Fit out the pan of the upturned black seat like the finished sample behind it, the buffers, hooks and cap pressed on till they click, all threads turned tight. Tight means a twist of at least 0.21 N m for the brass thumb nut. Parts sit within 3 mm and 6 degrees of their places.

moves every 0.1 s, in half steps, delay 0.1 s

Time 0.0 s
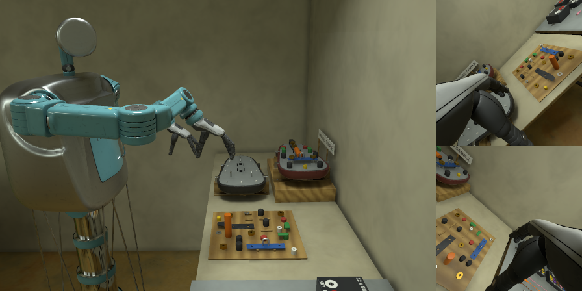C518 R491599531500600500599500488096t515488623i521606624m504606625e443553464 L456624617500600500401500512096t515512623i521394624m504394625e372596656

hold
B503503499
B512509495
B523517490
B533525485
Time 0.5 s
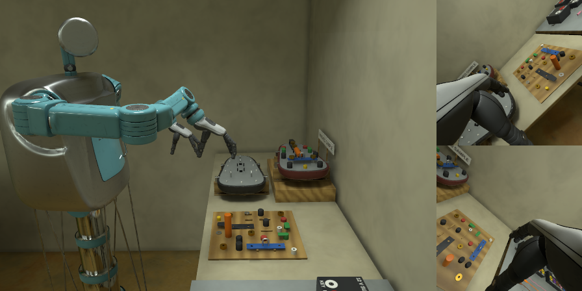C518 R494598531500600500599500487096t515488623i521606624m504606625e445553465 L459623618501600500401501513096t515512623i521394624m504394625e375596657

B541532482
B545535480
B546535480
B545534480
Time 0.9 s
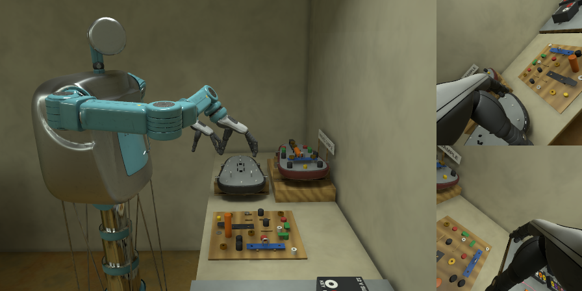C518 R514599536500600500598500481096t515488623i521606624m504606625e459553472 L485624625500600500402500519096t515512623i521394624m504394625e400596668

B540530482
B532525486
B522517490
B511508495
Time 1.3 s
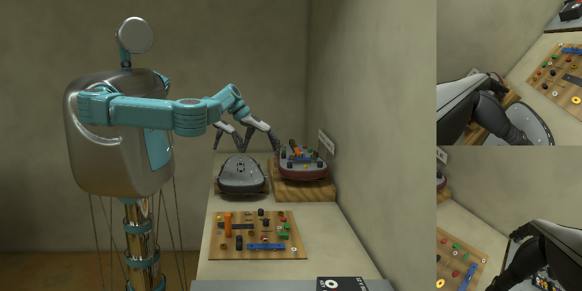C518 R533599539500600500597500476096t515488623i521606624m504606625e475553478 L508624629500600500403500524096t515512623i521394624m504394625e426596677

hold
hold
hold
hold
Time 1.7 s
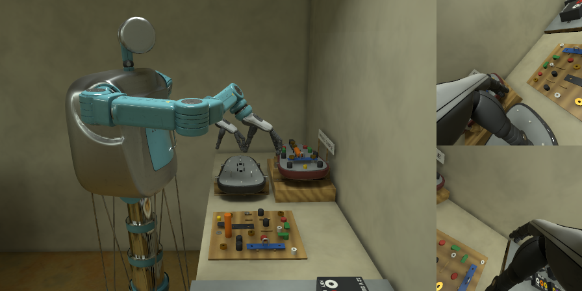C518 R533599539500600500597500476096t515488623i521606624m504606625e478553479 L509624629500600500403500524096t515512623i521394624m504394625e430596678

hold
hold
hold
hold
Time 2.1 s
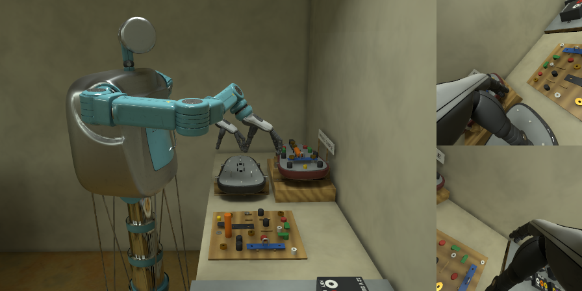C518 R534599539500600500597500476096t515488623i521606624m504606625e478553479 L509624629500600500403500524096t515512623i521394624m504394625e430596678

hold
hold
R500504500
R500510500e500510500 Le504506501
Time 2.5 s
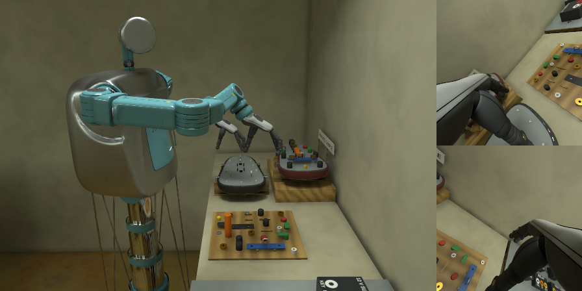C518 R534599539500600500597500476096t515488623i521606624m504606625e478553479 L509624629500600500403500524096t515512623i521394624m504394625e430596678

R500510500e502510502
hold
hold
hold
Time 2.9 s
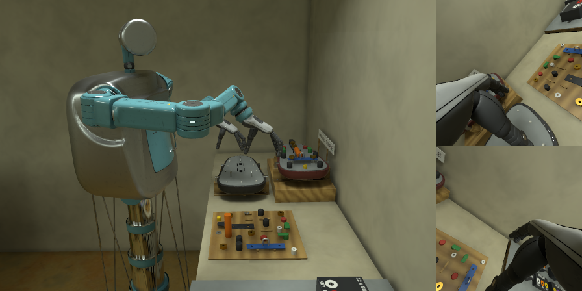C518 R534600539500600500597500476096t515488623i521606624m504606625e478554479 L509624629500600500403500524096t515512623i521394624m504394625e431597678

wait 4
Li501500500m501500500
Li502500500m502500500
Li502500500
hold
hold
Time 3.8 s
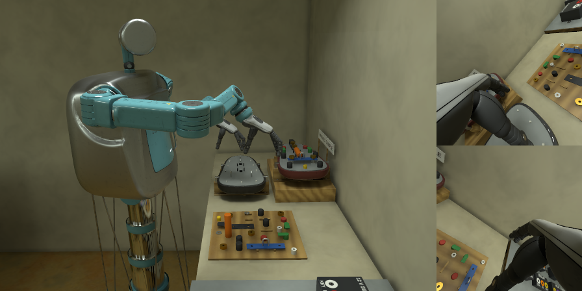C518 R534600539500600500597500476096t515488623i521606624m504606625e478554479 L509624629500600500403500524096t515512623i523395624m506394625e431597678

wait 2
R494500491 L507490493t500497501i500507501m500504500
R486500478 L514484484496500501500t500491501i500512501m500509500
R475500458 L526502463487500504500t500489501i501514500m500512500
R464502439 L538530447477500506500t500489500i501511500m500512500
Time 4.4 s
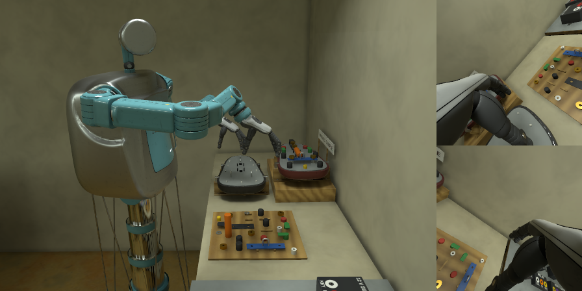C518 R532600536500600500597500476096t515488623i521606624m504606625e477554476 L511622627500600498403500524088t515506624i523405626m506400625e434597679

R453502425 L548548435469500507500t500489500i500512500m500512500
R446500416 L551554431465500508500t500488500i500512500m500512500
R443500412e439496413 L547558429465500508500t500487500i500505500m500512500
R445500410e431494416 L541562426465500508500i500504500m500505500
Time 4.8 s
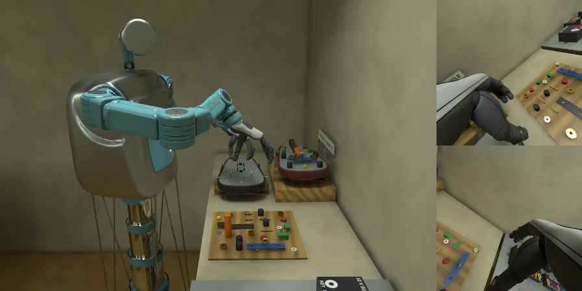C518 R521600520501600500597499476096t515488623i521606624m504606625e469556461 L521632612493597475403499524058t515491624i524420625m506416625e442604671

R445500412e424494419 L526566425465500508500t500497500m500505500
R445500412e417492425 L508568424463498508500t500502500i500501500m501500500
R445500412 L486568425463498508500t500491499i500505500m500506499
R443500410 L464566431465500508500t500499500i500501500m500501500
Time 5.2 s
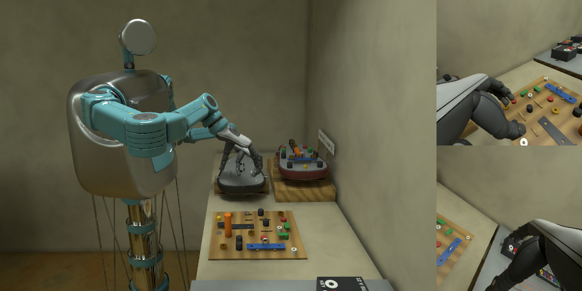C518 R510600500501600500597499476096t515488623i521606624m504606625e452554443 L525646595487586451403499524050t515486624i524422625m506421625e444613660

R443500410 L447562436465500508500t500492499i500504499m500504499
R445500412 L437560439465498508500t500502500i500498500m500499500
R445500412 L436558442465498508500i500498500
R445500412 L442558443467500508500
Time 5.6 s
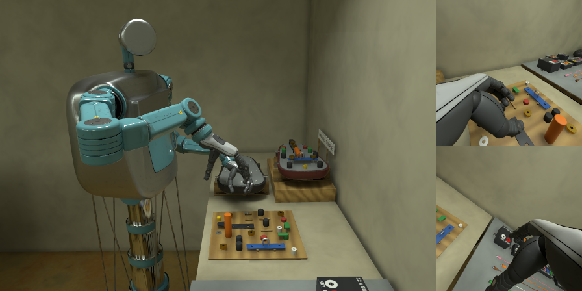C518 R498600481500600500597500476096t515488623i521606624m504606625e429553431 L513659580483570430403500524042t515481624i524424625m506424625e435618652

R450500421 L456556444471500507500e479514457
R458500432 L471552450475500506500
R471500450 L486542466483500505500
R483500470 L495534485490500502500
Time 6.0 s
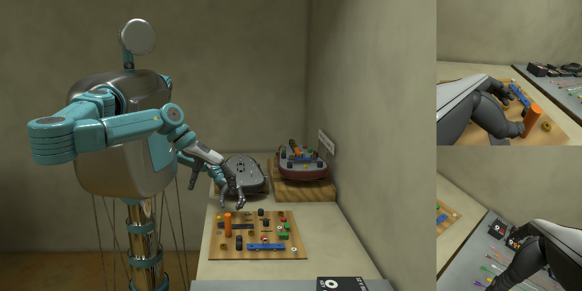C518 R487600465500600500597500476096t515488623i521606624m504606625e406551428 L505669569480553418403500524045t515483624i524423625m506423625e430621644

R492500487 L499520496494500501500
hold
hold
hold
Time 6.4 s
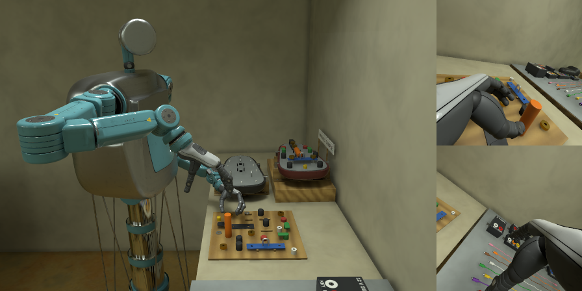C518 R486600463500600500597500476096t515488623i521606624m504606625e401550428 L504673567480550416403500524045t515483624i524423625m506423625e431622639

L498506488
L496514476502500500500
L492520465
L492524461e509506480
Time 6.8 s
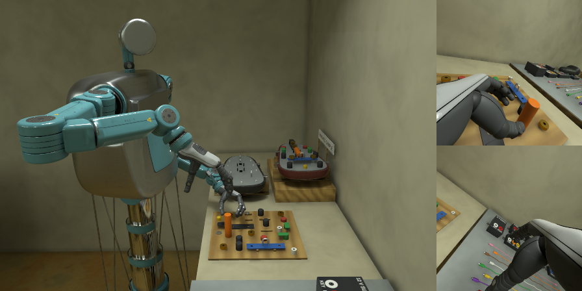C518 R486600463500600500597500476096t515488623i521606624m504606625e401550428 L504675564480550416403500524045t515483624i524423625m506423625e431622638

L492522461e514504490
L493520469e515502493
L494516477e513500494
L497510482e510500496
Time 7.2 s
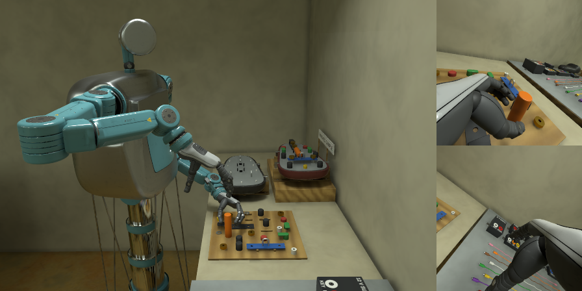C518 R486600463500600500597500476096t515488623i521606624m504606625e401550428 L502679557479550416403500524045t515483624i524423625m506423625e433623634

L498506490
hold
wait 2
Lt500494500i500505500m500505500
Lt500489500i500511500m500510500
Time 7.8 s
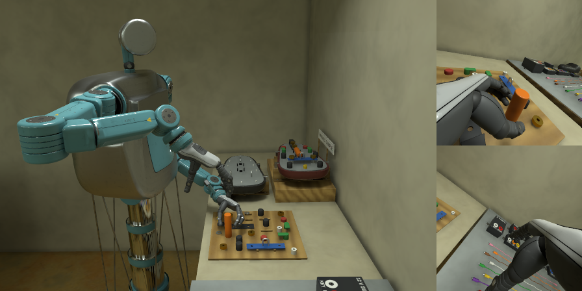C518 R486600463500600500597500476096t515488623i521606624m504606625e401550428 L502680555480550416403500524045t515483624i524423625m506423625e435623633

Lt500489500i500512500m500511500
Lt500490500i500511500m500511500
Lt500499500i500501500m500501500
Lt501492498i499502499m500502499
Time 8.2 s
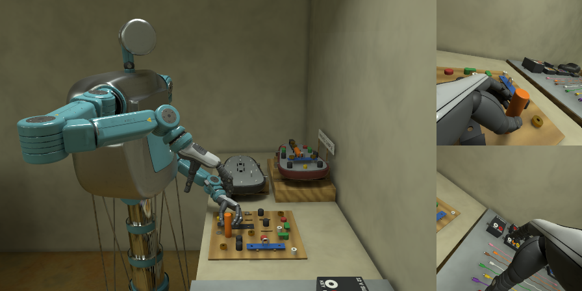C518 R486600463500600500597500476096t515488623i521606624m504606625e401550428 L502680555480550416403500524024t515473625i524434626m506434625e435623633

Lt501484495i499505498m500505497
Lt501483495i499508498m500507497
L500490500t501482494i499510497m500510496
L500472500t501483495
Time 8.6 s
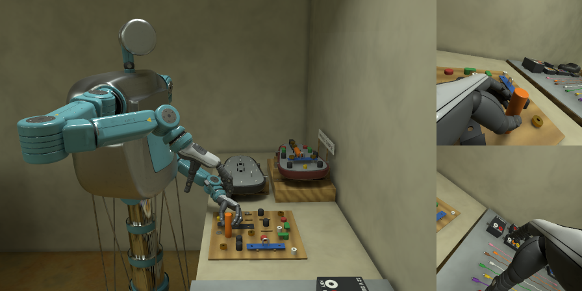C518 R486600463500600500597500476096t515488623i521606624m504606625e401550428 L502680555480550416403500524022t516471624i524434625m506434625e435623633

L501452504506500499500
L499432508514500498500e495486556
L501418520519498495500e476488538
L507418545527496493500e459490523
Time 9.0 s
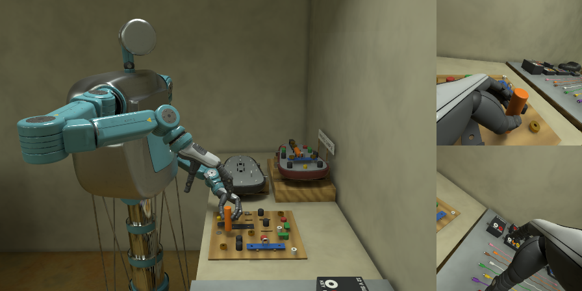C518 R486600463500600500597500476096t515488623i521606624m504606625e401550428 L502671556480555419403500524022t515471624i524435625m507434625e434622642

L514430575533494492500e463490524
L520454594535494492500e480486536
L519474602535496492500e491480546
L519488604536496494500e498476549
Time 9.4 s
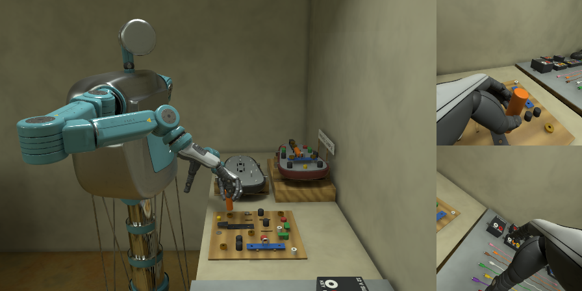C518 R486600463500600500597500476096t515488623i521606624m504606625e401550428 L505657570486573433402500520022t515471624i524435625m507434625e427619648

L519494604536496494500e500476549
L519498604536498494500e502474546
L519498604536498494500e501474544
L519498604536496494500e501472542
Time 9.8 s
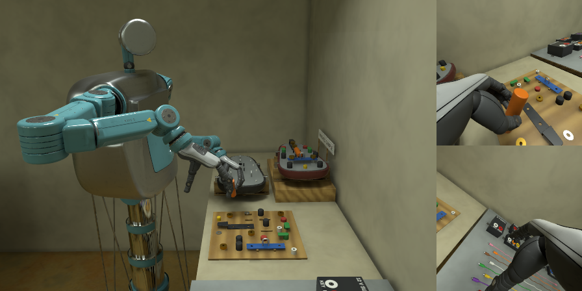C518 R486600463500600500597500476096t515488623i521606624m504606625e401550428 L509656594492588454402500517022t515471624i524435625m507434625e427614658

L519498604536496494500e501472540
L519500604536496494500e502472538
L519500604536496494500
L519500604536496496500
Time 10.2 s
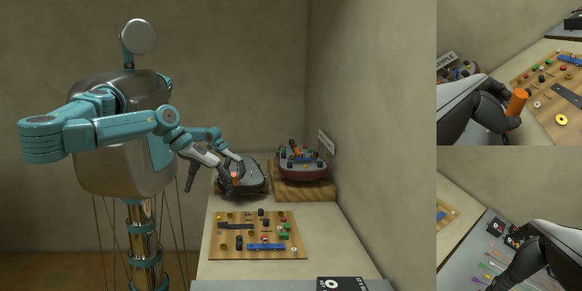C518 R486600463500600500597500476096t515488623i521606624m504606625e401550428 L513656617497597478401500515022t515471624i524435625m507434625e427608667

L519500604536496496500
L519500604536496496500
L519500604536496496500t502482495
L519500604536496496500
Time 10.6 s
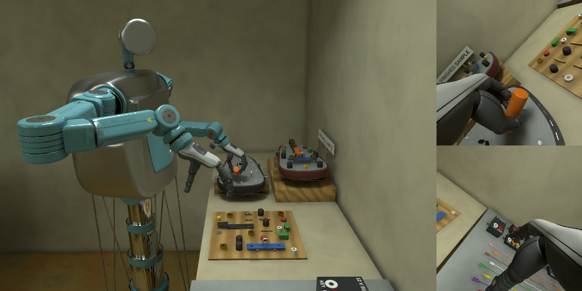C518 R486600463500600500597500476096t515488623i521606624m504606625e401550428 L517656641500600504401500512022t515471624i524435625m507434625e428602674

L519500602538496496500
L519502602538496496500
L519504600536496496500
L517504592532496497500
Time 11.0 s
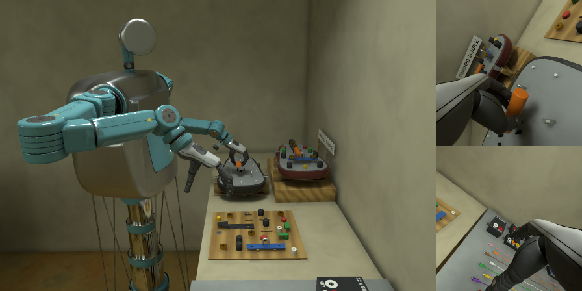C518 R486600463500600500597500476096t515488623i521606624m504606625e401550428 L521656664502595530400500509022t515471624i524435625m507434625e429598677

L514506575526498498500
L511510553518498499500
L505510532512498498500
L502506512
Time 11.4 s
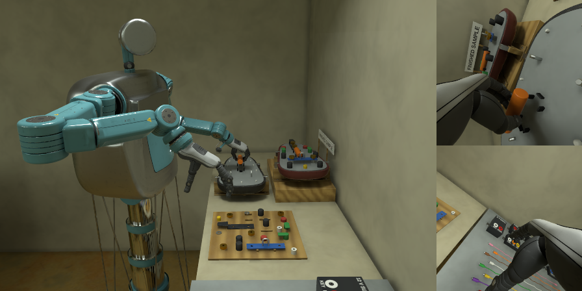C518 R486600463500600500597500476096t515488623i521606624m504606625e401550428 L525657682503588548400500507022t515471624i524435625m507434625e431597678

hold
hold
hold
hold
L500510500506500501500
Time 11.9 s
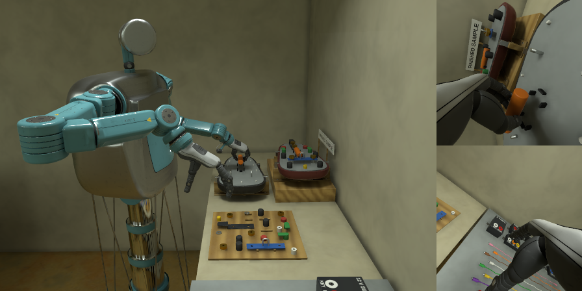C518 R486600463500600500597500476096t515488623i521606624m504606625e401550428 L525658683503586550400500506022t515471624i524435625m507434625e431598677

L502520498510498500500
L502522498
L500518498
L500514500
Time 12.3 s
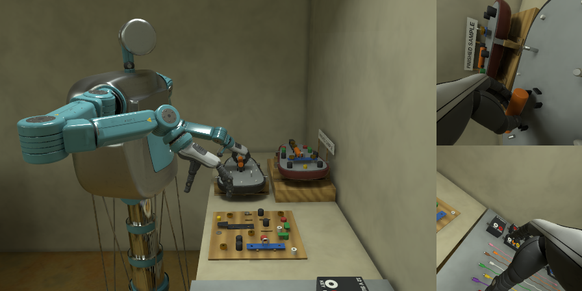C518 R486600463500600500597500476096t515488623i521606624m504606625e401550428 L525661683503584554400500505022t515471624i524435625m507434625e431601675

L500512500
L500510500
L500512500
L500516500t503482495m499510497
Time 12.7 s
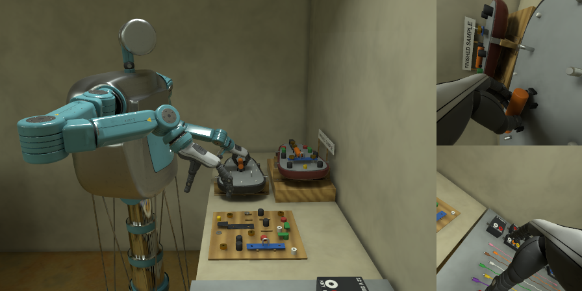C518 R486600463500600500597500476096t515488623i521606624m504606625e401550428 L525664683503584554400500505022t515471624i524435625m507434625e432602674

L500520500
L500516500
L500508500
L500504500
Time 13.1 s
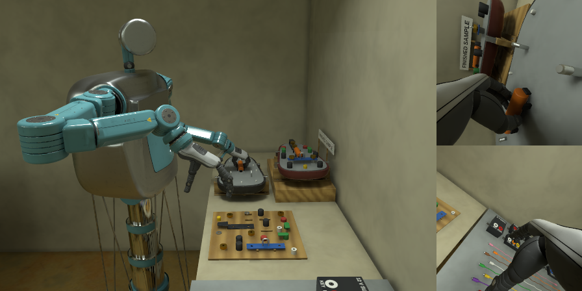C518 R486600463500600500597500476096t515488623i521606624m504606625e401550428 L525667683503584554400500505022t516471624i524435625m506435625e432604672

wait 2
L500502500500500500500t501491497i499505499m500504498
Lt501500500i501500500m500501500
Lt500501500i500499500m500499500
L498502500t500501500i500498500m500498500
Lt500501500i500497500m500497500
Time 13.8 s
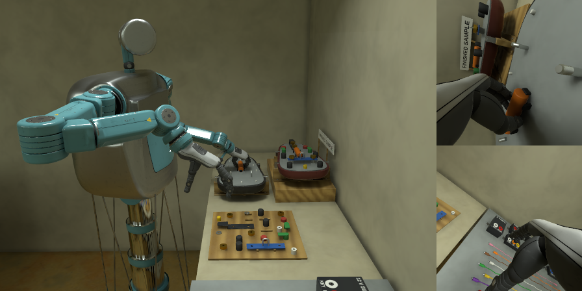C518 R486600463500600500597500476096t515488623i521606624m504606625e401550428 L525668683503584554400500505025t516474624i524434625m507434625e432604672

Lt500502500i500496500m500497500
Lt500505500i500493500m500495500
Lt499504500i500492501
Li500493501
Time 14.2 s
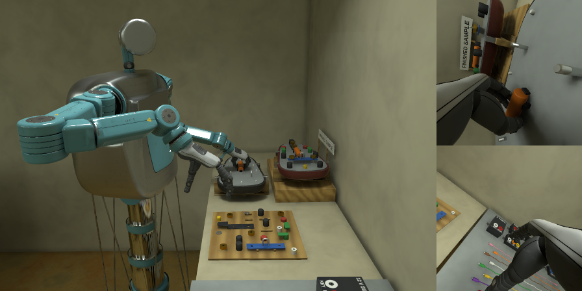C518 R486600463500600500597500476096t515488623i521606624m504606625e401550428 L525668683503584554400500505031t516476624i524431625m507430625e432604672

Li500494501
L500490500
L502470500
L504450487498502500500i500502500e502476524
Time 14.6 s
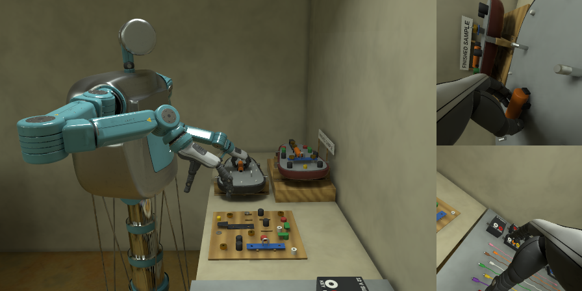C518 R486600463500600500597500476096t515488623i521606624m504606625e401550428 L525667683503584554400500505038t515479624i524424626m507427625e432604672

L506440465492506501500i500504500
L510448438486508502500i500504500
L514470413484510501500
L516492400482510501500
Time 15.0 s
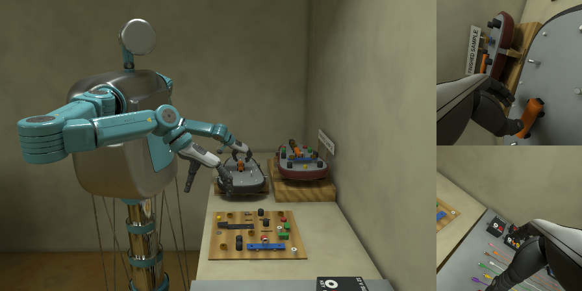C518 R486600463500600500597500476096t515488623i521606624m504606625e401550428 L526656676504587549400500509037t515479624i524427626m507427625e433599677

L517506396482510503500
L517512396482512503500
L517514396482512503500
L518512398482512503500
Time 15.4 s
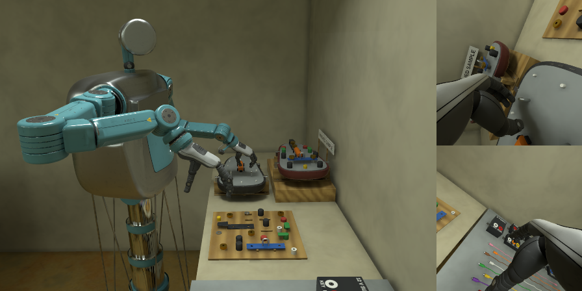C518 R486600463500600500597500476096t515488623i521606624m504606625e401550428 L530656653506592538401500517036t515479624i524427626m507427625e438605671

L518512398483512505500
L517514396483512505500
L517514396483510505500
L518514398481510505500
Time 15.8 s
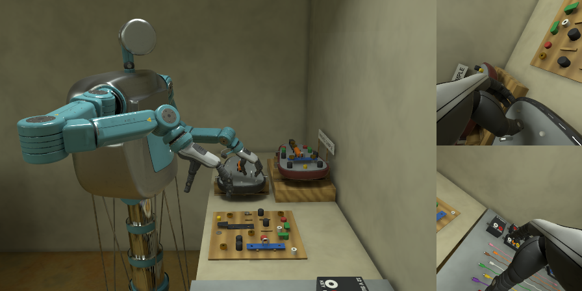C518 R486600463500600500597500476096t515488623i521606624m504606625e401550428 L534659631506597525403499525036t515479624i524427626m507427625e445611662

L518516398481512505500
L518520400483512505500
L516526400483510505500
L515538417485510505500
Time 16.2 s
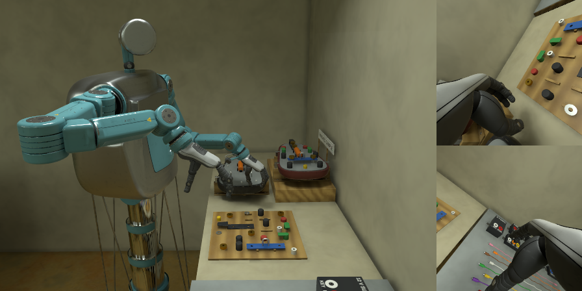C518 R486600463500600500597500476096t515488623i521606624m504606625e401550428 L537663608503599512406499533036t515479624i524427626m507427625e452616650

L511550441487510504500
L505552469488506504500
L502546489492504501500
L500530500496502501500
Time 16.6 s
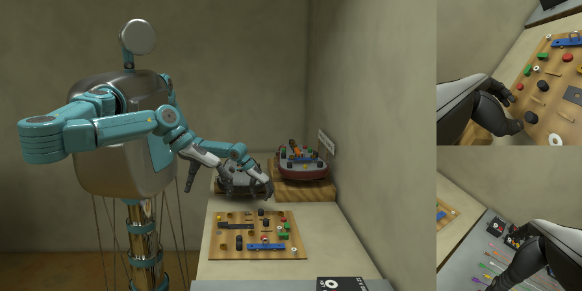C518 R486600463500600500597500476096t515488623i521606624m504606625e401550428 L540673594500600502408499539036t515479624i524427626m507427625e457618642

hold
L500502500
hold
L500500500
L500508500t500502500i500498500m500498500
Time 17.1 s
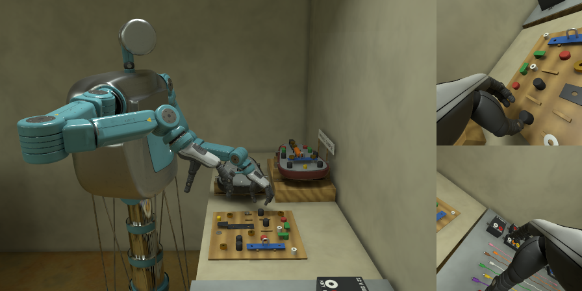C518 R486600463500600500597500476096t515488623i521606624m504606625e401550428 L540677594500600500408500540036t515479624i524427626m507427625e457618641

L500524500
L500536500
L500542500500502500500
L500538500
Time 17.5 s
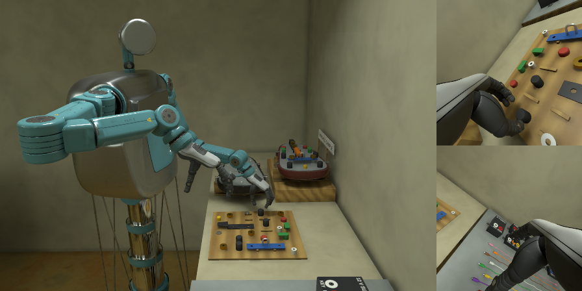C518 R486600463500600500597500476096t515488623i521606624m504606625e401550428 L540681594500600500408500540040t515480624i524426626m507426625e457619640

L500530500
L500518500
L500508500
hold
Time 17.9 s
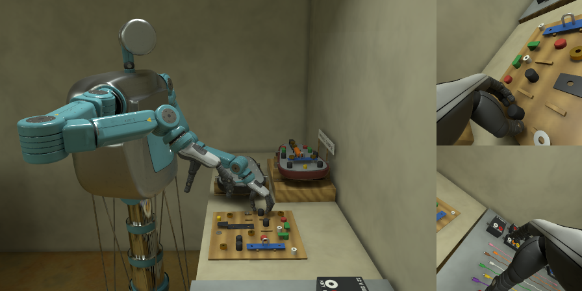C518 R486600463500600500597500476096t515488623i521606624m504606625e401550428 L540688594500600500409500541040t515481624i524426626m507426625e458619638

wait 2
Lt500494500i500507500m500505500
Lt500488500i500512500m500511500
Lt500488500i500513500m500512500
Lt500496500i500507500m500505500
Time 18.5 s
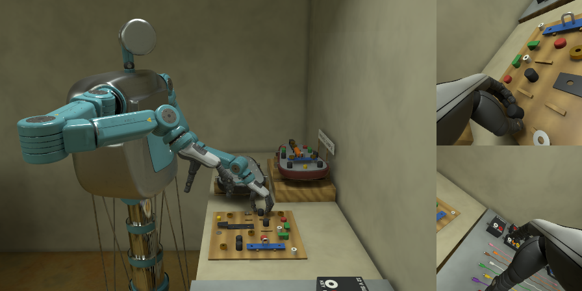C518 R486600463500600500597500476096t515488623i521606624m504606625e401550428 L540688594500600500409500541029t515475625i524432626m507431625e458619638

Li500503499m500502500
Lt501494498i499504498m500501499
Lt501488497i499506498m500504498
Lt501485496i499507498m499505498
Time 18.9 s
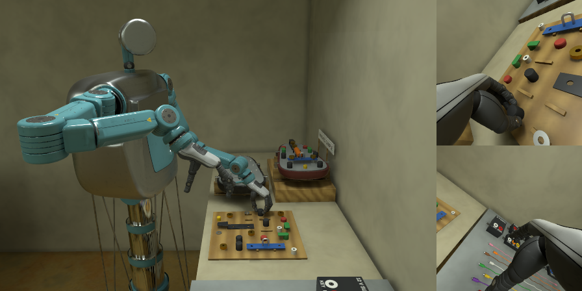C518 R486600463500600500597500476096t515488623i521606624m504606625e401550428 L540688594500600500409500541021t515472625i524437626m507436625e458619638

L500490500t501487496
L500472500t502487496i499508498m500506498
L497454505m500506498
L488438516
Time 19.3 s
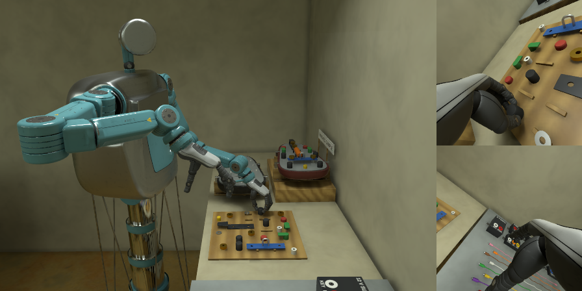C518 R486600463500600500597500476096t515488623i521606624m504606625e401550428 L540685594500600500409500541019t515470624i524437626m506437625e457619639

L475432534
L458434555
L447446570
L440458579
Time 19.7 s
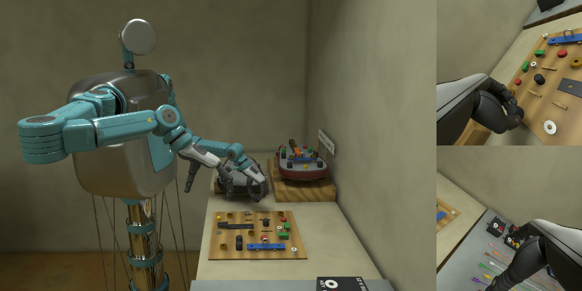C518 R486600463500600500597500476096t515488623i521606624m504606625e401550428 L535671601500600500409500540019t515470624i524437626m506437625e452617650

L436468581
L437474583
L437474583
L437474583500498500500
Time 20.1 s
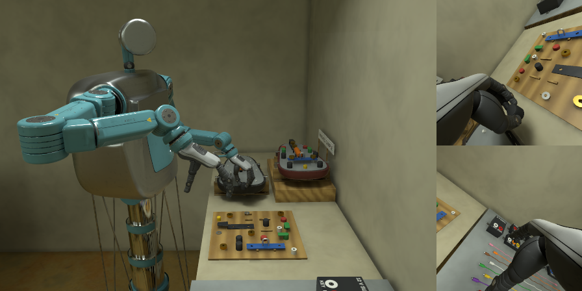C518 R486600463500600500597500476096t515488623i521606624m504606625e401550428 L521664618500600500409500541019t515470624i524437626m506437625e439608667

L440478579
L447482570
L458488555
L472498539500500502500
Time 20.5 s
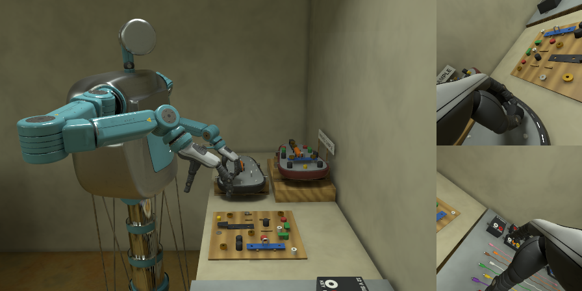C518 R486600463500600500597500476096t515488623i521606624m504606625e401550428 L509659635501600500408501540019t515470624i524437626m506437625e426593681

L483504521
L493504509
hold
Li498509497
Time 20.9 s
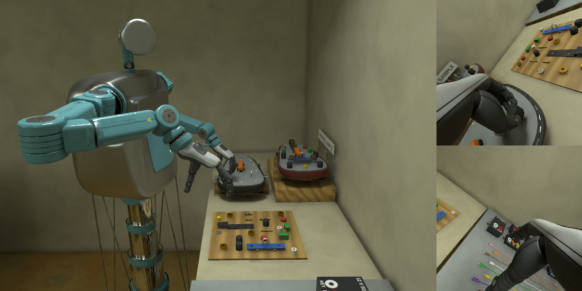C518 R486600463500600500597500476096t515488623i521606624m504606625e401550428 L504658640500600500408500540019t515470624i524437626m506437625e422588684

hold
L500506500
L500514500498500498500
L500518500
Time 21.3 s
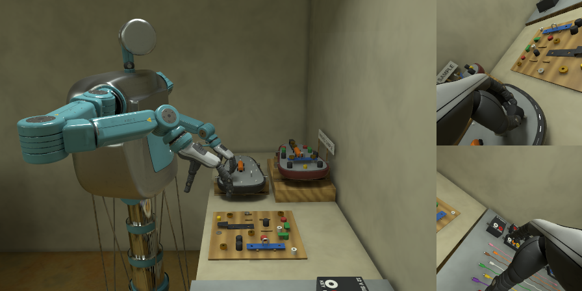C518 R486600463500600500597500476096t515488623i521606624m504606625e401550428 L504659640500600500408500540019t515471624i524437626m506437625e422588683

L500518500498500500500
L500516500
L500514500
L500512500
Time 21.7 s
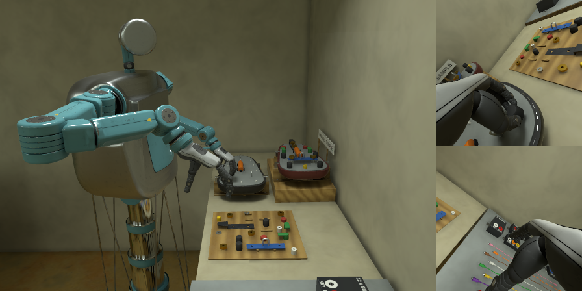C518 R486600463500600500597500476096t515488623i521606624m504606625e401550428 L504663640500600499408501540019t515471624i524437626m506437625e423590683

L500510500
L500510500
L500510500
hold
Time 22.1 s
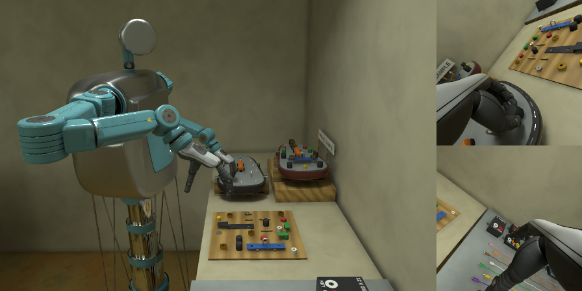C518 R486600463500600500597500476096t515488623i521606624m504606625e401550428 L504665640500600498408501540019t515471624i524437626m506437625e423591682

L498504500
hold
hold
L500500500t501490498i499506498m500504499
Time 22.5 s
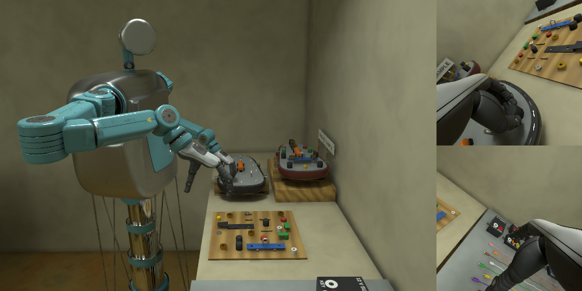C518 R486600463500600500597500476096t515488623i521606624m504606625e401550428 L504666640500600498408501540019t515471624i524437626m506437625e423591682

Lt500497499i500502499m500501499
Lt500501500i500499500m500499500
Lt500501500i500499500m500499500
Lt500502500i500498500m500498500
Lt500502500i500498500m500498500
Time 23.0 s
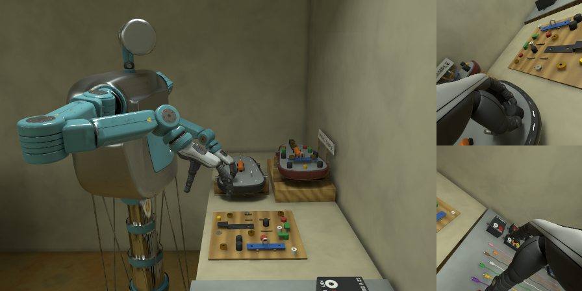C518 R486600463500600500597500476096t515488623i521606624m504606625e401550428 L504666640500600499408501540023t515473624i524435626m506435625e423591682

Lt500505500i500493500m500494500
Lt500503500i500494500
hold
Li500499500
L500498500
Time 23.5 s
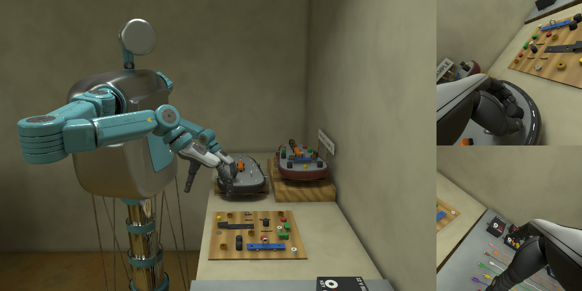C518 R486600463500600500597500476096t515488623i521606624m504606625e401550428 L504666640500600499408501540032t515476624i524429626m506430625e423591682

L500486500
L500474500
L502474500
L506480497
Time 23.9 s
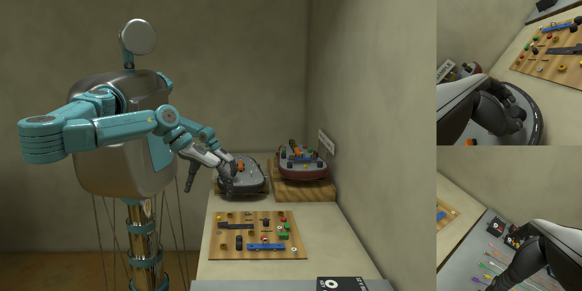C518 R486600463500600500597500476096t515488623i521606624m504606625e401550428 L504662640500600499408501540033t515477624i524429626m506429625e423590683

L521488492502500500500
L537496488
L531504489502500502500
L515512495
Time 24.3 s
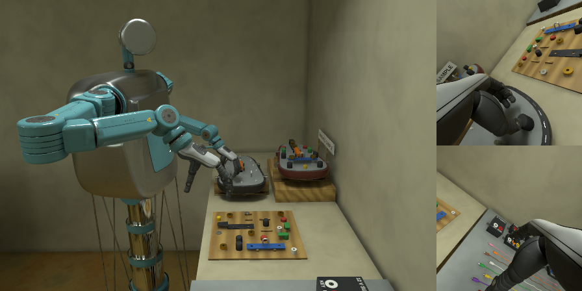C518 R486600463500600500597500476096t515488623i521606624m504606625e401550428 L509661638500600500408500540033t515477624i524429626m506429625e426591682

L506518497
L502520500
L498528500
L496532503
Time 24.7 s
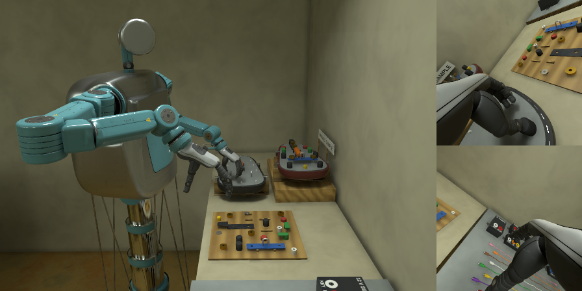C518 R485600463500600500597500476096t515488623i521606624m504606625e401550428 L511662638500600500408500540034t514478624i524429626m506429625e429593681

L494532503t501497501
L495532505t502496501
hold
hold
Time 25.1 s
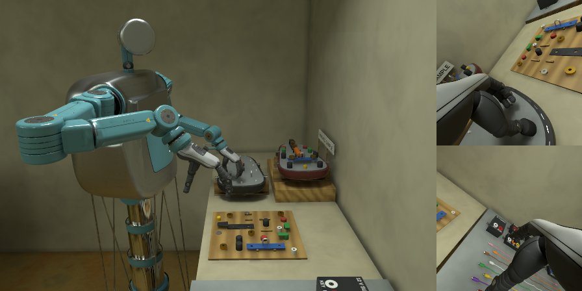C518 R485600462500600500597500476096t515488623i521606624m504606625e401550428 L511662637499600501408498540035t514480624i524429626m506429625e430593681

L494514503t501498500i499501500
L494496501t501491499i499505499m500503499
L494484491t502484496i499510498m500508498
L490480473t502479494i499511497m500511497
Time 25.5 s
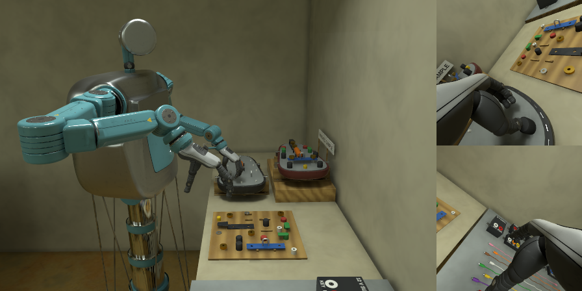C518 R486600463500600500597500476096t515488623i521606624m504606625e401550428 L511661638498600501408498540027t515474624i523432625m506431624e430592682

L479498449t500506501i500496501m500497501
L474516427i501492502
L472528413
L468532406
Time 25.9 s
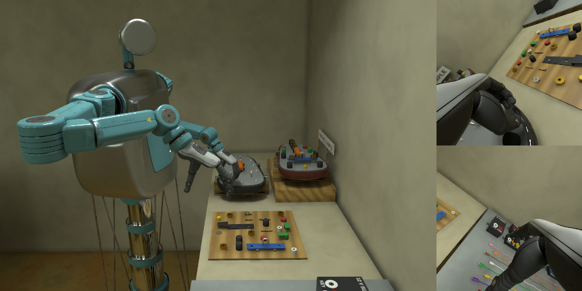C518 R486600463500600500597500476096t515488623i521606624m504606625e401550428 L506662625500600500408500540027t516473624i524431625m506431625e426598677

L466534402
L464532403
L466534406
L469536410
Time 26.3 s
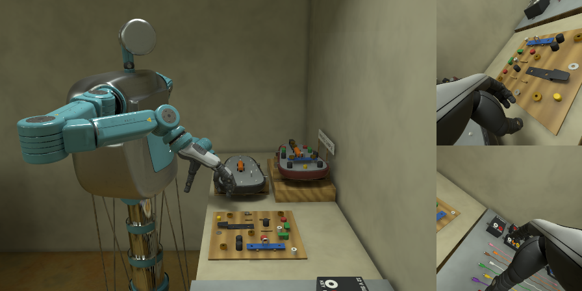C518 R486600463500600500597500476096t515488623i521606624m504606625e401550428 L499669605500600500408500540031t515476624i524430626m506430625e421611661

L471534420
L474530431
L482528454
L492524475
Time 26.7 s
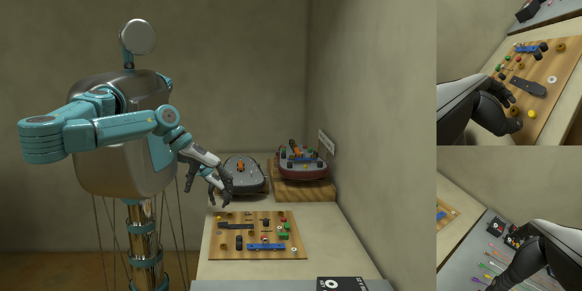C518 R486600463500600500597500476096t515488623i521606624m504606625e401550428 L493676589500600500408500540031t515476624i524430626m506430625e416618646

L496514490
L500506498
hold
hold
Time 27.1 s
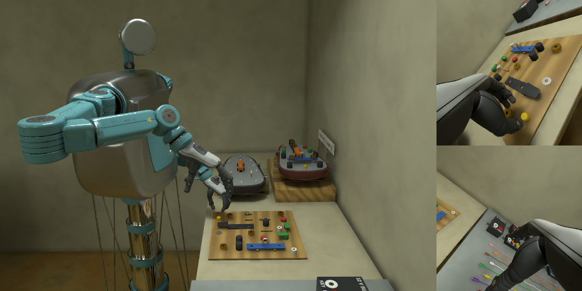C518 R486600463500600500597500476096t515488623i521606624m504606625e401550428 L493679587500600500408500540031t515476624i524430626m506430625e415618642

L500516502
L500532502500500498500
L500540500
L498542500
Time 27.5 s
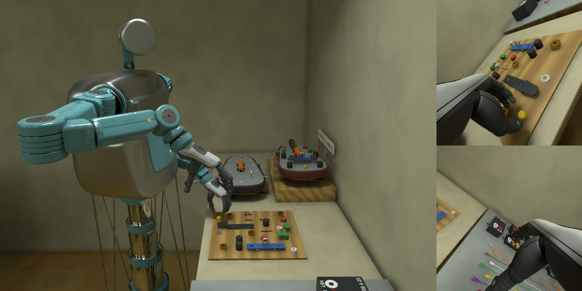C518 R486600463500600500597500476096t515488623i521606624m504606625e401550428 L493683587500600500408500540031t515476624i524430626m506430625e416619642

L500536500
L500526500
L500512500
L500504500
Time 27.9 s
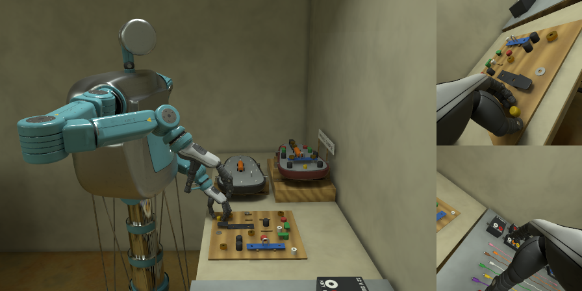C518 R486600463500600500597500476096t515488623i521606624m504606625e401550428 L492690587500600500408500540031t515476624i524430626m506430625e416619640

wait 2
Lt500498500i500503500m500502500
Lt500495500i500506500m500504500
Lm500504500
Lt500496500i500506500m500505500
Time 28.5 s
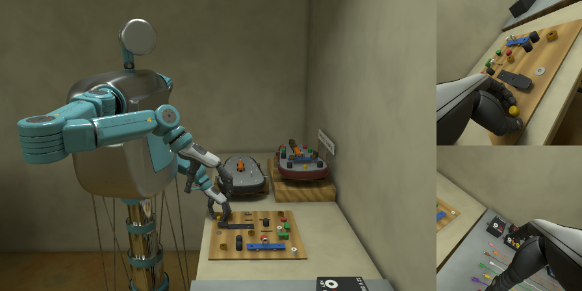C518 R486600463500600500597500476096t515488623i521606624m504606625e401550428 L493690587500600500408500540027t516474624i524433626m506432625e416619640

Lt500497500i500506500m500504500
Lt499497500i500506500m500505500
Lt499497500i500506499m500505500
Lt500496500m500505500
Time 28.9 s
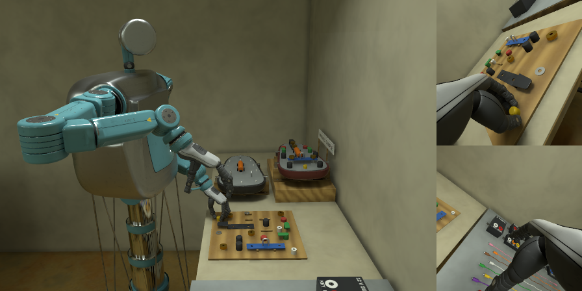C518 R486600463500600500597500476096t515488623i521606624m504606625e401550428 L492690587500600500408500540016t515470624i524441626m506438625e416619640

Lt500501500i500501500m500505500
Lt501497499i499502499m500500499
Lt501492498i499504499m500501499
Lt501494498i499503499m500499499
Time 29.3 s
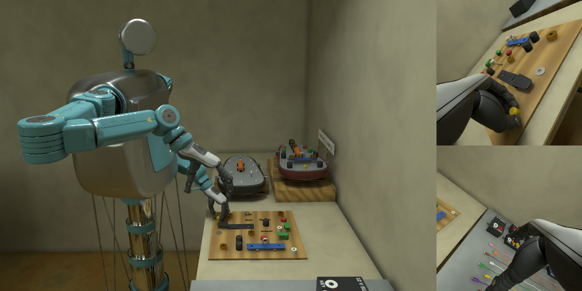C518 R486600463500600500597500476096t515488623i521606624m504606625e401550428 L492690587500600500408500540013t515470624i524442626m506442625e416619640

L500496500t501494499m500501500
L500482500t501494499i499505499m500502499
L503468504m500503499
L511456520t501492498i499506498m500504499
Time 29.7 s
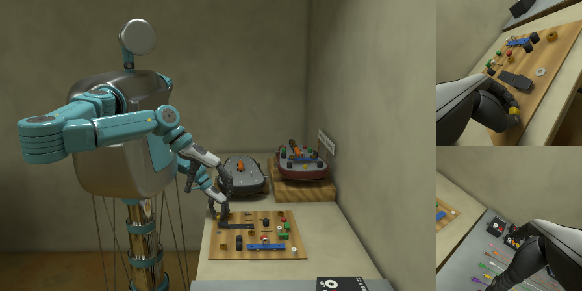C518 R486600463500600500597500476096t515488623i521606624m504606625e401550428 L492689587500600500408501540011t515468624i524442626m506441625e416619640

L523450539i499506498
L536450559
L545454574
L550458581
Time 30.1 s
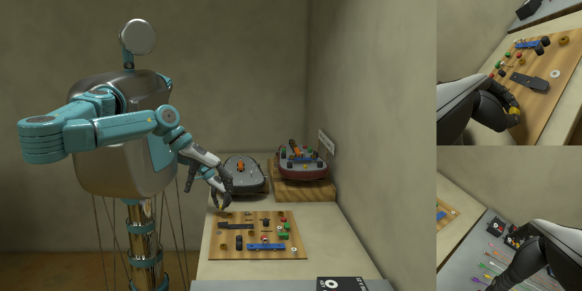C518 R486600463500600500597500476096t515488623i521606624m504606625e401550428 L497679595501600500408500540011t515468624i525443626m507442625e419617649

L552460581
L552462581
L550462583
L550464583
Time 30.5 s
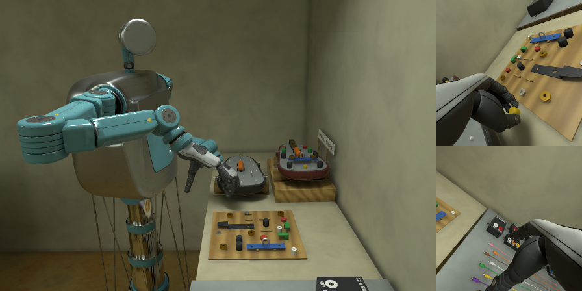C518 R486600463500600500597500476096t515488623i521606624m504606625e401550428 L508670612500600500408501540011t515468624i525443626m507442625e427610664

L548464581
L545468574
L539476563
L528488546
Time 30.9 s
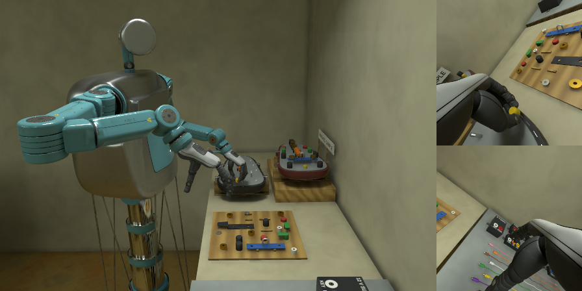C518 R486600463500600500597500476096t515488623i521606624m504606625e401550428 L518662629500600500408500540011t515468624i525443626m507442625e435600676

L517498530
L509502515
hold
hold
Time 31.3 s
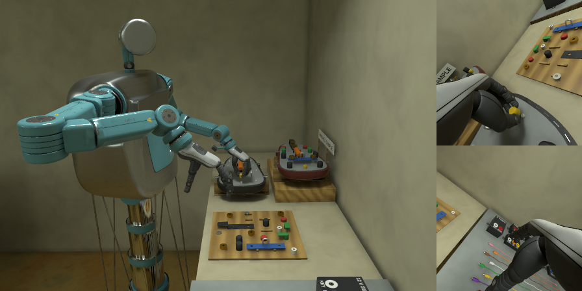C518 R486600463500600500597500476096t515488623i521606624m504606625e401550428 L522661636500600500408500540011t515468624i525443626m507442625e438596679

hold
L502508498
L502516498498500500500
L500518498
L500518500
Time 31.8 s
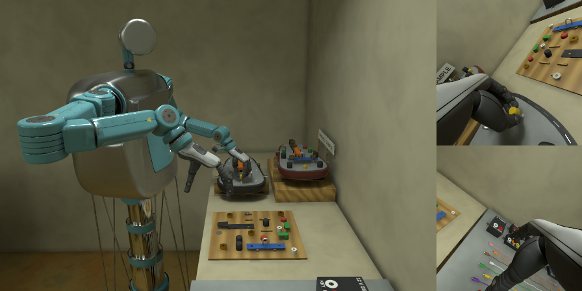C518 R486600463500600500597500476096t515488623i521606624m504606625e401550428 L522662636500600499408501540011t515468624i525443626m507442625e439596679

L500516500
L500512500
L500510500
L500510500
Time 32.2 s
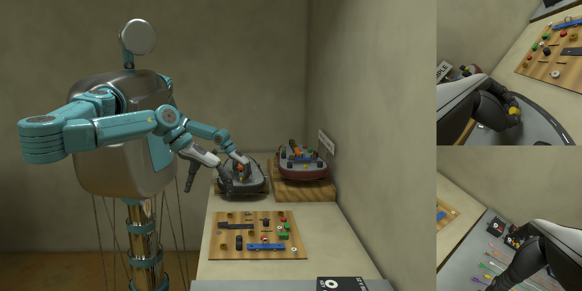C518 R486600463500600500597500476096t515488623i521606624m504606625e401550428 L522666636500600499408501540011t515468624i525443626m507442625e439598678

L500510500t502492498i498506498
L500510500
hold
hold
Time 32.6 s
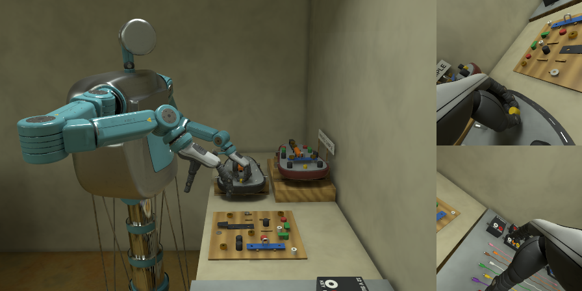C518 R486600463500600500597500476096t515488623i521606624m504606625e401550428 L522668636500600499408501540011t515468624i524443626m507442625e439599677

hold
Lt501496499i499503499m500501499
Lt499500500i500501500m500501500
Lt500501500i500499500m500499500
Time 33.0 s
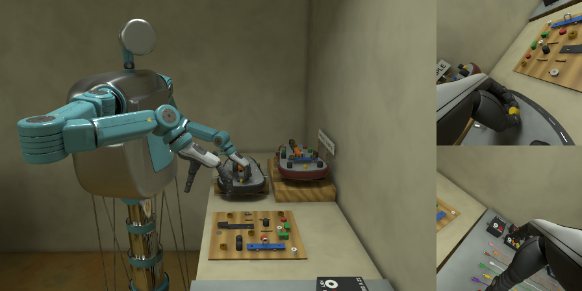C518 R486600463500600500597500476096t515488623i521606624m504606625e401550428 L522668636500600499408501540011t515468624i524443626m507442625e439599677

Lt500501500i500498500m500498500
Lt500502500i500497500m500497500
Lt500503500i500497500m500497500
Lt501504500i500492500m500494500
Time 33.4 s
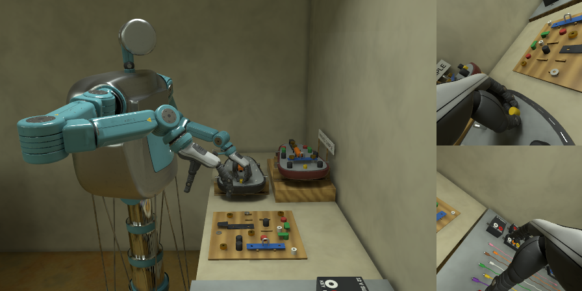C518 R486600463500600500597500476096t515488623i521606624m504606625e401550428 L522668636500600499408501540015t514470624i524441626m507440625e439599677

Lt501502500
Lt501500500i500496500
hold
L500494500
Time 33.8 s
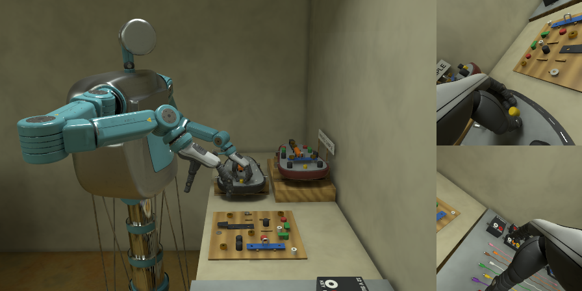C518 R486600463500600500597500476096t515488623i521606624m504606625e401550428 L522668636500600499408501540025t515473624i524434626m507434625e439599677

L498482500
L498474502
L500478500
L512486496500500502500
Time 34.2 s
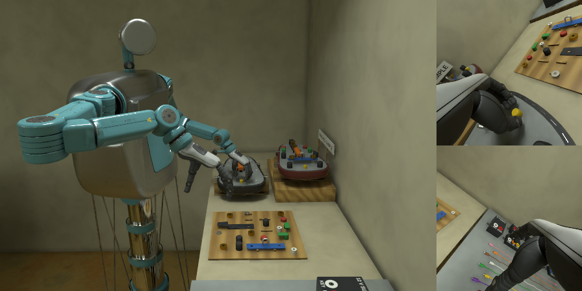C518 R486600463500600500597500476096t515488623i521606624m504606625e401550428 L522665636500600499408501540024t515473624i524434626m507434625e438597678

L527494491
L529502491
L519508493
L508514499
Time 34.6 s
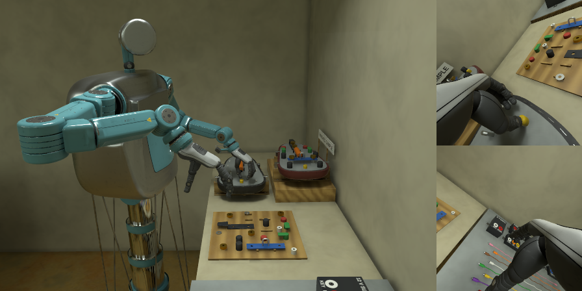C518 R486600463500600500597500476096t515488623i521606624m504606625e401550428 L526663634500600499408500540024t515473624i524434626m507434625e442598677

L500520500
L498524500
L498532500
L498534502t499499500
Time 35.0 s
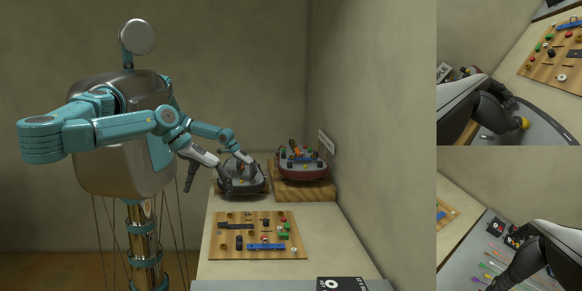C518 R485600463500600500597500476096t515488623i521606624m504606625e401550428 L528664634500600499408500540025t516474624i524434626m507434625e444599676

hold
Lt499496500
hold
Lt499496500
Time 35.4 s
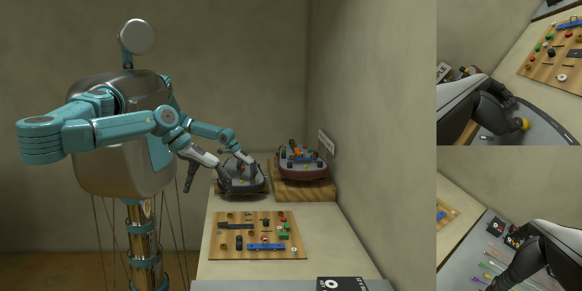C518 R485600462500600500597500476096t515488623i521606624m504606625e401550428 L528665634499600499408499540026t516475624i524434626m507434625e445599676

L494522503t499502500i500494499m500493500
L494504503t498505500i500492499m500492500
L497488496t499507501
L502478486t499508501i500497500
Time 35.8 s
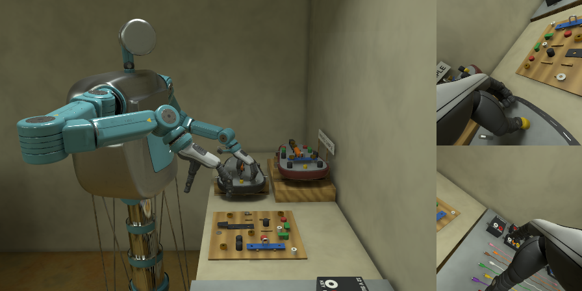C518 R486600463500600500597500476096t515488623i521606624m504606625e401550428 L528665634498600499408499540034t515477624i524428625m507427625e444599676

L508482464t500503500
L516498437t501500500
L521510416
L523516405
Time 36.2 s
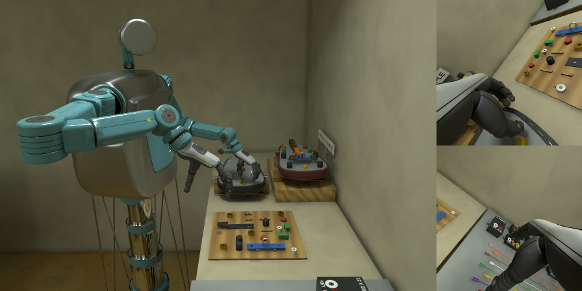C518 R486600463500600500597500476096t515488623i521606624m504606625e401550428 L530662624499600499408500540040t515481625i524426625m507426625e446602673

L523518403
L522520401
L522522401
L522522401
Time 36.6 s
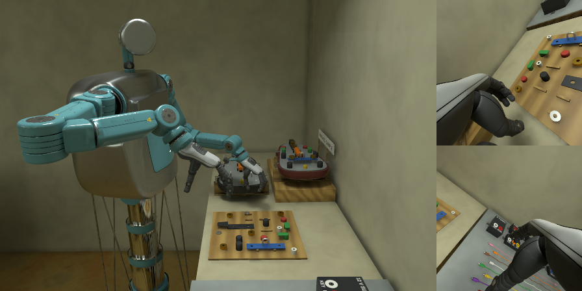C518 R486600463500600500597500476096t515488623i521606624m504606625e401550428 L535667603499600499408500540040t515481625i524426625m507426625e453613657

L522520401
L523520403
L522522409
L518522422
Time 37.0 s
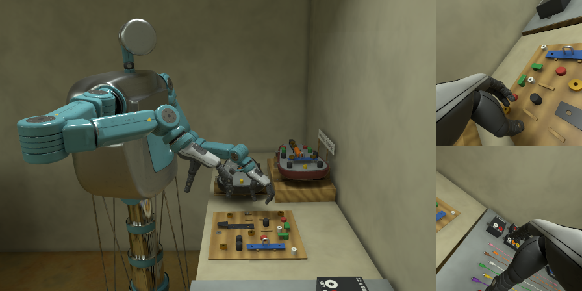C518 R486600463500600500597500476096t515488623i521606624m504606625e401550428 L540671582499600499408500540040t515481625i524426625m507426625e460618639

L513520443
L507520466
L501516484500502500500
L501510496
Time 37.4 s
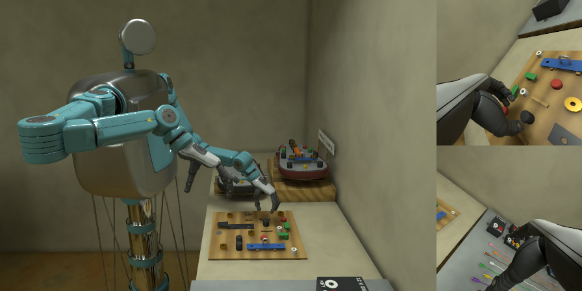C518 R486600463500600500597500476096t515488623i521606624m504606625e401550428 L542676572499600499408500540040t515481625i524426625m507426625e464619627

hold
L500500500
hold
L500508500
L500524502502498498500
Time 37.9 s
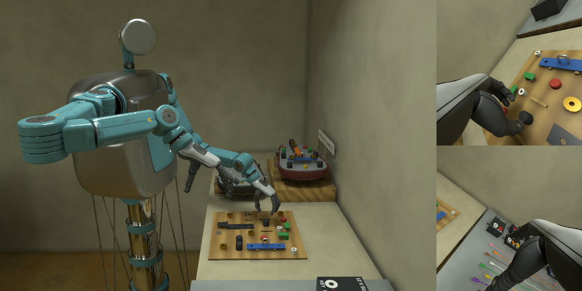C518 R486600463500600500597500476096t515488623i521606624m504606625e401550428 L542676571499600499409500541040t515481625i524426625m507426625e464619627

L502536500
L500544500e510496498
L502540502e515494504
L503530504e510496498
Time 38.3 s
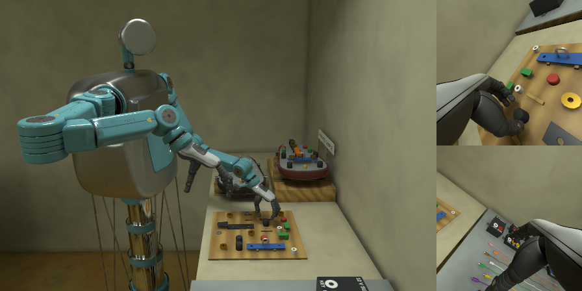C518 R486600463500600500597500476096t515488623i521606624m504606625e401550428 L542683571500600500408500540040t515481625i524426625m507426625e465619625

L500518500e503500495
hold
L500502500
hold
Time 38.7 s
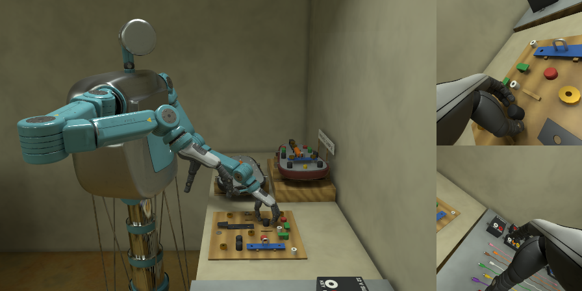C518 R486600463500600500597500476096t515488623i521606624m504606625e401550428 L542688572500600500408500540040t515481625i524426625m507426625e466618625

hold
Lt500493500i500505500m500506500
Lt500488500i500510500m500511500
Lt500488500i500511500m500512500
Lt500497499i499500500m500501500
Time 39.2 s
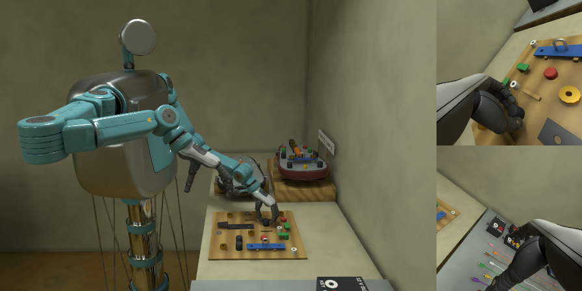C518 R486600463500600500597500476096t515488623i521606624m504606625e401550428 L542688572500600500408500540024t515472625i524433625m507434625e466618625

Lt500494498i499501500m500502499
Lt501489497i499504499m499504498
Lt501488496i499506498m499506497
Lt501489497
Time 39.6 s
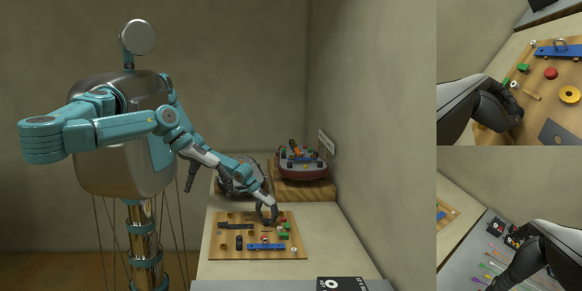C518 R486600463500600500597500476096t515488623i521606624m504606625e401550428 L543688572500600500408500540019t515469624i524434625m506435625e466618625

L500490500t501489497i499506498m500506498
L500474500
L499456506
L499440518
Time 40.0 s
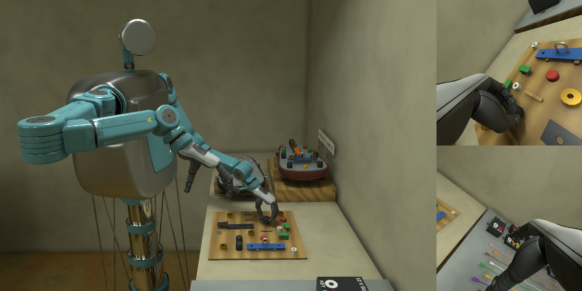C518 R486600463500600500597500476096t515488623i521606624m504606625e401550428 L543684572500600500408500540019t515469624i523434625m506436625e466618626

L501434542
L501440569
L502452589
L502466599
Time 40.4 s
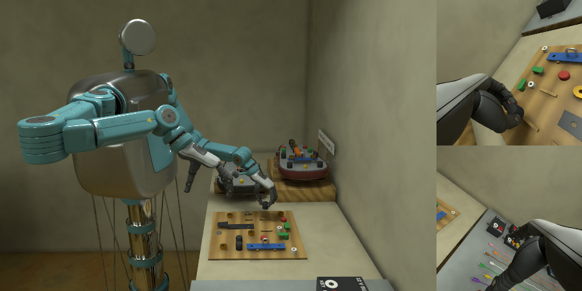C518 R486600463500600500597500476096t515488623i521606624m504606625e401550428 L543671583501600500408501540019t515469624i523434625m506436625e464617636

L502474601
L503480603
L503482605
L503480605
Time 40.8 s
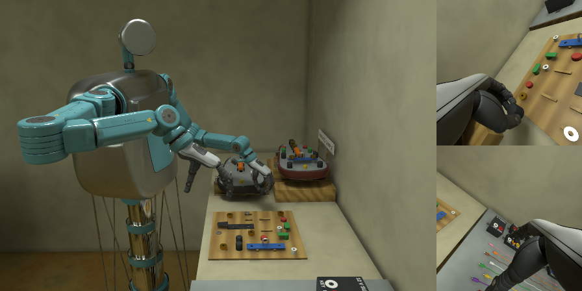C518 R486600463500600500597500476096t515488623i521606624m504606625e401550428 L543665605500600500408500540019t515469624i523434625m506436625e461612653

L503480603
L503482603
L503482605
L503482605
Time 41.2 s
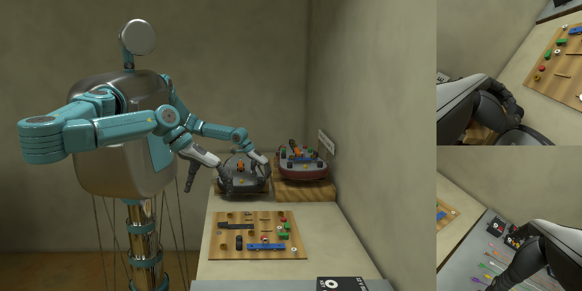C518 R486600463500600500597500476096t515488623i521606624m504606625e401550428 L544661627500600500408500540019t515469624i523434625m506436625e458603668

L503482605
L503482603
L503482603t500489497
L501484603
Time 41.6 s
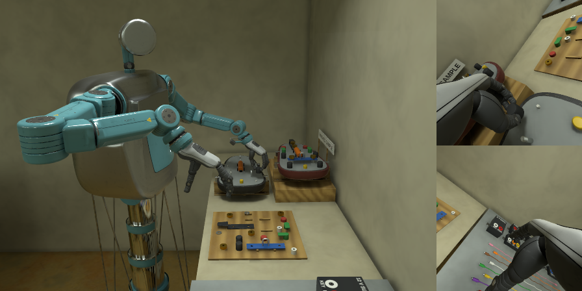C518 R486600463500600500597500476096t515488623i521606624m504606625e401550428 L544657649500600500408500540019t515469624i523434625m506436625e456592679

L502488599
L502494587
L503506564
L500522535
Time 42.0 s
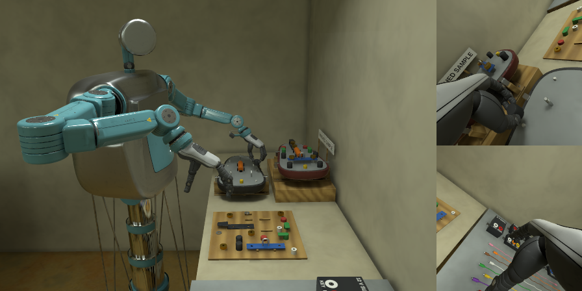C518 R486600463500600500597500476096t515488623i521606624m504606625e401550428 L545655669501600500408501540019t515469624i523434625m506436625e456584684

L500524512
hold
L500504500
hold
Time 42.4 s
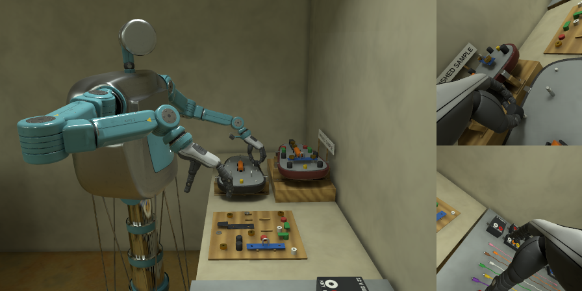C518 R486600463500600500597500476096t515488623i521606624m504606625e401550428 L545658672500600500408500540019t515469624i523434625m506436625e456586682

hold
L500508500498500498500
L498516500
L498518500498500498500
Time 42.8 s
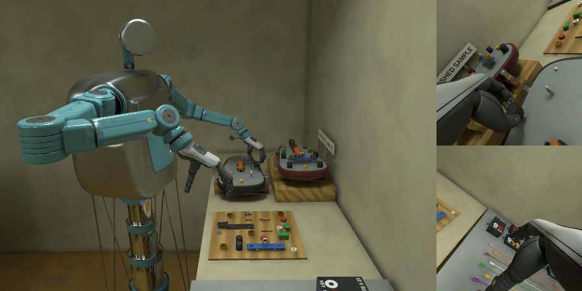C518 R486600463500600500597500476096t515488623i521606624m504606625e401550428 L544660672501600499408501540019t515469624i523434625m506436625e456587682

L500516500
L500514500
L500512500
L500512500
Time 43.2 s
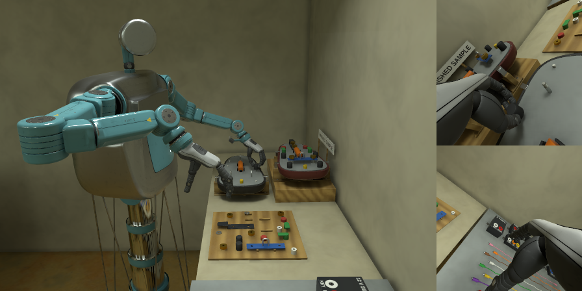C518 R486600463500600500597500476096t515488623i521606624m504606625e401550428 L544663672501600498408502540019t515469624i523434625m506436625e456590680

L500510500
L500510500
L500510500
hold
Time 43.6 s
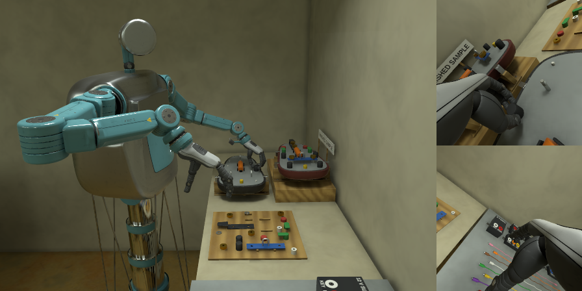C518 R486600463500600500597500476096t515488623i521606624m504606625e401550428 L544666672501600498408502540019t515469624i523434625m506436625e457591679

hold
Lt500492498i500505499m500505498
Lt500497500i500502500m500502500
Lt500501500i500499500m500499500
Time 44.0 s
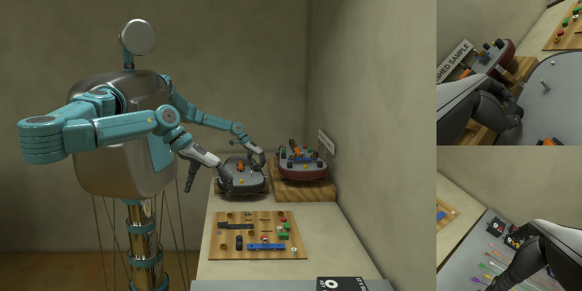C518 R486600463500600500597500476096t515488623i521606624m504606625e401550428 L544666672502600498408502540019t515469624i524435625m506436625e457592679

Lt500501500i500498500
Lt500502500i500498500m500498500
Lt500502500i500497500m500497500
Lt500503500i500497500m500496500
Li500498500
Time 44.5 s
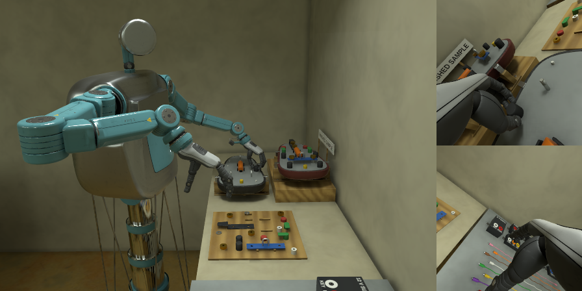C518 R486600463500600500597500476096t515488623i521606624m504606625e401550428 L544666672501600499408502540024t514472624i524432625m506433625e457592679

Lt501504500
Lm500499500
L500498500
L502486500
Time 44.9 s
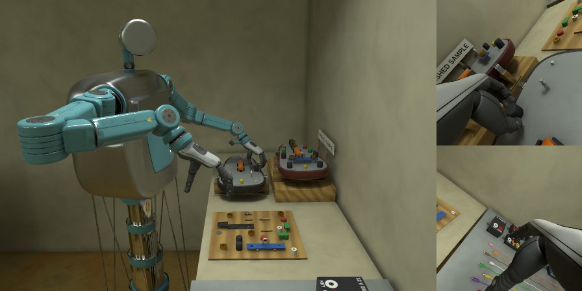C518 R486600463500600500597500476096t515488623i521606624m504606625e401550428 L544666672501600499408502540031t515476624i524430625m506430625e457592679

L504474499t500501500
L504474499
L508480497
L521490492502500502500
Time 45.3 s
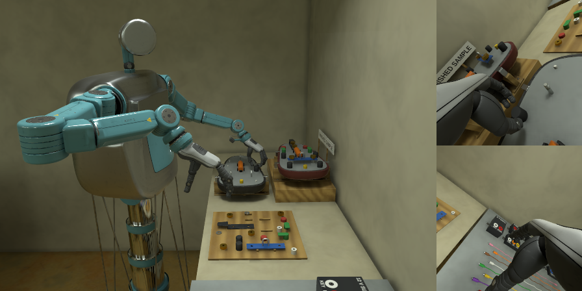C518 R486600463500600500597500476096t515488623i521606624m504606625e401550428 L545662672502600498408502540032t515477624i524430625m506429625e457589681

L534498486
L531504489502500502500
L517510493
L506516497
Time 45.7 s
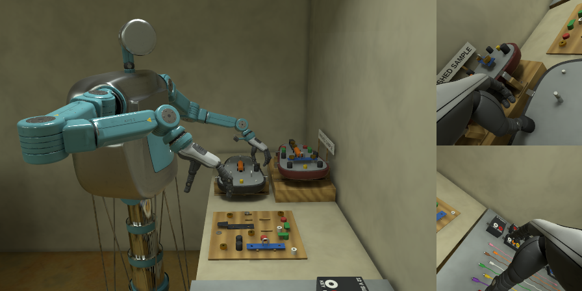C518 R486600463500600500597500476096t515488623i521606624m504606625e401550428 L550661670500600500408500540032t515477624i524430625m506429625e462590678

L500522500
L498530500
L498534500
L496534499
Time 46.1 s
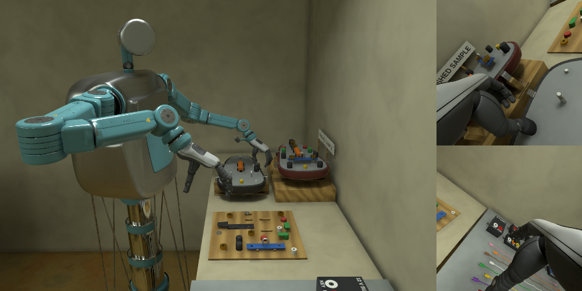C518 R485600462500600500597500476096t515488623i521606624m504606625e401550428 L552662670501600500408500540034t516479624i524430625m506429625e463592676

hold
L494534499t498496500
Lt498496501
L494530499t498499501i500496500m500496500
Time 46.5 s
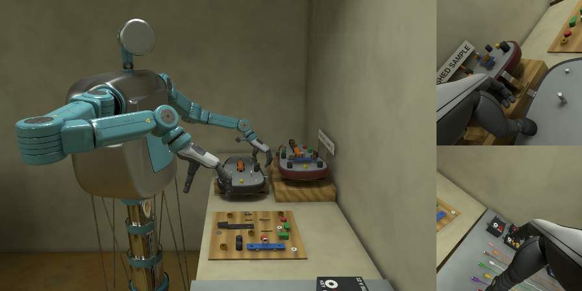C518 R485600462500600500597500476096t515488623i521606624m504606625e401550428 L552662670499600501408499539035t516479624i524430625m506429625e464592676

L494514499t498500501
L494496499
L495476493
L493462481t499502500
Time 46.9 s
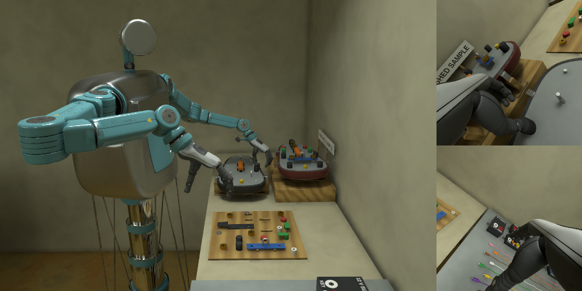C518 R486600463500600500597500476096t515488623i521606624m504606625e401550428 L551661670499600501408499540038t514479625i524426625m506426625e463591677

L484470454500498498500t501502499
L478486427500496500500
L473500409498496500500t501501500
L470508402498496500500
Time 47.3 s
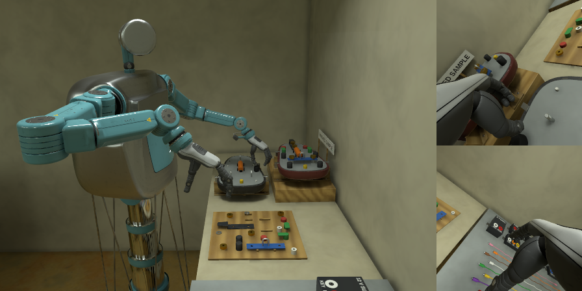C518 R486600463500600500597500476096t515488623i521606624m504606625e401550428 L548656658500600501408500538040t515481624i524426625m506426625e459588681

L467514398500496500500
L467516398500496500500
L469516400
L469516400498496500500
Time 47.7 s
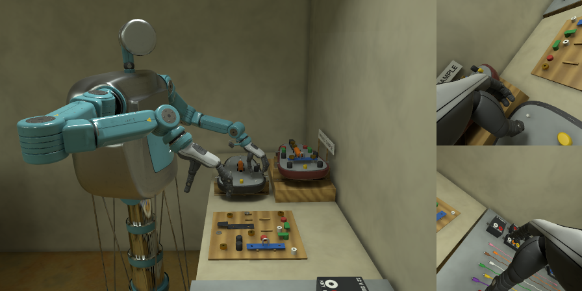C518 R486600463500600500597500476096t515488623i521606624m504606625e401550428 L541659637500600500407500536040t515481625i524426625m506426625e456594678

L469516400500496500500
L469516400500496500500
L469516398500496500500
L469516400500496500500
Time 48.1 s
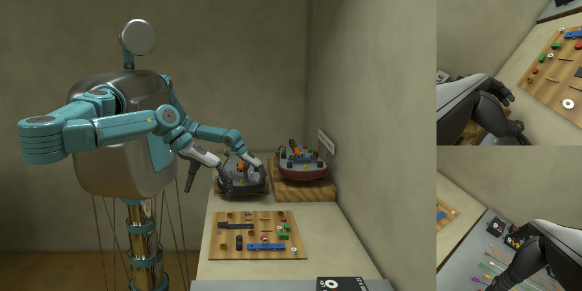C518 R486600463500600500597500476096t515488623i521606624m504606625e401550428 L534662615500600500406500533040t515481625i524426625m506426625e453605667

L469516400500496500500
L469516400
L469516398500496500500
L469516400
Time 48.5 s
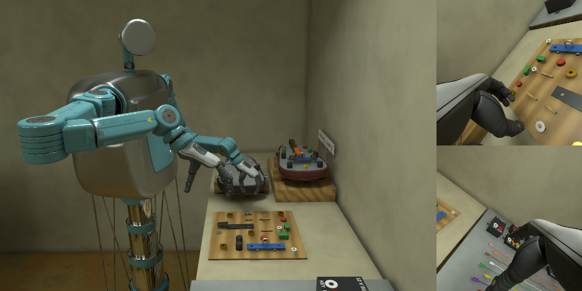C518 R486600463500600500597500476096t515488623i521606624m504606625e401550428 L528666593500600500405500530040t515481625i524426625m506426625e451615653

L469516400500496500500
L469516400500496500500
L467516398500496500500e493516422
L469516398e512506437
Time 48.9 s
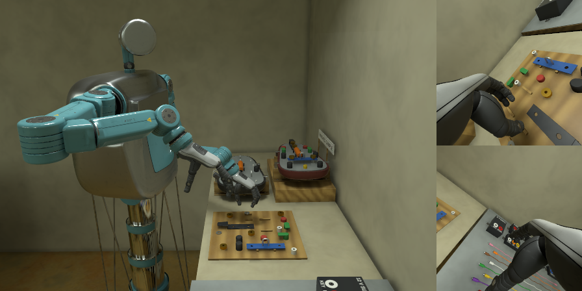C518 R486600463500600500597500476096t515488623i521606624m504606625e401550428 L521669572500600500404500527040t515481625i524426625m506426625e449622635

L469516400500498498500e530498446
L470518406500496500500e520498440
L474518415498496500500e505500434
L478518427
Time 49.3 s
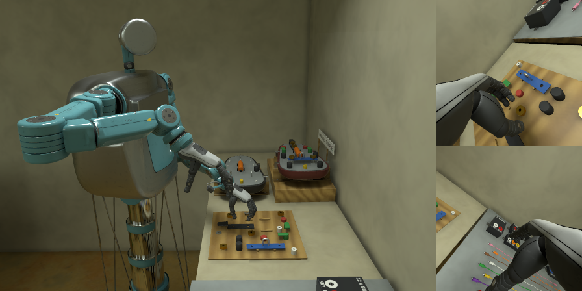C518 R486600463500600500597500476096t515488623i521606624m504606625e401550428 L515673551500600500403500524040t515481625i524426625m506426625e453622621

L484518452500498500500
L491520473
L496514488
hold
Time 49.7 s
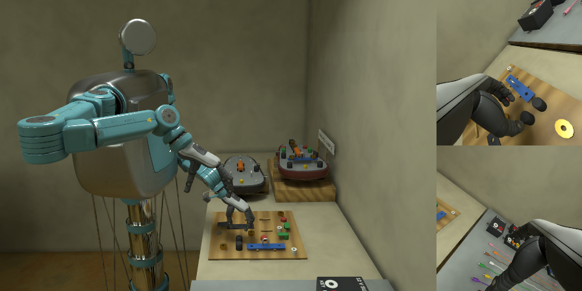C518 R486600463500600500597500476096t515488623i521606624m504606625e401550428 L512677541500600500403500523040t515481625i524426625m506426625e452622611

hold
L500516502
L498532502
L498540500
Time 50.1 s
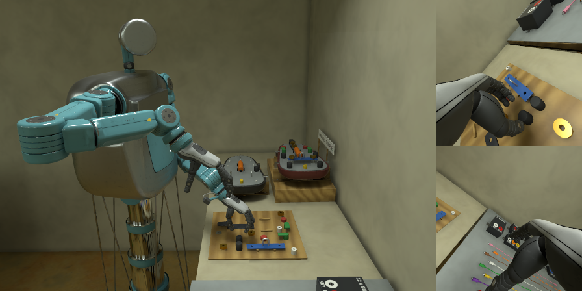C518 R486600463500600500597500476096t515488623i521606624m504606625e401550428 L512679541500600500403500523040t515481625i524426625m506426625e452622611

L498540500498502500500
L500534500
L500524500
L500512500
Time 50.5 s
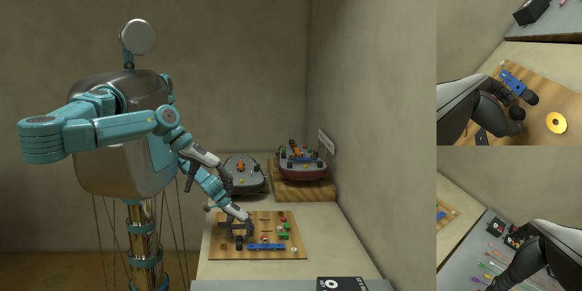C518 R486600463500600500597500476096t515488623i521606624m504606625e401550428 L511687541500600500403500524040t515481625i524426625m506426625e452622610

hold
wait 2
Lt500497500i500502500m500502500
Lt500491500i500507500m500508500
Lt500488500i500511500m500512500
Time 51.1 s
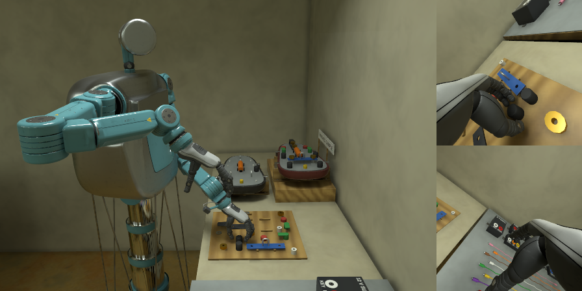C518 R486600463500600500597500476096t515488623i521606624m504606625e401550428 L511688541500600500403500524039t515480625i524426625m506426625e452622610

Lt500489500i500511500m500511500
Lt500497499i500501500m500501500
Lt501493498i499500500m500501499
Lt501488496i499503498m500503497
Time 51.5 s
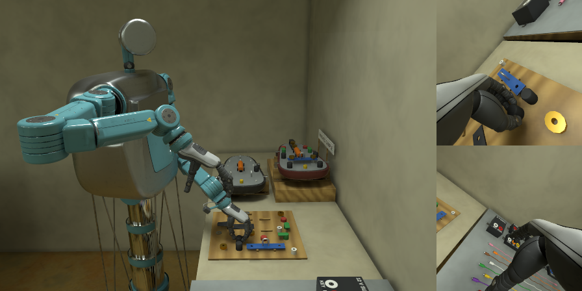C518 R486600463500600500597500476096t515488623i521606624m504606625e401550428 L511688541500600500403500524021t515472625i524435626m506436626e452622610

Li499505498m500505497
L500496500t501489497i499507498m500507498
L500482500
L501466504
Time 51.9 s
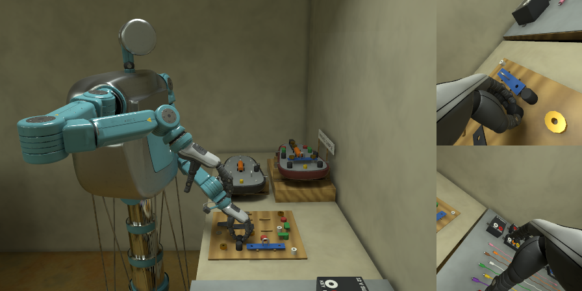C518 R486600463500600500597500476096t515488623i521606624m504606625e401550428 L511687541500600500403500524019t516469624i524434625m506435624e452622610

L509456529
L517454556500502500500
L524462581500504500500e511500579
L528468595500506500500e515494591
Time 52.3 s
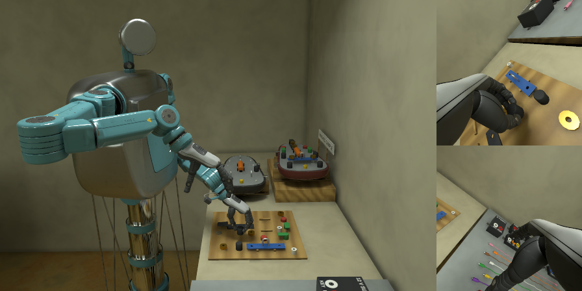C518 R486600463500600500597500476096t515488623i521606624m504606625e401550428 L513679547500600499403500525019t516469624i524435625m507436625e451623616

L531472602e513488593
L531474604500504500500
L531476602502506500500
L531476602502506500500
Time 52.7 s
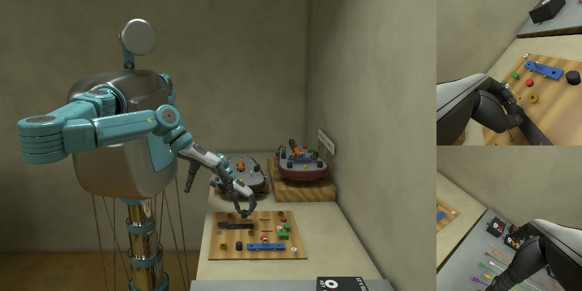C518 R486600463500600500597500476096t515488623i521606624m504606625e401550428 L519673569500600499404501528019t516469624i524435625m507436625e454620636

L531478602500504502500
L529478605500504502500
L529476605500506500500
L531476602500506500500
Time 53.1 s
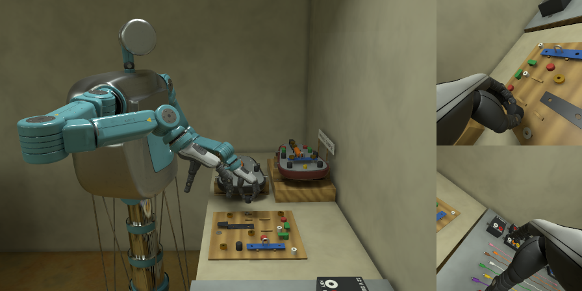C518 R486600463500600500597500476096t515488623i521606624m504606625e401550428 L526668591500600500405500532019t516469624i524435625m507436625e456613654

L531476602500504500500e513438577
L531476604500504500500
L531476604500504500500t500489497
R500500500 L531478602500506500500
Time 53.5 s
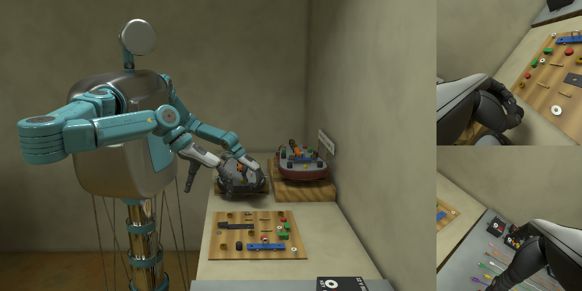C518 R486600463500600500597500476096t515488623i521606624m504606625e401550428 L532662613500600500407500536019t516469624i524435625m507436625e458600671

L527482593
L524486581500504500500
L518494558
L512502538
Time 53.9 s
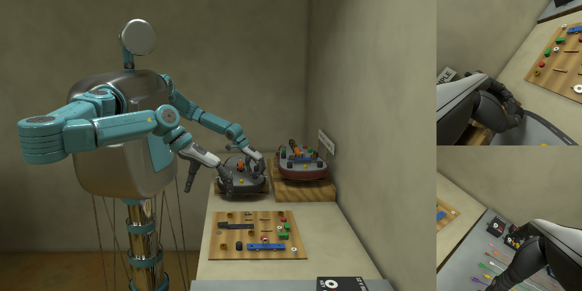C518 R486600463500600500597500476096t515488623i521606624m504606625e401550428 L538658633500600500408500539019t515469624i524435625m507436625e459587681

L505504517
L501502506
hold
hold
hold
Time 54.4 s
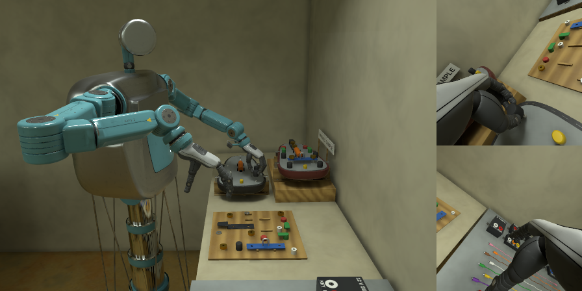C518 R486600463500600500597500476096t515488623i521606624m504606625e401550428 L540659638500600500408500539019t515469624i524435625m507436625e460584682

hold
hold
L500500498
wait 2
L500500500
hold
L500504500
L500512502500500498500
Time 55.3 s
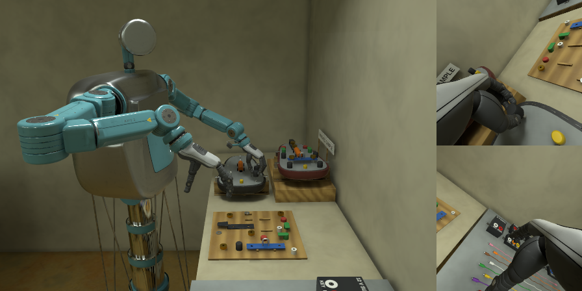C518 R486600463500600500597500476096t515488623i521606624m504606625e401550428 L540659638500600500408500539019t515469624i524435625m507436625e460585682

L502518502
L500520500498502498500
L502516498
L500512500500500500500
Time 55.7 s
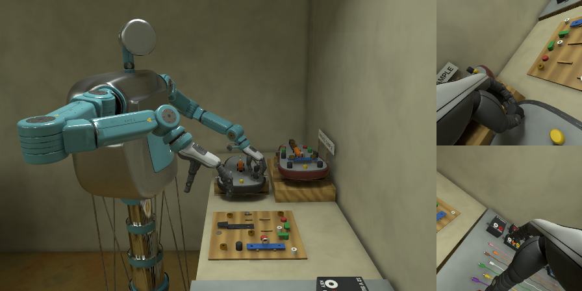C518 R486600463500600500597500476096t515488623i521606624m504606625e401550428 L540662638501600499408502540019t515469624i524435625m507436625e459586681

L500510500
L500512500
L500510500
L500508500
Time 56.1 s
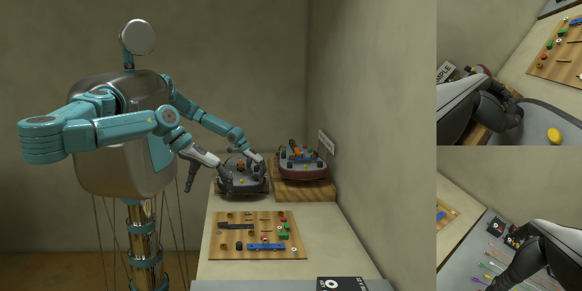C518 R486600463500600500597500476096t515488623i521606624m504606625e401550428 L540664638501600499408502540019t515469624i524435625m507436625e459588680

L500508500
L500504500
hold
hold
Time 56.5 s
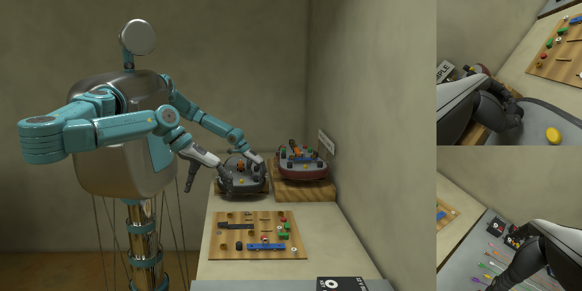C518 R486600463500600500597500476096t515488623i521606624m504606625e401550428 L540666638501600499408502540019t515469624i524435625m507436625e460589680

Lt499492498i500504499m500504498
Lt500497500i500501500m500502500
Lt500501500i500499500m500499500
Li500498500m500499500
Lt500502500i500498500m500498500
Lt500502500i500498500m500498500
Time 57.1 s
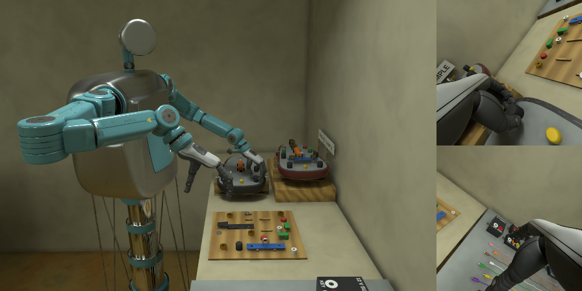C518 R486600463500600500597500476096t515488623i521606624m504606625e401550428 L540666638501600499408502540022t515471624i524434625m507435625e460589680

Lt500504500i500496500m500496500
Lt500504500i500498500m500496500
Lt500504500
Li500499500
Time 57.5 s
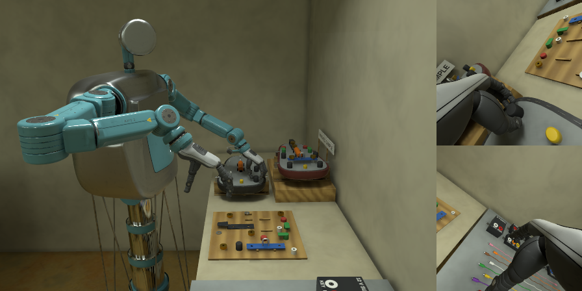C518 R486600463500600500597500476096t515488623i521606624m504606625e401550428 L540666638501600499408502540029t515475624i524430625m507431625e460589680

L500498500
L500486500
L502474500
L504474497
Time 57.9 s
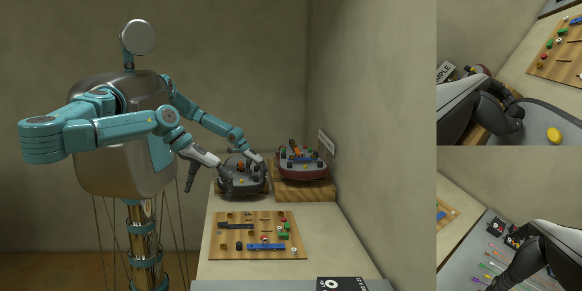C518 R486600463500600500597500476096t515488623i521606624m504606625e401550428 L540664638501600499408502540032t515477624i524429625m507429625e459588680

L508480497
L523488492500500502500
L535496488503500504500
L531504489
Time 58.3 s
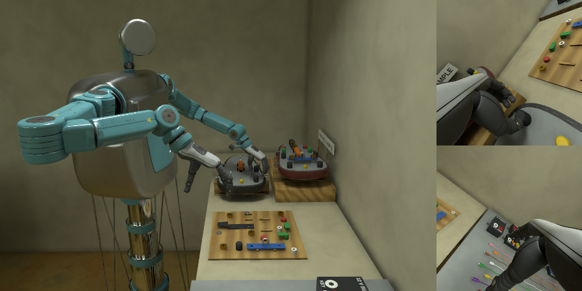C518 R486600463500600500597500476096t515488623i521606624m504606625e401550428 L543660637500600499408501540033t515477624i524429625m507429625e461587680

L517512493
L506518499
L500522500
L496530501
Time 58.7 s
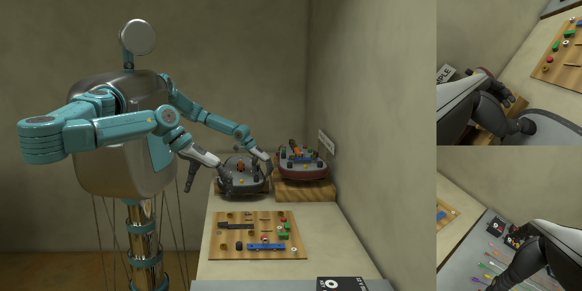C518 R486600463500600500597500476096t515488623i521606624m504606625e401550428 L547662636500600500408500540034t515478624i524429625m507429625e464590677

L496536501
L496536503t501497500
L494536503
Lt501495500
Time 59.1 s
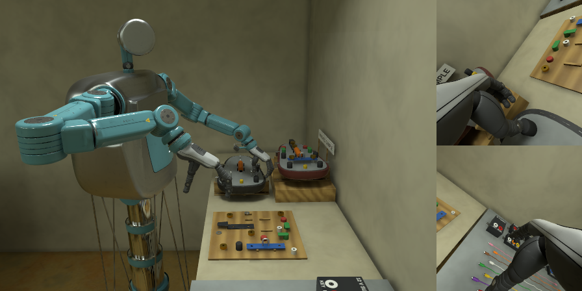C518 R485600462500600500597500476096t515488623i521606624m504606625e401550428 L547662635499600500408499540036t515480624i524429625m507429625e465590676

hold
L494532501t501498501i500497500m500496500
L494514501
L494496499i500497500
L492484491
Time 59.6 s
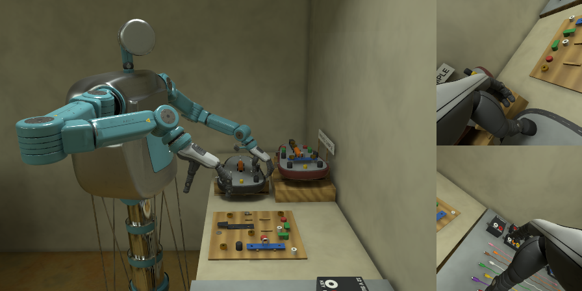C518 R486601463500600500597500476096t515488623i521606624m504606625e401550428 L547662635498600501408498540037t515479624i524427625m507426625e465590676

L490476475497504496500t500501500
L482486450499512496500t500502500
L474500427500520498500
L469510412500526500500
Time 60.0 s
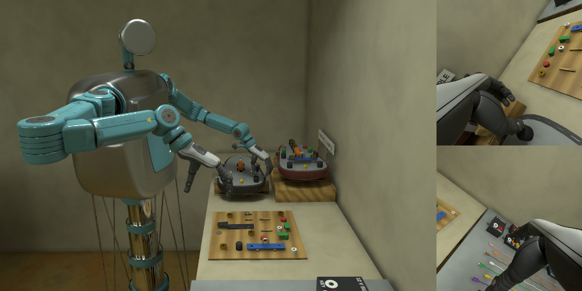C518 R486600463500600500597500476096t515488623i521606624m504606625e401550428 L545659630500600500410500543039t516479625i524426625m507425625e464590677

L468514404500528500500
L467514400500528500500
L465514400500530500500
L468516402498530500500
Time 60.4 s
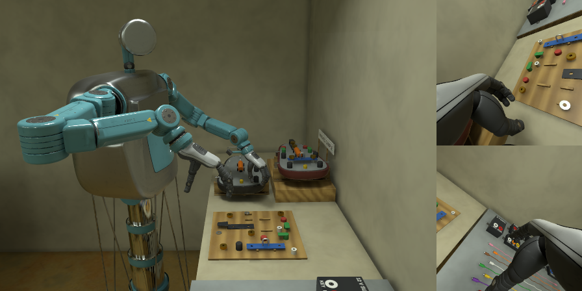C518 R486600463500600500597500476096t515488623i521606624m504606625e401550428 L538661610500600500420500560039t516480625i524426625m507425625e466596671

L468516402498528500500
L466516402500528500500
L466516402500528500500
L466514402500528500500
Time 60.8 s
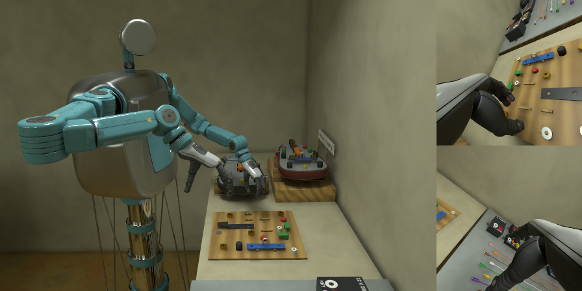C518 R486600463500600500597500476096t515488623i521606624m504606625e401550428 L531665589500600500435500576039t516480625i524426625m507425625e470603661

L468514402500528500500
L466516402500528500500
L466516402498528500500
L466514402498530500500
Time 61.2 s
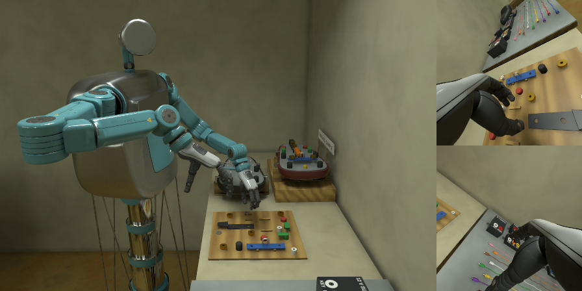C518 R486600463500600500597500476096t515488623i521606624m504606625e401550428 L524668568500600500452500588039t516480625i524426625m507425625e474608648

L468514402500530500500
L468516402500528500500
L468516406500526500500
L472516417500524500500
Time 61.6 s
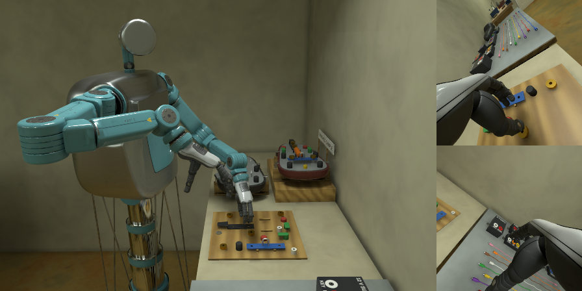C518 R486600463500600500597500476096t515488623i521606624m504606625e401550428 L516671547500600500472500596039t516480625i524426625m507425625e478610632

L476516431500520500500
L484518454498514500500
L490518475498508500500
L496512490500504500500
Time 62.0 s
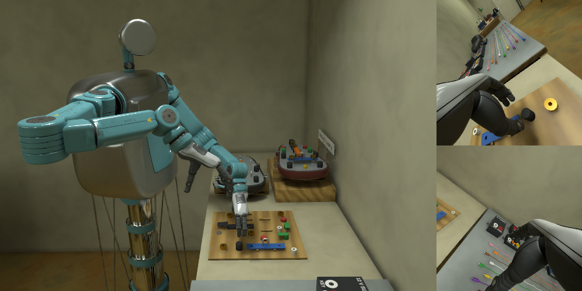C518 R486600463500600500597500476096t515488623i521606624m504606625e401550428 L511675532500600500487500599039t516480625i524426625m507425625e480610618

hold
L500502500
hold
L498504502
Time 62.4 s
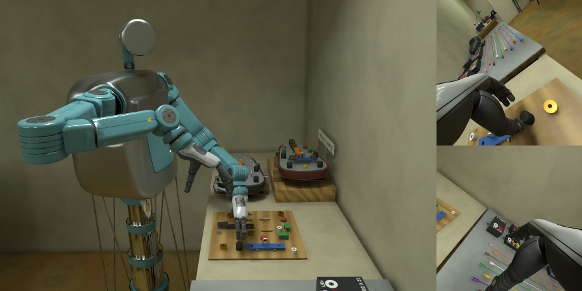C518 R486600463500600500597500476096t515488623i521606624m504606625e401550428 L511676531500600500489500599039t516480625i524426625m507425625e480610616

L498516500
L500530500
L500540500
L498542500
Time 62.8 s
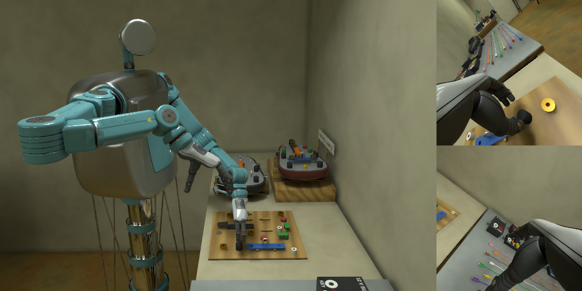C518 R486600463500600500597500476096t515488623i521606624m504606625e401550428 L511680531500600500489500599039t516480625i524426625m507425625e479611615

L498536500
L500526502
hold
L500504500
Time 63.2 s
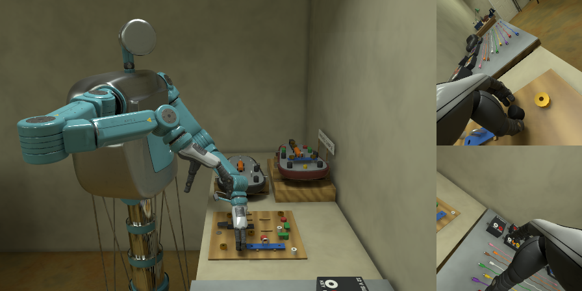C518 R486600463500600500597500476096t515488623i521606624m504606625e401550428 L511687531500600500489500599039t516480625i524426625m507425625e477611612

hold
L500500500
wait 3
L502498500
hold
hold
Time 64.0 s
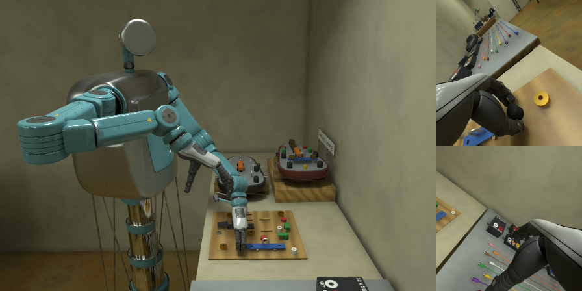C518 R486600463500600500597500476096t515488623i521606624m504606625e401550428 L511688531500600500489500599039t516480625i524426625m507425625e477611611

hold
Lt500493499i500505500m500506500
Lt500487499i500511500m500511500
Li500511500m500512500
Lt500499500i499500500m500501500
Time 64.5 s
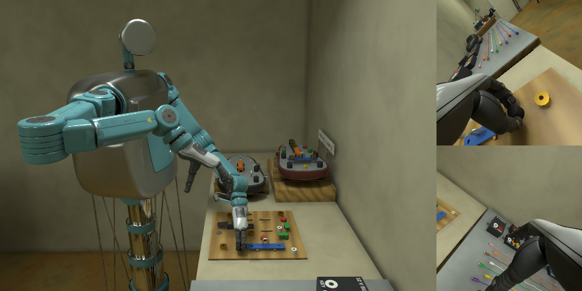C518 R486600463500600500597500476096t515488623i521606624m504606625e401550428 L511688531500600500489500599023t516471624i524433625m507433626e477611611

Lt500497499i499500500m500501499
Lt501491497i499503499m499503498
Lt501488497i499506499m499506498
Lt500490498
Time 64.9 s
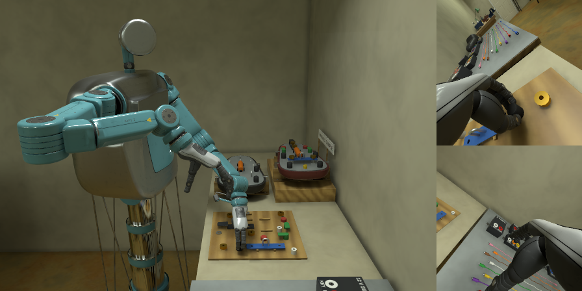C518 R486600463500600500597500476096t515488623i521606624m504606625e401550428 L511688531500600500489500599020t516469624i523434625m506435625e477611611

L500490500t500490498i499506499m500506498
L500472502t500489497i500507498m500507498
L501458518500496498500
L498454547500490500500
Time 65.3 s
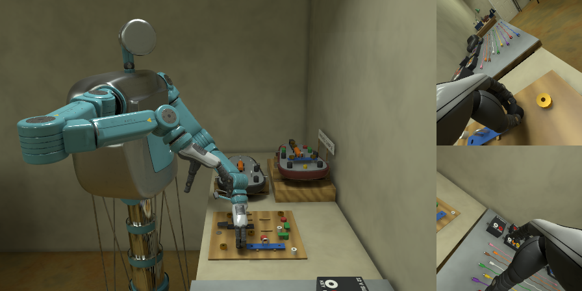C518 R486600463500600500597500476096t515488623i521606624m504606625e401550428 L511684531500600500488500599019t515469624i524435625m506436625e478611613

L495458578500486500500
L496464596500482500500
L495470606500478500500
L496474610500478502500
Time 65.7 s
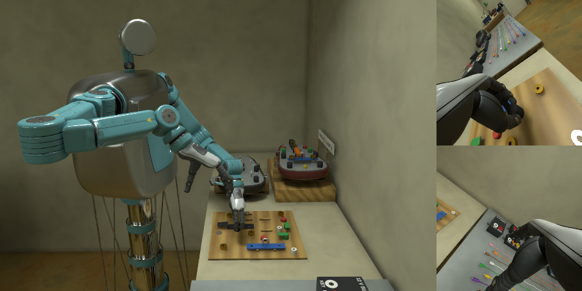C518 R486600463500600500597500476096t515488623i521606624m504606625e401550428 L510675548501600500477500597019t515469624i524435625m506436625e476612632

L494474610498478502500
L494476610500478500500
L496476610500478500500
L496476608500478500500
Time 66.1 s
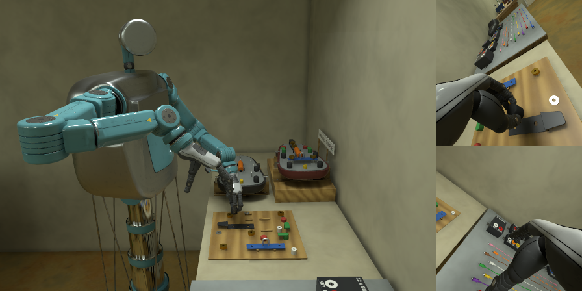C518 R486600463500600500597500476096t515488623i521606624m504606625e401550428 L509669572501600500461501592019t515469624i524435625m506436625e468608654

L496476608500478502500
L496476610500478502500
L496476610500478500500
L496476610500478500500
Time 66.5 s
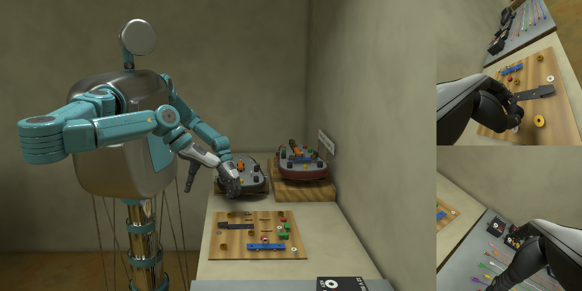C518 R486600463500600500597500476096t515488623i521606624m504606625e401550428 L508664596500600499446501584019t515469624i524435625m506436625e460597673

L496476610500478500500
L496476610502478500500
L495478606502480500500
L497478602500480500500
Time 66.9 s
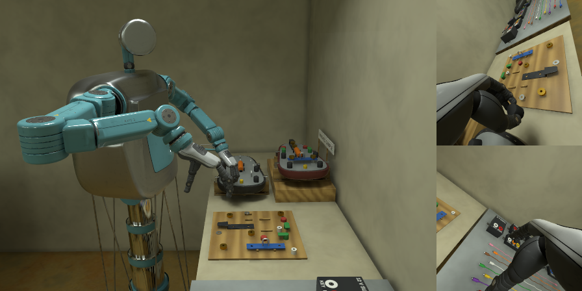C518 R486600463500600500597500476096t515488623i521606624m504606625e401550428 L507659619501600500433501575019t515469624i524435625m506436625e454578687

L497480592500480500500
L497484565500486500500
L497490543500492502500
L496494535500492502500
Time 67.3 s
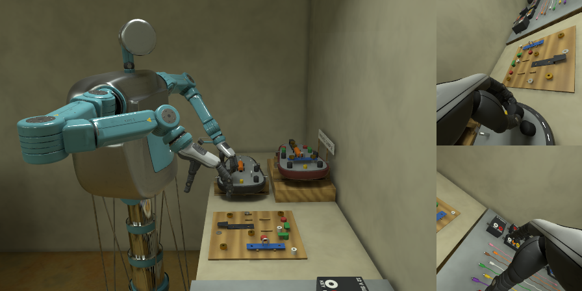C518 R486600463500600500597500476096t515488623i521606624m504606625e401550428 L506655636501600499425501567019t515469624i524435625m506436625e456557692

L498492539500492500500
L497490541500492500500
L497490545500490502500
L496490551500488502500
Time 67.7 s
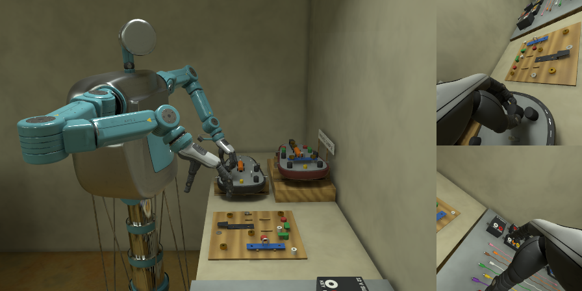C518 R486600463500600500597500476096t515488623i521606624m504606625e401550428 L506653644501600499422501562019t515469624i524435625m506436625e459548692

L496488560500488500500
L496486561500488500500
L496490551500490500500
L498496537500492500500
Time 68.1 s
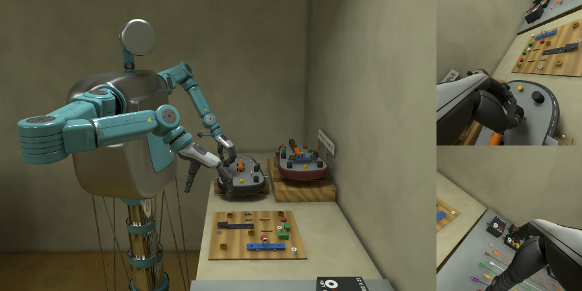C518 R486600463500600500597500476096t515488623i521606624m504606625e401550428 L505650656500600499417501556019t515469624i524435625m506436625e454543693

L499496531500494500500
L499498529500494500500
Re500498500 L499498533502494500500e463514506
L499498531500494500500e455522507
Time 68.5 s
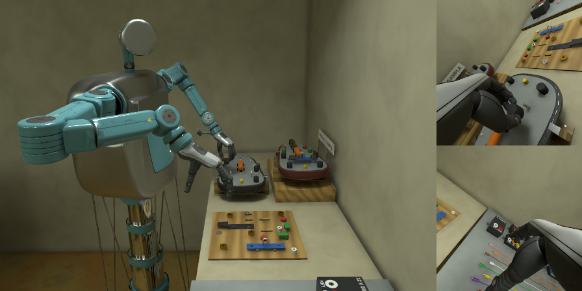C518 R486600463500600500597500476096t515488623i521606624m504606625e401550428 L505650663500600500414500551019t515469624i524435625m506436625e448544695

L498498527500494500500e455522507
L498500527500494500500e468518503
Re500496500 L500516536500492500500e478524502
L500536547500488500500
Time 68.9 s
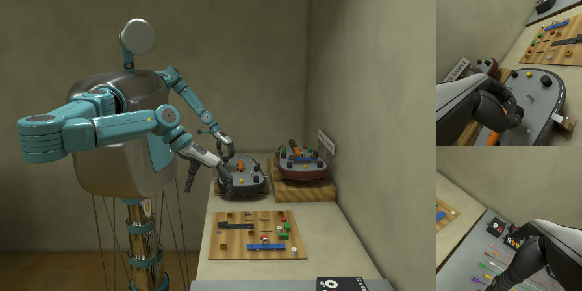C518 R486600463500600500597500476096t515488623i521606624m504606625e401550428 L504650669500600500412500547019t515469624i524435625m506436625e439548696

L502544536500488500500
L498544514500490500500
L500528502
hold
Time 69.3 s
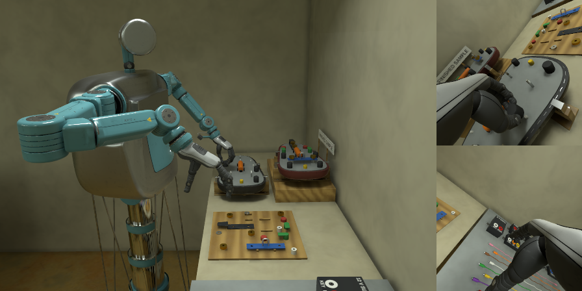C518 R486600463500600500597500476096t515488623i521606624m504606625e401550428 L504659675500600500409500540019t515469624i524435625m506436625e438555695

hold
hold
hold
hold
Le508494501
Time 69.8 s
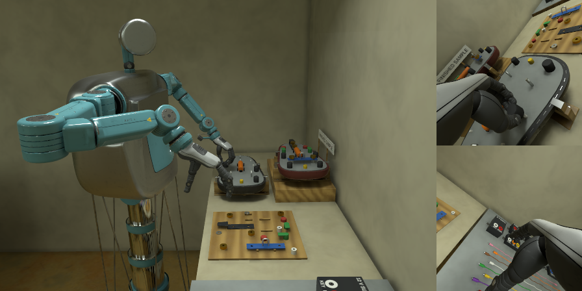C518 R486600463500600500597500476096t515488623i521606624m504606625e401550428 L504659675500600500408500540019t515469624i524435625m506436625e438556695

Li498507498
L500502500
Le510494500
L500500500
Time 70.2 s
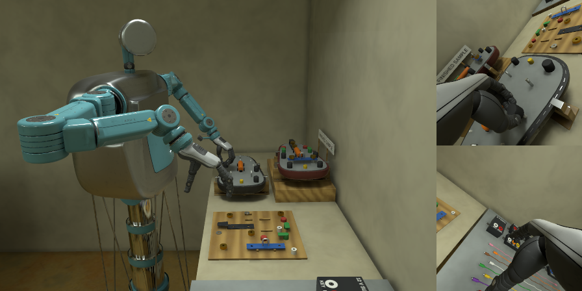C518 R486600463500600500597500476096t515488623i521606624m504606625e401550428 L504659675500600500408500540019t515469624i523435625m506436625e439556695

hold
hold
Le506494501
hold
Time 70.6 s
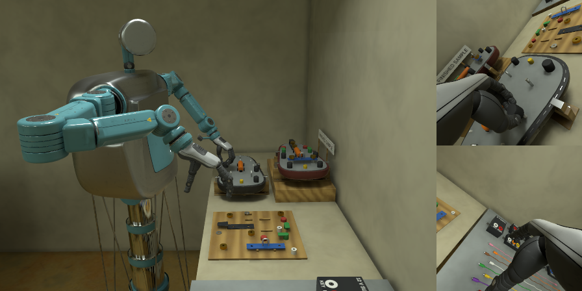C518 R486600463500600500597500476096t515488623i521606624m504606625e401550428 L504659675500600500408500540019t515469624i523435625m506436625e440555695

hold
Le506498501
hold
hold
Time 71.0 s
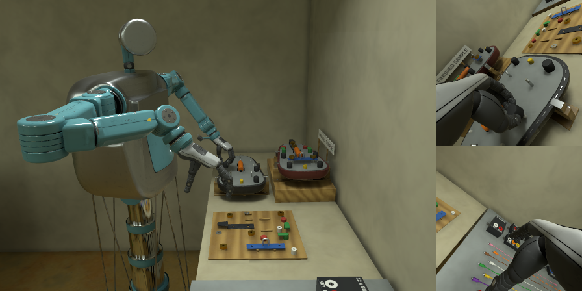C518 R486600463500600500597500476096t515488623i521606624m504606625e401550428 L504659675500600500408500540019t515469624i523435625m506436625e442554695

Le504498501
Le508494501
hold
Le508496501
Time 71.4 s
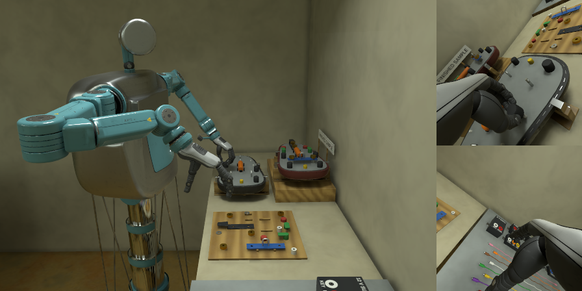C518 R486600463500600500597500476096t515488623i521606624m504606625e401550428 L504659675500600500408500540019t515469624i523435625m506436625e443553695

Le512492500
Re500506500
Re500508498 Le512492498
hold
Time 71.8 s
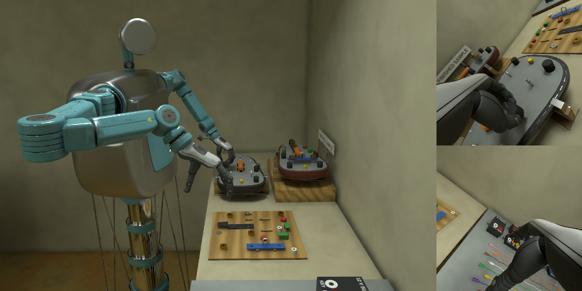C518 R486601463500600500597500476096t515488623i521606624m504606625e401549428 L504659675500600500408500540019t515469624i523435625m506436625e444552695

Re500500500 L498500500e518490497
L496508501498500500500e520496497
L496514499496500503500
L498514500
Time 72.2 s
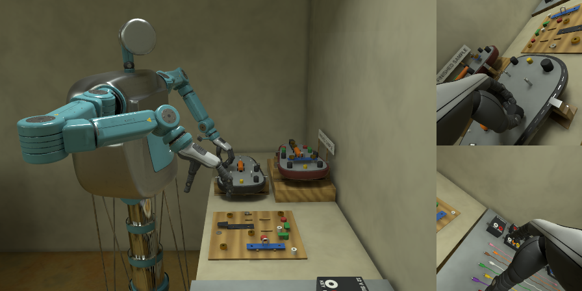C518 R486600463500600500597500476096t515488623i521606624m504606625e401550428 L504660675500600499408501540019t515469624i523435625m506436625e448550695

L500516500
L500514500
L500512500
L500510500
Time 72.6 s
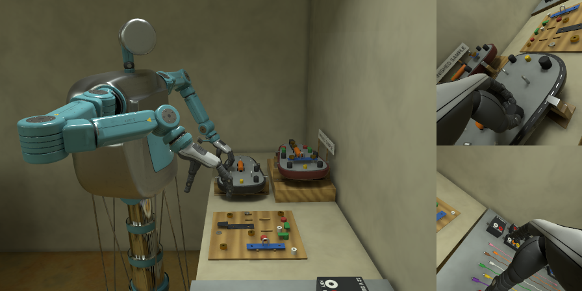C518 R486600463500600500597500476096t515488623i521606624m504606625e401550428 L503663675499600498408500540019t515469624i523435625m506436625e451552694

L500510500
L500510500
L500508500
hold
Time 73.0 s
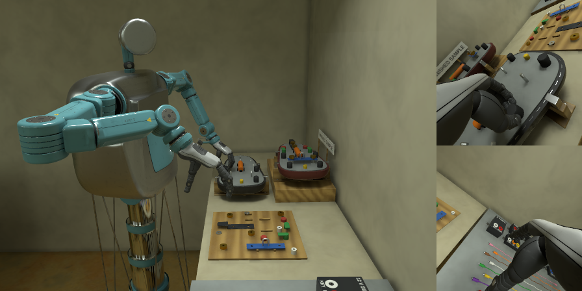C518 R486600463500600500597500476096t515488623i521606624m504606625e401550428 L504666675499600498408500540019t515469624i523435625m506436625e453553694

L498502500
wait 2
Lt500491498i499505499m500504499
Lt500498500i500501500m500501500
Lt500501500i500499500m500499500
Lt500501500i500499500m500499500
Lt500502500i500498500m500498500
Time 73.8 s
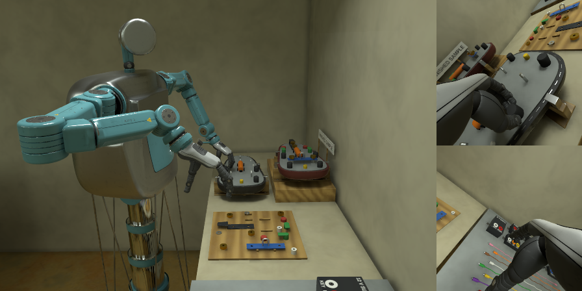C518 R486600463500600500597500476096t515488623i521606624m504606625e401550428 L504666675500600498408500540022t515471624i523434625m506435626e453553694

Lt500502500i500498500m500498500
Lt500505500i500495500m500495500
hold
Lt500504500i500498500
Li501501500
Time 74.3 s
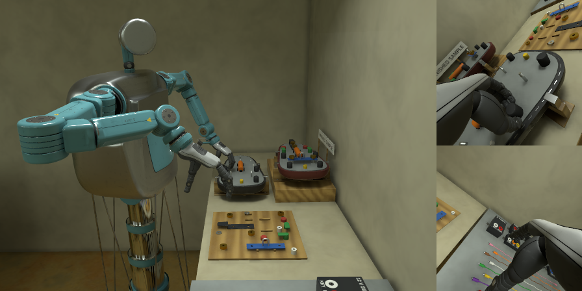C518 R486600463500600500597500476096t515488623i521606624m504606625e401550428 L503666675499600498408500540031t515475624i523429625m506430626e453554693

L502496500
L504484499
L504474499
L504474499
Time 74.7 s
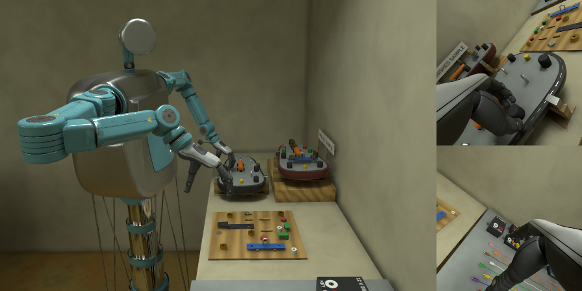C518 R486600463500600500597500476096t515488623i521606624m504606625e401550428 L504664675499600498408500540033t515477624i524430625m506429626e452553694

L508482497
L523490490502500500500
L534498486
L529506489502500500500
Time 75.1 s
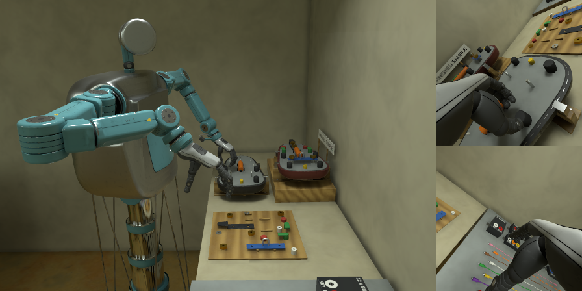C518 R486600463500600500597500476096t515488623i521606624m504606625e401550428 L507660673500600499408500540033t515477624i524430625m506429626e450551694

L515510495
L506514499
L500518500
L498522502
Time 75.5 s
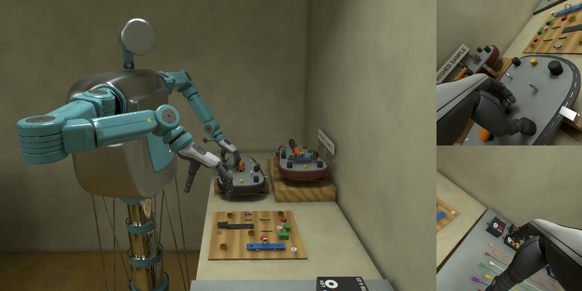C518 R486600463500600500597500476096t515488623i521606624m504606625e401550428 L510662672500600500408500540034t514478624i524430625m506429626e453553694

L499526504
L499526504t502498501
hold
hold
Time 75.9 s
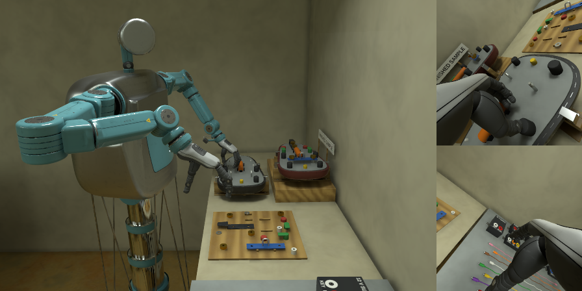C518 R485601462500600500597500476096t515488623i521606624m504606625e401550428 L511662672499600501408499540035t513479624i524430625m506429626e454553693

L497510505t503496501
L497494505
L498484502t504497500
L500474500t501499500
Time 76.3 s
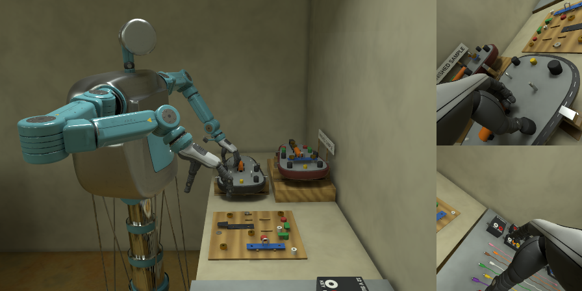C518 R486600463500600500597500476096t515488623i521606624m504606625e401550428 L510661672499600500408499540032t516476625i524430625m506429626e453553694

L498468500499500496500t499501500
L500468502
L502482502t499502500
L502494500
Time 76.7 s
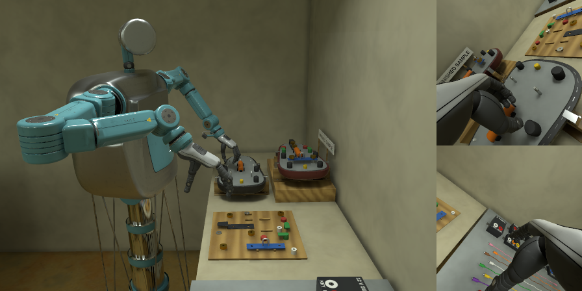C518 R486600463500600500597500476096t515488623i521606624m504606625e401550428 L510655672501600500408500540032t516476625i524430625m506429626e449549695

hold
hold
B500500499
B500500492
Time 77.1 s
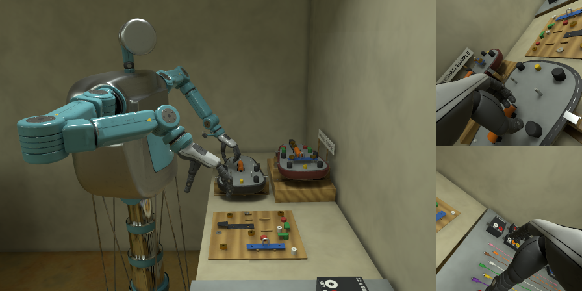C518 R486600463500600500597500476096t515488623i521606624m504606625e401550428 L510655672501600500408501540033t515477625i524430625m506429626e449548695

B500500480
B499500465
B499500452
L498500500 B500499442
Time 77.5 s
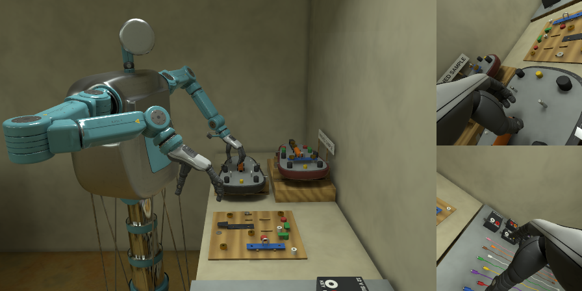C518 R478600457500600500595500468096t515488623i521606624m504606625e393550429 L519655664501600500412501547033t515477625i524430625m506429626e457548692

B500499435
B499500431
B499500429
B499500431
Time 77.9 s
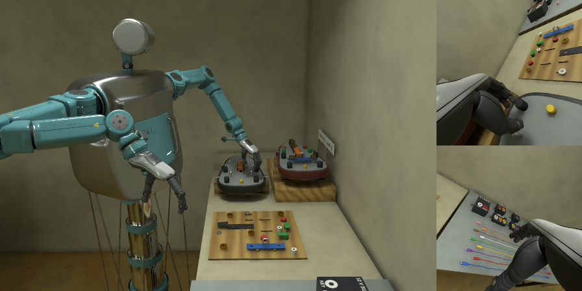C518 R454600446500600500586500449096t515488623i521606624m504606625e366550435 L537655641500600500423500564033t515477625i524430625m506429626e481548681

B500500436
B500500444
B500500455
B499500468
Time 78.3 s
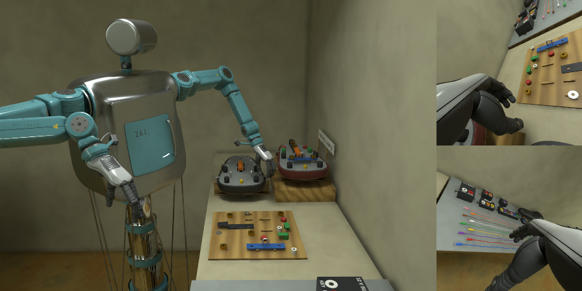C518 R431600441500600500575500434096t515488623i521606624m504606625e342550447 L549655616500600500437500577033t515477625i524430625m506429626e503548665

B500500481
hold
hold
hold
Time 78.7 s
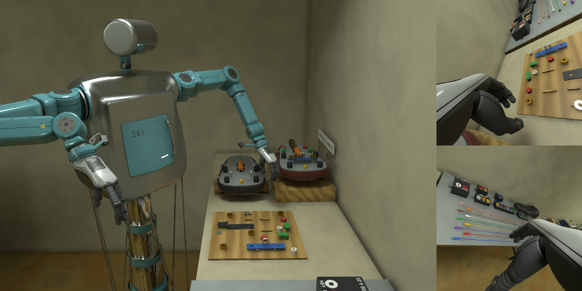C518 R425600440500600500572500430096t515488623i521606624m504606625e334550452 L551655609500600500441500580033t515477625i524430625m506429626e509548659

hold
hold
hold
hold
hold
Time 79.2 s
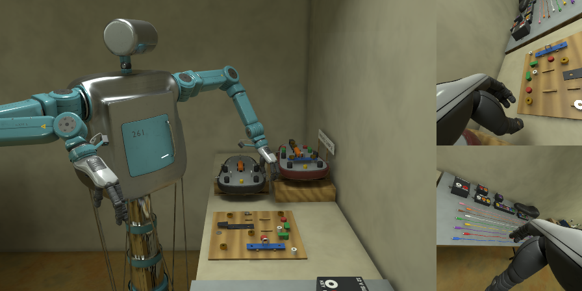C518 R425600440500600500572500431096t515488623i521606624m504606625e334550452 L551655610500600500441501580033t515477625i524430625m506429626e509548659

hold
hold
Re500498500 Le495506505
hold
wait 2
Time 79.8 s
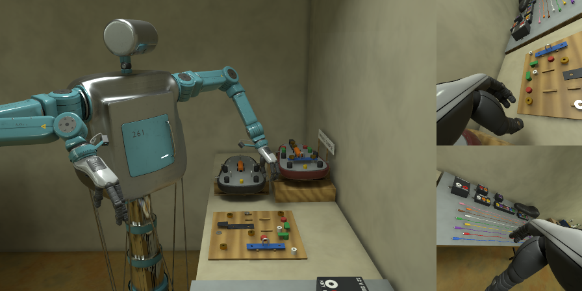C518 R425600440500600500572500431096t515488623i521606624m504606625e334550452 L551655610500600500441501580033t515477625i524430625m506429626e508549660

hold
Le495504505
Le495506505
L502500498t500501500i500498500m500499500e500502500
L503506483500506500500t500507500i500492500m500493500e513506490
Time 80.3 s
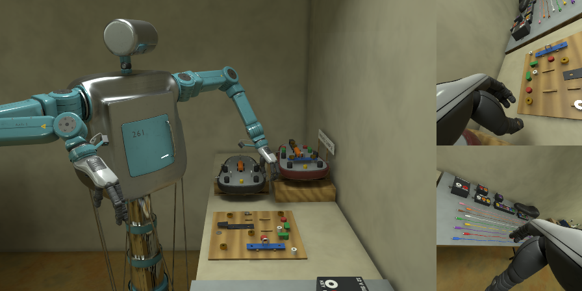C518 R425600440500600500572500431096t515488623i521606624m504606625e334550452 L551655610501600500441501580033t515477625i524430625m506429626e508549660

L509510466500514500500t500511500i500489500m500489500e525512478
L514518447500522500500e533522468
L515528431500528500500
L519534416500534500500
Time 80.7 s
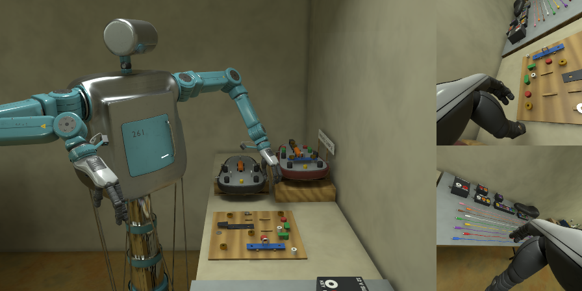C518 R425600440500600500572500431096t515488623i521606624m504606625e334550452 L553657604501600499448501585052t515486625i524420625m506419626e512551656

L520536412502534502500e544552438
L522534411502534500500e540552435
L518538414500536500500
L520536414500536500500
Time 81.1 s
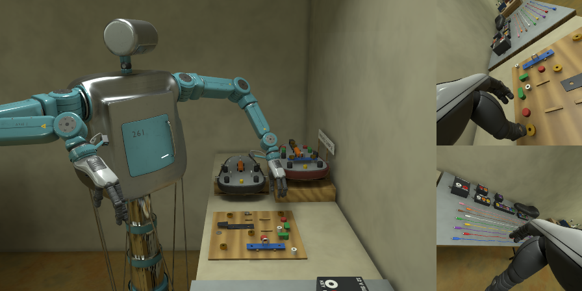C518 R425600440500600500572500431096t515488623i521606624m504606625e334550452 L557664585500600500470500596055t515488625i524418625m506418626e521562644

L521536416500534500500
L518534422500532498500
L514532437500528498500
L509528458500518500500
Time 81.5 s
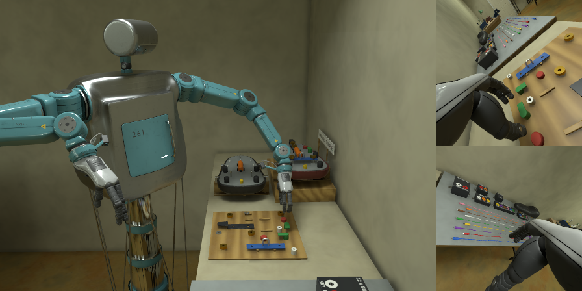C518 R426600440500600500572500431096t515488623i521606624m504606625e334550452 L561672567500600500496500600055t515488625i524418625m506418626e527574627

L506524477500510500500
L503516491
hold
hold
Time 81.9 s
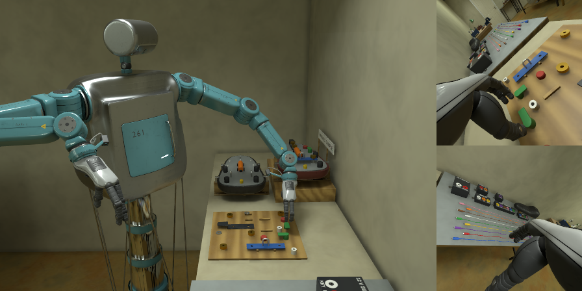C518 R425600440500600500572500431096t515488623i521606624m504606625e334550452 L562677561500600500506500600055t515488625i524418625m506418626e527580617

hold
L500500500500502500500
hold
L500514500
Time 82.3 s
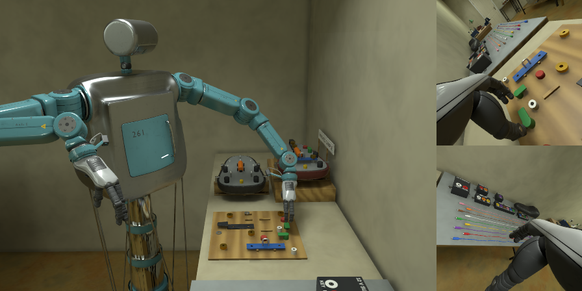C518 R425600440500600500572500431096t515488623i521606624m504606625e334550452 L562677561500600500506500600055t515488625i524418625m506418626e527580617

L502530502502498500500
L502540500
L500542500
L500536500
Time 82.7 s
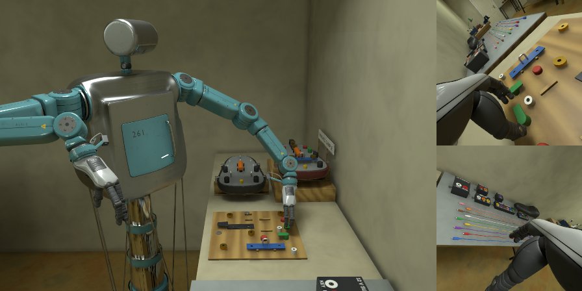C518 R425600440500600500572500431096t515488623i521606624m504606625e334550452 L563683561500600500506500600055t515488625i524418625m506418626e526585614

L500526502
L500514502
hold
hold
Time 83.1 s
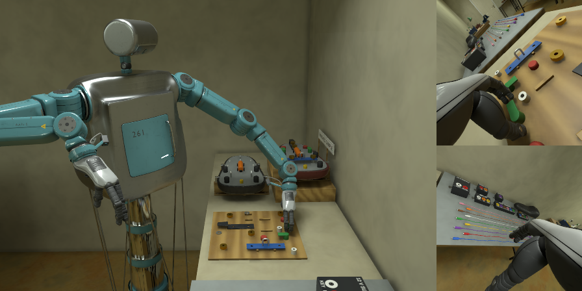C518 R425600440500600500572500431096t515488623i521606624m504606625e334550452 L562688562500600500505500600055t515488625i524418625m506418626e523590609

Lt500497500i500502500m500503500
Lt500491500i500508500m500508500
Lt500488500i500512500m500512500
Lt500498499i500501500m500501499
Lt500494499i499502500m500502499
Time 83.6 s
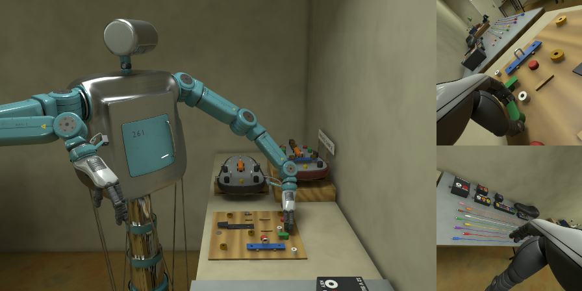C518 R425600440500600500572500431096t515488623i521606624m504606625e334550452 L563688562500600500505500600040t515481625i524426626m506426626e523590609

Lt501489497i499504499m500504498
L500498500t501487498i499507499m500507499
L500486500
L502470500t500488498i499507499m500507499
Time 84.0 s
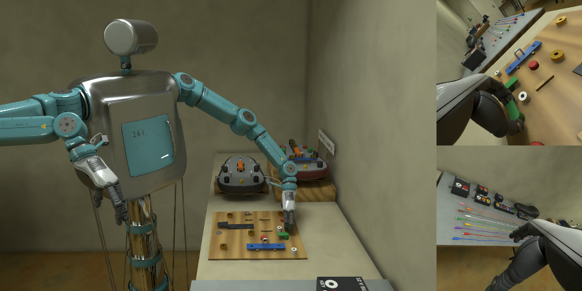C518 R425600440500600500572500431096t515488623i521606624m504606625e334550452 L562688562500600500506500600038t516479624i524426625m506426625e523590609

L502450500m500507498
L500436500
L498420500
L498410500
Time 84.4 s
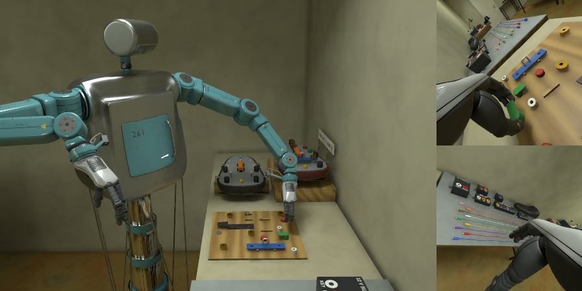C518 R425600440500600500572500431096t515488623i521606624m504606625e334550452 L563676562500600501505499600038t515479624i523426625m506426625e527581616

L498414500
L498424500
L500440500
L500456500
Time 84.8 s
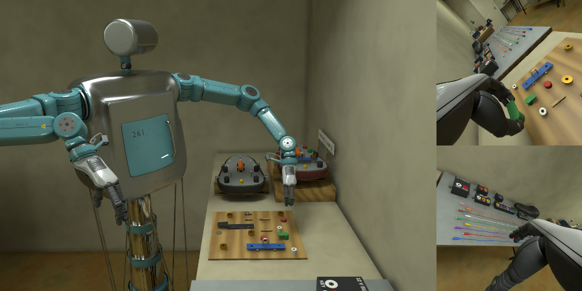C518 R425600440500600500572500431096t515488623i521606624m504606625e334550452 L562659562500600500505500600038t515479624i523426625m506426625e529567626

L500476500
hold
hold
hold
hold
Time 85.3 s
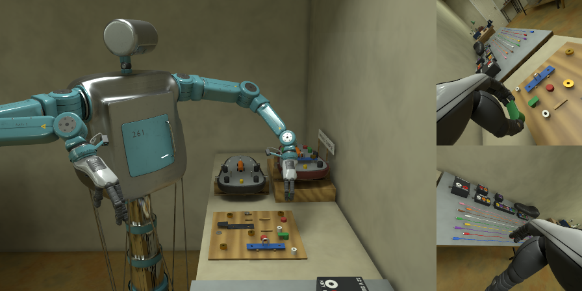C518 R425600440500600500572500431096t515488623i521606624m504606625e334550452 L562654562500600501505500600038t515479624i523426625m506426625e529563628

B500500507
B500500520
B500500534
B500500547
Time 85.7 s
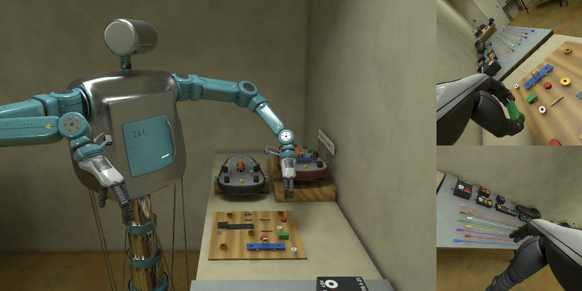C518 R430600441500600500575500434096t515488623i521606624m504606625e337550450 L562654568500600501501499600038t515479624i523426625m506426625e528563631

B500499557
B500499565
B499500570
B499500571
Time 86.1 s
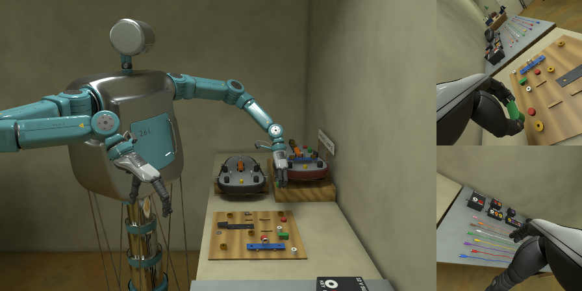C518 R452600446500600500586500448096t515488623i521606624m504606625e357550439 L559654595500600500483499599038t515479624i523426625m506426625e514563649

B500499568
B500499563
B500500556
B500500545
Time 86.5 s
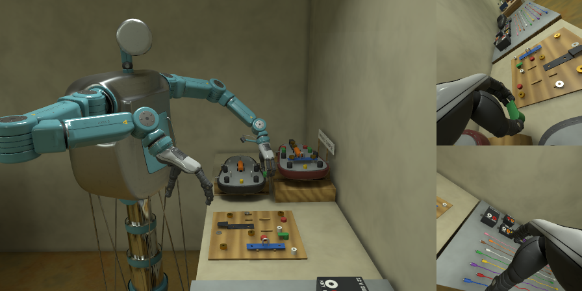C518 R476600456500600500594500467096t515488623i521606624m504606625e385550430 L549654624500600500463500593038t515479624i523426625m506426625e494563669

B500500532
B500500517
hold
hold
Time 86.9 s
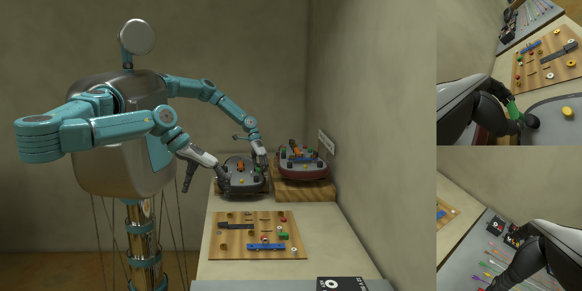C518 R484600462500600500597500475096t515488623i521606624m504606625e399550428 L543654635500600500455500590038t515479624i523426625m506426625e482563677

hold
hold
hold
Le492508503
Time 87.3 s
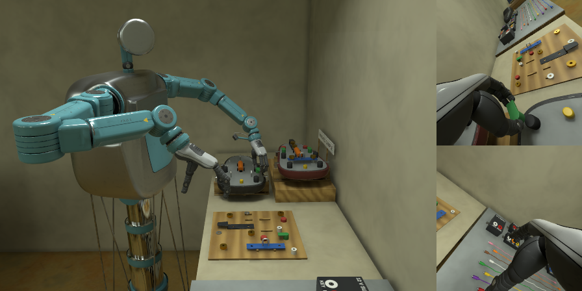C518 R484600462500600500597500475096t515488623i521606624m504606625e399550428 L544654635500600500456500590038t515479624i523426625m506426625e482563677

Le490518504
Le483522507
L500500500e485522505
Le488524502
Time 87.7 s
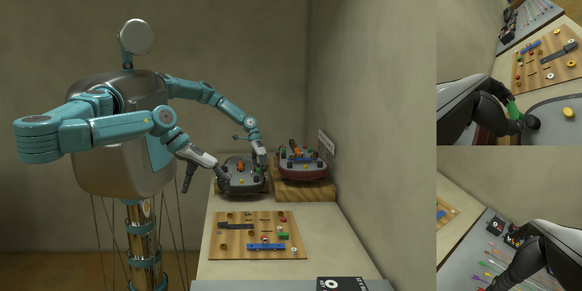C518 R484601462500600500597500475096t515488623i521606624m504606625e399550428 L544654635500600500456499590038t515479624i523426625m506426625e480566677

Le486524502
Le484526503
Le484526501
Le484524501
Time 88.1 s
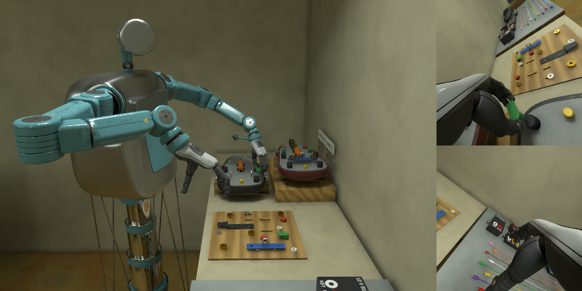C518 R484600462500600500597500475096t515488623i521606624m504606625e399550428 L544654635500600500456499590038t515479624i523426625m506426625e477572678

Le486528498
Le485530496
Le485532494
Le485534492
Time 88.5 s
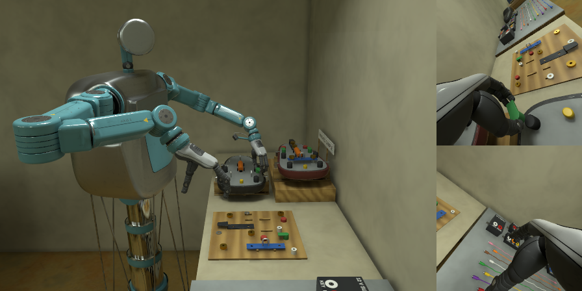C518 R484600462500600500597500475096t515488623i521606624m504606625e399550428 L544654635500600500456499590038t515479624i523426625m506426625e474578678

Le484536490
Li501506499m499507498e484538486
Le483540485
Le485542480
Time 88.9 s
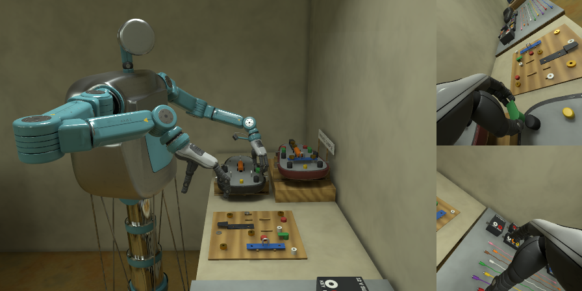C518 R484600462500600500597500475096t515488623i521606624m504606625e399550428 L544654635500600500456499590038t515479624i524426625m506426625e471585675

Le486544476
Le487544470
Le488546465
Le490546461
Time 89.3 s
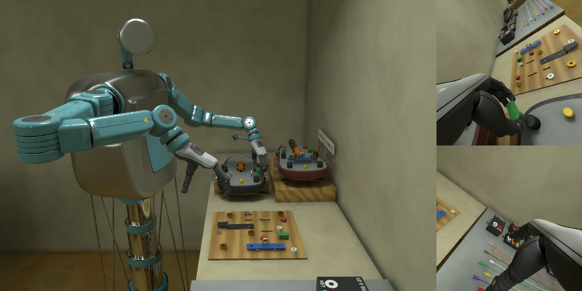C518 R484600462500600500597500475096t515488623i521606624m504606625e399550428 L544654635500600500456500590038t515479624i525427625m506426625e467594670

Le493544457
Le496540454
Le500538449
Le503536445
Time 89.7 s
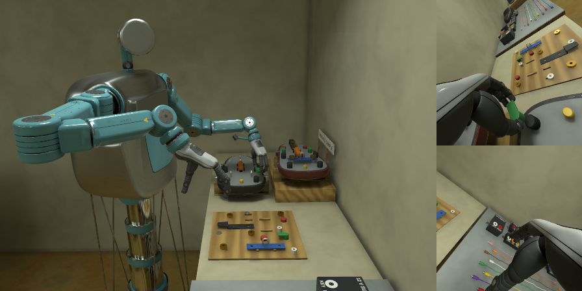C518 R484600462500600500597500475096t515488623i521606624m504606625e399550428 L544655635500600500456500590038t515479624i525427625m506426625e466604661

L500498502500498500500e499526458
L495498507500492500500e491514483
L492496515502484500500e480510501
L489498520502476500500
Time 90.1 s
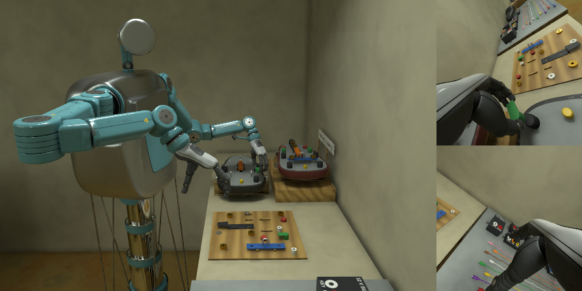C518 R484600462500600500597500475096t515488623i521606624m504606625e399550428 L543654636500600500452500588038t515479624i525427625m506426625e465609653

L485500523500470500500
L484500527500466500500
L484502529500464500500
L483502531500464500500
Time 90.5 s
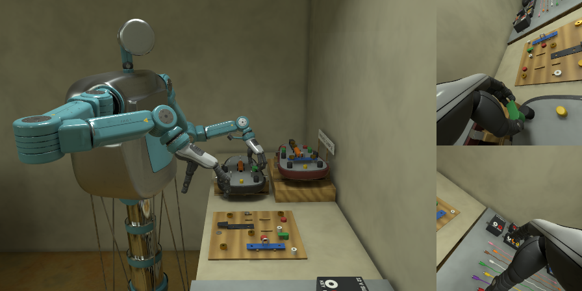C518 R484600462500600500597500475096t515488623i521606624m504606625e399550428 L540654641500600500433499575038t515479624i525427625m506426625e458612654

L483500531500464500500
L483500529500464500500
L483502529500464500500
L483502529500464500500
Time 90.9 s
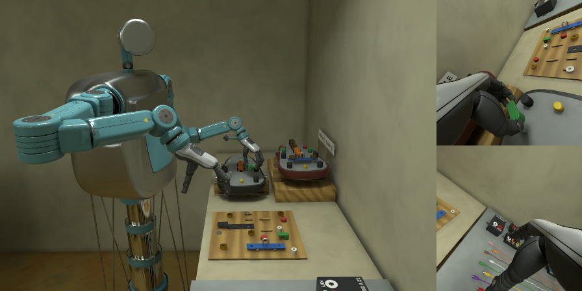C518 R484600462500600500597500475096t515488623i521606624m504606625e399550428 L536654648500600500416500554038t515479624i525427625m506426625e449615654

L485500531502464500500
L483502529500464500500
L483502529500464500500
L483500529500464500500
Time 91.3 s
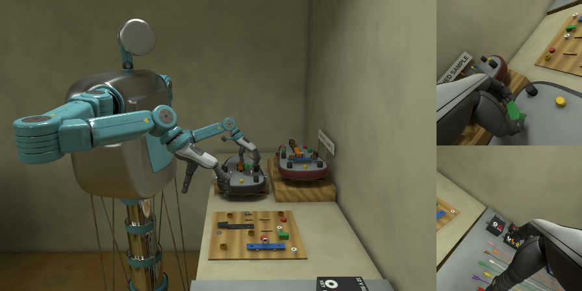C518 R484600462500600500597500475096t515488623i521606624m504606625e399550428 L532655654500600500404500529038t515479624i525427625m506426625e442617651

L483500531502462500500
L483502531502462500500
L484502529500464500500e490512463
L484502529500464500500e495514458
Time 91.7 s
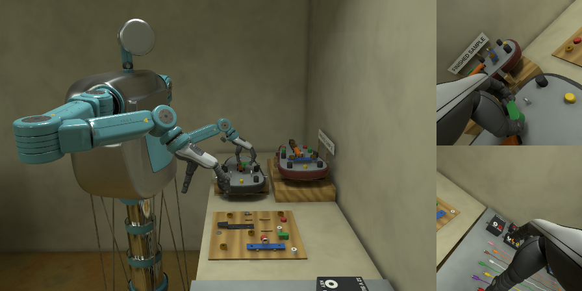C518 R484600462500600500597500475096t515488623i521606624m504606625e399550428 L529655661500600500400500502038t515479624i525427625m506426625e437620646

L484500529500464500500
L483500529500464500500
L486500525500472500500e501506469
L492502513500486500500
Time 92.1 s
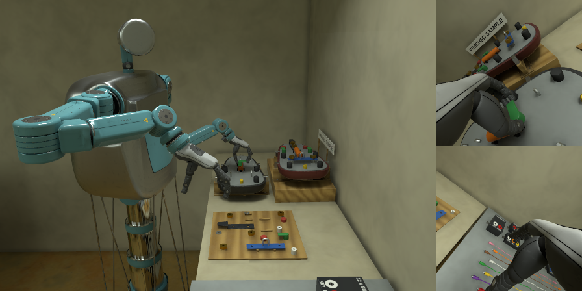C518 R484600462500600500597500475096t515488623i521606624m504606625e399550428 L525655667500600500403500476038t515479624i525427625m506426625e436622639

hold
hold
L500500500t502487498i498506499m500507498
hold
hold
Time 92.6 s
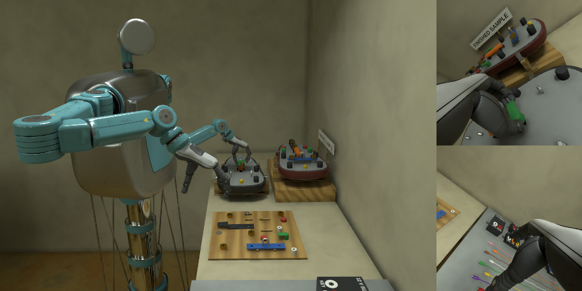C518 R484600462500600500597500475096t515488623i521606624m504606625e399550428 L525655668500600500404500472038t515479624i525427625m506426625e437623636

L500478500500506500500
L500454500500514500500
L500432500500520502500
L500424500500522502500t500487497
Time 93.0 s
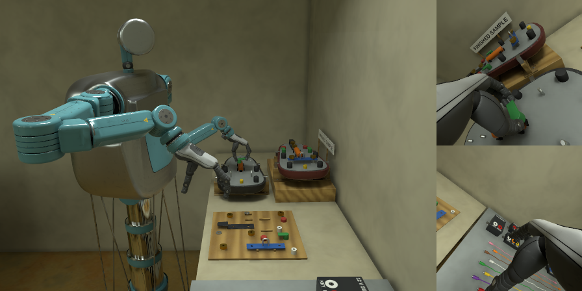C518 R484600462500600500597500475096t515488623i521606624m504606625e399550428 L525650668500600500403500477038t516479625i524426625m506427625e437622638

L500430500500522500500
L500446500500518500500
L500470502
hold
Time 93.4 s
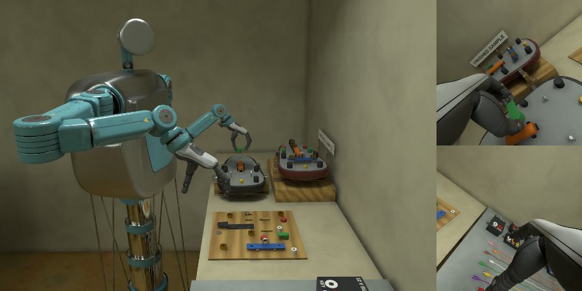C518 R484600462500600500597500475096t515488623i521606624m504606625e399550428 L525636668500600500400500492038t516479624i524426625m506427625e441619646

hold
hold
hold
L504510513503498491500
L509522531503494481500
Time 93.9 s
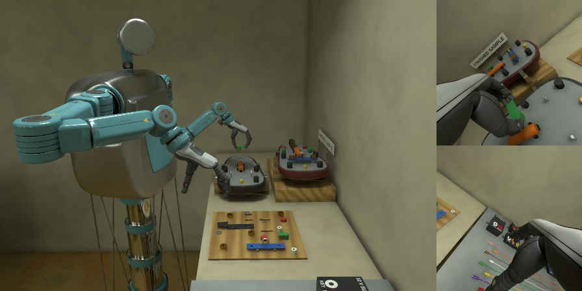C518 R484600462500600500597500475096t515488623i521606624m504606625e399550428 L525635669500600500400500493038t516479624i524426625m506427625e441619647

L513532544506492475500t499487498i500506499
L517534554507490470500e473508484
L518538562509488466500e475506484
L519540564508486464500e483506485
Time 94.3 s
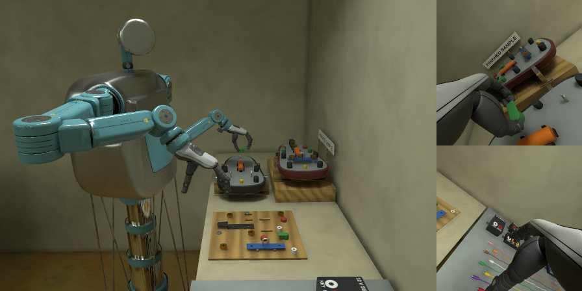C518 R484600462500600500597500475096t515488623i521606624m504606625e399550428 L529642679519598505403520487038t515479624i524427625m506426625e437621644

L521536565508486464500
L521536567509484466500
L521532567509482466500
L521530567507482466500
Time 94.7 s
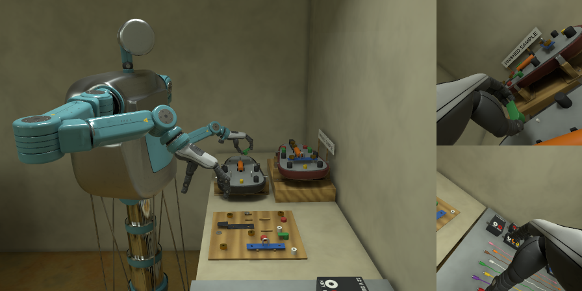C518 R484600462500600500597500475096t515488623i521606624m504606625e399550428 L534649693542590514413544479038t514479625i524427625m506426625e435621642

L521524563505482469500
L518520560504480473500
L514516561502478475500e526490520
L512512563500474478500
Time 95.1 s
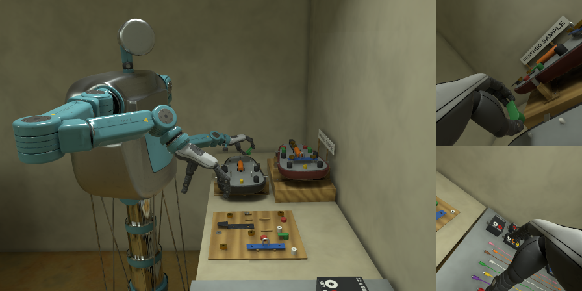C518 R484600462500600500597500475096t515488623i521606624m504606625e399550428 L539654707558578523428563469038t514480625i524427625m506426625e437620647

L509504557497470480500
L505498544493466485500
L498490535490468491500e502496510
L493484521489474496500e444482564
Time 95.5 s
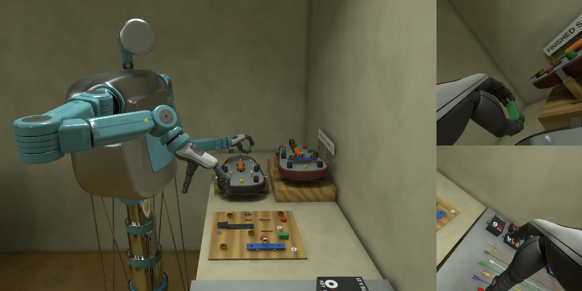C518 R484600462500600500597500475096t515488623i521606624m504606625e399550428 L540654719561571534446569452038t514480625i524427625m506426625e448619644

L487484508488478500500e427466595
L481490495484476503500t502487497e439460585
L474496488479472510500e459466557
L471494483478472512500e473476535
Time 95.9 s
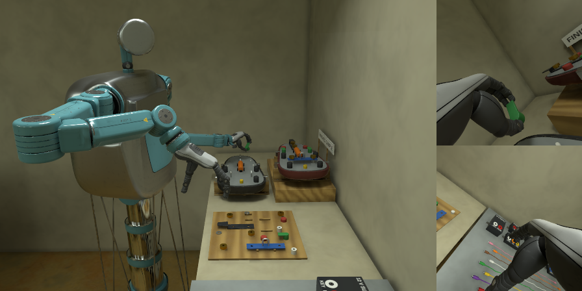C518 R484600462500600500597500475096t515488623i521606624m504606625e399550428 L537652720554575537456563437038t515479624i524427625m506427625e436613659

L470492481476474514500
L468494477476474514500
L467496473476474516500
L465498471476474516500
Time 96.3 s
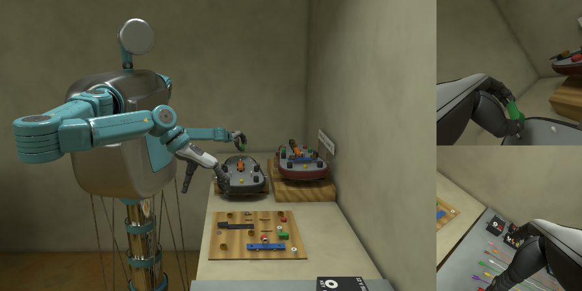C518 R484600462500600500597500475096t515488623i521606624m504606625e399550428 L530651716539586533464547419038t515479624i524427625m506427625e431610664

L465500469477476518500
L462504468477476518500
L462506466475476518500e507504495
L464510465475478520500
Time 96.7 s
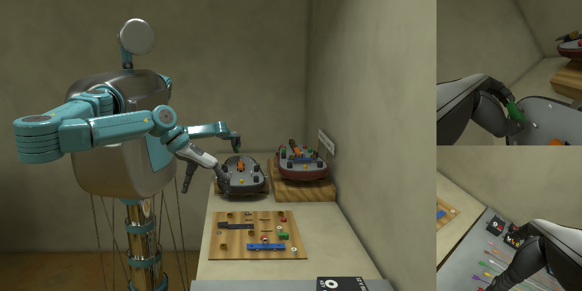C518 R484600462500600500597500475096t515488623i521606624m504606625e399550428 L521651708523595522476527407038t515479624i524427625m506427625e431611663

L464512465477478520500
L464518465479480518500
L467522469479482518500
L472524476482486515500
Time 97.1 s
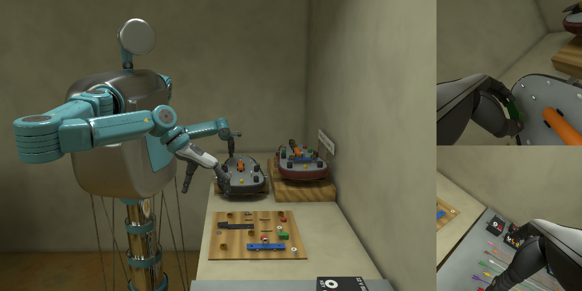C518 R484600462500600500597500475096t515488623i521606624m504606625e399550428 L513655700507599508488508401038t515479624i524427625m506427625e433612660

L479526483487490510500
L488518490495494505500
L497508494498496502500
hold
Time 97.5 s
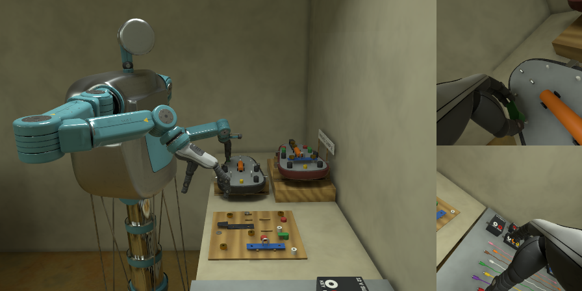C518 R484600462500600500597500475096t515488623i521606624m504606625e399550428 L509659697500600500494500400038t515479624i524427625m506427625e434614658

L500500502
hold
hold
L498506502498500500500
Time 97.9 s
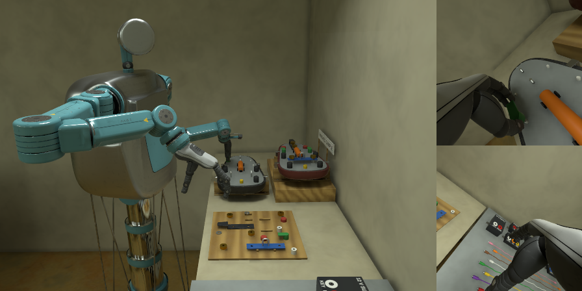C518 R484600462500600500597500475096t515488623i521606624m504606625e399550428 L509659697500600500495500400038t515479624i524427625m506427625e435614658

L499514504496498499500t500487498
L498518502496498499500
L500516500
L500514500
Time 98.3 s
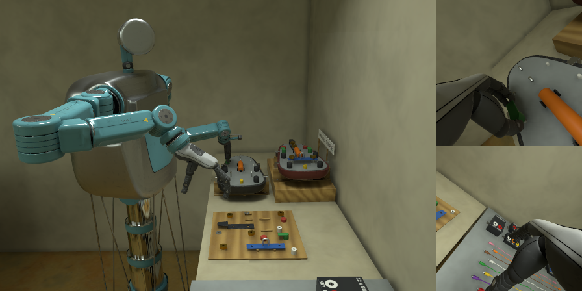C518 R484600462500600500597500475096t515488623i521606624m504606625e399550428 L508662697501600498496498400038t515480624i524427625m506427625e435614657

L500512500
L500512500
L500510500
L500510500
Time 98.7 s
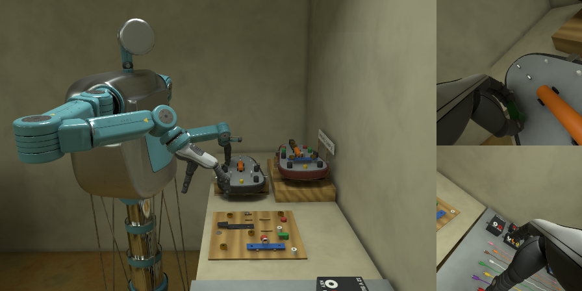C518 R484600462500600500597500475096t515488623i521606624m504606625e399550428 L508665697501600498496498400038t515480624i524427625m506427625e435615657

L500508500
hold
L500502500
hold
hold
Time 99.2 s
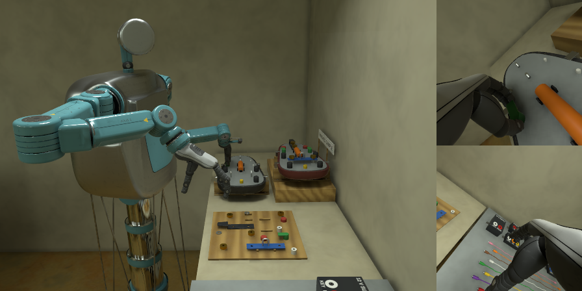C518 R484600462500600500597500475096t515488623i521606624m504606625e399550428 L508666697501600498496498400038t515480624i524427625m506427625e435615656

Lt500490498i499504499m500505499
Lt500497500i500501500m500502500
Lt500501500i500499500m500499500
Lt500501500i500499500m500499500
Lt500501500i500498500m500498500
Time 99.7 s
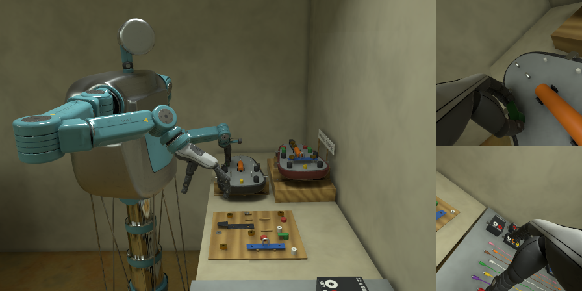C518 R484600462500600500597500475096t515488623i521606624m504606625e399550428 L508666697501600498496498400041t515481625i524426625m506425625e435615656

Lt500502500i500497500m500498500
Lt500504500i500496500m500496500
Lm500498500
Lm500499500
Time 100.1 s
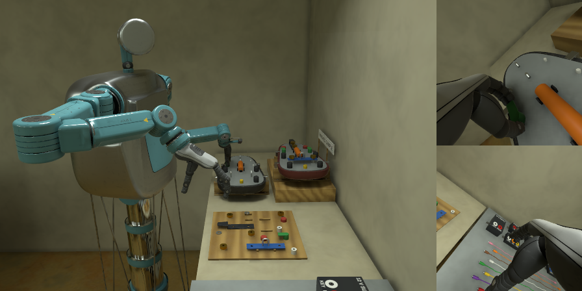C518 R484600462500600500597500475096t515488623i521606624m504606625e399550428 L508666697501600498496498400047t515484625i524422625m506422625e435615656

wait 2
L500496500
L500494498
L500486498m500499500
L500482498
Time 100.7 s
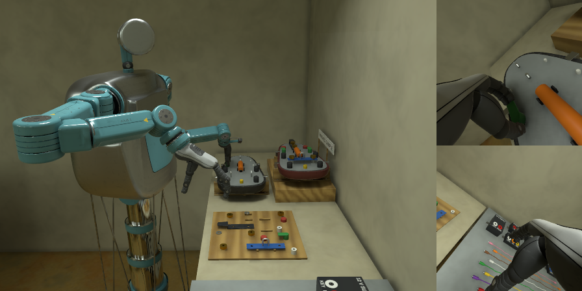C518 R484600462500600500597500475096t515488623i521606624m504606625e399550428 L508665697501600498496498400049t515485625i524421625m506422625e435615656

L500482502
L501486504e500494510
L500490514502500500500e500492514
L498496525504500501500
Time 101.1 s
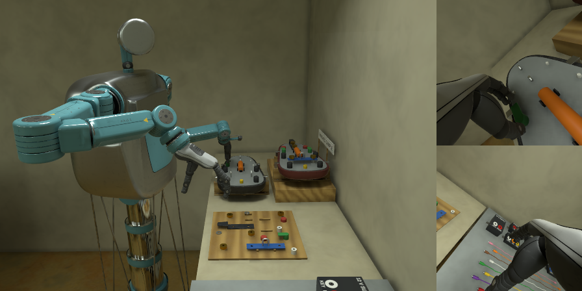C518 R484600462500600500597500475096t515488623i521606624m504606625e399550428 L508662697501600498496498400049t515485625i524421625m506421625e435614658

L496502527
L498506523
L500508514
L501510506
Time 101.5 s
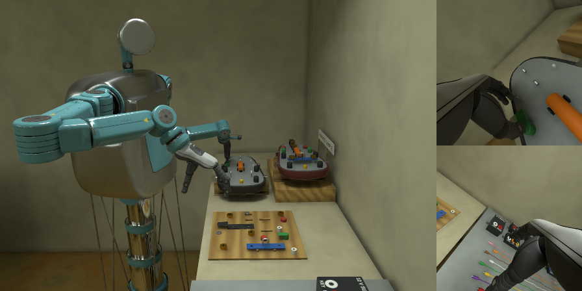C518 R484600462500600500597500475096t515488623i521606624m504606625e399550428 L508662702500600500496500400049t515485625i524421625m506421625e435613660

L500516500
L500520498
L498528498t501499500
L498532498
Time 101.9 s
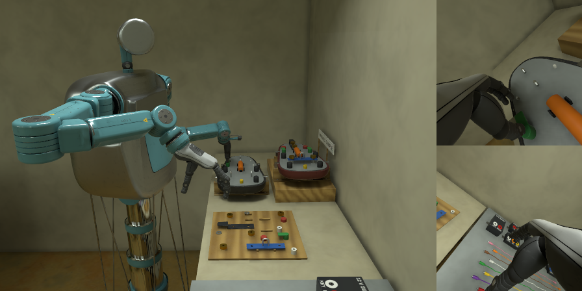C518 R484600462500600500597500475096t515488623i521606624m504606625e399550428 L508663703501600500496500400050t514486624i524421625m506421625e436613660

L496532499
hold
Lt503498501
Lt504498501
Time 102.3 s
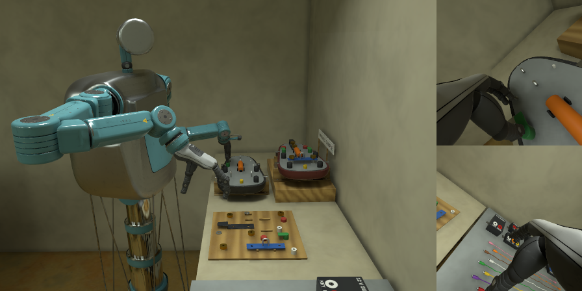C518 R484601461500600500597500475096t515488623i521606624m504606625e399550428 L509664703502600498495498400050t513486624i524421625m506421625e436613660

L495528497t503497501i500503500m500503500
L495512497t502495501i500505500m500505500
L495492497t502495500i500505500m500505500
L498470498504502501500t501496500i500505500m500505500
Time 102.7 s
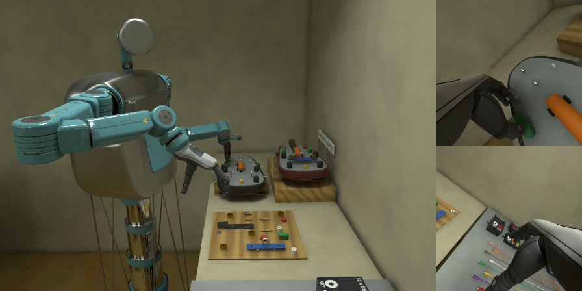C518 R484601462500600500597500475096t515488623i521606624m504606625e399550428 L508663703501600498495498400044t515484625i524425625m506425625e436613660

L503452493504506499500t500495500i500504500m500504500
L508444472502516500500
L516448449502528502500t500496499i500503499m500502499e486492514
L524466427502534502500t501487497i499507499m500507498e487496508
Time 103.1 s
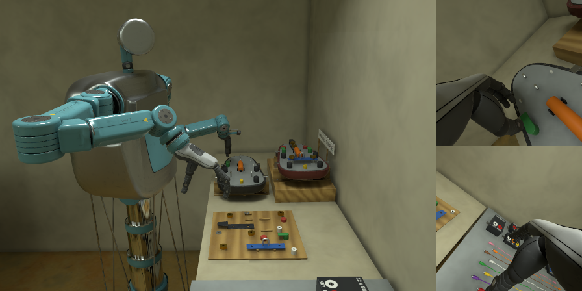C518 R484600462500600500597500475096t515488623i521606624m504606625e399550428 L509653699501600500487500401034t515478625i524429625m506429625e434612661

L528486412500538500500t500499500i500499500m501500500
L529500406498538500500t500503501i500497501
L531510404498538500500
L531514406500538500500i500499500
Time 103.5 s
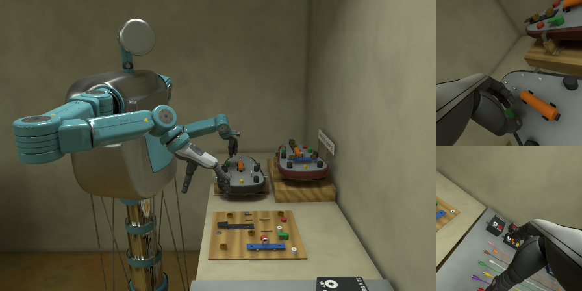C518 R484600462500600500597500475096t515488623i521606624m504606625e399550428 L515651680500600500460500408031t515476624i524430625m507430625e432612661

L531514406500538500500
L531514406498538500500e515504491
L531514406498538498500e517504493
L531514406498536498500e520506489
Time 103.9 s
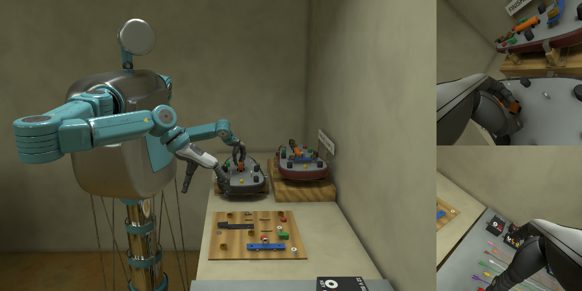C518 R484600462500600500597500475096t515488623i521606624m504606625e399550428 L522654660500600500436500423033t515477624i524429625m507429625e434614658

L531516406498538500500
L531514406500538500500
L529514406500538500500
L529514406498538500500
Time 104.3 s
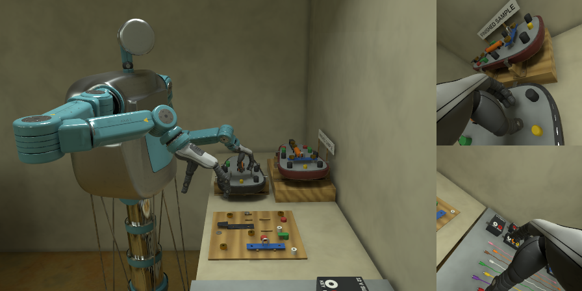C518 R484600462500600500597500475096t515488623i521606624m504606625e399550428 L529657640500600501417500444033t515477624i524429625m507429625e440616655

L529516406498538500500
L529516406498538498500
L531514406498536498500
L531514406500536500500
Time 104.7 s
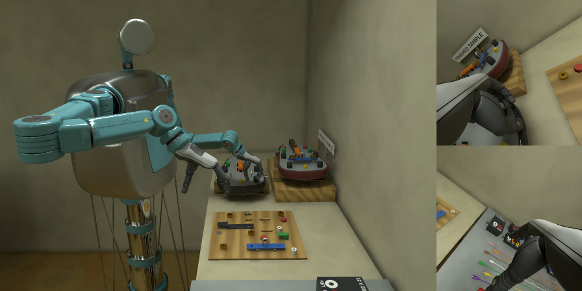C518 R484600462500600500597500475096t515488623i521606624m504606625e399550428 L535660619500600500405500469033t515477624i524429625m507429625e447617649

L529514406500538500500
L529514406500538498500e546496472
L529514406498538500500e547494468
L531514408498538500500e548494462
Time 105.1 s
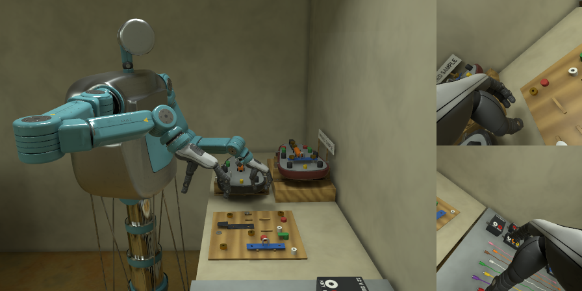C518 R484600462500600500597500475096t515488623i521606624m504606625e399550428 L542663599500600501400500496033t515477624i524429625m507429625e456618642

L531514406498538500500
L529514406500538498500
L529514406500538498500
L529518408498538500500
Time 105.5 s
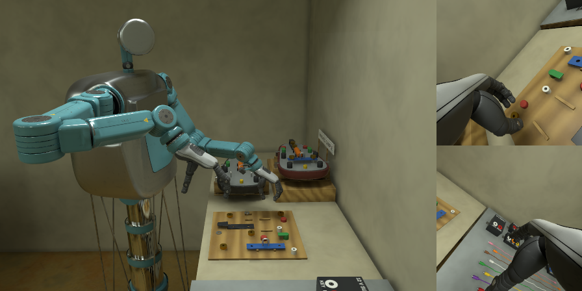C518 R484600462500600500597500475096t515488623i521606624m504606625e399550428 L548667579500600501403500524033t515477624i524429625m507429625e467616633

L530522410498536500500
L524530425498532500500
L517538442500528500500
L509538470500520498500
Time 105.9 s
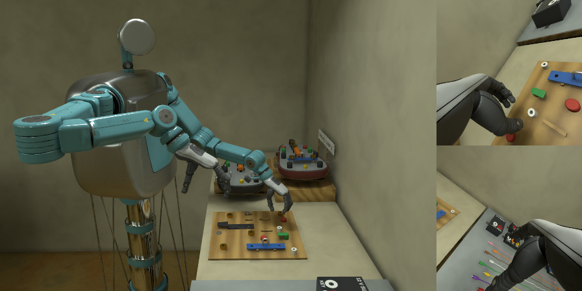C518 R484600462500600500597500475096t515488623i521606624m504606625e399550428 L554672561500600500412500548033t515477624i524429625m507429625e478611620

L504534489498512498500
L500520500498506500500
L500506500500502500500
hold
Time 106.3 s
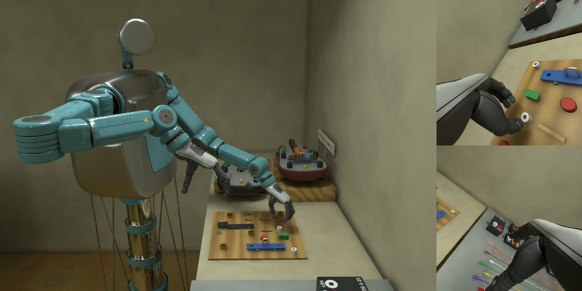C518 R484600462500600500597500475096t515488623i521606624m504606625e399550428 L555678559500600500417500555033t515477624i524429625m507429625e481609615

hold
hold
R500502500
R500508500e500510500 Le501508508
R500514500e500518500
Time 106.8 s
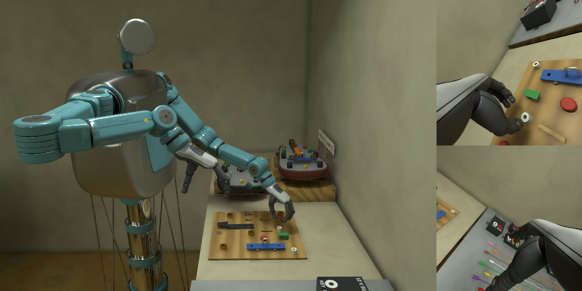C518 R484601462500600500597500475096t515488623i521606624m504606625e399550428 L555678559500600500417500555033t515477624i524429625m507429625e481609615

R500518500e500524500 L500498500e500522512
R500522500e500526500 Le500524512
R500528500e502530500 Le500528512
R500530500e502534500 Le500534514
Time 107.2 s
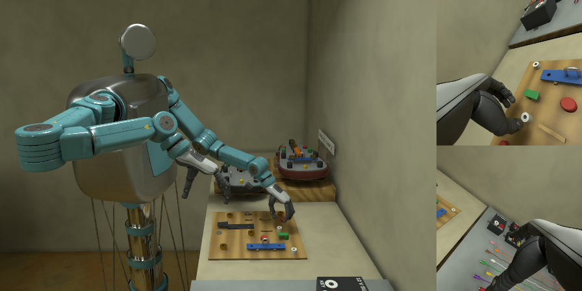C518 R484605462500600500597500475096t515488623i521606624m504606625e399554428 L555678559500600500417500555033t515477624i524429625m507429625e481613618

R500534500e502536500 Le502538514
R500538500e502540500 Le505540515
R500540500e502542500 Le506540513
R500542500e502542500 L500498500e506540513
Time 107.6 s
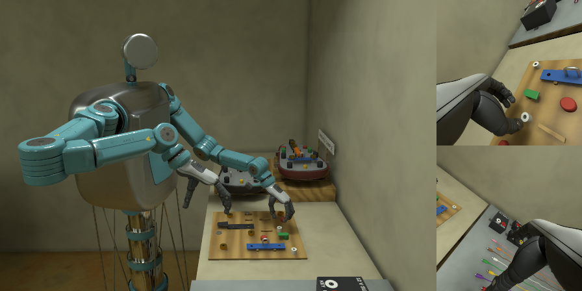C518 R484613462500600500597500475096t515488623i521606624m504606625e399562427 L555678559500600500417500555033t515477624i524429625m507429625e481621621

R500542500e502542500 Le508540511
R500544500e502542500 Le508540511
R500546500e502542500 Le510540509
R500544500e502540498 Le511540508
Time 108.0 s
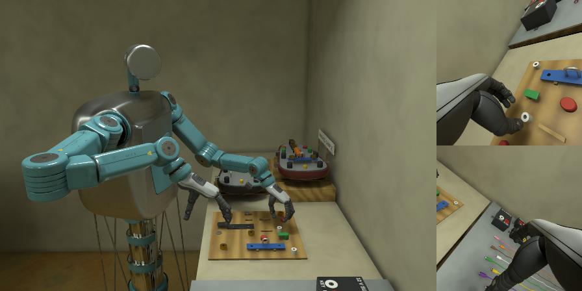C518 R484623462500600500597500475096t515488623i521606624m504606625e399571427 L555678559500600500417500555033t515477624i524429625m507429625e483630623

R500542500e502540498 Le511540508
R500540500e502540498 Le513540506
R500538500e502538498 L500500500e513540506
R500536500e502534498 Le513536504
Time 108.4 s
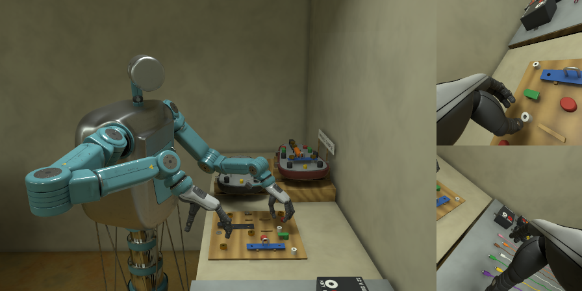C518 R484632462500600500597500475096t515488623i521606624m504606625e399580427 L555678559500600500417500555033t515477624i524429625m507429625e485638625

R500532500e502530500 Le512530502
R500528500e500524500 L500502500e511524502
R500522500e500520500 Le508520501
R500518500e500514500 Le506516501
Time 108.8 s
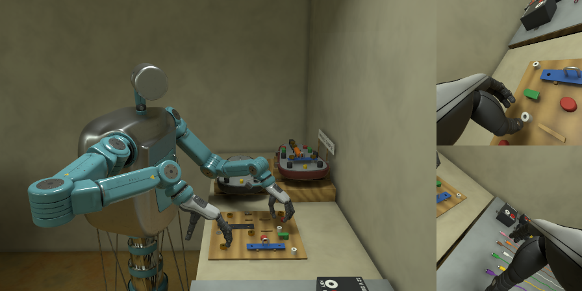C518 R484638462500600500597500475096t515488623i521606624m504606625e399587427 L555678559500600500417500555033t515477624i524429625m507429625e488645626

R500514500e500512500
R500508500 L500502500
hold
hold
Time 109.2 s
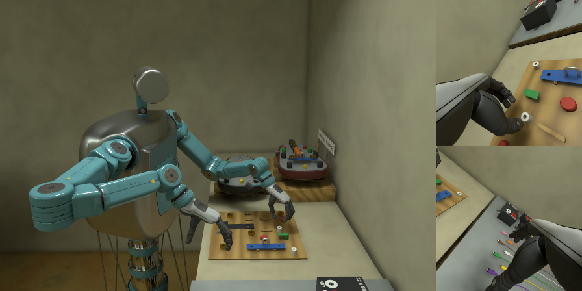C518 R484640462500600500597500475096t515488623i521606624m504606625e399589427 L555678559500600500417500555033t515477624i524429625m507429625e489648626

hold
L500518500
R500502500 L498534500
L498544498
L498546498
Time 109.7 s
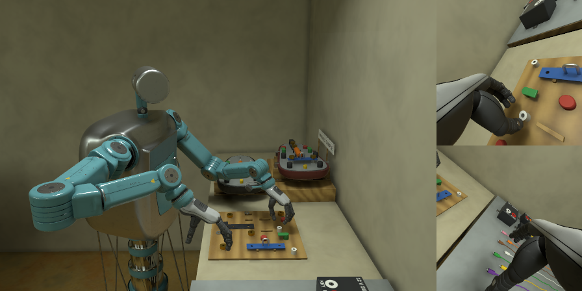C518 R484640462500600500597500475096t515488623i521606624m504606625e399589427 L555681559500600500417500555033t515477624i524429625m507429625e488649626

L498540500
L498528502
L500514500
hold
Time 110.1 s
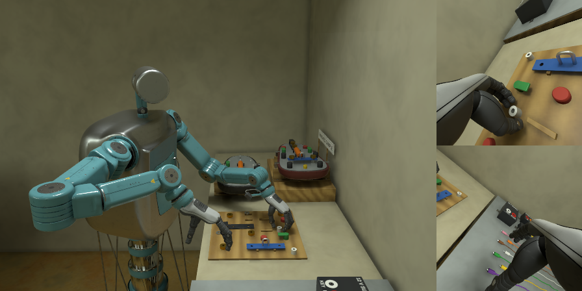C518 R484640462500600500597500475096t515488623i521606624m504606625e399589427 L554689559500600500417500555033t515477624i524429625m507429625e485650626

hold
hold
Lt500494500i500505500m500505500
Lt500488500i500511500m500511500
Lt500488500i500512500m499512500
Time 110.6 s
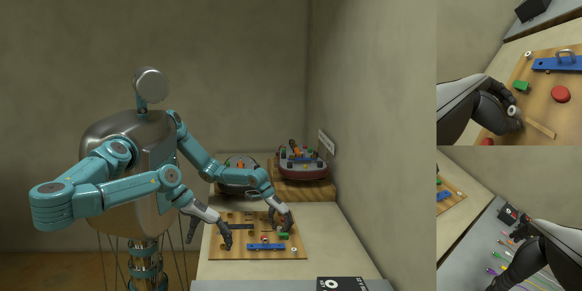C518 R484640462500600500597500475096t515488623i521606624m504606625e399589427 L554690559500600500417500555027t515474624i524432625m507432625e485650625

Lt500498500i500501500m499501500
Lt500495498i500501499m500502499
Lt501490496i499503498m500504497
L500490502t501490497
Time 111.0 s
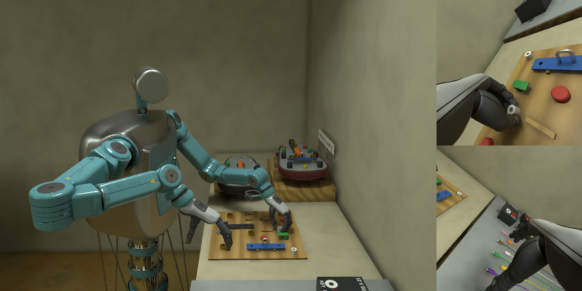C518 R484640462500600500597500475096t515488623i521606624m504606625e399589427 L554690559500600500417500555014t515467624i524438625m506438625e485650625

L500472502i499505499m500506498
L498456514
L493450542500498502500
R500500500 L487450569t500491497m499505498
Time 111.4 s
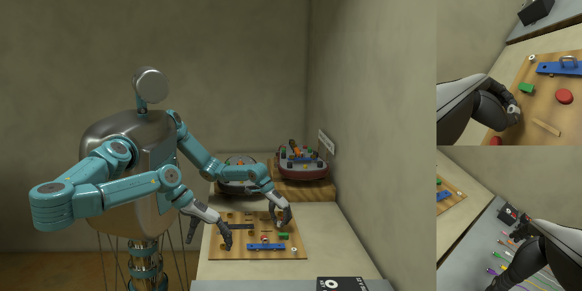C518 R484640462500600500597500475096t515488623i521606624m504606625e399589427 L554683561500600500416500555012t516466624i524439625m507439625e486650627

L484454590500496500500
L482460598500494500500
L482462602500494500500
L483464604500494502500
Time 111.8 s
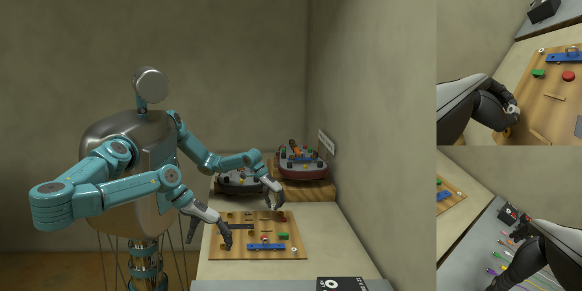C518 R484640462500600500597500475096t515488623i521606624m504606625e399589427 L550674580500600500415501552011t515466623i524439625m506439625e483648641

L481464605
L480464603502496502500
L480464603502494500500
L483464604500494500500
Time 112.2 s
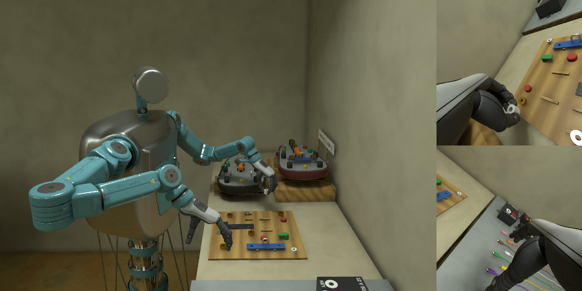C518 R484640462500600500597500475096t515488623i521606624m504606625e399589427 L546666602500600500413500549011t515466623i524439625m506439625e476642659

L483464604500494502500
L482464602500494502500
L480466603500494500500
L480466603500494500500e444466544
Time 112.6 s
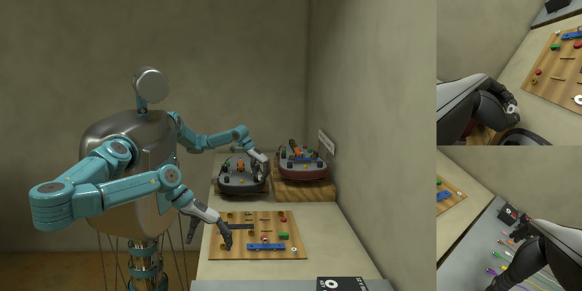C518 R484640462500600500597500475096t515488623i521606624m504606625e399589427 L542658625500600500411500545011t515466623i524439625m506439625e466632675

L483466604e450480529
L484470600502496502500
L485478592502494502500
L487494569
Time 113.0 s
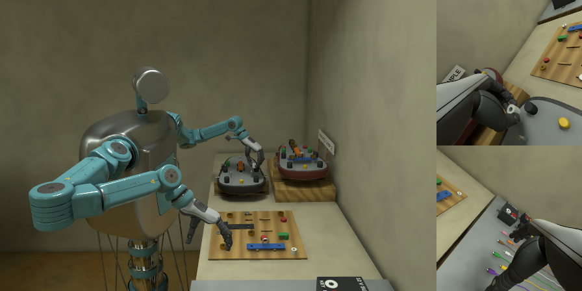C518 R484640462500600500597500475096t515488623i521606624m504606625e399589427 L538651646500600500409500542011t515466623i524439625m506439625e455627682

L493516542500496500500
L499522518
hold
L500502500
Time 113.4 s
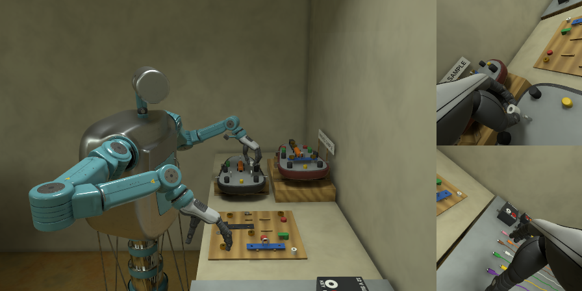C518 R484640462500600500597500475096t515488623i521606624m504606625e399589427 L537653654500600500408500540011t515466623i524439625m506439625e450629682

hold
hold
L496512499497500496500
L492522499497500494500
L494522499497500496500
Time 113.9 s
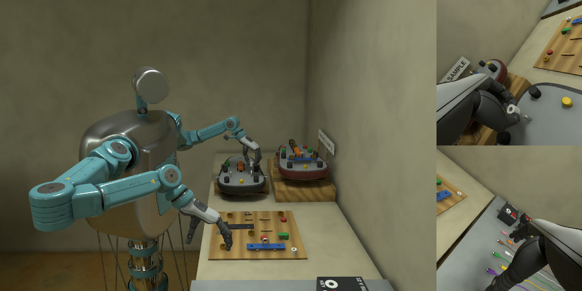C518 R484640462500600500597500475096t515488623i521606624m504606625e399589427 L537654654501600499408501540011t515466623i524439625m506439625e449630681

L498518500t501492498i499505498
L500516500
L500512500
L500510500
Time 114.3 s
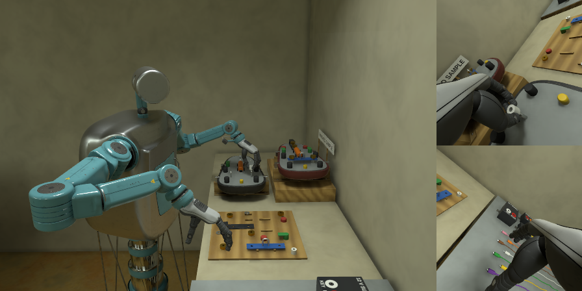C518 R484640462500600500597500475096t515488623i521606624m504606625e399589427 L536658654502600498408503540012t515466624i523440625m506439625e447633680

L500512500
L500516500
L500520500
L500524500
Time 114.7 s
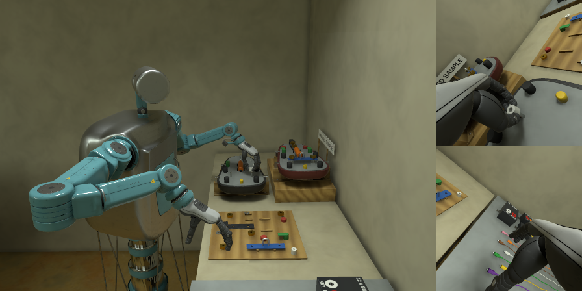C518 R484640462500600500597500475096t515488623i521606624m504606625e399589427 L536661654502600498408503540012t515466624i523440625m506439625e446633679

L500524500
L500524500
L500522500
L500516500
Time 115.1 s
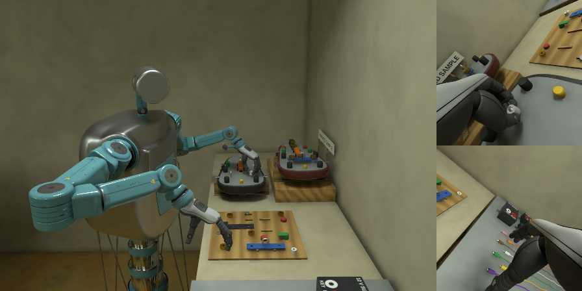C518 R484640462500600500597500475096t515488623i521606624m504606625e399589427 L536666654502600498408503540012t515466624i523440625m506439625e445635678

L500510500
hold
hold
Lt501494498i500503499m500503499
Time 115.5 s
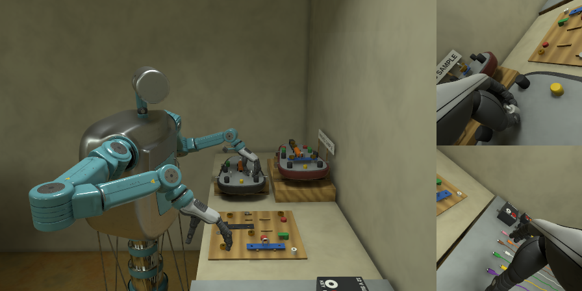C518 R484640462500600500597500475096t515488623i521606624m504606625e399589427 L536668654502600498408503540012t515466624i523440625m506439625e445636677

Lt500498500i500501500m500501500
Lt500501500i500499500m500499500
Lt500501500i500499500m500499500
Lt500502500i500498500m500498500
Lt500502500i500497500m500497500
Lt500506500i500494500m500494500
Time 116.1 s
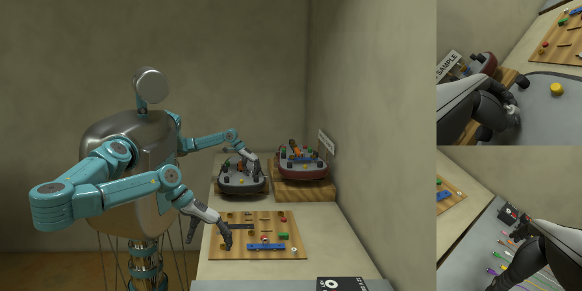C518 R484640462500600500597500475096t515488623i521606624m504606625e399589427 L536668654502600498408503540015t515468624i524438625m506438625e445636677

Lt500508500i500493500m500493500
hold
hold
L500496500
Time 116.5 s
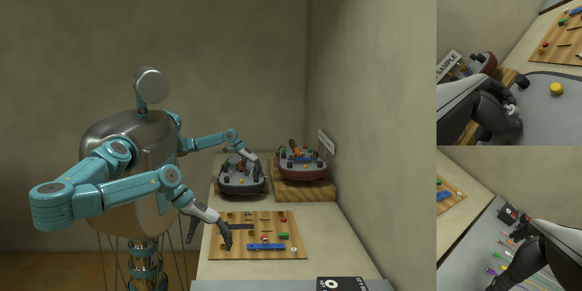C518 R484640462500600500597500475096t515488623i521606624m504606625e399589427 L536669654502600498408503540030t514475624i524431625m506431625e445636677

L500478498m501499500
L501458494i500499500
L507450468500504500500
L512454437500508500500
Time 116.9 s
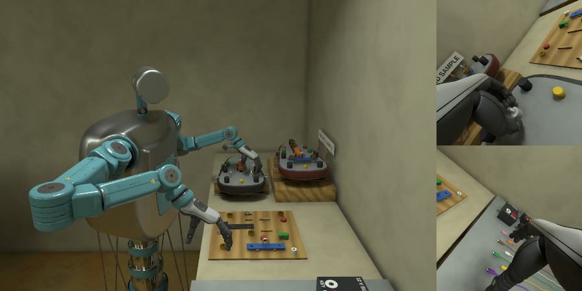C518 R484640462500600500597500475096t515488623i521606624m504606625e399589427 L536664653502600498408503540032t514477624i524430625m507429625e446634678

L516472412500512500500
L518492398500512500500
L519508394500512500500
L519514394500512500500e562516468
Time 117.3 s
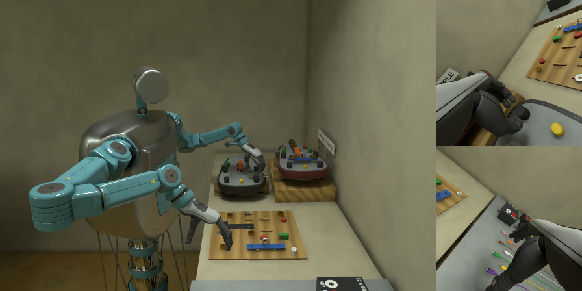C518 R484640462500600500597500475096t515488623i521606624m504606625e399589427 L539658636502600499412503547032t514477624i524429625m507429625e456632679

L521516393500512500500e563528453
L521516391498512500500e564534443
L519516392498512500500e560536435
L519518392500512500500
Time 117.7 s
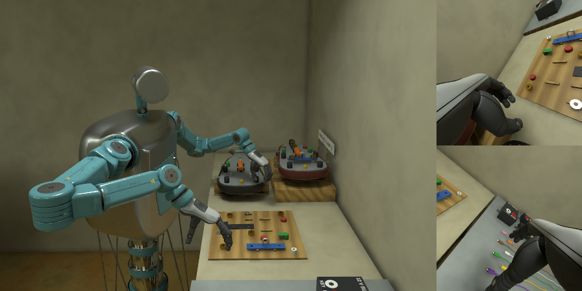C518 R484640462500600500597500475096t515488623i521606624m504606625e400589427 L543661613501600499416502554032t514477624i524429625m507429625e469636670

L519516392500512500500
L519516392500512500500
L519516394500512500500
L519516394500512500500
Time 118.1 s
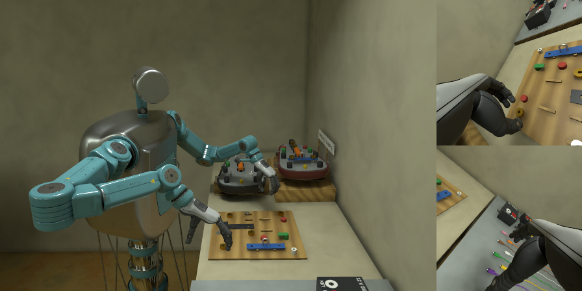C518 R484640462500600500597500475096t515488623i521606624m504606625e400589427 L547665590501600499421501561032t514477624i524429625m507429625e481643654

L519516394500512500500
L519518392500512500500
L519516392498512498500
L519516394500512498500
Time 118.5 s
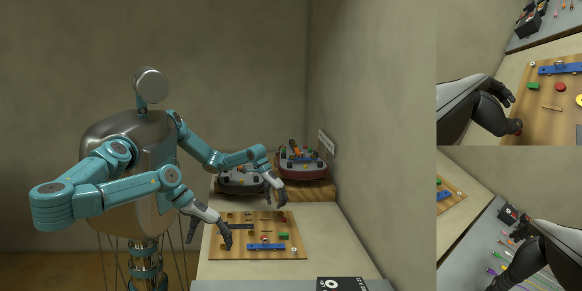C518 R484640462500600500597500475096t515488623i521606624m504606625e400589427 L552668567500600500427500568032t514477624i524429625m507429625e490644636

L519516394500512500500
L519516394500512500500
L519518394500512500500
L519518395500512500500
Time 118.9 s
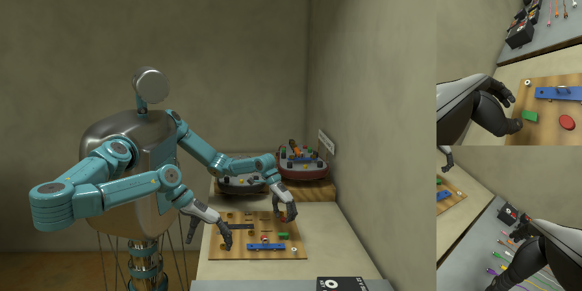C518 R484640462500600500597500475096t515488623i521606624m504606625e400589427 L556672544500600500433500575032t514477624i524429625m507429625e496642616

L517518408498510498500
L514518423498508498500
L510520448500506500500
L505520471e508476476
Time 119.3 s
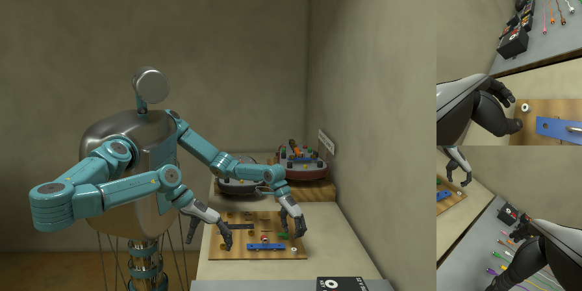C518 R484640462500600500597500475096t515488623i521606624m504606625e400589427 L559676524500600500440500580033t514477624i524429625m507429625e499634598

L502514488
L502506500498500498500
hold
hold
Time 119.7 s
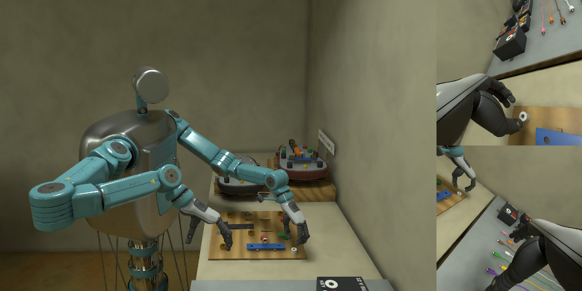C518 R484640462500600500597500475096t515488623i521606624m504606625e399589427 L560679520500600500441500581033t514477624i524429625m507429625e500631595

L502514500e502496500
L502530500e504494499
L502540502e500498498
L502542502e499500494
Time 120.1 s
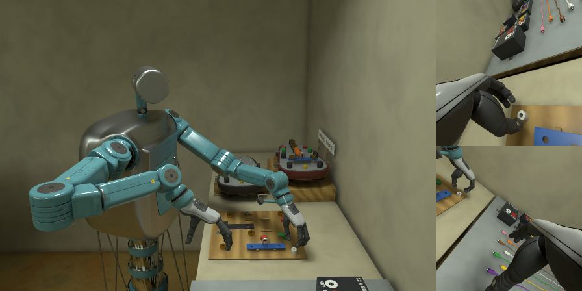C518 R484640462500600500597500475096t515488623i521606624m504606625e399589427 L560682520500600500441500581033t514477624i524429625m507429625e501631595

L500534500e499498494
L500524500e501496496
L500512500
hold
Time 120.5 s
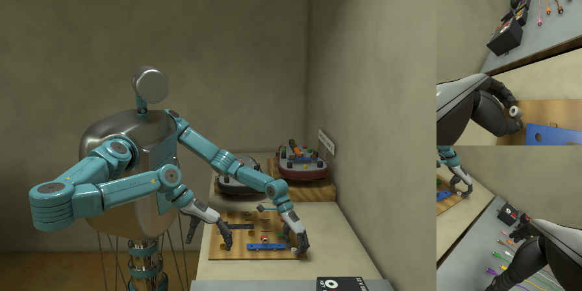C518 R484640462500600500597500475096t515488623i521606624m504606625e399589427 L560689520500600500441500581033t514477624i524429625m507429625e501630594

hold
Lt501498500i500501500m500502500
Lt501492500i500507500m500508500
Lt500489500i500510500m500511500
Lt500490500i500510500m500511500
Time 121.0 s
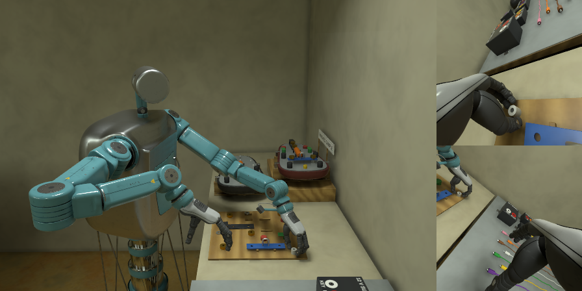C518 R484640462500600500597500475096t515488623i521606624m504606625e399589427 L560690520500600500441500581023t515472624i524433625m507434625e501630594

Lt500499500i499500500m500501500
Lt501496499i499500500m499501499
Lt501491497i499502499m499503498
Lt501491497i500505499
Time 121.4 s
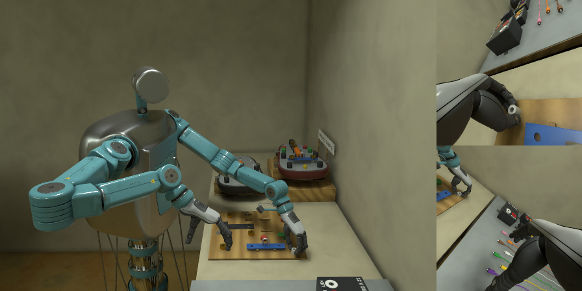C518 R484640462500600500597500475096t515488623i521606624m504606625e399589427 L560690520500600500441500581014t515467624i523437625m506439625e501630594

L500498500t501491497i500506498m500505498
L500482500t500492498
L499466504i499506498m500505498
L492456526500498500500t500494498i499505499m500504499
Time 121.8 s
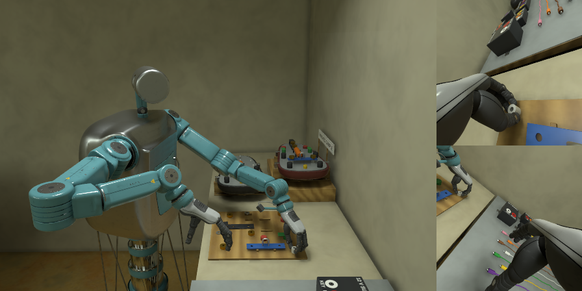C518 R484640462500600500597500475096t515488623i521606624m504606625e399589427 L560687520500600500441500581012t515466624i524438625m506440625e501630595

L482456552t500495498i499503499m500502499
L472462578500498500500t500494498m500503499
L465470593500496502500t500492498i499504499
L462476600500496502500t500491498i499505499m500504499
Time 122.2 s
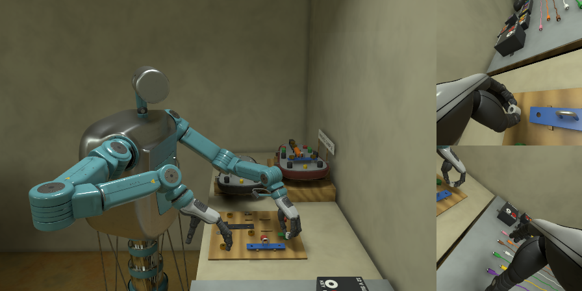C518 R484640462500600500597500475096t515488623i521606624m504606625e399589427 L556678533501600500439501579012t515466624i524438625m506440625e502634609

L462478600500496502500
L464478599t501491497i499506498m500505498
L464480601500498502500t501490497
L464480601500496502500e472490602
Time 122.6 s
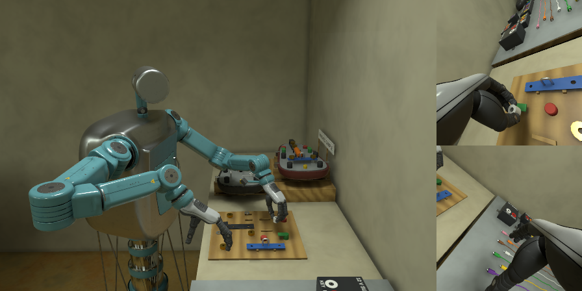C518 R484640462500600500597500475096t515488623i521606624m504606625e399589427 L548673554500600500437501578012t515466624i524438625m507440625e497638632

L464480599500496502500e470482600
L464478599502496502500
L464480601
L464480601500496500500
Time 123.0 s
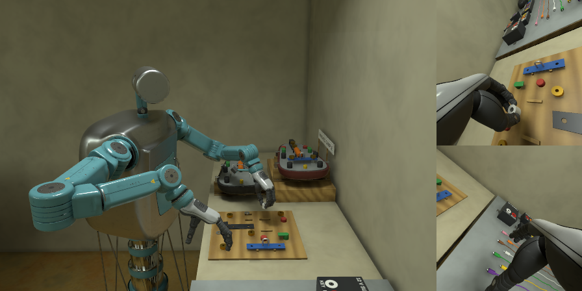C518 R484640462500600500597500475096t515488623i521606624m504606625e399589427 L540669575500600500435500576012t515466624i524438625m507440625e491635653

L464478601
L464478601500496502500
L464480601500496502500
L464480599500496502500
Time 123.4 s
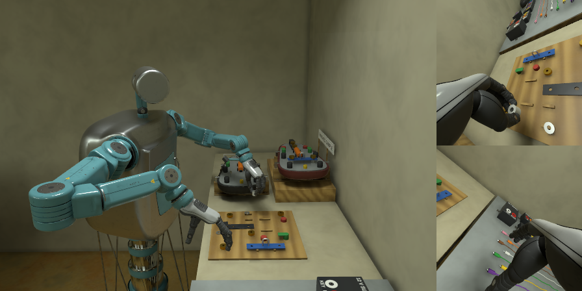C518 R484640462500600500597500475096t515488623i521606624m504606625e399589427 L532664597500600500433500574012t515466624i524438625m507440625e479624674

L464480599500496502500
L463480597
L465478595500498500500e464296518
L468480588500496500500e470318491
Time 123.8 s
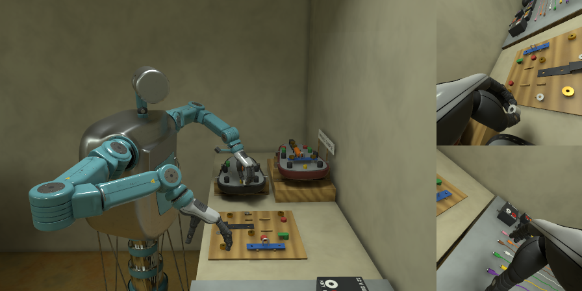C518 R484640462500600500597500475096t515488623i521606624m504606625e399589427 L524660618500600500431500573012t515466624i524438625m507440625e467593689

L471480584e472358476
L473482581502496502500e463408482
L476480585502496500500
L471482584500496500500e415494514
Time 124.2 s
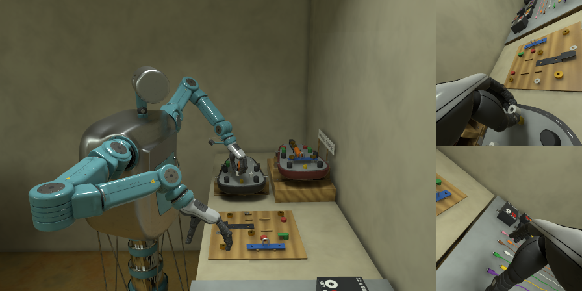C518 R484640462500600500597500475096t515488623i521606624m504606625e399589427 L518656636500600501429499570012t515466624i524438625m507440625e460562686

L470484578e413510516
L471488572e425514510
L479496554500500500500
L486504537500498500500
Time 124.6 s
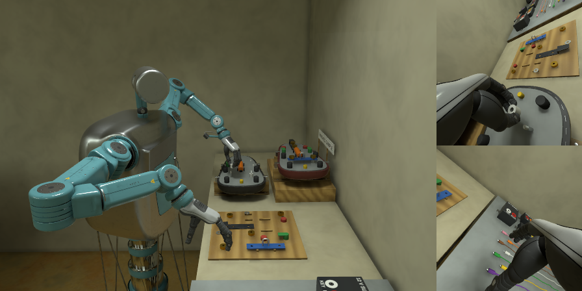C518 R484640462500600500597500475096t515488623i521606624m504606625e399589427 L512653652500600500428500569012t515466624i524438625m507440625e443563689

hold
L499502506
hold
hold
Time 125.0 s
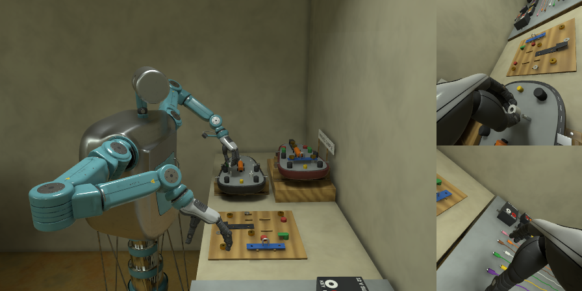C518 R484640462500600500597500475096t515488623i521606624m504606625e399589427 L510653655500600500427500569012t515466624i524438625m507440625e438564689

L498510500
L498518502498500500500
L500520502
L500516502
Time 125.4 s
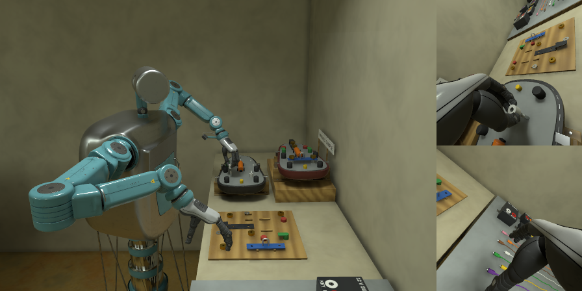C518 R484640462500600500597500475096t515488623i521606624m504606625e399589427 L510656656500600499427501569012t515466624i524438625m507440625e439565690

L500514500
L500512500
L500512500
L500512500
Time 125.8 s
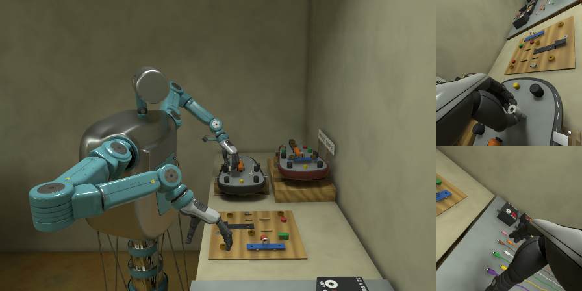C518 R484640462500600500597500475096t515488623i521606624m504606625e399589427 L510659656500600499427501569012t515466624i524438625m507440625e440567690

L500516500
L500520500
L500522500
L500524500
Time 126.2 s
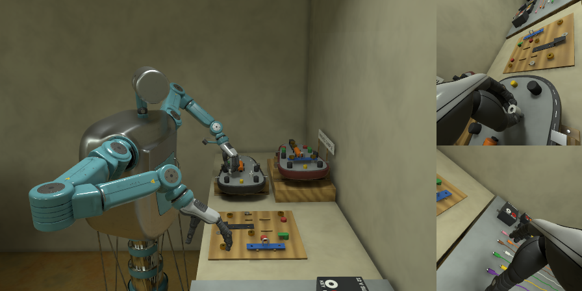C518 R484640462500600500597500475096t515488623i521606624m504606625e399589427 L510662656500600499427501569012t515466624i524438625m507440625e442569691

L500524500
L500522500
L500516500
L500510500
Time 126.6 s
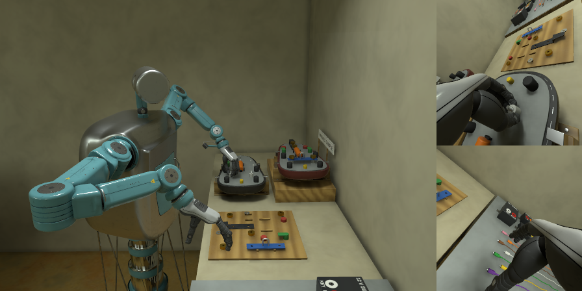C518 R484640462500600500597500475096t515488623i521606624m504606625e399589427 L510667656500600499427501569012t515466624i524438625m507440625e444572691

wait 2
Lt501493498i499504499m500503499
Lt500498500i500501500m500501500
Lt500501500i500499500m500499500
Lt500501500i500499500m500499500
Lt500502500i500498500m500498500
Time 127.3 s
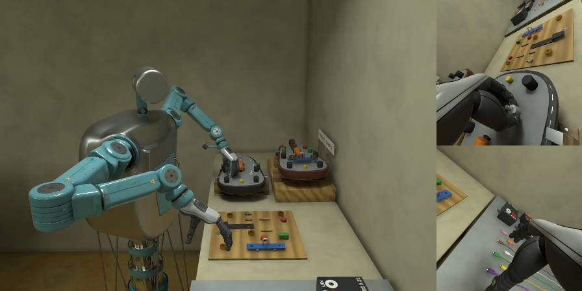C518 R484640462500600500597500475096t515488623i521606624m504606625e399589427 L510668656500600499427501569014t515467624i524438625m507440625e444573692

Lt500502500i500498500m500497500
Lt500506500i500494500m500493500
Lt500509500i500491500m500490500
Lt500508500i500493500
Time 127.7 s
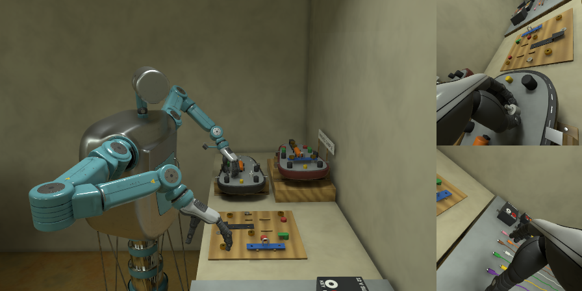C518 R484640462500600500597500475096t515488623i521606624m504606625e399589427 L510668656500600499427501569020t515470624i524434625m507436625e444573692

Lt500505500m500495500
hold
hold
L500496500
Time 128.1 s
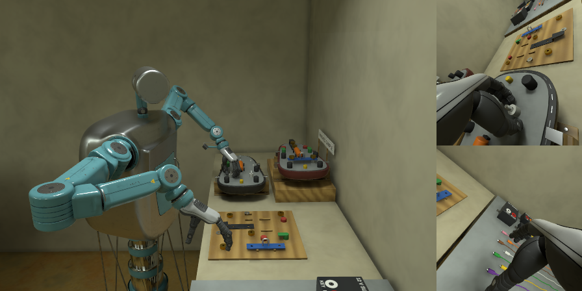C518 R484640462500600500597500475096t515488623i521606624m504606625e399589427 L510668656500600499427501569036t515478624i524427625m507427625e444573692

L500478500
L499458496500502500500
L502444477500508500500
L509440454500512500500
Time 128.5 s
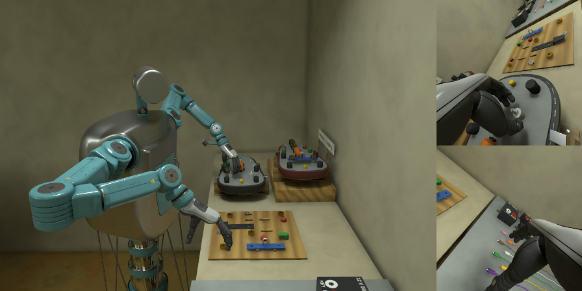C518 R484640462500600500597500475096t515488623i521606624m504606625e399589427 L510662655500600499428501570036t515478624i524427625m507427625e442570691

L516458426500516500500
L519482406500520500500e560490494
L522502397500520500500
L521514395498520500500
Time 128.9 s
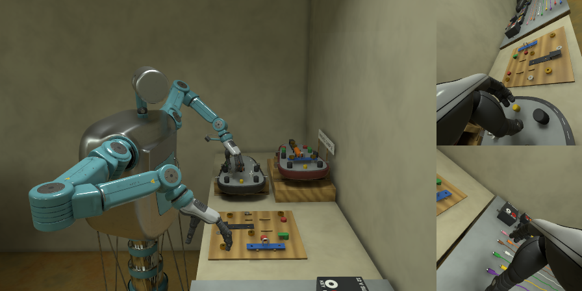C518 R484640462500600500597500475096t515488623i521606624m504606625e399589427 L514655638500600500438500578036t515478624i524427625m507427625e448566689

L519520394498520498500
L519520395498520498500
L522520397500520498500
L524520399500520498500
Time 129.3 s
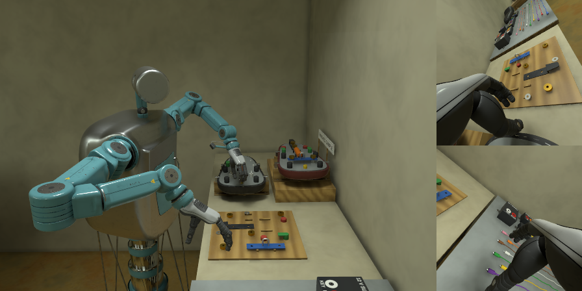C518 R484640462500600500597500475096t515488623i521606624m504606625e400589427 L518659616500600499450501587036t515478624i524427625m507427625e464580690

L524520397500518498500
L521520395500520500500e562638431
L519520394500520500500
L519520394500520500500
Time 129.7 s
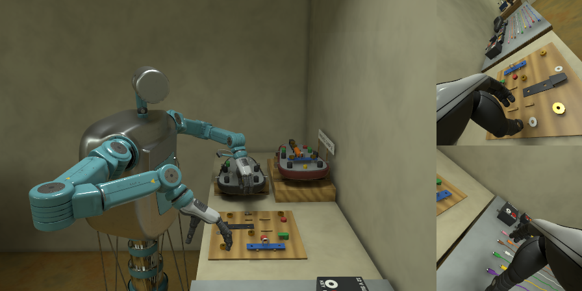C518 R484640462500600500597500475096t515488623i521606624m504606625e399589427 L523663594500600499463501593036t515478624i524427625m507427625e476615680

L519520395498520498500
L519520395498522498500
L520520397500520500500
L520520397500520500500
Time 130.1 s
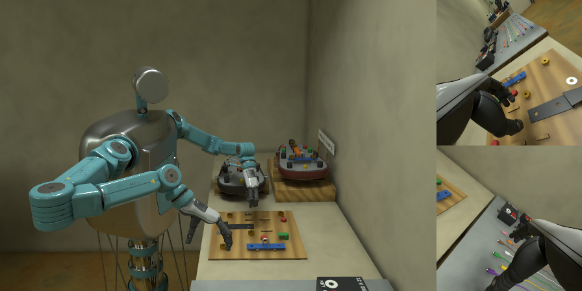C518 R484640462500600500597500475096t515488623i521606624m504606625e400589427 L527668572500600499478501598036t515478624i524427625m507427625e489630661

L519520395500520498500
L520520397500520498500
L520520397498520498500
L520522399498518500500
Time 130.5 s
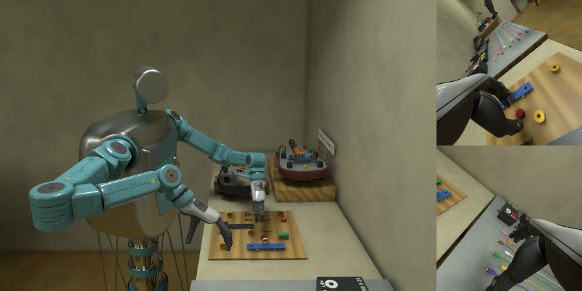C518 R484640462500600500597500475096t515488623i521606624m504606625e400589427 L531672550500600499493500600036t515478624i524427625m507427625e498635639

L518522412500516500500
L514520427500514498500
L508520452498510498500
L506520475498506498500
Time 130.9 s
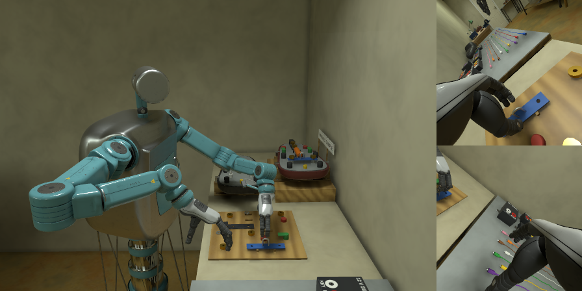C518 R484640462500600500597500475096t515488623i521606624m504606625e400589427 L535677532499600499505501600036t515478624i524427625m507427625e502634618

L504514489
hold
hold
hold
L500516502t501504500i500496500m500497500
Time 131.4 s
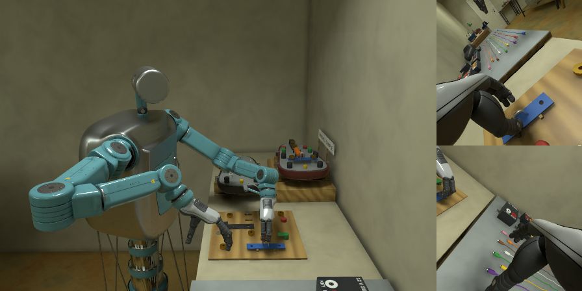C518 R484640462500600500597500475096t515488623i521606624m504606625e399589427 L535679530500600499506501600036t515478624i524427625m507427625e502634614

L500532502
L500540500
L500542500t500502500
L500536500
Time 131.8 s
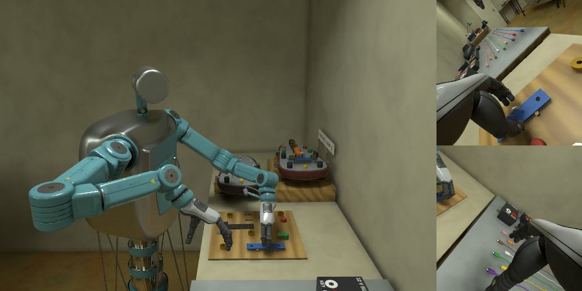C518 R484640462500600500597500475096t515488623i521606624m504606625e399589427 L536685530500600499506501600043t515482624i524424625m507424625e501636614

L502524500
L502512500
L500504500
hold
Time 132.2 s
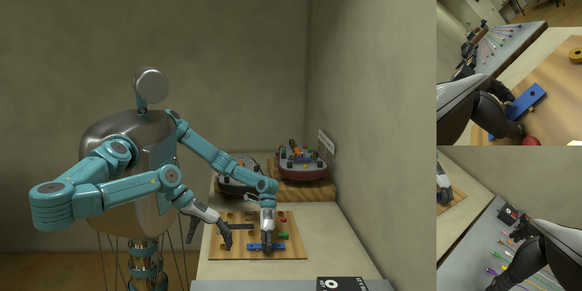C518 R484640462500600500597500475096t515488623i521606624m504606625e399589427 L536690530500600498506502600044t515483624i524423625m507424625e500638612

hold
Lt500497500i500502500m500502500
Lt500492500i500508500m500508500
Lt500488500i500511500m500512500
Lt500495500i500505500m500504500
Li500499500m499499500
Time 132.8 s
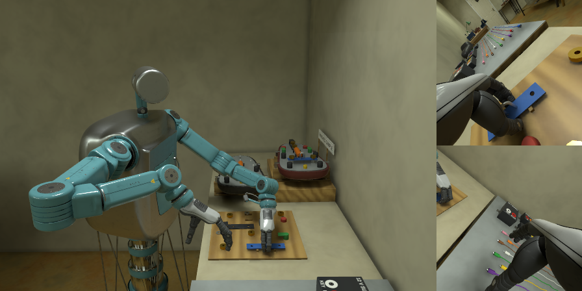C518 R484640462500600500597500475096t515488623i521606624m504606625e399589427 L536690530500600498506502600030t515476624i524430625m507431625e499638612

Lt500493498i500500499m499501498
L500498500t501490497i499503499m500504498
L500482500
L499464504t500491498i499506499m500507498
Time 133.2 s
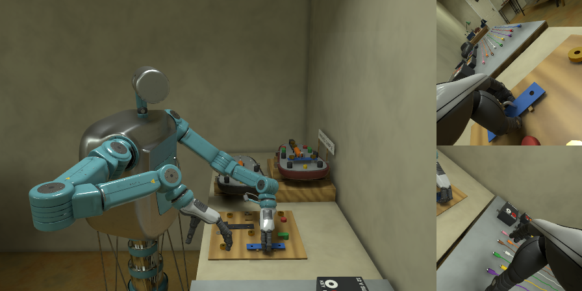C518 R484640462500600500597500475096t515488623i521606624m504606625e399589427 L535690530500600499506501600028t516474624i524430625m506431625e500638613

L497452529
L496452560
L494458586t500490498m500505499
L490466601
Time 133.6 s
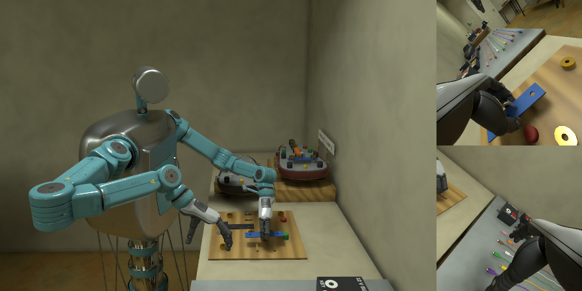C518 R484640462500600500597500475096t515488623i521606624m504606625e399589427 L535681538500600498506502600028t515474624i523431625m506432625e501636620

L487472607
L489474607e482482598
L490476609e479474597
L490476609
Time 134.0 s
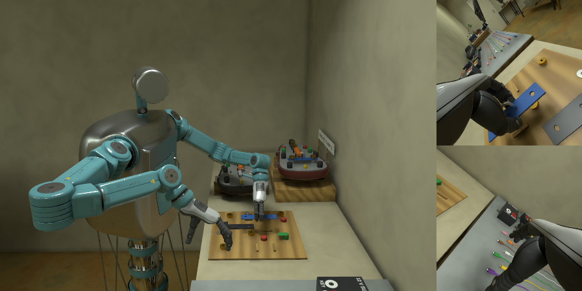C518 R484640462500600500597500475096t515488623i521606624m504606625e399589427 L533674561501600498506502600028t515474624i523431625m507432625e497635641

L489476607
L489476607
L490476609
L492476609
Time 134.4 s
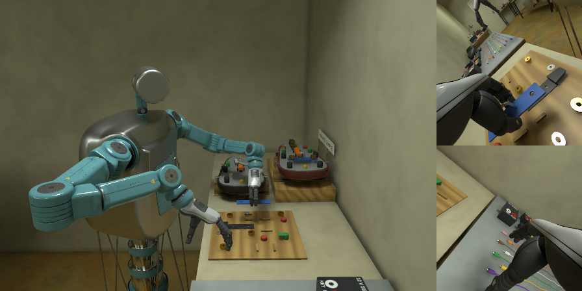C518 R484640462500600500597500475096t515488623i521606624m504606625e399589427 L530669585501600498506502600028t515474624i523431625m507432625e490628661

L491476607
L489476607
L490476609
L490474609
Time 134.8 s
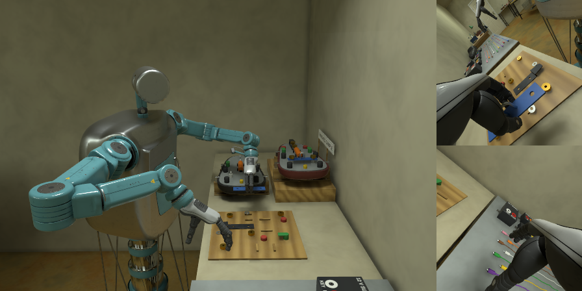C518 R484640462500600500597500475096t515488623i521606624m504606625e399589427 L528664608500600498506502600028t515474624i523431625m507431625e480617677

L489474607
L489476607
L490476609
L491476607
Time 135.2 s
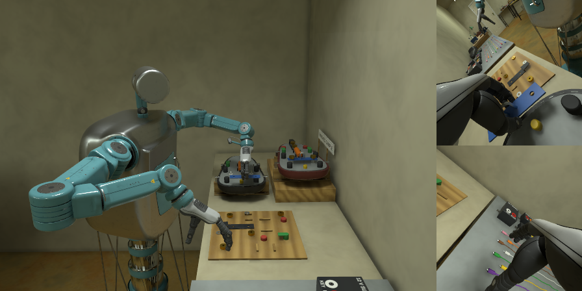C518 R484640462500600500597500475096t515488623i521606624m504606625e399589427 L526659631500600498506502600028t515474624i523431625m507431625e470600687

L492480597
L492484584
L494494562
L495502541
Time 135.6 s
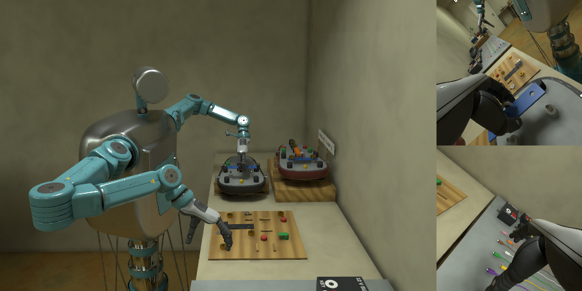C518 R484640462500600500597500475096t515488623i521606624m504606625e399589427 L524655651500600498506502600028t515474624i523431625m507432625e465583689

L497504519
L499500506502500502500
hold
hold
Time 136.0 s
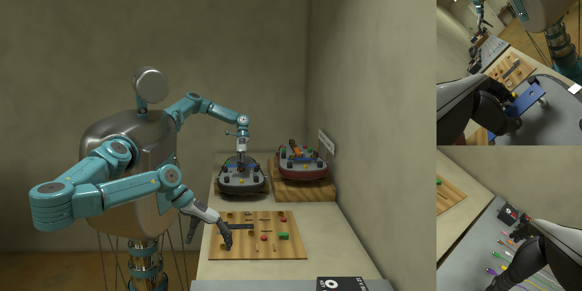C518 R484640462500600500597500475096t515488623i521606624m504606625e399589427 L523656655500600499506501600028t515474624i523431625m507432625e465581690

L500510500500502498500
L498518498
L498520498
L500516500
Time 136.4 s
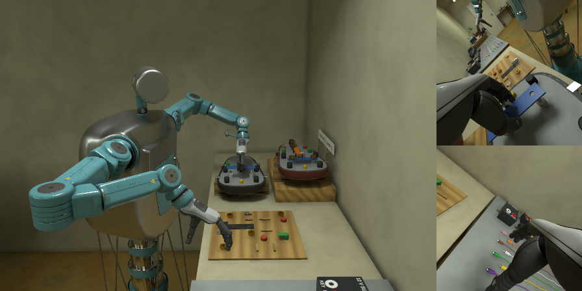C518 R484640462500600500597500475096t515488623i521606624m504606625e399589427 L523658654500600499507501600028t515474624i523431625m507432625e465582690

L500514500
L500512500
L500510500
L500508500
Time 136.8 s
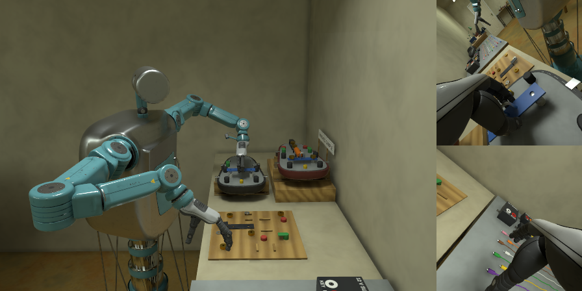C518 R484640462500600500597500475096t515488623i521606624m504606625e399589427 L523661654500600499507501600028t515474624i523431625m507432625e465584690

L500508500
L500506500
L500504500
hold
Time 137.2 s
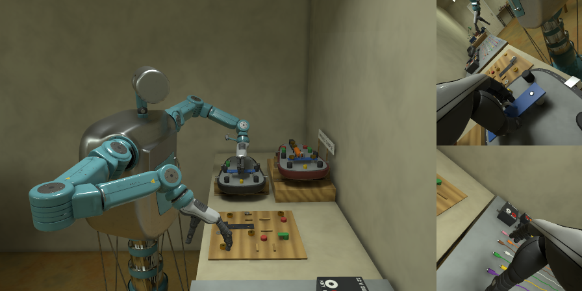C518 R484640462500600500597500475096t515488623i521606624m504606625e399589427 L523663654500600499507501600028t515474624i523431625m507432625e466585690

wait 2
L500502500
L500504500
L500508500
L500510500
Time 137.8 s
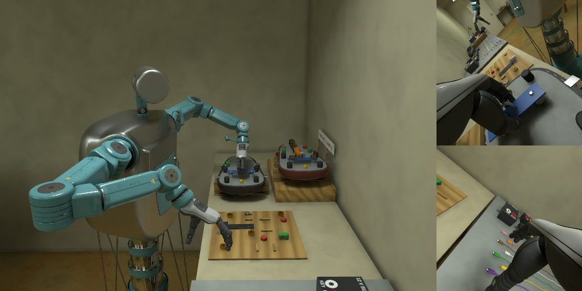C518 R484640462500600500597500475096t515488623i521606624m504606625e399589427 L523664654500600499507501600028t515474624i523431625m507432625e466586690

L500510500
L500506500
hold
hold
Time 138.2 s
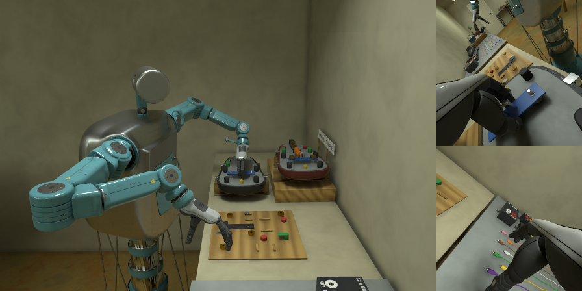C518 R484640462500600500597500475096t515488623i521606624m504606625e399589427 L523666655500600499507501600028t515474624i523431625m507432625e466587690

hold
L500500500t501495499i500502500m500503499
Lt501500500i500501500m500501500
Lt500501500i500499500m500499500
Lt500501500i500498500m500498500
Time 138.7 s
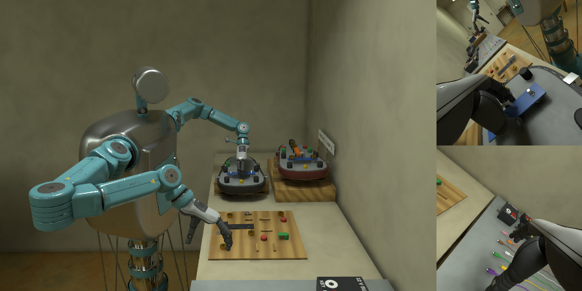C518 R484640462500600500597500475096t515488623i521606624m504606625e399589427 L523666655500600499507501600029t515475624i523431625m507431625e466588690

Lt500502500i500497500m500497500
Lt500503500i500497500m500497500
Lt500503500m500497500
Lt500503500
Li500499500
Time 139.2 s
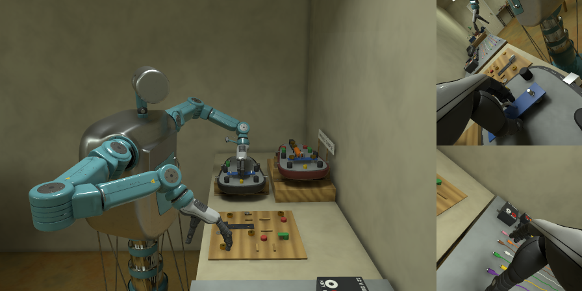C518 R484640462500600500597500475096t515488623i521606624m504606625e399589427 L523666655501600499507501600037t515479624i523427625m507427625e466588690

hold
L500490500
L500468500
L496446490
L492432477
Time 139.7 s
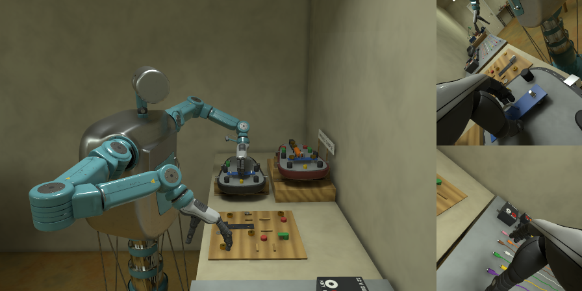C518 R484640462500600500597500475096t515488623i521606624m504606625e399589427 L523663655500600499507501600039t515480624i523426625m507426625e466585690

L486444452
L479474424
L475506407
L472530403
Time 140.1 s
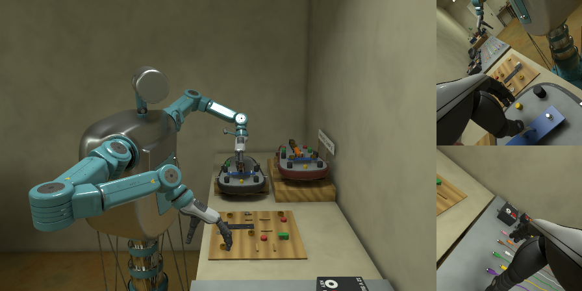C518 R484640462500600500597500475096t515488623i521606624m504606625e399589427 L520652645501600499507501600039t515480624i523426625m507426625e464578689

L472540405
L473544407
L473544407
L474544405
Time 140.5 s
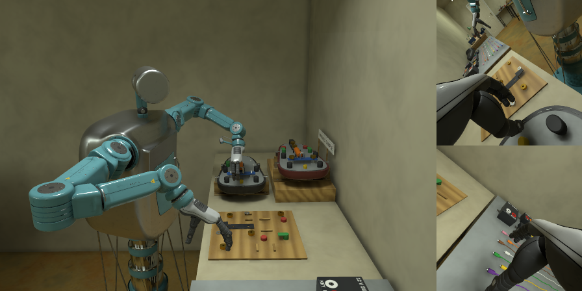C518 R484640462500600500597500475096t515488623i521606624m504606625e399589427 L514660624500600499507501600039t515480624i523426625m507426625e467588689

L475544407500498500500
L475546409
L476544415
L480540426
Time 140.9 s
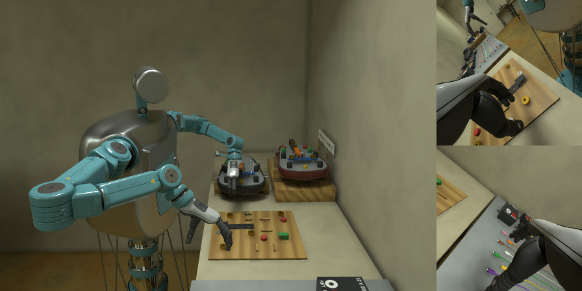C518 R484640462500600500597500475096t515488623i521606624m504606625e399589427 L509670604500600499506501600039t515480624i523426625m507426625e470611684

L485534446
L491530467
L495522485
hold
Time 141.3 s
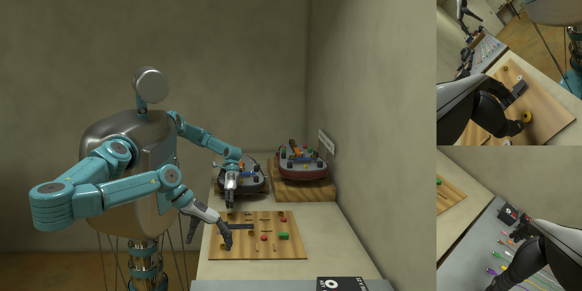C518 R484640462500600500597500475096t515488623i521606624m504606625e399589427 L505677592500600499506501600039t515480624i523426625m507426625e473624677

hold
hold
L498516502
L498532502502500500500
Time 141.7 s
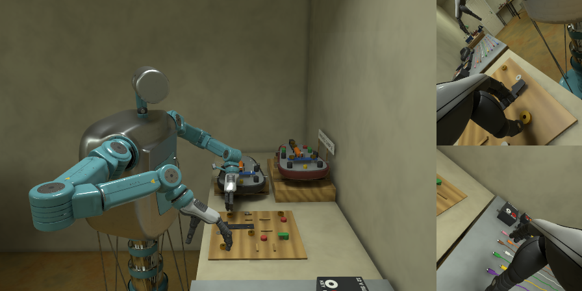C518 R484640462500600500597500475096t515488623i521606624m504606625e399589427 L505679591500600499506501600039t515480624i523426625m507426625e473625676

L500542500
L500544500
L498536502500500502500
L500524502
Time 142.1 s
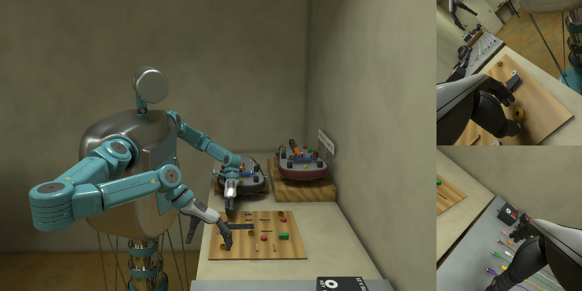C518 R484640462500600500597500475096t515488623i521606624m504606625e399589427 L505687592500600500506500600039t515480624i523426625m507426625e472629675

L500514500
hold
hold
hold
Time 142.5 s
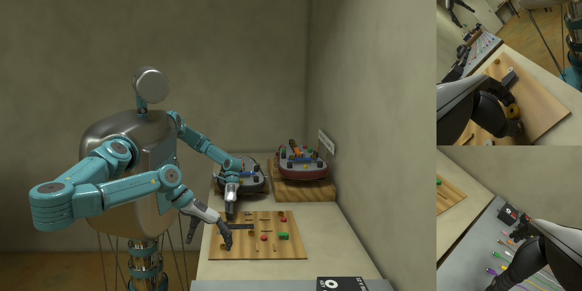C518 R484640462500600500597500475096t515488623i521606624m504606625e399589427 L505690592500600500506500600039t515480624i523426625m507426625e471630674

Lt500495500i500505500m500506500
Lt500489500i500511500m500511500
Lt500489500i500512500m500512500
Lt500491500i500505500m500506500
Lt500501500m499501499
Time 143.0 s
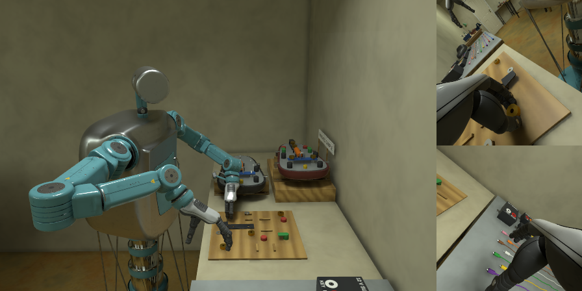C518 R484640462500600500597500475096t515488623i521606624m504606625e399589427 L505690592500600500506500600022t515473625i524436626m507436626e471630674

Lt501494498i500502499m499503498
Lt501488496i499506498m499506497
Lt501484495i499507497m500507497
L500490500t501486496i499507498
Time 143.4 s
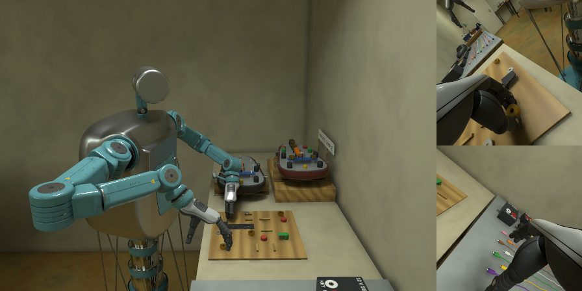C518 R484640462500600500597500475096t515488623i521606624m504606625e399589427 L505690592500600500506500600020t515471624i524436625m506436625e471630674

L500472500t501486496i499509498m500508498
L503450506
L508430513500498500500
L517422532500494500500
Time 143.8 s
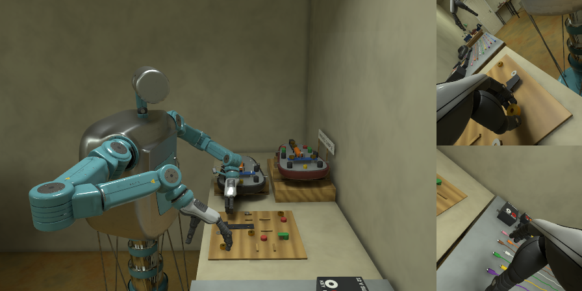C518 R484640462500600500597500475096t515488623i521606624m504606625e399589427 L505683593500600500506500600019t515471624i524436625m506437626e472627676

L528426556500494500500
L539436575500494500500
L545450586500492500500
L546462592500492500500
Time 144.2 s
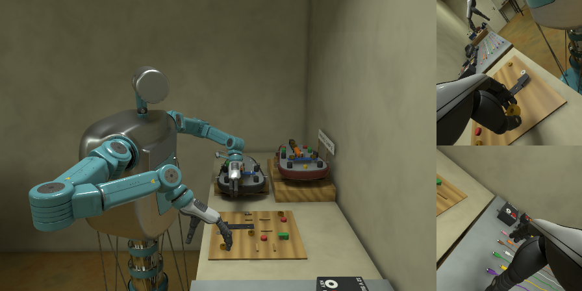C518 R484640462500600500597500475096t515488623i521606624m504606625e399589427 L512668605500600500501500600019t515471624i524436626m506437626e471613683

L548468593500494500500
L548470595500494500500
L548470595500492500500
L548470595500492500500
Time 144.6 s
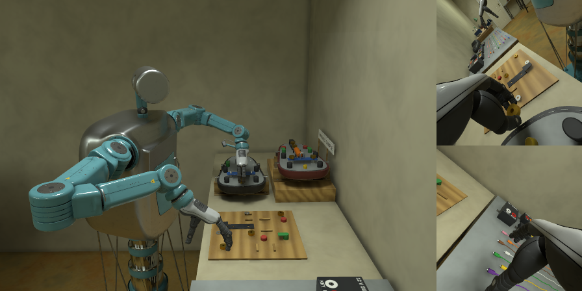C518 R484640462500600500597500475096t515488623i521606624m504606625e399589427 L522661626500600500496500600019t515471624i524436626m506437626e468597688

L548470593500494500500
L545474590502494500500
L542478580502494500500
L533486564
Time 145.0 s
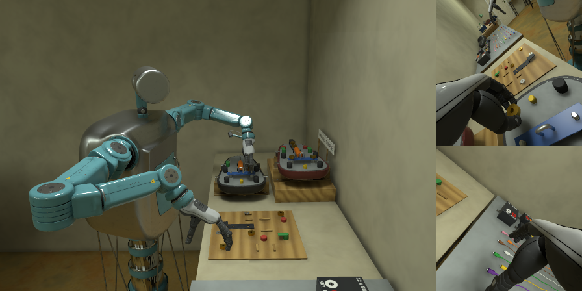C518 R484640462500600500597500475096t515488623i521606624m504606625e399589427 L532655645500600500491500600019t515471624i524436626m506437626e467590689

L521496543500496500500
L512502524
L506502509
L502502502502500500500
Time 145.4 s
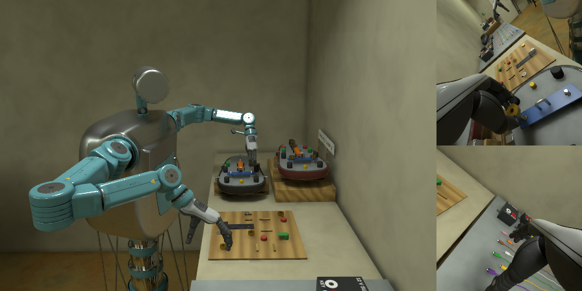C518 R484640462500600500597500475096t515488623i521606624m504606625e399589427 L536654654500600499489501599019t515471624i524436626m506437626e468594689

L500500500
hold
L500504500
L500514500498500500500
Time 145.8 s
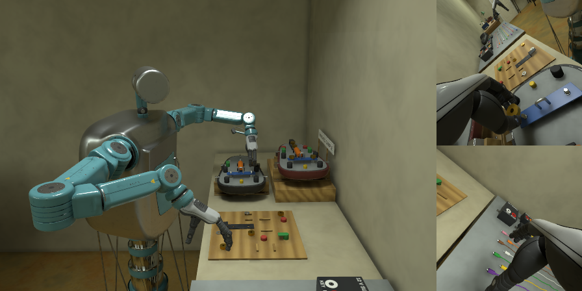C518 R484640462500600500597500475096t515488623i521606624m504606625e399589427 L536654654501600500489500599019t515471624i524436626m506437626e468595688

L500520500
L500520500
L500516500
L500512500
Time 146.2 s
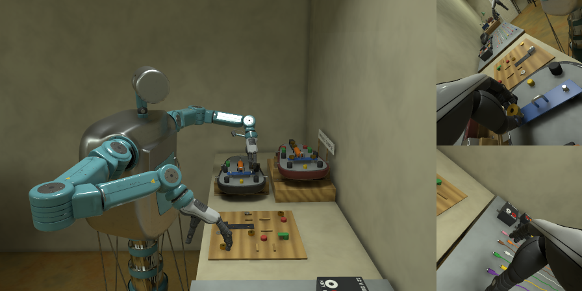C518 R484640462500600500597500475096t515488623i521606624m504606625e399589427 L536658654500600499489501599019t515471624i524436626m506437626e469597688

L500510500
L500510500
L500510500
L500508500
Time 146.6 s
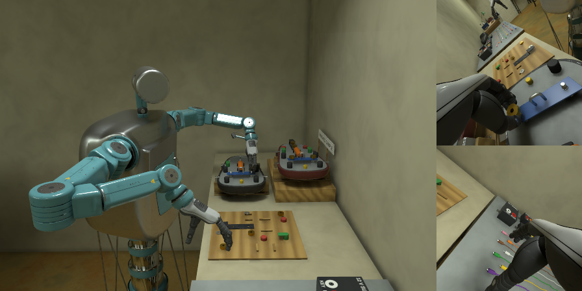C518 R484640462500600500597500475096t515488623i521606624m504606625e399589427 L536660654500600499489501599019t515471624i524436626m506437626e469598688

L500508500
L500508500
L500506500
hold
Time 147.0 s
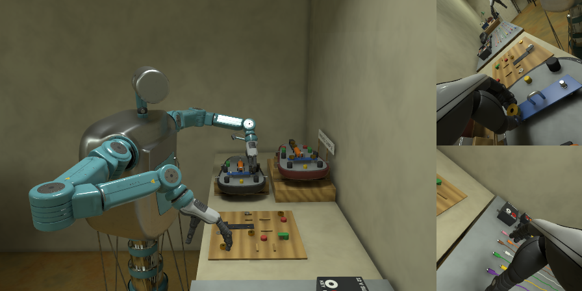C518 R484640462500600500597500475096t515488623i521606624m504606625e399589427 L536662654500600499489501599019t515471624i524436626m506437626e469599688

hold
Lt501493498i499505498m500504498
Lt500501500i500501500m500501500
Li500499500m500499500
Lt500501500i500498500m500498500
Lt500501500i500498500m500498500
Lt500502500i500498500m500498500
Lm500498500
Lt500500499m500499500
L499500504t500499500i500499500m500498500
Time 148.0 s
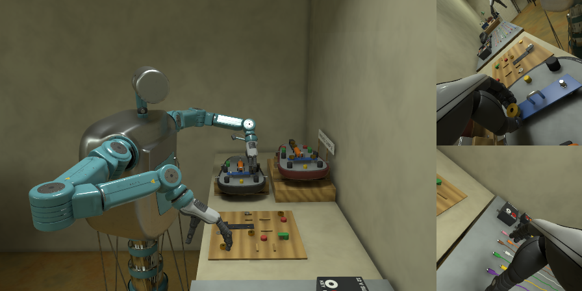C518 R484640462500600500597500475096t515488623i521606624m504606625e399589427 L536662654500600499489501599026t515474624i525433626m507433626e469599688

L498498511502500502500t500500501i499499500
L486496516
L468498517m500501499
L467500497i500503499
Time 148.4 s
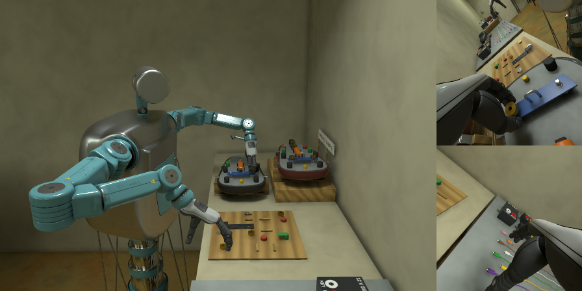C518 R484641462500600500597500475096t515488623i521606624m504606625e399589427 L535661656500600500489500599031t515474625i524430626m506426627e468597688

L484502462m500509497
L509500456m500508498
L532500485m500502499
L541500505m500499500e521572482
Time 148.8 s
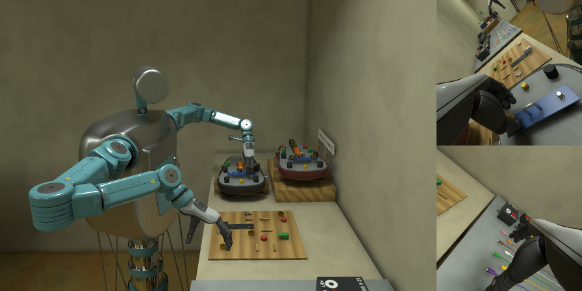C518 R484640462500600500597500475096t515488623i521606624m504606625e399589427 L533661650500600500489499599027t516475625i524433625m506434625e467593689

L547500500t496499499m500498501e531562477
L538500508t494496499m500499501
L516500538t494492498
L489500546
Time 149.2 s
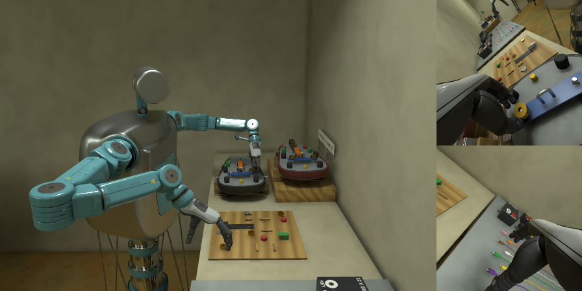C518 R484641462500600500597500475096t515488623i521606624m504606625e399589427 L541662653499600500489500599029t515476625i524433625m507432625e472606685

L471500519t500499500
L457502499t502501501
L448502505i500509499
L458502493i499509499
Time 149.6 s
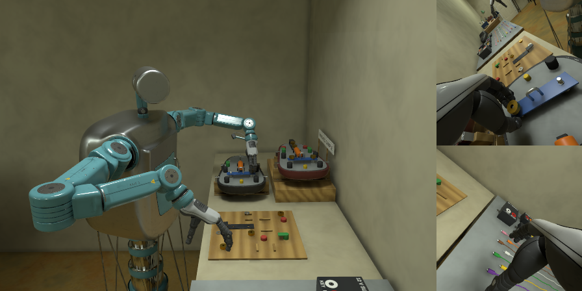C518 R484641462500600500597500475096t515488623i521606624m504606625e399589427 L536661656500600500488500599031t514474625i524428626m506427627e469599688

L481504461i499504500m500509498
L509502456i500499500m500509497
L530500485m500503499
L541500505m500499500
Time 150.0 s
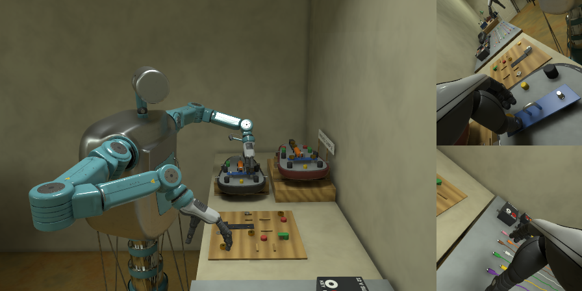C518 R484640462500600500597500475096t515488623i521606624m504606625e399589427 L533662650500600500489499599026t517475625i524433625m506434625e467594689

L546500498t496499499
L537502506t494496498
L514502538t495492498
L489500546
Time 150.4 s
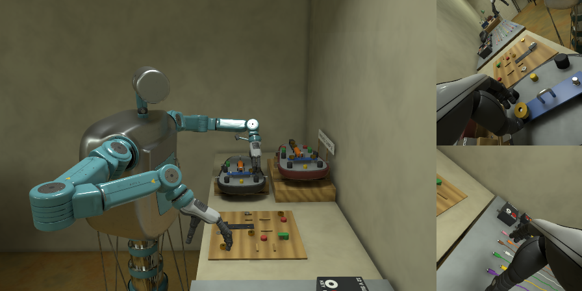C518 R484641462500600500597500475096t515488623i521606624m504606625e399589427 L541662653499600500489500599029t515476624i524432625m506432625e472607685

L471498519t500499500
L458502501t501501500
L448502505t501501501i500509499
L458502493i499509499
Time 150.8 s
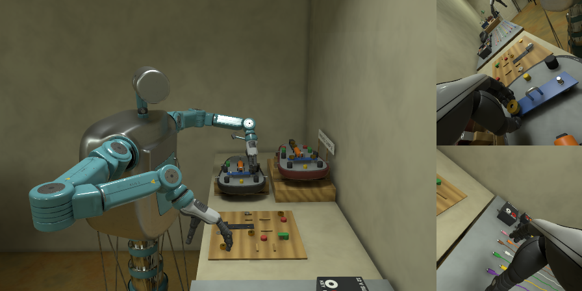C518 R484641462500600500597500475096t515488623i521606624m504606625e399589427 L536661656500600500488500599032t514474624i524428626m506427626e468600688

L479504461m501510498
L509502454t501500500i500500499m500510498
L532500483i500498500m500503500
L541500505m500499500
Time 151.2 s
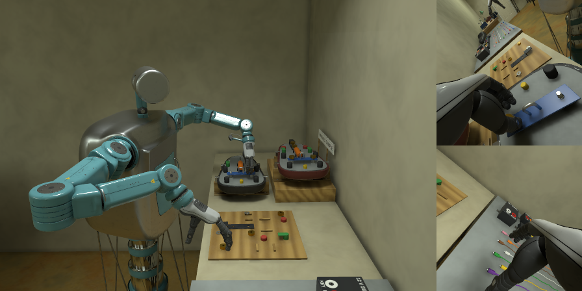C518 R484640462500600500597500475096t515488623i521606624m504606625e399589427 L533662650500600500489500599026t517475625i524434625m506434625e467594689

L547500500
L537500506t494496499
L516500538t494493498
L489500546t497494499
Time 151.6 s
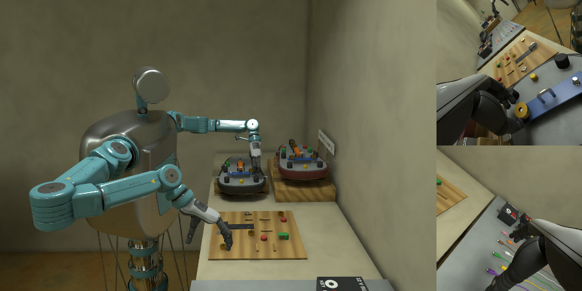C518 R484641462500600500597500475096t515488623i521606624m504606625e399589427 L541662653499600500489500599029t515476625i523432625m507432625e472609684

L469500519t500499500
L456502501
L449502500500502500500t502501500i501509499
L458502493500502502500i500510498e500376510
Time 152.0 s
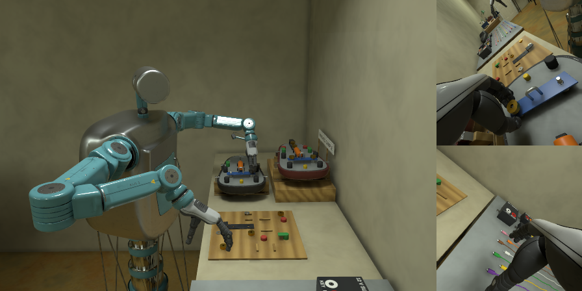C518 R484641461500600500597500475096t515488623i521606624m504606625e399589427 L535661656501600500488500599032t514473624i524427626m506426626e468603688

L479504461t501501500i500506499m500510498e504454501
L505502455i499500500m500510498e495564497
L529502481500500500500i500498500m500504499e500614488
L543498503i500498500m500499500
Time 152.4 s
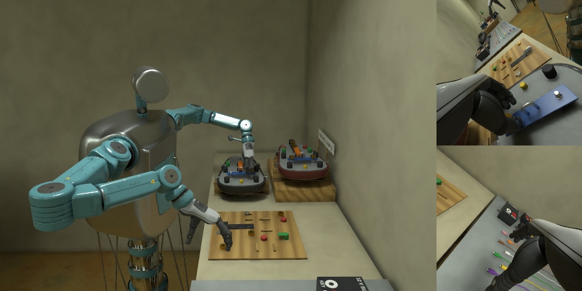C518 R484640462500600500597500475096t515488623i521606624m504606625e400589427 L533662650500600500489500599026t516475624i523434625m506434625e466595689

L547502500
L539500506t494496500i500499501
L518500534t495492499
L492500548
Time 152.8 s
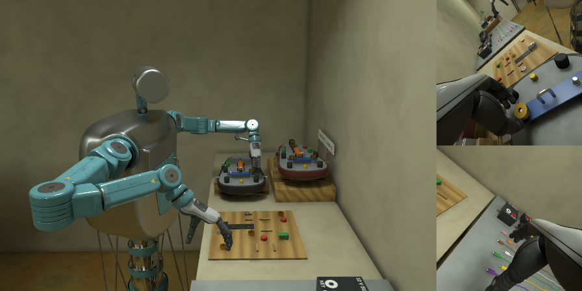C518 R484640462500600500597500475096t515488623i521606624m504606625e399589427 L541662652500600500489500599029t515476625i524432625m506432625e472610684

L471498523t500499500
L458500503t501501500e466440528
L449500500500504500500i500508498e479386530
L456502493500502502500i500509498e496378515
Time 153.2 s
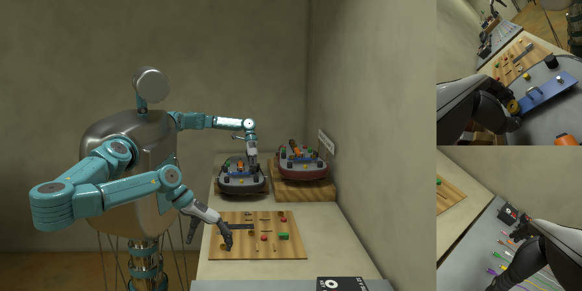C518 R484641462500600500597500475096t515488623i521606624m504606625e399589427 L536662656501600500489500599032t514474624i524427626m506427626e468604687

L478504465m501508498e502454502
L507502456i500500501m500509498e497550496
L529500481m500503499e504594489
L541500503m500500501e519588479
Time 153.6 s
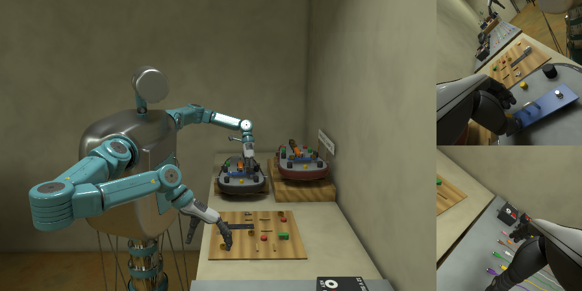C518 R484640462500600500597500475096t515488623i521606624m504606625e399589427 L533662650500600500489500599027t516475624i524433626m506433625e467595689

L547502500i500499500
L541498491t495496499m500499500
L523500490t495492499
L505500495t498492499
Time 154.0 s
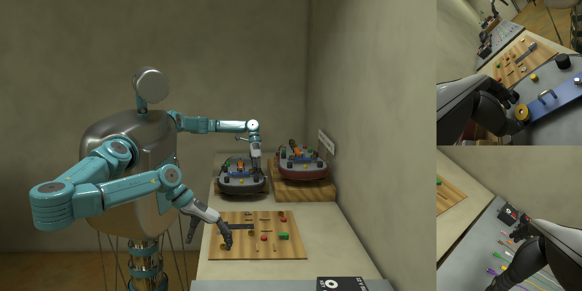C518 R484640462500600500597500475096t515488623i521606624m504606625e399589427 L541662650500600500489500599030t515478624i524432626m506433625e472610684

L498500500t500497500
Lt501500500
L496500515t502501500
L493500546500498498500
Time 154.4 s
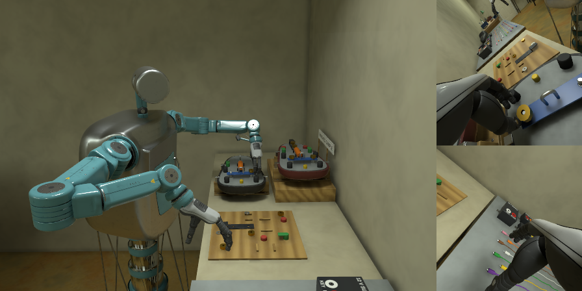C518 R484640462500600500597500475096t515488623i521606624m504606625e399589427 L541662650500600500489500599026t514473624i524432626m506432625e473610683

L484502553t502501500
L473502523
L458502503i500506498
L449502500500502502500t499500500i500510498
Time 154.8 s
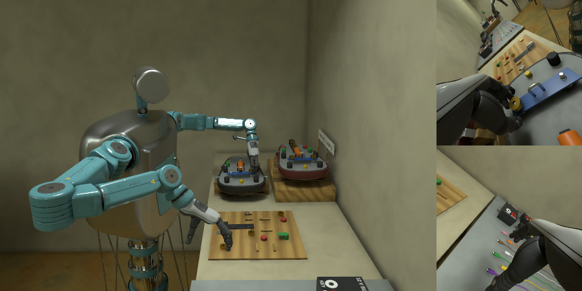C518 R484641462500600500597500475096t515488623i521606624m504606625e399589427 L538662656501600499488501599031t516474624i524425627m506432625e469606686

Re500500498 L456502493i500510498e503374508
L480504463m501510498e506452501
L507500456i500500501m500509498
L527500481500500500500i500498500m500503499
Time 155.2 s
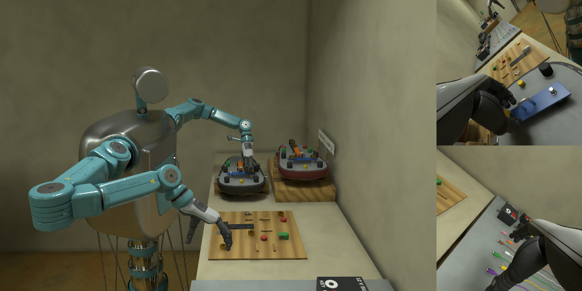C518 R484640462500600500597500475096t515488623i521606624m504606625e399589427 L531662652500600500489500599026t515474624i524435625m507432625e467588689

L540500508i500498500m500499500
L547500502
L539500504
L518500534t496494499
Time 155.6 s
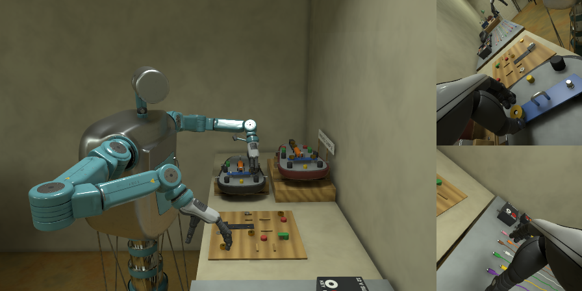C518 R484640462500600500597500475096t515488623i521606624m504606625e399589427 L539662652500600500488500599032t517479625i524433625m507432625e470607686

L492500548t498494499
L471500523t500499500
L462502500
L460502501i500510499e475446520
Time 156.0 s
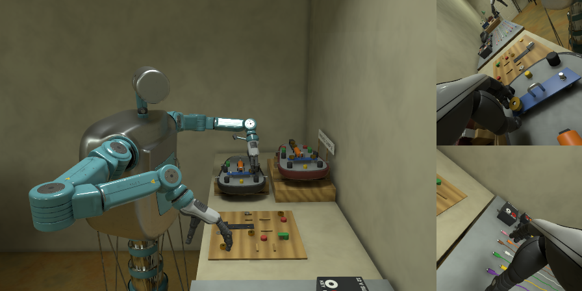C518 R484640462500600500597500475096t515488623i521606624m504606625e399589427 L538662656501600499488501599030t514473624i524425626m507431625e469606686

L462504502500502502500i499510499e474484512
L469504495i499507499m500508498e472522505
L486502466i500501500m500511498
L509500456i500498500m500510498
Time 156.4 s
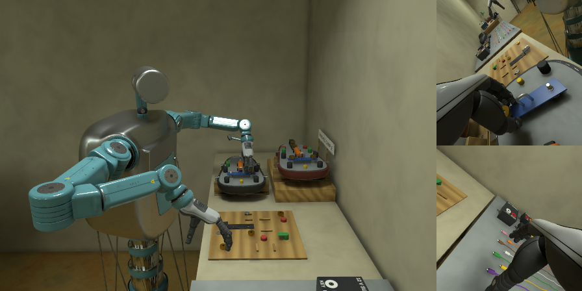C518 R484640462500600500597500475096t515488623i521606624m504606625e399589427 L531663655500600500489500599027t514474624i524435625m507428626e463603689

L529500481i500497500m500503499
L541500503i500498500m500499500
L547500500m500497501
L539500506
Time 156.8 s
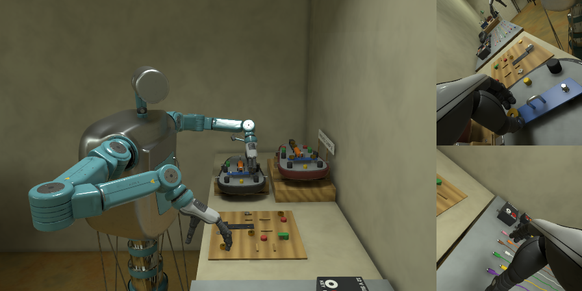C518 R484640462500600500597500475096t515488623i521606624m504606625e400589427 L537663652500600500489500599030t519479625i524433625m507434625e468606687

L518500534500500500500t495494499
L491500546t498495499
L471500523t500499500
L458504501t501500500
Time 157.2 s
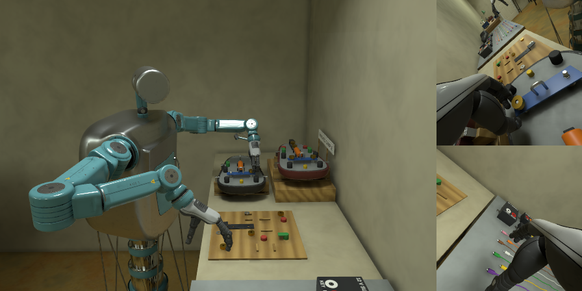C518 R484640462500600500597500475096t515488623i521606624m504606625e399589427 L540662657501600499488501599030t514474624i524425626m507432625e471610685

L452504502i500509499e459464523
L456502501i500510499
L476502476m500509498
L500502451i500501500m500511497
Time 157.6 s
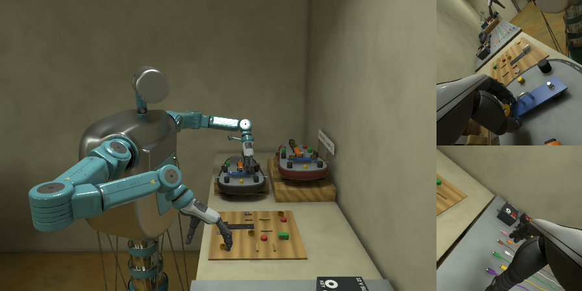C518 R484640462500600500597500475096t515488623i521606624m504606625e399589427 L531663656500600500488500599029t515474624i524434625m507426627e464603689

L523500470i500498500
L536500500m500500499
L543500505m500498501
L544500499
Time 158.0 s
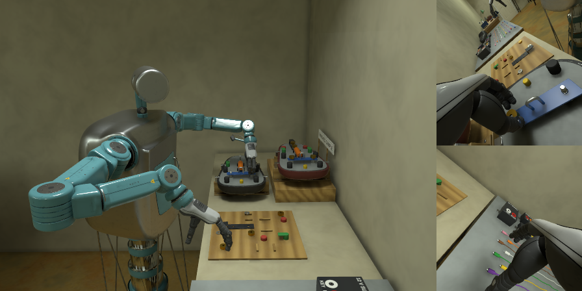C518 R484640462500600500597500475096t515488623i521606624m504606625e400589427 L536663652500600500488500599029t519477625i524433625m506434624e467605687

L526500520t495495499
L502500546t497494499
L478500536t500498500
L466502506t501500500
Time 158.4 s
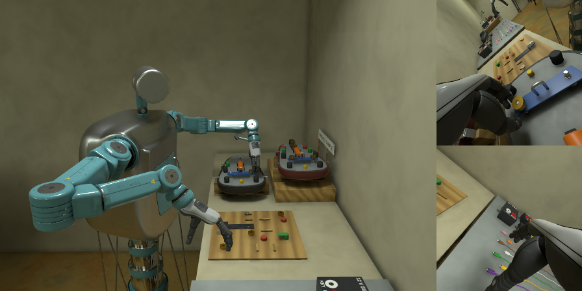C518 R484640462500600500597500475096t515488623i521606624m504606625e399589427 L540662657501600499488501599029t514474624i524427626m507432625e471610684

L472504492i500509499
Li499510499
Li499509499
Lm500504498
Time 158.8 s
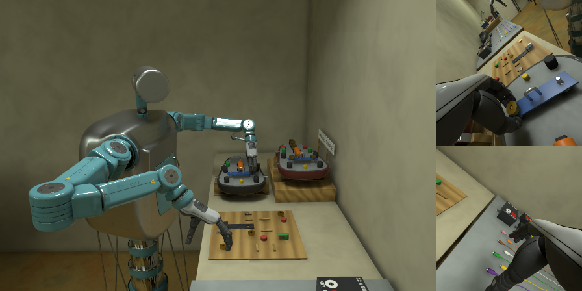C518 R484640462500600500597500475096t515488623i521606624m504606625e399589427 L536663656500600500488500599030t515474624i524429626m506429626e467606687

L493502505i499508498
L477502510i499508498m500505498e484482511
L463502512i499508498e470482515
L472502488i499507498m501510498e479488510
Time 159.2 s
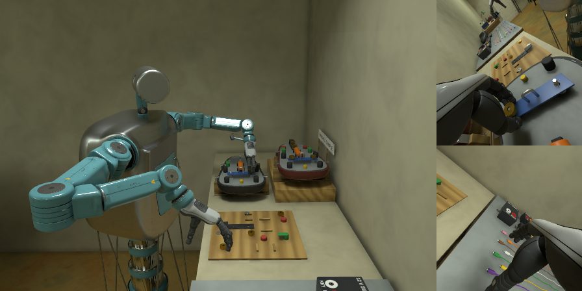C518 R484641462500600500597500475096t515488623i521606624m504606625e399589427 L534663656500600500488501599030t515474624i524434625m506425626e466604688

L493502455i500499500m500513497e502488502
L518500463i500495501m500510498e519504493
L536498494m500500501e525538482
L541500505m500496501
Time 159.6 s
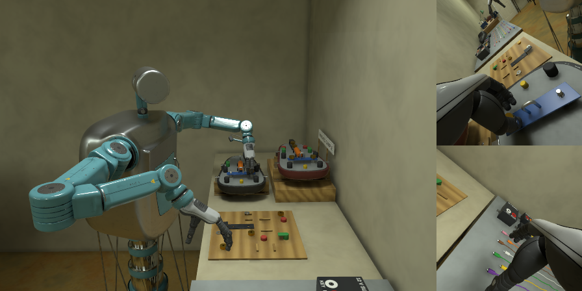C518 R484640462500600500597500475096t515488623i521606624m504606625e400589427 L533663651500600500488500599024t517475624i523434625m507437624e465603689

L546500496t496499500
L533500515t494496499
L509500545t494493499
L482500539t499497499
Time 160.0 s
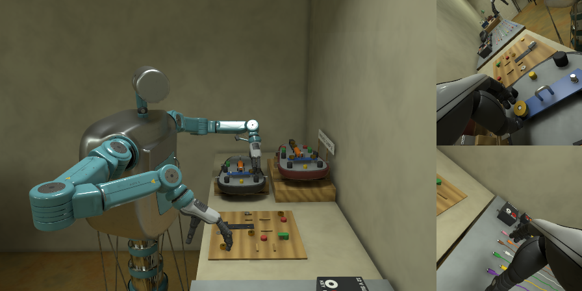C518 R484641462500600500597500475096t515488623i521606624m504606625e399589427 L541663654500600500489500599027t515475624i523433625m507433625e472611684

L465500510t501499500
L453502500t502500500e462458527
L450502504i501510499e461468523
L459504486i500511498e474482512
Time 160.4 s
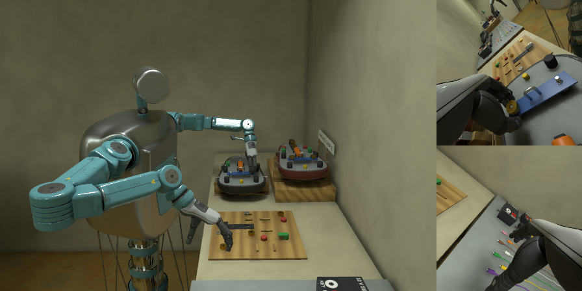C518 R484641461500600500597500475096t515488623i521606624m504606625e399589427 L535663656501600500488501599032t515474624i524427626m505426627e466606687

L481504457i500506499m501510498
L514500459i500499500m500508498
L535500490m500502500
L543500505m500499500
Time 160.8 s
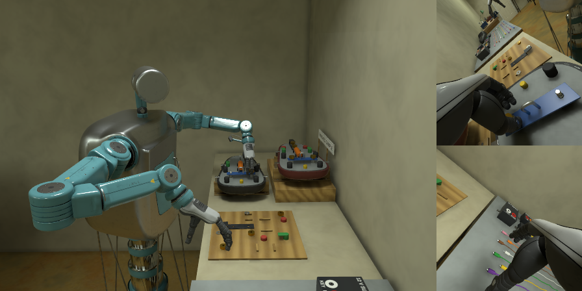C518 R484640462500600500597500475096t515488623i521606624m504606625e399589427 L533663651500600500488500599025t517474624i524434625m506434625e465603688

L546500498t495500500
L533500513t493496499
L511500543t494493499
L484500541
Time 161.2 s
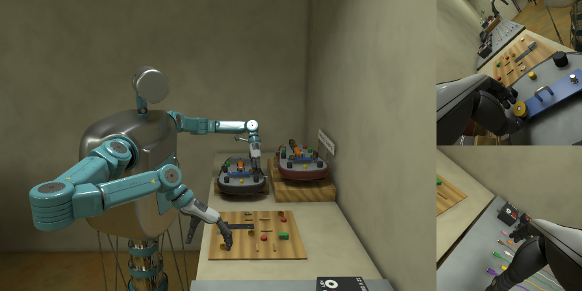C518 R484641462500600500597500475096t515488623i521606624m504606625e399589427 L541663654500600500489500599028t514476624i524433625m506432625e471611684

L467500511t501499500
L457502499t502501500e468444526
L453502500i501510499e469458521
L457504499i499510499e467510509
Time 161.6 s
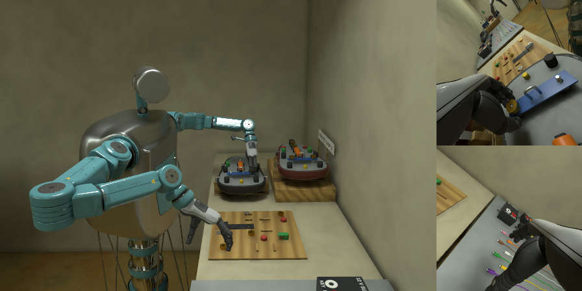C518 R484640461500600500597500475096t515488623i521606624m504606625e399589427 L536663656501600500488500599032t515474624i524427626m505427626e467604687

L474504476m501509498e480536499
L499500456i499500500m501510498e503524493
L523498470i500498500
L538500500m500500501
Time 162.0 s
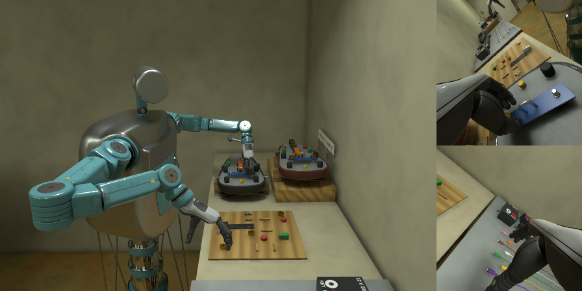C518 R484640462500600500597500475096t515488623i521606624m504606625e399589427 L532663651500600500489500599025t515474624i523434625m507434625e463607688

L545502505i501499500
L543502501t495498500m500498500
L526500524t493494499i500499500
L500500549500498500500t496494499
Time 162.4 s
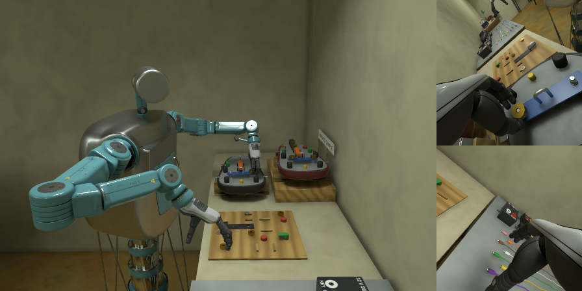C518 R484640462500600500597500475096t515488623i521606624m504606625e399589427 L540663652500600500488500599029t515477625i524433625m507433625e471612684

L482500535500488498500t499498500
L473502507502478500500t501500500
L472502488502472502500i500509499e456468526
L481502481500470502500i501511498e462492514
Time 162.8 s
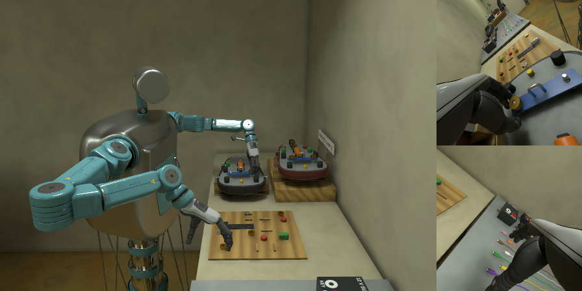C518 R484641462500600500597500475096t515488623i521606624m504606625e399589427 L538663657501600500477500597030t514474624i523424626m507432625e467608687

L491502483500472500500i500511498
L496500490500482500500t501500500i500509498
L499500496i500505499
Li500503500
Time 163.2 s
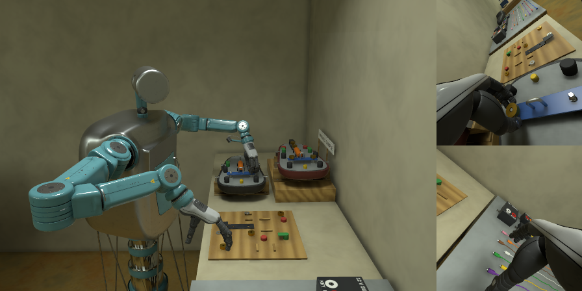C518 R484640462500600500597500475096t515488623i521606624m504606625e399589427 L536663654501600501461500592026t515474624i524435625m507432625e460607689

hold
Lt500497500i499499500m500504500
Lt500496500i499498500
Li500498500m500505500
Li500501500m500501499
Lt501486496i499507499m499507497
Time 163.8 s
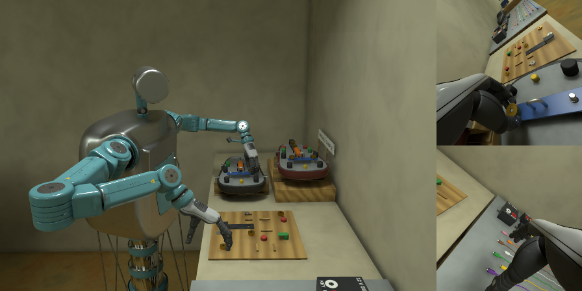C518 R484640462500600500597500475096t515488623i521606624m504606625e399589427 L536663654501600500461500592023t515472624i524433625m507434626e460607689

Lt502475491i498512497m499512495
L500500500500506500500t503470488i498514496m499515494
L500500500500522500500t502477491i499510496m499512495
L500500500500534500500t501480493i499509497m500511496
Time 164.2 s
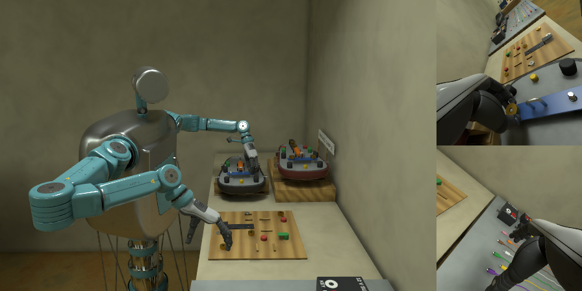C518 R484640462500600500597500475096t515488623i521606624m504606625e399589427 L536663654501600500465500594018t516469624i523436625m506435625e461607689

L500500500500538500500t501479493i499510497m500512496
L500500500500540502500t500476491i498512497m500513495
L500500500500540502500t498472489i498514496m499513494
L498500498500540500500t497471488i498515495m500514494
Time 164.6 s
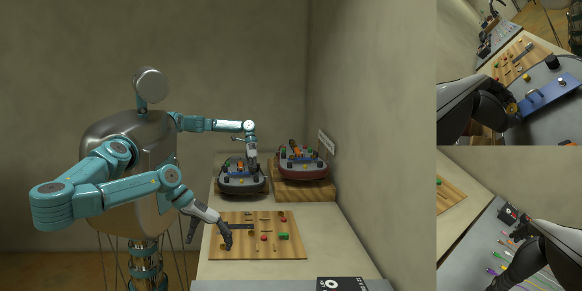C518 R484640462500600500597500475096t515488623i521606624m504606625e399589427 L536663654500600500492500600018t520469624i523435625m506437625e467608686

L498500498500540500500t495472488m500513494
L498500498500540500500
L498500500500540500500
L498500500502538500500
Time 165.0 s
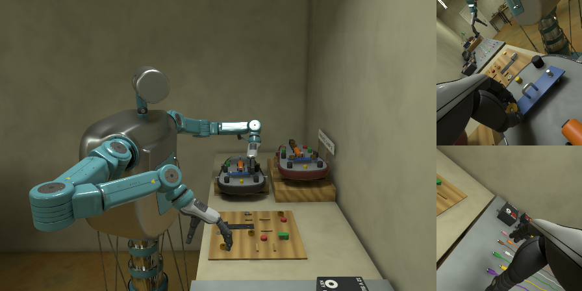C518 R484640462500600500597500475096t515488623i521606624m504606625e399589427 L537663654501600500520500598017t522469624i523435625m505438624e474614681

L498500500502528502500t491472488
L498500500500518500500
L498500500500514500500t489472488
L498500500500514500500
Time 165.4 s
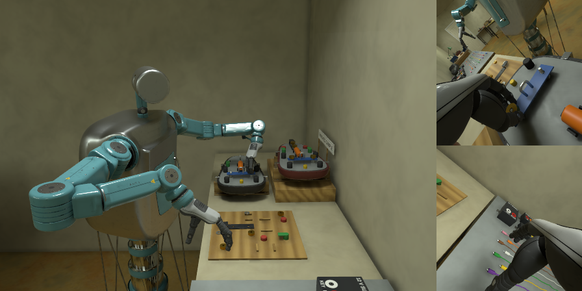C518 R484640462500600500597500475096t515488623i521606624m504606625e399589427 L536663654501600500537500593016t523468624i524436625m505438624e479616678

L498500500500514500500t488472488
L498500500500516500500
L500500500502516500500t487472487
L498500498502514500500e512492498
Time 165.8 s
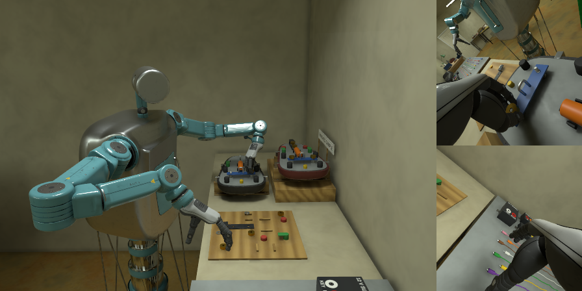C518 R484640462500600500597500475096t515488623i521606624m504606625e399589427 L536663654500600500546500589016t521468624i524436625m505437624e481616676

L498500498500514500500
L496500501500514500500t496472488m501512495
L496500501500516502500e509494494
L496500501500516502500
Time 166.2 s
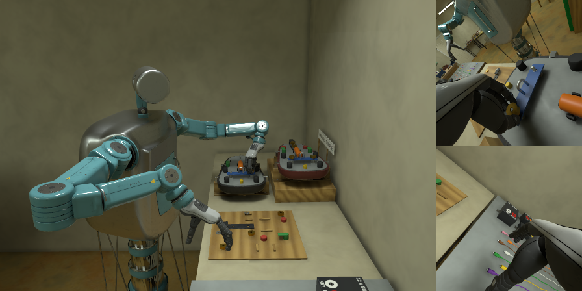C518 R484640462500600500597500475096t515488623i521606624m504606625e399589427 L537663654501600500554500584017t514469623i524436625m505438624e483615675

L498500500500494498500e494504503
hold
hold
hold
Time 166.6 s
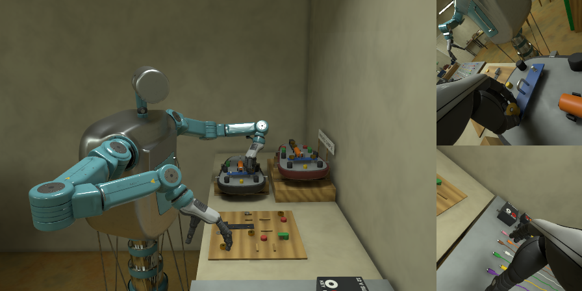C518 R484640462500600500597500475096t515488623i521606624m504606625e399589427 L537663654501600500553500585017t512469623i524436625m505437625e483615675

hold
L498500500500502500500t498484495i498508498m500507498
Lt500499500i500501500m500501500
Lt500501500i500499500m500499500
Lt500501500i500499500m500498500
Lt499501500i500498500m500498500
L500500500t499502500i500497500m500498500
Lt500506500i500494500m501494500
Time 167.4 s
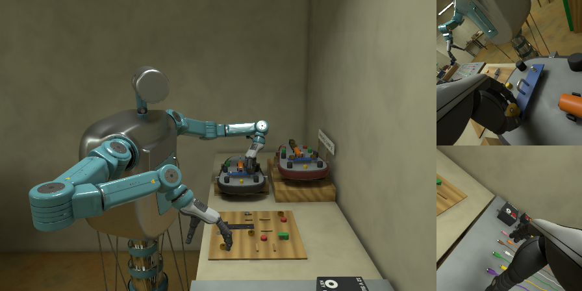C518 R484640462500600500597500475096t515488623i521606624m504606625e399589427 L536663654501600499553500585022t513472624i525434625m505435625e483615675

Lt501505500i499494500m501493500
Lt502503500i499496500m501496500
hold
L500490500
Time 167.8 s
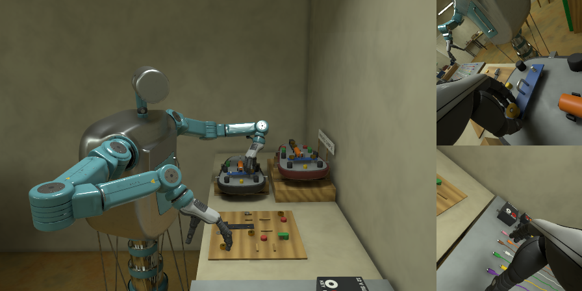C518 R484640462500600500597500475096t515488623i521606624m504606625e399589427 L536663654501600500553500584034t514477624i524428625m506428625e483615675

L500468498i500502500m500501500e502478510
L499454482500496500500e498470514
L494456450500490500500e494484511
L489472421500484500500e493502505
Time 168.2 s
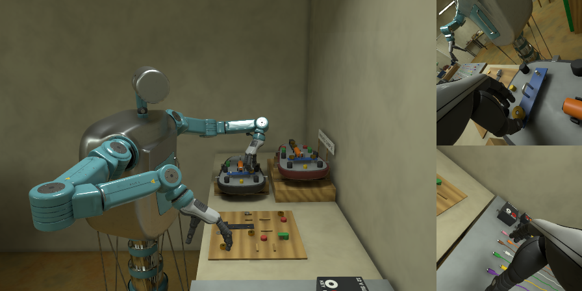C518 R484640462500600500597500475096t515488623i521606624m504606625e399589427 L536658652501600500553500585033t514477624i524429625m506429625e483612677

L486496403500480502500e492512501
L486514393500480502500
L486524391498480500500
L486528391498480500500
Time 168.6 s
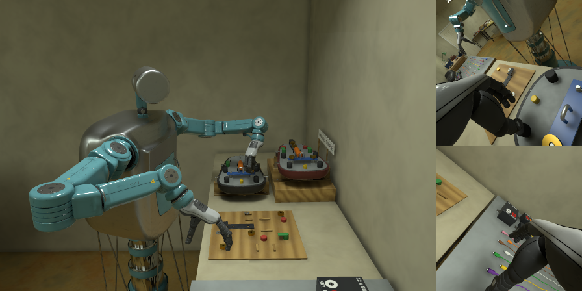C518 R484640462500600500597500475096t515488623i521606624m504606625e399589427 L534655633501600501541499591033t514477624i524429625m506429625e482614677

L486528393498480500500
L486528393498480500500
L486530393498478500500
L486528393498478500500
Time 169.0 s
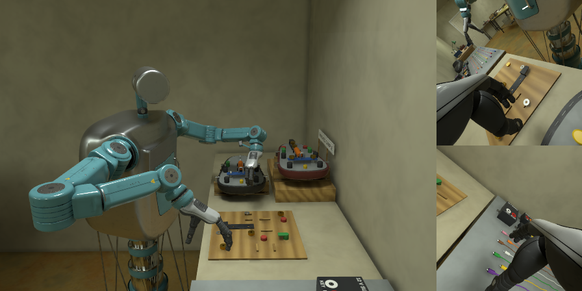C518 R484640462500600500597500475096t515488623i521606624m504606625e399589427 L531661610500600501527499596033t514477624i524429625m506429625e484621672

L486528393500480500500
L486528393500480498500
L486528393500480498500
L484526393498480500500
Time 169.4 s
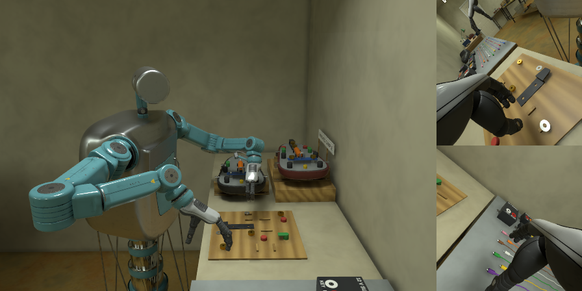C518 R484640462500600500597500475096t515488623i521606624m504606625e399589427 L528668587500600501512499599033t514477624i524429625m506429625e488630662

L485528395498480500500
L486528401500480500500e506542428
L490528413500482500500
L491526433500486500500
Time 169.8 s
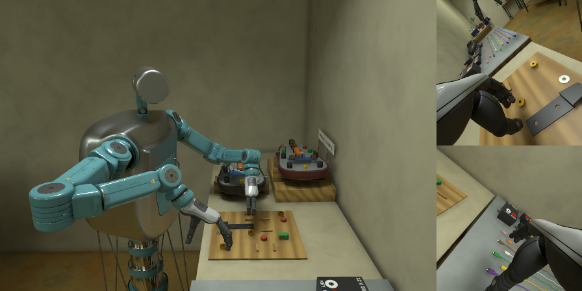C518 R484640462500600500597500475096t515488623i521606624m504606625e399589427 L525673564500600501497499600033t514477624i524429625m506429625e491639647

L493526459500492498500
L496520478498496498500
L499510492
hold
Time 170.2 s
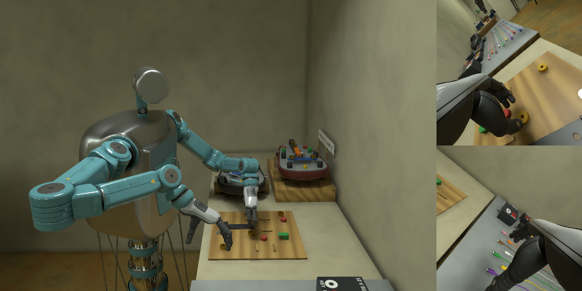C518 R484640462500600500597500475096t515488623i521606624m504606625e399589427 L524679554500600500490500599033t514477624i524429625m506429625e490643639

L500500500500500500500
hold
L502506500t501504500i500496500m500496500
L506520501500498500500
L508534501
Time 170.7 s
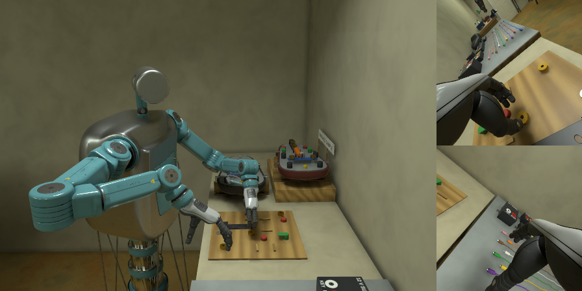C518 R484640462500600500597500475096t515488623i521606624m504606625e399589427 L524680554500600500490500599037t515479624i524427625m506427625e490644639

L504542501
L502542500
L500532500
L500520500
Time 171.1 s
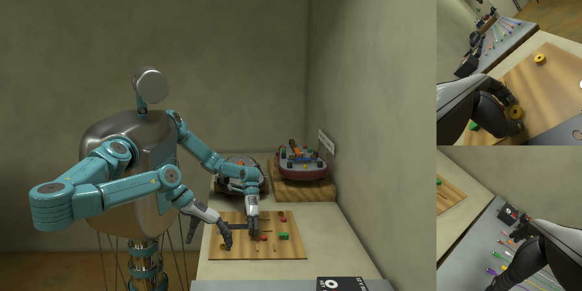C518 R484640462500600500597500475096t515488623i521606624m504606625e399589427 L525688554500600500489500599040t515481624i524425625m506425625e488645638

hold
hold
hold
Lt500495500i500505500m500505500
Lt500489500i500510500m500511500
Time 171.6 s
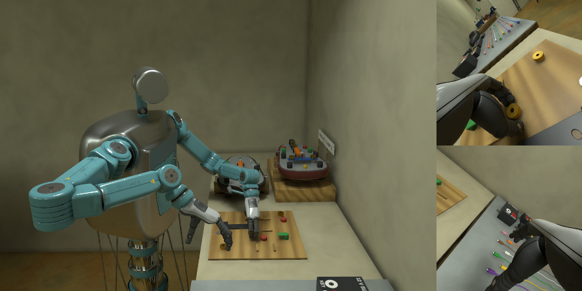C518 R484640462500600500597500475096t515488623i521606624m504606625e399589427 L525690554500600500489500599040t515481624i524426625m506426625e487646638

Lt500489500i500512500m500512500
Lt500490500i500508500m500505500
Lt500502500i500503500
Lt500496499i499502499m500503499
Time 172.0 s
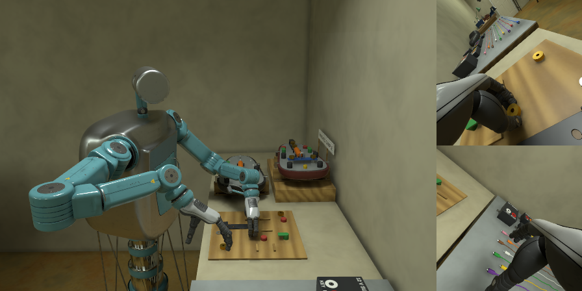C518 R484640462500600500597500475096t515488623i521606624m504606625e399589427 L525690554500600500489500599022t515472625i524436626m506435626e487646638

Lt501490497i499505498m500506497
Lt502484496i499506498m500508497
L500492500i499506498m500507497
L500474500t501484495i499507498m500508497
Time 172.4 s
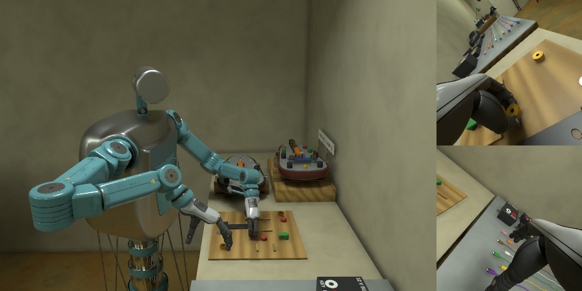C518 R484640462500600500597500475096t515488623i521606624m504606625e399589427 L525690554500600500489500599020t516471624i524436625m506436625e487646638

L498456514
L495450541
L491452570
L487458593
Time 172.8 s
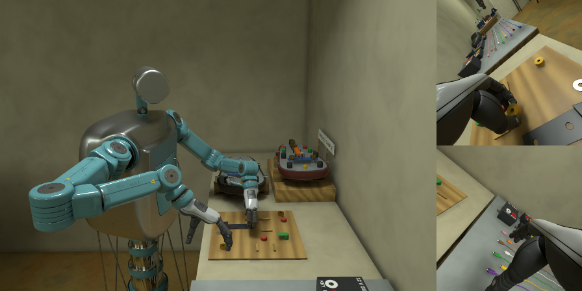C518 R484640462500600500597500475096t515488623i521606624m504606625e399589427 L524681560500600500489500599019t516471624i524436625m507436625e488644643

L485462604
L483466608
L485468608
L485470608
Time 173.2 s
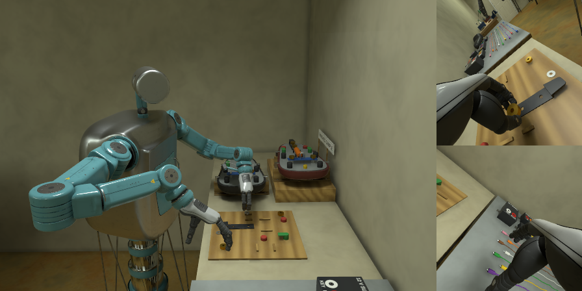C518 R484640462500600500597500475096t515488623i521606624m504606625e399589427 L521673582500600500489500599019t516471624i524436625m507436625e482635662

L485470608
L483470608
L485470604
L487472595
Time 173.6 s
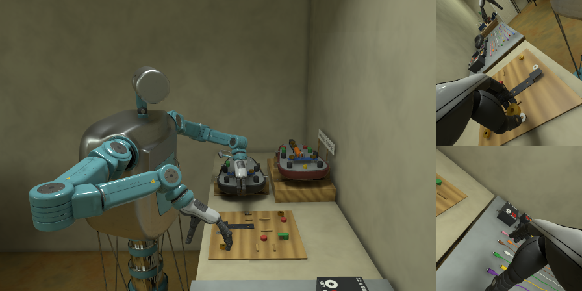C518 R484640462500600500597500475096t515488623i521606624m504606625e399589427 L517667605500600500489500599019t516471624i524436625m507436625e472618681

L488476585
Re500500502 L486474585e492316513
L487472595
L490468609
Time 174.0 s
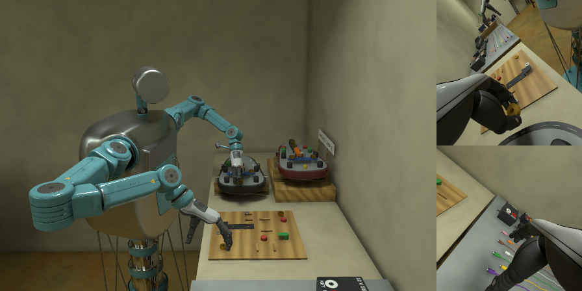C518 R484640462500600500597500475096t515488623i521606624m504606625e399589427 L514661624500600500489500599019t516471624i524436625m507436625e467585689

L486468610
L484470602
L487476591
L489486571e468494505
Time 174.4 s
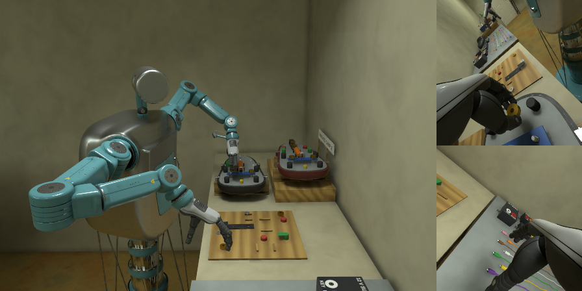C518 R484640462500600500597500475096t515488623i521606624m504606625e399589427 L512655646500600500489500599019t516471624i524436625m507436625e458567688

L492498548
L496504525
hold
L500500500
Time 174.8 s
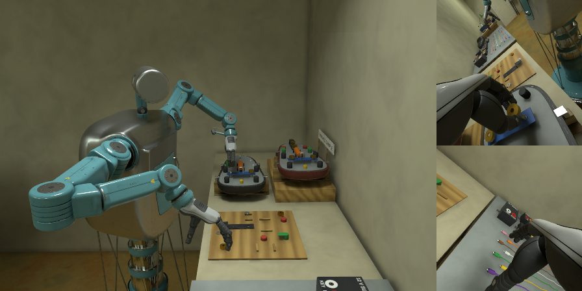C518 R484640462500600500597500475096t515488623i521606624m504606625e399589427 L510654655500600500489500599019t516471624i524436625m507436625e454566689

hold
hold
L500506500
L502516500
L502520500500498502500
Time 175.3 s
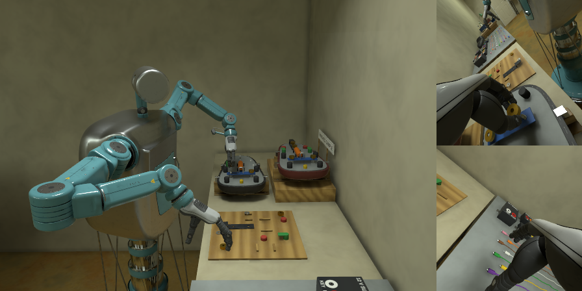C518 R484640462500600500597500475096t515488623i521606624m504606625e399589427 L510654655500600500489500599019t516471624i524436625m507436625e454566689

L502518500
L500514500500500500500
L500512500
L500512500
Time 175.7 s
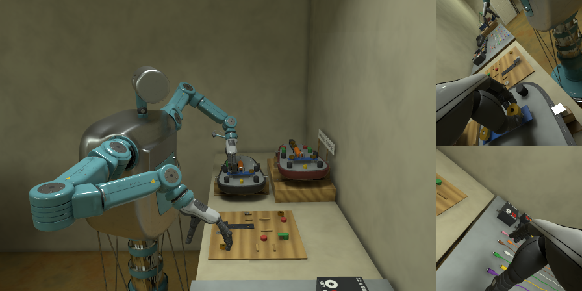C518 R484640462500600500597500475096t515488623i521606624m504606625e399589427 L511658655499600500488500599019t516471624i524436625m507436625e455569690

L500512500
L500510500
L500508500
L500506500
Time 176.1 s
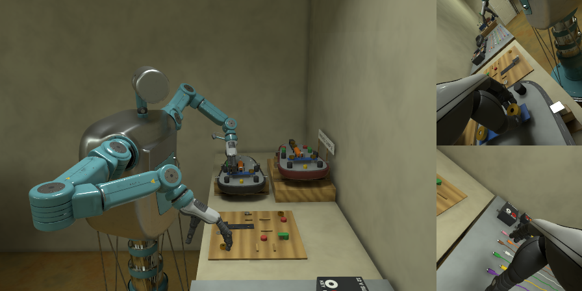C518 R484640462500600500597500475096t515488623i521606624m504606625e399589427 L511661655499600500489500599019t516471624i524436625m507436625e456570690

L500506500
hold
hold
L500502500t501487496m499507498
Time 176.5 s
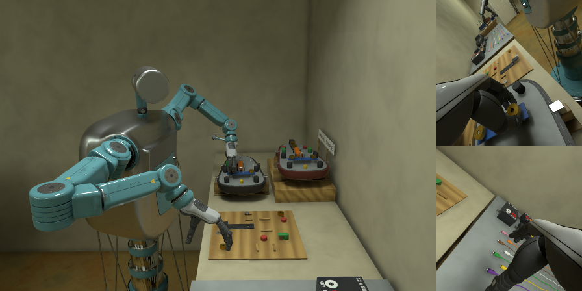C518 R484640462500600500597500475096t515488623i521606624m504606625e399589427 L511662655499600500488500599020t516471624i524436625m506436625e456571690

Lt500494498i500503499m500503499
Lt500501500i500499500m501500500
Lm500499500
Lt500501500i500498500m500498500
Lt500501500i500498500m500498500
hold
L499498506
L496496513500500498500
L481496517m500499500
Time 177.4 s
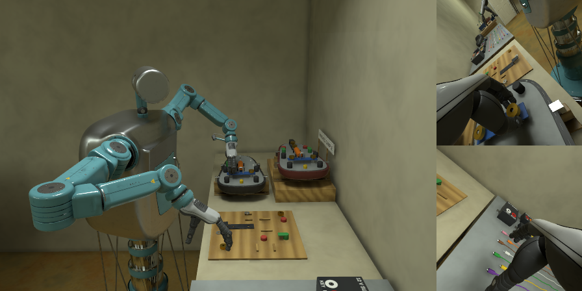C518 R484640462500600500597500475096t515488623i521606624m504606625e399589427 L510662656499600500488500599025t516473624i524433625m507433625e456571690

L460498517
L464500492m500505498e478488500
L487502458m500509497
L517500459m499506498
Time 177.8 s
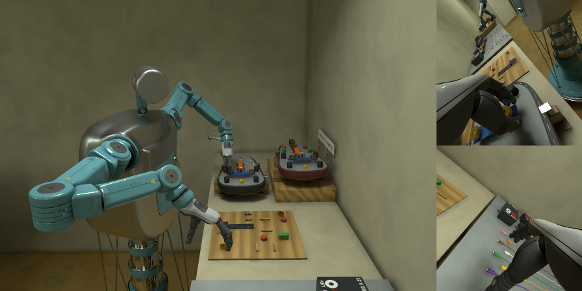C518 R484640462500600500597500475096t515488623i521606624m504606625e399589427 L505661657500600500488500599028t516474624i524433625m507429626e452568690

L537500490i500499500m500501500
L541500505m500499501
L543500501t495500500
L531500515t492497500
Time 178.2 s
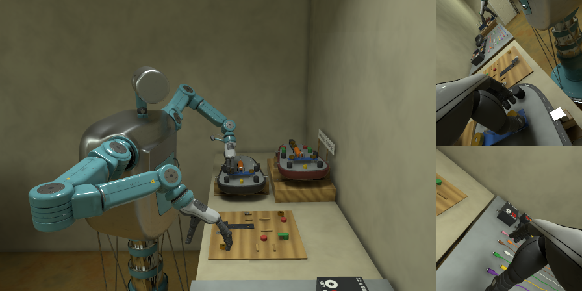C518 R484640462500600500597500475096t515488623i521606624m504606625e400589427 L510662653499600500488499599029t522477625i524432625m507433625e455572690

L511500543t492492499
L488500540t496494499
L474500512t500498500
L462502500t502500500i499508499
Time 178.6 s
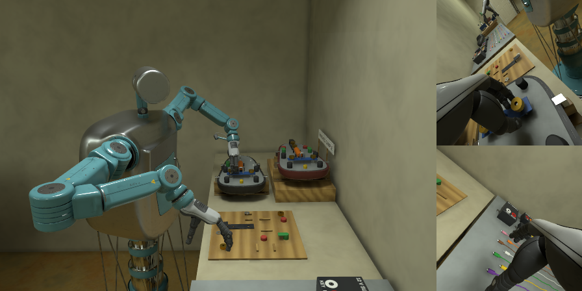C518 R484641462500600500597500475096t515488623i521606624m504606625e399589427 L513661658500600500488500599030t513474624i525425626m507433625e456573690

L450502504t502501500i499509499
L460502488i499508499
L483502458i499502500m500508498
L516502459i500499500m500506498
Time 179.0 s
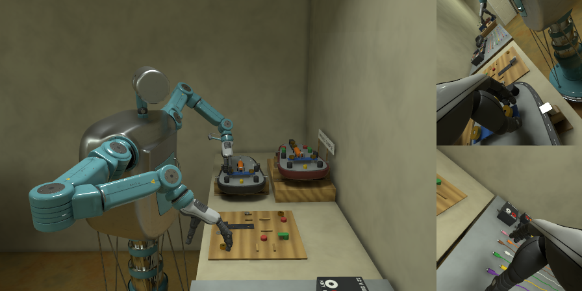C518 R484640462500600500597500475096t515488623i521606624m504606625e399589427 L505662657500600500488500599028t515474624i524434625m507428626e452569690

L537500490i500498500m500501499
L543500505i500498500m500499500
L542500499i500499500
L531500513t493496499
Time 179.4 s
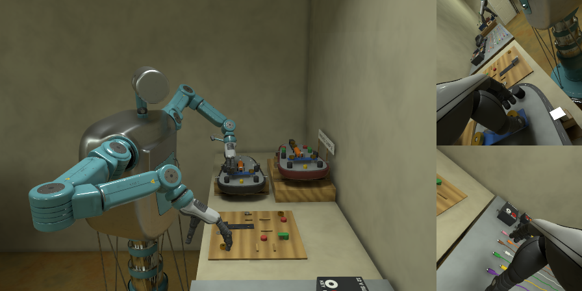C518 R484640462500600500597500475096t515488623i521606624m504606625e400589427 L510662653500600500488499599030t521478625i524433625m506433625e455572690

L509500543t493491499
L487500543
L474500512t500498500
L462502500t502501500i500508499e485470496
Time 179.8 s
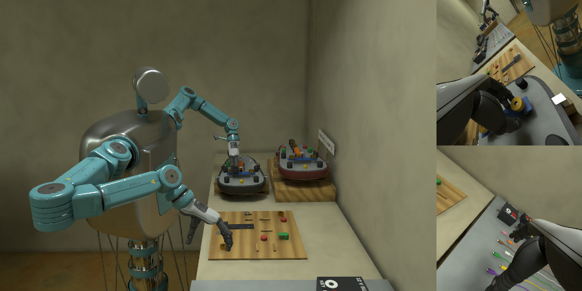C518 R484641462500600500597500475096t515488623i521606624m504606625e399589427 L513662658500600500488500599029t513473624i524425626m506432625e456574690

L452502506i500509498
L460502488i500508498
L483502456i500502499m500509498
L514500459i500499501m500507499
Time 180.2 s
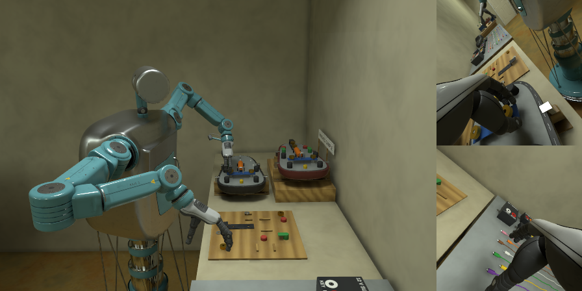C518 R484640462500600500597500475096t515488623i521606624m504606625e399589427 L505662657500600500488500599028t515474624i524434625m506428626e453568690

L537500490i500497501m500502500
L543500505m500499500
L542500499
L531500513t493496499
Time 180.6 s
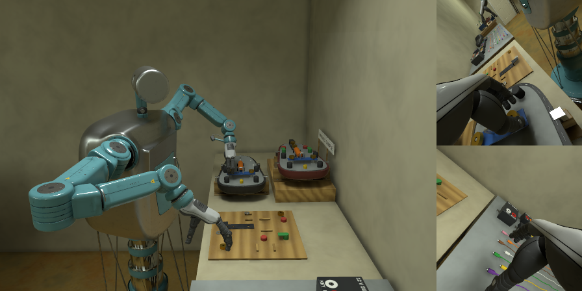C518 R484640462500600500597500475096t515488623i521606624m504606625e400589427 L510662653500600501488499599030t521478625i524432625m506433625e456572690

L509500543t493492499
L488500540t497494499
L474500512t501498500
L460502501t502500500i499508499
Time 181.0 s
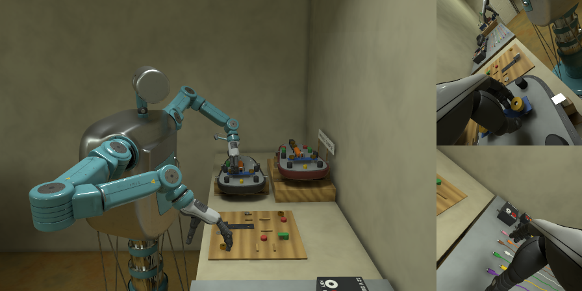C518 R484641462500600500597500475096t515488623i521606624m504606625e399589427 L513662658500600500488500599030t513474624i524425626m506432625e457573690

L450502506i499509499
L459502486i499508499
L485502456i500502499m501509498
L516500459i500499500m500507499
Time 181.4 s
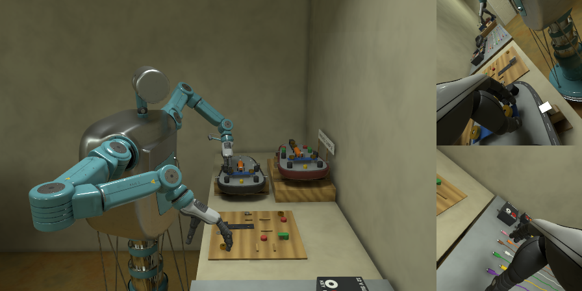C518 R484640462500600500597500475096t515488623i521606624m504606625e399589427 L505662657500600500488500599028t515474624i523434625m506428626e452568690

L537500490m500501500
L542500507
L543500501i500499500
L531500513t493497499
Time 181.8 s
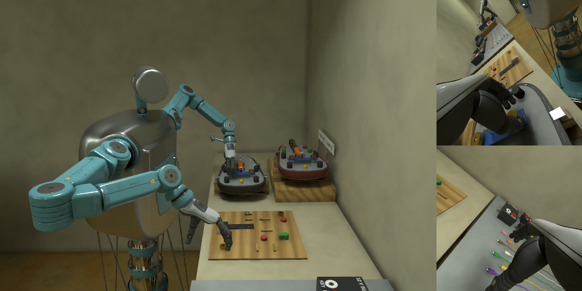C518 R484640462500600500597500475096t515488623i521606624m504606625e400589427 L510662653500600501488499599029t521477625i523433625m506433625e456572690

L511500543t493493499
L488500540t496494499
L473500510t500498500
L460502501t502500500i500508499
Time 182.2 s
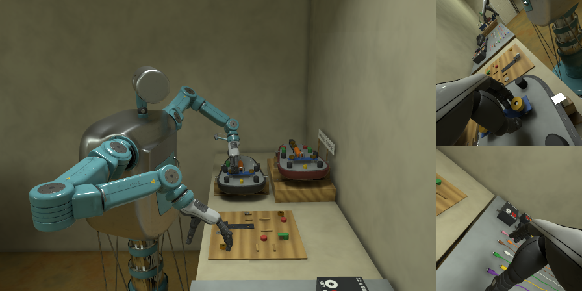C518 R484641462500600500597500475096t515488623i521606624m504606625e399589427 L513662658500600500488500599030t513474624i523426626m506432625e456574690

L450502506i500509499
L460502488i500508499
L485502456i500502499m500509498
L516502459i500499500m500507498
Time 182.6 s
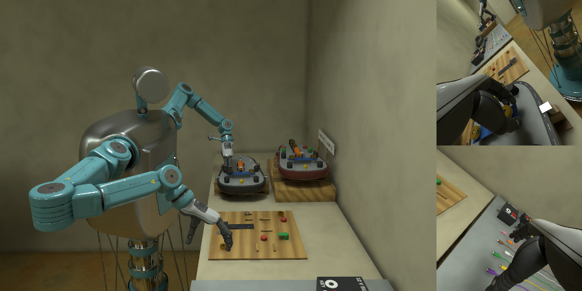C518 R484640462500600500597500475096t515488623i521606624m504606625e399589427 L505662657500600500488500599028t515474624i524434625m506428626e452569690

L537500490i500497501m500501500
L541500505
L542500499i500499500
L533500491t493496500
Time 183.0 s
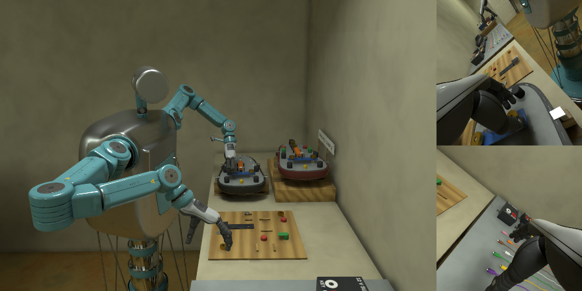C518 R484640462500600500597500475096t515488623i521606624m504606625e400589427 L510662653500600500488499599030t521478625i524432626m506433625e456572690

Lt493492499m500499500
Lt496490499
Lt499491499
Lt501491499
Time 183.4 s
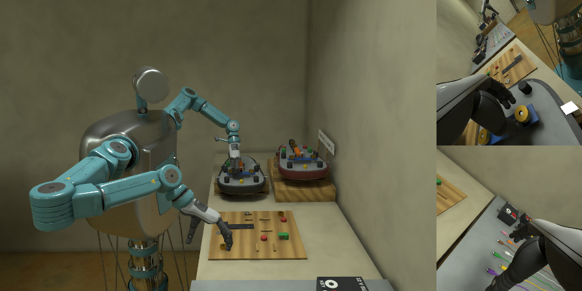C518 R484640462500600500597500475096t515488623i521606624m504606625e399589427 L514662652500600501488499599031t512478625i524432625m506432625e458575690

hold
Lt503493498
Lt504494498
Lt505495499
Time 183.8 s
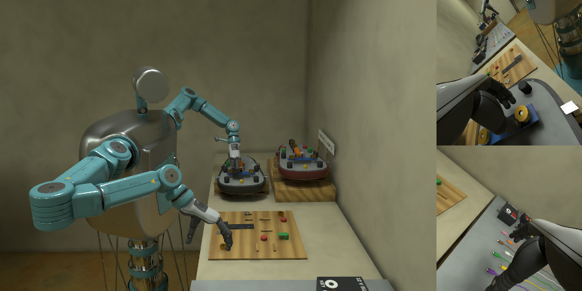C518 R484640462500600500597500475096t515488623i521606624m504606625e399589427 L514662652500600501488500599027t511474624i524432625m506432625e458575690

L498498500
L494498525t506496499
L488500553
L480500538t505499500
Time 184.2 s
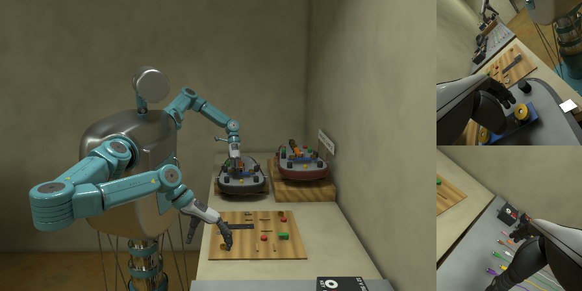C518 R484640462500600500597500475096t515488623i521606624m504606625e399589427 L514662654500600500489500599024t513471624i524432625m506432625e457575691

L473502507t500503501
L460502501t498504501i500509499
L450502504t498504501i500509499
L463502482i500507499m501505499
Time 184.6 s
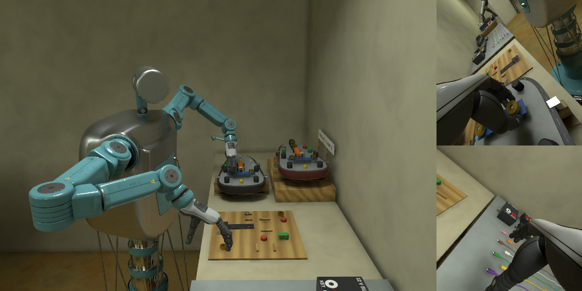C518 R484641462500600500597500475096t515488623i521606624m504606625e399589427 L510662657501600500488500599029t517472624i524429626m506427626e454571690

L490502453t499501500i500501500m500509498
L520500464i500498500m500505499
L540500495m500501500
L543500505
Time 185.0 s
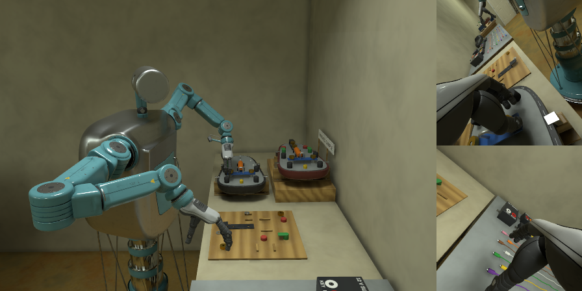C518 R484640462500600500597500475096t515488623i521606624m504606625e399589427 L507662652500600500488500599026t516474624i524434625m506433625e454570690

L540500499t495499500m500499500
L526500520t493495499
L506500546t494492499
L486500537t498495499
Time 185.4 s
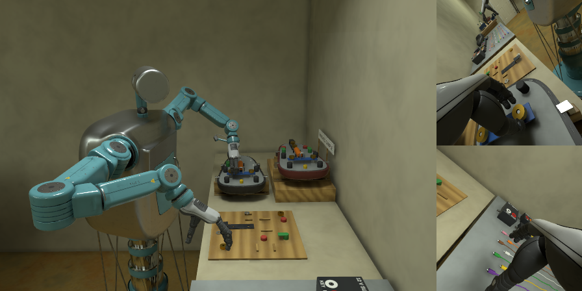C518 R484640462500600500597500475096t515488623i521606624m504606625e399589427 L514663654500600500488500599030t515478625i524432625m507432625e457575691

L471502507t501499500
L458502501i500508499
L450502504i499509499
L463502482t501501500i499507499
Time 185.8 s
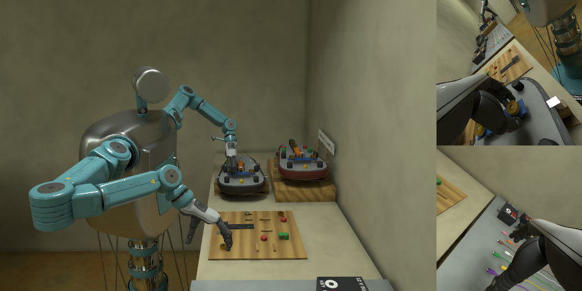C518 R484641462500600500597500475096t515488623i521606624m504606625e399589427 L510662657501600500488500599030t514473624i524429626m506427626e454571690

L490502453i500501500m500509498e508494497
L520500464i500498500e520510499
L538500496m500501500e524520500
L543500505m500499500
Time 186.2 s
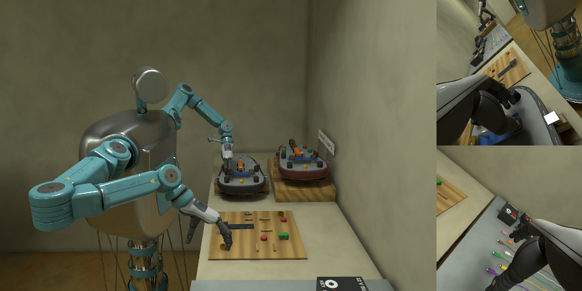C518 R484640462500600500597500475096t515488623i521606624m504606625e399589427 L507663652500600500488500599026t515474624i524433625m506433625e454570690

L540500499t495499500
L525500518t493495499
L506500546t494491499
L486500537t498495499
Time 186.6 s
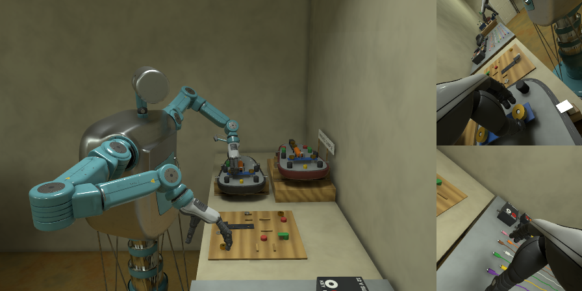C518 R484640462500600500597500475096t515488623i521606624m504606625e399589427 L514663654500600500488500599030t516478625i524432625m506432625e458574690

L471502509t501499500
L458502501i500508499
L450502504t501501500i500509499
L463502482i500508499m501505499
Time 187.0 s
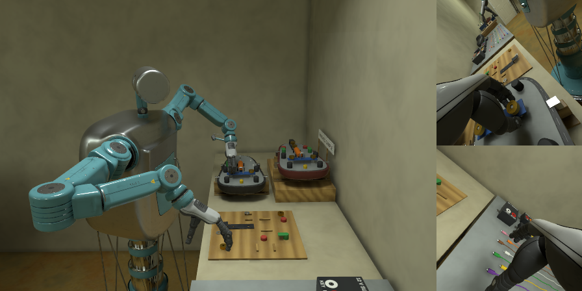C518 R484641462500600500597500475096t515488623i521606624m504606625e399589427 L510662657501600500488500599030t514473624i524428626m506427626e455571690

L490502453i500502500m500509498
L520500462i500498500m500506499
L540500495m500501500
L544500507
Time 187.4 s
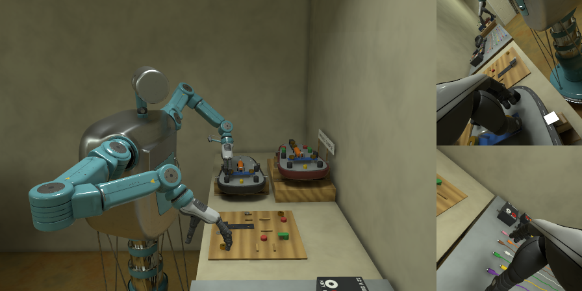C518 R484640462500600500597500475096t515488623i521606624m504606625e399589427 L507663652500600500488500599025t515474624i524434625m506433625e454570690

L541500501t495499500
L525500518t493495499m500499500
L506500546t494492499
L484500537t498495499
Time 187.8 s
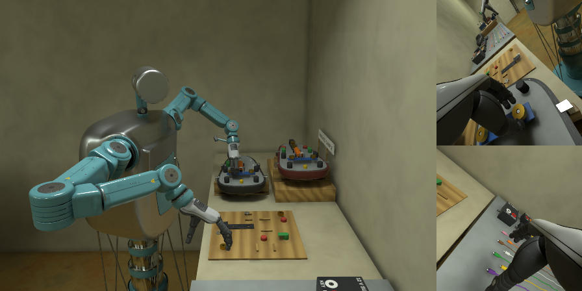C518 R484640462500600500597500475096t515488623i521606624m504606625e399589427 L514663654500600500488500599030t515477625i524432625m507433625e458574690

L471502507t501499500
L457502499t502501500i500509499
L450502504i500509499
L461502482i499508499
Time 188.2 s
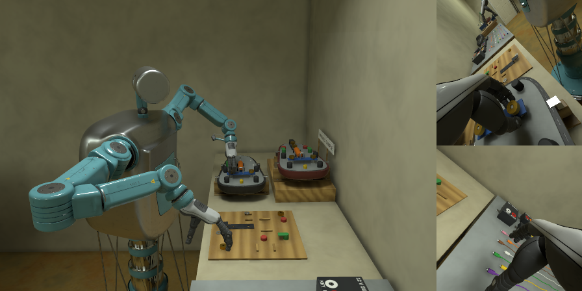C518 R484641462500600500597500475096t515488623i521606624m504606625e399589427 L510663657501600500488500599030t514473624i524428626m506428626e455571690

L486502454i500502500m501510498
L520500464i500499500
L540502495i500498500m500501500
L543500505i500498500m500499500
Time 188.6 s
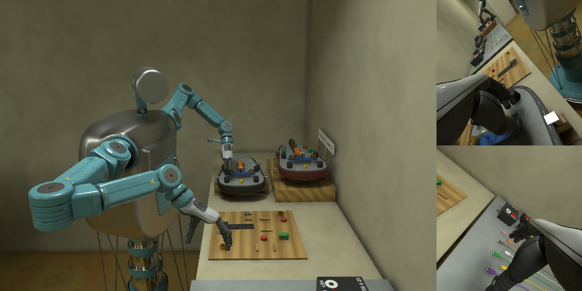C518 R484640462500600500597500475096t515488623i521606624m504606625e399589427 L507663652500600500488500599025t515474624i524434625m507433625e454570690

L543500501t494500500
L530500523
L517500552t484498500
L494500537t486495499
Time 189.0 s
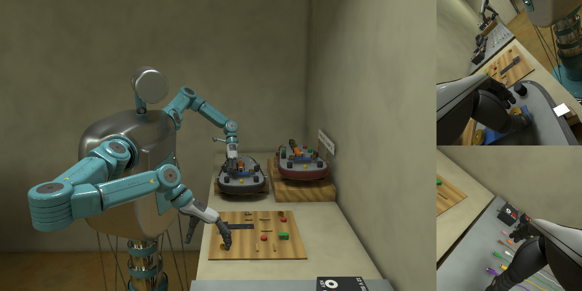C518 R484640462500600500597500475096t515488623i521606624m504606625e399589427 L512663654500600500488500599030t524478625i524432625m507432625e457574690

L473500507t497498500
L458502501t502500500i499508499
L450502504i500509499
L458504481i499509498
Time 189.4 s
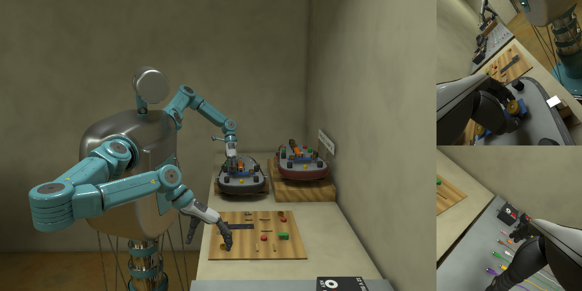C518 R484641462500600500597500475096t515488623i521606624m504606625e399589427 L510663658501600500488500599031t513474624i524427626m506429626e455571690

L480502453500500502500i499505499m501508498
L516500465500488500500i500499500m500505499
L538502498500472500500m500501500
L530500519500464500500
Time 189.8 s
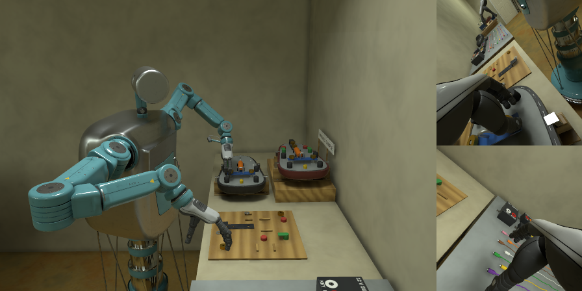C518 R484640462500600500597500475096t515488623i521606624m504606625e399589427 L507663652500600500484500599026t515475624i523435625m506433625e454570690

L512500522500464500500t497498500
L502500514500476500500t496497499
Lt498498500
Lt500499500i500499500
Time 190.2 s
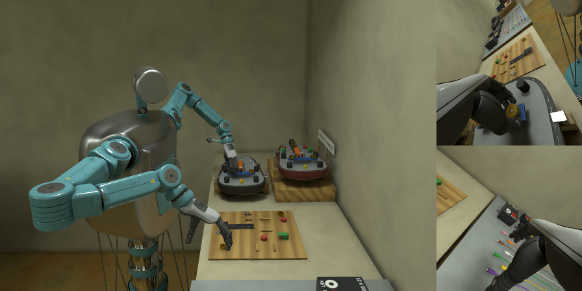C518 R484640462500600500597500475096t515488623i521606624m504606625e399589427 L510663655500600500462499593027t515475624i524433625m507433625e452568690

Lt501500500
Lt501498500i500501500m500502500
Lt500495500i500504500m500504500
Lm500505500
Lt500501500i500504500m500499500
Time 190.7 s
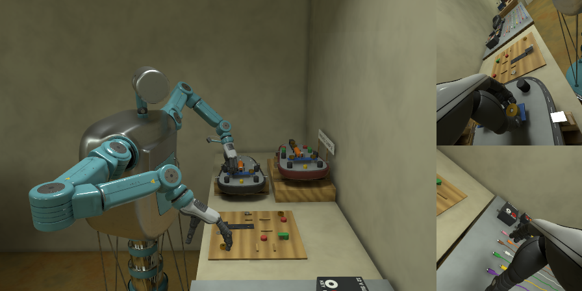C518 R484640462500600500597500475096t515488623i521606624m504606625e399589427 L510663655500600500462500592023t515472625i524434625m507435625e452568690

Lt501495499i500501500m500502499
Lt502482495i499506498m499508497
Lt502476492i498509497m499511496
hold
Lt503477492i498511497m500511496
L502500498500514500500
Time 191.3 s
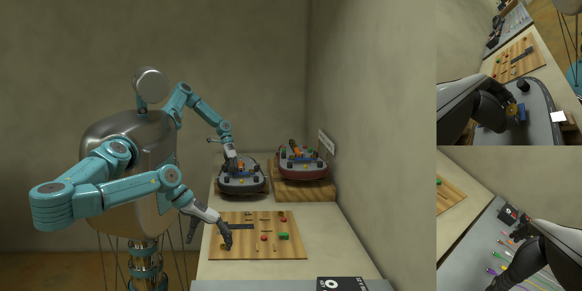C518 R484640462500600500597500475096t515488623i521606624m504606625e399589427 L510663656500600500462500592019t514470624i523435625m506436625e452568690

L502500498500530500500i499512496m500512495
L500500500500538500500t503474490
L498500500500540500500t502471488i498514495m499512494
L498500498500540500500t501469487i497516495m499513494
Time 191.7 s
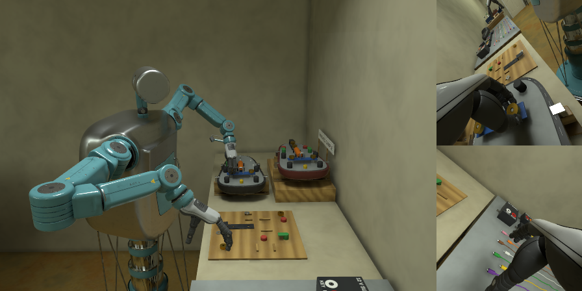C518 R484640462500600500597500475096t515488623i521606624m504606625e399589427 L511663656500600500482500598018t518470624i524435625m506437625e454571690

L498500498500540500500
L498498498500540500500t498470488
L498498498500540502500m501512495
L498500498500540502500
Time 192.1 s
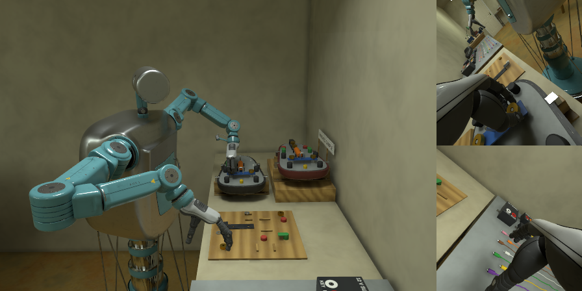C518 R484640462500600500597500475096t515488623i521606624m504606625e399589427 L511663656501600500511500599016t521468624i523435625m504439624e458577691

L496500499500540500500t493472488i498517494m501511495
L494500499500532500500
L494500499500522502500
L498500500500498500500t490472488m501509496
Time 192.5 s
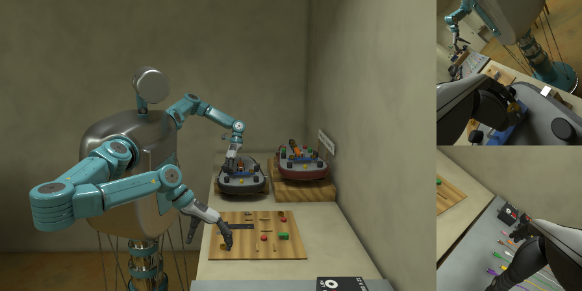C518 R484640462500600500597500475096t515488623i521606624m504606625e399589427 L511663655501600500534500594015t523468624i523435626m505440624e462582691

hold
Lt488472487
hold
hold
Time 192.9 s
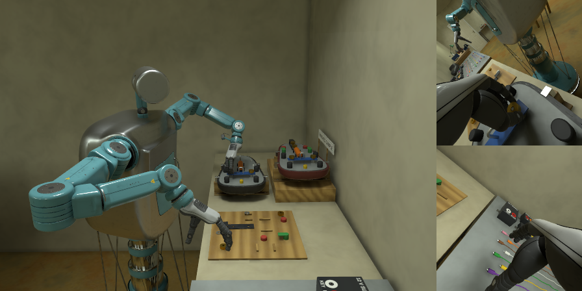C518 R484640462500600500597500475096t515488623i521606624m504606625e399589427 L511663655501600500531500595016t522468624i523434626m505440624e461582691

Lt493477491i499515495m501508496
Lt496491498i500506499m501503499
Lt501500500i499500500m500499500
Lt500501500i499499500
Lt499501500i499498500m500498500
Lt499502500i500498500m500497500
Lt498505500i500495500m500493500
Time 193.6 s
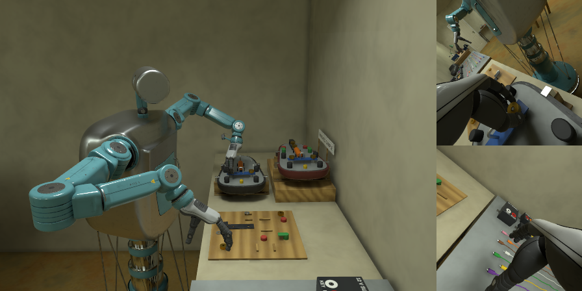C518 R484640462500600500597500475096t515488623i521606624m504606625e399589427 L511663655501600500531500595021t523471624i523432626m504438624e461582691

L498500500t495507500m501491501
Lt495505500i500498500m502493501
Lt495503500i500501499m502497500
L500498500t497501500m501500500
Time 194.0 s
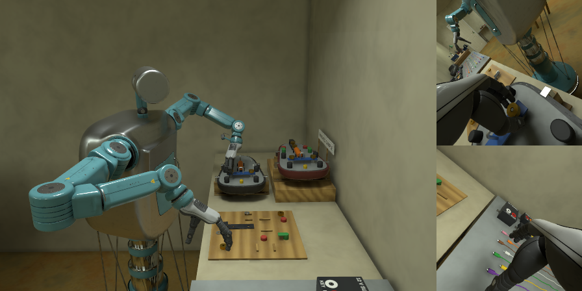C518 R484640462500600500597500475096t515488623i521606624m504606625e399589427 L511663655501600500532500595033t518477624i523428626m506429625e461582691

L500488500
L500476500
L500466500
L500464500
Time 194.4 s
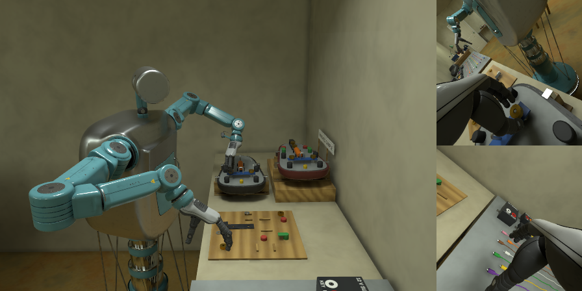C518 R484640462500600500597500475096t515488623i521606624m504606625e399589427 L511660655501600500532500595033t516477624i523429625m506429625e461581691

L500476500
hold
hold
hold
L500500500i500499501
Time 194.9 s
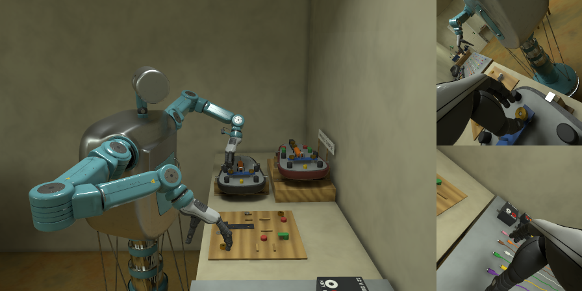C518 R484640462500600500597500475096t515488623i521606624m504606625e399589427 L511656655501600500532500595033t516477624i523429625m506429625e459579691

Lt499507501i499491502m499507497
Lt499519502i496479502m499522480
Lt499529500i495471499m499524463
Lt500527497i494476496m500515461
Lm501506475
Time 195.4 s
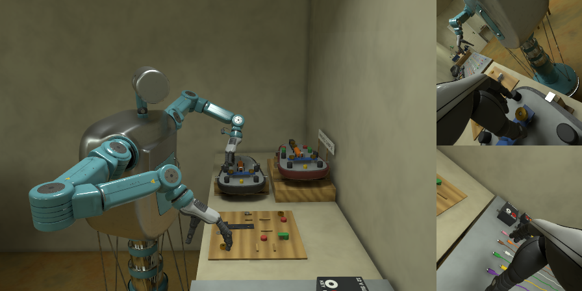C518 R484640462500600500597500475096t515488623i521606624m504606625e399589427 L511656655501600500532500595052t515496626i520407627m505451603e459579691

Li497496498
Lm501501494
Lm500500495
hold
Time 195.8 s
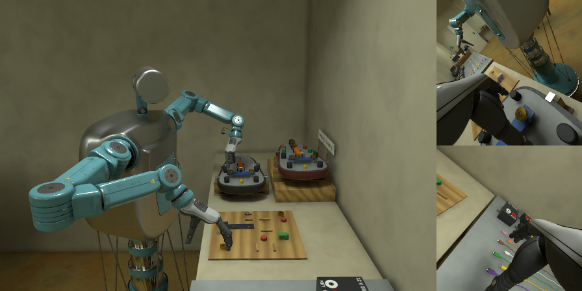C518 R484640462500600500597500475096t515488623i521606624m504606625e399589427 L511656655501600500532500595069t515512623i516399625m506457578e459579691

hold
hold
L498486490500504500500t501495501i499500500
L496476474500510500500t500488501i499506500
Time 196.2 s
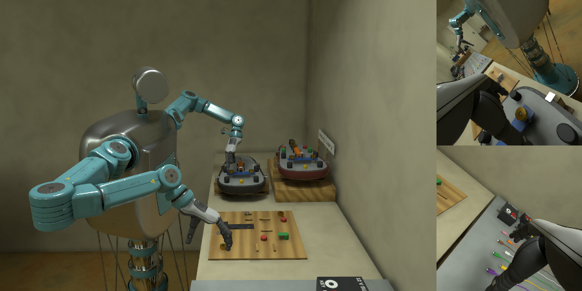C518 R484640462500600500597500475096t515488623i521606624m504606625e399589427 L511655655501600500532500595069t515512623i515399625m506457574e459579691

L492484453500520500500t500484501i500511500
L489502431498530500500t500486501i501511500
L489514419498534500500t500488500i500510500
L488520415498536502500t500494500i500504500
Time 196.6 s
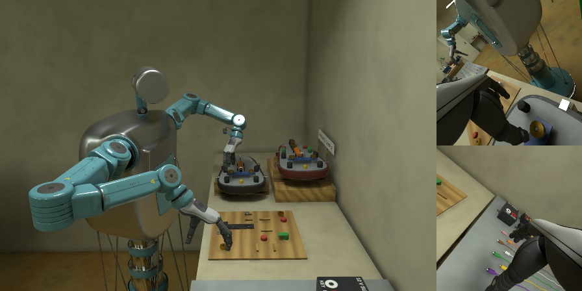C518 R484640462500600500597500475096t515488623i521606624m504606625e399589427 L509653644501600499548500588046t515495625i515411626m506457574e462582690

L486522413498538502500t500496500i500504500
L486524413498538500500t500496500i500503500
L486526413498538500500t501480498i501519498m500500498
L486526413498538500500t500498500i500503500m501500500
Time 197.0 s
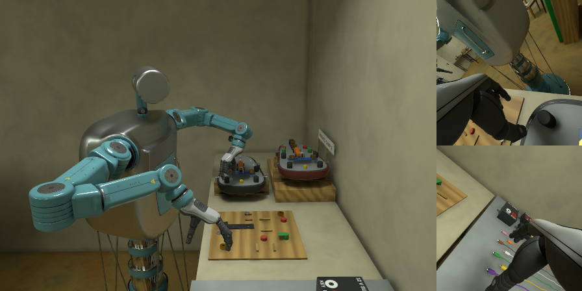C518 R484640462500600500597500475096t515488623i521606624m504606625e399589427 L506658625499600499570501572036t515488624i515417626m506457574e472598687

L486526413500538502500t500505500i500496500m500500501
L486526415500538502500m500500501
L486526413498538502500
L486526413498538500500e554552420
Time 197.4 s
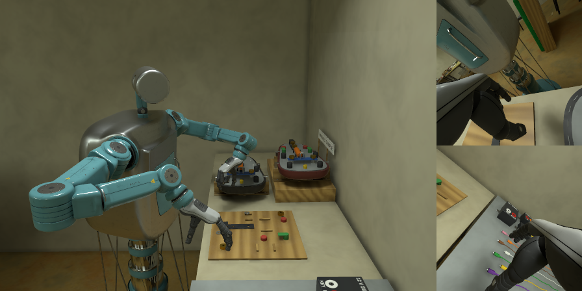C518 R484640462500600500597500475096t515488623i521606624m504606625e399589427 L503664607498600499587503549035t515488624i515418625m506457574e484616674

L486526413500538500500
L486526415500538502500
L486526415498538502500e546528407
L486526415498536500500e544512410
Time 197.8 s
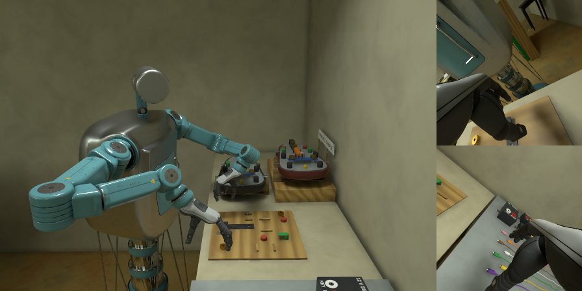C518 R484640462500600500597500475096t515488623i521606624m504606625e400589427 L500670588496600499597504522036t515488624i515418625m506457574e495627655

L488526425500532500500e537504415
L490524437500528502500e530496426
L493524459500520500500e518498448
L496522476498512500500e505504471
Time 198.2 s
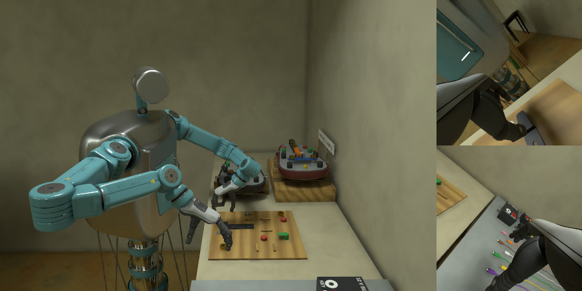C518 R484640462500600500597500475096t515488623i521606624m504606625e400589427 L497675573495600501600505499036t515489624i515418625m506457574e504628637

L498514490498506500500
hold
hold
hold
L498516500
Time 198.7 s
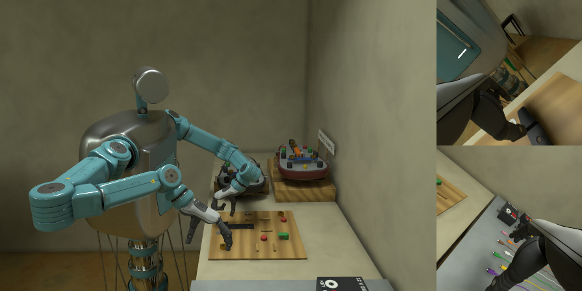C518 R484640462500600500597500475096t515488623i521606624m504606625e399589427 L497678571495600500600505495036t515489624i515418625m506457574e505629633

L498532500
L496542501
L498542500
L498534500
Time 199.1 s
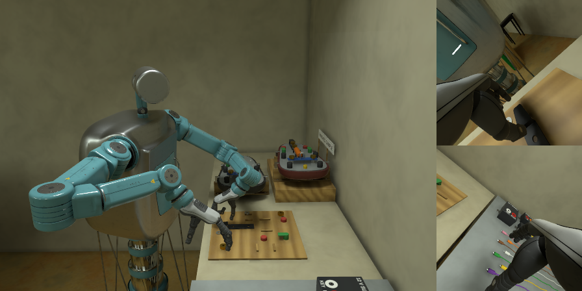C518 R484640462500600500597500475096t515488623i521606624m504606625e399589427 L497683571495600500600505495036t515489624i515418625m506457574e503631632

L498524500
L498512500
L500504500
hold
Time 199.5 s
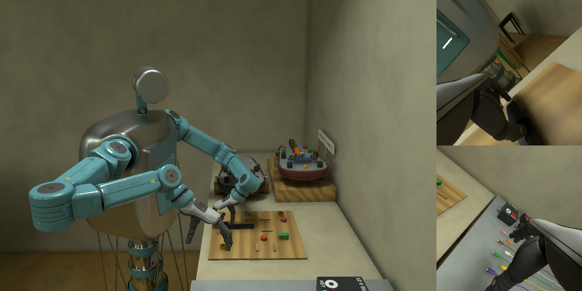C518 R484640462500600500597500475096t515488623i521606624m504606625e399589427 L496689571495600500600505495036t515489624i515418625m506457574e502633632

hold
Lt500496500i500503500
Lt500490500i500508500
Lt500497500i500505500
Lt500493499i500507499m500500499
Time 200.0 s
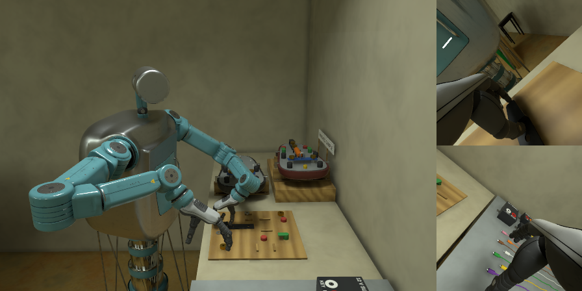C518 R484640462500600500597500475096t515488623i521606624m504606625e399589427 L496689571495600500600505495028t515483624i515423625m506457574e502633632

Lt501484497i502515497m500500497
Lt502475494i503524494
L500498500t502475494i503524494m500500497
L500488500t501474494i502525494m500500497
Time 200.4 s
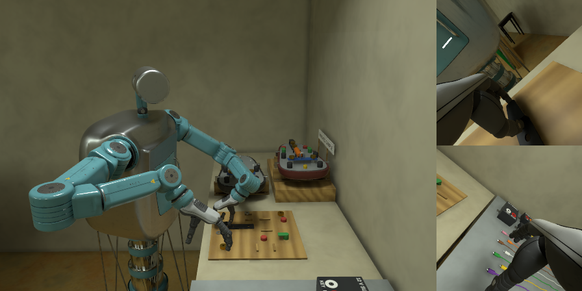C518 R484640462500600500597500475096t515488623i521606624m504606625e399589427 L496689571495600500600505495024t516480624i516426625m506457572e502633632

L500476500500498500500t502474493m500500497
L500462500500492500500m500500497
L500450500500486500500m500500497
L501440504500476500500
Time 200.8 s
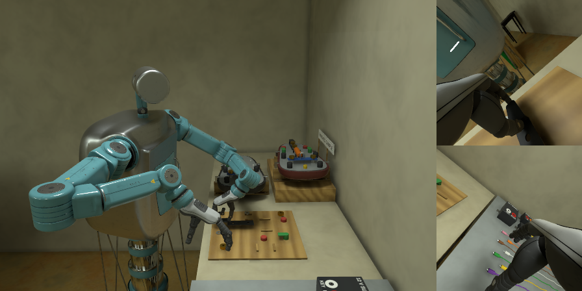C518 R484640462500600500597500475096t515488623i521606624m504606625e399589427 L496683571495600500600505499023t515480624i515426625m506456568e503632633

L501436506500466500500m500500497
L502440512500462500500
L503444516500462500500
L503448520500462500500m500499498
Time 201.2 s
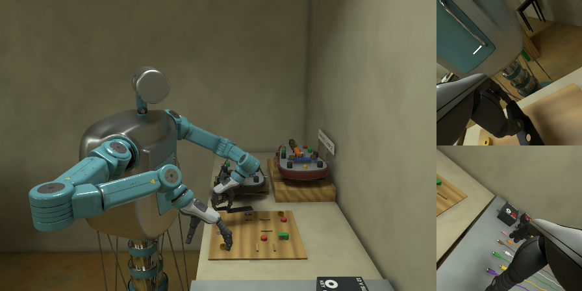C518 R484640462500600500597500475096t515488623i521606624m504606625e399589427 L497670573495600499597505523023t516479624i515426625m506456564e503628641

L504452522500462500500
L504458526500462500500e487472557
L507462527500462500500
L511466529500462500500
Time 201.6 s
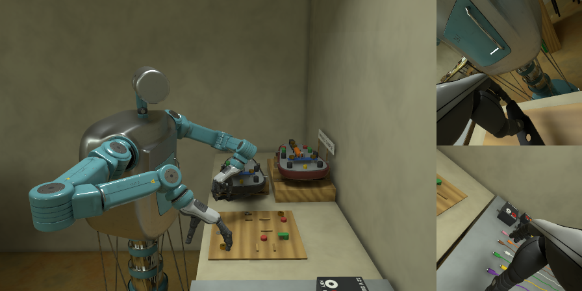C518 R484640462500600500597500475096t515488623i521606624m504606625e399589427 L498660578496600497587505550024t516479624i515426625m506455563e500623652

L511470529500462500500
L511474529500462500500
L513478530500462500500
L515482530502462500500
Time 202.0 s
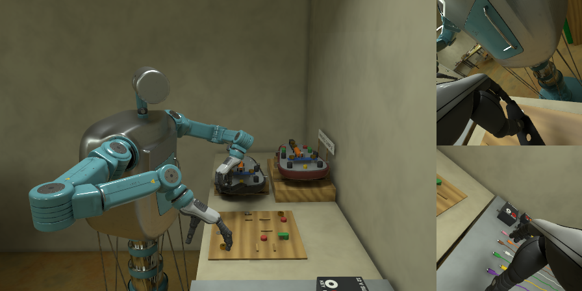C518 R484640462500600500597500475096t515488623i521606624m504606625e399589427 L500654584497600496569505572024t516479624i515426625m506455563e495618664

L515484528502462500500
L516486526500464500500
L518488525500462500500
L520488525500462500500
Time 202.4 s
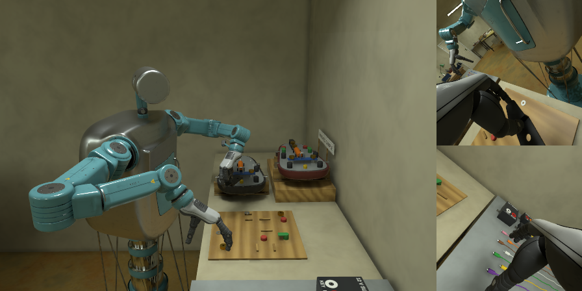C518 R484640462500600500597500475096t515488623i521606624m504606625e399589427 L503651590498600496546505589024t516479624i515426625m506455563e488612674

L522490525500462500500
L522492523500462500500
L522494523502462500500
L524494522502462498500
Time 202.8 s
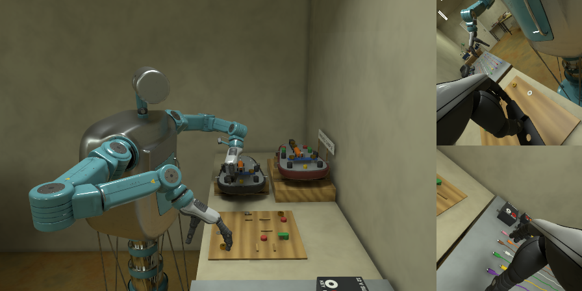C518 R484640462500600500597500475096t515488623i521606624m504606625e399589427 L508649595499600495519505598024t516479624i515426625m506455563e481606681

L524496520500462498500
L524496520500462500500
L526496520500462500500t501475493
L526496520500464500500
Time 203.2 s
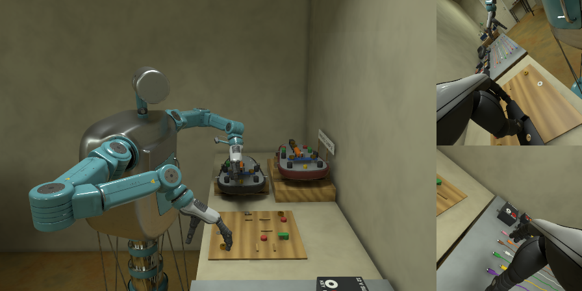C518 R484640462500600500597500475096t515488623i521606624m504606625e399589427 L513648600501600495491505599024t516479624i515426625m506455563e475599685

L526496520502464500500
L526498520502462500500
L526498522500462500500
L524498522500462500500
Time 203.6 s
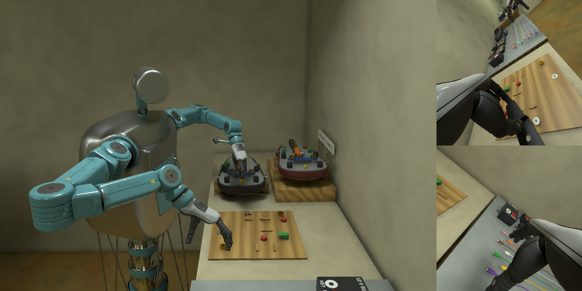C518 R484640462500600500597500475096t515488623i521606624m504606625e399589427 L519648604502600496464505593024t515479624i515426625m506455563e471595687

L524498524500462500500
L525498526500462500500
L523498527502464500500
L513498516502476500500
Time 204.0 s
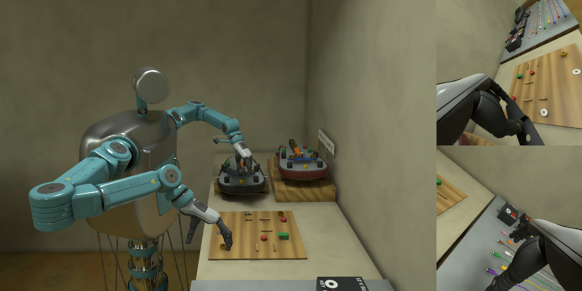C518 R484640462500600500597500475096t515488623i521606624m504606625e399589427 L524648609503600496440505579024t515479624i515426625m506455563e468591689

hold
hold
hold
L510498514500486500500
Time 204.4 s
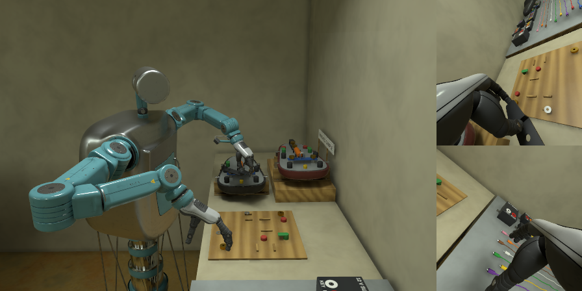C518 R484640462500600500597500475096t515488623i521606624m504606625e399589427 L525648611504600497434505575024t515479624i515426625m506455563e467590689

L519498527500470500500
L520500537500462500500
L519500539500460500500
L519498543500462500500
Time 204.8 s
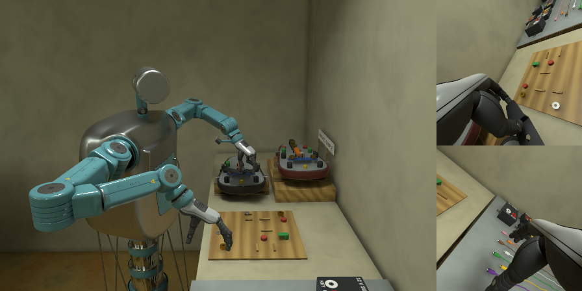C518 R484640462500600500597500475096t515488623i521606624m504606625e399589427 L529648617504600497419505559024t515479624i515426625m506455563e465588690

L518498546502462500500
L516498550502462500500
L515498552500462500500
L512500559500462502500
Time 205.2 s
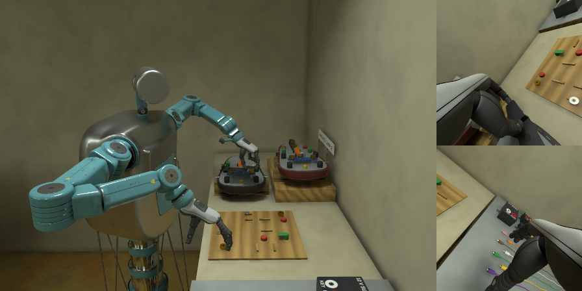C518 R484640462500600500597500475096t515488623i521606624m504606625e399589427 L533647627505600498406506534024t515479624i515426625m506455563e462584691

L510500563500462502500
L509498565500462500500
L507498570502462500500e478486504
L506498574502462500500
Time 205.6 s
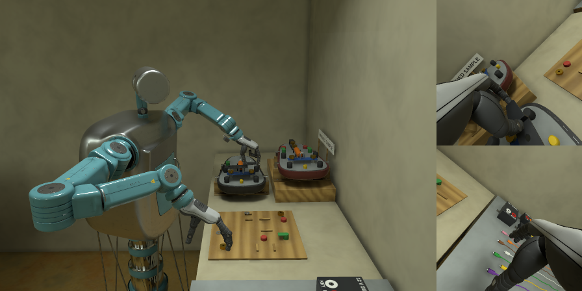C518 R484640462500600500597500475096t515488623i521606624m504606625e399589427 L535647641505600499400505507024t515479624i515426625m506455563e458579691

L505498578500462500500
L502500583500462502500
L502500587500462502500
L499500589502462500500
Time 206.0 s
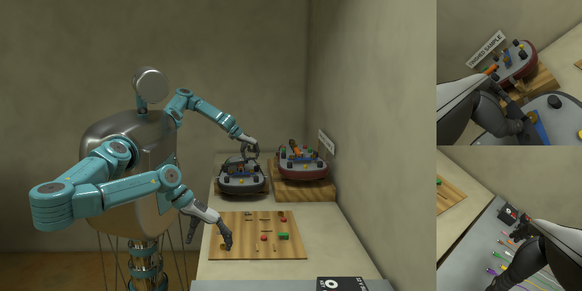C518 R484640462500600500597500475096t515488623i521606624m504606625e399589427 L536647658505600501402505478024t515479624i515426625m506455563e453575691

L497500592502462500500
L495498594500462500500
L494498598500462500500
L492498599500462500500
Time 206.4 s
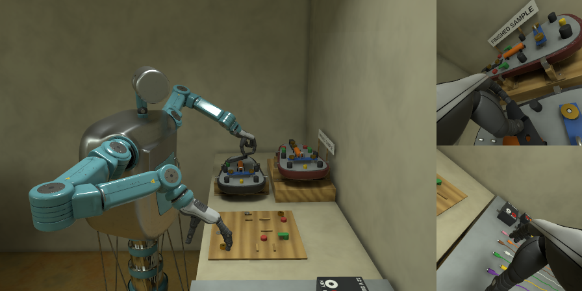C518 R484640462500600500597500475096t515488623i521606624m504606625e399589427 L535647678505600502412505452024t515479624i515426625m506455563e449572691

L492500599500462502500
L492498599500462502500
L490498597500462500500
L487498595502462500500
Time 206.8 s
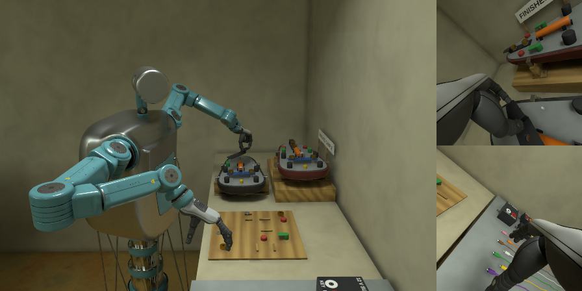C518 R484640462500600500597500475096t515488623i521606624m504606625e399589427 L533647699503600503430505429024t515479624i515426625m506455563e448570691

L487500593502462500500
L488504589500462500500
L489508583500462500500
L490514577500462500500
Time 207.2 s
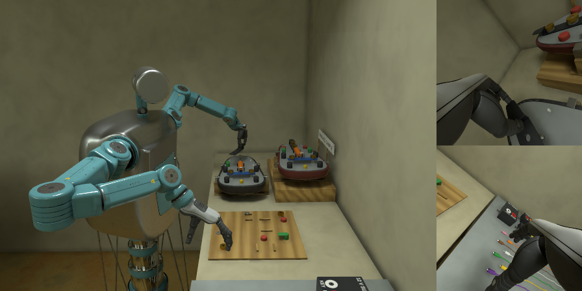C518 R484640462500600500597500475096t515488623i521606624m504606625e399589427 L531648719503600504452505412024t515479624i515426625m506455563e450571691

L491520570500462500500
L492526560500462502500
L492528548502462502500
L495526533502468500500
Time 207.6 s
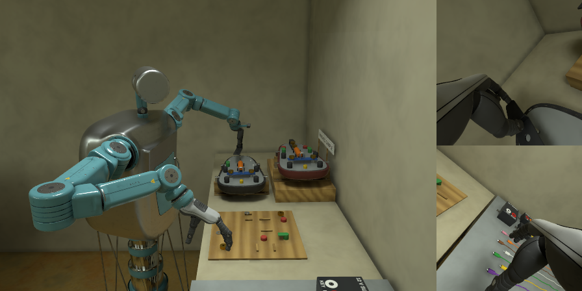C518 R484640462500600500597500475096t515488623i521606624m504606625e399589427 L529653733501600505479505402024t515479624i515426625m506455563e455577691

L497522521502478500500
L498518511500488500500
L498512502500494500500
hold
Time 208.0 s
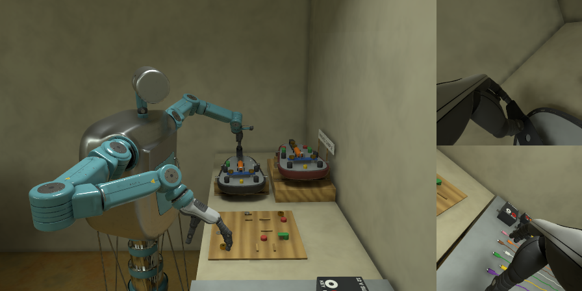C518 R484640462500600500597500475096t515488623i521606624m504606625e399589427 L528658738500600505493505400024t515479624i515426625m506455563e460583691

L500500500
hold
hold
L502504498496500501500
L506512497494500499500
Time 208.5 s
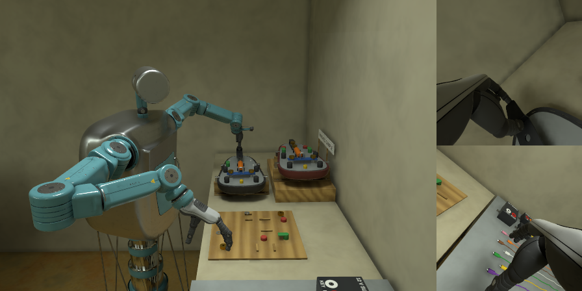C518 R484640462500600500597500475096t515488623i521606624m504606625e399589427 L528658738500600505494505400024t515479624i515426625m506455563e460584691

L506514499
L502512500498500500500
L500510500
L500508498
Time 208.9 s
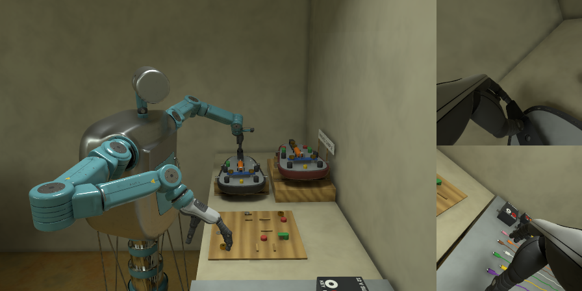C518 R484640462500600500597500475096t515488623i521606624m504606625e399589427 L529661737500600503494503400024t515479624i515426625m506455563e462586691

L500508500
L500506500
hold
hold
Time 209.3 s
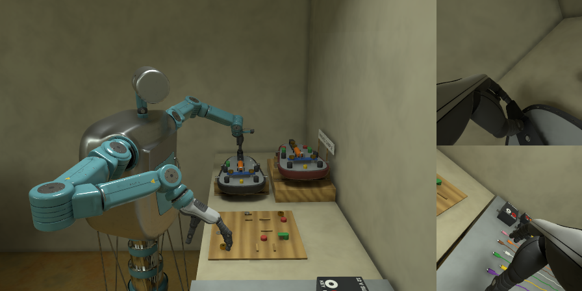C518 R484640462500600500597500475096t515488623i521606624m504606625e399589427 L529663737500600503494503400024t515479624i515426625m506455563e462586691

hold
L498504498
L498510498
L500514500
L500514500
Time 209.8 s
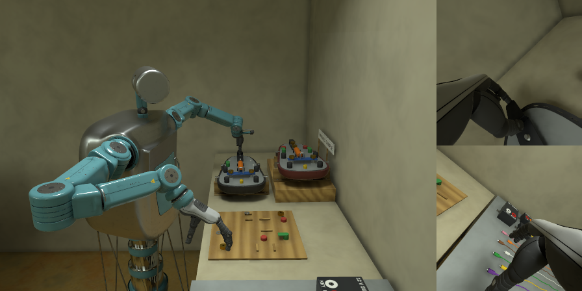C518 R484640462500600500597500475096t515488623i521606624m504606625e399589427 L529665737501600503494503400024t515479624i515426625m506455563e462587691

L500510500
L500506500
hold
hold
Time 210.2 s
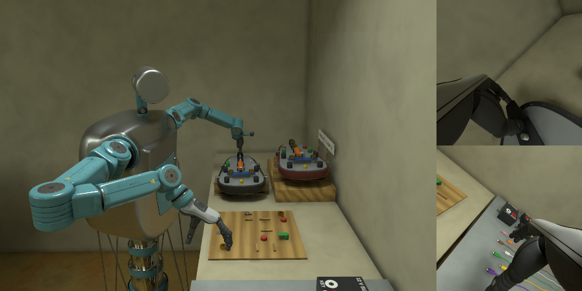C518 R484640462500600500597500475096t515488623i521606624m504606625e399589427 L529667737501600503494503400024t515479624i515426625m506455563e463588690

hold
Lt501487498i502513498
Lt500501500i500501500
L500500500i500499500
Lt500501500i500498500
Lt500501500i500498500
Lt500502500i500498500
Li500498500
Lt500502500i500499500m500501502
L500492500m500501505
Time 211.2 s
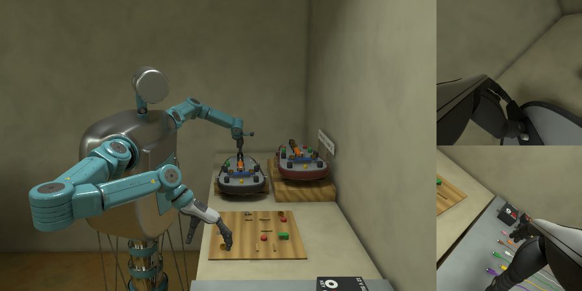C518 R484640462500600500597500475096t515488623i521606624m504606625e399589427 L529667737501600503494503400030t515483624i515422625m506455563e463588690

L500480500i500501500m500501505
L498470500m500500504
L498464500m500500505
L500470500m500500505
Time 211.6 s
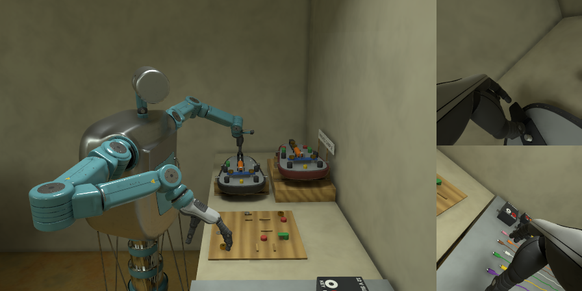C518 R484640462500600500597500475096t515488623i521606624m504606625e399589427 L529663737501600503494503400030t515484624i515422625m506457568e462586691

Lm500500504
hold
Lm500500501
hold
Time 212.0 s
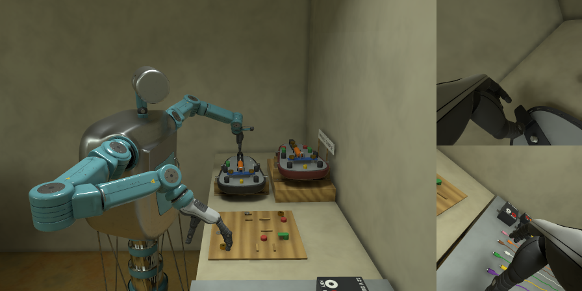C518 R484640462500600500597500475096t515488623i521606624m504606625e399589427 L528659737500600503494503400030t515485624i515422625m506457574e461585691

Lm500500501
Le494510503
hold
Le494512503
hold
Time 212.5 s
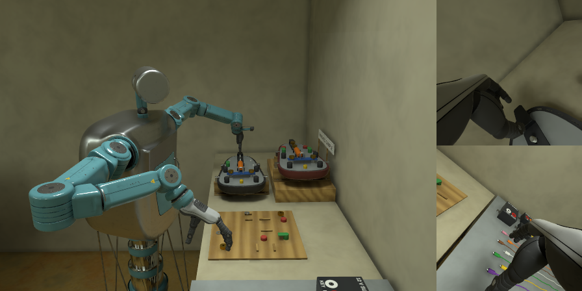C518 R484640462500600500597500475096t515488623i521606624m504606625e399589427 L529659737501600503494503400030t515485624i515422625m506457574e461586691

Re500500500 Le494512501
hold
Re500498500 L502498500e496512501
Le498510500
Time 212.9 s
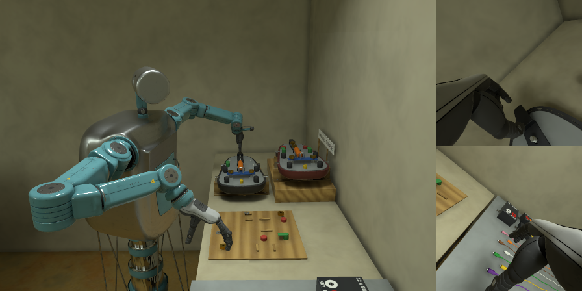C518 R484640462500600500597500475096t515488623i521606624m504606625e399589427 L528659737500600503494503400030t515485624i515422625m506457574e460588691

hold
Re502500500 Le496512501
hold
Re502500500 Le494514501
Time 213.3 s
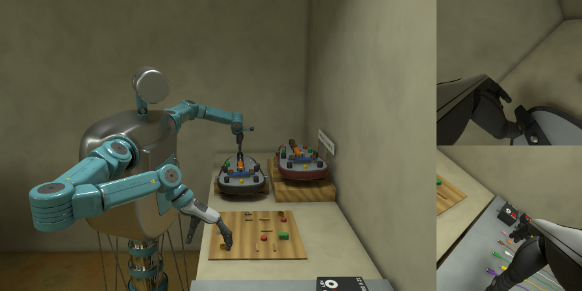C518 R484640462500600500597500475096t515488623i521606624m504606625e399589427 L529659737500600503494503400030t515485624i515422625m506457574e459590692

hold
Re502500500 Le496516501
hold
Le496516499
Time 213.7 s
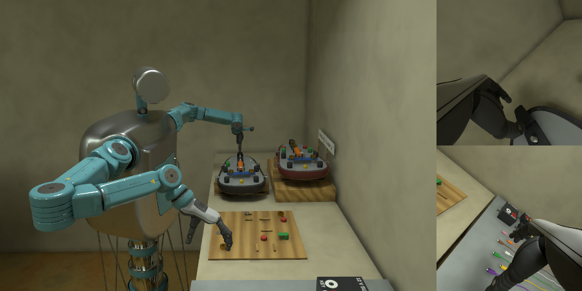C518 R484640462500600500597500475096t515488623i521606624m504606625e400589427 L528659737500600503494503400030t515485624i515422625m506457574e458593692

Le496520499
Le493524497
Le498522498
Le495524497
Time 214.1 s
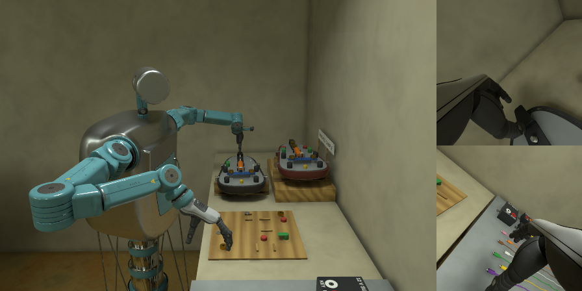C518 R484640462500600500597500475096t515488623i521606624m504606625e399589427 L529659737500600503494503400030t515485624i515422625m506457574e457597692

Le495528497
Le495534495
Le499536494
Le499538492
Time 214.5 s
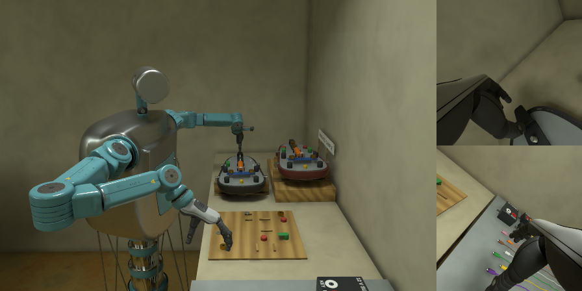C518 R484641462500600500597500475096t515488623i521606624m504606625e399589427 L529659737500600503494503400030t515485624i515422625m506457574e456603691

Le502542489
Le502548486
Le505548483
Le506538485
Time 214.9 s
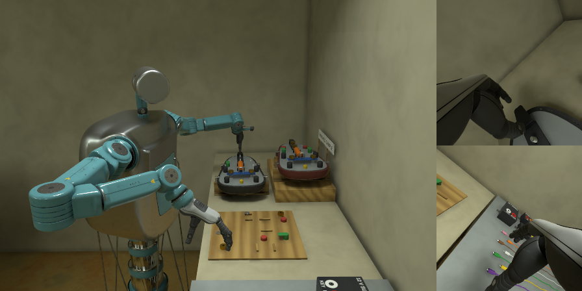C518 R484640462500600500597500475096t515488623i521606624m504606625e399589427 L529659737500600502494502400030t515485624i515422625m506457574e456612689

hold
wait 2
Li500498500
Lt500506501i500492501
Lt500516501i500482501
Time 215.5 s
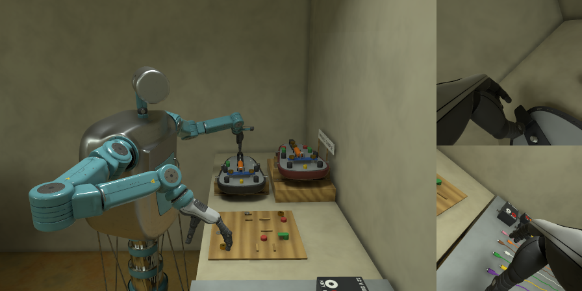C518 R484640462500600500597500475096t515488623i521606624m504606625e399589427 L529659737500600503494503400030t515485624i515422625m506457574e457617687

Lt500523499i500477498
Lt501521498i501482497
hold
Lt500505499
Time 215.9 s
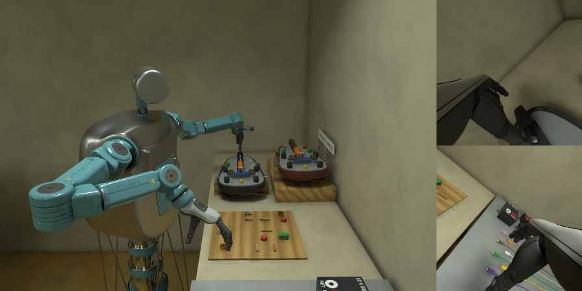C518 R484640462500600500597500475096t515488623i521606624m504606625e399589427 L529659737500600503494503400065t515507624i515398625m506457574e457617687

hold
hold
Le498492502
Le496474511
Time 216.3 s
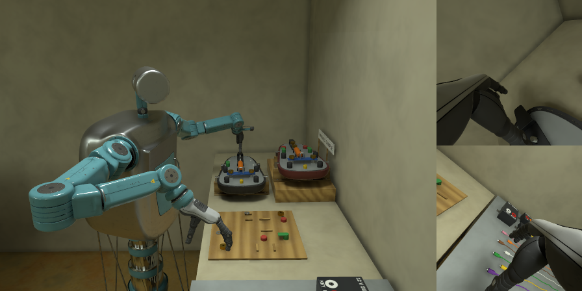C518 R484640462500600500597500475096t515488623i521606624m504606625e399589427 L529659737500600503494503400072t515512623i516394624m506457574e457617687

Le492458515
Le494456515
Le498456512
Le500458510
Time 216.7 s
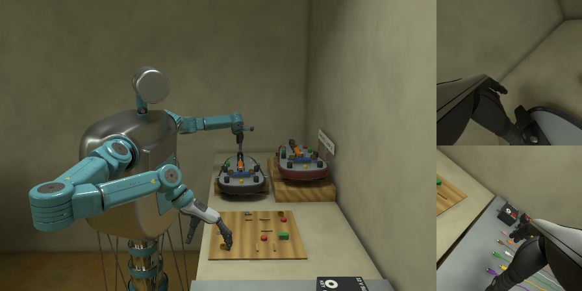C518 R484640462500600500597500475096t515488623i521606624m504606625e399589427 L529659737500600503494503400071t515512623i516394624m506457574e456609689

Le501462508
Le503468506
Le501470504
Le503472504
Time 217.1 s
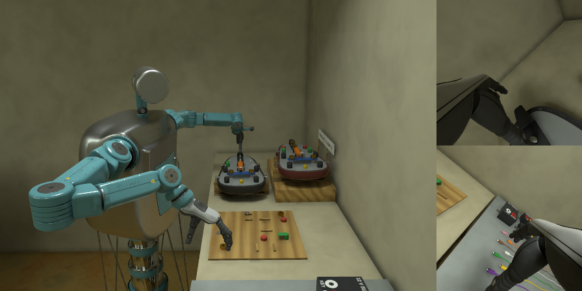C518 R484640462500600500597500475096t515488623i521606624m504606625e399589427 L529659737500600503494503400071t515512623i516394624m506457574e456601691

Le507476503
Le504480501
Le502482502
hold
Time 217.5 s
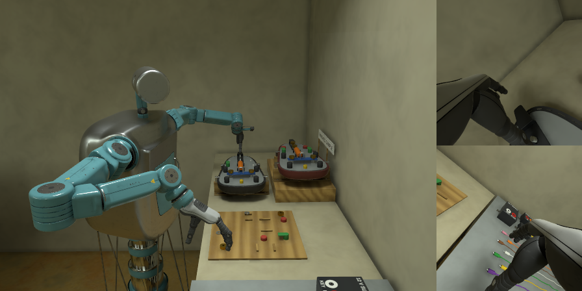C518 R484640462500600500597500475096t515488623i521606624m504606625e399589427 L529659737500600503494503400071t515512623i516394624m506457574e457596692

Le502486502
hold
Re500502500 Le504484499
hold
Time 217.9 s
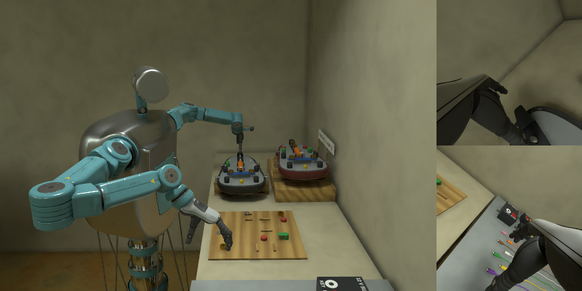C518 R484640462500600500597500475096t515488623i521606624m504606625e399589427 L529659737500600503494503400071t515512623i516394624m506457574e458593692

Le504488501
hold
Re500500500 Le504486499
hold
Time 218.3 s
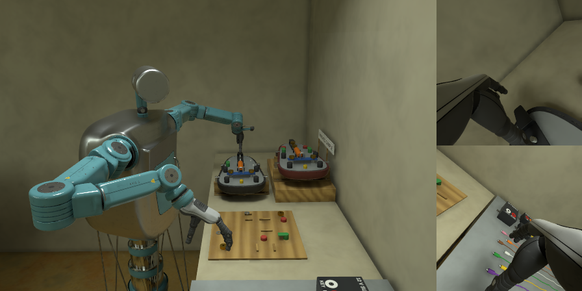C518 R484640462500600500597500475096t515488623i521606624m504606625e399589427 L529659737501600503494503400071t515512623i516394624m506457574e459591692

Re500502500 Le504488499
hold
Re498500500 Le504490499
hold
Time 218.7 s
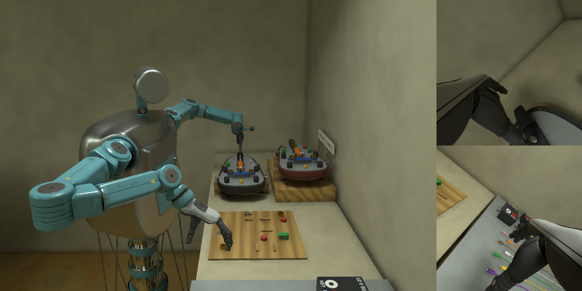C518 R484640462500600500597500475096t515488623i521606624m504606625e399589427 L529659737500600503494503400071t515512623i516394624m506457574e460589691

Re498500500 L498502500e504488499
Le506488497
hold
Re498500500 Le506488497
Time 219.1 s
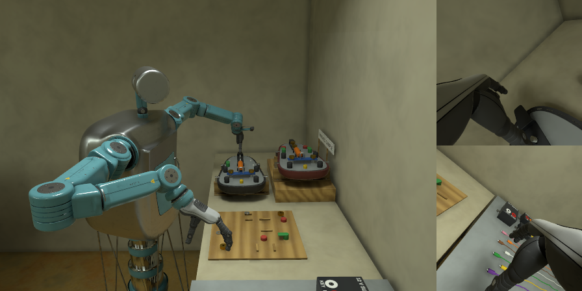C518 R484640462500600500597500475096t515488623i521606624m504606625e399589427 L529659737500600503494503400071t515512623i516394624m506457574e460586691

hold
L504494499500502500500t500494501i499505501
L516476499500506500500t500488502i499510502e504492497
L534462498500514500500t500487501i500513501
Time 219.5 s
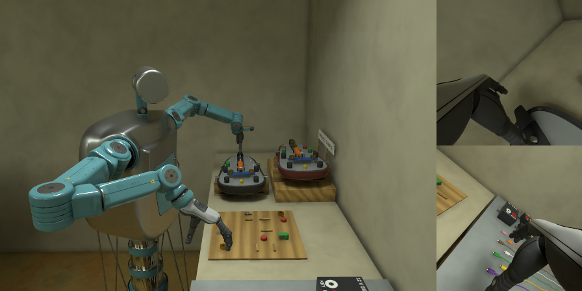C518 R484640462500600500597500475096t515488623i521606624m504606625e399589427 L529659737501600503493503400070t515511623i515396624m506457574e461585691

L556452495500522500500t500490500i500513495
L576446494500530500500t500494500i500511491
L584440492500534500500i501511483
L582444478500536500500t500500497i501511487
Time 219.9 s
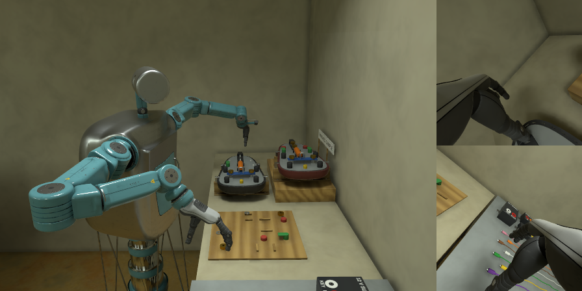C518 R484640462500600500597500475096t515488623i521606624m504606625e399589427 L540649736501600502478503402045t515496626i515414620m506457574e465587690

L573452453500538500500t500495493i501510493
L553466430502538500500t500490485i500503498
L523488409502538500500t500490484i500503500
L496508399500538500500t500491489i500502500
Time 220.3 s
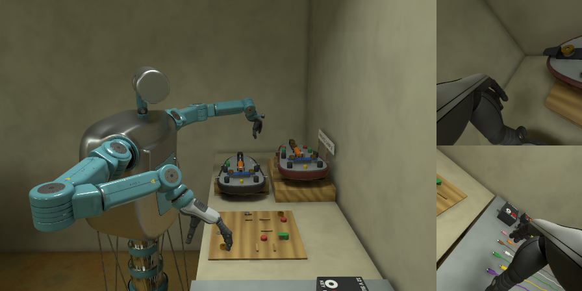C518 R484640462500600500597500475096t515488623i521606624m504606625e399589427 L555639727501600502453502412033t516489618i516427608m506457574e471593687

L479522396498536500500t500496498i500502499
L471528395498536500500t500491499i502511496m500500498
L467530396498536502500t501497499i500501500m500499500
L465530396496536503500t501500498i500497501
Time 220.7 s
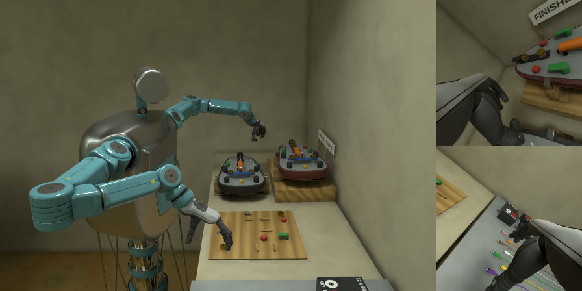C518 R484640462500600500597500475096t515488623i521606624m504606625e399589427 L553642706502600503431503428021t516480608i517431606m506457574e462583690

L465530398496536503500t501500499i499495502m500500501
L467530398496538501500
L469530398498538500500
L467528398498536502500
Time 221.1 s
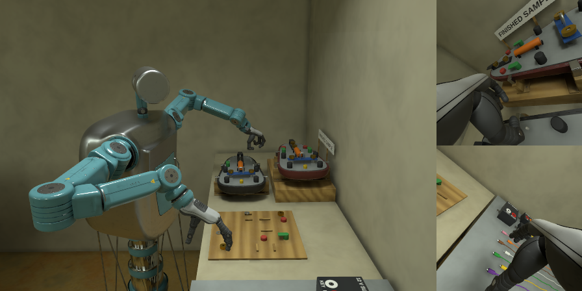C518 R484640462500600500597500475096t515488623i521606624m504606625e399589427 L546648684502600502414502450020t517478607i517429608m506456574e457576691

L467528400498536502500
L467528400498536500500
L467528400498538500500
L465526400498538502500
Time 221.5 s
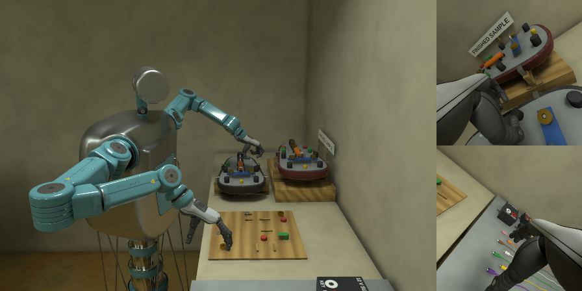C518 R484640462500600500597500475096t515488623i521606624m504606625e399589427 L539654662502600501403502475020t517478607i517429608m506456574e457577691

L461526401500536502500
L460528403500536500500
L458528404498536500500
L456528404498538502500
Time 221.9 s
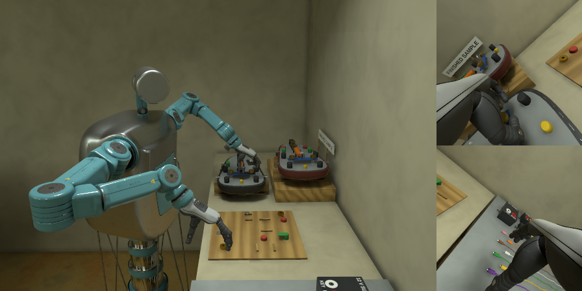C518 R484640462500600500597500475096t515488623i521606624m504606625e399589427 L531659641501600501400501502020t517478607i517429608m506456574e461582691

L454528406500538502500
L454526406500536500500
L452526407500536500500
L452526407498536500500
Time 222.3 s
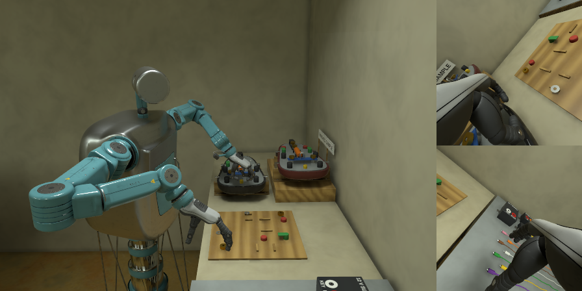C518 R484640462500600500597500475096t515488623i521606624m504606625e399589427 L521665620501600501404501529020t517478607i517429608m506456574e467593689

L454526406498538502500e536572472
L454528406500538502500e539574465
L454526404500536500500e540578457
L452526407500536500500
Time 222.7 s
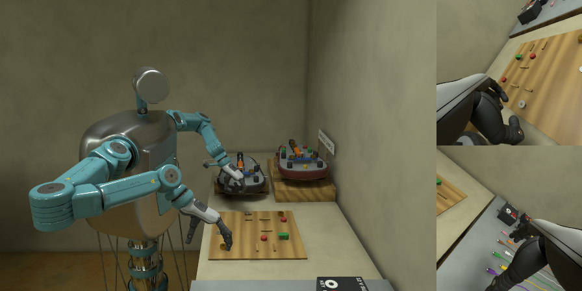C518 R484640462500600500597500475096t515488623i521606624m504606625e399589427 L511671600500600500416500554020t517478607i517429608m506456574e474608683

L452526407500536500500
L452528407500536500500
L452528407500538500500
L455528412500536502500
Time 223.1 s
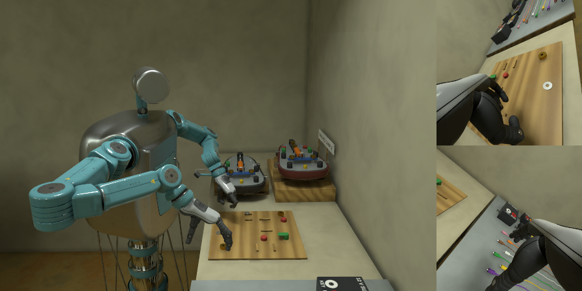C518 R484640462500600500597500475096t515488623i521606624m504606625e399589427 L501677580501600501433500574020t517478607i517429608m506456574e482626671

L461526423500530502500
L470524440498524500500e516530451
L482524462498516500500e509516470
L491520481500508500500
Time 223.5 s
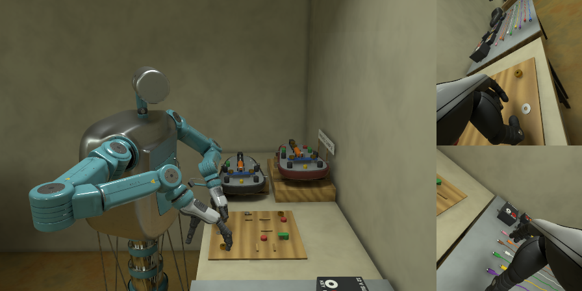C518 R484640462500600500597500475096t515488623i521606624m504606625e399589427 L493682563500600501452499588020t517478607i517429608m506456574e486636657

L497510492500504500500
hold
L500500502
hold
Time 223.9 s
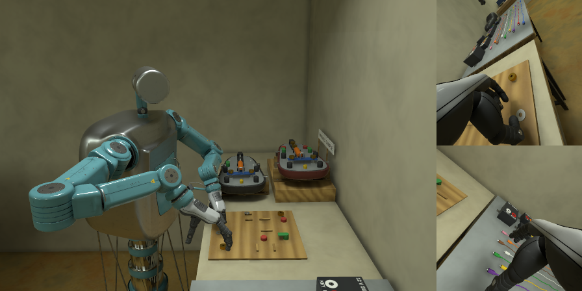C518 R484640462500600500597500475096t515488623i521606624m504606625e399589427 L492685560500600501456500590020t517478607i517429608m506456574e487637655

L500508500
L500520500498498500500
L502534500
L502540500
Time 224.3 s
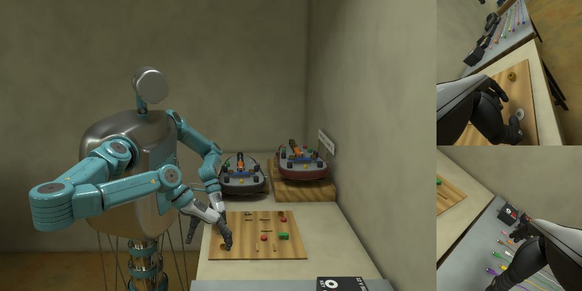C518 R484640462500600500597500475096t515488623i521606624m504606625e399589427 L492687560500600500456500590020t517478607i517429608m506456574e486638655

L500538500
L500530500
L500520498
hold
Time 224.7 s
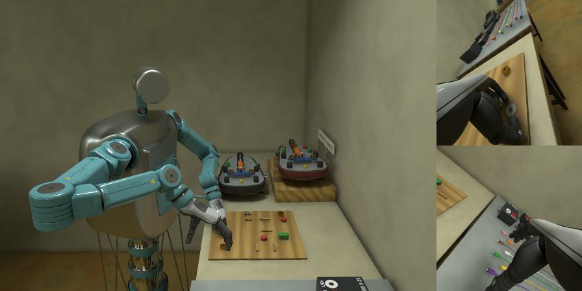C518 R484640462500600500597500475096t515488623i521606624m504606625e399589427 L492695561500600500455500589020t517478607i517429608m506456574e483640655

L500504500
Li500499501
hold
Lt500495500i500504501
Lt501489500i501510501
Lt501489500i501511501
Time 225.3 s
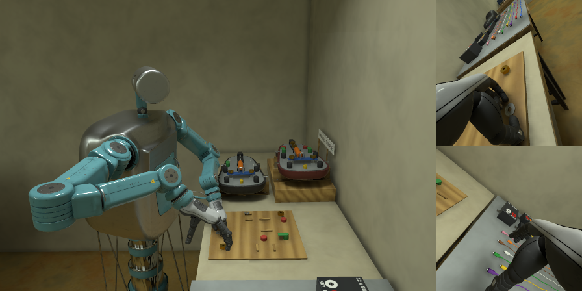C518 R484640462500600500597500475096t515488623i521606624m504606625e399589427 L492695560500600499455501589019t517477606i517430607m506456574e483640655

Lt501492500i501505500
Lt500501500i500500499
Lt500503498i501503498m500500498
L500498502m500500497
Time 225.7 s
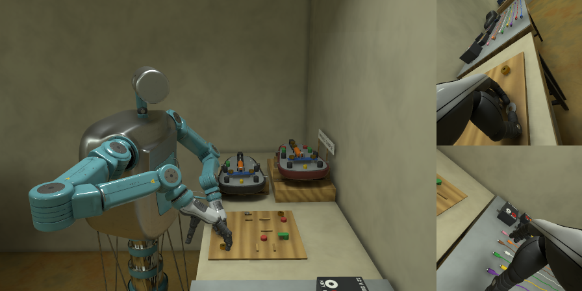C518 R484640462500600500597500475096t515488623i521606624m504606625e399589427 L492695560500600499455501589008t517469607i518436608m506457574e483640655

L500482502t500500499i501505499m500500497
L510460500500498500500i500503500m500500497
L530444499500494500500t500497500m500500497
L550434496500490502500t500497499i500504499m500500497
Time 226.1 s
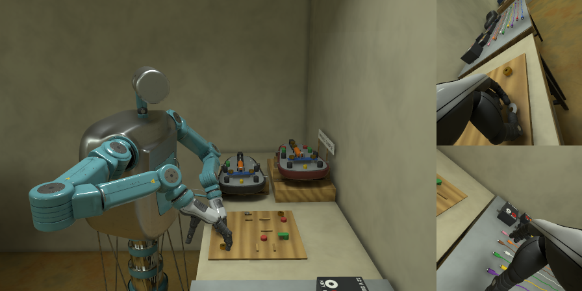C518 R484640462500600500597500475096t515488623i521606624m504606625e399589427 L493691560500600500455500589009t517472606i518438607m506456571e484639655

L564424496500488502500t500497499m500500497e543464491
L570418497500486500500m500500497e545458489
L575416498500484500500
L574420506500484500500i501505498m500499498
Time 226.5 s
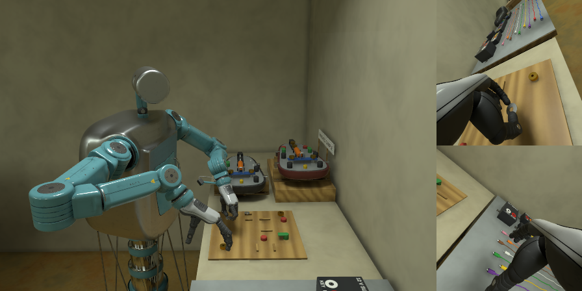C518 R484640462500600500597500475096t515488623i521606624m504606625e399589427 L505676560500600500447500585008t518471607i518438608m506456567e493632654

L573424522500484500500
L566432546500484500500
L556448572500484500500
L543468590500484500500
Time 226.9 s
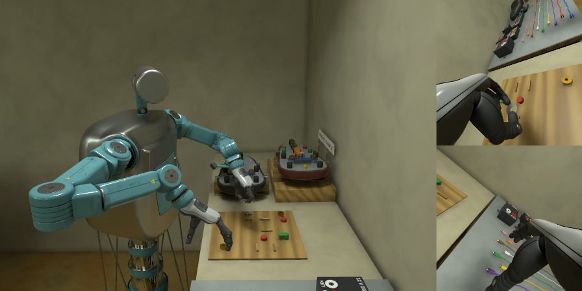C518 R484640462500600500597500475096t515488623i521606624m504606625e399589427 L521659565499600499437500578009t518470607i518438608m506455565e498623656

L529486603502484500500
L520496608502484500500
L516500609500484500500
L514502609500484500500
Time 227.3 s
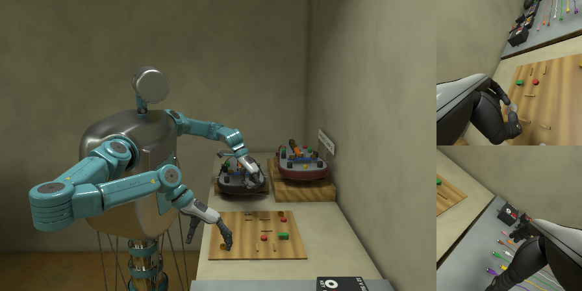C518 R484640462500600500597500475096t515488623i521606624m504606625e399589427 L528655586499600500429500570009t518470607i518438608m506455565e489613672

L512504611500484500500
L514504611500484500500
L514504609500484500500
L514504609502484500500
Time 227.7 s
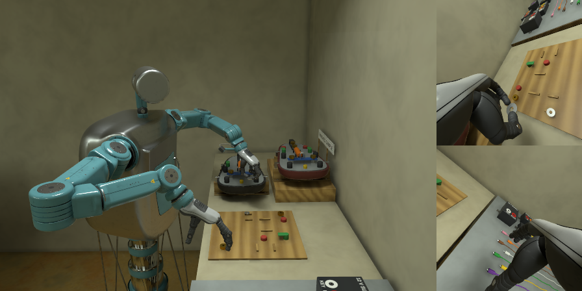C518 R484640462500600500597500475096t515488623i521606624m504606625e399589427 L531655609500600499421500561009t518470607i518438608m506455565e473598686

L510504610502484500500
L508502612500484500500
L506502612500484500500e453448508
L504504611500484500500
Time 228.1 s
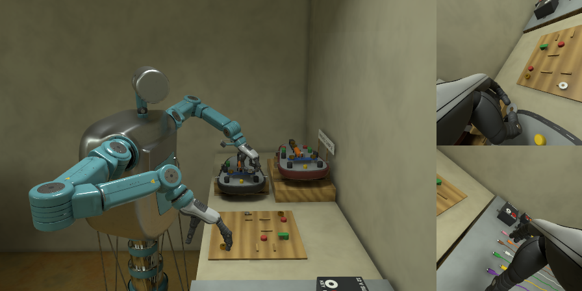C518 R484640462500600500597500475096t515488623i521606624m504606625e399589427 L533656633500600500414500551009t518470607i518438608m506455565e461583691

L500504609500484500500
L496504610502484502500
L494502610502484502500
L494502610500484500500
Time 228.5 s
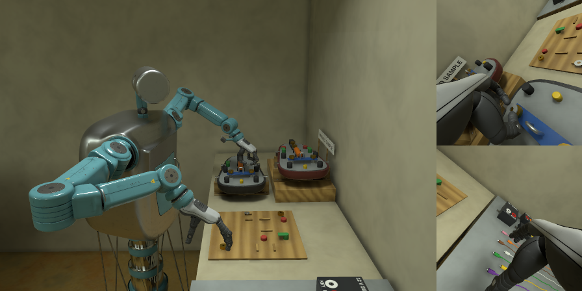C518 R484640462500600500597500475096t515488623i521606624m504606625e399589427 L533657657500600500409500541009t518470607i518438608m506455565e453574691

L492502611500484500500
L490502611500484500500
L490504611500484500500
L490504611502484500500
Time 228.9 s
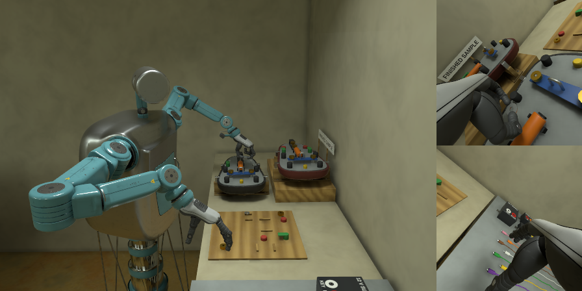C518 R484640462500600500597500475096t515488623i521606624m504606625e399589427 L531657681500600500404500529009t518470607i518438608m506455565e447573692

L490504609502484500500
L492502609500484500500
L492504609500484500500
L491508605500486500500
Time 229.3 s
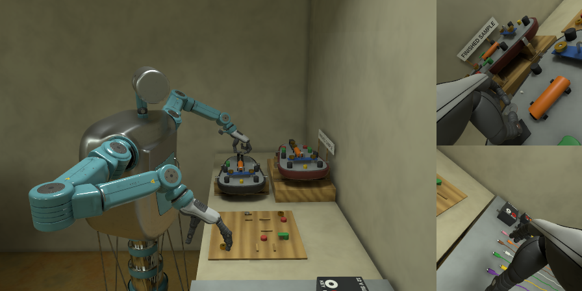C518 R484640462500600500597500475096t515488623i521606624m504606625e399589427 L529658704500600499402500518009t518470607i518438608m506455565e445579693

L491514595502486502500
L494520572502488502500
L497528543502492500500
L499526518
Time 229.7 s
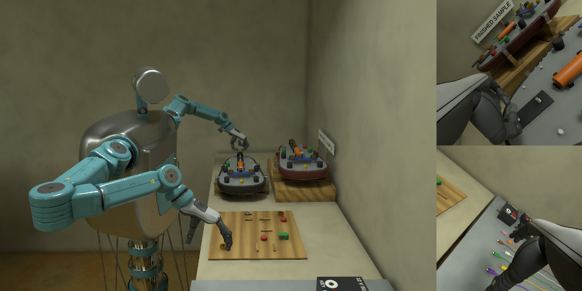C518 R484640462500600500597500475096t515488623i521606624m504606625e399589427 L527661724499600499400500508009t518470607i518438608m506455565e449585693

L501514506500498500500
hold
hold
L504506501496500501500
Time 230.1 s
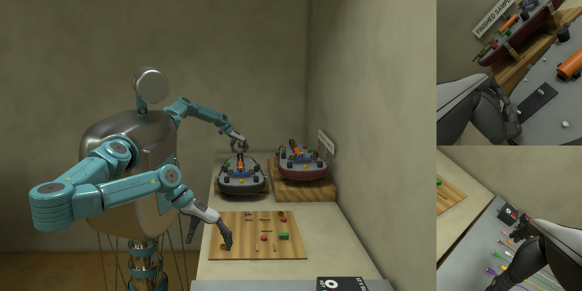C518 R484640462500600500597500475096t515488623i521606624m504606625e399589427 L527664727500600499400500506009t518470607i518438608m506455565e451587693

L507510503492500499500
L507512503
L502514502498500500500
L500514500
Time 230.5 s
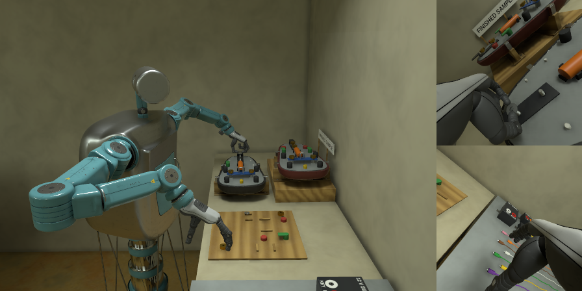C518 R484640462500600500597500475096t515488623i521606624m504606625e399589427 L528666727500600496400500506009t518470607i518438608m506455565e454589692

L500512500
L500512500
L500512500
L500516500
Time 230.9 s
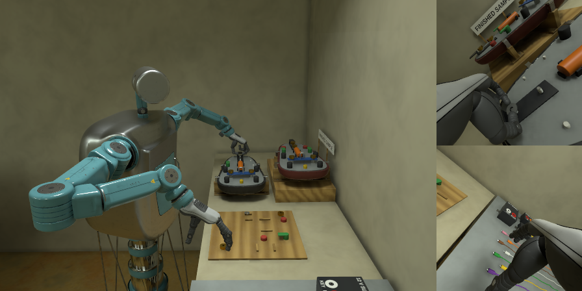C518 R484640462500600500597500475096t515488623i521606624m504606625e399589427 L528669727500600495400500506009t518470607i518438608m506455565e456590692

L500520500
L500518500
L500510500
hold
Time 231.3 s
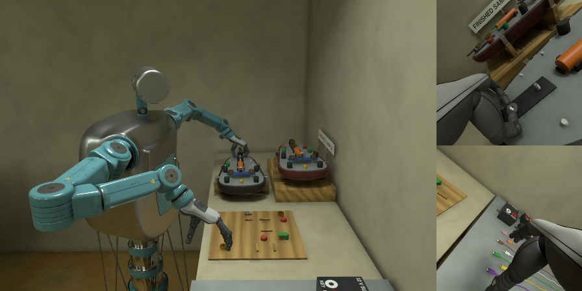C518 R484640462500600500597500475096t515488623i521606624m504606625e399589427 L528672727500600495400500506009t518470607i518438608m506455565e458591692

hold
Lt499499499i501504498
Li500502500
Lt500501500i500499500
Li500498500
Lt500502500i500497500
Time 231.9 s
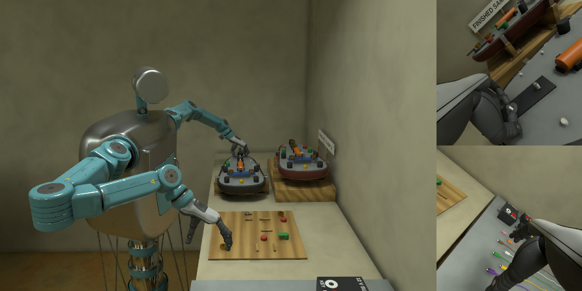C518 R484640462500600500597500475096t515488623i521606624m504606625e399589427 L528672727500600495400500506009t518471607i518438608m506455565e458591692

L500502500t500503500i500497500
Lt500507501i499492500m500500501
Lt499509500i498490500m500501505
Lt498508500i498491500m500501507
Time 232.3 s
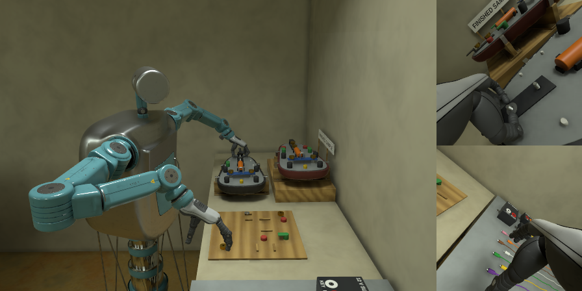C518 R484640462500600500597500475096t515488623i521606624m504606625e399589427 L528672727500600495400500506014t518474606i518434607m506455565e458591692

Lt498506500i499497500m500500506
L500498500t499501500i500501500m500500504
L502478498t500497500
L500458490498502500500t501496500i500502500m500500502
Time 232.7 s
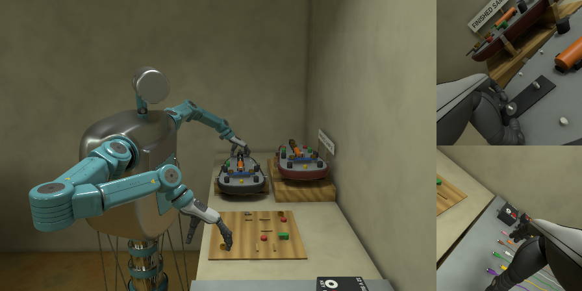C518 R484640462500600500597500475096t515488623i521606624m504606625e399589427 L528673727500600495400500506025t516482606i516427608m506456572e458591692

L497454460500510500500
L497458430500522500500
L499466405500530500500
L497478393500532500500
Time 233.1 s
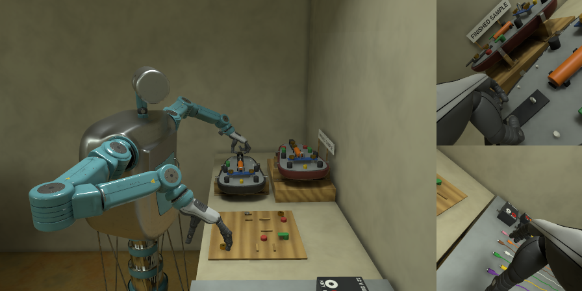C518 R484640462500600500597500475096t515488623i521606624m504606625e399589427 L528664719499600495401500514021t517478606i517429608m506456574e450586693

L498488389500532500500
L498490389500534500500
L496492389500534500500
L496492389500532500500
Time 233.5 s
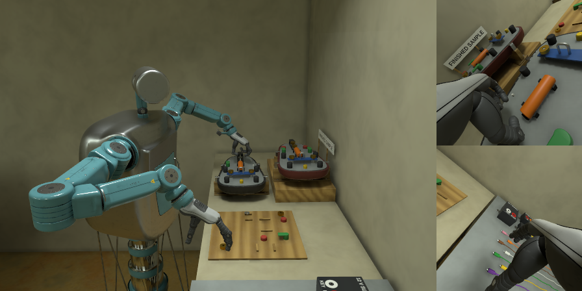C518 R484640462500600500597500475096t515488623i521606624m504606625e399589427 L528660696498600497407500537021t517478606i517429608m506456574e445582693

L498490389500532500500
L498490387500534500500
L496492387498534500500
L496492389498534500500
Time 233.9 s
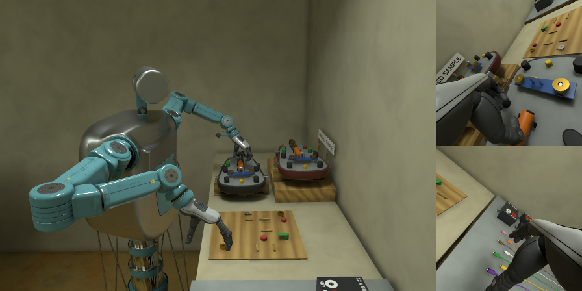C518 R484640462500600500597500475096t515488623i521606624m504606625e399589427 L527658672498600498419499559021t517478606i517429608m506456574e446580693

L498490389500532500500
L498490389500532498500
L498492389500534498500
L496492389500534500500
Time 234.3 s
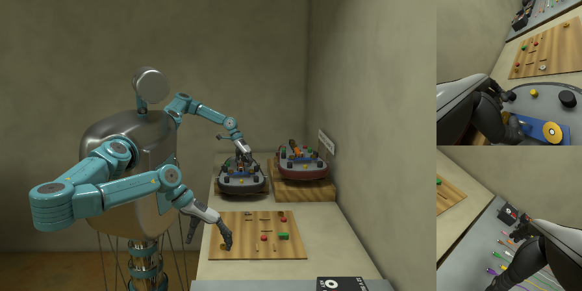C518 R484640462500600500597500475096t515488623i521606624m504606625e399589427 L526656648498600499436499577021t517478606i517429608m506456574e452582692

L496490389500532500500
L498490389500532500500
L498494389500532498500
L498500389498534498500
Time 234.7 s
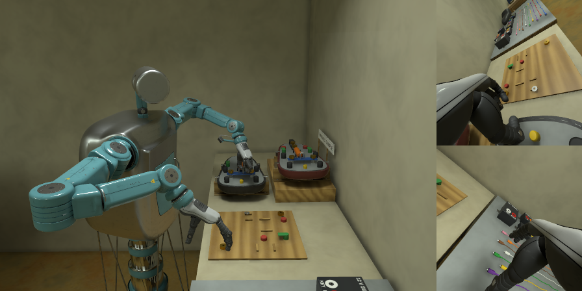C518 R484640462500600500597500475096t515488623i521606624m504606625e399589427 L526654624498600500456499590021t517478606i517429608m506456574e464589690

L497518393498534500500
L496540403500532500500e577546453
L497568430500532498500e561546453
L499588458500532498500e542548461
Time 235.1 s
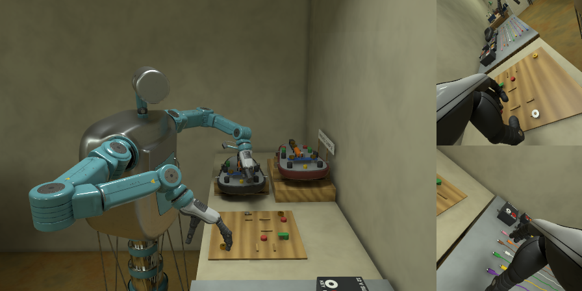C518 R484640462500600500597500475096t515488623i521606624m504606625e399589427 L525658602498600500480499598021t517478606i517429608m506456574e481600682

L497594480500528500500e527548467
L499582494500524498500e516534477
L500562500500518498500e510524484
L500542500500512498500
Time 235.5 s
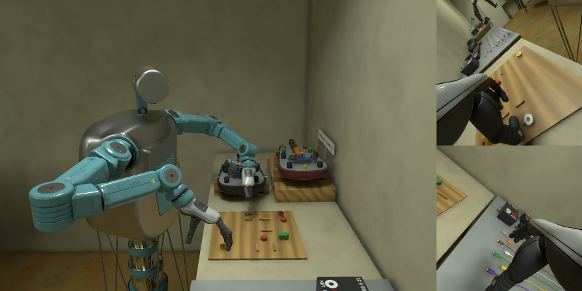C518 R484640462500600500597500475096t515488623i521606624m504606625e399589427 L525677596499600501501499600021t517478606i517429608m506456574e488609675

L500522500
L500508500
hold
hold
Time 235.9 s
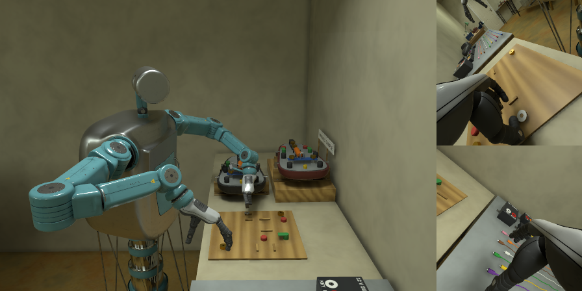C518 R484640462500600500597500475096t515488623i521606624m504606625e399589427 L525683596500600501506499600021t517478606i517429608m506456574e489612673

L500514502
L500530502
L498538502498500502500
L500538500
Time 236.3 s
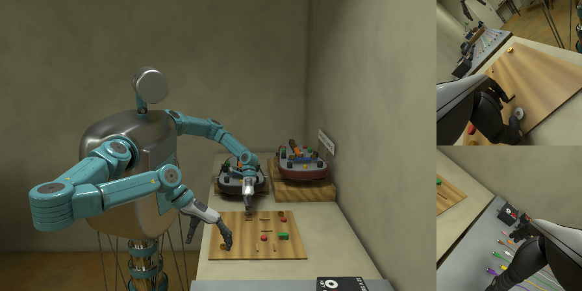C518 R484640462500600500597500475096t515488623i521606624m504606625e399589427 L525687596500600500506500600021t517478606i517429608m506456574e489613672

L500532500
L500524500
L500512500
hold
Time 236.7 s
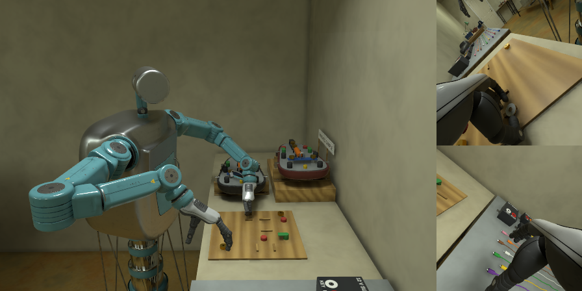C518 R484640462500600500597500475096t515488623i521606624m504606625e399589427 L525693596499600500506500600021t517478606i517429608m506456574e489616671

hold
L500500500i500503500
Lt501495500i501508500
Lt501489500i501512500
Li501505500
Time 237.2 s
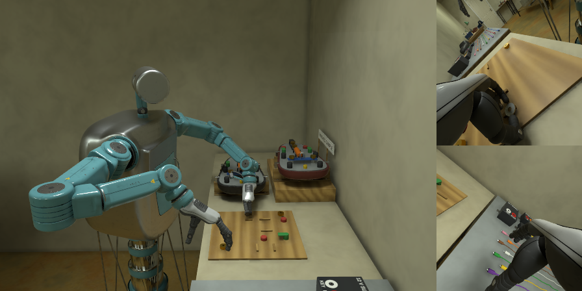C518 R484640462500600500597500475096t515488623i521606624m504606625e399589427 L525693596499600500506500600015t517475607i517434608m506456574e489616670

Lt500492500i500505500
Lt500504499i501502499
Lt500503497i501505497m500500497
Lt500502498
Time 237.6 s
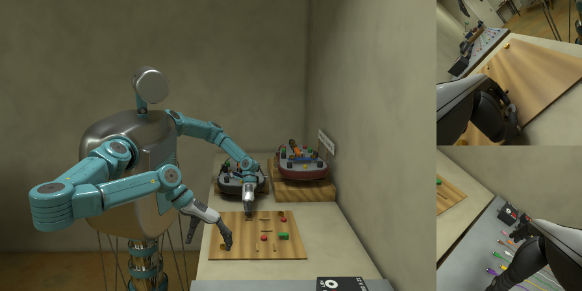C518 R484640462500600500597500475096t515488623i521606624m504606625e399589427 L525693596499600500506500600010t517472607i518438608m506456574e489616671

L500498500t500497499i500504499m500500497
L500484500m500500497
L500464500500498500500m500500497
L500442500500490500500m500500497
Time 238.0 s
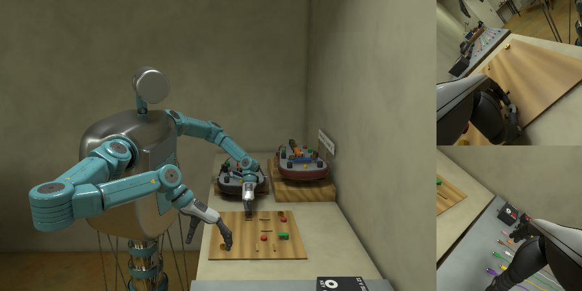C518 R484640462500600500597500475096t515488623i521606624m504606625e399589427 L525691596499600500506500600010t517472607i518438608m506456570e489616671

L500424502500482500500m500500497
L499406508500474500500
L499396518500468500500m500500497
L501404542500464500500
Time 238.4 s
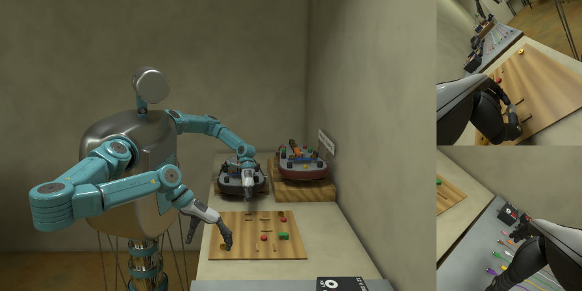C518 R484640462500600500597500475096t515488623i521606624m504606625e399589427 L525673597500600500491500600010t518472607i518438608m506456566e486608676

L501418567500464500500
L500440587500464500500
L500464601500464500500
L502482609500464502500
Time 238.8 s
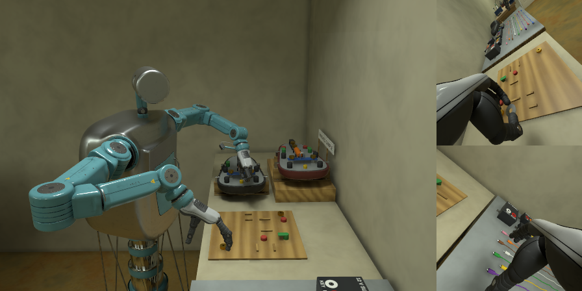C518 R484640462500600500597500475096t515488623i521606624m504606625e399589427 L525657612501600500464500593010t518472607i518438608m507456564e474596686

L502492611500464502500
L502498611500464500500
L502498613500464500500e435464511
L504496613500464500500
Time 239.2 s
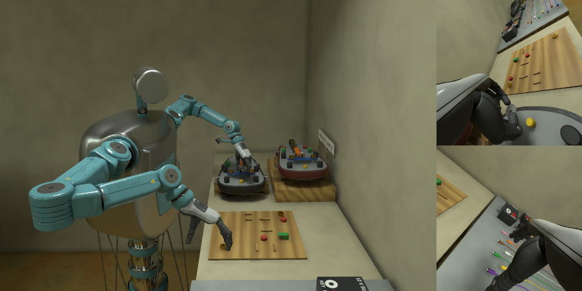C518 R484640462500600500597500475096t515488623i521606624m504606625e399589427 L525656636500600500441500581010t518472607i518438608m507456564e457584692

L504496613500464500500
L502498613502464500500
L502496613502464500500
L502496611500464500500
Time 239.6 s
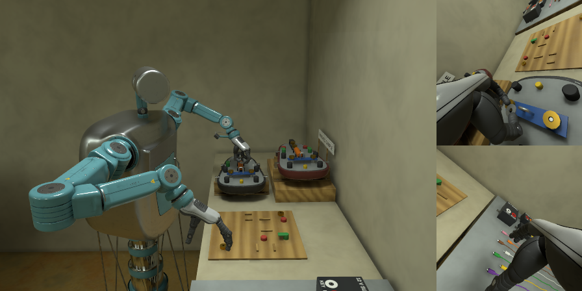C518 R484640462500600500597500475096t515488623i521606624m504606625e399589427 L526655661500600500421500562010t518472607i518438608m507456564e446578693

L500496611500464500500
L502498613502464500500
L502498613502464500500
L502500611500464500500
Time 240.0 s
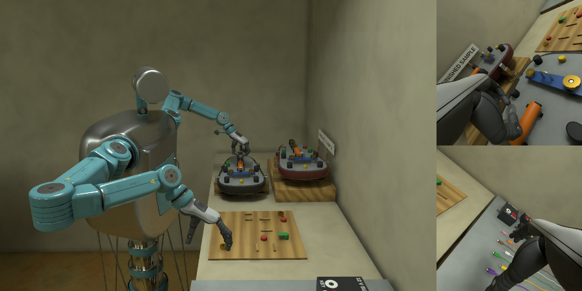C518 R484640462500600500597500475096t515488623i521606624m504606625e399589427 L526654685500600500408500539010t518472607i518438608m507456564e440576692

L502504609500464500500
L502518597502466500500
L503532577502472500500
L501538542502480500500
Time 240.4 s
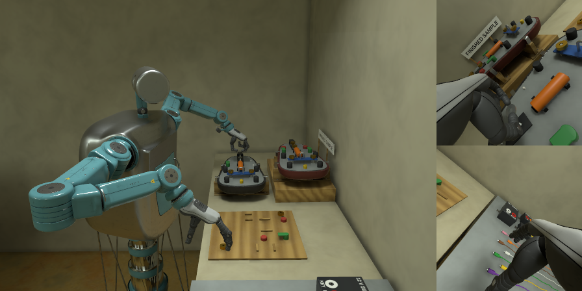C518 R484640462500600500597500475096t515488623i521606624m504606625e399589427 L526657706501600500401501514010t518472607i518438608m507456564e440578693

L501536516502486500500
L500524502
hold
hold
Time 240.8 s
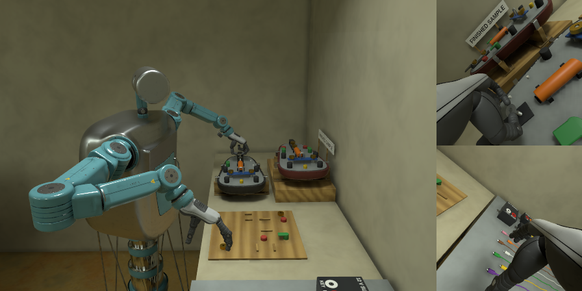C518 R484640462500600500597500475096t515488623i521606624m504606625e399589427 L526663710501600500400501506010t518472607i518438608m507456564e443581693

hold
L504508499
L506516499500500498500
L506520499
L502516500
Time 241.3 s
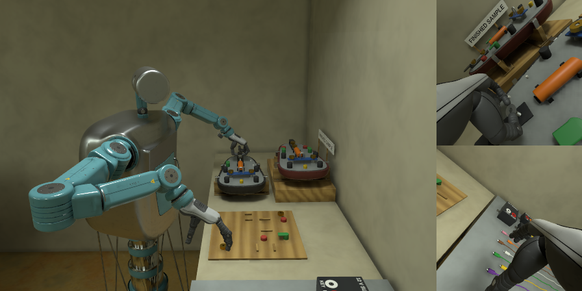C518 R484640462500600500597500475096t515488623i521606624m504606625e399589427 L527664710501600500400501506010t518472607i518438608m507456564e444582693

L500514500
L500512500
L500512500
L500512500
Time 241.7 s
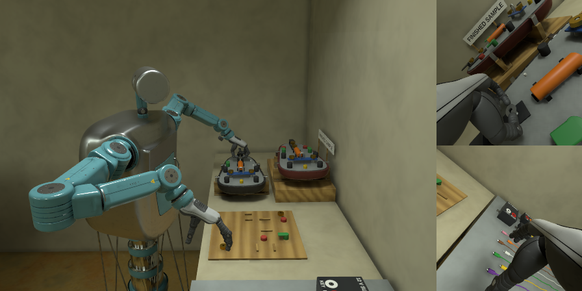C518 R484640462500600500597500475096t515488623i521606624m504606625e399589427 L527668710501600500400501506010t518472607i518438608m507456564e445583693

L500516500
L500520500
L500516500
L500510500
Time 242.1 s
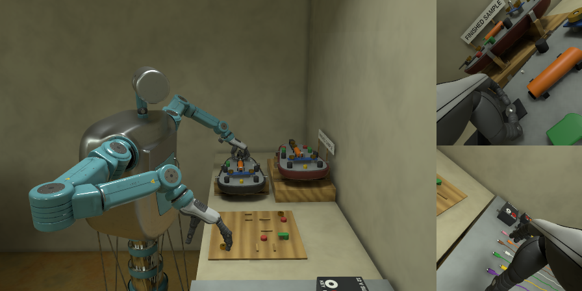C518 R484640462500600500597500475096t515488623i521606624m504606625e399589427 L527671710501600500400501506010t518472607i518438608m507456564e446585693

L500504500
hold
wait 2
Lt500499499i501504498
Li500501500
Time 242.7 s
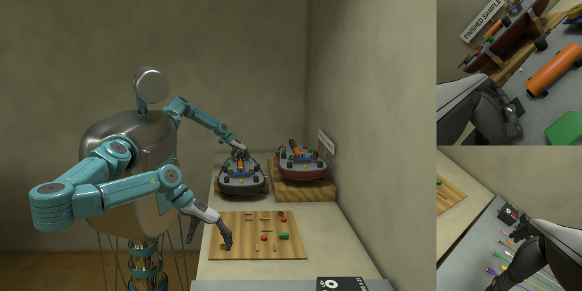C518 R484640462500600500597500475096t515488623i521606624m504606625e399589427 L527672710502600500400502506010t518472607i518438608m507456564e447585693

Lt500501500i500499500
Lt500502500i500498500
L500502500t500503500i500497500
Lt499503500i499497500
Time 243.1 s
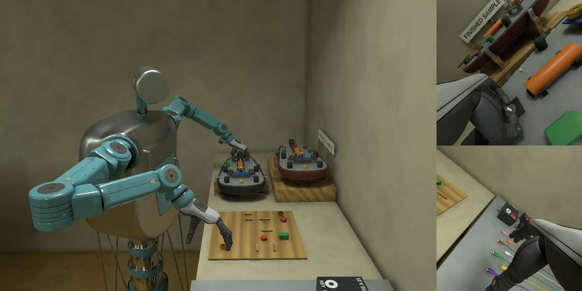C518 R484640462500600500597500475096t515488623i521606624m504606625e399589427 L527672710501600500400501506012t518474607i518437608m507456564e447585693

Lt499505500i499495500
Li499495500
hold
Lt500502501i500497501
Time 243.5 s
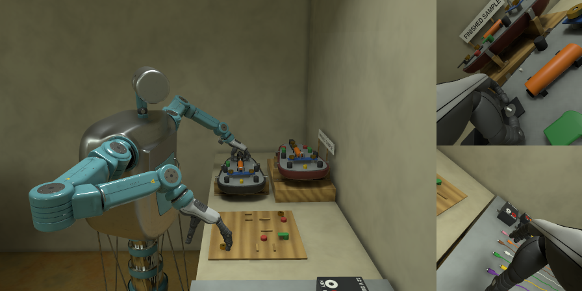C518 R484640462500600500597500475096t515488623i521606624m504606625e399589427 L527672710501600500400501506019t517478607i517432608m507456564e447585693

L500498500i500500501
L500482500i500501500
L500466500t500499500i500500499m500500502
L498454500t500496499m500501505
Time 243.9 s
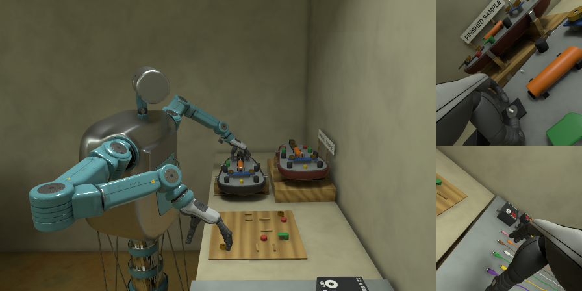C518 R484640462500600500597500475096t515488623i521606624m504606625e399589427 L528670710502600500400501506021t517480607i517432608m507456565e446585693

L498454500m500500506
L500470500m500500506
Lm500500505
Lt500499500
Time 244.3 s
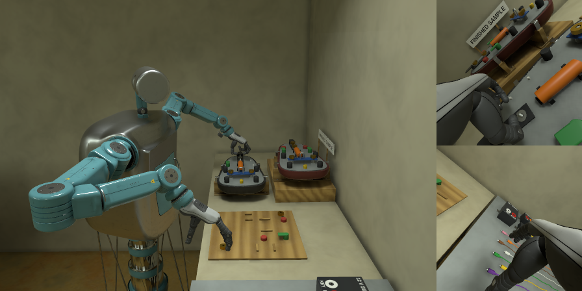C518 R484640462500600500597500475096t515488623i521606624m504606625e399589427 L527662710501600500400501506017t517476606i517431607m507457572e443581693

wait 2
Lt501502504i500496506m499500504
Lt501512513i500485515m499496522
Lt500525517i503473516m498475542
Lt499531512i506471509m500451543
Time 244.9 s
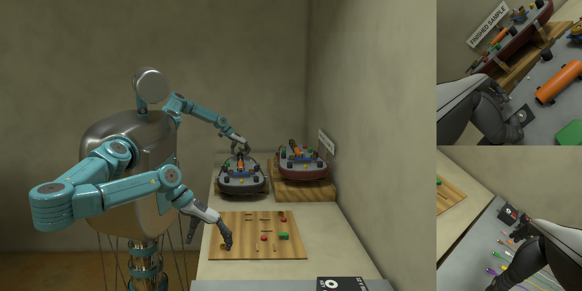C518 R484640462500600500597500475096t515488623i521606624m504606625e399589427 L527662710501600500400501506023t518479612i517424616m506457582e443581693

Lt499523504i505484502m500443526
Lt498511499i504493499m502464507
Lt498505499i502497500m501482500
hold
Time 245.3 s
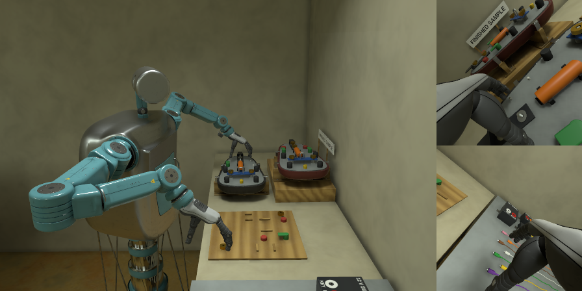C518 R484640462500600500597500475096t515488623i521606624m504606625e399589427 L527662710501600500400501506096t516510624i522396625m505400626e443581693

hold
L503478493t500494501i500502501m501504500
L505458483t500488501i500507501m501510500
L511454456t500485501i500512501m500512500
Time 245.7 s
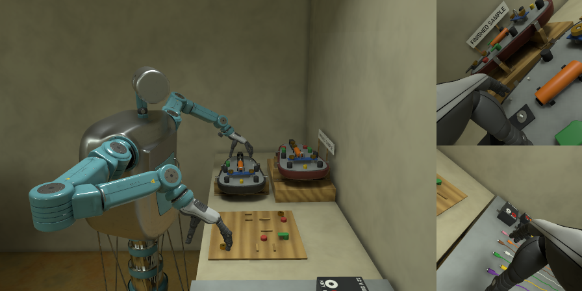C518 R484640462500600500597500475096t515488623i521606624m504606625e399589427 L528661710502600500400502506096t515510623i523396625m506395625e443580693

L520460426t500488500i500512500m500512500
L529474404t500488500i500510499m500512500
L531486394t500487500i500510500m500512500
L530492390t500488500i501511500m500512500e539472490
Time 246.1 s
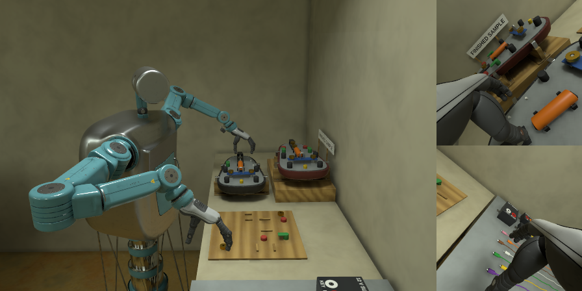C518 R484640462500600500597500475096t515488623i521606624m504606625e399589427 L532652696501600501400501506067t515493624i523411625m507411625e444571691

L530496390498500500500t500496500i501512500m500511500e536496496
L532498389t500498500i500505500m500505500
L533498391t500498500i500504500m500503500
L533496391500498500500t500501500i500501500
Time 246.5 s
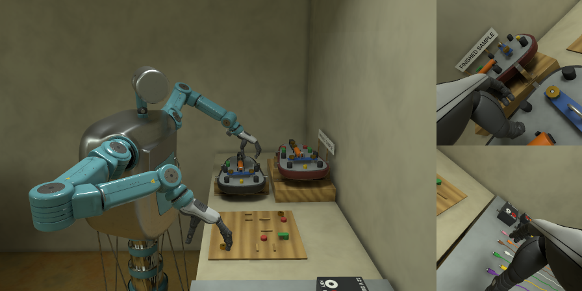C518 R484640462500600500597500475096t515488623i521606624m504606625e399589427 L538651672501600500400501507045t515484625i524424626m506424625e452570690

L533494391t501491499i499506499m500506499
L531496392t500498500i500501500m500501500
L531496392t500492499i500504499m500503499
L533496391t500502500i500498500m500498500
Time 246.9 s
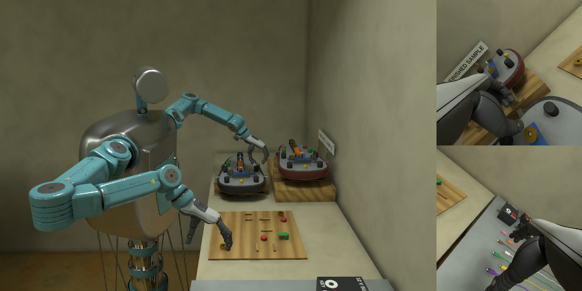C518 R484640462500600500597500475096t515488623i521606624m504606625e399589427 L545651648501600500400501506036t515479624i523427625m506428625e462584690

L533496391
L530498390
L530498390
L530500390e580564422
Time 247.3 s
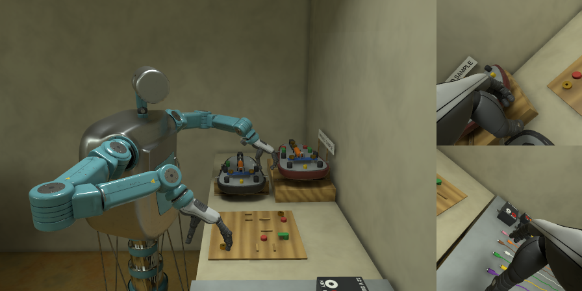C518 R484640462500600500597500475096t515488623i521606624m504606625e399589427 L552650625501600500400501506039t515480624i524426625m506426625e479604682

L531504392
L529520396
L526542402500502500500
L520570426
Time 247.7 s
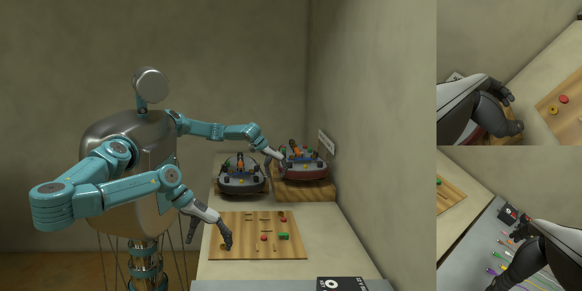C518 R484640462500600500597500475096t515488623i521606624m504606625e400589427 L559651602500600500400500506039t515480624i524425625m506426625e495617664

L513592453
L505596479
L501588494
L500568500e489518498
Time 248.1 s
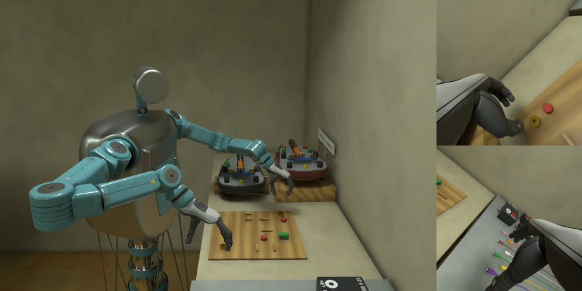C518 R484640462500600500597500475096t515488623i521606624m504606625e399589427 L562668590500600500400500506040t515480624i524425625m506426625e497626654

L500546502
L500522502
hold
hold
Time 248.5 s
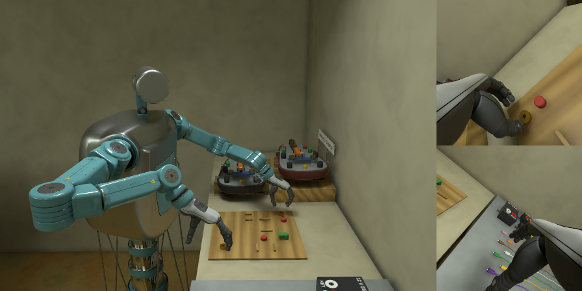C518 R484640462500600500597500475096t515488623i521606624m504606625e399589427 L562679591500600500400500506040t515480624i524425625m506426625e495629653

hold
Le490520491
Le479542481
L500500498500500502500e473552472
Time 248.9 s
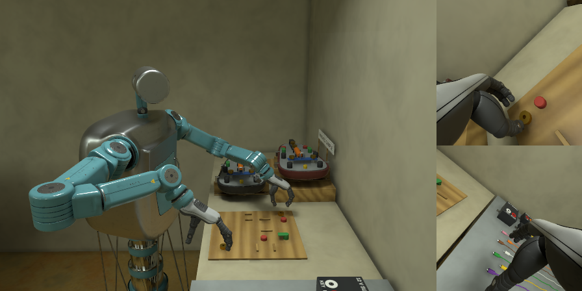C518 R484640462500600500597500475096t515488623i521606624m504606625e399589427 L562679590500600500400500506040t515480624i524425625m506426625e495631652

Le470550468
Le470550464
Le469548460
Le469546457
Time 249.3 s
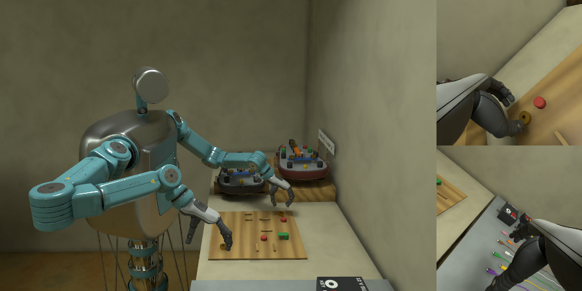C518 R484640462500600500597500475096t515488623i521606624m504606625e399589427 L562679590500600500400500506040t515480624i524425625m506426625e489641646

Le468544451
Le472534456
L498502500
hold
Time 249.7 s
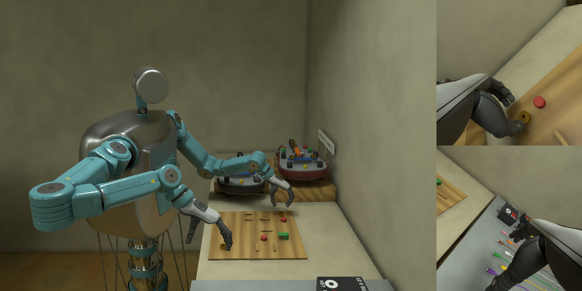C518 R484640462500600500597500475096t515488623i521606624m504606625e399589427 L562679590500600500400500506040t515480624i524425625m506426625e483650636

L500500500
hold
hold
L500508500
L500524500
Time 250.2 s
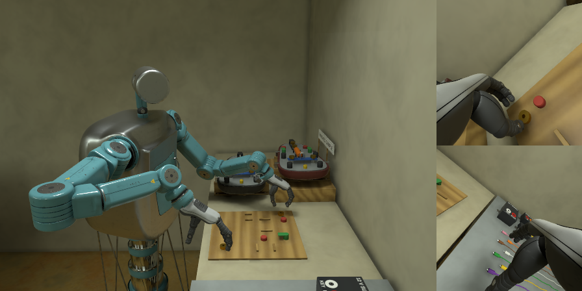C518 R484640462500600500597500475096t515488623i521606624m504606625e399589427 L562679590500600500400500506040t515480624i524425625m506426625e482651636

L500538500
L500542500
L500538500
L500528500
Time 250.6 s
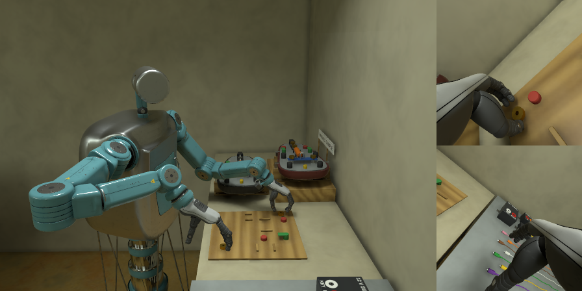C518 R484640462500600500597500475096t515488623i521606624m504606625e399589427 L562687590500600500400500506040t515480624i524425625m506426625e480652635

L500518502500500498500
hold
hold
hold
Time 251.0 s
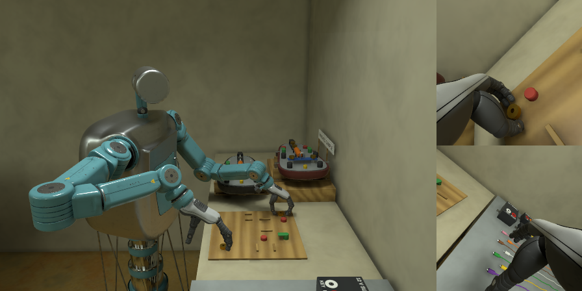C518 R484640462500600500597500475096t515488623i521606624m504606625e399589427 L562690591500600500400500506040t515480624i524425625m506426625e479653635

Lt500494500i500505500m500505500
Lt500489500i500511500m500511500
Lt500489500i500511500m500511500
Lt500496500i500505500m500504500
Lt500497499i500500499m500499499
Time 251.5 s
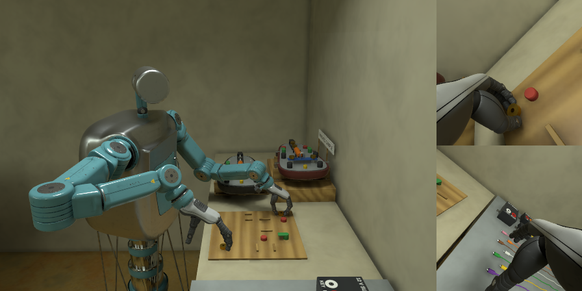C518 R484640462500600500597500475096t515488623i521606624m504606625e399589427 L562690591500600500400500506022t515472625i524435625m507436625e479653635

Lt501491497i499502498m500501498
Lt501487496i499505498m500505498
hold
L502488500t501489497i499508498m499506498
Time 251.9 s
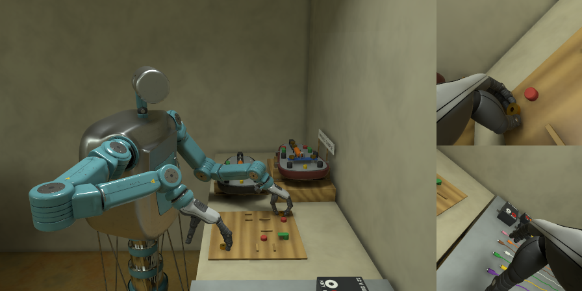C518 R484640462500600500597500475096t515488623i521606624m504606625e399589427 L562690591500600500400500506020t515469623i524433625m507435624e479653635

L502470500m499506498
L500448500
L498428500500498500500t501488497
L499412506
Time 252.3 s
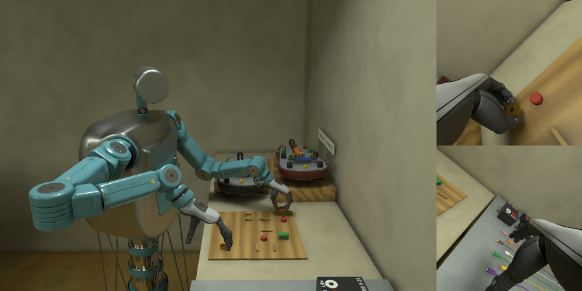C518 R484640462500600500597500475096t515488623i521606624m504606625e399589427 L562682591501600500400501506019t515470624i523434625m506436624e480652635

L497402517500498500500
L490406538500496500500
L484420561
L479442582500498502500
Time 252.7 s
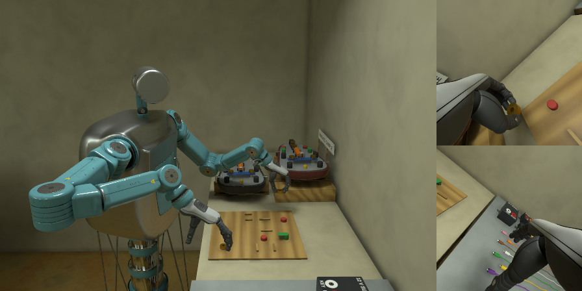C518 R484640462500600500597500475096t515488623i521606624m504606625e399589427 L560662596501600500400501504019t515469624i523434625m506436624e485648638

L477466595500498502500
L474484602500496502500
L475496604
L475500606500498500500
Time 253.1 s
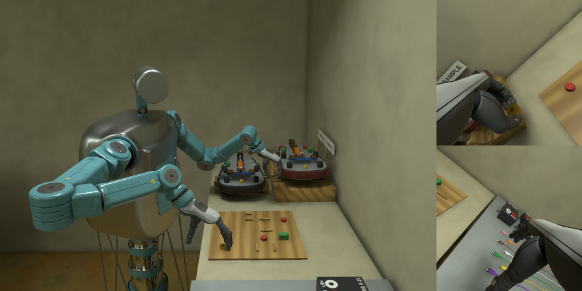C518 R484640462500600500597500475096t515488623i521606624m504606625e399589427 L555656617500600500400500502019t515469624i523434625m506436624e480645651

L473500606500496500500
L473500606
L475500604
L475500606500498502500
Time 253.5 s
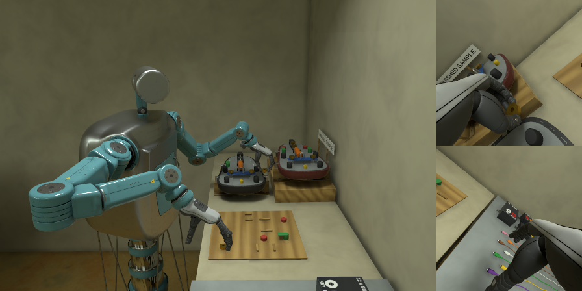C518 R484640462500600500597500475096t515488623i521606624m504606625e399589427 L549656639501600500400501500019t515469624i523434625m506436624e468643664

L475500606500496502500
L473500606500496500500
L473502604502496500500
L473502606
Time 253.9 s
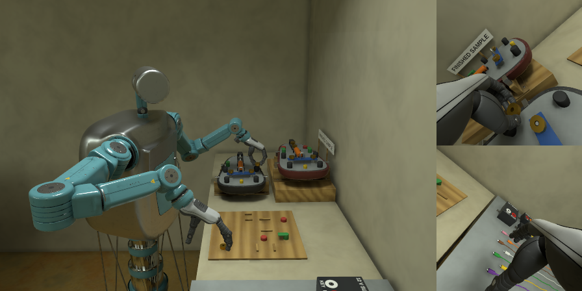C518 R484640462500600500597500475096t515488623i521606624m504606625e399589427 L544656662500600499400500498019t515469624i523434625m506436624e457640672

L475500606500496500500
L475500606500496500500
L475500604
L473500604502498502500
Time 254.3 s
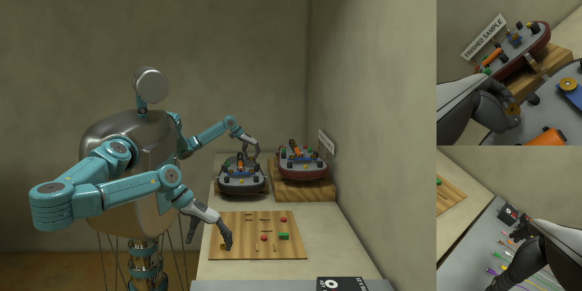C518 R484640462500600500597500475096t515488623i521606624m504606625e399589427 L538656685501600499400501496019t515469624i523434625m506436624e450638675

L473500606502496502500
L475500606500496500500
L475500604500496500500
L476502597
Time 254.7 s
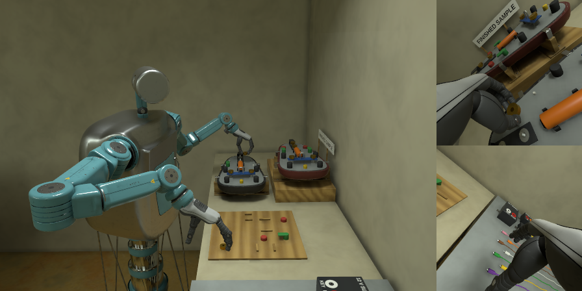C518 R484640462500600500597500475096t515488623i521606624m504606625e399589427 L532656707500600499400500494019t515469624i523434625m506436624e448634679

L478502587
L483506568502498500500
L489510544
L494510525
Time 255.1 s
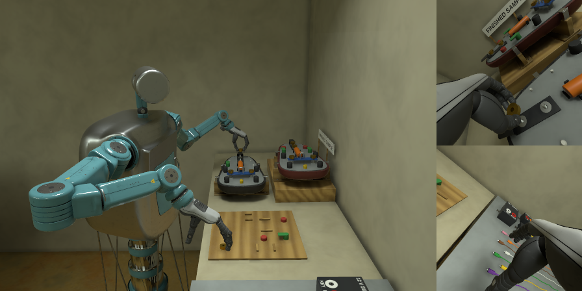C518 R484640462500600500597500475096t515488623i521606624m504606625e399589427 L528657724500600499400500492019t515469624i523434625m506436624e450628682

hold
hold
hold
hold
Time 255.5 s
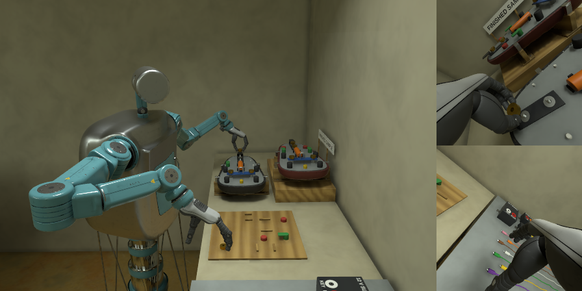C518 R484640462500600500597500475096t515488623i521606624m504606625e399589427 L527658726500600500400500492019t515469624i523434625m506436624e451627683

L500508500
L500514500
L500516500
L500516500
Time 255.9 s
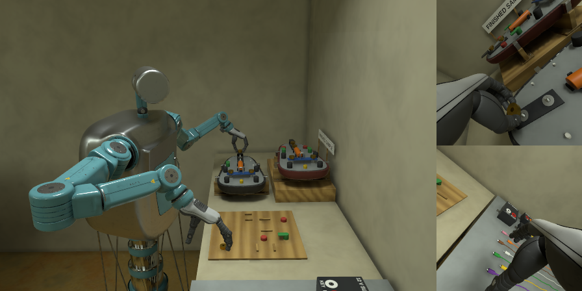C518 R484640462500600500597500475096t515488623i521606624m504606625e399589427 L527660726500600500400500492019t515469624i523434625m506436624e451628682

L500514500
L500512500
L500510500
L500510500
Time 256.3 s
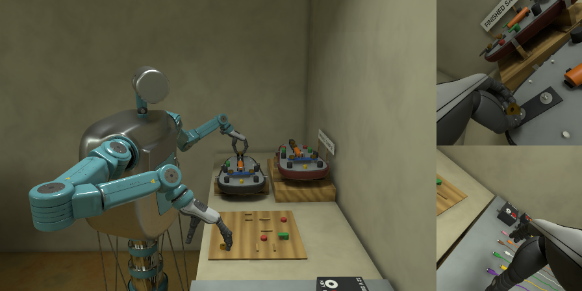C518 R484640462500600500597500475096t515488623i521606624m504606625e399589427 L527663726500600500400500492019t515469624i523434625m506436624e451629682

L500510500
L500508500
L500506500
L500506500
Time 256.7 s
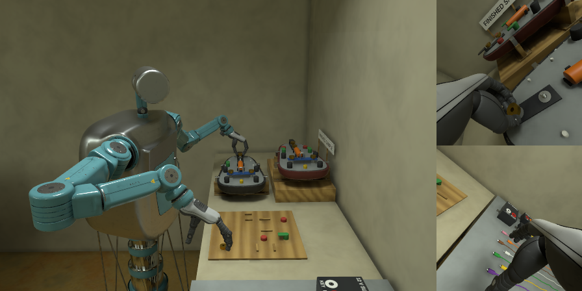C518 R484640462500600500597500475096t515488623i521606624m504606625e399589427 L527665726500600500400500492019t515469624i523434625m506436624e451629681

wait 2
Lt501490497i499506499m500503499
Lt500497499i500502500m500501500
L500500498t500501500i500499500m500499500
L493500497500500502500t500501500i500499500m500499500
L487500494
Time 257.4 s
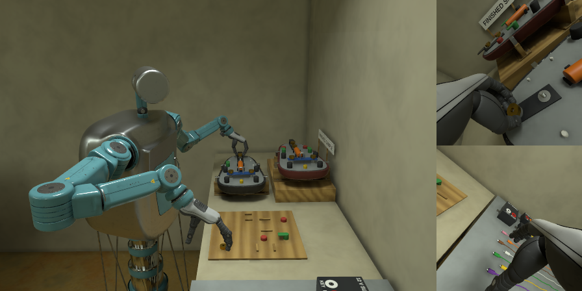C518 R484640462500600500597500475096t515488623i521606624m504606625e399589427 L527665726500600500400500492021t515471624i524434625m506436624e451630681

L484502476
L487502460
L517504469i500502499m500507498
L543504493i500502500m500510497
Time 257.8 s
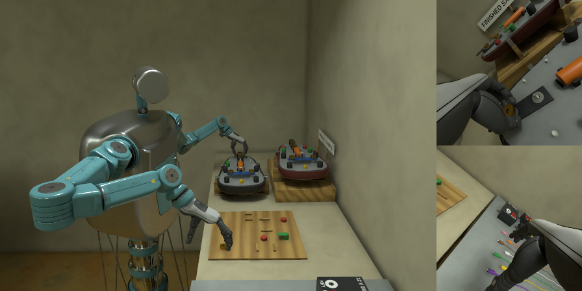C518 R484640462500600500597500475096t515488623i521606624m504606625e399589427 L526665722500600500400500492026t515471624i524432625m506427626e447633679

L532500521t500501500i500502500
L503500540t500502500i500500501m500499500
L497498543t498502500i500499500m501497501
L500500538
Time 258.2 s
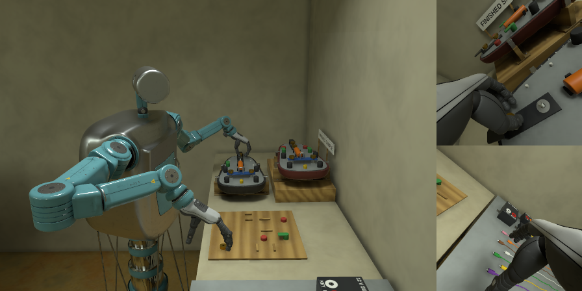C518 R484641462500600500597500475096t515488623i521606624m504606625e399589427 L531666724499600499400499492022t522473624i524434625m506436624e453629681

L480502524t489496500
L456500505t492492499
L465500485t497495499
L488504474t501498500
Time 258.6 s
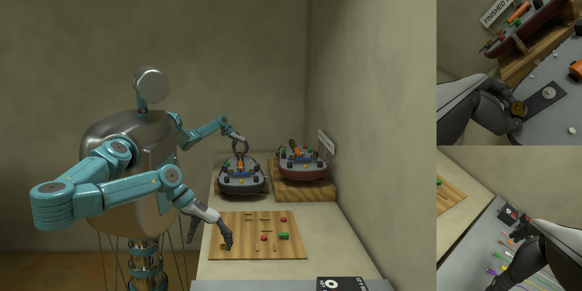C518 R484640462500600500597500475096t515488623i521606624m504606625e399589427 L527665729500600500400500492030t513475625i524431625m507427626e451629682

L494506463t503500500i500507499m499507499
L494504454i499508499
L519504466i499506499m500508498
L545502493i500501500m500510497
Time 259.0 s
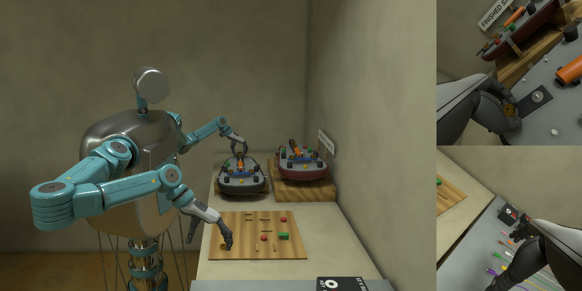C518 R484640462500600500597500475096t515488623i521606624m504606625e399589427 L526665722500600501400500492028t515473624i524434625m506426627e447633679

L534500523i500498500
L503502540m500499500
L495500541m500497501
L500500536t493499500
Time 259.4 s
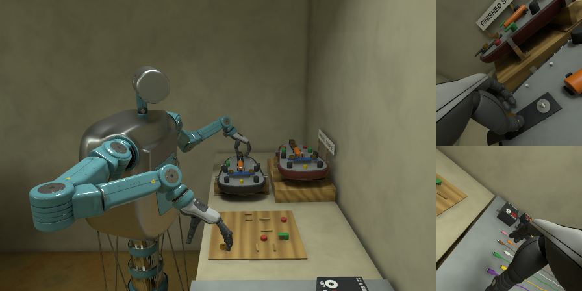C518 R484641462500600500597500475096t515488623i521606624m504606625e399589427 L531666724499600499400499492025t522475624i523434625m506435624e453629681

L481502521t491495499
L456500503t492491498
L465500485t497495499
L488502476t501499500m500507498
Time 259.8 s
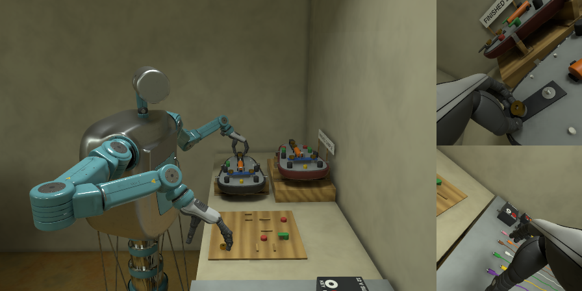C518 R484640462500600500597500475096t515488623i521606624m504606625e399589427 L527666729500600500400500492031t513474624i524431625m506426627e451629682

L494504463m500509498
L494502454t502501500i500507499m500504499
L519504466i500505499m500507498
L545502493i500501500m500510497
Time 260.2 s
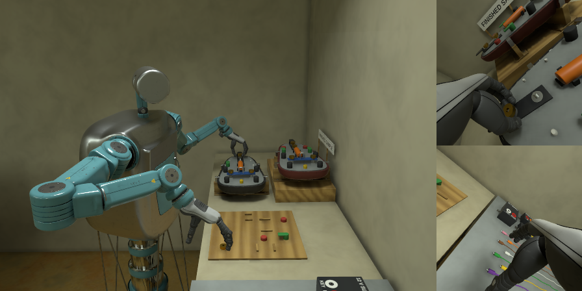C518 R484640462500600500597500475096t515488623i521606624m504606625e399589427 L526666722500600501400500492029t514473624i524433625m506426627e447633679

L534500523i500499501
L503502540i500498501m500499501
L495500541t499500500
L500500536t493499500m500497501
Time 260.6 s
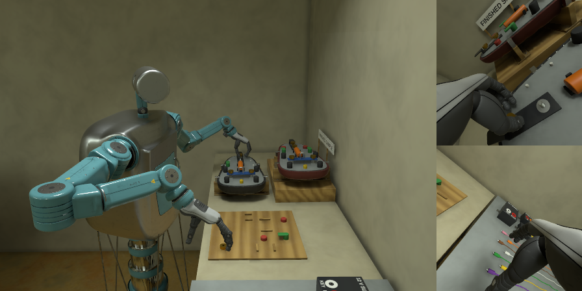C518 R484641462500600500597500475096t515488623i521606624m504606625e399589427 L531666724499600499400499492027t521476624i524433626m506435624e453629681

L481502521t492494500
L456500503t494491499
L465500485
L488502474t501499499m500507498
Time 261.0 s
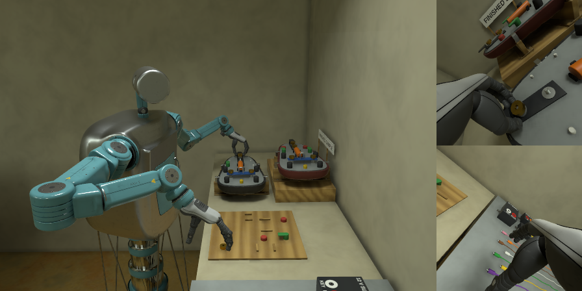C518 R484640462500600500597500475096t515488623i521606624m504606625e399589427 L527666729500600500400500492031t513474625i524431626m506426627e451629682

L494504463t502501500i500506499m500510498
L497502456i500507498m500504499
L521504466m500508498
L545502491i499500500m500510497
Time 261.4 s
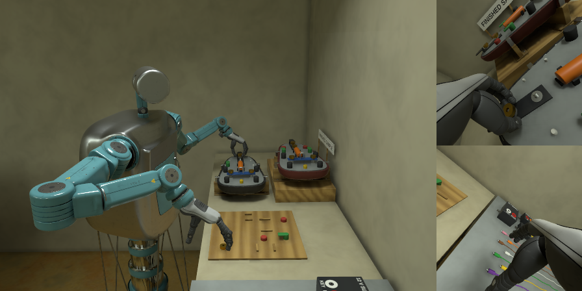C518 R484640462500600500597500475096t515488623i521606624m504606625e399589427 L526666722500600500400500492029t514473624i524433625m506426627e447633679

L532500521i500499501m500504499
L503500540m500499500
L495500541i500499500m500497501
L500500536
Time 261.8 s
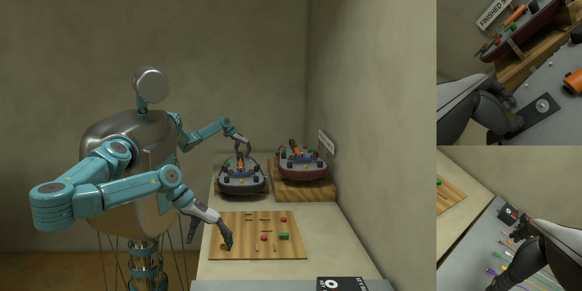C518 R484640462500600500597500475096t515488623i521606624m504606625e399589427 L531666724499600500400499492027t521475625i524433626m506435624e453629681

L481502521t492495499
L456500503t494492499
L465500485t498495499
L490502475t501499500i500502500m500507498
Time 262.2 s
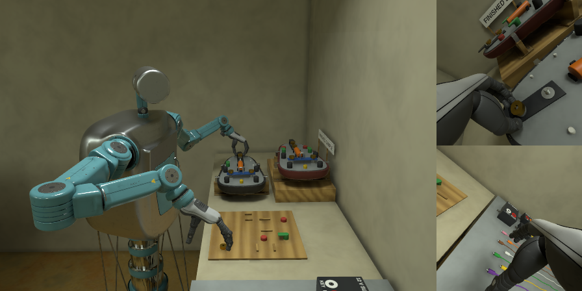C518 R484640462500600500597500475096t515488623i521606624m504606625e399589427 L527666729500600500400500492031t513475624i524431626m507426627e451629681

L496502464i500507499
L496502454t502501500i500507499m500504499
L519504466i500505499
L545502493i500501500m500510498
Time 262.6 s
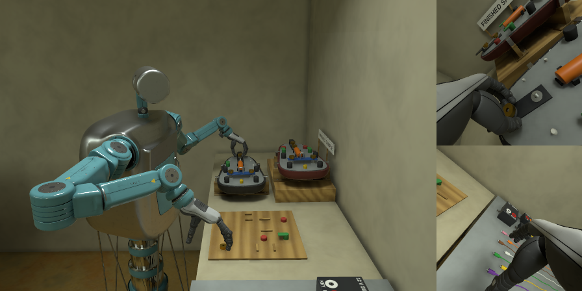C518 R484640462500600500597500475096t515488623i521606624m504606625e399589427 L526666722500600500400500492029t514474624i524433625m506426626e447633679

L534500523i500499500m500505499
L505500540m500499500
L495500541
L504500536t493498500i500499500
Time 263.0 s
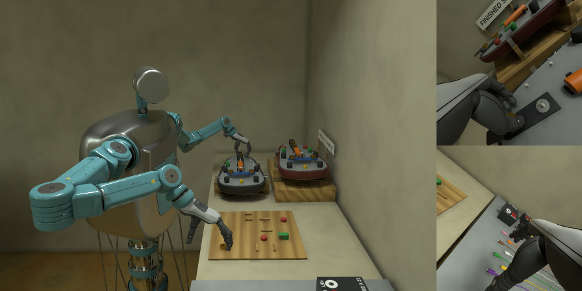C518 R484641462500600500597500475096t515488623i521606624m504606625e399589427 L531666724499600499400499492027t521476624i524433625m506434625e453629681

L510500525t491494499
Lt493490499
Lt497490498
Lt499491498
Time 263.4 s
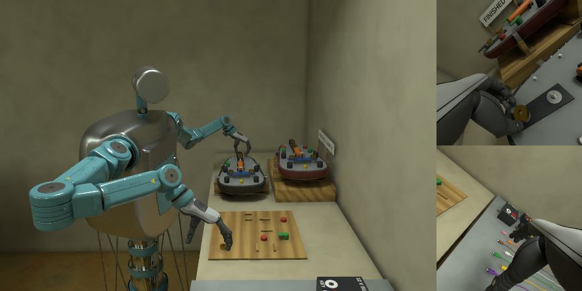C518 R484640462500600500597500475096t515488623i521606624m504606625e399589427 L531666730499600500400499492031t512479625i524432625m506432625e456626682

Lt502492499
hold
Lt504493499
Lt505493499
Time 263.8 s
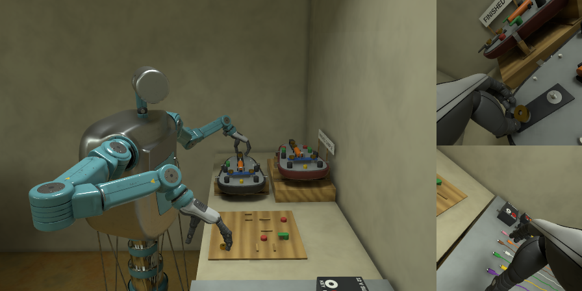C518 R484640462500600500597500475096t515488623i521606624m504606625e399589427 L531666730499600500400499492027t511475624i524432625m506432625e456626682

hold
Lt506494499
L493500495t506494499
L464500492t507494499
L451498488
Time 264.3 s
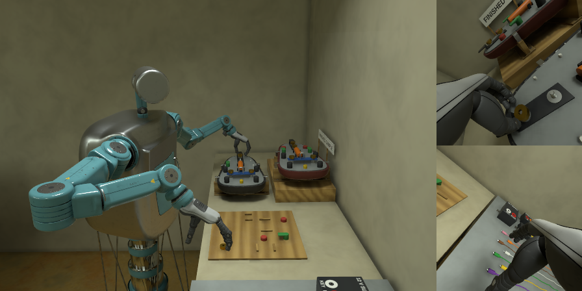C518 R484640462500600500597500475096t515488623i521606624m504606625e399589427 L530666730499600500400499492026t512473624i524432625m506432625e456627682

L472498480t505498500
L493504471t500503501m500508498
L495504458t497505501i499507499
L501504457i499507499m500504499
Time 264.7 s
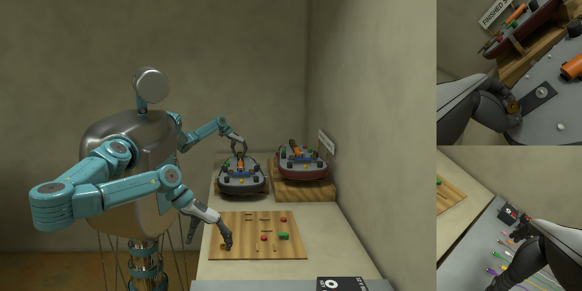C518 R484640462500600500597500475096t515488623i521606624m504606625e399589427 L526666726500600501400500492026t518470624i524428626m506429626e449631680

L530502473i499503500m500508498
L545502501i500499500m500509498
L523500529m500502500
L499500541m500499500
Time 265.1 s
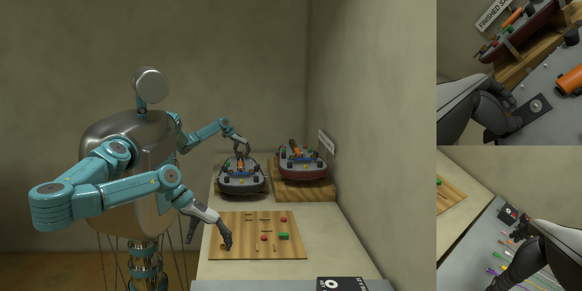C518 R484640462500600500597500475096t515488623i521606624m504606625e399589427 L531666721499600500400499492025t516474624i523434625m507434625e452631680

L499498541t497500500m500498501
L495500533t492498499
L470502517t492493498
L455500497t494491498
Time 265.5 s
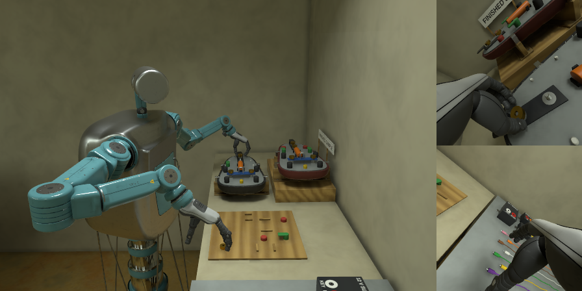C518 R484640462500600500597500475096t515488623i521606624m504606625e399589427 L530666728499600500400499492033t518480625i524432625m507433625e455627682

L473500482t499497499
L493502471t502500501i500503500m499508498
L495502458i500507500
L501502455i499507499m500504498
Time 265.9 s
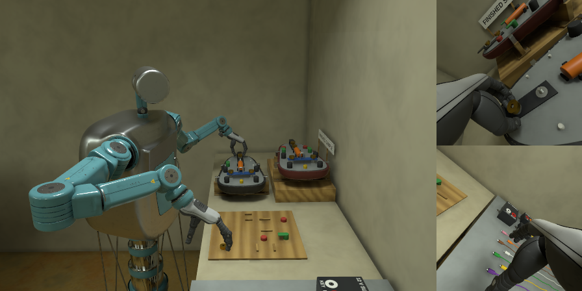C518 R484640462500600500597500475096t515488623i521606624m504606625e399589427 L526666726500600501400500492030t513473624i524428626m506429626e449631680

L530504473i500503499m500508497
L545502501i500500499m500509497
L523500529i500498501m500503500
L499500541i500498501m500499501
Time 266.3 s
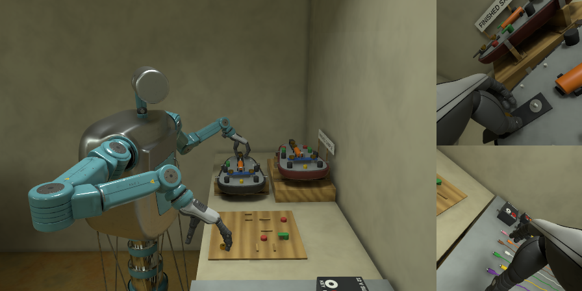C518 R484640462500600500597500475096t515488623i521606624m504606625e399589427 L531666721499600500400499492025t515474625i524434625m506434624e452632680

L497500541m500498501
L497500533t493497499
L472502517t492493498m500499500
L455500497t495492498
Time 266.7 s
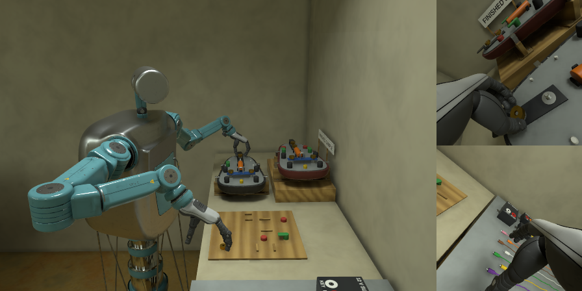C518 R484640462500600500597500475096t515488623i521606624m504606625e399589427 L530667728499600500400499492033t517480626i524432626m506433625e455627682

L473500482t499496499
L491502471t502500500i500503499m500508498
L495502458i499507498
L501504457i499507498m500504499
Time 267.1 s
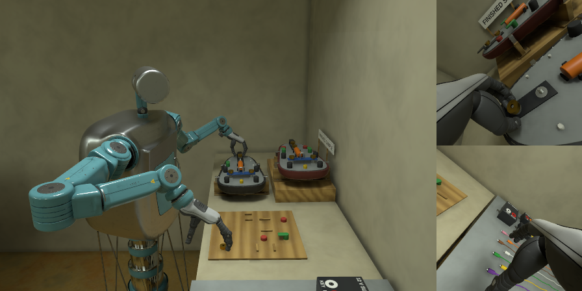C518 R484640462500600500597500475096t515488623i521606624m504606625e399589427 L526666726500600501400500492030t514473624i524427626m506429626e449631680

L530504473m500508498
L545502501i500500501m500509498
L523500529i500498501m500503500
L499500541m500499500
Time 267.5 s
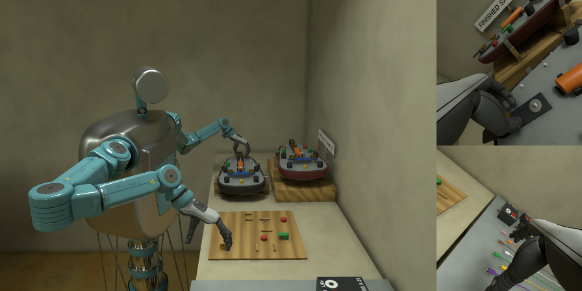C518 R484640462500600500597500475096t515488623i521606624m504606625e399589427 L531667721499600500400499492025t515474624i523434625m506434625e452632680

L499498541t497500500
L497500533t493497500m500498500
L470502517t492493499
L455500497t495491499
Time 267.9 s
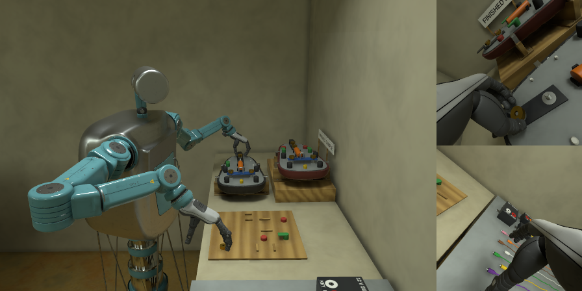C518 R484640462500600500597500475096t515488623i521606624m504606625e399589427 L530667728499600500400499492033t517481625i523432625m506433625e455627682

L473500482t499496500
L493502471t502500500m500509498
L495502458i500507499
L501502455i500507499
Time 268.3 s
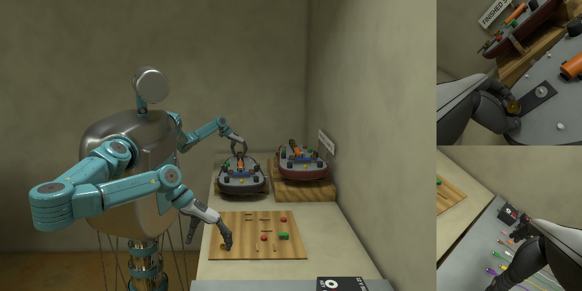C518 R484640462500600500597500475096t515488623i521606624m504606625e399589427 L526666726500600501400500492030t514473624i524427626m506429626e449631680

L530504473m500508498
L545502501i500500499m499509498
L523500529i500499500m500502500
L499500541m500499500
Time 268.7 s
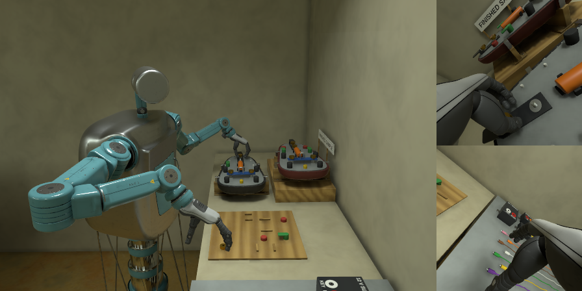C518 R484640462500600500597500475096t515488623i521606624m504606625e399589427 L531667721499600500400499492025t515474624i524434625m506434625e452632679

L499498541m500497501
L508500535t493497499
Lt492493499
Lt495490499
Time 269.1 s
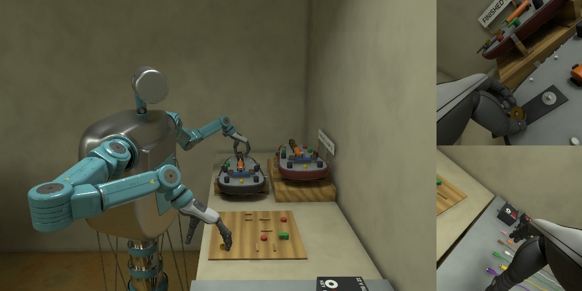C518 R484640462500600500597500475096t515488623i521606624m504606625e399589427 L530667729499600500400499492034t517482625i524433625m506432625e456627682

Lt498490499
Lt500491499
Lt502491498
Lt503492498
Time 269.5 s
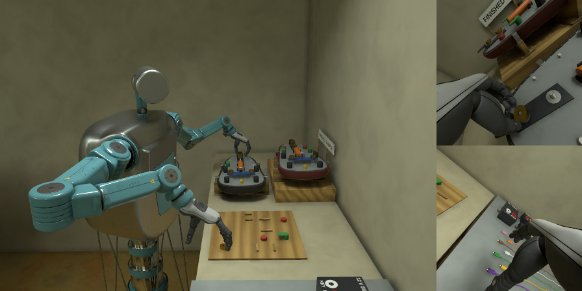C518 R484640462500600500597500475096t515488623i521606624m504606625e399589427 L531667729499600500400499492029t511476625i524433625m506432626e456627682

Lt504493499
Lt505493499
L487498496t506494499
L458498493t506494499
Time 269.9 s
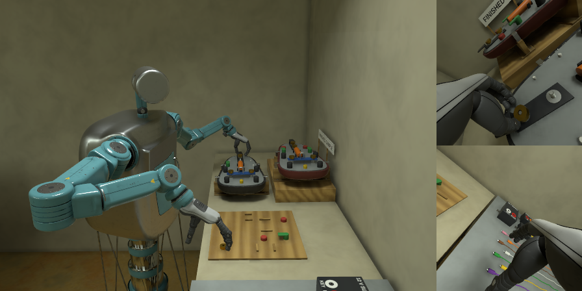C518 R484640462500600500597500475096t515488623i521606624m504606625e399589427 L531667730499600500400499492027t511474624i524433625m506432626e456627682

L455498487t506496499
L478500479t505499500m500503499
L493504469t500504501m500509497
L493502457t498505501i499506499m500504499
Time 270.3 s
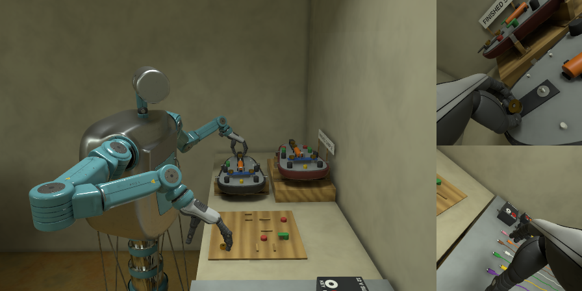C518 R484640462500600500597500475096t515488623i521606624m504606625e399589427 L526666727500600500400500492025t518469623i524427626m506430626e450631681

L505502459i499506499
L537502478i500502500m500509498
L544502507i500499500m500508497
L516502534t499501500m500501499
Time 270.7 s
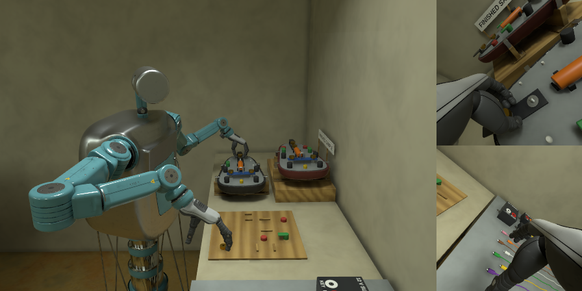C518 R484640462500600500597500475096t515488623i521606624m504606625e399589427 L528667721499600500400499492025t516473624i523434625m506432625e450633679

L495500541m500498501
L501498540
L495500529t492497500
L465500512t492492499
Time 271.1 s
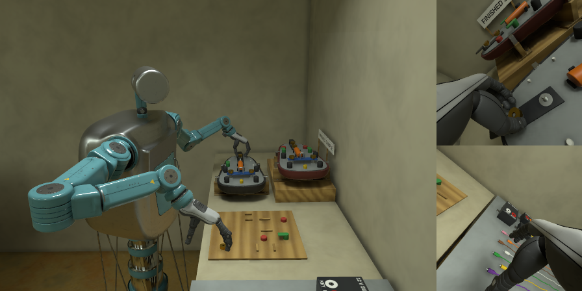C518 R484640461500600500597500475096t515488623i521606624m504606625e399589427 L530667727499600500400499492034t520481625i523432625m506433625e455628681

L456500493t495492499
L479500481t500497499
L493502471t502500500i500504500m499508498e477514494
L493502457i500507499
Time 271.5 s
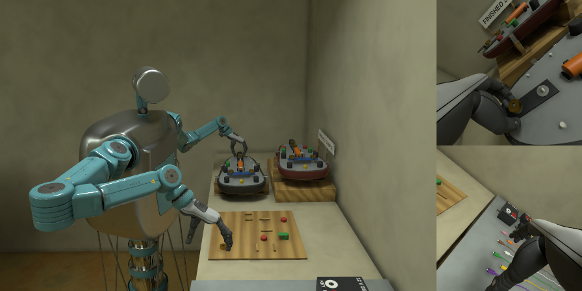C518 R484640462500600500597500475096t515488623i521606624m504606625e399589427 L526666727500600500400500492030t512473624i524426626m507430626e450631681

L505502457i500507499
L537504476t501501500m501509497
L543502505i500499500m501509497
L518500534m500501499
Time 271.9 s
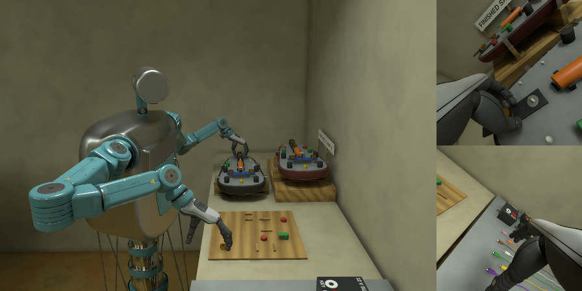C518 R484640462500600500597500475096t515488623i521606624m504606625e399589427 L528667720499600500400499492026t515474624i524434625m506432625e449632680

L497500541m500498501
L499498541
L491500530t491497500
L462500516t489494499
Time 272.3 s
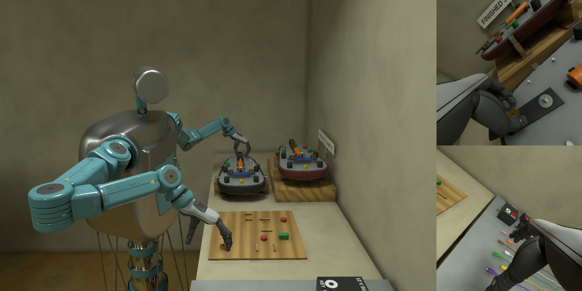C518 R484641461500600500597500475096t515488623i521606624m504606625e399589427 L530667726499600499400499492032t525479625i524432625m507433625e454628682

L457500499t489491498
L479500483t497497499
L495502470t501500500i500504499m499507498
L495504456i499508499
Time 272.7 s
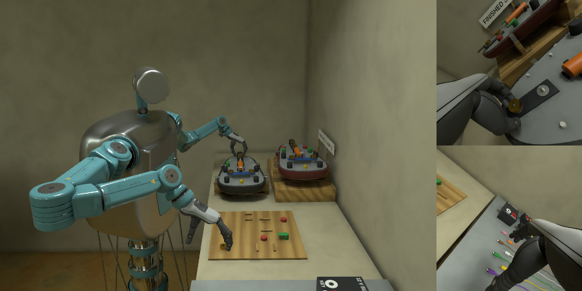C518 R484640462500600500597500475096t515488623i521606624m504606625e399589427 L525666727500600500400500492030t512473624i524426626m507431626e449630681

L505504457i499508499
L536504472m501508498
L543500505i500499500m500508498
L516500534m500502500
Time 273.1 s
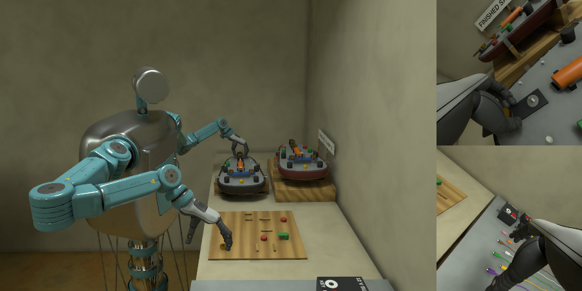C518 R484640462500600500597500475096t515488623i521606624m504606625e399589427 L529667720499600500400500492025t514474624i523435625m506432625e449632679

L495500541m500499500
L499498541
L491500532m500498500
L461502521t483499500
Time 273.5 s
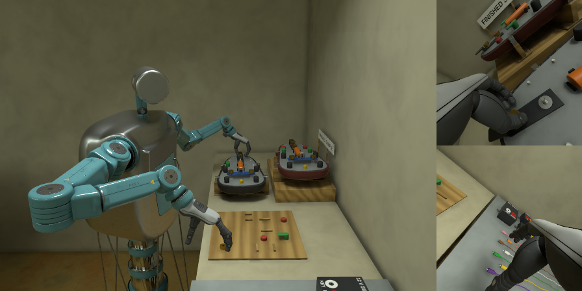C518 R484641461500600500597500475096t515488623i521606624m504606625e399589426 L531667726499600499400499492027t529475624i524433625m506433625e454628681

L451500508504498499500
L480500487500496500500t488498499
L503502483500494502500t499499500m499503500
L514502490500494500500t503500500i499509499
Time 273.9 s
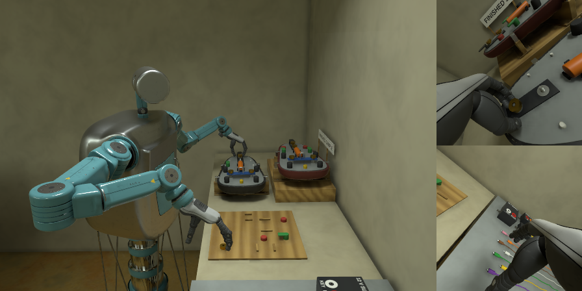C518 R484640462500600500597500475096t515488623i521606624m504606625e399589427 L525666727500600500400500490031t512474624i524426626m507431625e449631681

L514502498500494500500i500507499
hold
Li500499500
Lm500499500
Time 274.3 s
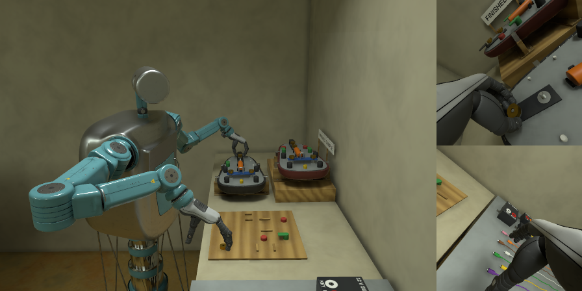C518 R484640462500600500597500475096t515488623i521606624m504606625e399589427 L528667726500600500401500486026t515474624i524435625m506433625e450631681

hold
Lt500496500i500504500m500505500
hold
Lt500501500i500504500m500505500
Lt501495499m500502499
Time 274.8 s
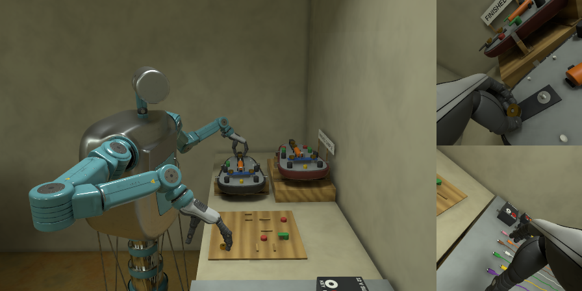C518 R484640462500600500597500475096t515488623i521606624m504606625e399589427 L528667726500600500401500486023t514474624i524436625m506437626e450631680

Lt502482495i499507497m500507496
Lt503471490i498512496m500512494
L500498500500508500500t504469488i498514495m499514494
L502498498500524500500t505470488i498515495m499514494
L502498498500534500500
L502498498500536500500
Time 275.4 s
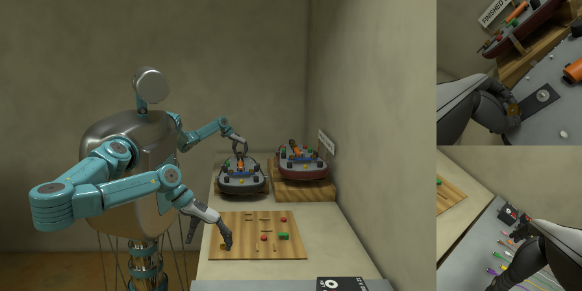C518 R484640462500600500597500475096t515488623i521606624m504606625e399589427 L528667726499600500400500494018t515470624i524437625m505438624e451630681

L502498498500536500500t502470488i497516494
L502500498498538500500
L499500496498538500500
L499500496500538500500i498517494m500510495
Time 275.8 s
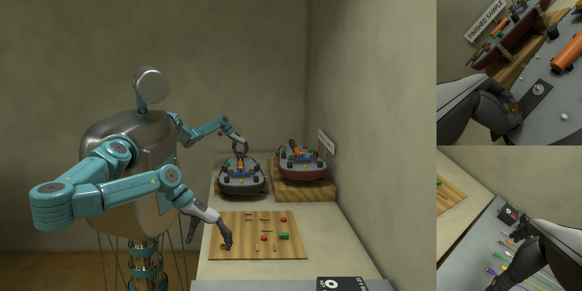C518 R484640462500600500597500475096t515488623i521606624m504606625e399589427 L528667727500600500402499520017t518470624i523436625m505440624e457624684

L499500496500534500500
L499498494500524500500t497470488m500509496
L499498494500516500500
L499500496498514500500
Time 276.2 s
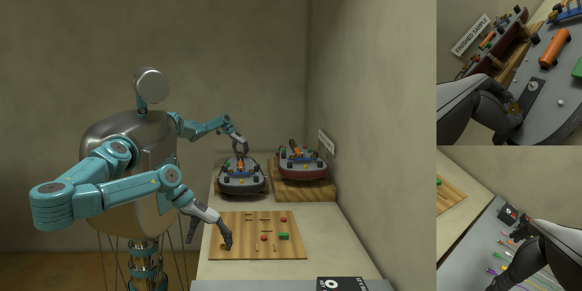C518 R484640462500600500597500475096t515488623i521606624m504606625e399589427 L528667727500600501409500541017t519470624i523436625m505441624e463617685

L499500494498516500500
L499498494500514500500t495470488
L497498496500512500500
hold
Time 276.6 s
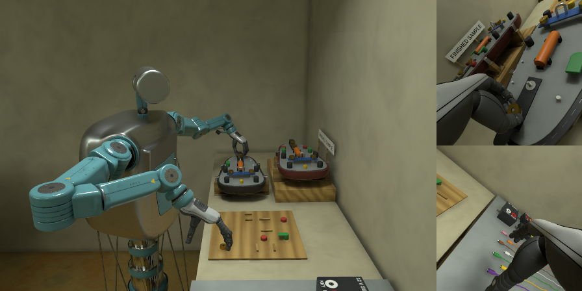C518 R484640462500600500597500475096t515488623i521606624m504606625e399589427 L528667727500600500413500549017t519470624i523436625m505441624e468613685

L499498496
Lt494471488
hold
L501500496500498500500t496485495i499509497m501505498
L501500496498492500500t501500500i500501500m500501500
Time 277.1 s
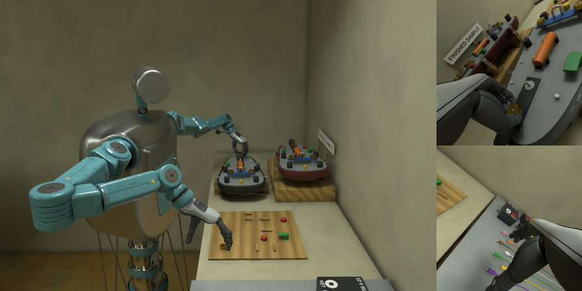C518 R484640462500600500597500475096t515488623i521606624m504606625e399589427 L528667727500600500414500551016t518469624i524436625m505440624e469612685

L499500496498484500500t501501500i500499500m500499500
L499500496500476500500t500501500i499498500m500498500
L499500496500462500500t500500499i500497500m500497500
L498502498500446500500t501501500i500497500m500497500
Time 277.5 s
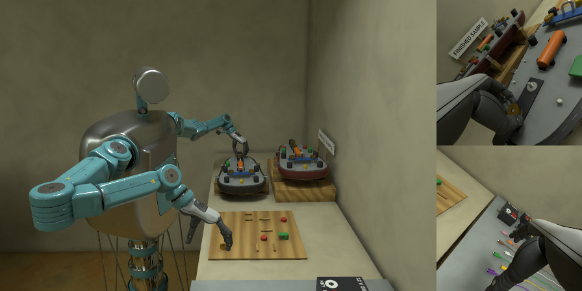C518 R484640462500600500597500475096t515488623i521606624m504606625e399589427 L528667726500600500409500542021t518473624i524434625m505439625e463617685

L498500500500436500500t501501500m500497500
L500500500500432500500t501501500e445542487
L500498500500446498500t500501500m500498500
L500500500500474498500t498500500m501498500
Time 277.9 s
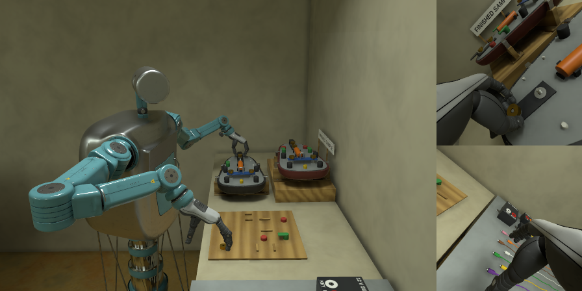C518 R484640462500600500597500475096t515488623i521606624m504606625e399589427 L528667726499600500400499499026t519474624i524431625m505435625e451627682

L500500500t497500500m501498500
Lm501498500
Lt498500500
hold
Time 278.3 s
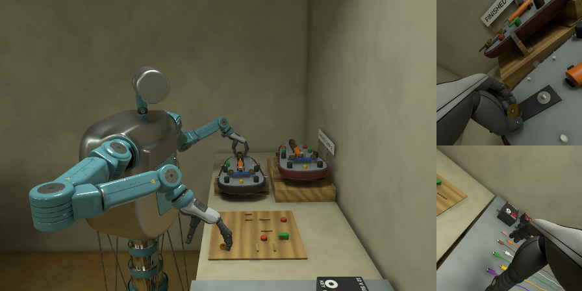C518 R484640462500600500597500475096t515488623i521606624m504606625e399589427 L528667726500600500401500487028t516475624i524431625m506432625e449629682

hold
L500502500m501500500
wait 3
Lt500495500i499505500m500504500
hold
Lt500495500i500505500m500504500
Lt500499500i500503500m500499500
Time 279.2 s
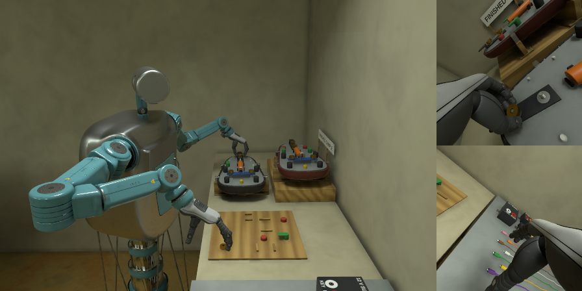C518 R484640462500600500597500475096t515488623i521606624m504606625e399589427 L528667726500600500401500488023t515473625i524435626m507435625e449629682

Lt501488496i499506498m499505498
Lt502476492i498511496m499510496
Lt503468487i498515494m499515494
L500500500
L500500500500508500500
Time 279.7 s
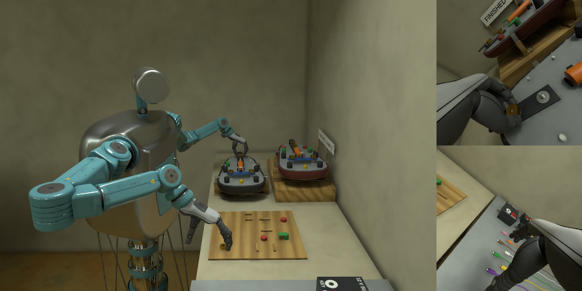C518 R484640462500600500597500475096t515488623i521606624m504606625e399589427 L528667726500600500401500488018t516470624i524438625m506437624e449629682

L500500500500522500500i497514495
L500498500500532500500
L500500500500536500500
L502500500500538500500
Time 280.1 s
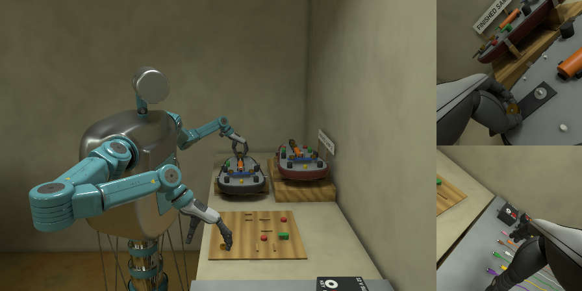C518 R484640462500600500597500475096t515488623i521606624m504606625e399589427 L528667726500600500400500504018t519470624i523437625m506437624e451627683

L502500498500538500500t498470488i498516495
L500500498498538500500
L500500498498538502500t495470487i498516494m500511495
L500500498500532502500t493470487
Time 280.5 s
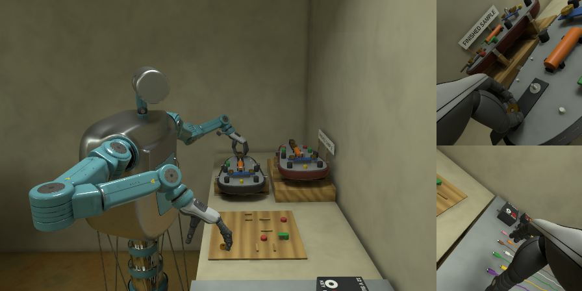C518 R484640462500600500597500475096t515488623i521606624m504606625e399589427 L528667726500600499405500531017t522469624i523436626m505439624e457621685

L499500496500524500500
L500500498500516500500t491471488i498517494
L500500498500514500500
L501500496500514500500t490471487
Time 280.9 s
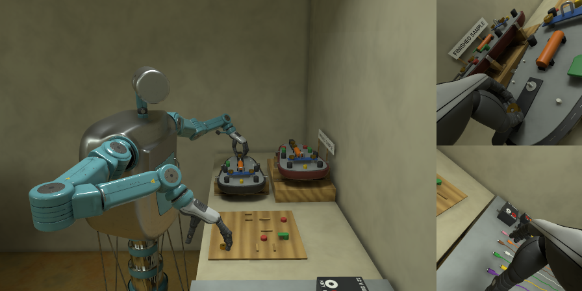C518 R484640462500600500597500475096t515488623i521606624m504606625e399589427 L528667726500600500411500545017t523469624i523436625m505439624e464615685

L500500500500498500500
Lt489470487
hold
Lt488470487
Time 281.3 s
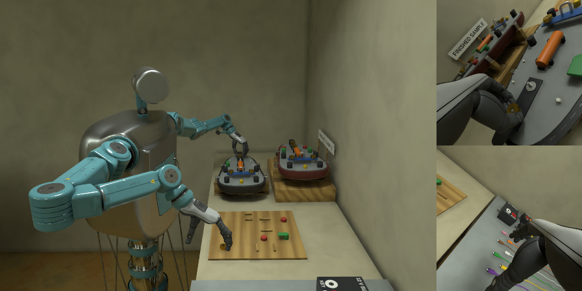C518 R484640462500600500597500475096t515488623i521606624m504606625e399589427 L528667726500600500410500545017t522469624i523436625m505439624e465615685

hold
Lt491478492i499512496m500507497
Lt501494498i500504499m500502499
Lt510501500i499500500m500499500
Lt509502500i499499500m500498500
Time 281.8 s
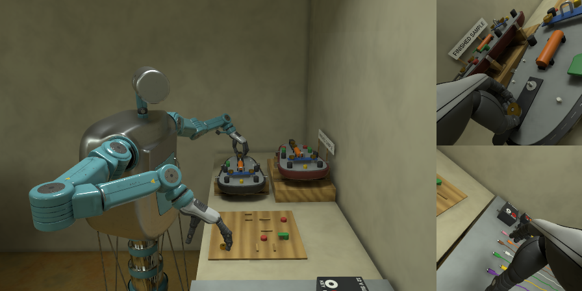C518 R484640462500600500597500475096t515488623i521606624m504606625e399589427 L528667727500600500411500545018t513470624i523435626m505439624e465615685

Lt506501500i500498500m500498500
Lt503501500i500498500m500498500
Lt500506500i500494500m500493500
Lt497510500i500493500m501488501
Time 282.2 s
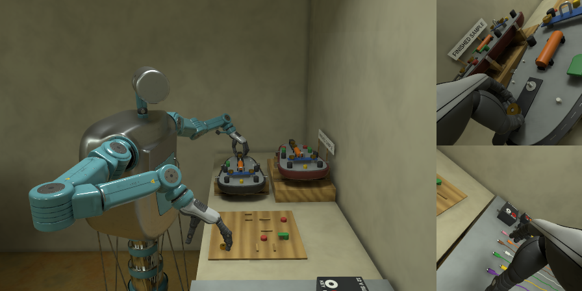C518 R484640462500600500597500475096t515488623i521606624m504606625e399589427 L528667726500600500411500545023t521473624i523433626m505436624e465615685

Lt495507500i501495500m501491501
hold
L500494500t497500500
L500476498
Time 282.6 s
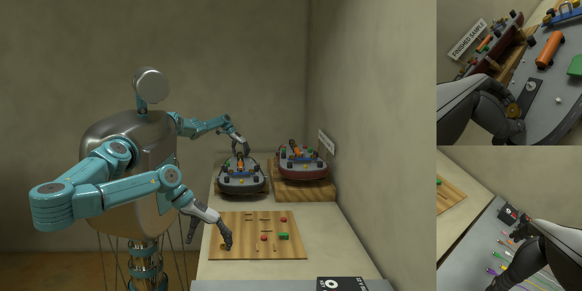C518 R484640462500600500597500475096t515488623i521606624m504606625e399589427 L528667726500600500411500545040t517481624i524426626m506426625e465615685

L501454496
L503434481
L508426462
L514440435
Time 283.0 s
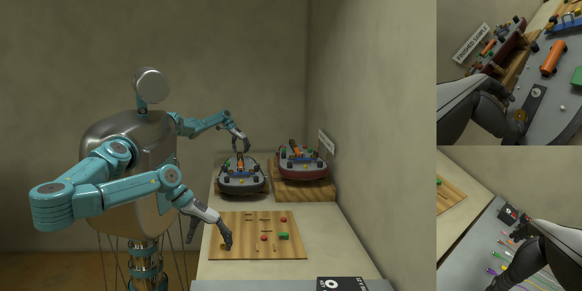C518 R484640462500600500597500475096t515488623i521606624m504606625e399589427 L528658725500600500411500545040t516481624i524426626m506426625e462614686

L518462412500498500500
L520486397
L521502393
L523510393
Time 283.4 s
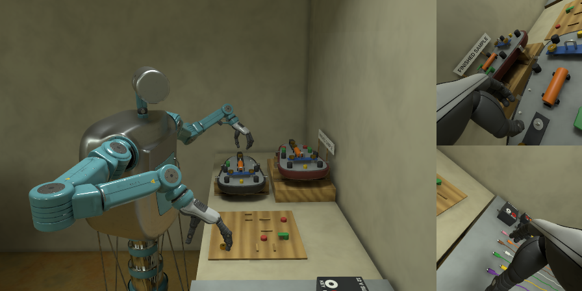C518 R484640462500600500597500475096t515488623i521606624m504606625e399589427 L532649708500600501410499544040t516481624i524426626m506426625e455622685

L525512393498500500500
L525512393
L523512393
L523514393
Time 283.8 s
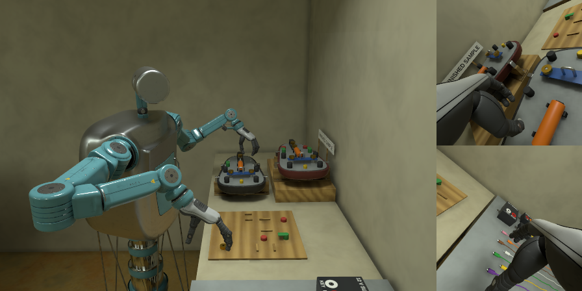C518 R484640462500600500597500475096t515488623i521606624m504606625e400589427 L537651685499600501410499544040t516481624i524426626m506426625e453630681

L523514393
L523514393
L521512393498498498500
L521512393
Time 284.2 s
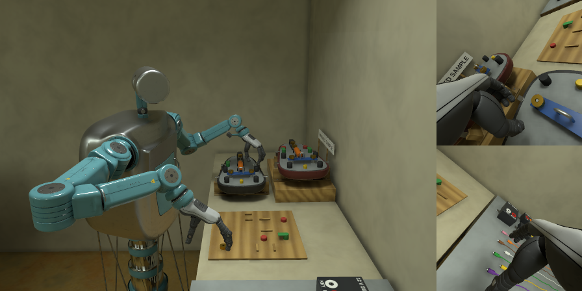C518 R484640462500600500597500475096t515488623i521606624m504606625e400589427 L541654662499600501410499544040t516481624i524426626m506426625e456633678

L517512394
L511514395
L503514394
L492512392
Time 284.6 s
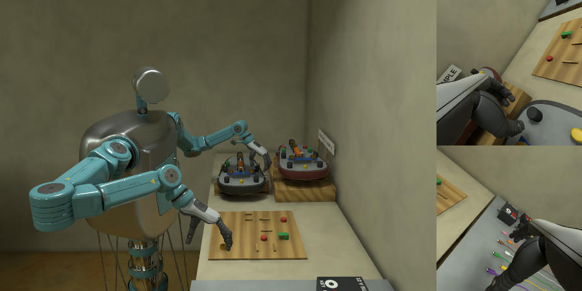C518 R484640462500600500597500475096t515488623i521606624m504606625e400589427 L545657639500600500410500543040t516481624i524426626m506426625e462636674

L480512394500500500500
L471514397
L461514401
L453512402498498500500
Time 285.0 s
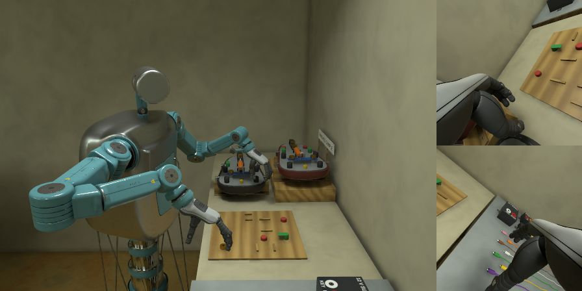C518 R484640462500600500597500475096t515488623i521606624m504606625e400589427 L542660616500600501410500543040t516481624i524426626m506426625e468641666

L448512405e503538447
L446512408e503538443
L446512406
L446512406
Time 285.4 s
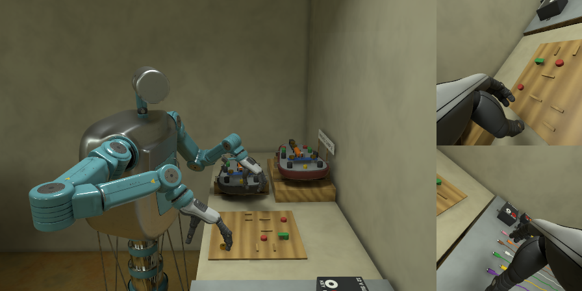C518 R484640462500600500597500475096t515488623i521606624m504606625e399589427 L531663596500600500409500542040t516481624i524426626m506426625e469649655

L446512408500500500500
L446514408
L446514406
L446514406
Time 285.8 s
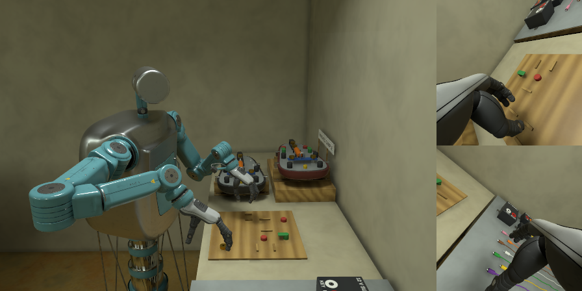C518 R484640462500600500597500475096t515488623i521606624m504606625e400589427 L519665575500600500409500542040t516481624i524426626m506426625e470656641

L446512408
L446512408
L446514406500498500500
L446516408
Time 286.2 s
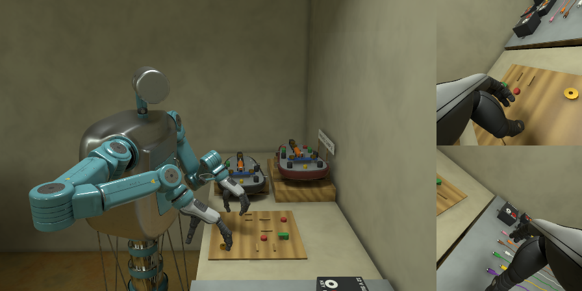C518 R484640462500600500597500475096t515488623i521606624m504606625e400589427 L508668555500600500409500542040t516481624i524426626m506426625e468660624

L449520411
L455528424
L466534443e484502466
L481536469e490502491
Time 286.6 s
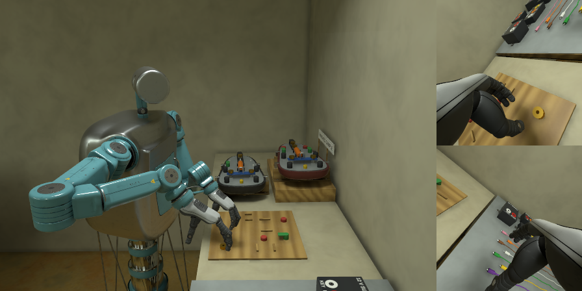C518 R484640462500600500597500475096t515488623i521606624m504606625e400589427 L497673537500600501409500541040t516481624i524426626m506426625e463661608

L494532489
L500520500
L500508502
hold
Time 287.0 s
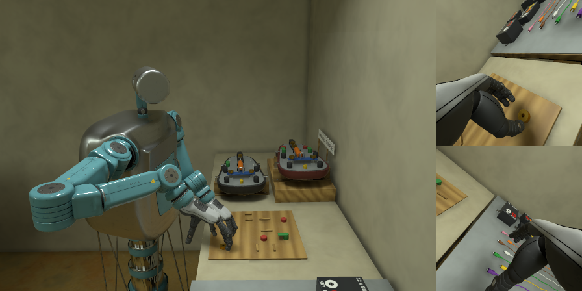C518 R484640462500600500597500475096t515488623i521606624m504606625e399589427 L495679532500600500409500541040t516481624i524426626m506426625e462662608

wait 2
L500502500
L504514499
L506530499500498500500
L506540499
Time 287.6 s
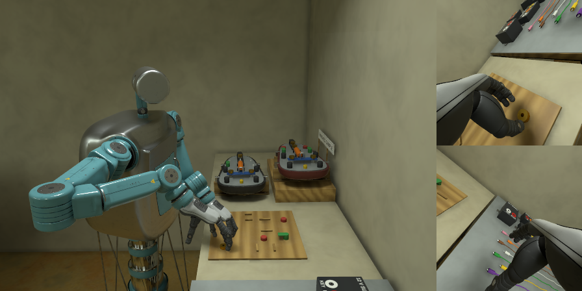C518 R484640462500600500597500475096t515488623i521606624m504606625e399589427 L495680532500600500409500541040t516481624i524426626m506426625e461662608

L504542499
L502536500
L500526500
L500512500
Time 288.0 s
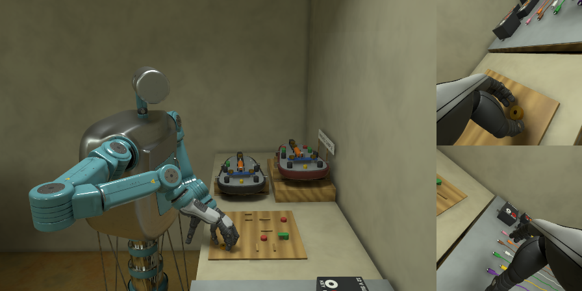C518 R484640462500600500597500475096t515488623i521606624m504606625e399589427 L496688532500600500408500540040t516481624i524426626m506426625e460663611

hold
L500500500
hold
Lt499497500i500504499m501503500
Lt499492500i500510499m501508500
Lt500489500i500512500m500512500
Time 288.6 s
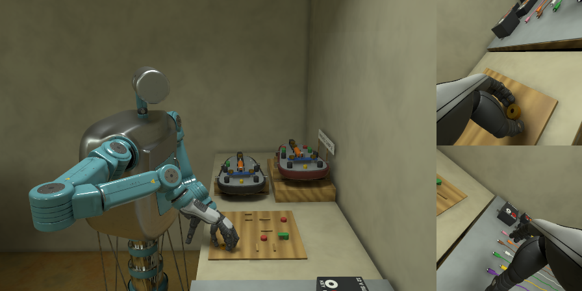C518 R484640462500600500597500475096t515488623i521606624m504606625e399589427 L496690532500600500408500540038t515480624i524427626m506426625e459663611

Lt500489500i500510500m500511500
Lt500498500i500500499m500501500
Lt501493498i499501499m500500499
Lt502487496i499504498m499503497
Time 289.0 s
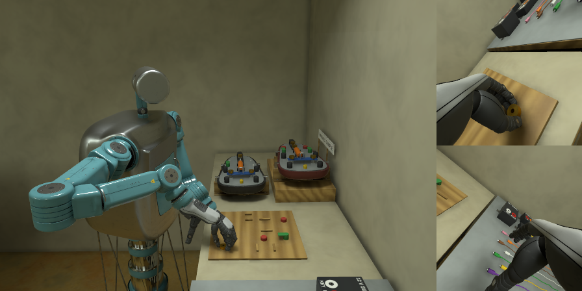C518 R484640462500600500597500475096t515488623i521606624m504606625e399589427 L496690532500600500408500540022t515473625i524436626m507436626e459663611

Lt502487496i499507498m499505497
L500498500t501487496i499510497m500508497
L500482500m500507498
L503462506
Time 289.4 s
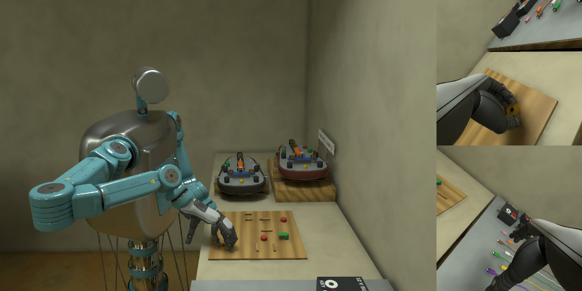C518 R484640462500600500597500475096t515488623i521606624m504606625e399589427 L496690532500600500408500540019t515470624i524435625m506436624e459663611

L513452530500496500500i498509498
L526454557500494502500e520496533
L537460579500494502500e523496555
L544466592500494500500e519496566
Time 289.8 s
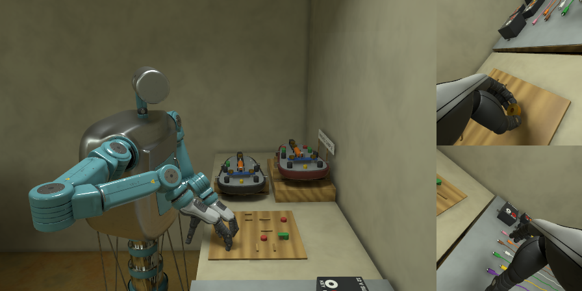C518 R484640462500600500597500475096t515488623i521606624m504606625e399589427 L499681538500600500407500538019t515471624i524436625m506437624e462662614

L545472600500492500500e514494573
L547474600500492500500e512488575
L547474600502492500500e510484575
L547474600502492500500e508480576
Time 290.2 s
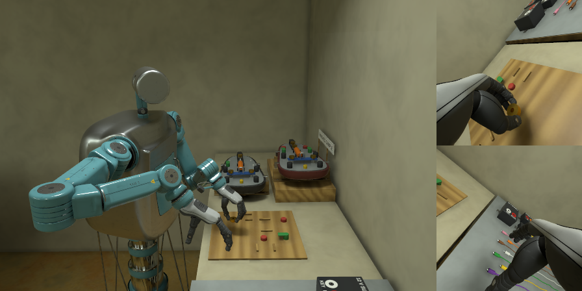C518 R484640462500600500597500475096t515488623i521606624m504606625e399589427 L508675559500600499406500533019t515471624i524436625m506437624e465661629

L547474600500492500500e506476576
L547476600500492500500
L547476600502492500500
L545474600502492500500
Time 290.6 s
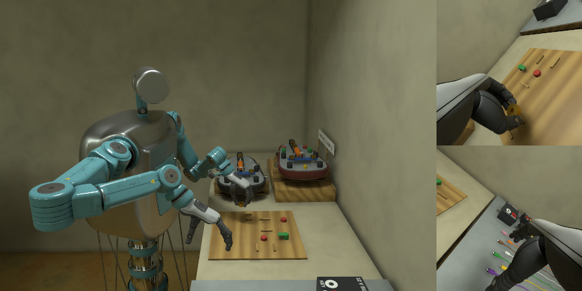C518 R484640462500600500597500475096t515488623i521606624m504606625e399589427 L518669580500600499404500528019t515471624i524436625m506437624e466655645

L545474600500492500500
L545474600500492500500
L541474603502490500500
L535474604502490500500
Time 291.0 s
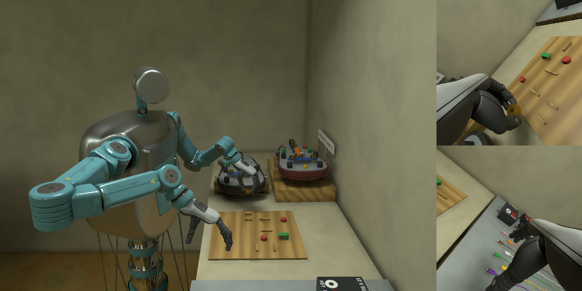C518 R484640462500600500597500475096t515488623i521606624m504606625e399589427 L528663602500600499403500522019t515471624i524436625m506437624e465648660

L526474607500492500500
L518474609500492500500
L510474610502492500500
L504474609502492500500m500505499
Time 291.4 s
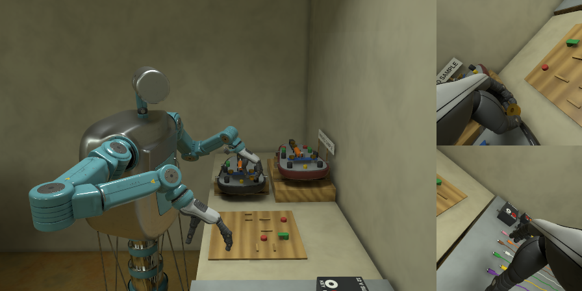C518 R484640462500600500597500475096t515488623i521606624m504606625e399589427 L534658625499600499401500516019t515471624i524436625m506437624e459639672

L496474610500492500500
L492474611500492500500
L490474609502490500500
L490474609502490500500
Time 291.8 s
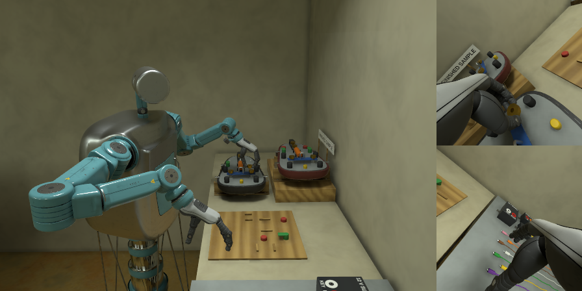C518 R484640462500600500597500475096t515488623i521606624m504606625e399589427 L533652648500600499401500511019t515471624i524436625m506437625e449634678

L488474609502492500500
L488476609500492500500
L490476609500492500500
L490474609502492502500
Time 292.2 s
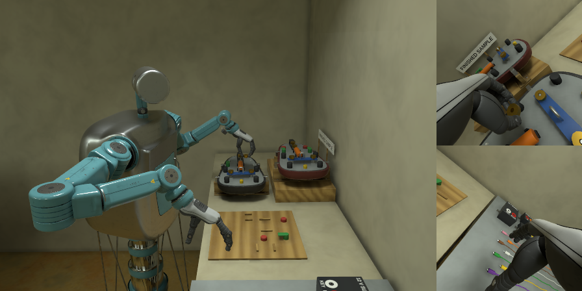C518 R484640462500600500597500475096t515488623i521606624m504606625e399589427 L531647672500600499400500504019t515471624i524436625m506437625e444633680

L490476611502492502500
L490482609502492500500
L487502607502492500500
L490526599502492500500
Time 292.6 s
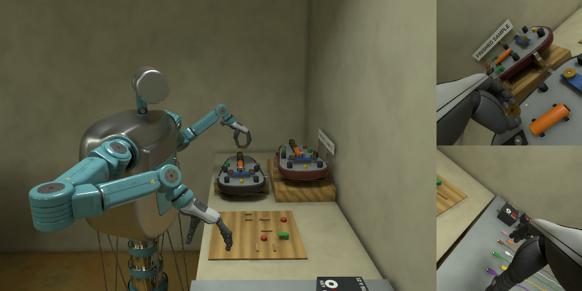C518 R484640462500600500597500475096t515488623i521606624m504606625e399589427 L528642696500600499400500499019t515471624i524436625m506437625e444629682

L493554566500492500500
L497572531502492500500
L499568508
L500548500
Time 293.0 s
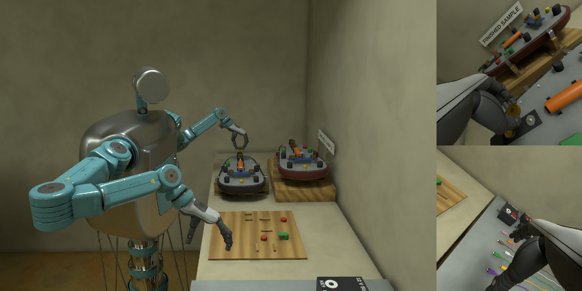C518 R484640462500600500597500475096t515488623i521606624m504606625e399589427 L527652710500600499400500493019t515471624i524436625m506437625e444630681

L500524498500498500500
hold
L500500500
hold
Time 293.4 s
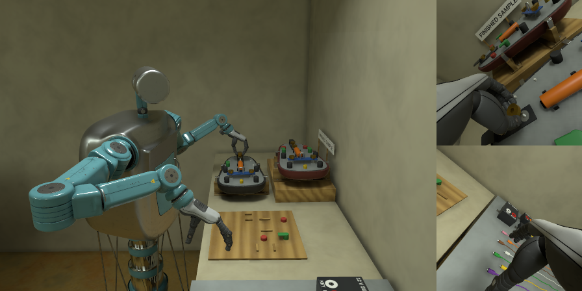C518 R484640462500600500597500475096t515488623i521606624m504606625e399589427 L526659710500600500400500492019t515471624i524436625m506437625e442633680

hold
Lt500487496
hold
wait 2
L502504500
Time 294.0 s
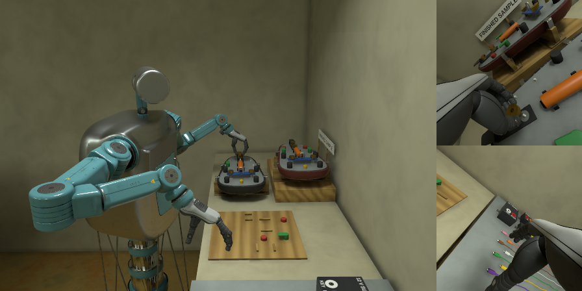C518 R484640462500600500597500475096t515488623i521606624m504606625e399589427 L526659710500600500400500492019t514471624i524436625m506436625e442633680

L502508498502500498500
L502514498
L500516498
L500514500
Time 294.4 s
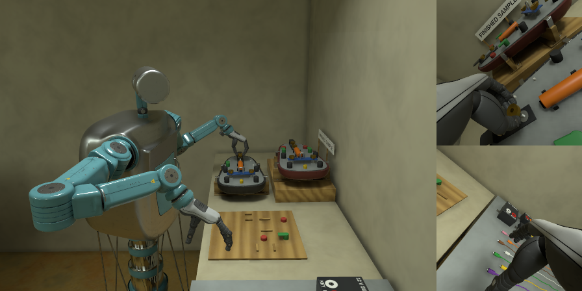C518 R484640462500600500597500475096t515488623i521606624m504606625e399589427 L527660710501600501400501492019t514471624i524436625m506436625e442634679

L500512500
L500510500
L500510500
L500510500
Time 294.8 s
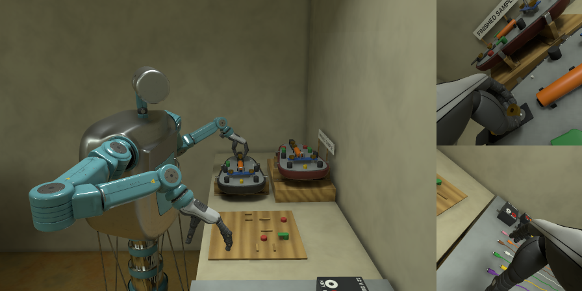C518 R484640462500600500597500475096t515488623i521606624m504606625e399589427 L527663710501600501400501492019t514471624i524436625m506436625e442635678

L500508500
L500506500t502487496i499509497m500506497
L500506500
hold
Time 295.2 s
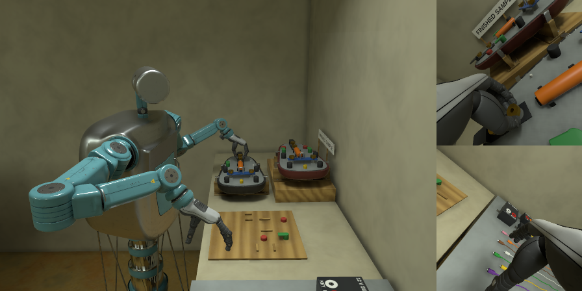C518 R484640462500600500597500475096t515488623i521606624m504606625e399589427 L527665710501600501400501492019t514471624i524436625m506437625e442635678

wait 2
Lt501493498i499504499m500502499
Lt499500500i500501500m500501500
Lt500501500i500499500m500499500
Lt500501500i500498500m500498500
Lt500501500
hold
L496500499
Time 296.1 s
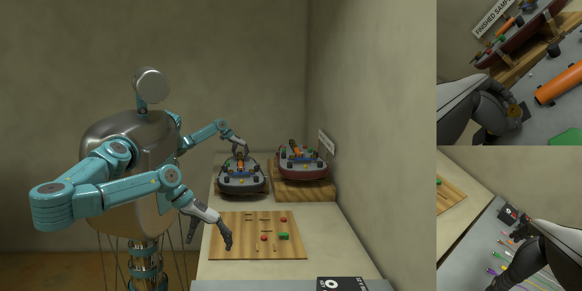C518 R484640462500600500597500475096t515488623i521606624m504606625e399589427 L527665710501600501400501492024t514474624i524434625m506435625e442636678

L489500498498502500500i500499500m500499500
L484500488t500499500m500499500
L481502469
L498502466
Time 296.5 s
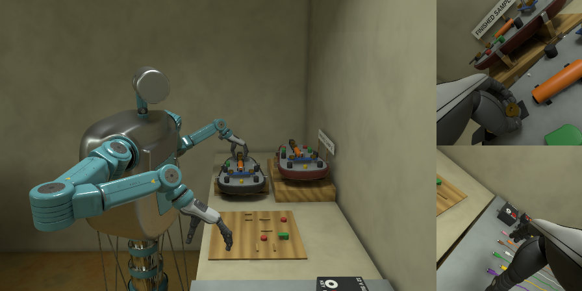C518 R484640462500600500597500475096t515488623i521606624m504606625e399589427 L525665709501600500400502493028t514473624i524432626m506429626e440636677

L536504482m500508498
L546500509m500508497
L517500530t500501500m500502499
L497500541m500499500
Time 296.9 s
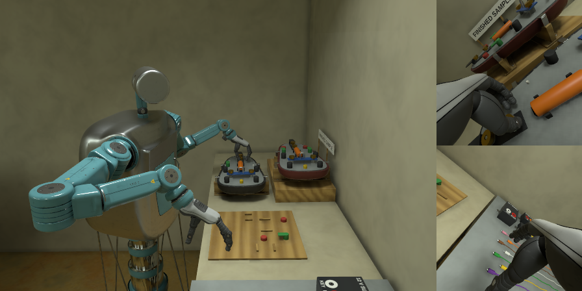C518 R484640462500600500597500475096t515488623i521606624m504606625e399589427 L530665707500600499400500493026t517475624i524433625m507434624e443636677

L500500549m500498501
L492502540t493494499
L462502518t494491499
L452502492t498494499
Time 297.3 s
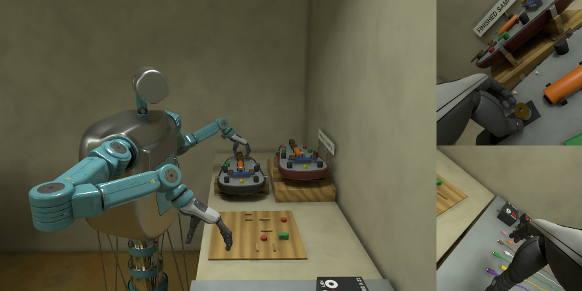C518 R484640462500600500597500475096t515488623i521606624m504606625e399589427 L528666715501600499400501493028t514475624i524433625m507433625e445633679

L481498473t501499500i500499500
L501500457t502501500i500505499
L496500450i500509498
L505502459i499509498
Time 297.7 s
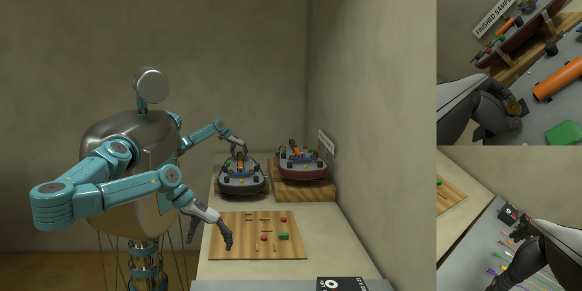C518 R484640462500600500597500475096t515488623i521606624m504606625e399589427 L525665709501600500400502492030t514473624i524429626m506428626e440636677

L537502480498500502500i499504499m500508498
L546500507i500499500m500509498
L519502529i500498501m500503499
L497500541i500498501m500499500
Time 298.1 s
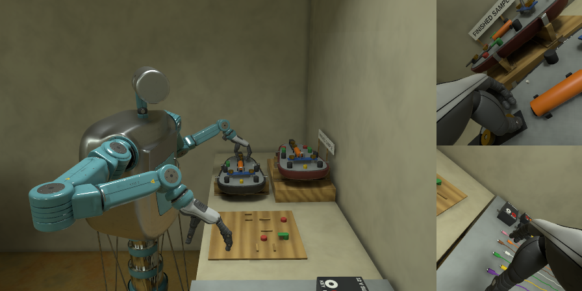C518 R484640462500600500597500475096t515488623i521606624m504606625e399589427 L530666707500600499400500492026t517475624i524434625m506434625e443636677

L500500549
L492502540t492495500
L462502518t493491499
L454500491
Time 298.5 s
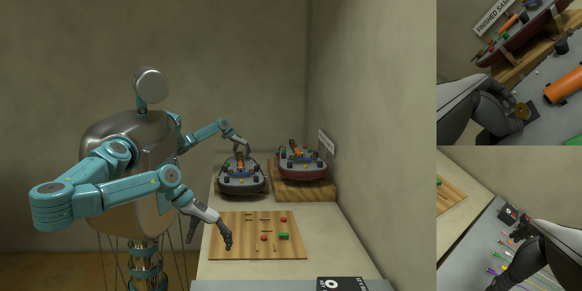C518 R484640462500600500597500475096t515488623i521606624m504606625e399589427 L528666715500600499400500492028t514476625i524432625m506432625e445633679

L481498473t501499500
L501500459t502501500
L496500450i501509498
L505502459t501501500i500509498
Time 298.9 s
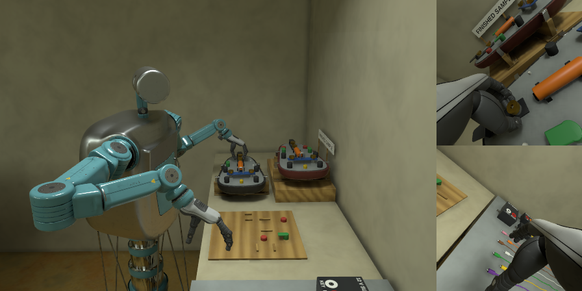C518 R484640462500600500597500475096t515488623i521606624m504606625e399589427 L525665709501600500400501492030t514473624i524428626m506428626e440636677

L537502480i500504499m501508498
L546500507i500499500m500509498
L519500529i500498501m500503500
L497500541m500500501
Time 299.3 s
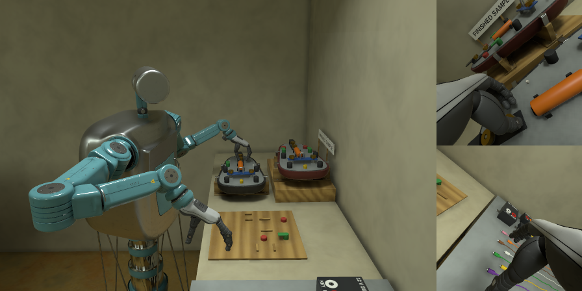C518 R484640462500600500597500475096t515488623i521606624m504606625e399589427 L530666707500600499400500492027t517476625i524434625m507434625e443636677

L502500548
L494502539t493495499m500499500
L462502516t493491499
L452500492t497493499
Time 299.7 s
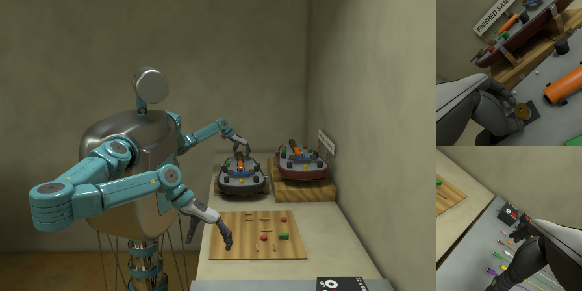C518 R484640462500600500597500475096t515488623i521606624m504606625e399589427 L528666715500600499400500492029t515476625i524433626m507433625e445633679

L481498473t501499500
L501502459
L496502450i500509498
L505500459t501501500i500508498
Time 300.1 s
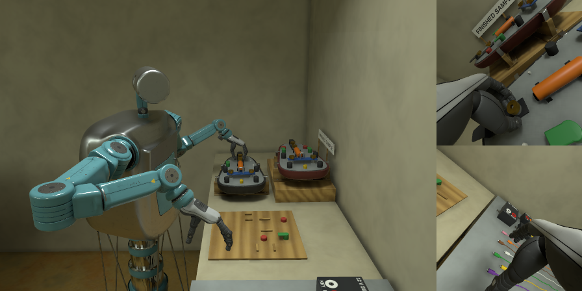C518 R484640462500600500597500475096t515488623i521606624m504606625e399589427 L525666709501600500400501492030t514473624i524429626m506428626e440636677

L537502480m500508498
L546500507i500499500m500508498
L519502529i500498501m500502499
L497500541
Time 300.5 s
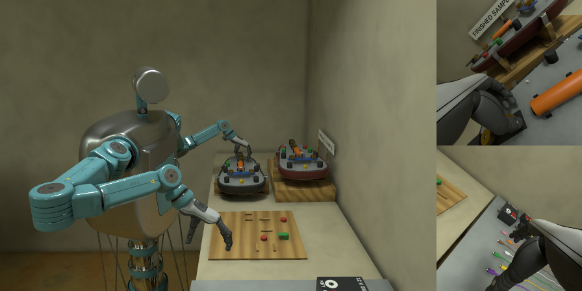C518 R484640462500600500597500475096t515488623i521606624m504606625e399589427 L530666707500600499400500492027t517476625i524434625m506433625e444636677

L500500549m500499500
L492502540t492495499
L462502516t493491499
L454500491t497494499
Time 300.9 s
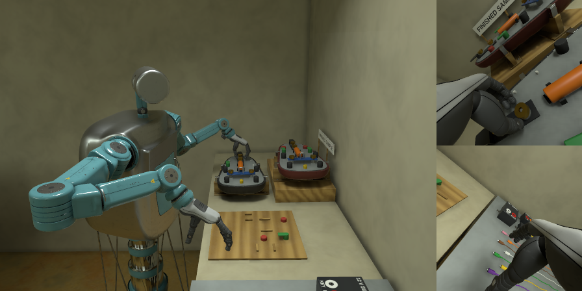C518 R484640462500600500597500475096t515488623i521606624m504606625e399589427 L528666715500600499400500492029t514476625i524432626m506433625e445634679

L481498473t501499500
L501502457t502501500
L496500450i500509498
L505500459i499509498m500502500
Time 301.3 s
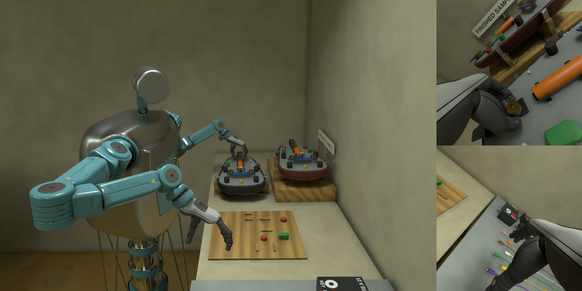C518 R484640462500600500597500475096t515488623i521606624m504606625e399589427 L525666709501600500400501492030t514474624i524429626m506428626e440637677

L537502480i499503499m500508498
L546502507i500499500m500509498
L519502529i500498501m500503500
L497500541m500500501
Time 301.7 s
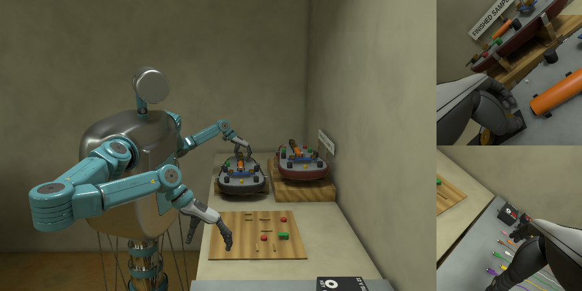C518 R484640462500600500597500475096t515488623i521606624m504606625e399589427 L530666707500600499400500492027t517476625i524433625m506434625e443636677

L502500548m500498500
L511500541t493495499m500499500
L511500520t494491499
Lt497491499
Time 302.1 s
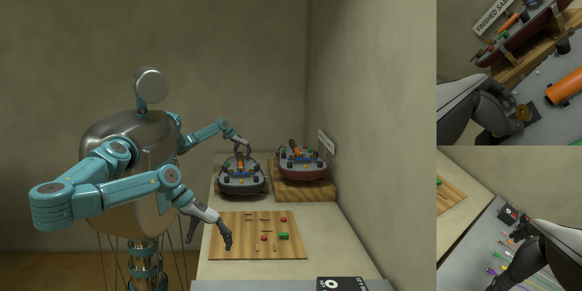C518 R484640462500600500597500475096t515488623i521606624m504606625e399589427 L530666715500600499400500492030t514477625i524432626m506432625e446633679

Lt500497500
Lt502500500
L484502499
L451502496502500500500t503501500
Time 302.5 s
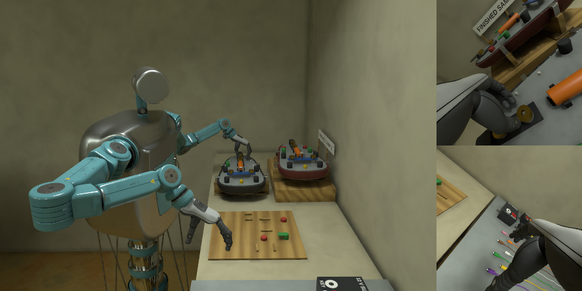C518 R484640462500600500597500475096t515488623i521606624m504606625e399589427 L530666715501600500400501492025t513473624i524432626m506432625e447633679

L449500486t502501500
L481500473
L501502459t500501500
L496502450i500509498
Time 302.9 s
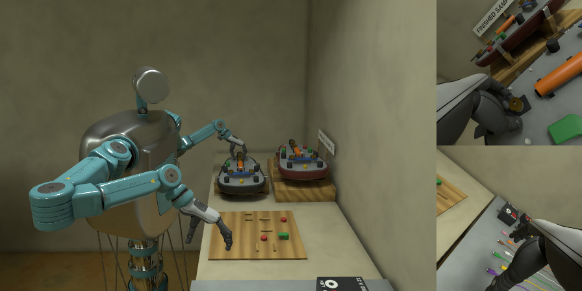C518 R484640462500600500597500475096t515488623i521606624m504606625e399589427 L524666711501600501400501492030t515474624i524425627m506432626e440636677

L505502459498502502500i500509498
L537502480m501508498
L548500508i500499500m500509497
L519500531m500503499
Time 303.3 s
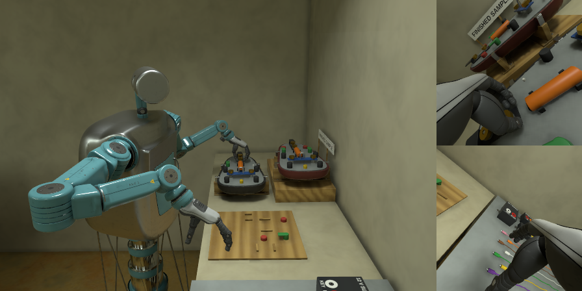C518 R484640462500600500597500475096t515488623i521606624m504606625e399589427 L529666705500600501400500493026t515474624i524435625m507432625e441637676

L497500541m500499500
L500500547t495497500
L494502539t493495499
L462502518t493491498
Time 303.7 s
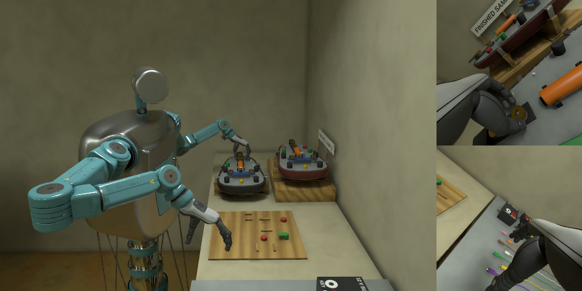C518 R484640462500600500597500475096t515488623i521606624m504606625e399589427 L529666713500600500400500492033t517480625i524433625m506432625e445634678

L454500491t497494499
L481498471t501499500
L501502457t502501500
L496502450i500509499
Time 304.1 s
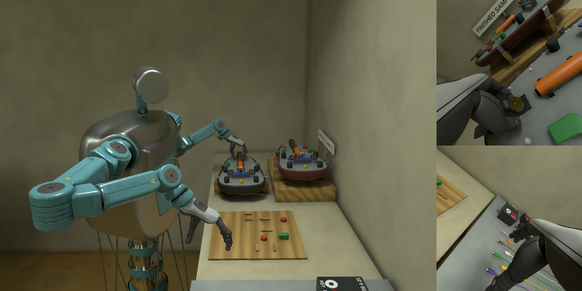C518 R484640462500600500597500475096t515488623i521606624m504606625e399589427 L524666711501600501400501492029t514473624i524425626m506432625e440636677

L505502459t501501500i500509499
L537502480i500504500m500508499
L546500507i500499500m500509498
L519500529m500503499
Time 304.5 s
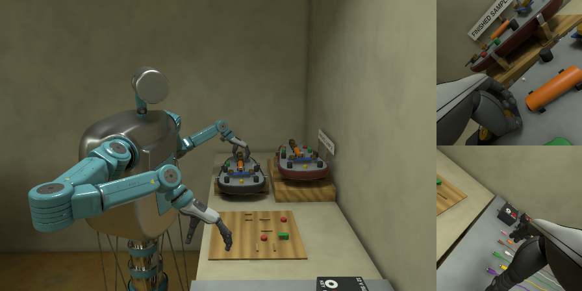C518 R484640462500600500597500475096t515488623i521606624m504606625e399589427 L529666705500600501400500493026t515474624i524434625m506432626e441638676

L499500541m500499500
L502500548m500499500
L492500540t493495499
L462500518t493491499
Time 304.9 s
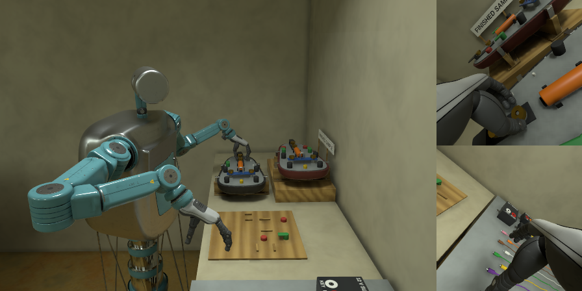C518 R484640462500600500597500475096t515488623i521606624m504606625e399589427 L529666713500600500400500492033t517480625i524432625m506432625e445634678

L454500491
L481500471t500499500
L501502457t502501500
L496502450i500509499
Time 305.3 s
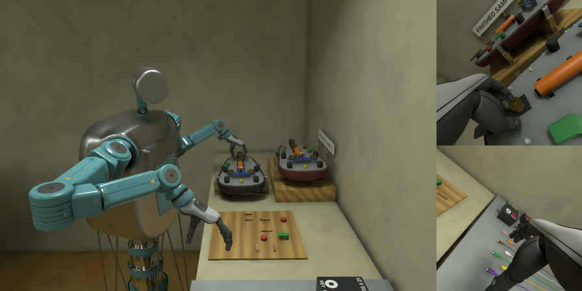C518 R484640462500600500597500475096t515488623i521606624m504606625e399589427 L524666711501600501400501492029t513473624i524425626m506432625e440636677

L505502459i500508499
L537502480
L546500507i501500500m500508498
L519502529i500498500m500503499
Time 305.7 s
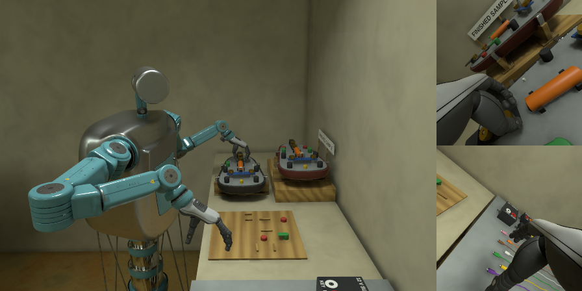C518 R484640462500600500597500475096t515488623i521606624m504606625e399589427 L529666705500600501400500493026t515474624i524434625m506432625e441638676

L493500532m500500501
L491500522m500499501
Lt493496499
hold
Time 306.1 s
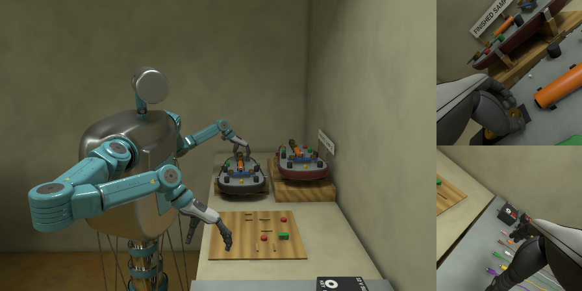C518 R484640462500600500597500475096t515488623i521606624m504606625e399589427 L529667710500600500400500492031t519478625i524432625m506433625e444636678

Lt494494499
Lt495492499
Lt495491499
hold
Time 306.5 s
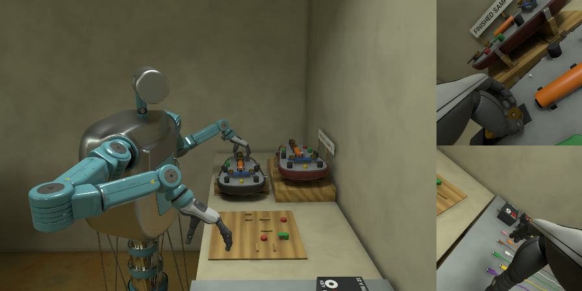C518 R484640462500600500597500475096t515488623i521606624m504606625e399589427 L529667710500600500400500492031t515479625i524432625m506432625e444636678

L503500504t497490499
L509500517t499489498
L513500532
L488500526t500488498
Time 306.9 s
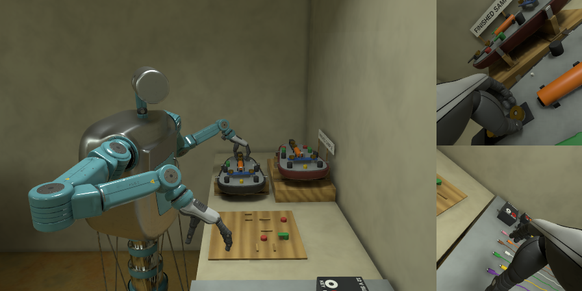C518 R484640462500600500597500475096t515488623i521606624m504606625e399589427 L529667712500600500400500492030t512477625i524432625m506432625e445635678

L452500506t502490498
L457500483t503500500
L491500469t503506501
L503504455t502507501i500509499
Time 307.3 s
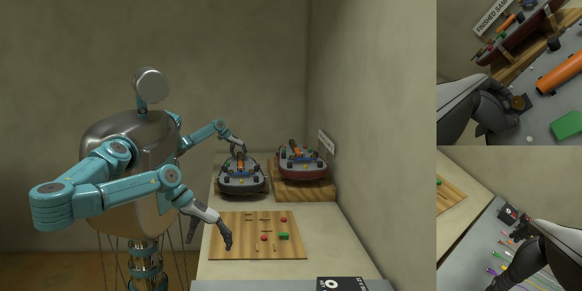C518 R484640462500600500597500475096t515488623i521606624m504606625e399589427 L524666713501600501400501492025t514468623i524424626m506433625e441636677

L496502450i500510499
L514502463i500509499
L544502485i500503499m501509497
L541500514i500499500m500507498
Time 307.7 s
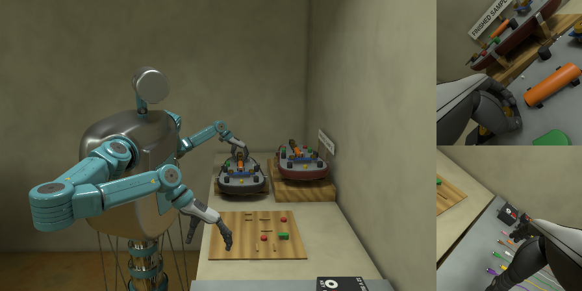C518 R484640462500600500597500475096t515488623i521606624m504606625e399589427 L527667705500600501400500492026t515474624i524435625m506430626e440638675

L510502535i500497500m500501499
L495500543m500499500
L500500549t493499500
L482502539t489500501m500499501
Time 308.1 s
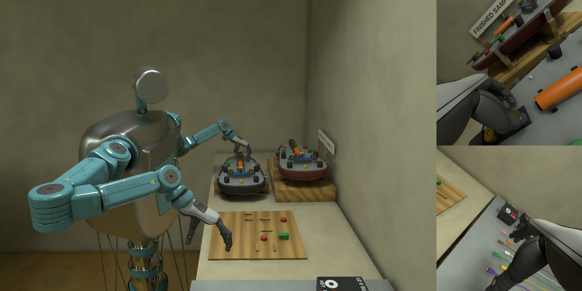C518 R484641461500600500597500475096t515488623i521606624m504606625e399589427 L530667710500600499400500493028t529475624i524433625m506433625e445635678

L451502524t483496500
L461502494t485494499
L491500467t496498499i500501500
L500500451t501499500i500507500
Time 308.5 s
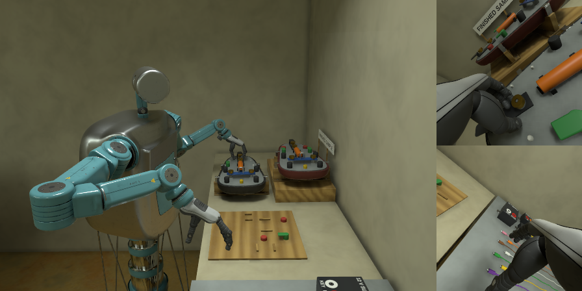C518 R484640462500600500597500475096t515488623i521606624m504606625e400589427 L524667714501600501400501492031t512474624i523425626m506432626e441636677

L494500450t503500500i500509499
L514504461i499509499m501503499
L546502482m501509497
L541500514i500499500m500508497
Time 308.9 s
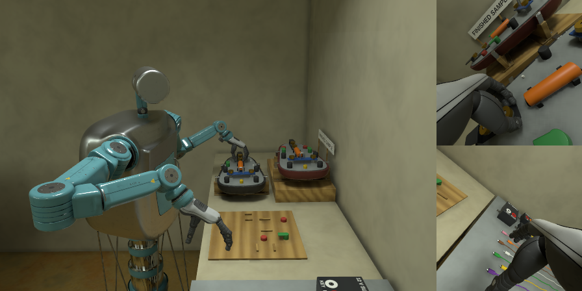C518 R484640462500600500597500475096t515488623i521606624m504606625e400589427 L527667705500600501400500492027t515474624i524434625m506430626e440638675

L508500535m500502500
L495500543m500499501
L502500548t494498500
L484500537t489497499
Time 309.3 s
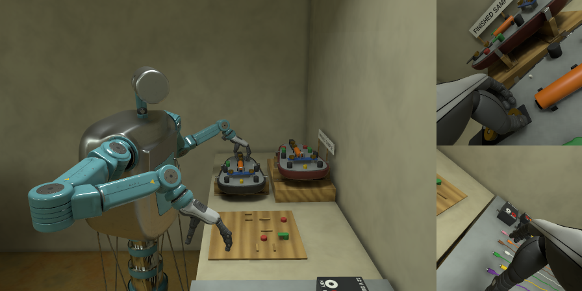C518 R484640461500600500597500475096t515488623i521606624m504606625e399589427 L529667711500600499400500493031t527479625i524433625m506433625e445635678

L453500520504498499500t484493499
L460502490500488500500t490492498
L493500469500474500500t499498500
L513502469500466500500t502500500i500506499
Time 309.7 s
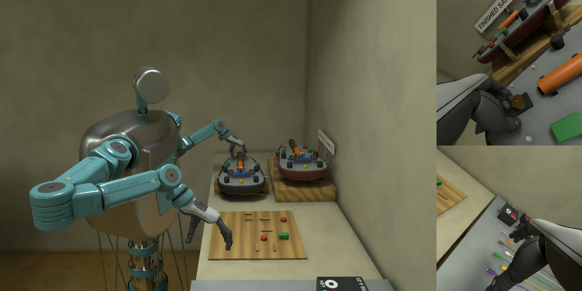C518 R484640462500600500597500475096t515488623i521606624m504606625e400589427 L524667714501600501401501485029t512473624i523426626m506432625e441637677

L517502483500464500500i501508499
L513498496500476500500i500507499
L506498501500490500500
L502500500t500501500i500499500
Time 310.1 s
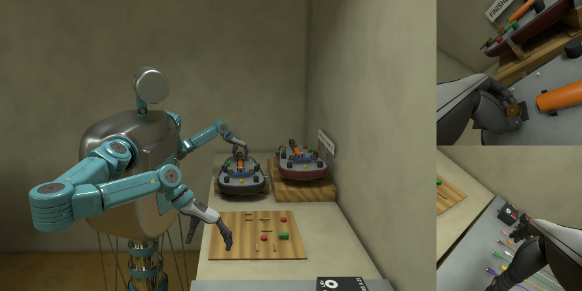C518 R484640462500600500597500475096t515488623i521606624m504606625e399589427 L527667710500600501406501466025t515474624i524434625m506432625e441640674

hold
hold
hold
L500502500
hold
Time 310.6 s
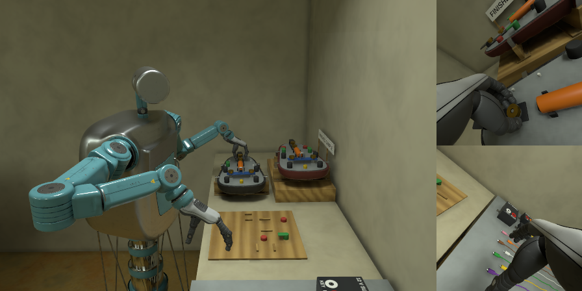C518 R484640462500600500597500475096t515488623i521606624m504606625e399589427 L527667710500600501406501465027t515474624i524432625m506432625e441640674

L500502500
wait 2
Lt500499500i500502500m500502500
Lt500496500i500505500m500505500
Lm500505500
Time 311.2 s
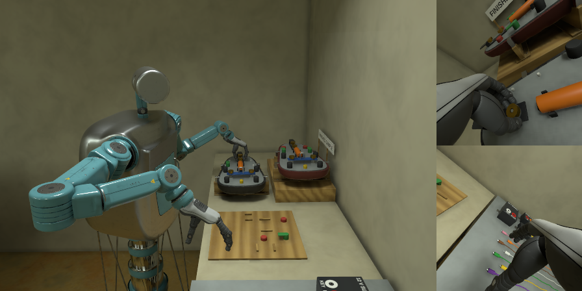C518 R484640462500600500597500475096t515488623i521606624m504606625e399589427 L527667710500600501406501465026t515474624i524434625m506433625e441640674

Lt500501500i500505500m500505500
Lt501492498i499504499m500504498
Lt502480494i498509497m500509496
Lt504469488i497514494m499513493
L498500500500512500500t504469488i498515494
L500500500500528500500i498516494m499514494
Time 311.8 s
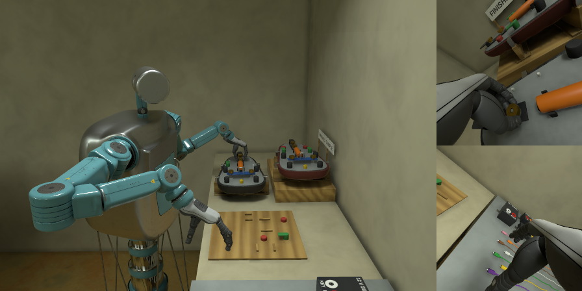C518 R484640462500600500597500475096t515488623i521606624m504606625e399589427 L527667710500600501406501465018t515471624i524437625m506438625e441640674

L500498500500538500500
L500498500500540500500i497517494
L500500500500540500500t501471488
L502498498500540500500
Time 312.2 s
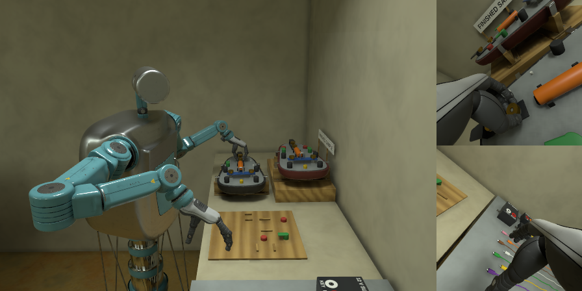C518 R484640462500600500597500475096t515488623i521606624m504606625e399589427 L527667710500600501401500489017t518470624i525437625m505439625e442637677

L502498498500540500500
L500498498500540500500t496471488
L499498496500532500500
L499498496500522500500
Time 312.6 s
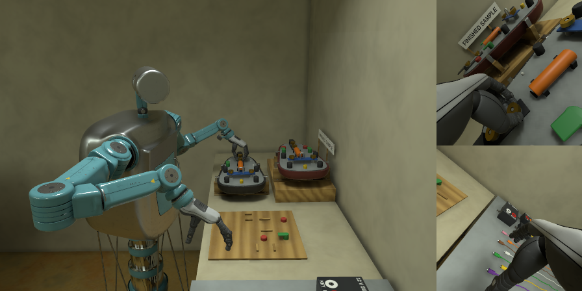C518 R484640462500600500597500475096t515488623i521606624m504606625e399589427 L527667711501600501402500517016t522469623i525436625m505440624e445633680

L499498496500516502500t493472488m501510495
L499498496500514502500
L499498496500514500500
L499498496500514500500t491472488
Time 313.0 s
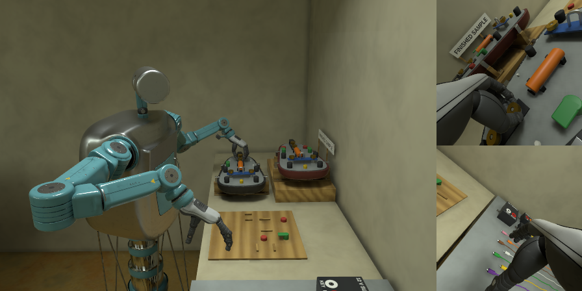C518 R484640462500600500597500475096t515488623i521606624m504606625e399589427 L527667711500600501405500530016t522469623i525436625m505440624e447631681

L500498498500500500500
hold
Lt490472488
hold
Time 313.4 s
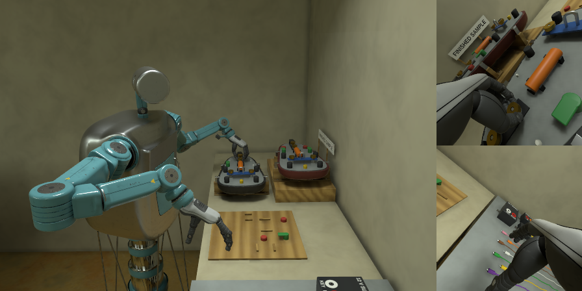C518 R484640462500600500597500475096t515488623i521606624m504606625e399589427 L527667711501600501405500531016t521469624i525436625m505440624e447630681

hold
Lt492473489i497517494
Lt495487496i498508498m500505498
Lt501500500i499500500m500501500
Lt500501500i500499500m500499500
L500500498t499501500i500499500m500498500
Lt499501500i500498500m500497500
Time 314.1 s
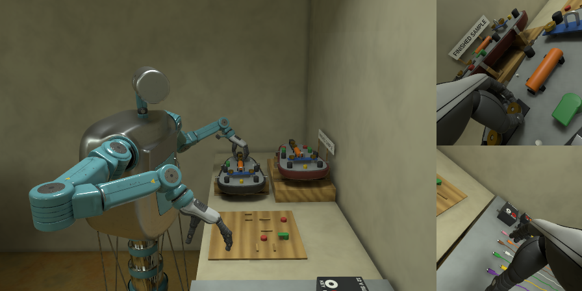C518 R484640462500600500597500475096t515488623i521606624m504606625e399589427 L527667711501600501405500531019t521471624i525434626m505439625e447630681

Lt499503500i500497500m500496500
Lt497506500i500495500m501492500
Lt496505500i499497500m501491500
Lt496503500m501495500
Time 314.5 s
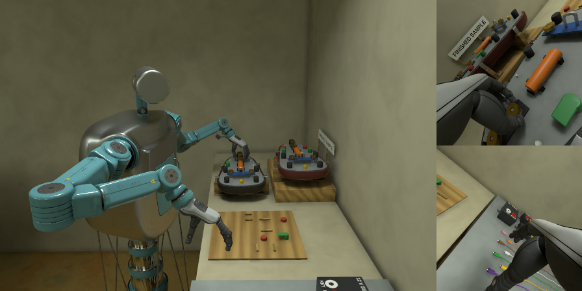C518 R484640462500600500597500475096t515488623i521606624m504606625e399589427 L527667710501600501405500532027t520475624i525431626m505434625e447630681

hold
L500486500t498500500
L501466496
L508456472
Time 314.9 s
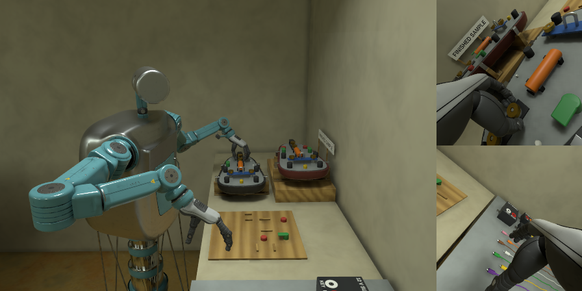C518 R484640462500600500597500475096t515488623i521606624m504606625e399589427 L527666711501600501405500532033t516477624i524429626m506428625e447630681

L514460439
L522470413500502500500
L526482398
L529492394498502500500
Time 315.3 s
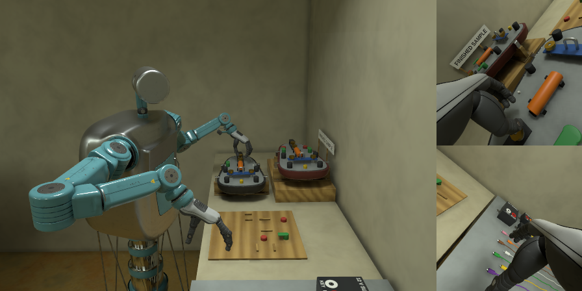C518 R484640462500600500597500475096t515488623i521606624m504606625e399589427 L530658699501600501405500532033t515477624i524429626m506429625e446631681

L529496392498502500500
L529496392
L529496392498502500500
L527498392498504500500
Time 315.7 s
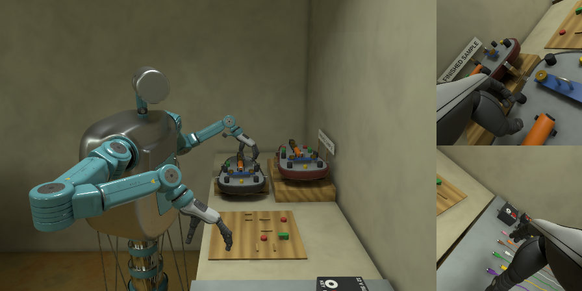C518 R484640462500600500597500475096t515488623i521606624m504606625e399589427 L536657676500600501406500533033t515477624i524429626m506429625e448634679

L527498392
L529496392
L529496392500502498500
L529496394
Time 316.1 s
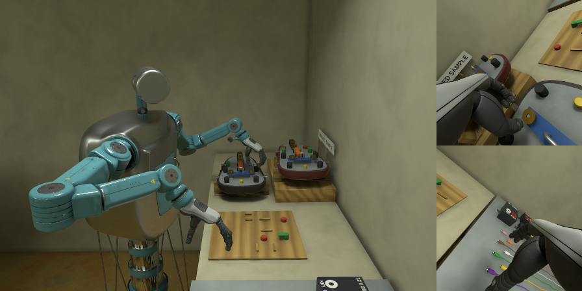C518 R484640462500600500597500475096t515488623i521606624m504606625e400589427 L542656653500600501406499535033t515477624i524429626m506429625e455634677

L529496392498502500500
L529498392498504500500
L527498392
L527498392e565526437
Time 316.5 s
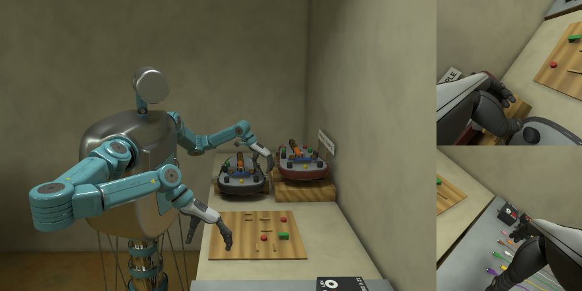C518 R484640462500600500597500475096t515488623i521606624m504606625e400589427 L548655630500600501407500537033t515477624i524429626m506429625e469634672

L529498392498502500500
L529498392
L527498392
L527504392500502498500
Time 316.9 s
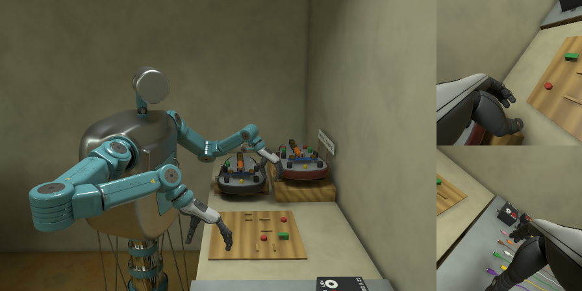C518 R484640462500600500597500475096t515488623i521606624m504606625e400589427 L554655607500600501407499538033t515477624i524429626m506429625e483639658

L527514394500504498500
L525538407
L520566424498502500500
L510582452498502500500
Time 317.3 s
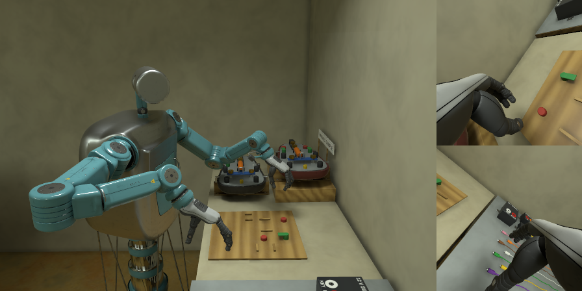C518 R484640462500600500597500475096t515488623i521606624m504606625e400589427 L560658585500600501408500539033t515477624i524429626m506429625e492641641

L505584481
L500574498
L498554502500502498500
L500530502
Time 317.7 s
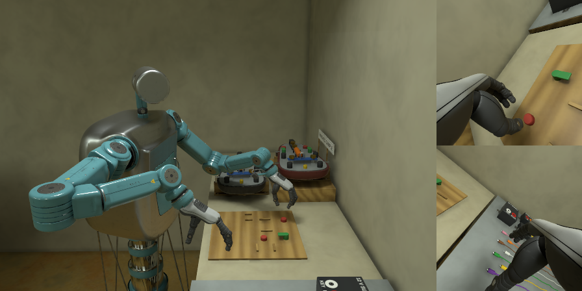C518 R484640462500600500597500475096t515488623i521606624m504606625e399589427 L562675578500600500408499540033t515477624i524429626m506429625e489646636

L500512500
hold
hold
hold
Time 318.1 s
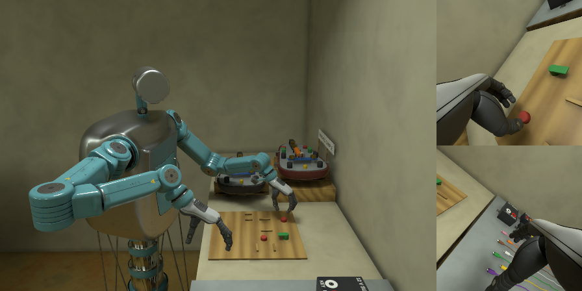C518 R484640462500600500597500475096t515488623i521606624m504606625e399589427 L562679578500600500409500541033t515477624i524429626m506429625e487647636

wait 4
L505514503t500502500i500498499m500499500
L507530505498498502500
L505542503i500499500
L502544500
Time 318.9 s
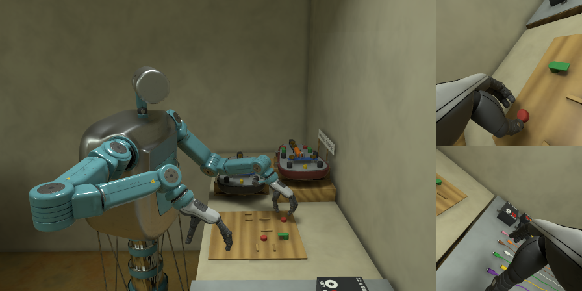C518 R484640462500600500597500475096t515488623i521606624m504606625e399589427 L563683579499600500408500540036t515479624i524428625m506428625e487647636

L500538500
L500526500
L500514500
L500504500
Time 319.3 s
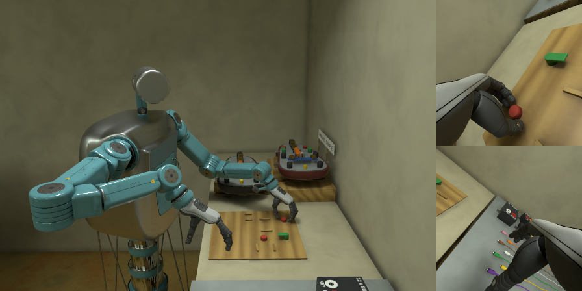C518 R484640462500600500597500475096t515488623i521606624m504606625e399589427 L563690579499600500408499540036t515479624i524428625m506428625e485649635

hold
hold
Lt500495500i500506500m500505500
Lt500489500i500511500m500511500
Lt500489500i500511500m500511500
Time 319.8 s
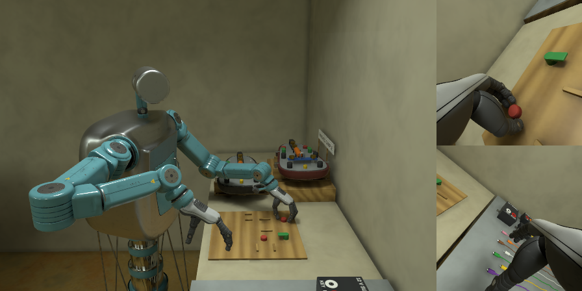C518 R484640462500600500597500475096t515488623i521606624m504606625e399589427 L563690579499600500408500540030t515476624i524431626m506430625e485649635

Lt500492500i500506500m500505500
Lt500500499i499502500m501500500
Lt501495498i499504498m500502499
Lt501489497i499506498m500505498
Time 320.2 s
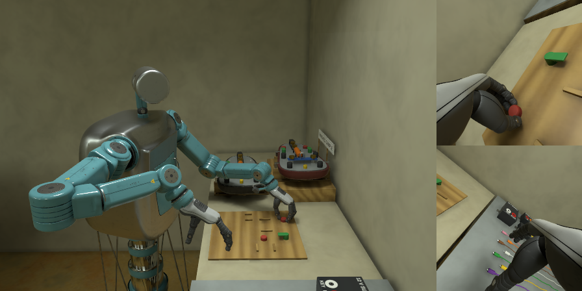C518 R484640462500600500597500475096t515488623i521606624m504606625e399589427 L563690579499600500408500540021t515472624i524437626m506436626e485649635

Lt502486497i499507498m500506498
L500490500m500505498
L500472500i498508498m500506498
L500446500
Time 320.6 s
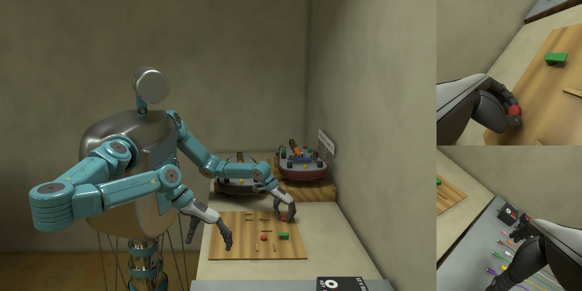C518 R484640462500600500597500475096t515488623i521606624m504606625e399589427 L563689579499600500408499540019t515471624i524437626m506437625e485649635

L500424500
L499408508
L497396521
L493402542500500500500
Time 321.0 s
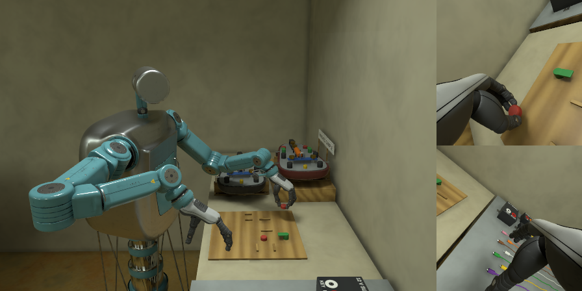C518 R484640462500600500597500475096t515488623i521606624m504606625e399589427 L562672580500600500408500540019t515471624i524437626m507438625e489646636

L489418567
L486444589
L485468604
L482488610
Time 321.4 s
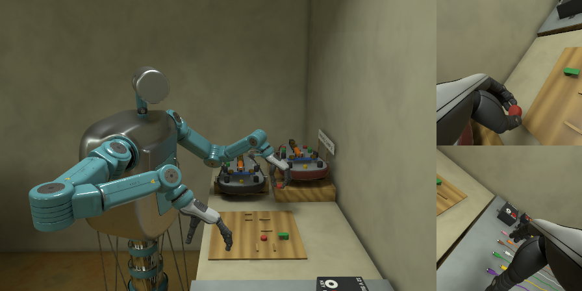C518 R484640462500600500597500475096t515488623i521606624m504606625e399589427 L560656595500600500408500540019t515471624i524437626m507438625e490640646

L482496612
L482500612
L482500612
L484500612
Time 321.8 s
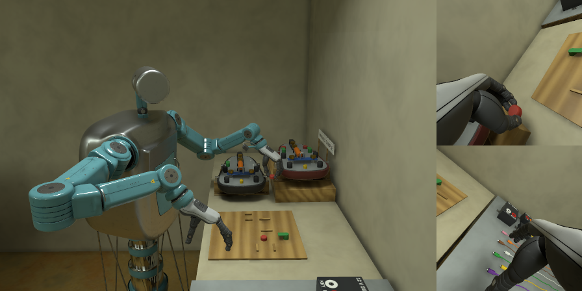C518 R484640462500600500597500475096t515488623i521606624m504606625e399589427 L556655619500600499408500540019t515471624i524437626m507438625e480636663

L484500612
L482502612
L482500612
L482500612e458488525
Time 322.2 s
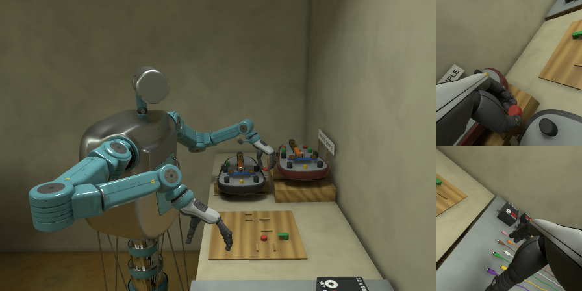C518 R484640462500600500597500475096t515488623i521606624m504606625e399589427 L552655644500600499408500540019t515471624i524437626m507438625e468630676

L482500612
L482502612
L482500612502498500500
L482500612
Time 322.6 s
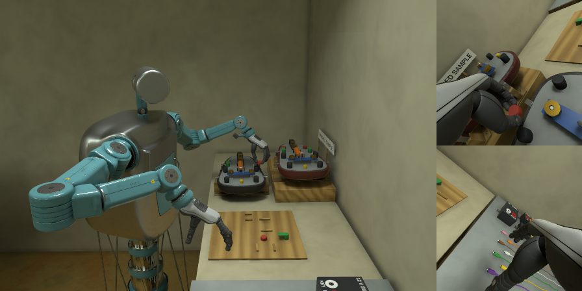C518 R484640462500600500597500475096t515488623i521606624m504606625e399589427 L548655668500600499408500540019t515471624i524437626m507438625e460628680

L484500612
L484502612
L482502612
L483504606
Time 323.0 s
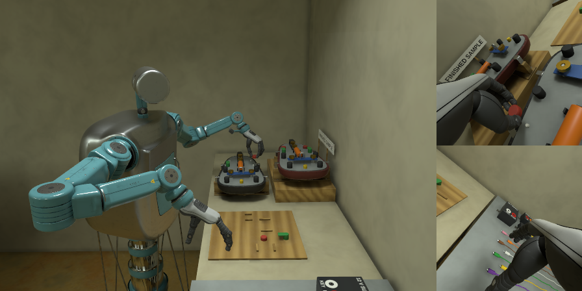C518 R484640462500600500597500475096t515488623i521606624m504606625e399589427 L544655692500600499408501539019t515471624i524437626m507438625e458625683

L485510596
L489520571
L494528539
L497526517
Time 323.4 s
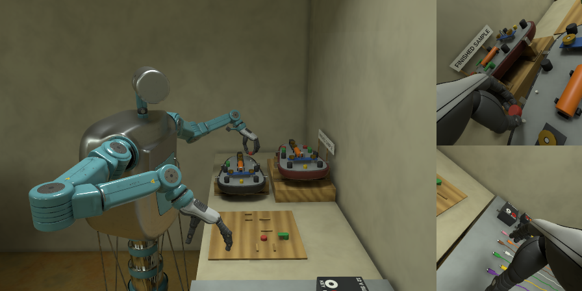C518 R484640462500600500597500475096t515488623i521606624m504606625e399589427 L542658710500600499408501539019t515471624i524437626m507438625e461619685

L499514506
hold
hold
hold
L504508499500500498500
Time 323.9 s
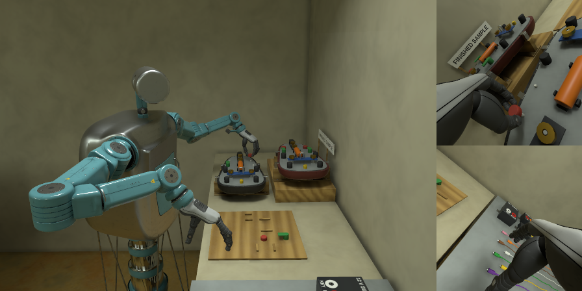C518 R484640462500600500597500475096t515488623i521606624m504606625e399589427 L541661711500600500408500539019t515471624i524437626m507438625e462619684

L506516499497500496500
L504520499
L502518500
L500514500
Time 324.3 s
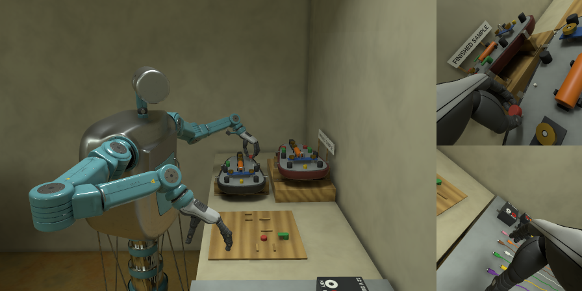C518 R484640462500600500597500475096t515488623i521606624m504606625e399589427 L542664711502600499408502539019t515471624i524437626m507438625e463620683

L500512500
L500512500
L500510500
L500510500
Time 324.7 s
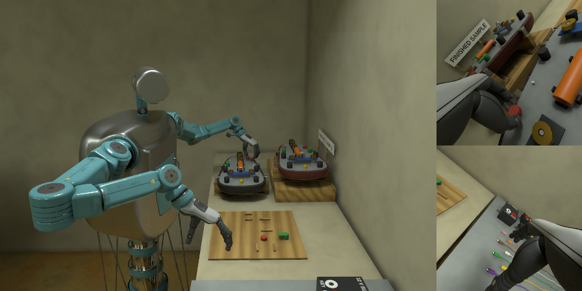C518 R484640462500600500597500475096t515488623i521606624m504606625e399589427 L542667711502600499408502539019t515471624i524437626m507438625e463621683

L500510500
L500506500
hold
hold
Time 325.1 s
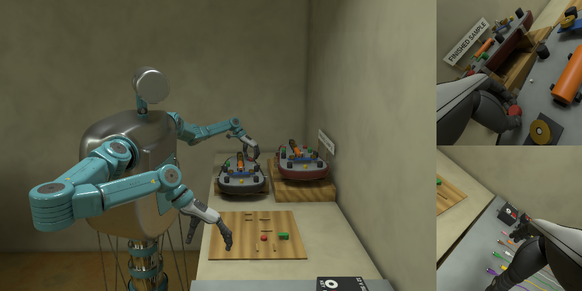C518 R484640462500600500597500475096t515488623i521606624m504606625e399589427 L542668711502600499408502539019t515471624i524437626m507438625e463622683

Lt500493498i500504499m500503499
Lt501500500i500501500m500501500
Lt500501500i500499500m500499500
Lt500501500i499498500m500498500
Lt500502500i499497500m500497500
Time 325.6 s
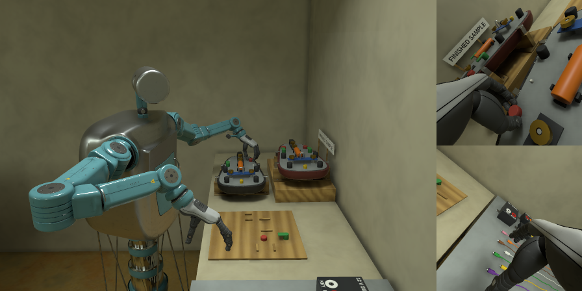C518 R484640462500600500597500475096t515488623i521606624m504606625e399589427 L542668711502600499408502539021t515473625i524437626m507437626e463622683

Lt500502500i500497500m500497500
Lt500504500i500494500m500495500
Lt500502500
Li500498499m500497500
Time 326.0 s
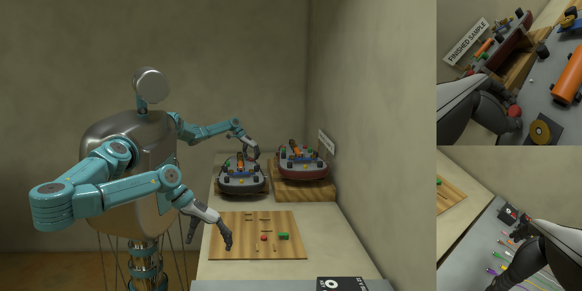C518 R484640462500600500597500475096t515488623i521606624m504606625e399589427 L542668711502600499408502539028t515475625i524432626m507433625e463622683

hold
L500494500
L500482500
L500478500
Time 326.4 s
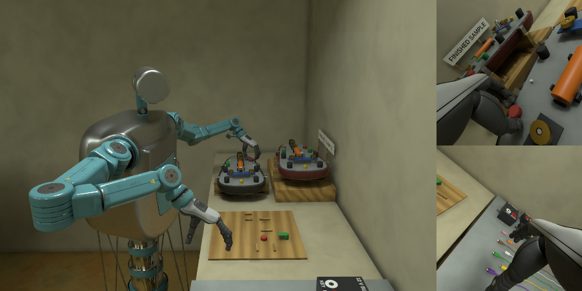C518 R484640462500600500597500475096t515488623i521606624m504606625e399589427 L542667711502600499408502539031t515477625i524430625m507430625e463622683

L502480500
L513488496500500502500
L531494489503500504500
L535502488
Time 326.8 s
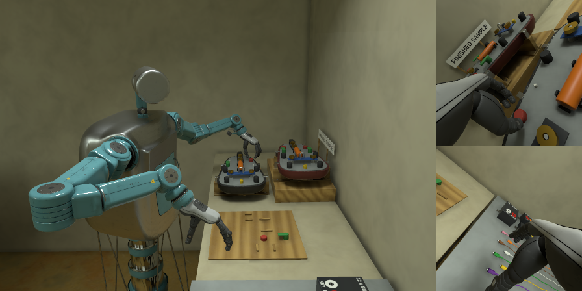C518 R484640462500600500597500475096t515488623i521606624m504606625e399589427 L544664710501600499408501539031t515477625i524430625m507430625e464620683

L523508492
L510514496
L502522500
L500530500
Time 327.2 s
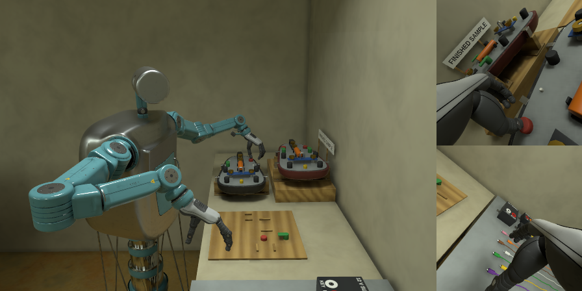C518 R484640462500600500597500475096t515488623i521606624m504606625e399589427 L548665709500600500408500539032t515477625i524430625m507430625e469619682

L500538500t500499500
L498542500
Lt499497500
hold
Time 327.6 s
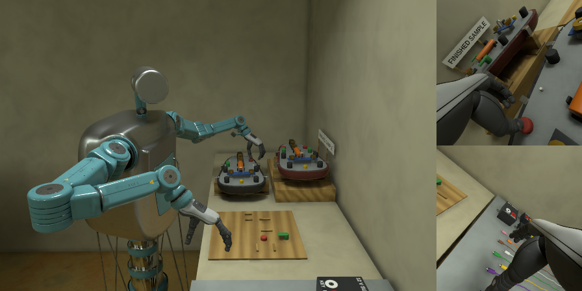C518 R484641461500600500597500475096t515488623i521606624m504606625e399589427 L548665709500600501408500539032t516478624i524430625m507430625e470619682

hold
L500516498t499500500i500497500m500497500
L500494498
L500472500m500498500
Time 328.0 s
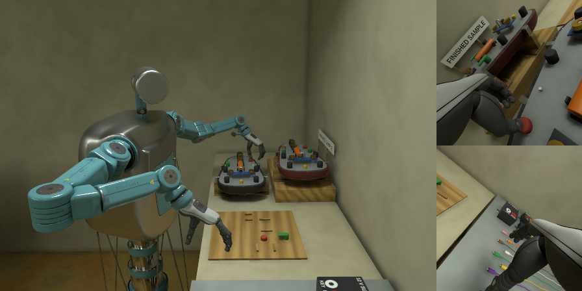C518 R484641462500600500597500475096t515488623i521606624m504606625e399589427 L548665709498600501408498539034t515477624i524429625m507429625e470619682

L499448494t500501501
L496434476t500501500
L496432454
L496450428
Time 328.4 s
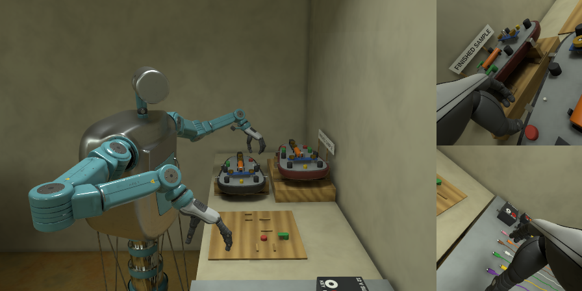C518 R484640462500600500597500475096t515488623i521606624m504606625e399589427 L548654705500600500408500539036t515478624i524427625m507428626e467617684

L492472404
L490496392
L490508390
L492516392498502500500e480528489
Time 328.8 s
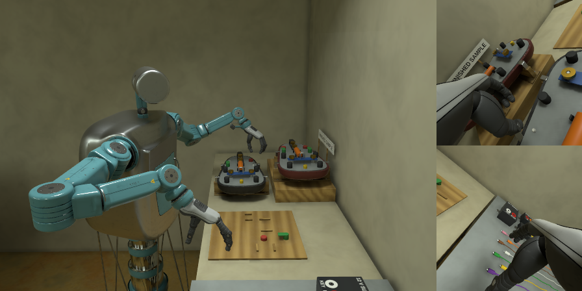C518 R484640462500600500597500475096t515488623i521606624m504606625e399589427 L546650685500600501408500539036t515478624i524427625m507428626e460623683

L492518392
L492516390
L492516390
L492516392
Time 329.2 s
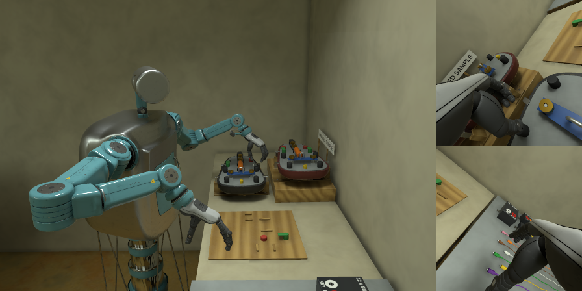C518 R484640462500600500597500475096t515488623i521606624m504606625e399589427 L545653662500600500408500540036t515478624i524427625m507428626e457628681

L490518392
L490516392
L492516392
L492516392
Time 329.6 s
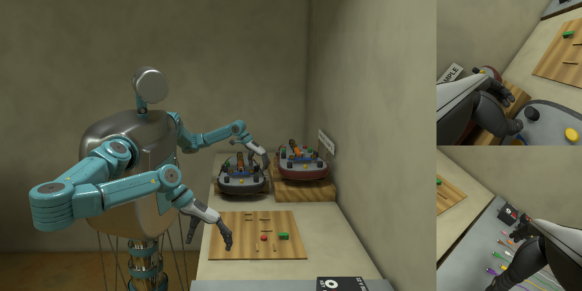C518 R484640462500600500597500475096t515488623i521606624m504606625e399589427 L543656638500600500408500540036t515478624i524427625m507428626e459632678

L492518392e538532461
L492518392e541538451
L492516392e541538443
L490514392
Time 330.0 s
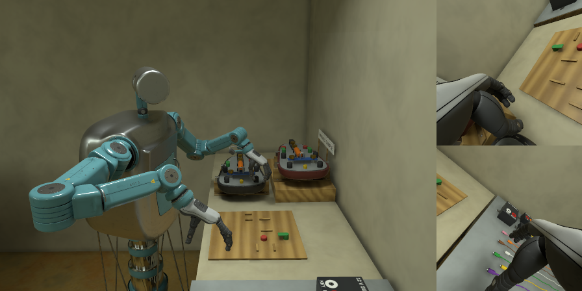C518 R484640462500600500597500475096t515488623i521606624m504606625e400589427 L541660615500600500408500540036t515478624i524427625m507428626e467638670

L490516392
L492518392
L492518392
L492516392
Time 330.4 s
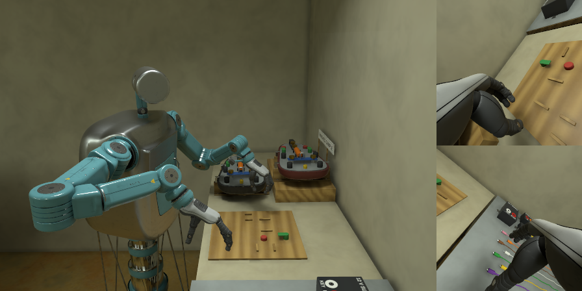C518 R484640462500600500597500475096t515488623i521606624m504606625e399589427 L539664592500600500408500540036t515478624i524427625m507428626e475646655

L490516392
L490516392
L490518392
L492520392
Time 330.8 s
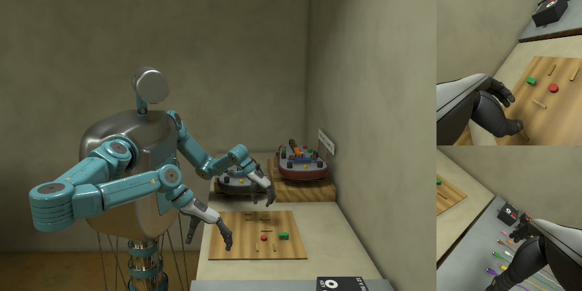C518 R484640462500600500597500475096t515488623i521606624m504606625e400589427 L538667569500600500408500540036t515478624i524427625m507428626e481651637

L493524396
L494530412e506500438
L493538432e513494465
L496538462e506496489
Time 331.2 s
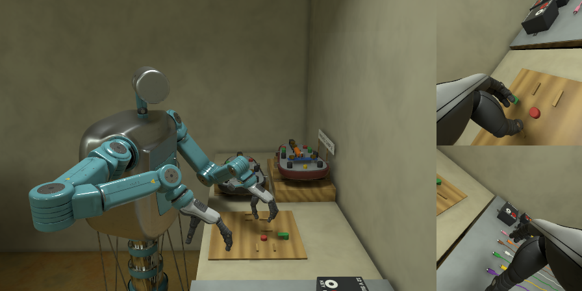C518 R484640462500600500597500475096t515488623i521606624m504606625e399589427 L536673548500600500408500540036t515478624i524427625m507428626e483652620

L500536488
L500522500
hold
L500500500
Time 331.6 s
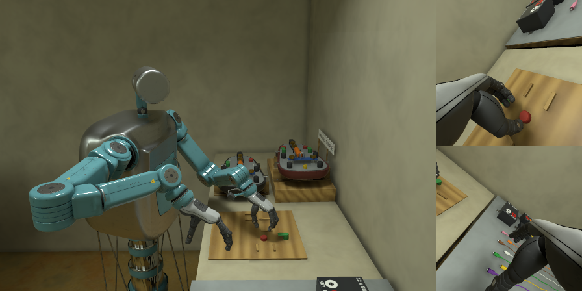C518 R484640462500600500597500475096t515488623i521606624m504606625e399589427 L536679545500600500408500540036t515478624i524427625m507428626e484652618

hold
L500502500
L502516500
L502530502
L502540502
L502542500
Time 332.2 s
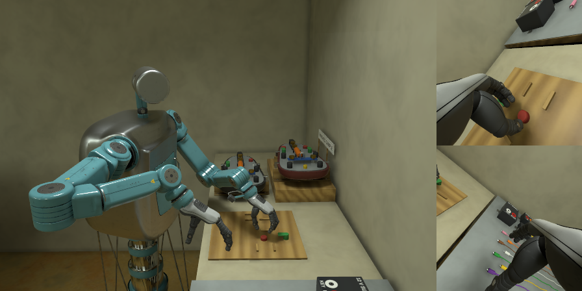C518 R484640462500600500597500475096t515488623i521606624m504606625e399589427 L536682545500600500408500540036t515478624i524427625m507428626e483653619

L500536500500502500500
L500526500
hold
L500504500
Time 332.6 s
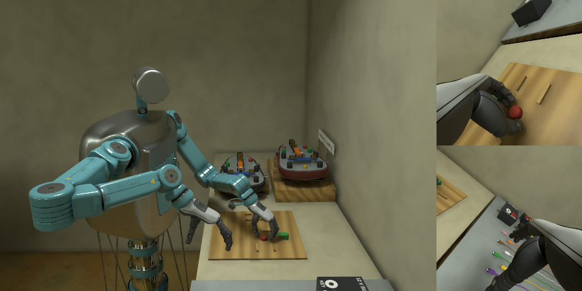C518 R484640462500600500597500475096t515488623i521606624m504606625e399589427 L536690545500600500409500541036t515478624i524427625m507428626e481654619

hold
L500500500
Lt501498500i500502500m500503500
Lt501492500i500508500m500509500
Lt500489500i500511500m500512500
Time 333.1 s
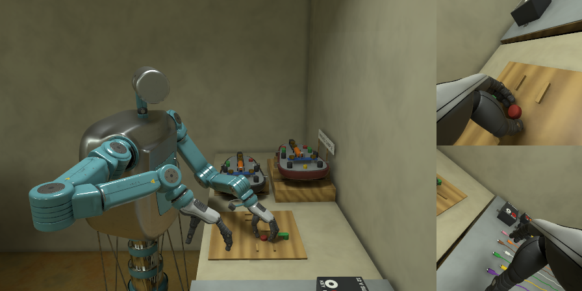C518 R484640462500600500597500475096t515488623i521606624m504606625e399589427 L536690545500600500409500541035t515478624i524428625m507428626e481654619

Lt500490500i500510500m500506499
Lt500502500i500505500m500501499
Lt501497498i500501499m500503498
Lt501491497i499502498m499506498
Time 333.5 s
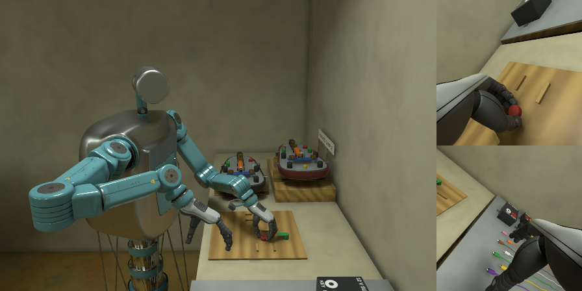C518 R484640462500600500597500475096t515488623i521606624m504606625e399589427 L536690545500600500409500541021t515472625i524437626m507436625e481654619

Lt501489498m499505499
L500498500t501491498i499503499m500504499
L500482500
L501464504500498500500
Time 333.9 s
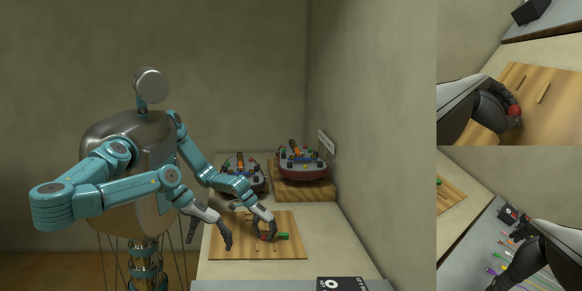C518 R484640462500600500597500475096t515488623i521606624m504606625e399589427 L536690545500600500409500541019t515471624i524436625m506437625e481654619

L505454528500496500500
L509454555500492500500t500491498i499505499
L511458581500490500500m499505498
L514464597500486500500e501490569
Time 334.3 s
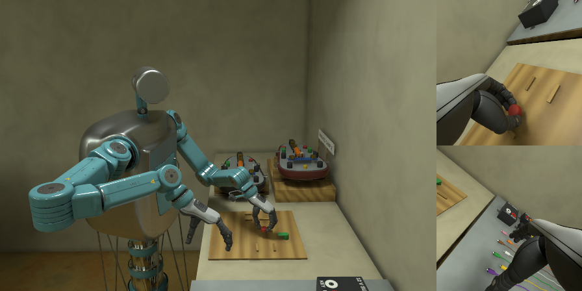C518 R484640462500600500597500475096t515488623i521606624m504606625e399589427 L537681551500600500407500538019t516471624i524436625m507437625e482653623

L517468603502486500500t500489497m500506498
L517472605502486502500t501488497i500505499
L517474605500486502500
L517472605500486500500
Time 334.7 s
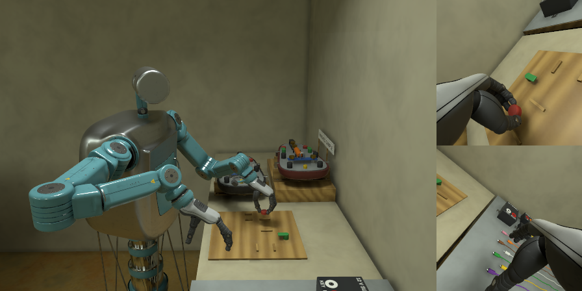C518 R484640462500600500597500475096t515488623i521606624m504606625e399589427 L540674572500600500404500528019t515471624i524436625m506437625e481651638

L515472605500486500500t500489497i499506498
L515474605500486500500
L517474605502486500500
L515472605502486500500
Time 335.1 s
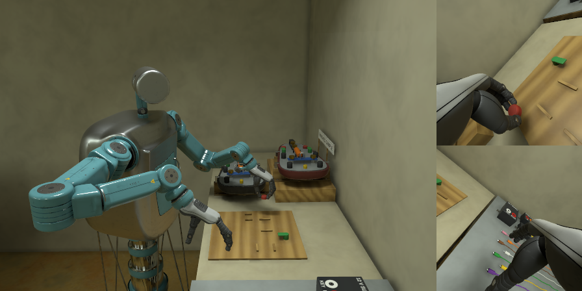C518 R484640462500600500597500475096t515488623i521606624m504606625e399589427 L544668595500600500402500518019t515471624i524436625m507437625e477646653

L511472604500484502500
L507474604500484502500
L499474606502486500500e464454565
L491472605502486500500
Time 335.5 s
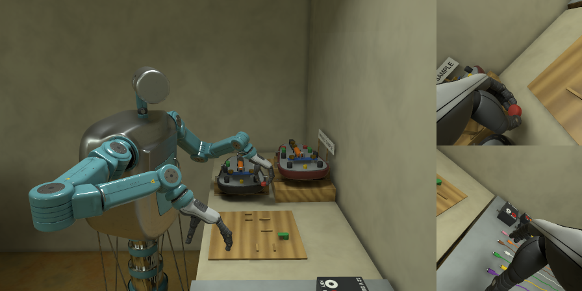C518 R484640462500600500597500475096t515488623i521606624m504606625e399589427 L546662617500600500400500507019t515471624i524437625m507437625e472639666

L483470604500486500500
L474472602500486500500
L468472599500486500500
L464472599502486500500e436496519
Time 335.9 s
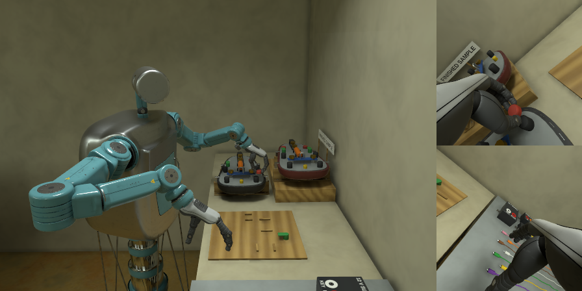C518 R484640462500600500597500475096t515488623i521606624m504606625e399589427 L543656639500600500400500497019t515471624i524437625m507437625e461629679

L460472600502486500500
L457474598502484502500
L457474598500484502500
L457474598500486502500
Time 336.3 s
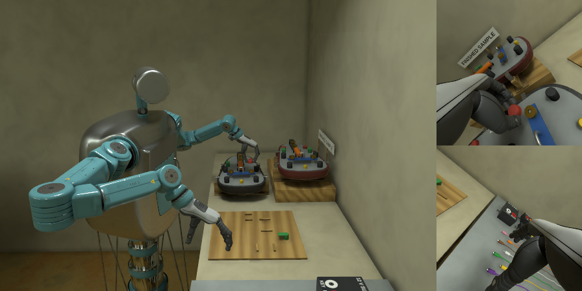C518 R484640462500600500597500475096t515488623i521606624m504606625e399589427 L534650660500600500401500487019t515471624i524437625m507437625e447630682

L457474598500486500500
L457474598502484500500
L457474598502484502500t502488497
L457474598500486502500
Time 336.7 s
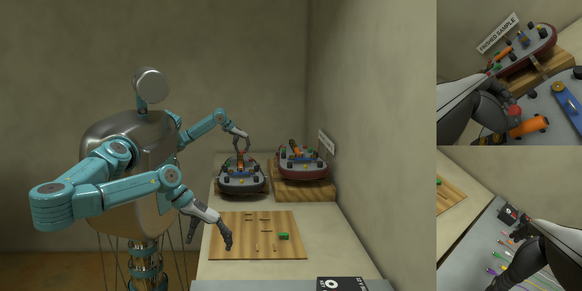C518 R484640462500600500597500475096t515488623i521606624m504606625e399589427 L525645681501600500403501476019t515471624i524437625m507437625e438632680

L457482598500486500500
L459494596502486500500
L464522587502486502500
L469552572502486502500
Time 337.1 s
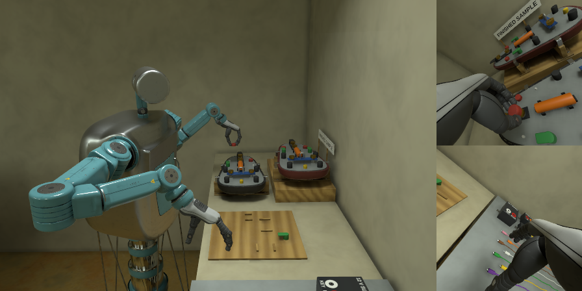C518 R484640462500600500597500475096t515488623i521606624m504606625e399589427 L516641702500600500406500466019t516471624i524436625m507437625e434631680

L481572542500486500500
L492576515500488500500
L500564502502492500500
L502546500502494500500
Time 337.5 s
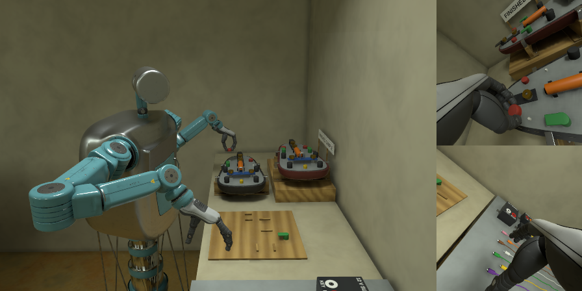C518 R484640462500600500597500475096t515488623i521606624m504606625e399589427 L511654713500600500409500458019t516471624i524436625m507437625e430636676

L500524500
hold
hold
hold
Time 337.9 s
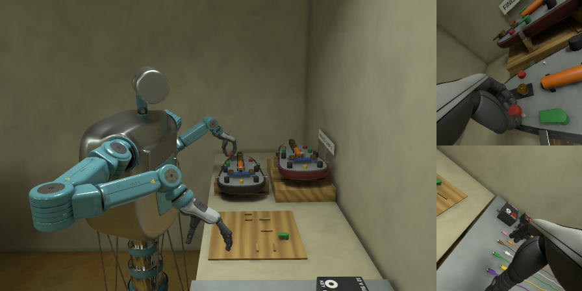C518 R484640462500600500597500475096t515488623i521606624m504606625e399589427 L511660713500600500411500455019t516471624i524436625m507437625e429638674

L502512500504500501500
L502524500506500501500
L500524500
L500518500502500500500
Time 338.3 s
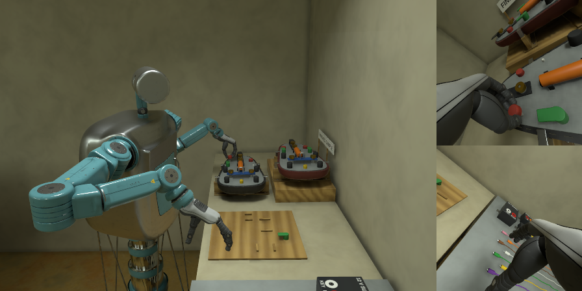C518 R484640462500600500597500475096t515488623i521606624m504606625e399589427 L512664713499600503411501455019t516471624i524436625m507437625e429639673

L500516500
L500512500
L500510500
L500510500
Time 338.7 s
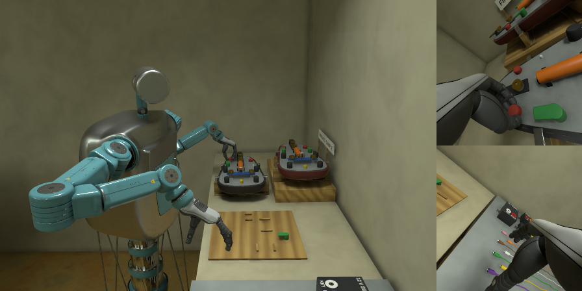C518 R484640462500600500597500475096t515488623i521606624m504606625e399589427 L512666713499600504411501455019t516471624i524436625m507437625e428640672

L500510500
L500508500
L500506500t500488497
hold
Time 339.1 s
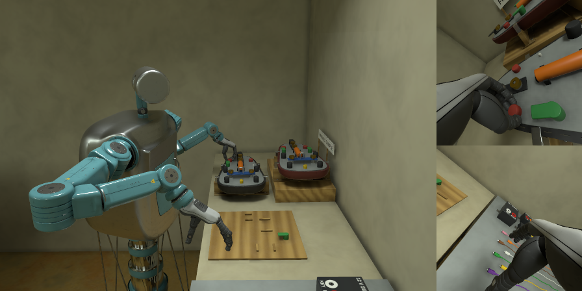C518 R484640462500600500597500475096t515488623i521606624m504606625e399589427 L512668713500600504411501455019t516471624i524436625m507437625e428641671

hold
Lt500494498i499503499m500503499
Lt501500500i500500501m500501500
Lt500501500i500499500m500499500
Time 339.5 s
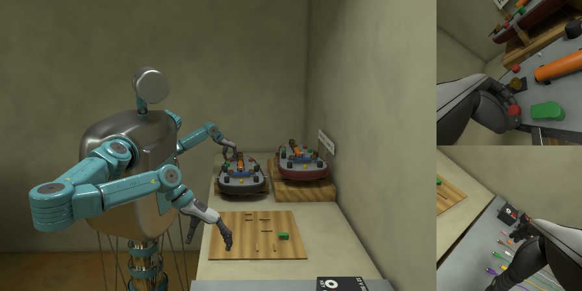C518 R484640462500600500597500475096t515488623i521606624m504606625e399589427 L512668713500600504411501455019t515471624i524436625m507437625e428641671

Lt500501500i500499500m500498500
Lt500502500i500498500m500498500
Lt500503500i500497500m500497500
Lt500504500i500496500m500497500
Lt500504500
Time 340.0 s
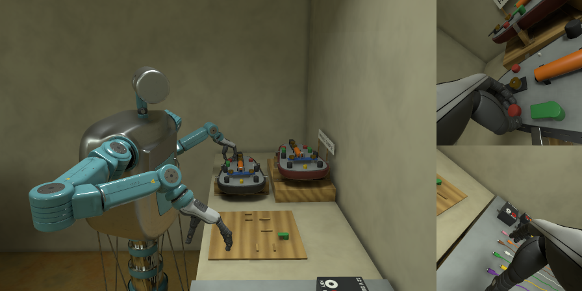C518 R484640462500600500597500475096t515488623i521606624m504606625e399589427 L512669713499600504411501455024t516473624i524434625m507434626e428641671

hold
Lt501500500
L502494500t500499500
L502482500t500499500
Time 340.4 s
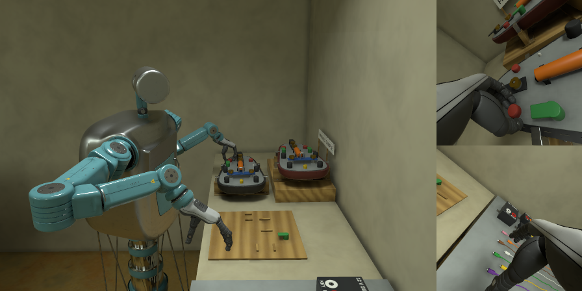C518 R484640462500600500597500475096t515488623i521606624m504606625e399589427 L512669713499600504411501455030t516477624i524431625m507432626e428641671

L502476502m500498500
L502480502
L511486508498500500500
L527494516494500499500
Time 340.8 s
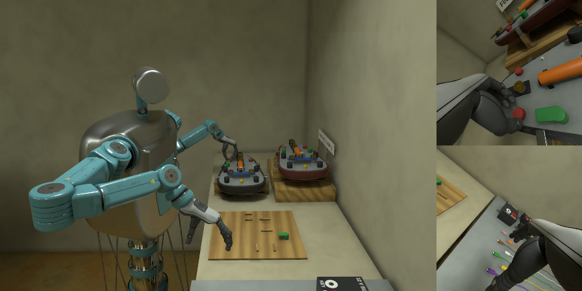C518 R484640462500600500597500475096t515488623i521606624m504606625e399589427 L512664713499600504411501455030t516476624i524431625m507430626e429640673

L529502517494500499500
L520508511
L509514505
L502520502500500500500t499500500
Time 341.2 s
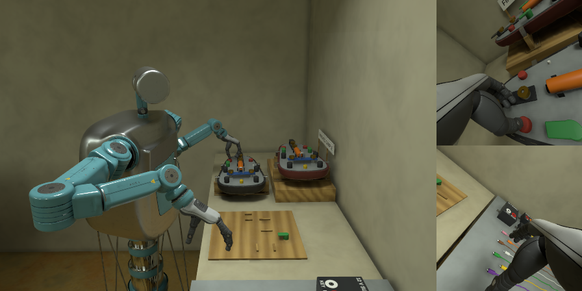C518 R484640462500600500597500475096t515488623i521606624m504606625e399589427 L517665716500600500411500455031t516476624i524431625m507430626e434638675

L500528502
L498538502
L498540502
L496540501
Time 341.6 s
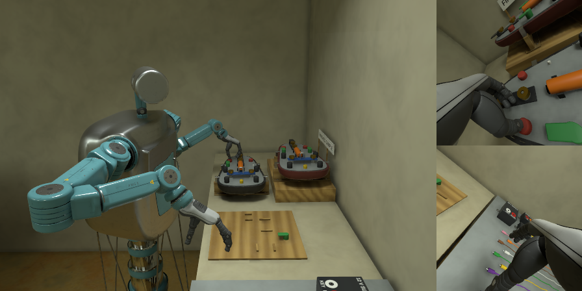C518 R484641461500600500597500475096t515488623i521606624m504606625e399589427 L518665716500600500411500455033t515478624i524431625m507430626e435638675

Lt500497501
hold
Lt501497501
L496528503t501496501
L496506503
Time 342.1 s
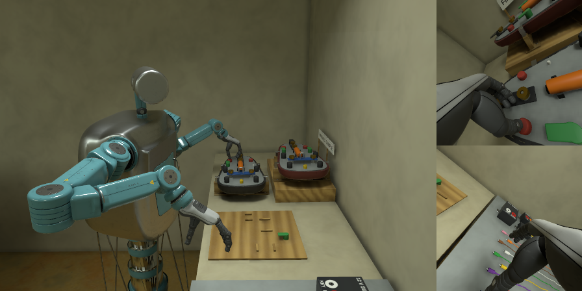C518 R484641461500600500597500475096t515488623i521606624m504606625e399589427 L518665716499600500411499455032t514477624i524431625m507430626e435638676

L496488503t501497501
L498474502
L498464498t500501500
L500462498
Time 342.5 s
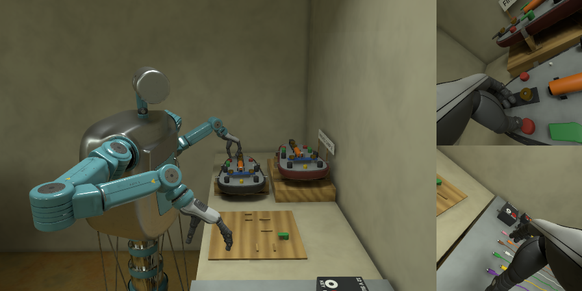C518 R484640462500600500597500475096t515488623i521606624m504606625e399589427 L517662716499600500411499455029t515474625i524431625m507430626e435637676

L502472500t500502499
L500486502e497490507
L500496500
hold
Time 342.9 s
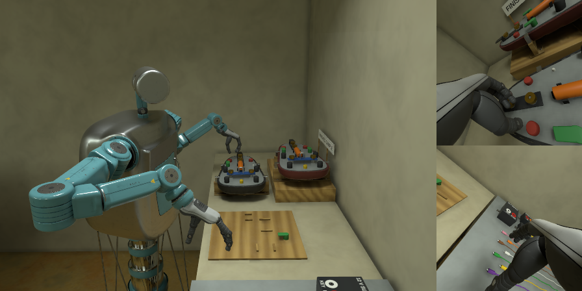C518 R484640462500600500597500475096t515488623i521606624m504606625e399589427 L517657716500600500411500455031t515476624i524431625m507430626e435635678

hold
hold
B500500499
B499496489
B498491472
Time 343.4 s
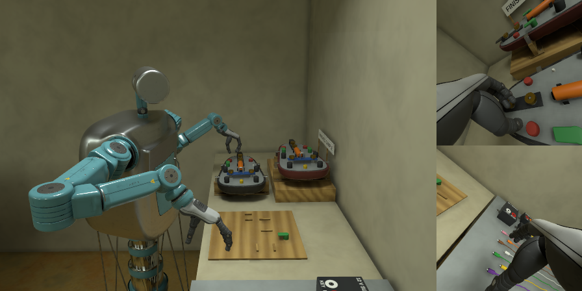C518 R484640461500600500597500475096t515488623i521606624m504606625e399589427 L518657716500600500410500456031t515476624i524431625m507430626e435635678

B498485456
B497481445
B496480442
B496482448
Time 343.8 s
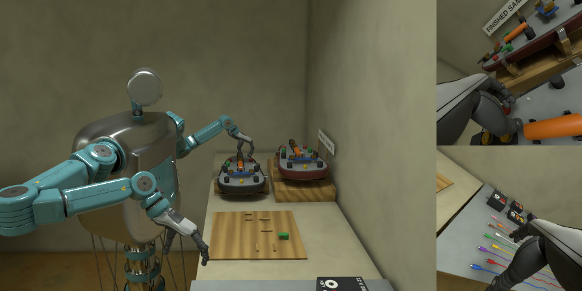C518 R466640446500600500592500461096t515488623i521606624m504606625e380589424 L536657692500600500405500469031t515476624i524431625m507430626e446635669

B497487460
B499493478
hold
hold
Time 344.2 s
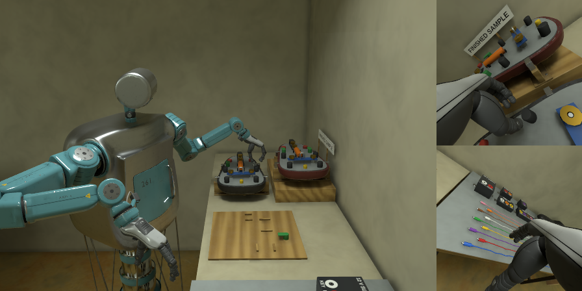C518 R451640436500600500588500452096t515488623i521606624m504606625e360589423 L546657674500600501402500479031t515476624i524431625m507430626e456635658

hold
hold
hold
hold
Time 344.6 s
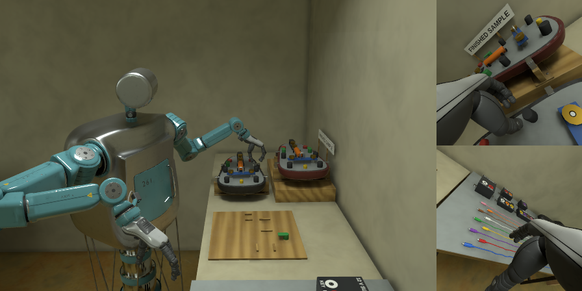C518 R451640437500600500588500452096t515488623i521606624m504606625e361589423 L546657675500600500402500478031t515476624i524431625m507430626e456635659

hold
L501490482500494500500t500502500i500497500m500498499
L504484461500488500500
L505490434500482500500m500498500
L506502414500476500500
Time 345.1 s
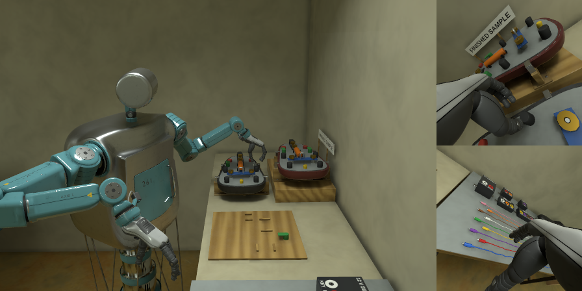C518 R451640437500600500588500452096t515488623i521606624m504606625e361589423 L546655671500600500403500474034t515478624i524428625m507429625e457635658

L508510399500472500500
L509514393500470500500
L510516391498470500500
L510516391498470500500
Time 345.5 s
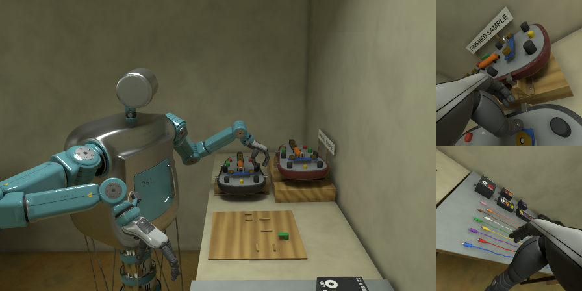C518 R451640437500600500588500452096t515488623i521606624m504606625e361589423 L547657651500600501410500456035t515478624i524428625m507428625e461639654

L508518391500470500500
L508520391500470500500
L508520389498470500500
L510518389498472500500e571510442
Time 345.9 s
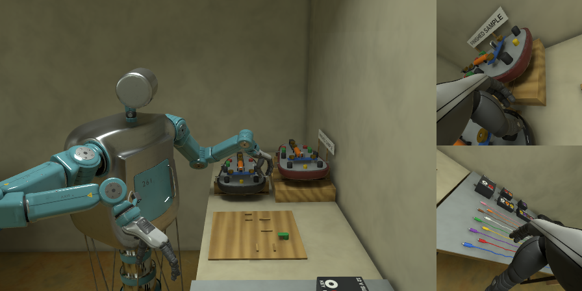C518 R451640437500600500588500452096t515488623i521606624m504606625e361589423 L549661628500600501422501437035t515478624i524428625m507428625e473643646

L510512401498476500500e582452493
L507510422498480500500e590404530
L502514437498482500500e586396520
L500516439498482502500e580414493
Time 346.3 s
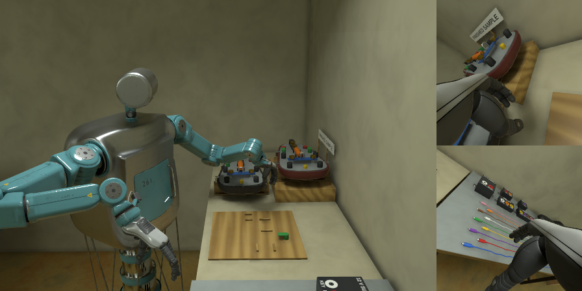C518 R451640437500600500588500452096t515488623i521606624m504606625e361589423 L552663607501600500435501424035t515478624i524428625m507428625e491634642

L504514437498480502500e574430470
L503514435498480502500e567444452
L506514424498478500500e564452435
L507516408498474500500e564460408
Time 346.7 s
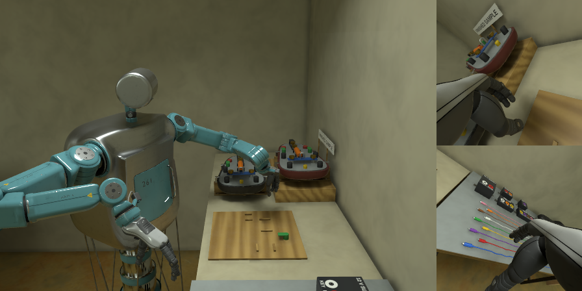C518 R451640437500600500588500452096t515488623i521606624m504606625e361589423 L552666593500600501447500415035t515478624i524428625m507428625e507619637

L509516393500472500500e559470389
L508514389500470500500e545480379
L508516391500470500500e530486375
L508518391500470500500e517484371
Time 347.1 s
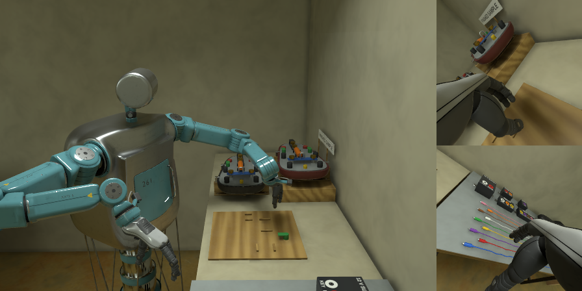C518 R451641437500600500588500452096t515488623i521606624m504606625e361589423 L554670572500600500466500406035t515478624i524428625m507428625e519613614

L507520397500472500500e504484376
L508518412498476498500e495490385
L507520434498482498500
L503522459500488500500
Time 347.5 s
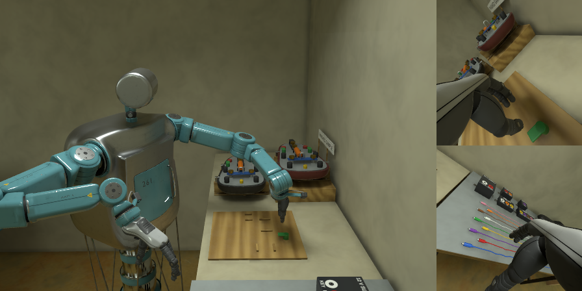C518 R451640437500600500588500452096t515488623i521606624m504606625e361589423 L556674550500600500486500401035t515478624i524428625m507428625e520610587

L501518480500494500500
L501508494
hold
hold
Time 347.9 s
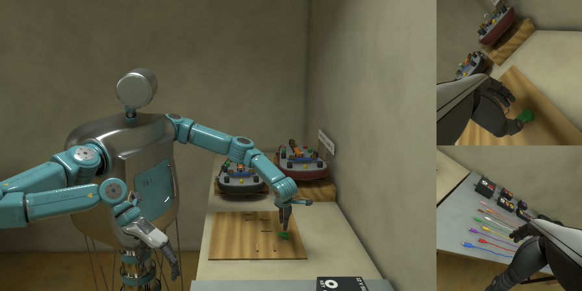C518 R451640437500600500588500452096t515488623i521606624m504606625e361589423 L556677544500600500492500400035t515478624i524428625m507428625e518611578

hold
L502516502500498500500
L502532502
L502542502
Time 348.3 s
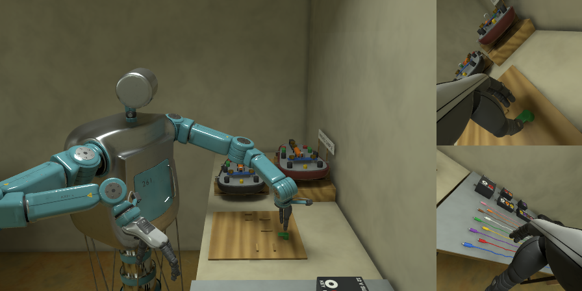C518 R451640437500600500588500452096t515488623i521606624m504606625e361589423 L556678545500600500492500400035t515478624i524428625m507428625e518612578

L502544500
L500536500
L498526500
L500514500
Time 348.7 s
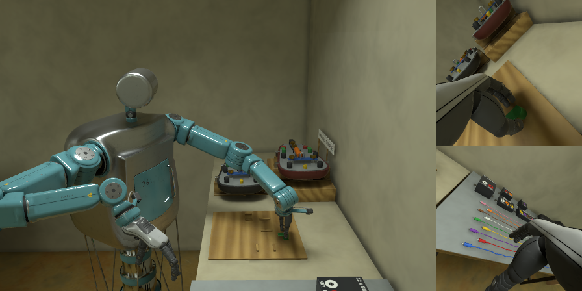C518 R451640437500600500588500452096t515488623i521606624m504606625e361589423 L557687545500600500493500400035t515478624i524428625m507428625e515616575

hold
hold
hold
Lt500495500i500506500m500506500
L500500500500498500500t500489500i500511500m500511500
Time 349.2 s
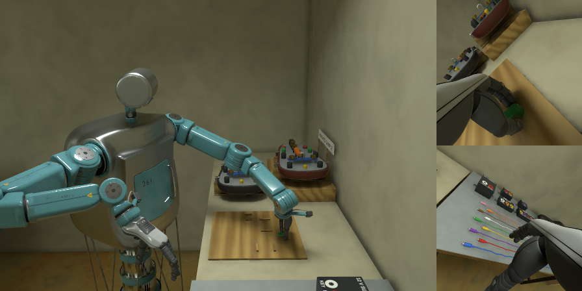C518 R451640437500600500588500452096t515488623i521606624m504606625e361589423 L557689545500600500493500400035t515478624i524428625m507428625e514617574

Lt500488500i500512500m500512500
L500500500t500497500i499501500m500501500
Lt501497499i499502499m499502499
Lt501491497i499504498m499504497
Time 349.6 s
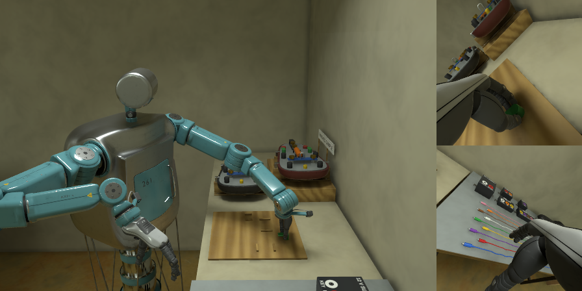C518 R451640437500600500588500452096t515488623i521606624m504606625e361589423 L557689545500600500493500400018t515470625i524437626m507437626e514617574

Lt501489496i499507498m499506497
Lt501490497m500505498
L500490500t501490497i499507498
L500472500
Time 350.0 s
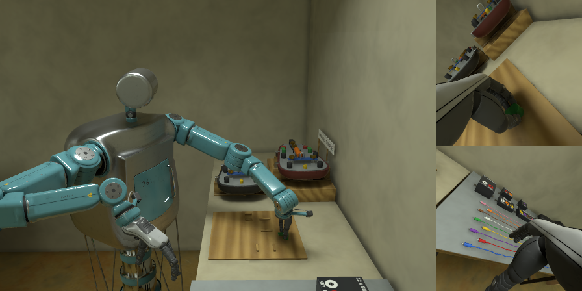C518 R451640437500600500588500452096t515488623i521606624m504606625e361589423 L557689545500600500493500400016t515468624i524437625m506438624e514617574

L500460514500506500500
L497454543500512500500t500489497
L494458572500520500500e532474608
L491464593500526500500e523470626
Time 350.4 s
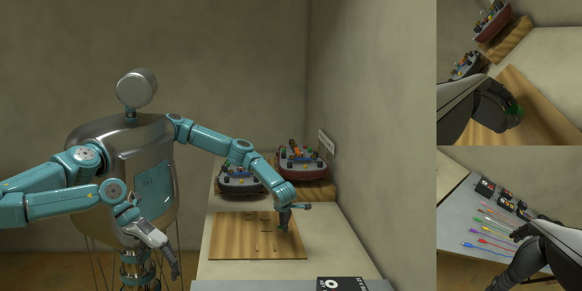C518 R451640437500600500588500452096t515488623i521606624m504606625e361589423 L556681549500600500489500401016t515468624i524438625m506438625e518614583

L488470601500530502500e511472630
L489474605500530502500e499472628
L491476605500530502500
L491476605500532502500
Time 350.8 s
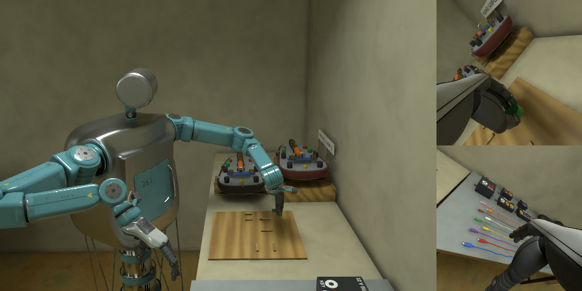C518 R451641437500600500588500452096t515488623i521606624m504606625e361589423 L554674570501600500469500405015t514468624i524438625m506438625e521608610

L489476605500532500500
L489476605500530500500
L489476605500530502500
L491476605500530502500
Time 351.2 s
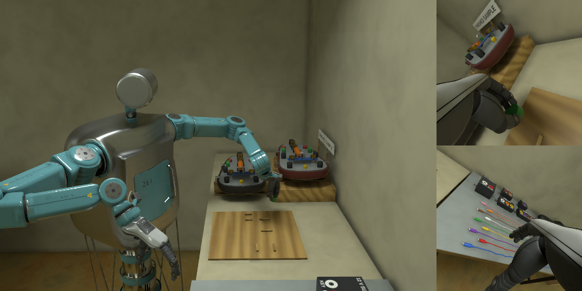C518 R451640437500600500588500452096t515488623i521606624m504606625e361589423 L552669592501600500448500415015t514468624i524438625m506438625e513601636

L491476605500530500500
L491476607500530500500
L491476607500530500500
L489476607500530500500
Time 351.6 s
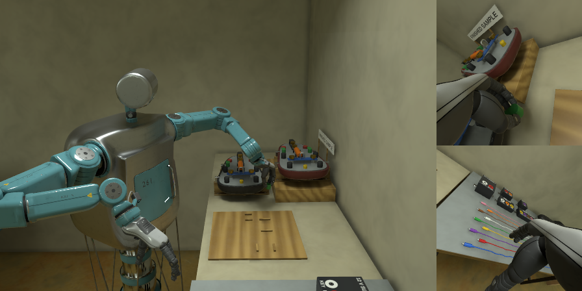C518 R451640437500600500588500452096t515488623i521606624m504606625e361589423 L550664615500600500430500429015t514468624i524438625m506438625e496594657

L489476605500530500500
L491476607502530500500e398470545
L491476607500530500500e400476535
L489478605500530500500e405478526
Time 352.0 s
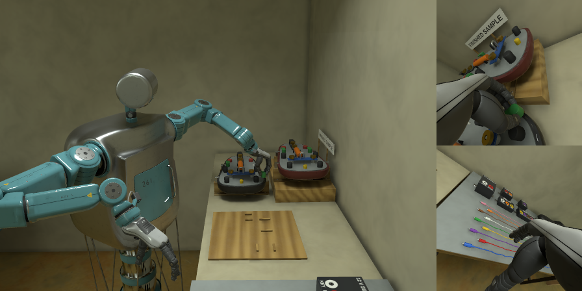C518 R451640437500600500588500452096t515488623i521606624m504606625e361589423 L548659637500600500416500446015t514468624i524438625m506438625e474587670

L489478605500530500500
L491476605500532500500
L491476605500532500500
L491478607500530500500e464476500
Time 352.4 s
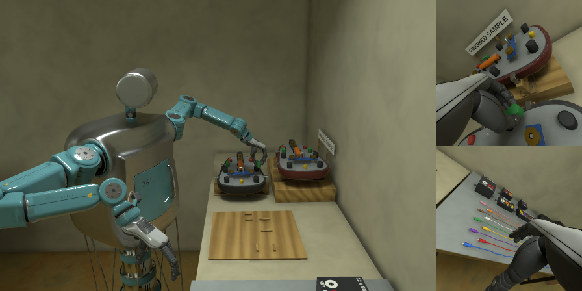C518 R451640437500600500588500452096t515488623i521606624m504606625e361589423 L546654660499600500406499467015t514468624i524438625m506438625e457581673

L491480607500530498500e478498502
L491486607502532498500e487522504
L493504592502530500500e499542504
L495532568500528500500
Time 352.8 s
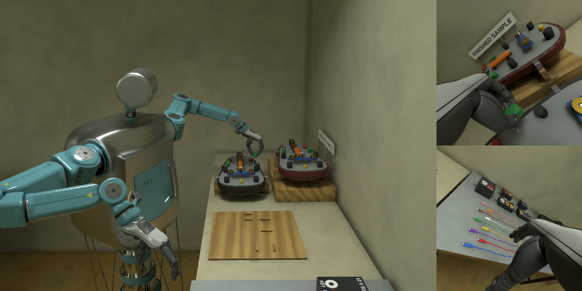C518 R451640437500600500588500452096t515488623i521606624m504606625e361589423 L544650683500600500401500488015t514468624i524438625m506438625e451580674

L497546541500522500500
L499546516502516500500
L500532502502510500500
L500514500
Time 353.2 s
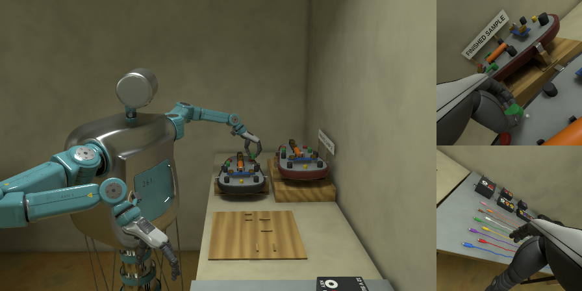C518 R451640437500600500588500452096t515488623i521606624m504606625e361589423 L543658693500600499400500504015t514468624i524438625m506438625e454590674

hold
hold
L500508498496498503500
L502516500494494503500
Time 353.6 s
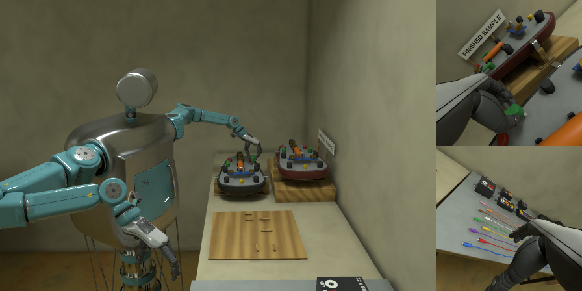C518 R451640437500600500588500452096t515488623i521606624m504606625e361589423 L543660693500600500400500506015t514468624i524438625m506438625e455591674

L502520500
L500518500498498500500
L500514500
L500512500
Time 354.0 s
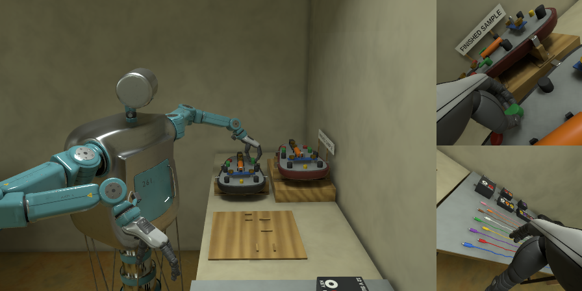C518 R451640437500600500588500452096t515488623i521606624m504606625e361589423 L543664693499600497400499503015t514468624i524438625m506438625e456593674

L500512500
L500510500
L500508500
L500510500
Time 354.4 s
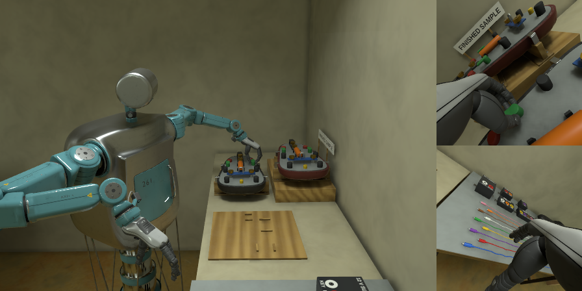C518 R451640437500600500588500452096t515488623i521606624m504606625e361589423 L543666693499600497400499503015t514468624i524438625m506438625e457594674

hold
hold
hold
Lt501495498i500503499m500502499
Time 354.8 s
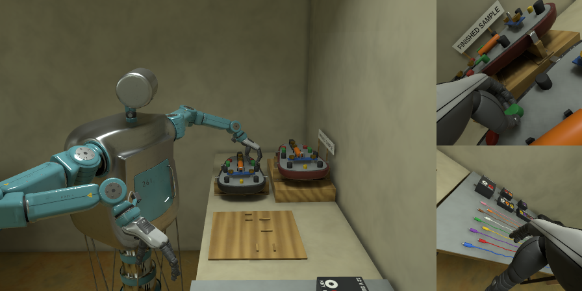C518 R451640437500600500588500452096t515488623i521606624m504606625e361589423 L543667693499600497400499503016t514469623i524437625m506438625e457594674

Lt500501500i500501500m500501500
Li500499500m500499500
Lt500501500i500498500m500498500
Lt500502500i500498500m500498500
Li500498500m500498500
Lt500501500
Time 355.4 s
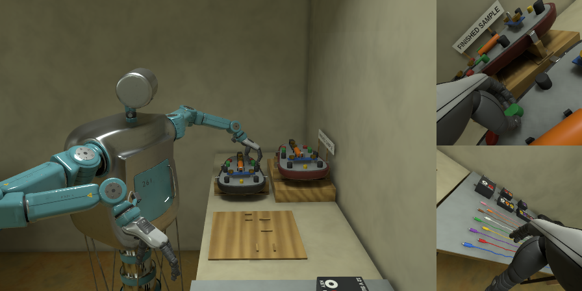C518 R451640437500600500588500452096t515488623i521606624m504606625e361589423 L543667693499600497400499503021t514471624i524435625m507436625e457594674

Lt500501500i500499500m500498500
L500498500t501502500i500499500
L500496500t501502501i500499500
L500490500i500499500m500499500
L500482500
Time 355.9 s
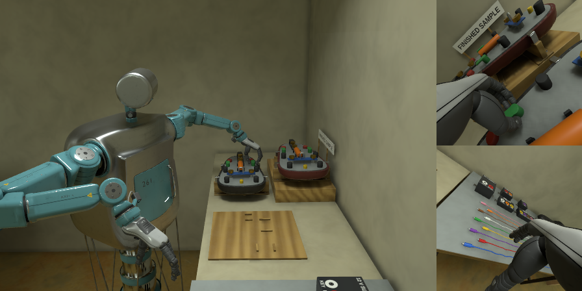C518 R451640437500600500588500452096t515488623i521606624m504606625e361589423 L543666693499600497400499503025t515473624i524433625m507433625e457594674

L500478500
L502480500
L508486499502500500500
L520492497506500499500
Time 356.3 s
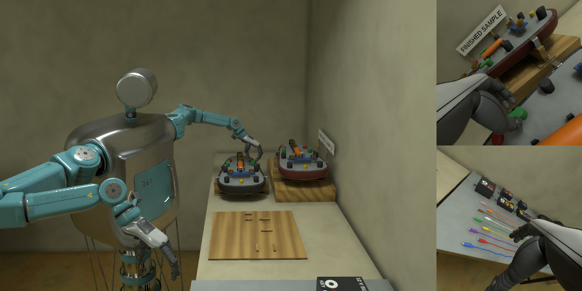C518 R451640437500600500588500452096t515488623i521606624m504606625e361589423 L543662693499600497400499503026t515474625i524433625m507433625e456592674

L525498494506500499500
L526504496
L518508499
L508508499
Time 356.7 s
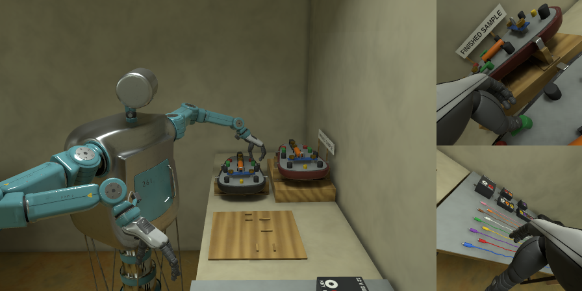C518 R451640437500600500588500452096t515488623i521606624m504606625e361589423 L548662692500600500400500503026t515474625i524433625m507433625e460591673

L500512500
L500518500
L500526500
L500532500
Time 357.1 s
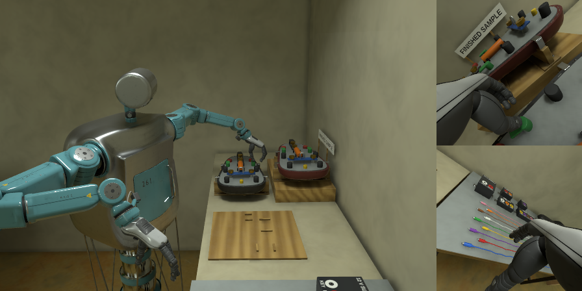C518 R451640437500600500588500452096t515488623i521606624m504606625e361589423 L549663692500600500400500503025t515473624i524433625m507433625e462592673

L498534502
hold
L498534502
Lt502500501
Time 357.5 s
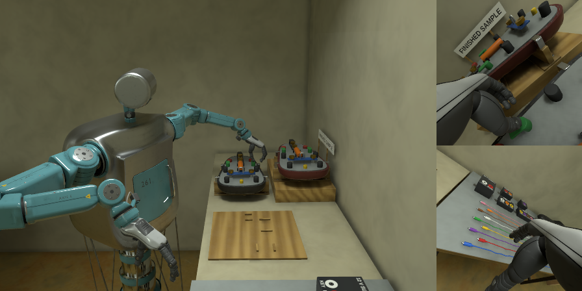C518 R451641436500600500588500452096t515488623i521606624m504606625e361589423 L549663692499600500400499503026t514474624i524433625m507433625e463592673

hold
L498524502t503507501i500493500m500493500
L496504503t503514500i500488500m500488500
L496484501t503522500i500484500m500485500
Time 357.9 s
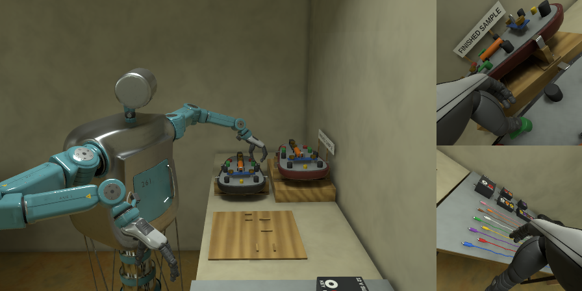C518 R451641437500600500588500452096t515488623i521606624m504606625e361589423 L549663692498600500400498503031t514475624i524429625m507429625e463592673

L496464501t503523500
L484448503t500508500
L463444510t498498500
L440446518t498495500
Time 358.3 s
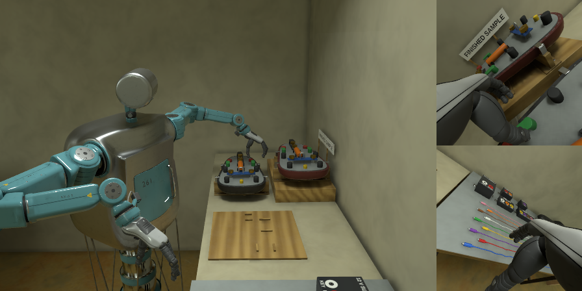C518 R451640437500600500588500452096t515488623i521606624m504606625e361589423 L547655693499600500400499503065t517496624i524416625m507416625e459590673

L420450521
L411456523
L409462525
L409464527
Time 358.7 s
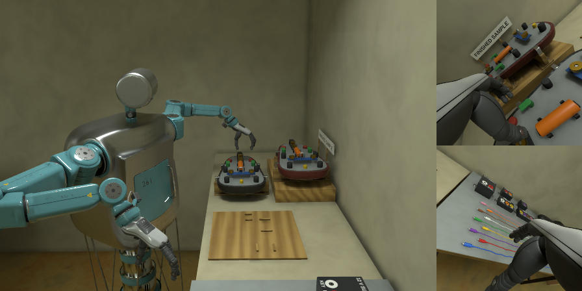C518 R451640437500600500588500452096t515488623i521606624m504606625e361589423 L530645698500600500400500503061t515492624i524416625m507416625e443586674

L407464525
L413466523t500499500
L422470521
L436478519
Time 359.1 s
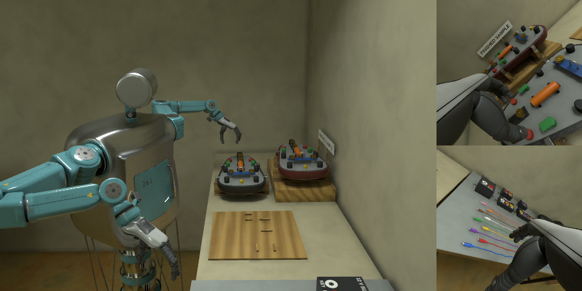C518 R451640437500600500588500452096t515488623i521606624m504606625e361589423 L510638703500600500400500503060t515491624i524416625m507416625e427585671

L452482514
L469488509
hold
hold
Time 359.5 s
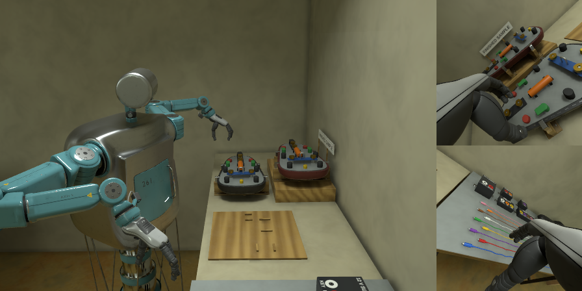C518 R451640437500600500588500452096t515488623i521606624m504606625e361589423 L501634705500600500400500503060t515491624i524416625m507416625e419584668

hold
hold
hold
hold
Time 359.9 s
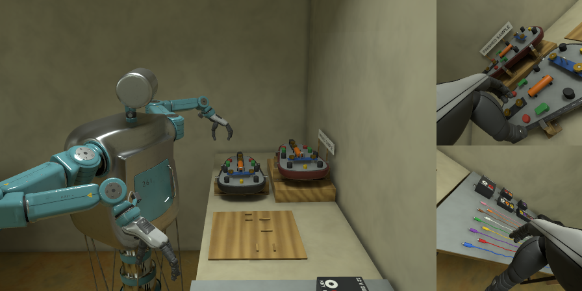C518 R451640437500600500588500452096t515488623i521606624m504606625e361589423 L501634705500600500400500503060t515491624i524416625m507416625e419584668

hold
hold
hold
hold
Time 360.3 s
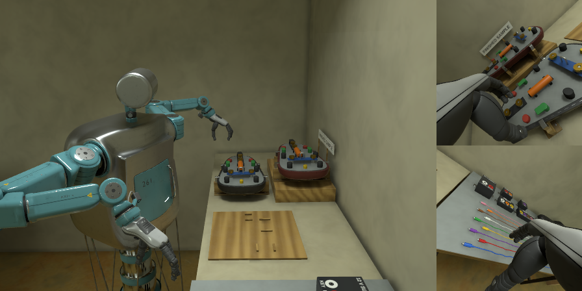C518 R451640437500600500588500452096t515488623i521606624m504606625e361589423 L501634705500600500400500503060t515491624i524416625m507416625e419584668

done
